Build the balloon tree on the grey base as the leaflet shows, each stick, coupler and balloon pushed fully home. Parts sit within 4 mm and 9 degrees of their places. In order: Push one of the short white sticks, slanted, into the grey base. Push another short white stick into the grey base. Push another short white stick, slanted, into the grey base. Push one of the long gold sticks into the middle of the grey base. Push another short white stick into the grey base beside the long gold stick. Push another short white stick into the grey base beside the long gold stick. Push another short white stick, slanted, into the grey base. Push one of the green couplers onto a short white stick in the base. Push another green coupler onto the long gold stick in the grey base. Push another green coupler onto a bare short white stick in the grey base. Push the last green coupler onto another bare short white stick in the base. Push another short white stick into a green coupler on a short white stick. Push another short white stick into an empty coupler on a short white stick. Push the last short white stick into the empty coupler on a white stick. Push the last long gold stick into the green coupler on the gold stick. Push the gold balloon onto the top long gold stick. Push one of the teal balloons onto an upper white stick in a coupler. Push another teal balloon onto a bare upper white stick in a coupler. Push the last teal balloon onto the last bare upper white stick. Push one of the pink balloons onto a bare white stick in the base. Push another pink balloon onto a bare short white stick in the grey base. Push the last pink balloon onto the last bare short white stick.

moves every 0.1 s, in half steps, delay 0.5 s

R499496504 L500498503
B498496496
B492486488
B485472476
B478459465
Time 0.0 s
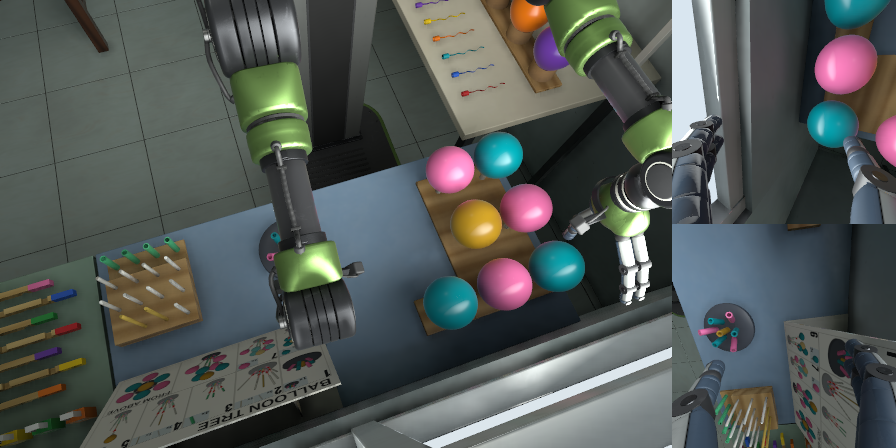C569 R493686292500600500530500405126t500425646i512574647m488574647e478600354 L614674305514588455473548584126t500575645i512426647m488426647e584611398

B473451458
B471449456
B472452458
B477460465
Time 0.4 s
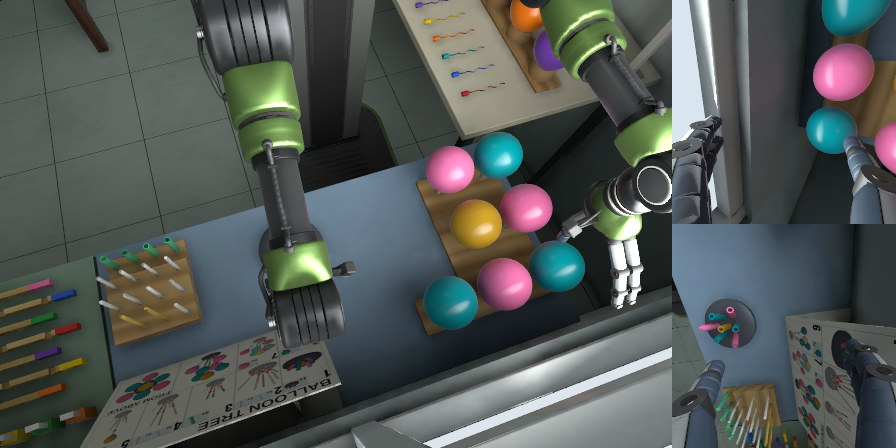C569 R480686293499600500526500403126t500425646i512574647m488574647e469600356 L601675301511588454477547585126t500575645i512426647m488426647e576612397

R516494506 B484472475
B492486487
hold
hold
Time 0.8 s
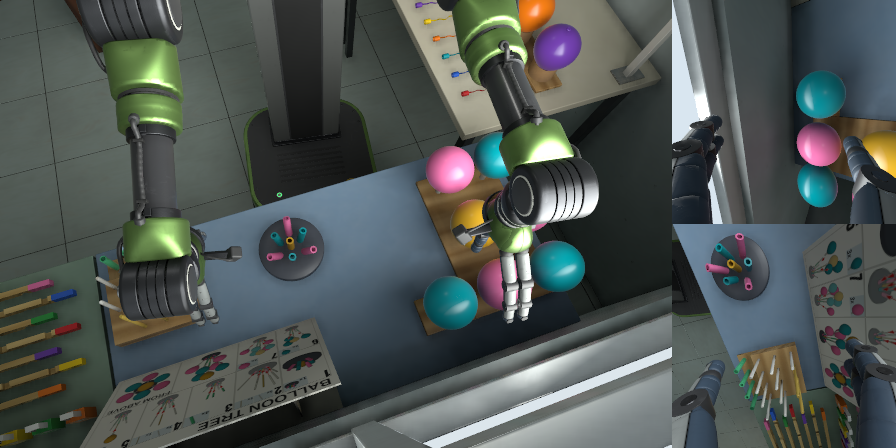C569 R437686303501600500515500401126t500425646i512574647m488574647e433600367 L558673297508588453487548587126t500575645i512426647m488426647e545612394

L500500500
hold
hold
hold
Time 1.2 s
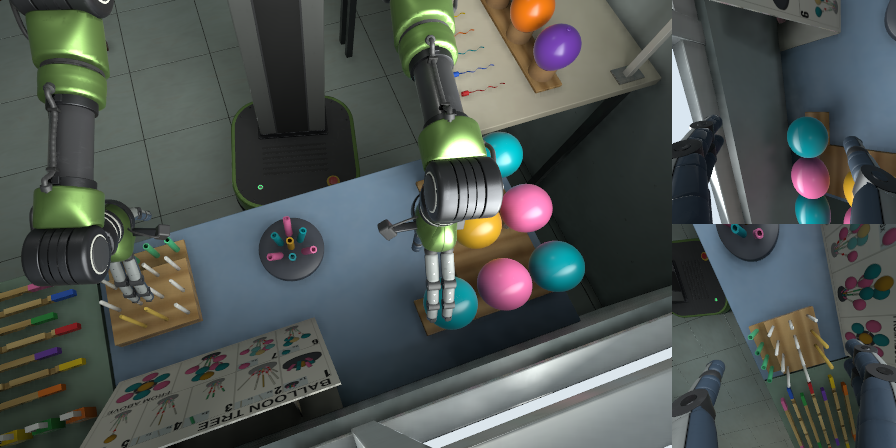C569 R422686309501600500510500401126t500425646i512574647m488574647e421599372 L543674297505588453491548587126t500575645i512426647m488426647e533611394

hold
hold
hold
hold
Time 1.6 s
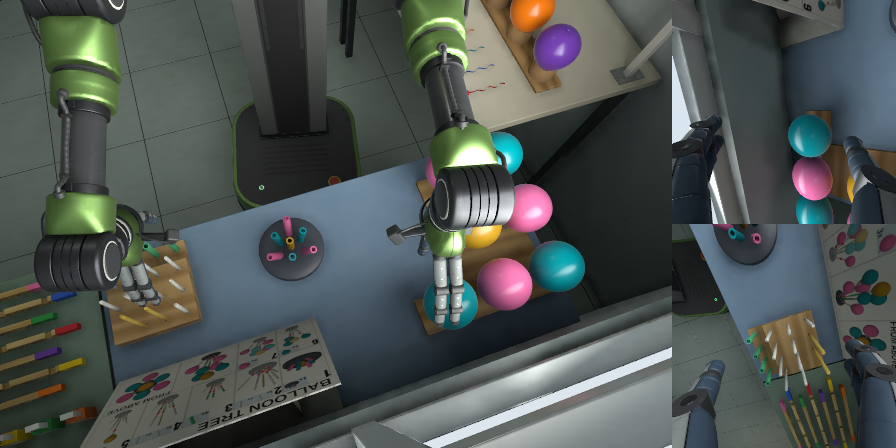C569 R423686308500600500510500401126t500425646i512574647m488574647e421600372 L544674296505588453491548587126t500575645i512426647m488426647e533612394

hold
hold
R509508508495502493500t500506500i500494500m500494500 L500496506495506496500t500495500i500505500m500505500
R522522508492502485500t500512500i500488500m500488500 L506498505494514492500
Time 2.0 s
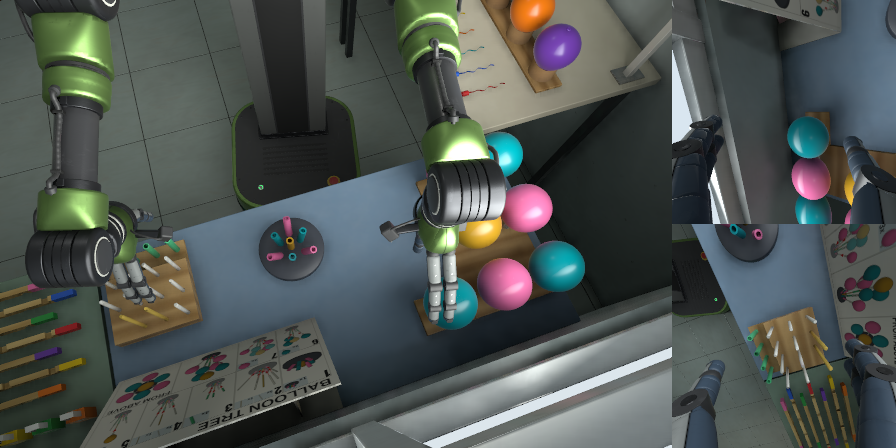C569 R422686308500600500510500401126t500425646i512574647m488574647e420600372 L543674297505588453491548587126t500575645i512426647m488426647e533611394

R539540510487506473500t500511500i500489500m500489500 L513500506489526488500t500495500i500505500m500505500
R549548511482508466500t500511499i500490499m500490499 L518498507487532484500t500494502i500504501m500504501
R556552511480510462500t500511500i500489500m500489500 L519498511486538480500t500499500i500501500m500501500
R559548511479510460500t500511500i500489500m500489500 L518496516487538478500
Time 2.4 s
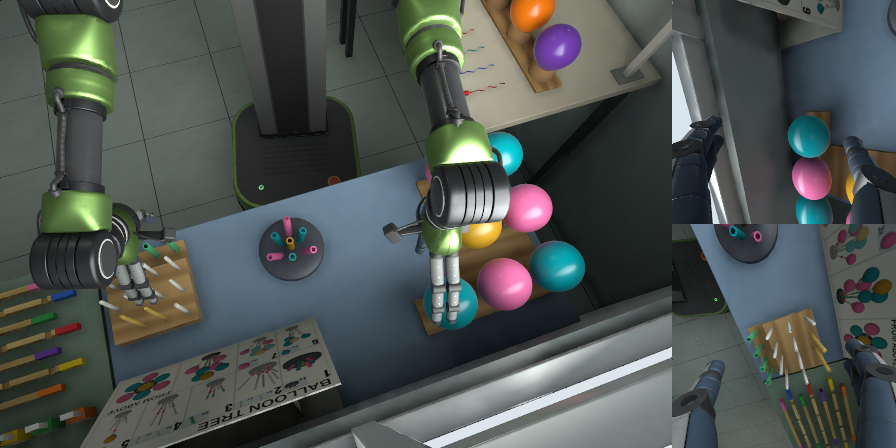C569 R423686308501600500510500401126t500426646i512572647m488572647e421600372 L544674297505588452492548587126t500574646i512427647m488427647e533612395

R559542508476512461500t500512500i500488500m500488500 L517494520488540477500
R556536509476514461500t500511500i500489500m500489500 L517492520488538477500
R552528508476516461500t500511500i500489500m500489500 L517492523491538477500
R549522508477516462500t500512500i500488500m500488500 L517492526492538475500
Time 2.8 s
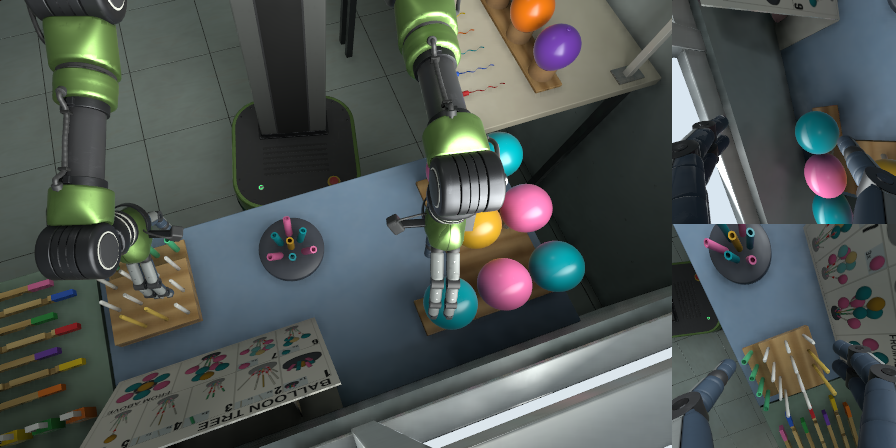C569 R431694309518598491505489401098t500442646i512557647m488557647e419607378 L546674297503584446510554584118t500567647i512433647m488433647e533616399

R546514508476518463500t500512500i500488500m500488500 L519490530495538472500
R543508505476520463500t500512500i500488500m500488500 L519488533496538470500
R537502506476522463500t500512500i500488500m500488500 L521488534498538472500
R533498505476522463500t500513500i500488500m500488500 L521486537501536472500
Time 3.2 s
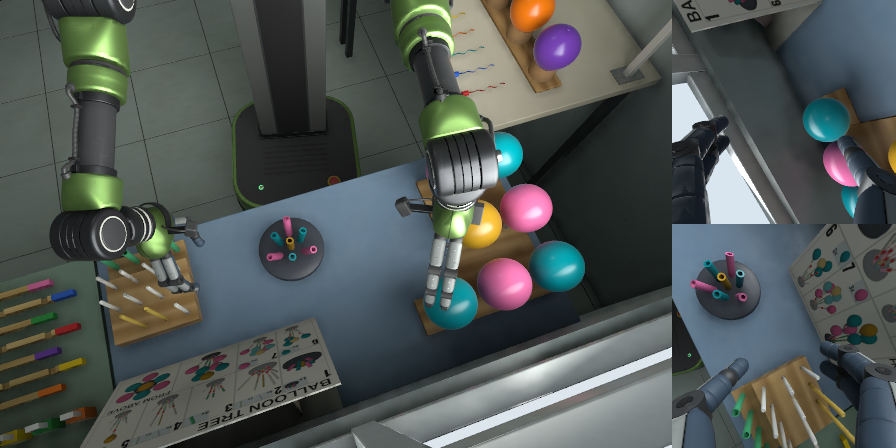C569 R442701309541588474492475404068t500457646i512542647m488542647e418615387 L549673301501580439539555573120t500569646i512432647m488432647e532621407

R528492508476524466500t500506500i500495500m500495500 L521486540502534470500
R522488508476524466500t500508497i500494498m500494498 L522484542503534469500
R516482509478526468500t500504500i500496500m500496500 L522484545503534469500
R509478508478528468500t500506498i500495499m500495499 L523482546505532467500
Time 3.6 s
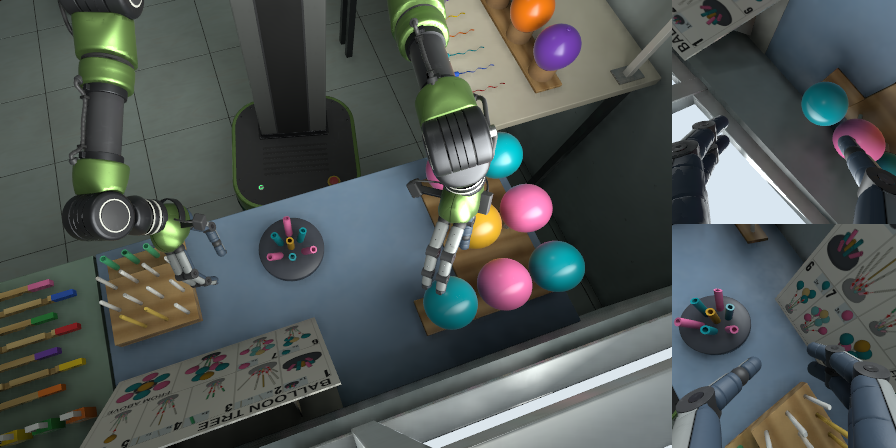C569 R450703310554573457474466410039t500472646i512528647m488528647e416622396 L553671306500578438564548560120t500569646i512432647m488432647e532626415

R503476508479530469500t500513495i500490497m500490497 L525480548506532466500
R496474510481530470500t500501500i500499500m500499500 L526478549509530465500
R491470513481532470500t500506499i500494499m500494499 L528476553512530465500
R485468514481532470500t500493503i500504502m500504502 L528474556512528465500
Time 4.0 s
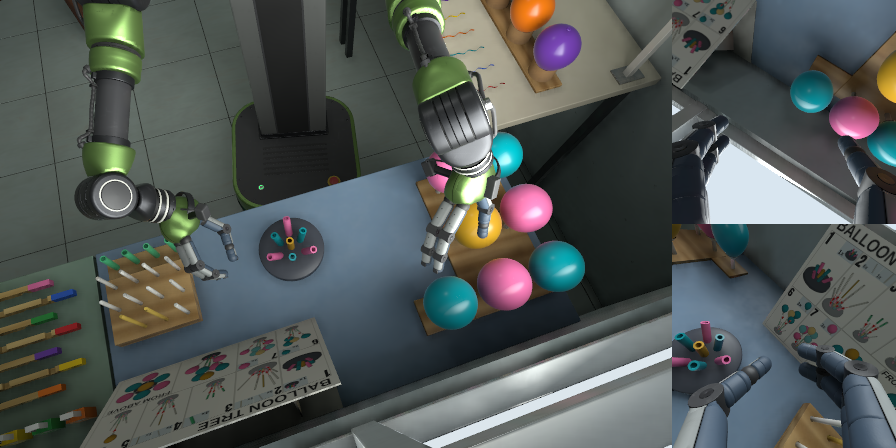C569 R453701310559557442457462418024t500480644i512521646m488521646e416628407 L556669312501580439580536548120t500569646i512432647m488432647e531629423

R478466516482534472500t500495502i500502501m500502501 L530472557513526464500
R472466518484534473500 L528470559513524464500
R466464521485536474500 L530468560516524463500
R461466524485536474500 L531466561517522462500
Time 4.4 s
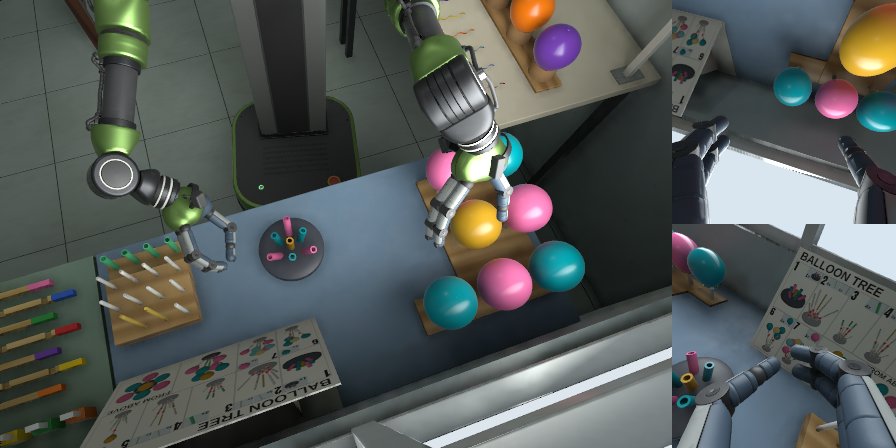C569 R453695311554537425434463434011t500487643i512515645m488515645e415632419 L561665321507582443594513531120t500569646i512432647m488432647e530632431

R455466527485538474500 L533464563517520462500
R450466531487538475500 L533462563519518463500
R446468535490540475500 L531462561517516465500
R443468538492540475500 L527464558517514468500
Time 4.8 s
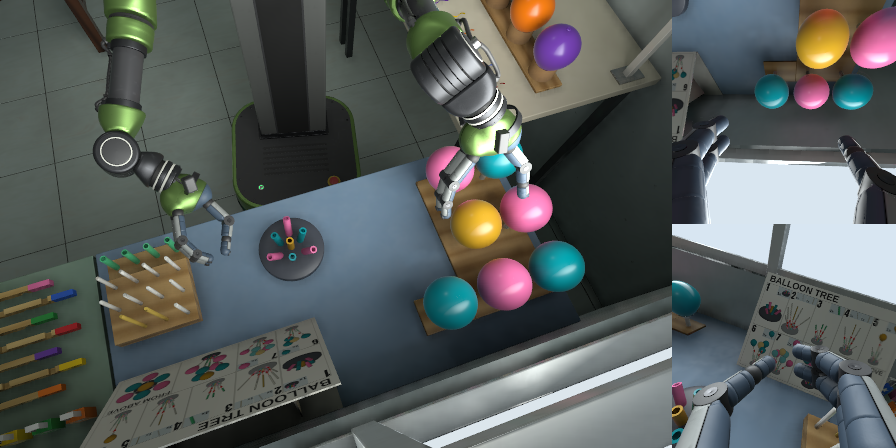C569 R449690313544524414419469450019t500482645i512518646m488518646e416635431 L565661330515584448598494518120t500569646i512432647m488432647e529634439

R439472543494540476500 L522470545514512475500
R435474544494540476500 L515476534511508481500
R437478546496538478500 L510486519
R442482543497534479500
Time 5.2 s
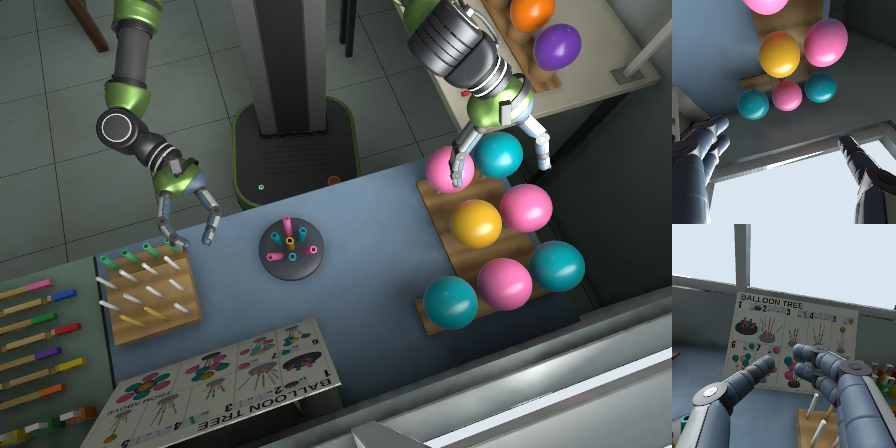C569 R439684318524511403405480474019t500481645i512518646m488518646e417636443 L572654341530585455595469504120t500569646i512432647m488432647e528636447

R456488536497528485500
R468492528499520489500
R480494517
hold
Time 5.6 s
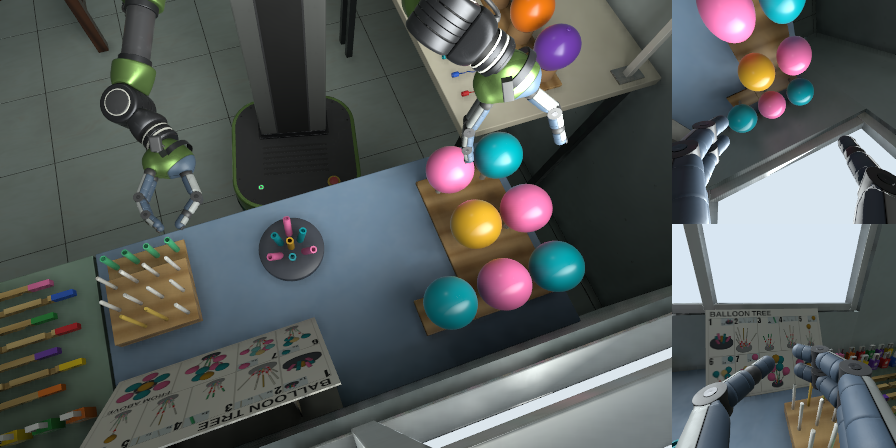C569 R429680324505507400400492495019t500481645i512518646m488518646e418636456 L575650347536584459591459497120t500569646i512432647m488432647e527636452

hold
hold
hold
hold
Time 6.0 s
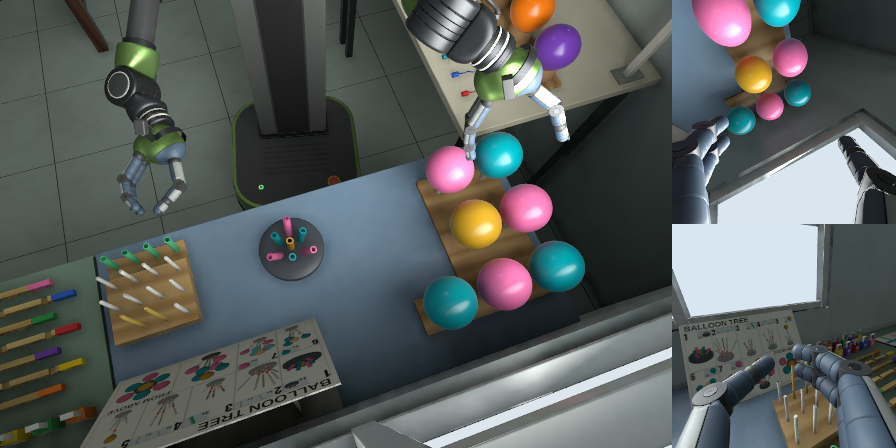C569 R422678329492507401400500508019t500481645i512518646m488518646e419635462 L575650347537584459591459497120t500569646i512432647m488432647e527636452

R500498503 L499498504
R500496503
L500498506
hold
R500498503 L500498503
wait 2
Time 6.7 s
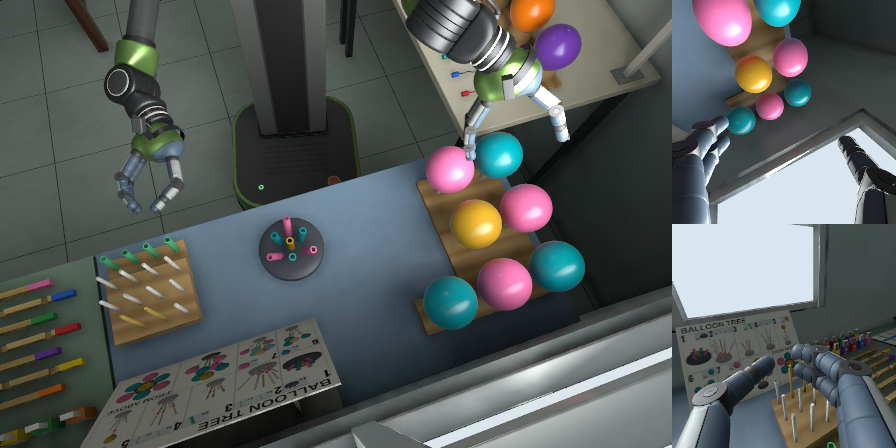C569 R422678330492507401400500508019t500481645i512518646m488518646e419635463 L575650347537584459591459497120t500569646i512432647m488432647e527636452

R500502503 L499502502
R500512503e500514500 L500512503e500514500
R500528503e500530500 L500526503e500530500
R499544502e500546500 L500544503e500546500
R499558502e498552496 L499558502e499552502
R499564502e498554493 L499564502e500554503
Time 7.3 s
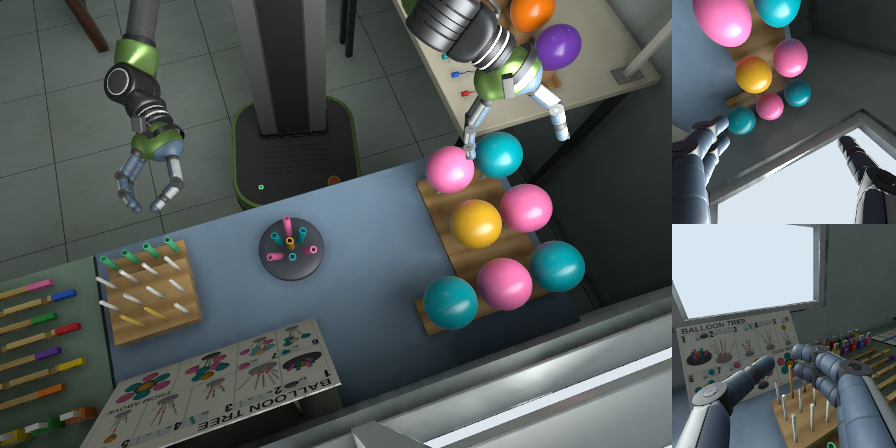C569 R422678330492507401400500508019t500481645i512518646m488518646e419635463 L575650347537584459591459497120t500569646i512432647m488432647e527636452

R499560502e498554496 L500560503e500554503
R500554503e498554499 L500552503e500554500
R500552503e500554500 L500552503e500554500
R500552503e500554500 L500552503e500554500
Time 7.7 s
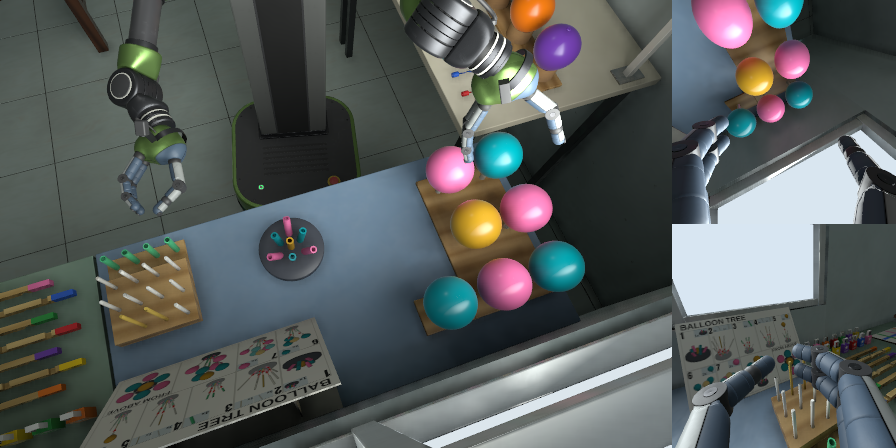C569 R422684330492507401400500508019t500481645i512518646m488518646e419641463 L575657347537584459591459497120t500569646i512432647m488432647e527642453

R500552500e498554499 L499554502e500554500
R500550500e500554500 L499552502e500554500
R500550500e500554500 L499550502e500554500
R500550503e499554502 L500548503e501554498
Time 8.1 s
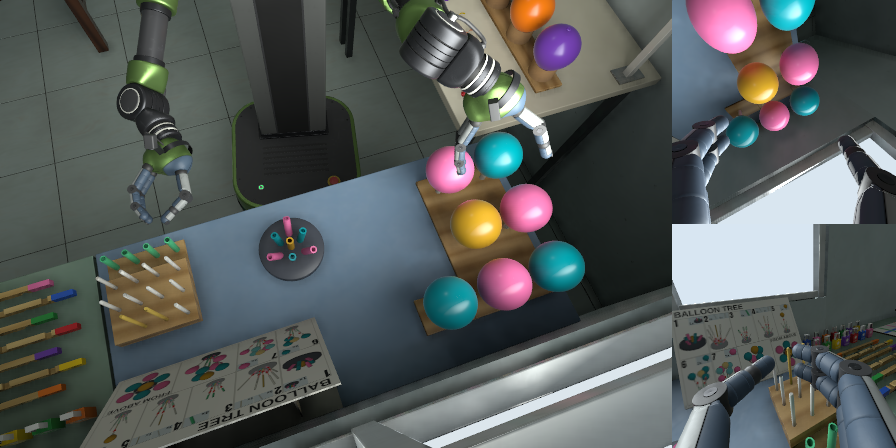C569 R422694330492507401400500508019t500481645i512518646m488518646e419650462 L575666347537584459591459497120t500569646i512432647m488432647e527651453

R500544503e500552506 L500542503e500554497
R500532503e500544506 L500532503e501544496
hold
hold
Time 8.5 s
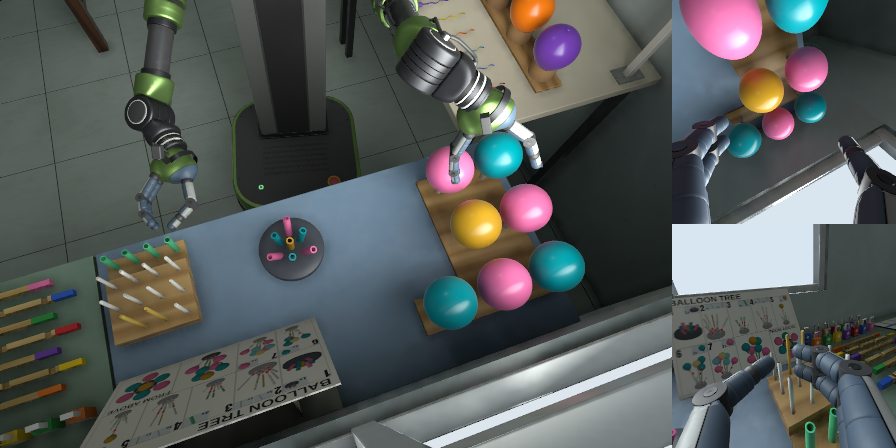C569 R422704330492507401400500508019t500481645i512518646m488518646e419659462 L575676347537584459591459497120t500569646i512432647m488432647e527661453

hold
hold
hold
R496512489
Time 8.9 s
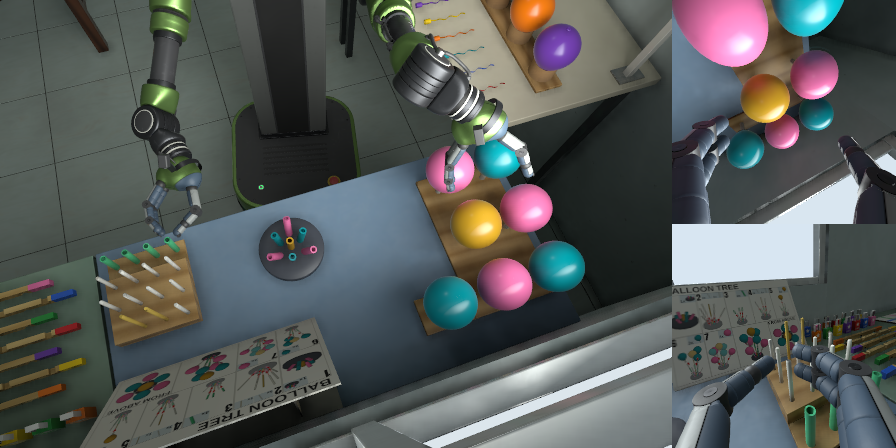C569 R422710330492507401400500508019t500481645i512518646m488518646e419667463 L575682347537584459591459497120t500569646i512432647m488432647e527668453

R494526474500502500500
R490542457
R489548451
R490542454
R493530465
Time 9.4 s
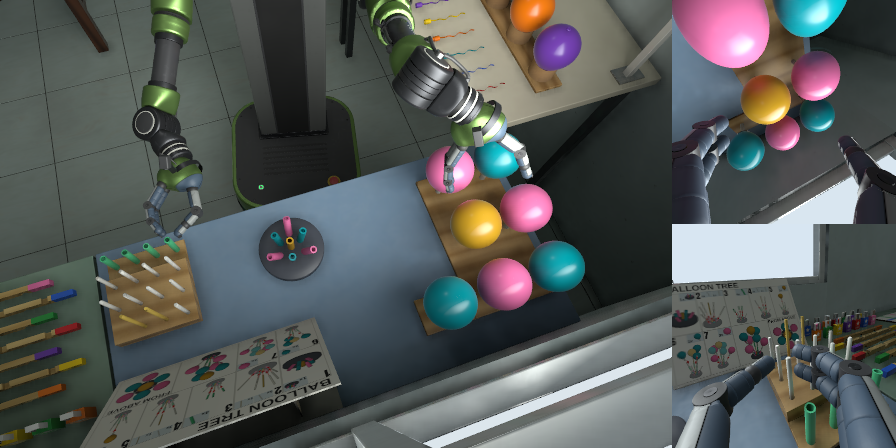C569 R422711330492507401400500508019t500481645i512518646m488518646e419667462 L575683347537584459591459497120t500569646i512432647m488432647e527668453

R496516480
hold
L500498503
R500498500
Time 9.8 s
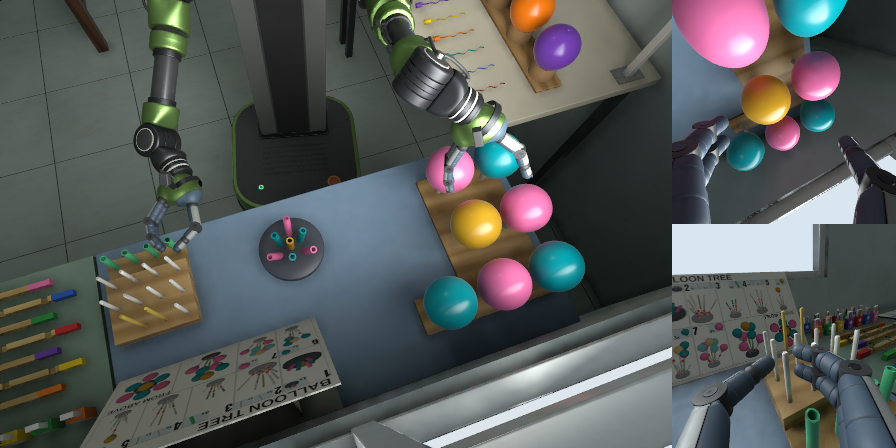C569 R420718322491507401400500509019t500481645i512518646m488518646e418668451 L575683347537584459591459497120t500569646i512432647m488432647e527668452

hold
hold
hold
hold
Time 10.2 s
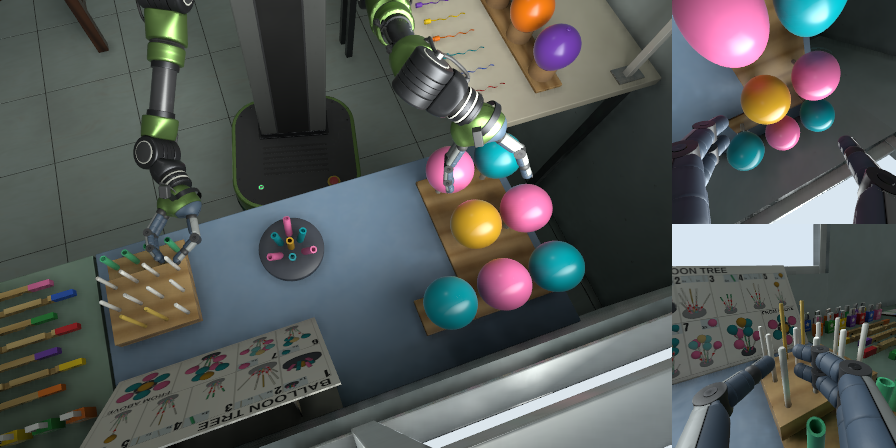C569 R420720319491507401400500509019t500481645i512518646m488518646e417669447 L575683347537584459591459497120t500569646i512432647m488432647e527668453

hold
hold
hold
hold
Rt500502500i500498500m500498500
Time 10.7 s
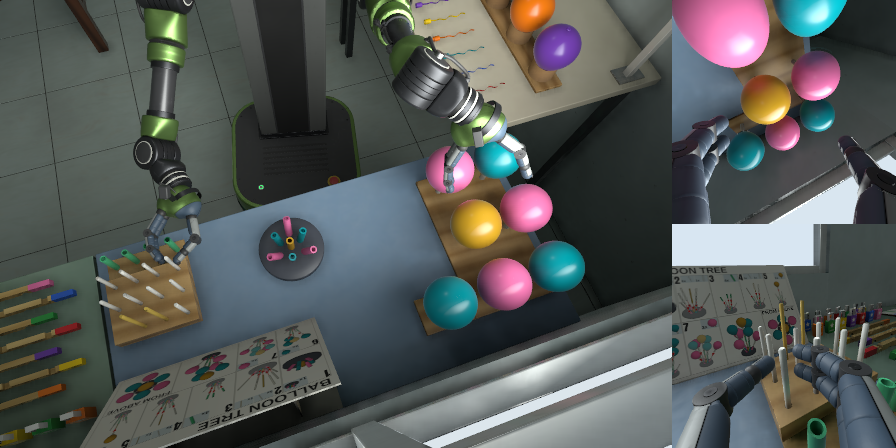C569 R420720319491507401400500509018t500482645i512517646m488517646e417669447 L575683347537584459591459497120t500569646i512432647m488432647e527668453

R502500501i500499500m500499500
Rt500502500i500498500m500498500
Rt500504500i500496500m500496500
R500498503t500504500
Rt500504500i500496500m500496500
Rt500504500i500496500m500496500
Rt500504500i500496500m500496500
Rt500504500i500496500m500496500
Rt500499500i500501500m500498500
Rt500503499i500498499m500498499
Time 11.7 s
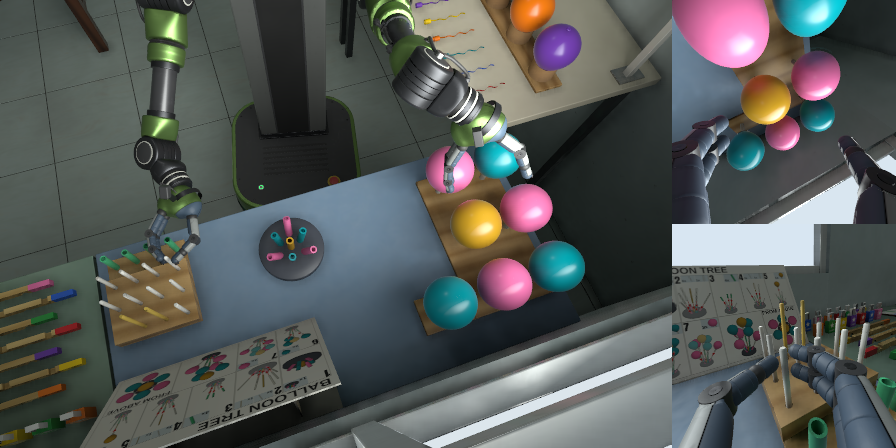C569 R420720319491507401400500509008t500487645i512513646m488513646e417669447 L575683347537584459591459497120t500569646i512432647m488432647e527668453

Rt500506497i500496498m500497498
hold
R499494502m500496499
R499474502i500495499
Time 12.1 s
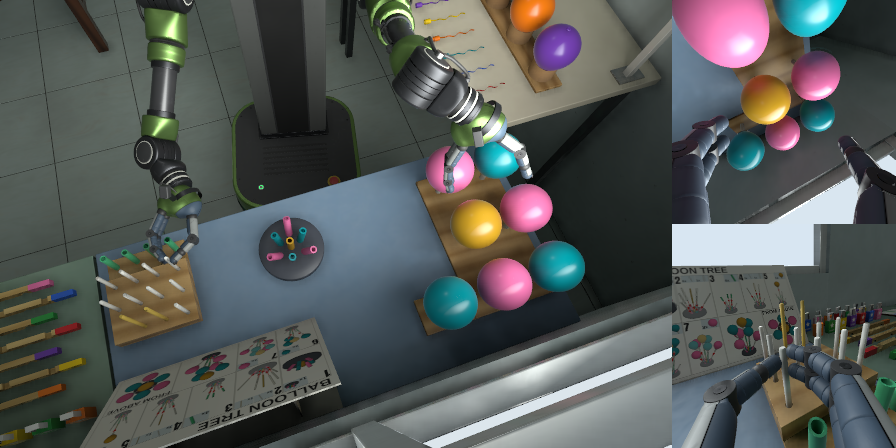C569 R420720319491507401400500509005t500489646i512511647m488511647e417669447 L575683347537584459591459497120t500569646i512432647m488432647e527668453

R502448501
R506418502501500498500m500495498
R516402500504498495500
R539408497509492487500
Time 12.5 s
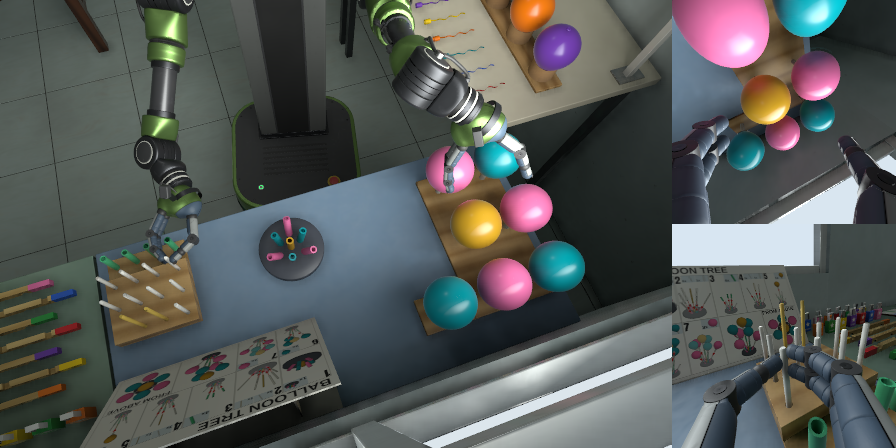C569 R420720319491507401400500509003t500490645i512511646m488511646e417669447 L575683347537584459591459497120t500569646i512432647m488432647e527668453

R566430494514486478500
R587464491518482470500
R598488487520480467500
R601504487522478466500
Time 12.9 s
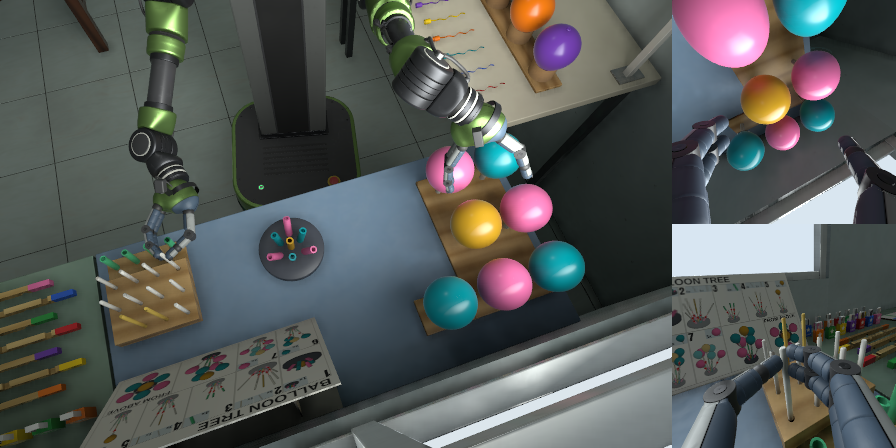C569 R421709319491508401400501509003t500490645i512511647m488510647e418668454 L575683347537584459591459497120t500569646i512432647m488432647e527668453

R601508487522478466500
R600510488522478466500
R596510490520480467500
R578518496517484475500
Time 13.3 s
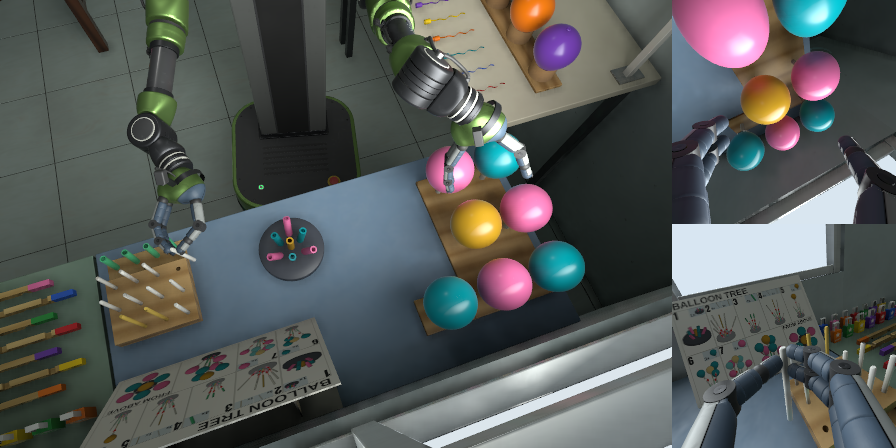C569 R434701317502518402401515501003t500490645i512511647m488510646e417668455 L575683347537584459591459497120t500569646i512432647m488432647e527668452

R557526504512488484500
R535530509505494491500
R522526511
R511518509
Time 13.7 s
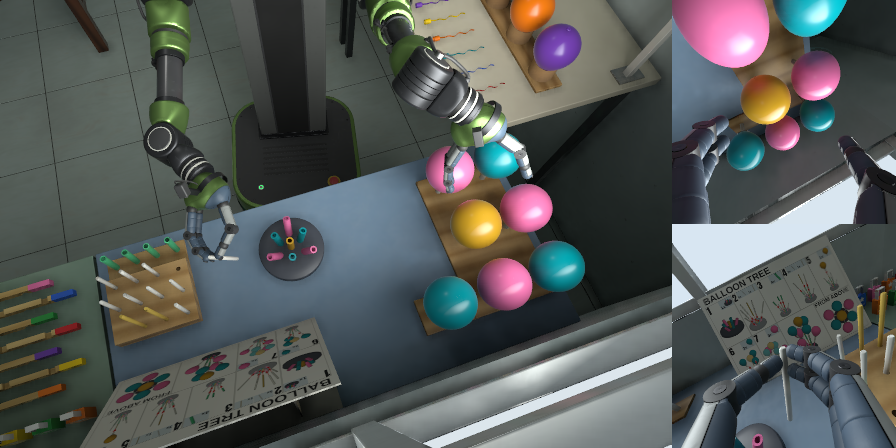C569 R451703315519529406407535492003t500490645i512511647m488510646e417669448 L575683347537584459591459497120t500569646i512432647m488432647e527668453

R503508505
hold
hold
Rt500504499i500495497
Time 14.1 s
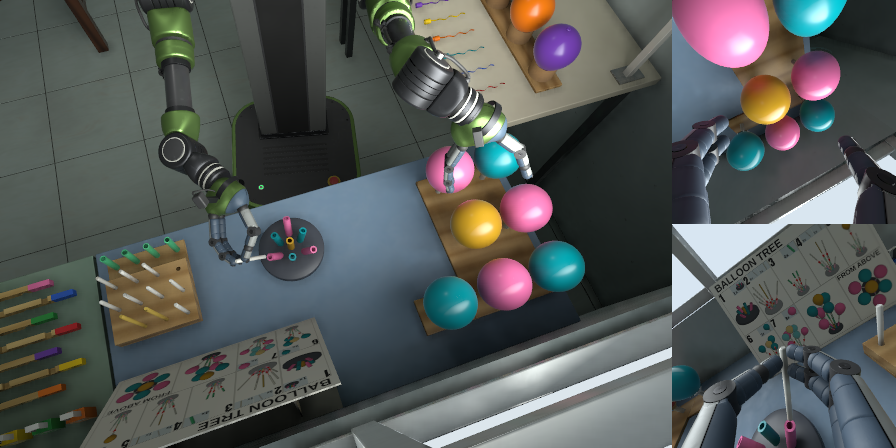C569 R460707315525531409410543490003t500490645i512511647m488510646e417669445 L575683347537584459591459497120t500569646i512432647m488432647e527668453

hold
hold
hold
hold
Ri500497499
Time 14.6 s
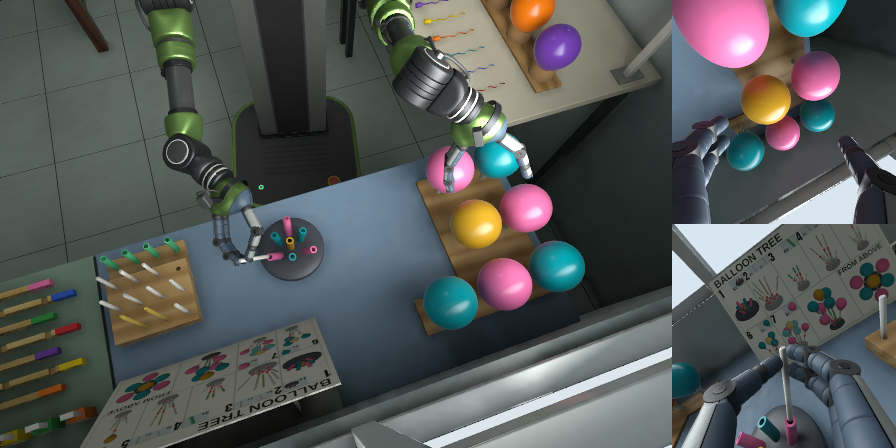C569 R460709316525531409410543490003t500490645i512510647m488510646e417669445 L575683347537584459591459497120t500569646i512432647m488432647e527668453

R503500503
R506502502
R507504504
R505504504
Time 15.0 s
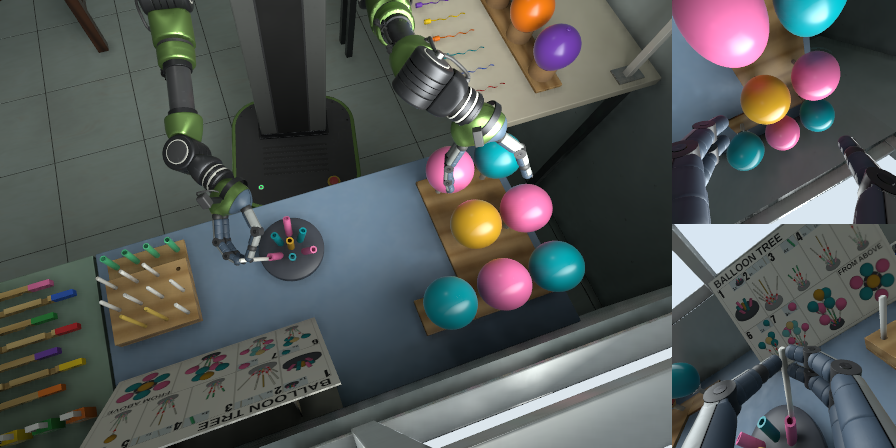C569 R460709316525531409410543490003t500489645i512510646m488510646e417669445 L575683347537584459591459497120t500569646i512432647m488432647e527668453

R502504504
R500504503
R500504503
R500502503
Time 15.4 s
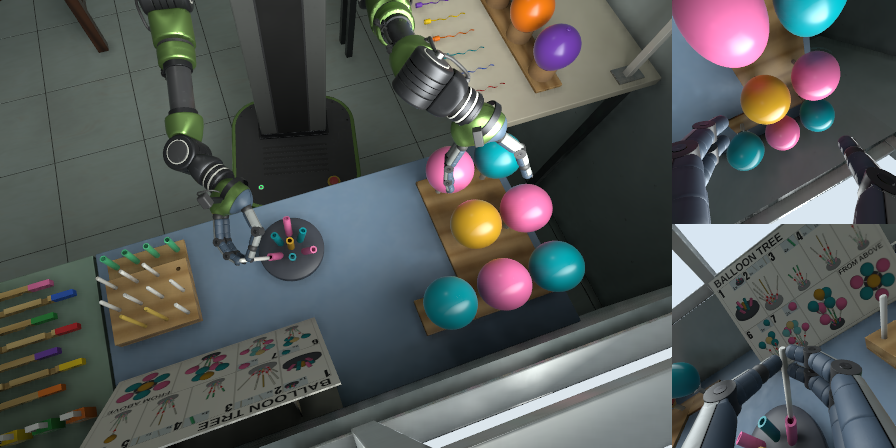C569 R461709316525531409410543490003t500490645i512510646m488510646e417669445 L575683347537584459591459497120t500569646i512432647m488432647e527668453

R502502504
hold
R502504504501500498500
R502506504
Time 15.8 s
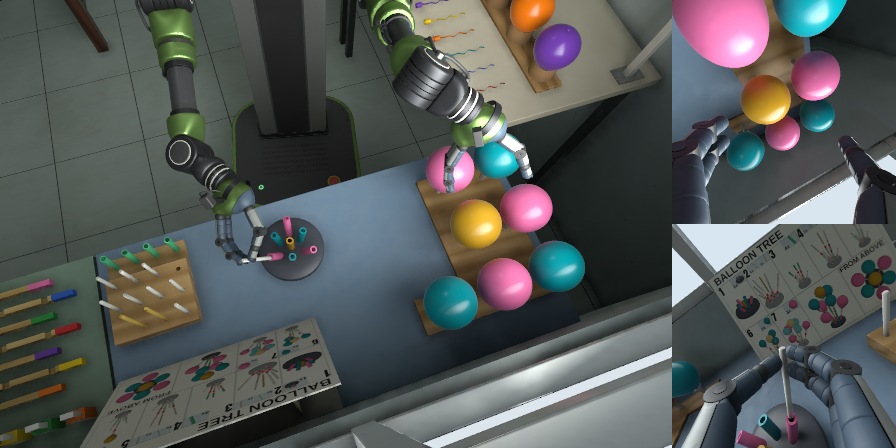C569 R461710316525531409410543490003t500490645i512510646m488510646e417669445 L575683347537584459591459497120t500569646i512432647m488432647e527668453

R503510505
R503510505500500497500
R503512505
R503510505
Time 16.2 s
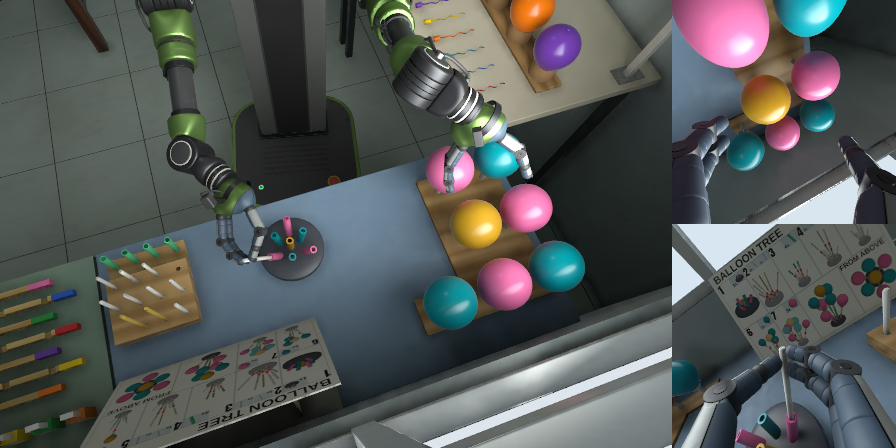C569 R462711317525531409410543490003t500490645i512510646m488510646e417669445 L575683347537584459591459497120t500569646i512432647m488432647e527668453

R505510507
R505510507
R505510507
R505510507
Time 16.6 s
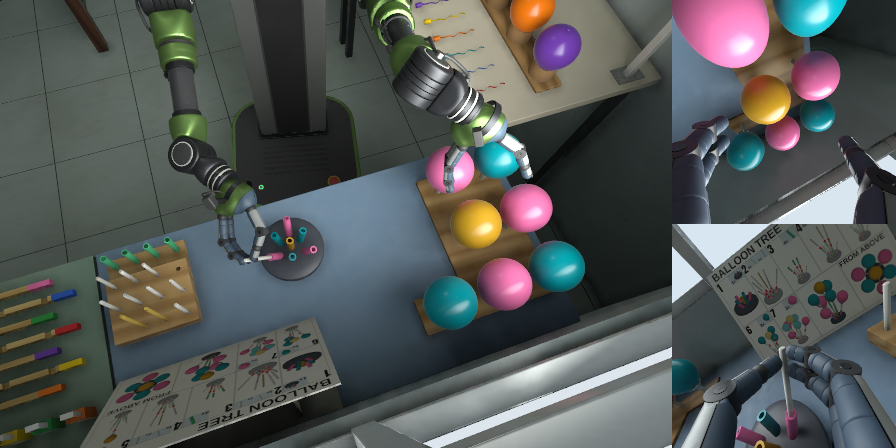C569 R462712317526532409411544490003t500490645i512510646m488510646e417669444 L575683347537584459591459497120t500569646i512432647m488432647e527668453

R505510507
R505510507
R505510507
R505510507
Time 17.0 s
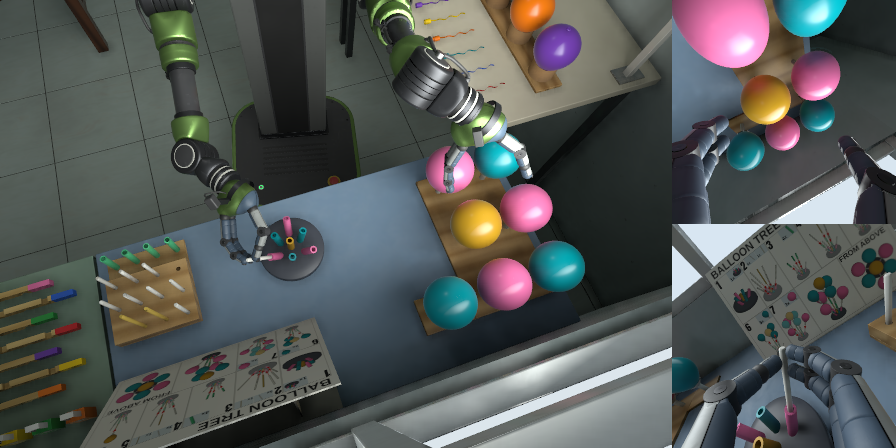C569 R463714318526531409411544490003t500490645i512510646m488510646e417668444 L575683347537584459591459497120t500569646i512432647m488432647e527668453

R503510505
R503510505
hold
R503504503
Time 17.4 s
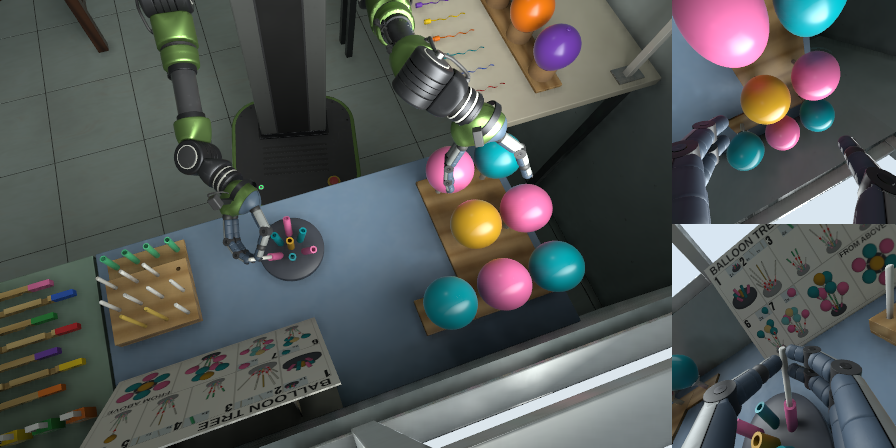C569 R464716319526531409411544490003t500490645i512510646m488510646e417668444 L575683347537584459591459497120t500569646i512432647m488432647e527668453

hold
hold
R500500503
R499498502
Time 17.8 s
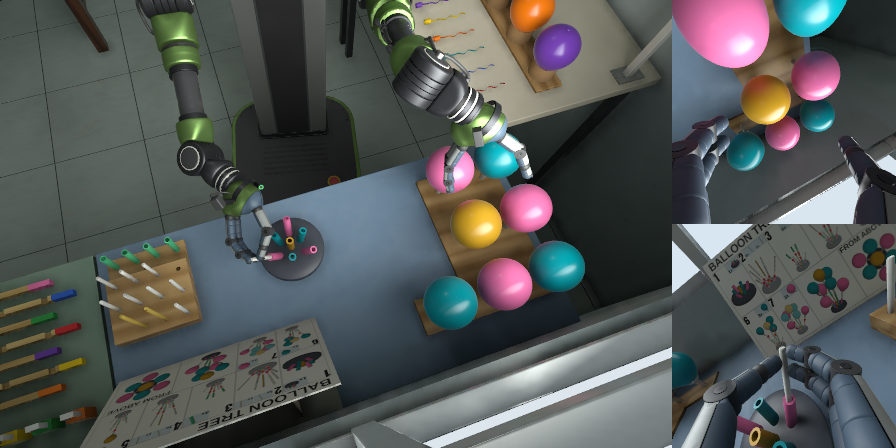C569 R464718319526531409411544490003t500490645i512510646m488510646e418668443 L575683347537584459591459497120t500569646i512432647m488432647e527668453

hold
hold
hold
hold
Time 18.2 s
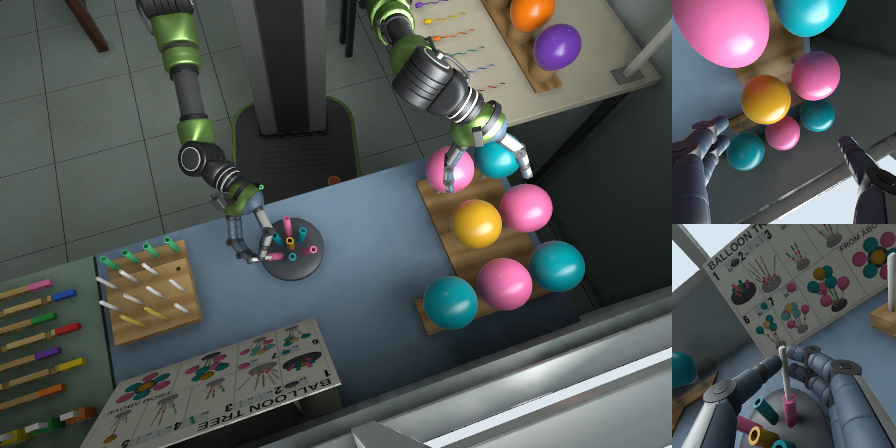C569 R464718319526531409411544490003t500490645i512510646m488510646e418668443 L575683347537584459591459497120t500569646i512432647m488432647e527668453

hold
Ri500497499
Rt500502499i500499500m500498499
R500498503t500499500i500501500m500501500
Rt500498500i500502500m500502500
Rt500497500i500503500m500503500
Rt500497500i500503500m500503500
Rt500497500i500502500
hold
Rt500498500i500501500m500502500
R491492511t500496500i500504500m500504500
R476482522497502503500
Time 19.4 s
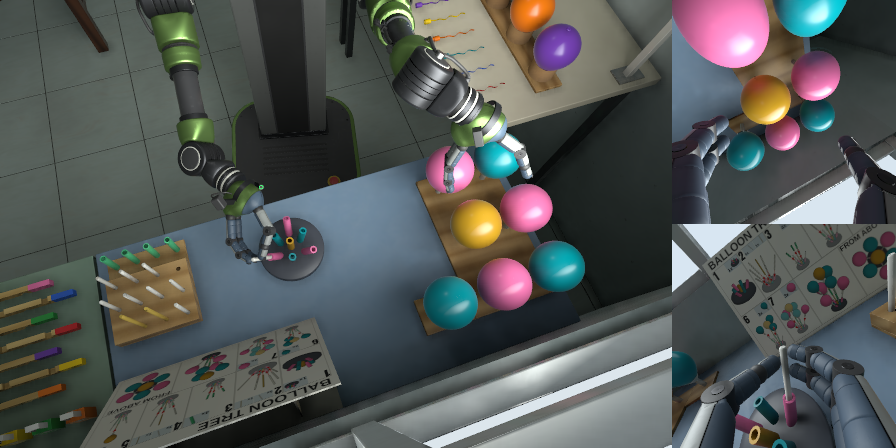C569 R465718320526532409411544490009t500487645i512513646m488513646e418668443 L575683347537584459591459497120t500569646i512432647m488432647e527668453

R445480521494506510500
R411486508486512519500
R386498494482516527500
R374504489480520530500
R372506492480520533500
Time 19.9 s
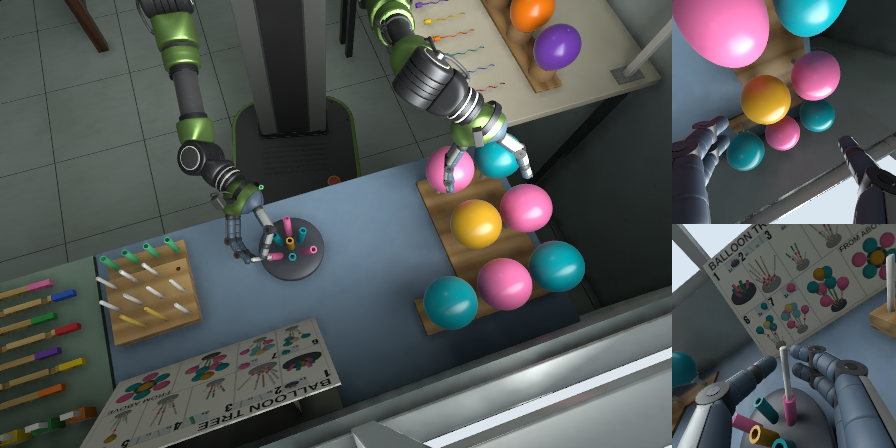C569 R463717321526531409411544490018t500482645i512517646m488517647e417669445 L575683347537584459591459497120t500569646i512432647m488432647e527668453

R372506498480520533500
R371506505480520533500
R372506511480520533500
R383508504481518528500
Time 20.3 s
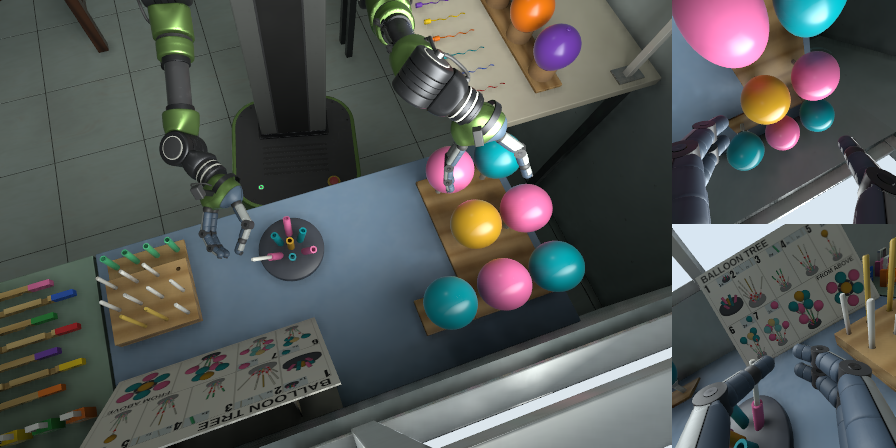C569 R443716321513524404404529495020t500481645i512518646m488518647e417668450 L575683347537584459591459497120t500569646i512432647m488432647e527668453

R400512490483516525500
R432516475488512516500
R461516466
R484512473
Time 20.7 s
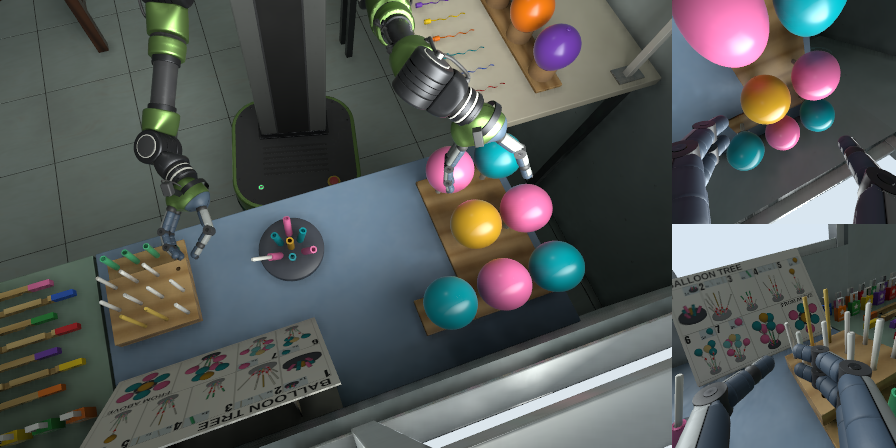C569 R424717321500515401401512502020t500481645i512518646m488518647e418668451 L575683347537584459591459497120t500569646i512432647m488432647e527668453

hold
hold
hold
hold
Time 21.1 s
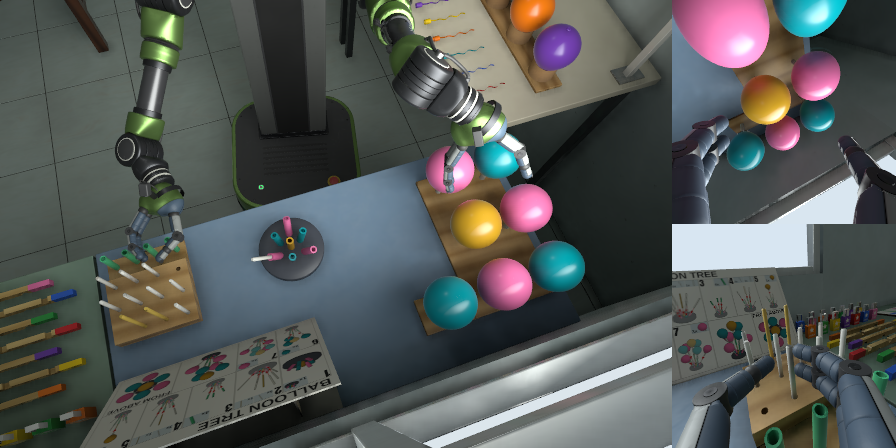C569 R410719318491507401400501509020t500481645i512518646m488518647e416668444 L575683347537584459591459497120t500569646i512432647m488432647e527668453

hold
R501498498t500501500m500499500
R500498497t500504499i500497499m500497499
Rt500503500i500497500m500497500
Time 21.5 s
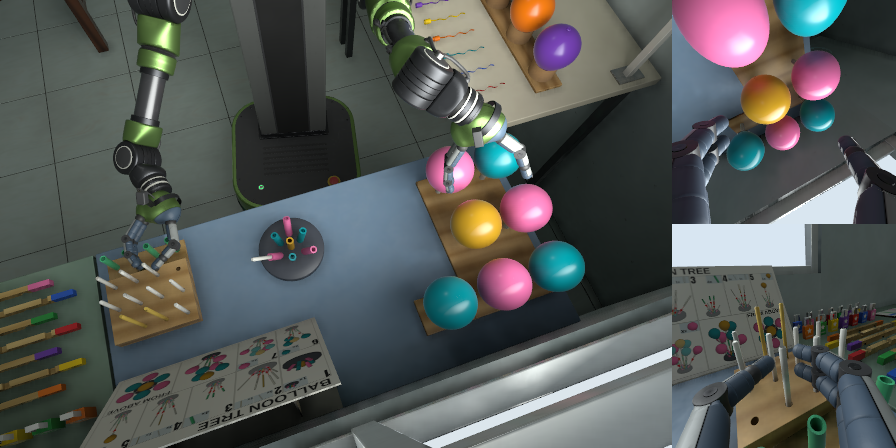C569 R409720316491507401400501509020t500481645i512518646m488518647e416668442 L575683347537584459591459497120t500569646i512432647m488432647e527668453

R500498500t500504500i500496500m500495500
Rt500504501i500496501
Rt500504500i500496500m500495500
Rt500505500i500495500m500495500
Rt500505500i500495500m500495500
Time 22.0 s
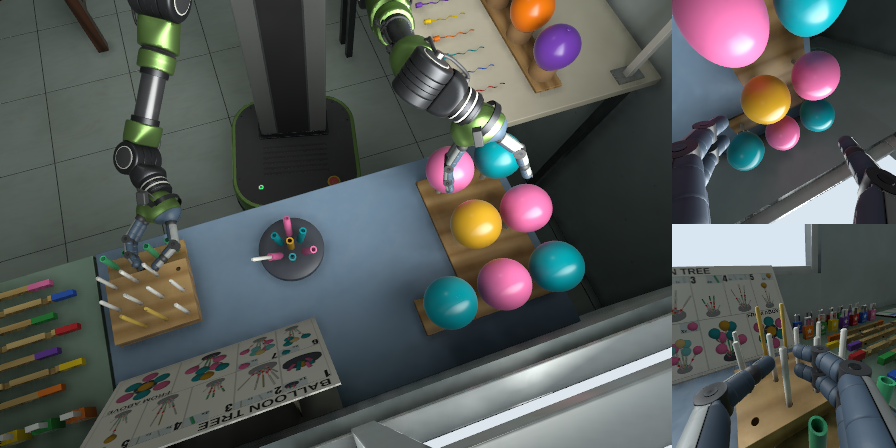C569 R409720315491507401400501509016t500483645i512517646m488517646e416668441 L575683347537584459591459497120t500569646i512432647m488432647e527668453

Rt500501500i500495500m500499500
Rt500502499i500499499m500498499
Rt500506497i500497498m500496498
R499494502t500507497m500495498
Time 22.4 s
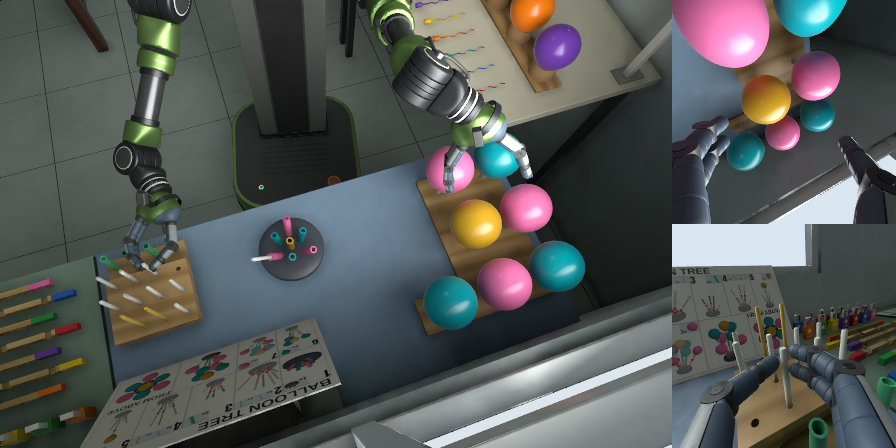C569 R409720315491507401400501509007t500488646i512512647m488512647e416668441 L575683347537584459591459497120t500569646i512432647m488432647e527668453

R499472502i500496498
R500446503
R506418505m500495498
R515402510502498501500
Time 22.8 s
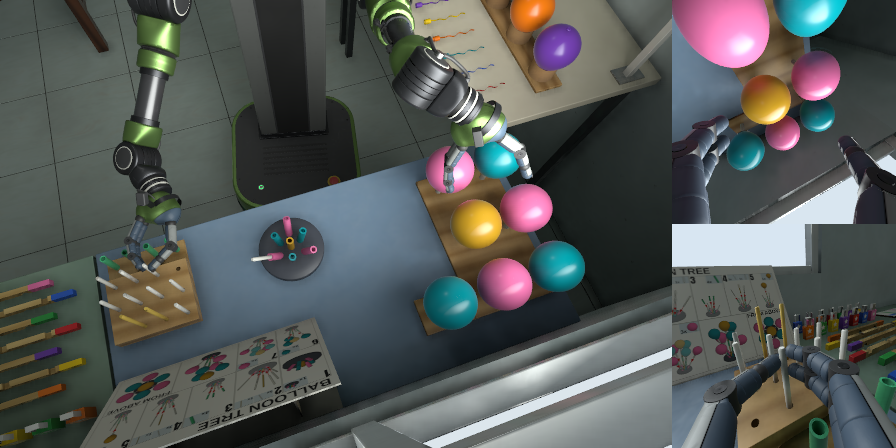C569 R409720315491507401400501509004t500489646i512511647m488510647e416668441 L575683347537584459591459497120t500569646i512432647m488432647e527668453

R539400523504494501500
R565414535506488500500
R592446550508484499500
R609474554511480499500
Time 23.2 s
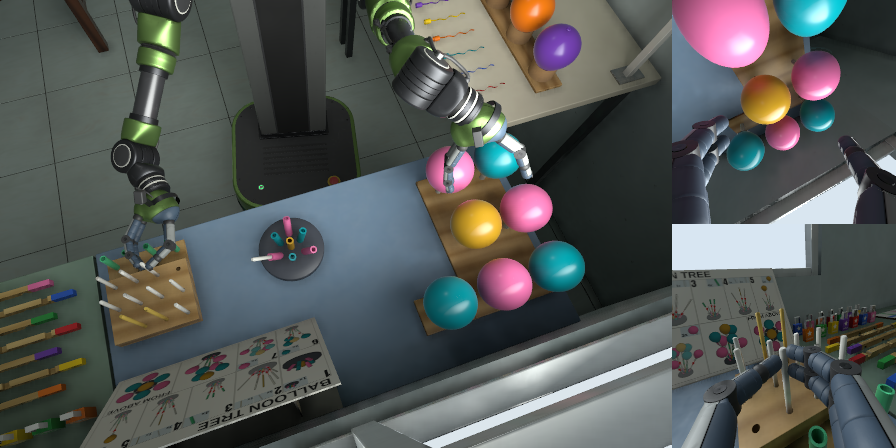C569 R409713315491507401400501509004t500489645i512510646m488510647e417669446 L575683347537584459591459497120t500569646i512432647m488432647e527668453

R620494551513478500500
R628500539513478500500
R632500519513478500500
R635496500514476499500
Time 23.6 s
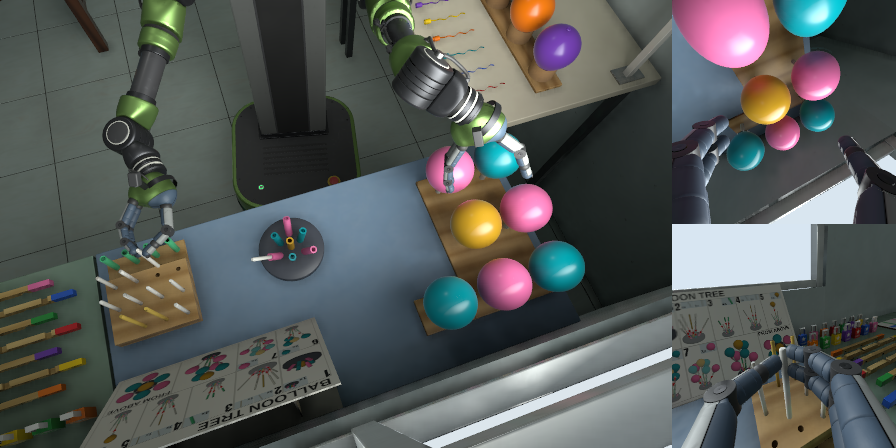C569 R419699320496511401400500504004t500489645i512511646m488510647e419668457 L575683347537584459591459497120t500569646i512432647m488432647e527668453

R633490480514476499500
R632488466514476499500
R629486458513478500500
R626488455513478500500
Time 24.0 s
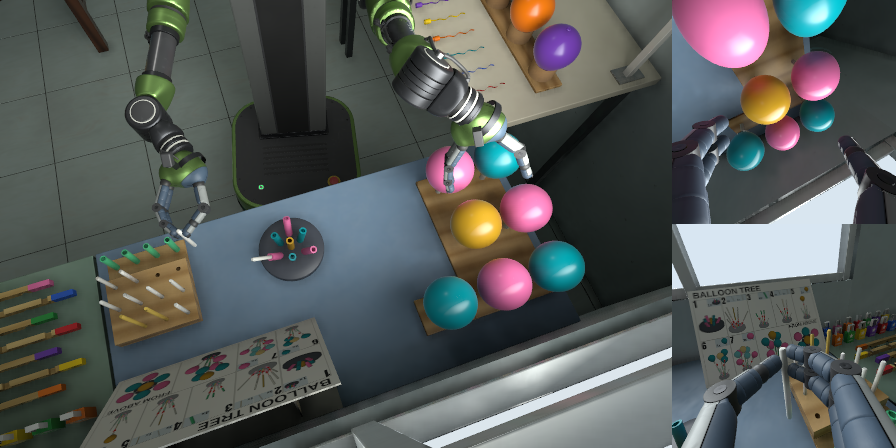C569 R437698327506518402400500494004t500489645i512511646m488510647e416667464 L575683347537584459591459497120t500569646i512432647m488432647e527668452

R616498460511480499500
R601514471511482499500
R567530487508488499500
R535538499
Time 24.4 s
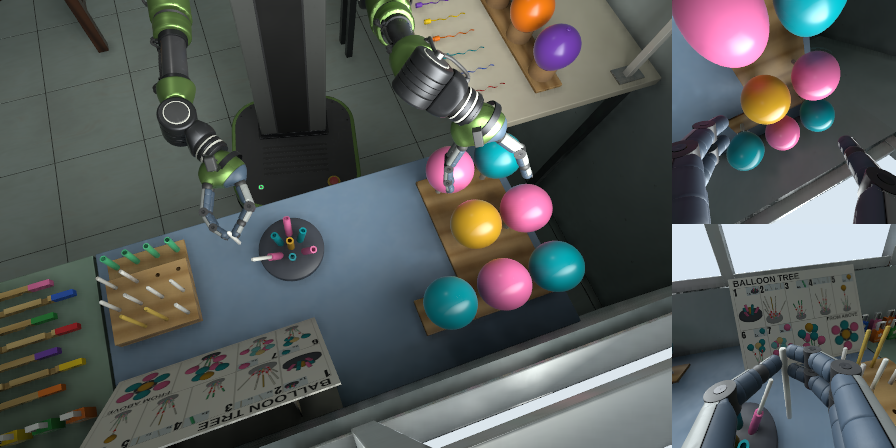C569 R463697322521526406402502479004t500489645i512511646m488510647e415668454 L575683347537584459591459497120t500569646i512432647m488432647e527668452

R511538509
R501532511500498500500
R498520509
hold
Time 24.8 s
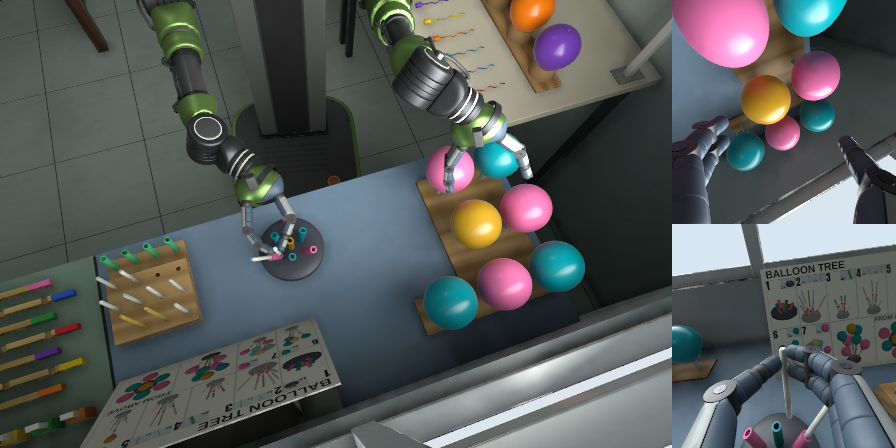C569 R480698317529532410405503470004t500489645i512511646m488510647e419668441 L575683347537584459591459497120t500569646i512432647m488432647e527668453

hold
hold
hold
R499498502503500500500
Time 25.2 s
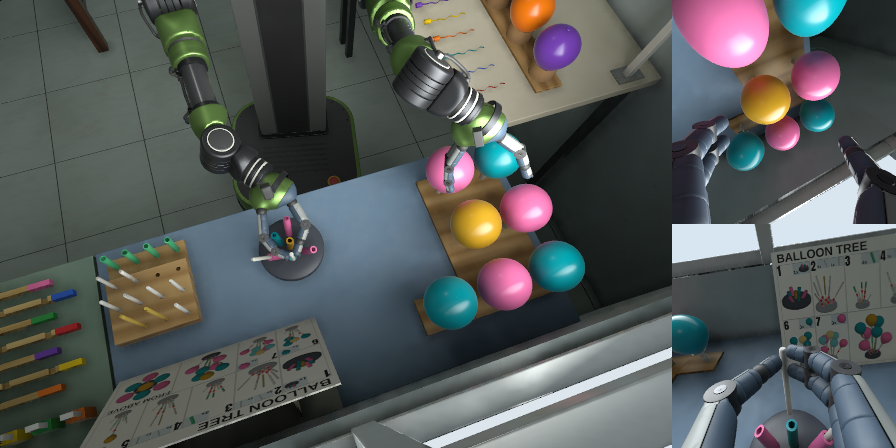C569 R483704317531533411405504468003t500490645i512510646m488510646e419668440 L575683347537584459591459497120t500569646i512432647m488432647e527668453

R497498500509500502500
R497498500510500504500
R497500503
R499504504
R499506504
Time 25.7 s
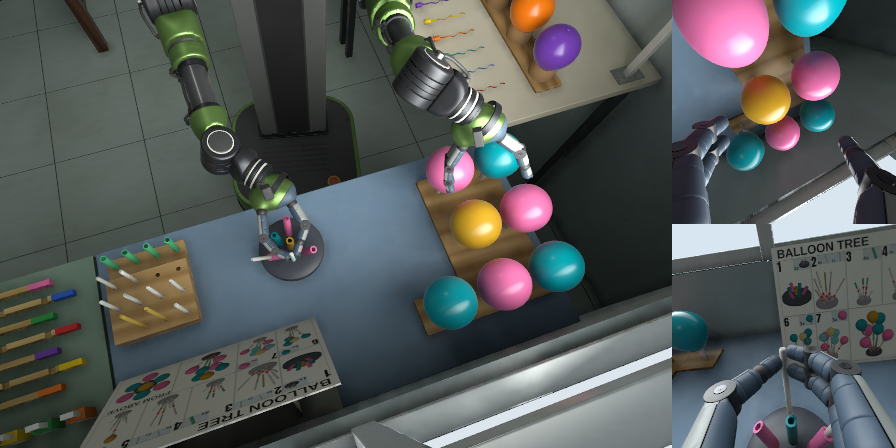C569 R483705317531533411405503468003t500490645i512510646m488510646e419668440 L575683347537584459591459497120t500569646i512432647m488432647e527668453

R499506504
hold
R499504502
hold
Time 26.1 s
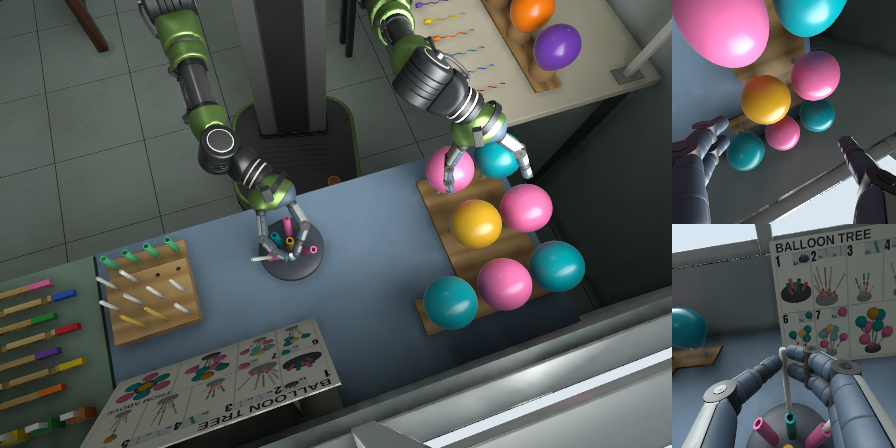C569 R483705317531538413405504468003t500490645i512510646m488510646e419668440 L575683347537584459591459497120t500569646i512432647m488432647e527668453

R499502502
R499502504
R499506504
R499510504
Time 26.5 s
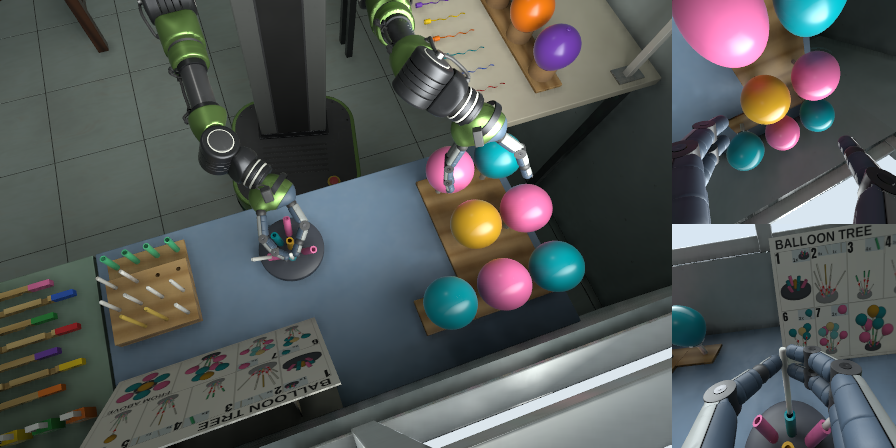C569 R483706318531538413405504468003t500490645i512510646m488510646e419668440 L575683347537584459591459497120t500569646i512432647m488432647e527668453

R499498502
hold
hold
hold
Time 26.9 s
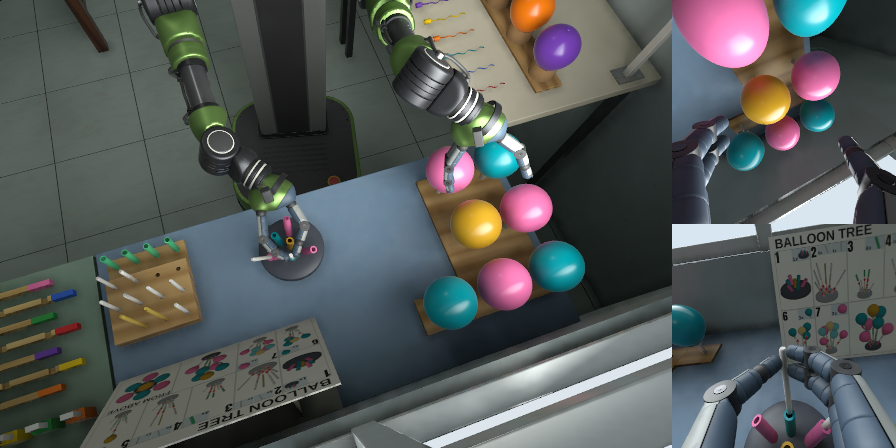C569 R483707318531537412405503468003t500490645i512510646m488510646e419668440 L575683347537584459591459497120t500569646i512432647m488432647e527668453

hold
hold
R500492500
R501486498
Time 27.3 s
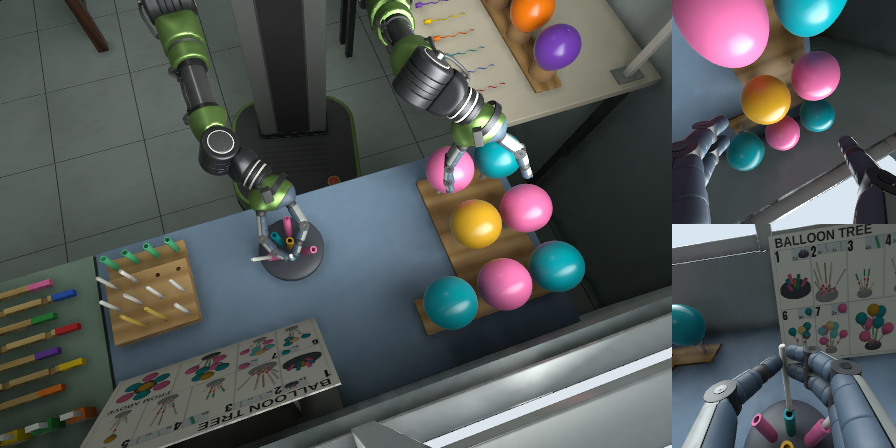C569 R483707318531538413405504468003t500490645i512510646m488509646e419668440 L575683347537584459591459497120t500569646i512432647m488432647e527668453

R501486498
R500490500
hold
hold
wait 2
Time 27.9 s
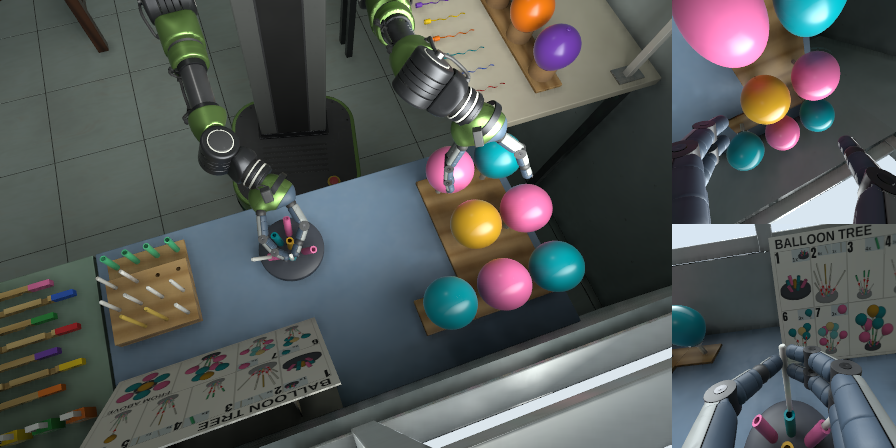C569 R483706317531538413405503468003t500490645i512510646m488510646e419668440 L575683347537584459591459497120t500569646i512432647m488432647e527668453

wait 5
R500498503504500501500
R500498503510500504500
R500500503
R500502503507500501500
R499504504
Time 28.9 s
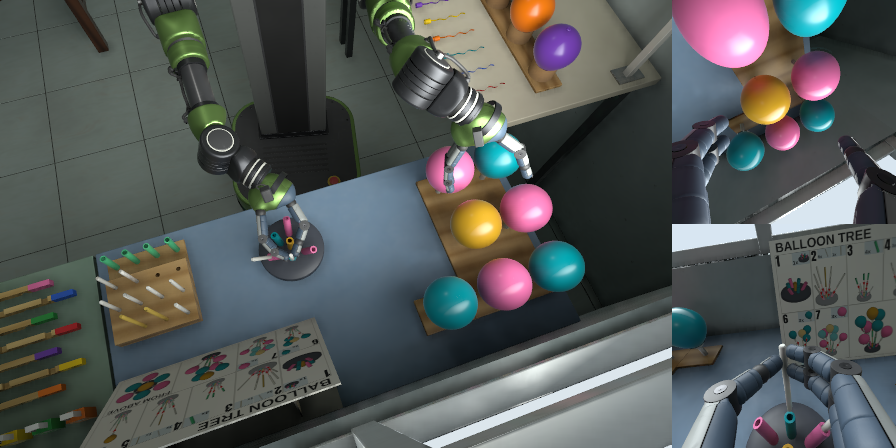C569 R483705317531538413405504468003t500490645i512510646m488510646e419668440 L575683347537584459591459497120t500569646i512432647m488432647e527668453

R499506504
hold
R499504504
R500502503
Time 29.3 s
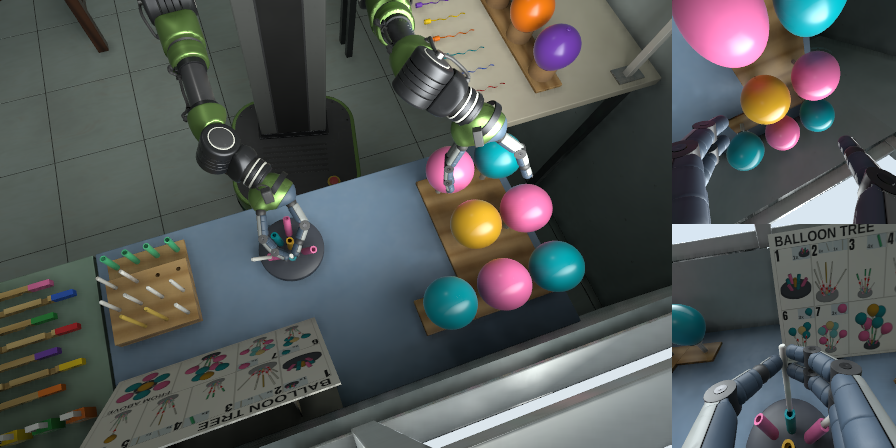C569 R483706318530542415405504468003t500490645i512510646m488510646e419668440 L575683347537584459591459497120t500569646i512432647m488432647e527668453

R500504503
hold
R497502503
R499504504
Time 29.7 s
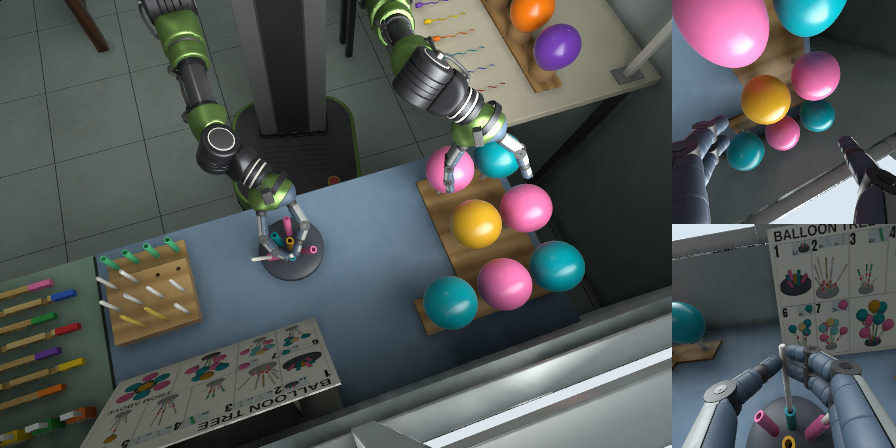C569 R483706318530543415405504468003t500490645i512510646m488510646e419668440 L575683347537584459591459497120t500569646i512432647m488432647e527668453

R498508506
R499512504
R499512504
R499512504
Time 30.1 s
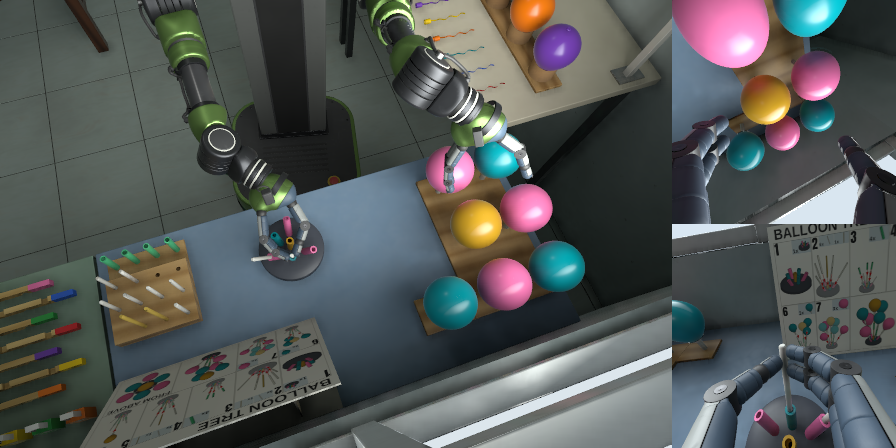C569 R483707318530543415405504468003t500490645i512510646m488510646e419668440 L575683347537584459591459497120t500569646i512432647m488432647e527668453

R499510504
R498512506
R498510506
R498512506
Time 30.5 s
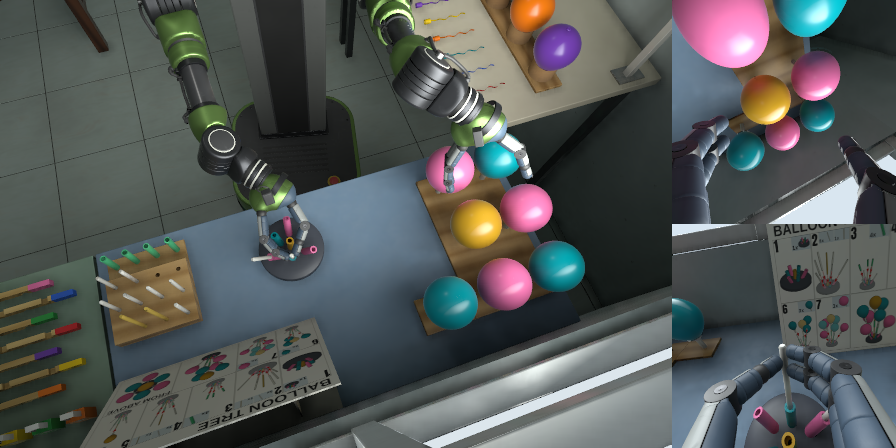C569 R483709319530543415405504468003t500490645i512510646m488509646e419668440 L575683347537584459591459497120t500569646i512432647m488432647e527668453

R499510504
R499512504
R499512504
R499512504
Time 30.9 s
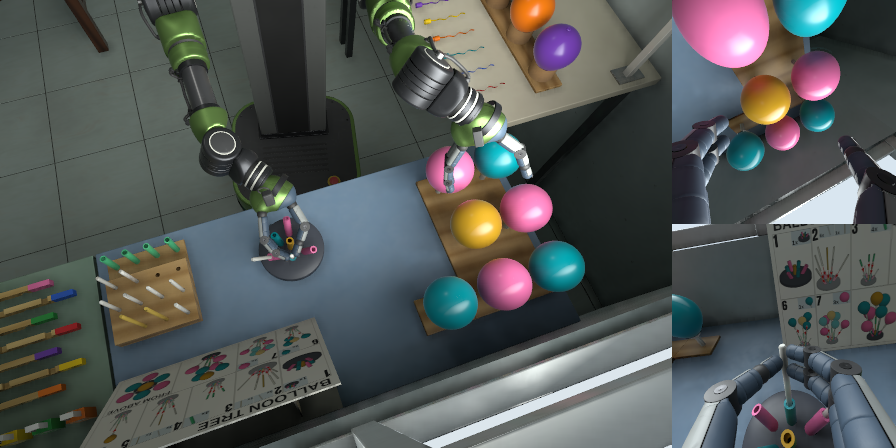C569 R483711319530543415405504468003t500490645i512510646m488509646e419668440 L575683347537584459591459497120t500569646i512432647m488432647e527668453

R500510506
R500510506
R498512506
hold
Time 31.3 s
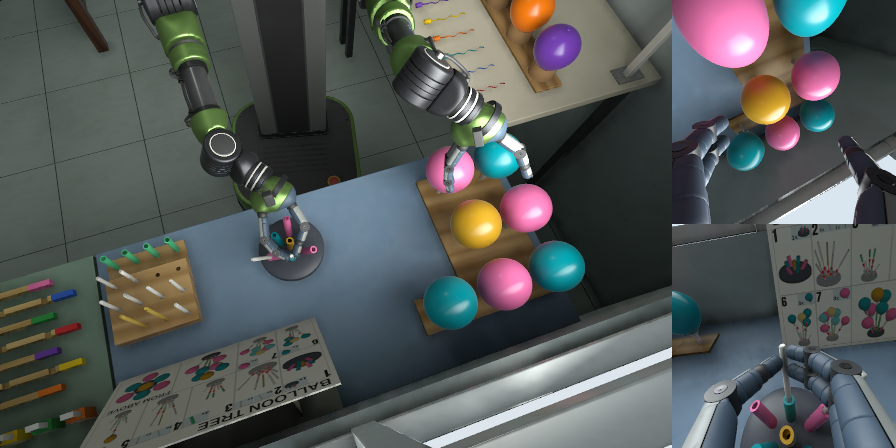C569 R482713320530543415405504468002t500490645i512510646m488509646e419668440 L575683347537584459591459497120t500569646i512432647m488432647e527668453

R497504503
hold
hold
hold
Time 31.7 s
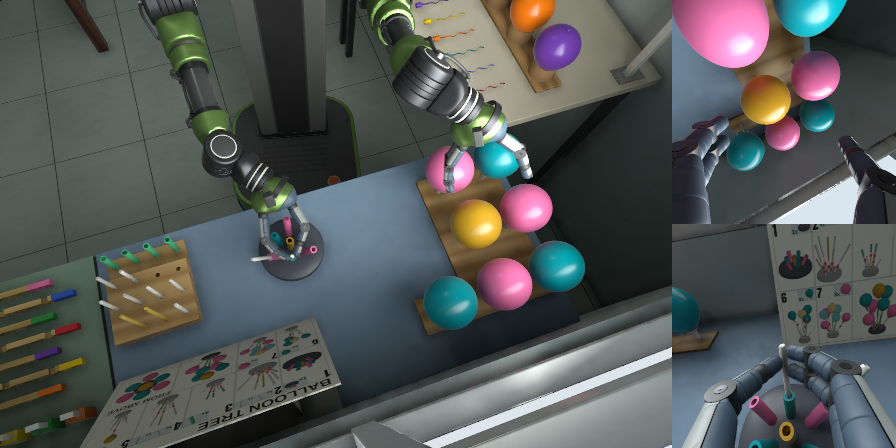C569 R482716320530543415405504468002t500490645i512510646m488509646e419668440 L575683347537584459591459497120t500569646i512432647m488432647e527668453

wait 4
Rt500503499i500497499m500498499
Rt500501500i500499500m500499500
Rt500499500i500501500m500501500
Rt500497500i500503500m500503500
Rt500496500i500504500m500504500
hold
Rt500497500i500501500
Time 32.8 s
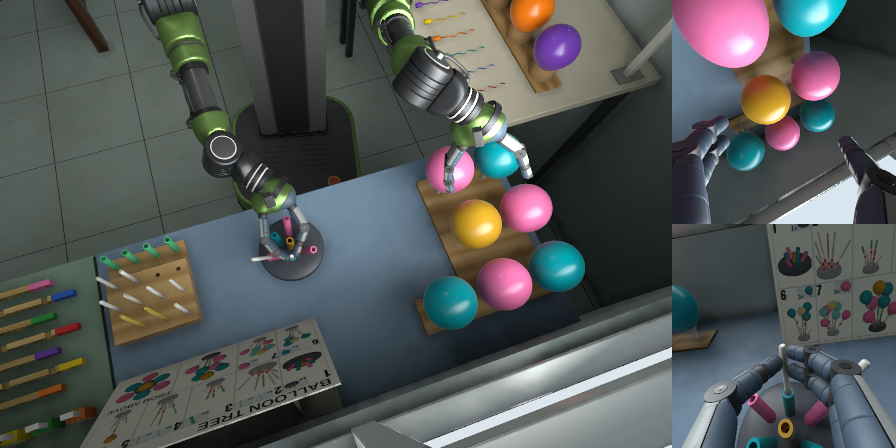C569 R482716320530543415405504468003t500490645i512511646m488510646e419668440 L575683347537584459591459497120t500569646i512432647m488432647e527668453

Ri500501500m500502500
R498496509t500496500i500503500m500504500
R489488525t500496500m500504500
R469482536497502500500i500503500
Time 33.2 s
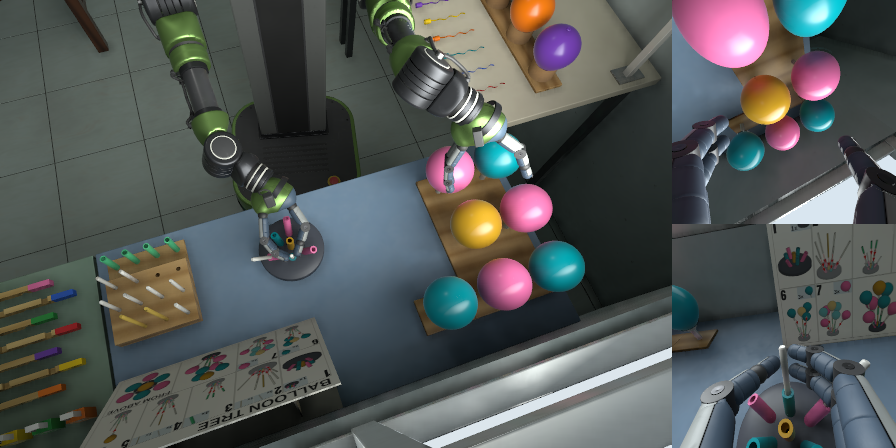C569 R482716320530543415405504468010t500486645i512514647m488513646e419668440 L575683347537584459591459497120t500569646i512432647m488432647e527668453

R435482539493506499500
R406488527487512500500
R385496511484516500500
R377502499483520501500
R375506492483520498500
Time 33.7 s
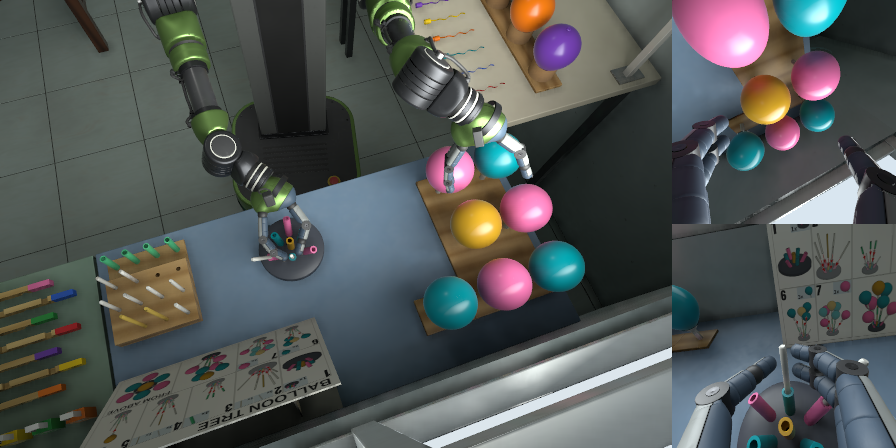C569 R481715322530543415405504468018t500482645i512517647m488517646e418668443 L575683347537584459591459497120t500569646i512432647m488432647e527668453

R373508491483520498500
R374508489482520500500
R374508489483520501500
R376508488483520501500
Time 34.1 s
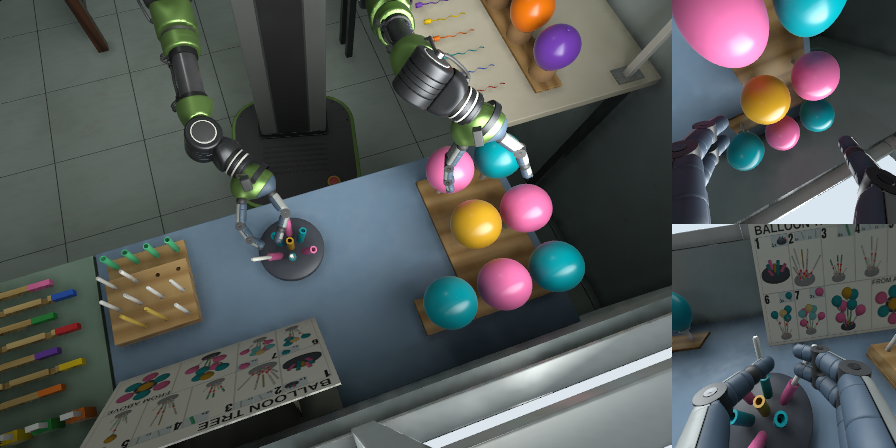C569 R463713326523536410403502476020t500481645i512518647m488518647e416668453 L575683347537584459591459497120t500569646i512432647m488432647e527668453

R374508487483520501500
R374508487482520500500
R374508484482520500500
R374508484483520498500
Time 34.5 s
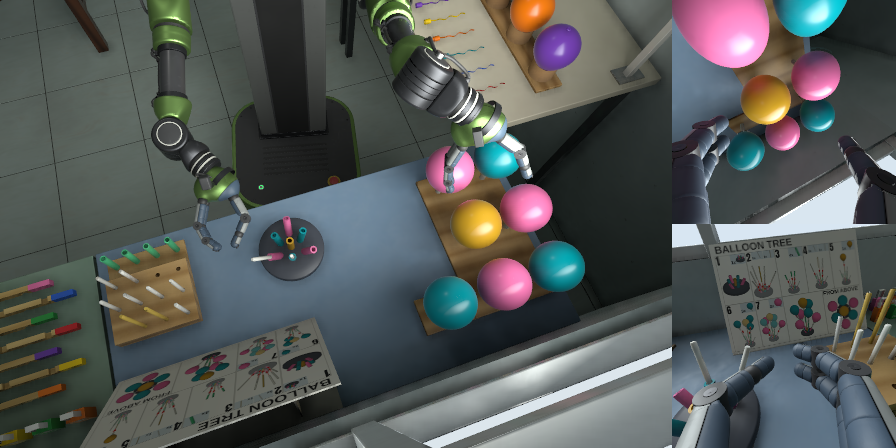C569 R444715324515527405401501485020t500481645i512518647m488518647e417668455 L575683347536584459591459497120t500569646i512432647m488432647e527668452

R382510480484520500500
R400512469487518500500
R426516460492514501500
R457516458494508500500
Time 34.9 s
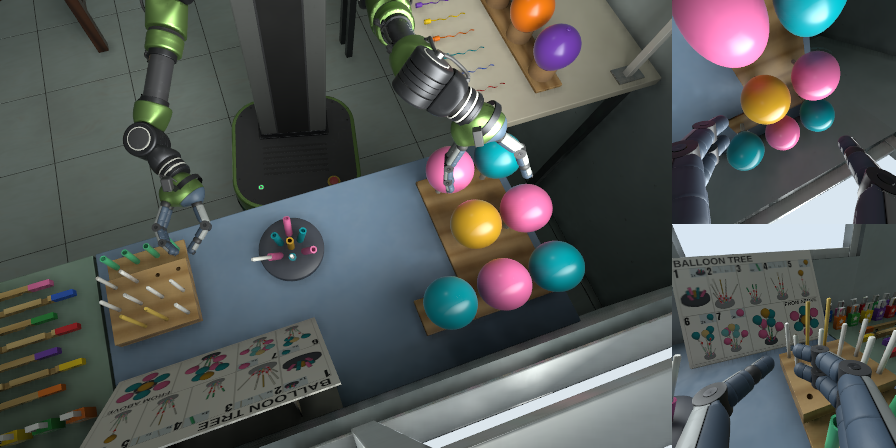C569 R419716321502516401400500497020t500481645i512518647m488518647e418668451 L575683347536584459591459497120t500569646i512432647m488432647e527668453

R480514465
R494508479
hold
hold
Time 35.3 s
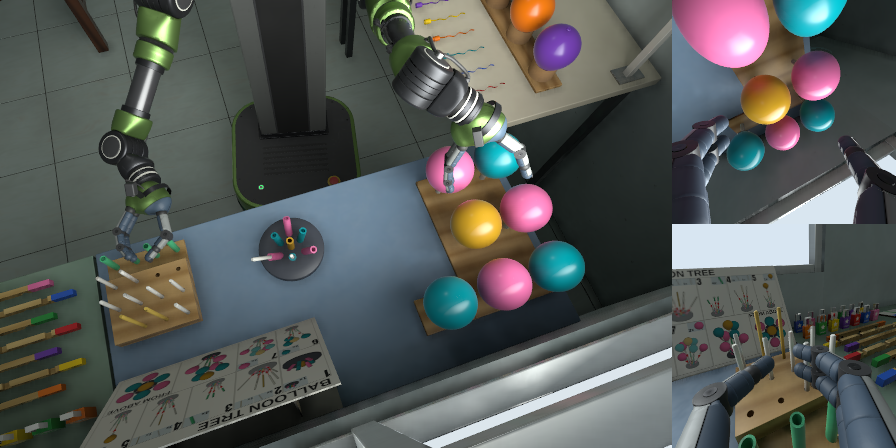C569 R403718317493508401400500507020t500481645i512518647m488518647e415668441 L575683347537584459591459497120t500569646i512432647m488432647e527668453

hold
hold
R500498503t500502500i500498500m500498500
Rt500503499i500498499
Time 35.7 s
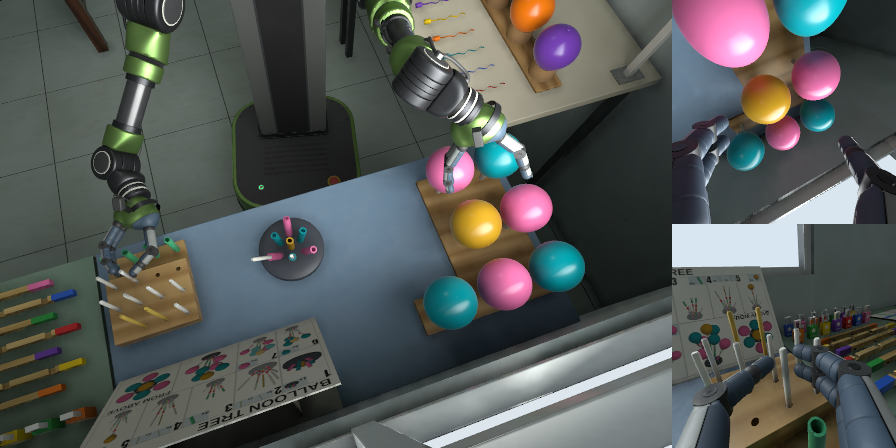C569 R399720311491507401400500509020t500481645i512518647m488518647e412668435 L575683347537584459591459497120t500569646i512432647m488432647e527668453

Rt500503500i500497500m500497500
Rt500504500i500495500m500495500
R500500503m500495500
Rt500504500i500495500m500495500
Rt500504500i500495500m500495500
Rt500504500i500495500m500495500
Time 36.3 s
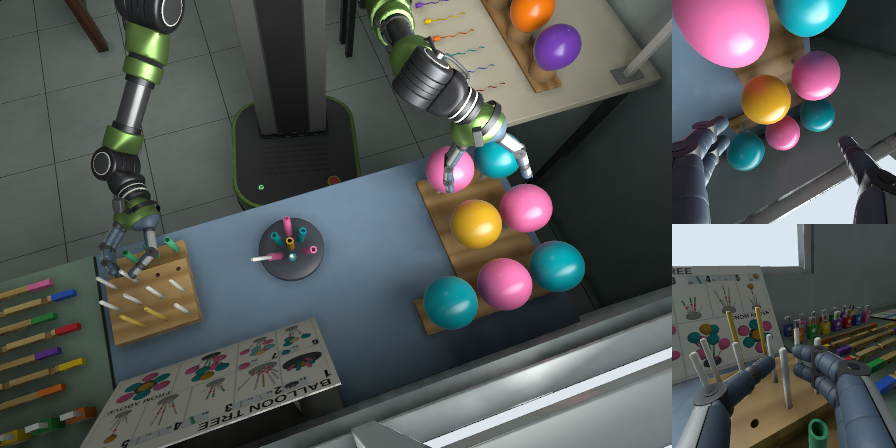C569 R399720311491507401400500509016t500483645i512516646m488516647e412668435 L575683347537584459591459497120t500569646i512432647m488432647e527668453

Rt500499500i500495500m500498500
Rt500502499i500499499m500498499
Rt500506497i500497498m500496498
R500494503
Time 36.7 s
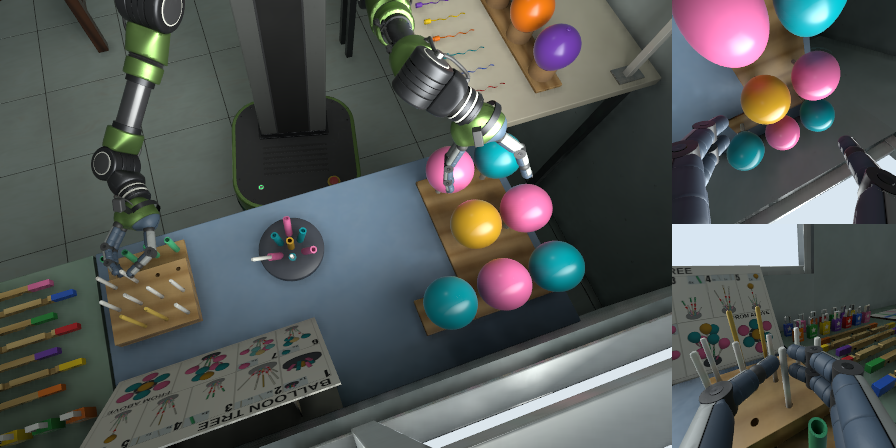C569 R399720312491507401400500509006t500487645i512511647m488511647e412668435 L575683347537584459591459497120t500569646i512432647m488432647e527668453

R500472503t500506498
R500446503i500496498m500496498
R507416504500498500500
R519400509500496503500
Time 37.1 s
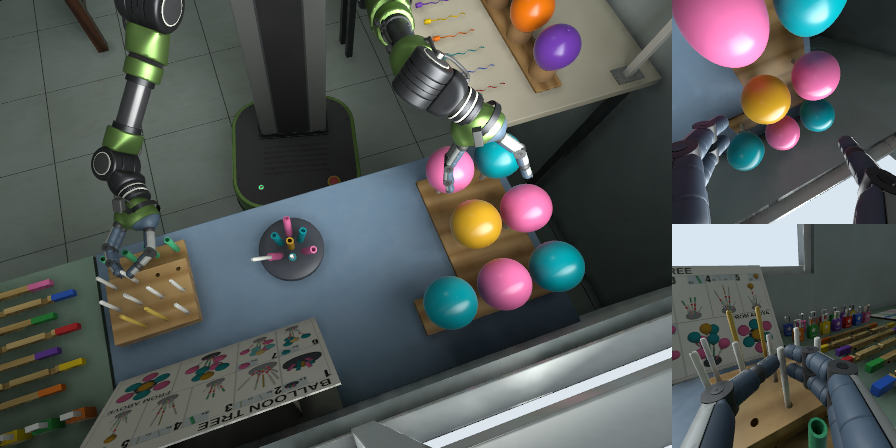C569 R399720312491507401400500509004t500488645i512509646m488509647e412668435 L575683347537584459591459497120t500569646i512432647m488432647e527668453

R550408519503492505500
R580428530505488510500
R608458537508484512500
R622480542508482515500
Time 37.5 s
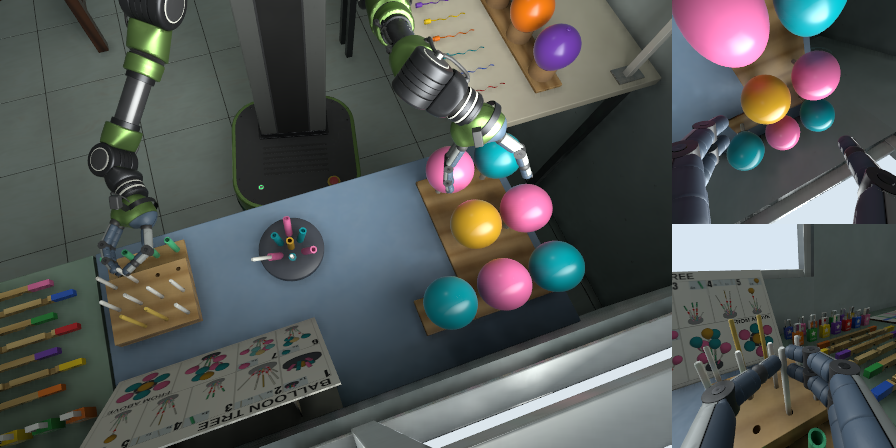C569 R399713312491507401400500509004t500489645i512510646m488509647e414668439 L575683347537584459591459497120t500569646i512432647m488432647e527668453

R629496543510480516500
R632500540510480516500
R633502536511480515500
R634502531511480515500
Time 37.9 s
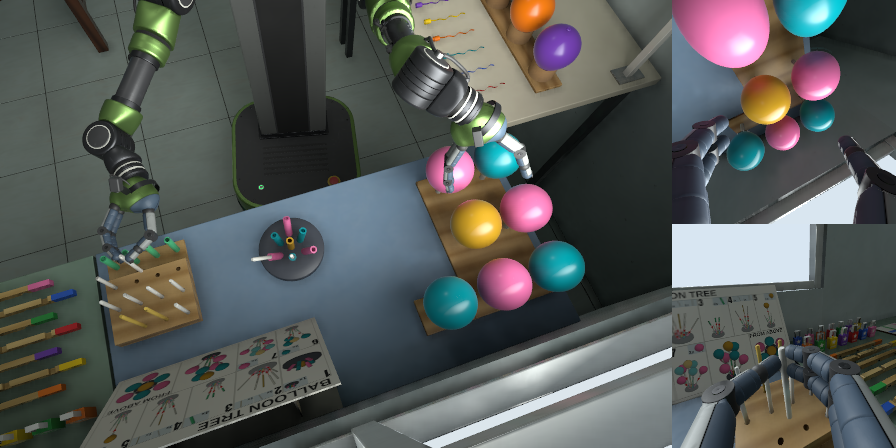C569 R410700315497510401400495503004t500489645i512510646m488509646e418668451 L575683347537584459591459497120t500569646i512432647m488432647e527668453

R637502525511478515500
R636502520513478516500
R637502513513478516500
R637502507511478518500
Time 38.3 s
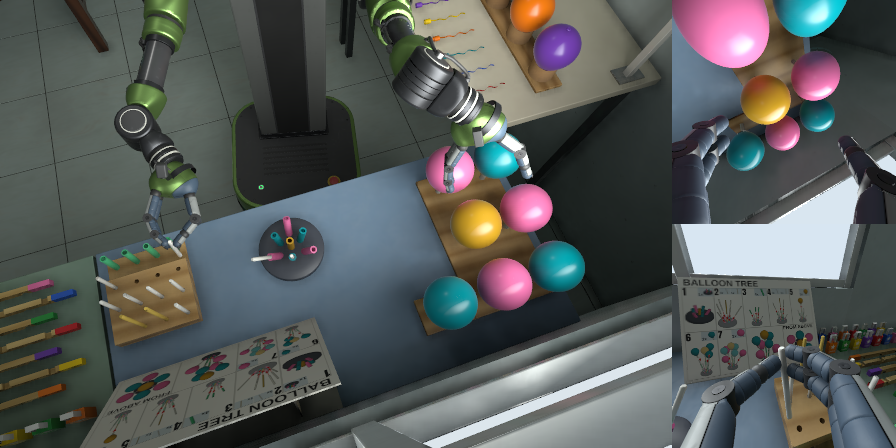C569 R436700323507517402402485490004t500489645i512510646m488509646e418668459 L575683347537584459591459497120t500569646i512432647m488432647e527668453

R638502500510480516500
R637504497511480515500
R637504494511480515500
R637502494511478515500
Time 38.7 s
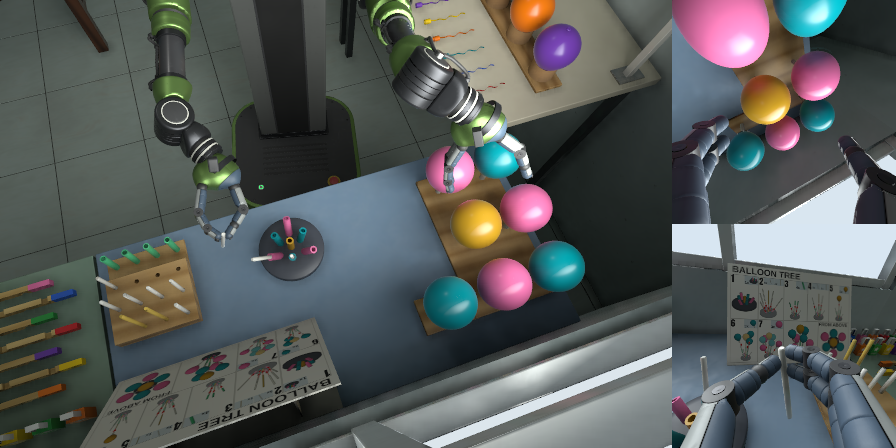C569 R456701326516524404405478479004t500489645i512510646m488509646e414668459 L575683347537584459591459497120t500569646i512432647m488432647e527668452

R636502493511478515500
R628504492511480515500
R598514497511484512500
R561522500506488508500
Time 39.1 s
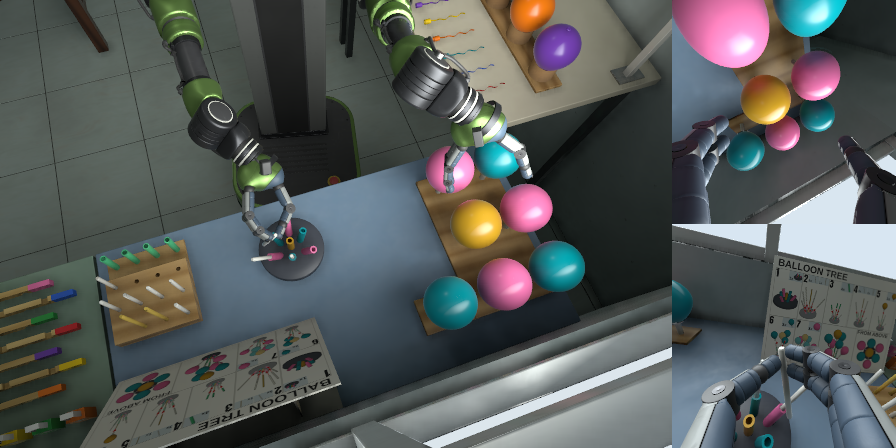C569 R480702325524532408410471467004t500489645i512510646m488509646e416668449 L575683347537584459591459497120t500569646i512432647m488432647e527668452

R522528505505494504500
R500524506
R492516506
hold
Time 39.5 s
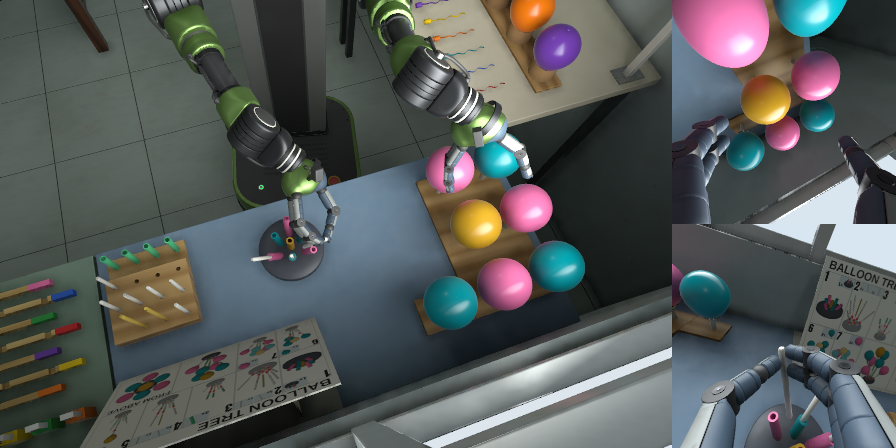C569 R502703324531540414418466455004t500489645i512510646m488509646e424668436 L575683347537584459591459497120t500569646i512432647m488432647e527668453

hold
hold
hold
R497502500
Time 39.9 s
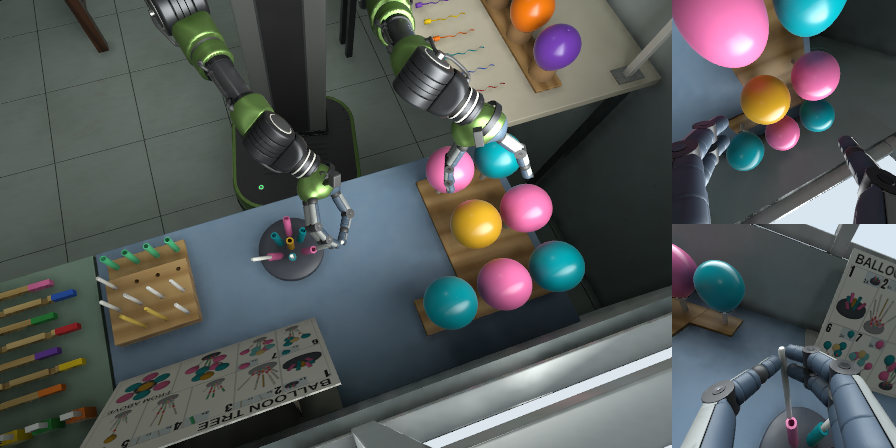C569 R505708324532542415419465452004t500489645i512510646m488509646e425667434 L575683347537584459591459497120t500569646i512432647m488432647e527668453

R494504500
R493506502
R493506502
hold
R496504502
hold
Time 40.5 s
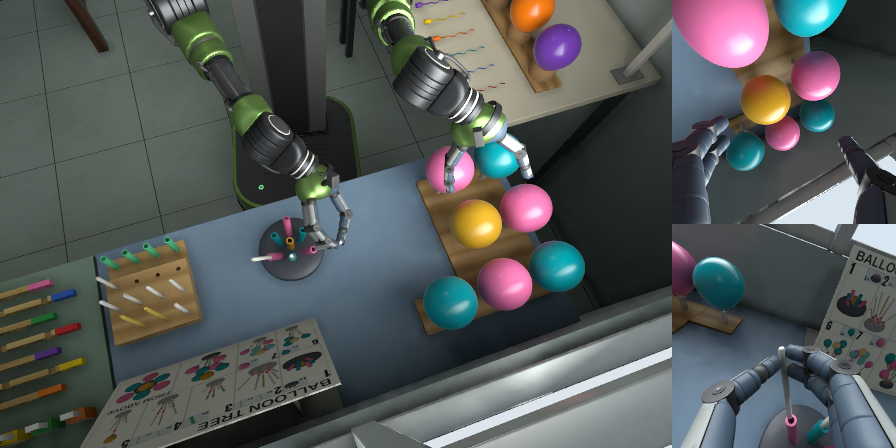C569 R505709324532542415419465452004t500489645i512510646m488509646e425667434 L575683347536584459591459497120t500569646i512432647m488432647e527668453

R497502503
R497502503
R497502503
R496504502
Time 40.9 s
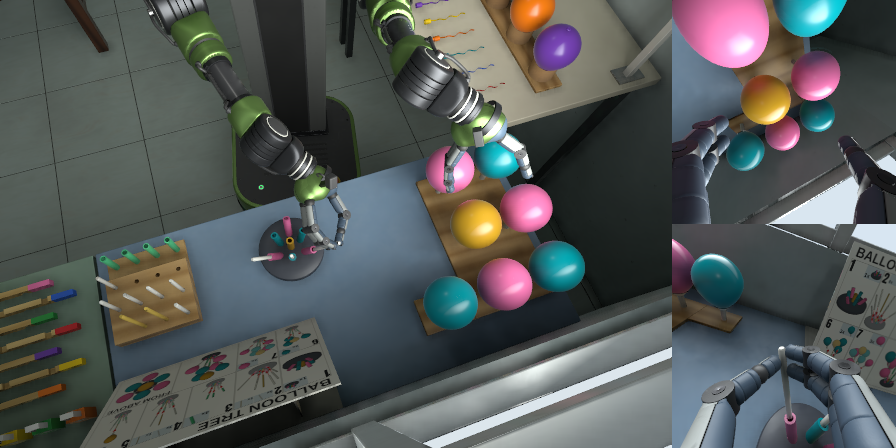C569 R504710324532542415419465452004t500489645i512510646m488509646e425667435 L575683347537584459591459497120t500569646i512432647m488432647e527668453

R495506503
R493510502
R492510503
R492510503
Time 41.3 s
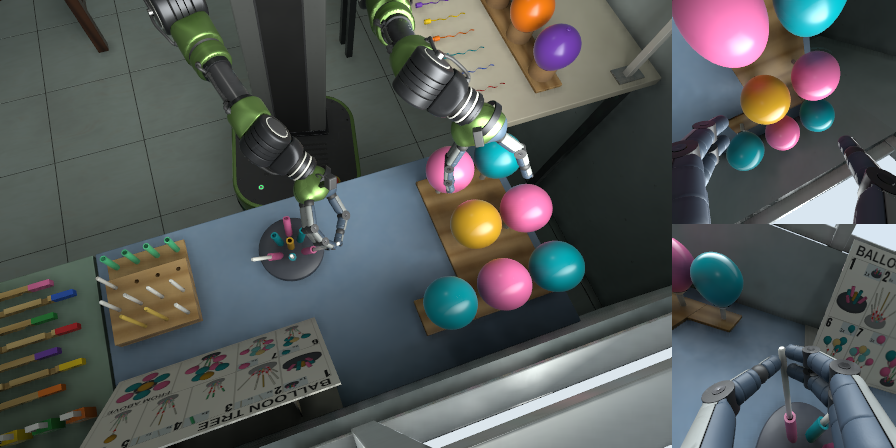C569 R504710325532542415419465452004t500489645i512510646m488509646e424668435 L575683347537584459591459497120t500569646i512432647m488432647e527668453

R492510503502500501500
R493510505
R493510505
R493510505
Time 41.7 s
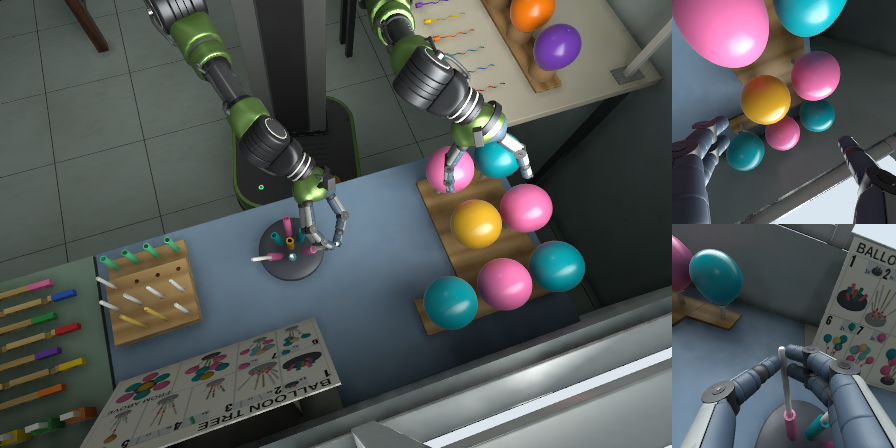C569 R503712325532542415419465452004t500489645i512510646m488509646e424668435 L575683347536584459591459497120t500569646i512432647m488432647e527668453

R493510505
R492510503
R492510503
R492510503
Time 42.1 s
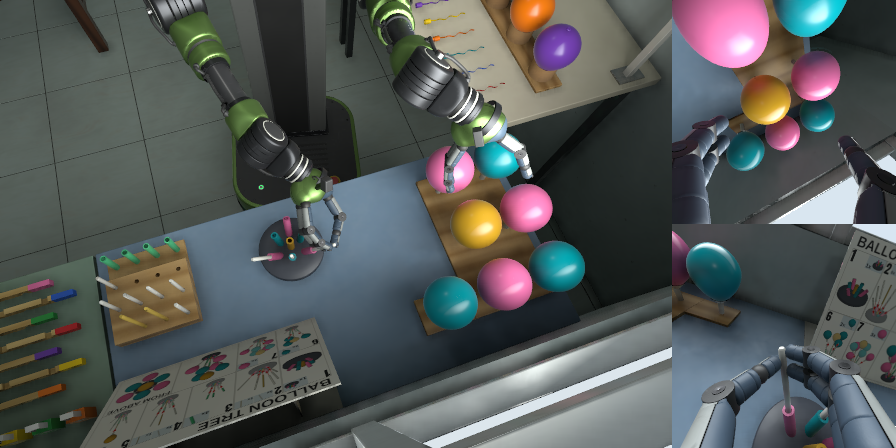C569 R502714325532543415420465452004t500489645i512510646m488509646e424668435 L575683347537584459591459497120t500569646i512432647m488432647e527668453

R493510505
R493510505
R495510503
R495506503
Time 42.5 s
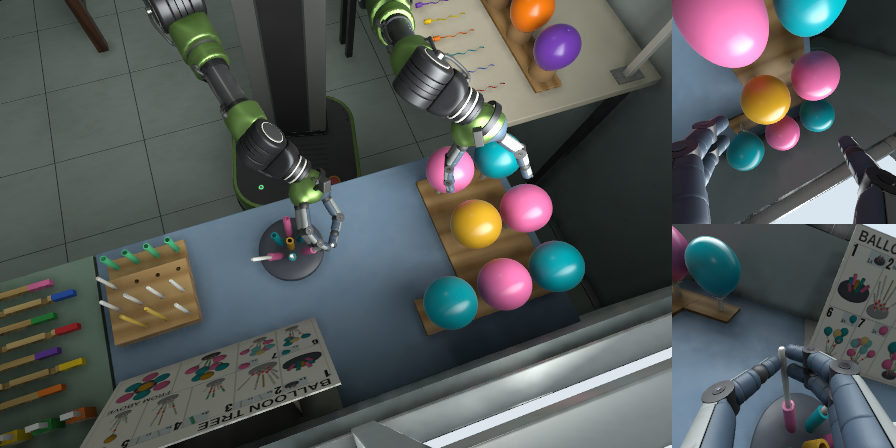C569 R501716325532543416420465452004t500489645i512510646m488509646e424668436 L575683347537584459591459497120t500569646i512432647m488432647e527668453

R496502502
hold
hold
Rt500504499i500497499
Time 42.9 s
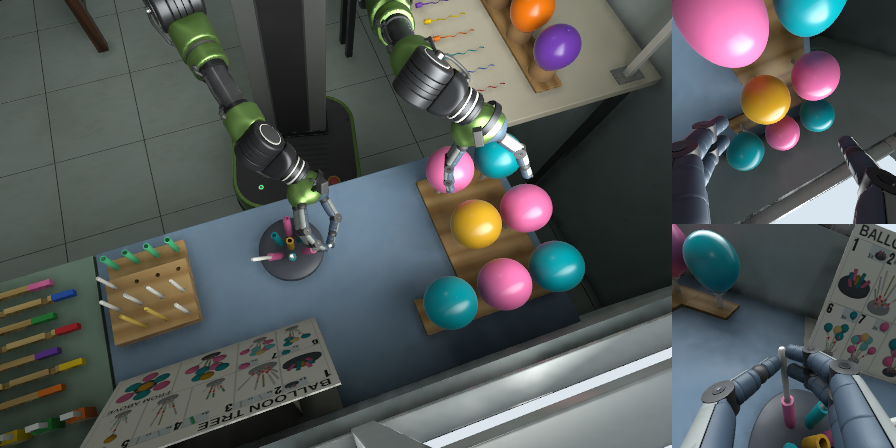C569 R500718326532543416420465452004t500489645i512510646m488509646e423668436 L575683347537584459591459497120t500569646i512432647m488432647e527668453

Rt500501500i500499500m500499500
R499500502t500499500i500501500m500501500
Rt500498500i500502500m500502500
Rt500497500i500503500m500504500
Ri500503500m500503500
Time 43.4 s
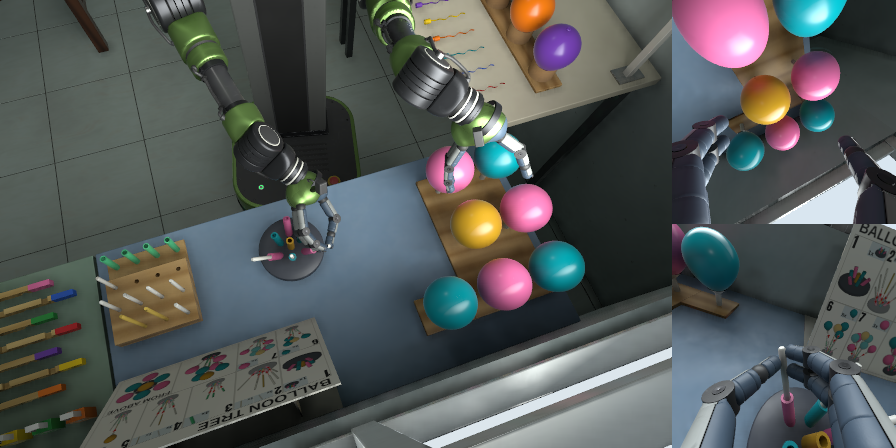C569 R499718326532543415420465452004t500489645i512510646m488509646e423668436 L575683347536584459591459497120t500569646i512432647m488432647e527668453

Ri500503500m500503500
Rt500499500m500502500
R497496503t500496500i500504500m500504500
R487490515498502499500i500504500m500504500
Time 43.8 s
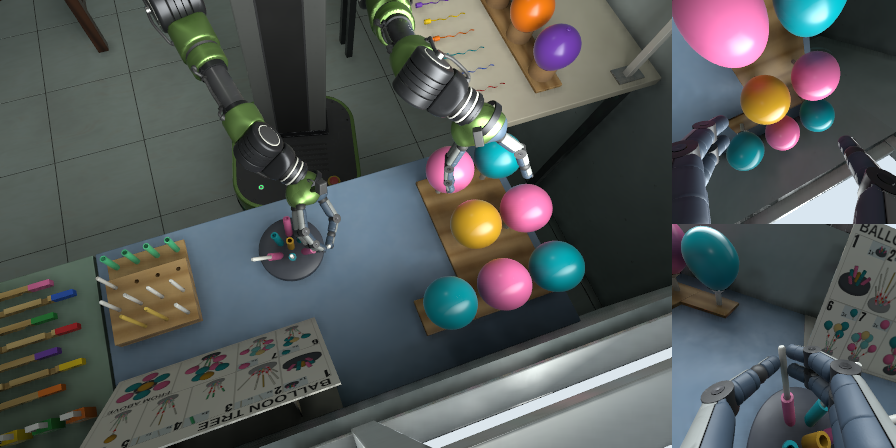C569 R499718326532543416420465452007t500487645i512511646m488511647e423668436 L575683347536584459591459497120t500569646i512432647m488432647e527668453

R469484526497504497500
R437484525494508492500
R406486511492514488500
R385490501489518485500
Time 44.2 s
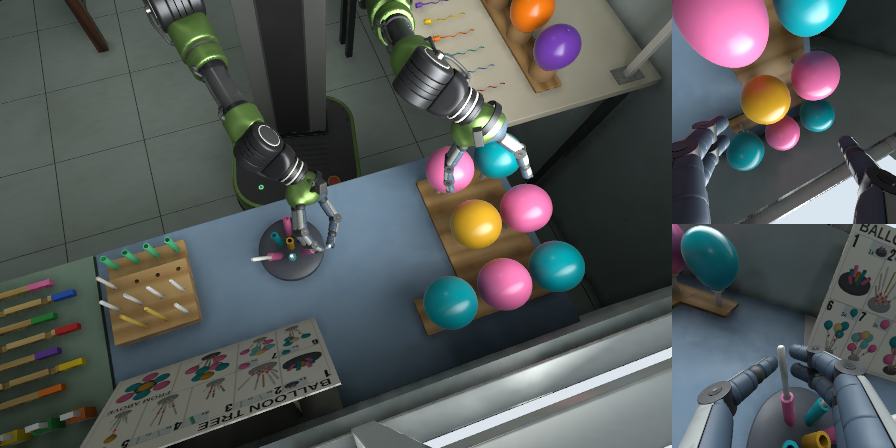C569 R499718326532543416420465452014t500484645i512515646m488515647e423668436 L575683347537584459591459497120t500569646i512432647m488432647e527668453

R376492496487520484500
R375492495486522483500
R373490494486522483500
R376486488486524483500
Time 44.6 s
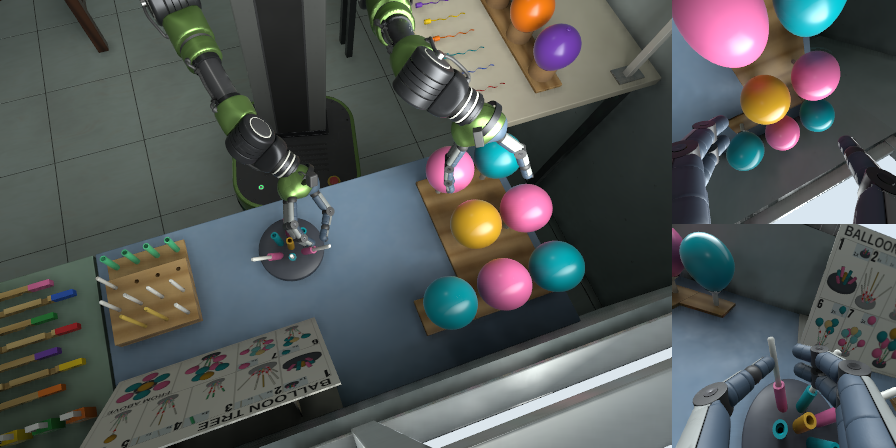C569 R490716329530540413417467456019t500481645i512518647m488518647e418668443 L575683347536584459591459497120t500569646i512432647m488432647e527668453

R377484481486522483500
R380476471486524483500
R384474460487522484500
R391470448487524484500
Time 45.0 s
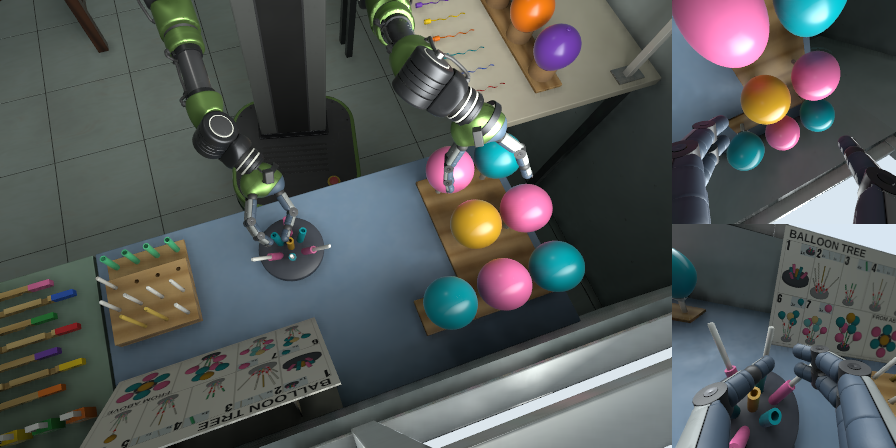C569 R469714328523531408409473468019t500481645i512518647m488518647e415668453 L575683347536584459591459497120t500569646i512432647m488432647e527668453

R395470438487522484500
R403472429486522483500
R409478419486522483500
R415484411487522484500
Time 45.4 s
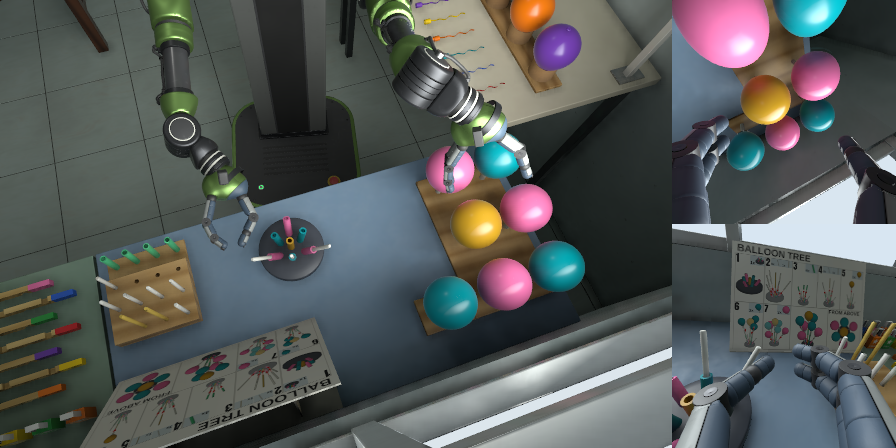C569 R446710322512521403403482484020t500481645i512518647m488518647e416668455 L575683347537584459591459497120t500569646i512432647m488432647e527668453

R422490406489522482500
R435506413490518487500
R452524427494514489500
R472536450
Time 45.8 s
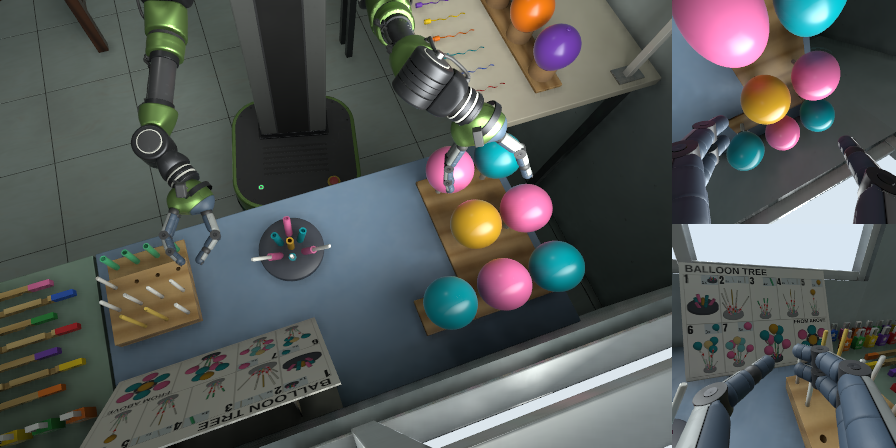C569 R431706311503513401401490496020t500481645i512518647m488518647e417669447 L575683347537584459591459497120t500569646i512432647m488432647e527668452

R486536470
R496524486500502500500
hold
hold
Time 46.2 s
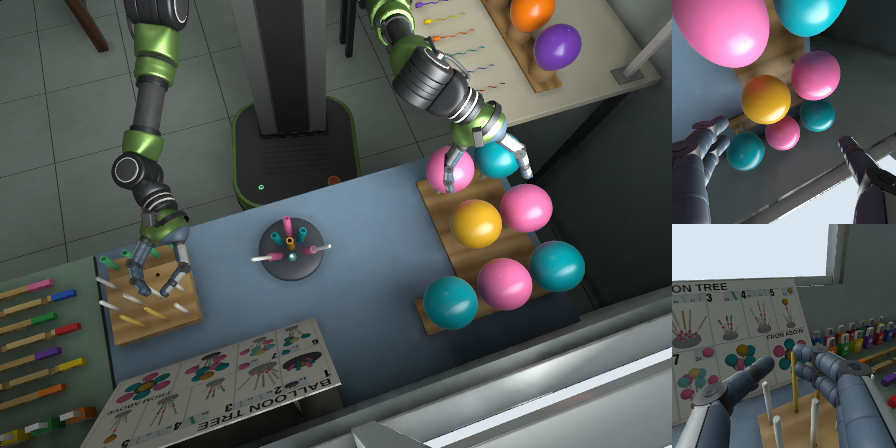C569 R418708294492507401400499508020t500481645i512518647m488518647e415667431 L575683347537584459591459497120t500569646i512432647m488432647e527668453

hold
hold
R503498503t500504499i500497499m500497499
Rt500503500i500497500m500496500
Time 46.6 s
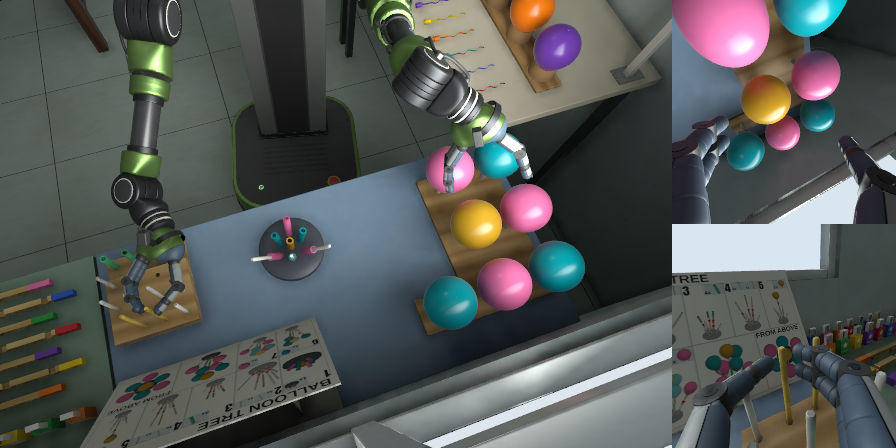C569 R417712291491507401400500509020t500481645i512518647m488518647e414666423 L575683347537584459591459497120t500569646i512432647m488432647e527668453

Rt500505500i500496500m500495500
R500498503i500496500m500496500
Rt500504500i500496500m500495500
Rt500505500i500496500m500495500
Ri500496500m500495500
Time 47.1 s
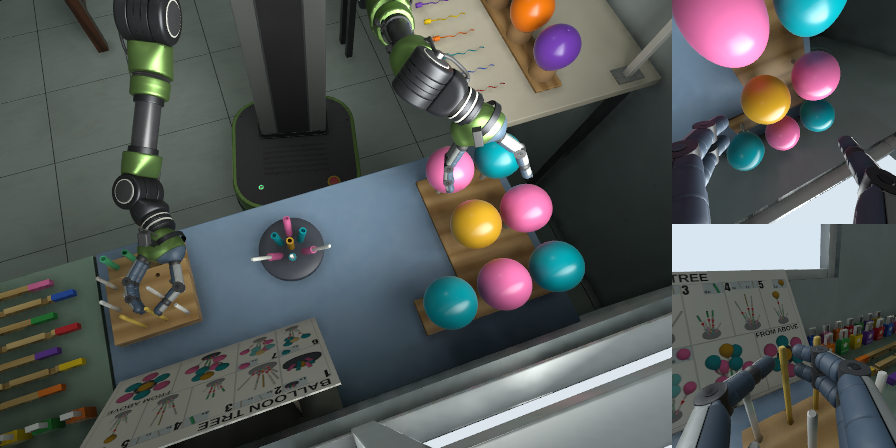C569 R417712292491507401400500509015t500483645i512516646m488516646e414666424 L575683347537584459591459497120t500569646i512432647m488432647e527668453

Rt500499500i500496500m500499500
Rt500501500i500499500m500499500
Rt500505498i500498499m500496498
R499494502t500508497i500498499m500495498
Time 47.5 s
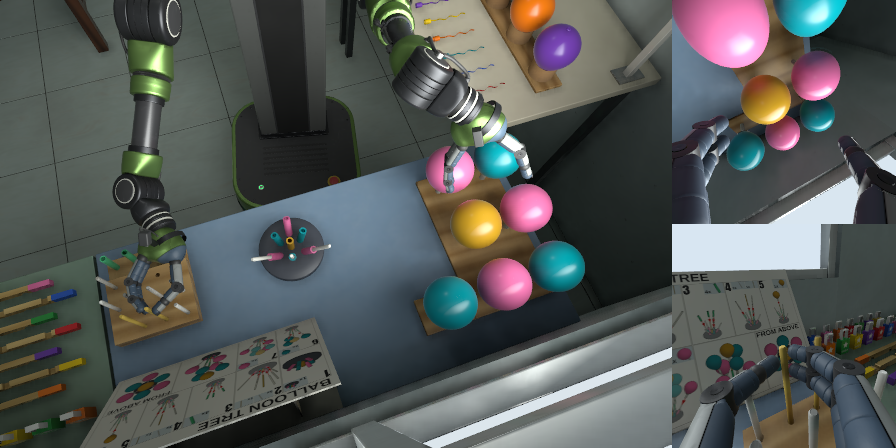C569 R417712292491507401400500509006t500488645i512512646m488511647e414666424 L575683347537584459591459497120t500569646i512432647m488432647e527668453

R499474502i500497498
R499448502i500496498m500495498
R500418503t500505498
R502398504
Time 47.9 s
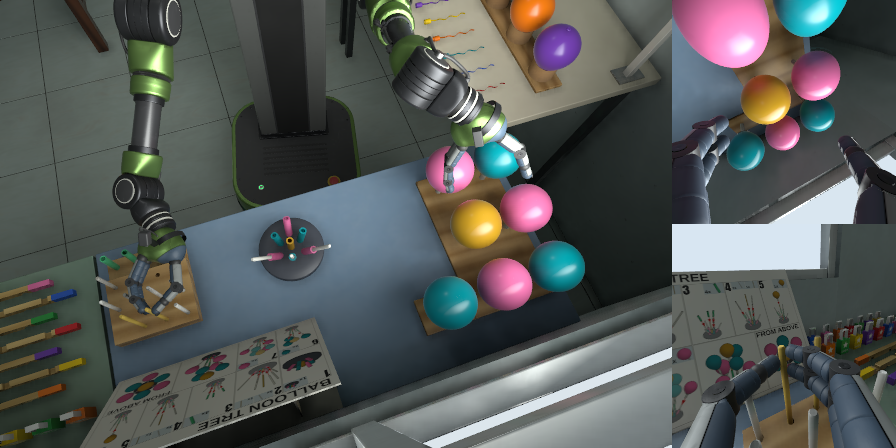C569 R417712292491507401400500509005t500488646i512510647m488510647e414666424 L575683347537584459591459497120t500569646i512432647m488432647e527668453

R505384507
R512382510500498500500
R526386522498494499500
R544394535498490499500
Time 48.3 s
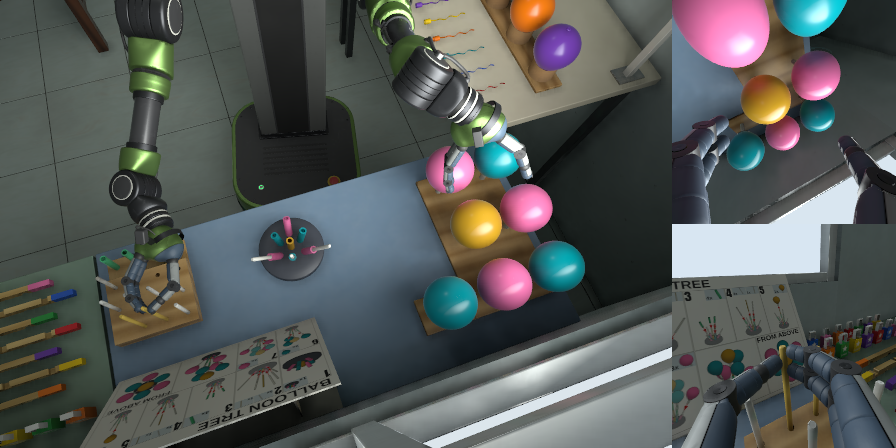C569 R417705292491508401400500509003t500490645i512511646m488510647e414667427 L575683347537584459591459497120t500569646i512432647m488432647e527668453

R565412553500488500500
R582430568499484502500
R597454578499482502500
R604472582498480499500
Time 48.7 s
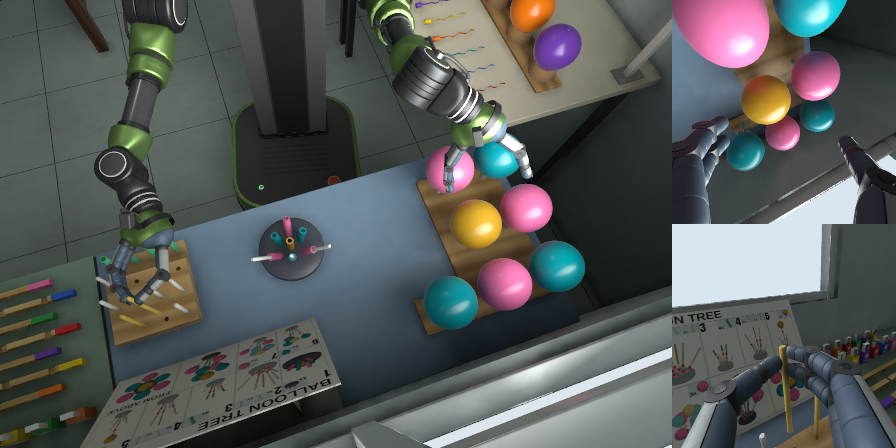C569 R420684294493508401400500507003t500490645i512511646m488510647e416668435 L575683347537584459591459497120t500569646i512432647m488432647e527668453

R608492580500478500500
R611510577500478500500
R609530573500478500500
R607544569500478500500
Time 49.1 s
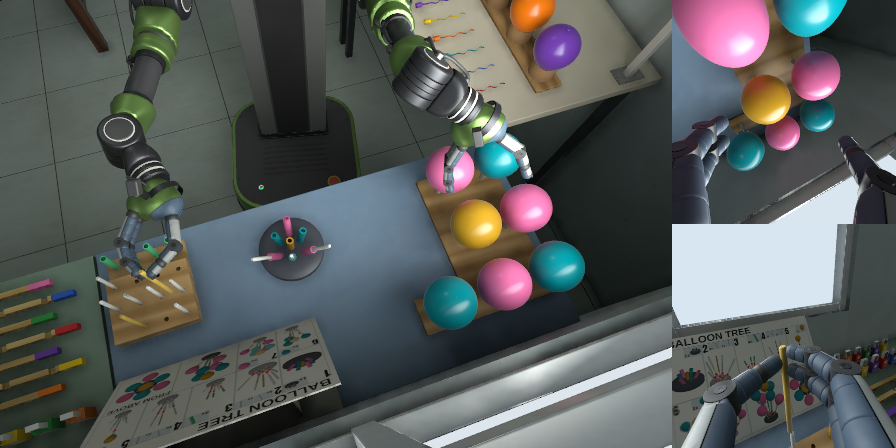C569 R434672305502508400400500498003t500490645i512511646m488510647e417669445 L575683347537584459591459497120t500569646i512432647m488432647e527668453

R605554565500478500500
R605560562500478500500
R602562562500478500500
R597562560500480500500
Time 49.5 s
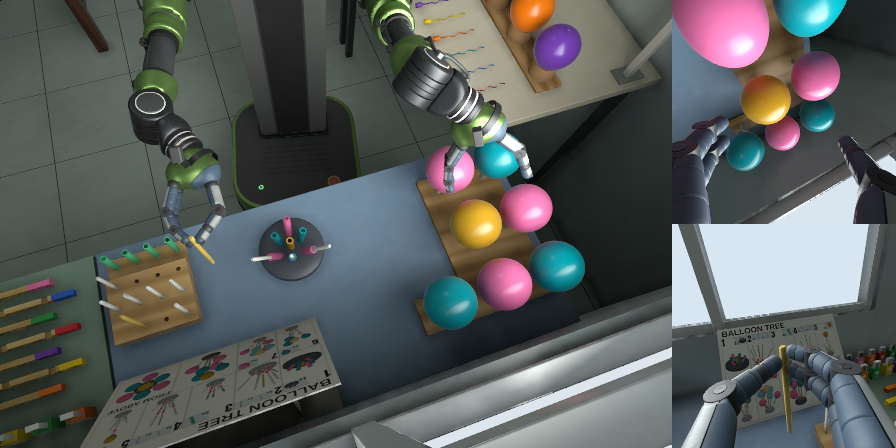C569 R451674316513508401401500487003t500490645i512511646m488510647e416668455 L575683347537584459591459497120t500569646i512432647m488432647e527668453

R574558546500484500500
R548554531500490500500
R522544514
R508536507
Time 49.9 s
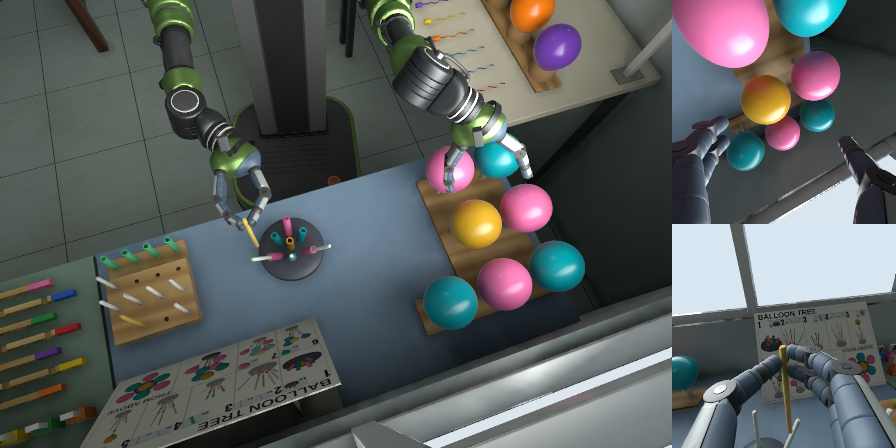C569 R469684327525508403403500475003t500490645i512511646m488510647e413668458 L575683347537584459591459497120t500569646i512432647m488432647e527668452

hold
R500510503
hold
hold
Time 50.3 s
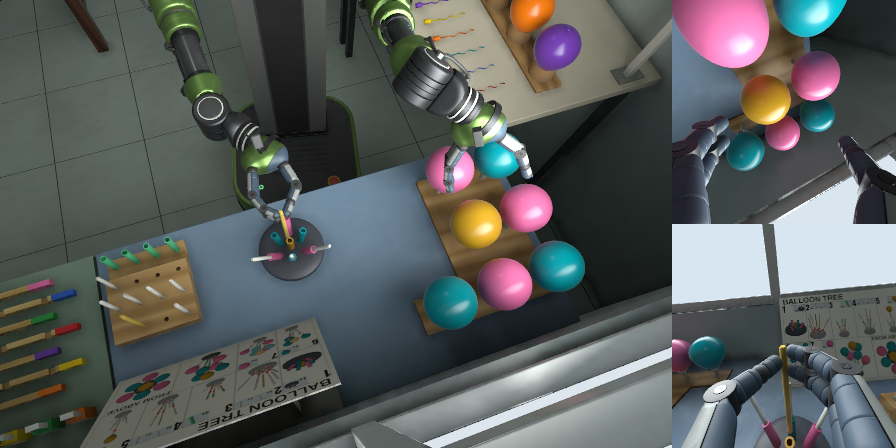C569 R480693333531508405405500469003t500490645i512511646m488510647e412668457 L575683347537584459591459497120t500569646i512432647m488432647e527668452

hold
R497500500
R496504499
R496506499
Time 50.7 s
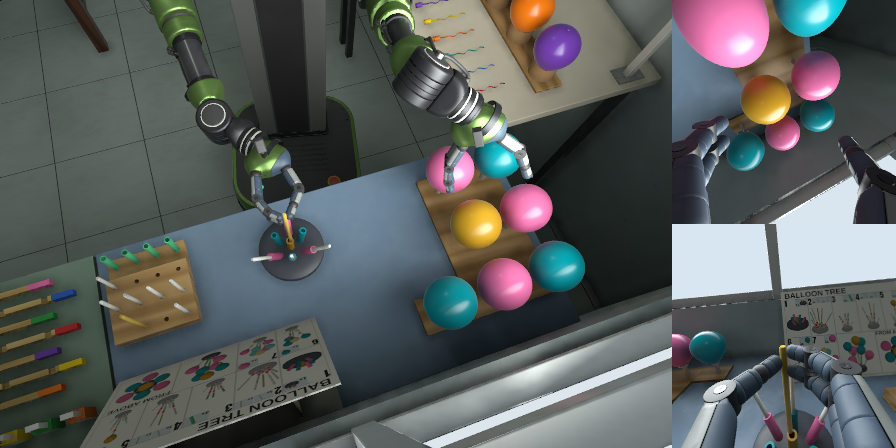C569 R480696333532508405405500468003t500490645i512511646m488510647e412668456 L575683347537584459591459497120t500569646i512432647m488432647e527668453

R497508500
R499506502
R499504502
R499504502
hold
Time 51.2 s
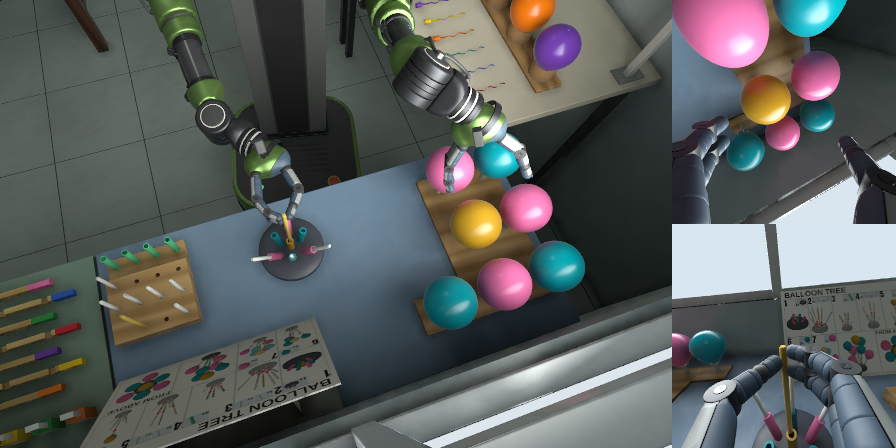C569 R480697333532508405405500468003t500490645i512511646m488510647e413668456 L575683347537584459591459497120t500569646i512432647m488432647e527668453

R499502502
R499502502
R499504502
R500508503
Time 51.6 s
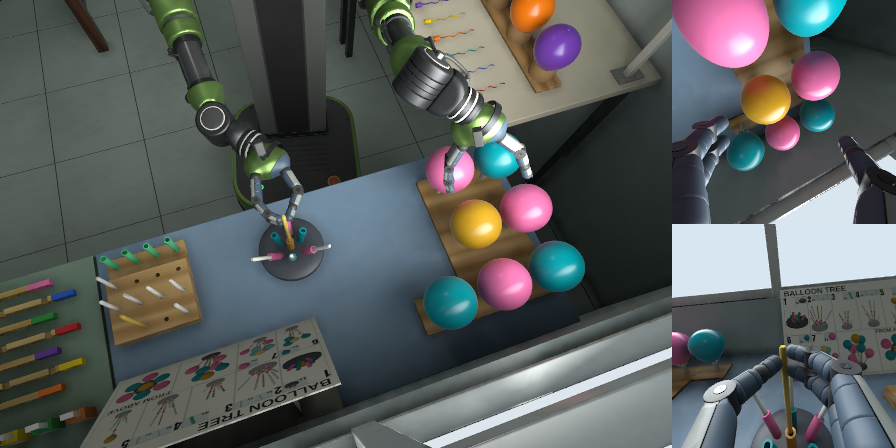C569 R479698333532508405405500468003t500490645i512511646m488510647e413668456 L575683347537584459591459497120t500569646i512432647m488432647e527668453

R500510503
R502512504499498502500
R503512503
R502512501
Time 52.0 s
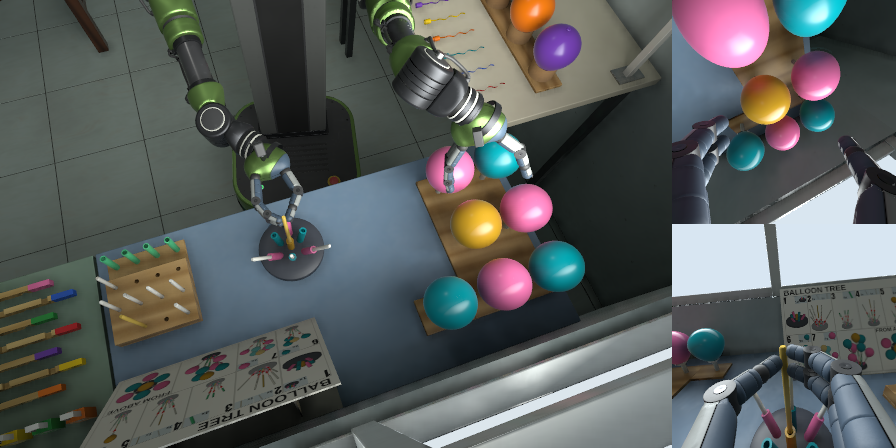C569 R479699333532508405405500468003t500490645i512511646m488510647e413668456 L575683347537584459591459497120t500569646i512432647m488432647e527668453

R500512503
R500512503
R500512503
R500512503
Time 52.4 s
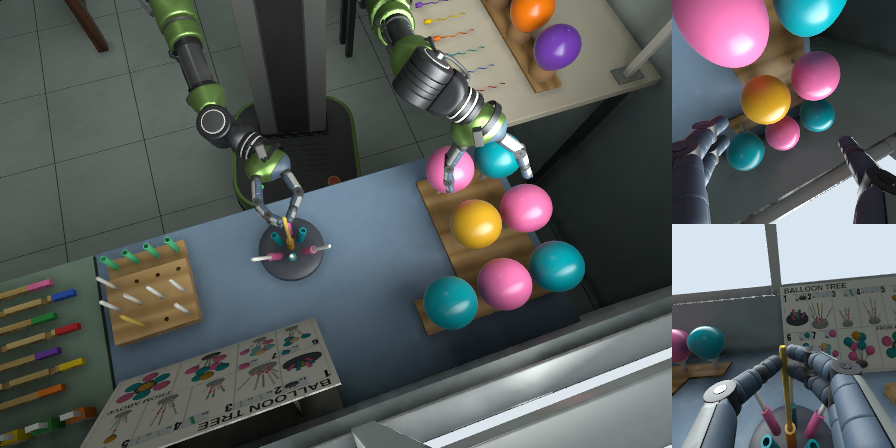C569 R480701333532508406405499468003t500490645i512511646m488510647e413668455 L575683347537584459591459497120t500569646i512432647m488432647e527668453

R499512502
R499512502
R499512502
R500512503
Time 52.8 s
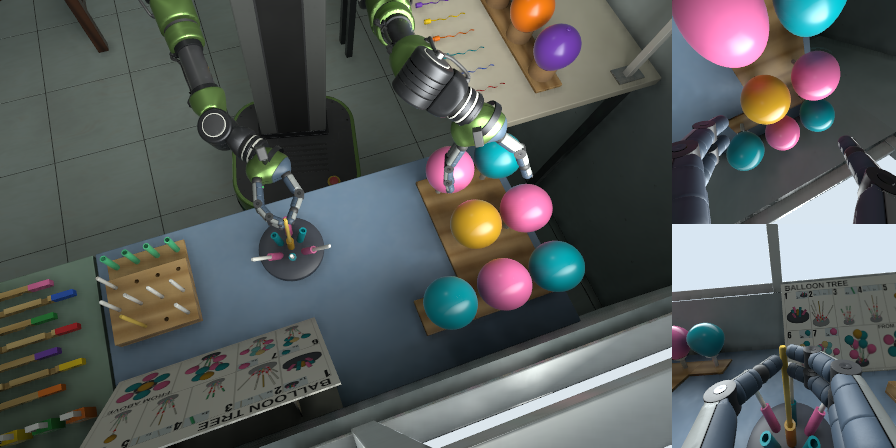C569 R480703333532508406405499468003t500490645i512511646m488510647e413668454 L575683347537584459591459497120t500569646i512432647m488432647e527668453

R500512503
R500512503
R499510502
hold
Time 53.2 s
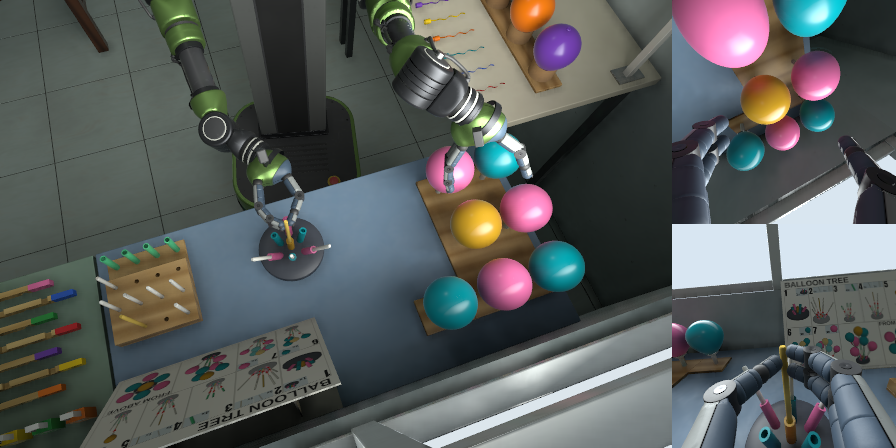C569 R480705333532508406405499467003t500490645i512511646m488510647e414668453 L575683347537584459591459497120t500569646i512432647m488432647e527668453

hold
hold
Rt500502499i500498499m500497499
Rt500500501i500499500m500499500
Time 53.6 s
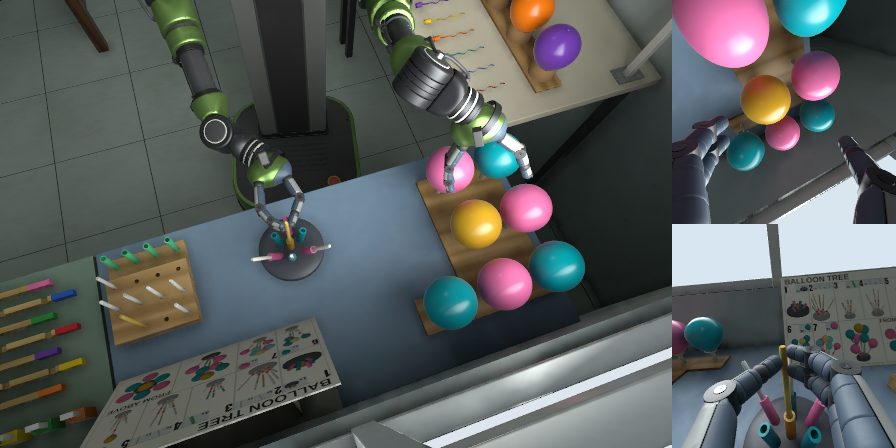C569 R480707333532508406405499467003t500490645i512511646m488510647e414668453 L575683347537584459591459497120t500569646i512432647m488432647e527668453

Rt500499500i500502500m500502500
Rt500497500i500503500m500503500
Rt500497499i500504500m500504500
Rm500503500
Rt500498500m500503500
Rt500498500
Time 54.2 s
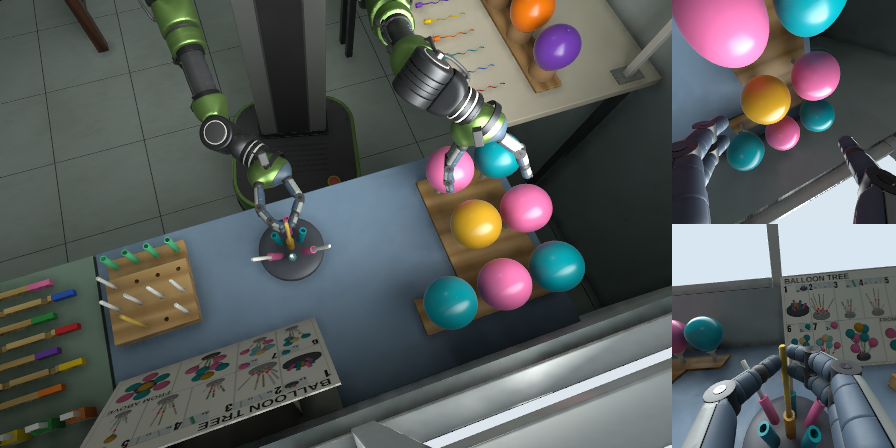C569 R480708333532508406405499467005t500488646i512511646m488510647e414668453 L575683347537584459591459497120t500569646i512432647m488432647e527668452

R494498510t500495500i500503500m500504499
R483498525500502500500
R461502524500508500500m500503500
R434510503498516499500
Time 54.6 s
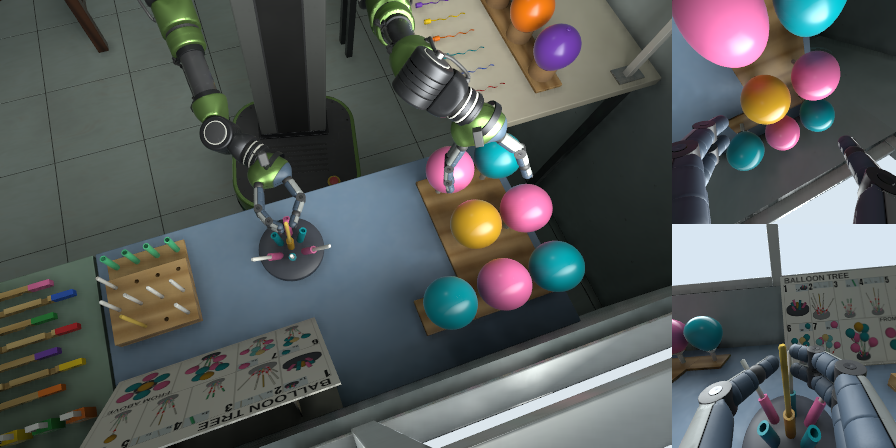C569 R480708333532508406405499467012t500486645i512515646m488514647e414668453 L575683347537584459591459497120t500569646i512432647m488432647e527668452

R412518474498524499500
R400524456498528499500
R395526447500530500500
R395526447500530500500
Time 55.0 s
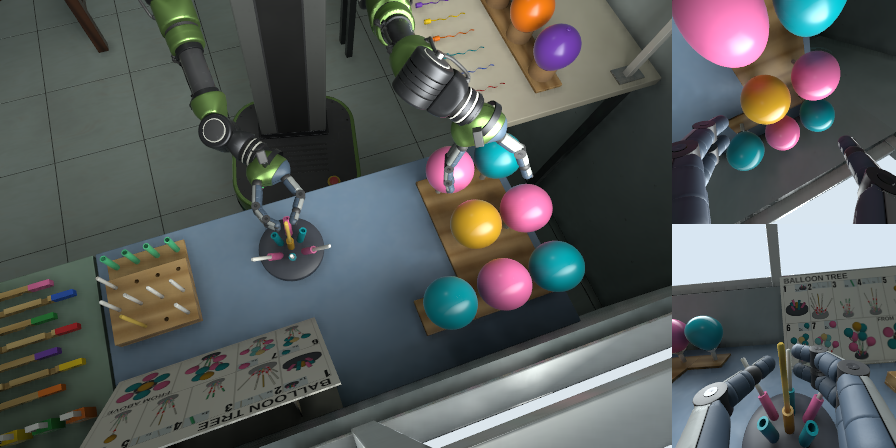C569 R477708336531508405405499469019t500481645i512517647m488518646e413668456 L575683347537584459591459497120t500569646i512432647m488432647e527668453

R394524445498532499500
R395524447498532499500
R397524445500532500500
R398524444500530500500
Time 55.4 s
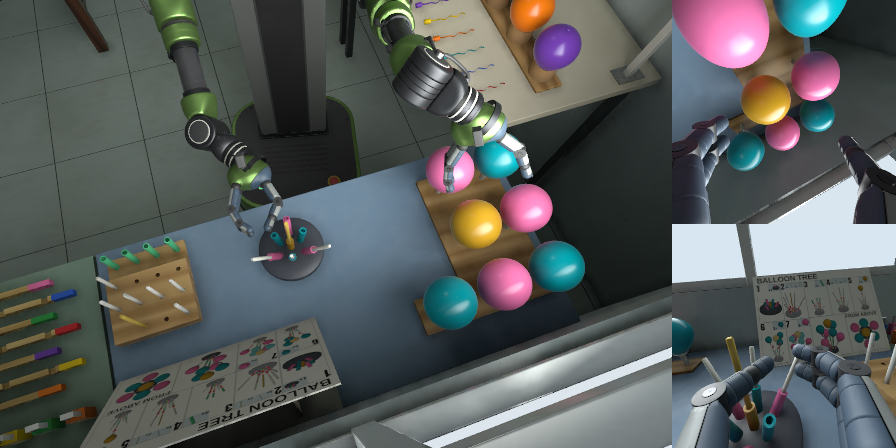C569 R461712330517508402402499483020t500481645i512518647m488518647e414668456 L575683347537584459591459497120t500569646i512432647m488432647e527668452

R404522443500530500500
R413520448500526500500
R432514457500522500500
R452508464500514500500
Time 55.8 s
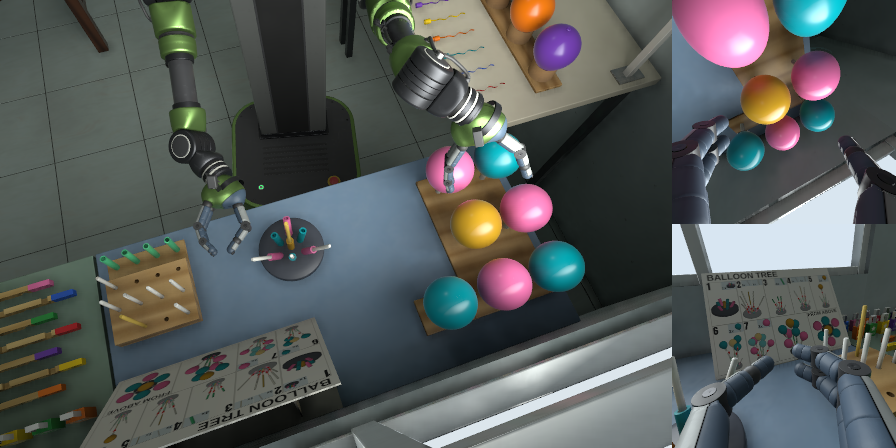C569 R441716319497507400400500503020t500481645i512518647m488518647e416668450 L575683347537584459591459497120t500569646i512432647m488432647e527668453

R474504475
hold
R498500496
hold
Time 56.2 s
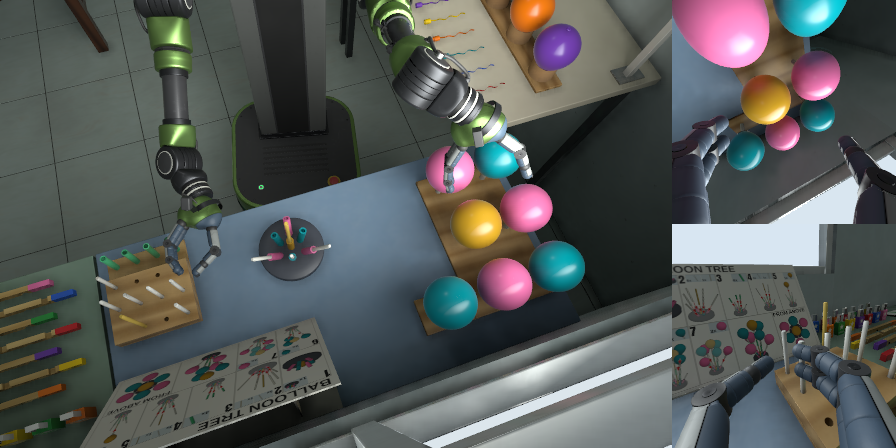C569 R426720310483507402401500517020t500481645i512518647m488518647e417668440 L575683347537584459591459497120t500569646i512432647m488432647e527668453

hold
hold
R500496500t500502500i500498500m500498500
Ri500498499m500497499
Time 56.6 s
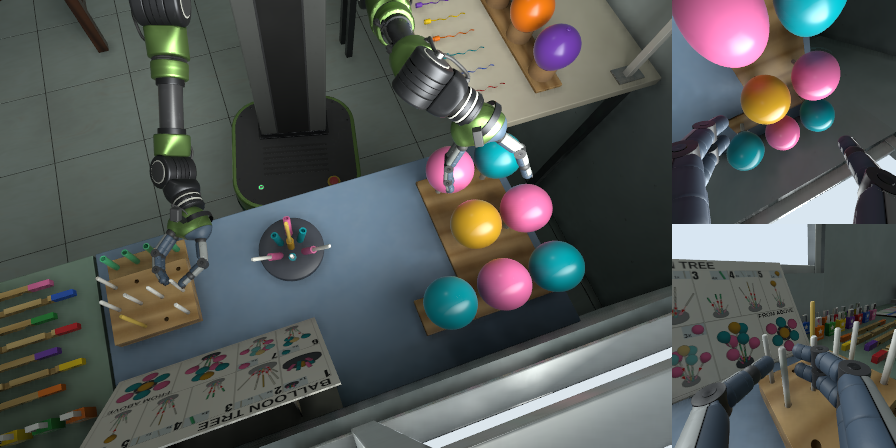C569 R424721307481507402402500519020t500481645i512518647m488518647e417668437 L575683347537584459591459497120t500569646i512432647m488432647e527668453

Ri500497500m500497500
R500498503t500504500i500496500m500495500
hold
Rt500504500i500496500m500495500
Rt500504500i500495500m500495500
Rt500504500m500495500
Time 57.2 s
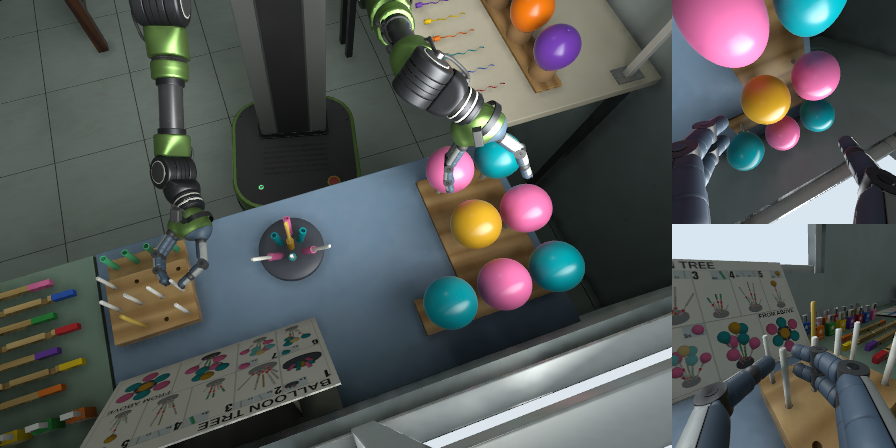C569 R424720307481507402402500519016t500483645i512515646m488516646e417668436 L575683347537584459591459497120t500569646i512432647m488432647e527668453

Rt500504500i500495500m500495500
Rt500501500i500499500m500499500
Rt500503498i500497498m500497498
R499494502t500505498i500496498m500496498
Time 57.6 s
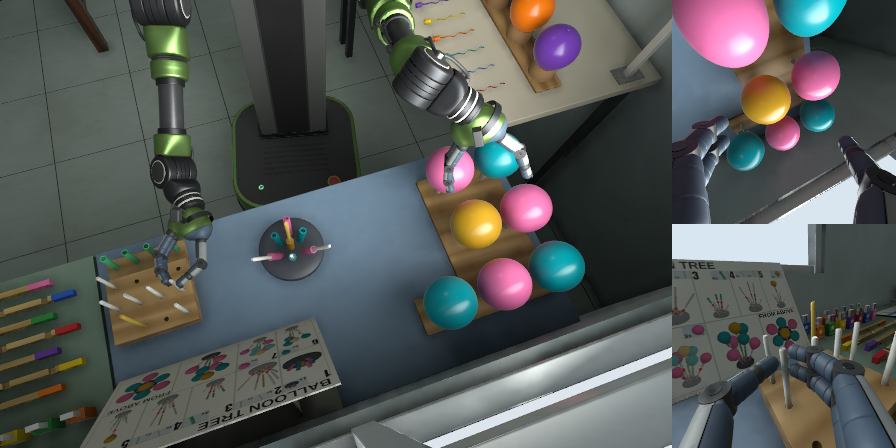C569 R424720307481507402402500519006t500487645i512511647m488510647e417668437 L575683347537584459591459497120t500569646i512432647m488432647e527668453

R499474502t500505498m500496498
R500448503t500506498m500495498
R508418507498498499500
R518402516497496497500
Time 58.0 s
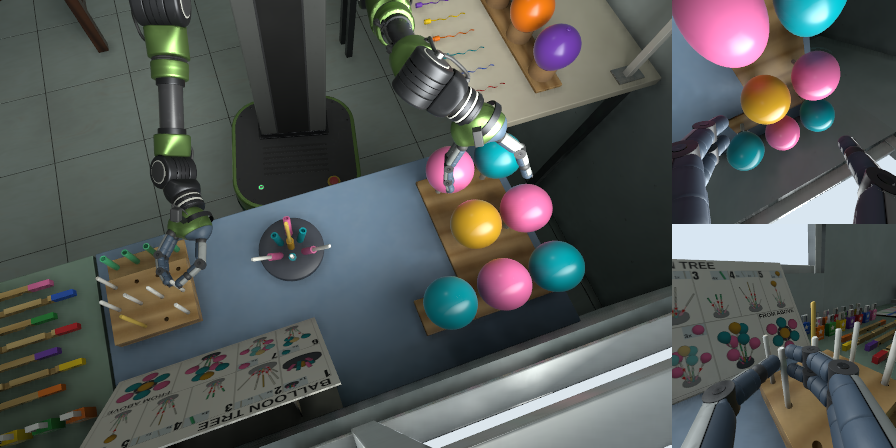C569 R424720307481507402402500519005t500488646i512510647m488510647e417668437 L575683347537584459591459497120t500569646i512432647m488432647e527668453

R544420538495488493500
R571452559492480488500
R593486575490472484500
R601504582489470482500
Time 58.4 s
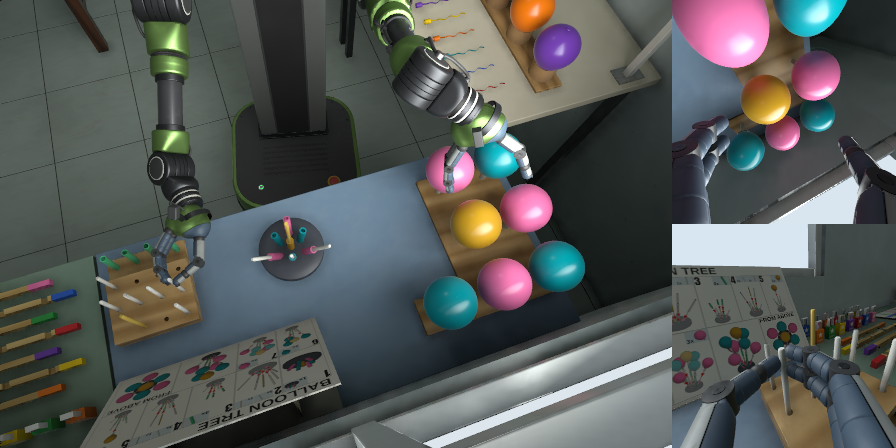C569 R424713307481507402402500519004t500488645i512510646m488509647e417668441 L575683347537584459591459497120t500569646i512432647m488432647e527668453

R604506584489468482500
R603498586489468482500
R601486588489468482500
R595478582490470484500
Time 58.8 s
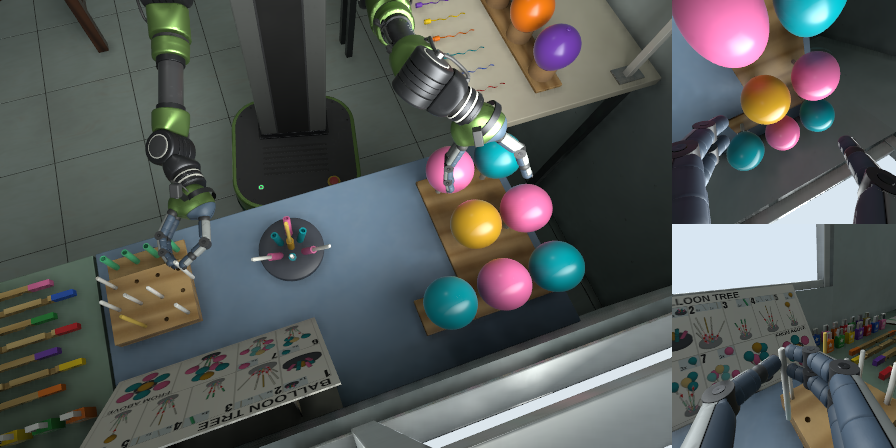C569 R435703315491505401401506509004t500489645i512510647m488509647e416668452 L575683347537584459591459497120t500569646i512432647m488432647e527668453

R577490564492476488500
R556508543495484490500
R533522520497492495500
R518526507
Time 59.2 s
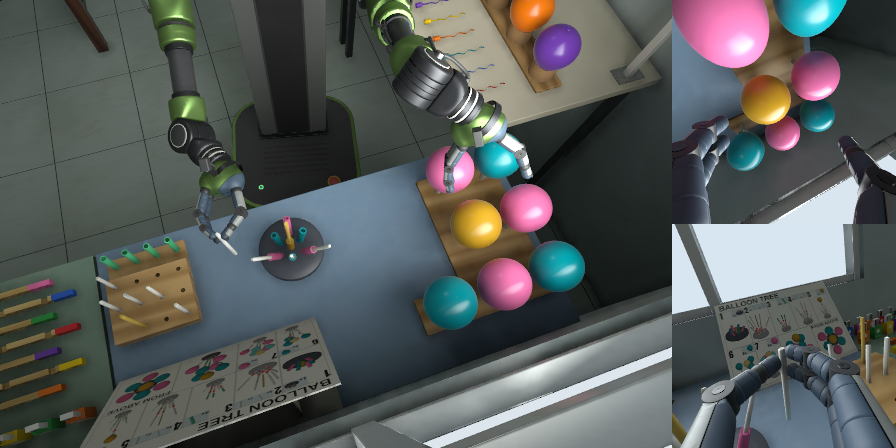C569 R455703331512498401402518488004t500489645i512510647m488509647e414668458 L575683347537584459591459497120t500569646i512432647m488432647e527668453

R507518501
hold
hold
hold
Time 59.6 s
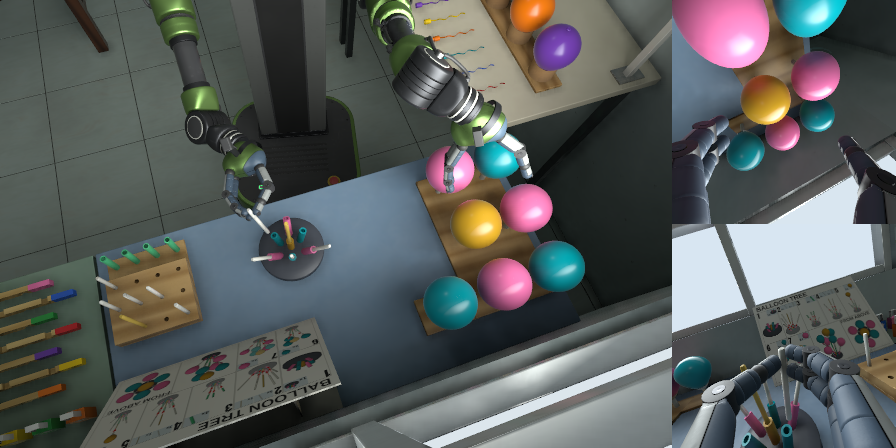C569 R464703338520494402405522479004t500489645i512510647m488509647e412667460 L575683347537584459591459497120t500569646i512432647m488432647e527668452

hold
hold
R500500500
R497504497
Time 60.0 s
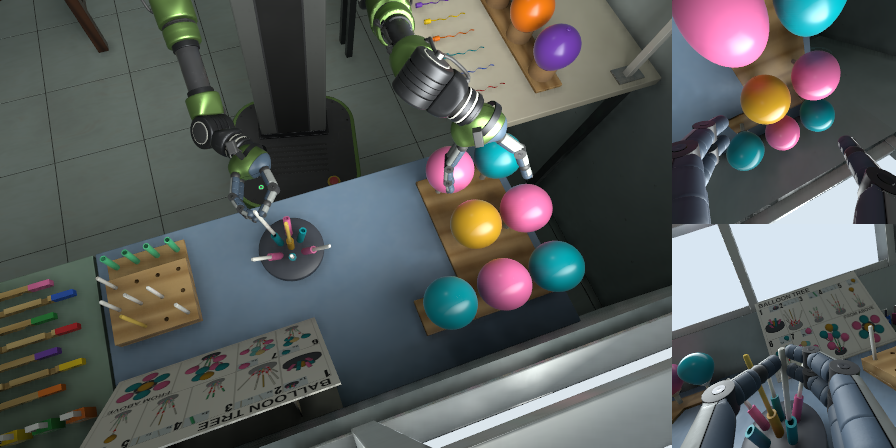C569 R465706338520494402405522479004t500489645i512510647m488509647e413668458 L575683347537584459591459497120t500569646i512432647m488432647e527668452

R497506497
R498508499
R500508500
hold
R502504501
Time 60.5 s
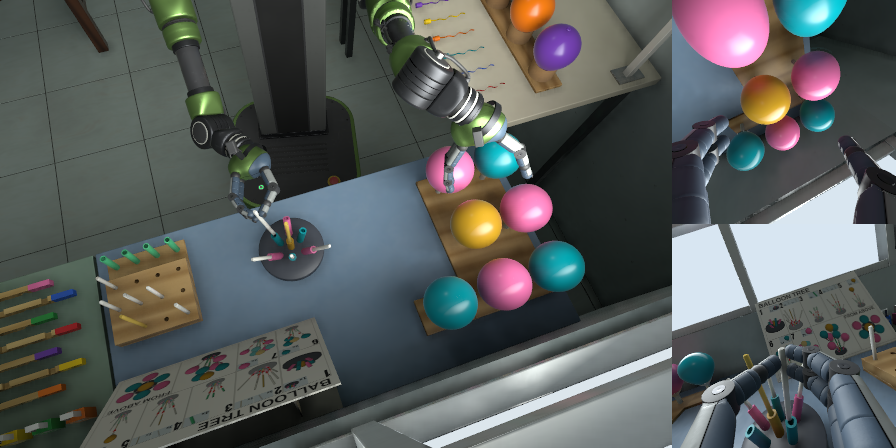C569 R465706338520494402405522479004t500489645i512510647m488509647e413668458 L575683347537584459591459497120t500569646i512432647m488432647e527668452

hold
R502502501
R500502503
R502504501
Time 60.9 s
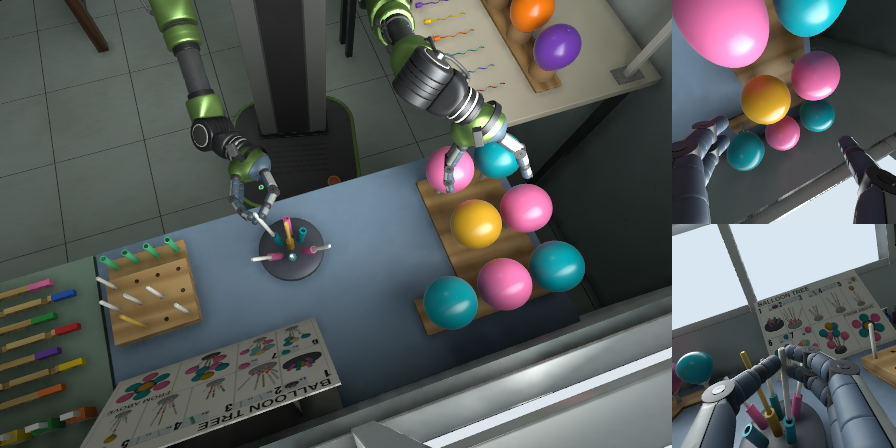C569 R465708337520494402405522479004t500489645i512510647m488509647e413668457 L575683347537584459591459497120t500569646i512432647m488432647e527668452

R502508501
R503510500
R503510500499500502500
R504510501
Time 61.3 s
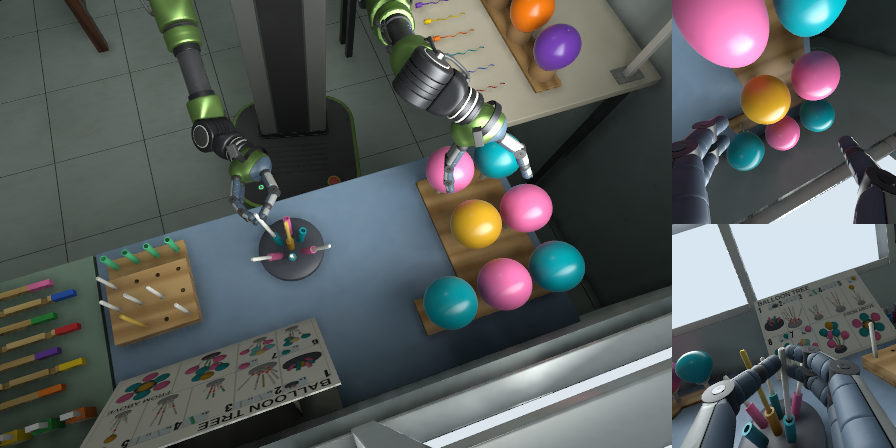C569 R465708337520494402405522479004t500489645i512510647m488509647e413668456 L575683347537584459591459497120t500569646i512432647m488432647e527668452

R503512503
R503512503
R503512503
R504512501
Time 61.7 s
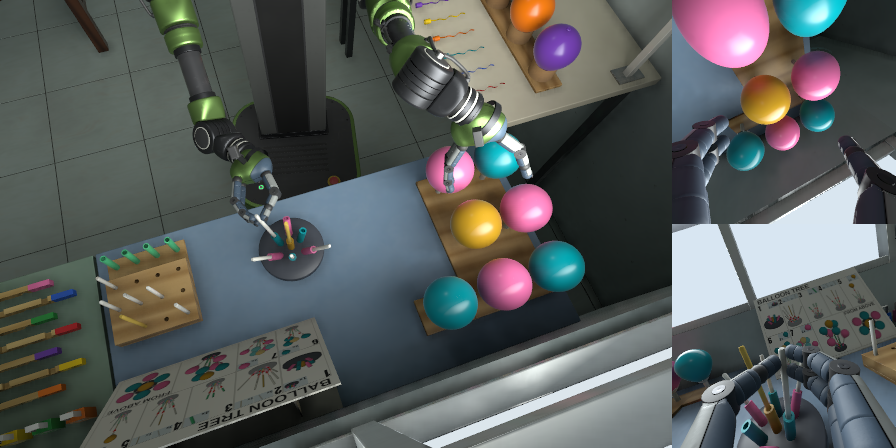C569 R466710337520494402405522479004t500489645i512510647m488509647e414668455 L575683347537584459591459497120t500569646i512432647m488432647e527668452

R503512500
R503512500
R503510500
R503510500
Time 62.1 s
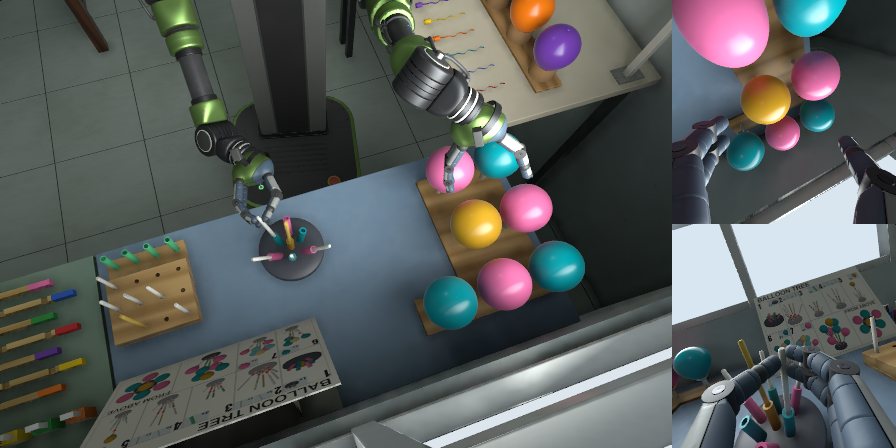C569 R467712337520494402405522479004t500489645i512510647m488509647e414668453 L575683347537584459591459497120t500569646i512432647m488432647e527668452

R503512500
R502512501
R503512500t500505498i500495498
R503508500
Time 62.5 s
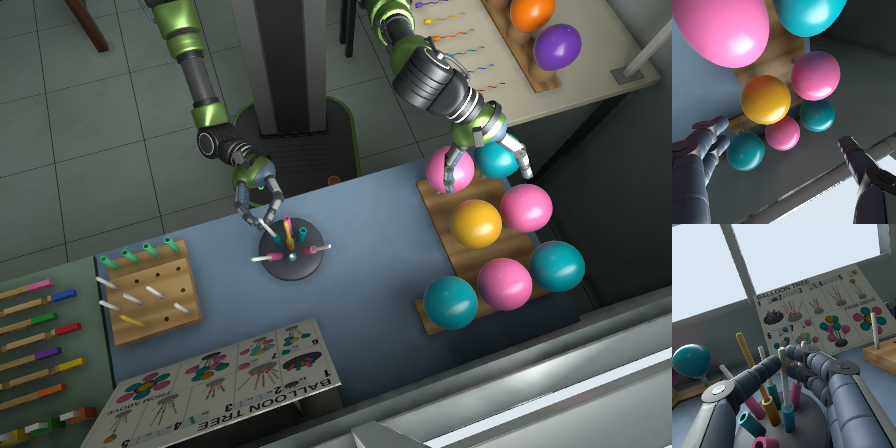C569 R467714337520494402405522479004t500489645i512510647m488509647e415668451 L575683347537584459591459497120t500569646i512432647m488432647e527668453

hold
R499498502
hold
hold
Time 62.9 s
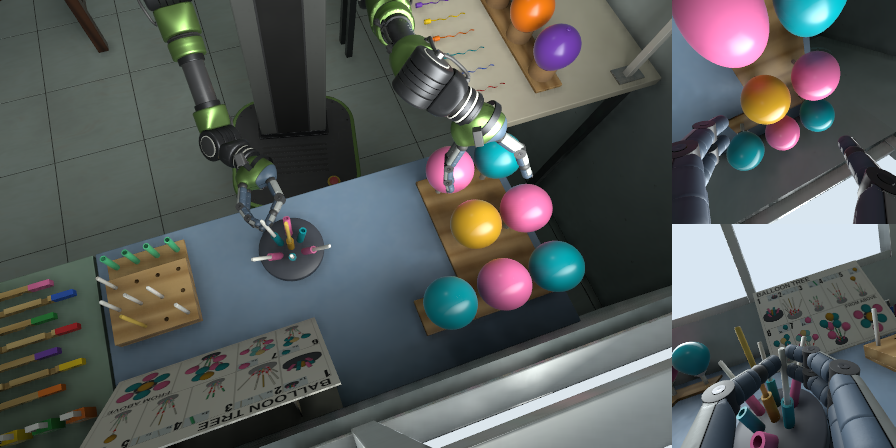C569 R468716337520494402405522479004t500489645i512510647m488509647e416668450 L575683347537584459591459497120t500569646i512432647m488432647e527668453

hold
hold
hold
Rt500503499i500496499m500497499
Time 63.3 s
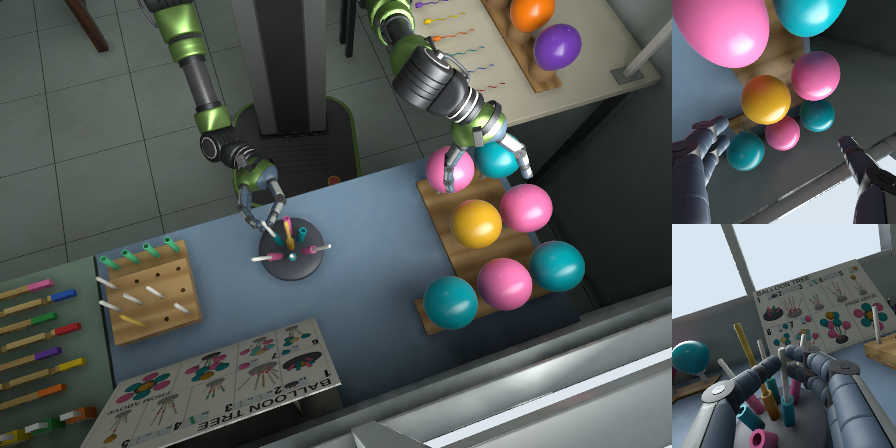C569 R468717337520494402405522479003t500489645i512510646m488509647e416668449 L575683347537584459591459497120t500569646i512432647m488432647e527668452

Rt500501500i500499500m500499500
Rt500499500i500501500m500501500
Rt500498500i500502500m500502500
Rt500497500i500504500m500504500
Rt500497500
Ri500503500m500504500
hold
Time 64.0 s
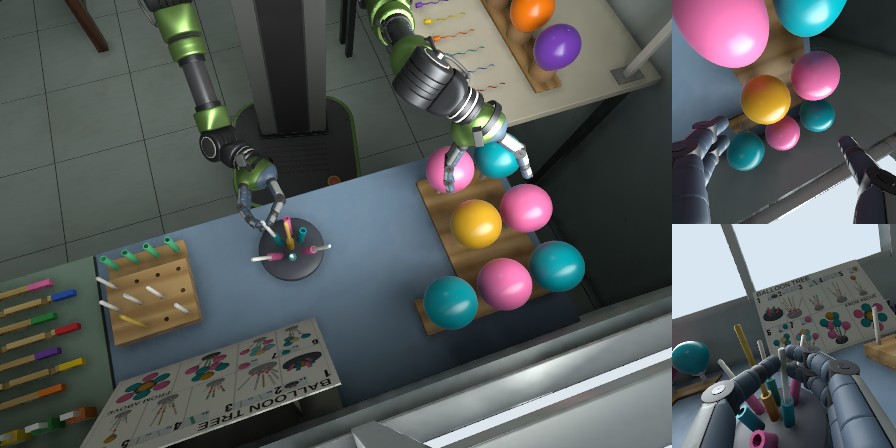C569 R468716337521494402405522479005t500488645i512510647m488510647e416668449 L575683347537584459591459497120t500569646i512432647m488432647e527668453

R499494504t500497500i500504500m500505500
R493478508499500502500t500497500
R482458508499502502500
R461440496502506504500m500501500
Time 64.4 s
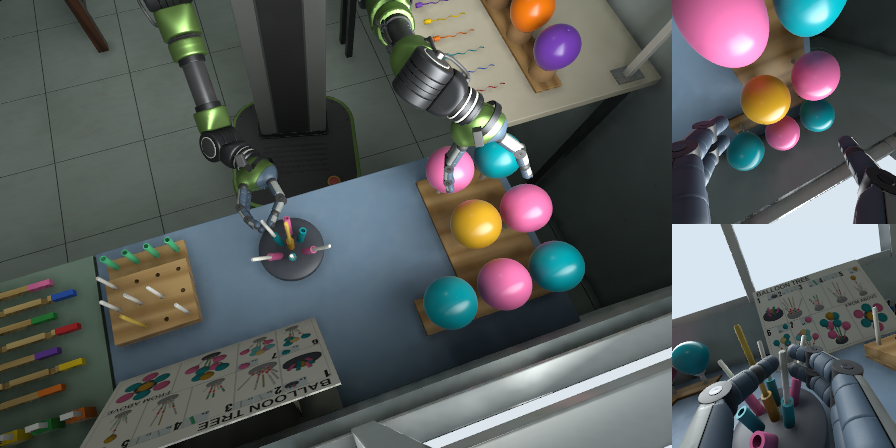C569 R468716337520494402405522479011t500485645i512513647m488513647e416668449 L575683347537584459591459497120t500569646i512432647m488432647e527668452

R443440477503512505500t500499500
R430462450505518510500
R426490426506522511500
R425512412507524514500
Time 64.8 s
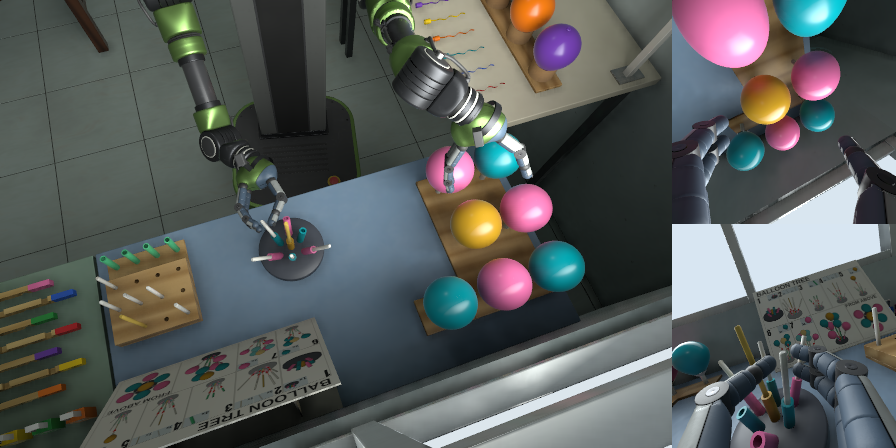C569 R467714337520493402405521479019t500482645i512517647m488518647e415668452 L575683347537584459591459497120t500569646i512432647m488432647e527668453

R425524406508526512500
R425530409510526513500
R425532412510526513500
R427534413508524515500
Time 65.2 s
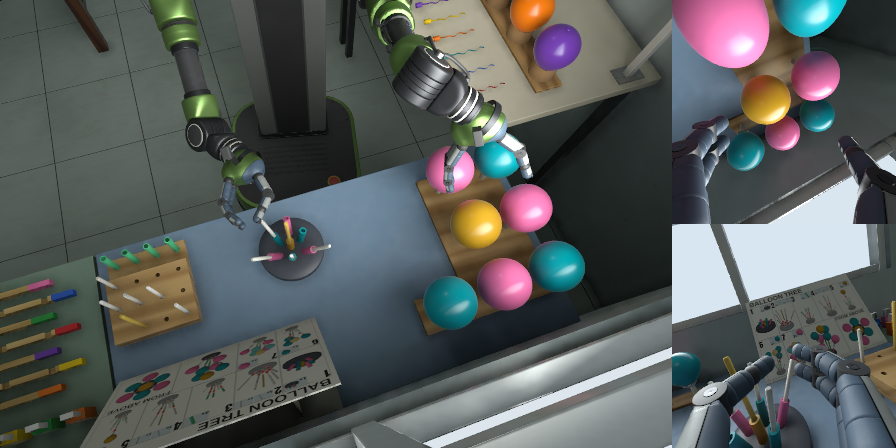C569 R458706332514496401403518486020t500481645i512518647m488518647e415668456 L575683348537584459591459497120t500569646i512432647m488432647e527668452

R429536417508524512500
R435536423506522511500
R444532433508520509500
R459522446505514507500
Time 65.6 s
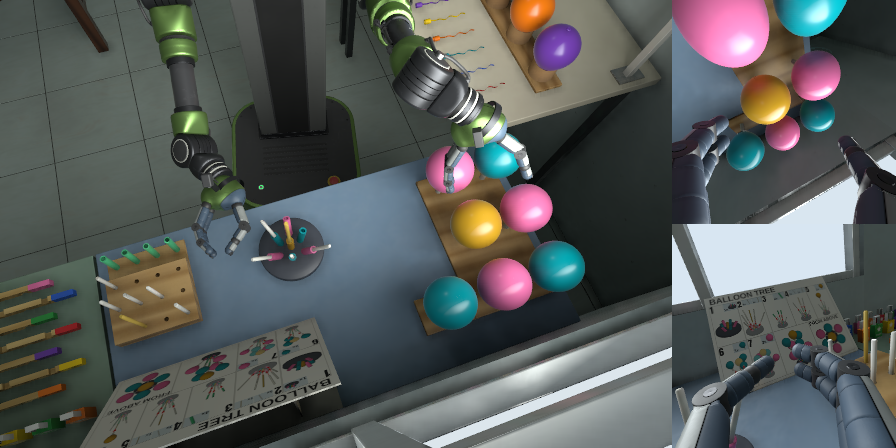C569 R443711314498502400400509503020t500481645i512518647m488518647e417669444 L575683347537584459591459497120t500569646i512432647m488432647e527668453

R475512462503508505500
hold
R495500493502502501500
hold
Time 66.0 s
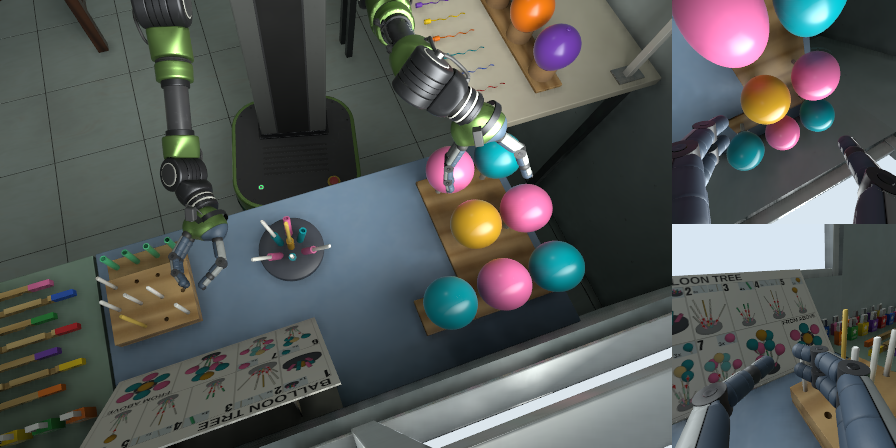C569 R433717302486505401401503514020t500481645i512518647m488518647e418667430 L575683347537584459591459497120t500569646i512432647m488432647e527668453

R500498500
hold
Rt500501500i500498500m500498500
R499500502t500502499i500497499m500498499
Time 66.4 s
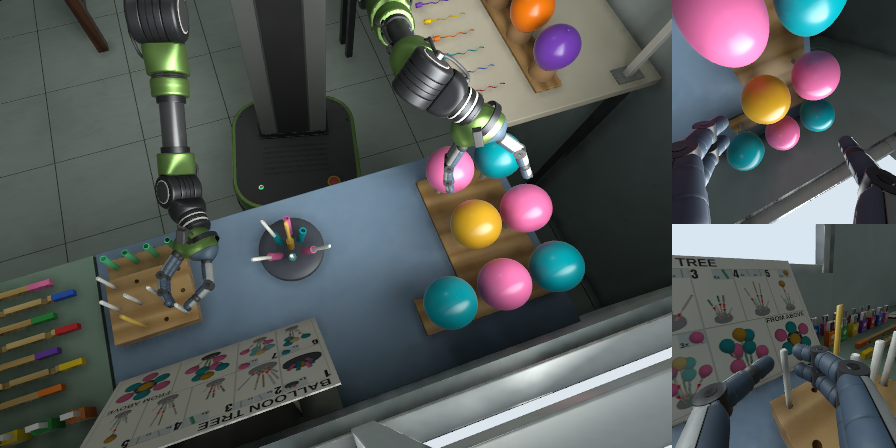C569 R428720295481506402402500519020t500481645i512518647m488518647e418666424 L575683347537584459591459497120t500569646i512432647m488432647e527668453

R499502502t500505498i500495498m500495498
Rt500504500i500495500m500495500
hold
R502500501t500502501i500497501m500497501
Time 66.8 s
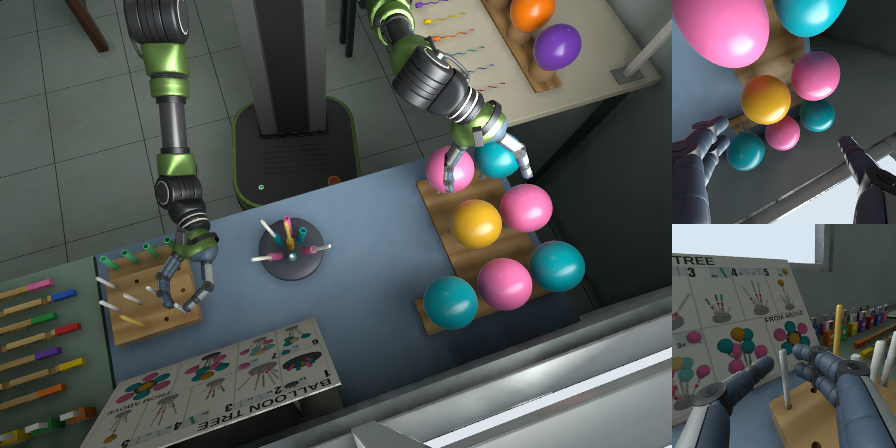C569 R428720295480507402402499520019t500481645i512517647m488517647e418666423 L575683347537584459591459497120t500569646i512432647m488432647e527668453

Rt500503501i500495500m500495500
Rt500504500i500495500m500495500
Rt500505500i500495500m500495500
Rt500502499i500499499m500499499
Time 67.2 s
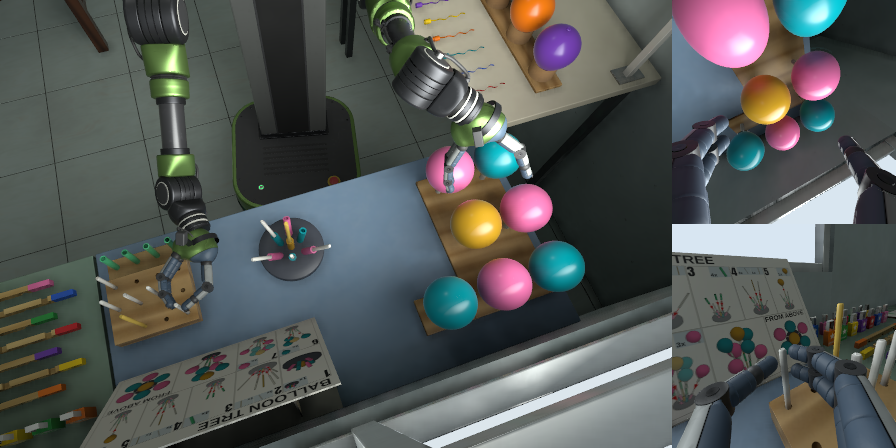C569 R428720295480506402402500520010t500485645i512512647m488513647e418666423 L575683347537584459591459497120t500569646i512432647m488432647e527668453

Rt500504498i500496498m500497498
Rt500506497i500495497m500496497
hold
R499482502m500496499
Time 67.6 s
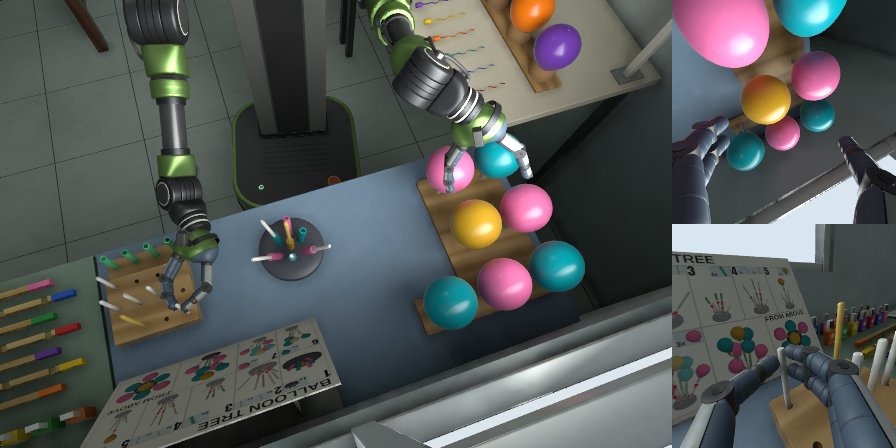C569 R428720295480507402402499520005t500487646i512509647m488510647e418665423 L575683347537584459591459497120t500569646i512432647m488432647e527668453

R499458502
R500428506
R504404514499498502500
R512398535497494503500
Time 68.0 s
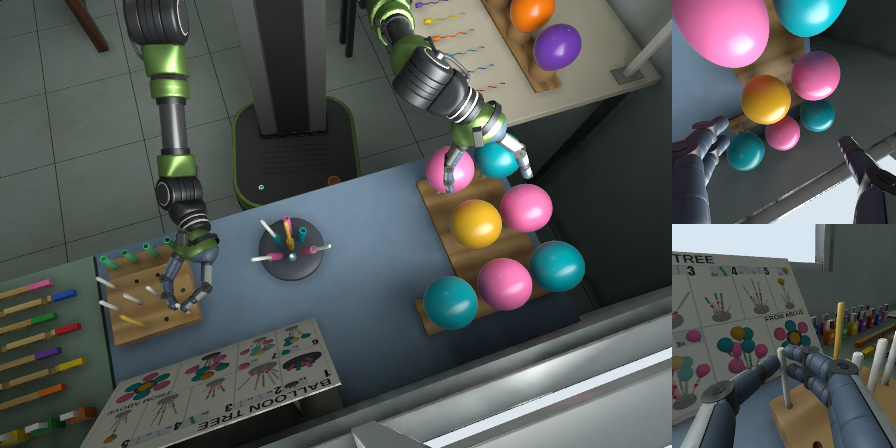C569 R428720295480507402402500520004t500488645i512509646m488509646e418665423 L575683347537584459591459497120t500569646i512432647m488432647e527668453

R524408561496488505500
R539432589496482507500
R548460610496478507500
R553480622495476509500
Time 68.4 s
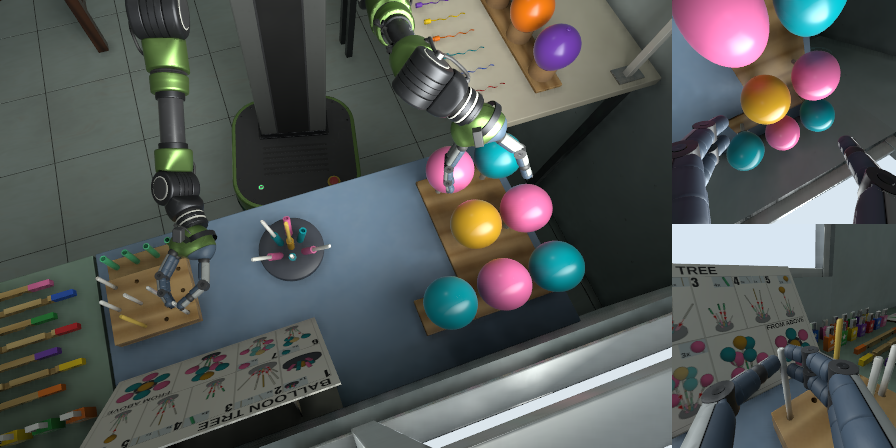C569 R428711295481507402402499519004t500488645i512509646m488509647e418667430 L575683347537584459591459497120t500569646i512432647m488432647e527668453

R558490626495474509500
R562494624494474510500
R568494620494474510500
R576494613494474510500
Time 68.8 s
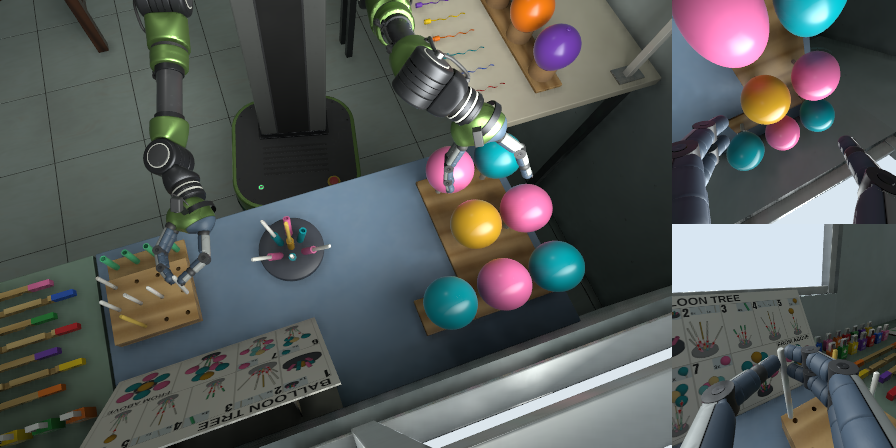C569 R435698311491505401400496509004t500488645i512509646m488509647e417669448 L575683347537584459591459497120t500569646i512432647m488432647e527668453

R586492606495472509500
R596494594496472510500
R608496580496472510500
R617502554495470512500
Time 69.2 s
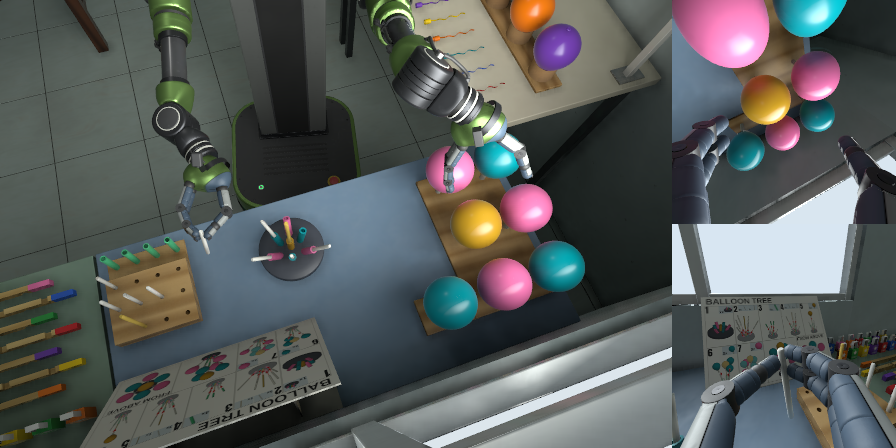C569 R445697329504502400401490496004t500488645i512509646m488509647e414667465 L575683347537584459591459497120t500569646i512432647m488432647e527668453

R625508526494470510500
R627514496495470509500
R626518477496472510500
R603526470498478509500i500496499m500495498
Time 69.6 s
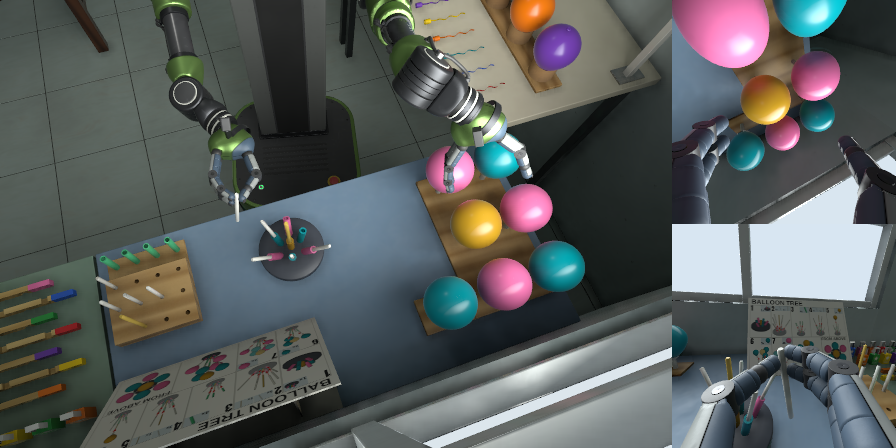C569 R461696346519501402403484481004t500488645i512509646m488509647e408664474 L575683347537584459591459497120t500569646i512432647m488432647e527668452

R568536474498484506500
R531540482
R508536491
R498524496
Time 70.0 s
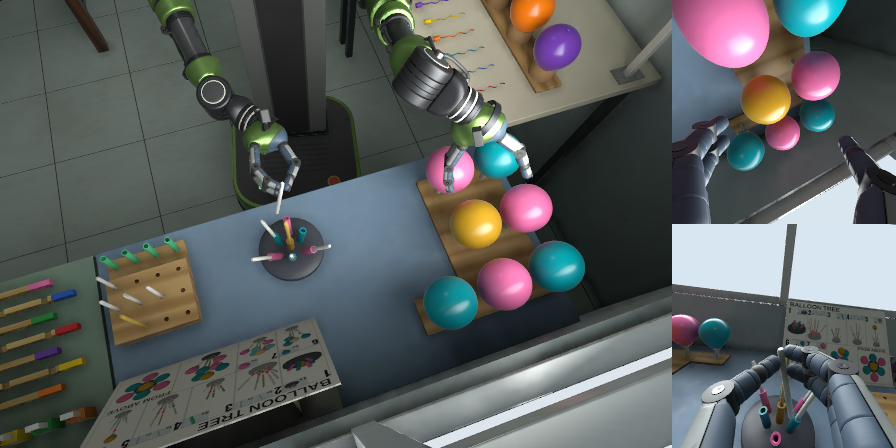C569 R483698347535499406409478466004t500488645i512509646m488509647e407666464 L575683347537584459591459497120t500569646i512432647m488432647e527668452

hold
R497504500
hold
hold
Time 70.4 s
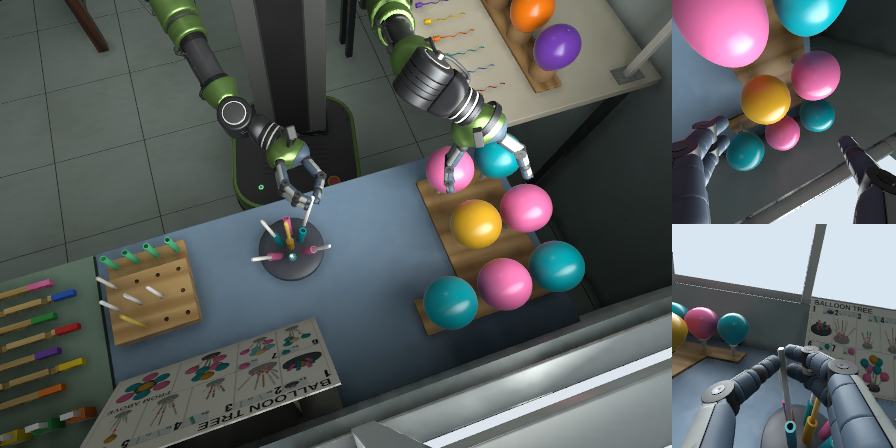C569 R492704343542499409412475460004t500488645i512509647m488509647e411668455 L575683347536584459591459497120t500569646i512432647m488432647e527668453

hold
R500500500
R498504499
R498506499
R498506499
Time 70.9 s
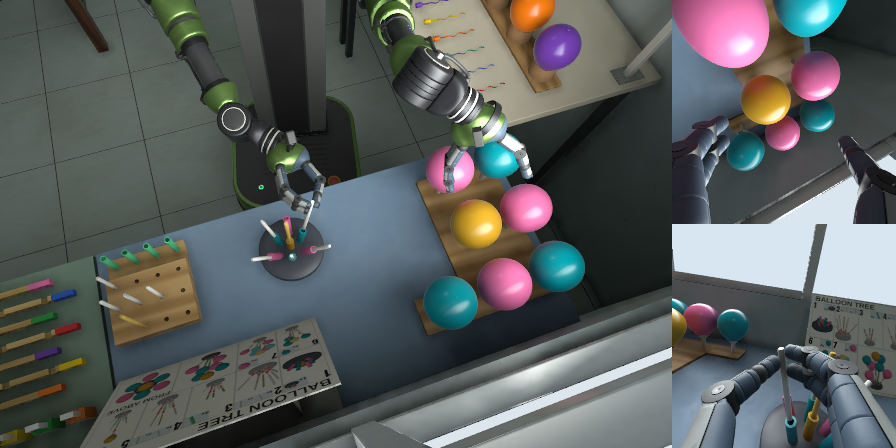C569 R491706343542499409412475460004t500488645i512509647m488509647e412668455 L575683347537584459591459497120t500569646i512432647m488432647e527668453

R497506500
hold
R499504502
R499502502
R499502502
R499502502
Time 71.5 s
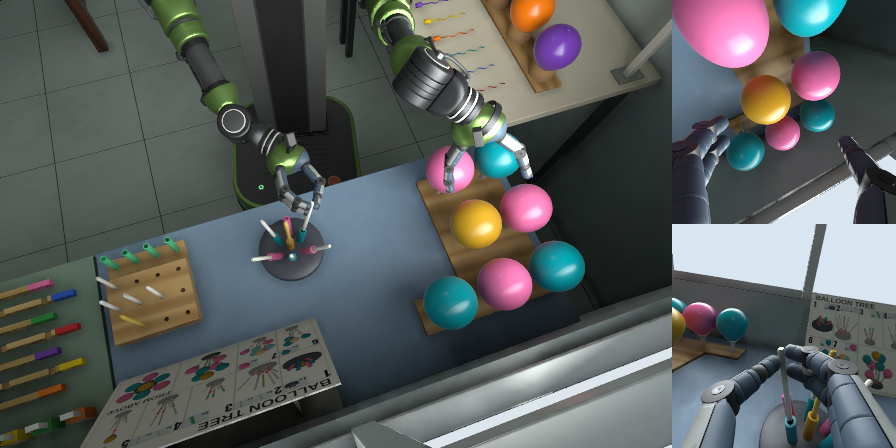C569 R491707343542499409412475460004t500488645i512509647m488509647e412668454 L575683347537584459591459497120t500569646i512432647m488432647e527668452

R497506500
R497510500
R496512499
R496512499501500498500
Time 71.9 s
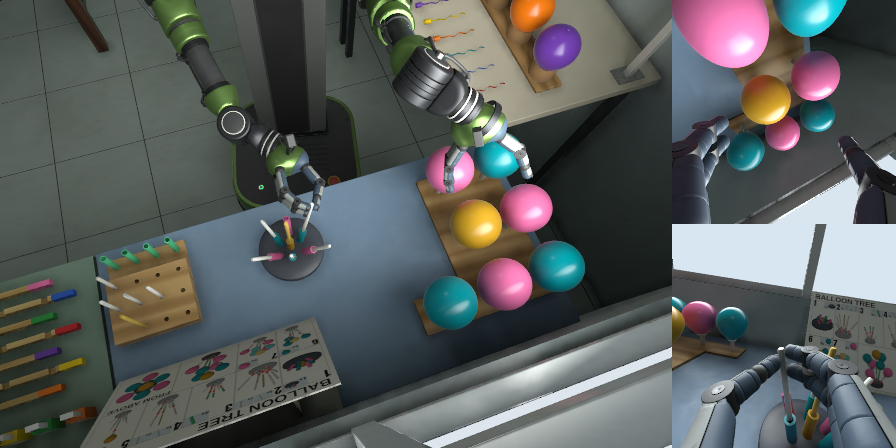C569 R491708342542499409412475460004t500488645i512509647m488509647e412668454 L575683347537584459591459497120t500569646i512432647m488432647e527668453

R496510499
R496510499
R496512499
R496512499
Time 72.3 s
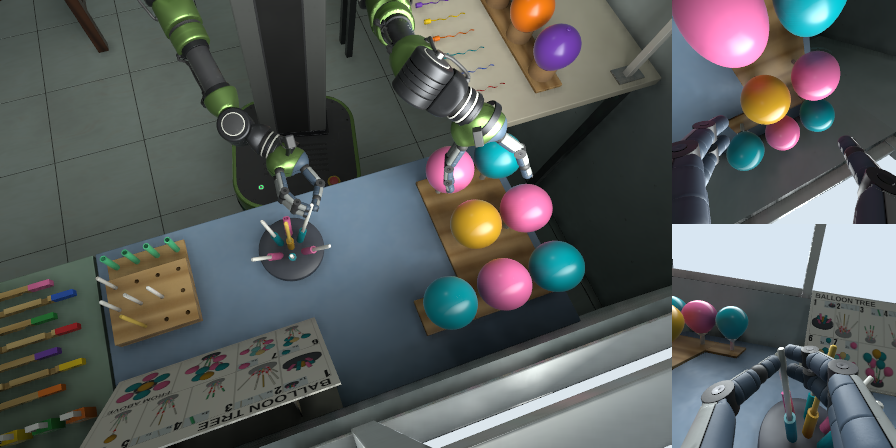C569 R491709342542499409412475460004t500488645i512509647m488509647e413668453 L575683347537584459591459497120t500569646i512432647m488432647e527668453

R497512500
R497512500
R497510500
R496510499
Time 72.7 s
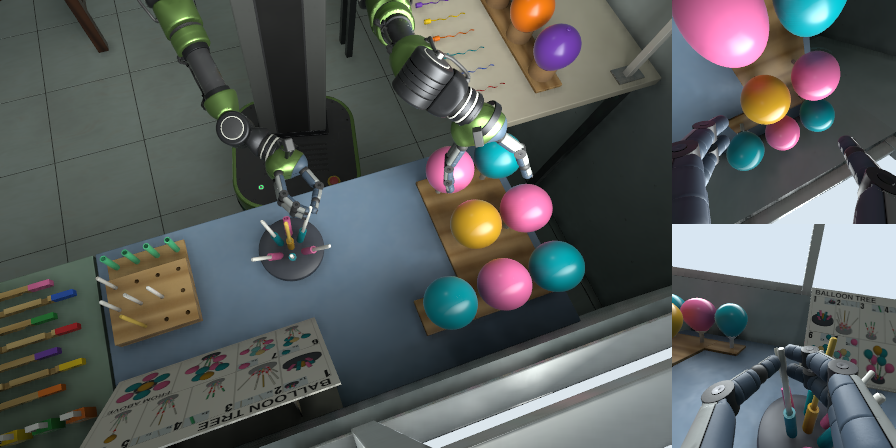C569 R490711342542500409412476460004t500488645i512509647m488509647e413668452 L575683347537584459591459497120t500569646i512432647m488432647e527668453

R497512500
R497512500
R497512500
R496510499
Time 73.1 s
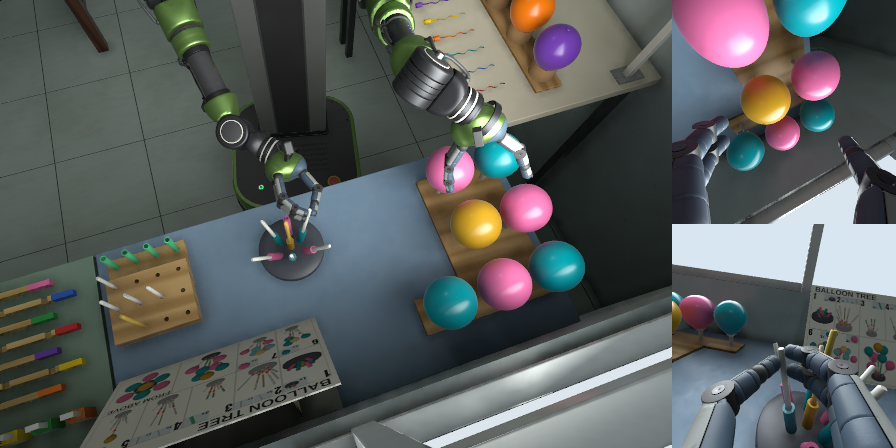C569 R490714341542499409412476460004t500488645i512509647m488509647e414668451 L575683347537584459591459497120t500569646i512432647m488432647e527668453

R497506500
hold
hold
Rt500503499m500497499
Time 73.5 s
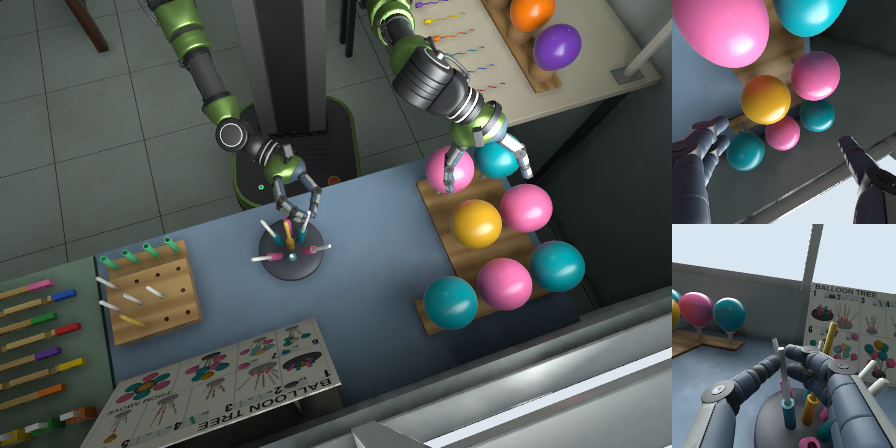C569 R489716341542499409412476460004t500488645i512509647m488509647e415668450 L575683347537584459591459497120t500569646i512432647m488432647e527668453

Rt500501500i500499500m500499500
Rt500499500i500501500m500501500
Rt500498500i500503500m500502500
Rt500497500i500504500m500504500
Rt500497500
Rt500499500i500504500m500504500
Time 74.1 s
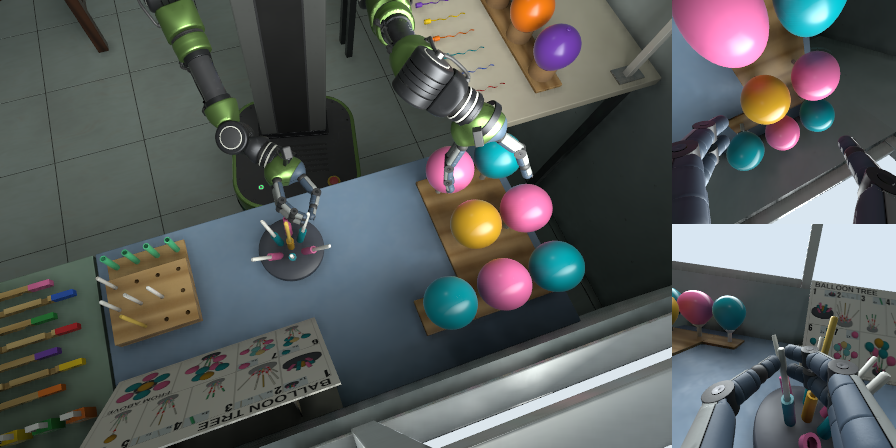C569 R489717341542499409412476460005t500487646i512509647m488509647e415668450 L575683347537584459591459497120t500569646i512432647m488432647e527668453

hold
R498498506t500497500i500505500m500505500
R489496522
R472494539
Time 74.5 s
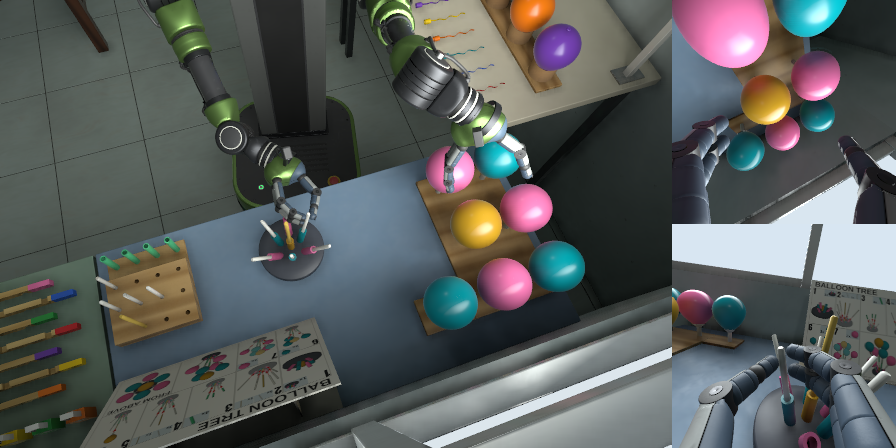C569 R489717341542500409412476460011t500484646i512512647m488513647e415668450 L575683347537584459591459497120t500569646i512432647m488432647e527668453

R439492543500504497500m500501500
R409490532501508496500
R387492511504512493500
R377492492504514493500
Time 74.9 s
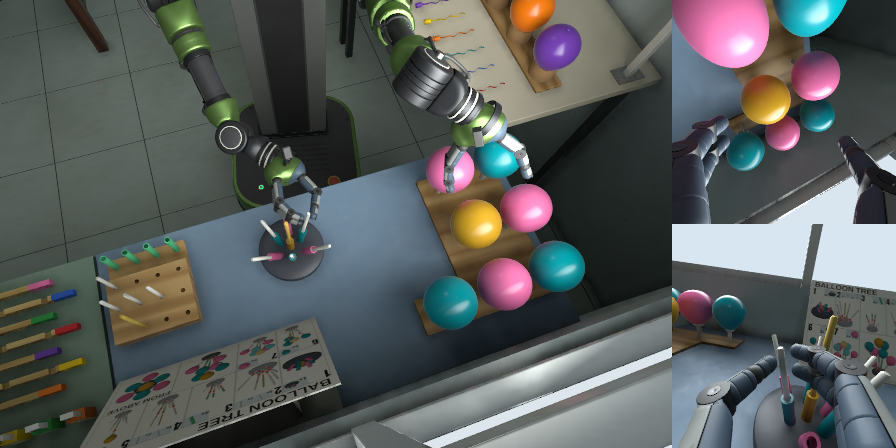C569 R489717342542500409412476460018t500482646i512517647m488517647e415668451 L575683347537584459591459497120t500569646i512432647m488432647e527668453

R374494481505516491500
R375494477504516493500
R375496474504516493500
R376498469504516493500
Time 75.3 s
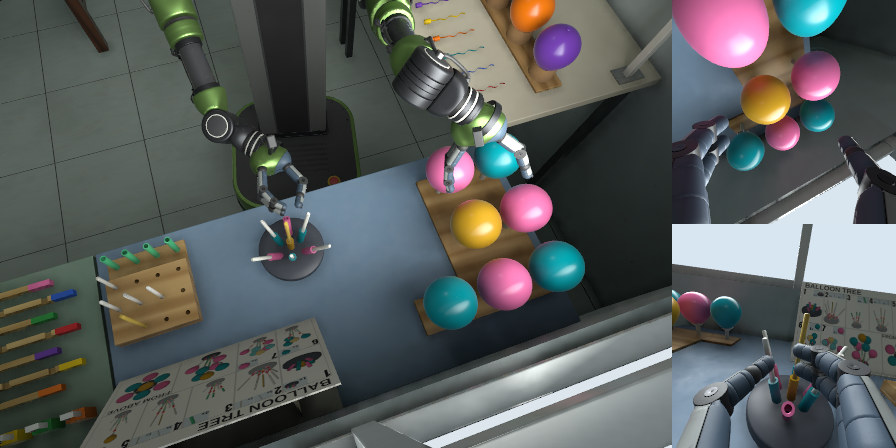C569 R473715347538500407410479463020t500481646i512518647m488518647e411667461 L575683347537584459591459497120t500569646i512432647m488432647e527668453

R377498462504516493500
R381500458505518491500
R382502453505518491500
R383504449505516491500
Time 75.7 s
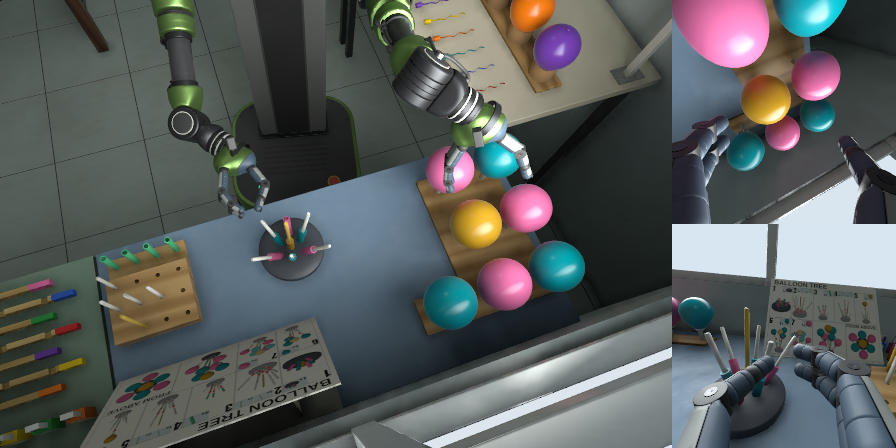C569 R454715343531501405406483469020t500481646i512518647m488518647e416667465 L575683347536584459591459497120t500569646i512432647m488432647e527668452

R385506443504516493500
R388508440504516493500
R389508439504516493500
R390508437504516493500
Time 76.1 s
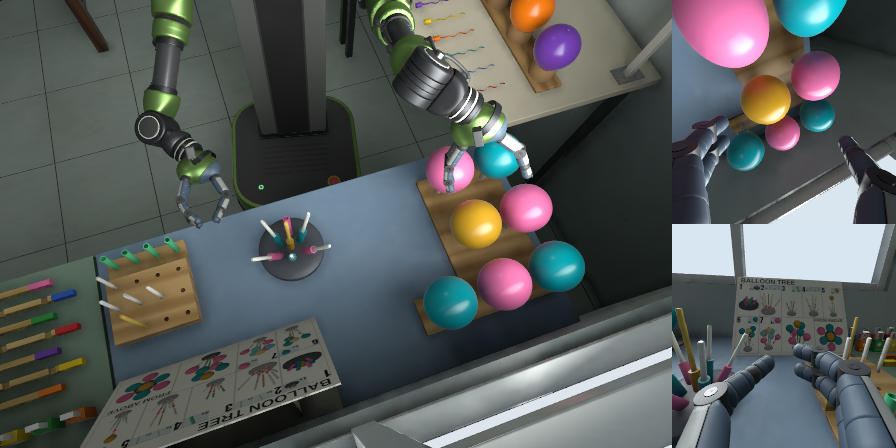C569 R433715336522502402403489478020t500481646i512518647m488518647e420668459 L575683347537584459591459497120t500569646i512432647m488432647e527668452

R389508436505516494500
R392508438507516492500
R399508442505514494500
R414508450505512494500
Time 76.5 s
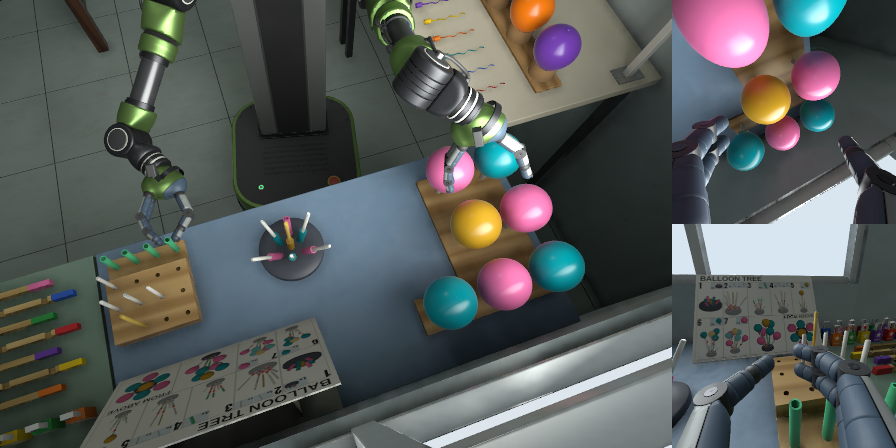C569 R414716326514503401401494486020t500481646i512518647m488518647e417669447 L575683347537584459591459497120t500569646i512432647m488432647e527668452

R444510457503508497500
R472512465
R494510479
R501504490500502500500
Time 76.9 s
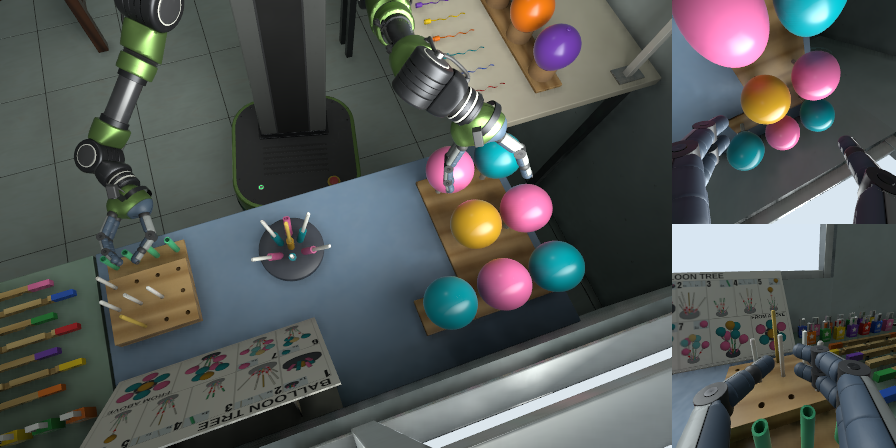C569 R395718315505506400400498495020t500481646i512518647m488518647e409667433 L575683347537584459591459497120t500569646i512432647m488432647e527668453

hold
R500498503
hold
Rt500501500i500498500m500499500
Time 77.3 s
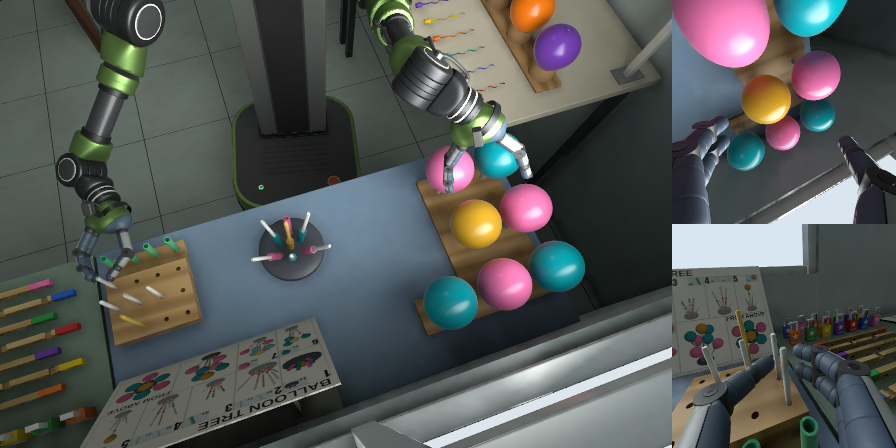C569 R388720308502507400400500498020t500481646i512518647m488518647e404665423 L575683347537584459591459497120t500569646i512432647m488432647e527668453

Rt500503499i500497499m500497499
Rt500506498i500495498m500495498
Rt500505500i500494500m500495500
hold
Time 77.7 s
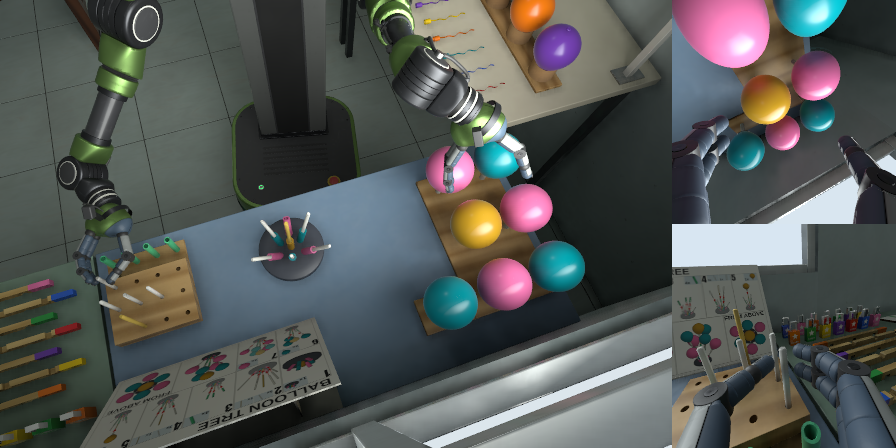C569 R388720308501507400400500499020t500481646i512518647m488518647e404665423 L575683347537584459591459497120t500569646i512432647m488432647e527668453

Rt500503501i500496501m500497501
Rt500504500i500495500m500496500
Rt500505500i500494500m500495500
Rt500500499i500499499m500495500
Rt500502499i500497498m500499499
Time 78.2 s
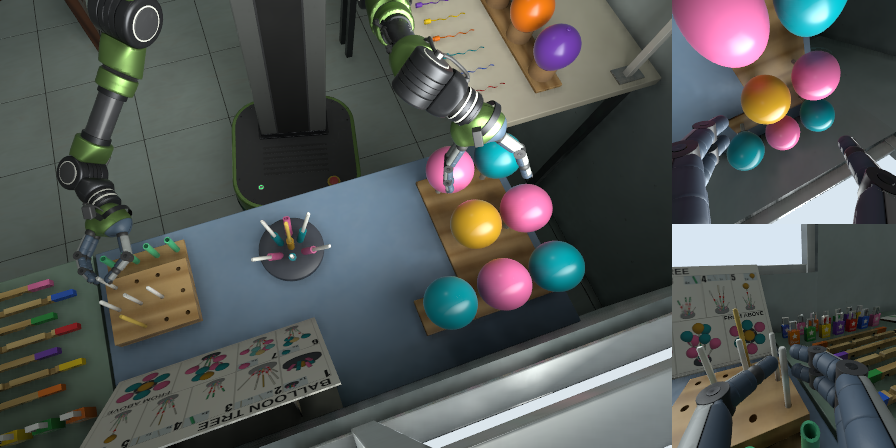C569 R388721308501507400400500499010t500486645i512513646m488514646e404665423 L575683347537584459591459497120t500569646i512432647m488432647e527668453

Rt500506497i500495497m500497498
Rt500507497
R500496503
R502482501t500506498
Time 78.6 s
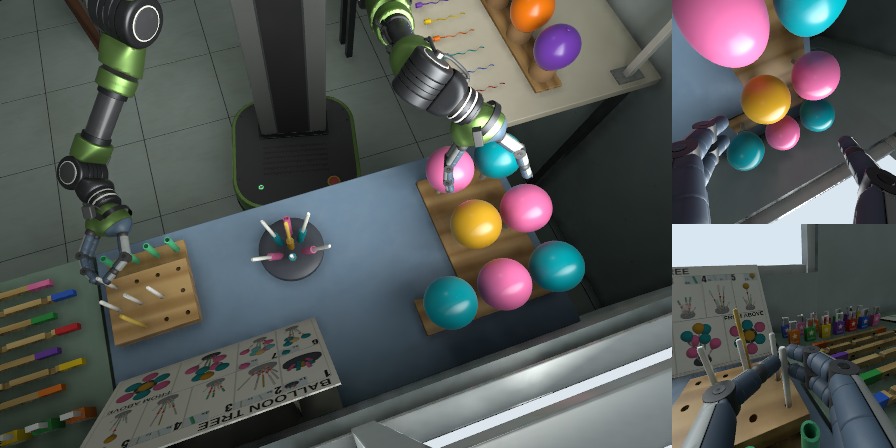C569 R388720308501507400400500499005t500488646i512510648m488510647e404665423 L575683347537584459591459497120t500569646i512432647m488432647e527668453

R502460501m500496498
R503430503
R508406507499498502500
R521398515496494502500
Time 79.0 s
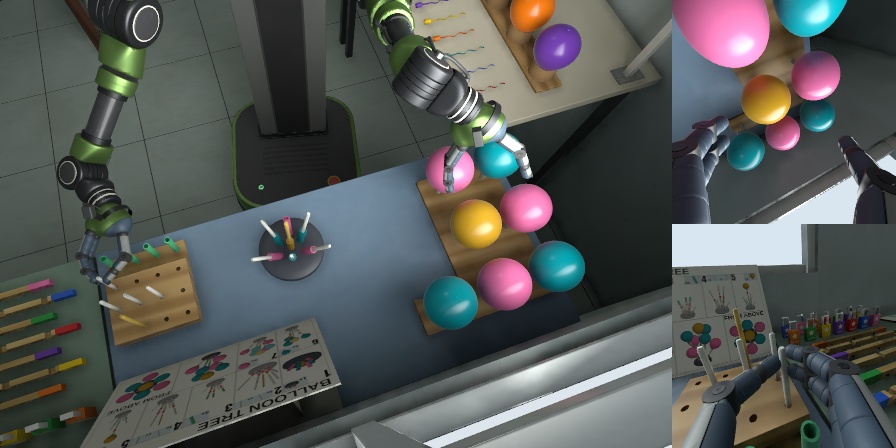C569 R388720308501507400400500499004t500489645i512510647m488510646e404665423 L575683347537584459591459497120t500569646i512432647m488432647e527668453

R543402527492490501500
R568424540487486502500
R590452551483480501500
R605480562480476501500
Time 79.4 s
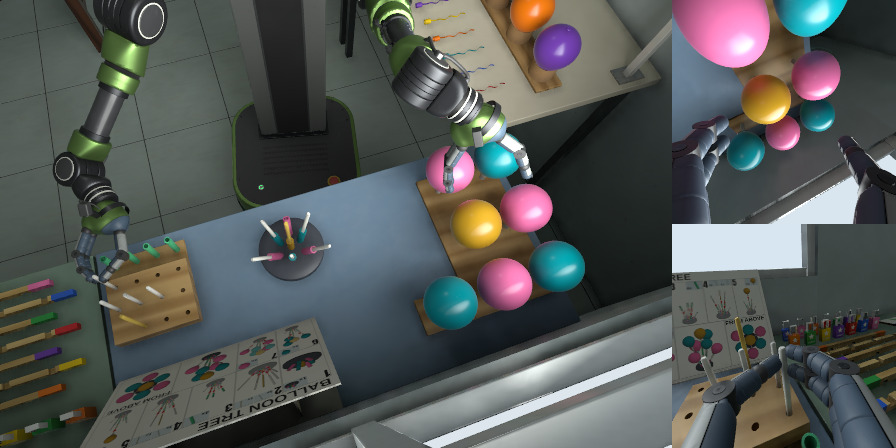C569 R388713308501507400400500499004t500489645i512510647m488510646e407667430 L575683347537584459591459497120t500569646i512432647m488432647e527668453

R611500567479474503500
R610510571479474503500
R610516574479474503500
R608518577479474503500
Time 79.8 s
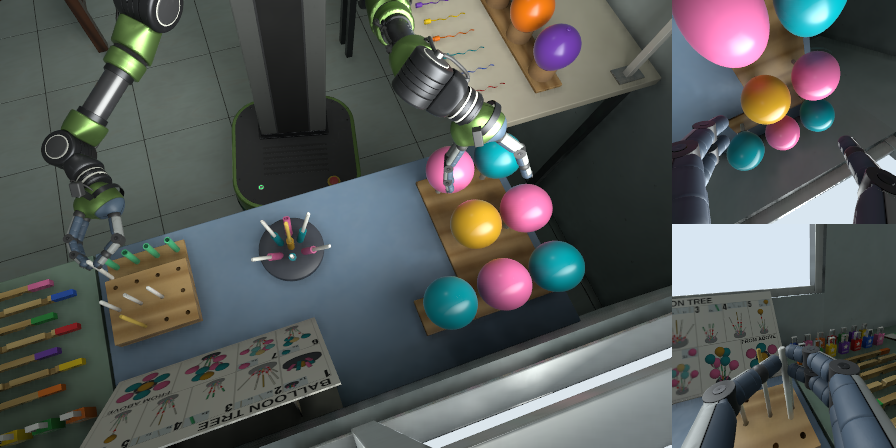C569 R396698312507503400400499493004t500489645i512510647m488510646e414668440 L575683347537584459591459497120t500569646i512432647m488432647e527668453

R605522580479474503500
R604522582479474503500
R605520580479472503500
R606518576479472503500
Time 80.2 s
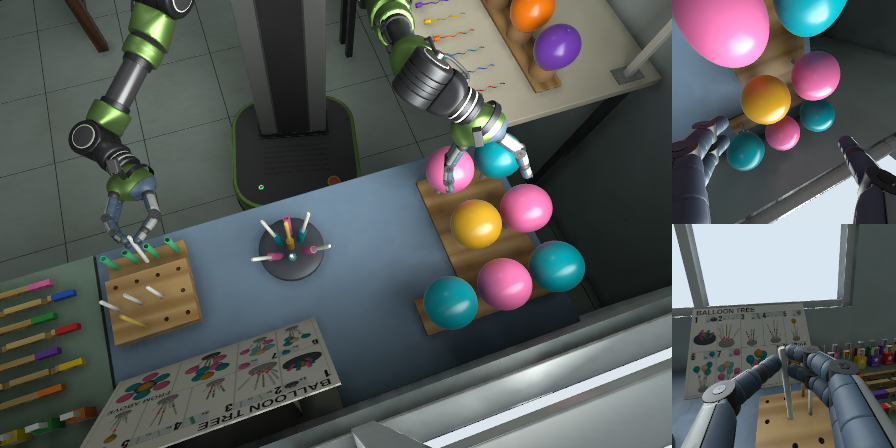C569 R415697324521492403402495479004t500489645i512510647m488510646e418668448 L575683347537584459591459497120t500569646i512432647m488432647e527668453

R609516573479472503500
R612514570482474503500
R613510568482474503500
R613508565482474503500
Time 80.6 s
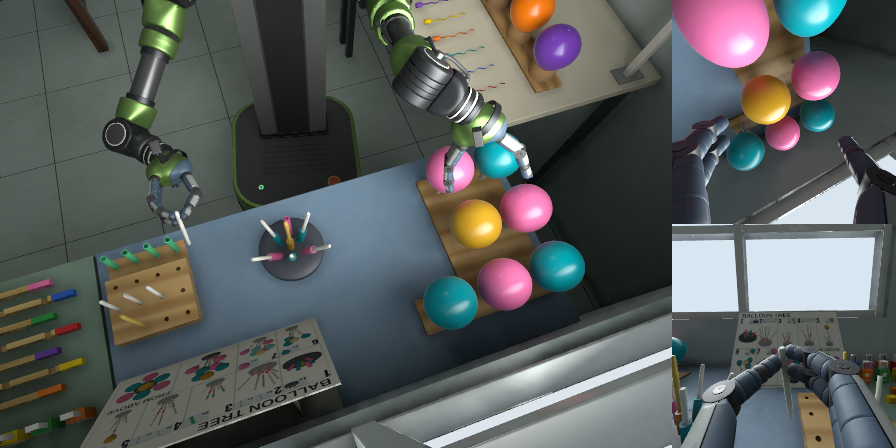C569 R433701337536481409407490466004t500489645i512510647m488510646e419668455 L575683347537584459591459497120t500569646i512432647m488432647e527668453

R611508564479474503500
R593514548482478503500
R567522526487484502500
R540528506
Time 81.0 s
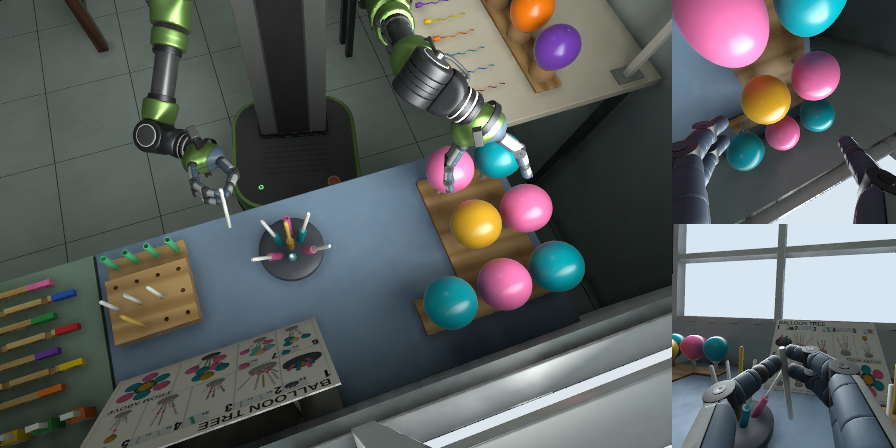C569 R452703349550471418413484453004t500489645i512510647m488510646e418668458 L575683347537584459591459497120t500569646i512432647m488432647e527668452

R519528493
R507520492
hold
hold
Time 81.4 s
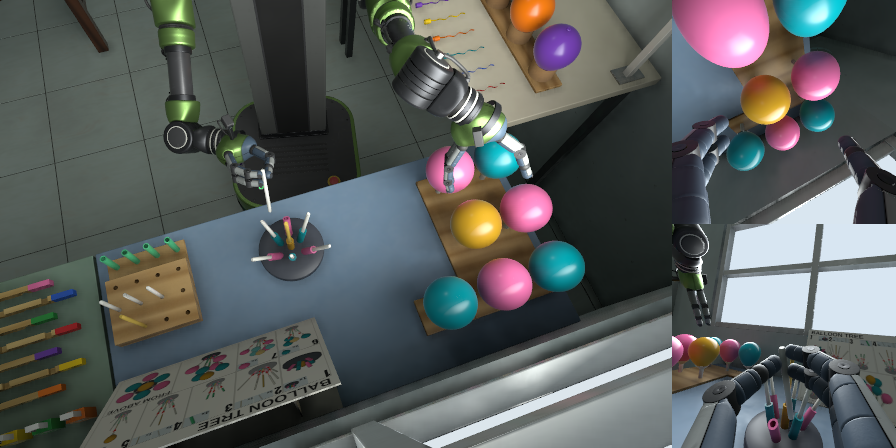C569 R472706360561463430421477443004t500489645i512510647m488510646e416668455 L575683347537584459591459497120t500569646i512432647m488432647e527668452

R500500500
hold
hold
hold
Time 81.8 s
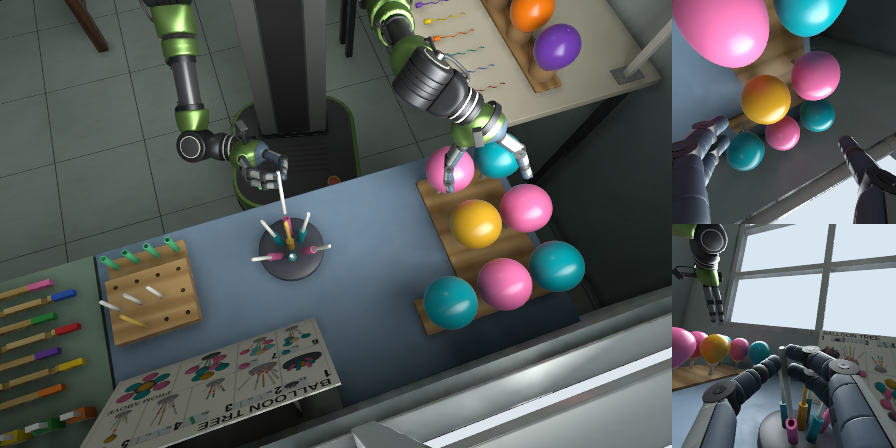C569 R474710359562463431422476442004t500489645i512510647m488510646e416668450 L575683347537584459591459497120t500569646i512432647m488432647e527668452

R501502498
R503504497
R504506495
R501506496
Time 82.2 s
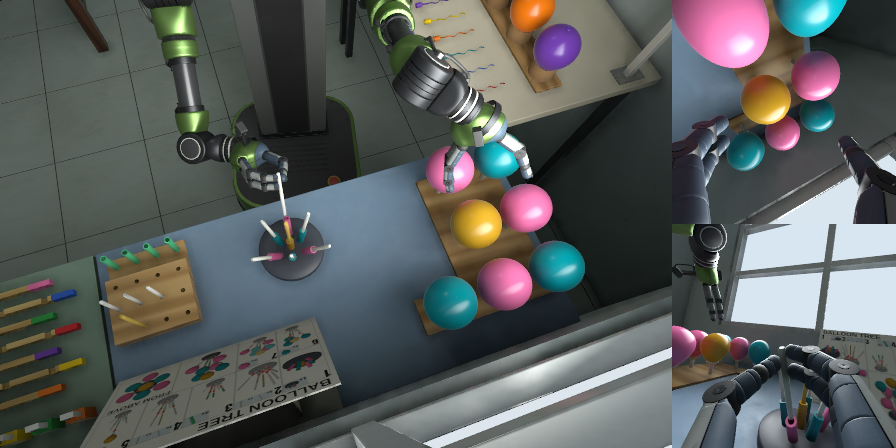C569 R474710358562463431422476442004t500489645i512510647m488510646e416668450 L575683347537584459591459497120t500569646i512432647m488432647e527668453

R501506498
R500504500
R500502500
R500502500
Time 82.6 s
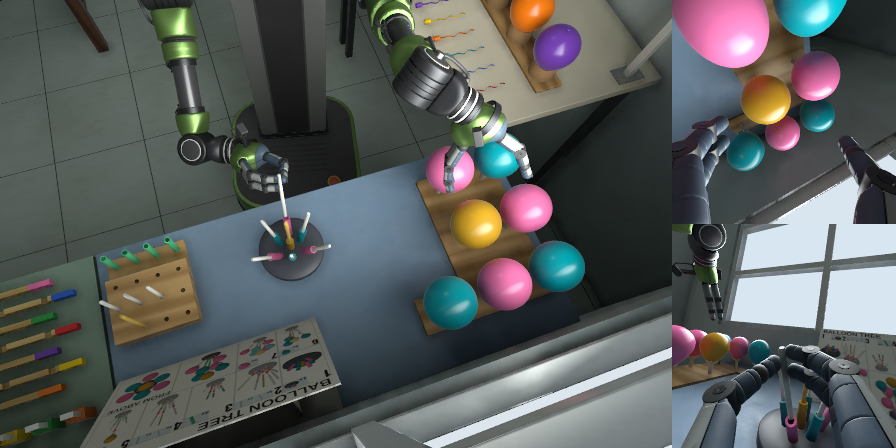C569 R475711358562463431422476442004t500489645i512510647m488510646e417668448 L575683347537584459591459497120t500569646i512432647m488432647e527668453

R500502500
R501504498
R500506497
R498508496500498500500
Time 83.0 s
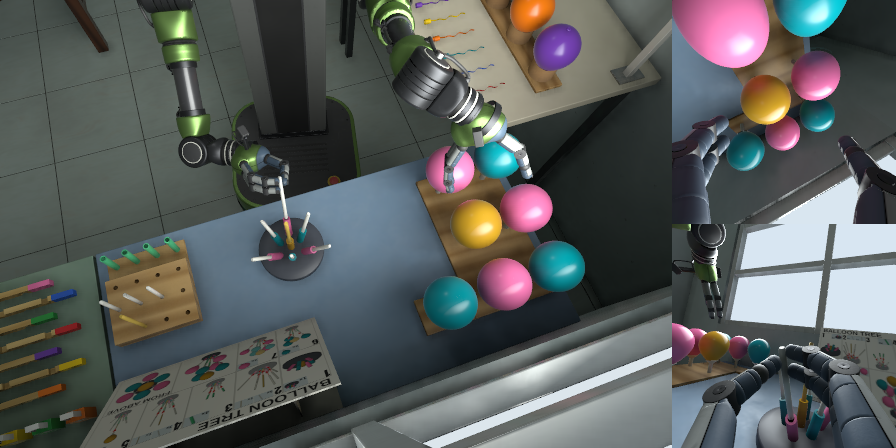C569 R475712357562463431422476442004t500489645i512510647m488510646e417669447 L575683347537584459591459497120t500569646i512432647m488432647e527668453

R498510496
R500510494498498499500
R500510494
R500510494500500497500
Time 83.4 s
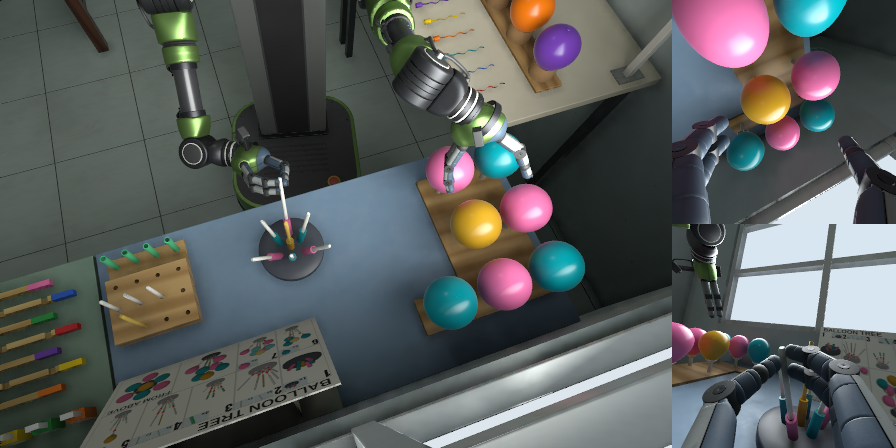C569 R475712357562463431422476442004t500489645i512510647m488510646e417669446 L575683347537584459591459497120t500569646i512432647m488432647e527668453

R498510496
R501510496
R501510496
R501510496
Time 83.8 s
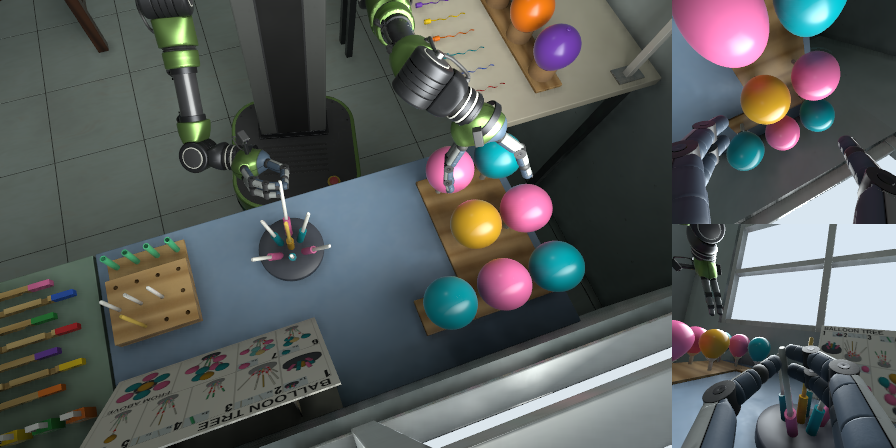C569 R475714356563462432423476441004t500489645i512510647m488510646e418668442 L575683347537584459591459497120t500569646i512432647m488432647e527668453

R501510496
R501510496
R501510496
R500510494
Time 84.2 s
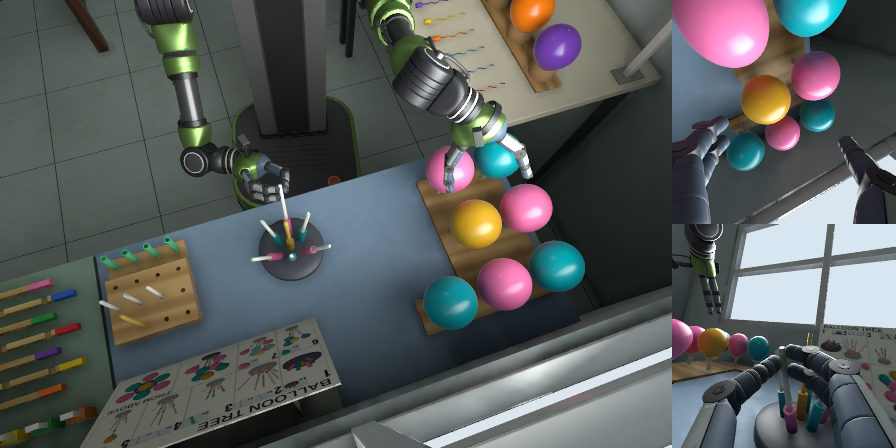C569 R475716355562462432422477442004t500489645i512510647m488510646e418668438 L575683347537584459591459497120t500569646i512432647m488432647e527668453

R500510494
R500508494
hold
R500504500
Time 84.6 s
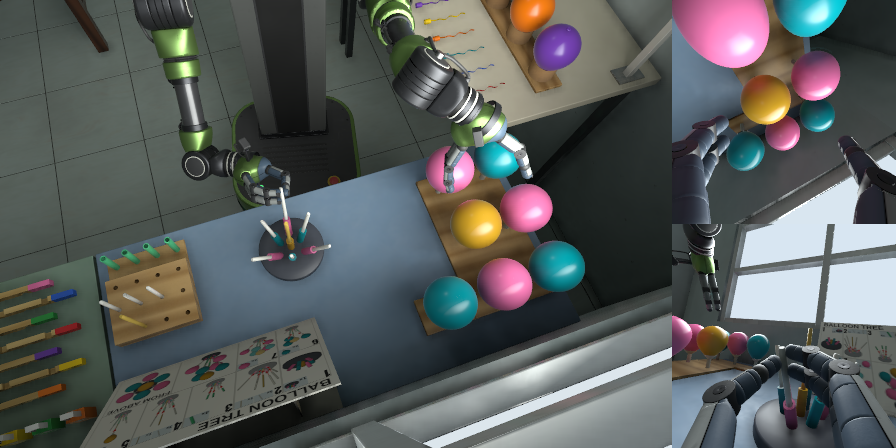C569 R475718353562462432422477442004t500489645i512510647m488510646e419668434 L575683347537584459591459497120t500569646i512432647m488432647e527668453

hold
hold
hold
Rt500504499i500497499m500497499
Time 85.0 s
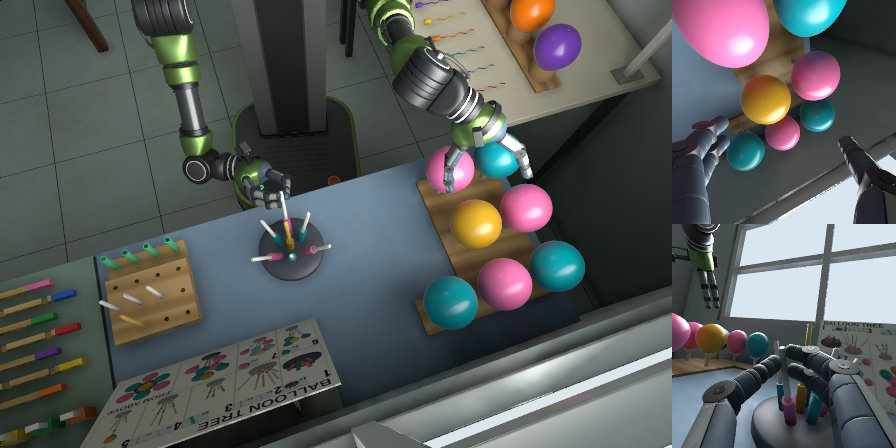C569 R475720352563462432422477442004t500489645i512510647m488510646e419667430 L575683347537584459591459497120t500569646i512432647m488432647e527668453

Rt500501500i500499500m500499500
Rt500499500i500501500m500501500
Rt500498500i500502500m500502500
Rt500497500i500504500m500504500
hold
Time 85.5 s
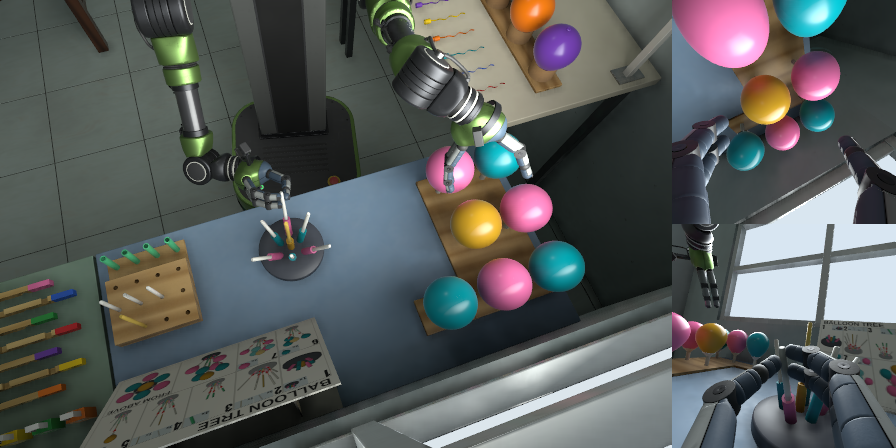C569 R475720352563462432422477442004t500489645i512510647m488510646e419667429 L575683347537584459591459497120t500569646i512432647m488432647e527668453

Rt500498500i500503500m500502500
hold
R496496507t500496500i500504500m500504500
R482494521t500496500
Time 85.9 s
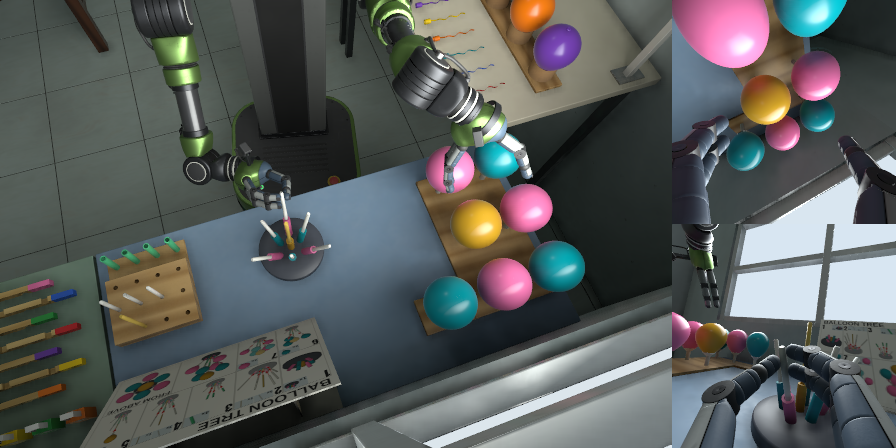C569 R475720352563462432422477442007t500487646i512511647m488512646e419667429 L575683347537584459591459497120t500569646i512432647m488432647e527668453

R462488528503506500500
R441478507510516498500
R427470474518526497500
R422466441522534496500
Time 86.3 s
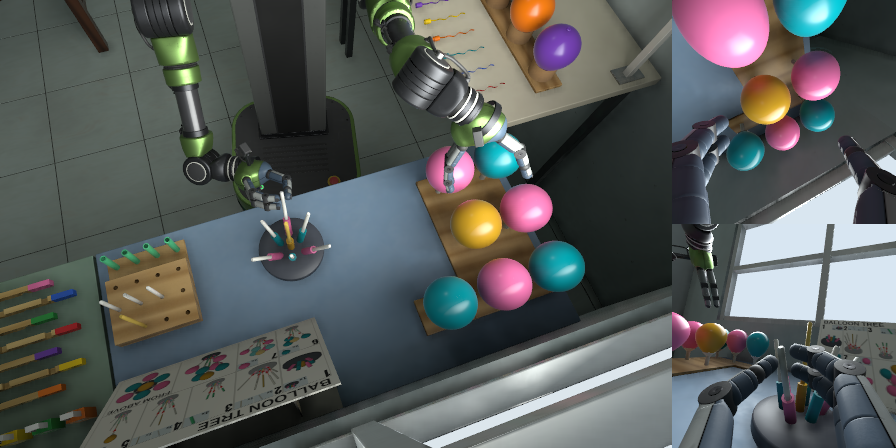C569 R475720352563462432422477442014t500484646i512515647m488515646e419667430 L575683347537584459591459497120t500569646i512432647m488432647e527668453

R419470425525538495500
R418476424526540494500
R413486433526540494500t500497500i500503500m500503500
R404500449526540494500
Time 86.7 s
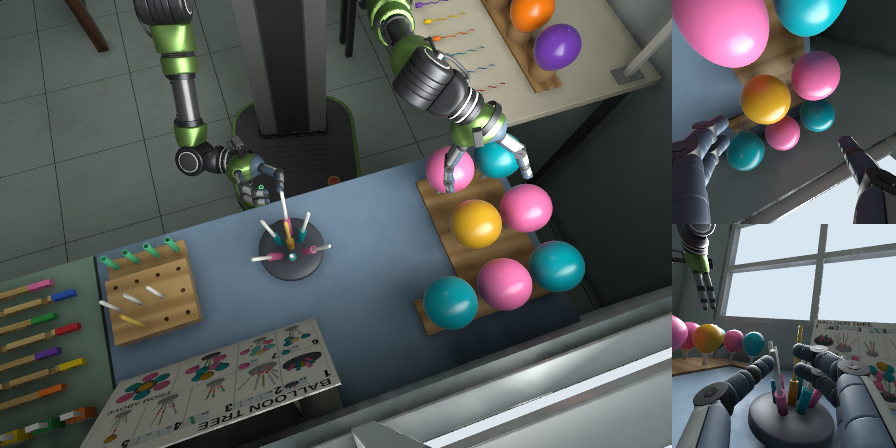C569 R467717353557465426418480446020t500481646i512518647m488518646e417668442 L575683347537584459591459497120t500569646i512432647m488432647e527668453

R398514465525540495500
R395530481525540495500
R397542493525540495500
R403556506526538494500
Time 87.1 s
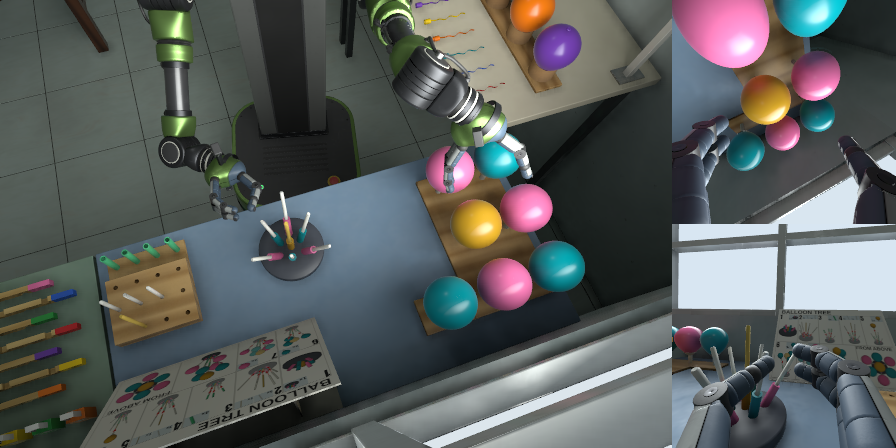C569 R450713339536478409407490466022t500480646i512519647m488519646e417668449 L575683347537584459591459497120t500569646i512432647m488432647e527668452

R406562511525538495500
R416562509522536496500
R429554500520530496500
R452536482513520498500
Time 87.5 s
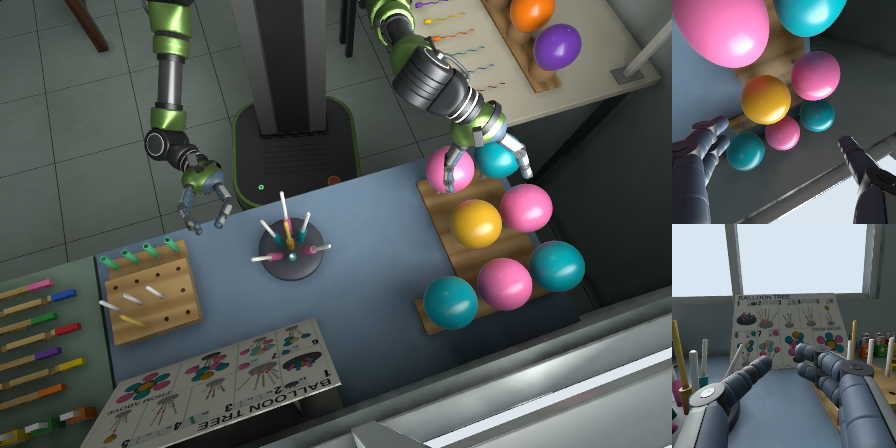C569 R434718335516490402401496484025t500478646i512521647m488521647e418668453 L575683347537584459591459497120t500569646i512432647m488432647e527668453

R472518471
R490506475503504500500
hold
hold
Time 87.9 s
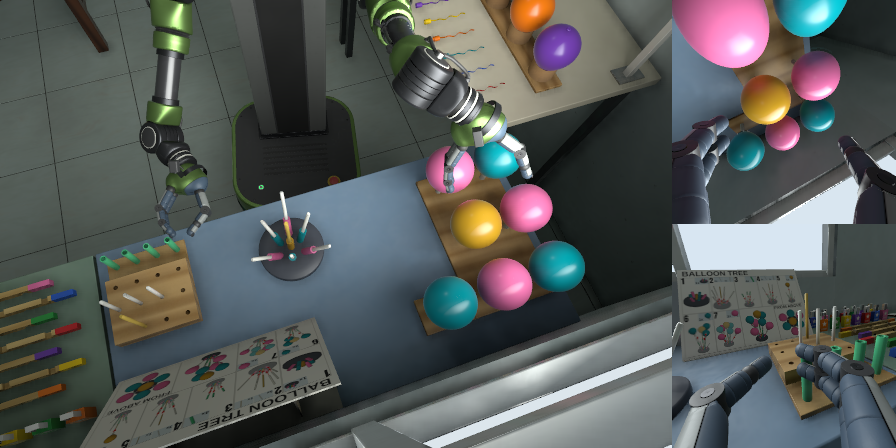C569 R419729336496504400400500504026t500478646i512521647m488521647e419668454 L575683347537584459591459497120t500569646i512432647m488432647e527668452

hold
hold
Rt500501500i500498500m500499500
R500498500t500503499i500497499m500498500
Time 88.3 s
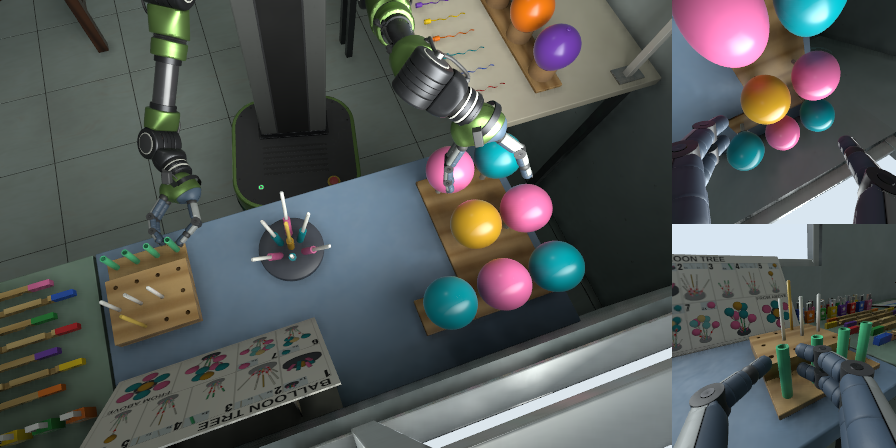C569 R416731332491507401400500509026t500478646i512521647m488521647e418668450 L575683347537584459591459497120t500569646i512432647m488432647e527668452

Rt500506498i500495498m500496499
Rt500505500i500494500m500495500
hold
Rt500503501m500496501
Rt500504500i500495500m500496500
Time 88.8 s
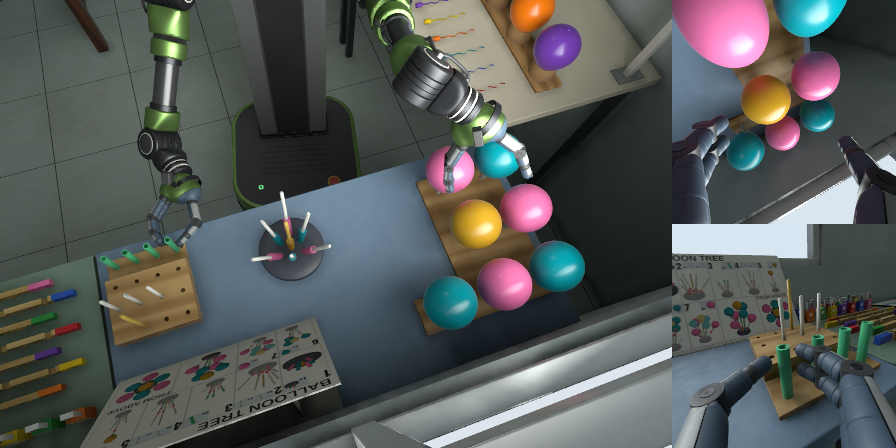C569 R416731332491507401400500509024t500479645i512520647m488520647e418668450 L575683347537584459591459497120t500569646i512432647m488432647e527668453

Rt500505500i500494500m500495500
Rt500500501i500497500m500494500
Rt500502499i500498499m500498499
Rt500506497i500496497m500497498
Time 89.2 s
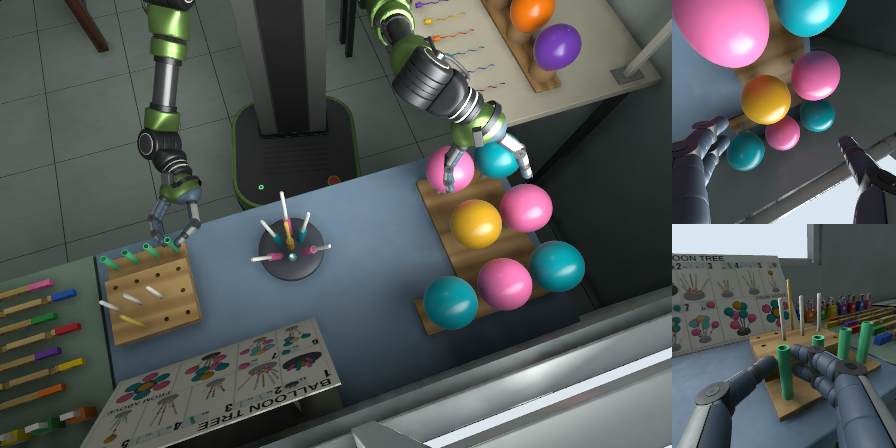C569 R416731332491507401400500509013t500485645i512514647m488515647e418668450 L575683347537584459591459497120t500569646i512432647m488432647e527668453

Rt500508496i500495497m500496497
R499494502t500507497m500496498
R499474502i500494498m500495498
R502450501
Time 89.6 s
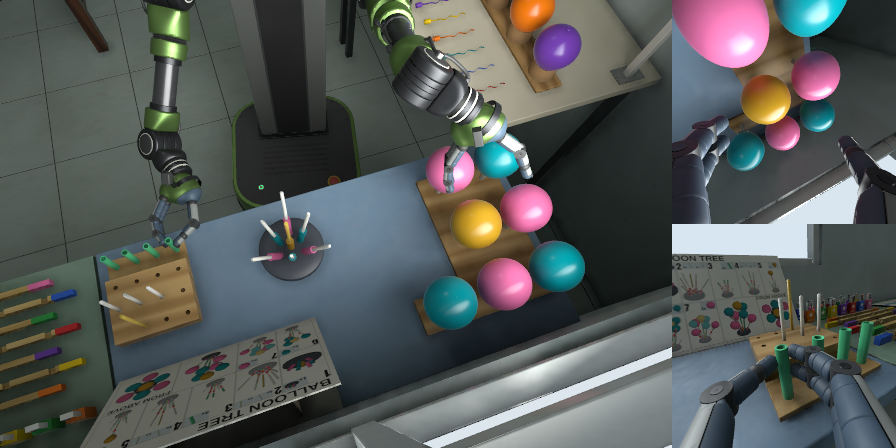C569 R416731332491507401400500509010t500485646i512512647m488513647e418668450 L575683347537584459591459497120t500569646i512432647m488432647e527668453

R514424499502498501500
R534408495503494500500
R563410485507488501500
R591422478511484499500
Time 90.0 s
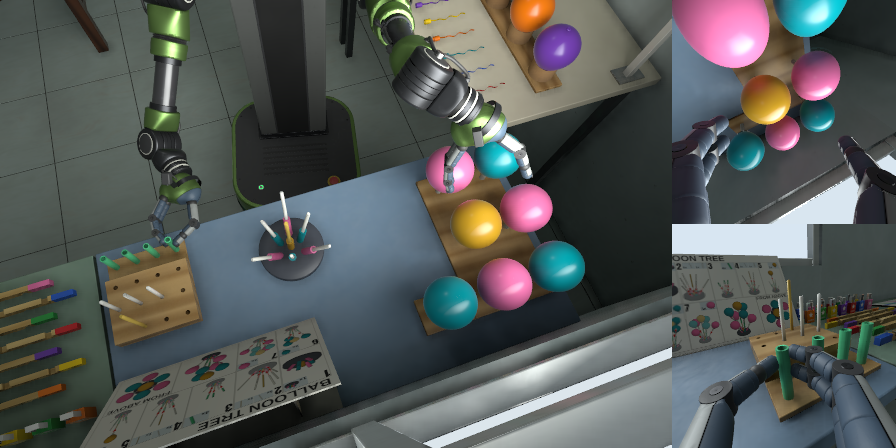C569 R415730332491507401400500509009t500487645i512512647m488513646e418668451 L575683347537584459591459497120t500569646i512432647m488432647e527668453

R607434471513480500500
R616442470514478499500
R617444469513478500500
R618446470514478499500
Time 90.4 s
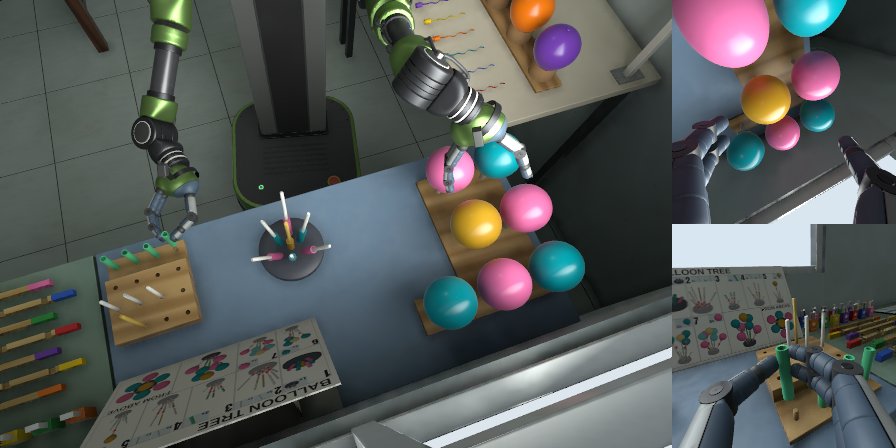C569 R422715330495510401400500505009t500487645i512512647m488513646e419668460 L575683347537584459591459497120t500569646i512432647m488432647e527668453

R620450468514478499500
R621452467514476499500
R619456466516476500500
R619456466516478500500
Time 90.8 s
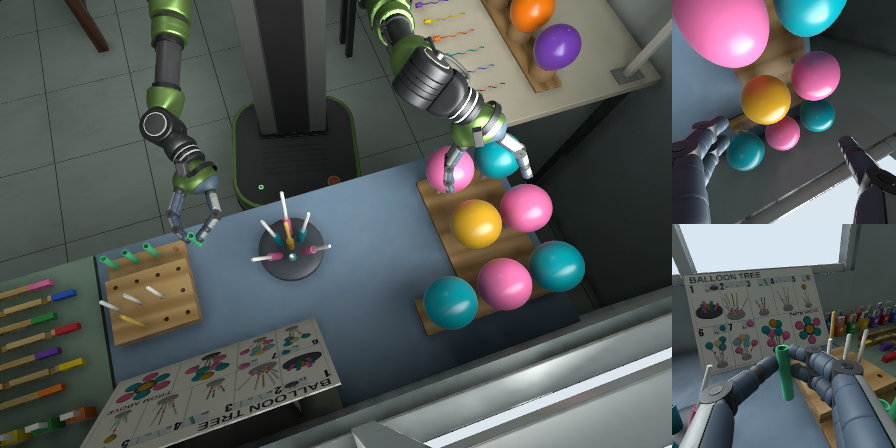C569 R442705324507518402400500493009t500487645i512512647m488513646e416667460 L575683347537584459591459497120t500569646i512432647m488432647e527668452

R618458467516478500500
R613464470514480499500
R588484481511484499500
R558506492508488499500
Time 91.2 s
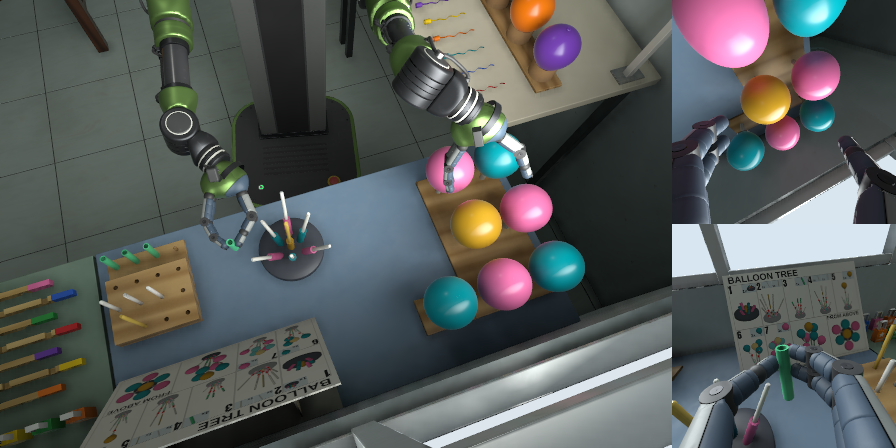C569 R463698319520527406402501480009t500487645i512512647m488513646e416668452 L575683347537584459591459497120t500569646i512432647m488432647e527668452

R529520504
R510522506
R502516507
hold
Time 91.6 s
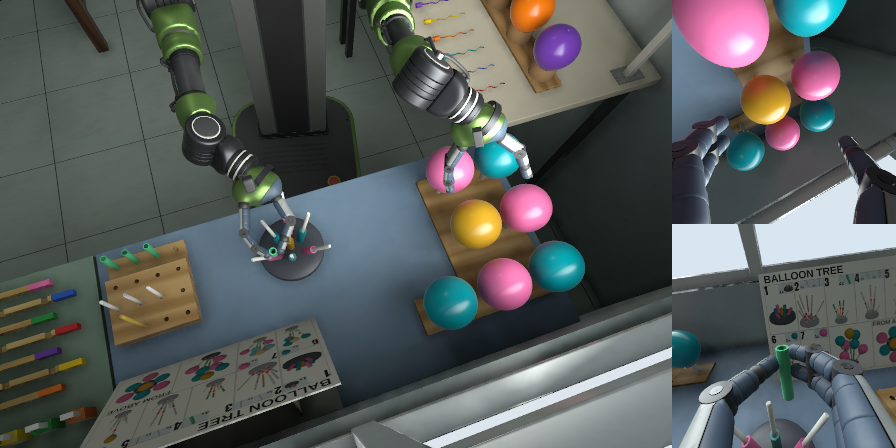C569 R480693314529533410404503471009t500487645i512512647m488513646e419668440 L575683347537584459591459497120t500569646i512432647m488432647e527668453

hold
hold
R499498502
hold
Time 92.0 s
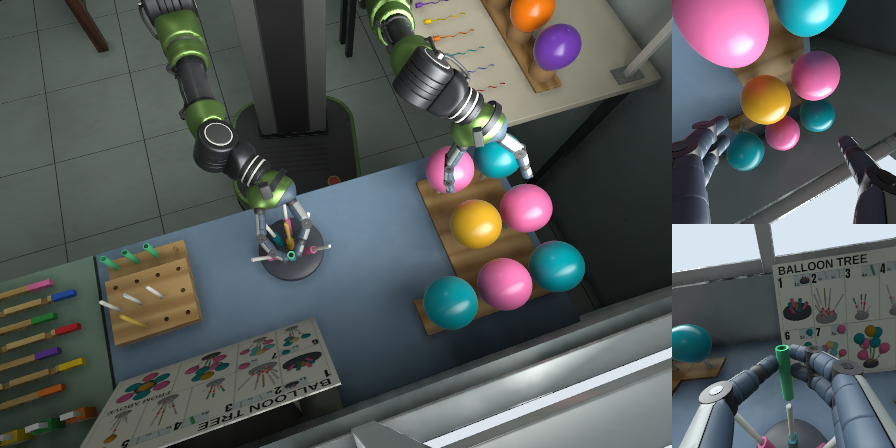C569 R484697314531535412405504468009t500487645i512512647m488513646e420668439 L575683347537584459591459497120t500569646i512432647m488432647e527668453

R497500503
R499504504
R499508504
R500510506
R499508504
R499508504
R499506504
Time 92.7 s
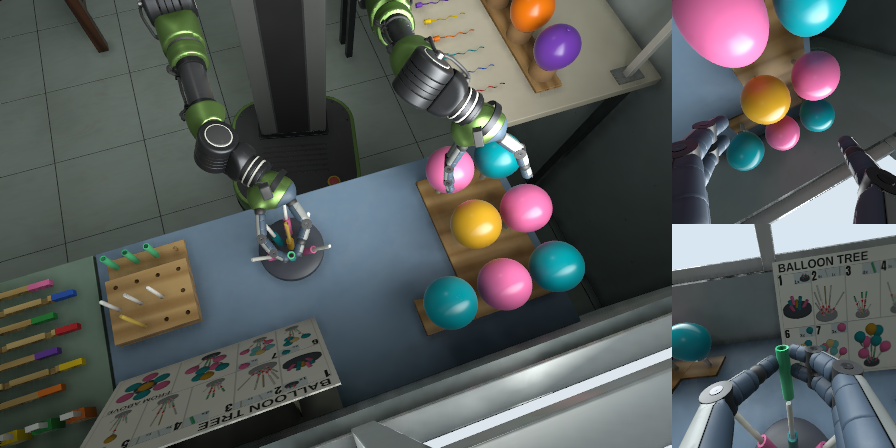C569 R484697315531535412405504468009t500487645i512512647m488513646e420668439 L575683347537584459591459497120t500569646i512432647m488432647e527668453

R499506504
R499506504
R499506504
R499508504498500499500
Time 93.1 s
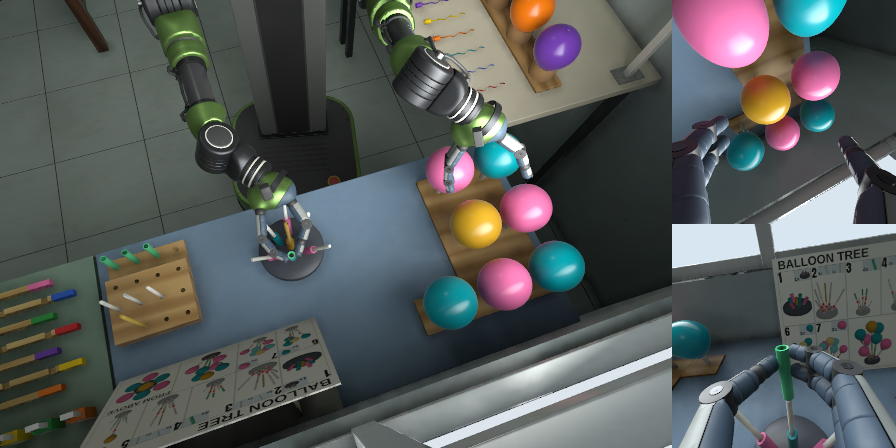C569 R484699315531535412405504468009t500487645i512512647m488513646e420668439 L575683347537584459591459497120t500569646i512432647m488432647e527668453

R498508506
R498510506497500497500
R495512506498502496500
R495514506497502495500
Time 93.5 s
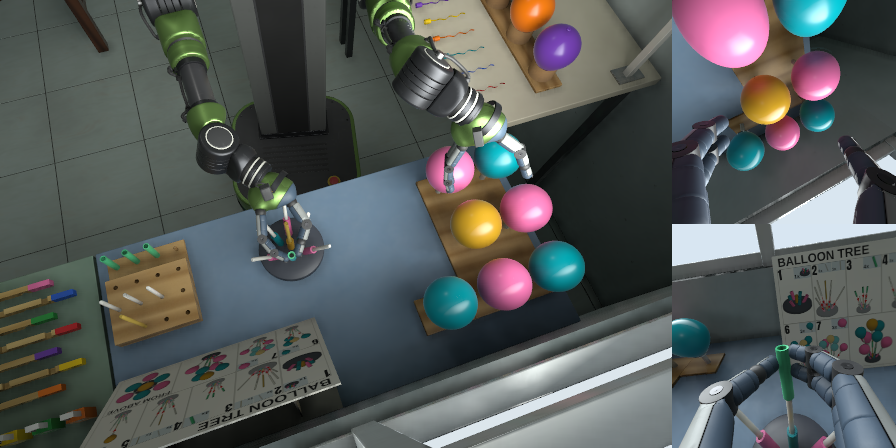C569 R484700315531535412405504468009t500487645i512512647m488513646e420668439 L575683347537584459591459497120t500569646i512432647m488432647e527668453

R496514507
R499512507
R499512507
R498512506
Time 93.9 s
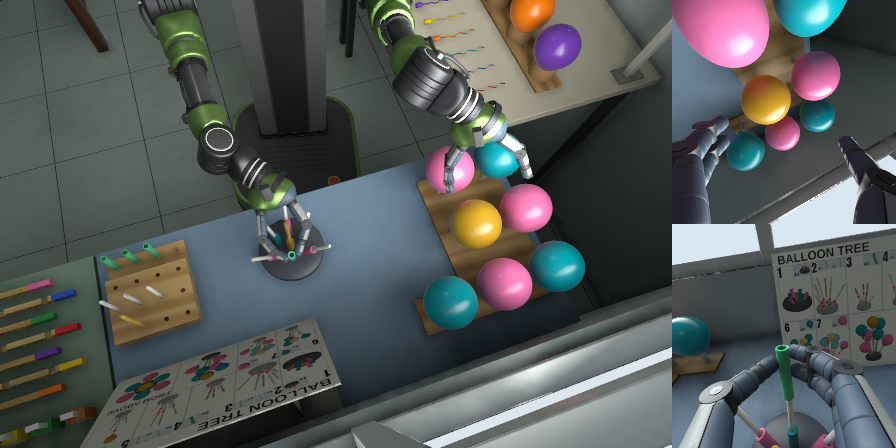C569 R483702316532534411405504468009t500487645i512512647m488513646e419668440 L575683347537584459591459497120t500569646i512432647m488432647e527668453

R498512506
R498512506
R498514506
R499512504
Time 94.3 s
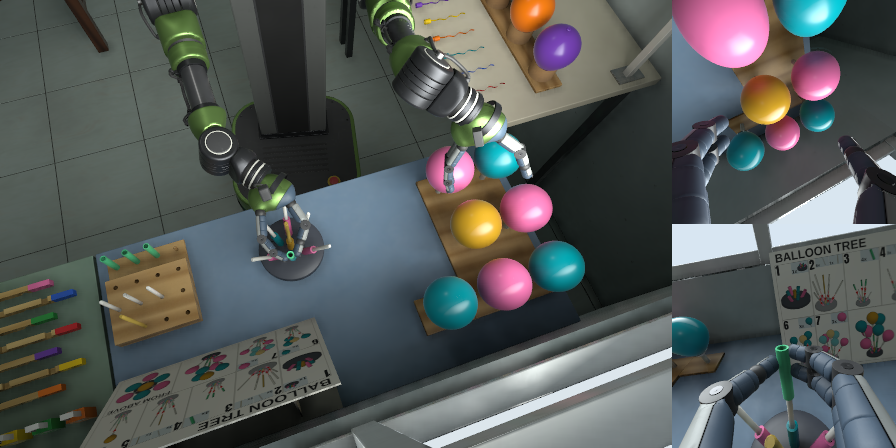C569 R483704317532532411405506469009t500487645i512512647m488513646e419668440 L575683347537584459591459497120t500569646i512432647m488432647e527668453

hold
R500500503
hold
hold
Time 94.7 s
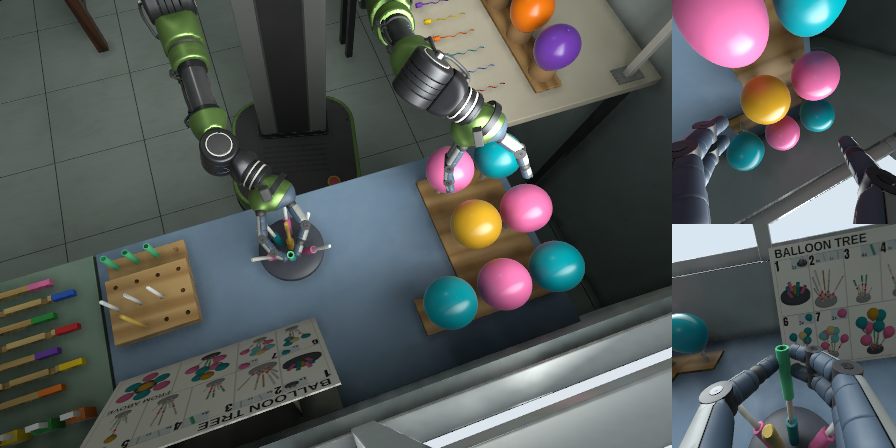C569 R483707318532532411405506469009t500487645i512512647m488513646e419668440 L575683347537584459591459497120t500569646i512432647m488432647e527668453

hold
Rt500505499i500495499m500496499
Rt500502500i500498500m500498500
Rt500499500i500501500m500501500
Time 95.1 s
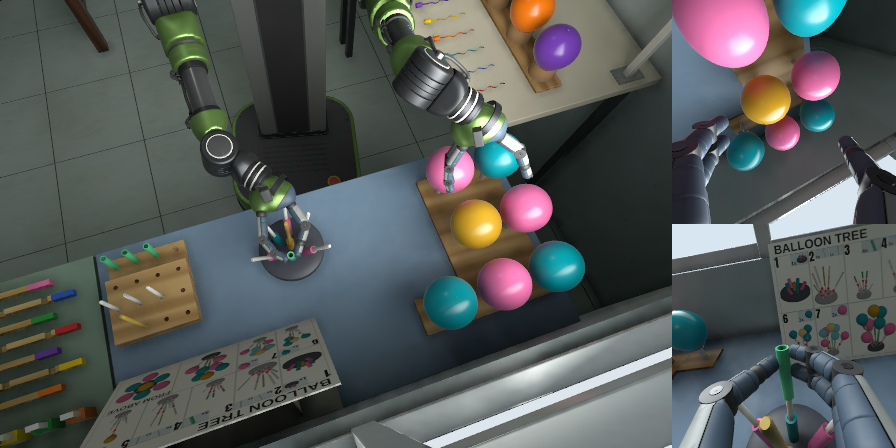C569 R483708318532532411405506469009t500487645i512512647m488513646e419668440 L575683347537584459591459497120t500569646i512432647m488432647e527668453

Rt500498500i500502500m500502500
Rt500497499i500503499m500503499
Rm500503500
Rt500498500i500503500m500502500
hold
R499496502t500496500i500505500m500504500
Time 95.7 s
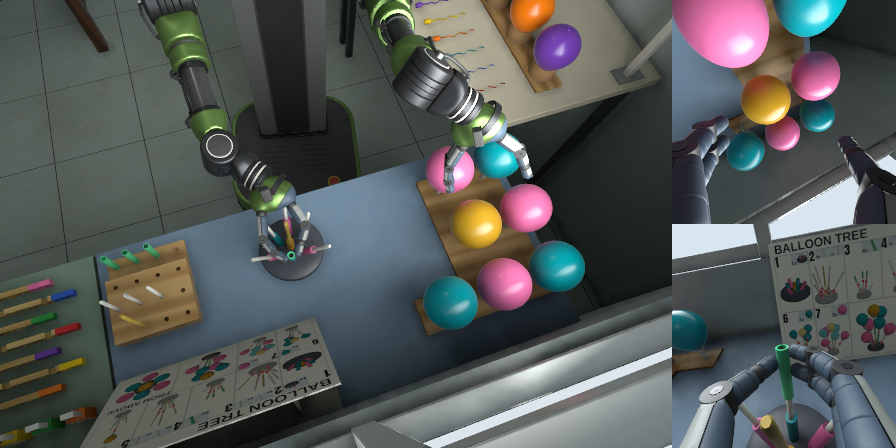C569 R483708318532532411405506469012t500485645i512514647m488514647e419668440 L575683347537584459591459497120t500569646i512432647m488432647e527668453

R495478506t500495500
R485458514
R456444517497506500500m500502500
R423444518493512502500
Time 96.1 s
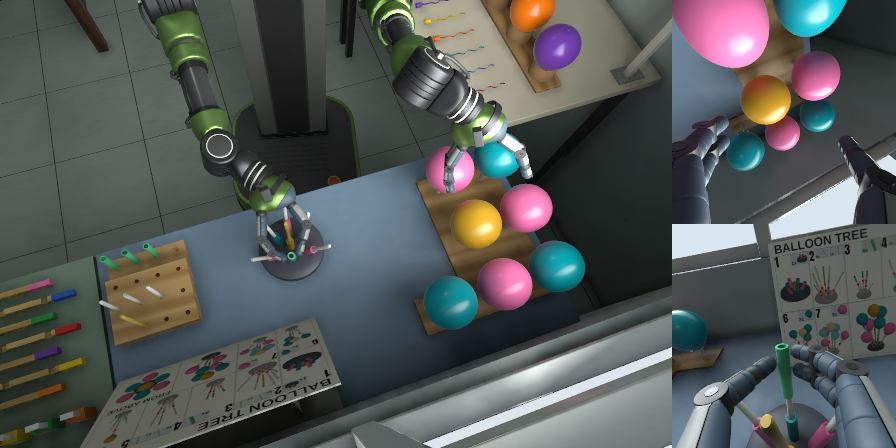C569 R483708318532532411405506469017t500483645i512516647m488517646e419668440 L575683347537584459591459497120t500569646i512432647m488432647e527668453

R393460516490518502500
R378482513487522502500
R373510512486524501500
R378534516486526501500
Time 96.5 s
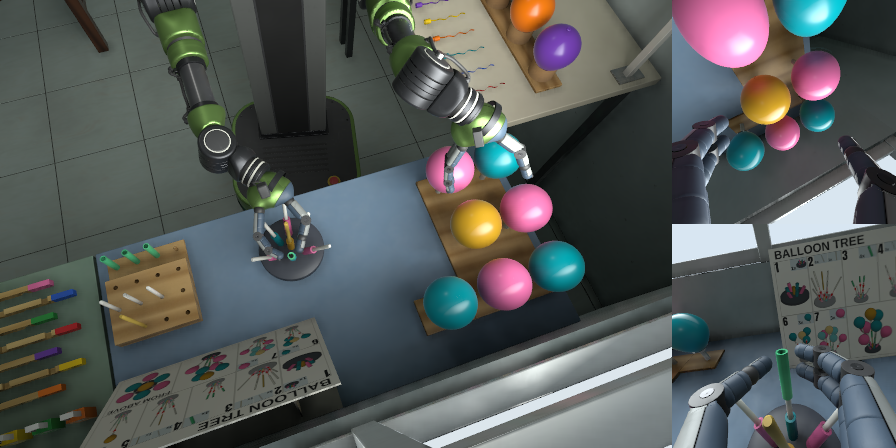C569 R479701320530532410405506470025t500478645i512520646m488521646e418668444 L575683347536584459591459497120t500569646i512432647m488432647e527668453

R388560522487526502500
R400578527487526502500
R404588531487524502500
R405586534487524502500
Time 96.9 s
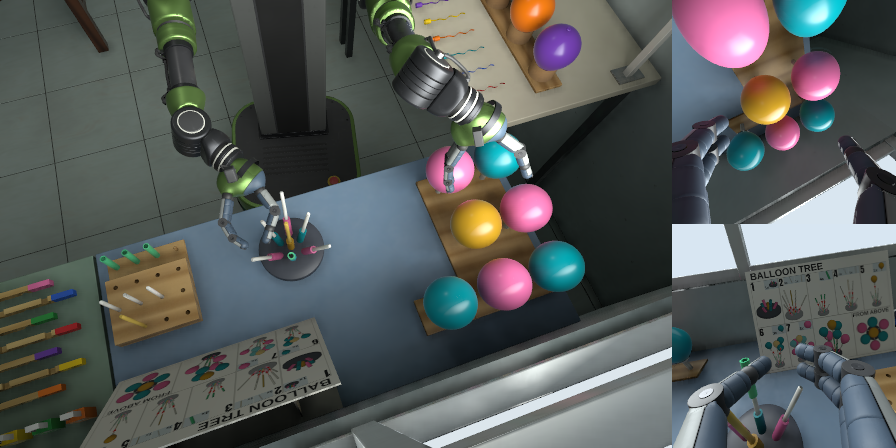C569 R461698321520527406402503480026t500478645i512521647m488521646e415668454 L575683347537584459591459497120t500569646i512432647m488432647e527668453

R396576535487526502500
R391564535487526502500
R383554534487524502500
R382548530487524502500
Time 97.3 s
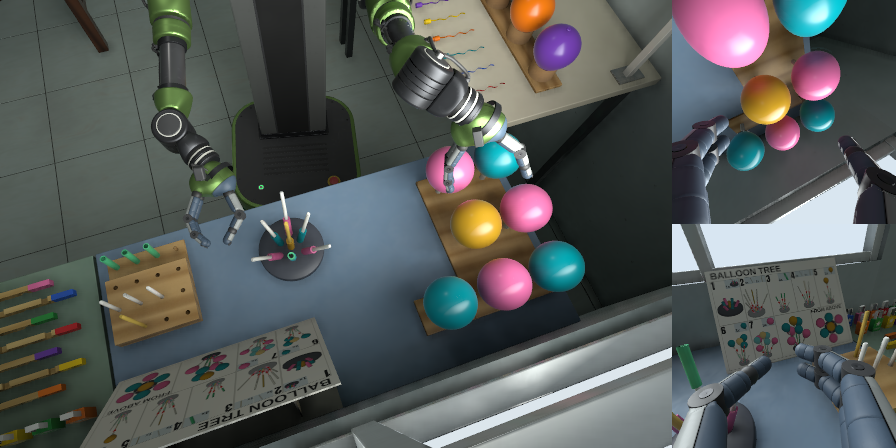C569 R442710325506520402400501494026t500478645i512521647m488521646e416668459 L575683347537584459591459497120t500569646i512432647m488432647e527668453

R391544517490522502500
R406542498493518502500
R435534481496512502500
R462526470497506500500
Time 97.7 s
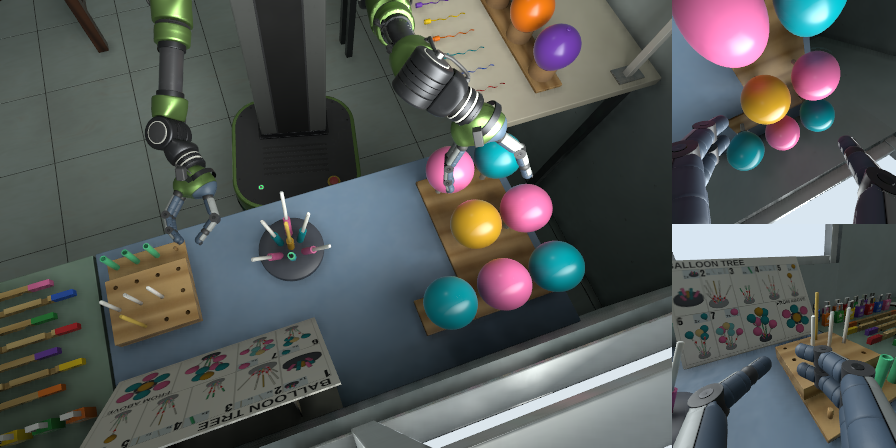C569 R424722331492513401400500508026t500478645i512521647m488521646e418668459 L575683347537584459591459497120t500569646i512432647m488432647e527668452

R485514474
hold
hold
hold
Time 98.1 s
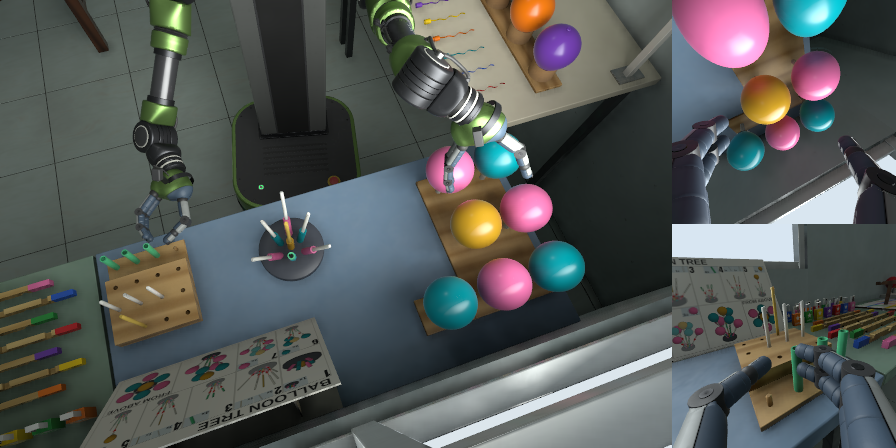C569 R407729331482507402402500518026t500478645i512521647m488521646e418668451 L575683347537584459591459497120t500569646i512432647m488432647e527668452

hold
hold
hold
hold
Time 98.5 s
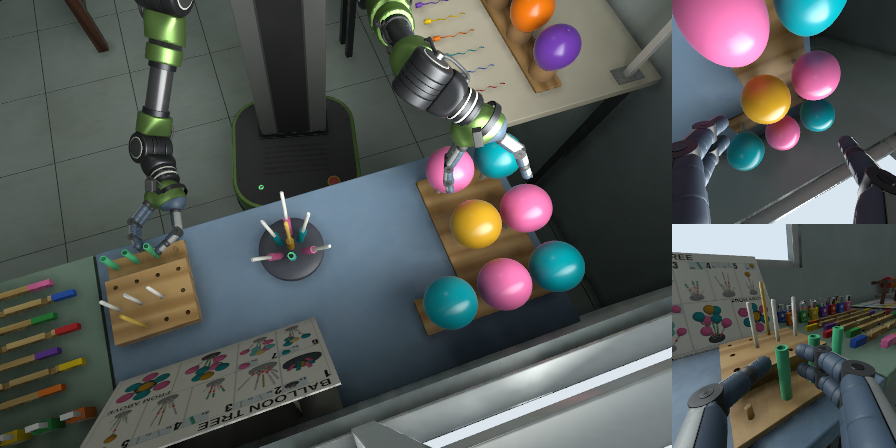C569 R405731328481507402402500519026t500478645i512521647m488521646e417669446 L575683347537584459591459497120t500569646i512432647m488432647e527668453

hold
Rt500502500i500498500m500498500
hold
Rt500501500m500499500
Rt500501500i500498500m500499500
Rm500499500
Rt500504500i500495500m500495500
hold
Rt500504500i500495500m500495500
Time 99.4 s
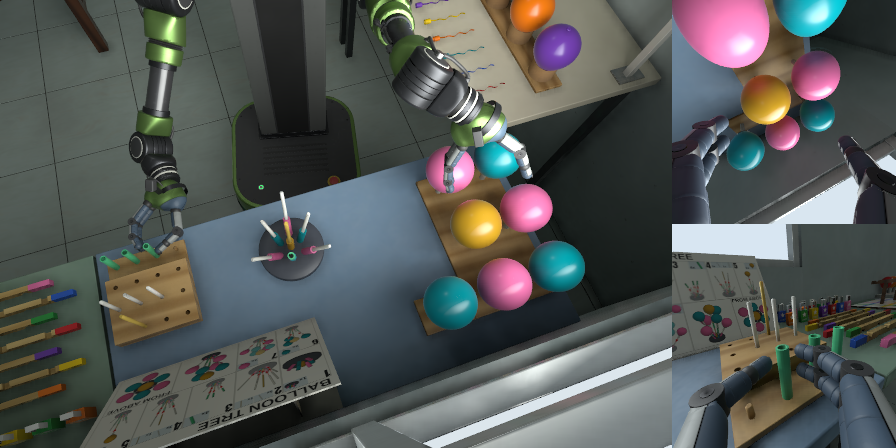C569 R405731328481507402402500519022t500480645i512518646m488519646e417669446 L575683347537584459591459497120t500569646i512432647m488432647e527668453

Rt500504500i500495500m500495500
Rt500504500i500495500m500495500
Rt500501500i500495500m500495500
Ri500499499m500499499
Rt500505498i500497498m500497498
Rt500507497i500496498m500496498
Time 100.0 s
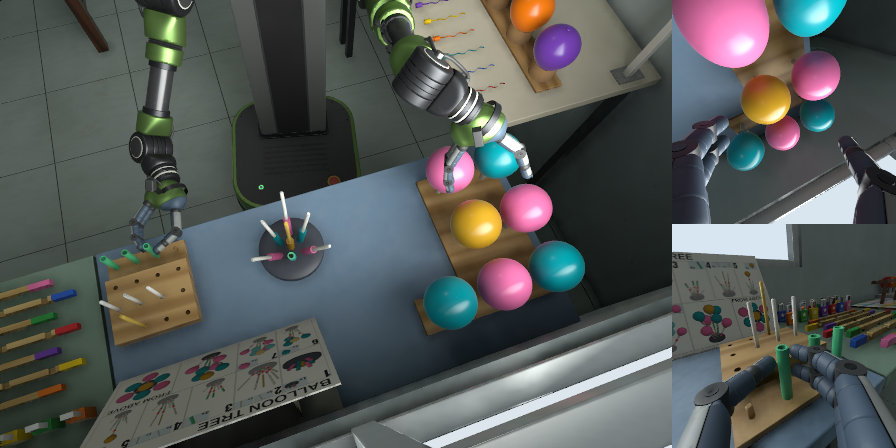C569 R405731328481507402402500519012t500484645i512513647m488514647e417669446 L575683347537584459591459497120t500569646i512432647m488432647e527668453

R500498503
R500480503
R502458501
R509428502500498500500
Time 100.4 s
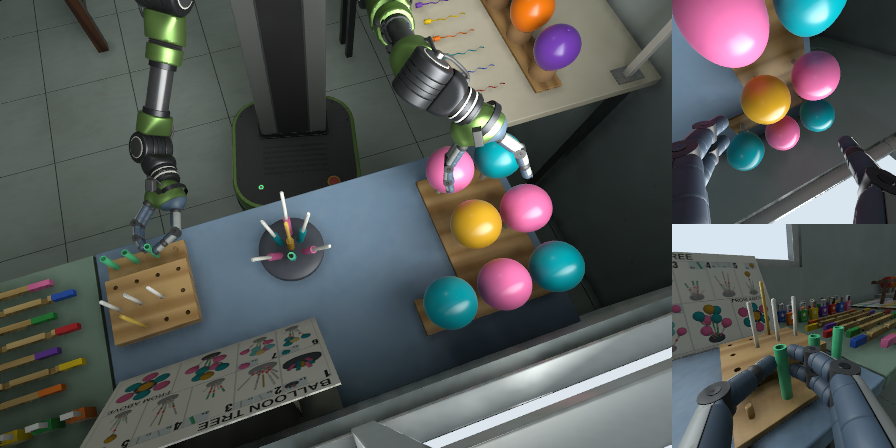C569 R405731328481507402402500519010t500484645i512511646m488512646e417669446 L575683347537584459591459497120t500569646i512432647m488432647e527668453

R523408504500496500500
R550408506500490500500
R580422505500486500500
R604440505499480502500
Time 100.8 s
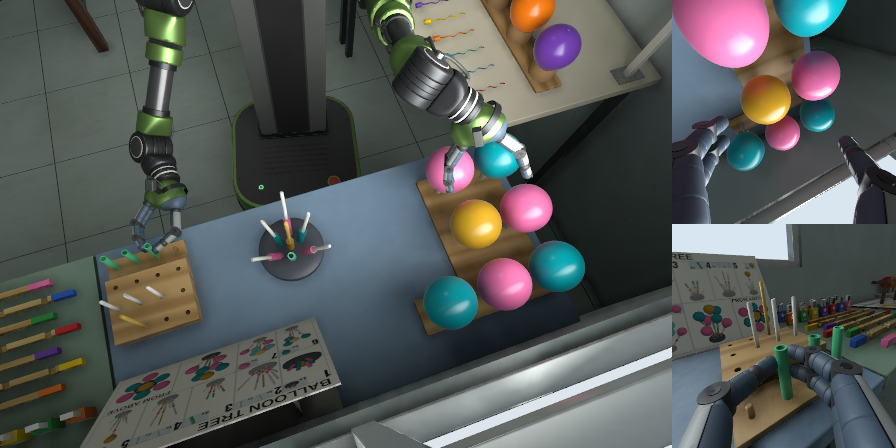C569 R405730328481507402402500519009t500486645i512511646m488512646e418668449 L575683347537584459591459497120t500569646i512432647m488432647e527668453

R617450506497478500500
R621456507500476500500
R621454507500474500500
R620450508500474500500
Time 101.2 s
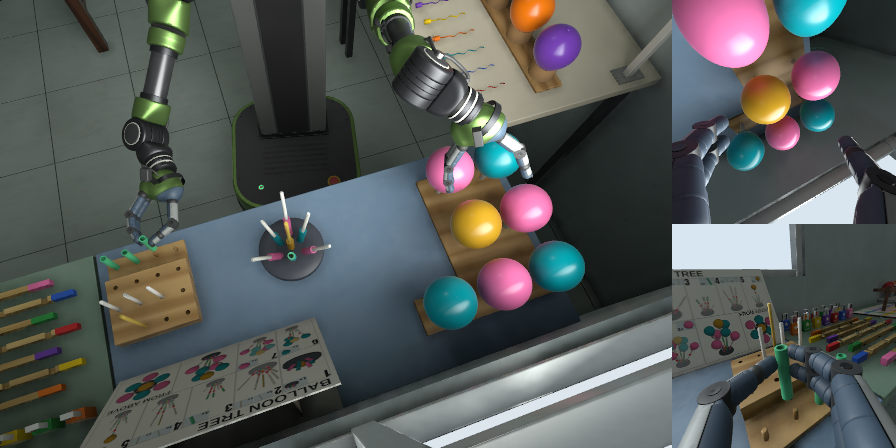C569 R410716328484508402401500516009t500486645i512511647m488512646e420668459 L575683347537584459591459497120t500569646i512432647m488432647e527668453

R618446510500474500500
R616442510500474500500
R614440509500474500500
R613436510500476500500
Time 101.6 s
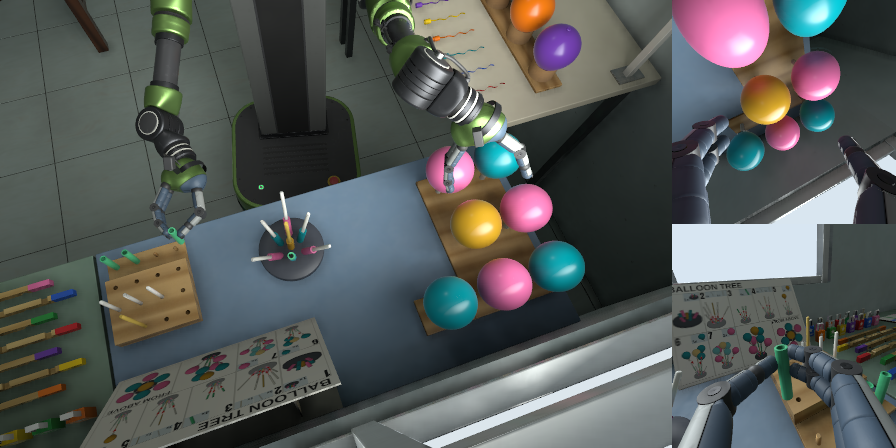C569 R433706329498508400400500502009t500486645i512511647m488512646e417667464 L575683347537584459591459497120t500569646i512432647m488432647e527668452

R611432509498476499500
R607430511500476500500
R603434509500476500500
R583458508500480500500
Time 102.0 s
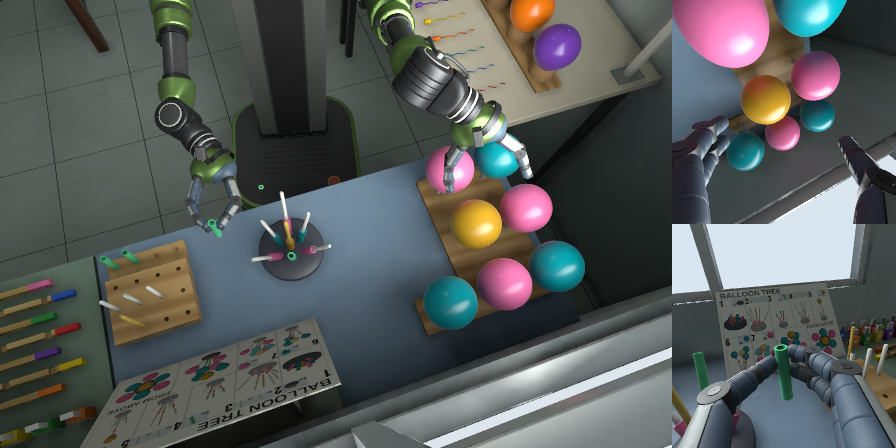C569 R451698330511508401401500489009t500486645i512511647m488512646e413667464 L575683347537584459591459497120t500569646i512432647m488432647e527668452

R559488506500486500500
R530512505
R512522505500496500500
R503518503
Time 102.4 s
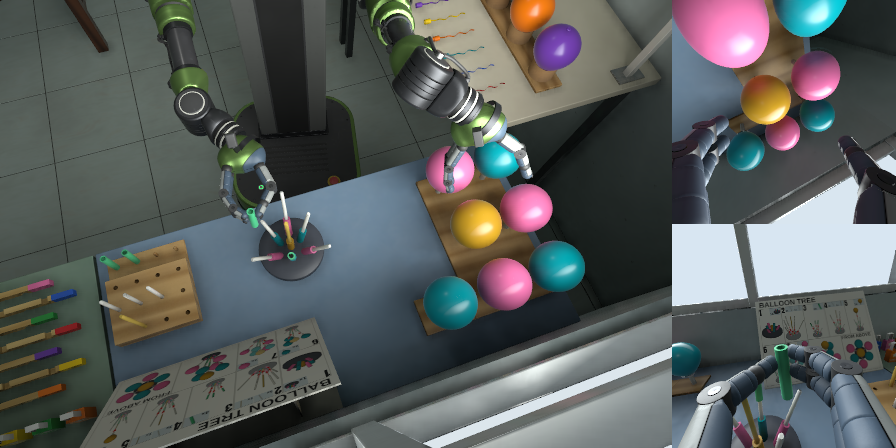C569 R472686332526508404403500474009t500486645i512511647m488512646e411667461 L575683347537584459591459497120t500569646i512432647m488432647e527668452

R500510503
hold
hold
hold
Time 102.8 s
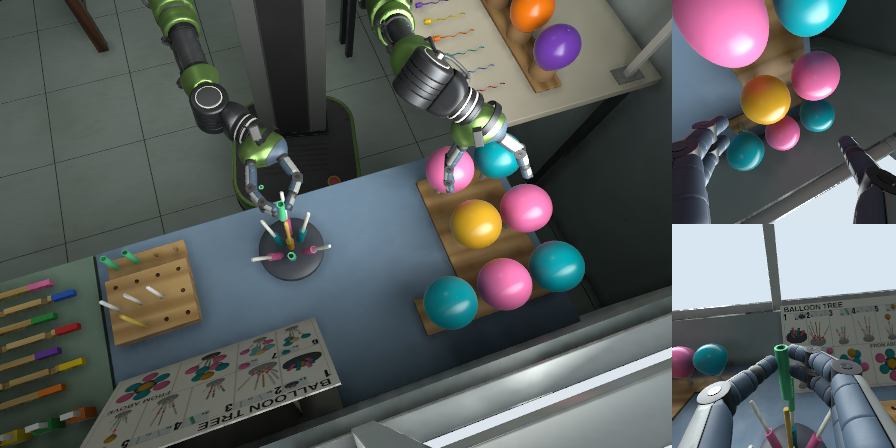C569 R480685333531508405405500469009t500486645i512511647m488512646e412668458 L575683347537584459591459497120t500569646i512432647m488432647e527668452

R499500502
R499506502
R500510500
R500510500
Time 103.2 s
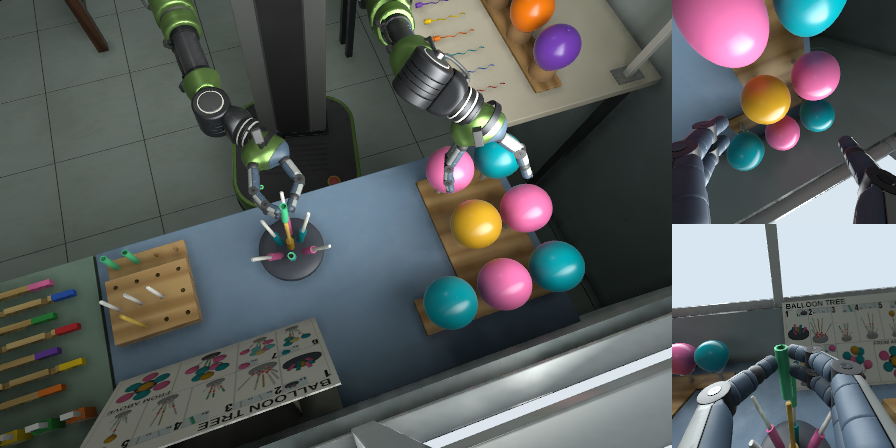C569 R480687333532508406405500468009t500486645i512511647m488512646e412668458 L575683347537584459591459497120t500569646i512432647m488432647e527668453

R500510500
R500508503
R500508503
R500506503
R499506502
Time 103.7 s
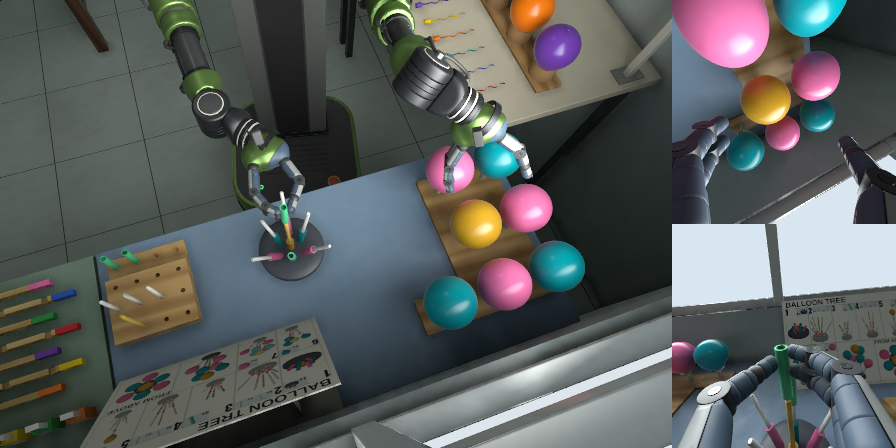C569 R480689333532508406405500468009t500486645i512511647m488512646e412668457 L575683347537584459591459497120t500569646i512432647m488432647e527668453

R499506502
R499508502
R499510502498500499500
R497512503
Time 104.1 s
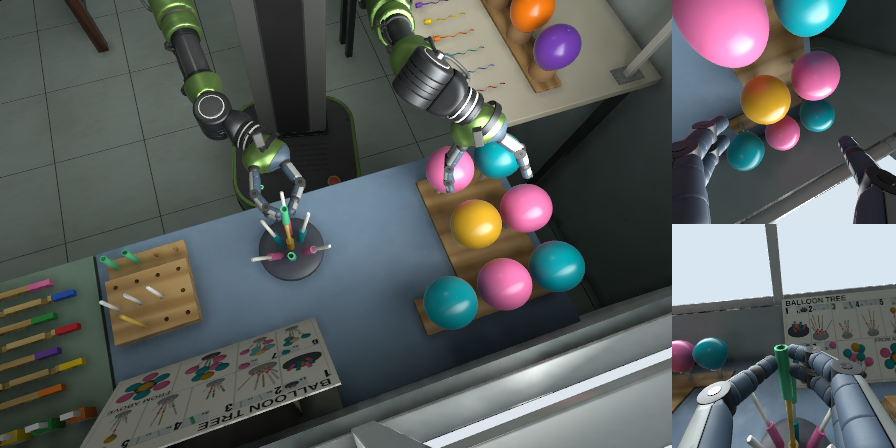C569 R480690333532508406405500468009t500486645i512511647m488512646e412668457 L575683347537584459591459497120t500569646i512432647m488432647e527668453

R497514503500500497500
R497512503500500497500
R499514502
R499514502
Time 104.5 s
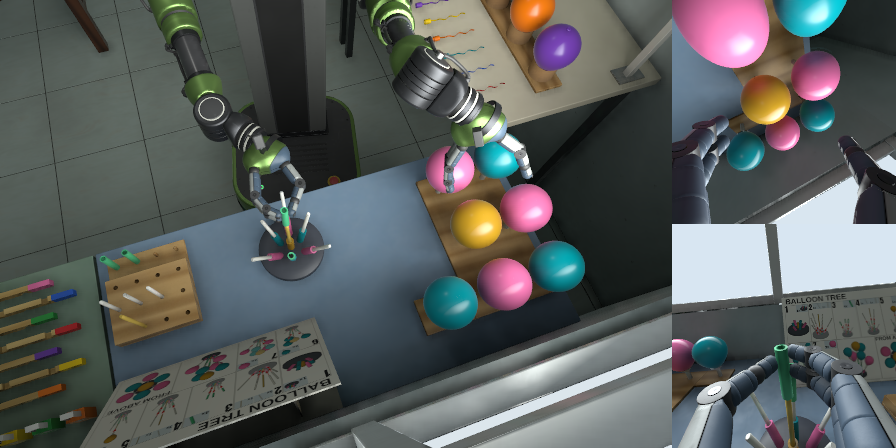C569 R480692332532508406405500468009t500486645i512511647m488512646e412668457 L575683347537584459591459497120t500569646i512432647m488432647e527668453

R499514502
R499512502
R499512502
R499512502
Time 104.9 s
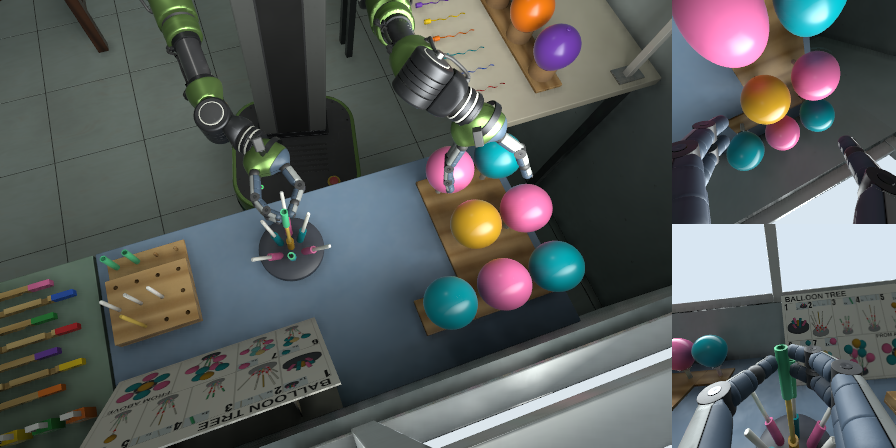C569 R480694333532507406405501468009t500486645i512511647m488512646e413668456 L575683347537584459591459497120t500569646i512432647m488432647e527668453

R499514502t500505499i500495498m500495498
R500512503
hold
hold
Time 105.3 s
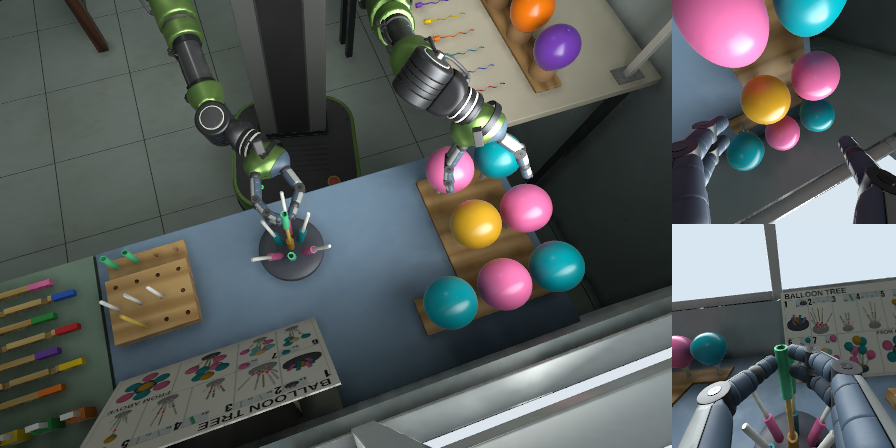C569 R480697333532507406405501468009t500486645i512511647m488512646e413668456 L575683347537584459591459497120t500569646i512432647m488432647e527668453

R499500502
hold
hold
hold
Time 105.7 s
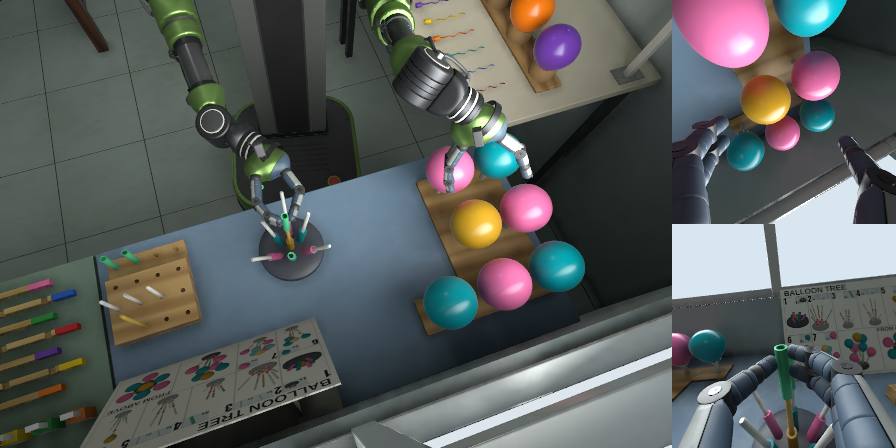C569 R480699333532507406405501468009t500485645i512511646m488512646e413668455 L575683347537584459591459497120t500569646i512432647m488432647e527668453

Rt500504498m500497499
Rt500502499i500498499m500499499
Rt500499500i500501500m500501500
Rt500498500i500502500m500502500
Rt500497500i500503500m500503500
Rt500497500i500503500m500503500
Rt500499500i500504500m500503500
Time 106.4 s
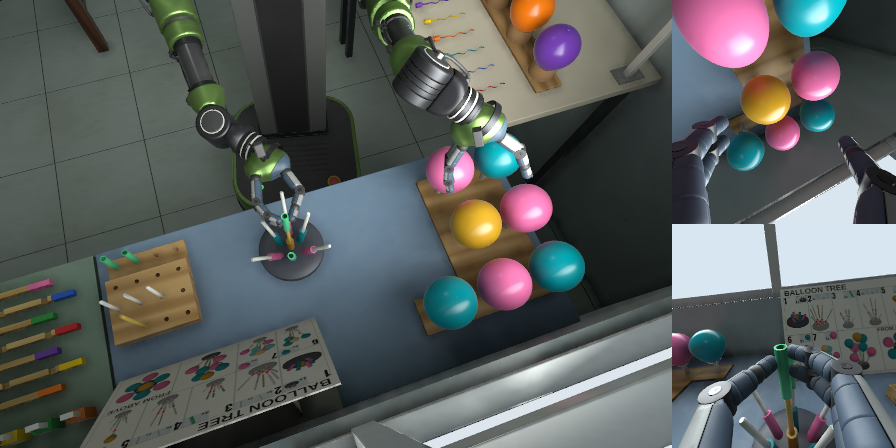C569 R480699333532507406405501468009t500485645i512511646m488512646e413668455 L575683347537584459591459497120t500569646i512432647m488432647e527668453

hold
Rt500498500i500504500m500504500
R490500515t500496500i500505500m500505500
R475502532500504500500
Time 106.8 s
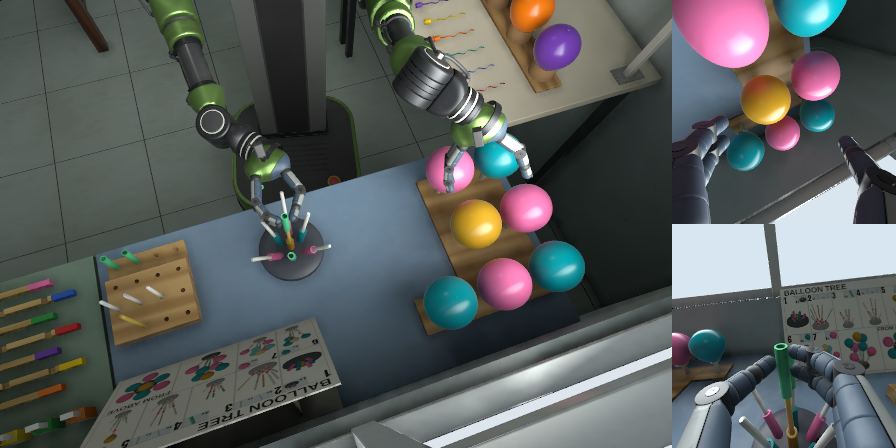C569 R480699333532507406405501468015t500482645i512514646m488515646e413668455 L575683347537584459591459497120t500569646i512432647m488432647e527668452

R444512531500510500500
R413522518500518500500
R389532500500524500500
R382538490500526500500
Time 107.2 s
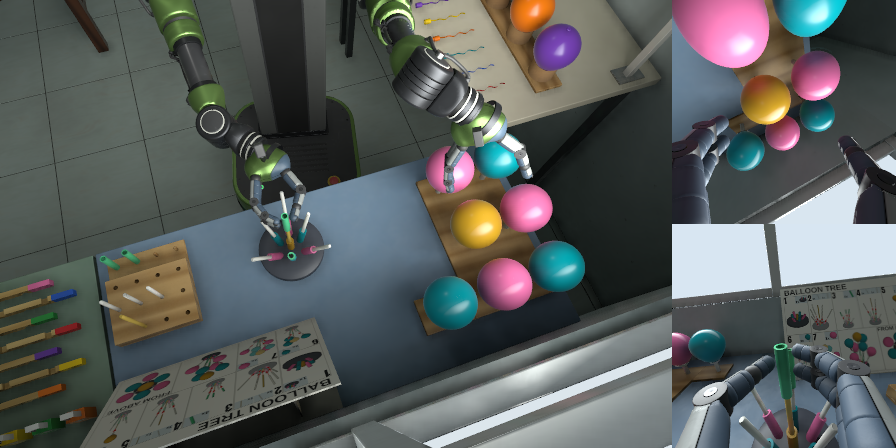C569 R479699333532507406405501468021t500480645i512518646m488519646e413668456 L575683347537584459591459497120t500569646i512432647m488432647e527668453

R379540488499528502500
R379542488499528502500
R377542489499528502500
R377542489500528500500
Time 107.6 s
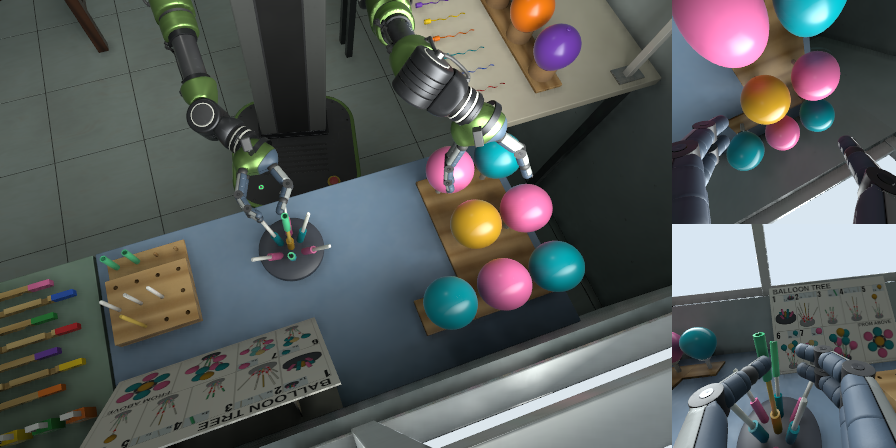C569 R467702336524508403403501476026t500478645i512521646m488521646e412667462 L575683347537584459591459497120t500569646i512432647m488432647e527668453

R379542488500528500500
R379542488500528500500
R380544486500528500500
R380544486500528500500
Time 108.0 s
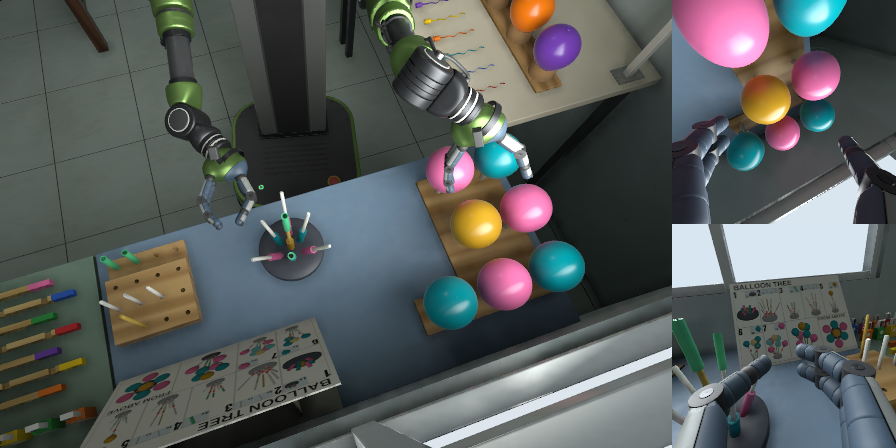C569 R446709334509507401400500491026t500478645i512521646m488521646e415667464 L575683347537584459591459497120t500569646i512432647m488432647e527668452

R380544486500528500500
R379546488500530500500
R388546486500526500500
R402544485500524500500
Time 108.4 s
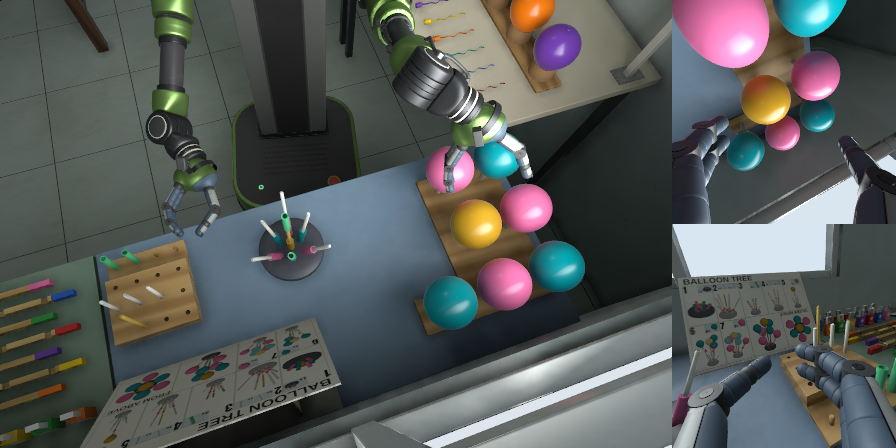C569 R422718331491507401400501509026t500478645i512521646m488521646e418667461 L575683347537584459591459497120t500569646i512432647m488432647e527668452

R432538481500516500500
R459532478
R482522482
hold
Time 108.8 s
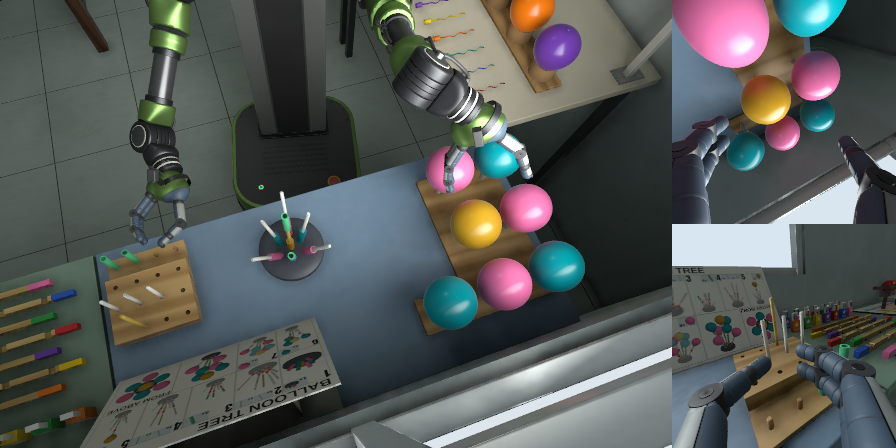C569 R402726328476507403403501524026t500478645i512521646m488521646e419668452 L575683347537584459591459497120t500569646i512432647m488432647e527668452

hold
hold
R502498501
hold
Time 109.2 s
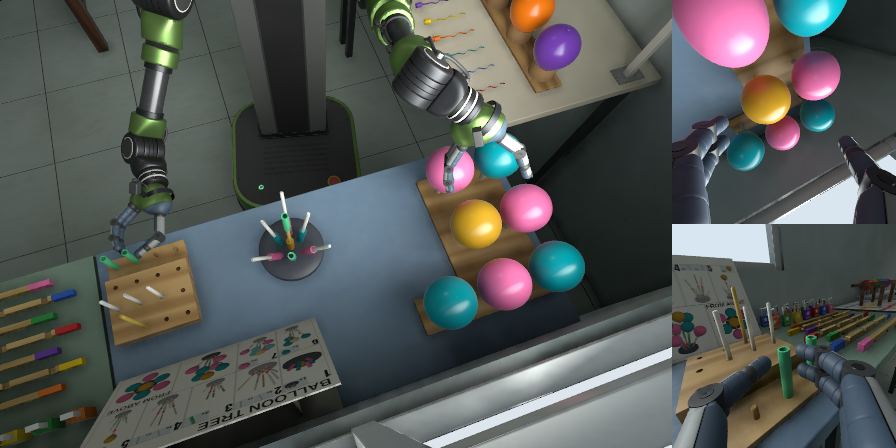C569 R395731325471507405404501529026t500478645i512521646m488521646e416668443 L575683347537584459591459497120t500569646i512432647m488432647e527668453

hold
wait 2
Rt500501500i500499500m500499500
Rt500502500
Rt500505498i500496499m500497499
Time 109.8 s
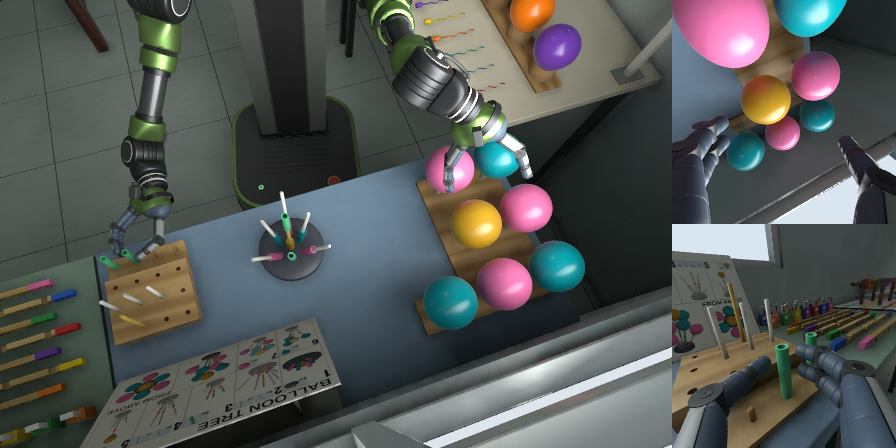C569 R395731324471507405404501530025t500478645i512521646m488521646e415668442 L575683347537584459591459497120t500569646i512432647m488432647e527668453

Rt500504500i500495500m500496500
Rt500504500
Rt500502501i500496501m500497501
Rt500503501i500496501m500496501
Rt500504500i500495500m500496500
Rt500505500i500494500m500495500
Rt500503500i500494500m500495500
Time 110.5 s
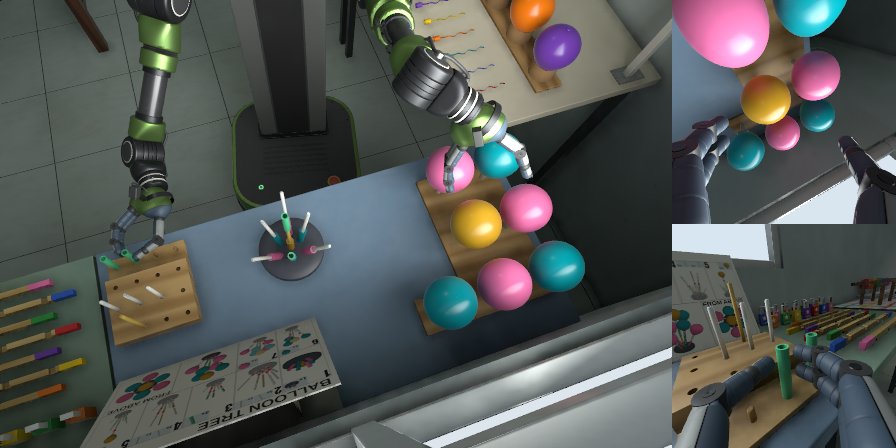C569 R395731324471507405404501530018t500482645i512517646m488518646e415668442 L575683347537584459591459497120t500569646i512432647m488432647e527668453

Rt500501499i500498499m500499499
Rt500505498i500496498m500497499
Rt500508497i500495497m500496498
R500494500
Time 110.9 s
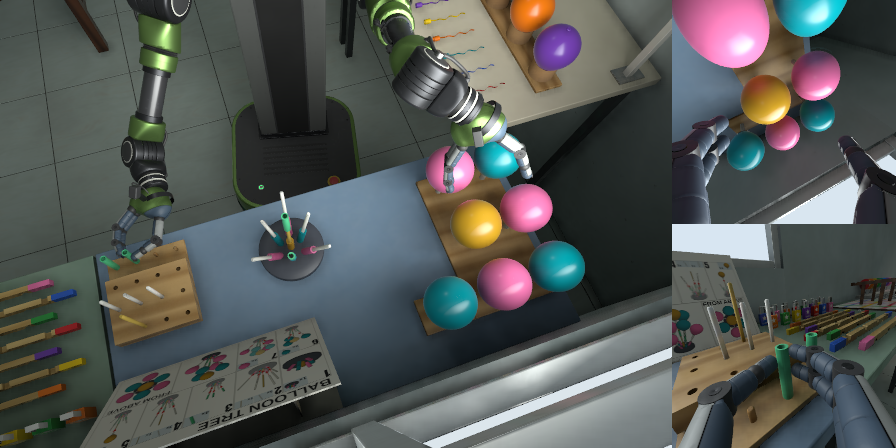C569 R395731324471507405404501530011t500485646i512513647m488514647e415668442 L575683347537584459591459497120t500569646i512432647m488432647e527668453

R500476500i500494498m500495498
R503452503
R516424506498498499500
R533412510497494497500
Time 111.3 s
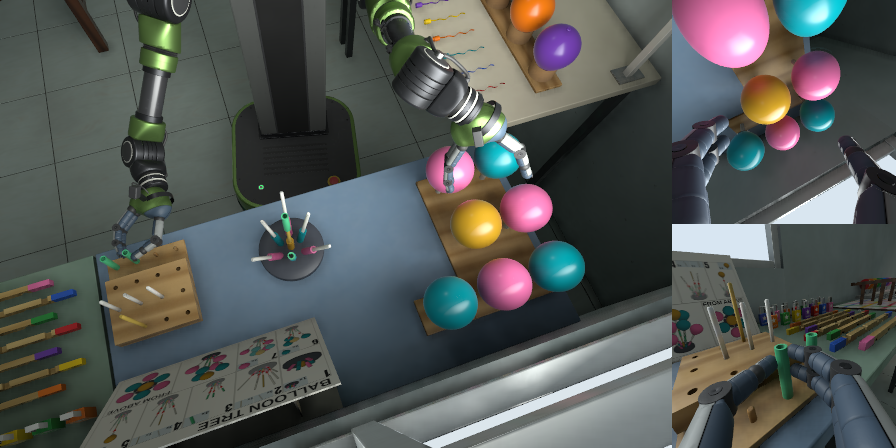C569 R395731324471507405404501530009t500486646i512512647m488513647e415668442 L575683347537584459591459497120t500569646i512432647m488432647e527668453

R565422516495486493500
R593442524494480492500
R613462529494476489500
R621470531492474488500
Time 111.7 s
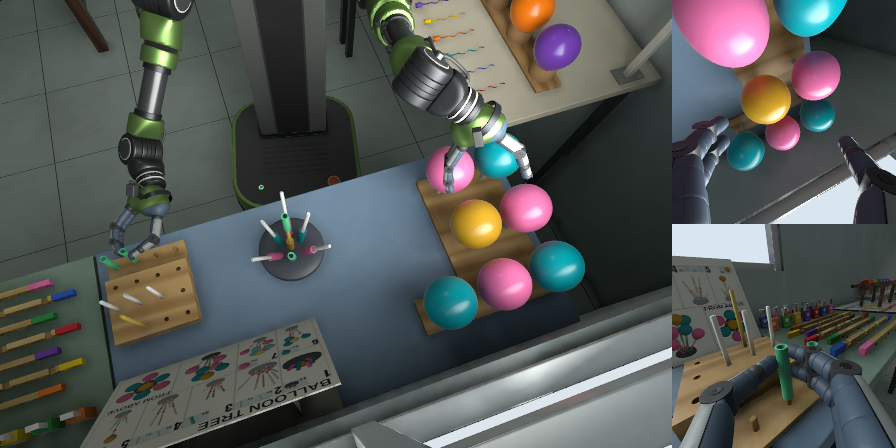C569 R395725324471507405404501529009t500486645i512512647m488513646e417669447 L575683347537584459591459497120t500569646i512432647m488432647e527668453

R623468529492472488500
R623464529491472489500
R620458529491472489500
R618452528492472488500
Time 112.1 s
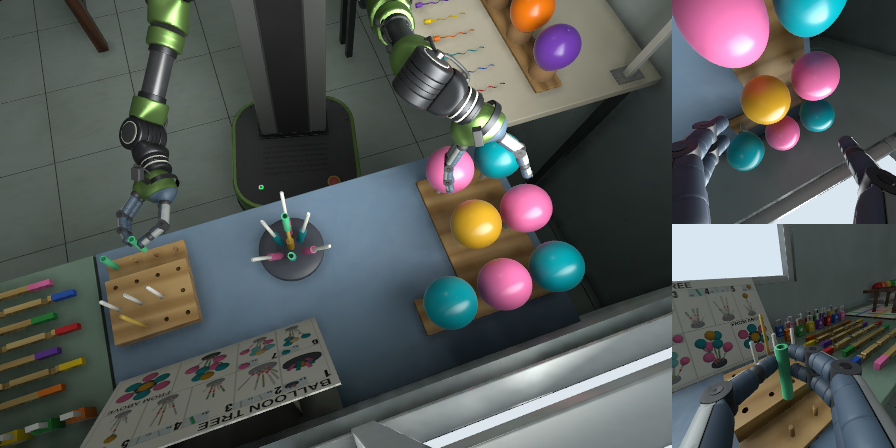C569 R409714328480506402402506520009t500486645i512512647m488513646e420668458 L575683347537584459591459497120t500569646i512432647m488432647e527668453

R614444527492472488500
R611440527492472488500
R607438526492474488500
R601444524494476489500
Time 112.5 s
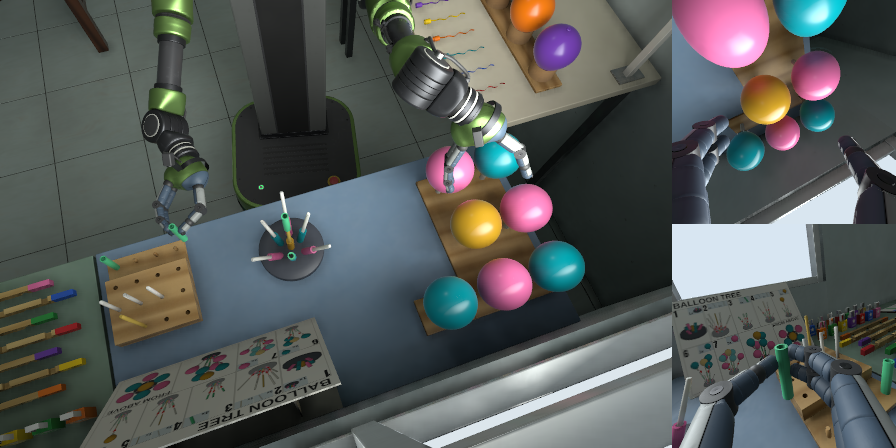C569 R430708332496502400401513504009t500486645i512512647m488513646e417667464 L575683347537584459591459497120t500569646i512432647m488432647e527668452

R582466518494480492500
R557494510495486493500
R533516505
R517522502
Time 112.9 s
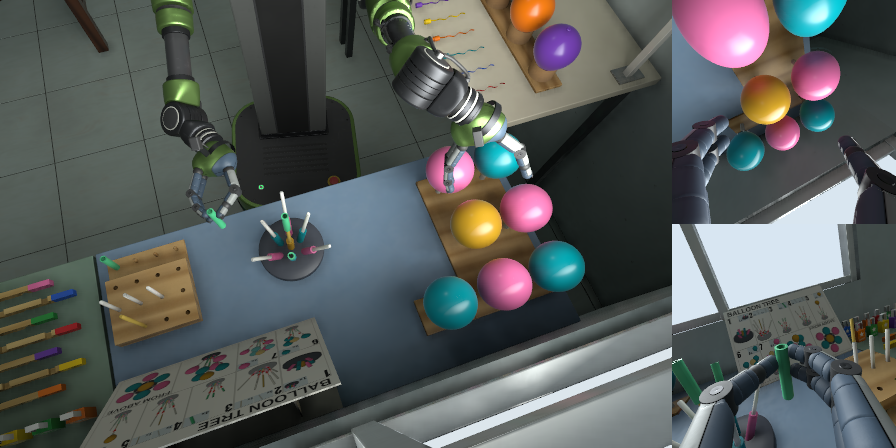C569 R450698337511498401403520488009t500486645i512512647m488513646e413666467 L575683347537584459591459497120t500569646i512432647m488432647e527668452

R507516501
R502508501
hold
hold
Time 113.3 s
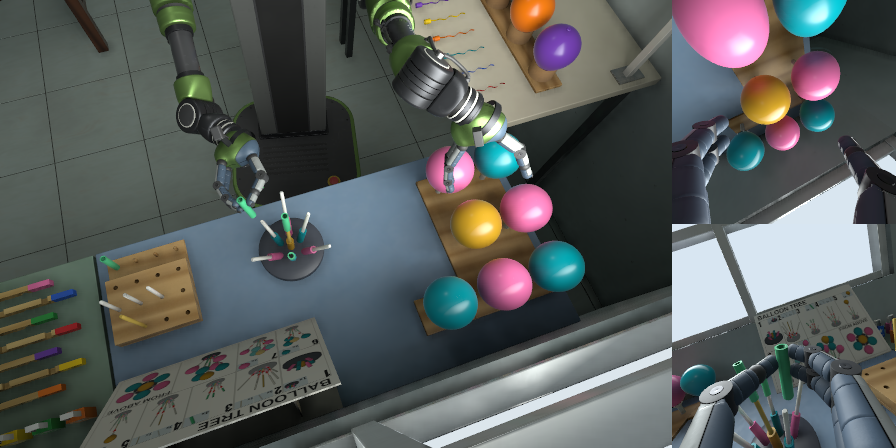C569 R462695339520494402405524479009t500486645i512512647m488513646e411667465 L575683347537584459591459497120t500569646i512432647m488432647e527668452

hold
R500502500
R503506500
R504508501
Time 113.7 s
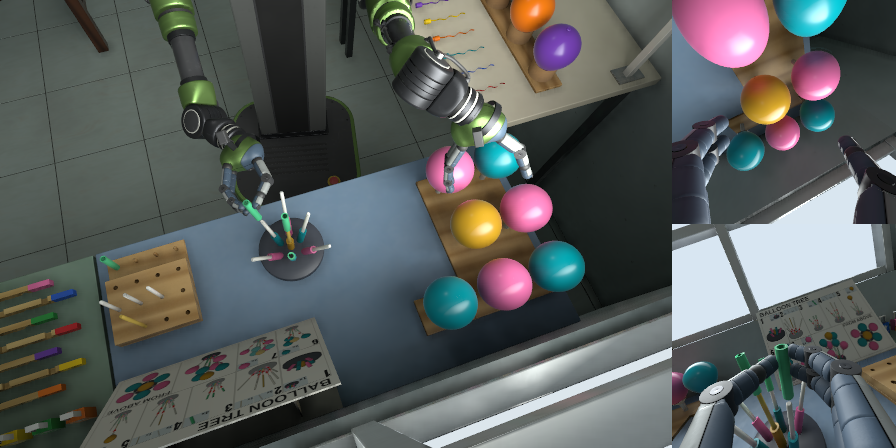C569 R463698339521494402405524479009t500486645i512512647m488513646e412667463 L575683347537584459591459497120t500569646i512432647m488432647e527668452

R504510501
R503510503
R502510501
R502508501
R503508500
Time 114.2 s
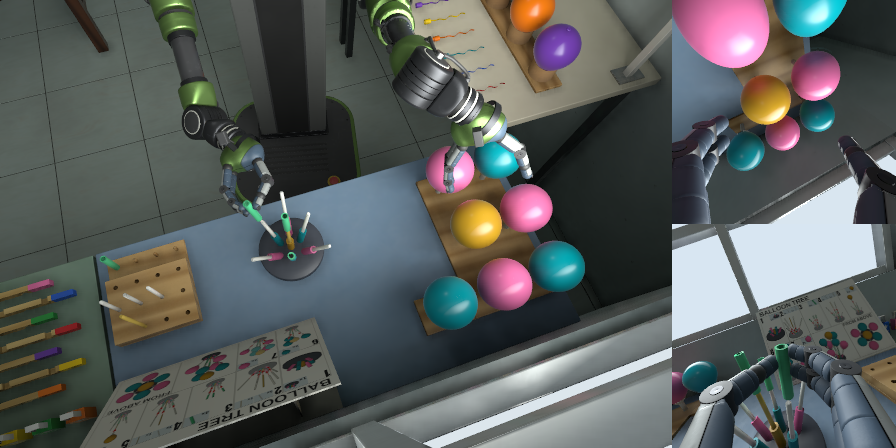C569 R463699338520494402405524479009t500486645i512512647m488513646e412667463 L575683347537584459591459497120t500569646i512432647m488432647e527668452

R503506500
R502506501
R502506501
R502508501
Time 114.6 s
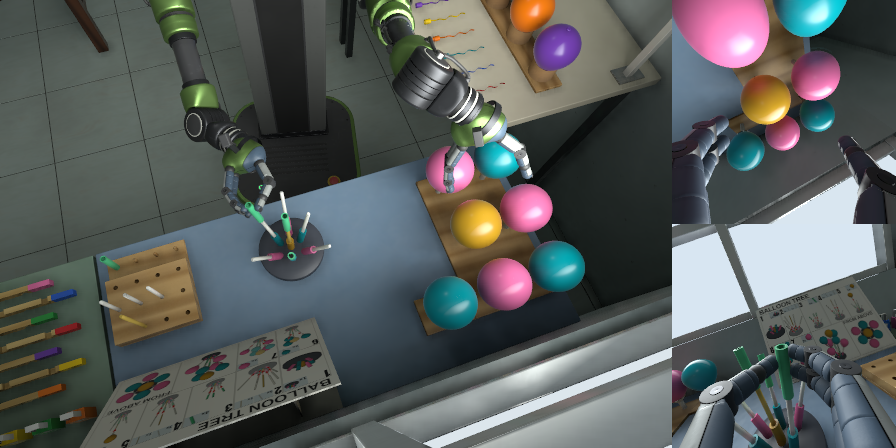C569 R464700338520494402405524479009t500486645i512512647m488513646e412667462 L575683347537584459591459497120t500569646i512432647m488432647e527668452

R502512501498500499500
R502514501497500497500
R503514503
R503514503497500497500
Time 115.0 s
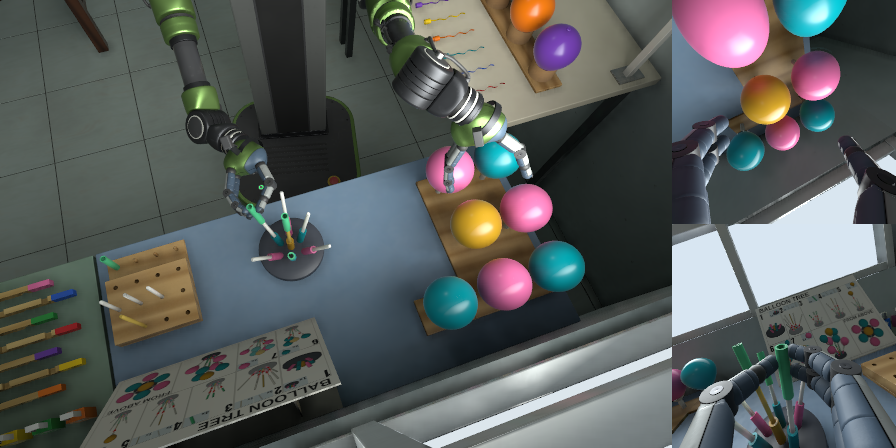C569 R464702338521494402405524479009t500486645i512512647m488513646e412667461 L575683347537584459591459497120t500569646i512432647m488432647e527668452

R504512501
R503512500
R503512500
R503514500
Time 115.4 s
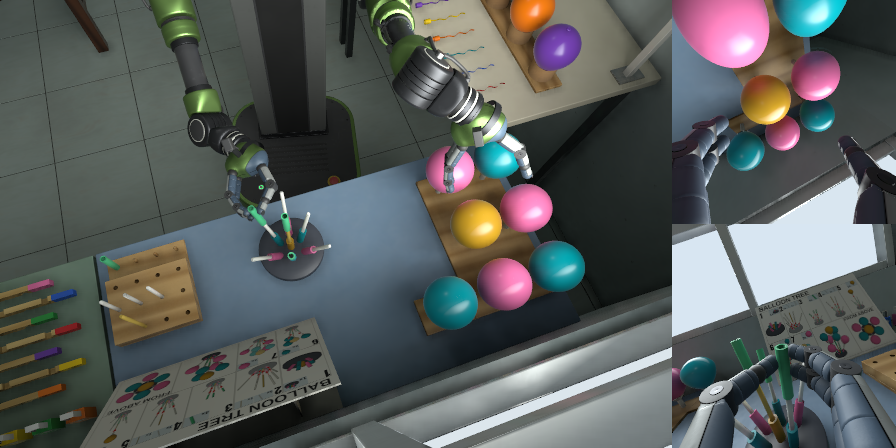C569 R464704338520493402406525478009t500486645i512512647m488513646e413668459 L575683347537584459591459497120t500569646i512432647m488432647e527668452

R503514500
R503512500
R503508500
R502506501
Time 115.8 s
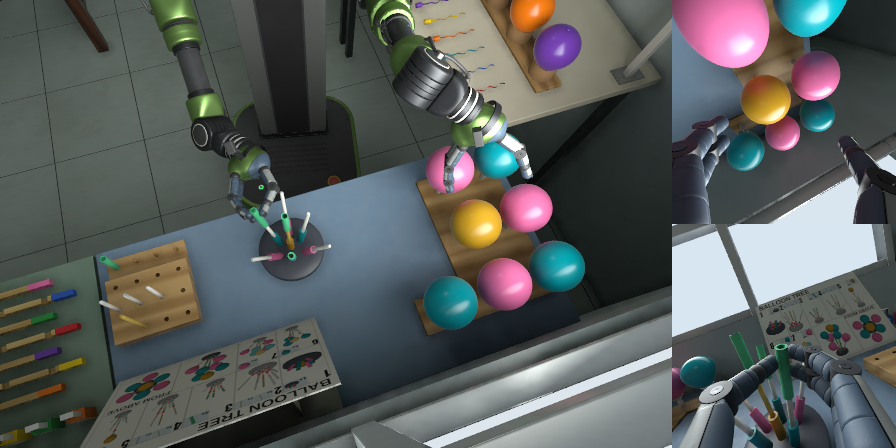C569 R465707338520492402406525478009t500486645i512512647m488513646e413668457 L575683347537584459591459497120t500569646i512432647m488432647e527668452

hold
R500500503
hold
hold
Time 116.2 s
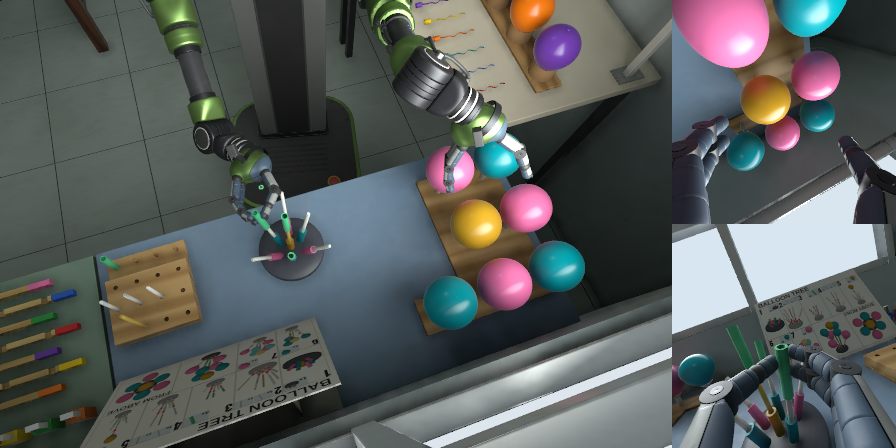C569 R466709338520492402406525478009t500486645i512512647m488513646e414668455 L575683347537584459591459497120t500569646i512432647m488432647e527668452

Rt500504499i500497499m500498500
Rt500501500i500499500m500499500
Rt500498500i500502500m500501500
Rt500497500i500503500m500503500
Rt500496500i500504500m500504500
hold
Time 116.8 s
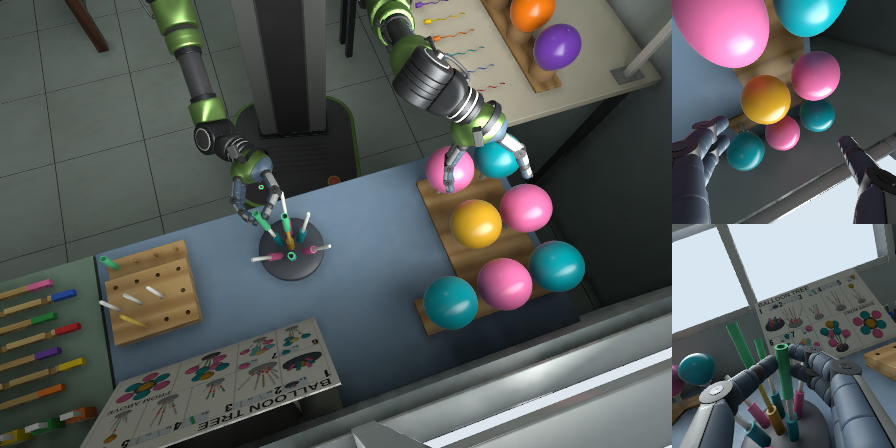C569 R466709338520492402406525478009t500486646i512512647m488513647e414668455 L575683347537584459591459497120t500569646i512432647m488432647e527668452

Ri500504500
hold
Ri500501499
hold
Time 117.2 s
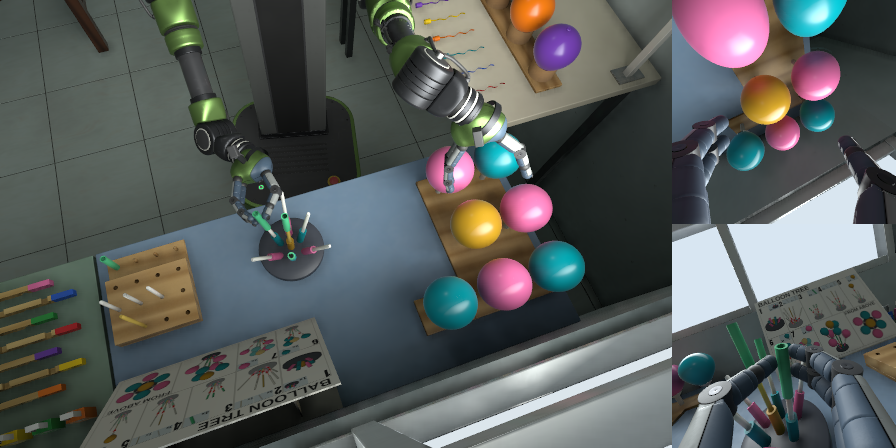C569 R466709338520492402406525478015t500483646i512515647m488515647e414668455 L575683347537584459591459497120t500569646i512432647m488432647e527668452

R495500512t500497500i500503500m500504500
R488502532
R465508538500504503500i500503500
R431516525503510505500
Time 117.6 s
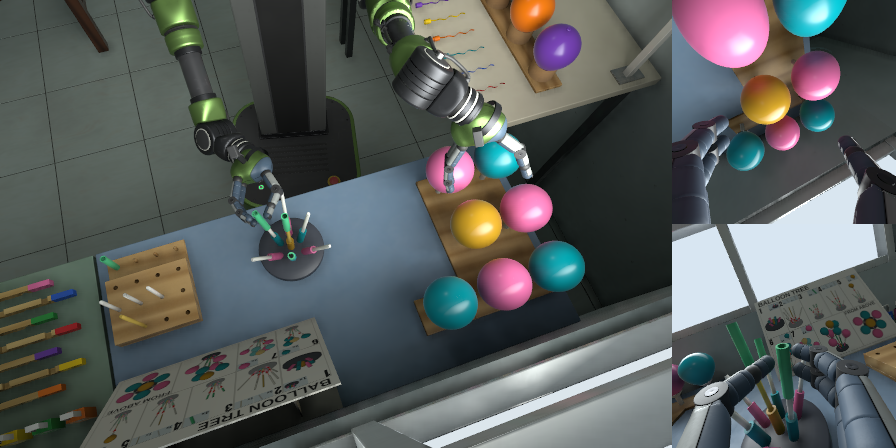C569 R466709338520492402406525478019t500481646i512518647m488517647e414668455 L575683347537584459591459497120t500569646i512432647m488432647e527668452

R401522504505514510500
R386524486506516511500
R381526476506518511500
R379526472506518511500
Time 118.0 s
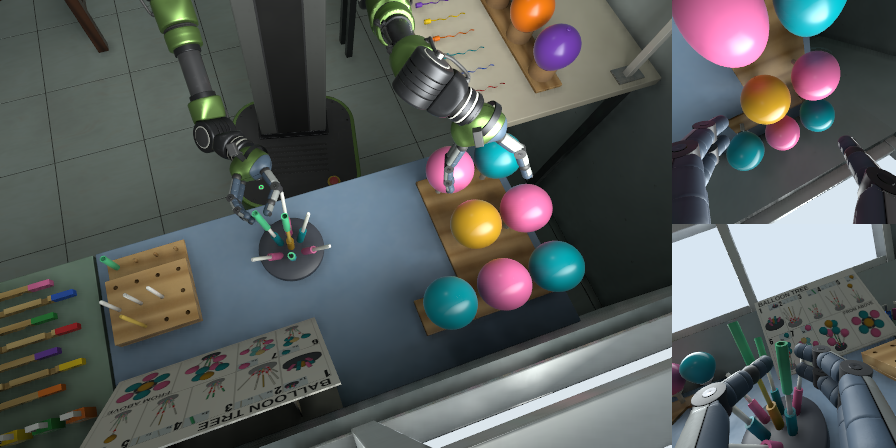C569 R463710342520492402405524479025t500478646i512520647m488521647e413668458 L575683347537584459591459497120t500569646i512432647m488432647e527668453

R379526472506518511500
R380526473506518511500
R380528473506520511500
R380528471506520511500
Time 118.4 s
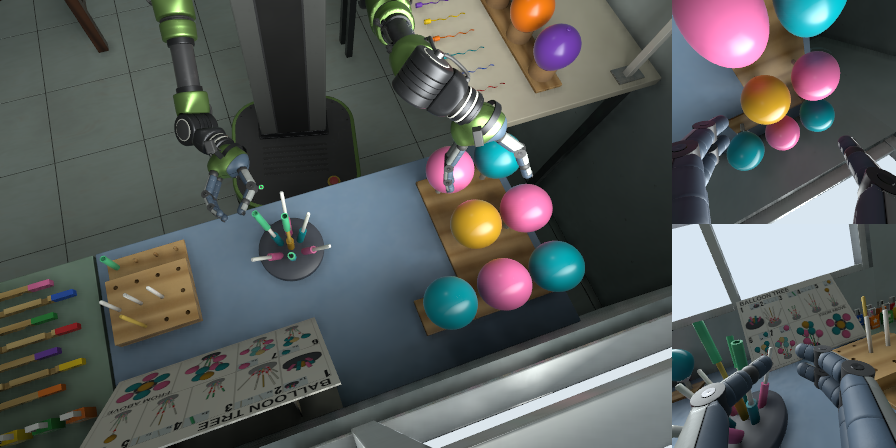C569 R446714340512496401403520487026t500478646i512521647m488521647e415667462 L575683347537584459591459497120t500569646i512432647m488432647e527668452

R380530471506520511500
R380530471506518511500
R382532472506518511500
R380532471506518511500
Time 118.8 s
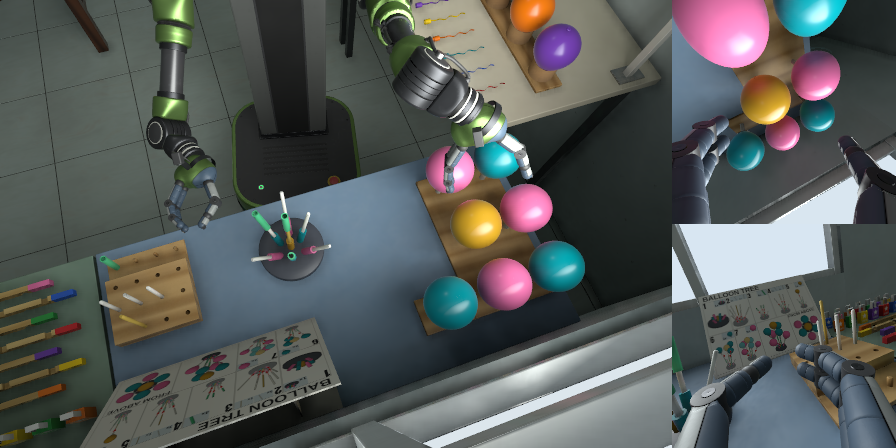C569 R423719334501501400401513499026t500478646i512521647m488521647e419668457 L575683347537584459591459497120t500569646i512432647m488432647e527668452

R387530471506518511500
R399526471508516509500
R421524472506512508500
R452520469505508504500
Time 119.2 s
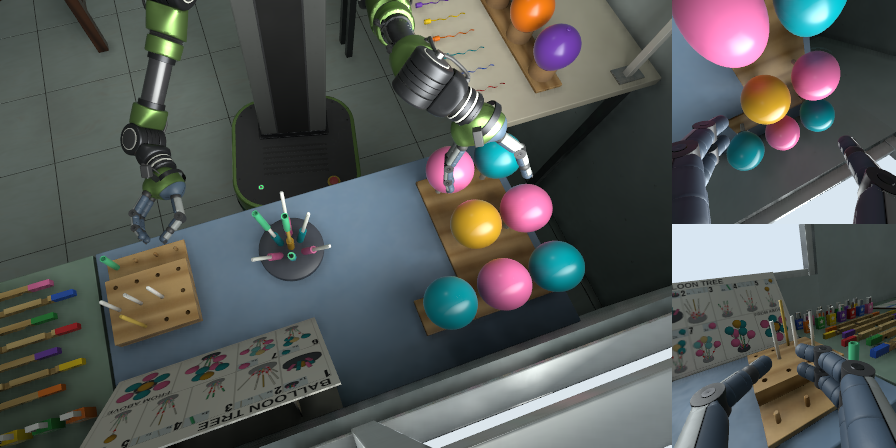C569 R402725329490504401401506510026t500478646i512521647m488521647e418669448 L575683347537584459591459497120t500569646i512432647m488432647e527668452

R477514475
R493506483
hold
hold
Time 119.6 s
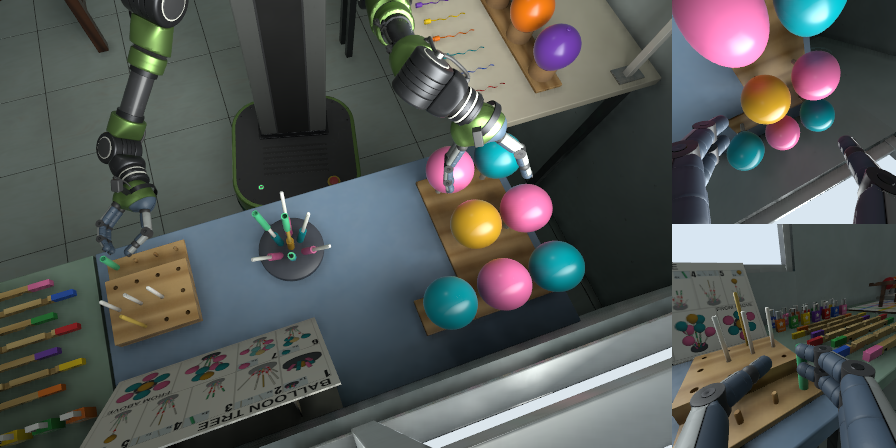C569 R387729325483506402402501518026t500478646i512521647m488521647e412668438 L575683347537584459591459497120t500569646i512432647m488432647e527668453

hold
Rt500502499i500499499m500498499
R502498501t500506500i500495500m500495500
Rt500506500m500494500
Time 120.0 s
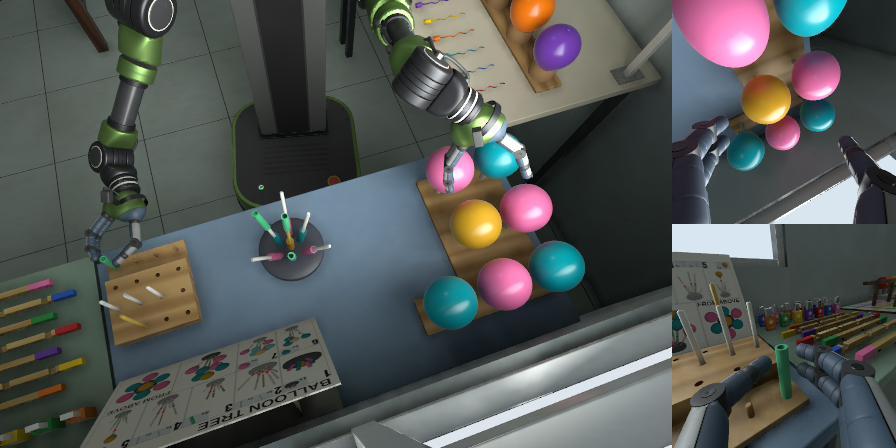C569 R384731321481507402402500519026t500478646i512521647m488521647e409667432 L575683347537584459591459497120t500569646i512432647m488432647e527668453

Rt500505500i500496500m500495500
R502498501t500506500i500495500m500494500
Rt500506500i500495500m500494500
Rt500506500i500495500m500495500
Rt500502499i500499500m500498499
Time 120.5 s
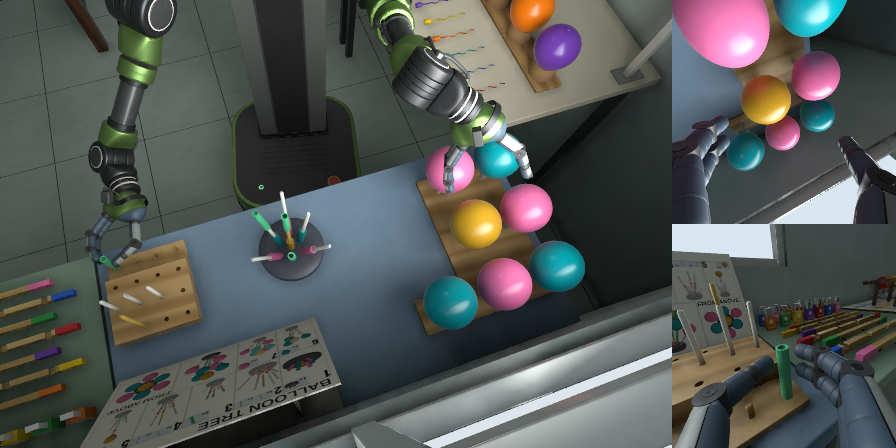C569 R384731321481507402402500519018t500483646i512518647m488518647e409667432 L575683347537584459591459497120t500569646i512432647m488432647e527668453

Rt500505497i500497498m500496498
R502496501t500508496i500495497m500493497
R502476501i500495498
R503452503
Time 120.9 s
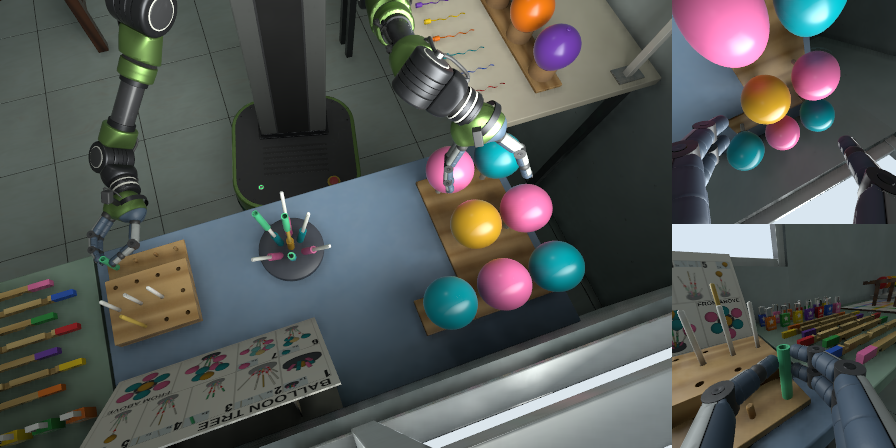C569 R384731321481507402402500519010t500487647i512514647m488514648e409667432 L575683347537584459591459497120t500569646i512432647m488432647e527668453

R515424505499498502500
R532408509497494503500
R561408515498488506500
R587418522496482507500
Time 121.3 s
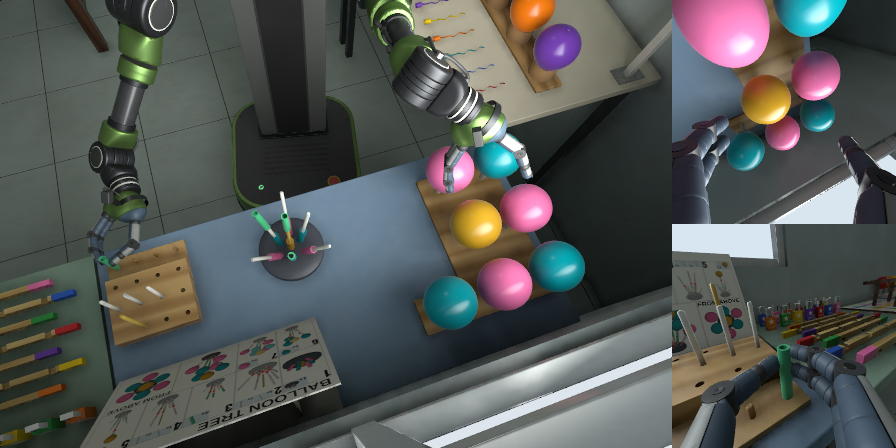C569 R384730321481507402402500519009t500488645i512514646m488513647e409667433 L575683347537584459591459497120t500569646i512432647m488432647e527668453

R603430525496478507500
R610434526496478507500
R610434526496478507500
R613436526495476509500
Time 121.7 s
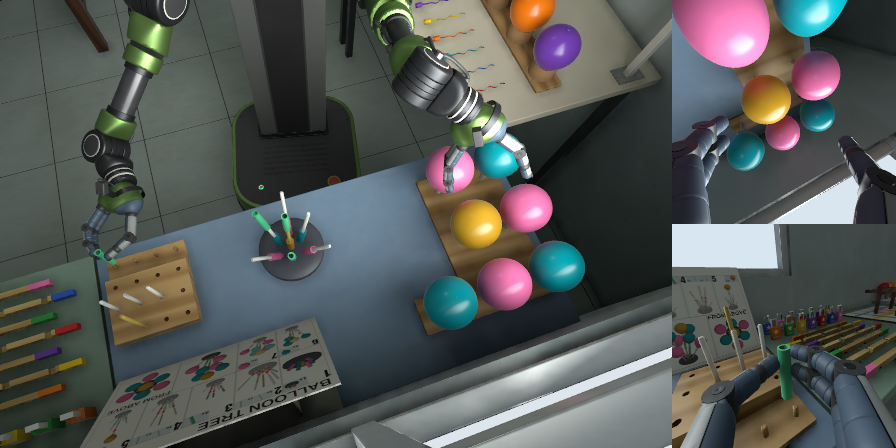C569 R390715322485507401401498515009t500488645i512514647m488513647e416668444 L575683347537584459591459497120t500569646i512432647m488432647e527668453

R613436526495476509500
R613440526495476509500
R614444527496476507500
R616448528496476507500
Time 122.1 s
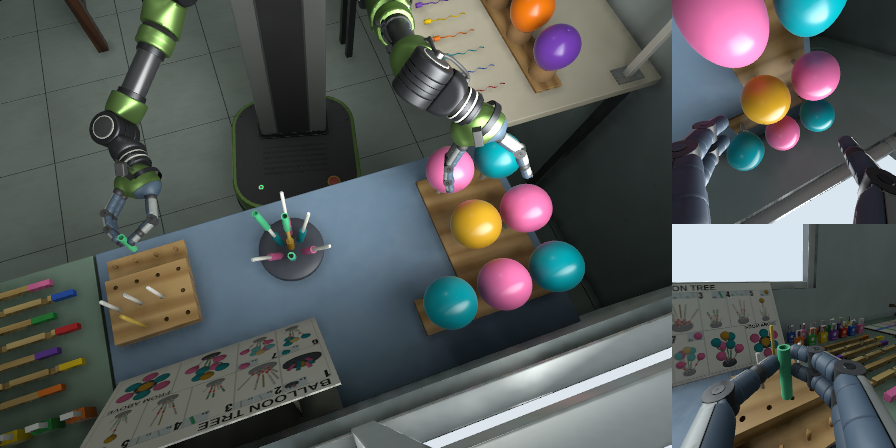C569 R409704326497505400400494503009t500488645i512514647m488513647e421668456 L575683347537584459591459497120t500569646i512432647m488432647e527668453

R618456528496476507500
R621462531496476507500
R621470531496474507500
R623476532498474509500
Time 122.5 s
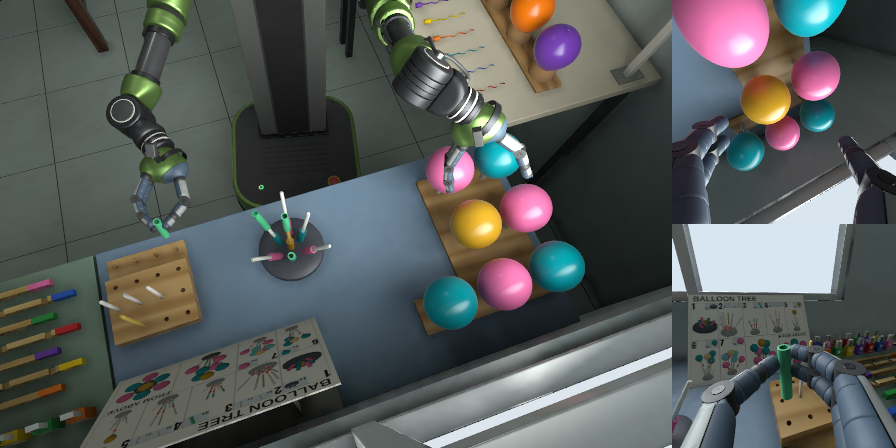C569 R429694330510503401401489489009t500488645i512514647m488513647e421667465 L575683347537584459591459497120t500569646i512432647m488432647e527668452

R623484532496476510500
R626488532495476509500
R626494532496476507500
R626496535496476507500
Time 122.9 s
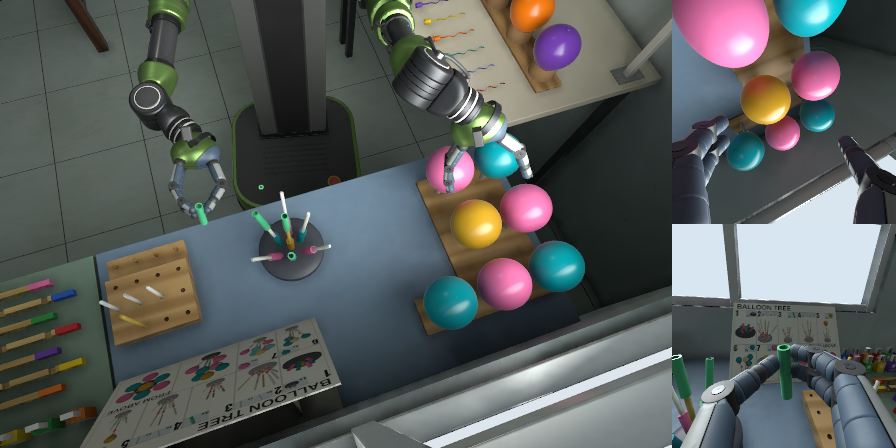C569 R448688335522502402404485478009t500488645i512514647m488513647e416666469 L575683347537584459591459497120t500569646i512432647m488432647e527668452

R624500533498476509500
R620504532496476507500
R597524523498480506500
R569542515499484504500
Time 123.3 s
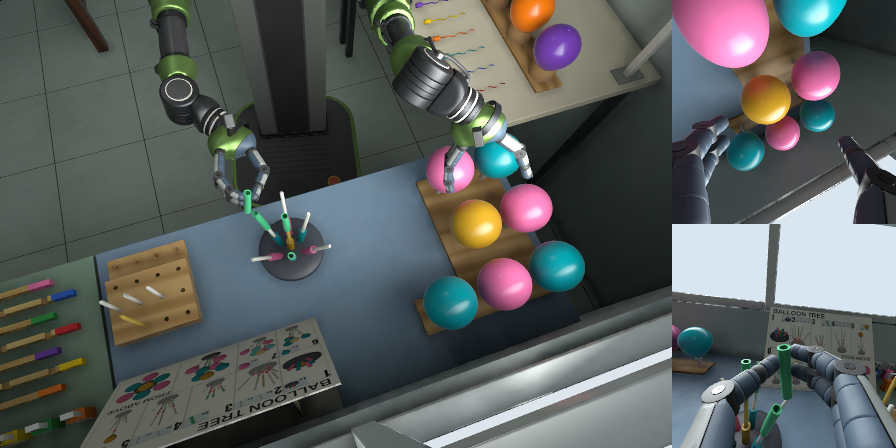C569 R469686340535502406409479465009t500488645i512514647m488513647e411666468 L575683347537584459591459497120t500569646i512432647m488432647e527668452

R536550504
R514544499
R498536496
R493528496
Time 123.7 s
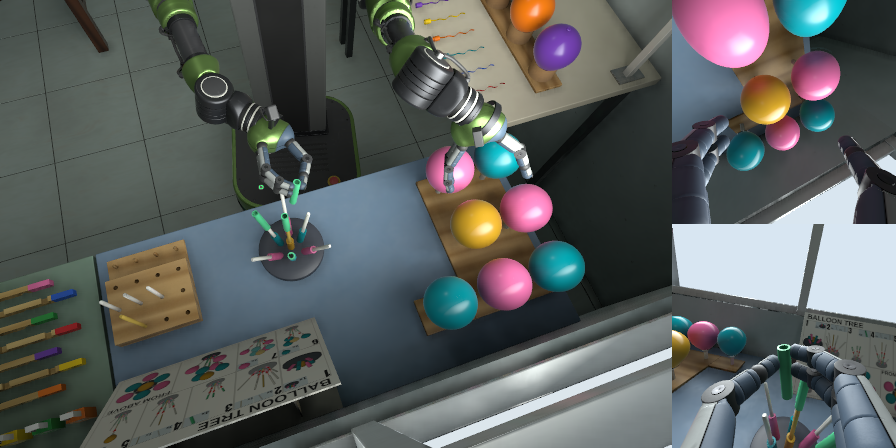C569 R490687345547502412415474454009t500488645i512514647m488513647e409667461 L575683347537584459591459497120t500569646i512432647m488432647e527668452

R494518498
hold
hold
hold
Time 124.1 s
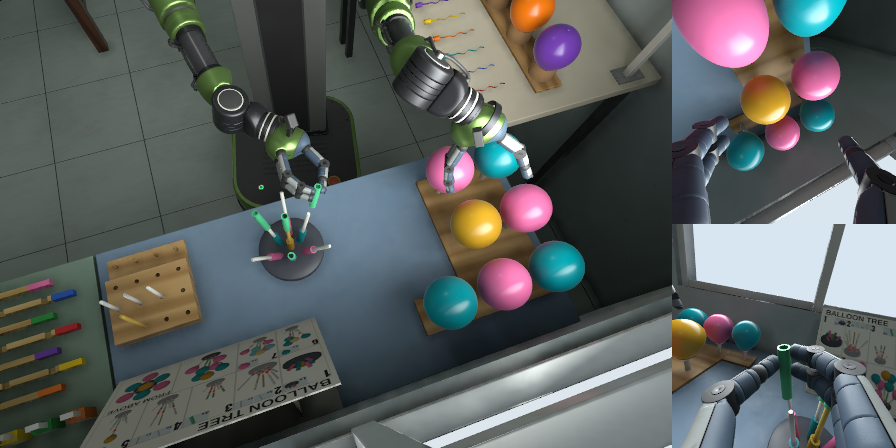C569 R494695345550502414417473451009t500488645i512514647m488513647e411668458 L575683347537584459591459497120t500569646i512432647m488432647e527668452

hold
R496502502
R493504502
R490508502
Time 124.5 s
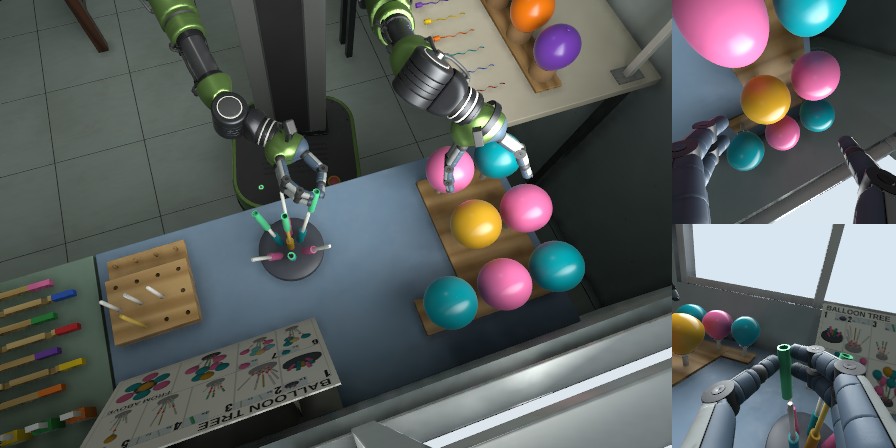C569 R494698345550502414417473451009t500488645i512514647m488513647e411668457 L575683347537584459591459497120t500569646i512432647m488432647e527668453

R492510501
R494510500
R497508500499500502500
R497506500
R497506500
R497506500
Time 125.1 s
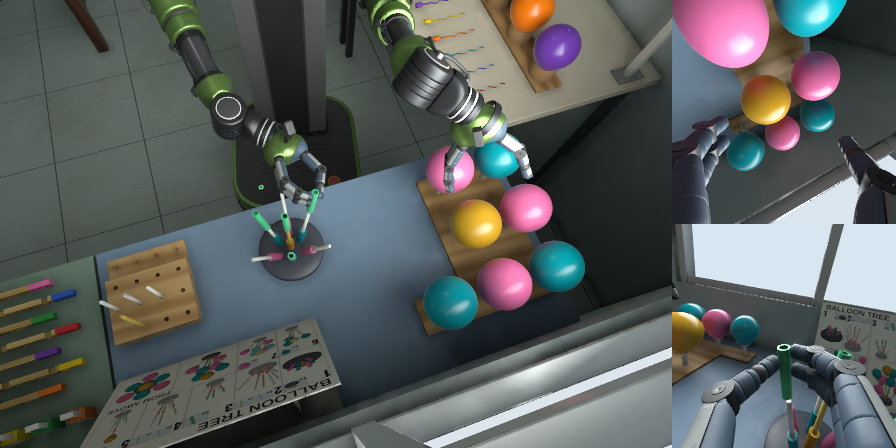C569 R493699345550503414417474451009t500488645i512514647m488513647e411668457 L575683347537584459591459497120t500569646i512432647m488432647e527668453

R499506502
R499508502
R498510499
R498512499t500506498i500494498m500493497
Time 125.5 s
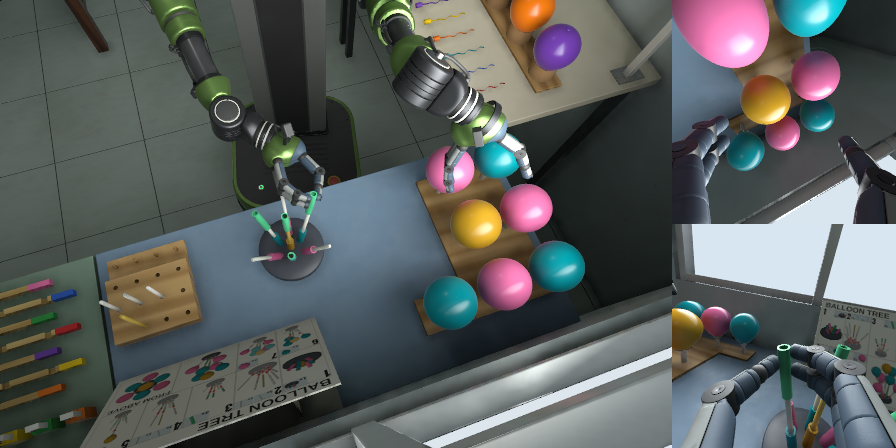C569 R492700344550502414417473451009t500488645i512514647m488513647e411668457 L575683347537584459591459497120t500569646i512432647m488432647e527668452

R498512499499500502500
R497512500
R496512499500500503500
R496512499
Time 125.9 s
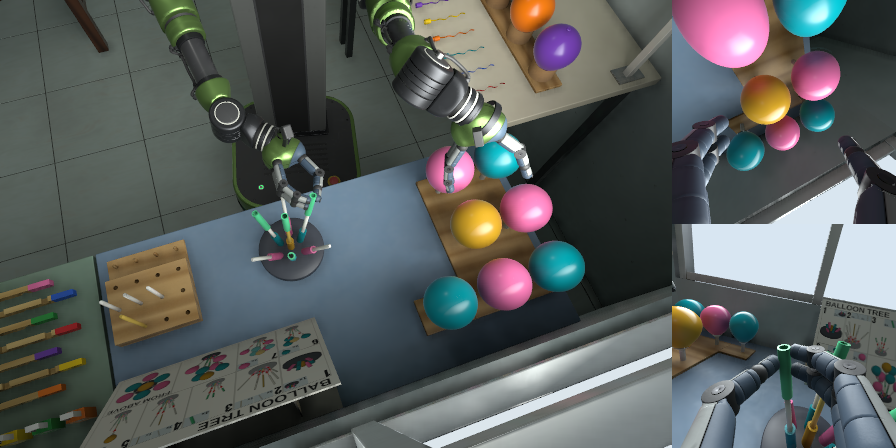C569 R492702344550502414417473451009t500488645i512514647m488513647e412668456 L575683347537584459591459497120t500569646i512432647m488432647e527668452

R496514499
R497514500
R497512500
R496512499
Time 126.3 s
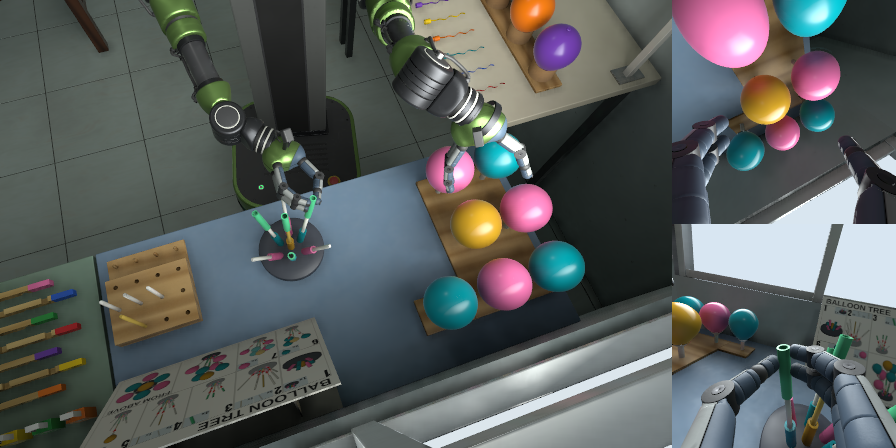C569 R492704344550502414417472451009t500487646i512513646m488513647e412668455 L575683347537584459591459497120t500569646i512432647m488432647e527668453

R496512499
R496512499
hold
R499502502
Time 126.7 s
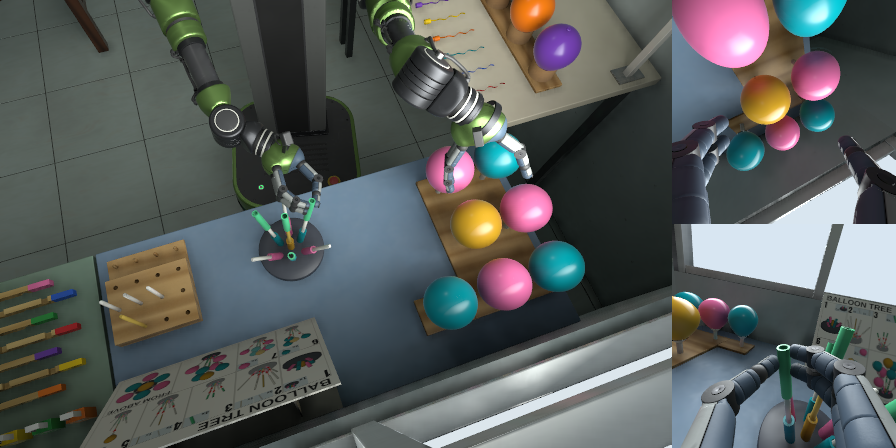C569 R491707343550503414418472451009t500487646i512513646m488513647e413668454 L575683347537584459591459497120t500569646i512432647m488432647e527668453

hold
hold
Rt500503499i500497499m500497499
Rt500499500i500499500m500499500
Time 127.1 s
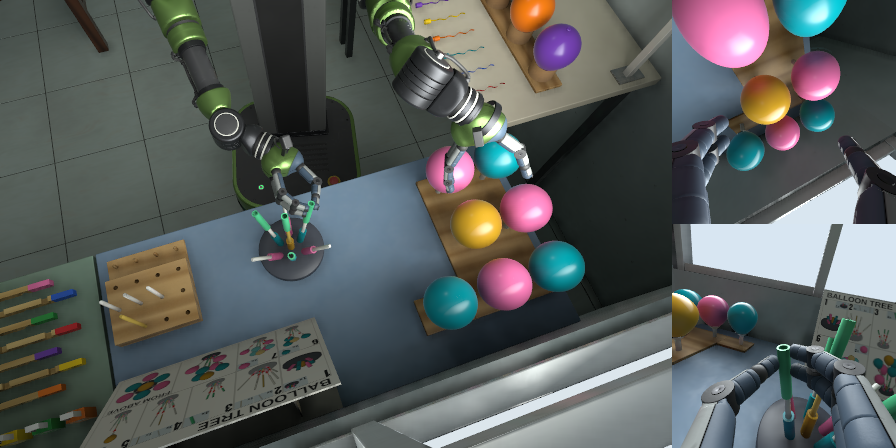C569 R491709343550503414418472451009t500487646i512513646m488513647e413668454 L575683347537584459591459497120t500569646i512432647m488432647e527668453

Rt500499500i500502500m500502500
Rt500498500i500503500m500503500
Rt500497500i500504500m500504500
Rt500497500i500504500
Rt500497500i500501500
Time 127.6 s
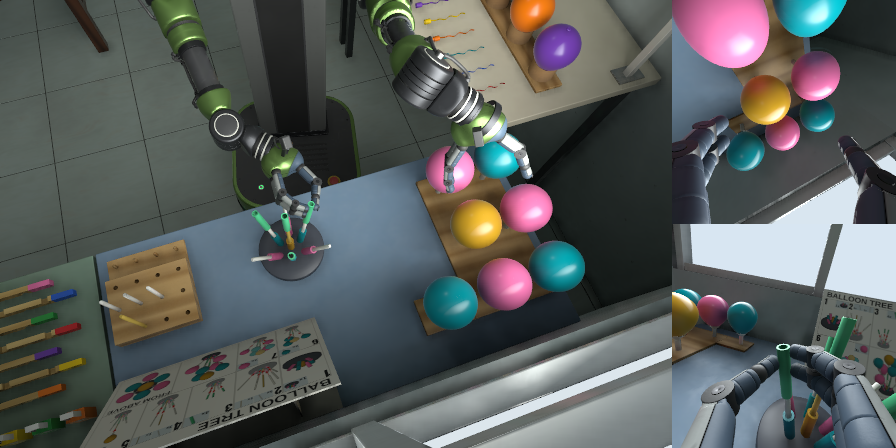C569 R491709343550503414418472451010t500486646i512513646m488513647e413668454 L575683347537584459591459497120t500569646i512432647m488432647e527668452

hold
R498488509t500495500i500503500m500504500
R495470522
R476450527498504499500t500497499
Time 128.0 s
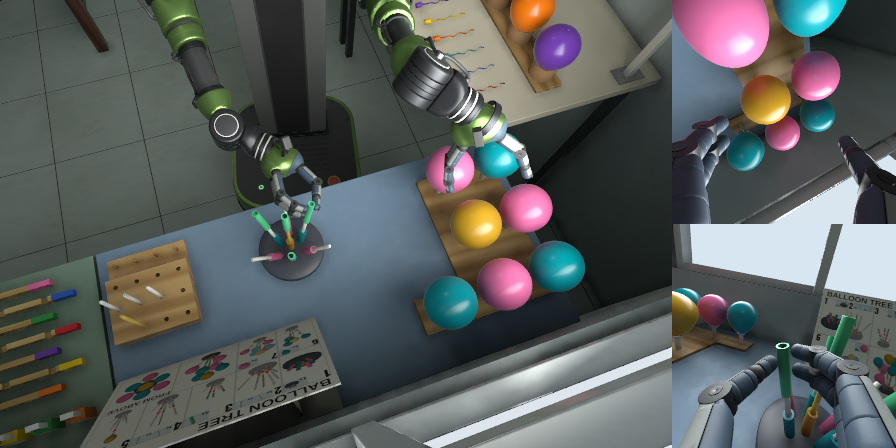C569 R491709343550503414418472451018t500482646i512518647m488517647e413668454 L575683347537584459591459497120t500569646i512432647m488432647e527668452

R451436523501510496500
R421436506501516493500
R402448482504520490500
R389464463502524489500
R384474450502526489500
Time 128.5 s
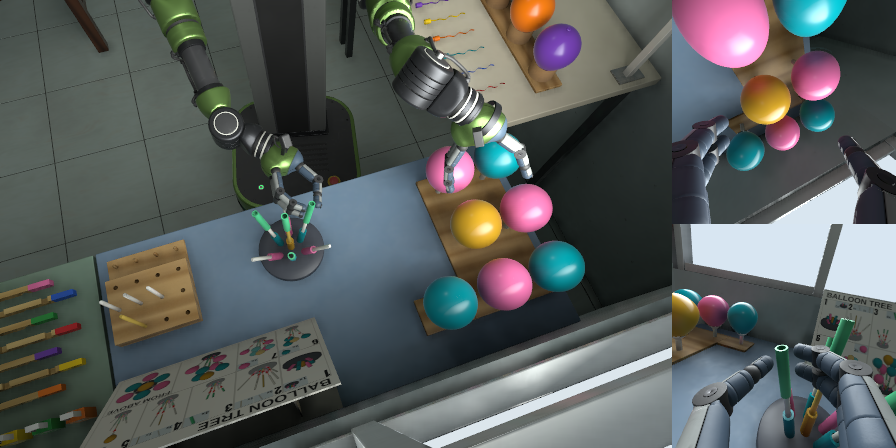C569 R490705345550503413417471451025t500478646i512520647m488520647e411668457 L575683347537584459591459497120t500569646i512432647m488432647e527668453

R384486448504526490500i500499500m500498499
R384492445505528488500t500504499i500496499m500496499
R387504445503528487500t500500501i500499500m500499500
R387518445503528487500t500503499i500497499m500497499
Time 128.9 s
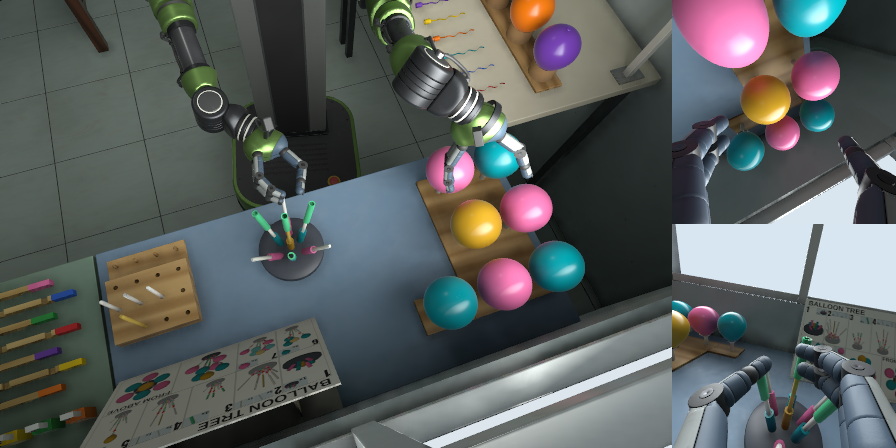C569 R475696343541503409412476460026t500478645i512521647m488521647e410666466 L575683347537584459591459497120t500569646i512432647m488432647e527668452

R391532443503528487500t500501500i500499500m500499500
R395544441505528488500t500502500m500498500
R399554442505528488500t500504499i500497499m500497499
R402560445505528488500t500500501i500500501m500500501
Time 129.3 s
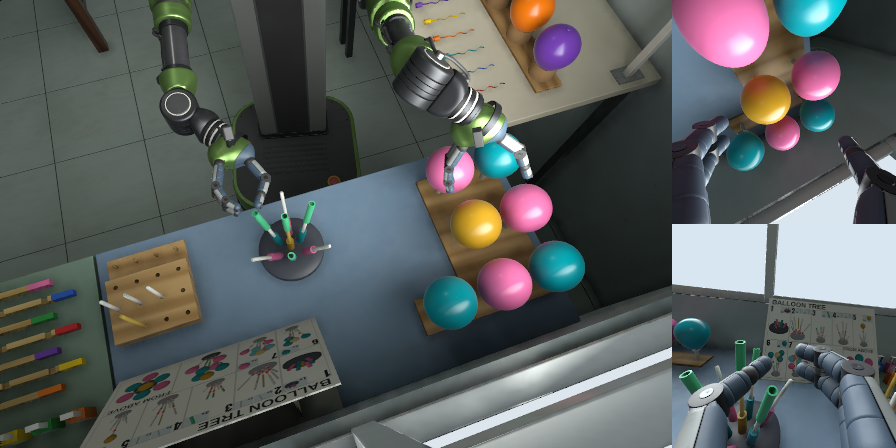C569 R457694335528503404406483471022t500479645i512519646m488519646e415667465 L575683347537584459591459497120t500569646i512432647m488432647e527668452

R405564445504526490500
R405566445504526490500m500502501
R415564442505524491500
R429558439504520493500
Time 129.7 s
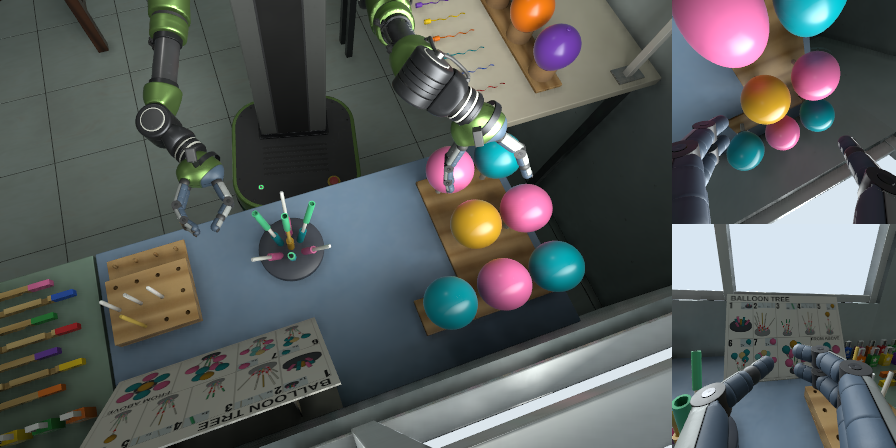C569 R438700325513503401401490486019t500481645i512518646m488517646e418668457 L575683347537584459591459497120t500569646i512432647m488432647e527668452

R453548441502514494500
R473536448
R490522465
hold
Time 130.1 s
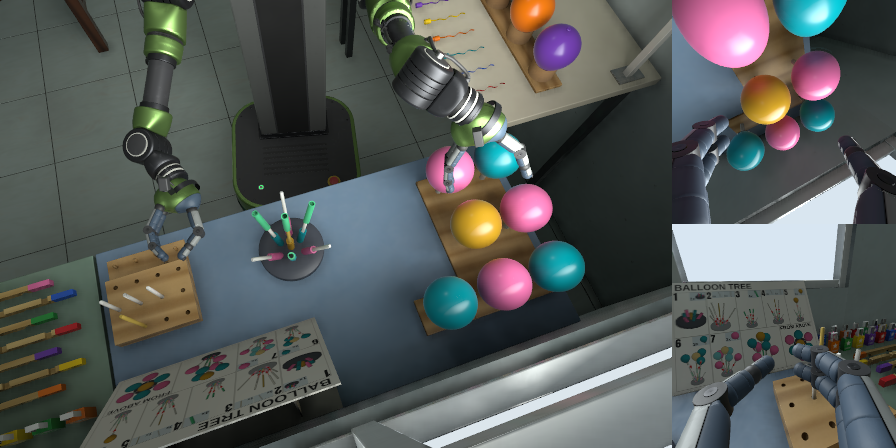C569 R421711315498505400400497501020t500481646i512518647m488518647e417669445 L575683347537584459591459497120t500569646i512432647m488432647e527668453

R500502497
hold
hold
hold
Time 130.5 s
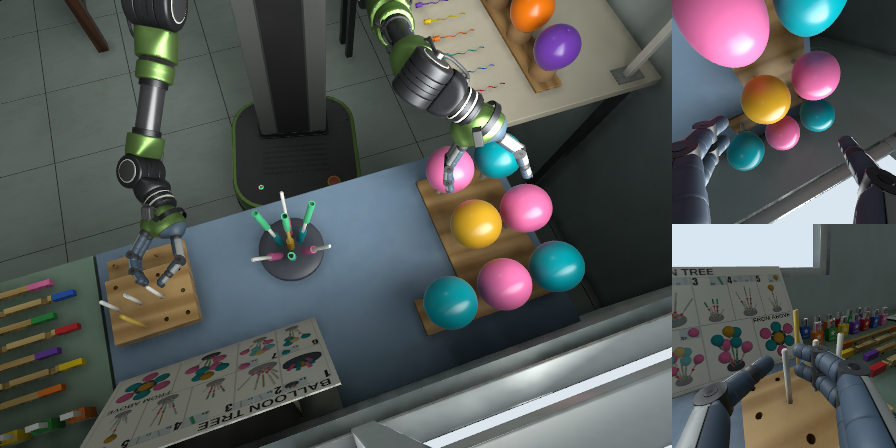C569 R413720304491506401400500509020t500481646i512518647m488518647e414667431 L575683347537584459591459497120t500569646i512432647m488432647e527668453

R500498500t500501500i500499500m500499500
Rt500505499i500496499m500496499
R502498501t500504500i500496500m500496500
R502498501t500505500i500494500m500495500
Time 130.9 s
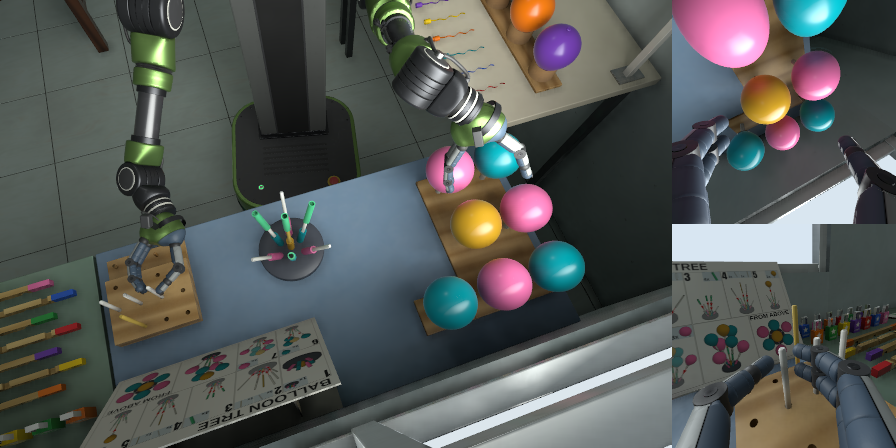C569 R413720303491506401400500509020t500481646i512518647m488518647e414667430 L575683347537584459591459497120t500569646i512432647m488432647e527668453

Rt500505500i500495500m500495500
Rt500505500i500494500m500495500
Rt500505500i500494500m500495500
Rt500501500i500497500m500495500
Rt500503499i500498499m500498499
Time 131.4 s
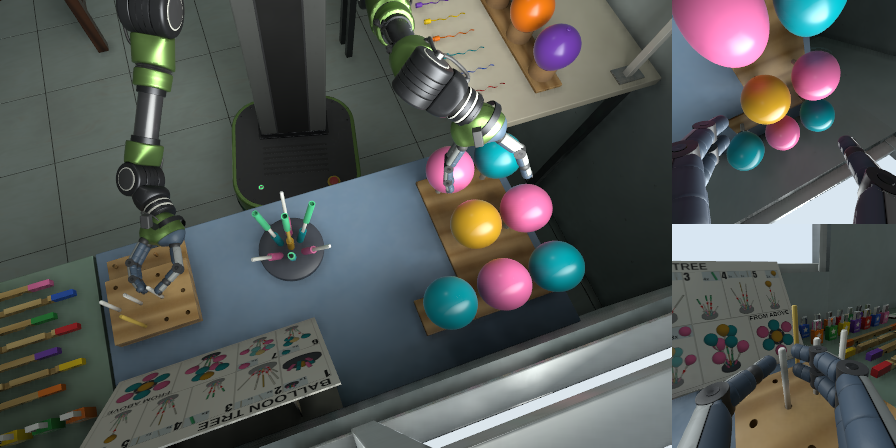C569 R413720303491507401400500509013t500484645i512515647m488515647e414667430 L575683347537584459591459497120t500569646i512432647m488432647e527668453

Rt500506497i500496498m500496498
Rt500507497m500497498
R500496503t500508497i500494498m500495498
R500474503
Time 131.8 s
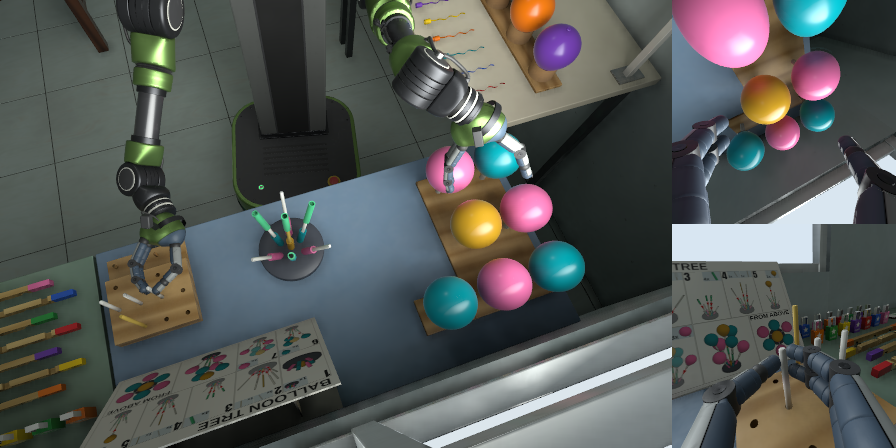C569 R413720303491507401400500509005t500488646i512510648m488511647e414667430 L575683347537584459591459497120t500569646i512432647m488432647e527668453

R500448503t500507498
R503418503
R510400506499498502500
R525390514497494503500
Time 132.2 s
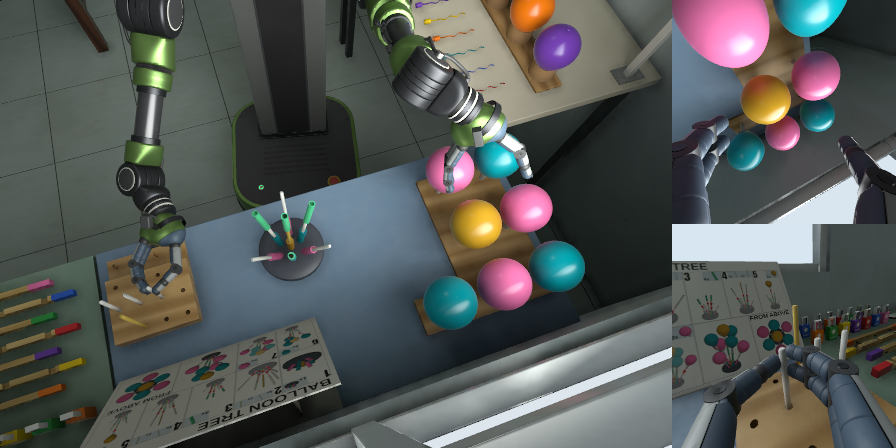C569 R413720303491507401400500509004t500489645i512510647m488510647e414667430 L575683347537584459591459497120t500569646i512432647m488432647e527668453

R541390522496490505500
R563398534496486507500
R581410541496482507500
R594420550495478509500
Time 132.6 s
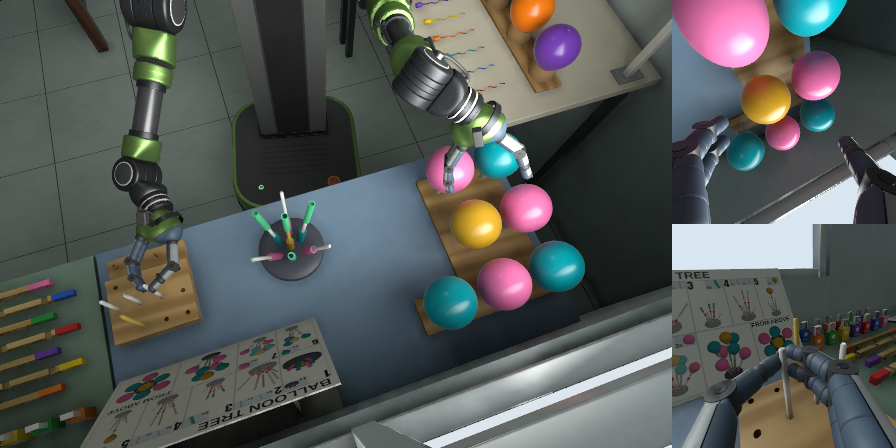C569 R413711303491507401400500509003t500489646i512510647m488510647e415668437 L575683347537584459591459497120t500569646i512432647m488432647e527668453

R602430553495476509500
R604438560494474510500
R605446565494474510500
R605458572494474510500
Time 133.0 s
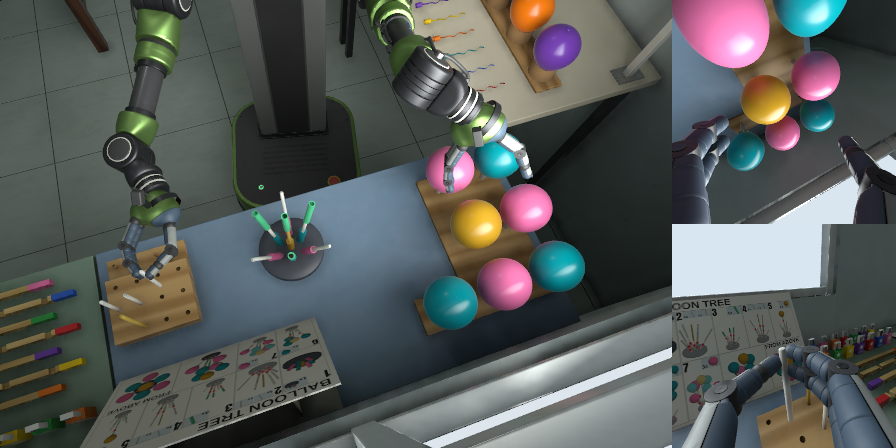C569 R423692308498505400400496502003t500489646i512510647m488510647e417669447 L575683347537584459591459497120t500569646i512432647m488432647e527668453

R604468579494474510500
R605478583495474512500
R605484583495474512500
R609488578496474510500
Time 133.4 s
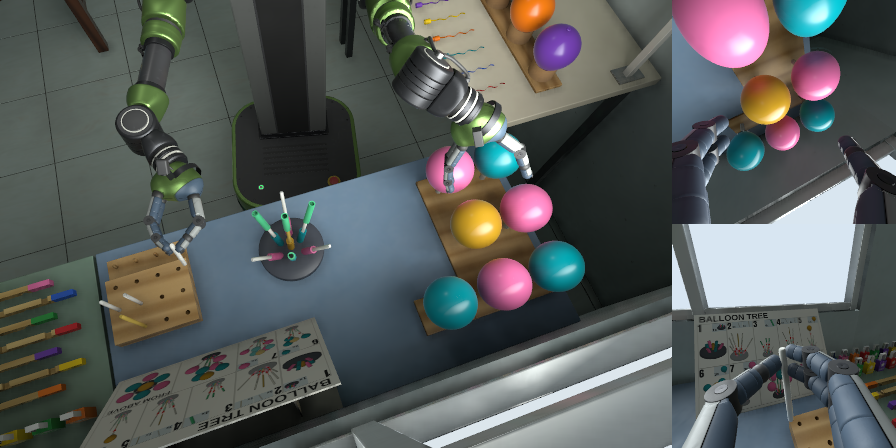C569 R441681317512503401401491488003t500489646i512510647m488510647e417668457 L575683347537584459591459497120t500569646i512432647m488432647e527668453

R613492574495474509500
R617494567495474509500
R621496559494474510500
R620496554494476510500
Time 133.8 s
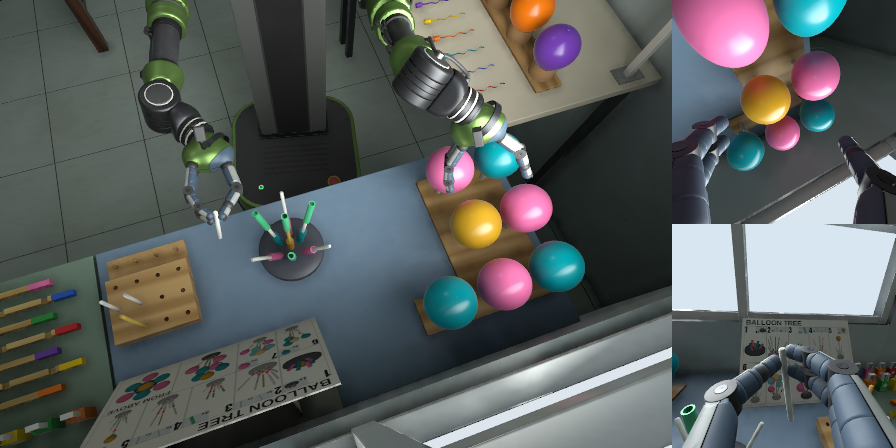C569 R457676329524501403404484476003t500489646i512510647m488510647e414667465 L575683347537584459591459497120t500569646i512432647m488432647e527668453

R615500547496476510500
R589510535496482507500
R555524521499486504500
R522530508
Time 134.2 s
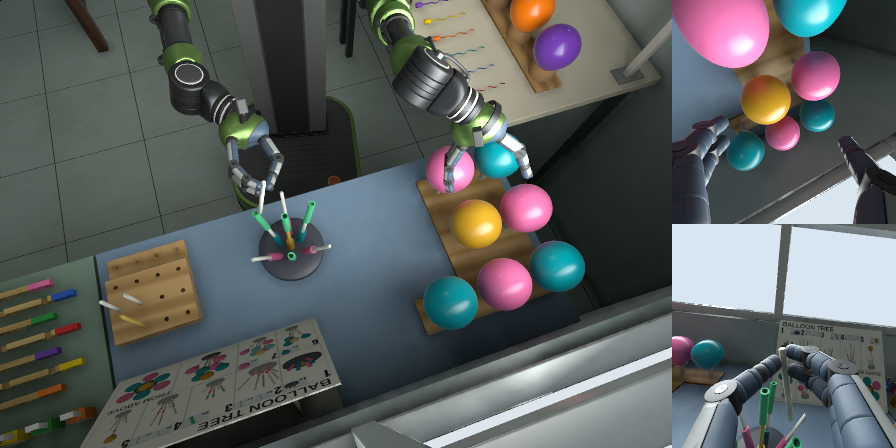C569 R480675343540501408411477461003t500489646i512510647m488510647e408666466 L575683347537584459591459497120t500569646i512432647m488432647e527668452

R504528501
hold
R497508500
hold
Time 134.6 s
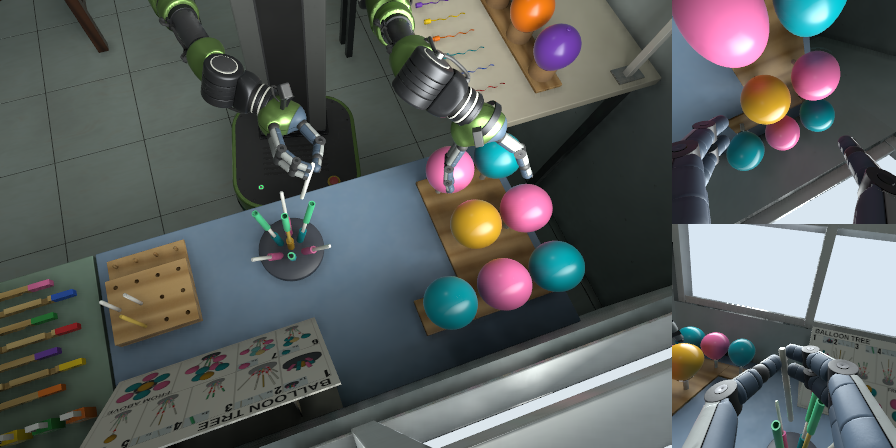C569 R496677349550501413417472452003t500489646i512510647m488510647e407667461 L575683347537584459591459497120t500569646i512432647m488432647e527668452

hold
hold
hold
hold
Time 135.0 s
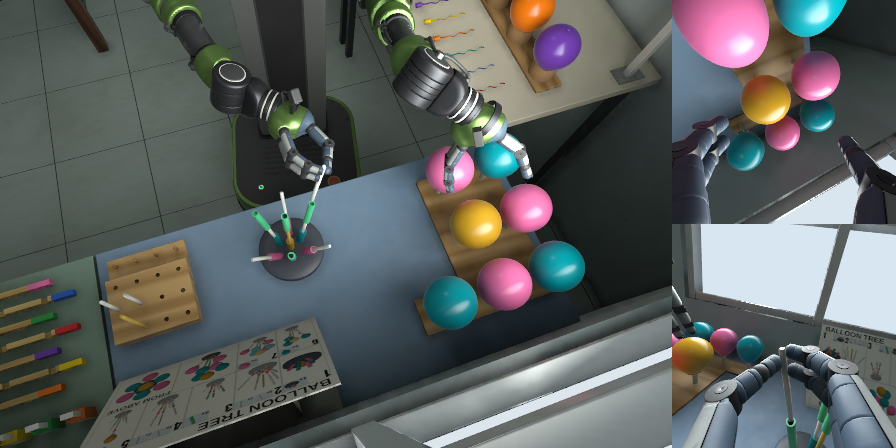C569 R497680349551501414417472451003t500489646i512510647m488510647e408667461 L575683347537584459591459497120t500569646i512432647m488432647e527668452

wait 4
R500500500
R503502497
R501506496
R500506497
R498506499
hold
R499502502
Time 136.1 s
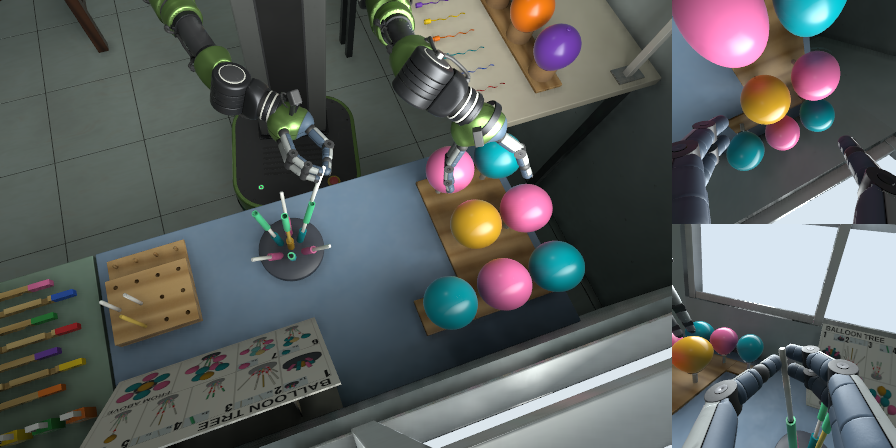C569 R497681349551501414418472451003t500489646i512510647m488510647e408667460 L575683347537584459591459497120t500569646i512432647m488432647e527668452

R499502502
R499502502
R499504502
R497506500
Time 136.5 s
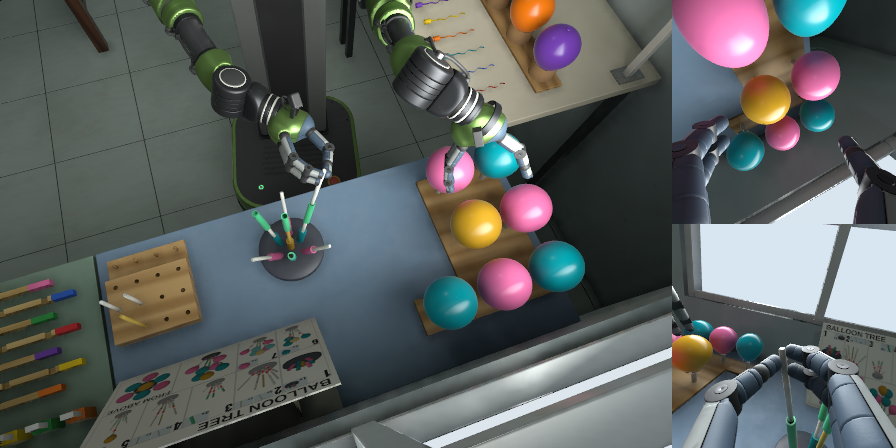C569 R497682348551501414418472451003t500489646i512510647m488510647e408667460 L575683347537584459591459497120t500569646i512432647m488432647e527668452

R496508499
R496508499
R494508500500500497500
R494510500
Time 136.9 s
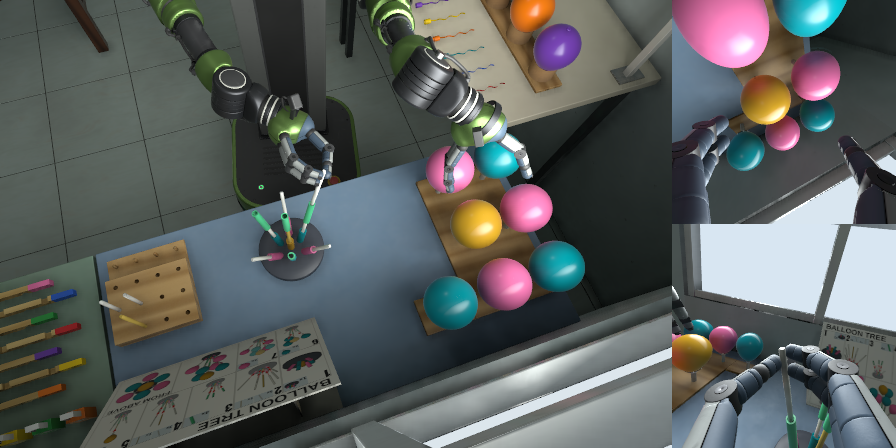C569 R497682348551501414418472451003t500489646i512510647m488510647e408667460 L575683347537584459591459497120t500569646i512432647m488432647e527668452

R493512499501500496500
R494512498
R496510499
R497510500
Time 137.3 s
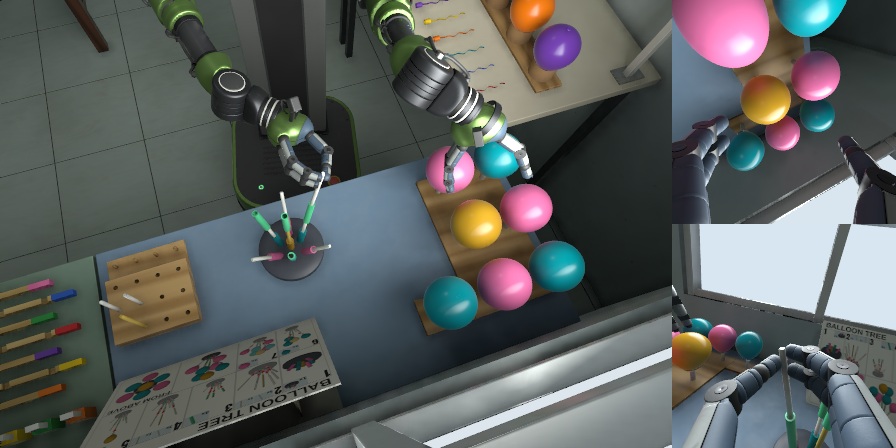C569 R496684347551501414417473451003t500489646i512510647m488510647e409667460 L575683347537584459591459497120t500569646i512432647m488432647e527668452

R497512500
R497512500
R496510499
R496510499
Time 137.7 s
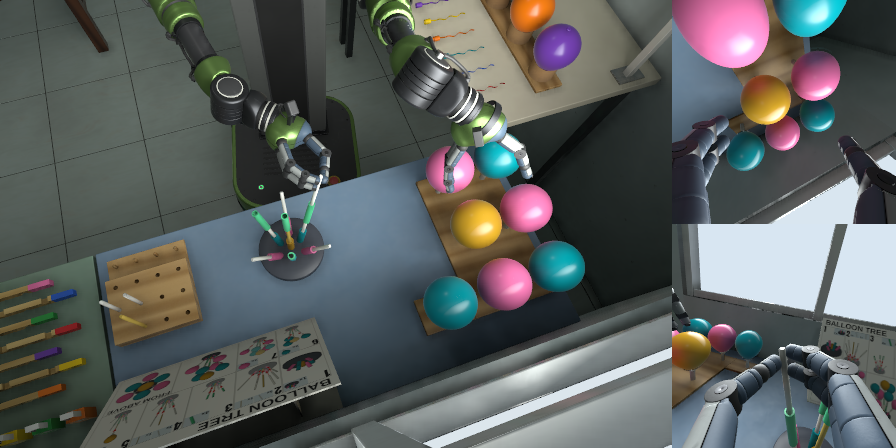C569 R496686347551500414417474451003t500489646i512510647m488510647e409667459 L575683347537584459591459497120t500569646i512432647m488432647e527668452

R496510499
R497508500
hold
hold
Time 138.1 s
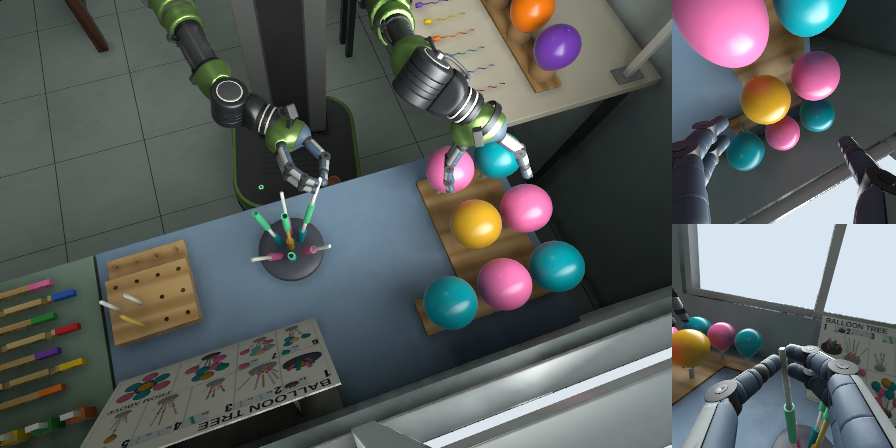C569 R495688347551500414417474451003t500489646i512510647m488510647e409667459 L575683347537584459591459497120t500569646i512432647m488432647e527668452

Rt500505498i500495498m500497499
Rt500502499i500498499m500499500
Rt500499500i500501500m500501500
Rt500498500i500502500m500502500
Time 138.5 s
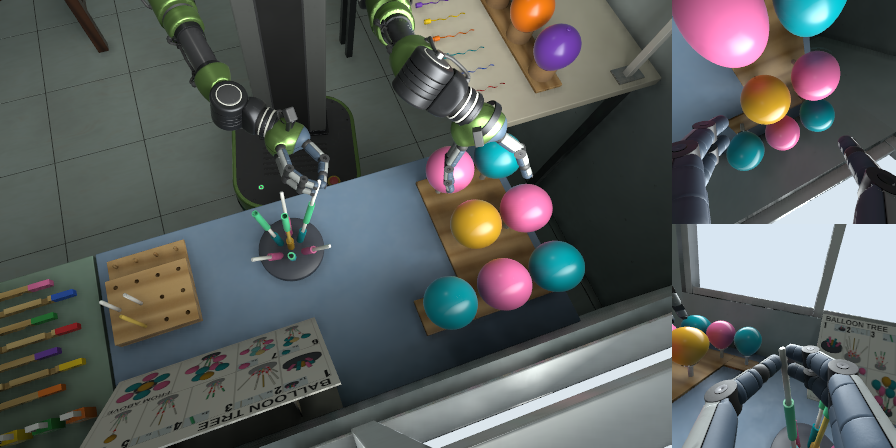C569 R495690346551500414417474451004t500489646i512510647m488510647e410667459 L575683347537584459591459497120t500569646i512432647m488432647e527668452

Rt500497500i500503500m500503500
Rt500496500i500504500m500504500
Ri500504500
Ri500503499
Rt500499499i500501499
hold
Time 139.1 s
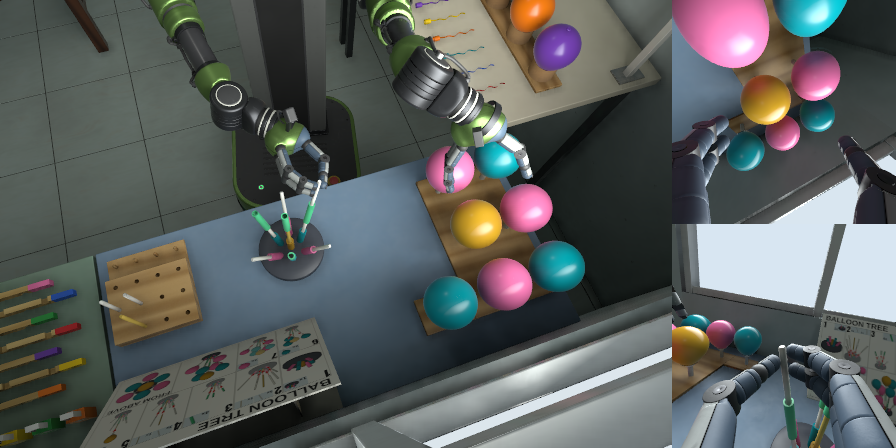C569 R495690346551500414417474451008t500487646i512512647m488512647e410667459 L575683347537584459591459497120t500569646i512432647m488432647e527668452

R497498503t500498500i500502500m500502500
R485500514t500497500i500503500m500503499
R469500524500502500500
R441504507500508497500
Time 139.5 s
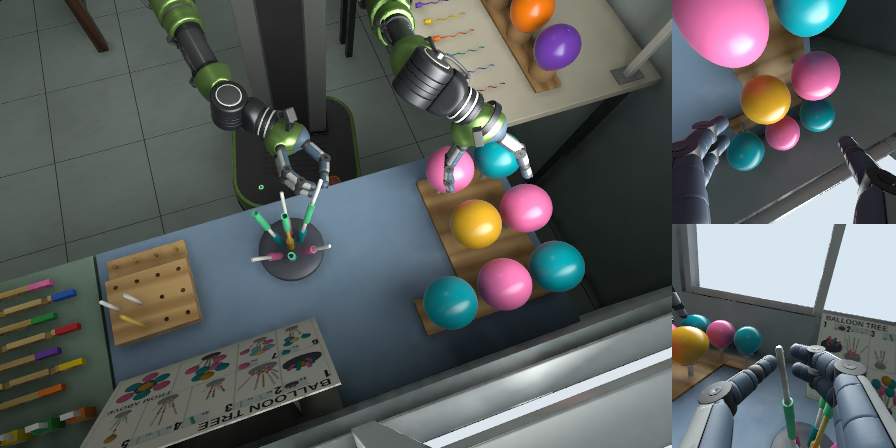C569 R495690346551500414417474451014t500484646i512515647m488515647e410667459 L575683347537584459591459497120t500569646i512432647m488432647e527668452

R416506481502514494500
R397510454504518493500
R392512441504522493500
R389514439504522493500
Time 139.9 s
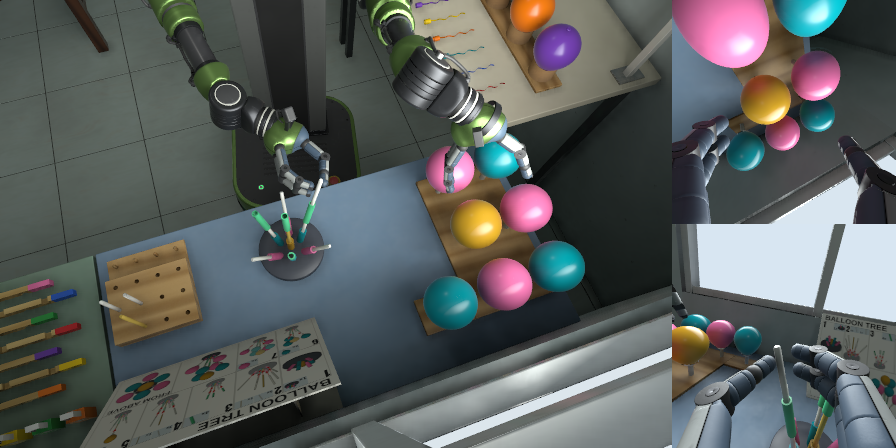C569 R492690348551501414417474451019t500481646i512518647m488518646e409667461 L575683347536584459591459497120t500569646i512432647m488432647e527668452

R391512440504522493500
R388512443504522490500
R388512446505522491500
R386512449505522491500
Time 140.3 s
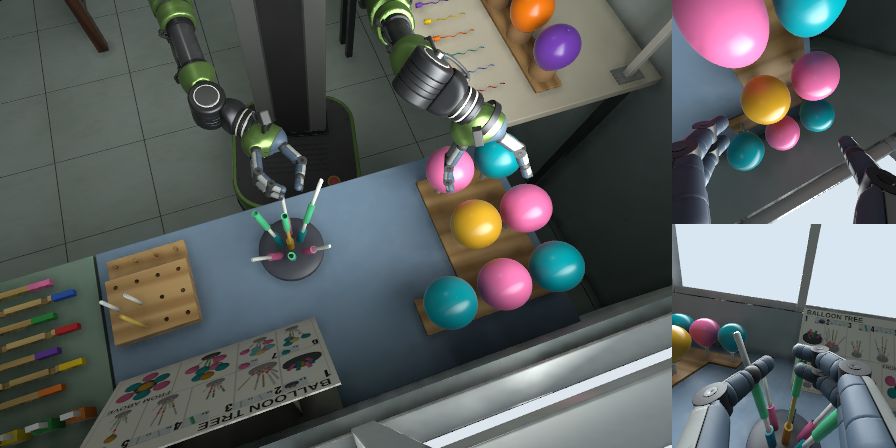C569 R475692341541501409411479459020t500481645i512518647m488518646e411667464 L575683347537584459591459497120t500569646i512432647m488432647e527668452

R386510449504522493500
R384514450504524493500
R384516450504524493500
R387524450504524493500
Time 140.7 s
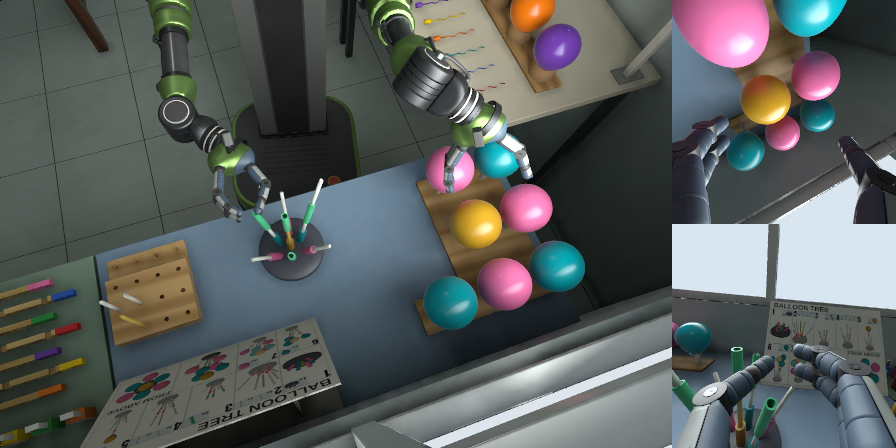C569 R456694330530501405406484470020t500481645i512518647m488518646e415667462 L575683347537584459591459497120t500569646i512432647m488432647e527668452

R391534448505522491500
R397546448505522491500
R404556446505522491500
R409566446504524493500
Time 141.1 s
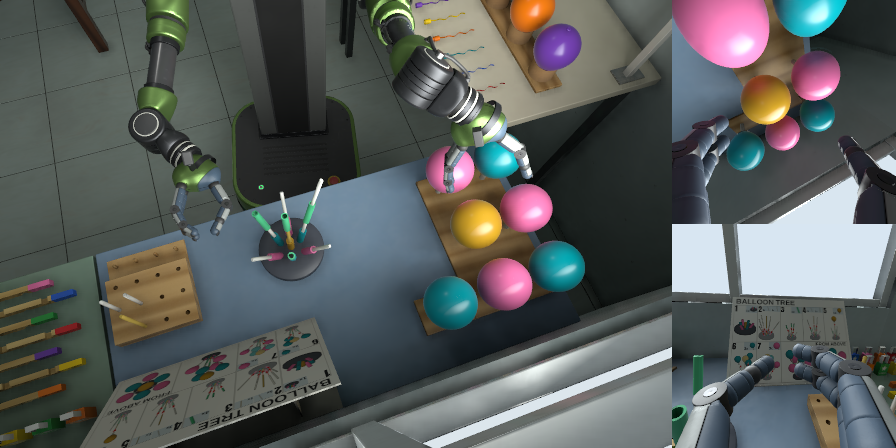C569 R438696323519502402403489481020t500481645i512518647m488518646e418668456 L575683347537584459591459497120t500569646i512432647m488432647e527668453

R417574447504524493500
R427572450504522493500
R436566455504518493500
R453548462504514495500
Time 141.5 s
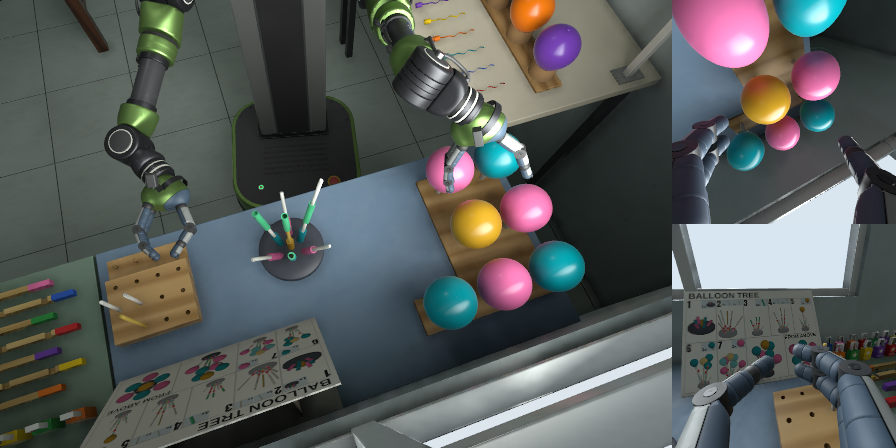C569 R418705312505504400400495494020t500481645i512518647m488518646e417669446 L575683347537584459591459497120t500569646i512432647m488432647e527668453

R469530468
R486514480
R495504490
hold
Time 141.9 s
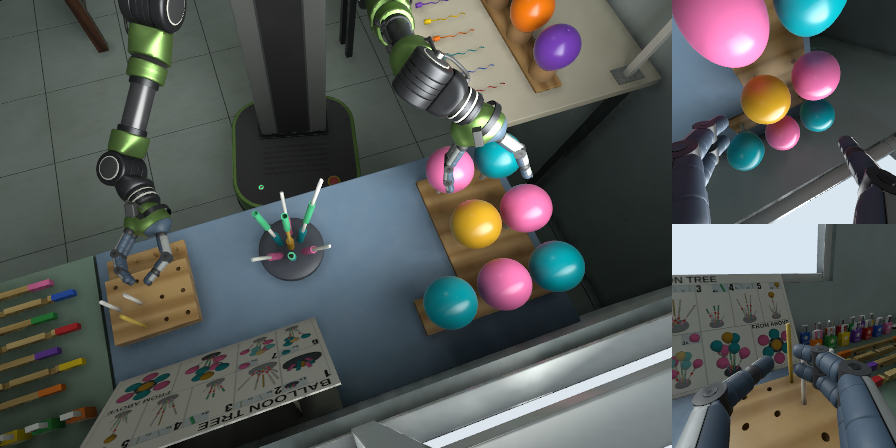C569 R406716304495505400400499505020t500481645i512518647m488518646e412667431 L575683347537584459591459497120t500569646i512432647m488432647e527668453

hold
Rt500502500i500498500m500498500
R503496503t500503499i500498499m500499500
Rt500503500i500497500m500498500
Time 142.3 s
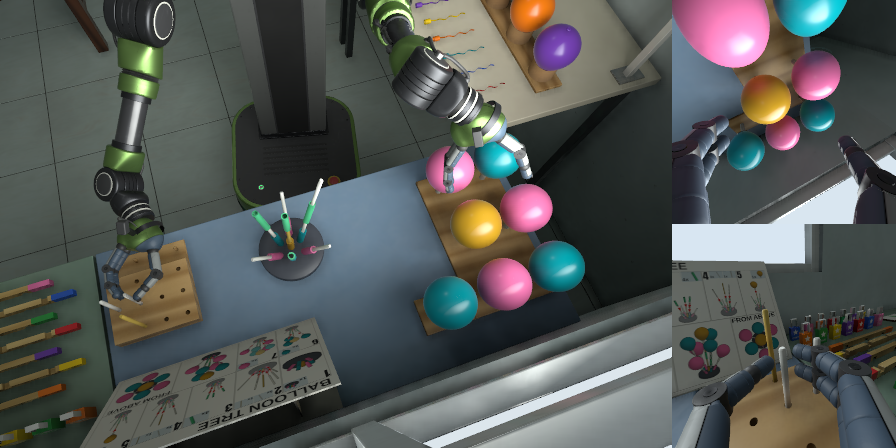C569 R402720299491507401400499509020t500481645i512518647m488518646e410665423 L575683347537584459591459497120t500569646i512432647m488432647e527668453

Rt500505500i500496500m500496500
hold
Rt500504500i500496500m500496500
Rt500505500i500495500m500496500
Rm500496500
Rt500505500i500495500m500496500
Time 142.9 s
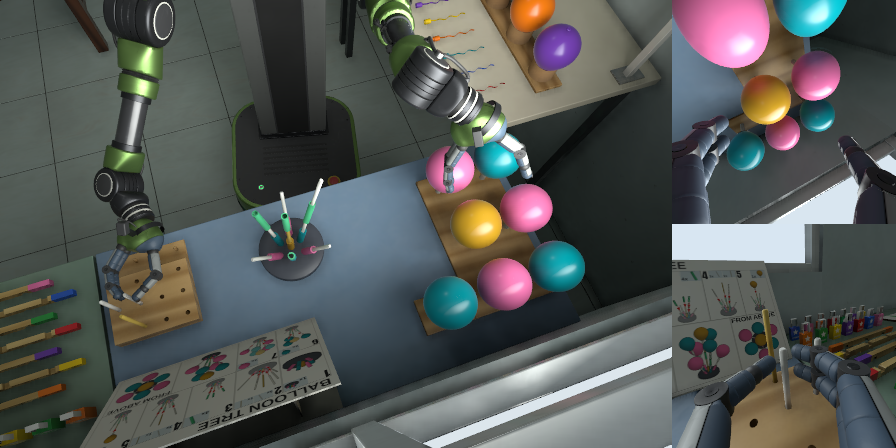C569 R403720299491507401400499509014t500484645i512515646m488516646e410666424 L575683347537584459591459497120t500569646i512432647m488432647e527668453

Rt500501500i500499500m500501500
Rt500504498i500497498m500498499
Rt500506496i500495497m500496498
R499486502t500506497
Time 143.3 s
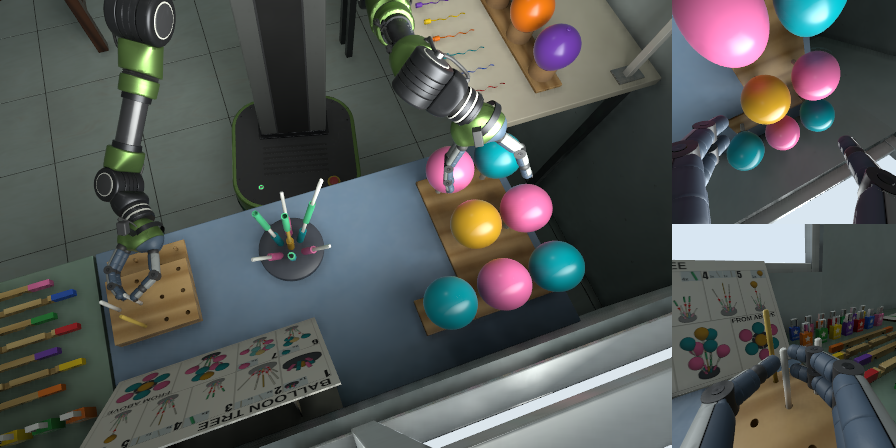C569 R403720300491507401400499509005t500489646i512511647m488512646e410666424 L575683347537584459591459497120t500569646i512432647m488432647e527668453

R499462502i500494498m500495499
R503432503
R513406503500498500500
R536398507503494500500
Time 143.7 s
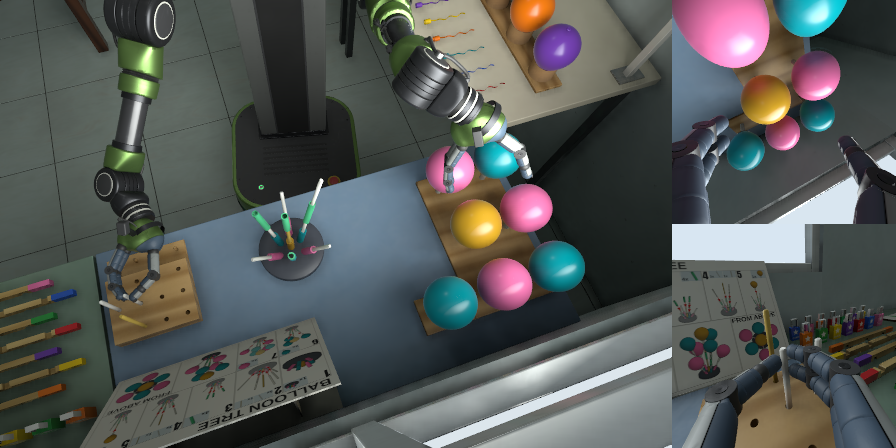C569 R403720300491507401400499509005t500490646i512511647m488512646e410666424 L575683347537584459591459497120t500569646i512432647m488432647e527668453

R566406512506488500500
R596426517508482499500
R618444520511478499500
R626454519511476499500
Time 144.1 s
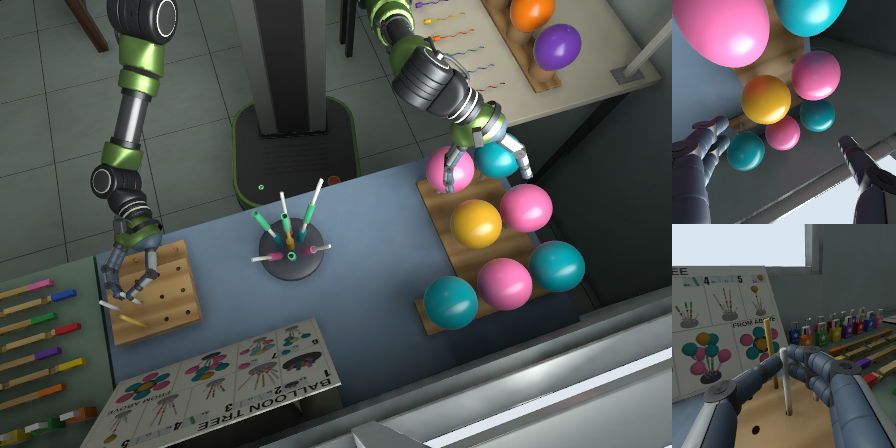C569 R403711300491507401400499509004t500490645i512510646m488511647e412667430 L575683347537584459591459497120t500569646i512432647m488432647e527668453

R629456519514476499500
R629456519514474499500
R629454516513474498500
R629454513513474498500
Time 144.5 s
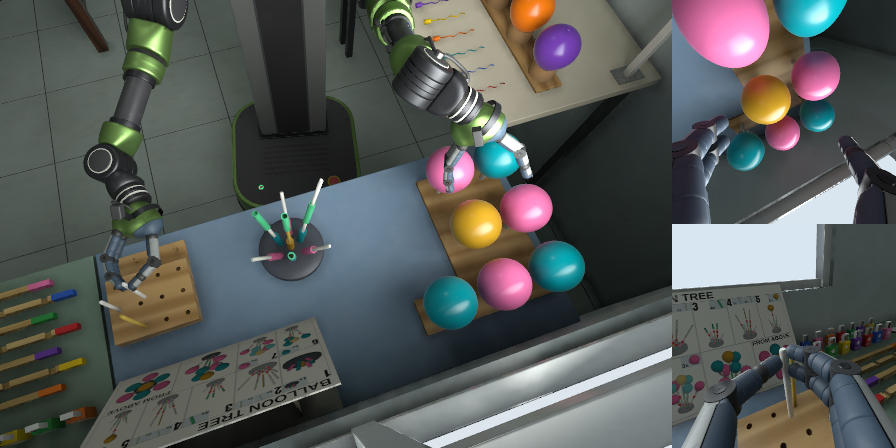C569 R417698302500512401400500500004t500490645i512510646m488511647e415668439 L575683347537584459591459497120t500569646i512432647m488432647e527668453

R627452512513474498500
R628448510514474499500
R627448509514474499500
R627448509514476499500
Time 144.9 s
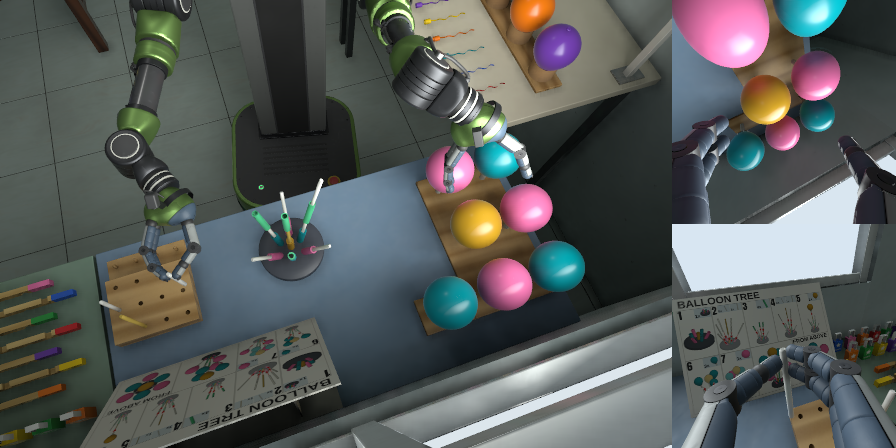C569 R440691305514520403401501486004t500490645i512510646m488511647e417668442 L575683347537584459591459497120t500569646i512432647m488432647e527668453

R624448509513476498500
R609462512511478499500
R579484513508484499500
R546508514506490500500
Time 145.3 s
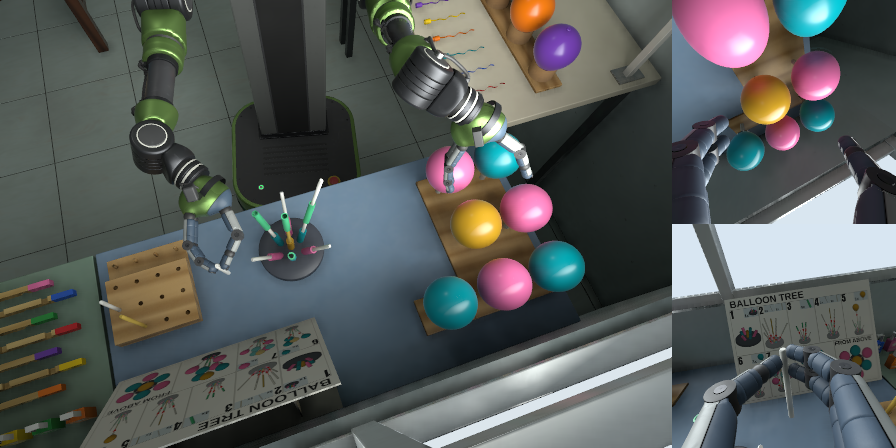C569 R462683306528528408404504472004t500490645i512510646m488511647e418668438 L575683347537584459591459497120t500569646i512432647m488432647e527668453

R521520513
R506520511
R499512507498498499500
Ri500496499m500495498
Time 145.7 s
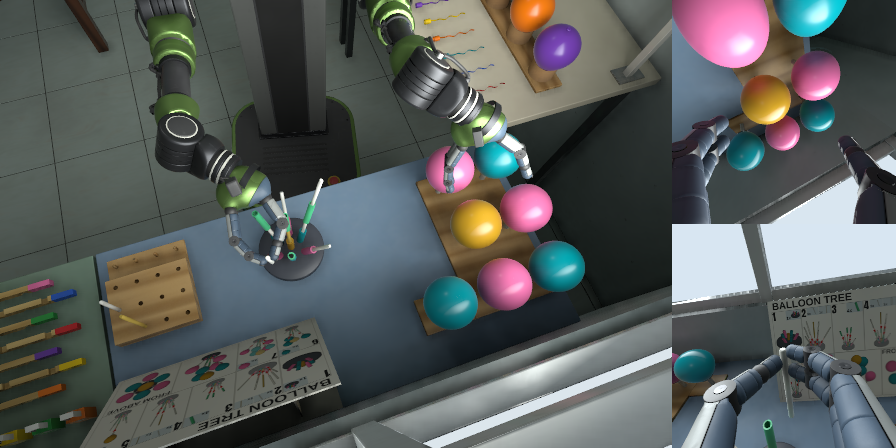C569 R480676308539533414408506461004t500490645i512510646m488511647e421667432 L575683347537584459591459497120t500569646i512432647m488432647e527668453

hold
hold
hold
hold
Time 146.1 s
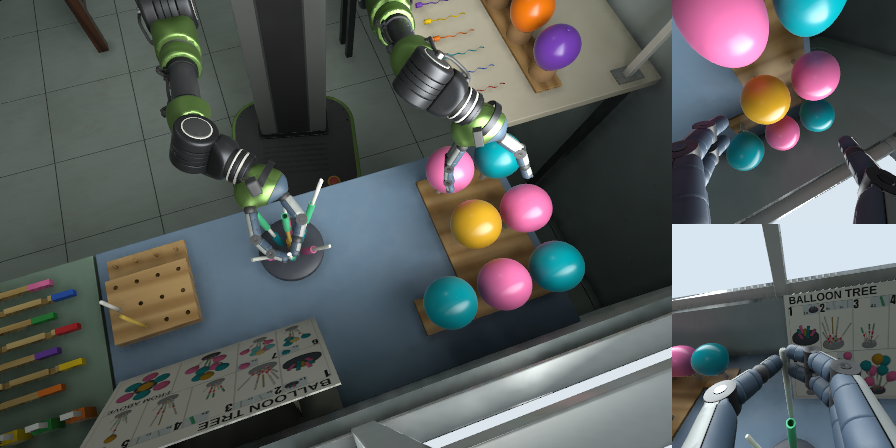C569 R484679309541535416409507459004t500490645i512510646m488511647e421667432 L575683347537584459591459497120t500569646i512432647m488432647e527668453

hold
hold
hold
R500500503
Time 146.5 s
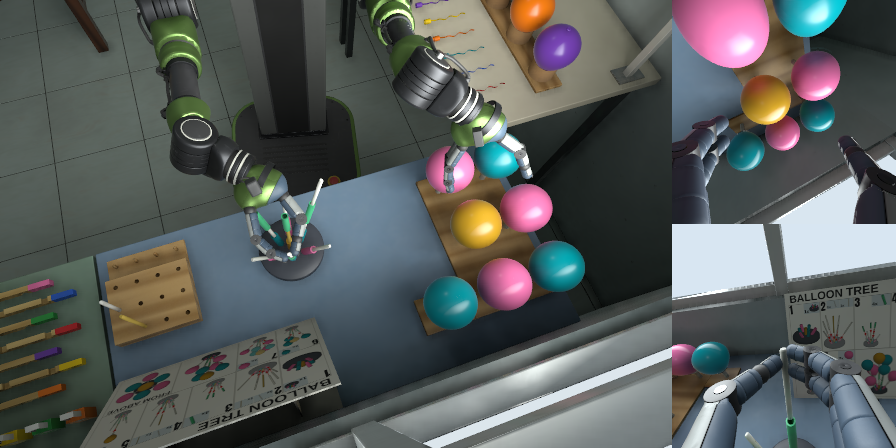C569 R484680309542534416410507458004t500490645i512511647m488511647e421667432 L575683347537584459591459497120t500569646i512432647m488432647e527668453

R500502503
R500504503
R500506503
R499508504
hold
R499504504
R499502502
R499502502
R499502502
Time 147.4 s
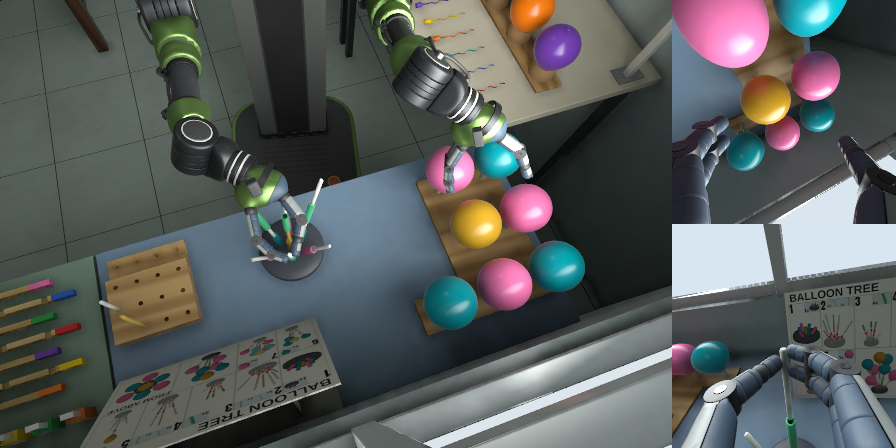C569 R484681310542534416410507458004t500490645i512511647m488511647e421667432 L575683347537584459591459497120t500569646i512432647m488432647e527668453

R499502504
R499504504
R500508506
R500510506t500505499i500494498m500495497
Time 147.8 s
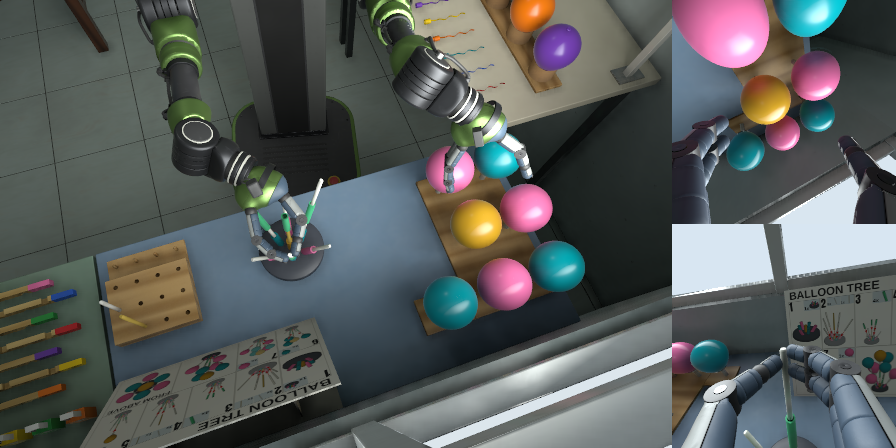C569 R484682310542534416410507458004t500490645i512511647m488511647e421667432 L575683347537584459591459497120t500569646i512432647m488432647e527668453

R500510506502500501500
R499510507
R499510507
R499512507
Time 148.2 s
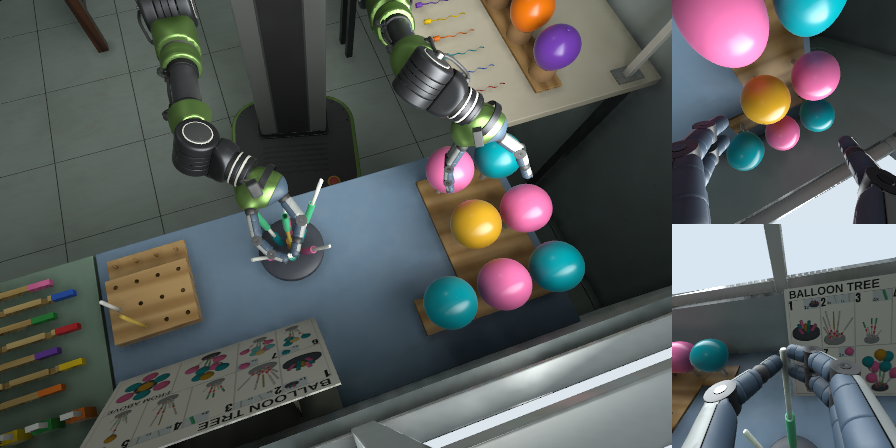C569 R484683310542534416409507458004t500490645i512511647m488511647e421667433 L575683347537584459591459497120t500569646i512432647m488432647e527668453

R499510504
R499510504
R499510504
R498512506
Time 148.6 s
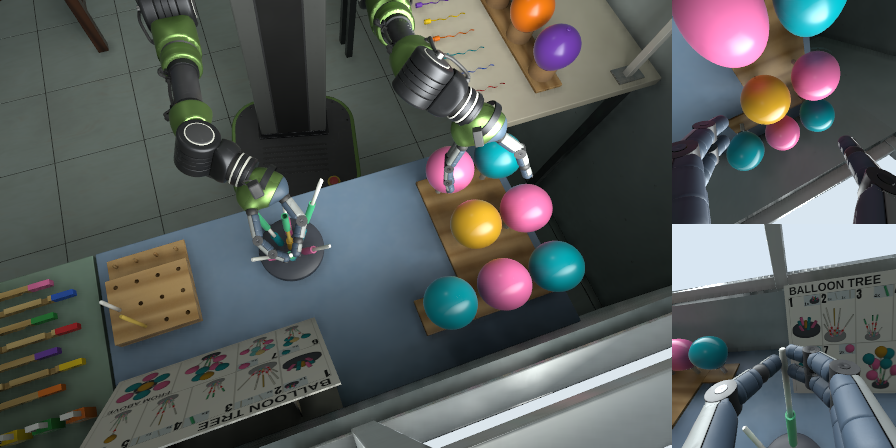C569 R484685311542535416409507458004t500489646i512510647m488510646e421668433 L575683347537584459591459497120t500569646i512432647m488432647e527668453

R498512506
R498512506
R498510506
hold
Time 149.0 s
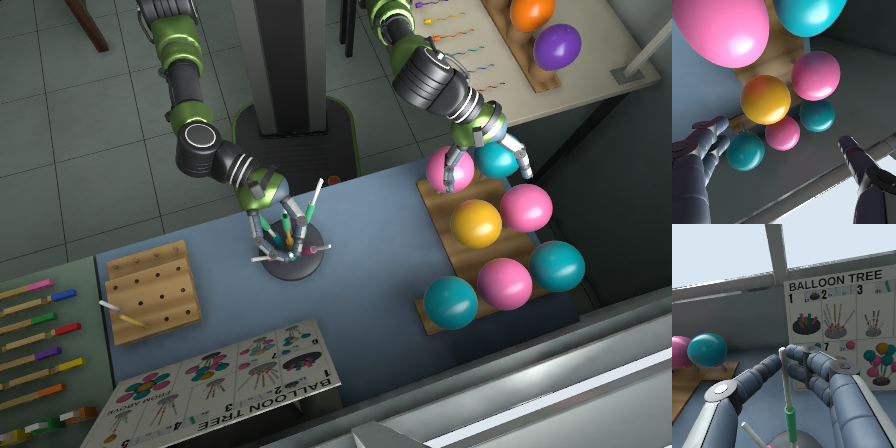C569 R484687311542535416409507458004t500489646i512510647m488510646e421668434 L575683347537584459591459497120t500569646i512432647m488432647e527668453

hold
R500502503i500496498m500496499
hold
R499498502
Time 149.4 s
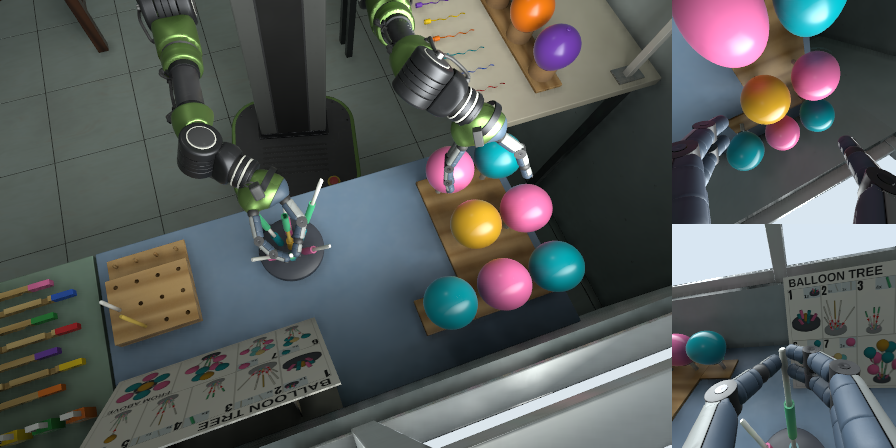C569 R484689312541535416409507458004t500489646i512510647m488510646e420668434 L575683347537584459591459497120t500569646i512432647m488432647e527668453

R499498502
hold
hold
hold
hold
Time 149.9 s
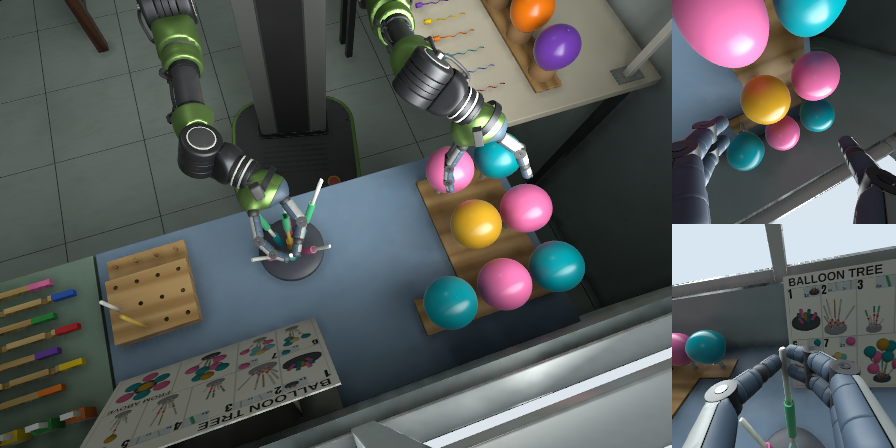C569 R484689312541535416409507458004t500489646i512510647m488510646e420668434 L575683347537584459591459497120t500569646i512432647m488432647e527668453

hold
Rt500505498i500496499m500497499
Rt500502499i500499499m500499499
Rt500499500i500501500m500501500
Rt500498500i500502500m500502500
Rt500497500i500503500m500503500
Rt500496500i500504500m500504500
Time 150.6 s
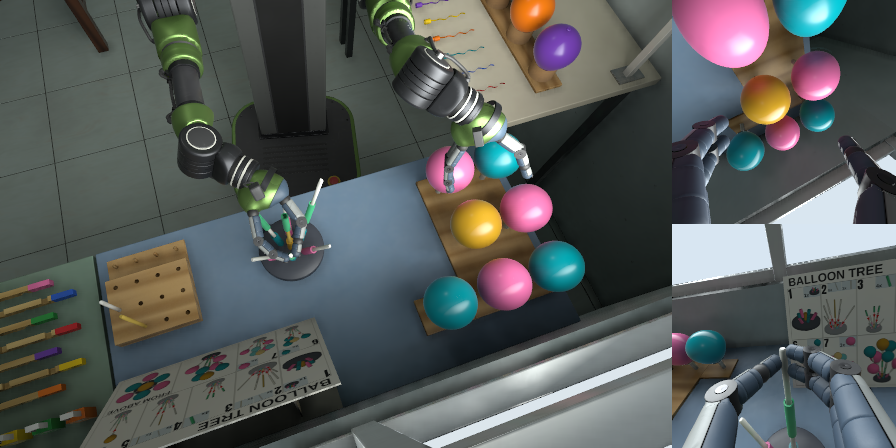C569 R484689312541535416409507458004t500489646i512510647m488511646e420668434 L575683347537584459591459497120t500569646i512432647m488432647e527668453

R500498503t500496500i500502500m500502500
Ri500501500
R499498504t500497500i500502500m500502501
R484496513497502500500t500497500i500503500m500503501
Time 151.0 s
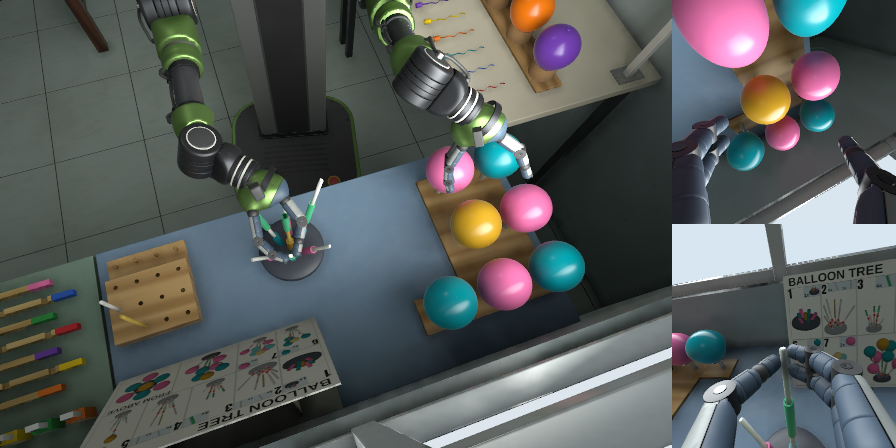C569 R484689312541535416409507458008t500487646i512513647m488513646e420668434 L575683347537584459591459497120t500569646i512432647m488432647e527668453

R463498521496504502500i500503500m500503500
R430510514493512502500m500502500
R403526496492518501500
R384540482489524501500t500500499
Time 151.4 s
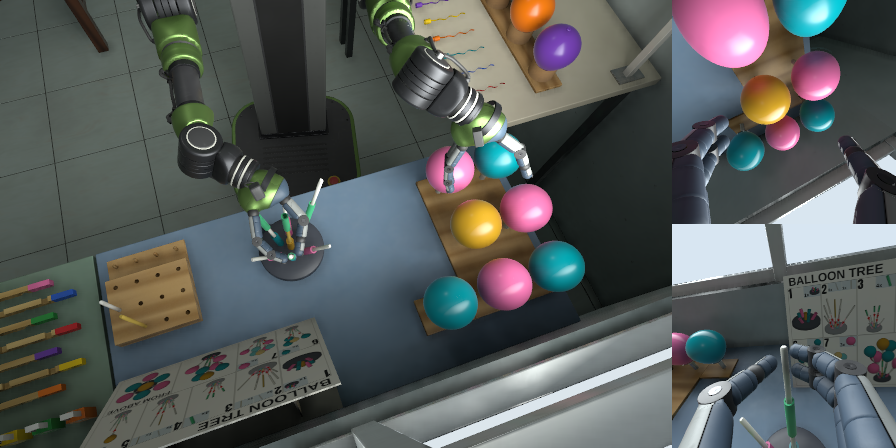C569 R484689312541535416409507458015t500483646i512515647m488515647e420668435 L575683347537584459591459497120t500569646i512432647m488432647e527668453

R375546474486526501500
R372548474486528501500
R372548474487528502500
R374546478487528502500
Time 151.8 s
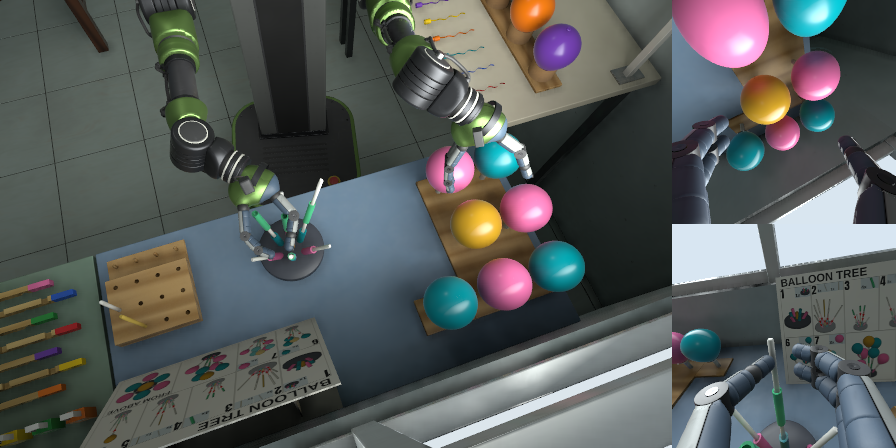C569 R474690314537533413407505463019t500481646i512518647m488518647e418668440 L575683347536584459591459497120t500569646i512432647m488432647e527668453

R372546480487528502500
R371544481486528501500
R371544481489528501500
R371544484489528501500
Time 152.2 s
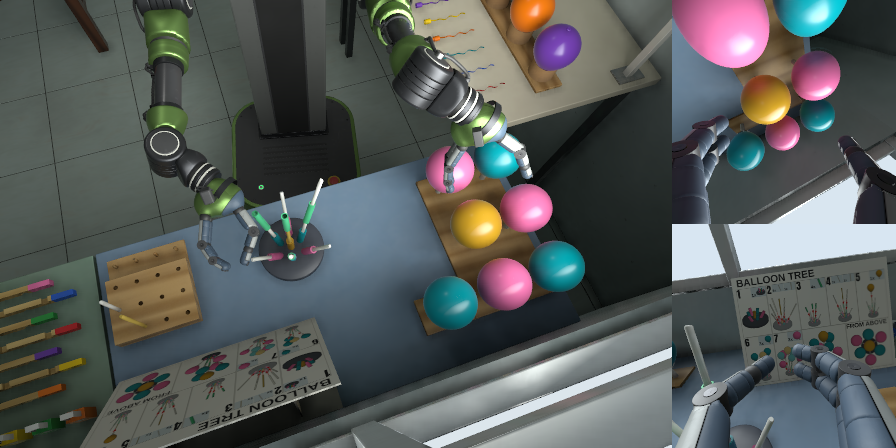C569 R453698309523526406403502477019t500481645i512518647m488518647e417668442 L575683347536584459591459497120t500569646i512432647m488432647e527668453

R371544487487528502500
R370542488486528501500
R371540487487528502500
R378538485489526501500
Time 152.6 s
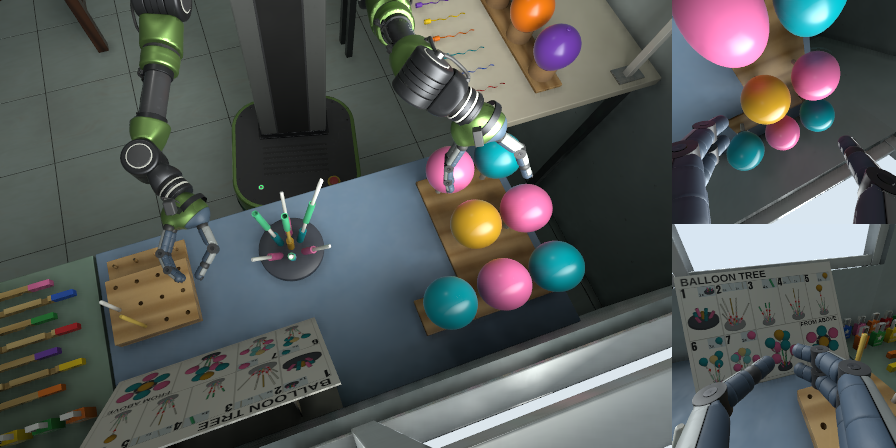C569 R430706305507519402400500493019t500481645i512518647m488518647e416668440 L575683347536584459591459497120t500569646i512432647m488432647e527668453

R392536481490524502500
R423530473
R456522468497510500500
R483512474
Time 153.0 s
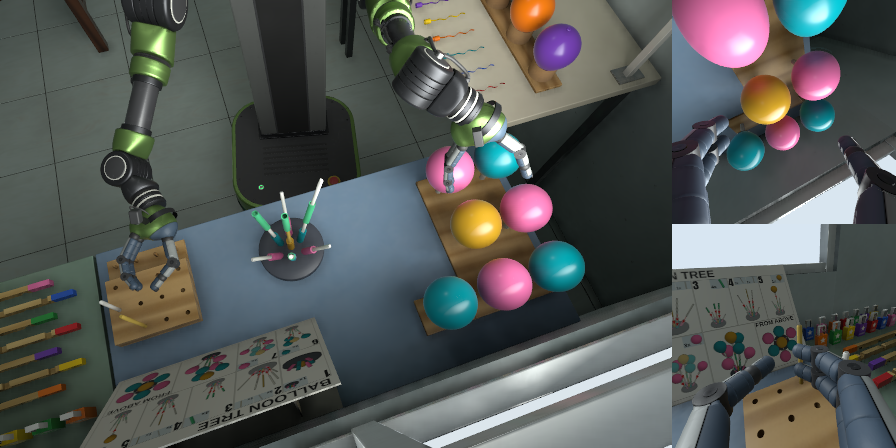C569 R405714302490510401401500510019t500481645i512518647m488518647e414668433 L575683347537584459591459497120t500569646i512432647m488432647e527668453

R496504486
R500500497500500500500
hold
hold
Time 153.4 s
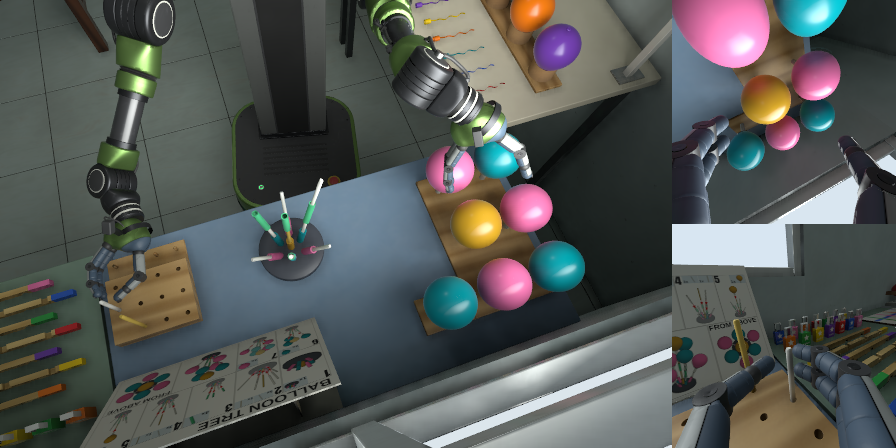C569 R393719298481506402402500519019t500481645i512518647m488518647e409665422 L575683347537584459591459497120t500569646i512432647m488432647e527668453

hold
R502500501t500501500i500498500m500499500
Rt500504499i500496499m500496499
R503500503t500504500i500495500m500495500
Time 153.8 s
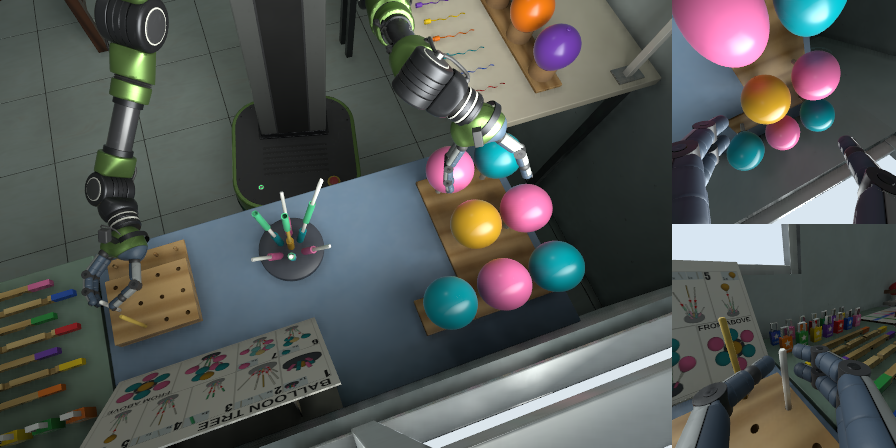C569 R392720296481506402402500519019t500481645i512518647m488518647e408664419 L575683347537584459591459497120t500569646i512432647m488432647e527668453

Rt500504500i500495500m500495500
Rt500503501i500496500m500496500
Rt500504501i500495500m500495500
Rt500504500i500495500m500495500
Rt500505500i500495500m500495500
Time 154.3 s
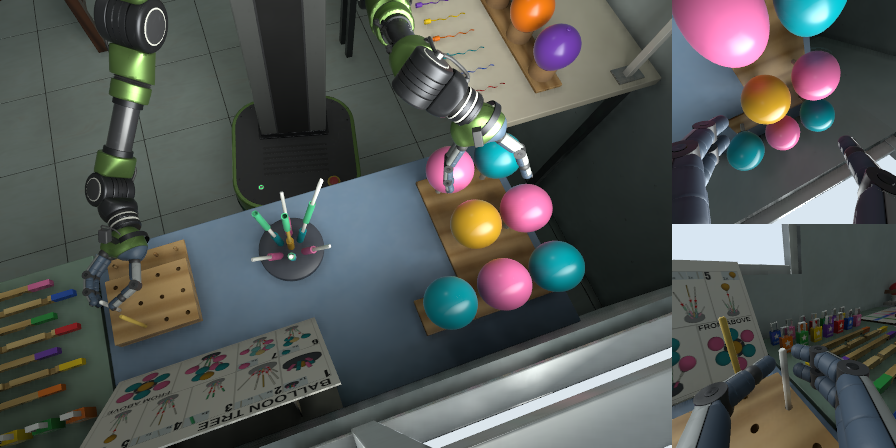C569 R392720296481506402402500519014t500484645i512515646m488515646e408664419 L575683347537584459591459497120t500569646i512432647m488432647e527668453

Rt500502499i500499499m500499499
Rt500506497i500497498m500497498
Rt500507497i500496498m500496498
R500494503i500495498m500495498
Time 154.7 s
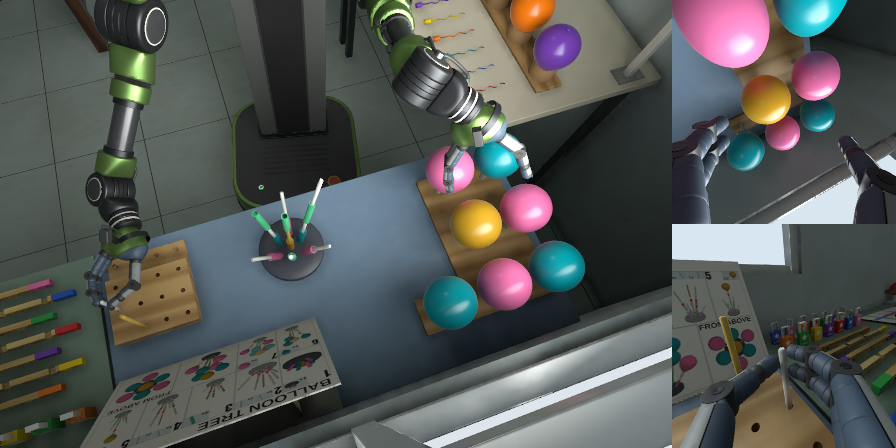C569 R392720296481506402402500519006t500487646i512510647m488510647e408664419 L575683347537584459591459497120t500569646i512432647m488432647e527668453

R500474503
R500448503
R503416505
R511398509498498499500
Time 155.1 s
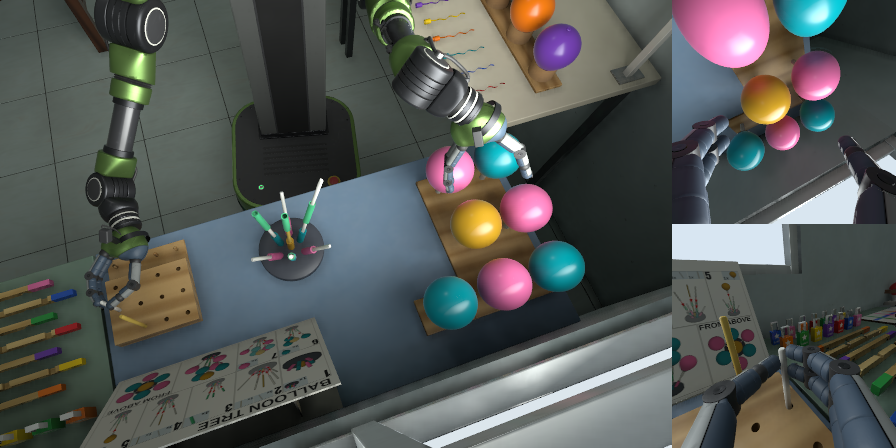C569 R392720296481506402402500519004t500489645i512510647m488510647e408664419 L575683347537584459591459497120t500569646i512432647m488432647e527668453

R530392523497496497500
R551400536497494495500
R576424555494490492500
R594446565492488491500
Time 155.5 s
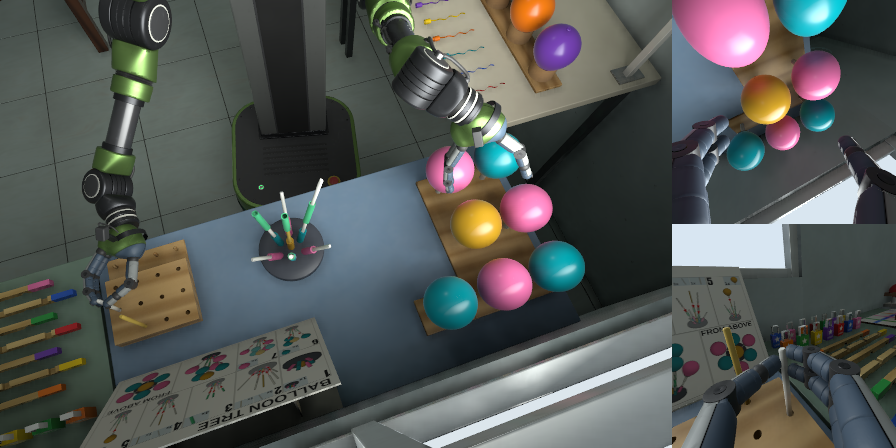C569 R392714296481507402402500519004t500489645i512510647m488510647e410666424 L575683347537584459591459497120t500569646i512432647m488432647e527668453

R605464575492486488500
R609472578492486488500
R610472581492486488500
R610470581492484488500
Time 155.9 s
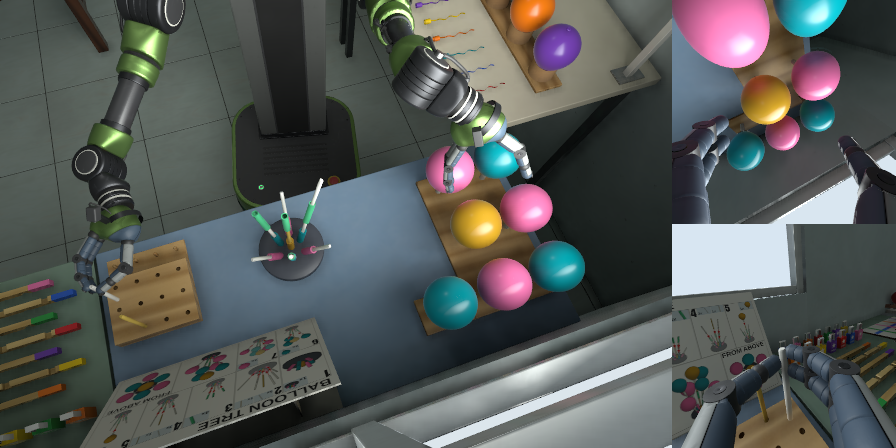C569 R400697301484506401401503516004t500489645i512510647m488510647e414668438 L575683347537584459591459497120t500569646i512432647m488432647e527668453

R608464580492484488500
R606458579490484487500
R604454579490484487500
R601452579492484488500
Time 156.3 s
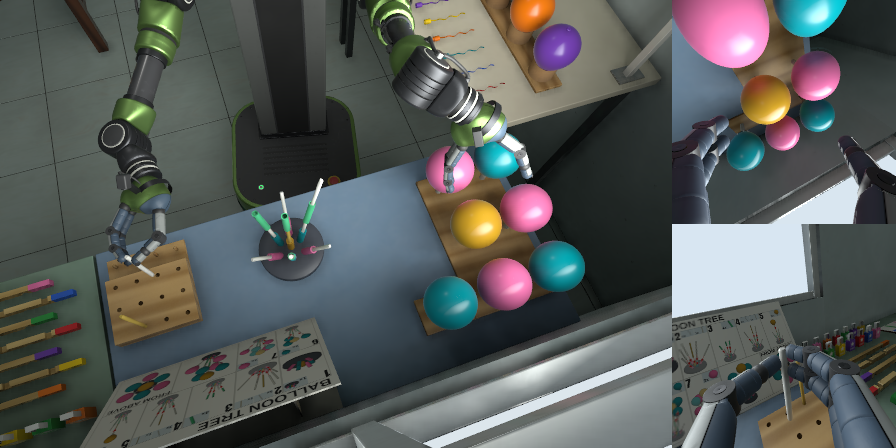C569 R418691314492503400401510508004t500489645i512510647m488510647e418668453 L575683347537584459591459497120t500569646i512432647m488432647e527668453

R598450576492486488500
R593452573494486489500
R578474557495488490500
R557498538495492493500
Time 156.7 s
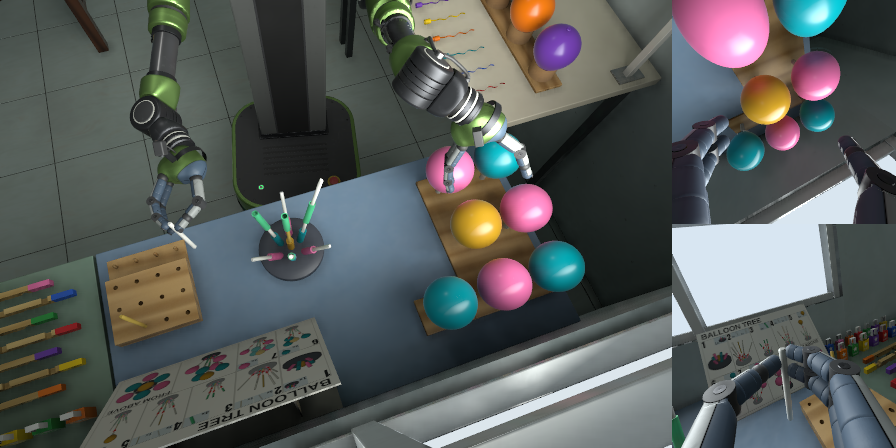C569 R437685327501499400402518499004t500489645i512510647m488510647e416666466 L575683347537584459591459497120t500569646i512432647m488432647e527668452

R536518520
R520522507
R509518502
R503508500500498500500
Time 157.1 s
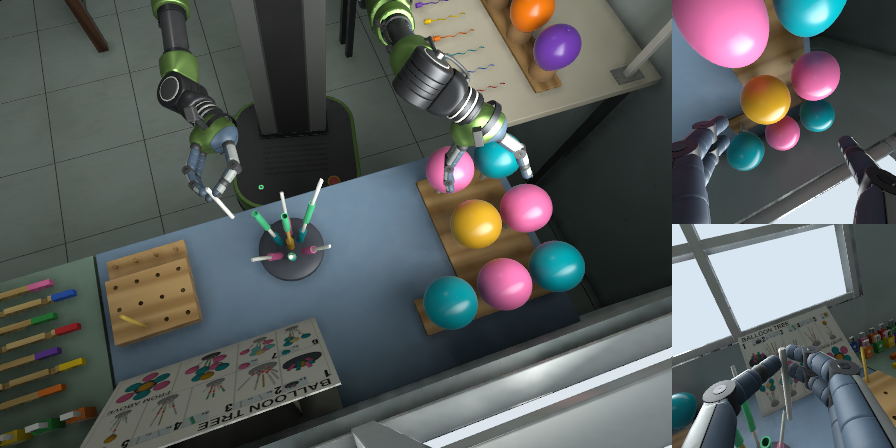C569 R453677339508495400403524491004t500489645i512510647m488510647e409664474 L575683347537584459591459497120t500569646i512432647m488432647e527668452

hold
hold
hold
hold
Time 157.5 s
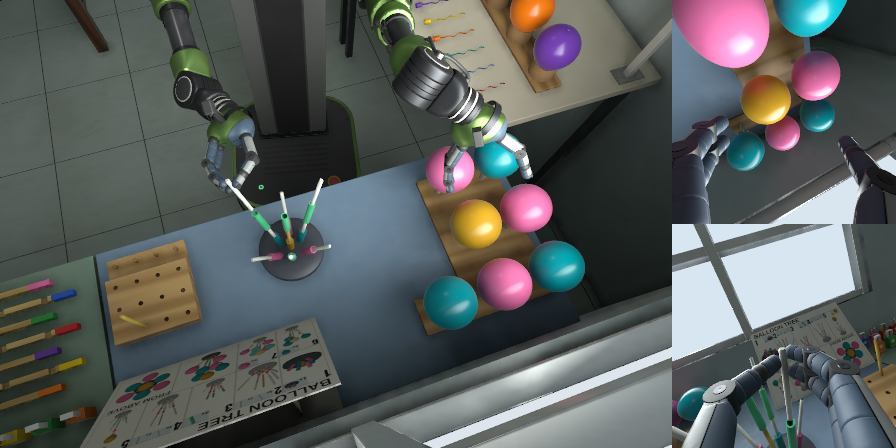C569 R458681341510494401404526489004t500489645i512510647m488510647e407664473 L575683347537584459591459497120t500569646i512432647m488432647e527668452

hold
hold
hold
hold
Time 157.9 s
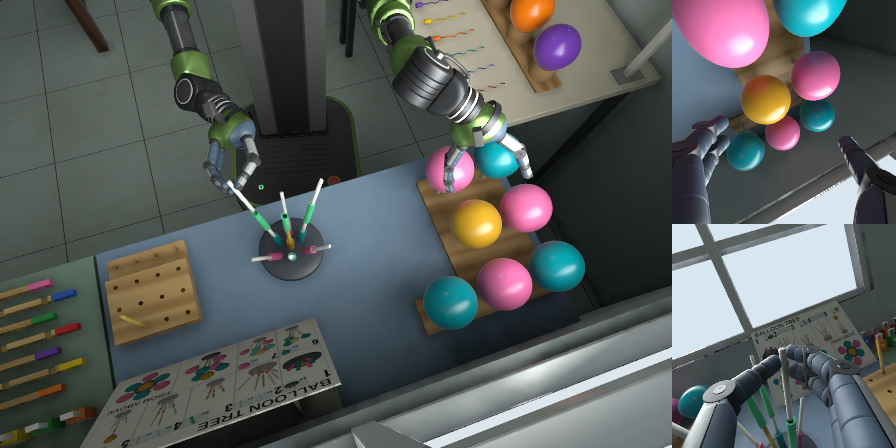C569 R458681341510494401404526488004t500489645i512510647m488510647e408664473 L575683347537584459591459497120t500569646i512432647m488432647e527668452

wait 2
R501502498
R503504497
R503506497
R503506500
hold
R500504503
hold
R502504501
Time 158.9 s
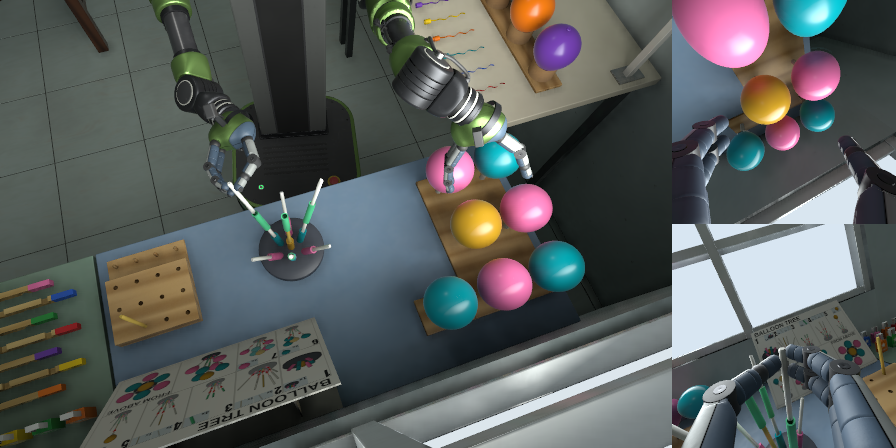C569 R458681340510494401404526488004t500489645i512510647m488510647e408665472 L575683347537584459591459497120t500569646i512432647m488432647e527668452

hold
R502504501
R502506501
R502508501
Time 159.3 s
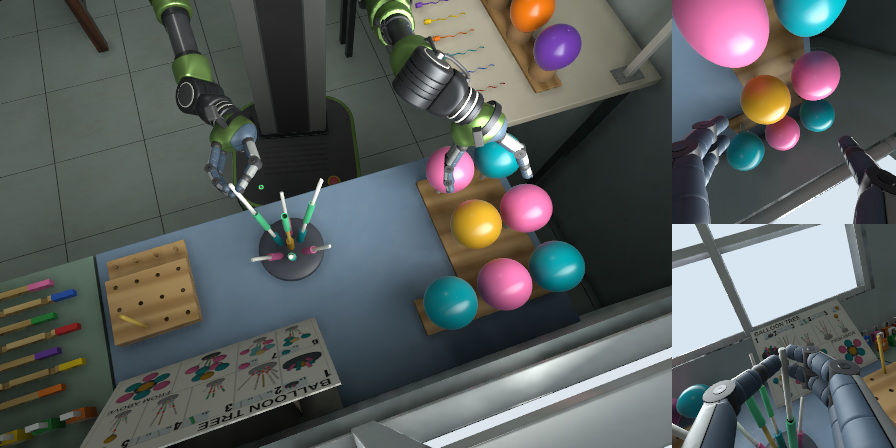C569 R458682341510494401404526488004t500489645i512510647m488510647e408665471 L575683347537584459591459497120t500569646i512432647m488432647e527668452

R504510501
R504510501502500501500
R506510500
R504510498502500501500
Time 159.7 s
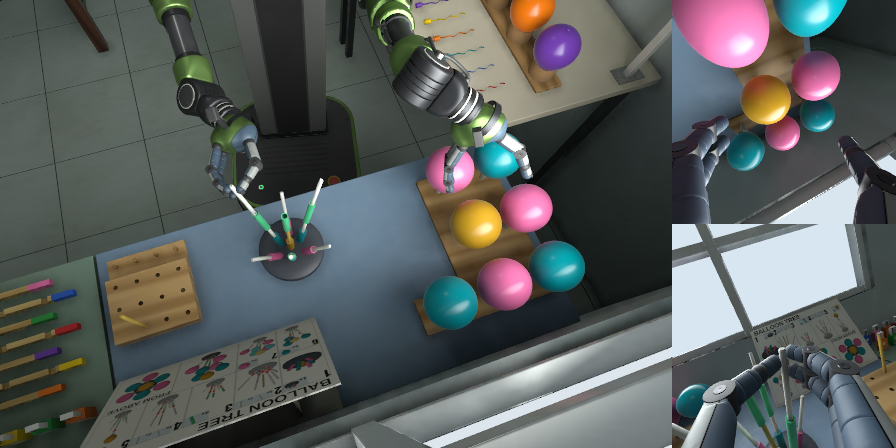C569 R459683340510494401404526488004t500489645i512510647m488510647e408665471 L575683347537584459591459497120t500569646i512432647m488432647e527668452

R503510500
R503512500
R502512501
R503512500
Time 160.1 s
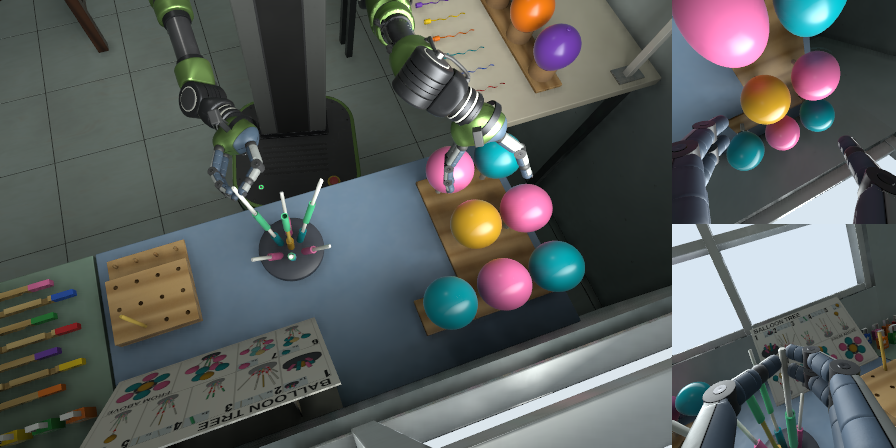C569 R460685340510495401404525488004t500489645i512510647m488510647e408665470 L575683347537584459591459497120t500569646i512432647m488432647e527668452

R503510500
R504510501
R503510503
R503508503
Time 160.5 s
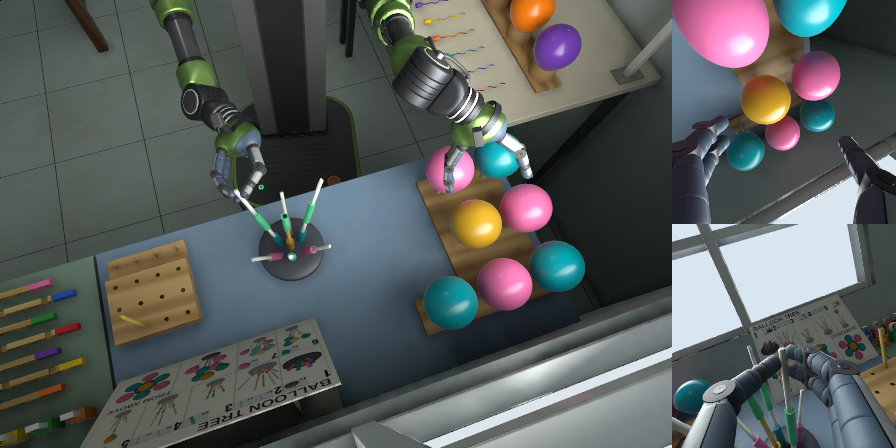C569 R460687340511495401404525489004t500489645i512510647m488510647e408665469 L575683347537584459591459497120t500569646i512432647m488432647e527668452

hold
Rt500505499i500494498m500494498
hold
hold
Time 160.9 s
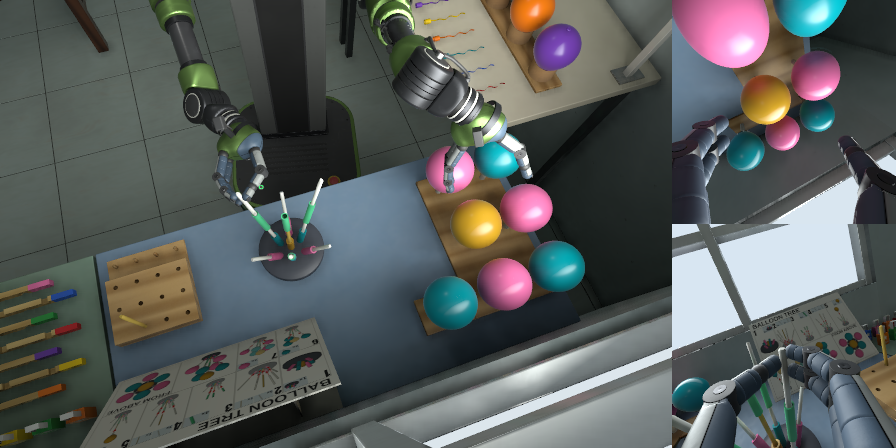C569 R461689340510495401404525489004t500489645i512510647m488510647e408666468 L575683347537584459591459497120t500569646i512432647m488432647e527668452

R499500502
hold
hold
Rt500505498i500497499m500497499
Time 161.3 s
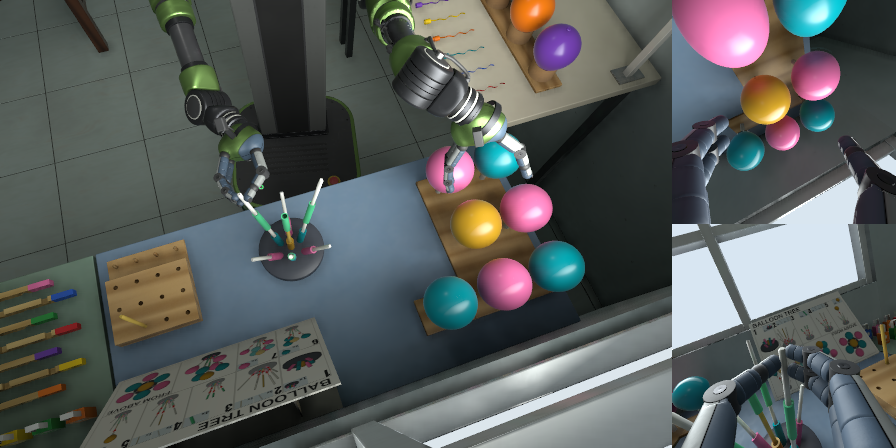C569 R461690340511495401404525488004t500488646i512509646m488509646e408666468 L575683347537584459591459497120t500569646i512432647m488432647e527668452

Rt500502499i500499499m500499499
Rt500499500i500501500m500501500
Rt500498500i500502500m500502500
Rt500497500i500503500m500503500
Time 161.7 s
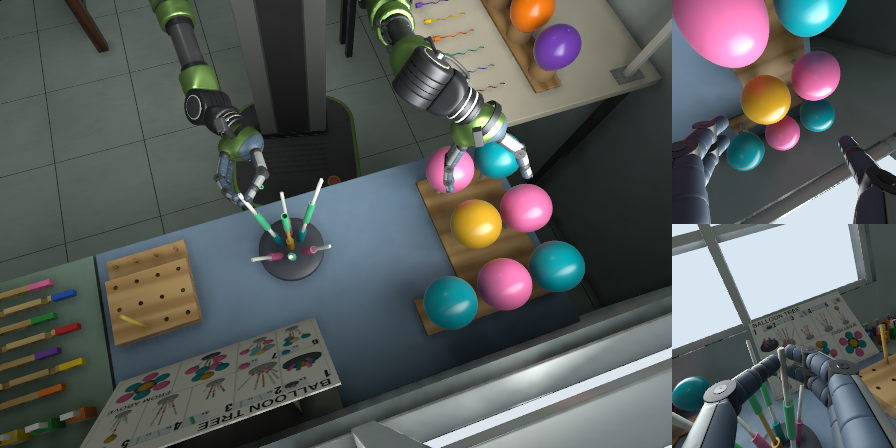C569 R461690339511495401404525488004t500488646i512509646m488509646e408666468 L575683347537584459591459497120t500569646i512432647m488432647e527668452

Rt500496500i500504500m500504500
hold
Rt500498499
R499500504t500499499i500503500m500503500
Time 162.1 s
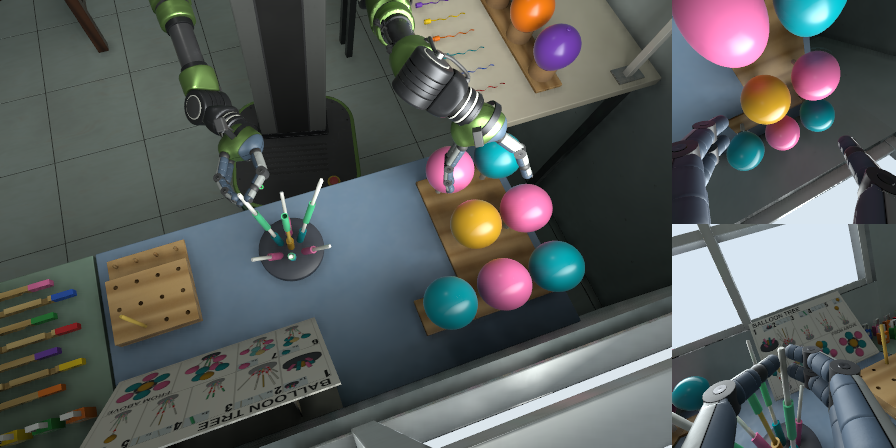C569 R461690339511495401404525489007t500486647i512511647m488511646e408666468 L575683347537584459591459497120t500569646i512432647m488432647e527668452

R492502522t500498499i500504500m500504500
R482506540500502503500
R451514526502504504500
R419522496503506508500
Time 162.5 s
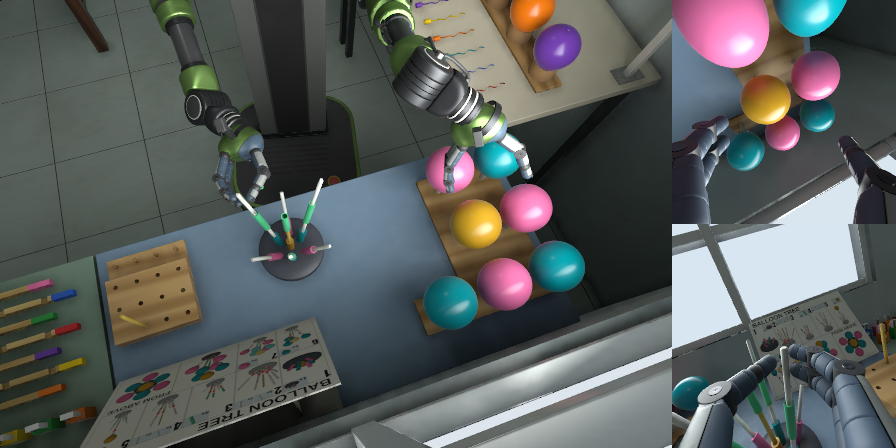C569 R461690339511495401404525489014t500483646i512514647m488514646e408666468 L575683347537584459591459497120t500569646i512432647m488432647e527668452

R394530461504508511500
R385534443505510512500
R386536430507510514500
R390536426508510512500
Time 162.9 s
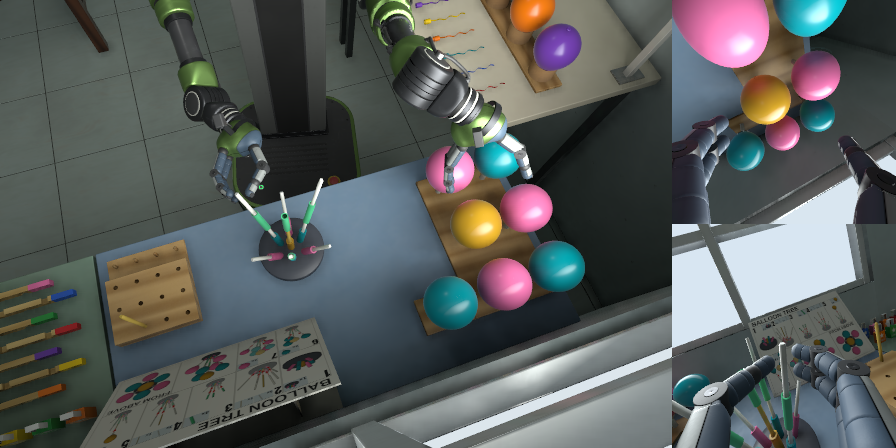C569 R456691344509496401403524490019t500481645i512518647m488518647e407664472 L575683347537584459591459497120t500569646i512432647m488432647e527668452

R396534416508510512500
R404532409507512514500
R413530401507512514500
R421530395507512514500
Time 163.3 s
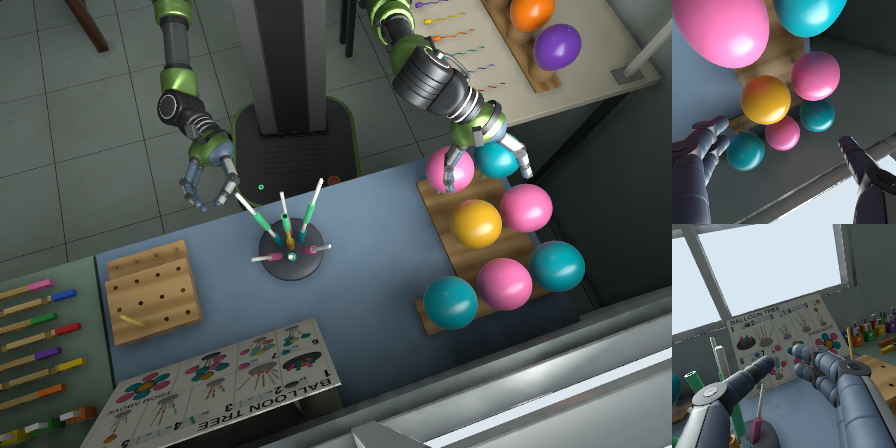C569 R437697334505499400402517495020t500481645i512518647m488518647e416666469 L575683347536584459591459497120t500569646i512432647m488432647e527668452

R428528388506510511500
R435528386506510511500
R444528388506510511500
R454526397505508510500
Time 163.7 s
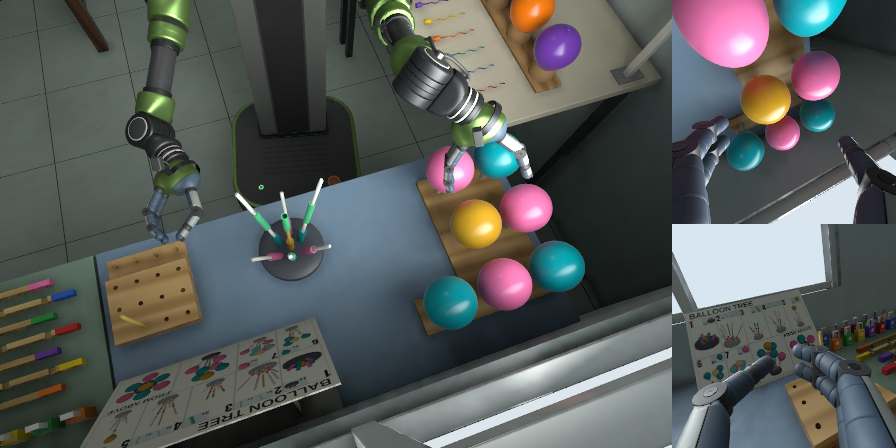C569 R421703318499503400400509502020t500481645i512518647m488518647e418668454 L575683347537584459591459497120t500569646i512432647m488432647e527668452

R470522419505506507500
R483518440
R493510468
hold
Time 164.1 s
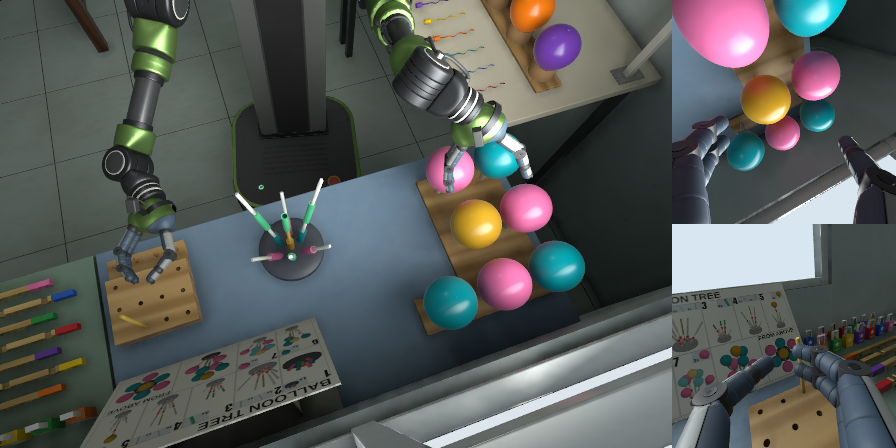C569 R410709298493506400400502507020t500481645i512518647m488518647e414668433 L575683347537584459591459497120t500569646i512432647m488432647e527668453

hold
hold
R502498501t500502500i500498500m500498500
Rt500503499i500498499m500498499
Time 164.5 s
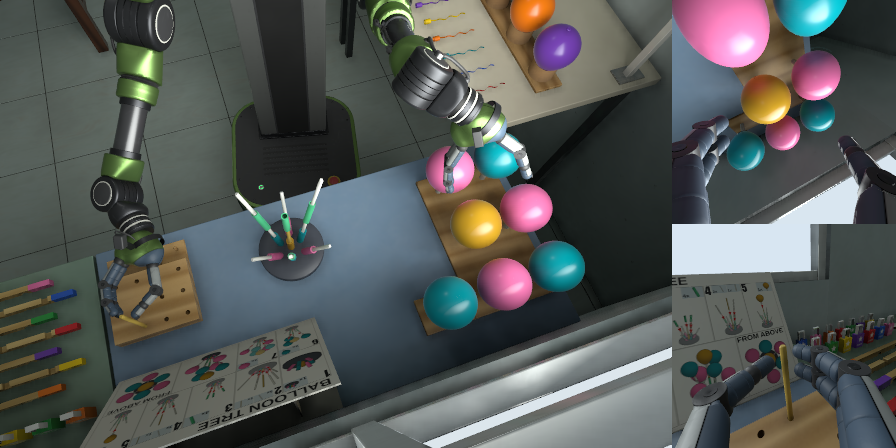C569 R407712288491507401400500509020t500481645i512518647m488518647e411664418 L575683347537584459591459497120t500569646i512432647m488432647e527668453

Rt500503500i500497500m500497500
Rt500504500i500495500m500496500
hold
Rt500504500i500495500m500496500
Rt500504500i500495500m500496500
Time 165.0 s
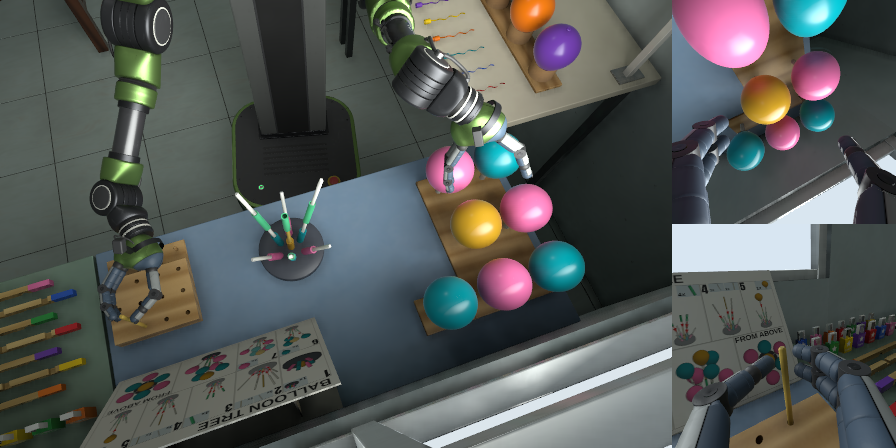C569 R407712288491507401400500509017t500482645i512517646m488517646e410664417 L575683347537584459591459497120t500569646i512432647m488432647e527668453

Rt500504500i500495500m500496500
Rt500499500i500499500m500495500
Rt500499500m500498500
Rt500504498i500497498m500498499
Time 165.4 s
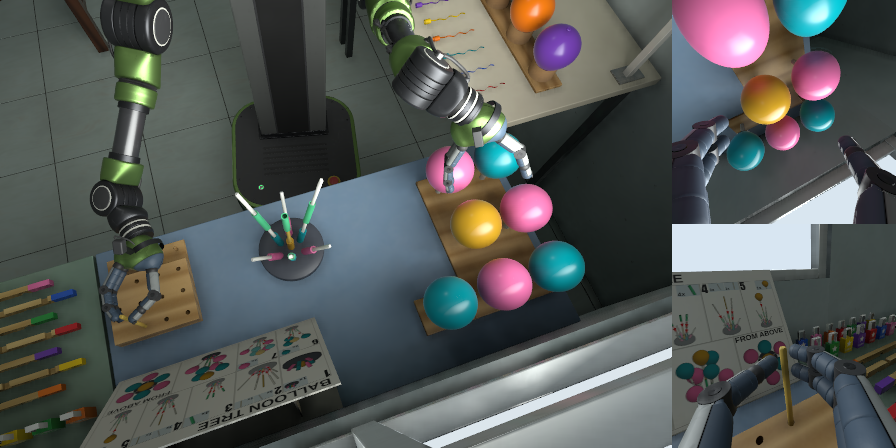C569 R407712288491507401400500509010t500486645i512513646m488514646e410664417 L575683347537584459591459497120t500569646i512432647m488432647e527668453

Rt500508497i500495498m500498498
R500484503
R500462503t500506498m500497499
R503432503
R506406505
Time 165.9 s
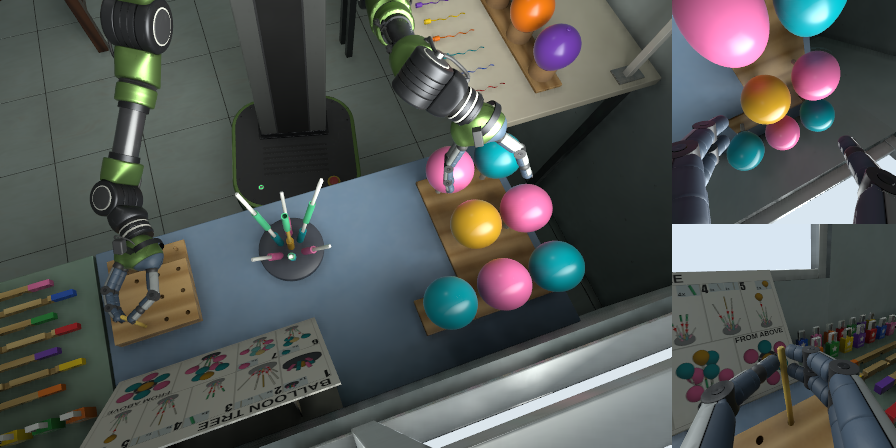C569 R407712288491507401400500509006t500487646i512510647m488510647e410664417 L575683347537584459591459497120t500569646i512432647m488432647e527668453

R518392513499496502500i500495498
R534388524499494502500
R557398538499490502500
R578414551500488500500
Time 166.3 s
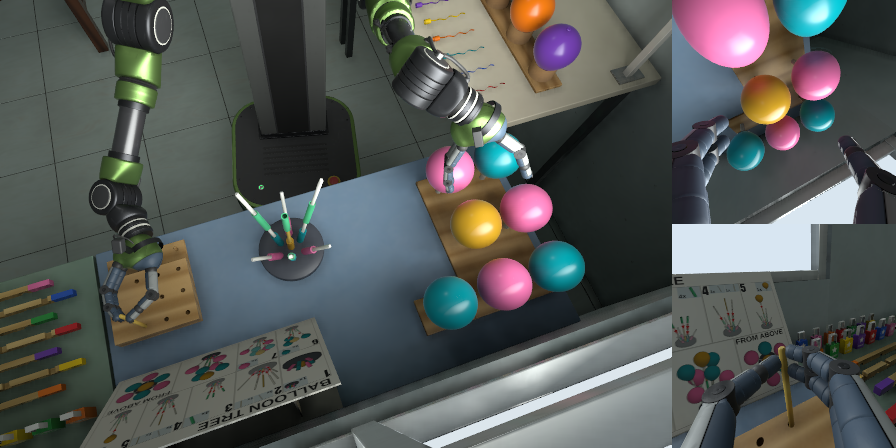C569 R407707288491507401400500509004t500489645i512510647m488510646e411665421 L575683347537584459591459497120t500569646i512432647m488432647e527668453

R594430560498484499500
R604440566498482499500
R607446569497482500500
R609448570499482502500
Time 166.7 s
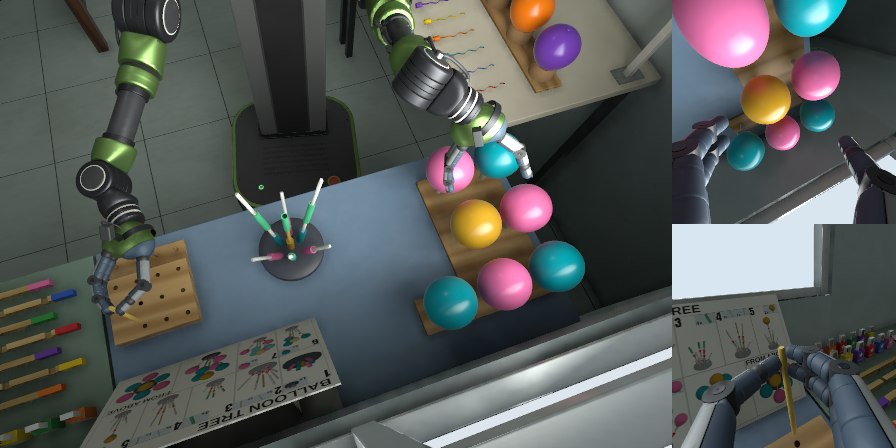C569 R410691290493507401400500507004t500489645i512509646m488511647e414667431 L575683347537584459591459497120t500569646i512432647m488432647e527668453

R607448569499480502500
R607448569499480502500
R607450569500480500500
R609450570500482500500
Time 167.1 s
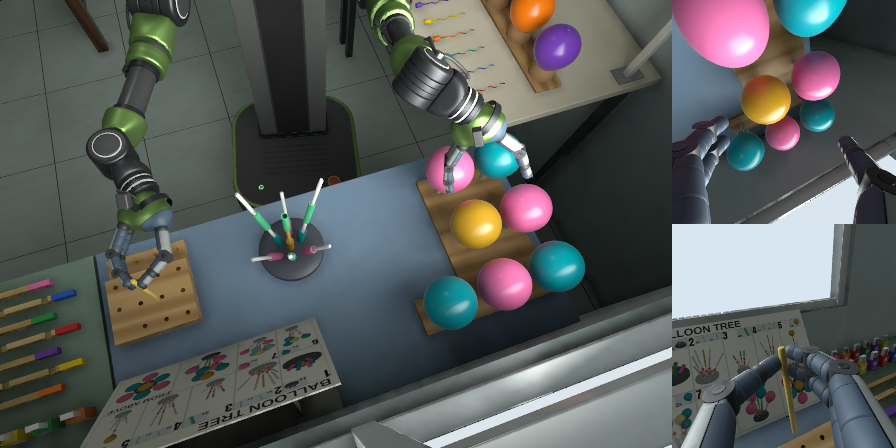C569 R427679300502507400400500498004t500489645i512509646m488511647e417668442 L575683347537584459591459497120t500569646i512432647m488432647e527668453

R609448570500482500500
R607448569497480500500
R606450570500480500500
R604450566500480500500m500495498
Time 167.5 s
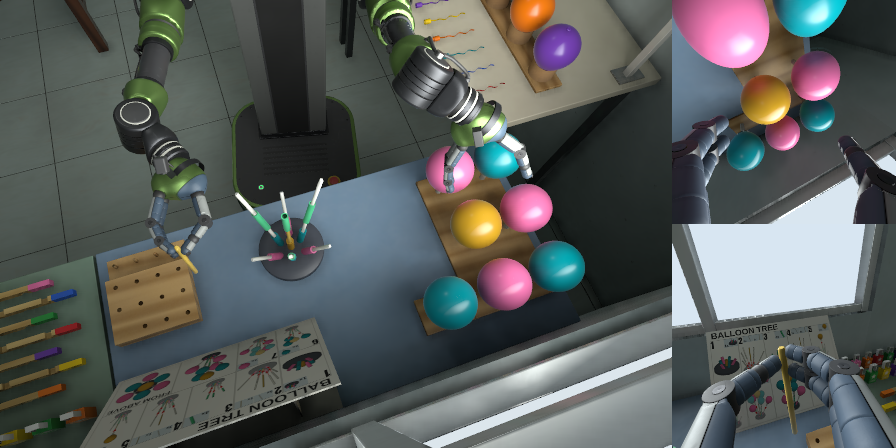C569 R445671311512507401401499488004t500489645i512509646m488511647e416668452 L575683347537584459591459497120t500569646i512432647m488432647e527668453

R591464560500484500500
R567488545498488499500
R542510528498492499500
R519522514
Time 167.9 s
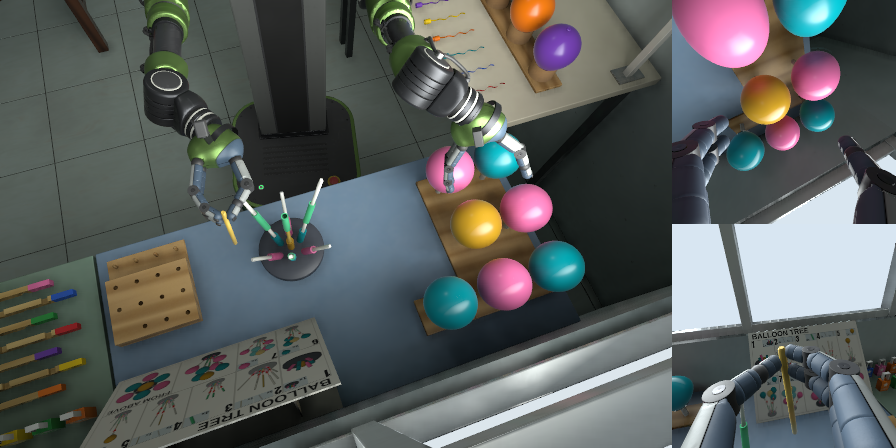C569 R466661325524507403403499476004t500489645i512509646m488511647e414668457 L575683347537584459591459497120t500569646i512432647m488432647e527668453

R506520505
R500514503
hold
hold
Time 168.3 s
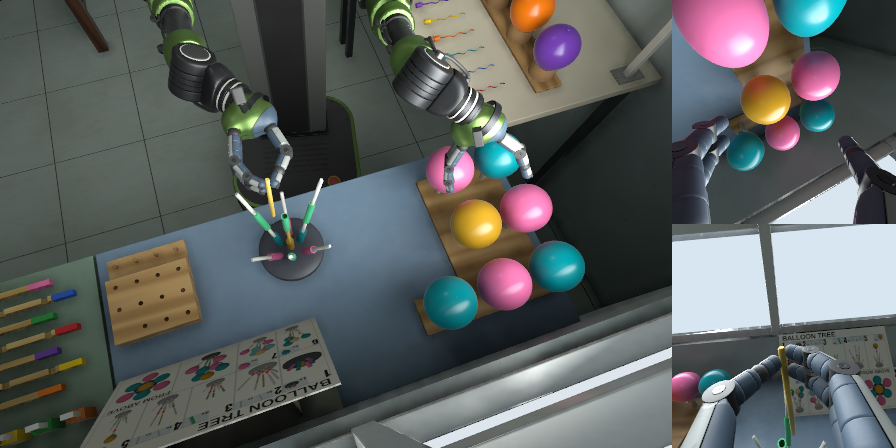C569 R480658333531507405405499469004t500489645i512509646m488510646e412668458 L575683347537584459591459497120t500569646i512432647m488432647e527668452

hold
hold
hold
hold
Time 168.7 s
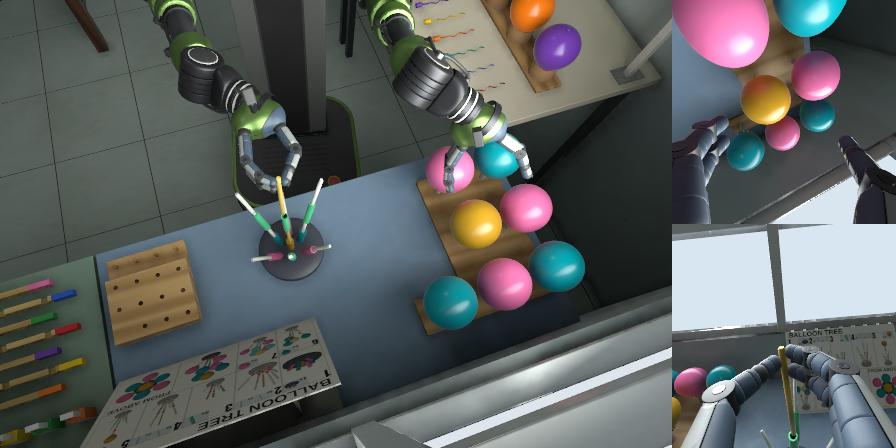C569 R480661333532507406405499468004t500489645i512509646m488510646e411668459 L575683347537584459591459497120t500569646i512432647m488432647e527668452

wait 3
R503498500
R505498497
hold
R501502498
R500504500
R499506502
R500506503
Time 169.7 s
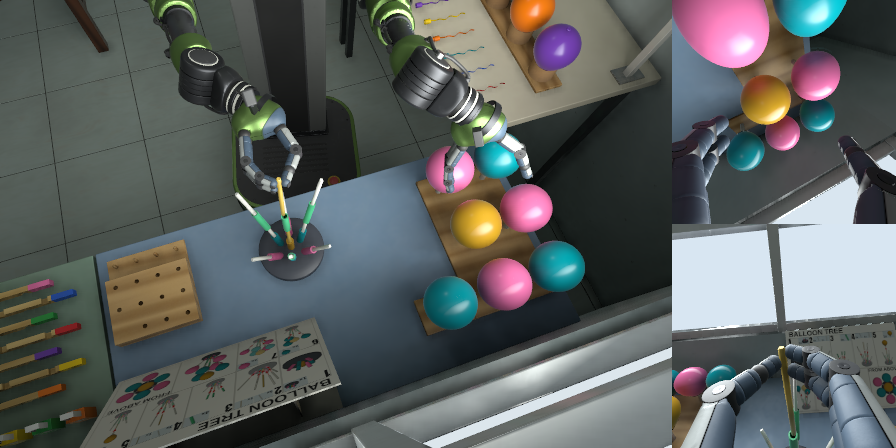C569 R481661333532507406405499468004t500489645i512509646m488510646e412668458 L575683347537584459591459497120t500569646i512432647m488432647e527668453

hold
R500504503
R499502502
R499504502
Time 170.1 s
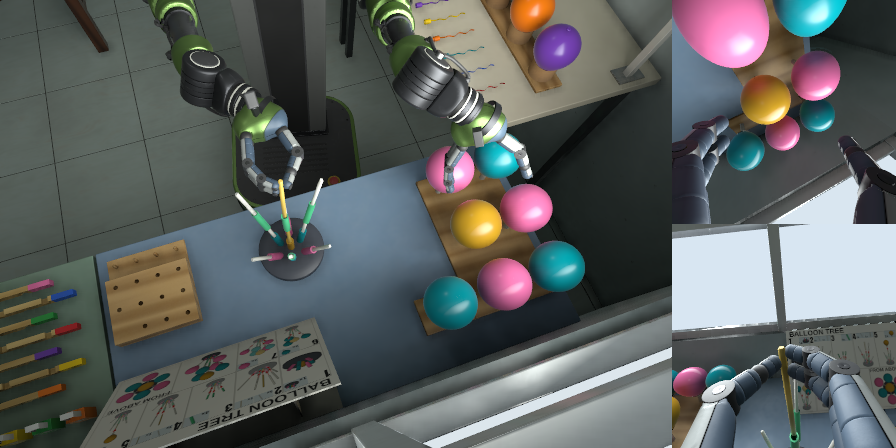C569 R481661333532507406405499468004t500489645i512509646m488510646e412668458 L575683347537584459591459497120t500569646i512432647m488432647e527668453

hold
R497506503
R497508503
R496510502501500498500
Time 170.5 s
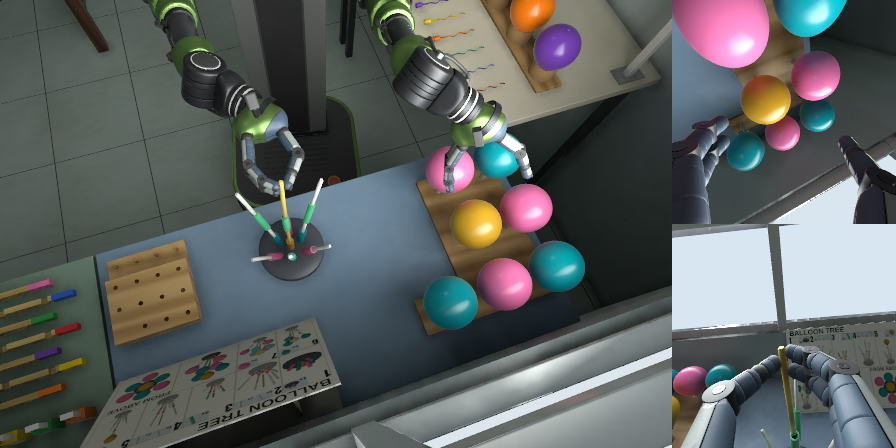C569 R481662333532507406405499468004t500489645i512509646m488510646e412668458 L575683347537584459591459497120t500569646i512432647m488432647e527668453

R494510500500500497500
R494510500501500496500
R496512502
R496512502500500497500
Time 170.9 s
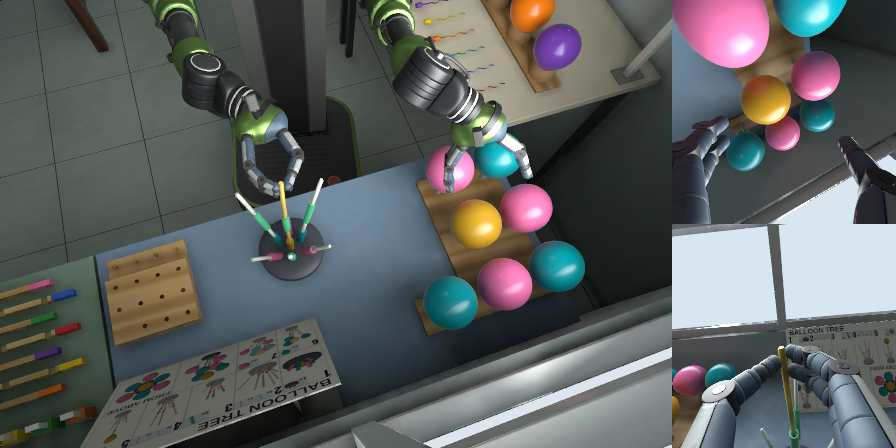C569 R481664333532507406405499468004t500489645i512509646m488510646e412668458 L575683347537584459591459497120t500569646i512432647m488432647e527668453

R497512503
R497512503t500504499
R500512503
R500512503
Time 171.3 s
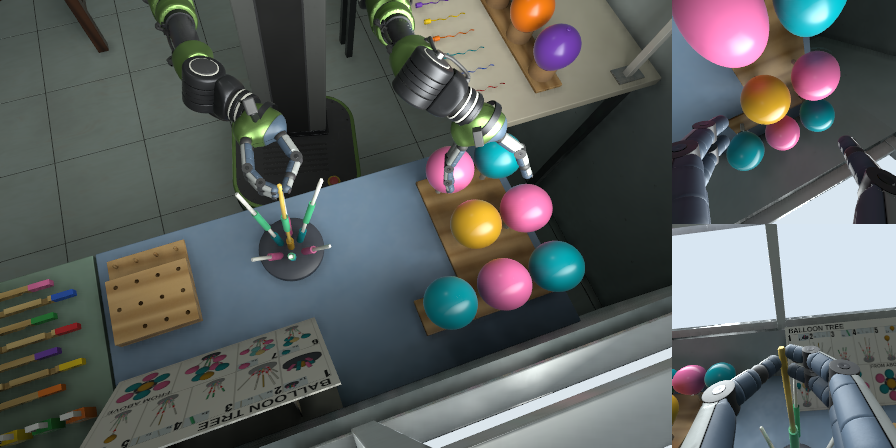C569 R480666332532507406405501468004t500489645i512509646m488510646e412668459 L575683347537584459591459497120t500569646i512432647m488432647e527668453

R500512503
R499510502
R499510502
hold
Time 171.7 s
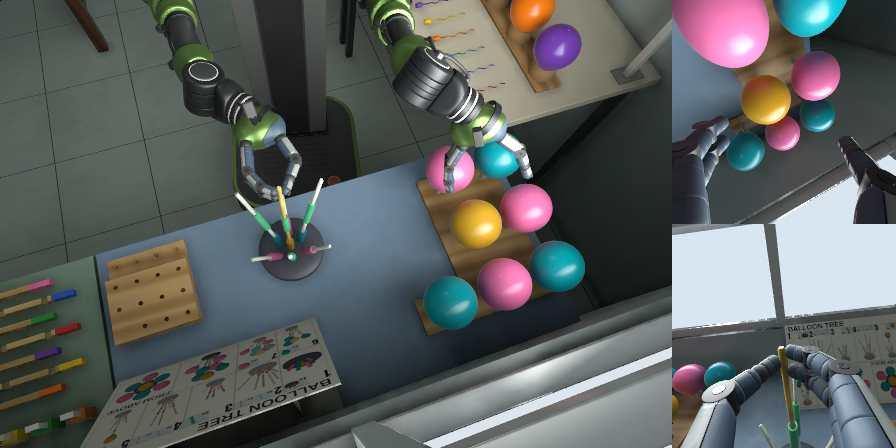C569 R480668333532506406405502468004t500488645i512509646m488510646e411668459 L575683347537584459591459497120t500569646i512432647m488432647e527668453

hold
hold
R500500503i500496499m500497499
Rt500502500i500499500m500499500
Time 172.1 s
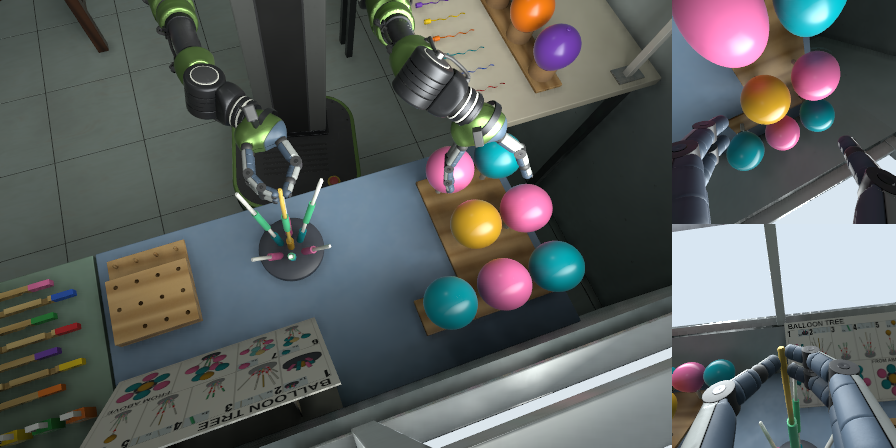C569 R480670333532507406405502468004t500488646i512509646m488510646e411668459 L575683347537584459591459497120t500569646i512432647m488432647e527668453

Rt500499500i500501500m500501500
Rt500498500i500502500m500502500
Rt500497500i500503500m500503500
Rt500497500i500503500m500503500
Ri500503500
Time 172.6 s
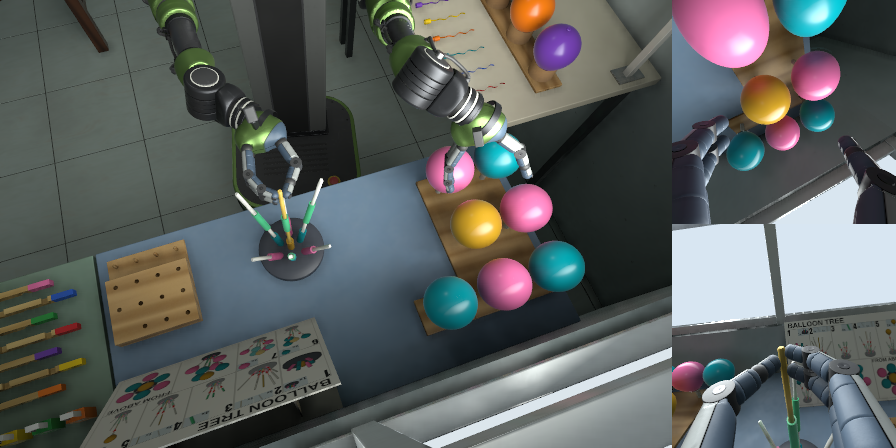C569 R480670332532506406405502468004t500488646i512509646m488510646e411668459 L575683347537584459591459497120t500569646i512432647m488432647e527668453

Rm500502500
R497496503t500498500i500503500m500503500 L499500502
R493486515t500497500i500504500m500504500 L500514497500504497500
R484476528497498500500i500504500 L502534491502510494500
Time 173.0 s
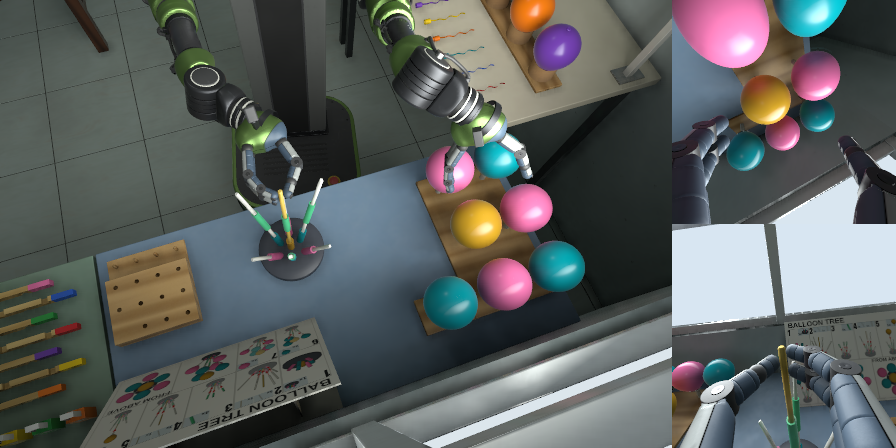C569 R480670333532507406405502468009t500486646i512512647m488512647e411668459 L575683347537584459591459497120t500569646i512432647m488432647e527668453

R459498538492490501500 L506562484504518490500
R435530539483482498500 L508582478505522485500
R416564536476476498500 L509598474504526483500
R410578531473474495500t500497500i500503500m500503500 L508604470504528480500
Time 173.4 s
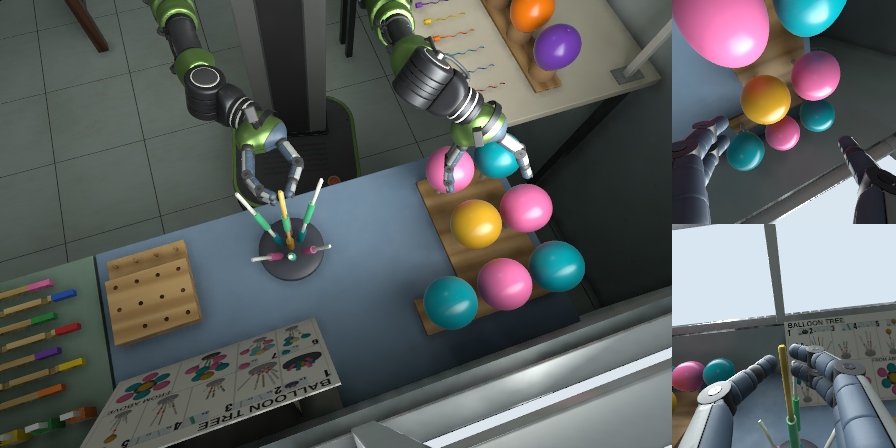C569 R480670333532507406405502468014t500483646i512515647m488515647e411667459 L575683347537584459591459497120t500569646i512432647m488432647e527668453

R409586529473472495500t500489500i500511500m500511500 L508598470504528483500
R411588526473472495500t500481500i500519500m500519500 L507588474503524484500
R417582526474474496500t500476500i500524500m500525500 L506566481502518489500
R425574523476478498500t500473500i500527500m500527500 L504548490502514491500
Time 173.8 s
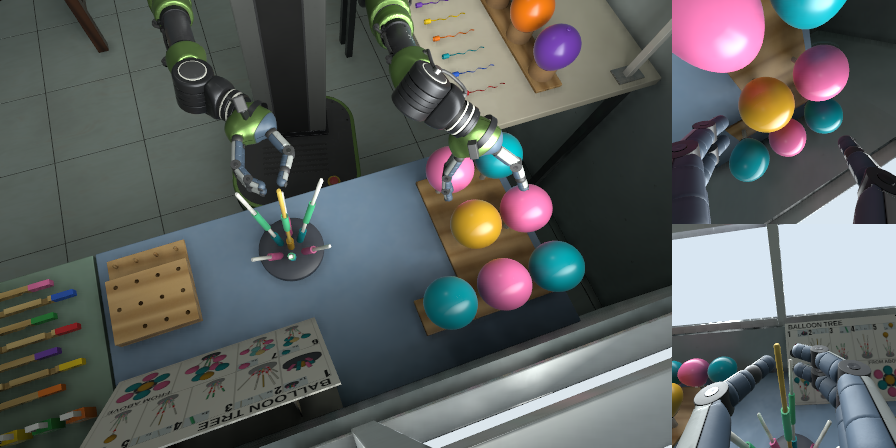C569 R473672338539502408408499461019t500481646i512518647m488518647e412666466 L576693344538582457588453487120t500569646i512432647m488432647e527668455

R442556518483484498500t500473499i500528499m500528499 L502526494
R457542513489488498500t500480499i500520499m500520499
R478524507494492500500t500489499
R489512504m500504500
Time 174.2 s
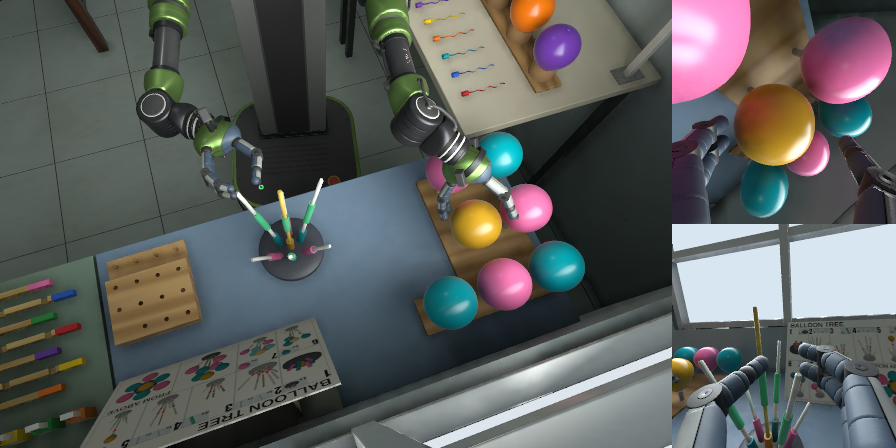C569 R458686343553486416415494447046t500468646i512531647m488531647e418667462 L578710339539580454579445473120t500569646i512432647m488432647e527668454

hold
hold
hold
hold
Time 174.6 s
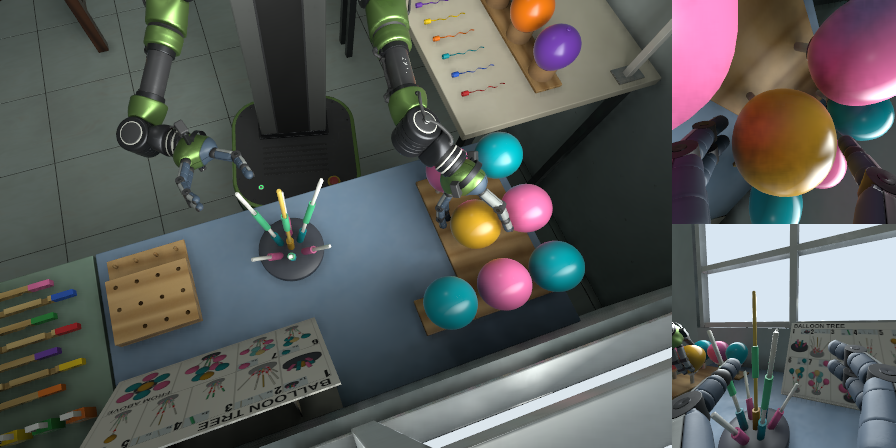C569 R448695346560477424420490440105t500438646i512560647m488561647e419668453 L578715337539579453576443469120t500569646i512432647m488432647e527668453

hold
hold
hold
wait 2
L500500503t500498500i500502500m500502500
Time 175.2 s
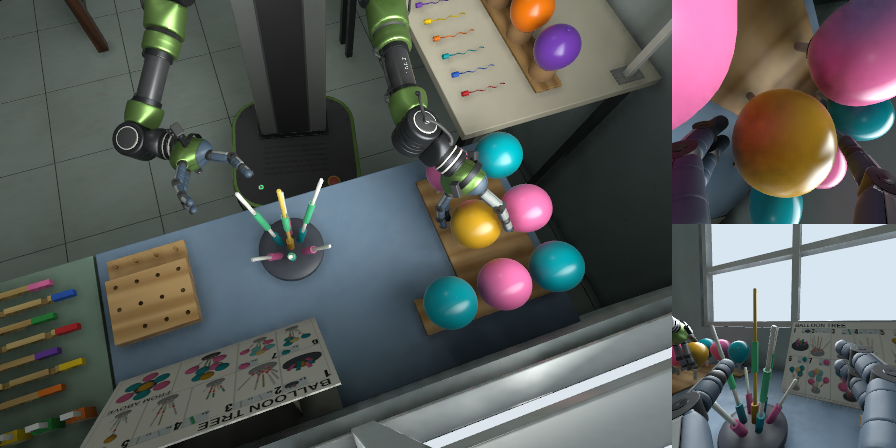C569 R448696347561477424421489439109t500436646i512562646m488563647e418668453 L578715337539579453576443469117t500568646i512434647m488434647e527668453

Lt500497501
Lt500497500i500502500m500502500
Lt500496500i500504500m500504500
Li500504500m500504500
Lt500497500i500504500m500504500
Lt500496500i500504500m500504500
Li500504500m500504500
Lt500497500i500504500m500504500
Lt500497500i500504500m500504500
Lt500501500i500504500m500504500
Lt500499500i500501500m500501500
Lt500495501i500502501m500502501
L500494503t500492501i500503501m500503501
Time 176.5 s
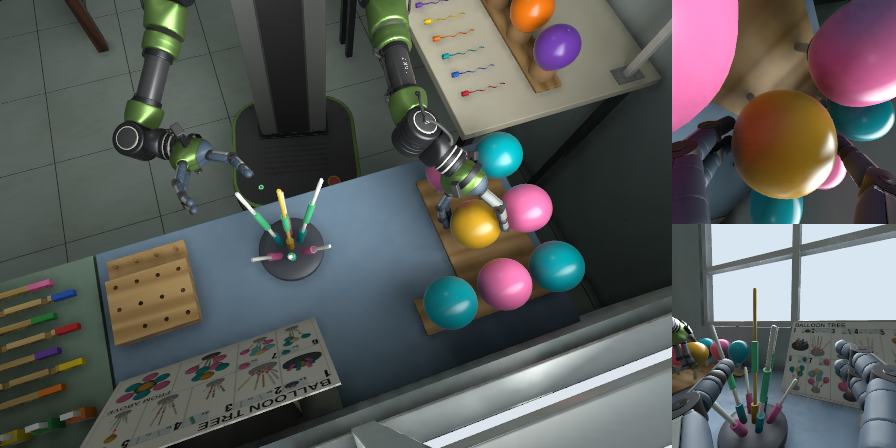C569 R448696346561477424421489439109t500436646i512562646m488563647e418668453 L578715337539579453576443469101t500560646i512442647m488442647e527668454

L500474503
L496450502i500505500m500505500
L473428501500502500500i500506500
L445416503500504500500m500506500
L416414502500506500500
L398418502500508500500
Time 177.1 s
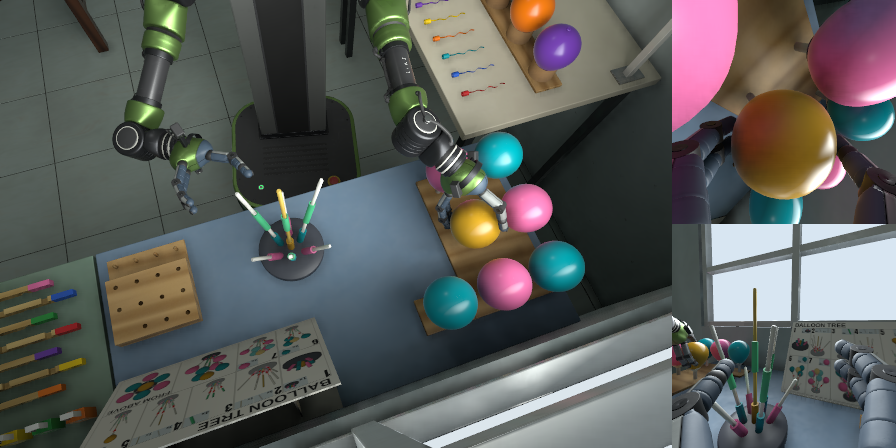C569 R448696346561477424421489439109t500436646i512562646m488563647e418668453 L578714337539579453576443469099t500558646i512442647m488443647e527668454

L390422502500508500500
L388424501500508500500
L388422501499508502500
L389422500499508502500t500493500
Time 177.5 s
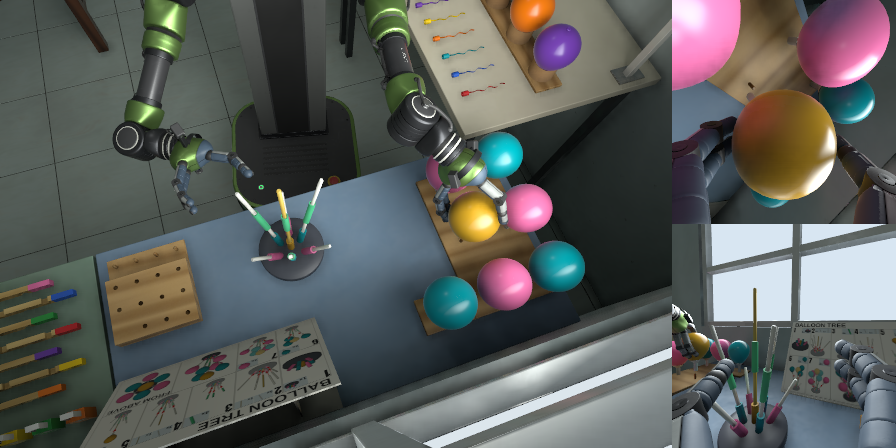C569 R448696346561477424421489439109t500436646i512562646m488563647e418668453 L571701337538579452576443467097t500558646i512444647m488444647e527669456

L389420500500510500500
L391420498500508500500
L392416497500508500500
L393416498500508500500
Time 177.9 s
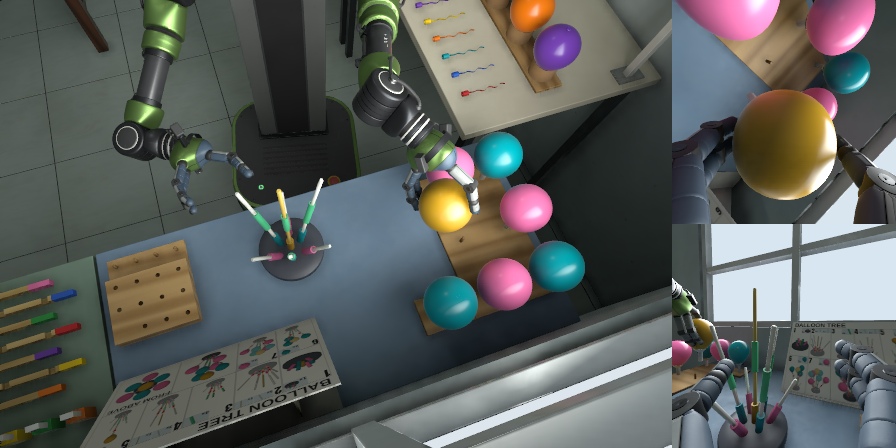C569 R448696346561477424421489439109t500436646i512562646m488563647e418668453 L549686337536579450574443464097t500558646i512444647m488444647e527669456

L395414496500510500500
L395414496499510502500
L398412496500508503500
L399412495500508503500
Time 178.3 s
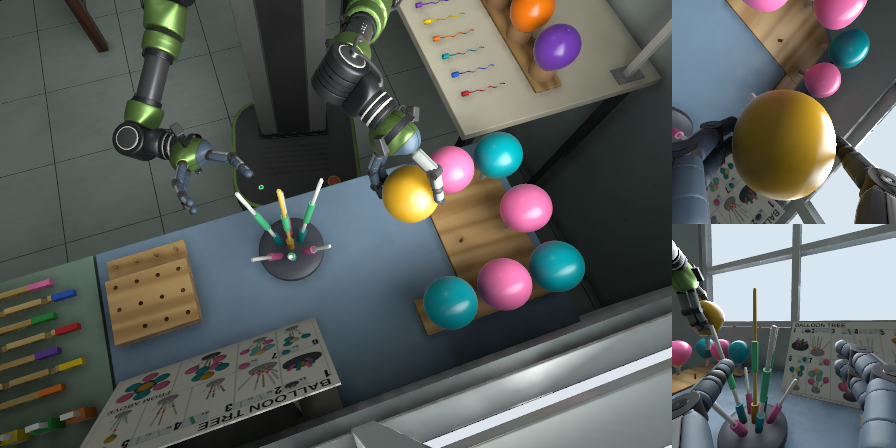C569 R448696346561477424421489439109t500436646i512562646m488563647e418668453 L531672336534578448572443460096t500557645i512444647m488444647e525668451

L400410493500508500500
L399410492500508500500
L399410495500508500500
L400410493500508500500
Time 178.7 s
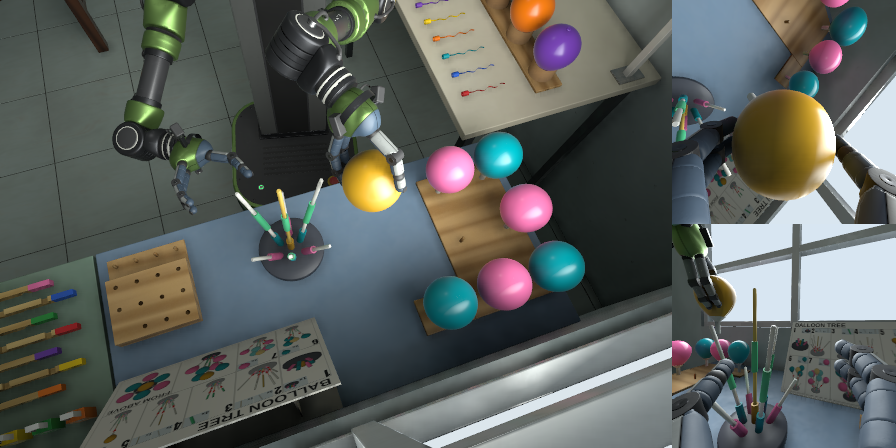C569 R448696346561477424421489439109t500436646i512562646m488563647e418668453 L515660336531578446570443457096t500557645i512444647m488444647e519667442

L409416495500508500500
L419426496500508500500
L440456499
L462484499499504502500
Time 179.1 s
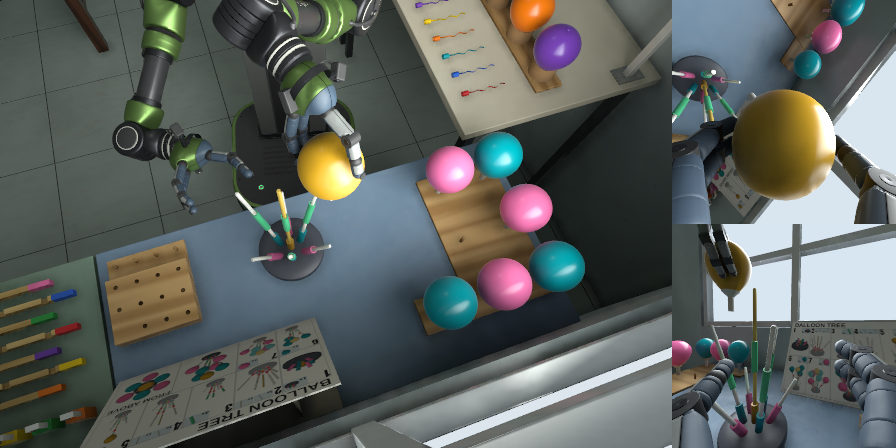C569 R448696346561477424421489439109t500436646i512562646m488563647e418668453 L495643334528579445568443453096t500557645i512444647m488444647e508662430

L483502501
hold
hold
hold
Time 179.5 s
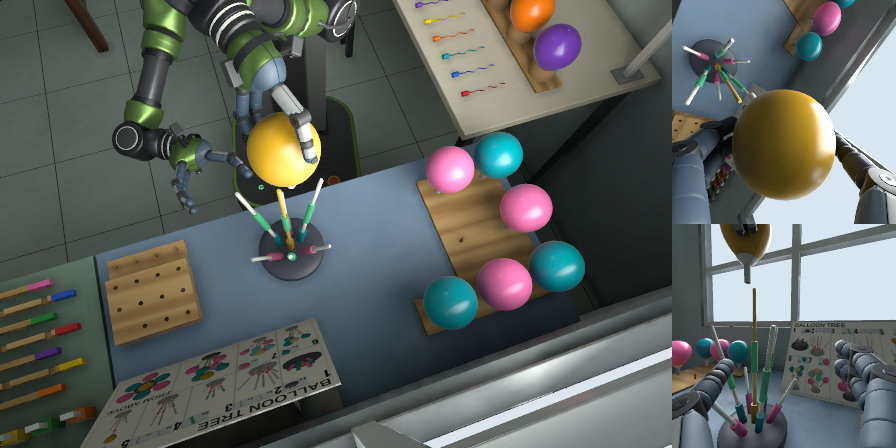C569 R447696346561477424421489439109t500436646i512562646m488563647e418668453 L482632333526579444566443451096t500557645i512444647m488444647e497656422

hold
hold
hold
L504500501
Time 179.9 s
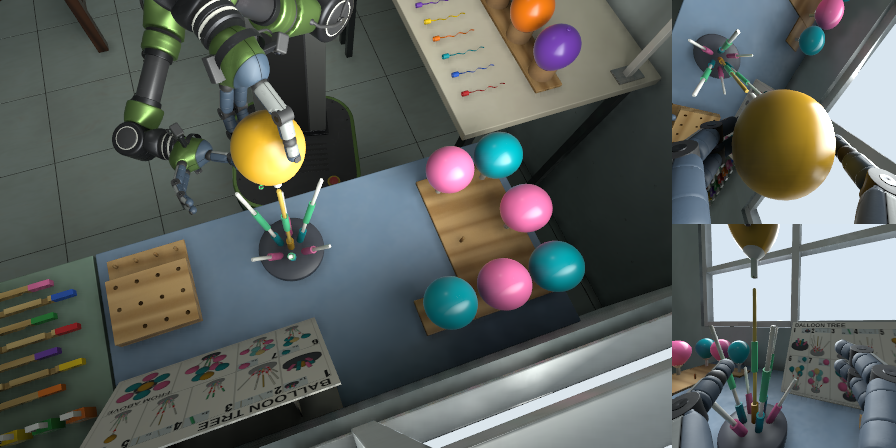C569 R447696346561477424421489439109t500436646i512562646m488563647e418668453 L480632332526578443566443451096t500557645i512444647m488444647e496656422

hold
hold
hold
L502498504
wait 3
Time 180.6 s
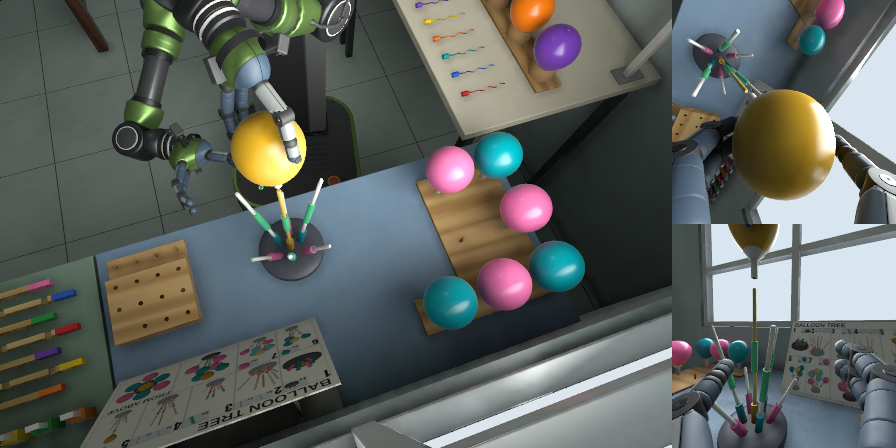C569 R447696346561477424421489439109t500436646i512562646m488563647e418668453 L480633332526578443566443451096t500557645i512444647m488444647e496656422

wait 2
L502502501
L502508501
L502512504
L502514504
L502512504
L502512504
L500512503
L500512503
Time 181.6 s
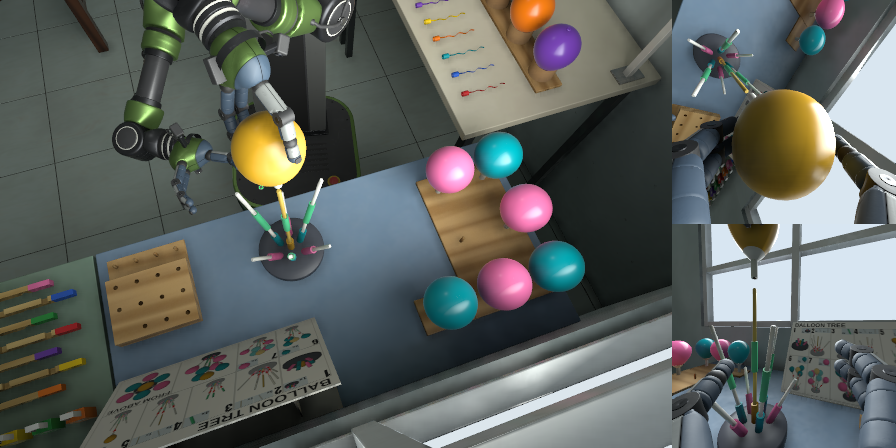C569 R447696346561477424421489439109t500436646i512562646m488563647e418668453 L480633332526578443566443451096t500557645i512444647m488444647e497656423

L502510501
L503508503
L503508503
L503510503
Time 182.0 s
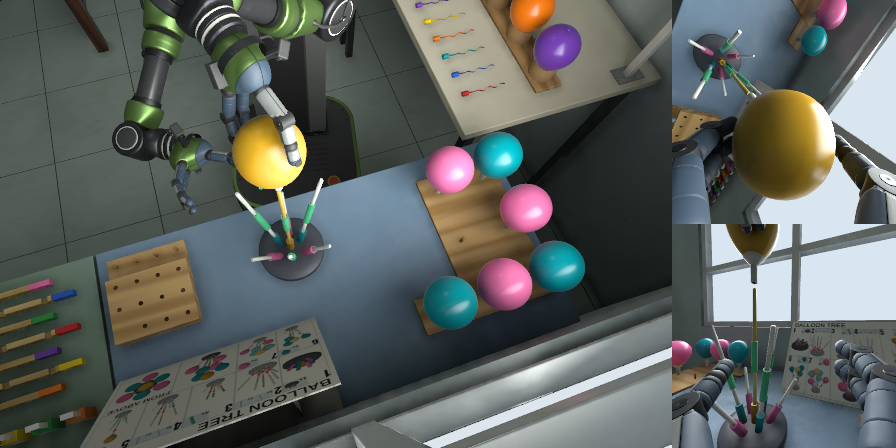C569 R447696346561477424421489439109t500436646i512562646m488563647e418668453 L480636333526578443566443451096t500557645i512444647m488444647e498657424

L503510503
L502510501
L502512501502500501500
L502512501
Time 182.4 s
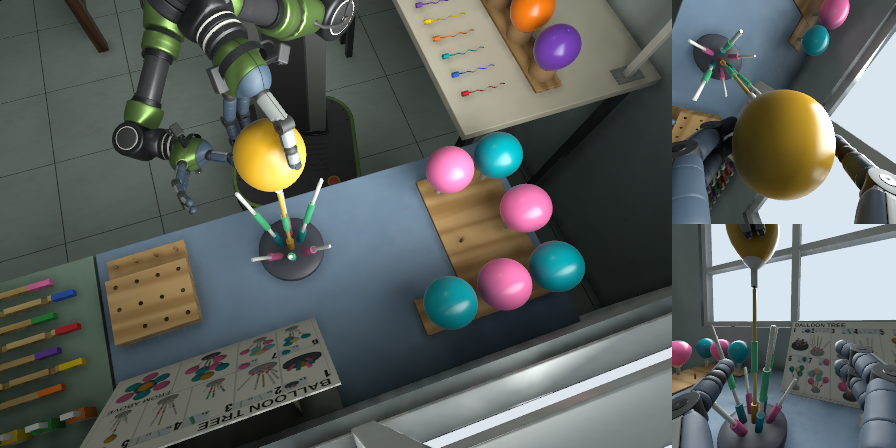C569 R447696346561477424421489439109t500436646i512562646m488563647e418668453 L480638332526578443566443451096t500557645i512444647m488444647e498658424

L503512500
L503512500
L503512500
L503512503
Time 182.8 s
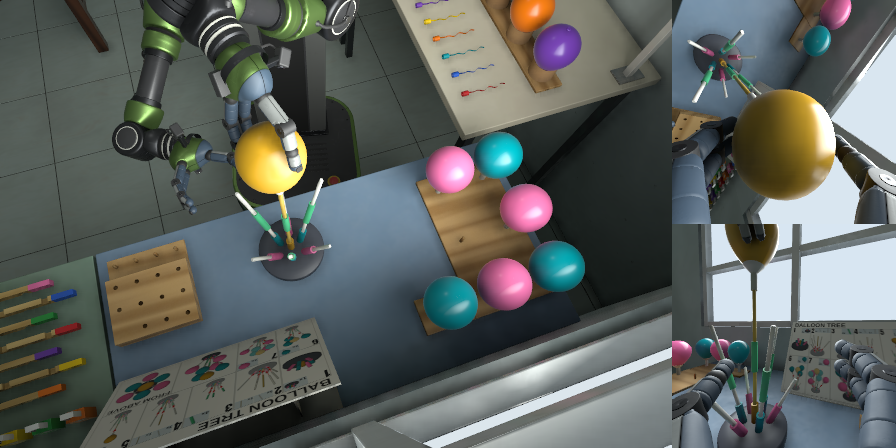C569 R447696346561477424421489439109t500436646i512562646m488563647e418668453 L480640332526578443566443451096t500557645i512444647m488444647e499658425

L503512503
L503512503
L503512503
L503512503
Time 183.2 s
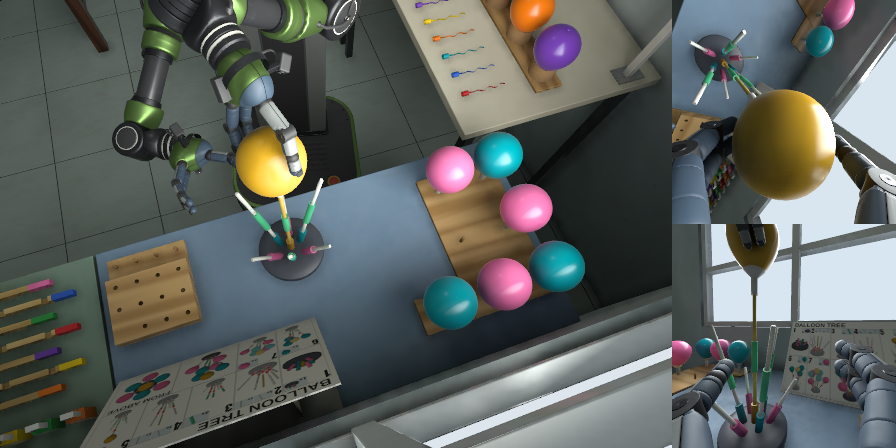C569 R447696346561477424421489439109t500436646i512562646m488563647e418668453 L480642332525579444566444450096t500557645i512444647m488444647e500659426

L503512503
hold
hold
hold
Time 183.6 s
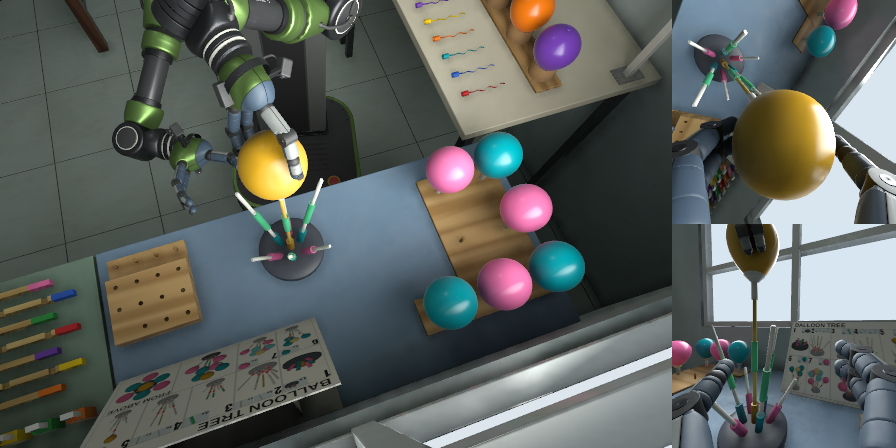C569 R447696346561477424421489439109t500436646i512562646m488563647e418668453 L481645332525579444566444450096t500557645i512444647m488444647e501659427

Lt500497500i500503500m500503500
Lt500499500i500499500m500499500
L502500501t500501500i500498500m500498500
Lt500502500i500497500m500497500
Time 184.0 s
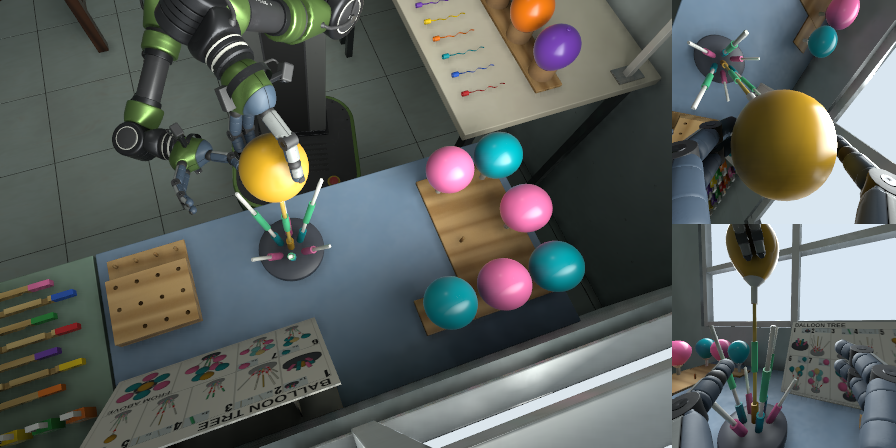C569 R447696347561477424421489439109t500436646i512562646m488563647e418668453 L481646332525579444566444450098t500559645i512443647m488444647e501660427

Lt500503500i500496500m500496500
Lt500507500i500493500m500493500
Lt500505501
hold
hold
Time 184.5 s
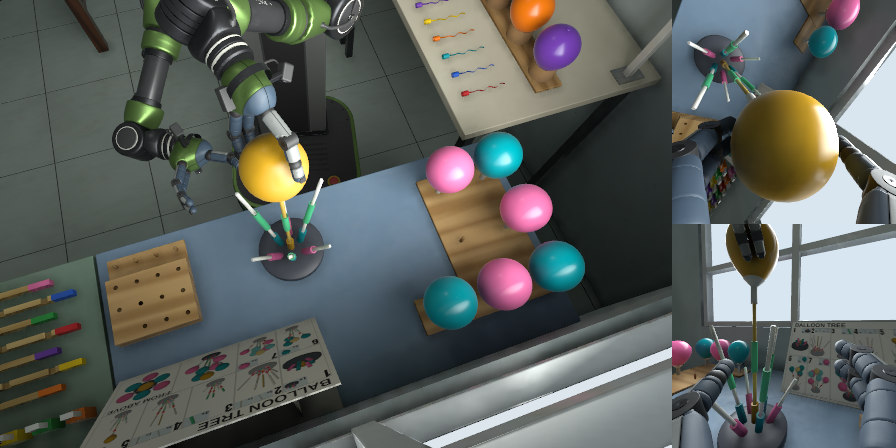C569 R447696346561477424421489439109t500436646i512562646m488563647e418668453 L481646332525579444566444450103t500561645i512441646m488441646e501660427

Li500499500m500499500
L499490510t500502500i500497500m500497500
L497476521
L515490529500498500500
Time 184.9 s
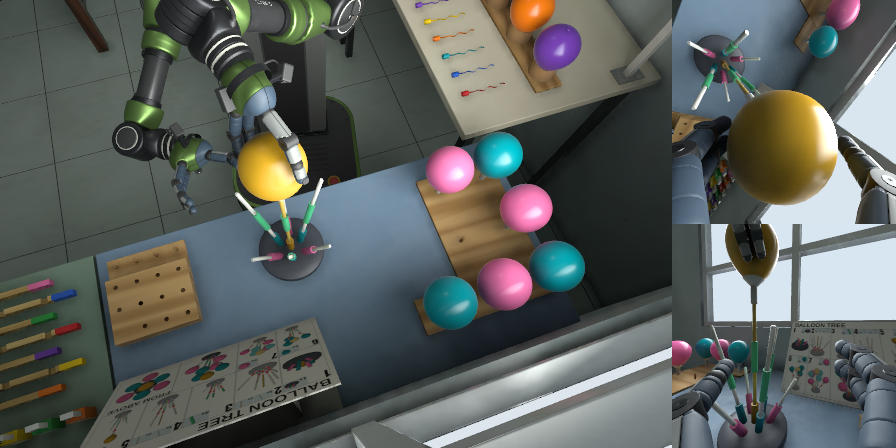C569 R447696346561477424421489439109t500436646i512562646m488563647e418668453 L481646332525579444566444450115t500567645i512435647m488435647e501660427

L547526528500496500500
L581562522500494500500
L602578517500494500500
L614572511500494500500
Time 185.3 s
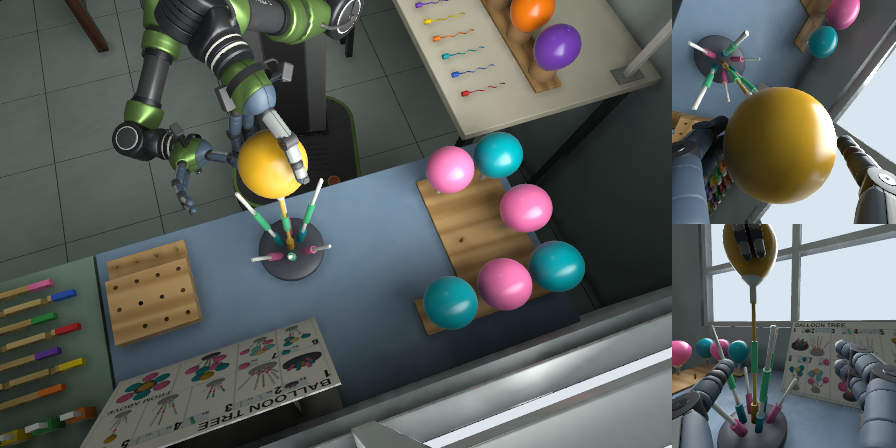C569 R448696346561477424421489439109t500436646i512562646m488563647e418668453 L480644334525579444566444450120t500569645i512432646m488432646e501660427

L621562504500494500500
L625550499500492500500
L627540493500492500500
L628534492498492499500
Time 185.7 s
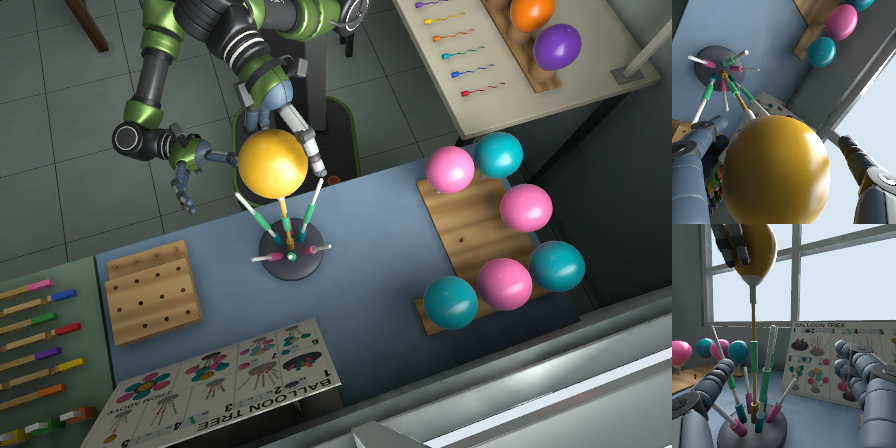C569 R447696347561477424421489439109t500436646i512562646m488563647e418668453 L493654337527579445567444452120t500569645i512432646m488432646e509664434

L631532492498494499500
L630536490498494499500
L630538490500492500500
L628540486498492499500
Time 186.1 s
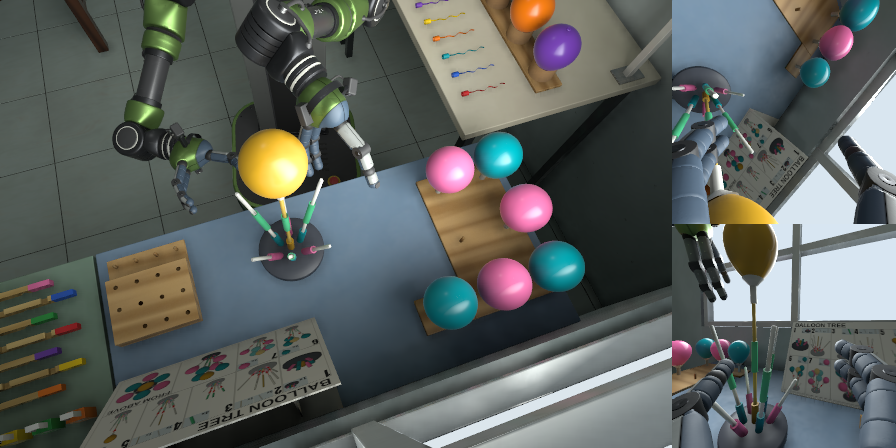C569 R448696347561477424421489439109t500436646i512562646m488563647e418668453 L514663336529579446570444455120t500569645i512432646m488432646e519667443

L627544485498492499500
L623546482498494499500
L622548481500494500500
L622550481501492498500
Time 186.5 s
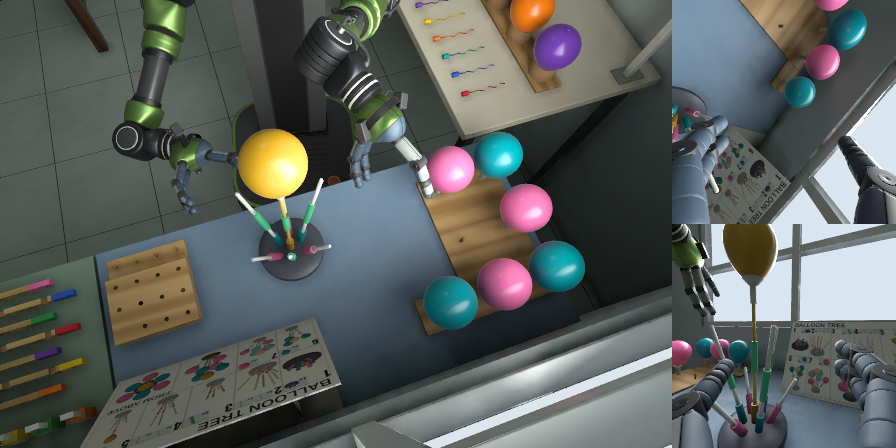C569 R448696347561477424421489439109t500436646i512562646m488563647e418668453 L534668335531579447571444457120t500569645i512432646m488432646e524668448

L622552478498492499500
L620554477498492499500
L619556476498494499500
L617556477500494497500
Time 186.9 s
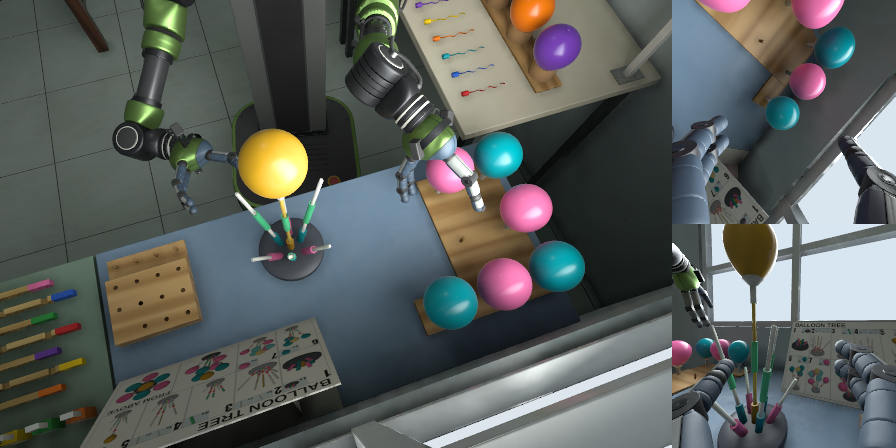C569 R448696346561477424421489439109t500436646i512562646m488563647e418668453 L555676332533579448572444460120t500569645i512432646m488432646e526668450

L617556477500494497500
L617556477500492500500
L619556476500492500500
L614558475500492500500
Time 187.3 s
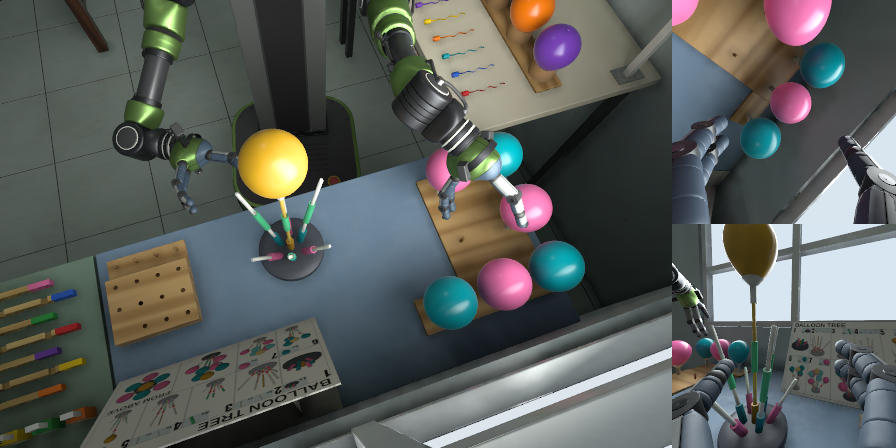C569 R448696346561477424421489439109t500436646i512562646m488563647e418668453 L576686328535579450574444463120t500569645i512432646m488432646e529668446

L609562472
L590568469498496499500
L570572468
L543568471
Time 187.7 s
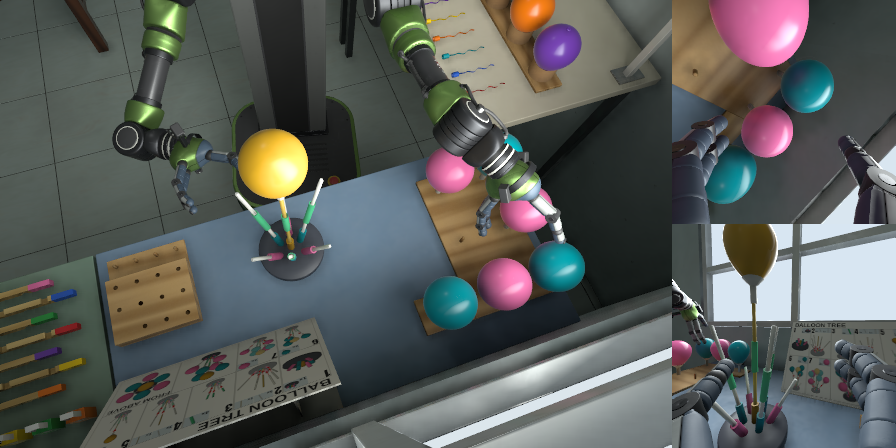C569 R448696347561477424421489439109t500436646i512562646m488563647e418668453 L599697323538579452576444467120t500569645i512432646m488432646e534666438

L528554477
L513534485
hold
L500504500
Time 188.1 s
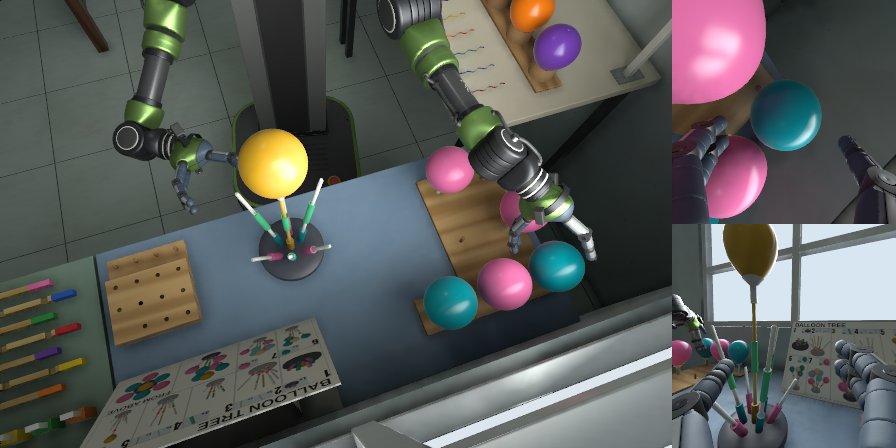C569 R448696346561477424421489439109t500436646i512562646m488563647e418668453 L615709318539579452576443469120t500569645i512432646m488432646e541663428

L499498502
hold
hold
hold
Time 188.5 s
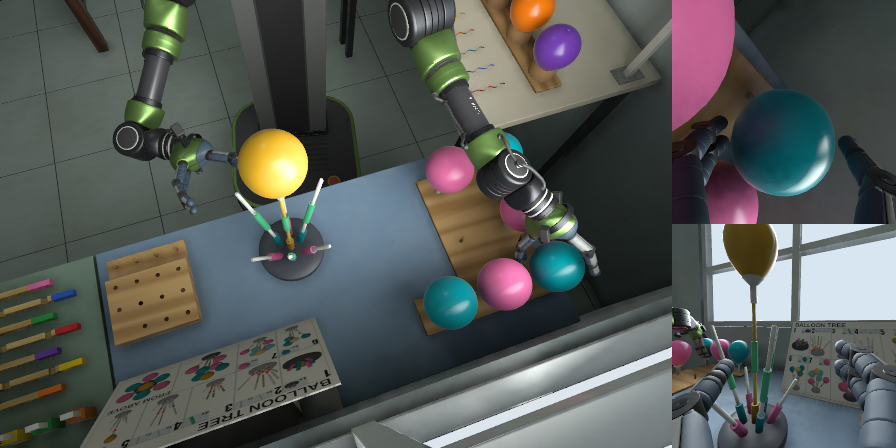C569 R448696346561477424421489439109t500436646i512562646m488563647e418668453 L617715315539579452576443468120t500569645i512432646m488432646e544660422

hold
hold
L497496500
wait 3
Lt500499500i500501500m500501500
L499496504t500495501i500504501m500504501
Lt500497500i500504500m500504500
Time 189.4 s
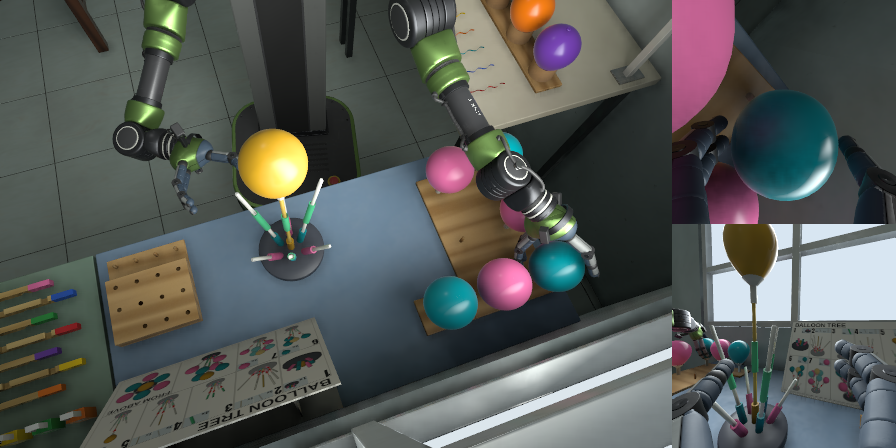C569 R448696347561477424421489439109t500436646i512562646m488563647e418668453 L617715315539579452576443469120t500569645i512432646m488432646e544660422

Lt500496500i500505500m500505500
Lt500496500i500504500m500504500
Lt500496500i500504500m500504500
Lt500496500i500505500m500505500
Lt500496500
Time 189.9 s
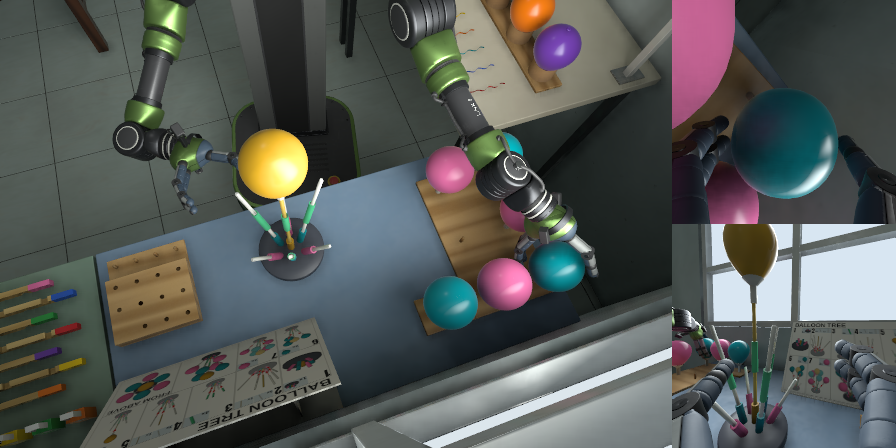C569 R448696346561477424421489439109t500436646i512562646m488563647e418668453 L617715315539579452576443469114t500566646i512435647m488435647e544660422

Lt500496500i500505500m500505500
L499498502t500501500i500505500m500505500
Lt500499500i500501500m500501500
Lt500494501i500502501m500502501
Lt500491501i500503501m500503501
L499494502i500505501m500504501
L499474502i500506501m500506501
L497448503
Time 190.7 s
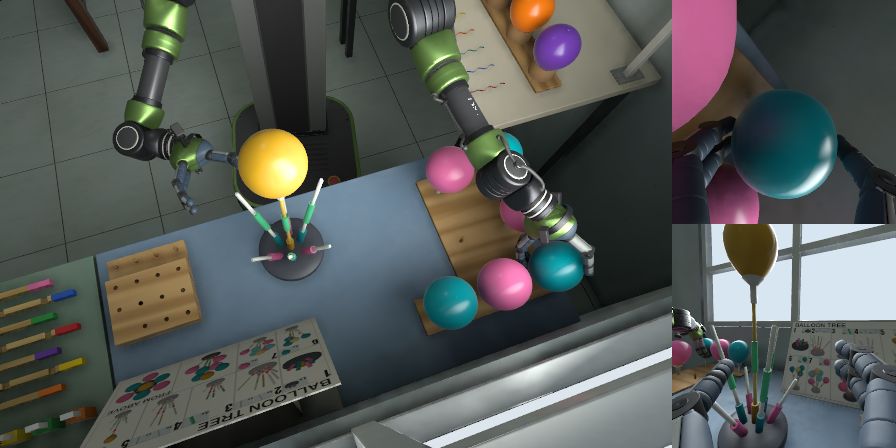C569 R448696346561477424421489439109t500436646i512562646m488563647e418668453 L617715315539579452576443469101t500561646i512443647m488443647e544660422

L492418506
L481398513499500502500
L458396524
L436404537496500505500
L412426550496500505500
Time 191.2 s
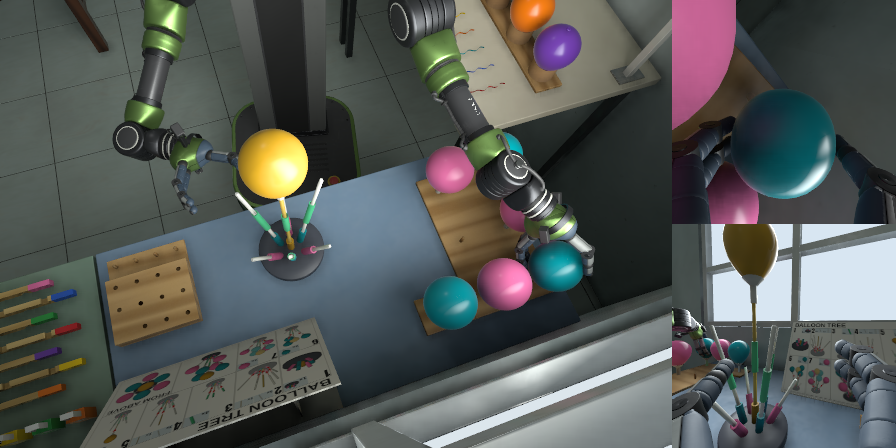C569 R448696346561477424421489439109t500436646i512562646m488563647e418668453 L617711315539579452576443469098t500558646i512443647m488443647e544660423

L399442558495500506500
L388454562493500508500
L386460565493500508500
L384462567493500508500
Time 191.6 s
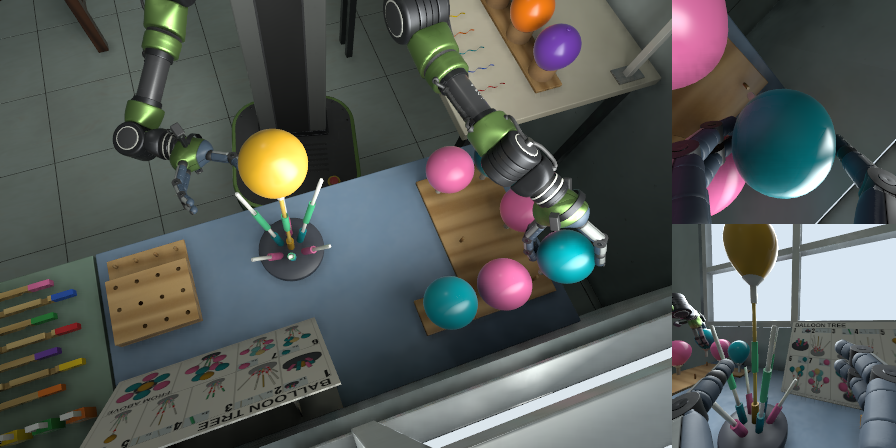C569 R448696346561477424421489439109t500436646i512562646m488563647e418668453 L613697317539579452576443469097t500558646i512443647m488444647e540663429

L384462567493500508500
L383462565493502508500
L383462565493502508500
L383462563493500508500
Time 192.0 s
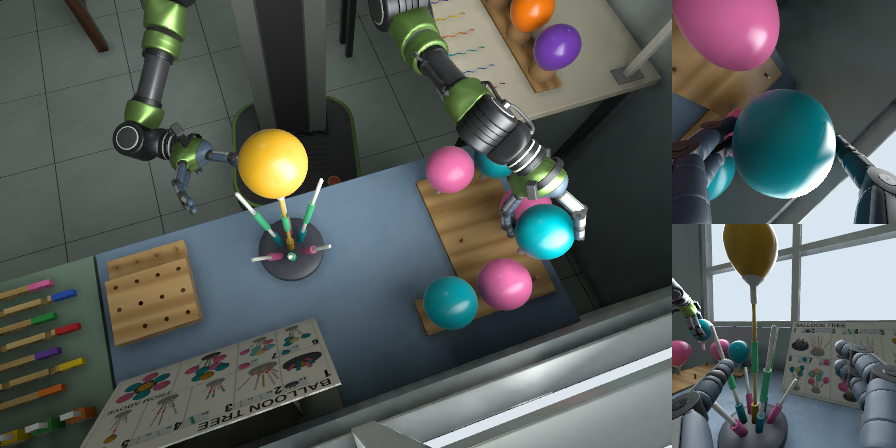C569 R448696347561477424421489439109t500436646i512562646m488563647e418668453 L593686328535578449579446471097t500558646i512444647m488444647e532667442

L382460557493500508500
L380456550493500508500
L380454544493500508500
L378452537492500509500
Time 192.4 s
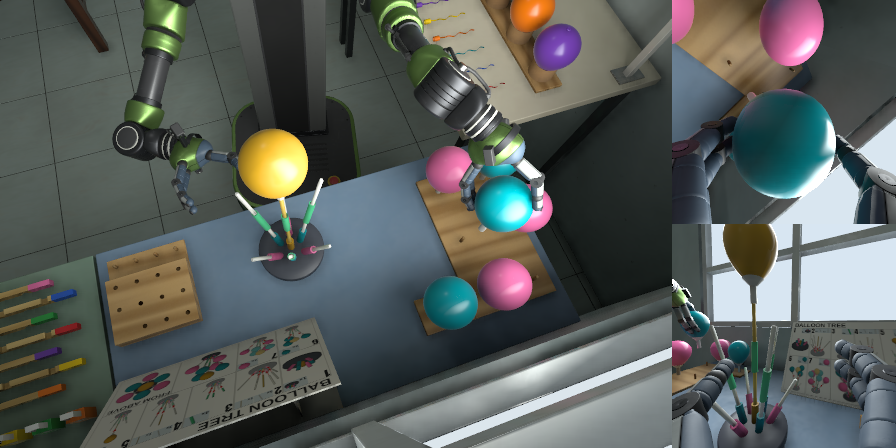C569 R448696347561477424421489439109t500436646i512562646m488563647e418668453 L576680337532578446581448473097t500557646i512444647m488444647e527669456

L378448532492500509500
L377446526493500508500
L375442522493500508500
L375442516493500508500
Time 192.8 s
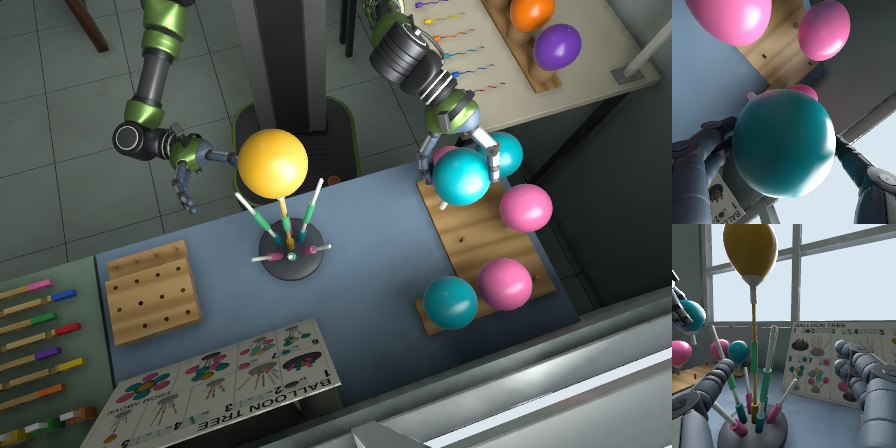C569 R448696347561477424421489439109t500436646i512562646m488563647e418668453 L555673347529577443583450474097t500557646i512444647m488444647e527668465

L376442515492500509500
L383444513493500508500
L396452511495500506500
L421474506496500505500
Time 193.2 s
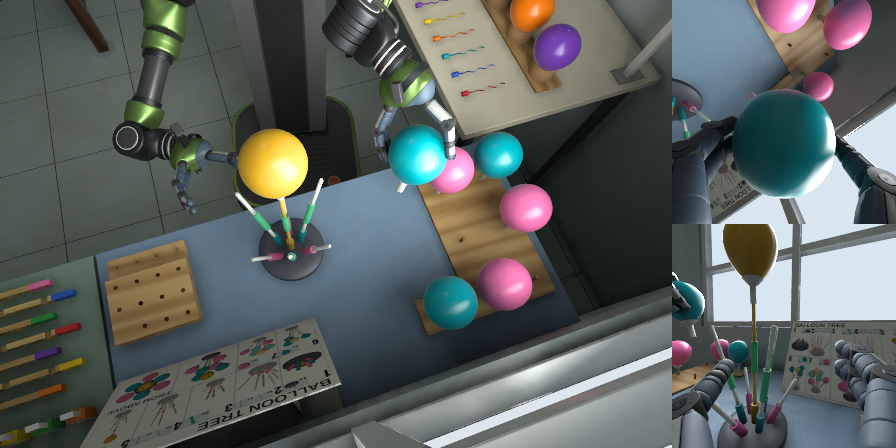C569 R448696346561477424421489439109t500436646i512562646m488563647e418668452 L534665352526576440585452476097t500557646i512444647m488444647e529668463

L448498500
L474508499
hold
hold
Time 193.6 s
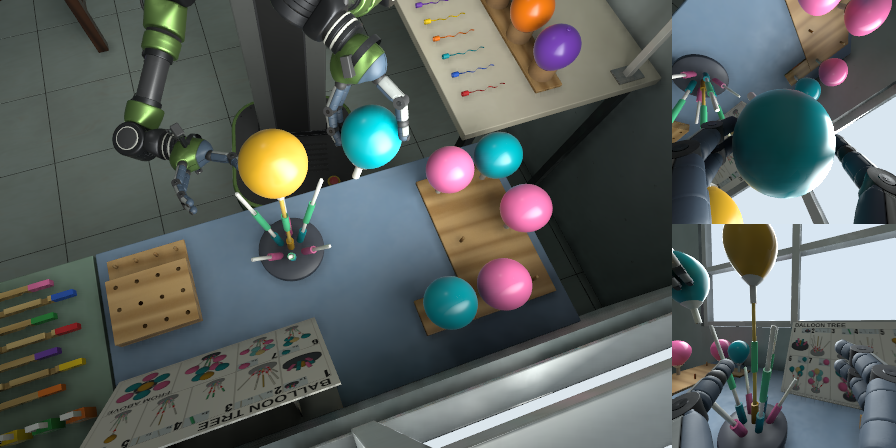C569 R448696346561477424421489439109t500436646i512562646m488563647e418668453 L514655354522574437587455478097t500557646i512444647m488444647e524668453

hold
hold
hold
hold
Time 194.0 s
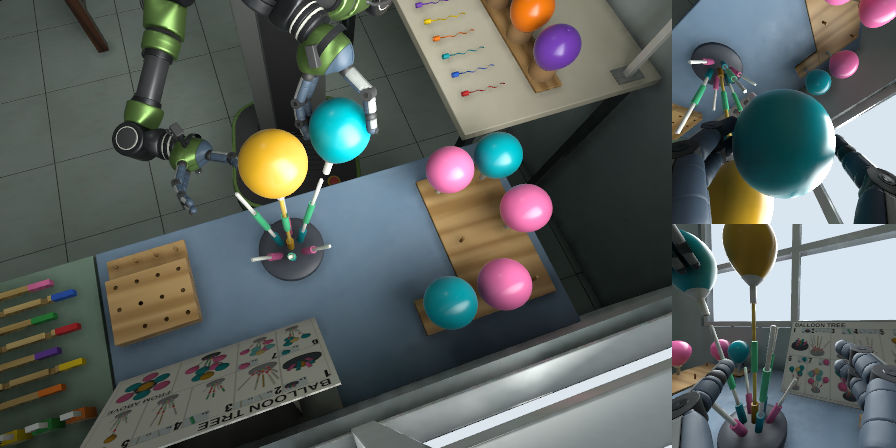C569 R448696346561477424421489439109t500436646i512562646m488563647e418668453 L505654354521574436587456479097t500557646i512444647m488444647e521668451

hold
hold
hold
L502500501
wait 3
L500500503
L499504502
L499510502
L497512500
L497512500
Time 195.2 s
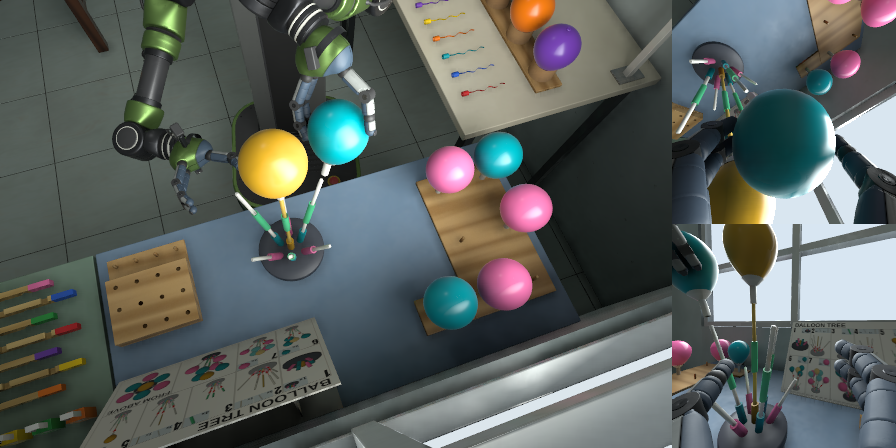C569 R448696346561477424421489439109t500436646i512562646m488563647e418668453 L505654354521574436587456479097t500557646i512444647m488444647e521668451

L497512500
L497512500
L497512500
L498510499
L498508499
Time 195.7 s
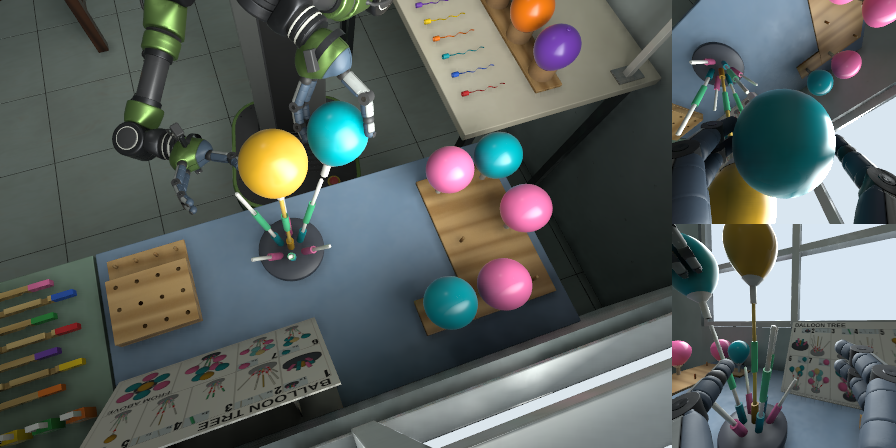C569 R448696346561477424421489439109t500436646i512562646m488563647e418668453 L504656354521574436587456479097t500557646i512444647m488444647e522668451

L498508499
L499508502
L499510502
L497510500
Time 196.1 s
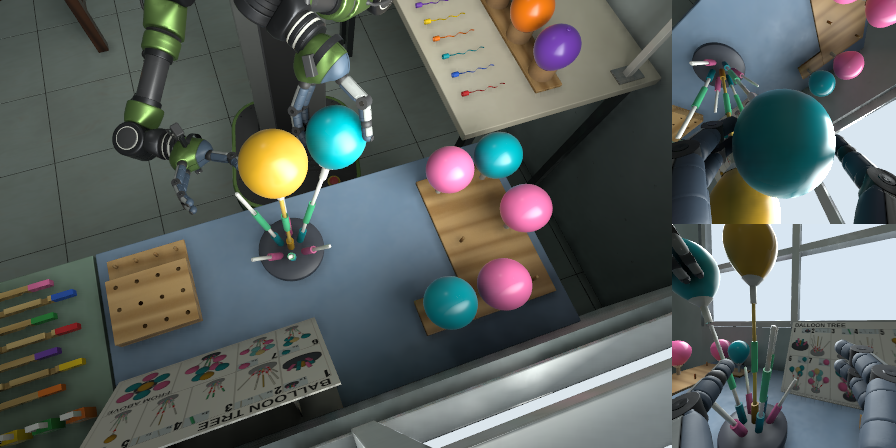C569 R448696346561477424421489439109t500436646i512562646m488563647e418668453 L504658353521574436587456479097t500557646i512444647m488444647e522668452

L497510497502502501500
L498510496
L498510496
L500512497
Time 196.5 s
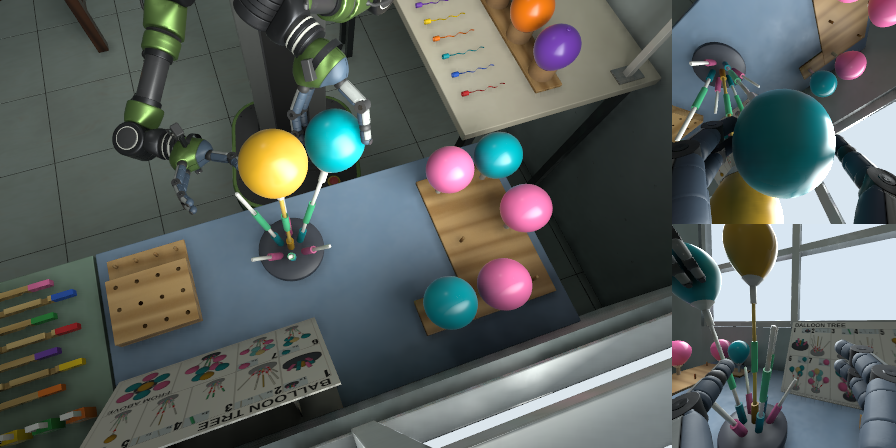C569 R448696346561477424421489439109t500436646i512562646m488563647e418668453 L503660353521574436587456479097t500557646i512444647m488444647e522668452

L498512499
L498512499
L498512499
L498512499
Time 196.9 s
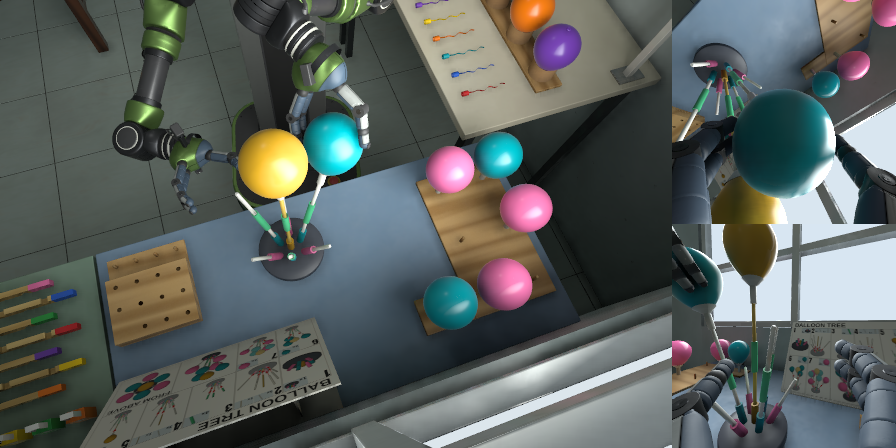C569 R448696346561477424421489439109t500436646i512562646m488563647e418668453 L503662352520574436587457478097t500557646i512444647m488444647e522668452

L498512499
L498512499
L498512499
hold
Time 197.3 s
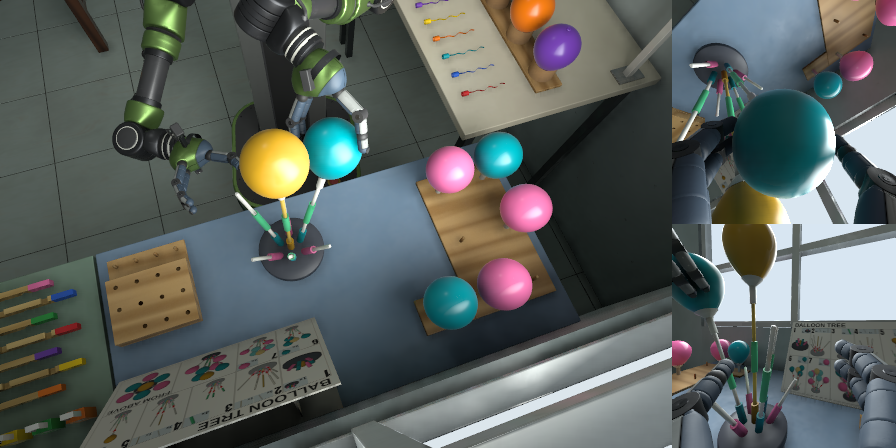C569 R448696346561477424421489439109t500436646i512562646m488563647e418668453 L502664351520574436587457478097t500557646i512444647m488444647e523668452

Lt500493501i500505500m500504500
L500502503
hold
hold
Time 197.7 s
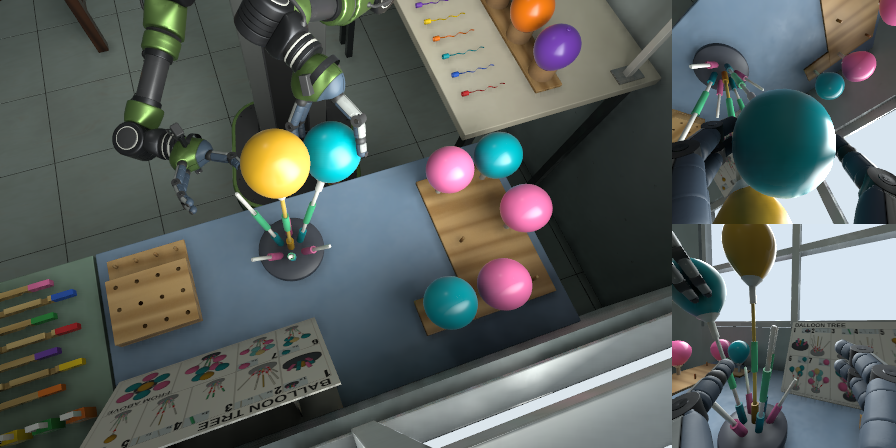C569 R448696346561477424421489439109t500436646i512562646m488563647e418668453 L502666351520574436587457478097t500558646i512443647m488444647e523668453

hold
Lt500496500i500502500m500502500
Lt500499500i500500501m500500501
Lt500501500i500498500m500498500
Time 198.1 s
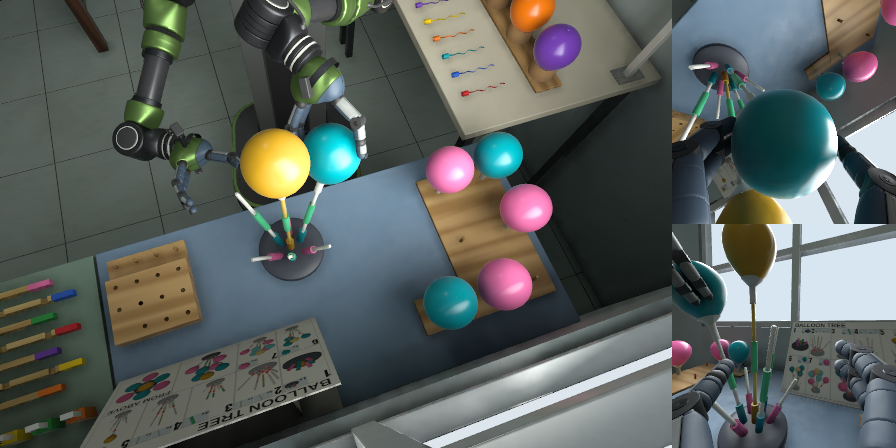C569 R448696346561477424421489439109t500436645i512562646m488563647e418668452 L502667351520574436587457478099t500559646i512443647m488443647e523668453

Lt500502500i500497500m500497500
Lt500504501i500496500m500496500
Lt500506500i500494500m500494500
Lt500504500i500495500m500495500
Lm500496500
L499488510t500503500i500496500m500496500
L495472524t500503500
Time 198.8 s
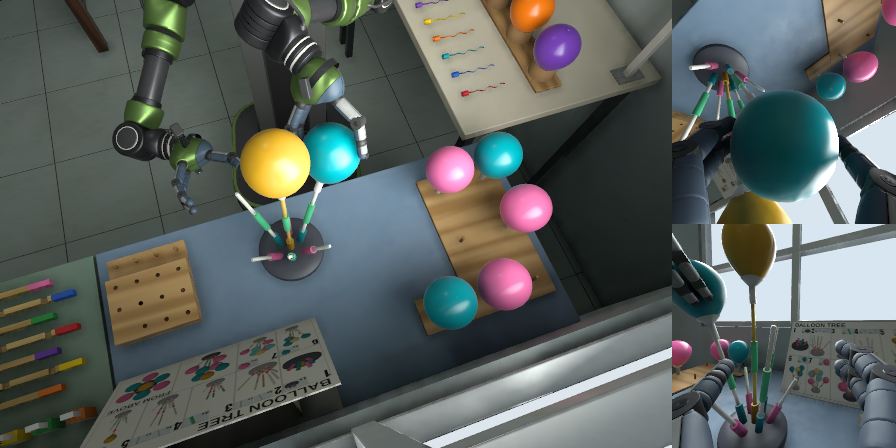C569 R448696346561477424421489439109t500436646i512562646m488563647e418668452 L502667351520574436587457477104t500561645i512441647m488441647e523668453

L493462544502500504500
L498464567505500510500
L512496566507500517500
L530548545509500521500
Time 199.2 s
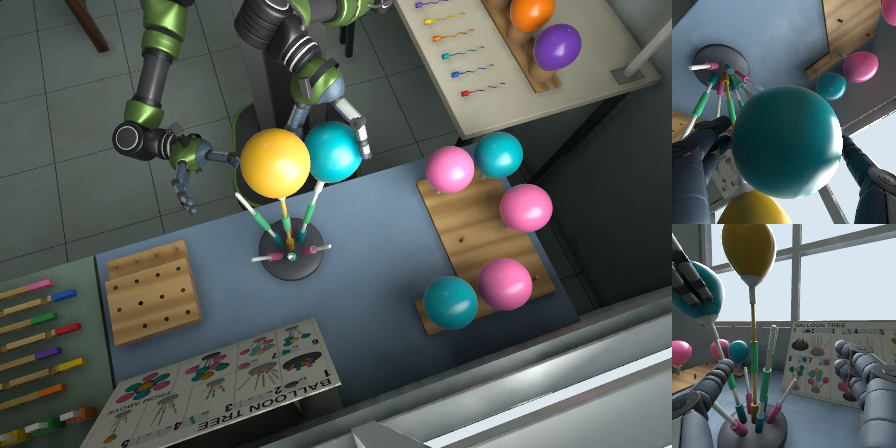C569 R448696347561477424421489439109t500436646i512562646m488563647e418668453 L502667351520574436587457478115t500567645i512434647m488434647e523668453

L550590519513498525500
L566606504513498527500
L584596501515498529500
L601578502514498530500
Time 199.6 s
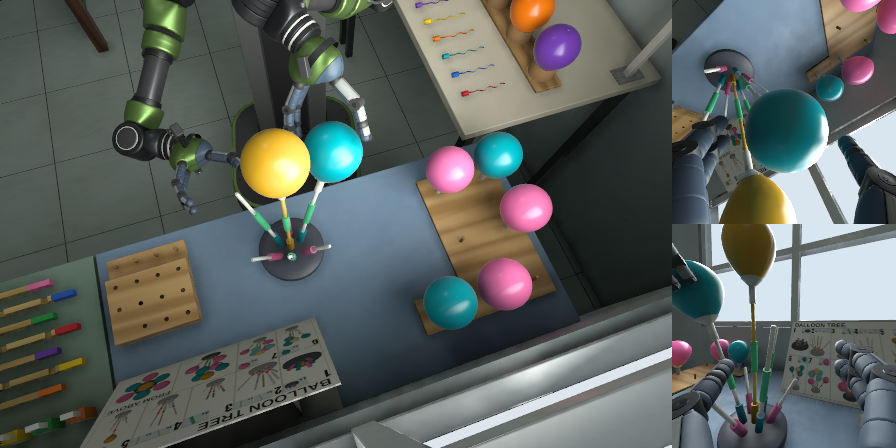C569 R447696347561477424421489439109t500436646i512562646m488563647e418668453 L502662361515577438590463476120t500569645i512432647m488432647e525668456

L618550504514498530500
L627522506512498529500
L634502507512500526500
L635492508510500525500
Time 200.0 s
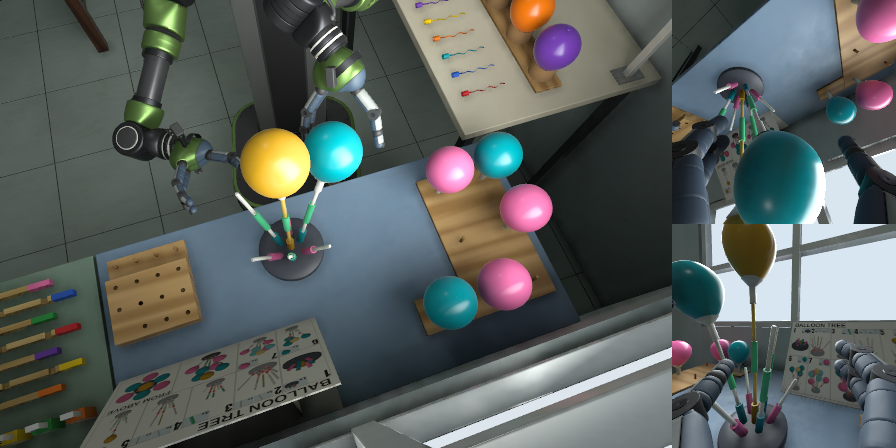C569 R448696346561477424421489439109t500436646i512562646m488563647e418668452 L511678362505583444594477475120t500569645i512432647m488432647e532668467

L637492510510498525500
L636494514510498525500
L635502518513498525500
L634508526513498525500
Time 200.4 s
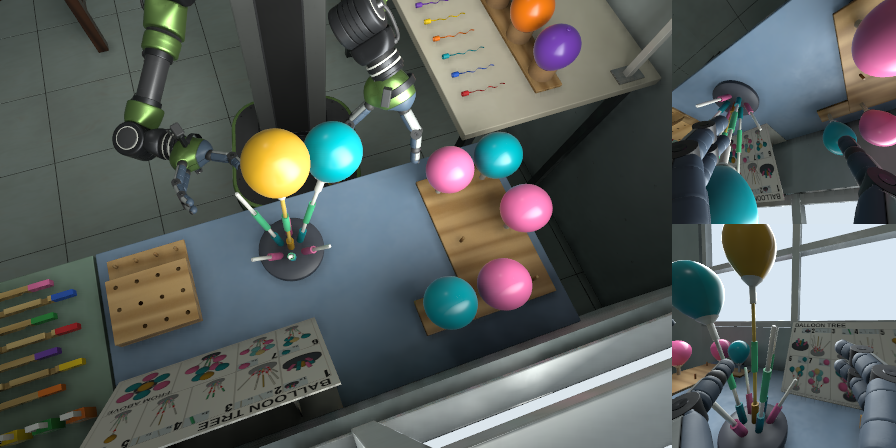C569 R448696347561477424421489439109t500436646i512562646m488563647e418668452 L531684363490587451597497474120t500569645i512432647m488432647e529667475

L631518531513498525500
L627524536512498526500
L625532542512498526500
R500498503 L622540545513498525500
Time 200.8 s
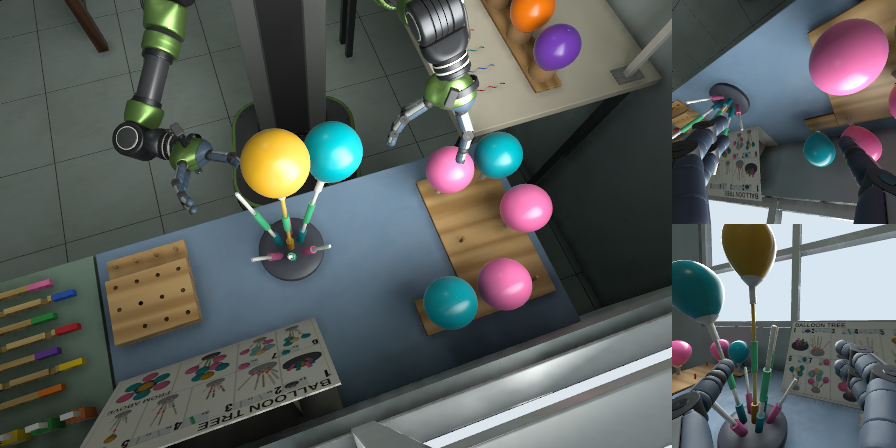C569 R448696346561477424421489439109t500436646i512562646m488563647e418668452 L554684364476587457596514475120t500569645i512432647m488432647e523668467

L618546547512498523500
L616548550512498523500
L601558545512500523500
L582572536511500520500
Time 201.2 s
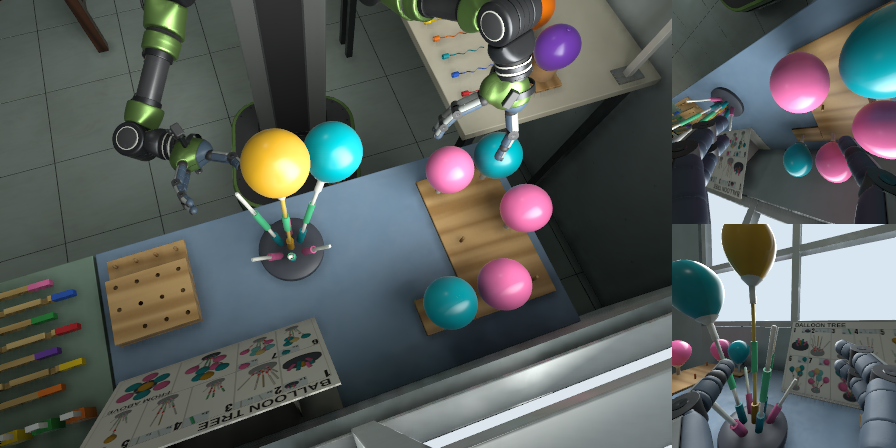C569 R448696346561477424421489439109t500436646i512562646m488563647e418668453 L578688371461585463592533477120t500569645i512432647m488432647e529668455

L545584521510500516500
L509586505
L481576491503498503500
L471558488
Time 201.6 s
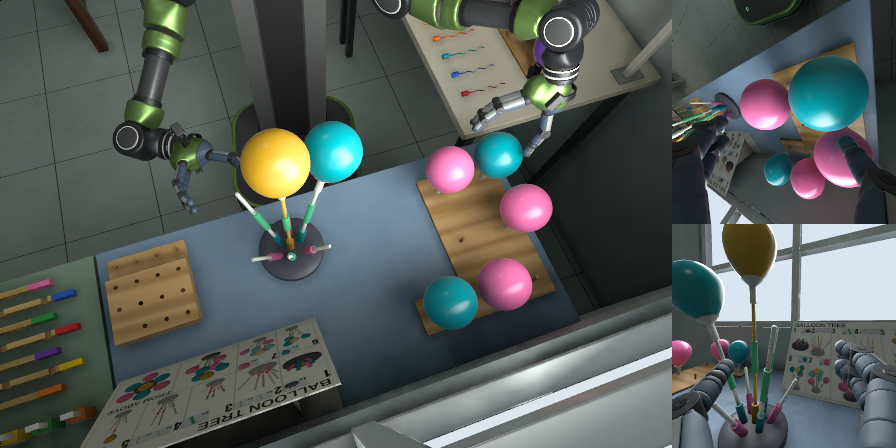C569 R448696347561477424421489439109t500436646i512562646m488563647e418668453 L597697379449580469586547480120t500569645i512432647m488432647e540667448

L475536489
L485518495500500500500
hold
hold
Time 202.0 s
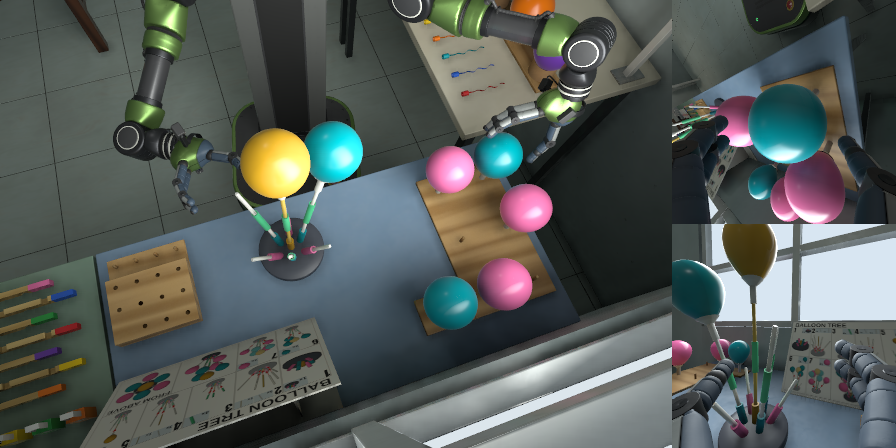C569 R448696347561477424421489439109t500436646i512562646m488563647e418668453 L599712380444578471583553483120t500569645i512432647m488432647e544666446

hold
hold
hold
hold
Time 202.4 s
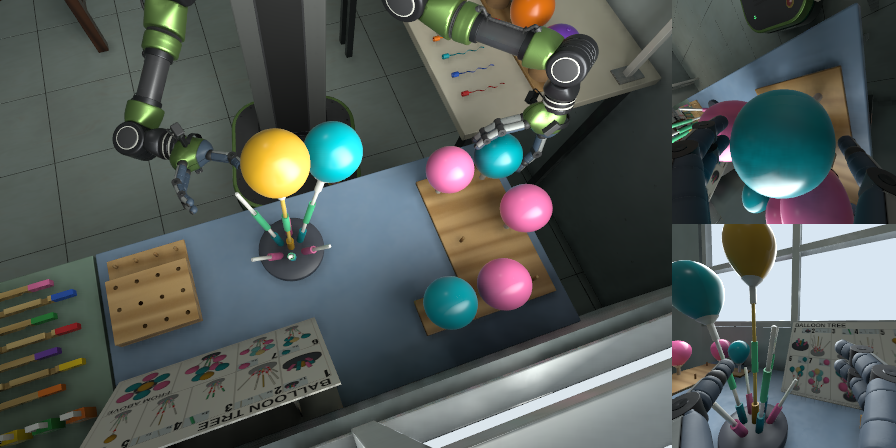C569 R448696347561477424421489439109t500436646i512562646m488563647e418668453 L597715378444578472583553483120t500569645i512432647m488432647e543667447

hold
L497498500
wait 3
L499496504m500499500
L499494504t500496501i500503500m500502500
Lt500497500
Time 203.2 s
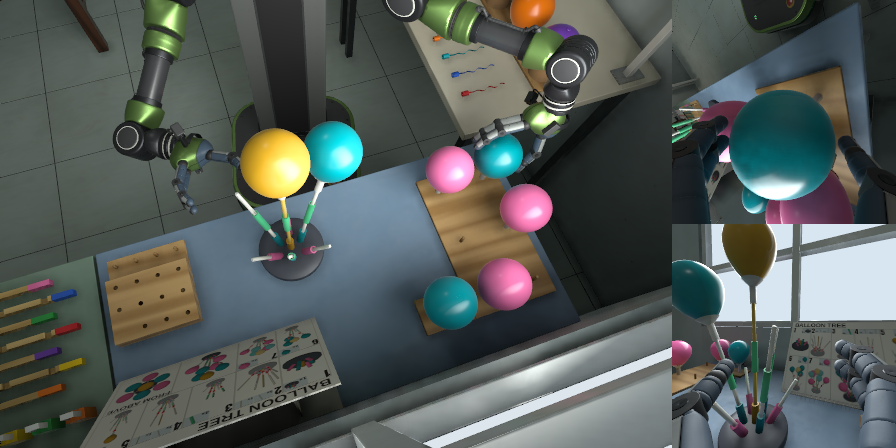C569 R448696347561477424421489439109t500436646i512562646m488563647e418668453 L597715378444578471583553483120t500569645i512432647m488432647e543667447

Lt500495500i500504500m500504500
Li500504500m500504500
Lt500496500i500504500m500504500
Lt500496500i500504500m500504500
Lt500496500i500504500m500504500
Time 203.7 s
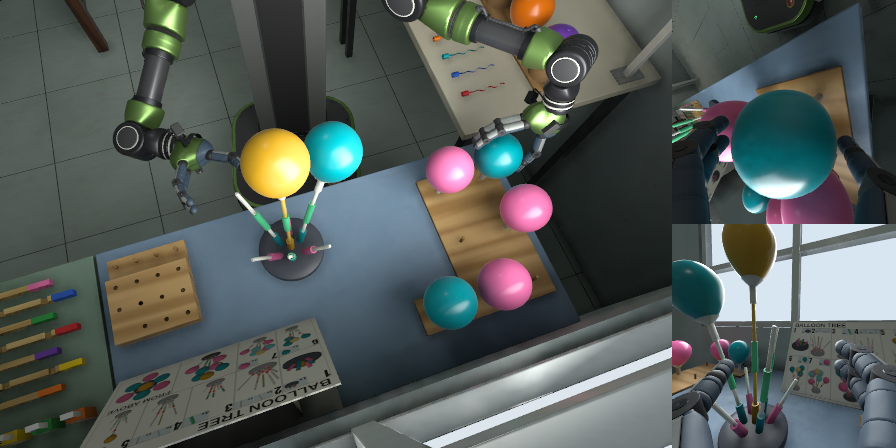C569 R448696347561477424421489439109t500436646i512562646m488563647e418668453 L597715379444578471583553483115t500566646i512434647m488434647e542667447

Lt500496500i500504500m500504500
Lt500496500i500504500m500504500
Lt500501500i500499500m500504500
Lt500499500i500501500m500500499
Lt500494501i500503501m500502501
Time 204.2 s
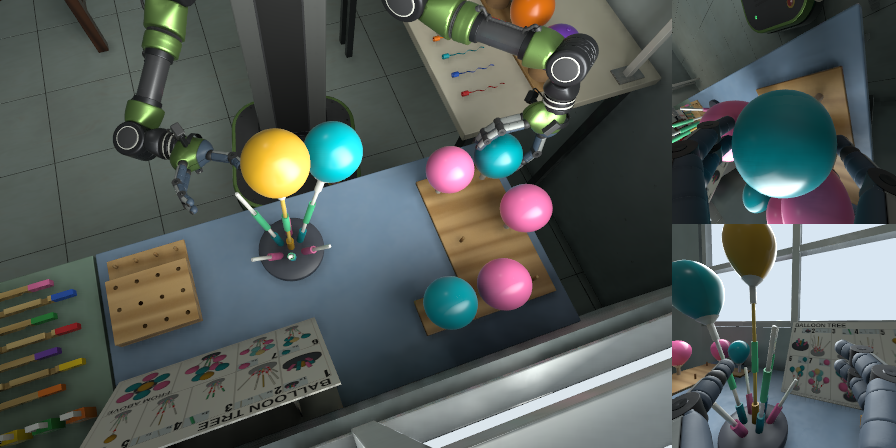C569 R448696347561477424421489439109t500436646i512562646m488563647e418668453 L597715379444578472583553483103t500560646i512440647m488440647e542667447

L499494502t500491501i500506501m500503501
L499474502t500493501m500505501
L499446502
L495416496
L492396488502502501500i500506500
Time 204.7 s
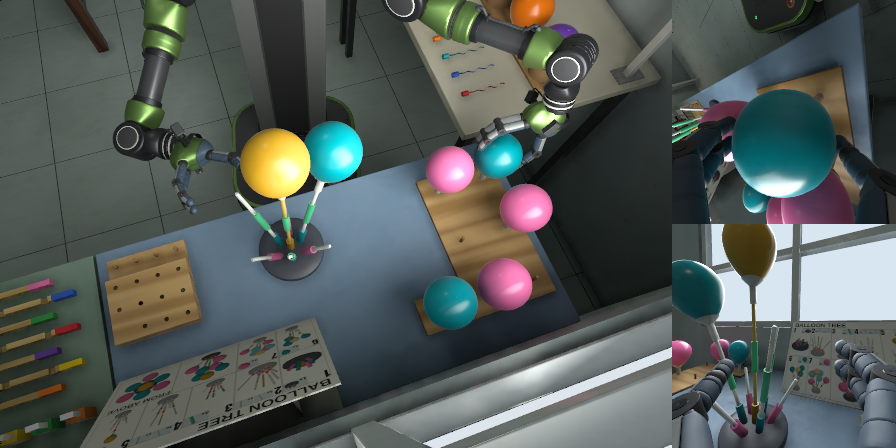C569 R448696347561477424421489439109t500436646i512562646m488563647e418668453 L597715379444578472583553483100t500559646i512442647m488442647e542667447

L484388473502504501500t500494500
L475390455503508503500
L464402435505510504500
L454416415505512504500
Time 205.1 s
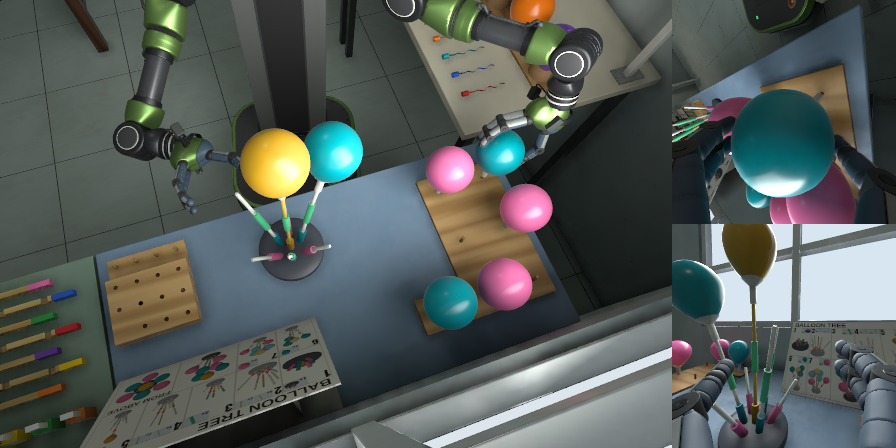C569 R448696347561477424421489439109t500436646i512562646m488563647e418668453 L597708378444578471583553483098t500557646i512442647m488442647e543666446

L446432400507514504500
L438446391507516504500
L436454384507518504500
L435460383506518505500
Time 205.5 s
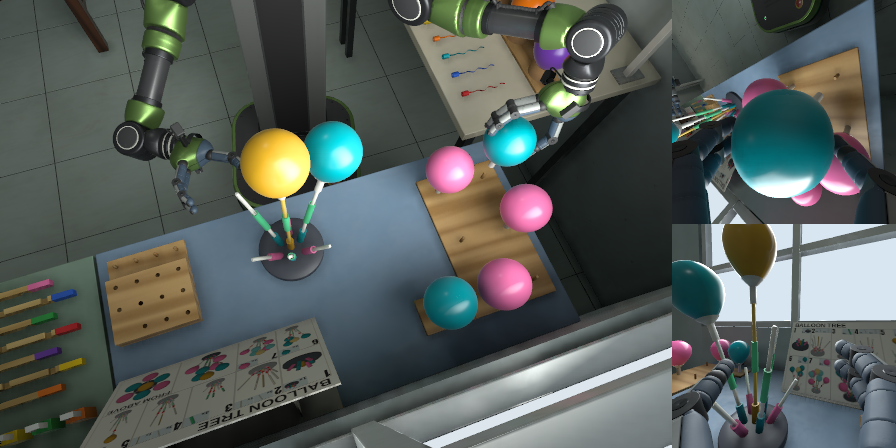C569 R448696347561477424421489439109t500436646i512562646m488563647e418668453 L592688370442578476582554481097t500557645i512443647m488443647e548665441

L431460385506516505500
L427462389506516505500t500493501i500507501m500507501
L414462397506516502500
L402466408506518502500
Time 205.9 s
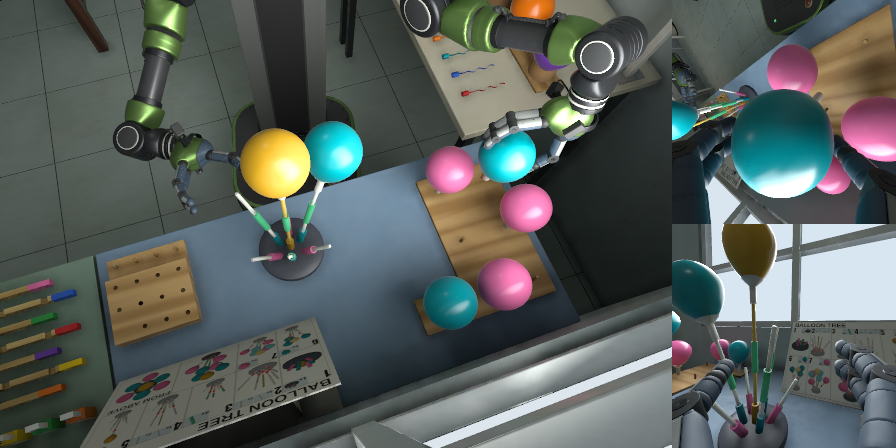C569 R448696346561477424421489439109t500436646i512562646m488563647e418668453 L584679354439578484579557476097t500557645i512443647m488443647e552660428

L389470423507518504500
L380472436506518505500
L373474446506516505500
L370474451506516505500
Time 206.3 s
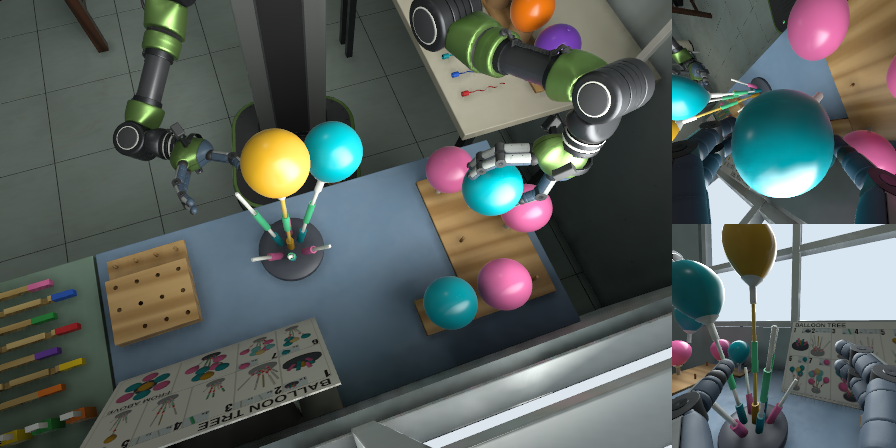C569 R448696346561477424421489439109t500436646i512562646m488563647e419668453 L570672332436576494574560470096t500557645i512443647m488444647e553652412

L370472454507516504500
L372470456507516504500
L372466456507516504500
L373464454506516505500
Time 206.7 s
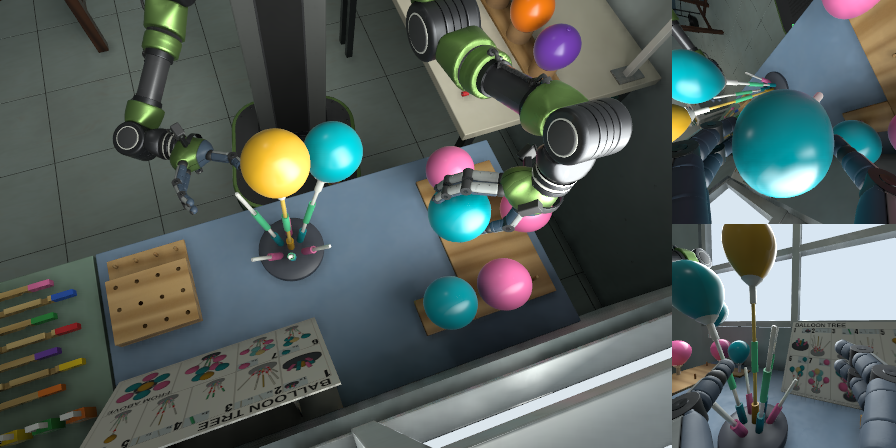C569 R448696347561477424421489439109t500436646i512562646m488563647e419668453 L549668321434575505569563465096t500556645i512444647m488444647e548647401

L373462454506516505500
L373462454507516504500
L373460454507516504500
L375460455506516502500
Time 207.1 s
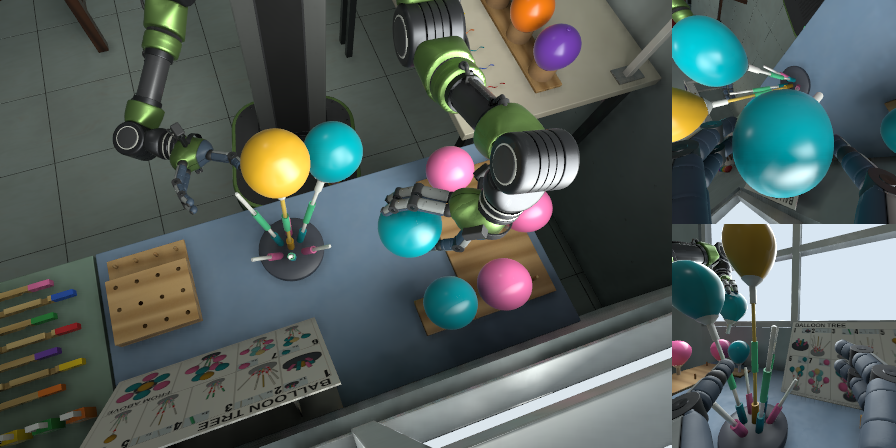C569 R448696347561477424421489439109t500436646i512562646m488563647e419668453 L530664314433573513565566462095t500556646i512444647m488444647e540641393

L382462459505516504500
L394468464505514504500
L423486479503510503500
L453504491502506501500m500505500
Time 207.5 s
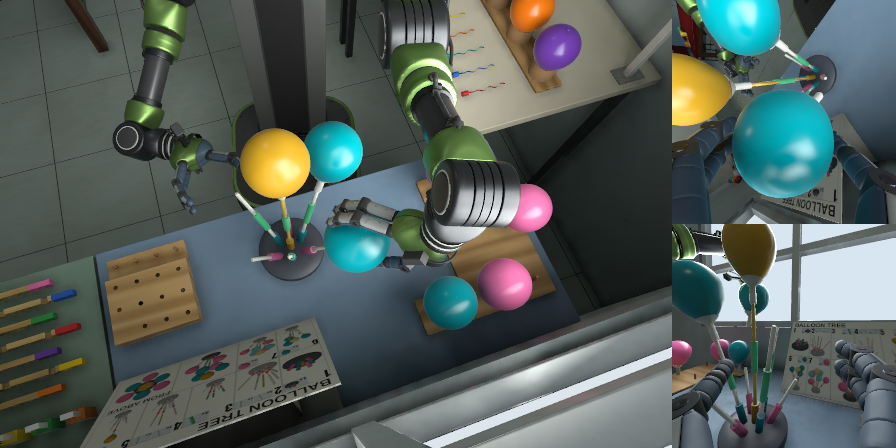C569 R448696347561477424421489439109t500436645i512562646m488563647e419668453 L508657306433571523559569459095t500556646i512444647m488444647e531631383

L479512500
hold
hold
hold
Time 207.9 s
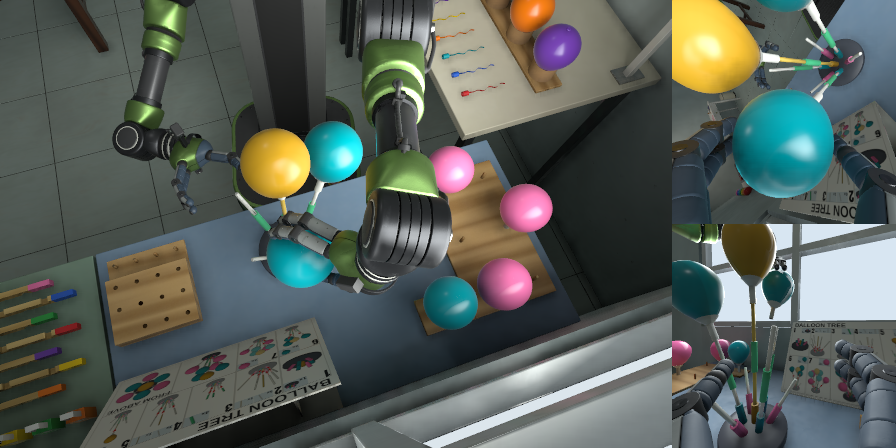C569 R448696346561477424421489439109t500436646i512562646m488563647e419668453 L489652299435568532554572456095t500556646i512444647m488444647e522618374

hold
hold
hold
L502498504
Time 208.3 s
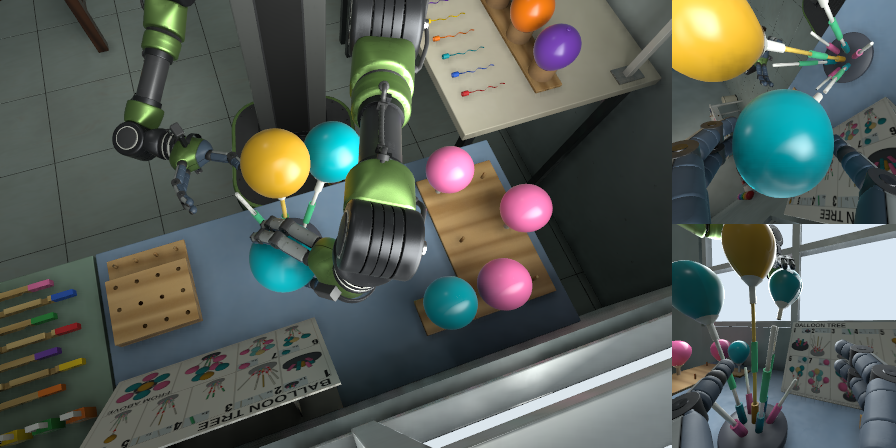C569 R448696347561477424421489439109t500436646i512562646m488563647e419668453 L487654298435568533554572456095t500556646i512444647m488444647e520616374

L503498505
hold
hold
hold
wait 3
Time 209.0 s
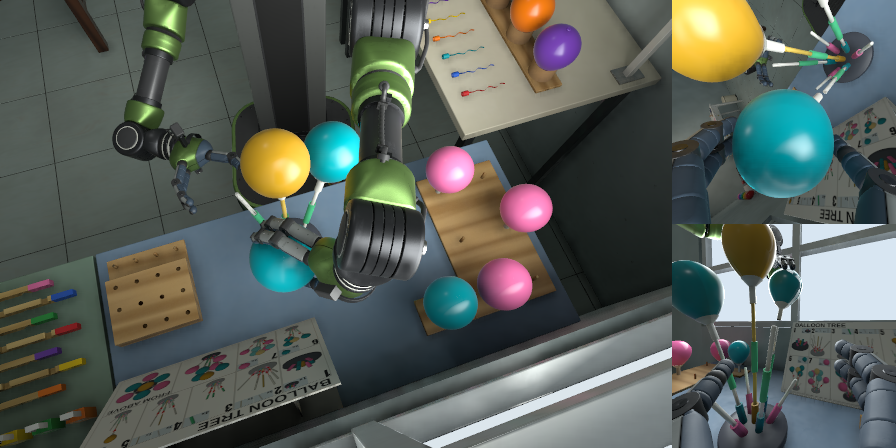C569 R448696347561477424421489439109t500436645i512562646m488563647e419668453 L487654299435568532554572456095t500556646i512444647m488444647e520617374

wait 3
L500502503
L503508503
L503512503
L502514504
L502514504
L500512506
L502512507
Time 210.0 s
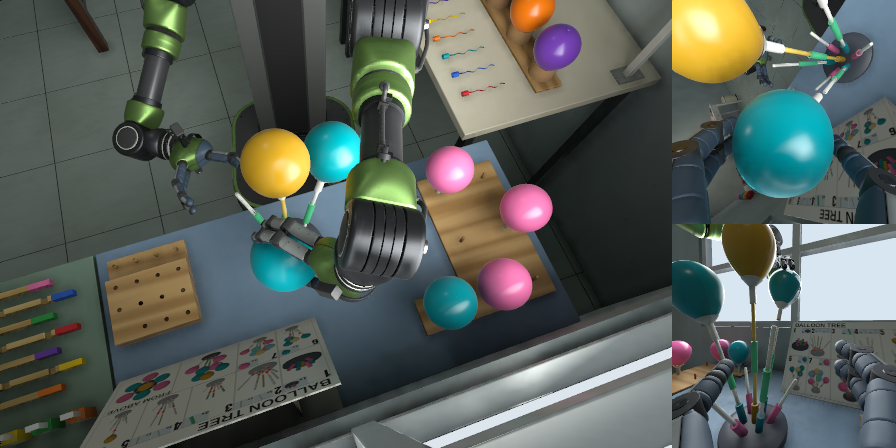C569 R448696347561477424421489439109t500436646i512562646m488563647e419668453 L487655299435568532554572456095t500556646i512444647m488444647e520617374

L501510508
L499508507
L500508506
L500508506
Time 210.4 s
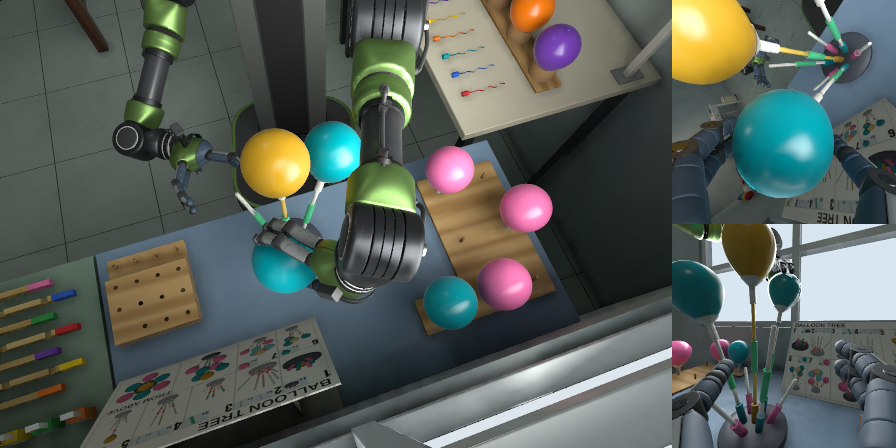C569 R448696347561477424421489439109t500436646i512562646m488563647e419668453 L488657299435568532554572456095t500556646i512444647m488444647e521618374

L500508506
L500508506
L500508506502500501500
L502510507500498503500
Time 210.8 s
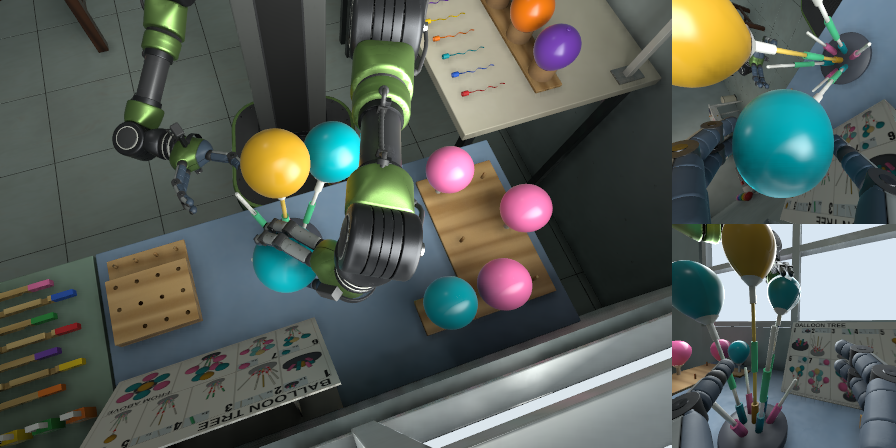C569 R448696347561477424421489439109t500436646i512562646m488563647e419668453 L487659299435568532554572456095t500556646i512444647m488444647e521619375

L503512508
L502512510500498503500
L502510510
L501510508
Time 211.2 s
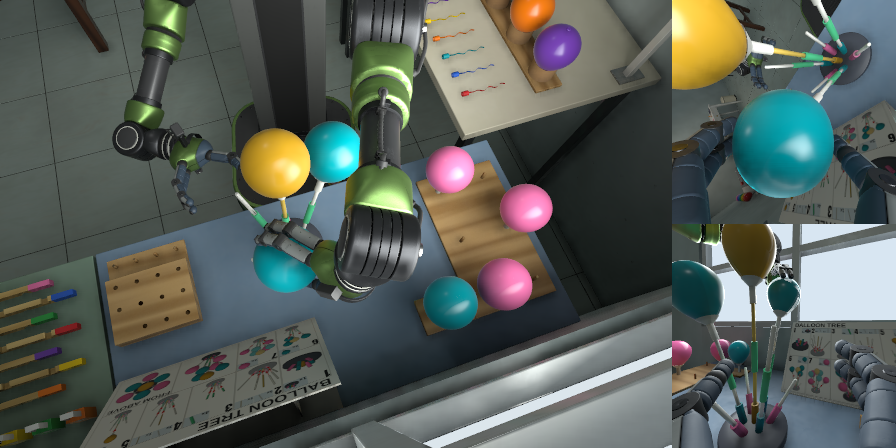C569 R448696347561477424421489439109t500436646i512562646m488563647e419668453 L487661300434568533554572456095t500556646i512444647m488444647e521620375

L501510508
L499510507
L498510509
L498512509
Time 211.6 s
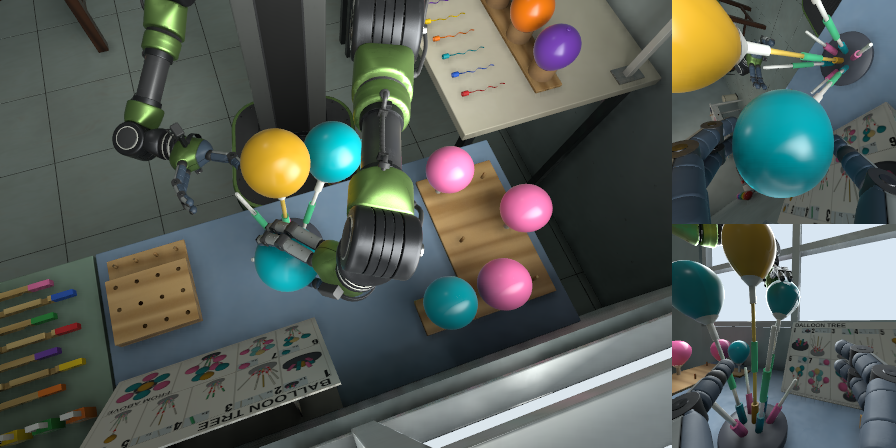C569 R448696347561477424421489439109t500436646i512562646m488563647e419668453 L488663301433567532553573457095t500556646i512444647m488444647e521622377

L499512510
L501512508
hold
hold
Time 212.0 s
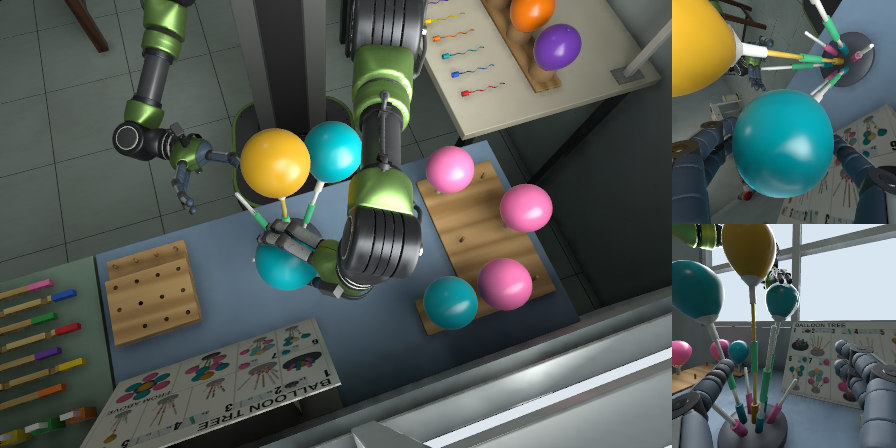C569 R448696347561477424421489439109t500436645i512562646m488563647e419668453 L487665302433567532553573457095t500556646i512444647m488444647e521623377

hold
Lt500496500i500504500m500504500
Lt500499500i500501500m500501500
Lt500501500i500499500m500499500
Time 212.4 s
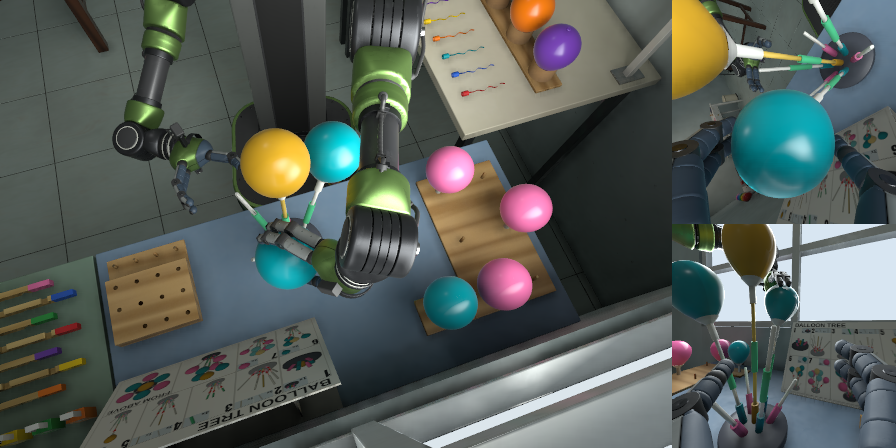C569 R448696347561477424421489439109t500436646i512562646m488563647e419668453 L487667303433567532553573457099t500557645i512441646m488441646e521625378

Lt500503500i500498500m500498500
Lt500504501i500497501m500497501
Lt500508500i500494500m500494500
Li500496500m500496500
L500498503
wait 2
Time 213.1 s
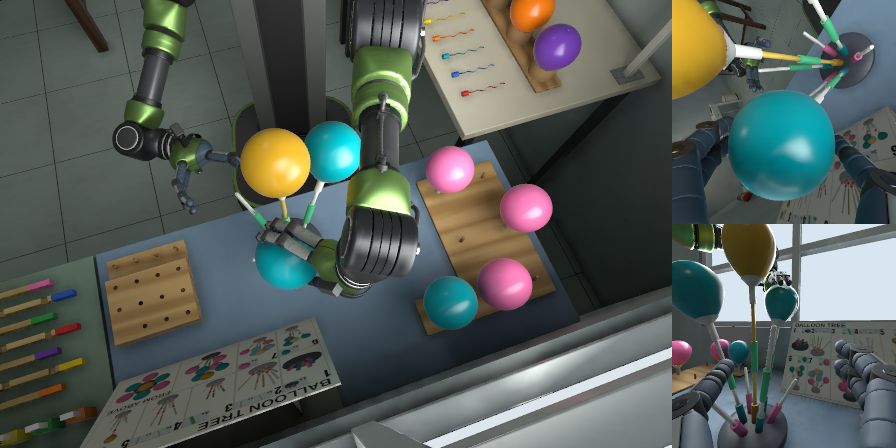C569 R448696346561477424421489439109t500436645i512562646m488563647e419668453 L487667303433567532553573457106t500561646i512438647m488438646e521625378

L507488498t500503500i500497500m500497500
L522470490
L543446481498500499500
L566426475497500497500
L581432483489500491500
L585464505479502482500
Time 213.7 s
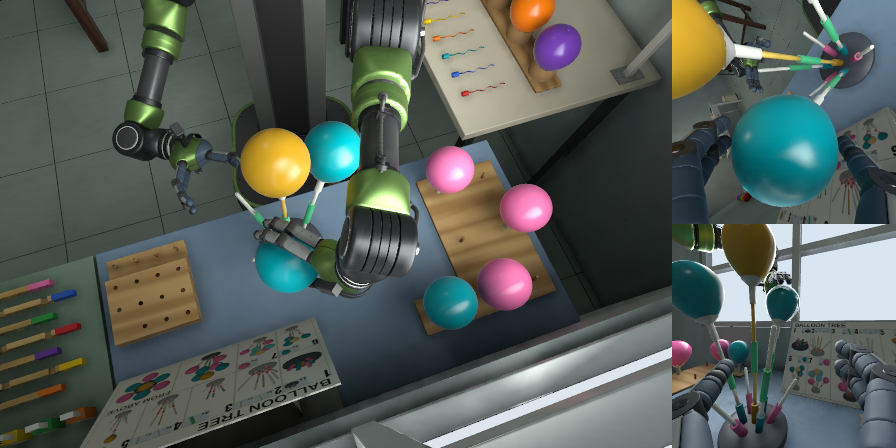C569 R448696347561477424421489439109t500436646i512562646m488563647e419668453 L487667303433567532553573457116t500567645i512434646m488434646e521625378

L577508530473502474500
L563542549468502470500
L555562553466502468500
L555572547466502468500
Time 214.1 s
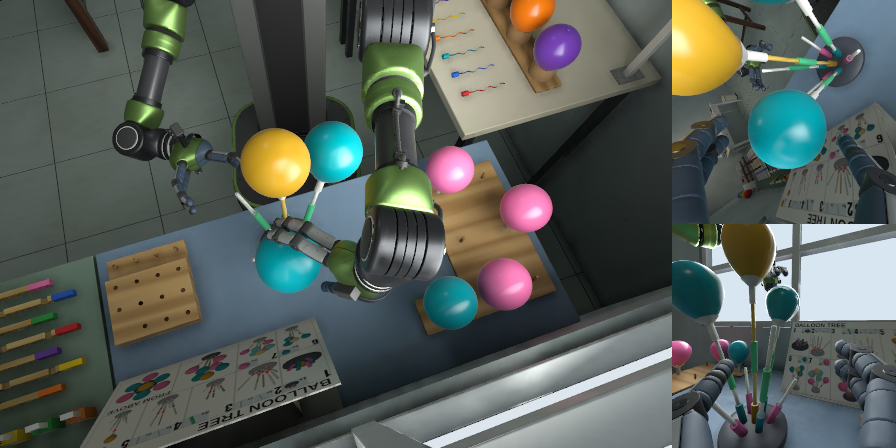C569 R448696346561477424421489439109t500436646i512562646m488563647e419668453 L499656298435570530555570455120t500569645i512432646m488432646e525619375

L558574537466504468500
L564574524466504468500
L570574513466502468500
L574572503465502467500
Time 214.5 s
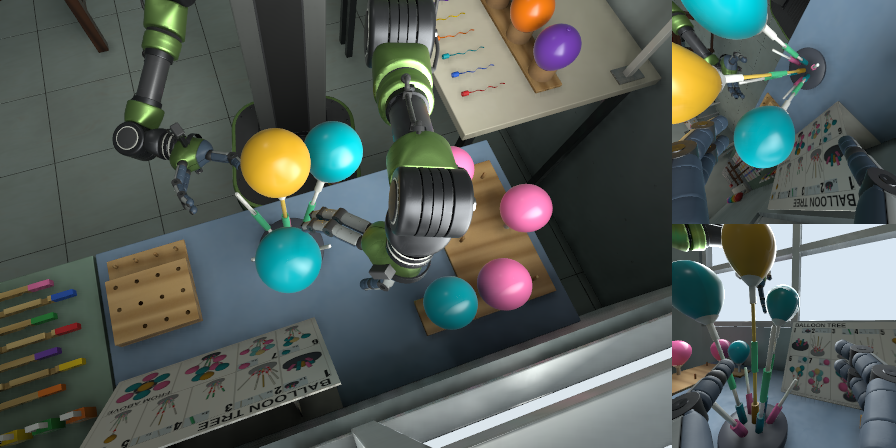C569 R448696347561477424421489439109t500436646i512562646m488563647e419668453 L509661304447583518564553444120t500569645i512432646m488432646e527635386

L575572499465502467500
L575572493464502469500
L574572490465502470500
L574574485464502469500
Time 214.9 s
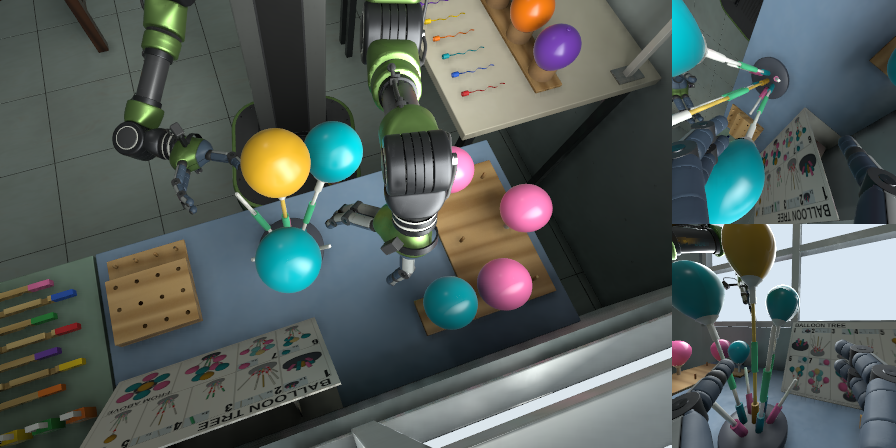C569 R448696347561477424421489439109t500436646i512562646m488563647e419668453 L522676308466594499571525434120t500569645i512432646m488432646e527649400

L574574482465502467500
L574576479465502467500
L572574478465502467500
L572574475464502469500
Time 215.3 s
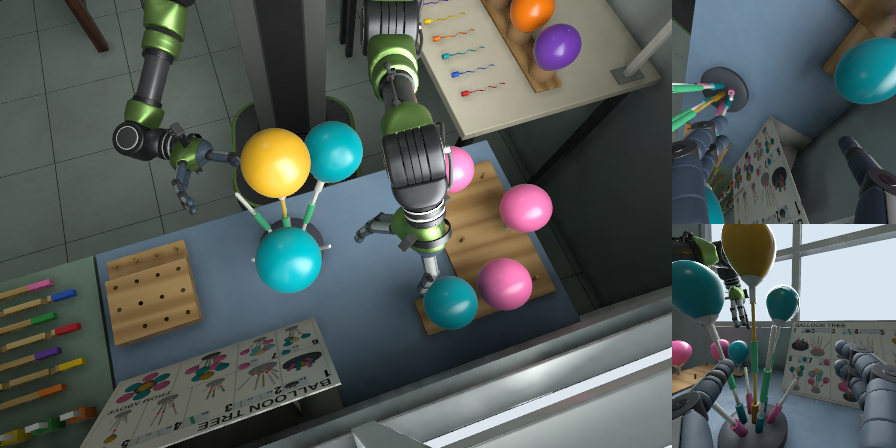C569 R448696347561477424421489439109t500436645i512562646m488563647e419668453 L533687307482597482572501431120t500569645i512432646m488432646e528657412

L569572475465502470500
L565568477468502473500
L553558482473502476500
L539544486479502482500
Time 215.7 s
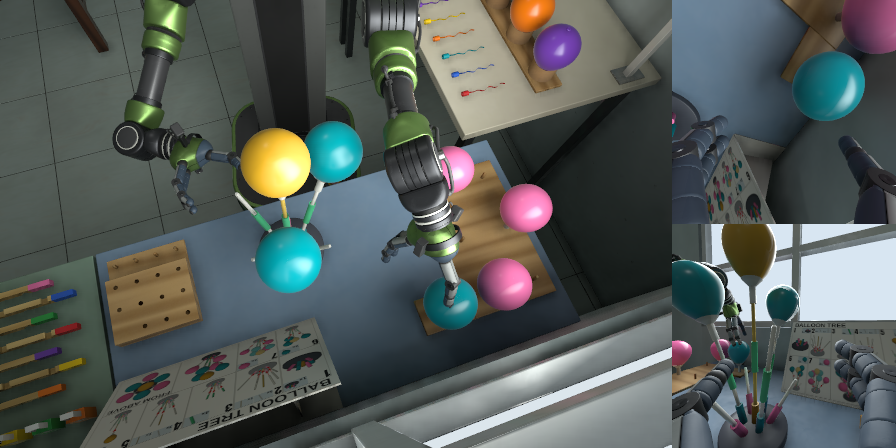C569 R448696347561477424421489439109t500436646i512562646m488563647e419668453 L546700302499593463569473433120t500569645i512432646m488432646e529661421

L523528491486502488500
hold
hold
hold
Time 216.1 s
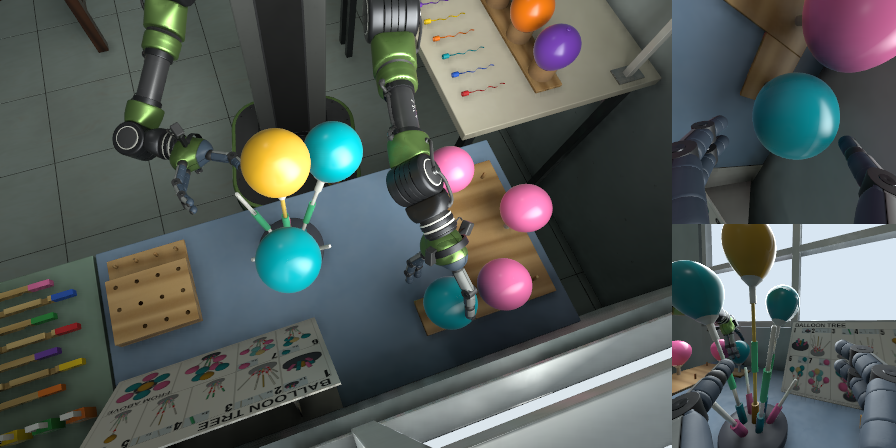C569 R448696347561477424421489439109t500436645i512562646m488563647e418668453 L558712298514583446562450439120t500569645i512432646m488432646e530662424

hold
L502496501
L503494500t500499500i500501500m500501500
Lt500495501i500504501m500504501
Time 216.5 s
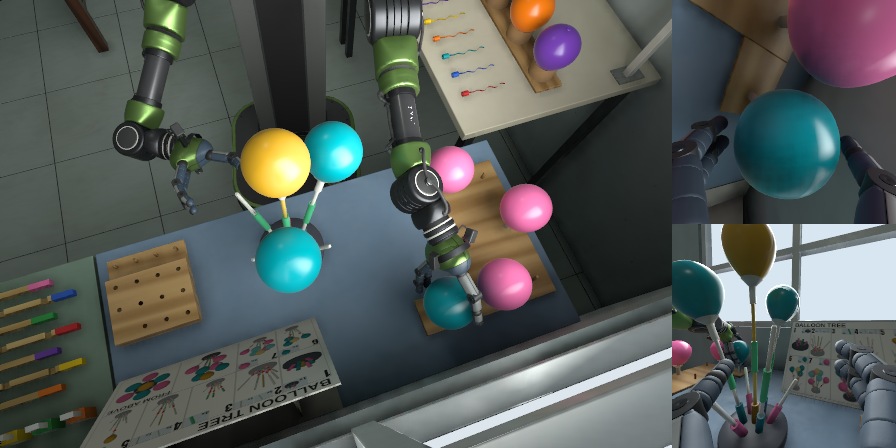C569 R448696346561477424421489439109t500436645i512562646m488563647e418668453 L561715296518579441558444442120t500569645i512432646m488432646e531662423

Lt500499500i500501500m500501500
Lt500499500i500501500m500501500
Lt500497500i500503500m500504500
L500498503t500495500i500505500m500505500
Lm500505500
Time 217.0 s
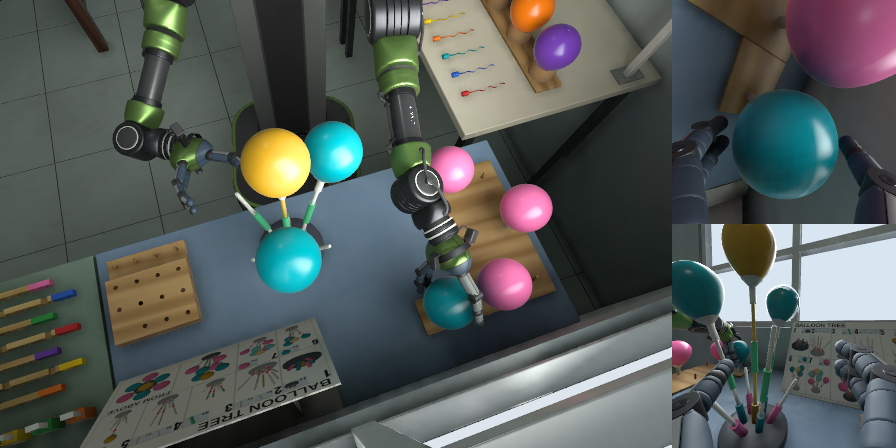C569 R448696347561477424421489439109t500436646i512562646m488563647e418668453 L562715296518579441558444442116t500567646i512434647m488434647e531662423

Lt500496500i500504500m500505500
Lt500496500i500504500m500505500
Lt500496500i500505500m500505500
Lt500496500i500505500m500505500
Lt500501500i500505500m500500501
Lt500497500i500501500m500502500
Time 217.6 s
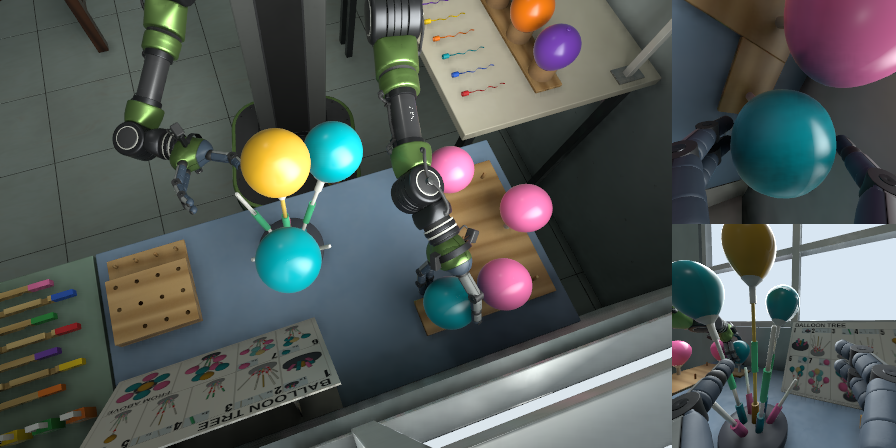C569 R448696347561477424421489439109t500436646i512562646m488563647e418668453 L562715296518579441559444442105t500562646i512439647m488440647e531662423

Lt500493501i500503501m500505501
L500494503t500491501m500506501
L500474503i500506501m500506501
L499448502m500507501
L496416502
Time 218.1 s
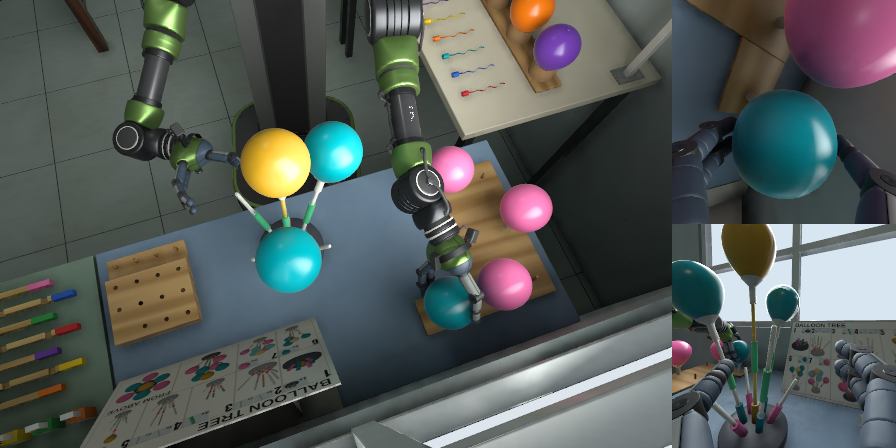C569 R448696347561477424421489439109t500436645i512562646m488563647e418668453 L562715296518579441559444442100t500560645i512443646m488443647e531662423

L490396502
L482384503500500497500
L470382504
L456382505498500496500
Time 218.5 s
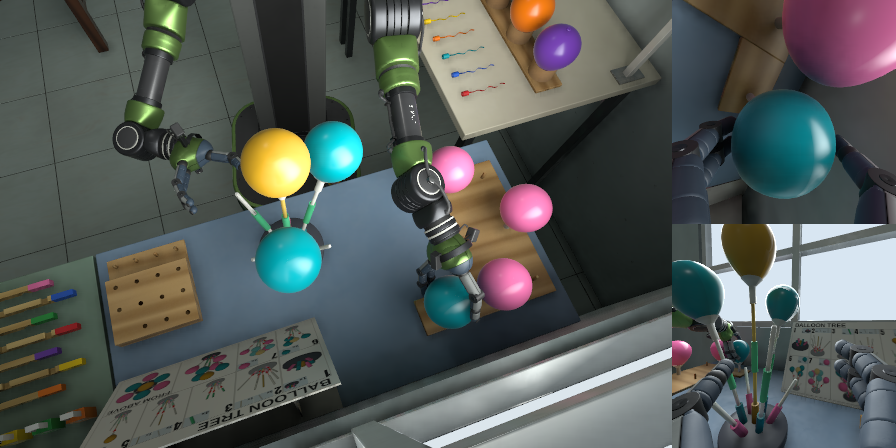C569 R448696346561477424421489439109t500436646i512562646m488563647e418668453 L562710296518579441559444442098t500558646i512443647m488443647e531662424

L445382505498500496500
L434384506497500495500
L428384507497502495500
L423386507498502493500
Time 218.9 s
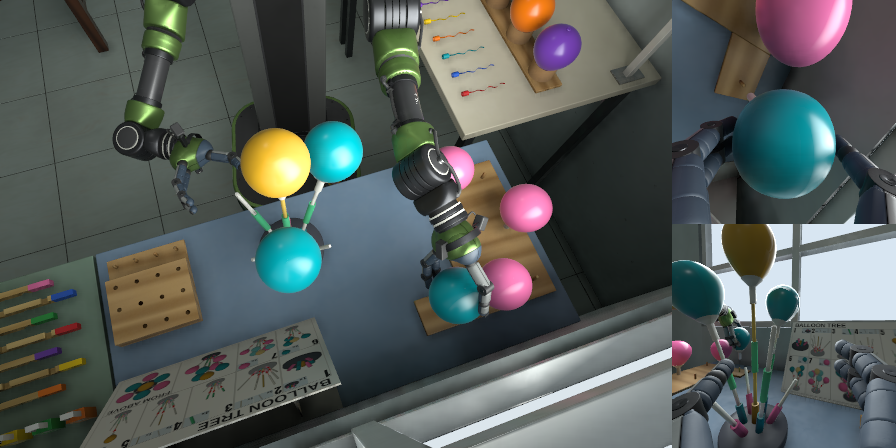C569 R448696347561477424421489439109t500436646i512562646m488563647e418668453 L559693296519579441558443442097t500558646i512444647m488444647e530663425

L420386507
L420388507498500493500
L420388507
L421388506497500495500
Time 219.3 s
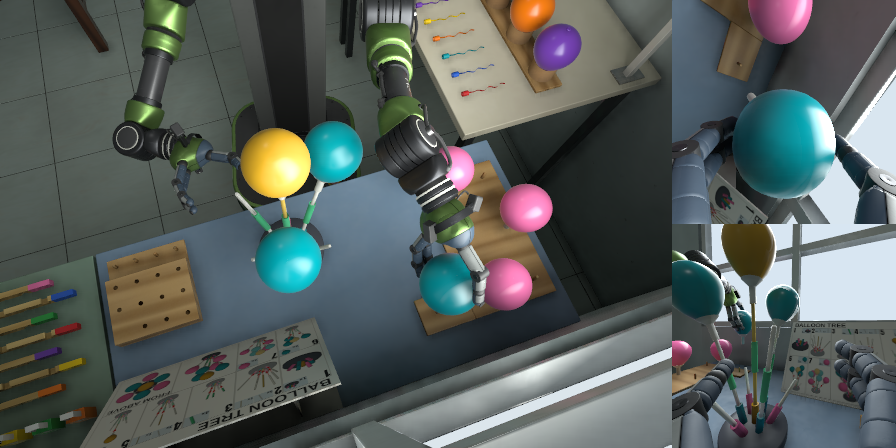C569 R448696347561477424421489439109t500436646i512562646m488563647e418668453 L549674297521577440556441443097t500557646i512444647m488444647e527662424

L420388507497500495500
L416392509498500493500
L410398509498500493500
L402406513498500493500
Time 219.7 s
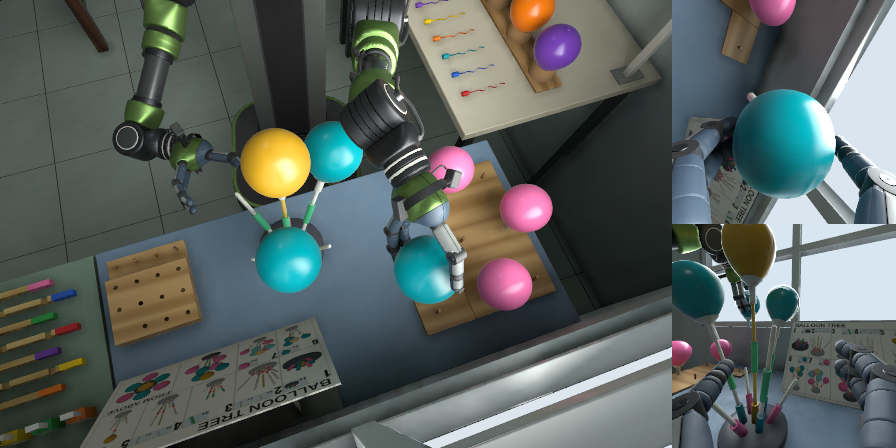C569 R448696346561477424421489439109t500436646i512562646m488563647e418668453 L534652298523576439553438443096t500557646i512444647m488444647e522660419

L393416514498500493500
L386428515498500493500
L381440519498502493500
L375454522497502495500
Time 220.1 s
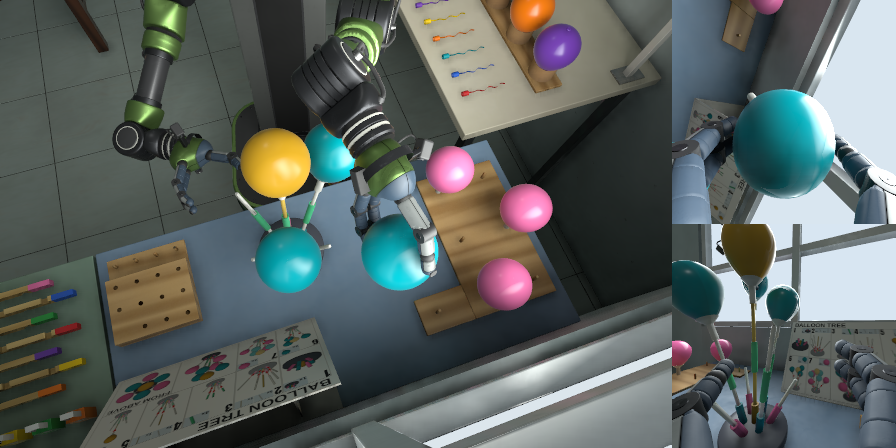C569 R448696347561477424421489439109t500436646i512562646m488563647e419668453 L521636299526574438551435444096t500557646i512444647m488444647e515656412

L371466526497502495500
L371476534497500495500
L373488543498500493500
L378500556498500493500
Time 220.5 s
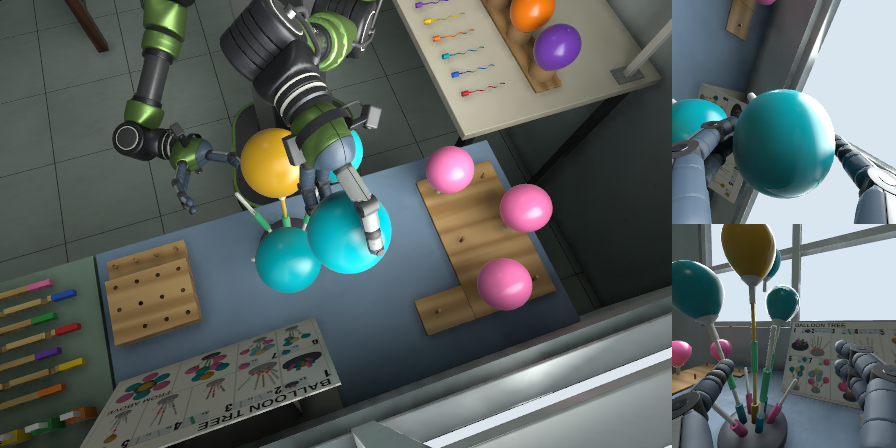C569 R448696346561477424421489439109t500436646i512562646m488563647e419668453 L502623300529572437548432444096t500557646i512444647m488444647e504650406

L387512569498500493500
L400522583497500495500
L409534593497502495500
L421542601497502495500
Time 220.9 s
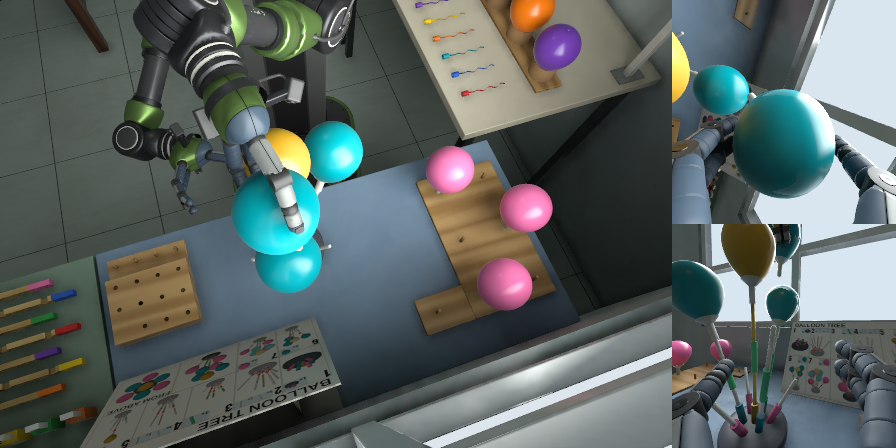C569 R448696346561477424421489439109t500436646i512562646m488563647e419668453 L480618305532570436546430445096t500557646i512444647m488444647e492646407

L431550604498500493500
L441558602498500493500
L450568594
L465580581498500496500
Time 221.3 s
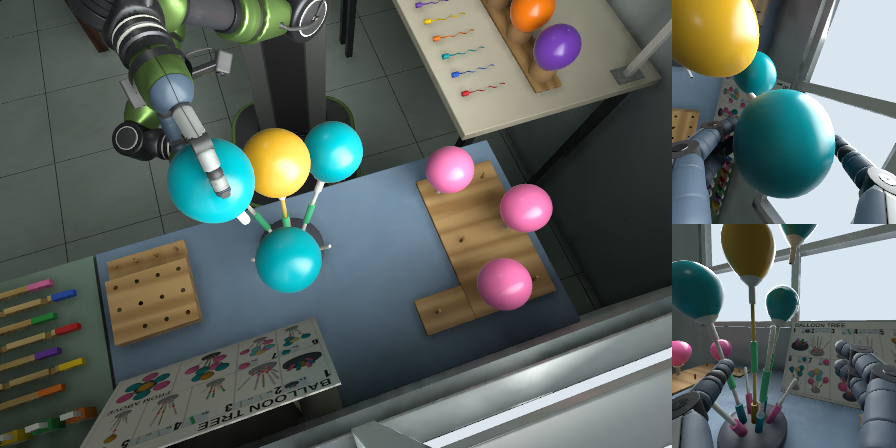C569 R447696347561477424421489439109t500436646i512562646m488563647e419668453 L459623320534567435542427447096t500557646i512444647m488444647e484646414

L479588561500500497500
L496592539500500497500
L507586522
L515574510
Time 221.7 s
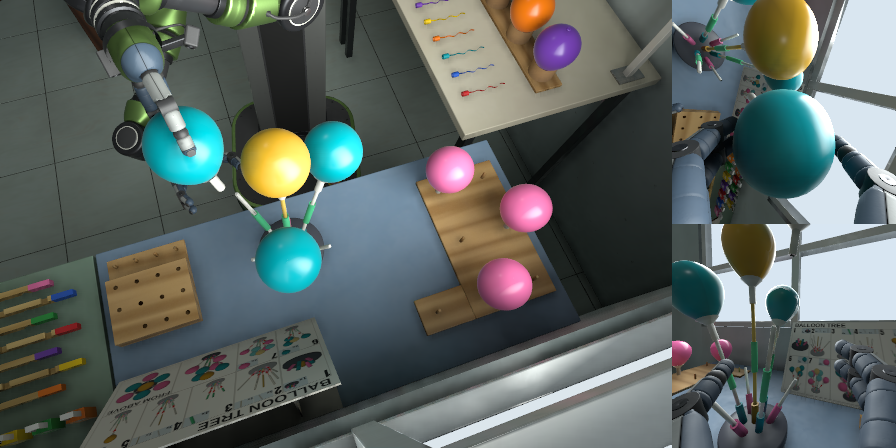C569 R447696347561477424421489439109t500436646i512562646m488563647e418668453 L449633337536565434539425447096t500557646i512444647m488444647e483651426

L515556505
L510534501
hold
hold
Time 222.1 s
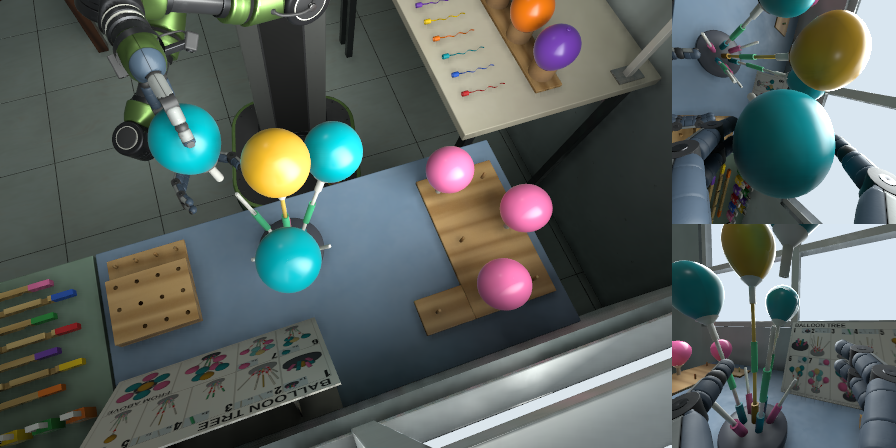C569 R448696347561477424421489439109t500436646i512562646m488563647e418668453 L448648343538564433538424448096t500557646i512444647m488444647e487656433

L503500503
hold
hold
hold
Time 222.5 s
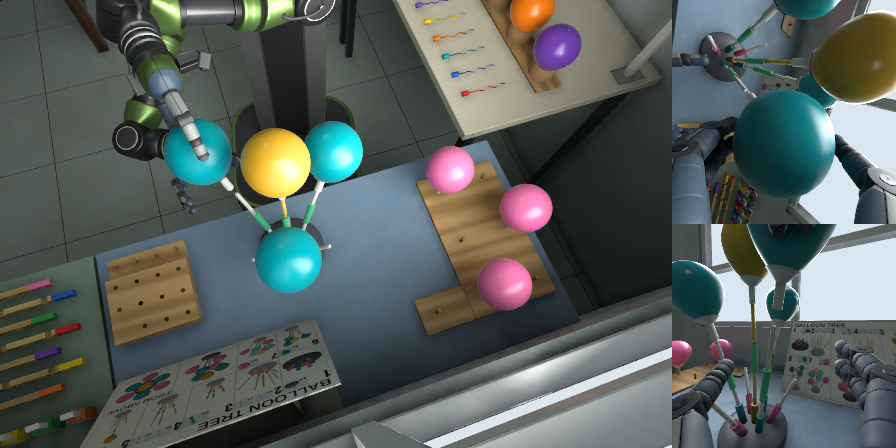C569 R448696346561477424421489439109t500436645i512562646m488563647e418668453 L449654343538564433538424448096t500557646i512444647m488444647e490658434

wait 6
L503502503
L505506504
L507510504
L507512504
L506512502
L506512502
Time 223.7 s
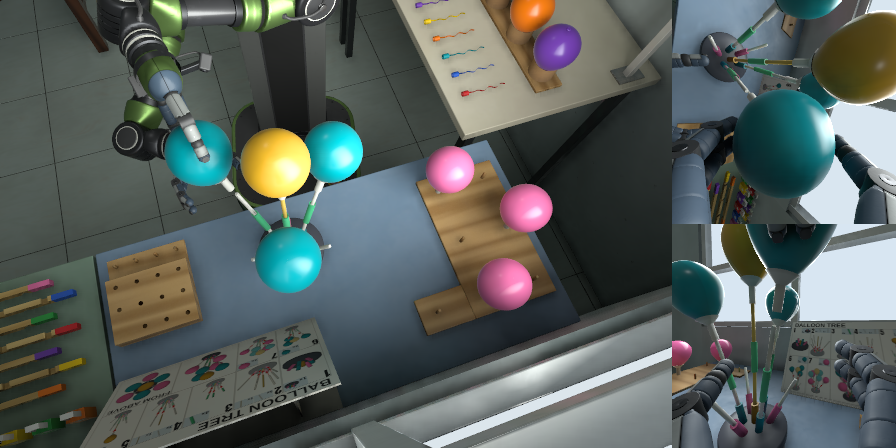C569 R448696347561477424421489439109t500436646i512562646m488563647e418668453 L449654343538564433538424448096t500557646i512444647m488444647e490658434

L506512502
L506510502
L504508501
L504508501
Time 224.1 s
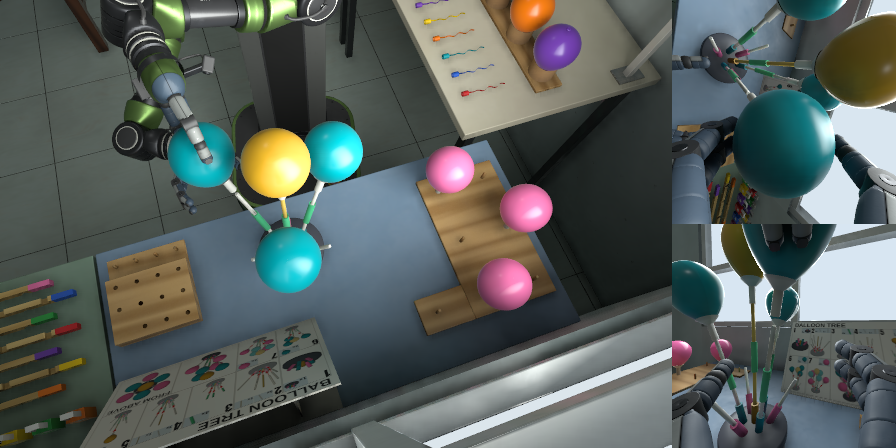C569 R448696347561477424421489439109t500436646i512562646m488563647e418668453 L450656343538564433538424448096t500557646i512444647m488444647e492659435

L504508501
L504508501
L506508500
L507510501
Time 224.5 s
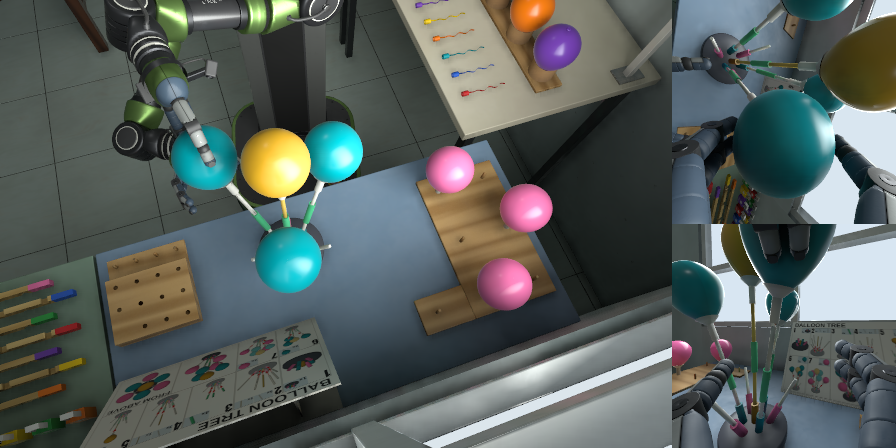C569 R448696347561477424421489439109t500436646i512562646m488563647e418668453 L451658343538564433538424448096t500557646i512444647m488444647e492659435

L508512499
L508512499
L508510499
L506510500
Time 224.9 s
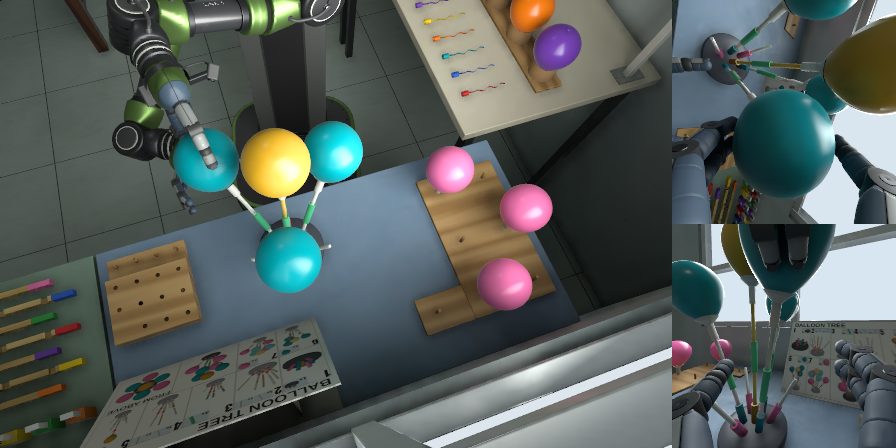C569 R448696347561477424421489439109t500436646i512562646m488563647e418668453 L451660343538564433538424448096t500557646i512444647m488444647e493659435

L506510500
L506510500
L507510501
L507512501
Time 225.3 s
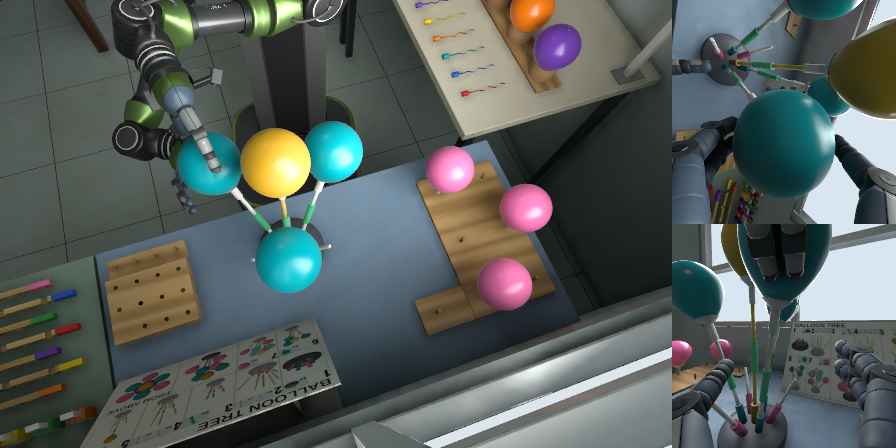C569 R448696347561477424421489439109t500436645i512562646m488563647e418668453 L452662342538565434538424448096t500557646i512444647m488444647e494660436

L507512501
L507512501
L506510500
L504506501
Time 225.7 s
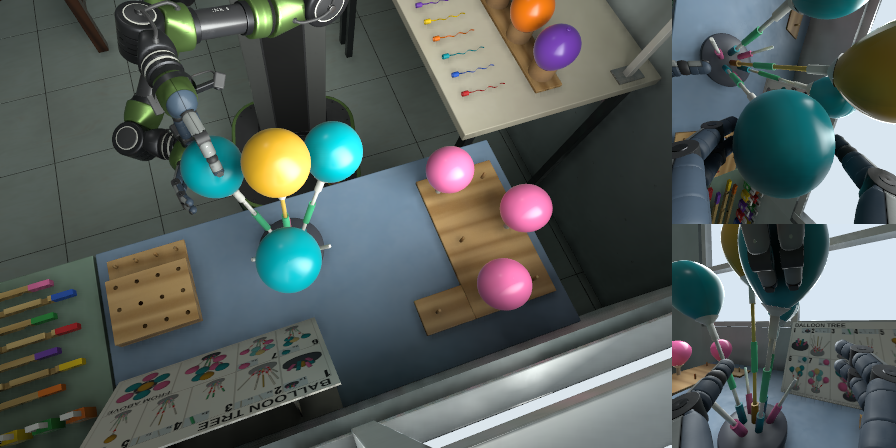C569 R448696347561477424421489439109t500436645i512562646m488563647e418668453 L453664342538564433538424448096t500557646i512444647m488444647e495660436

hold
hold
hold
Lt500496501i500502500m500503500
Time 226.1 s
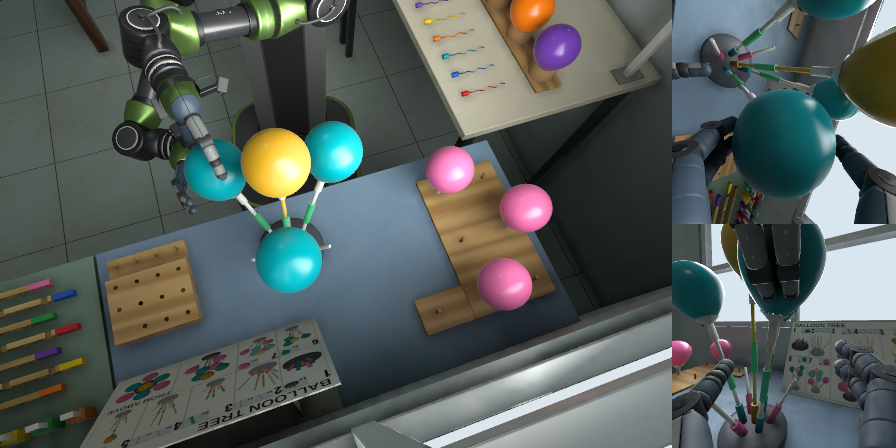C569 R448696347561477424421489439109t500436645i512562646m488563647e418668453 L454667341538564433538424448098t500558646i512444647m488444647e496661436

Lt500499500i500501500m500501500
Lt500501500i500499500m500499500
Lt500502500i500497500m500497500
Lt500503500i500496500m500496500
Lt500506500i500493500m500493500
Lt500505500
Li500496500m500496500
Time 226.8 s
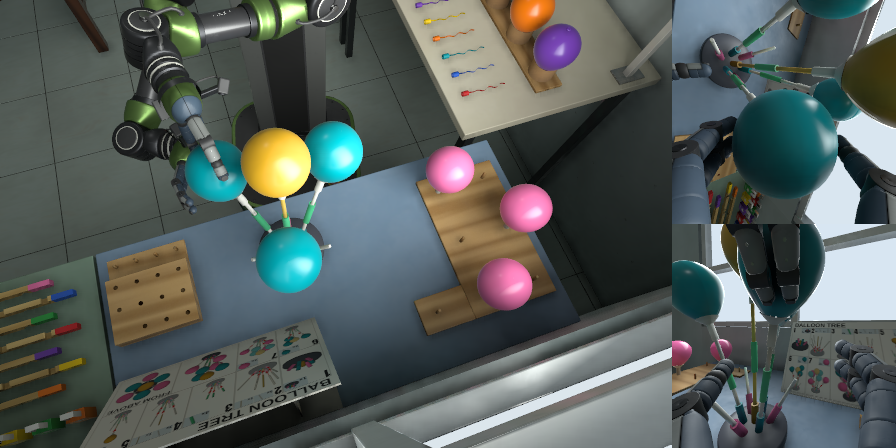C569 R448696347561477424421489439109t500436646i512562646m488563647e418668453 L454667342538564433538424448101t500561645i512443647m488443647e496661436

hold
hold
L496488510t500502501i500497500m500497500
L489474525
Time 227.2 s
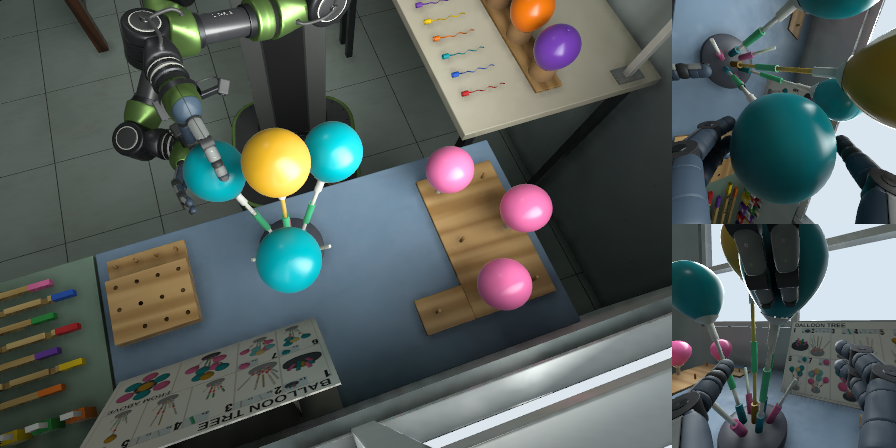C569 R448696346561477424421489439109t500436646i512562646m488563647e418668453 L454667341538565434538424448114t500567645i512436647m488436647e496661436

L485458551t500501500
L489450580502498504500
L510464601503498508500
L541492609504496514500
L569520607504496517500
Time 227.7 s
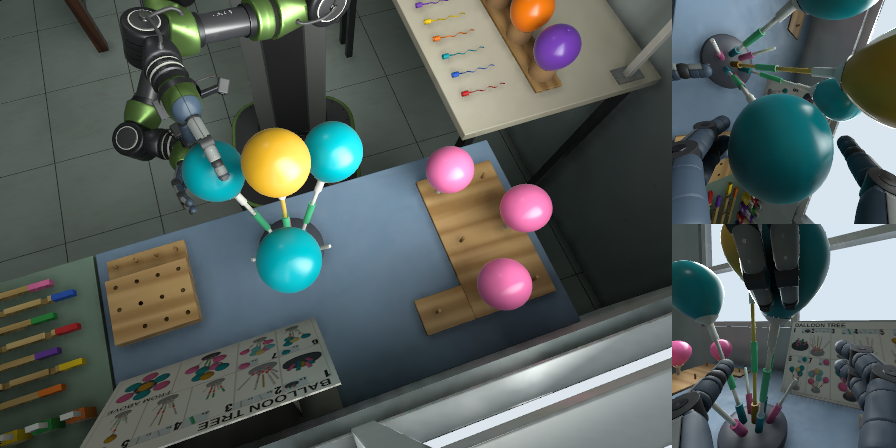C569 R448696346561477424421489439109t500436645i512562646m488563647e418668453 L453665343538565434538424448119t500569646i512433647m488433647e495661437

L584538602506494518500
L592544595506494518500
L596546588506494518500
L602546578504494520500
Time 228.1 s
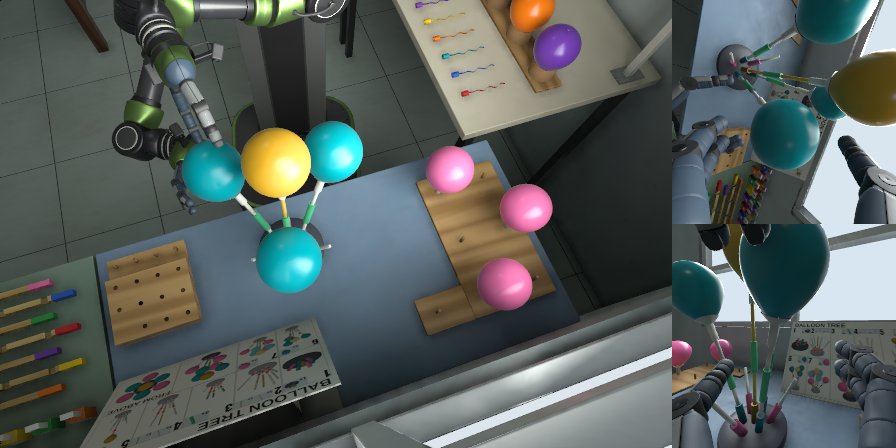C569 R447696347561477424421489439109t500436645i512562646m488563647e418668453 L453659357535567435541426447120t500569645i512432647m488432647e498663442

L611546564506492521500
L621544546506492521500
L627542525507492522500
L631538502507494519500
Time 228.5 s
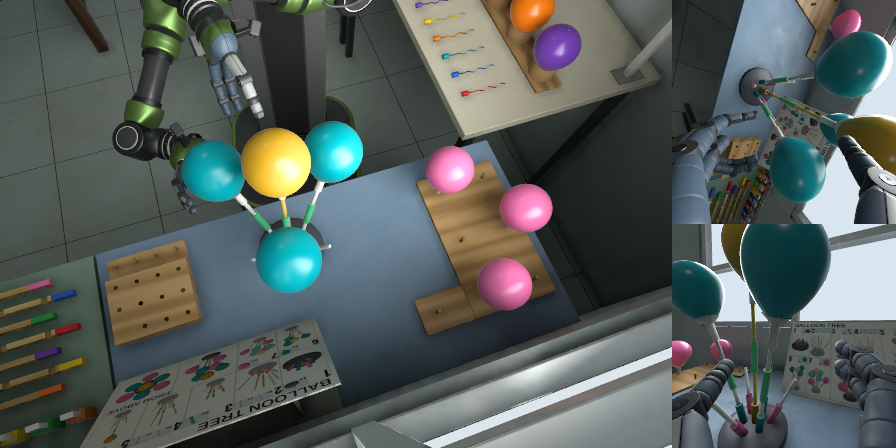C569 R448696346561477425421489439109t500436646i512562646m488563647e418668453 L468666374529572437551433446120t500569645i512432647m488432647e516668453

L631534483507494519500
L628532468506494518500
L625530460504494520500
L623528450503494518500
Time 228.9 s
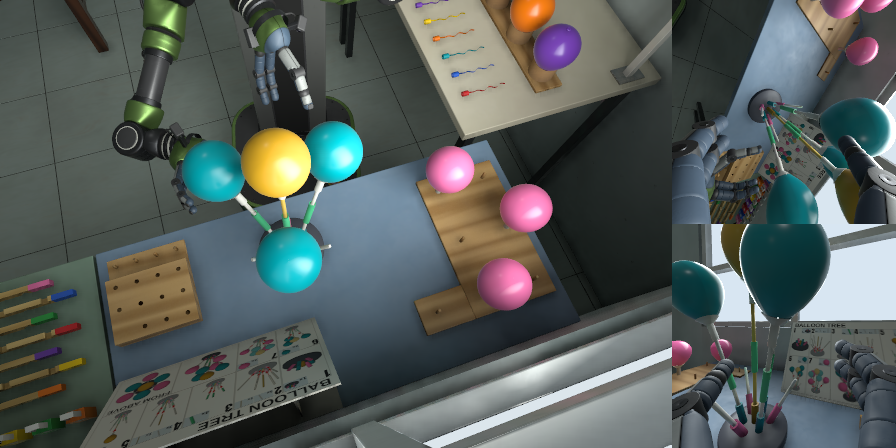C569 R448696347561477425421489439109t500436646i512562646m488563647e418668452 L490675383521578441562443446120t500569645i512432647m488432647e537668463

L621526443503496518500
L619524436504496517500
L615522431504496517500
L613522424504494517500
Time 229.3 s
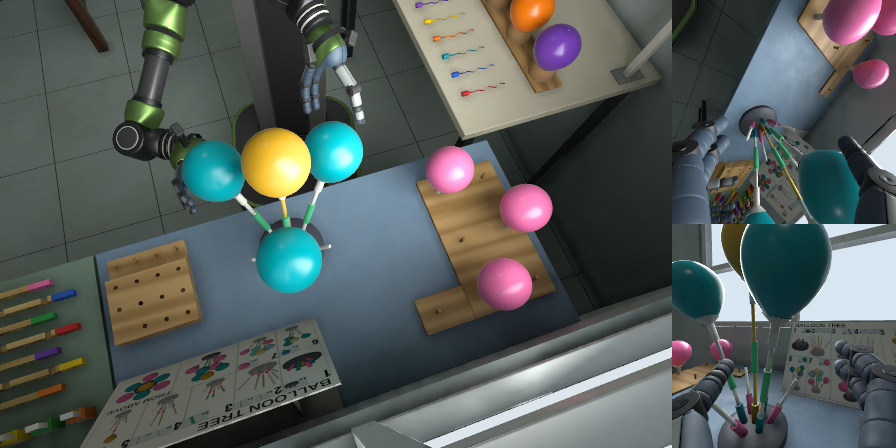C569 R448696347561477425421489439109t500436645i512562646m488563647e418668452 L509681378515582445569452446120t500569645i512432647m488432647e547664478

L612522417504494517500
L610520412501494517500
L610518410501494517500
L610516410504494517500
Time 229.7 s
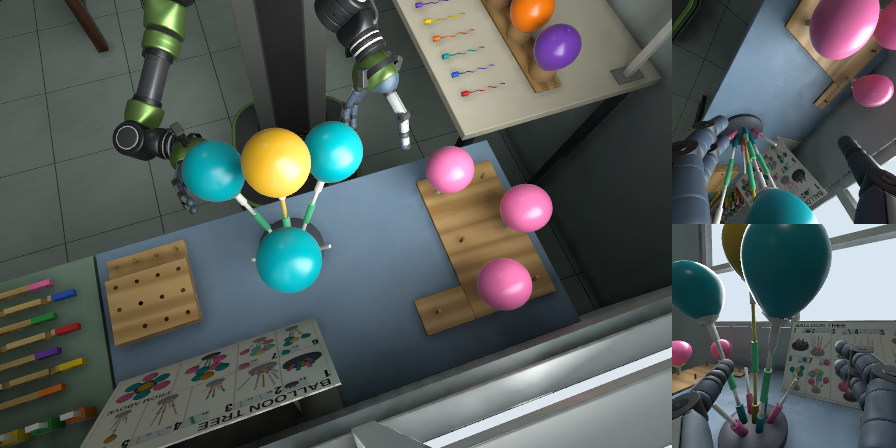C569 R448696347561477424421489439109t500436646i512562646m488563647e418668453 L529685368506585448575462446120t500569645i512432647m488432647e536663488

L610516410504494517500
L607516410504496517500
L605518411504496517500
L604518413504496517500
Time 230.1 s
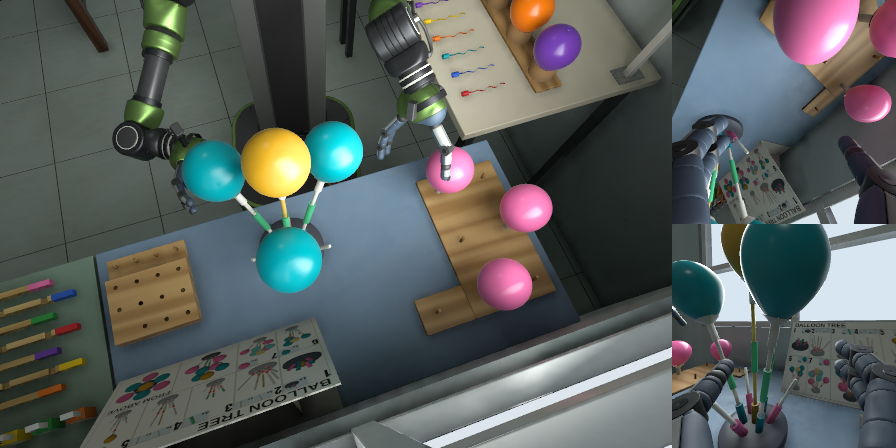C569 R448696347561477424421489439109t500436646i512562646m488563647e418668453 L547689354498586450581471448120t500569645i512432647m488432647e525667475

L604518416504494517500
L603518414504494517500
L601520413504494517500
L590530414505494515500
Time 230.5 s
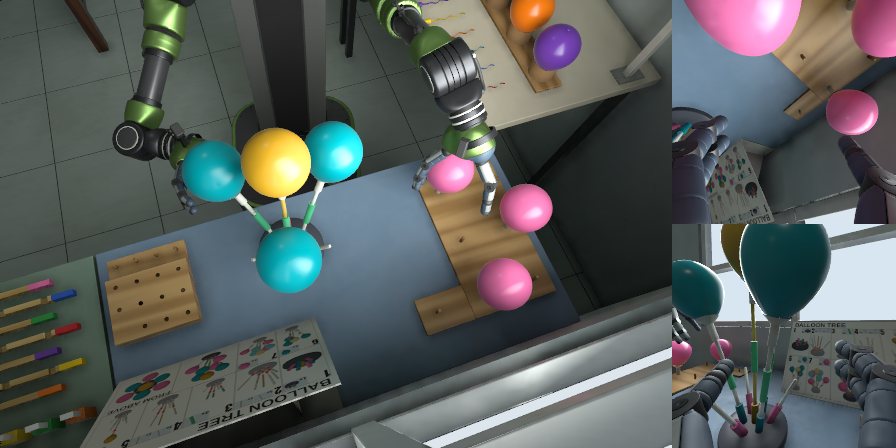C569 R448696346561477424421489439109t500436645i512562646m488563647e418668453 L567693337489587453585483450120t500569645i512432647m488432647e528668453

L571546418504496514500
L541562427502496510500
L515574439
L498572453
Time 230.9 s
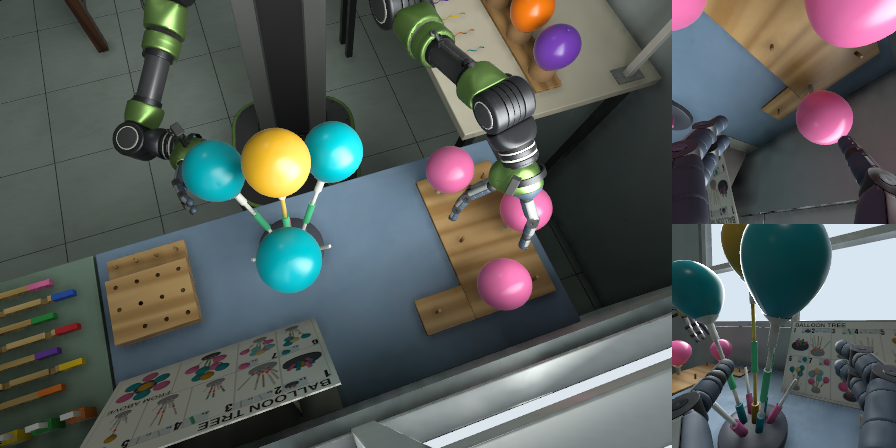C569 R448696347561477424421489439109t500436645i512562646m488563647e418668453 L583696324482587454587493452120t500569645i512432647m488432647e539665434

L489560467500500500500
L487540481
L491520492
L496506499
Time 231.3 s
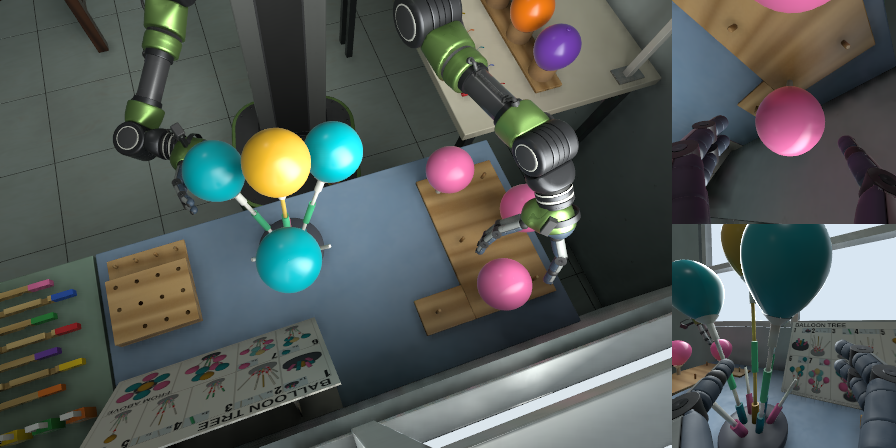C569 R448696346561477424421489439109t500436646i512562646m488563647e419668453 L592708309477587456589500454120t500569645i512432647m488432647e548658419

hold
hold
hold
hold
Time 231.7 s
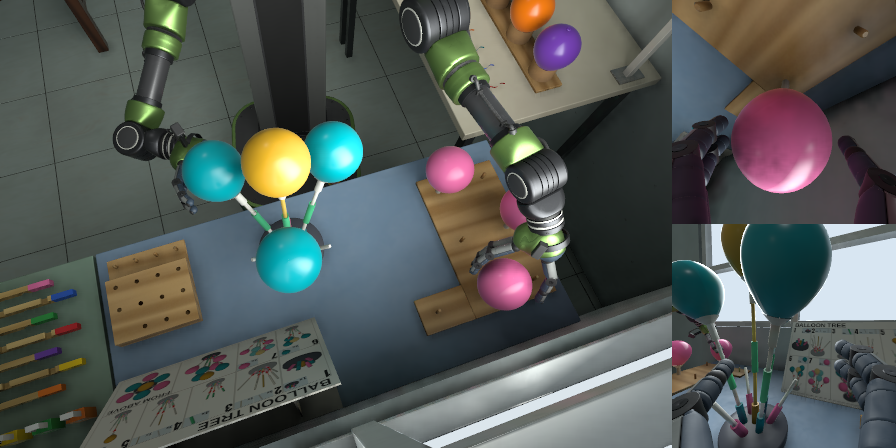C569 R448696347561477424421489439109t500436646i512562646m488563647e419668453 L591714306476587456589500453120t500569645i512432647m488432647e549655415

L497498500
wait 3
L497498503t500499500m500499500
L496498502t500495501i500503500m500502500
Lt500496500
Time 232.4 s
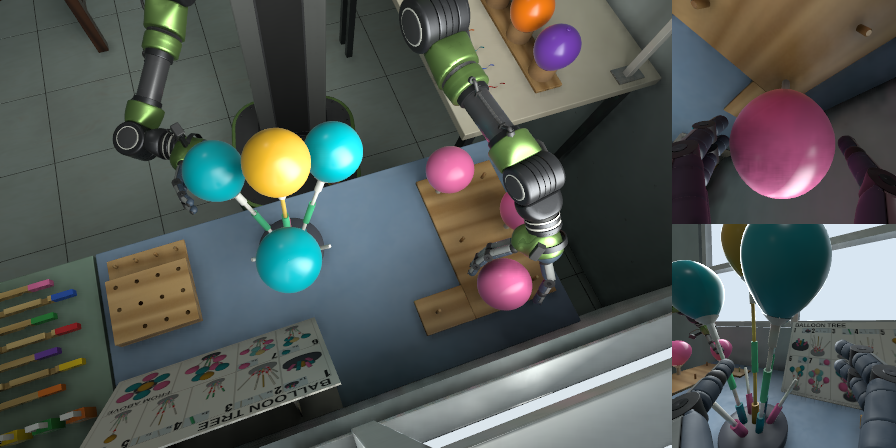C569 R448696347561477424421489439109t500436646i512562646m488563647e419668453 L591715305477587456589500454120t500569645i512432647m488432647e549655415

Lt500495500i500504500m500504500
Lt500496500i500504500m500504500
Lt500496500i500504500m500504500
Lt500496500i500504500m500504500
Lt500496500i500504500m500504500
Lt500496500i500504500m500504500
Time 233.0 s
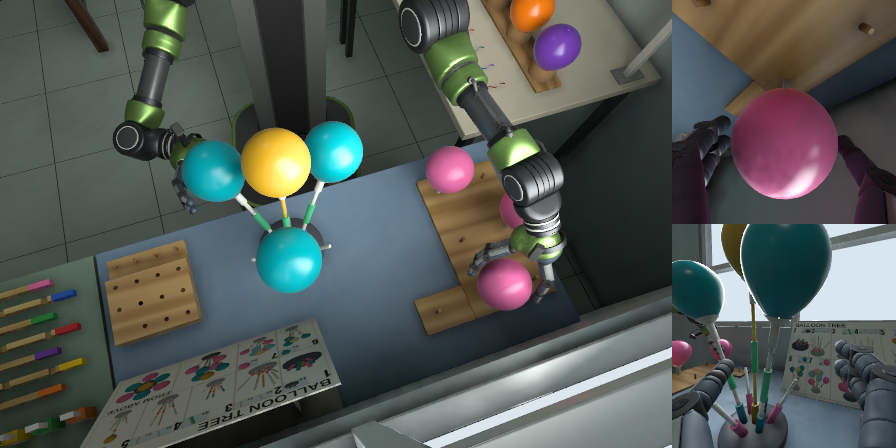C569 R448696347561477424421489439109t500436645i512562646m488563647e419668453 L590715305477587456589500454109t500563646i512437647m488436647e548655415

Lt500496500i500504500m500504500
Lt500501500i500499500m500504500
Lt500497500i500502500m500501500
Lt500493501i500504501m500503501
L499494502t500491501i500505501
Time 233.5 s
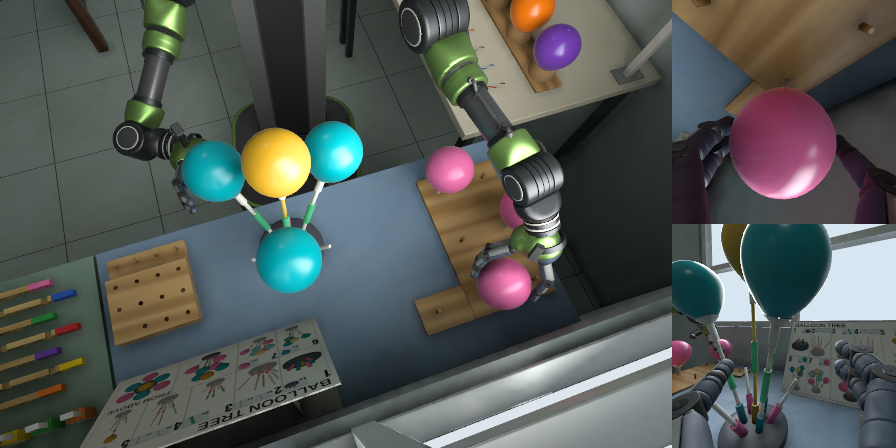C569 R448696347561477424421489439109t500436646i512562646m488563647e419668453 L590715305477587456589500454100t500558645i512441647m488441647e548655415

L499474502i500506501m500505501
L499448502
L496418502m500506500
L490398502
L483386501501500498500
L474382499503502500500
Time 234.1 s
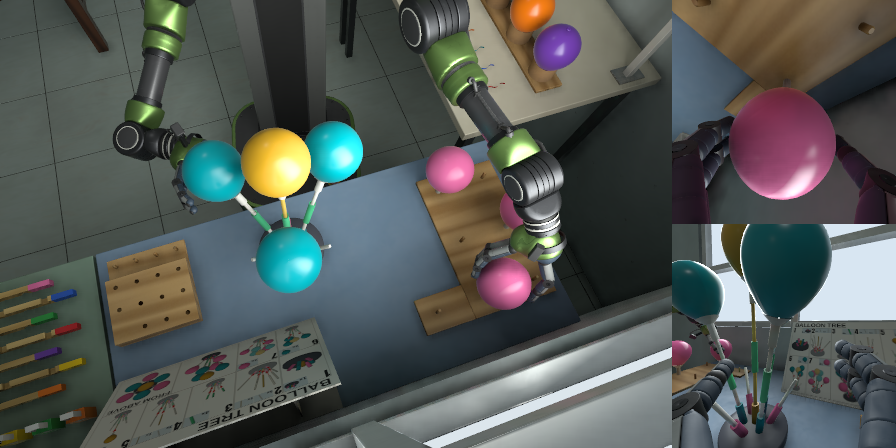C569 R448696347561477424421489439109t500436646i512562646m488563647e419668453 L590714305477587456589500454098t500557646i512441647m488441647e548655415

L462384499504502498500
L450386497504504498500
L436392498505504497500
L426396497505506497500
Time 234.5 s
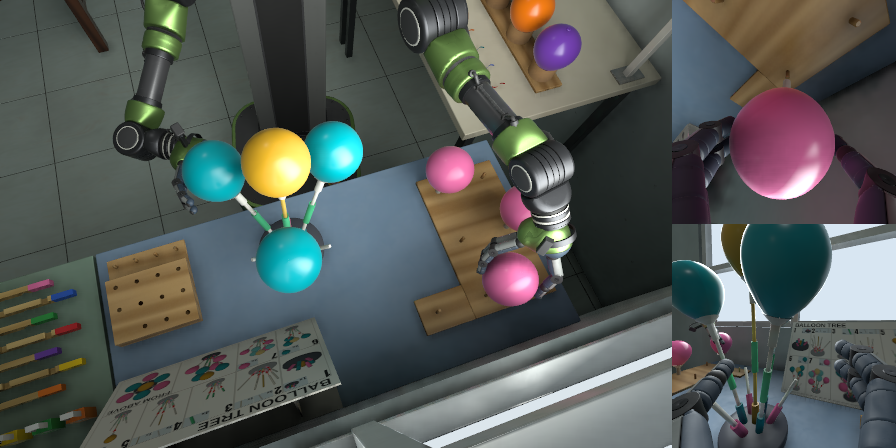C569 R448696347561477424421489439109t500436645i512562646m488563647e419668453 L589701305477587456589500454097t500556646i512442647m488443647e548656416

L412404495507506495500
L402410494507508495500
L390418492508508494500
L385424493508508494500
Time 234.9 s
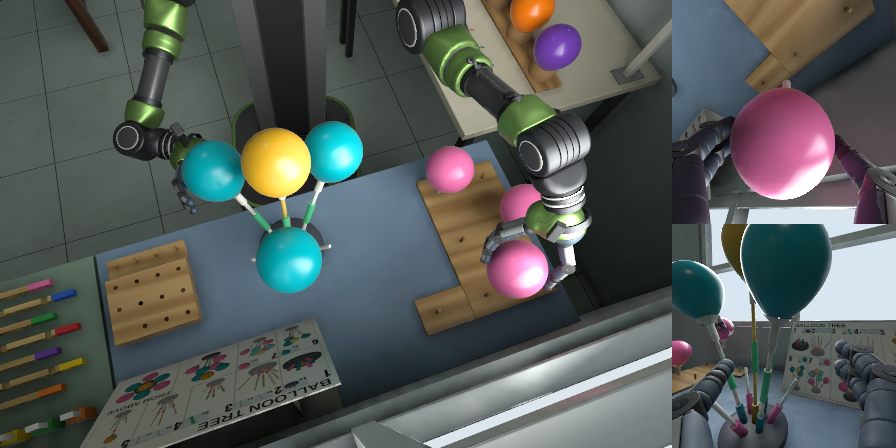C569 R448696347561477424421489439109t500436646i512562646m488563647e419668453 L583681305477588458588500453096t500556646i512442647m488443647e546655413

L382430493508508494500
L382430490508508494500
L381434487510508495500
L380434483510508495500
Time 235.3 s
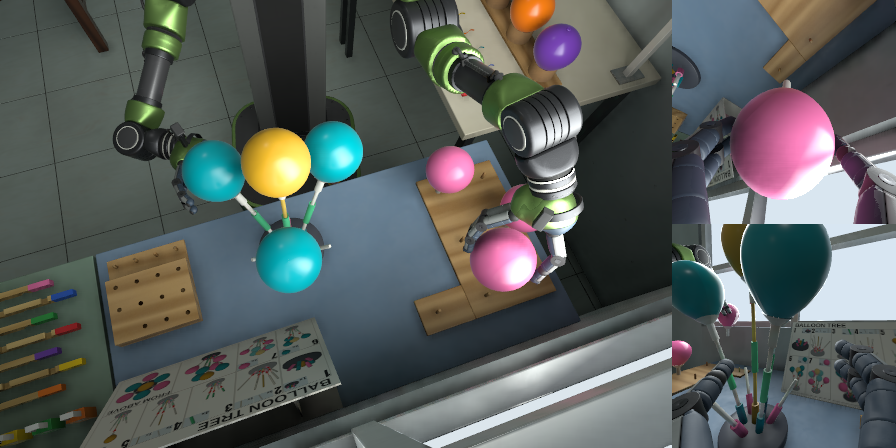C569 R448696347561477424421489439109t500436645i512562646m488563647e419668453 L568665304479590462586499449096t500556646i512442647m488443647e541653408

L379436481510508495500
L379438475508508494500
L379440472508508494500
L378444466508508494500
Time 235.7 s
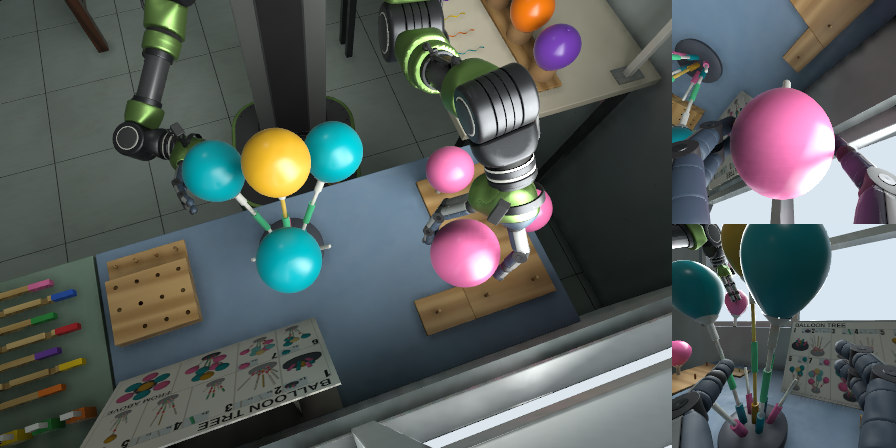C569 R448696347561477424421489439109t500436645i512562646m488563647e419668453 L548654302481592467584498446096t500556646i512442647m488443647e533649401

L380446462508508494500
L381448458508508494500
L382450456508508494500
L382452453508508494500
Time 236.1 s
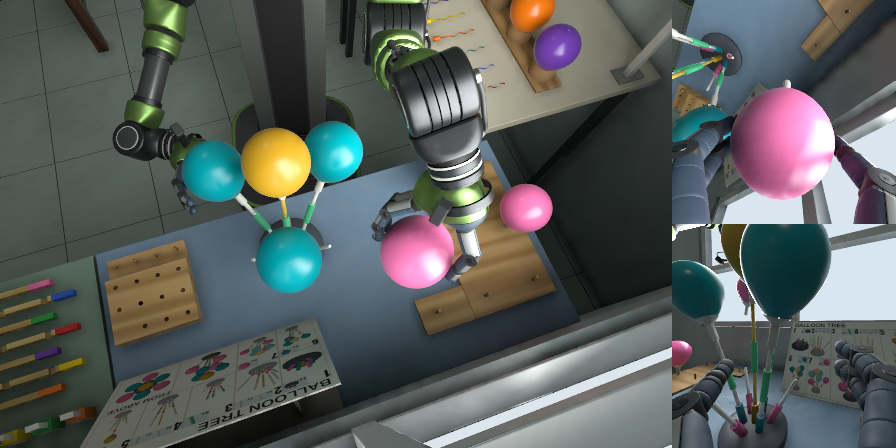C569 R448696346561477424421489439109t500436645i512562646m488563647e419668453 L525642297483595473581498441096t500556646i512442647m488443647e523641391

L380456452508508494500
L378464455508508494500
L374480463508508494500
L372498474509510492500
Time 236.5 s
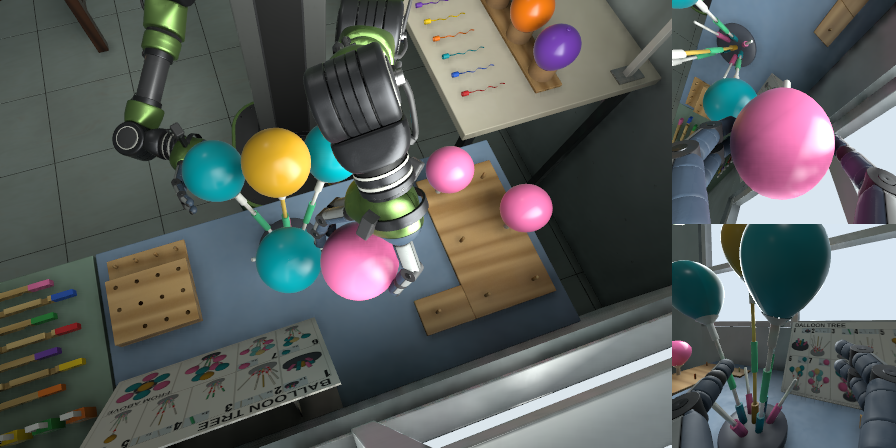C569 R448696346561477424421489439109t500436646i512562646m488563647e419668453 L507634291485597479578498438096t500556646i512442647m488443647e512629382

L375524492509510492500
L382548509511510491500
L394572528509510492500
L409586541509510492500
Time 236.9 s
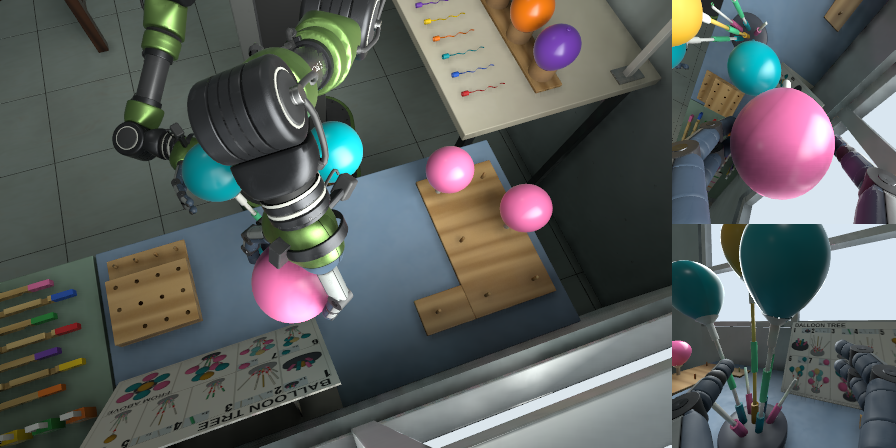C569 R448696346561477424421489439109t500436646i512562646m488563647e419668453 L484627282489598486575499434096t500556646i512442647m488443647e500612375

L423596550508508494500
L436602553507508495500
L447604555507506495500
L460606555507506495500
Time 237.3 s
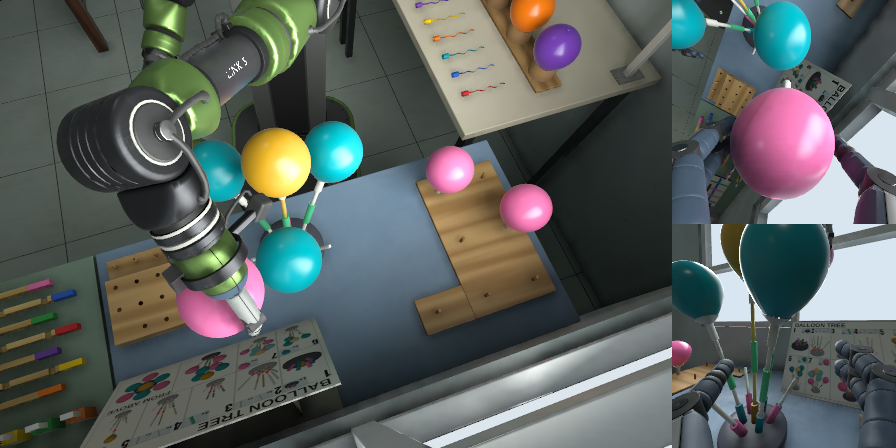C569 R447696346561477424421489439109t500436645i512562646m488563647e419668453 L463634281494600493571499429096t500556646i512442647m488443647e489599375

L473602553505504497500
L485602551505504497500
L499598547
L509590545501504498500
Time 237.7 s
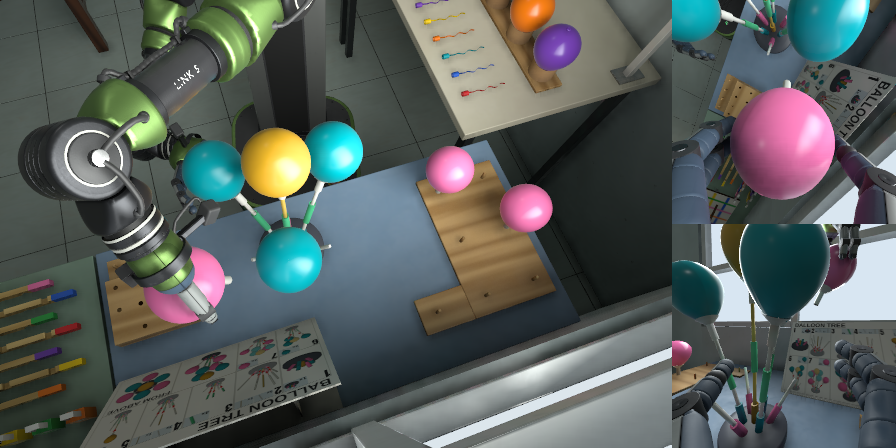C569 R448696347561477424421489439109t500436646i512562646m488563647e419668453 L451649288497600497568500426096t500556646i512442647m488443647e482603379

L517582538501502498500
L521574534
L521560528
L520548523
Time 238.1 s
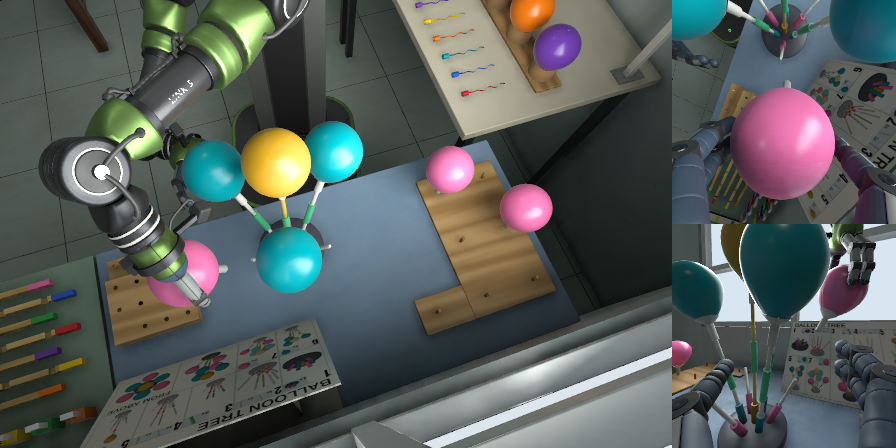C569 R447696347561477424421489439109t500436645i512562646m488563647e419668453 L446667297499600501566501425096t500556646i512442647m488443647e481612384

L515528516
hold
L505502504
hold
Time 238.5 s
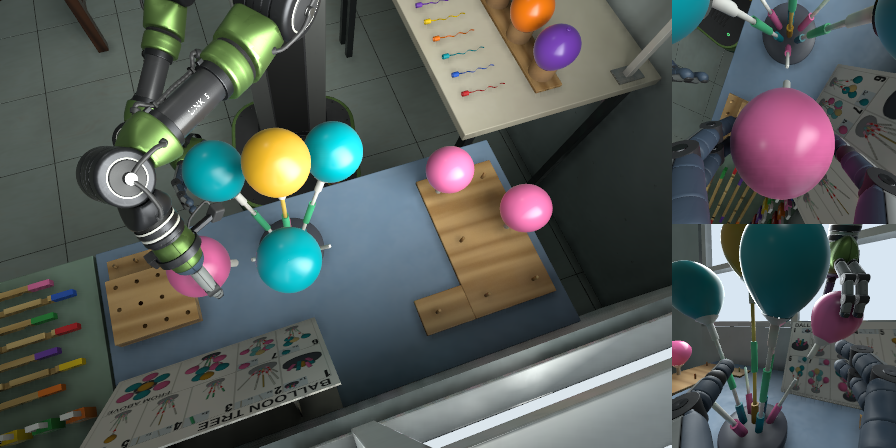C569 R448696347561477424421489439109t500436645i512562646m488563647e419668453 L449681303500600502565501424096t500556646i512442647m488443647e484623389

Lt500493500i500505500m500506501
hold
hold
hold
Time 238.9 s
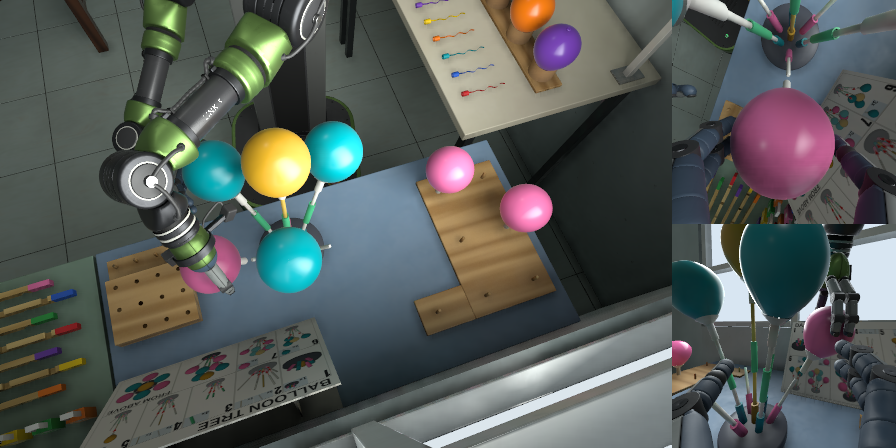C569 R448696347561477424421489439109t500436646i512562646m488563647e419668453 L451686305500600502565501424096t500556646i512442647m488443647e485627391

L505498504
hold
L505498504
hold
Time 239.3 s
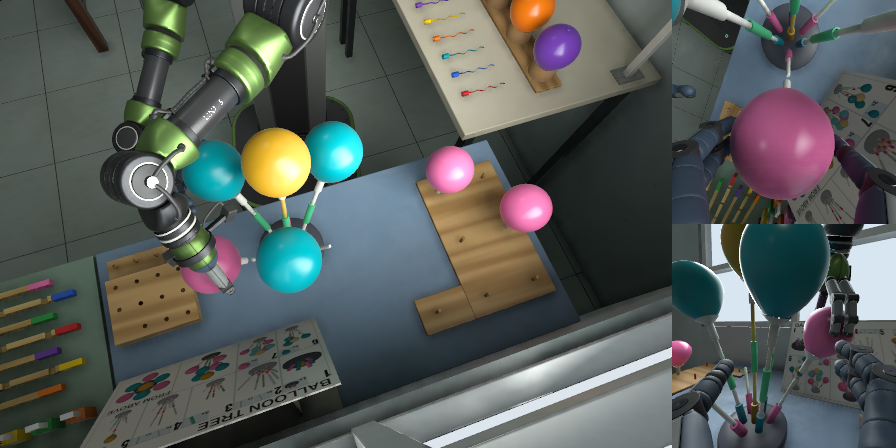C569 R447696346561477424421489439109t500436645i512562646m488563647e419668453 L451686305500600502565501424096t500555645i512442647m488443647e485626391

hold
hold
hold
hold
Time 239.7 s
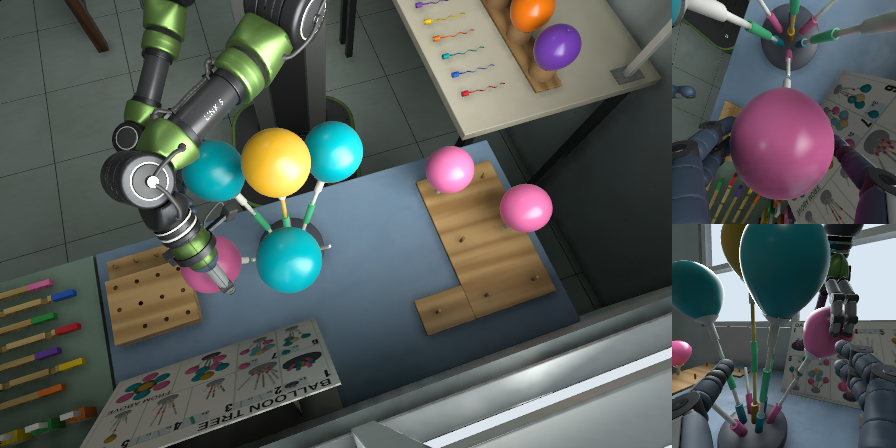C569 R448696346561477424421489439109t500436646i512562646m488563647e419668453 L451686305500600502565501424095t500555645i512443647m488443647e485627391

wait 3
L505502504
L506506505
L506510508
L506510508
L506510508
L508510507
L508510507
L508508507
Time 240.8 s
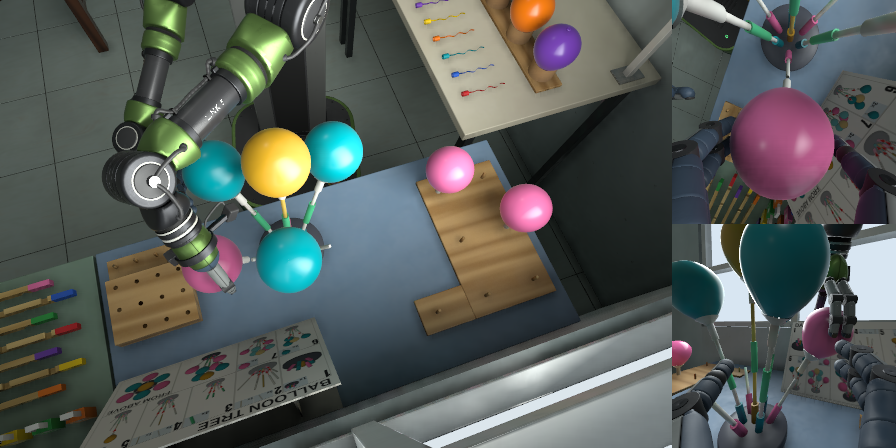C569 R448696346561477424421489439109t500436646i512562646m488563647e419668453 L452687306500600502565501424095t500555645i512443647m488443647e486628392

L506506508
L505506507
L506506505
L506506505
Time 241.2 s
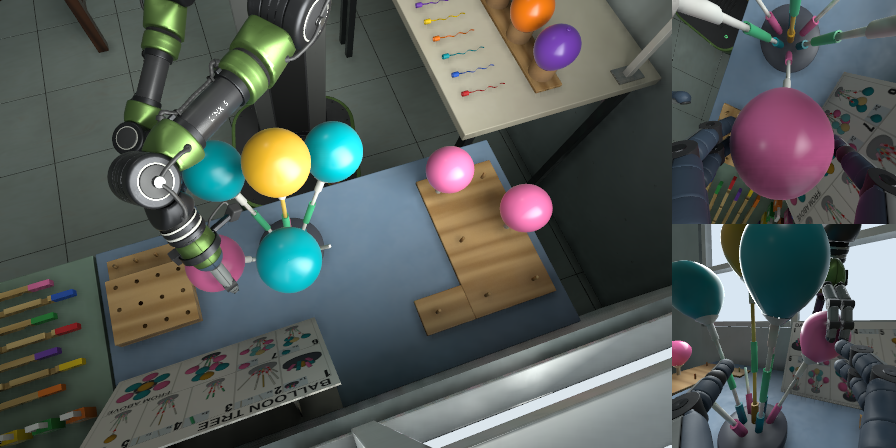C569 R448696347561477424421489439109t500436645i512562646m488563647e419668453 L452689306500600502565501424095t500555645i512443647m488443647e486629393

L508506507
L509508508500500503500
L511508509499500504500
L513508509
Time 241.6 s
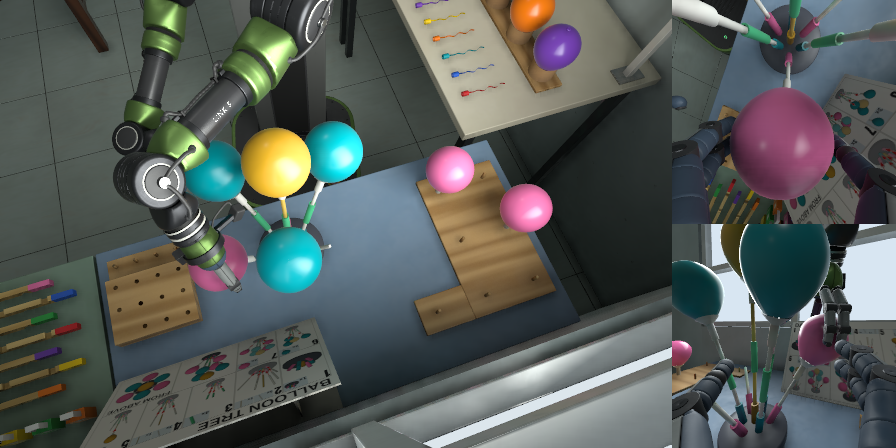C569 R448696346561477424421489439109t500436646i512562646m488563647e419668453 L453691307500600502565501424095t500555645i512443647m488443647e487630393

L512508508499500504500
L510508506
L509510508
L508510507
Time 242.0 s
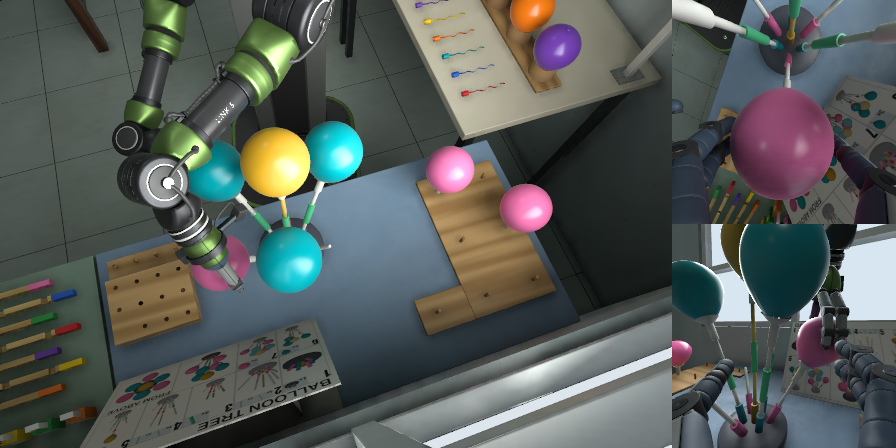C569 R447696346561477424421489439109t500436646i512562646m488563647e419668453 L454692308500600502565501424095t500555645i512443647m488443647e488633394

L508510507
L508510507
L508512507
L506512508
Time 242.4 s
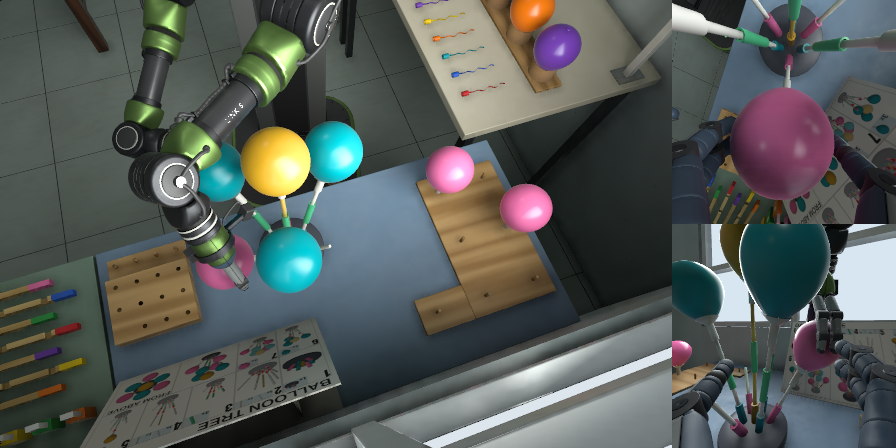C569 R448696347561477424421489439109t500436646i512562646m488563647e419668453 L455694309498600501565503424095t500555645i512443647m488443647e490635396

L506510508
hold
L505502504
L502498501
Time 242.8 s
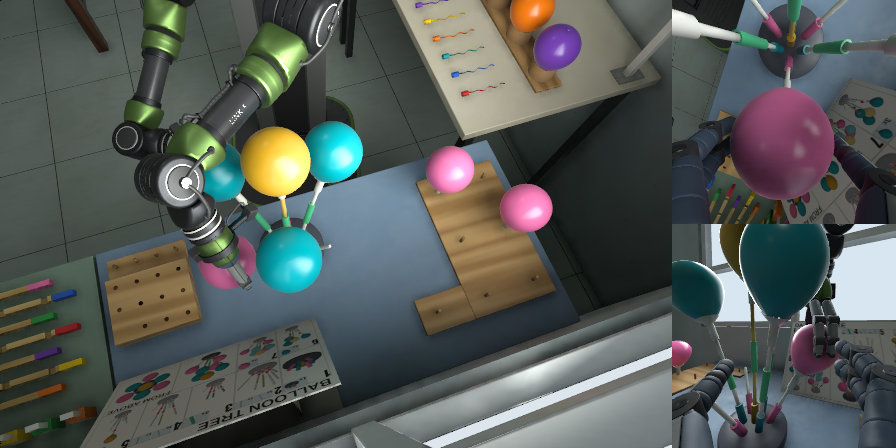C569 R448696346561477424421489439109t500436645i512562646m488563647e419668453 L456696309497600501565503424096t500555645i512442647m488443647e491636397

hold
hold
hold
hold
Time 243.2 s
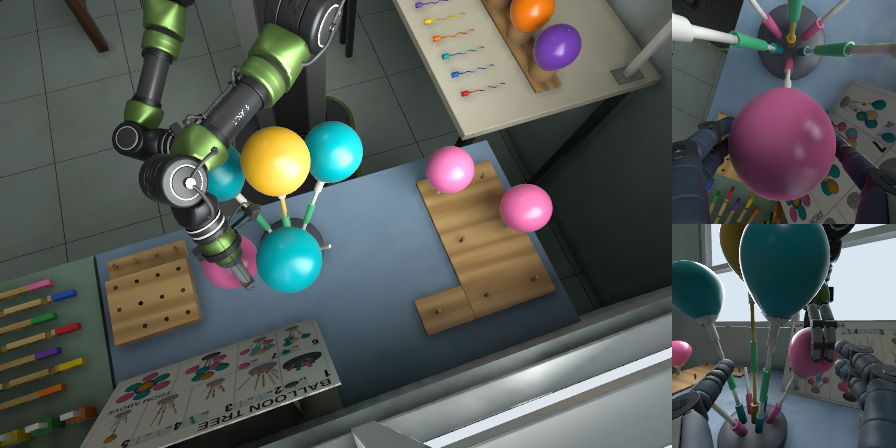C569 R447696347561477424421489439109t500436646i512562646m488563647e418668453 L457697310497600501565502424098t500557645i512442646m488442647e491637397

hold
L503498503t500495501i500504501m500504501
Lt500499500i500501500m500501500
Lt500501500i500499500m500499500
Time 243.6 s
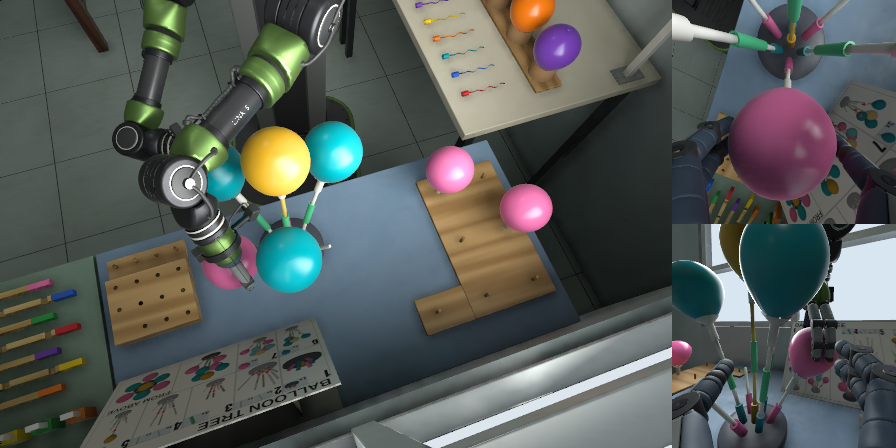C569 R448696347561477424421489439109t500436645i512562646m488563647e419668453 L457697310497600501565503424099t500558645i512441646m488441647e491637397

Lt500502500i500497500m500498500
Lt500503500i500496500m500496500
Lt500508500i500494500m500494500
Lt500508500i500496500m500494500
Lt500505500m500497500
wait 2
L502488501t500502501i500498500m500498500
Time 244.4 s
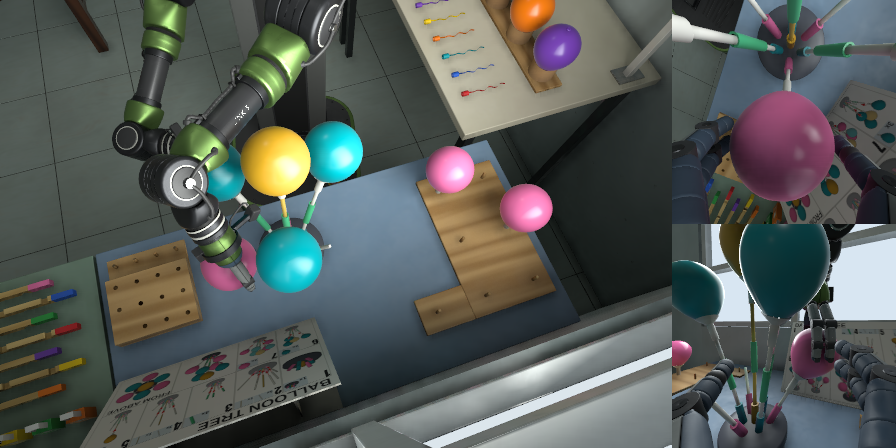C569 R448696346561477424421489439109t500436646i512562646m488563647e419668453 L457697310498600501565503424108t500562645i512437646m488437647e491637397

L498466499
L494438495
L491404492
L489382488
L493368486
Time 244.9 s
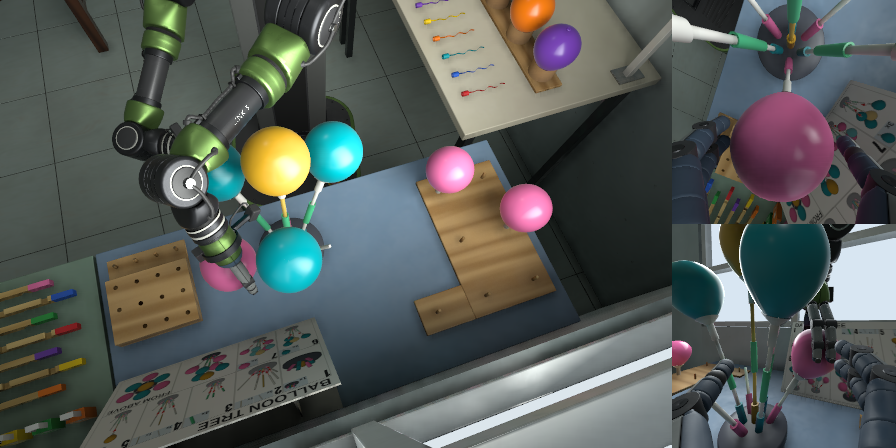C569 R448696346561477424421489439109t500436646i512562646m488563647e419668453 L457697310498600501565503424117t500567645i512434646m488433647e491637397

L500364482499498502500
L514366478500498503500
L535374472502496504500
L558386466500494506500
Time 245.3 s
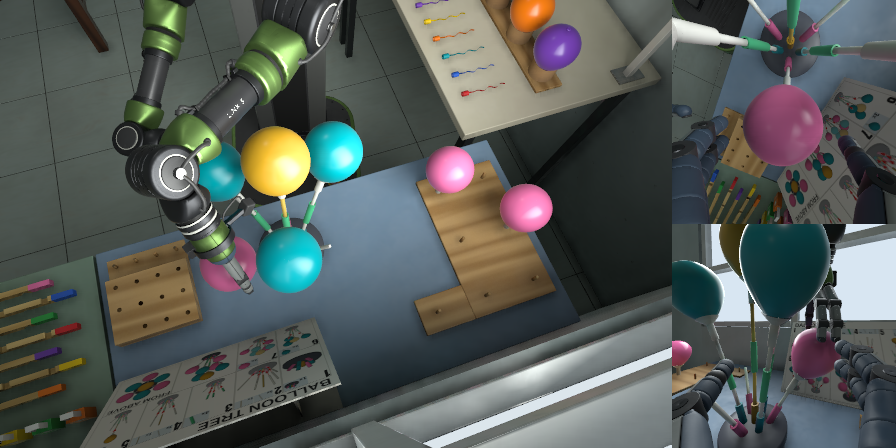C569 R448696347561477424421489439109t500436646i512562646m488563647e419668453 L455681308497600501565502424120t500569646i512432646m488432647e489634395

L581402461501494508500
L602424458499492510500
L617444456501492511500
L626466458501492511500
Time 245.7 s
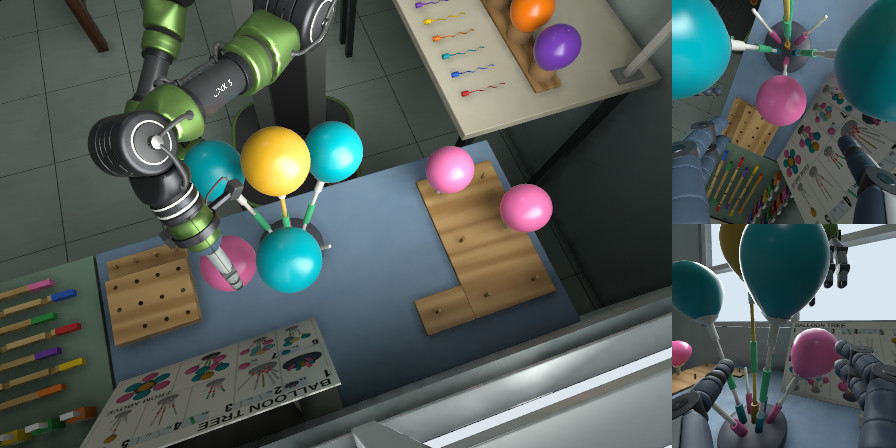C569 R447696347561477424421489439109t500436645i512562646m488563647e419668453 L457661304496600501566503425120t500569646i512432646m488432647e488627390

L632478460501490511500
L634488467500490513500
L636492477500490513500
L638496490500490513500
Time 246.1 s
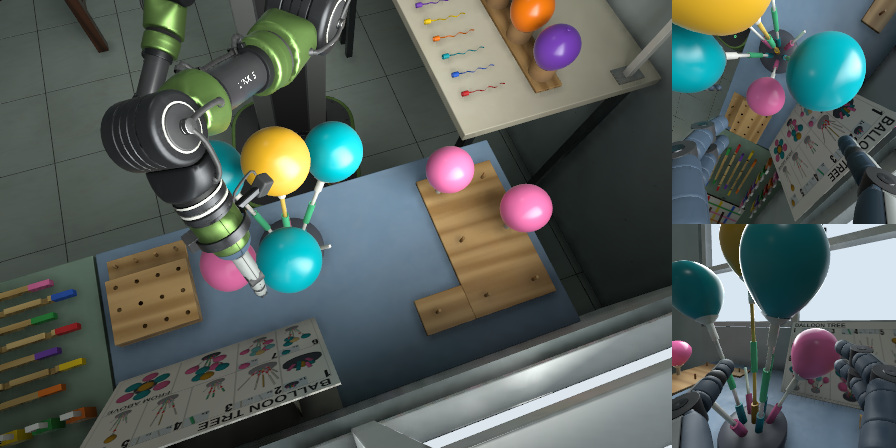C569 R448696346561477424421489439109t500436645i512562646m488563647e419668453 L472647297491600501569507428120t500569646i512432646m488432647e496623383

L639498504500490513500
L639502520500490513500
L636504533500490513500
L631508544501490511500
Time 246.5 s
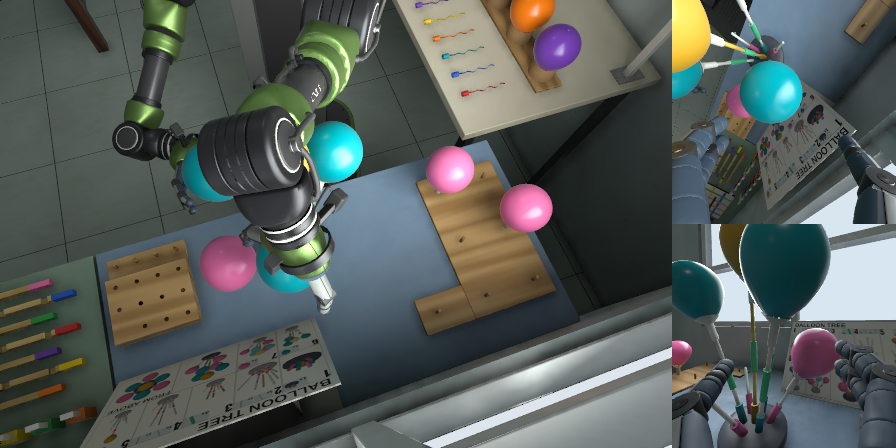C569 R448696346561477424421489439109t500436646i512562646m488563647e419668453 L497644290482598500572513432120t500569646i512432646m488432647e508623379

L626510556502490513500
L623512566502490513500
L617512572500492513500
L615514578501492511500
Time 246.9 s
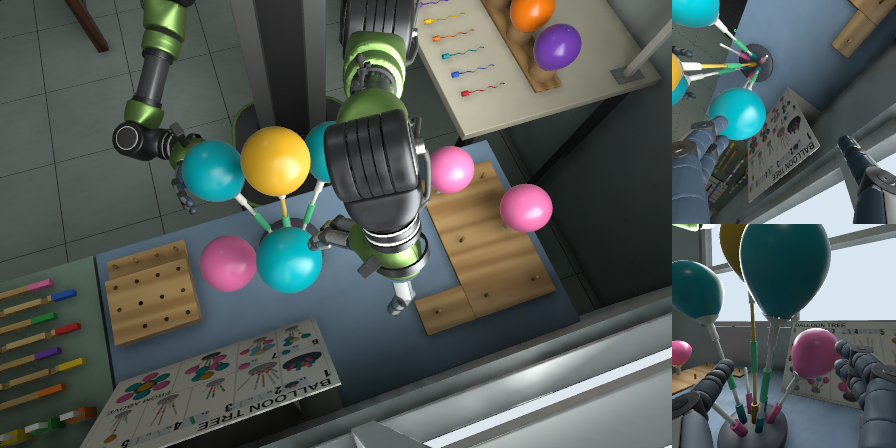C569 R448696347561477424421489439109t500436646i512562646m488563647e419668453 L520645293475597499575519436120t500569646i512432646m488432647e522628380

L612516581501492511500
L612516581501490511500
L611518580501490511500
L611522580502490513500
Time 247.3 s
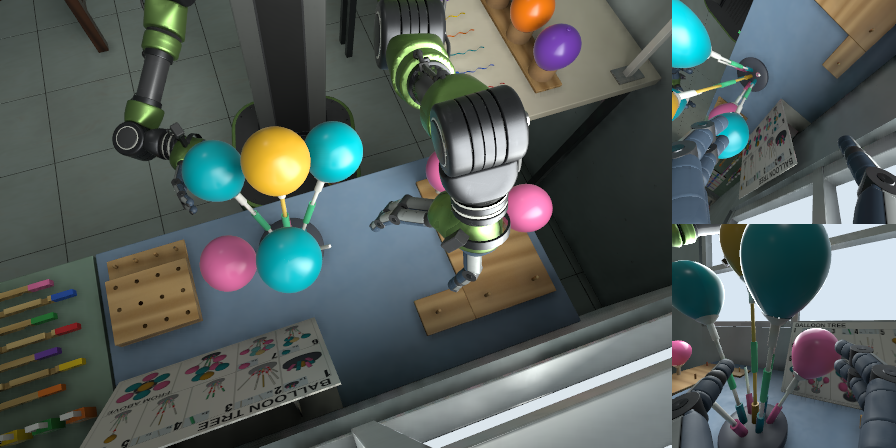C569 R448696347561477425421489439109t500436646i512562646m488563647e419668453 L538646302468595498577524440120t500569646i512432646m488432647e534636387

L609528578502492513500
L609538576502492513500
L605550572500490513500
L601562566500490513500
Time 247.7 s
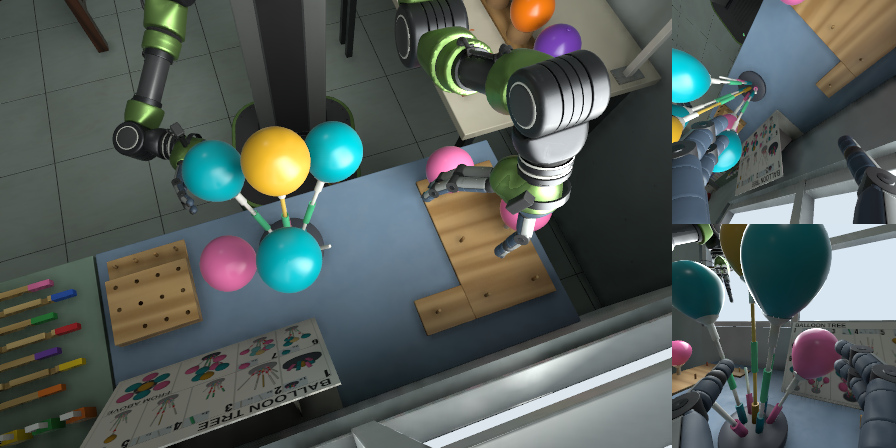C569 R448696347561477425421489439109t500436646i512562646m488563647e419668453 L560650317461592496578530445120t500569646i512432646m488432647e545643395

L595574561500490513500
L589586556501490511500
L582596549501490511500
L574606543501490511500
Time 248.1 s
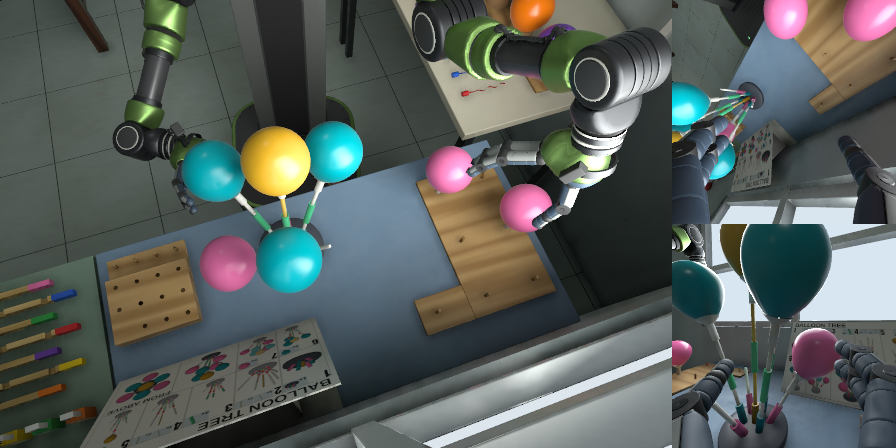C569 R448696347561477424421489439109t500436645i512562646m488563647e419668453 L578657330454589494578537450120t500569646i512432646m488432647e554647404

L569610536501490511500
L565616535501490511500
L562618532501490511500
L560618531499490510500
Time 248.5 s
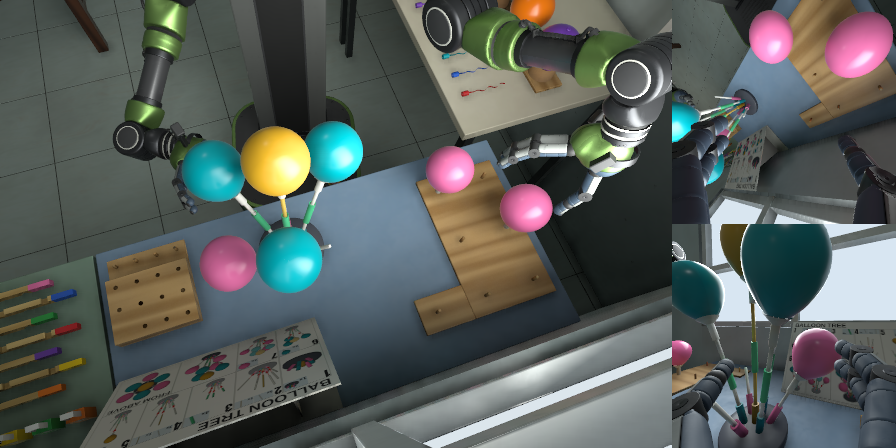C569 R448696347561477424421489439109t500436645i512562646m488563647e419668453 L592670338449585492578542454120t500569646i512432646m488432647e560651413

L552614529499492510500
L531608522499494507500
L511596512499494504500
L492574503
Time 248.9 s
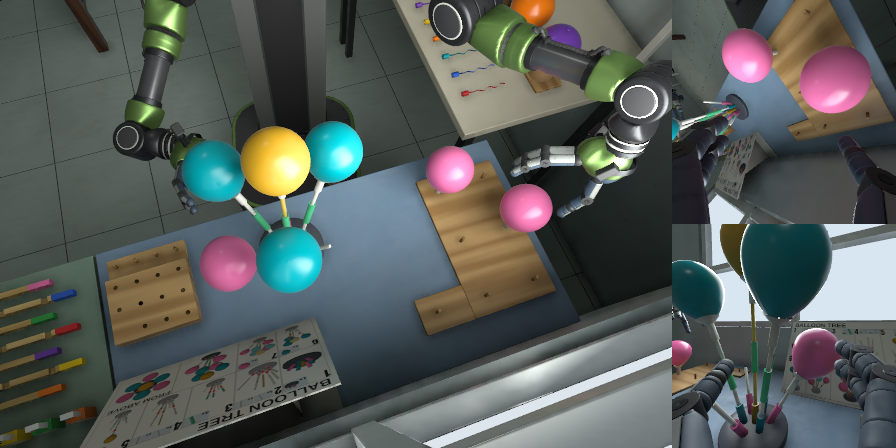C569 R448696347561477424421489439109t500436645i512562646m488563647e418668453 L605692344442581489577549459120t500569646i512432646m488432647e563652419

L484548500
L484524500
hold
hold
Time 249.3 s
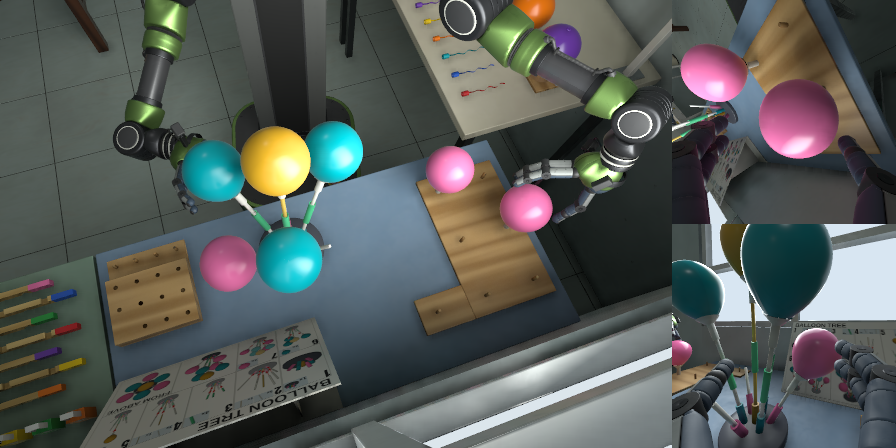C569 R448696347561477424421489439109t500436646i512562646m488563647e418668453 L610708347438578487575553461120t500569646i512432646m488432647e567650420

hold
hold
hold
hold
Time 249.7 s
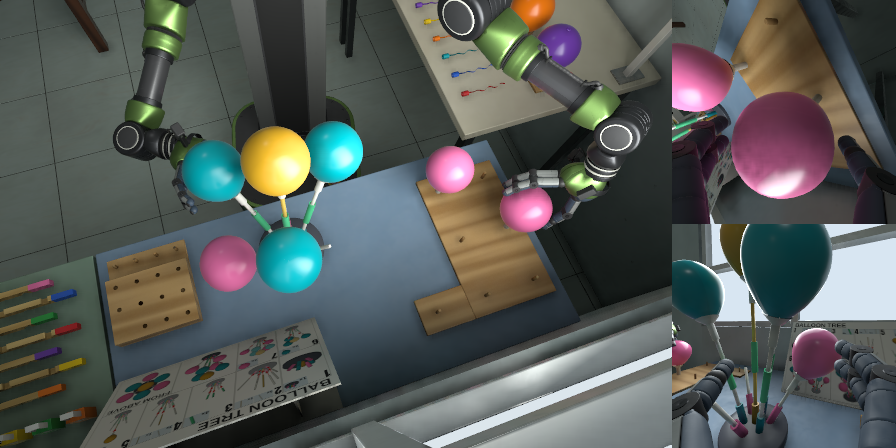C569 R448696347561477424421489439109t500436646i512562646m488563647e418668453 L608715347439578486576553462120t500569646i512432646m488432647e566651420

L494496500
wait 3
L497498500t500499500i500502500m500502500
L498498499t500498501i500503501m500502501
Lt500494501i500506501m500505501
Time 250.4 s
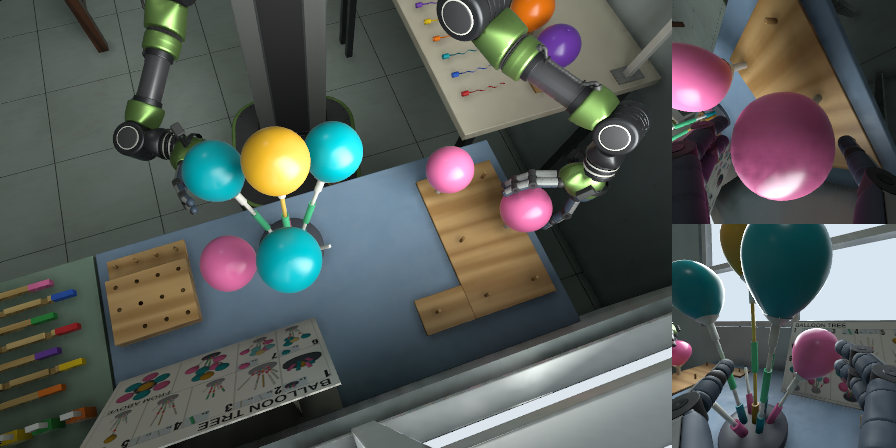C569 R448696347561477424421489439109t500436646i512562646m488563647e418668453 L608715347439578486576553462120t500569646i512432646m488432647e566651420

Lt500496499i500505500m500504499
Lt500498499i500504500m500503499
Lt500498499i500504499m500503499
Lt500496500i500504500m500505500
Lt500495500i500505500m500506500
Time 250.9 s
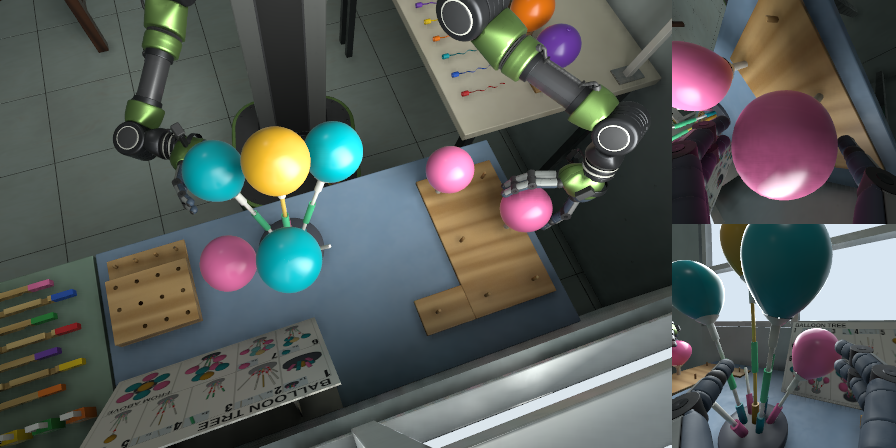C569 R448696347561477424421489439109t500436646i512562646m488563647e418668453 L608715346439578486576553462113t500565647i512436647m488435647e566651420

Lt500495500i500505500m500506500
Lt500501500i500501500m500506500
Lt500499500i500501500m500501500
Lt500494501i500503501m500503501
Lt500490501i500506501m500504501
L499494502t500492501m500505501
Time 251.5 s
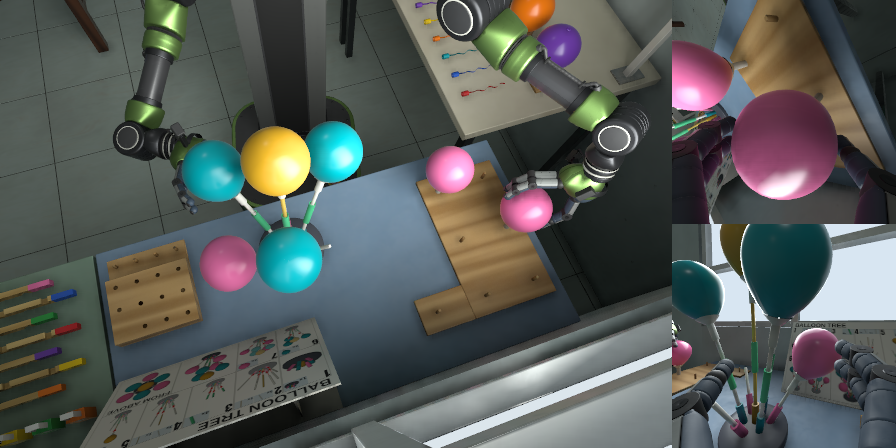C569 R448696347561477424421489439109t500436646i512562646m488563647e418668453 L608715346439578486576553462101t500560646i512442647m488442646e566651420

L499474502t500493501i500507501m500506501
L494450500m500507501
L480426496500500503500
L459414489502502507500m500505501
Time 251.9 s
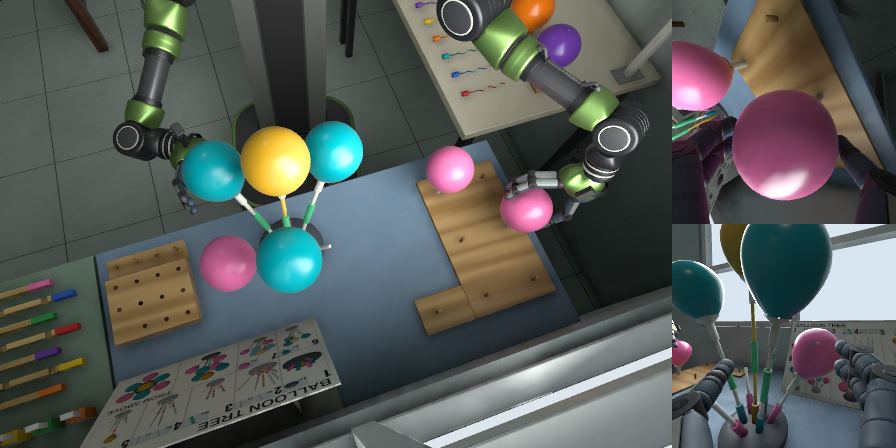C569 R448696347561477424421489439109t500436646i512562646m488563647e418668453 L608715346439578486576553462100t500560646i512443647m488443646e566651420

L427424477504504514500
L401444468506506518500
L384460463506508521500
L378466461504508522500
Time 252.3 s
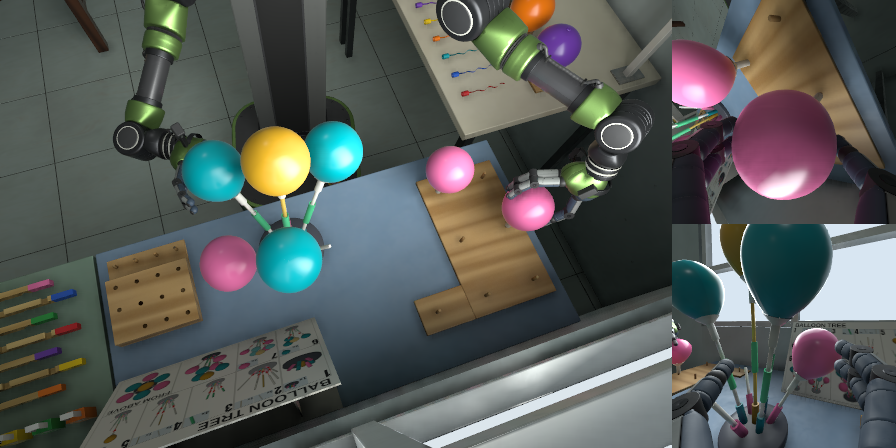C569 R448696347561477424421489439109t500436645i512562646m488563647e418668453 L608710346439578486576553462097t500559646i512444647m488444647e565652421

L376466459504508522500
L376468459504506522500
L376470459504506522500
L378470461506506524500
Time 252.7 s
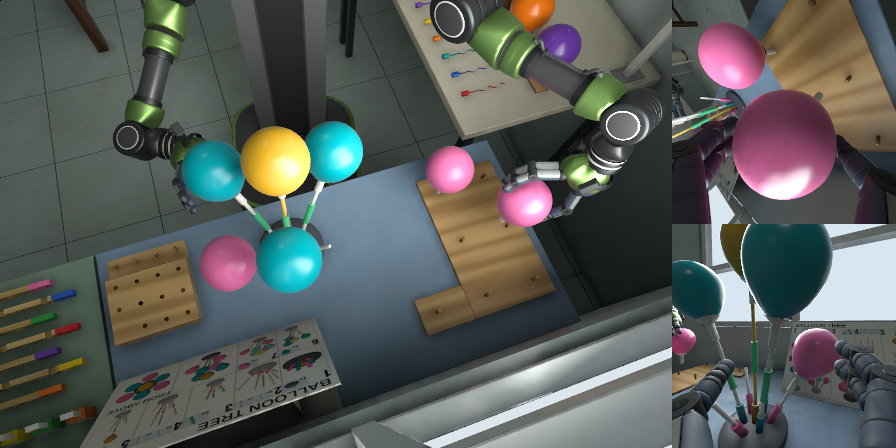C569 R448696347561477424421489439109t500436646i512562646m488563647e418668453 L595698342433574489571559462097t500558646i512444647m488445647e561653419

L378472461506506524500
L378470461506506524500
L376472459504506522500
L376472459504508522500
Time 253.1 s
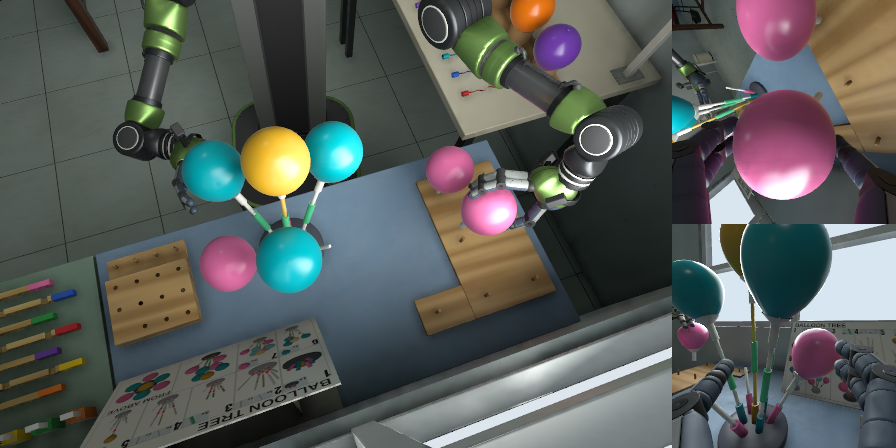C569 R448696347561477424421489439109t500436646i512562646m488563647e419668453 L572692334423564494560569461096t500558646i512445647m488445647e556653415

L376472459504508522500
L378476461504506522500
L386488467504504520500
L399502476503504515500
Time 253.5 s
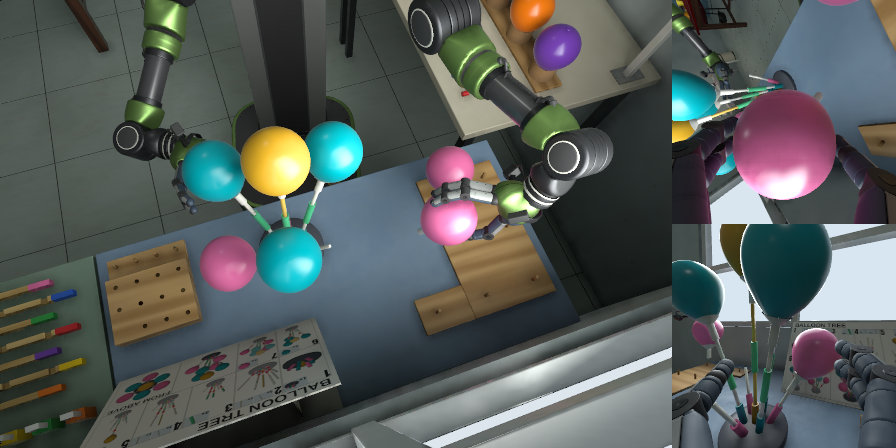C569 R448696347561477424421489439109t500436645i512562646m488563647e419668453 L553688328416554499550577461096t500558646i512445647m488445647e550653411

L425516488502502510500
L453524499
L478520504
hold
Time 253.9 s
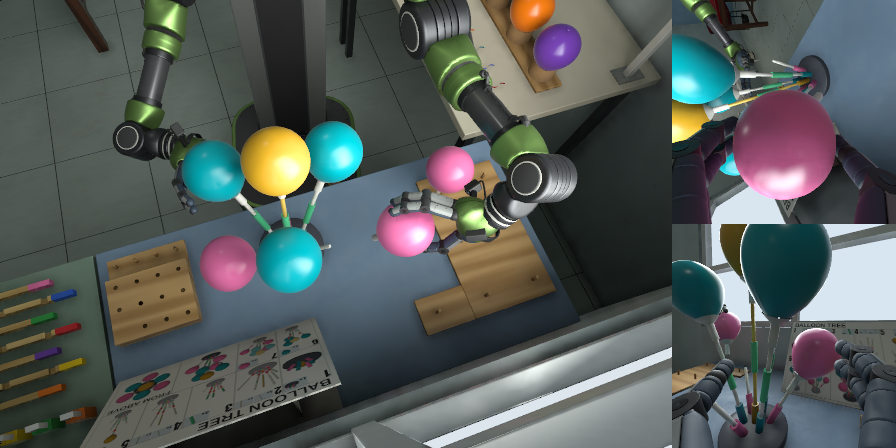C569 R448696346561477424421489439109t500436646i512562646m488563647e419668453 L530683320409541504537585462096t500558646i512445647m488445647e545651405

hold
hold
hold
hold
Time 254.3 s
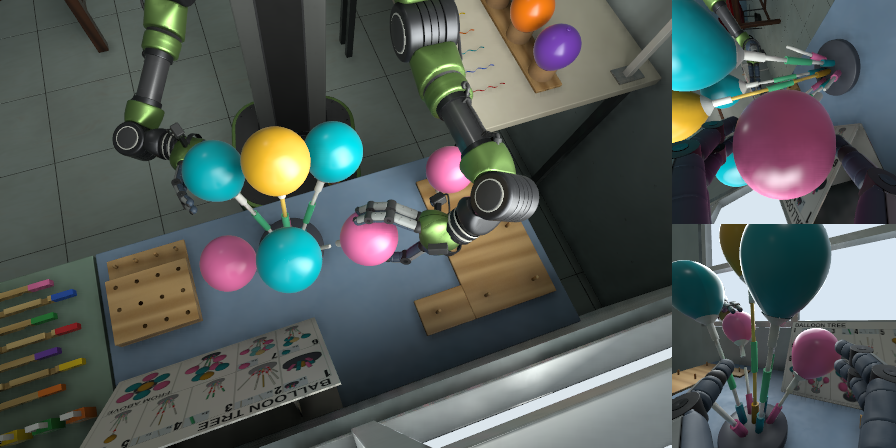C569 R448696346561477424421489439109t500436646i512562646m488563647e419668453 L520686318407538506533587463096t500558646i512445647m488445647e542651405

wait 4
L500500503
hold
hold
hold
L499500502
L497504503
L496508502
L495510503
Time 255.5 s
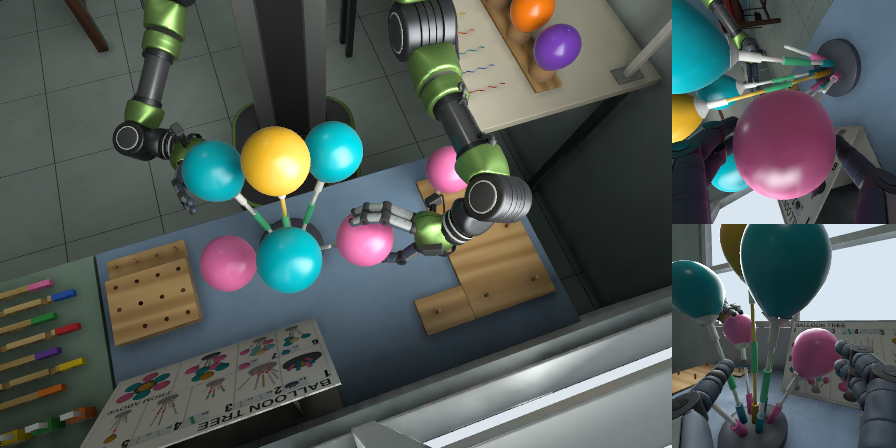C569 R448696347561477424421489439109t500436646i512562646m488563647e419668453 L520687318407537506533587462096t500558646i512445647m488445647e542651405

L495512503
L493512505
L493512505
L493510505
L493508505
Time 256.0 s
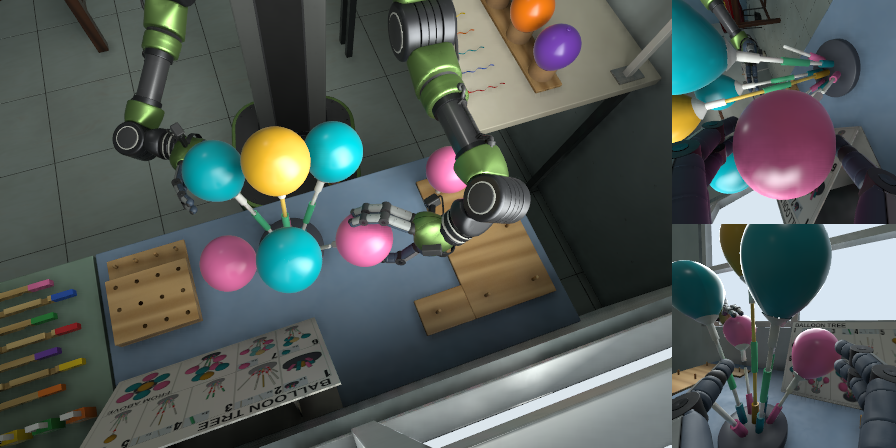C569 R448696347561477424421489439109t500436646i512562646m488563647e419668453 L519689318407537506533587462096t500558646i512445647m488445647e541651405

L493508505
L495506503
L495508503
L495506503
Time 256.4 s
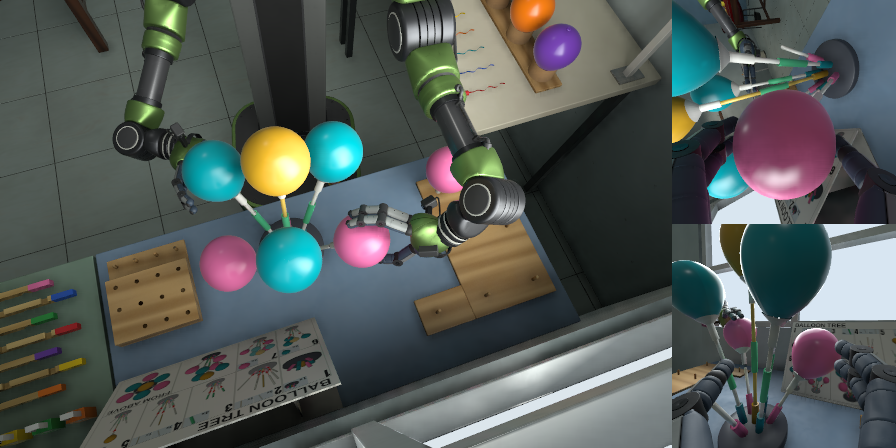C569 R448696347561477424421489439109t500436646i512562646m488563647e419668453 L518691319407537506533587462096t500558646i512445647m488445647e541652406

L493508505
L495508506499500502500
L493512508
L502498501500500500500
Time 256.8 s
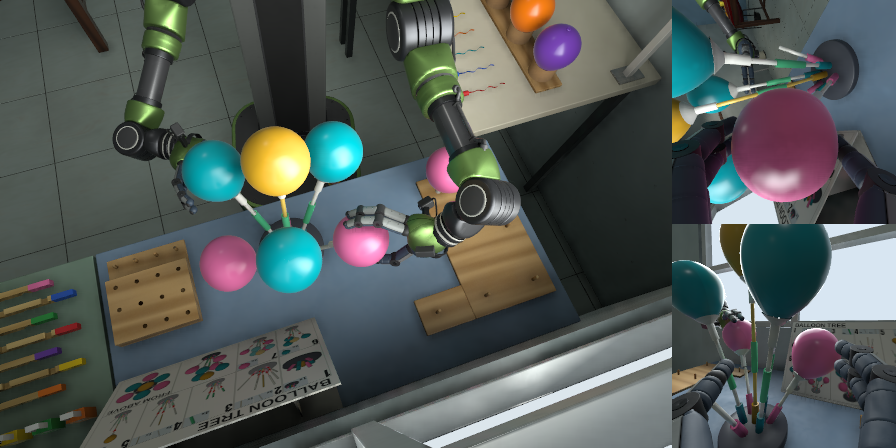C569 R448696347561477424421489439109t500436646i512562646m488563647e419668453 L517692319407537506533587462095t500557646i512445647m488446647e541652406

Lt500495500i500507500
Lm500504499
hold
Lt500495501
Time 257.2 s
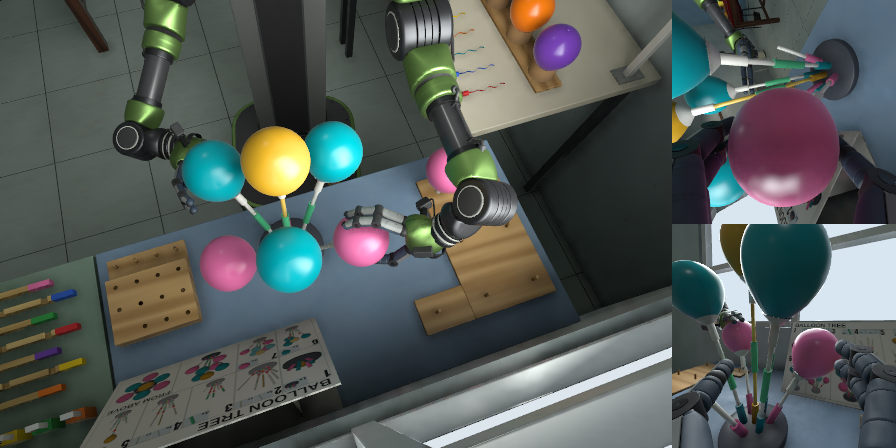C569 R448696347561477424421489439109t500436646i512562646m488563647e419668453 L516694320407537506532587462094t500556646i512444647m488446647e540652407

hold
L502494501
L507486501
L513476498
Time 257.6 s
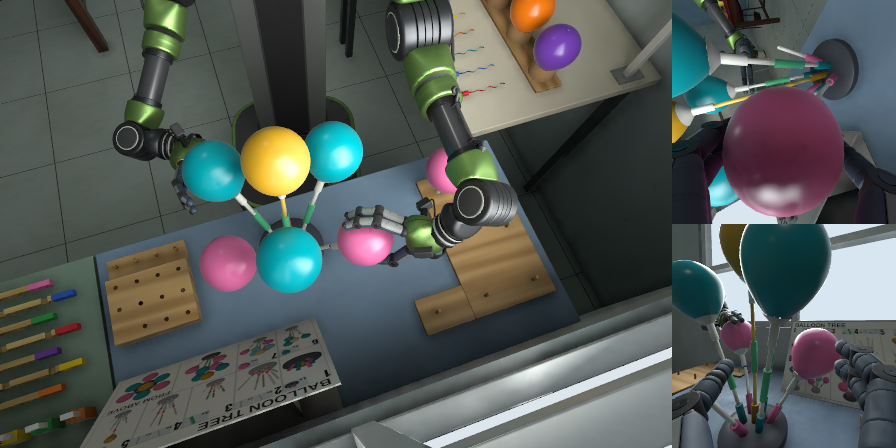C569 R448696346561477424421489439109t500436646i512562646m488563647e419668453 L517693319407537506533587462093t500556646i512445647m488447647e540652406

L515470497
L514472496
L508482499
L504490501
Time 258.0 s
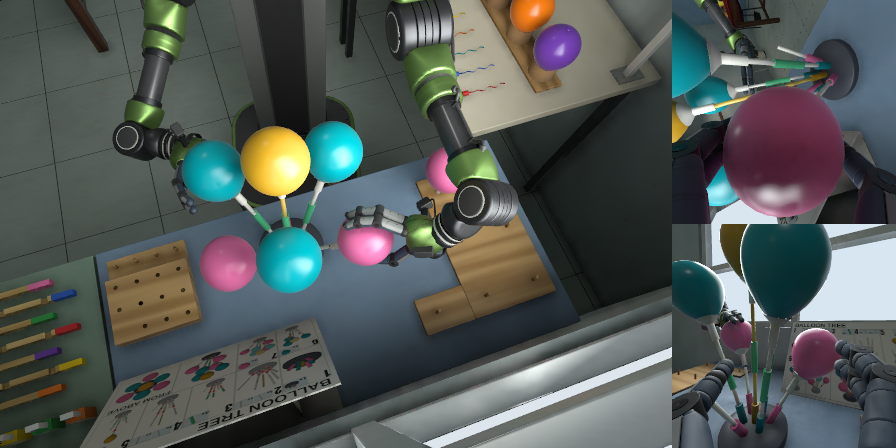C569 R448696347561477424421489439109t500436646i512562646m488563647e419668453 L517692319407537506533587462093t500556646i512445647m488447646e541652406

hold
hold
hold
hold
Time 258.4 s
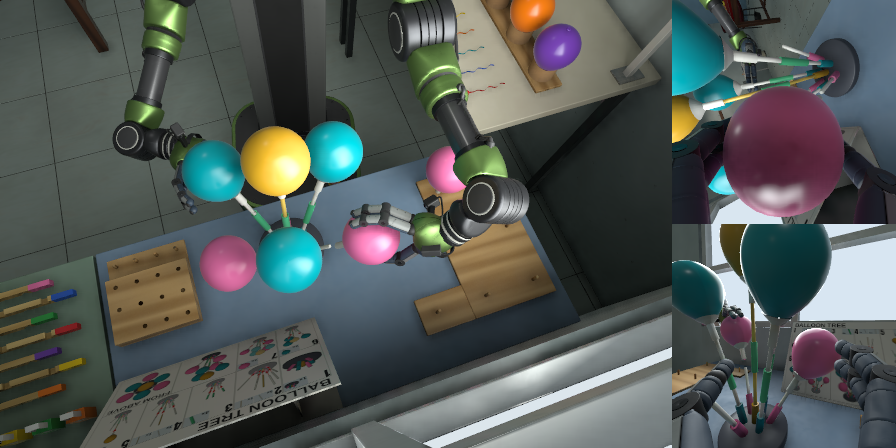C569 R448696347561477424421489439109t500436646i512562646m488563647e419668453 L520688318407537506533587462093t500556646i512445647m488447646e542651405

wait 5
L499502502
L496506502
L493510502
L492512503
L492512503
L492510503
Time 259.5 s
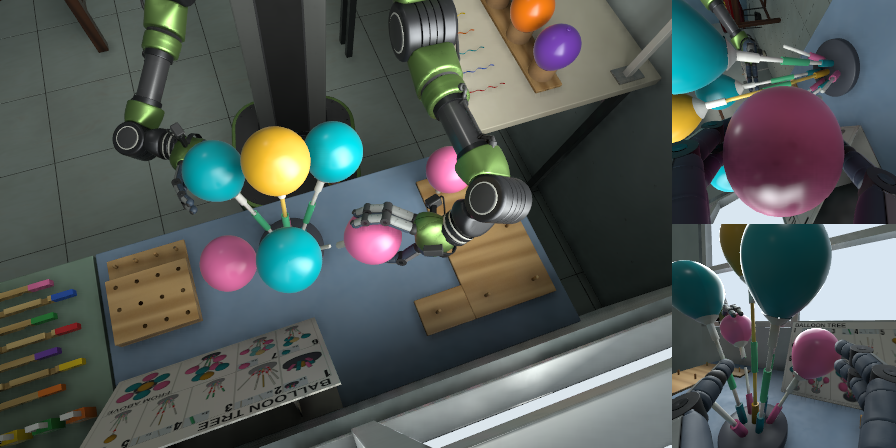C569 R448696347561477424421489439109t500436646i512562646m488563647e419668453 L520688318407537506533587462093t500556646i512445647m488447646e542651405

L493510505
L493508505
L495508503
L495506503
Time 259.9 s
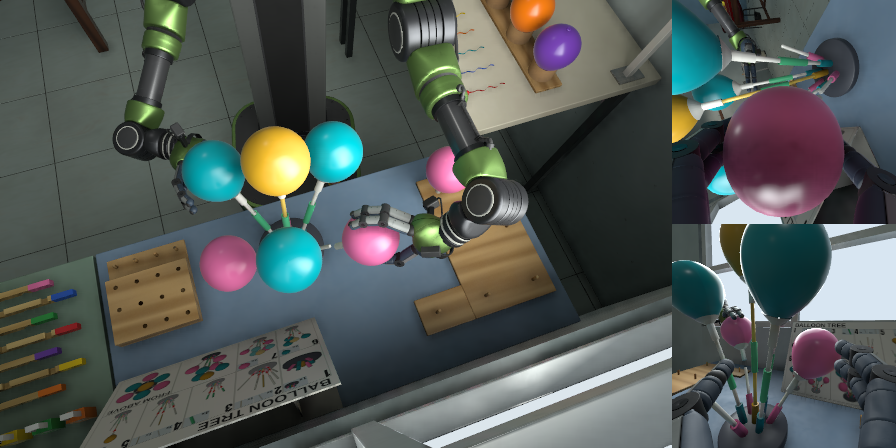C569 R448696347561477424421489439109t500436645i512562646m488563647e419668453 L519690318407537506533587462093t500556646i512445647m488447646e541651405

L495508503
L493508505
L493508505
L492508503500502500500
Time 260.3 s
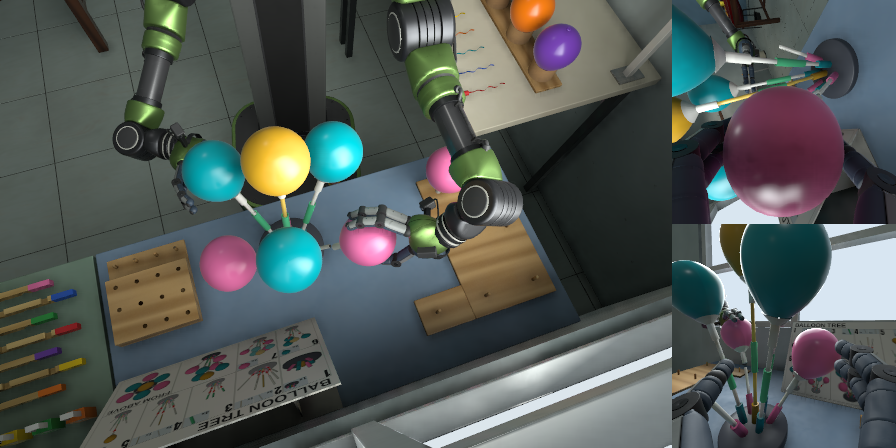C569 R448696347561477424421489439109t500436646i512562646m488563647e419668453 L518692318407537506533587462093t500556646i512445647m488447646e541652405

L492508501503502500500
L490508499504502498500
L490508499504502495500
L500498503500500500500
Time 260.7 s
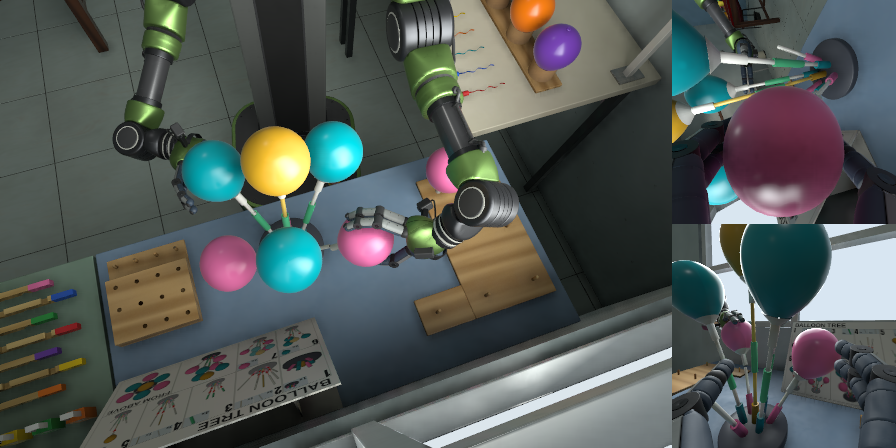C569 R448696347561477424421489439109t500436645i512562646m488563647e419668453 L517693319407537506533587462093t500556646i512445647m488447646e540652406

L503492500500500500500t500494500i500509501m500505501
hold
hold
hold
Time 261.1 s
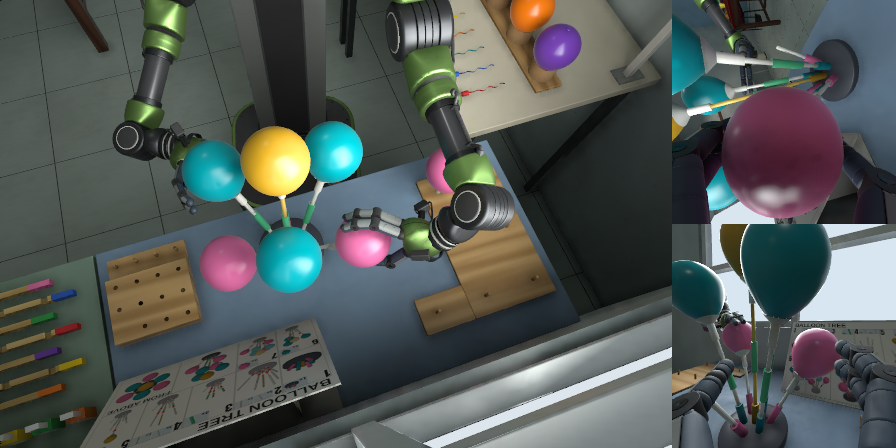C569 R448696347561477424421489439109t500436646i512562646m488563647e419668453 L515695319408538508533587464092t500555646i512445646m488447646e540651404

hold
L500496500501502498500
L500494500
L503492500
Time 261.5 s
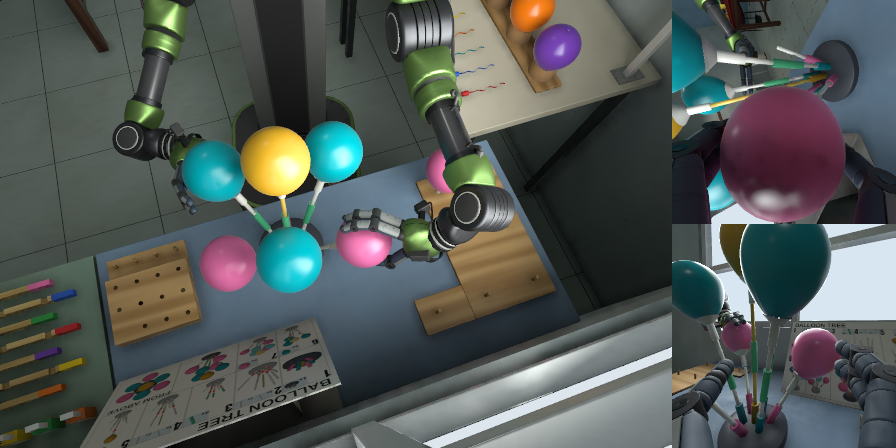C569 R448696347561477424421489439109t500436646i512562646m488563647e419668453 L516694318408538508533587464091t500555646i512446647m488448647e540651404

L504490501
L502486501498500496500
L497480500499502492500
L493478499499502489500
L491476498499502489500
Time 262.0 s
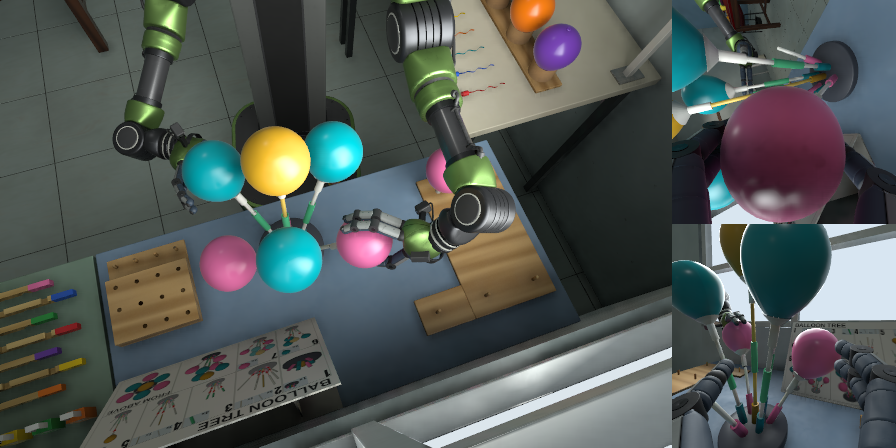C569 R448696347561477424421489439109t500436646i512562646m488563647e419668453 L516694318408538509533587464090t500555646i512446647m488448647e540650403

L493482499499502492500
hold
hold
hold
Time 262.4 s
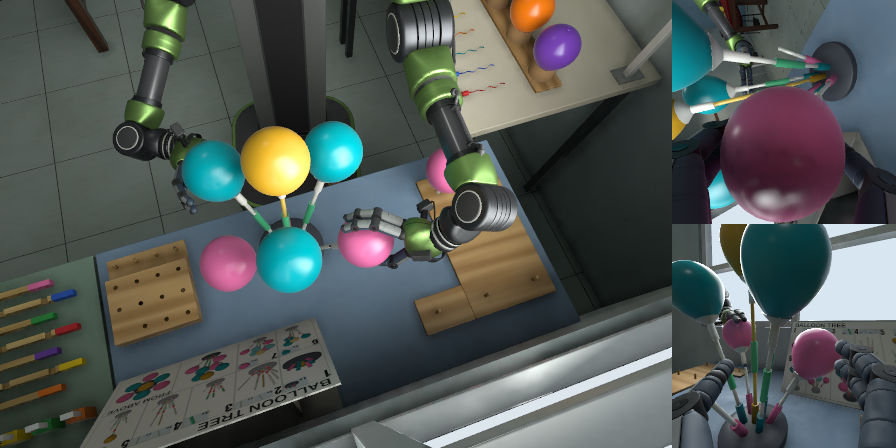C569 R448696347561477424421489439109t500436646i512562646m488563647e419668453 L516691318410542509536586463090t500555646i512446647m488448647e540650403

hold
hold
hold
hold
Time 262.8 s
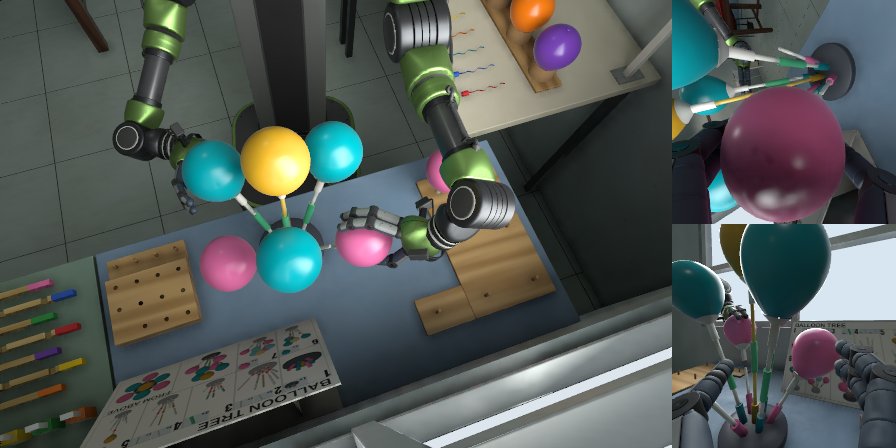C569 R448696347561477424421489439109t500436646i512562646m488563647e419668453 L515689317411545510539584463090t500554646i512446647m488448647e539650403

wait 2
L497502503
L496506505
L492510506
L492512506
L492512506
L493510505
L495508503
L495506503
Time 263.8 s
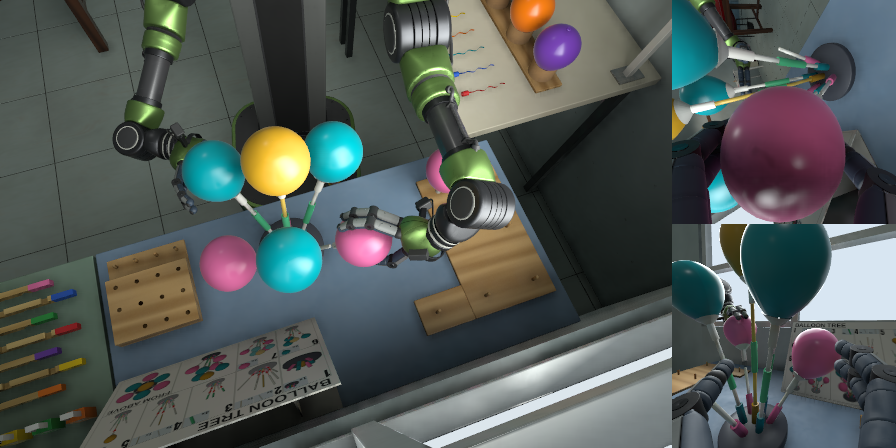C569 R448696347561477424421489439109t500436646i512562646m488563647e419668453 L515690318411545510539584463090t500554646i512446647m488448647e539650403

L495506503
L495508503
L495508503
L495508503
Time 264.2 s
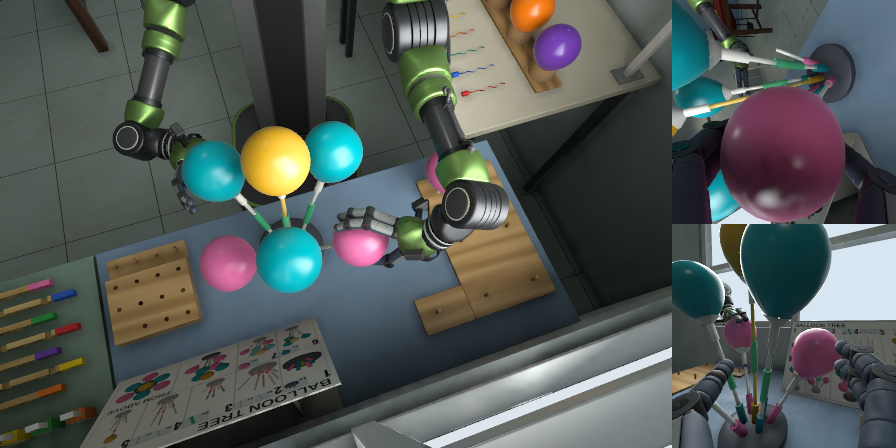C569 R448696347561477424421489439109t500436646i512562646m488563647e419668453 L514692318411545510539584463090t500554646i512446647m488448647e538651404

L493508505
L495510506
L495510506499500502500
L495510506
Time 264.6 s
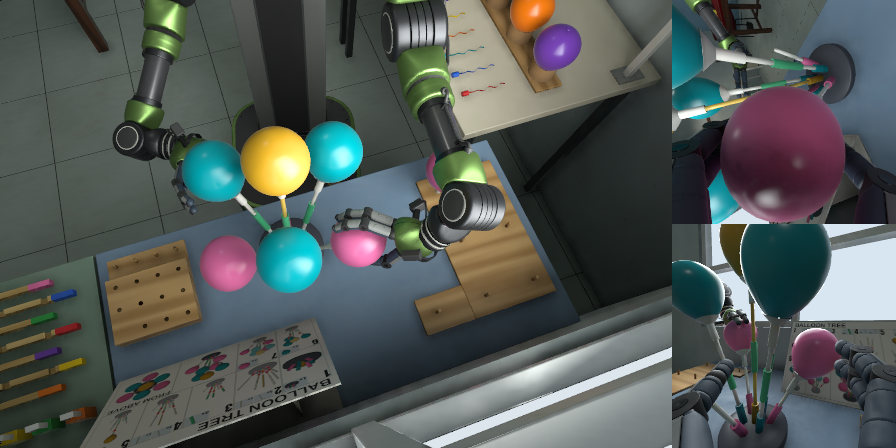C569 R448696347561477424421489439109t500436646i512562646m488563647e419668453 L513694318411545510539584463090t500554646i512446647m488448647e538651404

L492510506
L492512506
L493512505
L493512505
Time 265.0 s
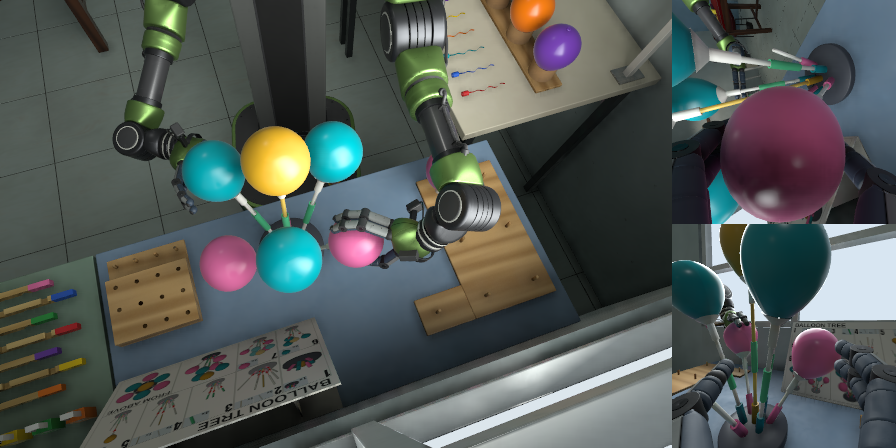C569 R448696347561477424421489439109t500436645i512562646m488563647e419668453 L512695319411545510539584463090t500554646i512446647m488448647e537652405

L493510505
L493510505
L493510505
L495510503
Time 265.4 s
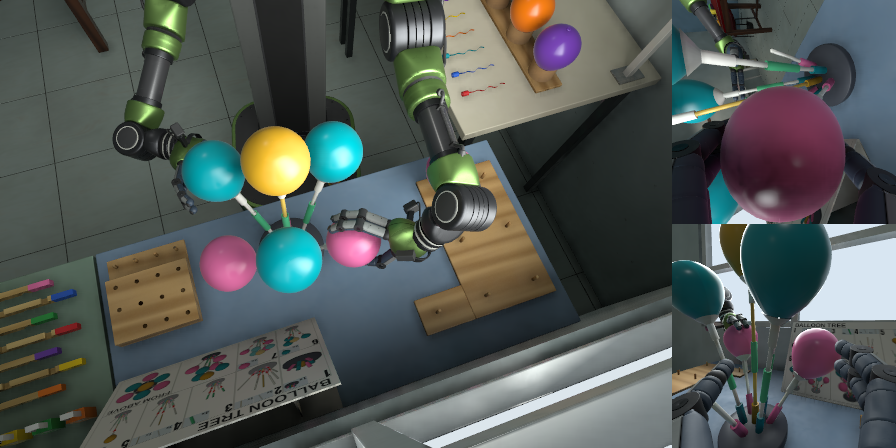C569 R448696347561477424421489439109t500436646i512562646m488563647e419668453 L511697319411544510538585463090t500554646i512446647m488448647e537652405

L495506503
hold
L500498503
hold
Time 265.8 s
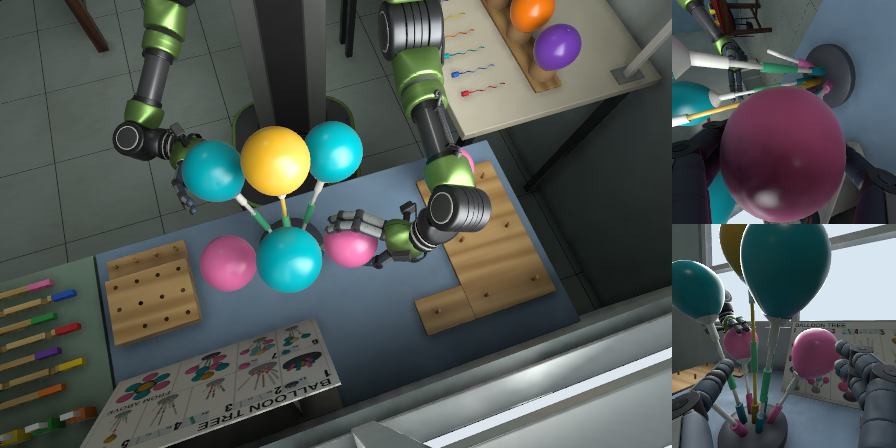C569 R448696347561477424421489439109t500436646i512562646m488563647e419668453 L510699320411544510538585463091t500555646i512446647m488448647e536652406

hold
Li500508500
hold
Li500510500
Lt500497500i500505500m500503500
Lt500499500i500500501m500501500
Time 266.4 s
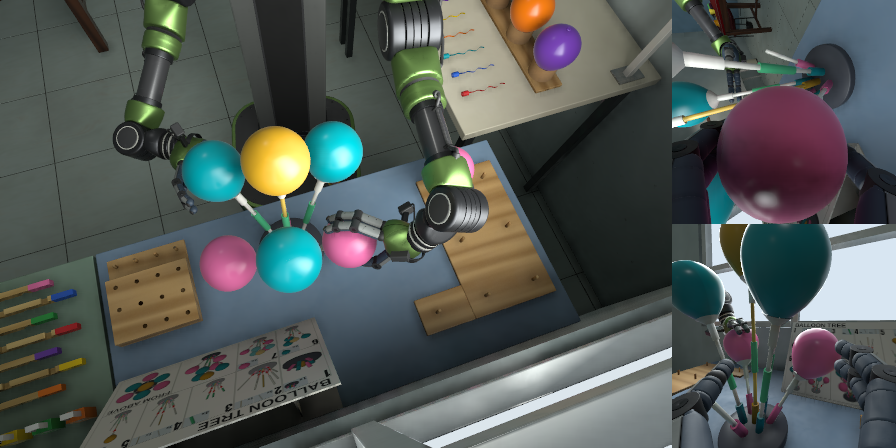C569 R448696346561477424421489439109t500436646i512562646m488563647e419668453 L509700320411544510538585463094t500556645i512444647m488446647e536652406

Lt500501500i500498500m500499500
Lt500503500i500497500m500497500
Lt500504500i500497500m500496500
Lt500509500i500493500m500492500
Lt500508500m500492500
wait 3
R495488503504500498500 L511492499t500502500i500497500m500497500
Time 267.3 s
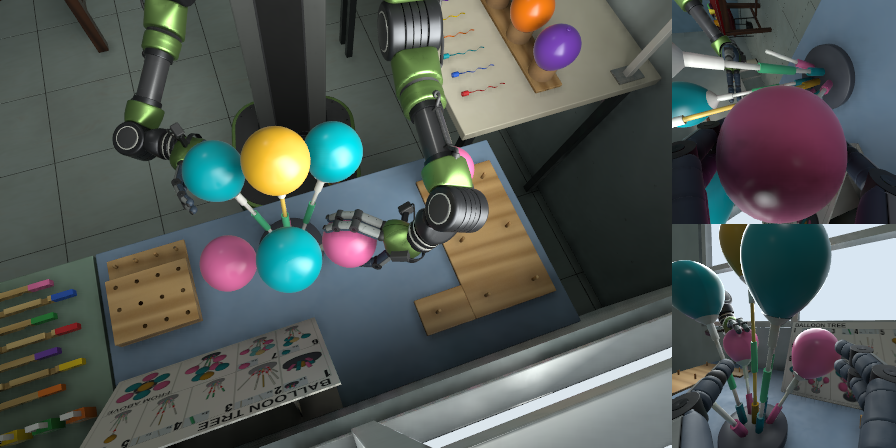C569 R448696347561477424421489439109t500436646i512562646m488563647e419668453 L509700320411544510538585463102t500560645i512440646m488442647e536652406

R485468508511502496500 L534482498
R474438512521502494500 L560470510500494497500
R463410518530504489500 L583464535499484492500
R455402522536504486500 L597466565499474486500
R447418525540504484500 L600468586499468480500
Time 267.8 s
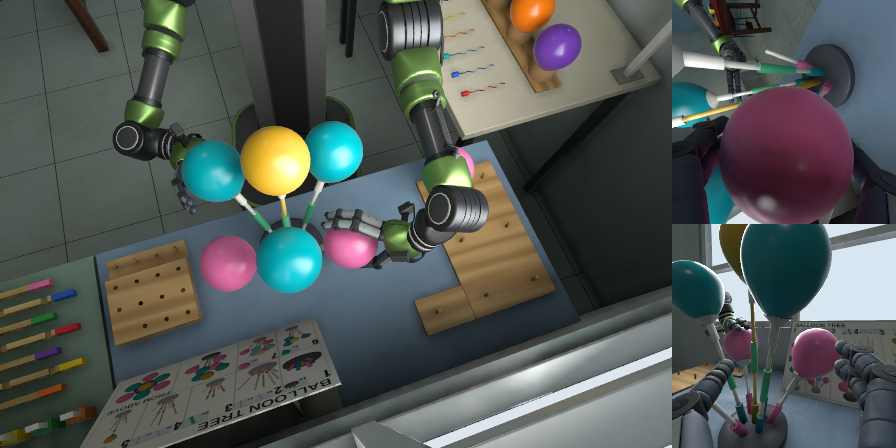C569 R448696347561477424421490439109t500436645i512562646m488563647e419668453 L509700320411544510538585463116t500567645i512434646m488434647e536652406

R442460524540504484500 L597470599500464479500
R441508523537504484500 L594472602501462477500
R445536518532504488500 L593474604501460477500
R457544513523504491500 L593476601501460477500
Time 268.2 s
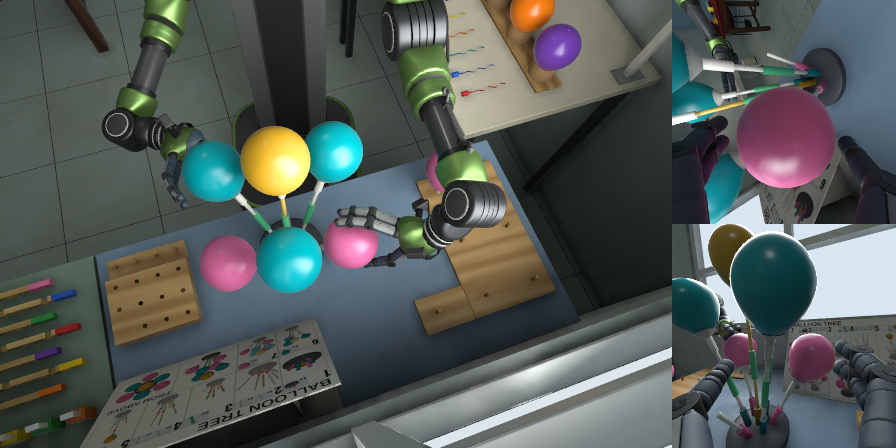C569 R443686348559485421420500440109t500436645i512563646m488563647e422667461 L520696322412547505542583465120t500569645i512432646m488432647e540656412

R472532508515502495500 L593476601501460477500
R486518507 L593476604501462477500
L593482601500462476500
L590492598500462476500
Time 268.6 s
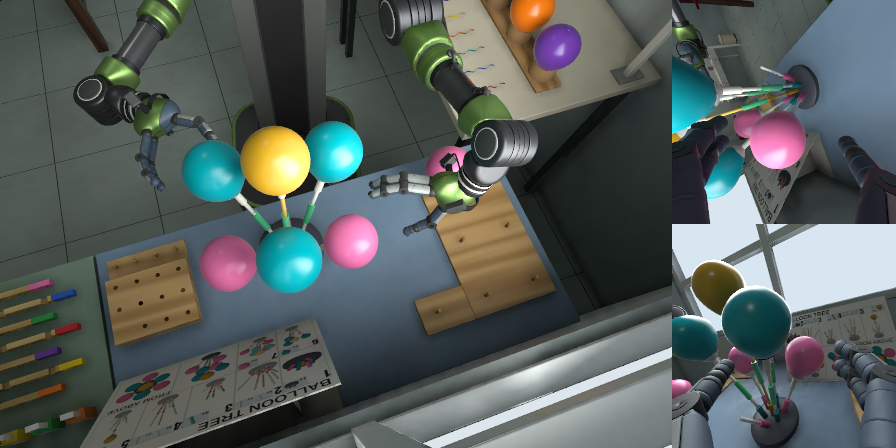C569 R433680352557499418420521444109t500436645i512563646m488563647e426667463 L537691338420558486559577475120t500569645i512432646m488432647e539664430

L582512589501462477500
L572538578500464479500
L554566557500470482500
L534588534500478484500
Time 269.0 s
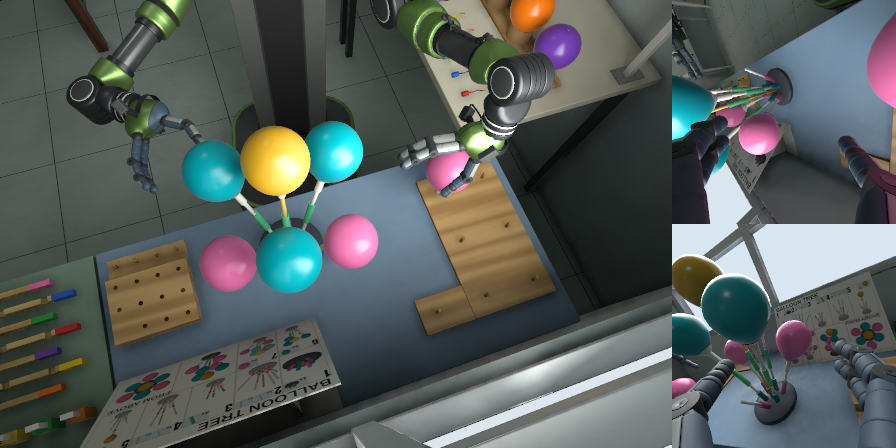C569 R429686353556504417420528447109t500436645i512563646m488563647e426667462 L553687355434568469573568491120t500569645i512432646m488432647e535667445

L512598513501486490500
L497600497
L489588491500496497500
L489570488
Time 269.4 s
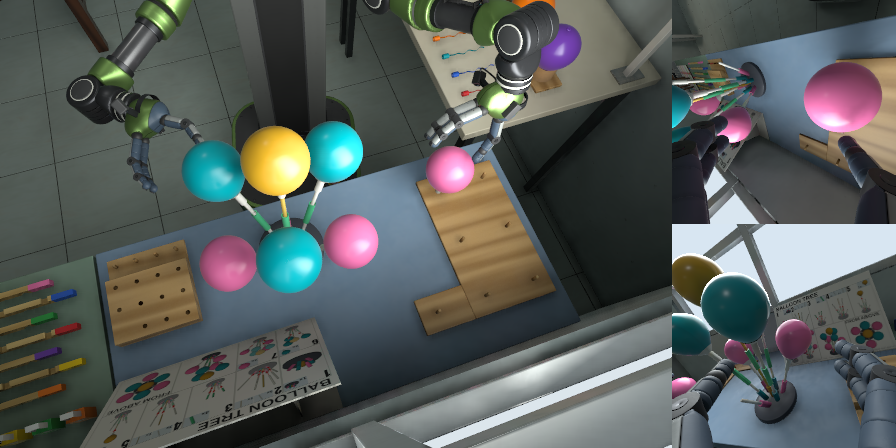C569 R429686353556504417420528447109t500436645i512563646m488563647e426667462 L568692370453576455582557510120t500569645i512432646m488432647e528669456

L491546492
hold
L497508500
hold
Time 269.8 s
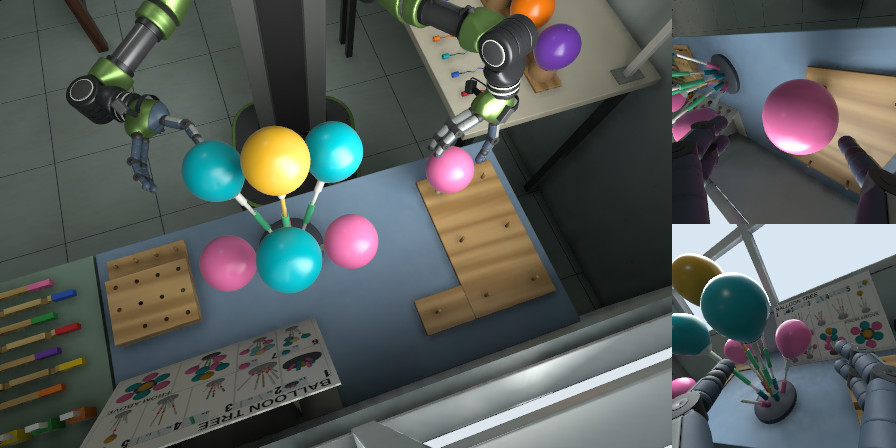C569 R429686353556504417420528447109t500436645i512563646m488563647e426667462 L569709371459578452583553515120t500569645i512432646m488432647e524668461

hold
hold
L500498503t500498500i500502500m500502500
L502498501t500495500i500505500m500504500
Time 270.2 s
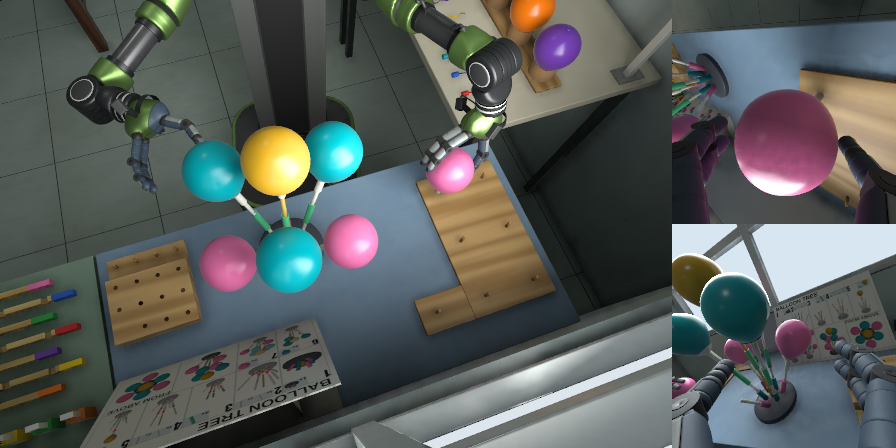C569 R429686353556504417420528447109t500436645i512563646m488563647e426667462 L568715369460578452584553516120t500569645i512432646m488432647e524668462

Lt500494500i500506500m500505500
Lt500494500i500506500m500505500
Lt500494500i500506500m500505500
Lt500494500i500506500m500505500
Lt500494500i500506500m500505500
Lt500499500i500501500m500505500
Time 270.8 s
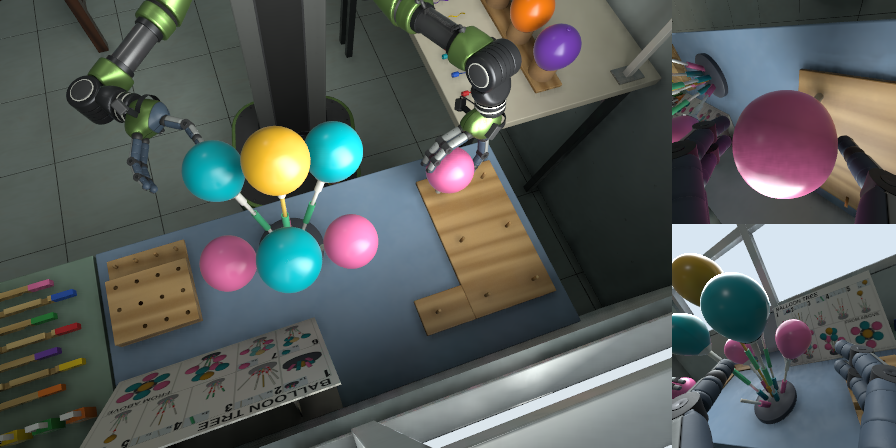C569 R429686353556504417420528447109t500436645i512563646m488563647e426667462 L569715369460578452584553516111t500564645i512436646m488436647e524668462

Lt500498500i500502500m500501500
Lt500493501i500505501m500503501
Lt500490501i500507501m500504501
L500494503m500505501
L500474503i500508501m500506501
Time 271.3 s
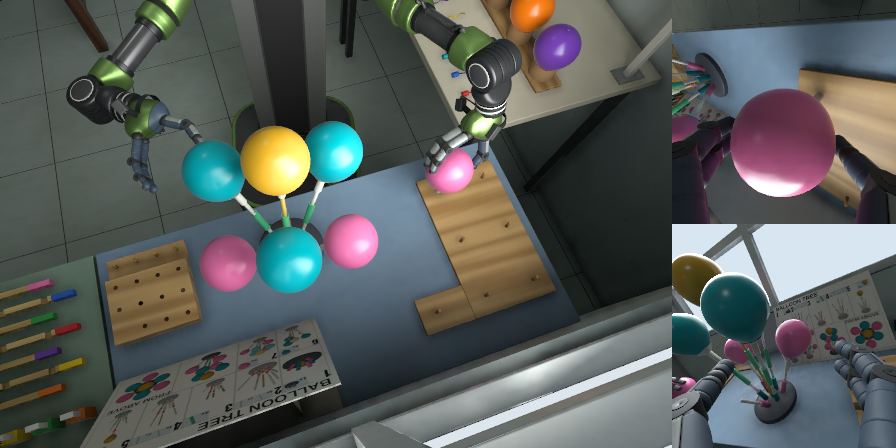C569 R429686353556504417420528447109t500436645i512563646m488563647e426667462 L569715369460578452584553516100t500559645i512442646m488442646e524668462

L496452502
L476430500496500499500
L449426498493500499500
L412448498486500498500
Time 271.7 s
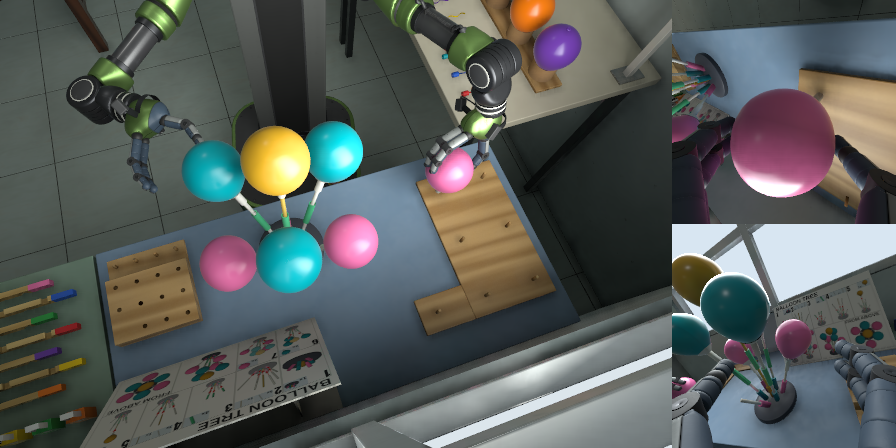C569 R429686353556504417420528447109t500436645i512563646m488563647e426667462 L569714369460578452584553516098t500557645i512442646m488442647e524668462

L386474497483500498500
L369496498480502496500
L366502496479502497500
L364500496479502497500
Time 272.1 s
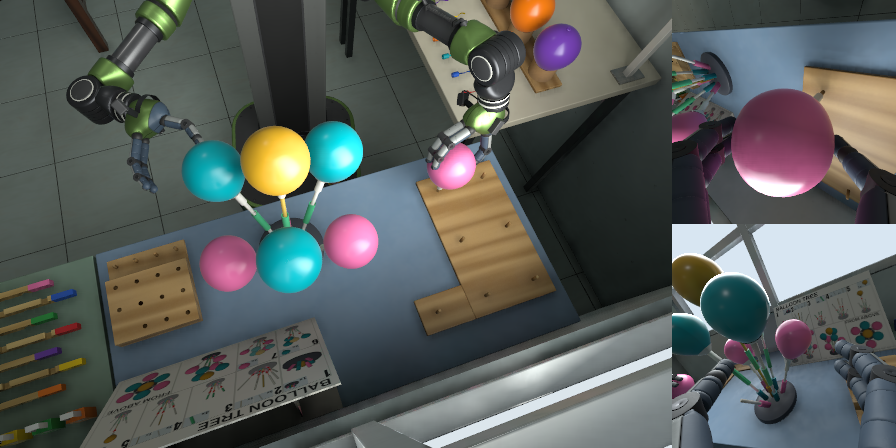C569 R429686353556504417420528447109t500436645i512563646m488563647e426667462 L566705369461577451584552515096t500557645i512443646m488443647e523668463

L364498499477502499500
L364490502477502496500
L366484506477502496500
L366474508479502497500
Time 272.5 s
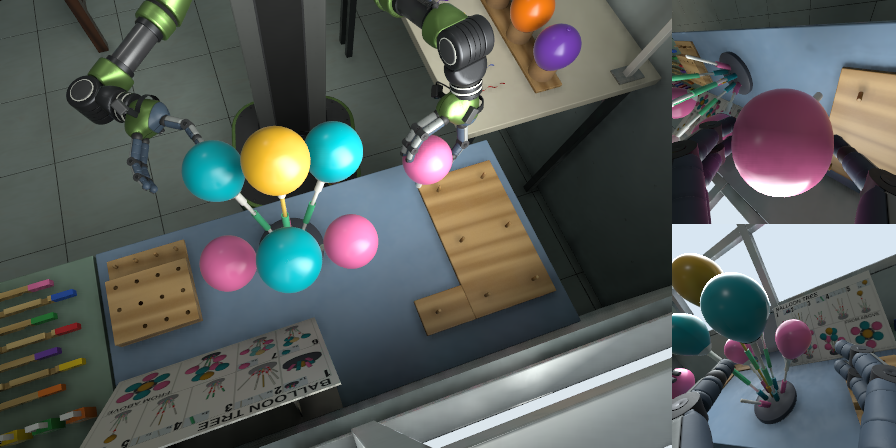C569 R429686353556504417420528447109t500436645i512563646m488563647e426667462 L545702368462573443585551509096t500556645i512443646m488443647e519666477

L369468511477502499500
L370462512477502499500
L372458517479502497500
L374452518479502497500
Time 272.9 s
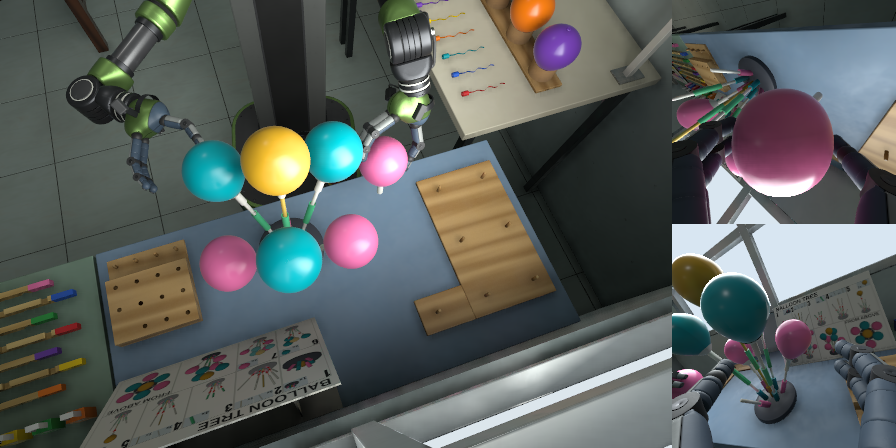C569 R429686353556504417420528447109t500436645i512563646m488563647e426667462 L522701367464566434587550503096t500556645i512443646m488443647e527663489

L375450519479502497500
L382452517480502499500
L395460518483502498500
L423480507489502498500
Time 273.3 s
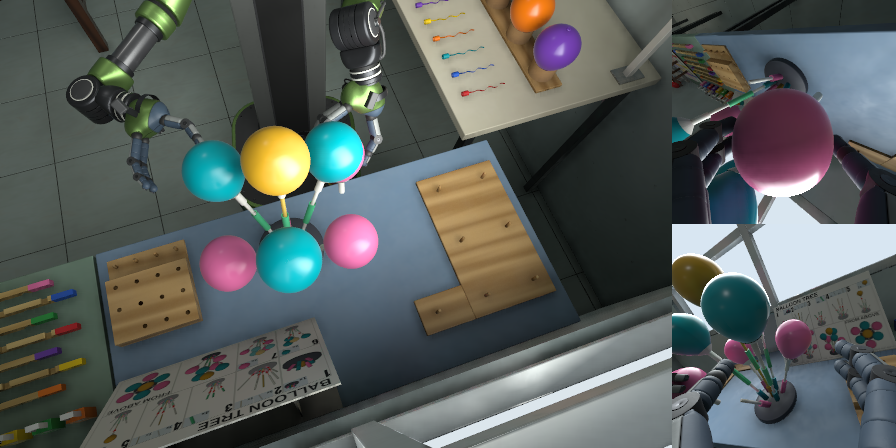C569 R429686353556504417420528447109t500436645i512563646m488563647e426667462 L503696368465559427588548497096t500556645i512443646m488444647e541662488

L453500499493500499500
L480508496
L494506498
hold
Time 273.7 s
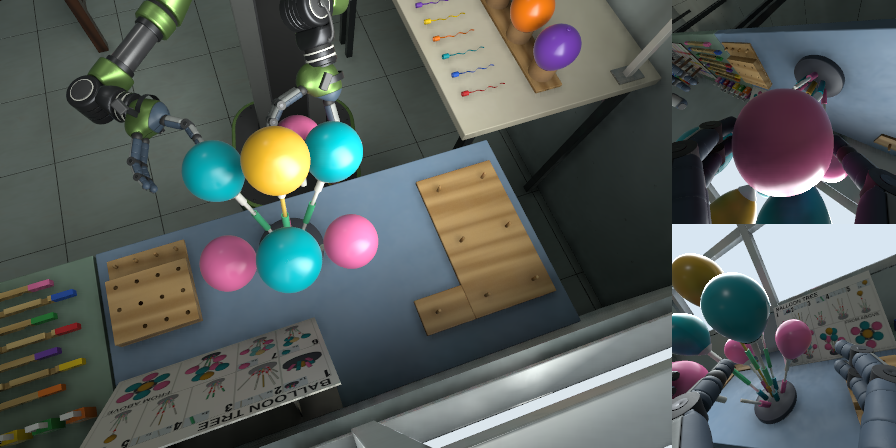C569 R429686353556504417420528447109t500436645i512563646m488563647e426667462 L482688371466551421589545491096t500556645i512443646m488444647e546665475

L502500501500502500500
hold
hold
hold
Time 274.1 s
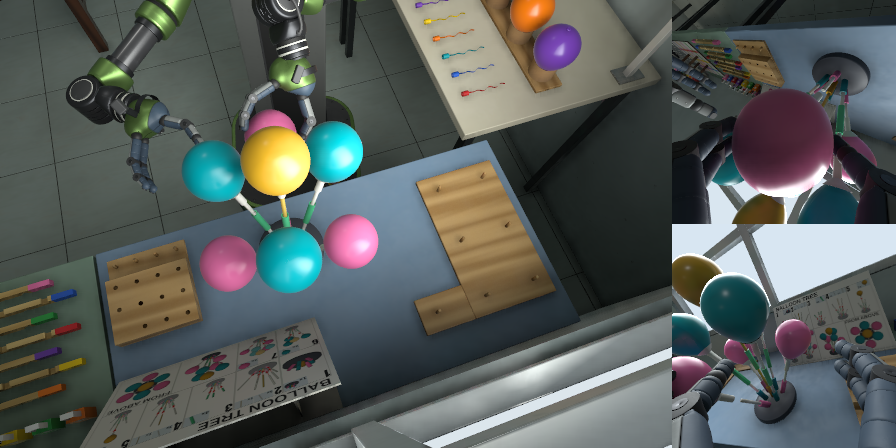C569 R429686353556504417420528447109t500436645i512563646m488563647e426667462 L474687371466547419589544489096t500556645i512443646m488444647e544666471

hold
hold
hold
hold
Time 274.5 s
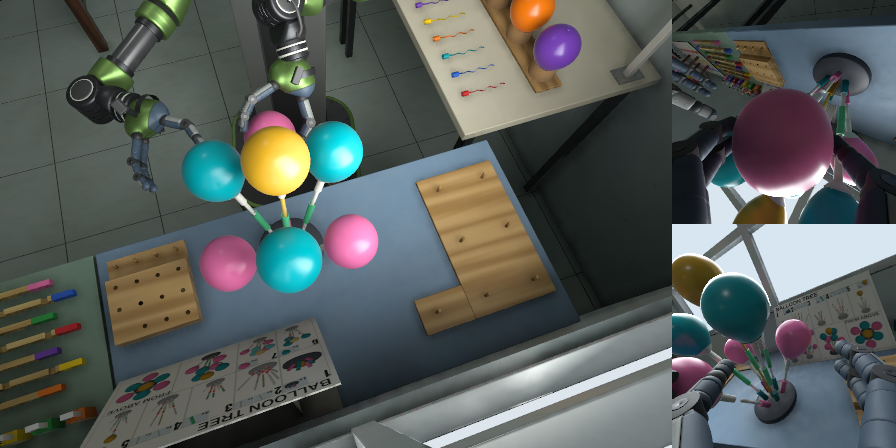C569 R429686353556504417420528447109t500436645i512563646m488563647e426667462 L474687371465547419589544488096t500556645i512443646m488444647e544666471

hold
L500500500
L503504497
L504508495
L505510494
L504512495
L504512495
L504512495
L502510494
L501508496
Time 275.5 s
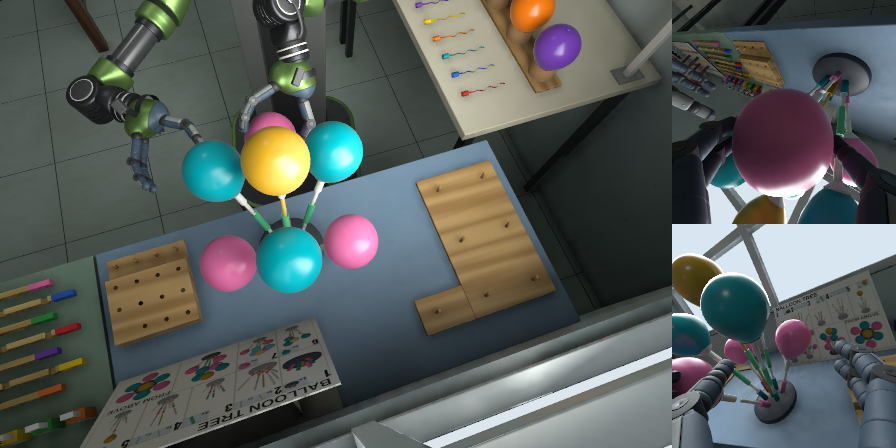C569 R429686353556504417420528447109t500436645i512563646m488563647e426667462 L474688370465547419589544488096t500556645i512443646m488444647e544666472

L500508497
L500508497
L501508496
L501506496
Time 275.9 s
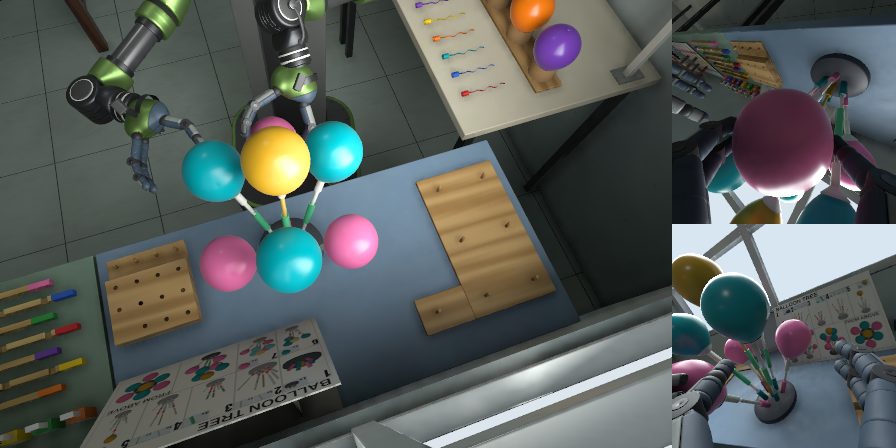C569 R429686353556504417420528447109t500436645i512563646m488563647e426667462 L475690369466547419589544488096t500556645i512443646m488444647e543666472

L501508496
L502508494
L502510494500498500500
L502510491
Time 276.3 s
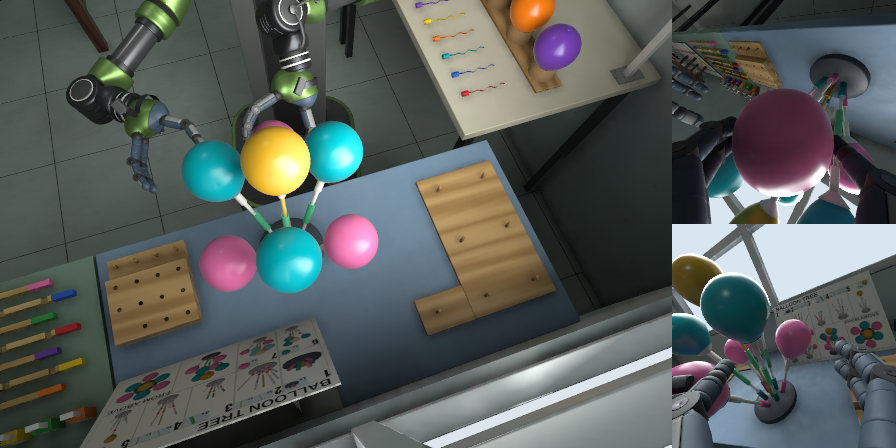C569 R429686353556504417420528447109t500436645i512563646m488563647e426667462 L475692368466547419589544488096t500556645i512443646m488444647e543666472

L501510493
L501510493
L501512496
L501512496
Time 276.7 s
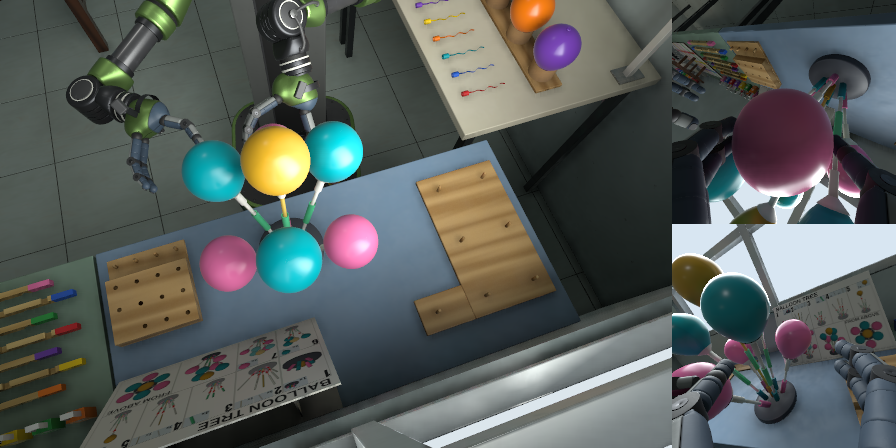C569 R429686353556504417420528447109t500436645i512563646m488563647e426667462 L475693367465547419589544488096t500556645i512443646m488444647e542666472

L502512494
L502512494
L502512494
L501512496
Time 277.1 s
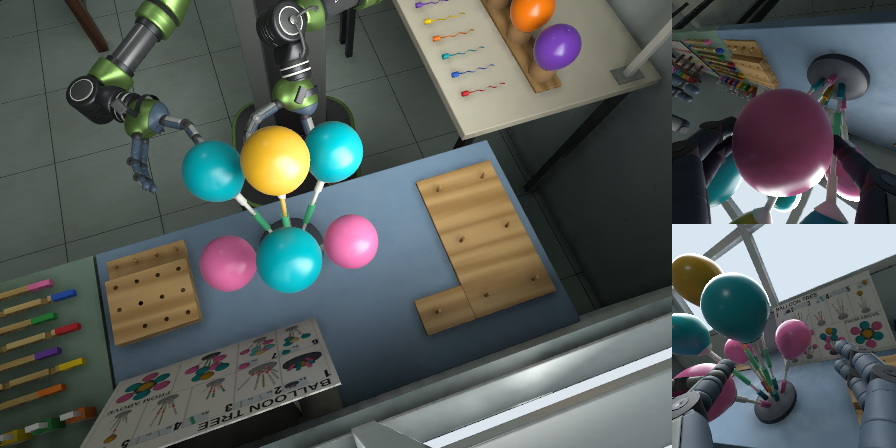C569 R429686353556504417420528447109t500436645i512563646m488563647e426667462 L475695365466547419589544489096t500556645i512443646m488444647e541666471

L503508497
hold
L500498503
hold
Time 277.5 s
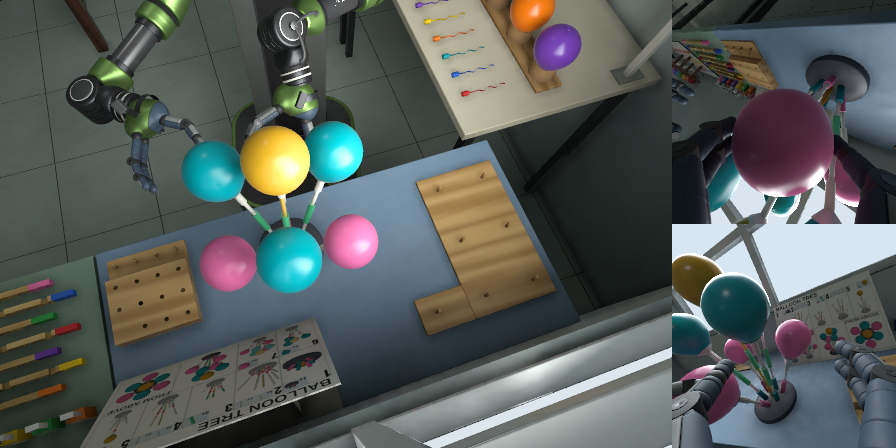C569 R429686353556504417420528447109t500436645i512563646m488563647e426667462 L476697364466547419589544489096t500556645i512443646m488443647e541666471

hold
hold
hold
L502500501
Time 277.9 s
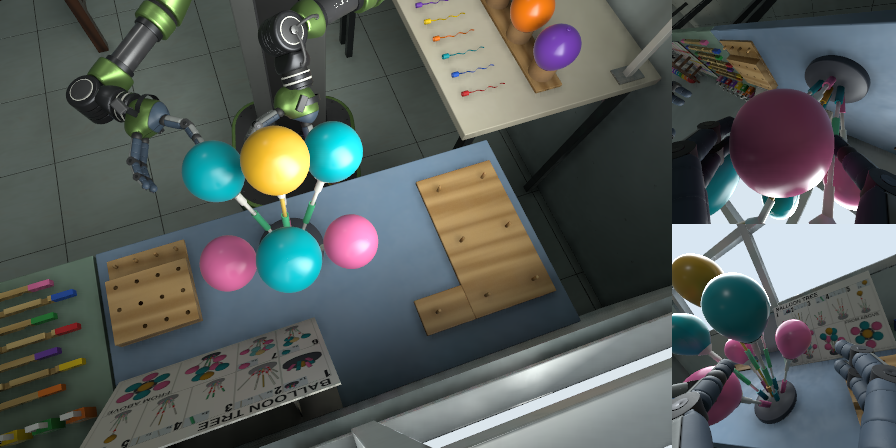C569 R429686353556504417420528447109t500436645i512563646m488563647e426667462 L476698364466547419589544489098t500556645i512441646m488442647e541666471

Lt500496501i500505501m500503500
Lt500499500i500500501m500500501
Lt500501500i500498500m500498500
Lt500503500i500498500m500497500
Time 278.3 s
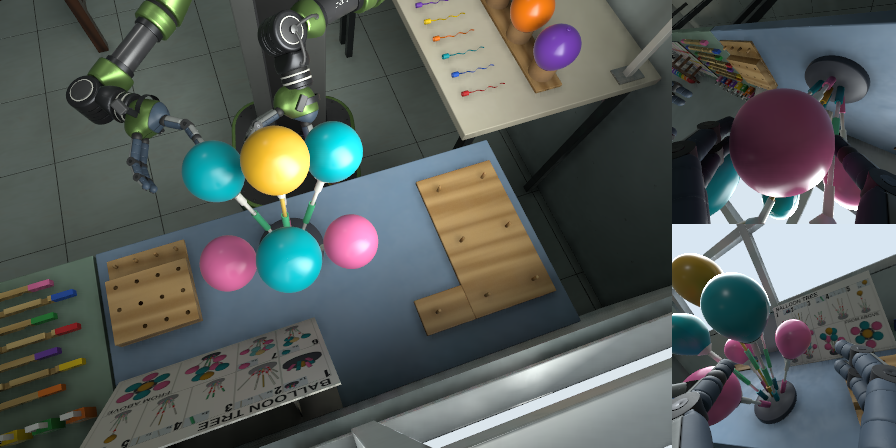C569 R429686353556504417420528447109t500436645i512563646m488563647e426667462 L476698364466547419589544489099t500557645i512441646m488442647e541667471

Lt500504500i500497500m500497500
Lt500509500i500493500m500493500
Li500496500m500496500
Lt500505500
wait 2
R495498509 L504494511t500502501i500498501m500498500
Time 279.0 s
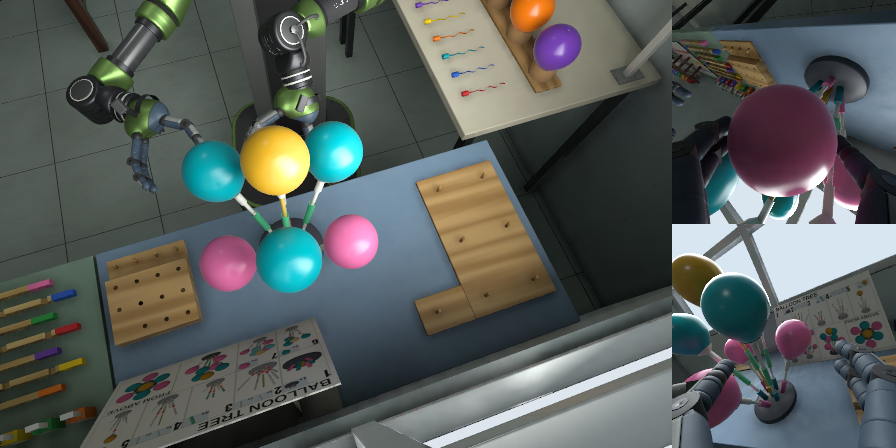C569 R429686353556504417420528447109t500436645i512563646m488563647e426667462 L476698364466547419589544489109t500562645i512436646m488436647e541667471

R486498522 L512484526
R478498534 L521472550t500501500i500499500
R479496537 L528460572
R484496531 L534452590
L533450600
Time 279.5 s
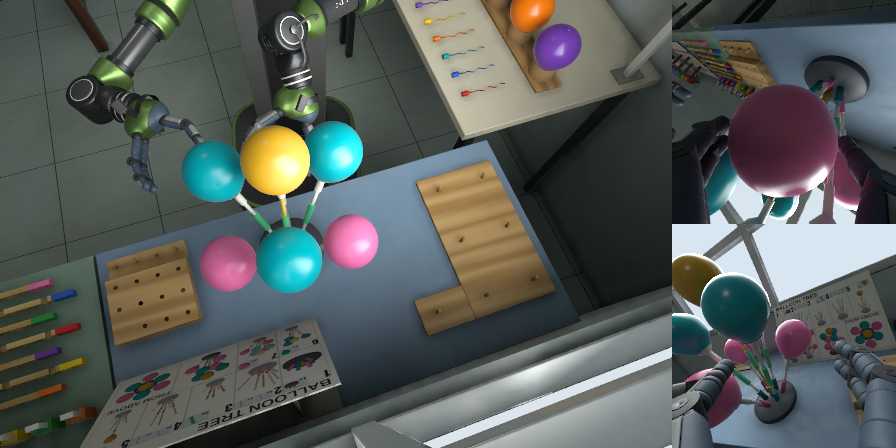C569 R428686353556504417420528447109t500436645i512563646m488563647e426667462 L476698364466547419589544489117t500568645i512433646m488434647e541666471

L530452606
L526456607
L523460602
L521464592
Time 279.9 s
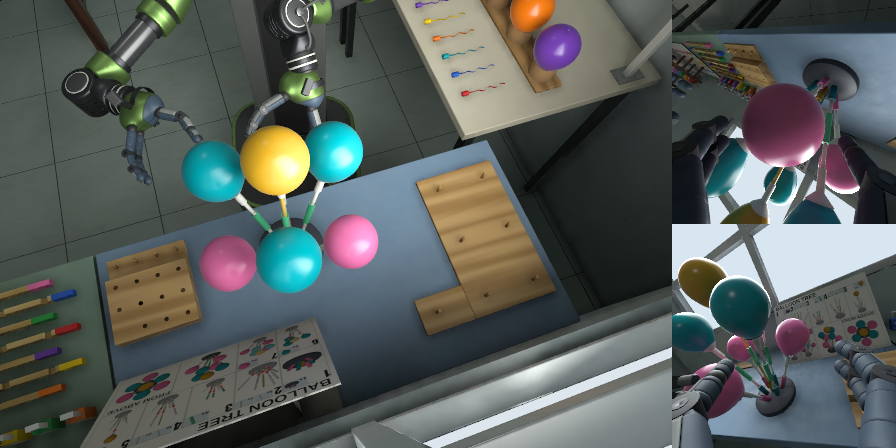C569 R425685359556504417420528447109t500436645i512563646m488563647e429666463 L480691376466548419589544489120t500569645i512433646m488432647e549664476

L516472577
L511480557
L506486536
hold
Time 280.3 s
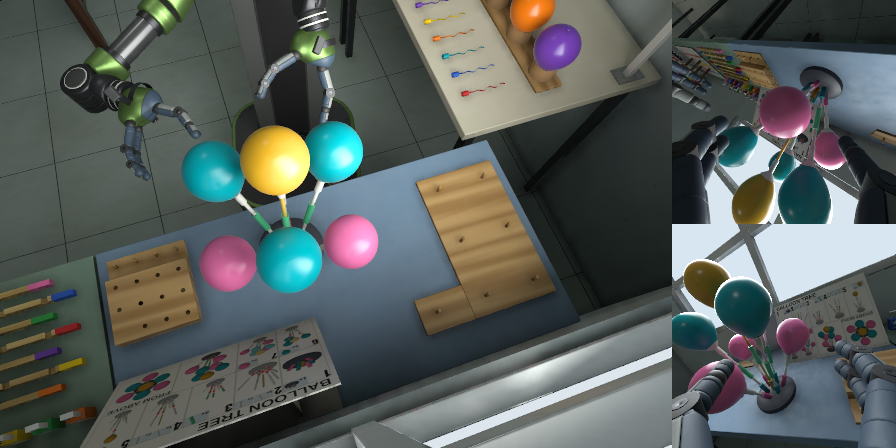C569 R425685360556504417420528447109t500436645i512563646m488563647e429666463 L485684392466547419589544489120t500569645i512432646m488432647e566658475

hold
hold
hold
L499500502
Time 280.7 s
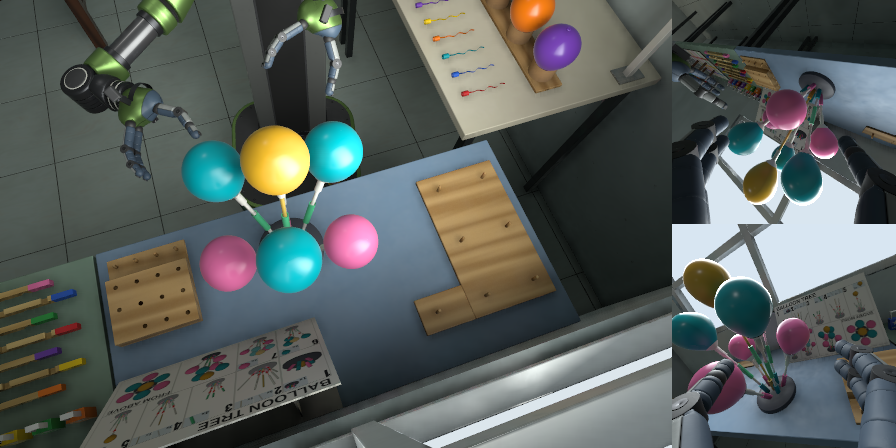C569 R425685360556504417420528447109t500436645i512563646m488563647e429666463 L487680403466547419589544489120t500569645i512432646m488432647e574655466

hold
L499502502
hold
hold
L499500502
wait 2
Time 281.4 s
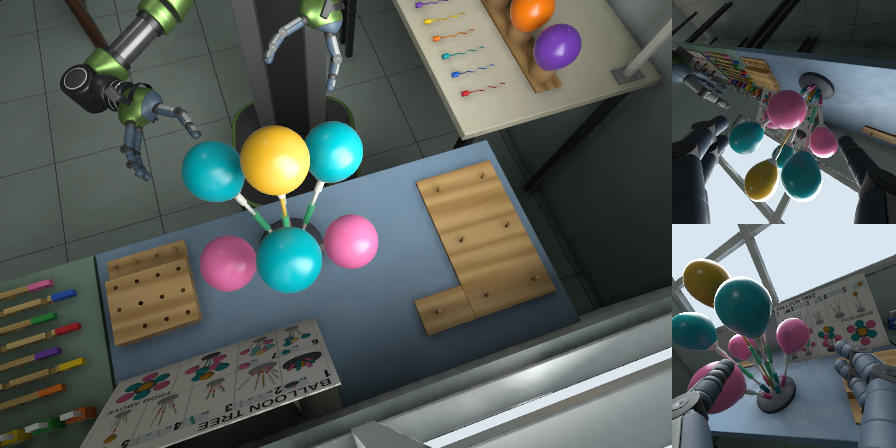C569 R425685360556504417420528447109t500436645i512563646m488563647e429666463 L487680404466547419589544489120t500569645i512432646m488432647e574655465

hold
hold
hold
hold
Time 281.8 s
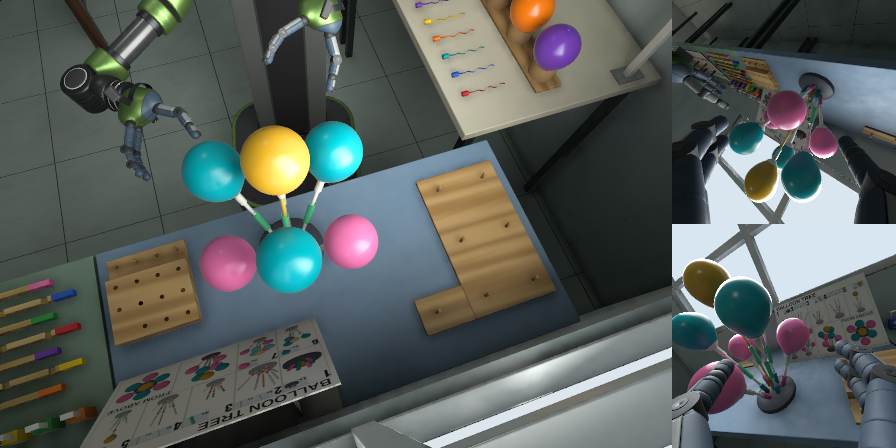C569 R425685360556504417420528447109t500436645i512563646m488563647e429666463 L487680404466547419589544489120t500569645i512432646m488432647e574655465

hold
hold
hold
hold
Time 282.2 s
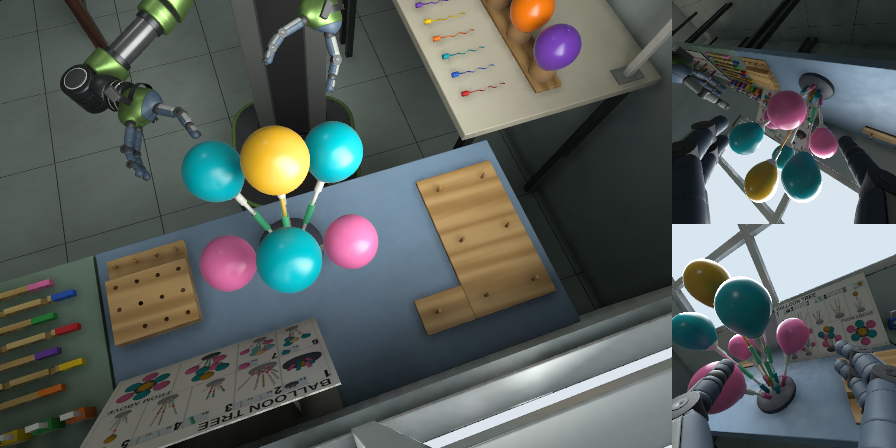C569 R425685360556504417420528447109t500436645i512563646m488563647e429666463 L487680404466547419589544489120t500569645i512432646m488432647e574655465

done
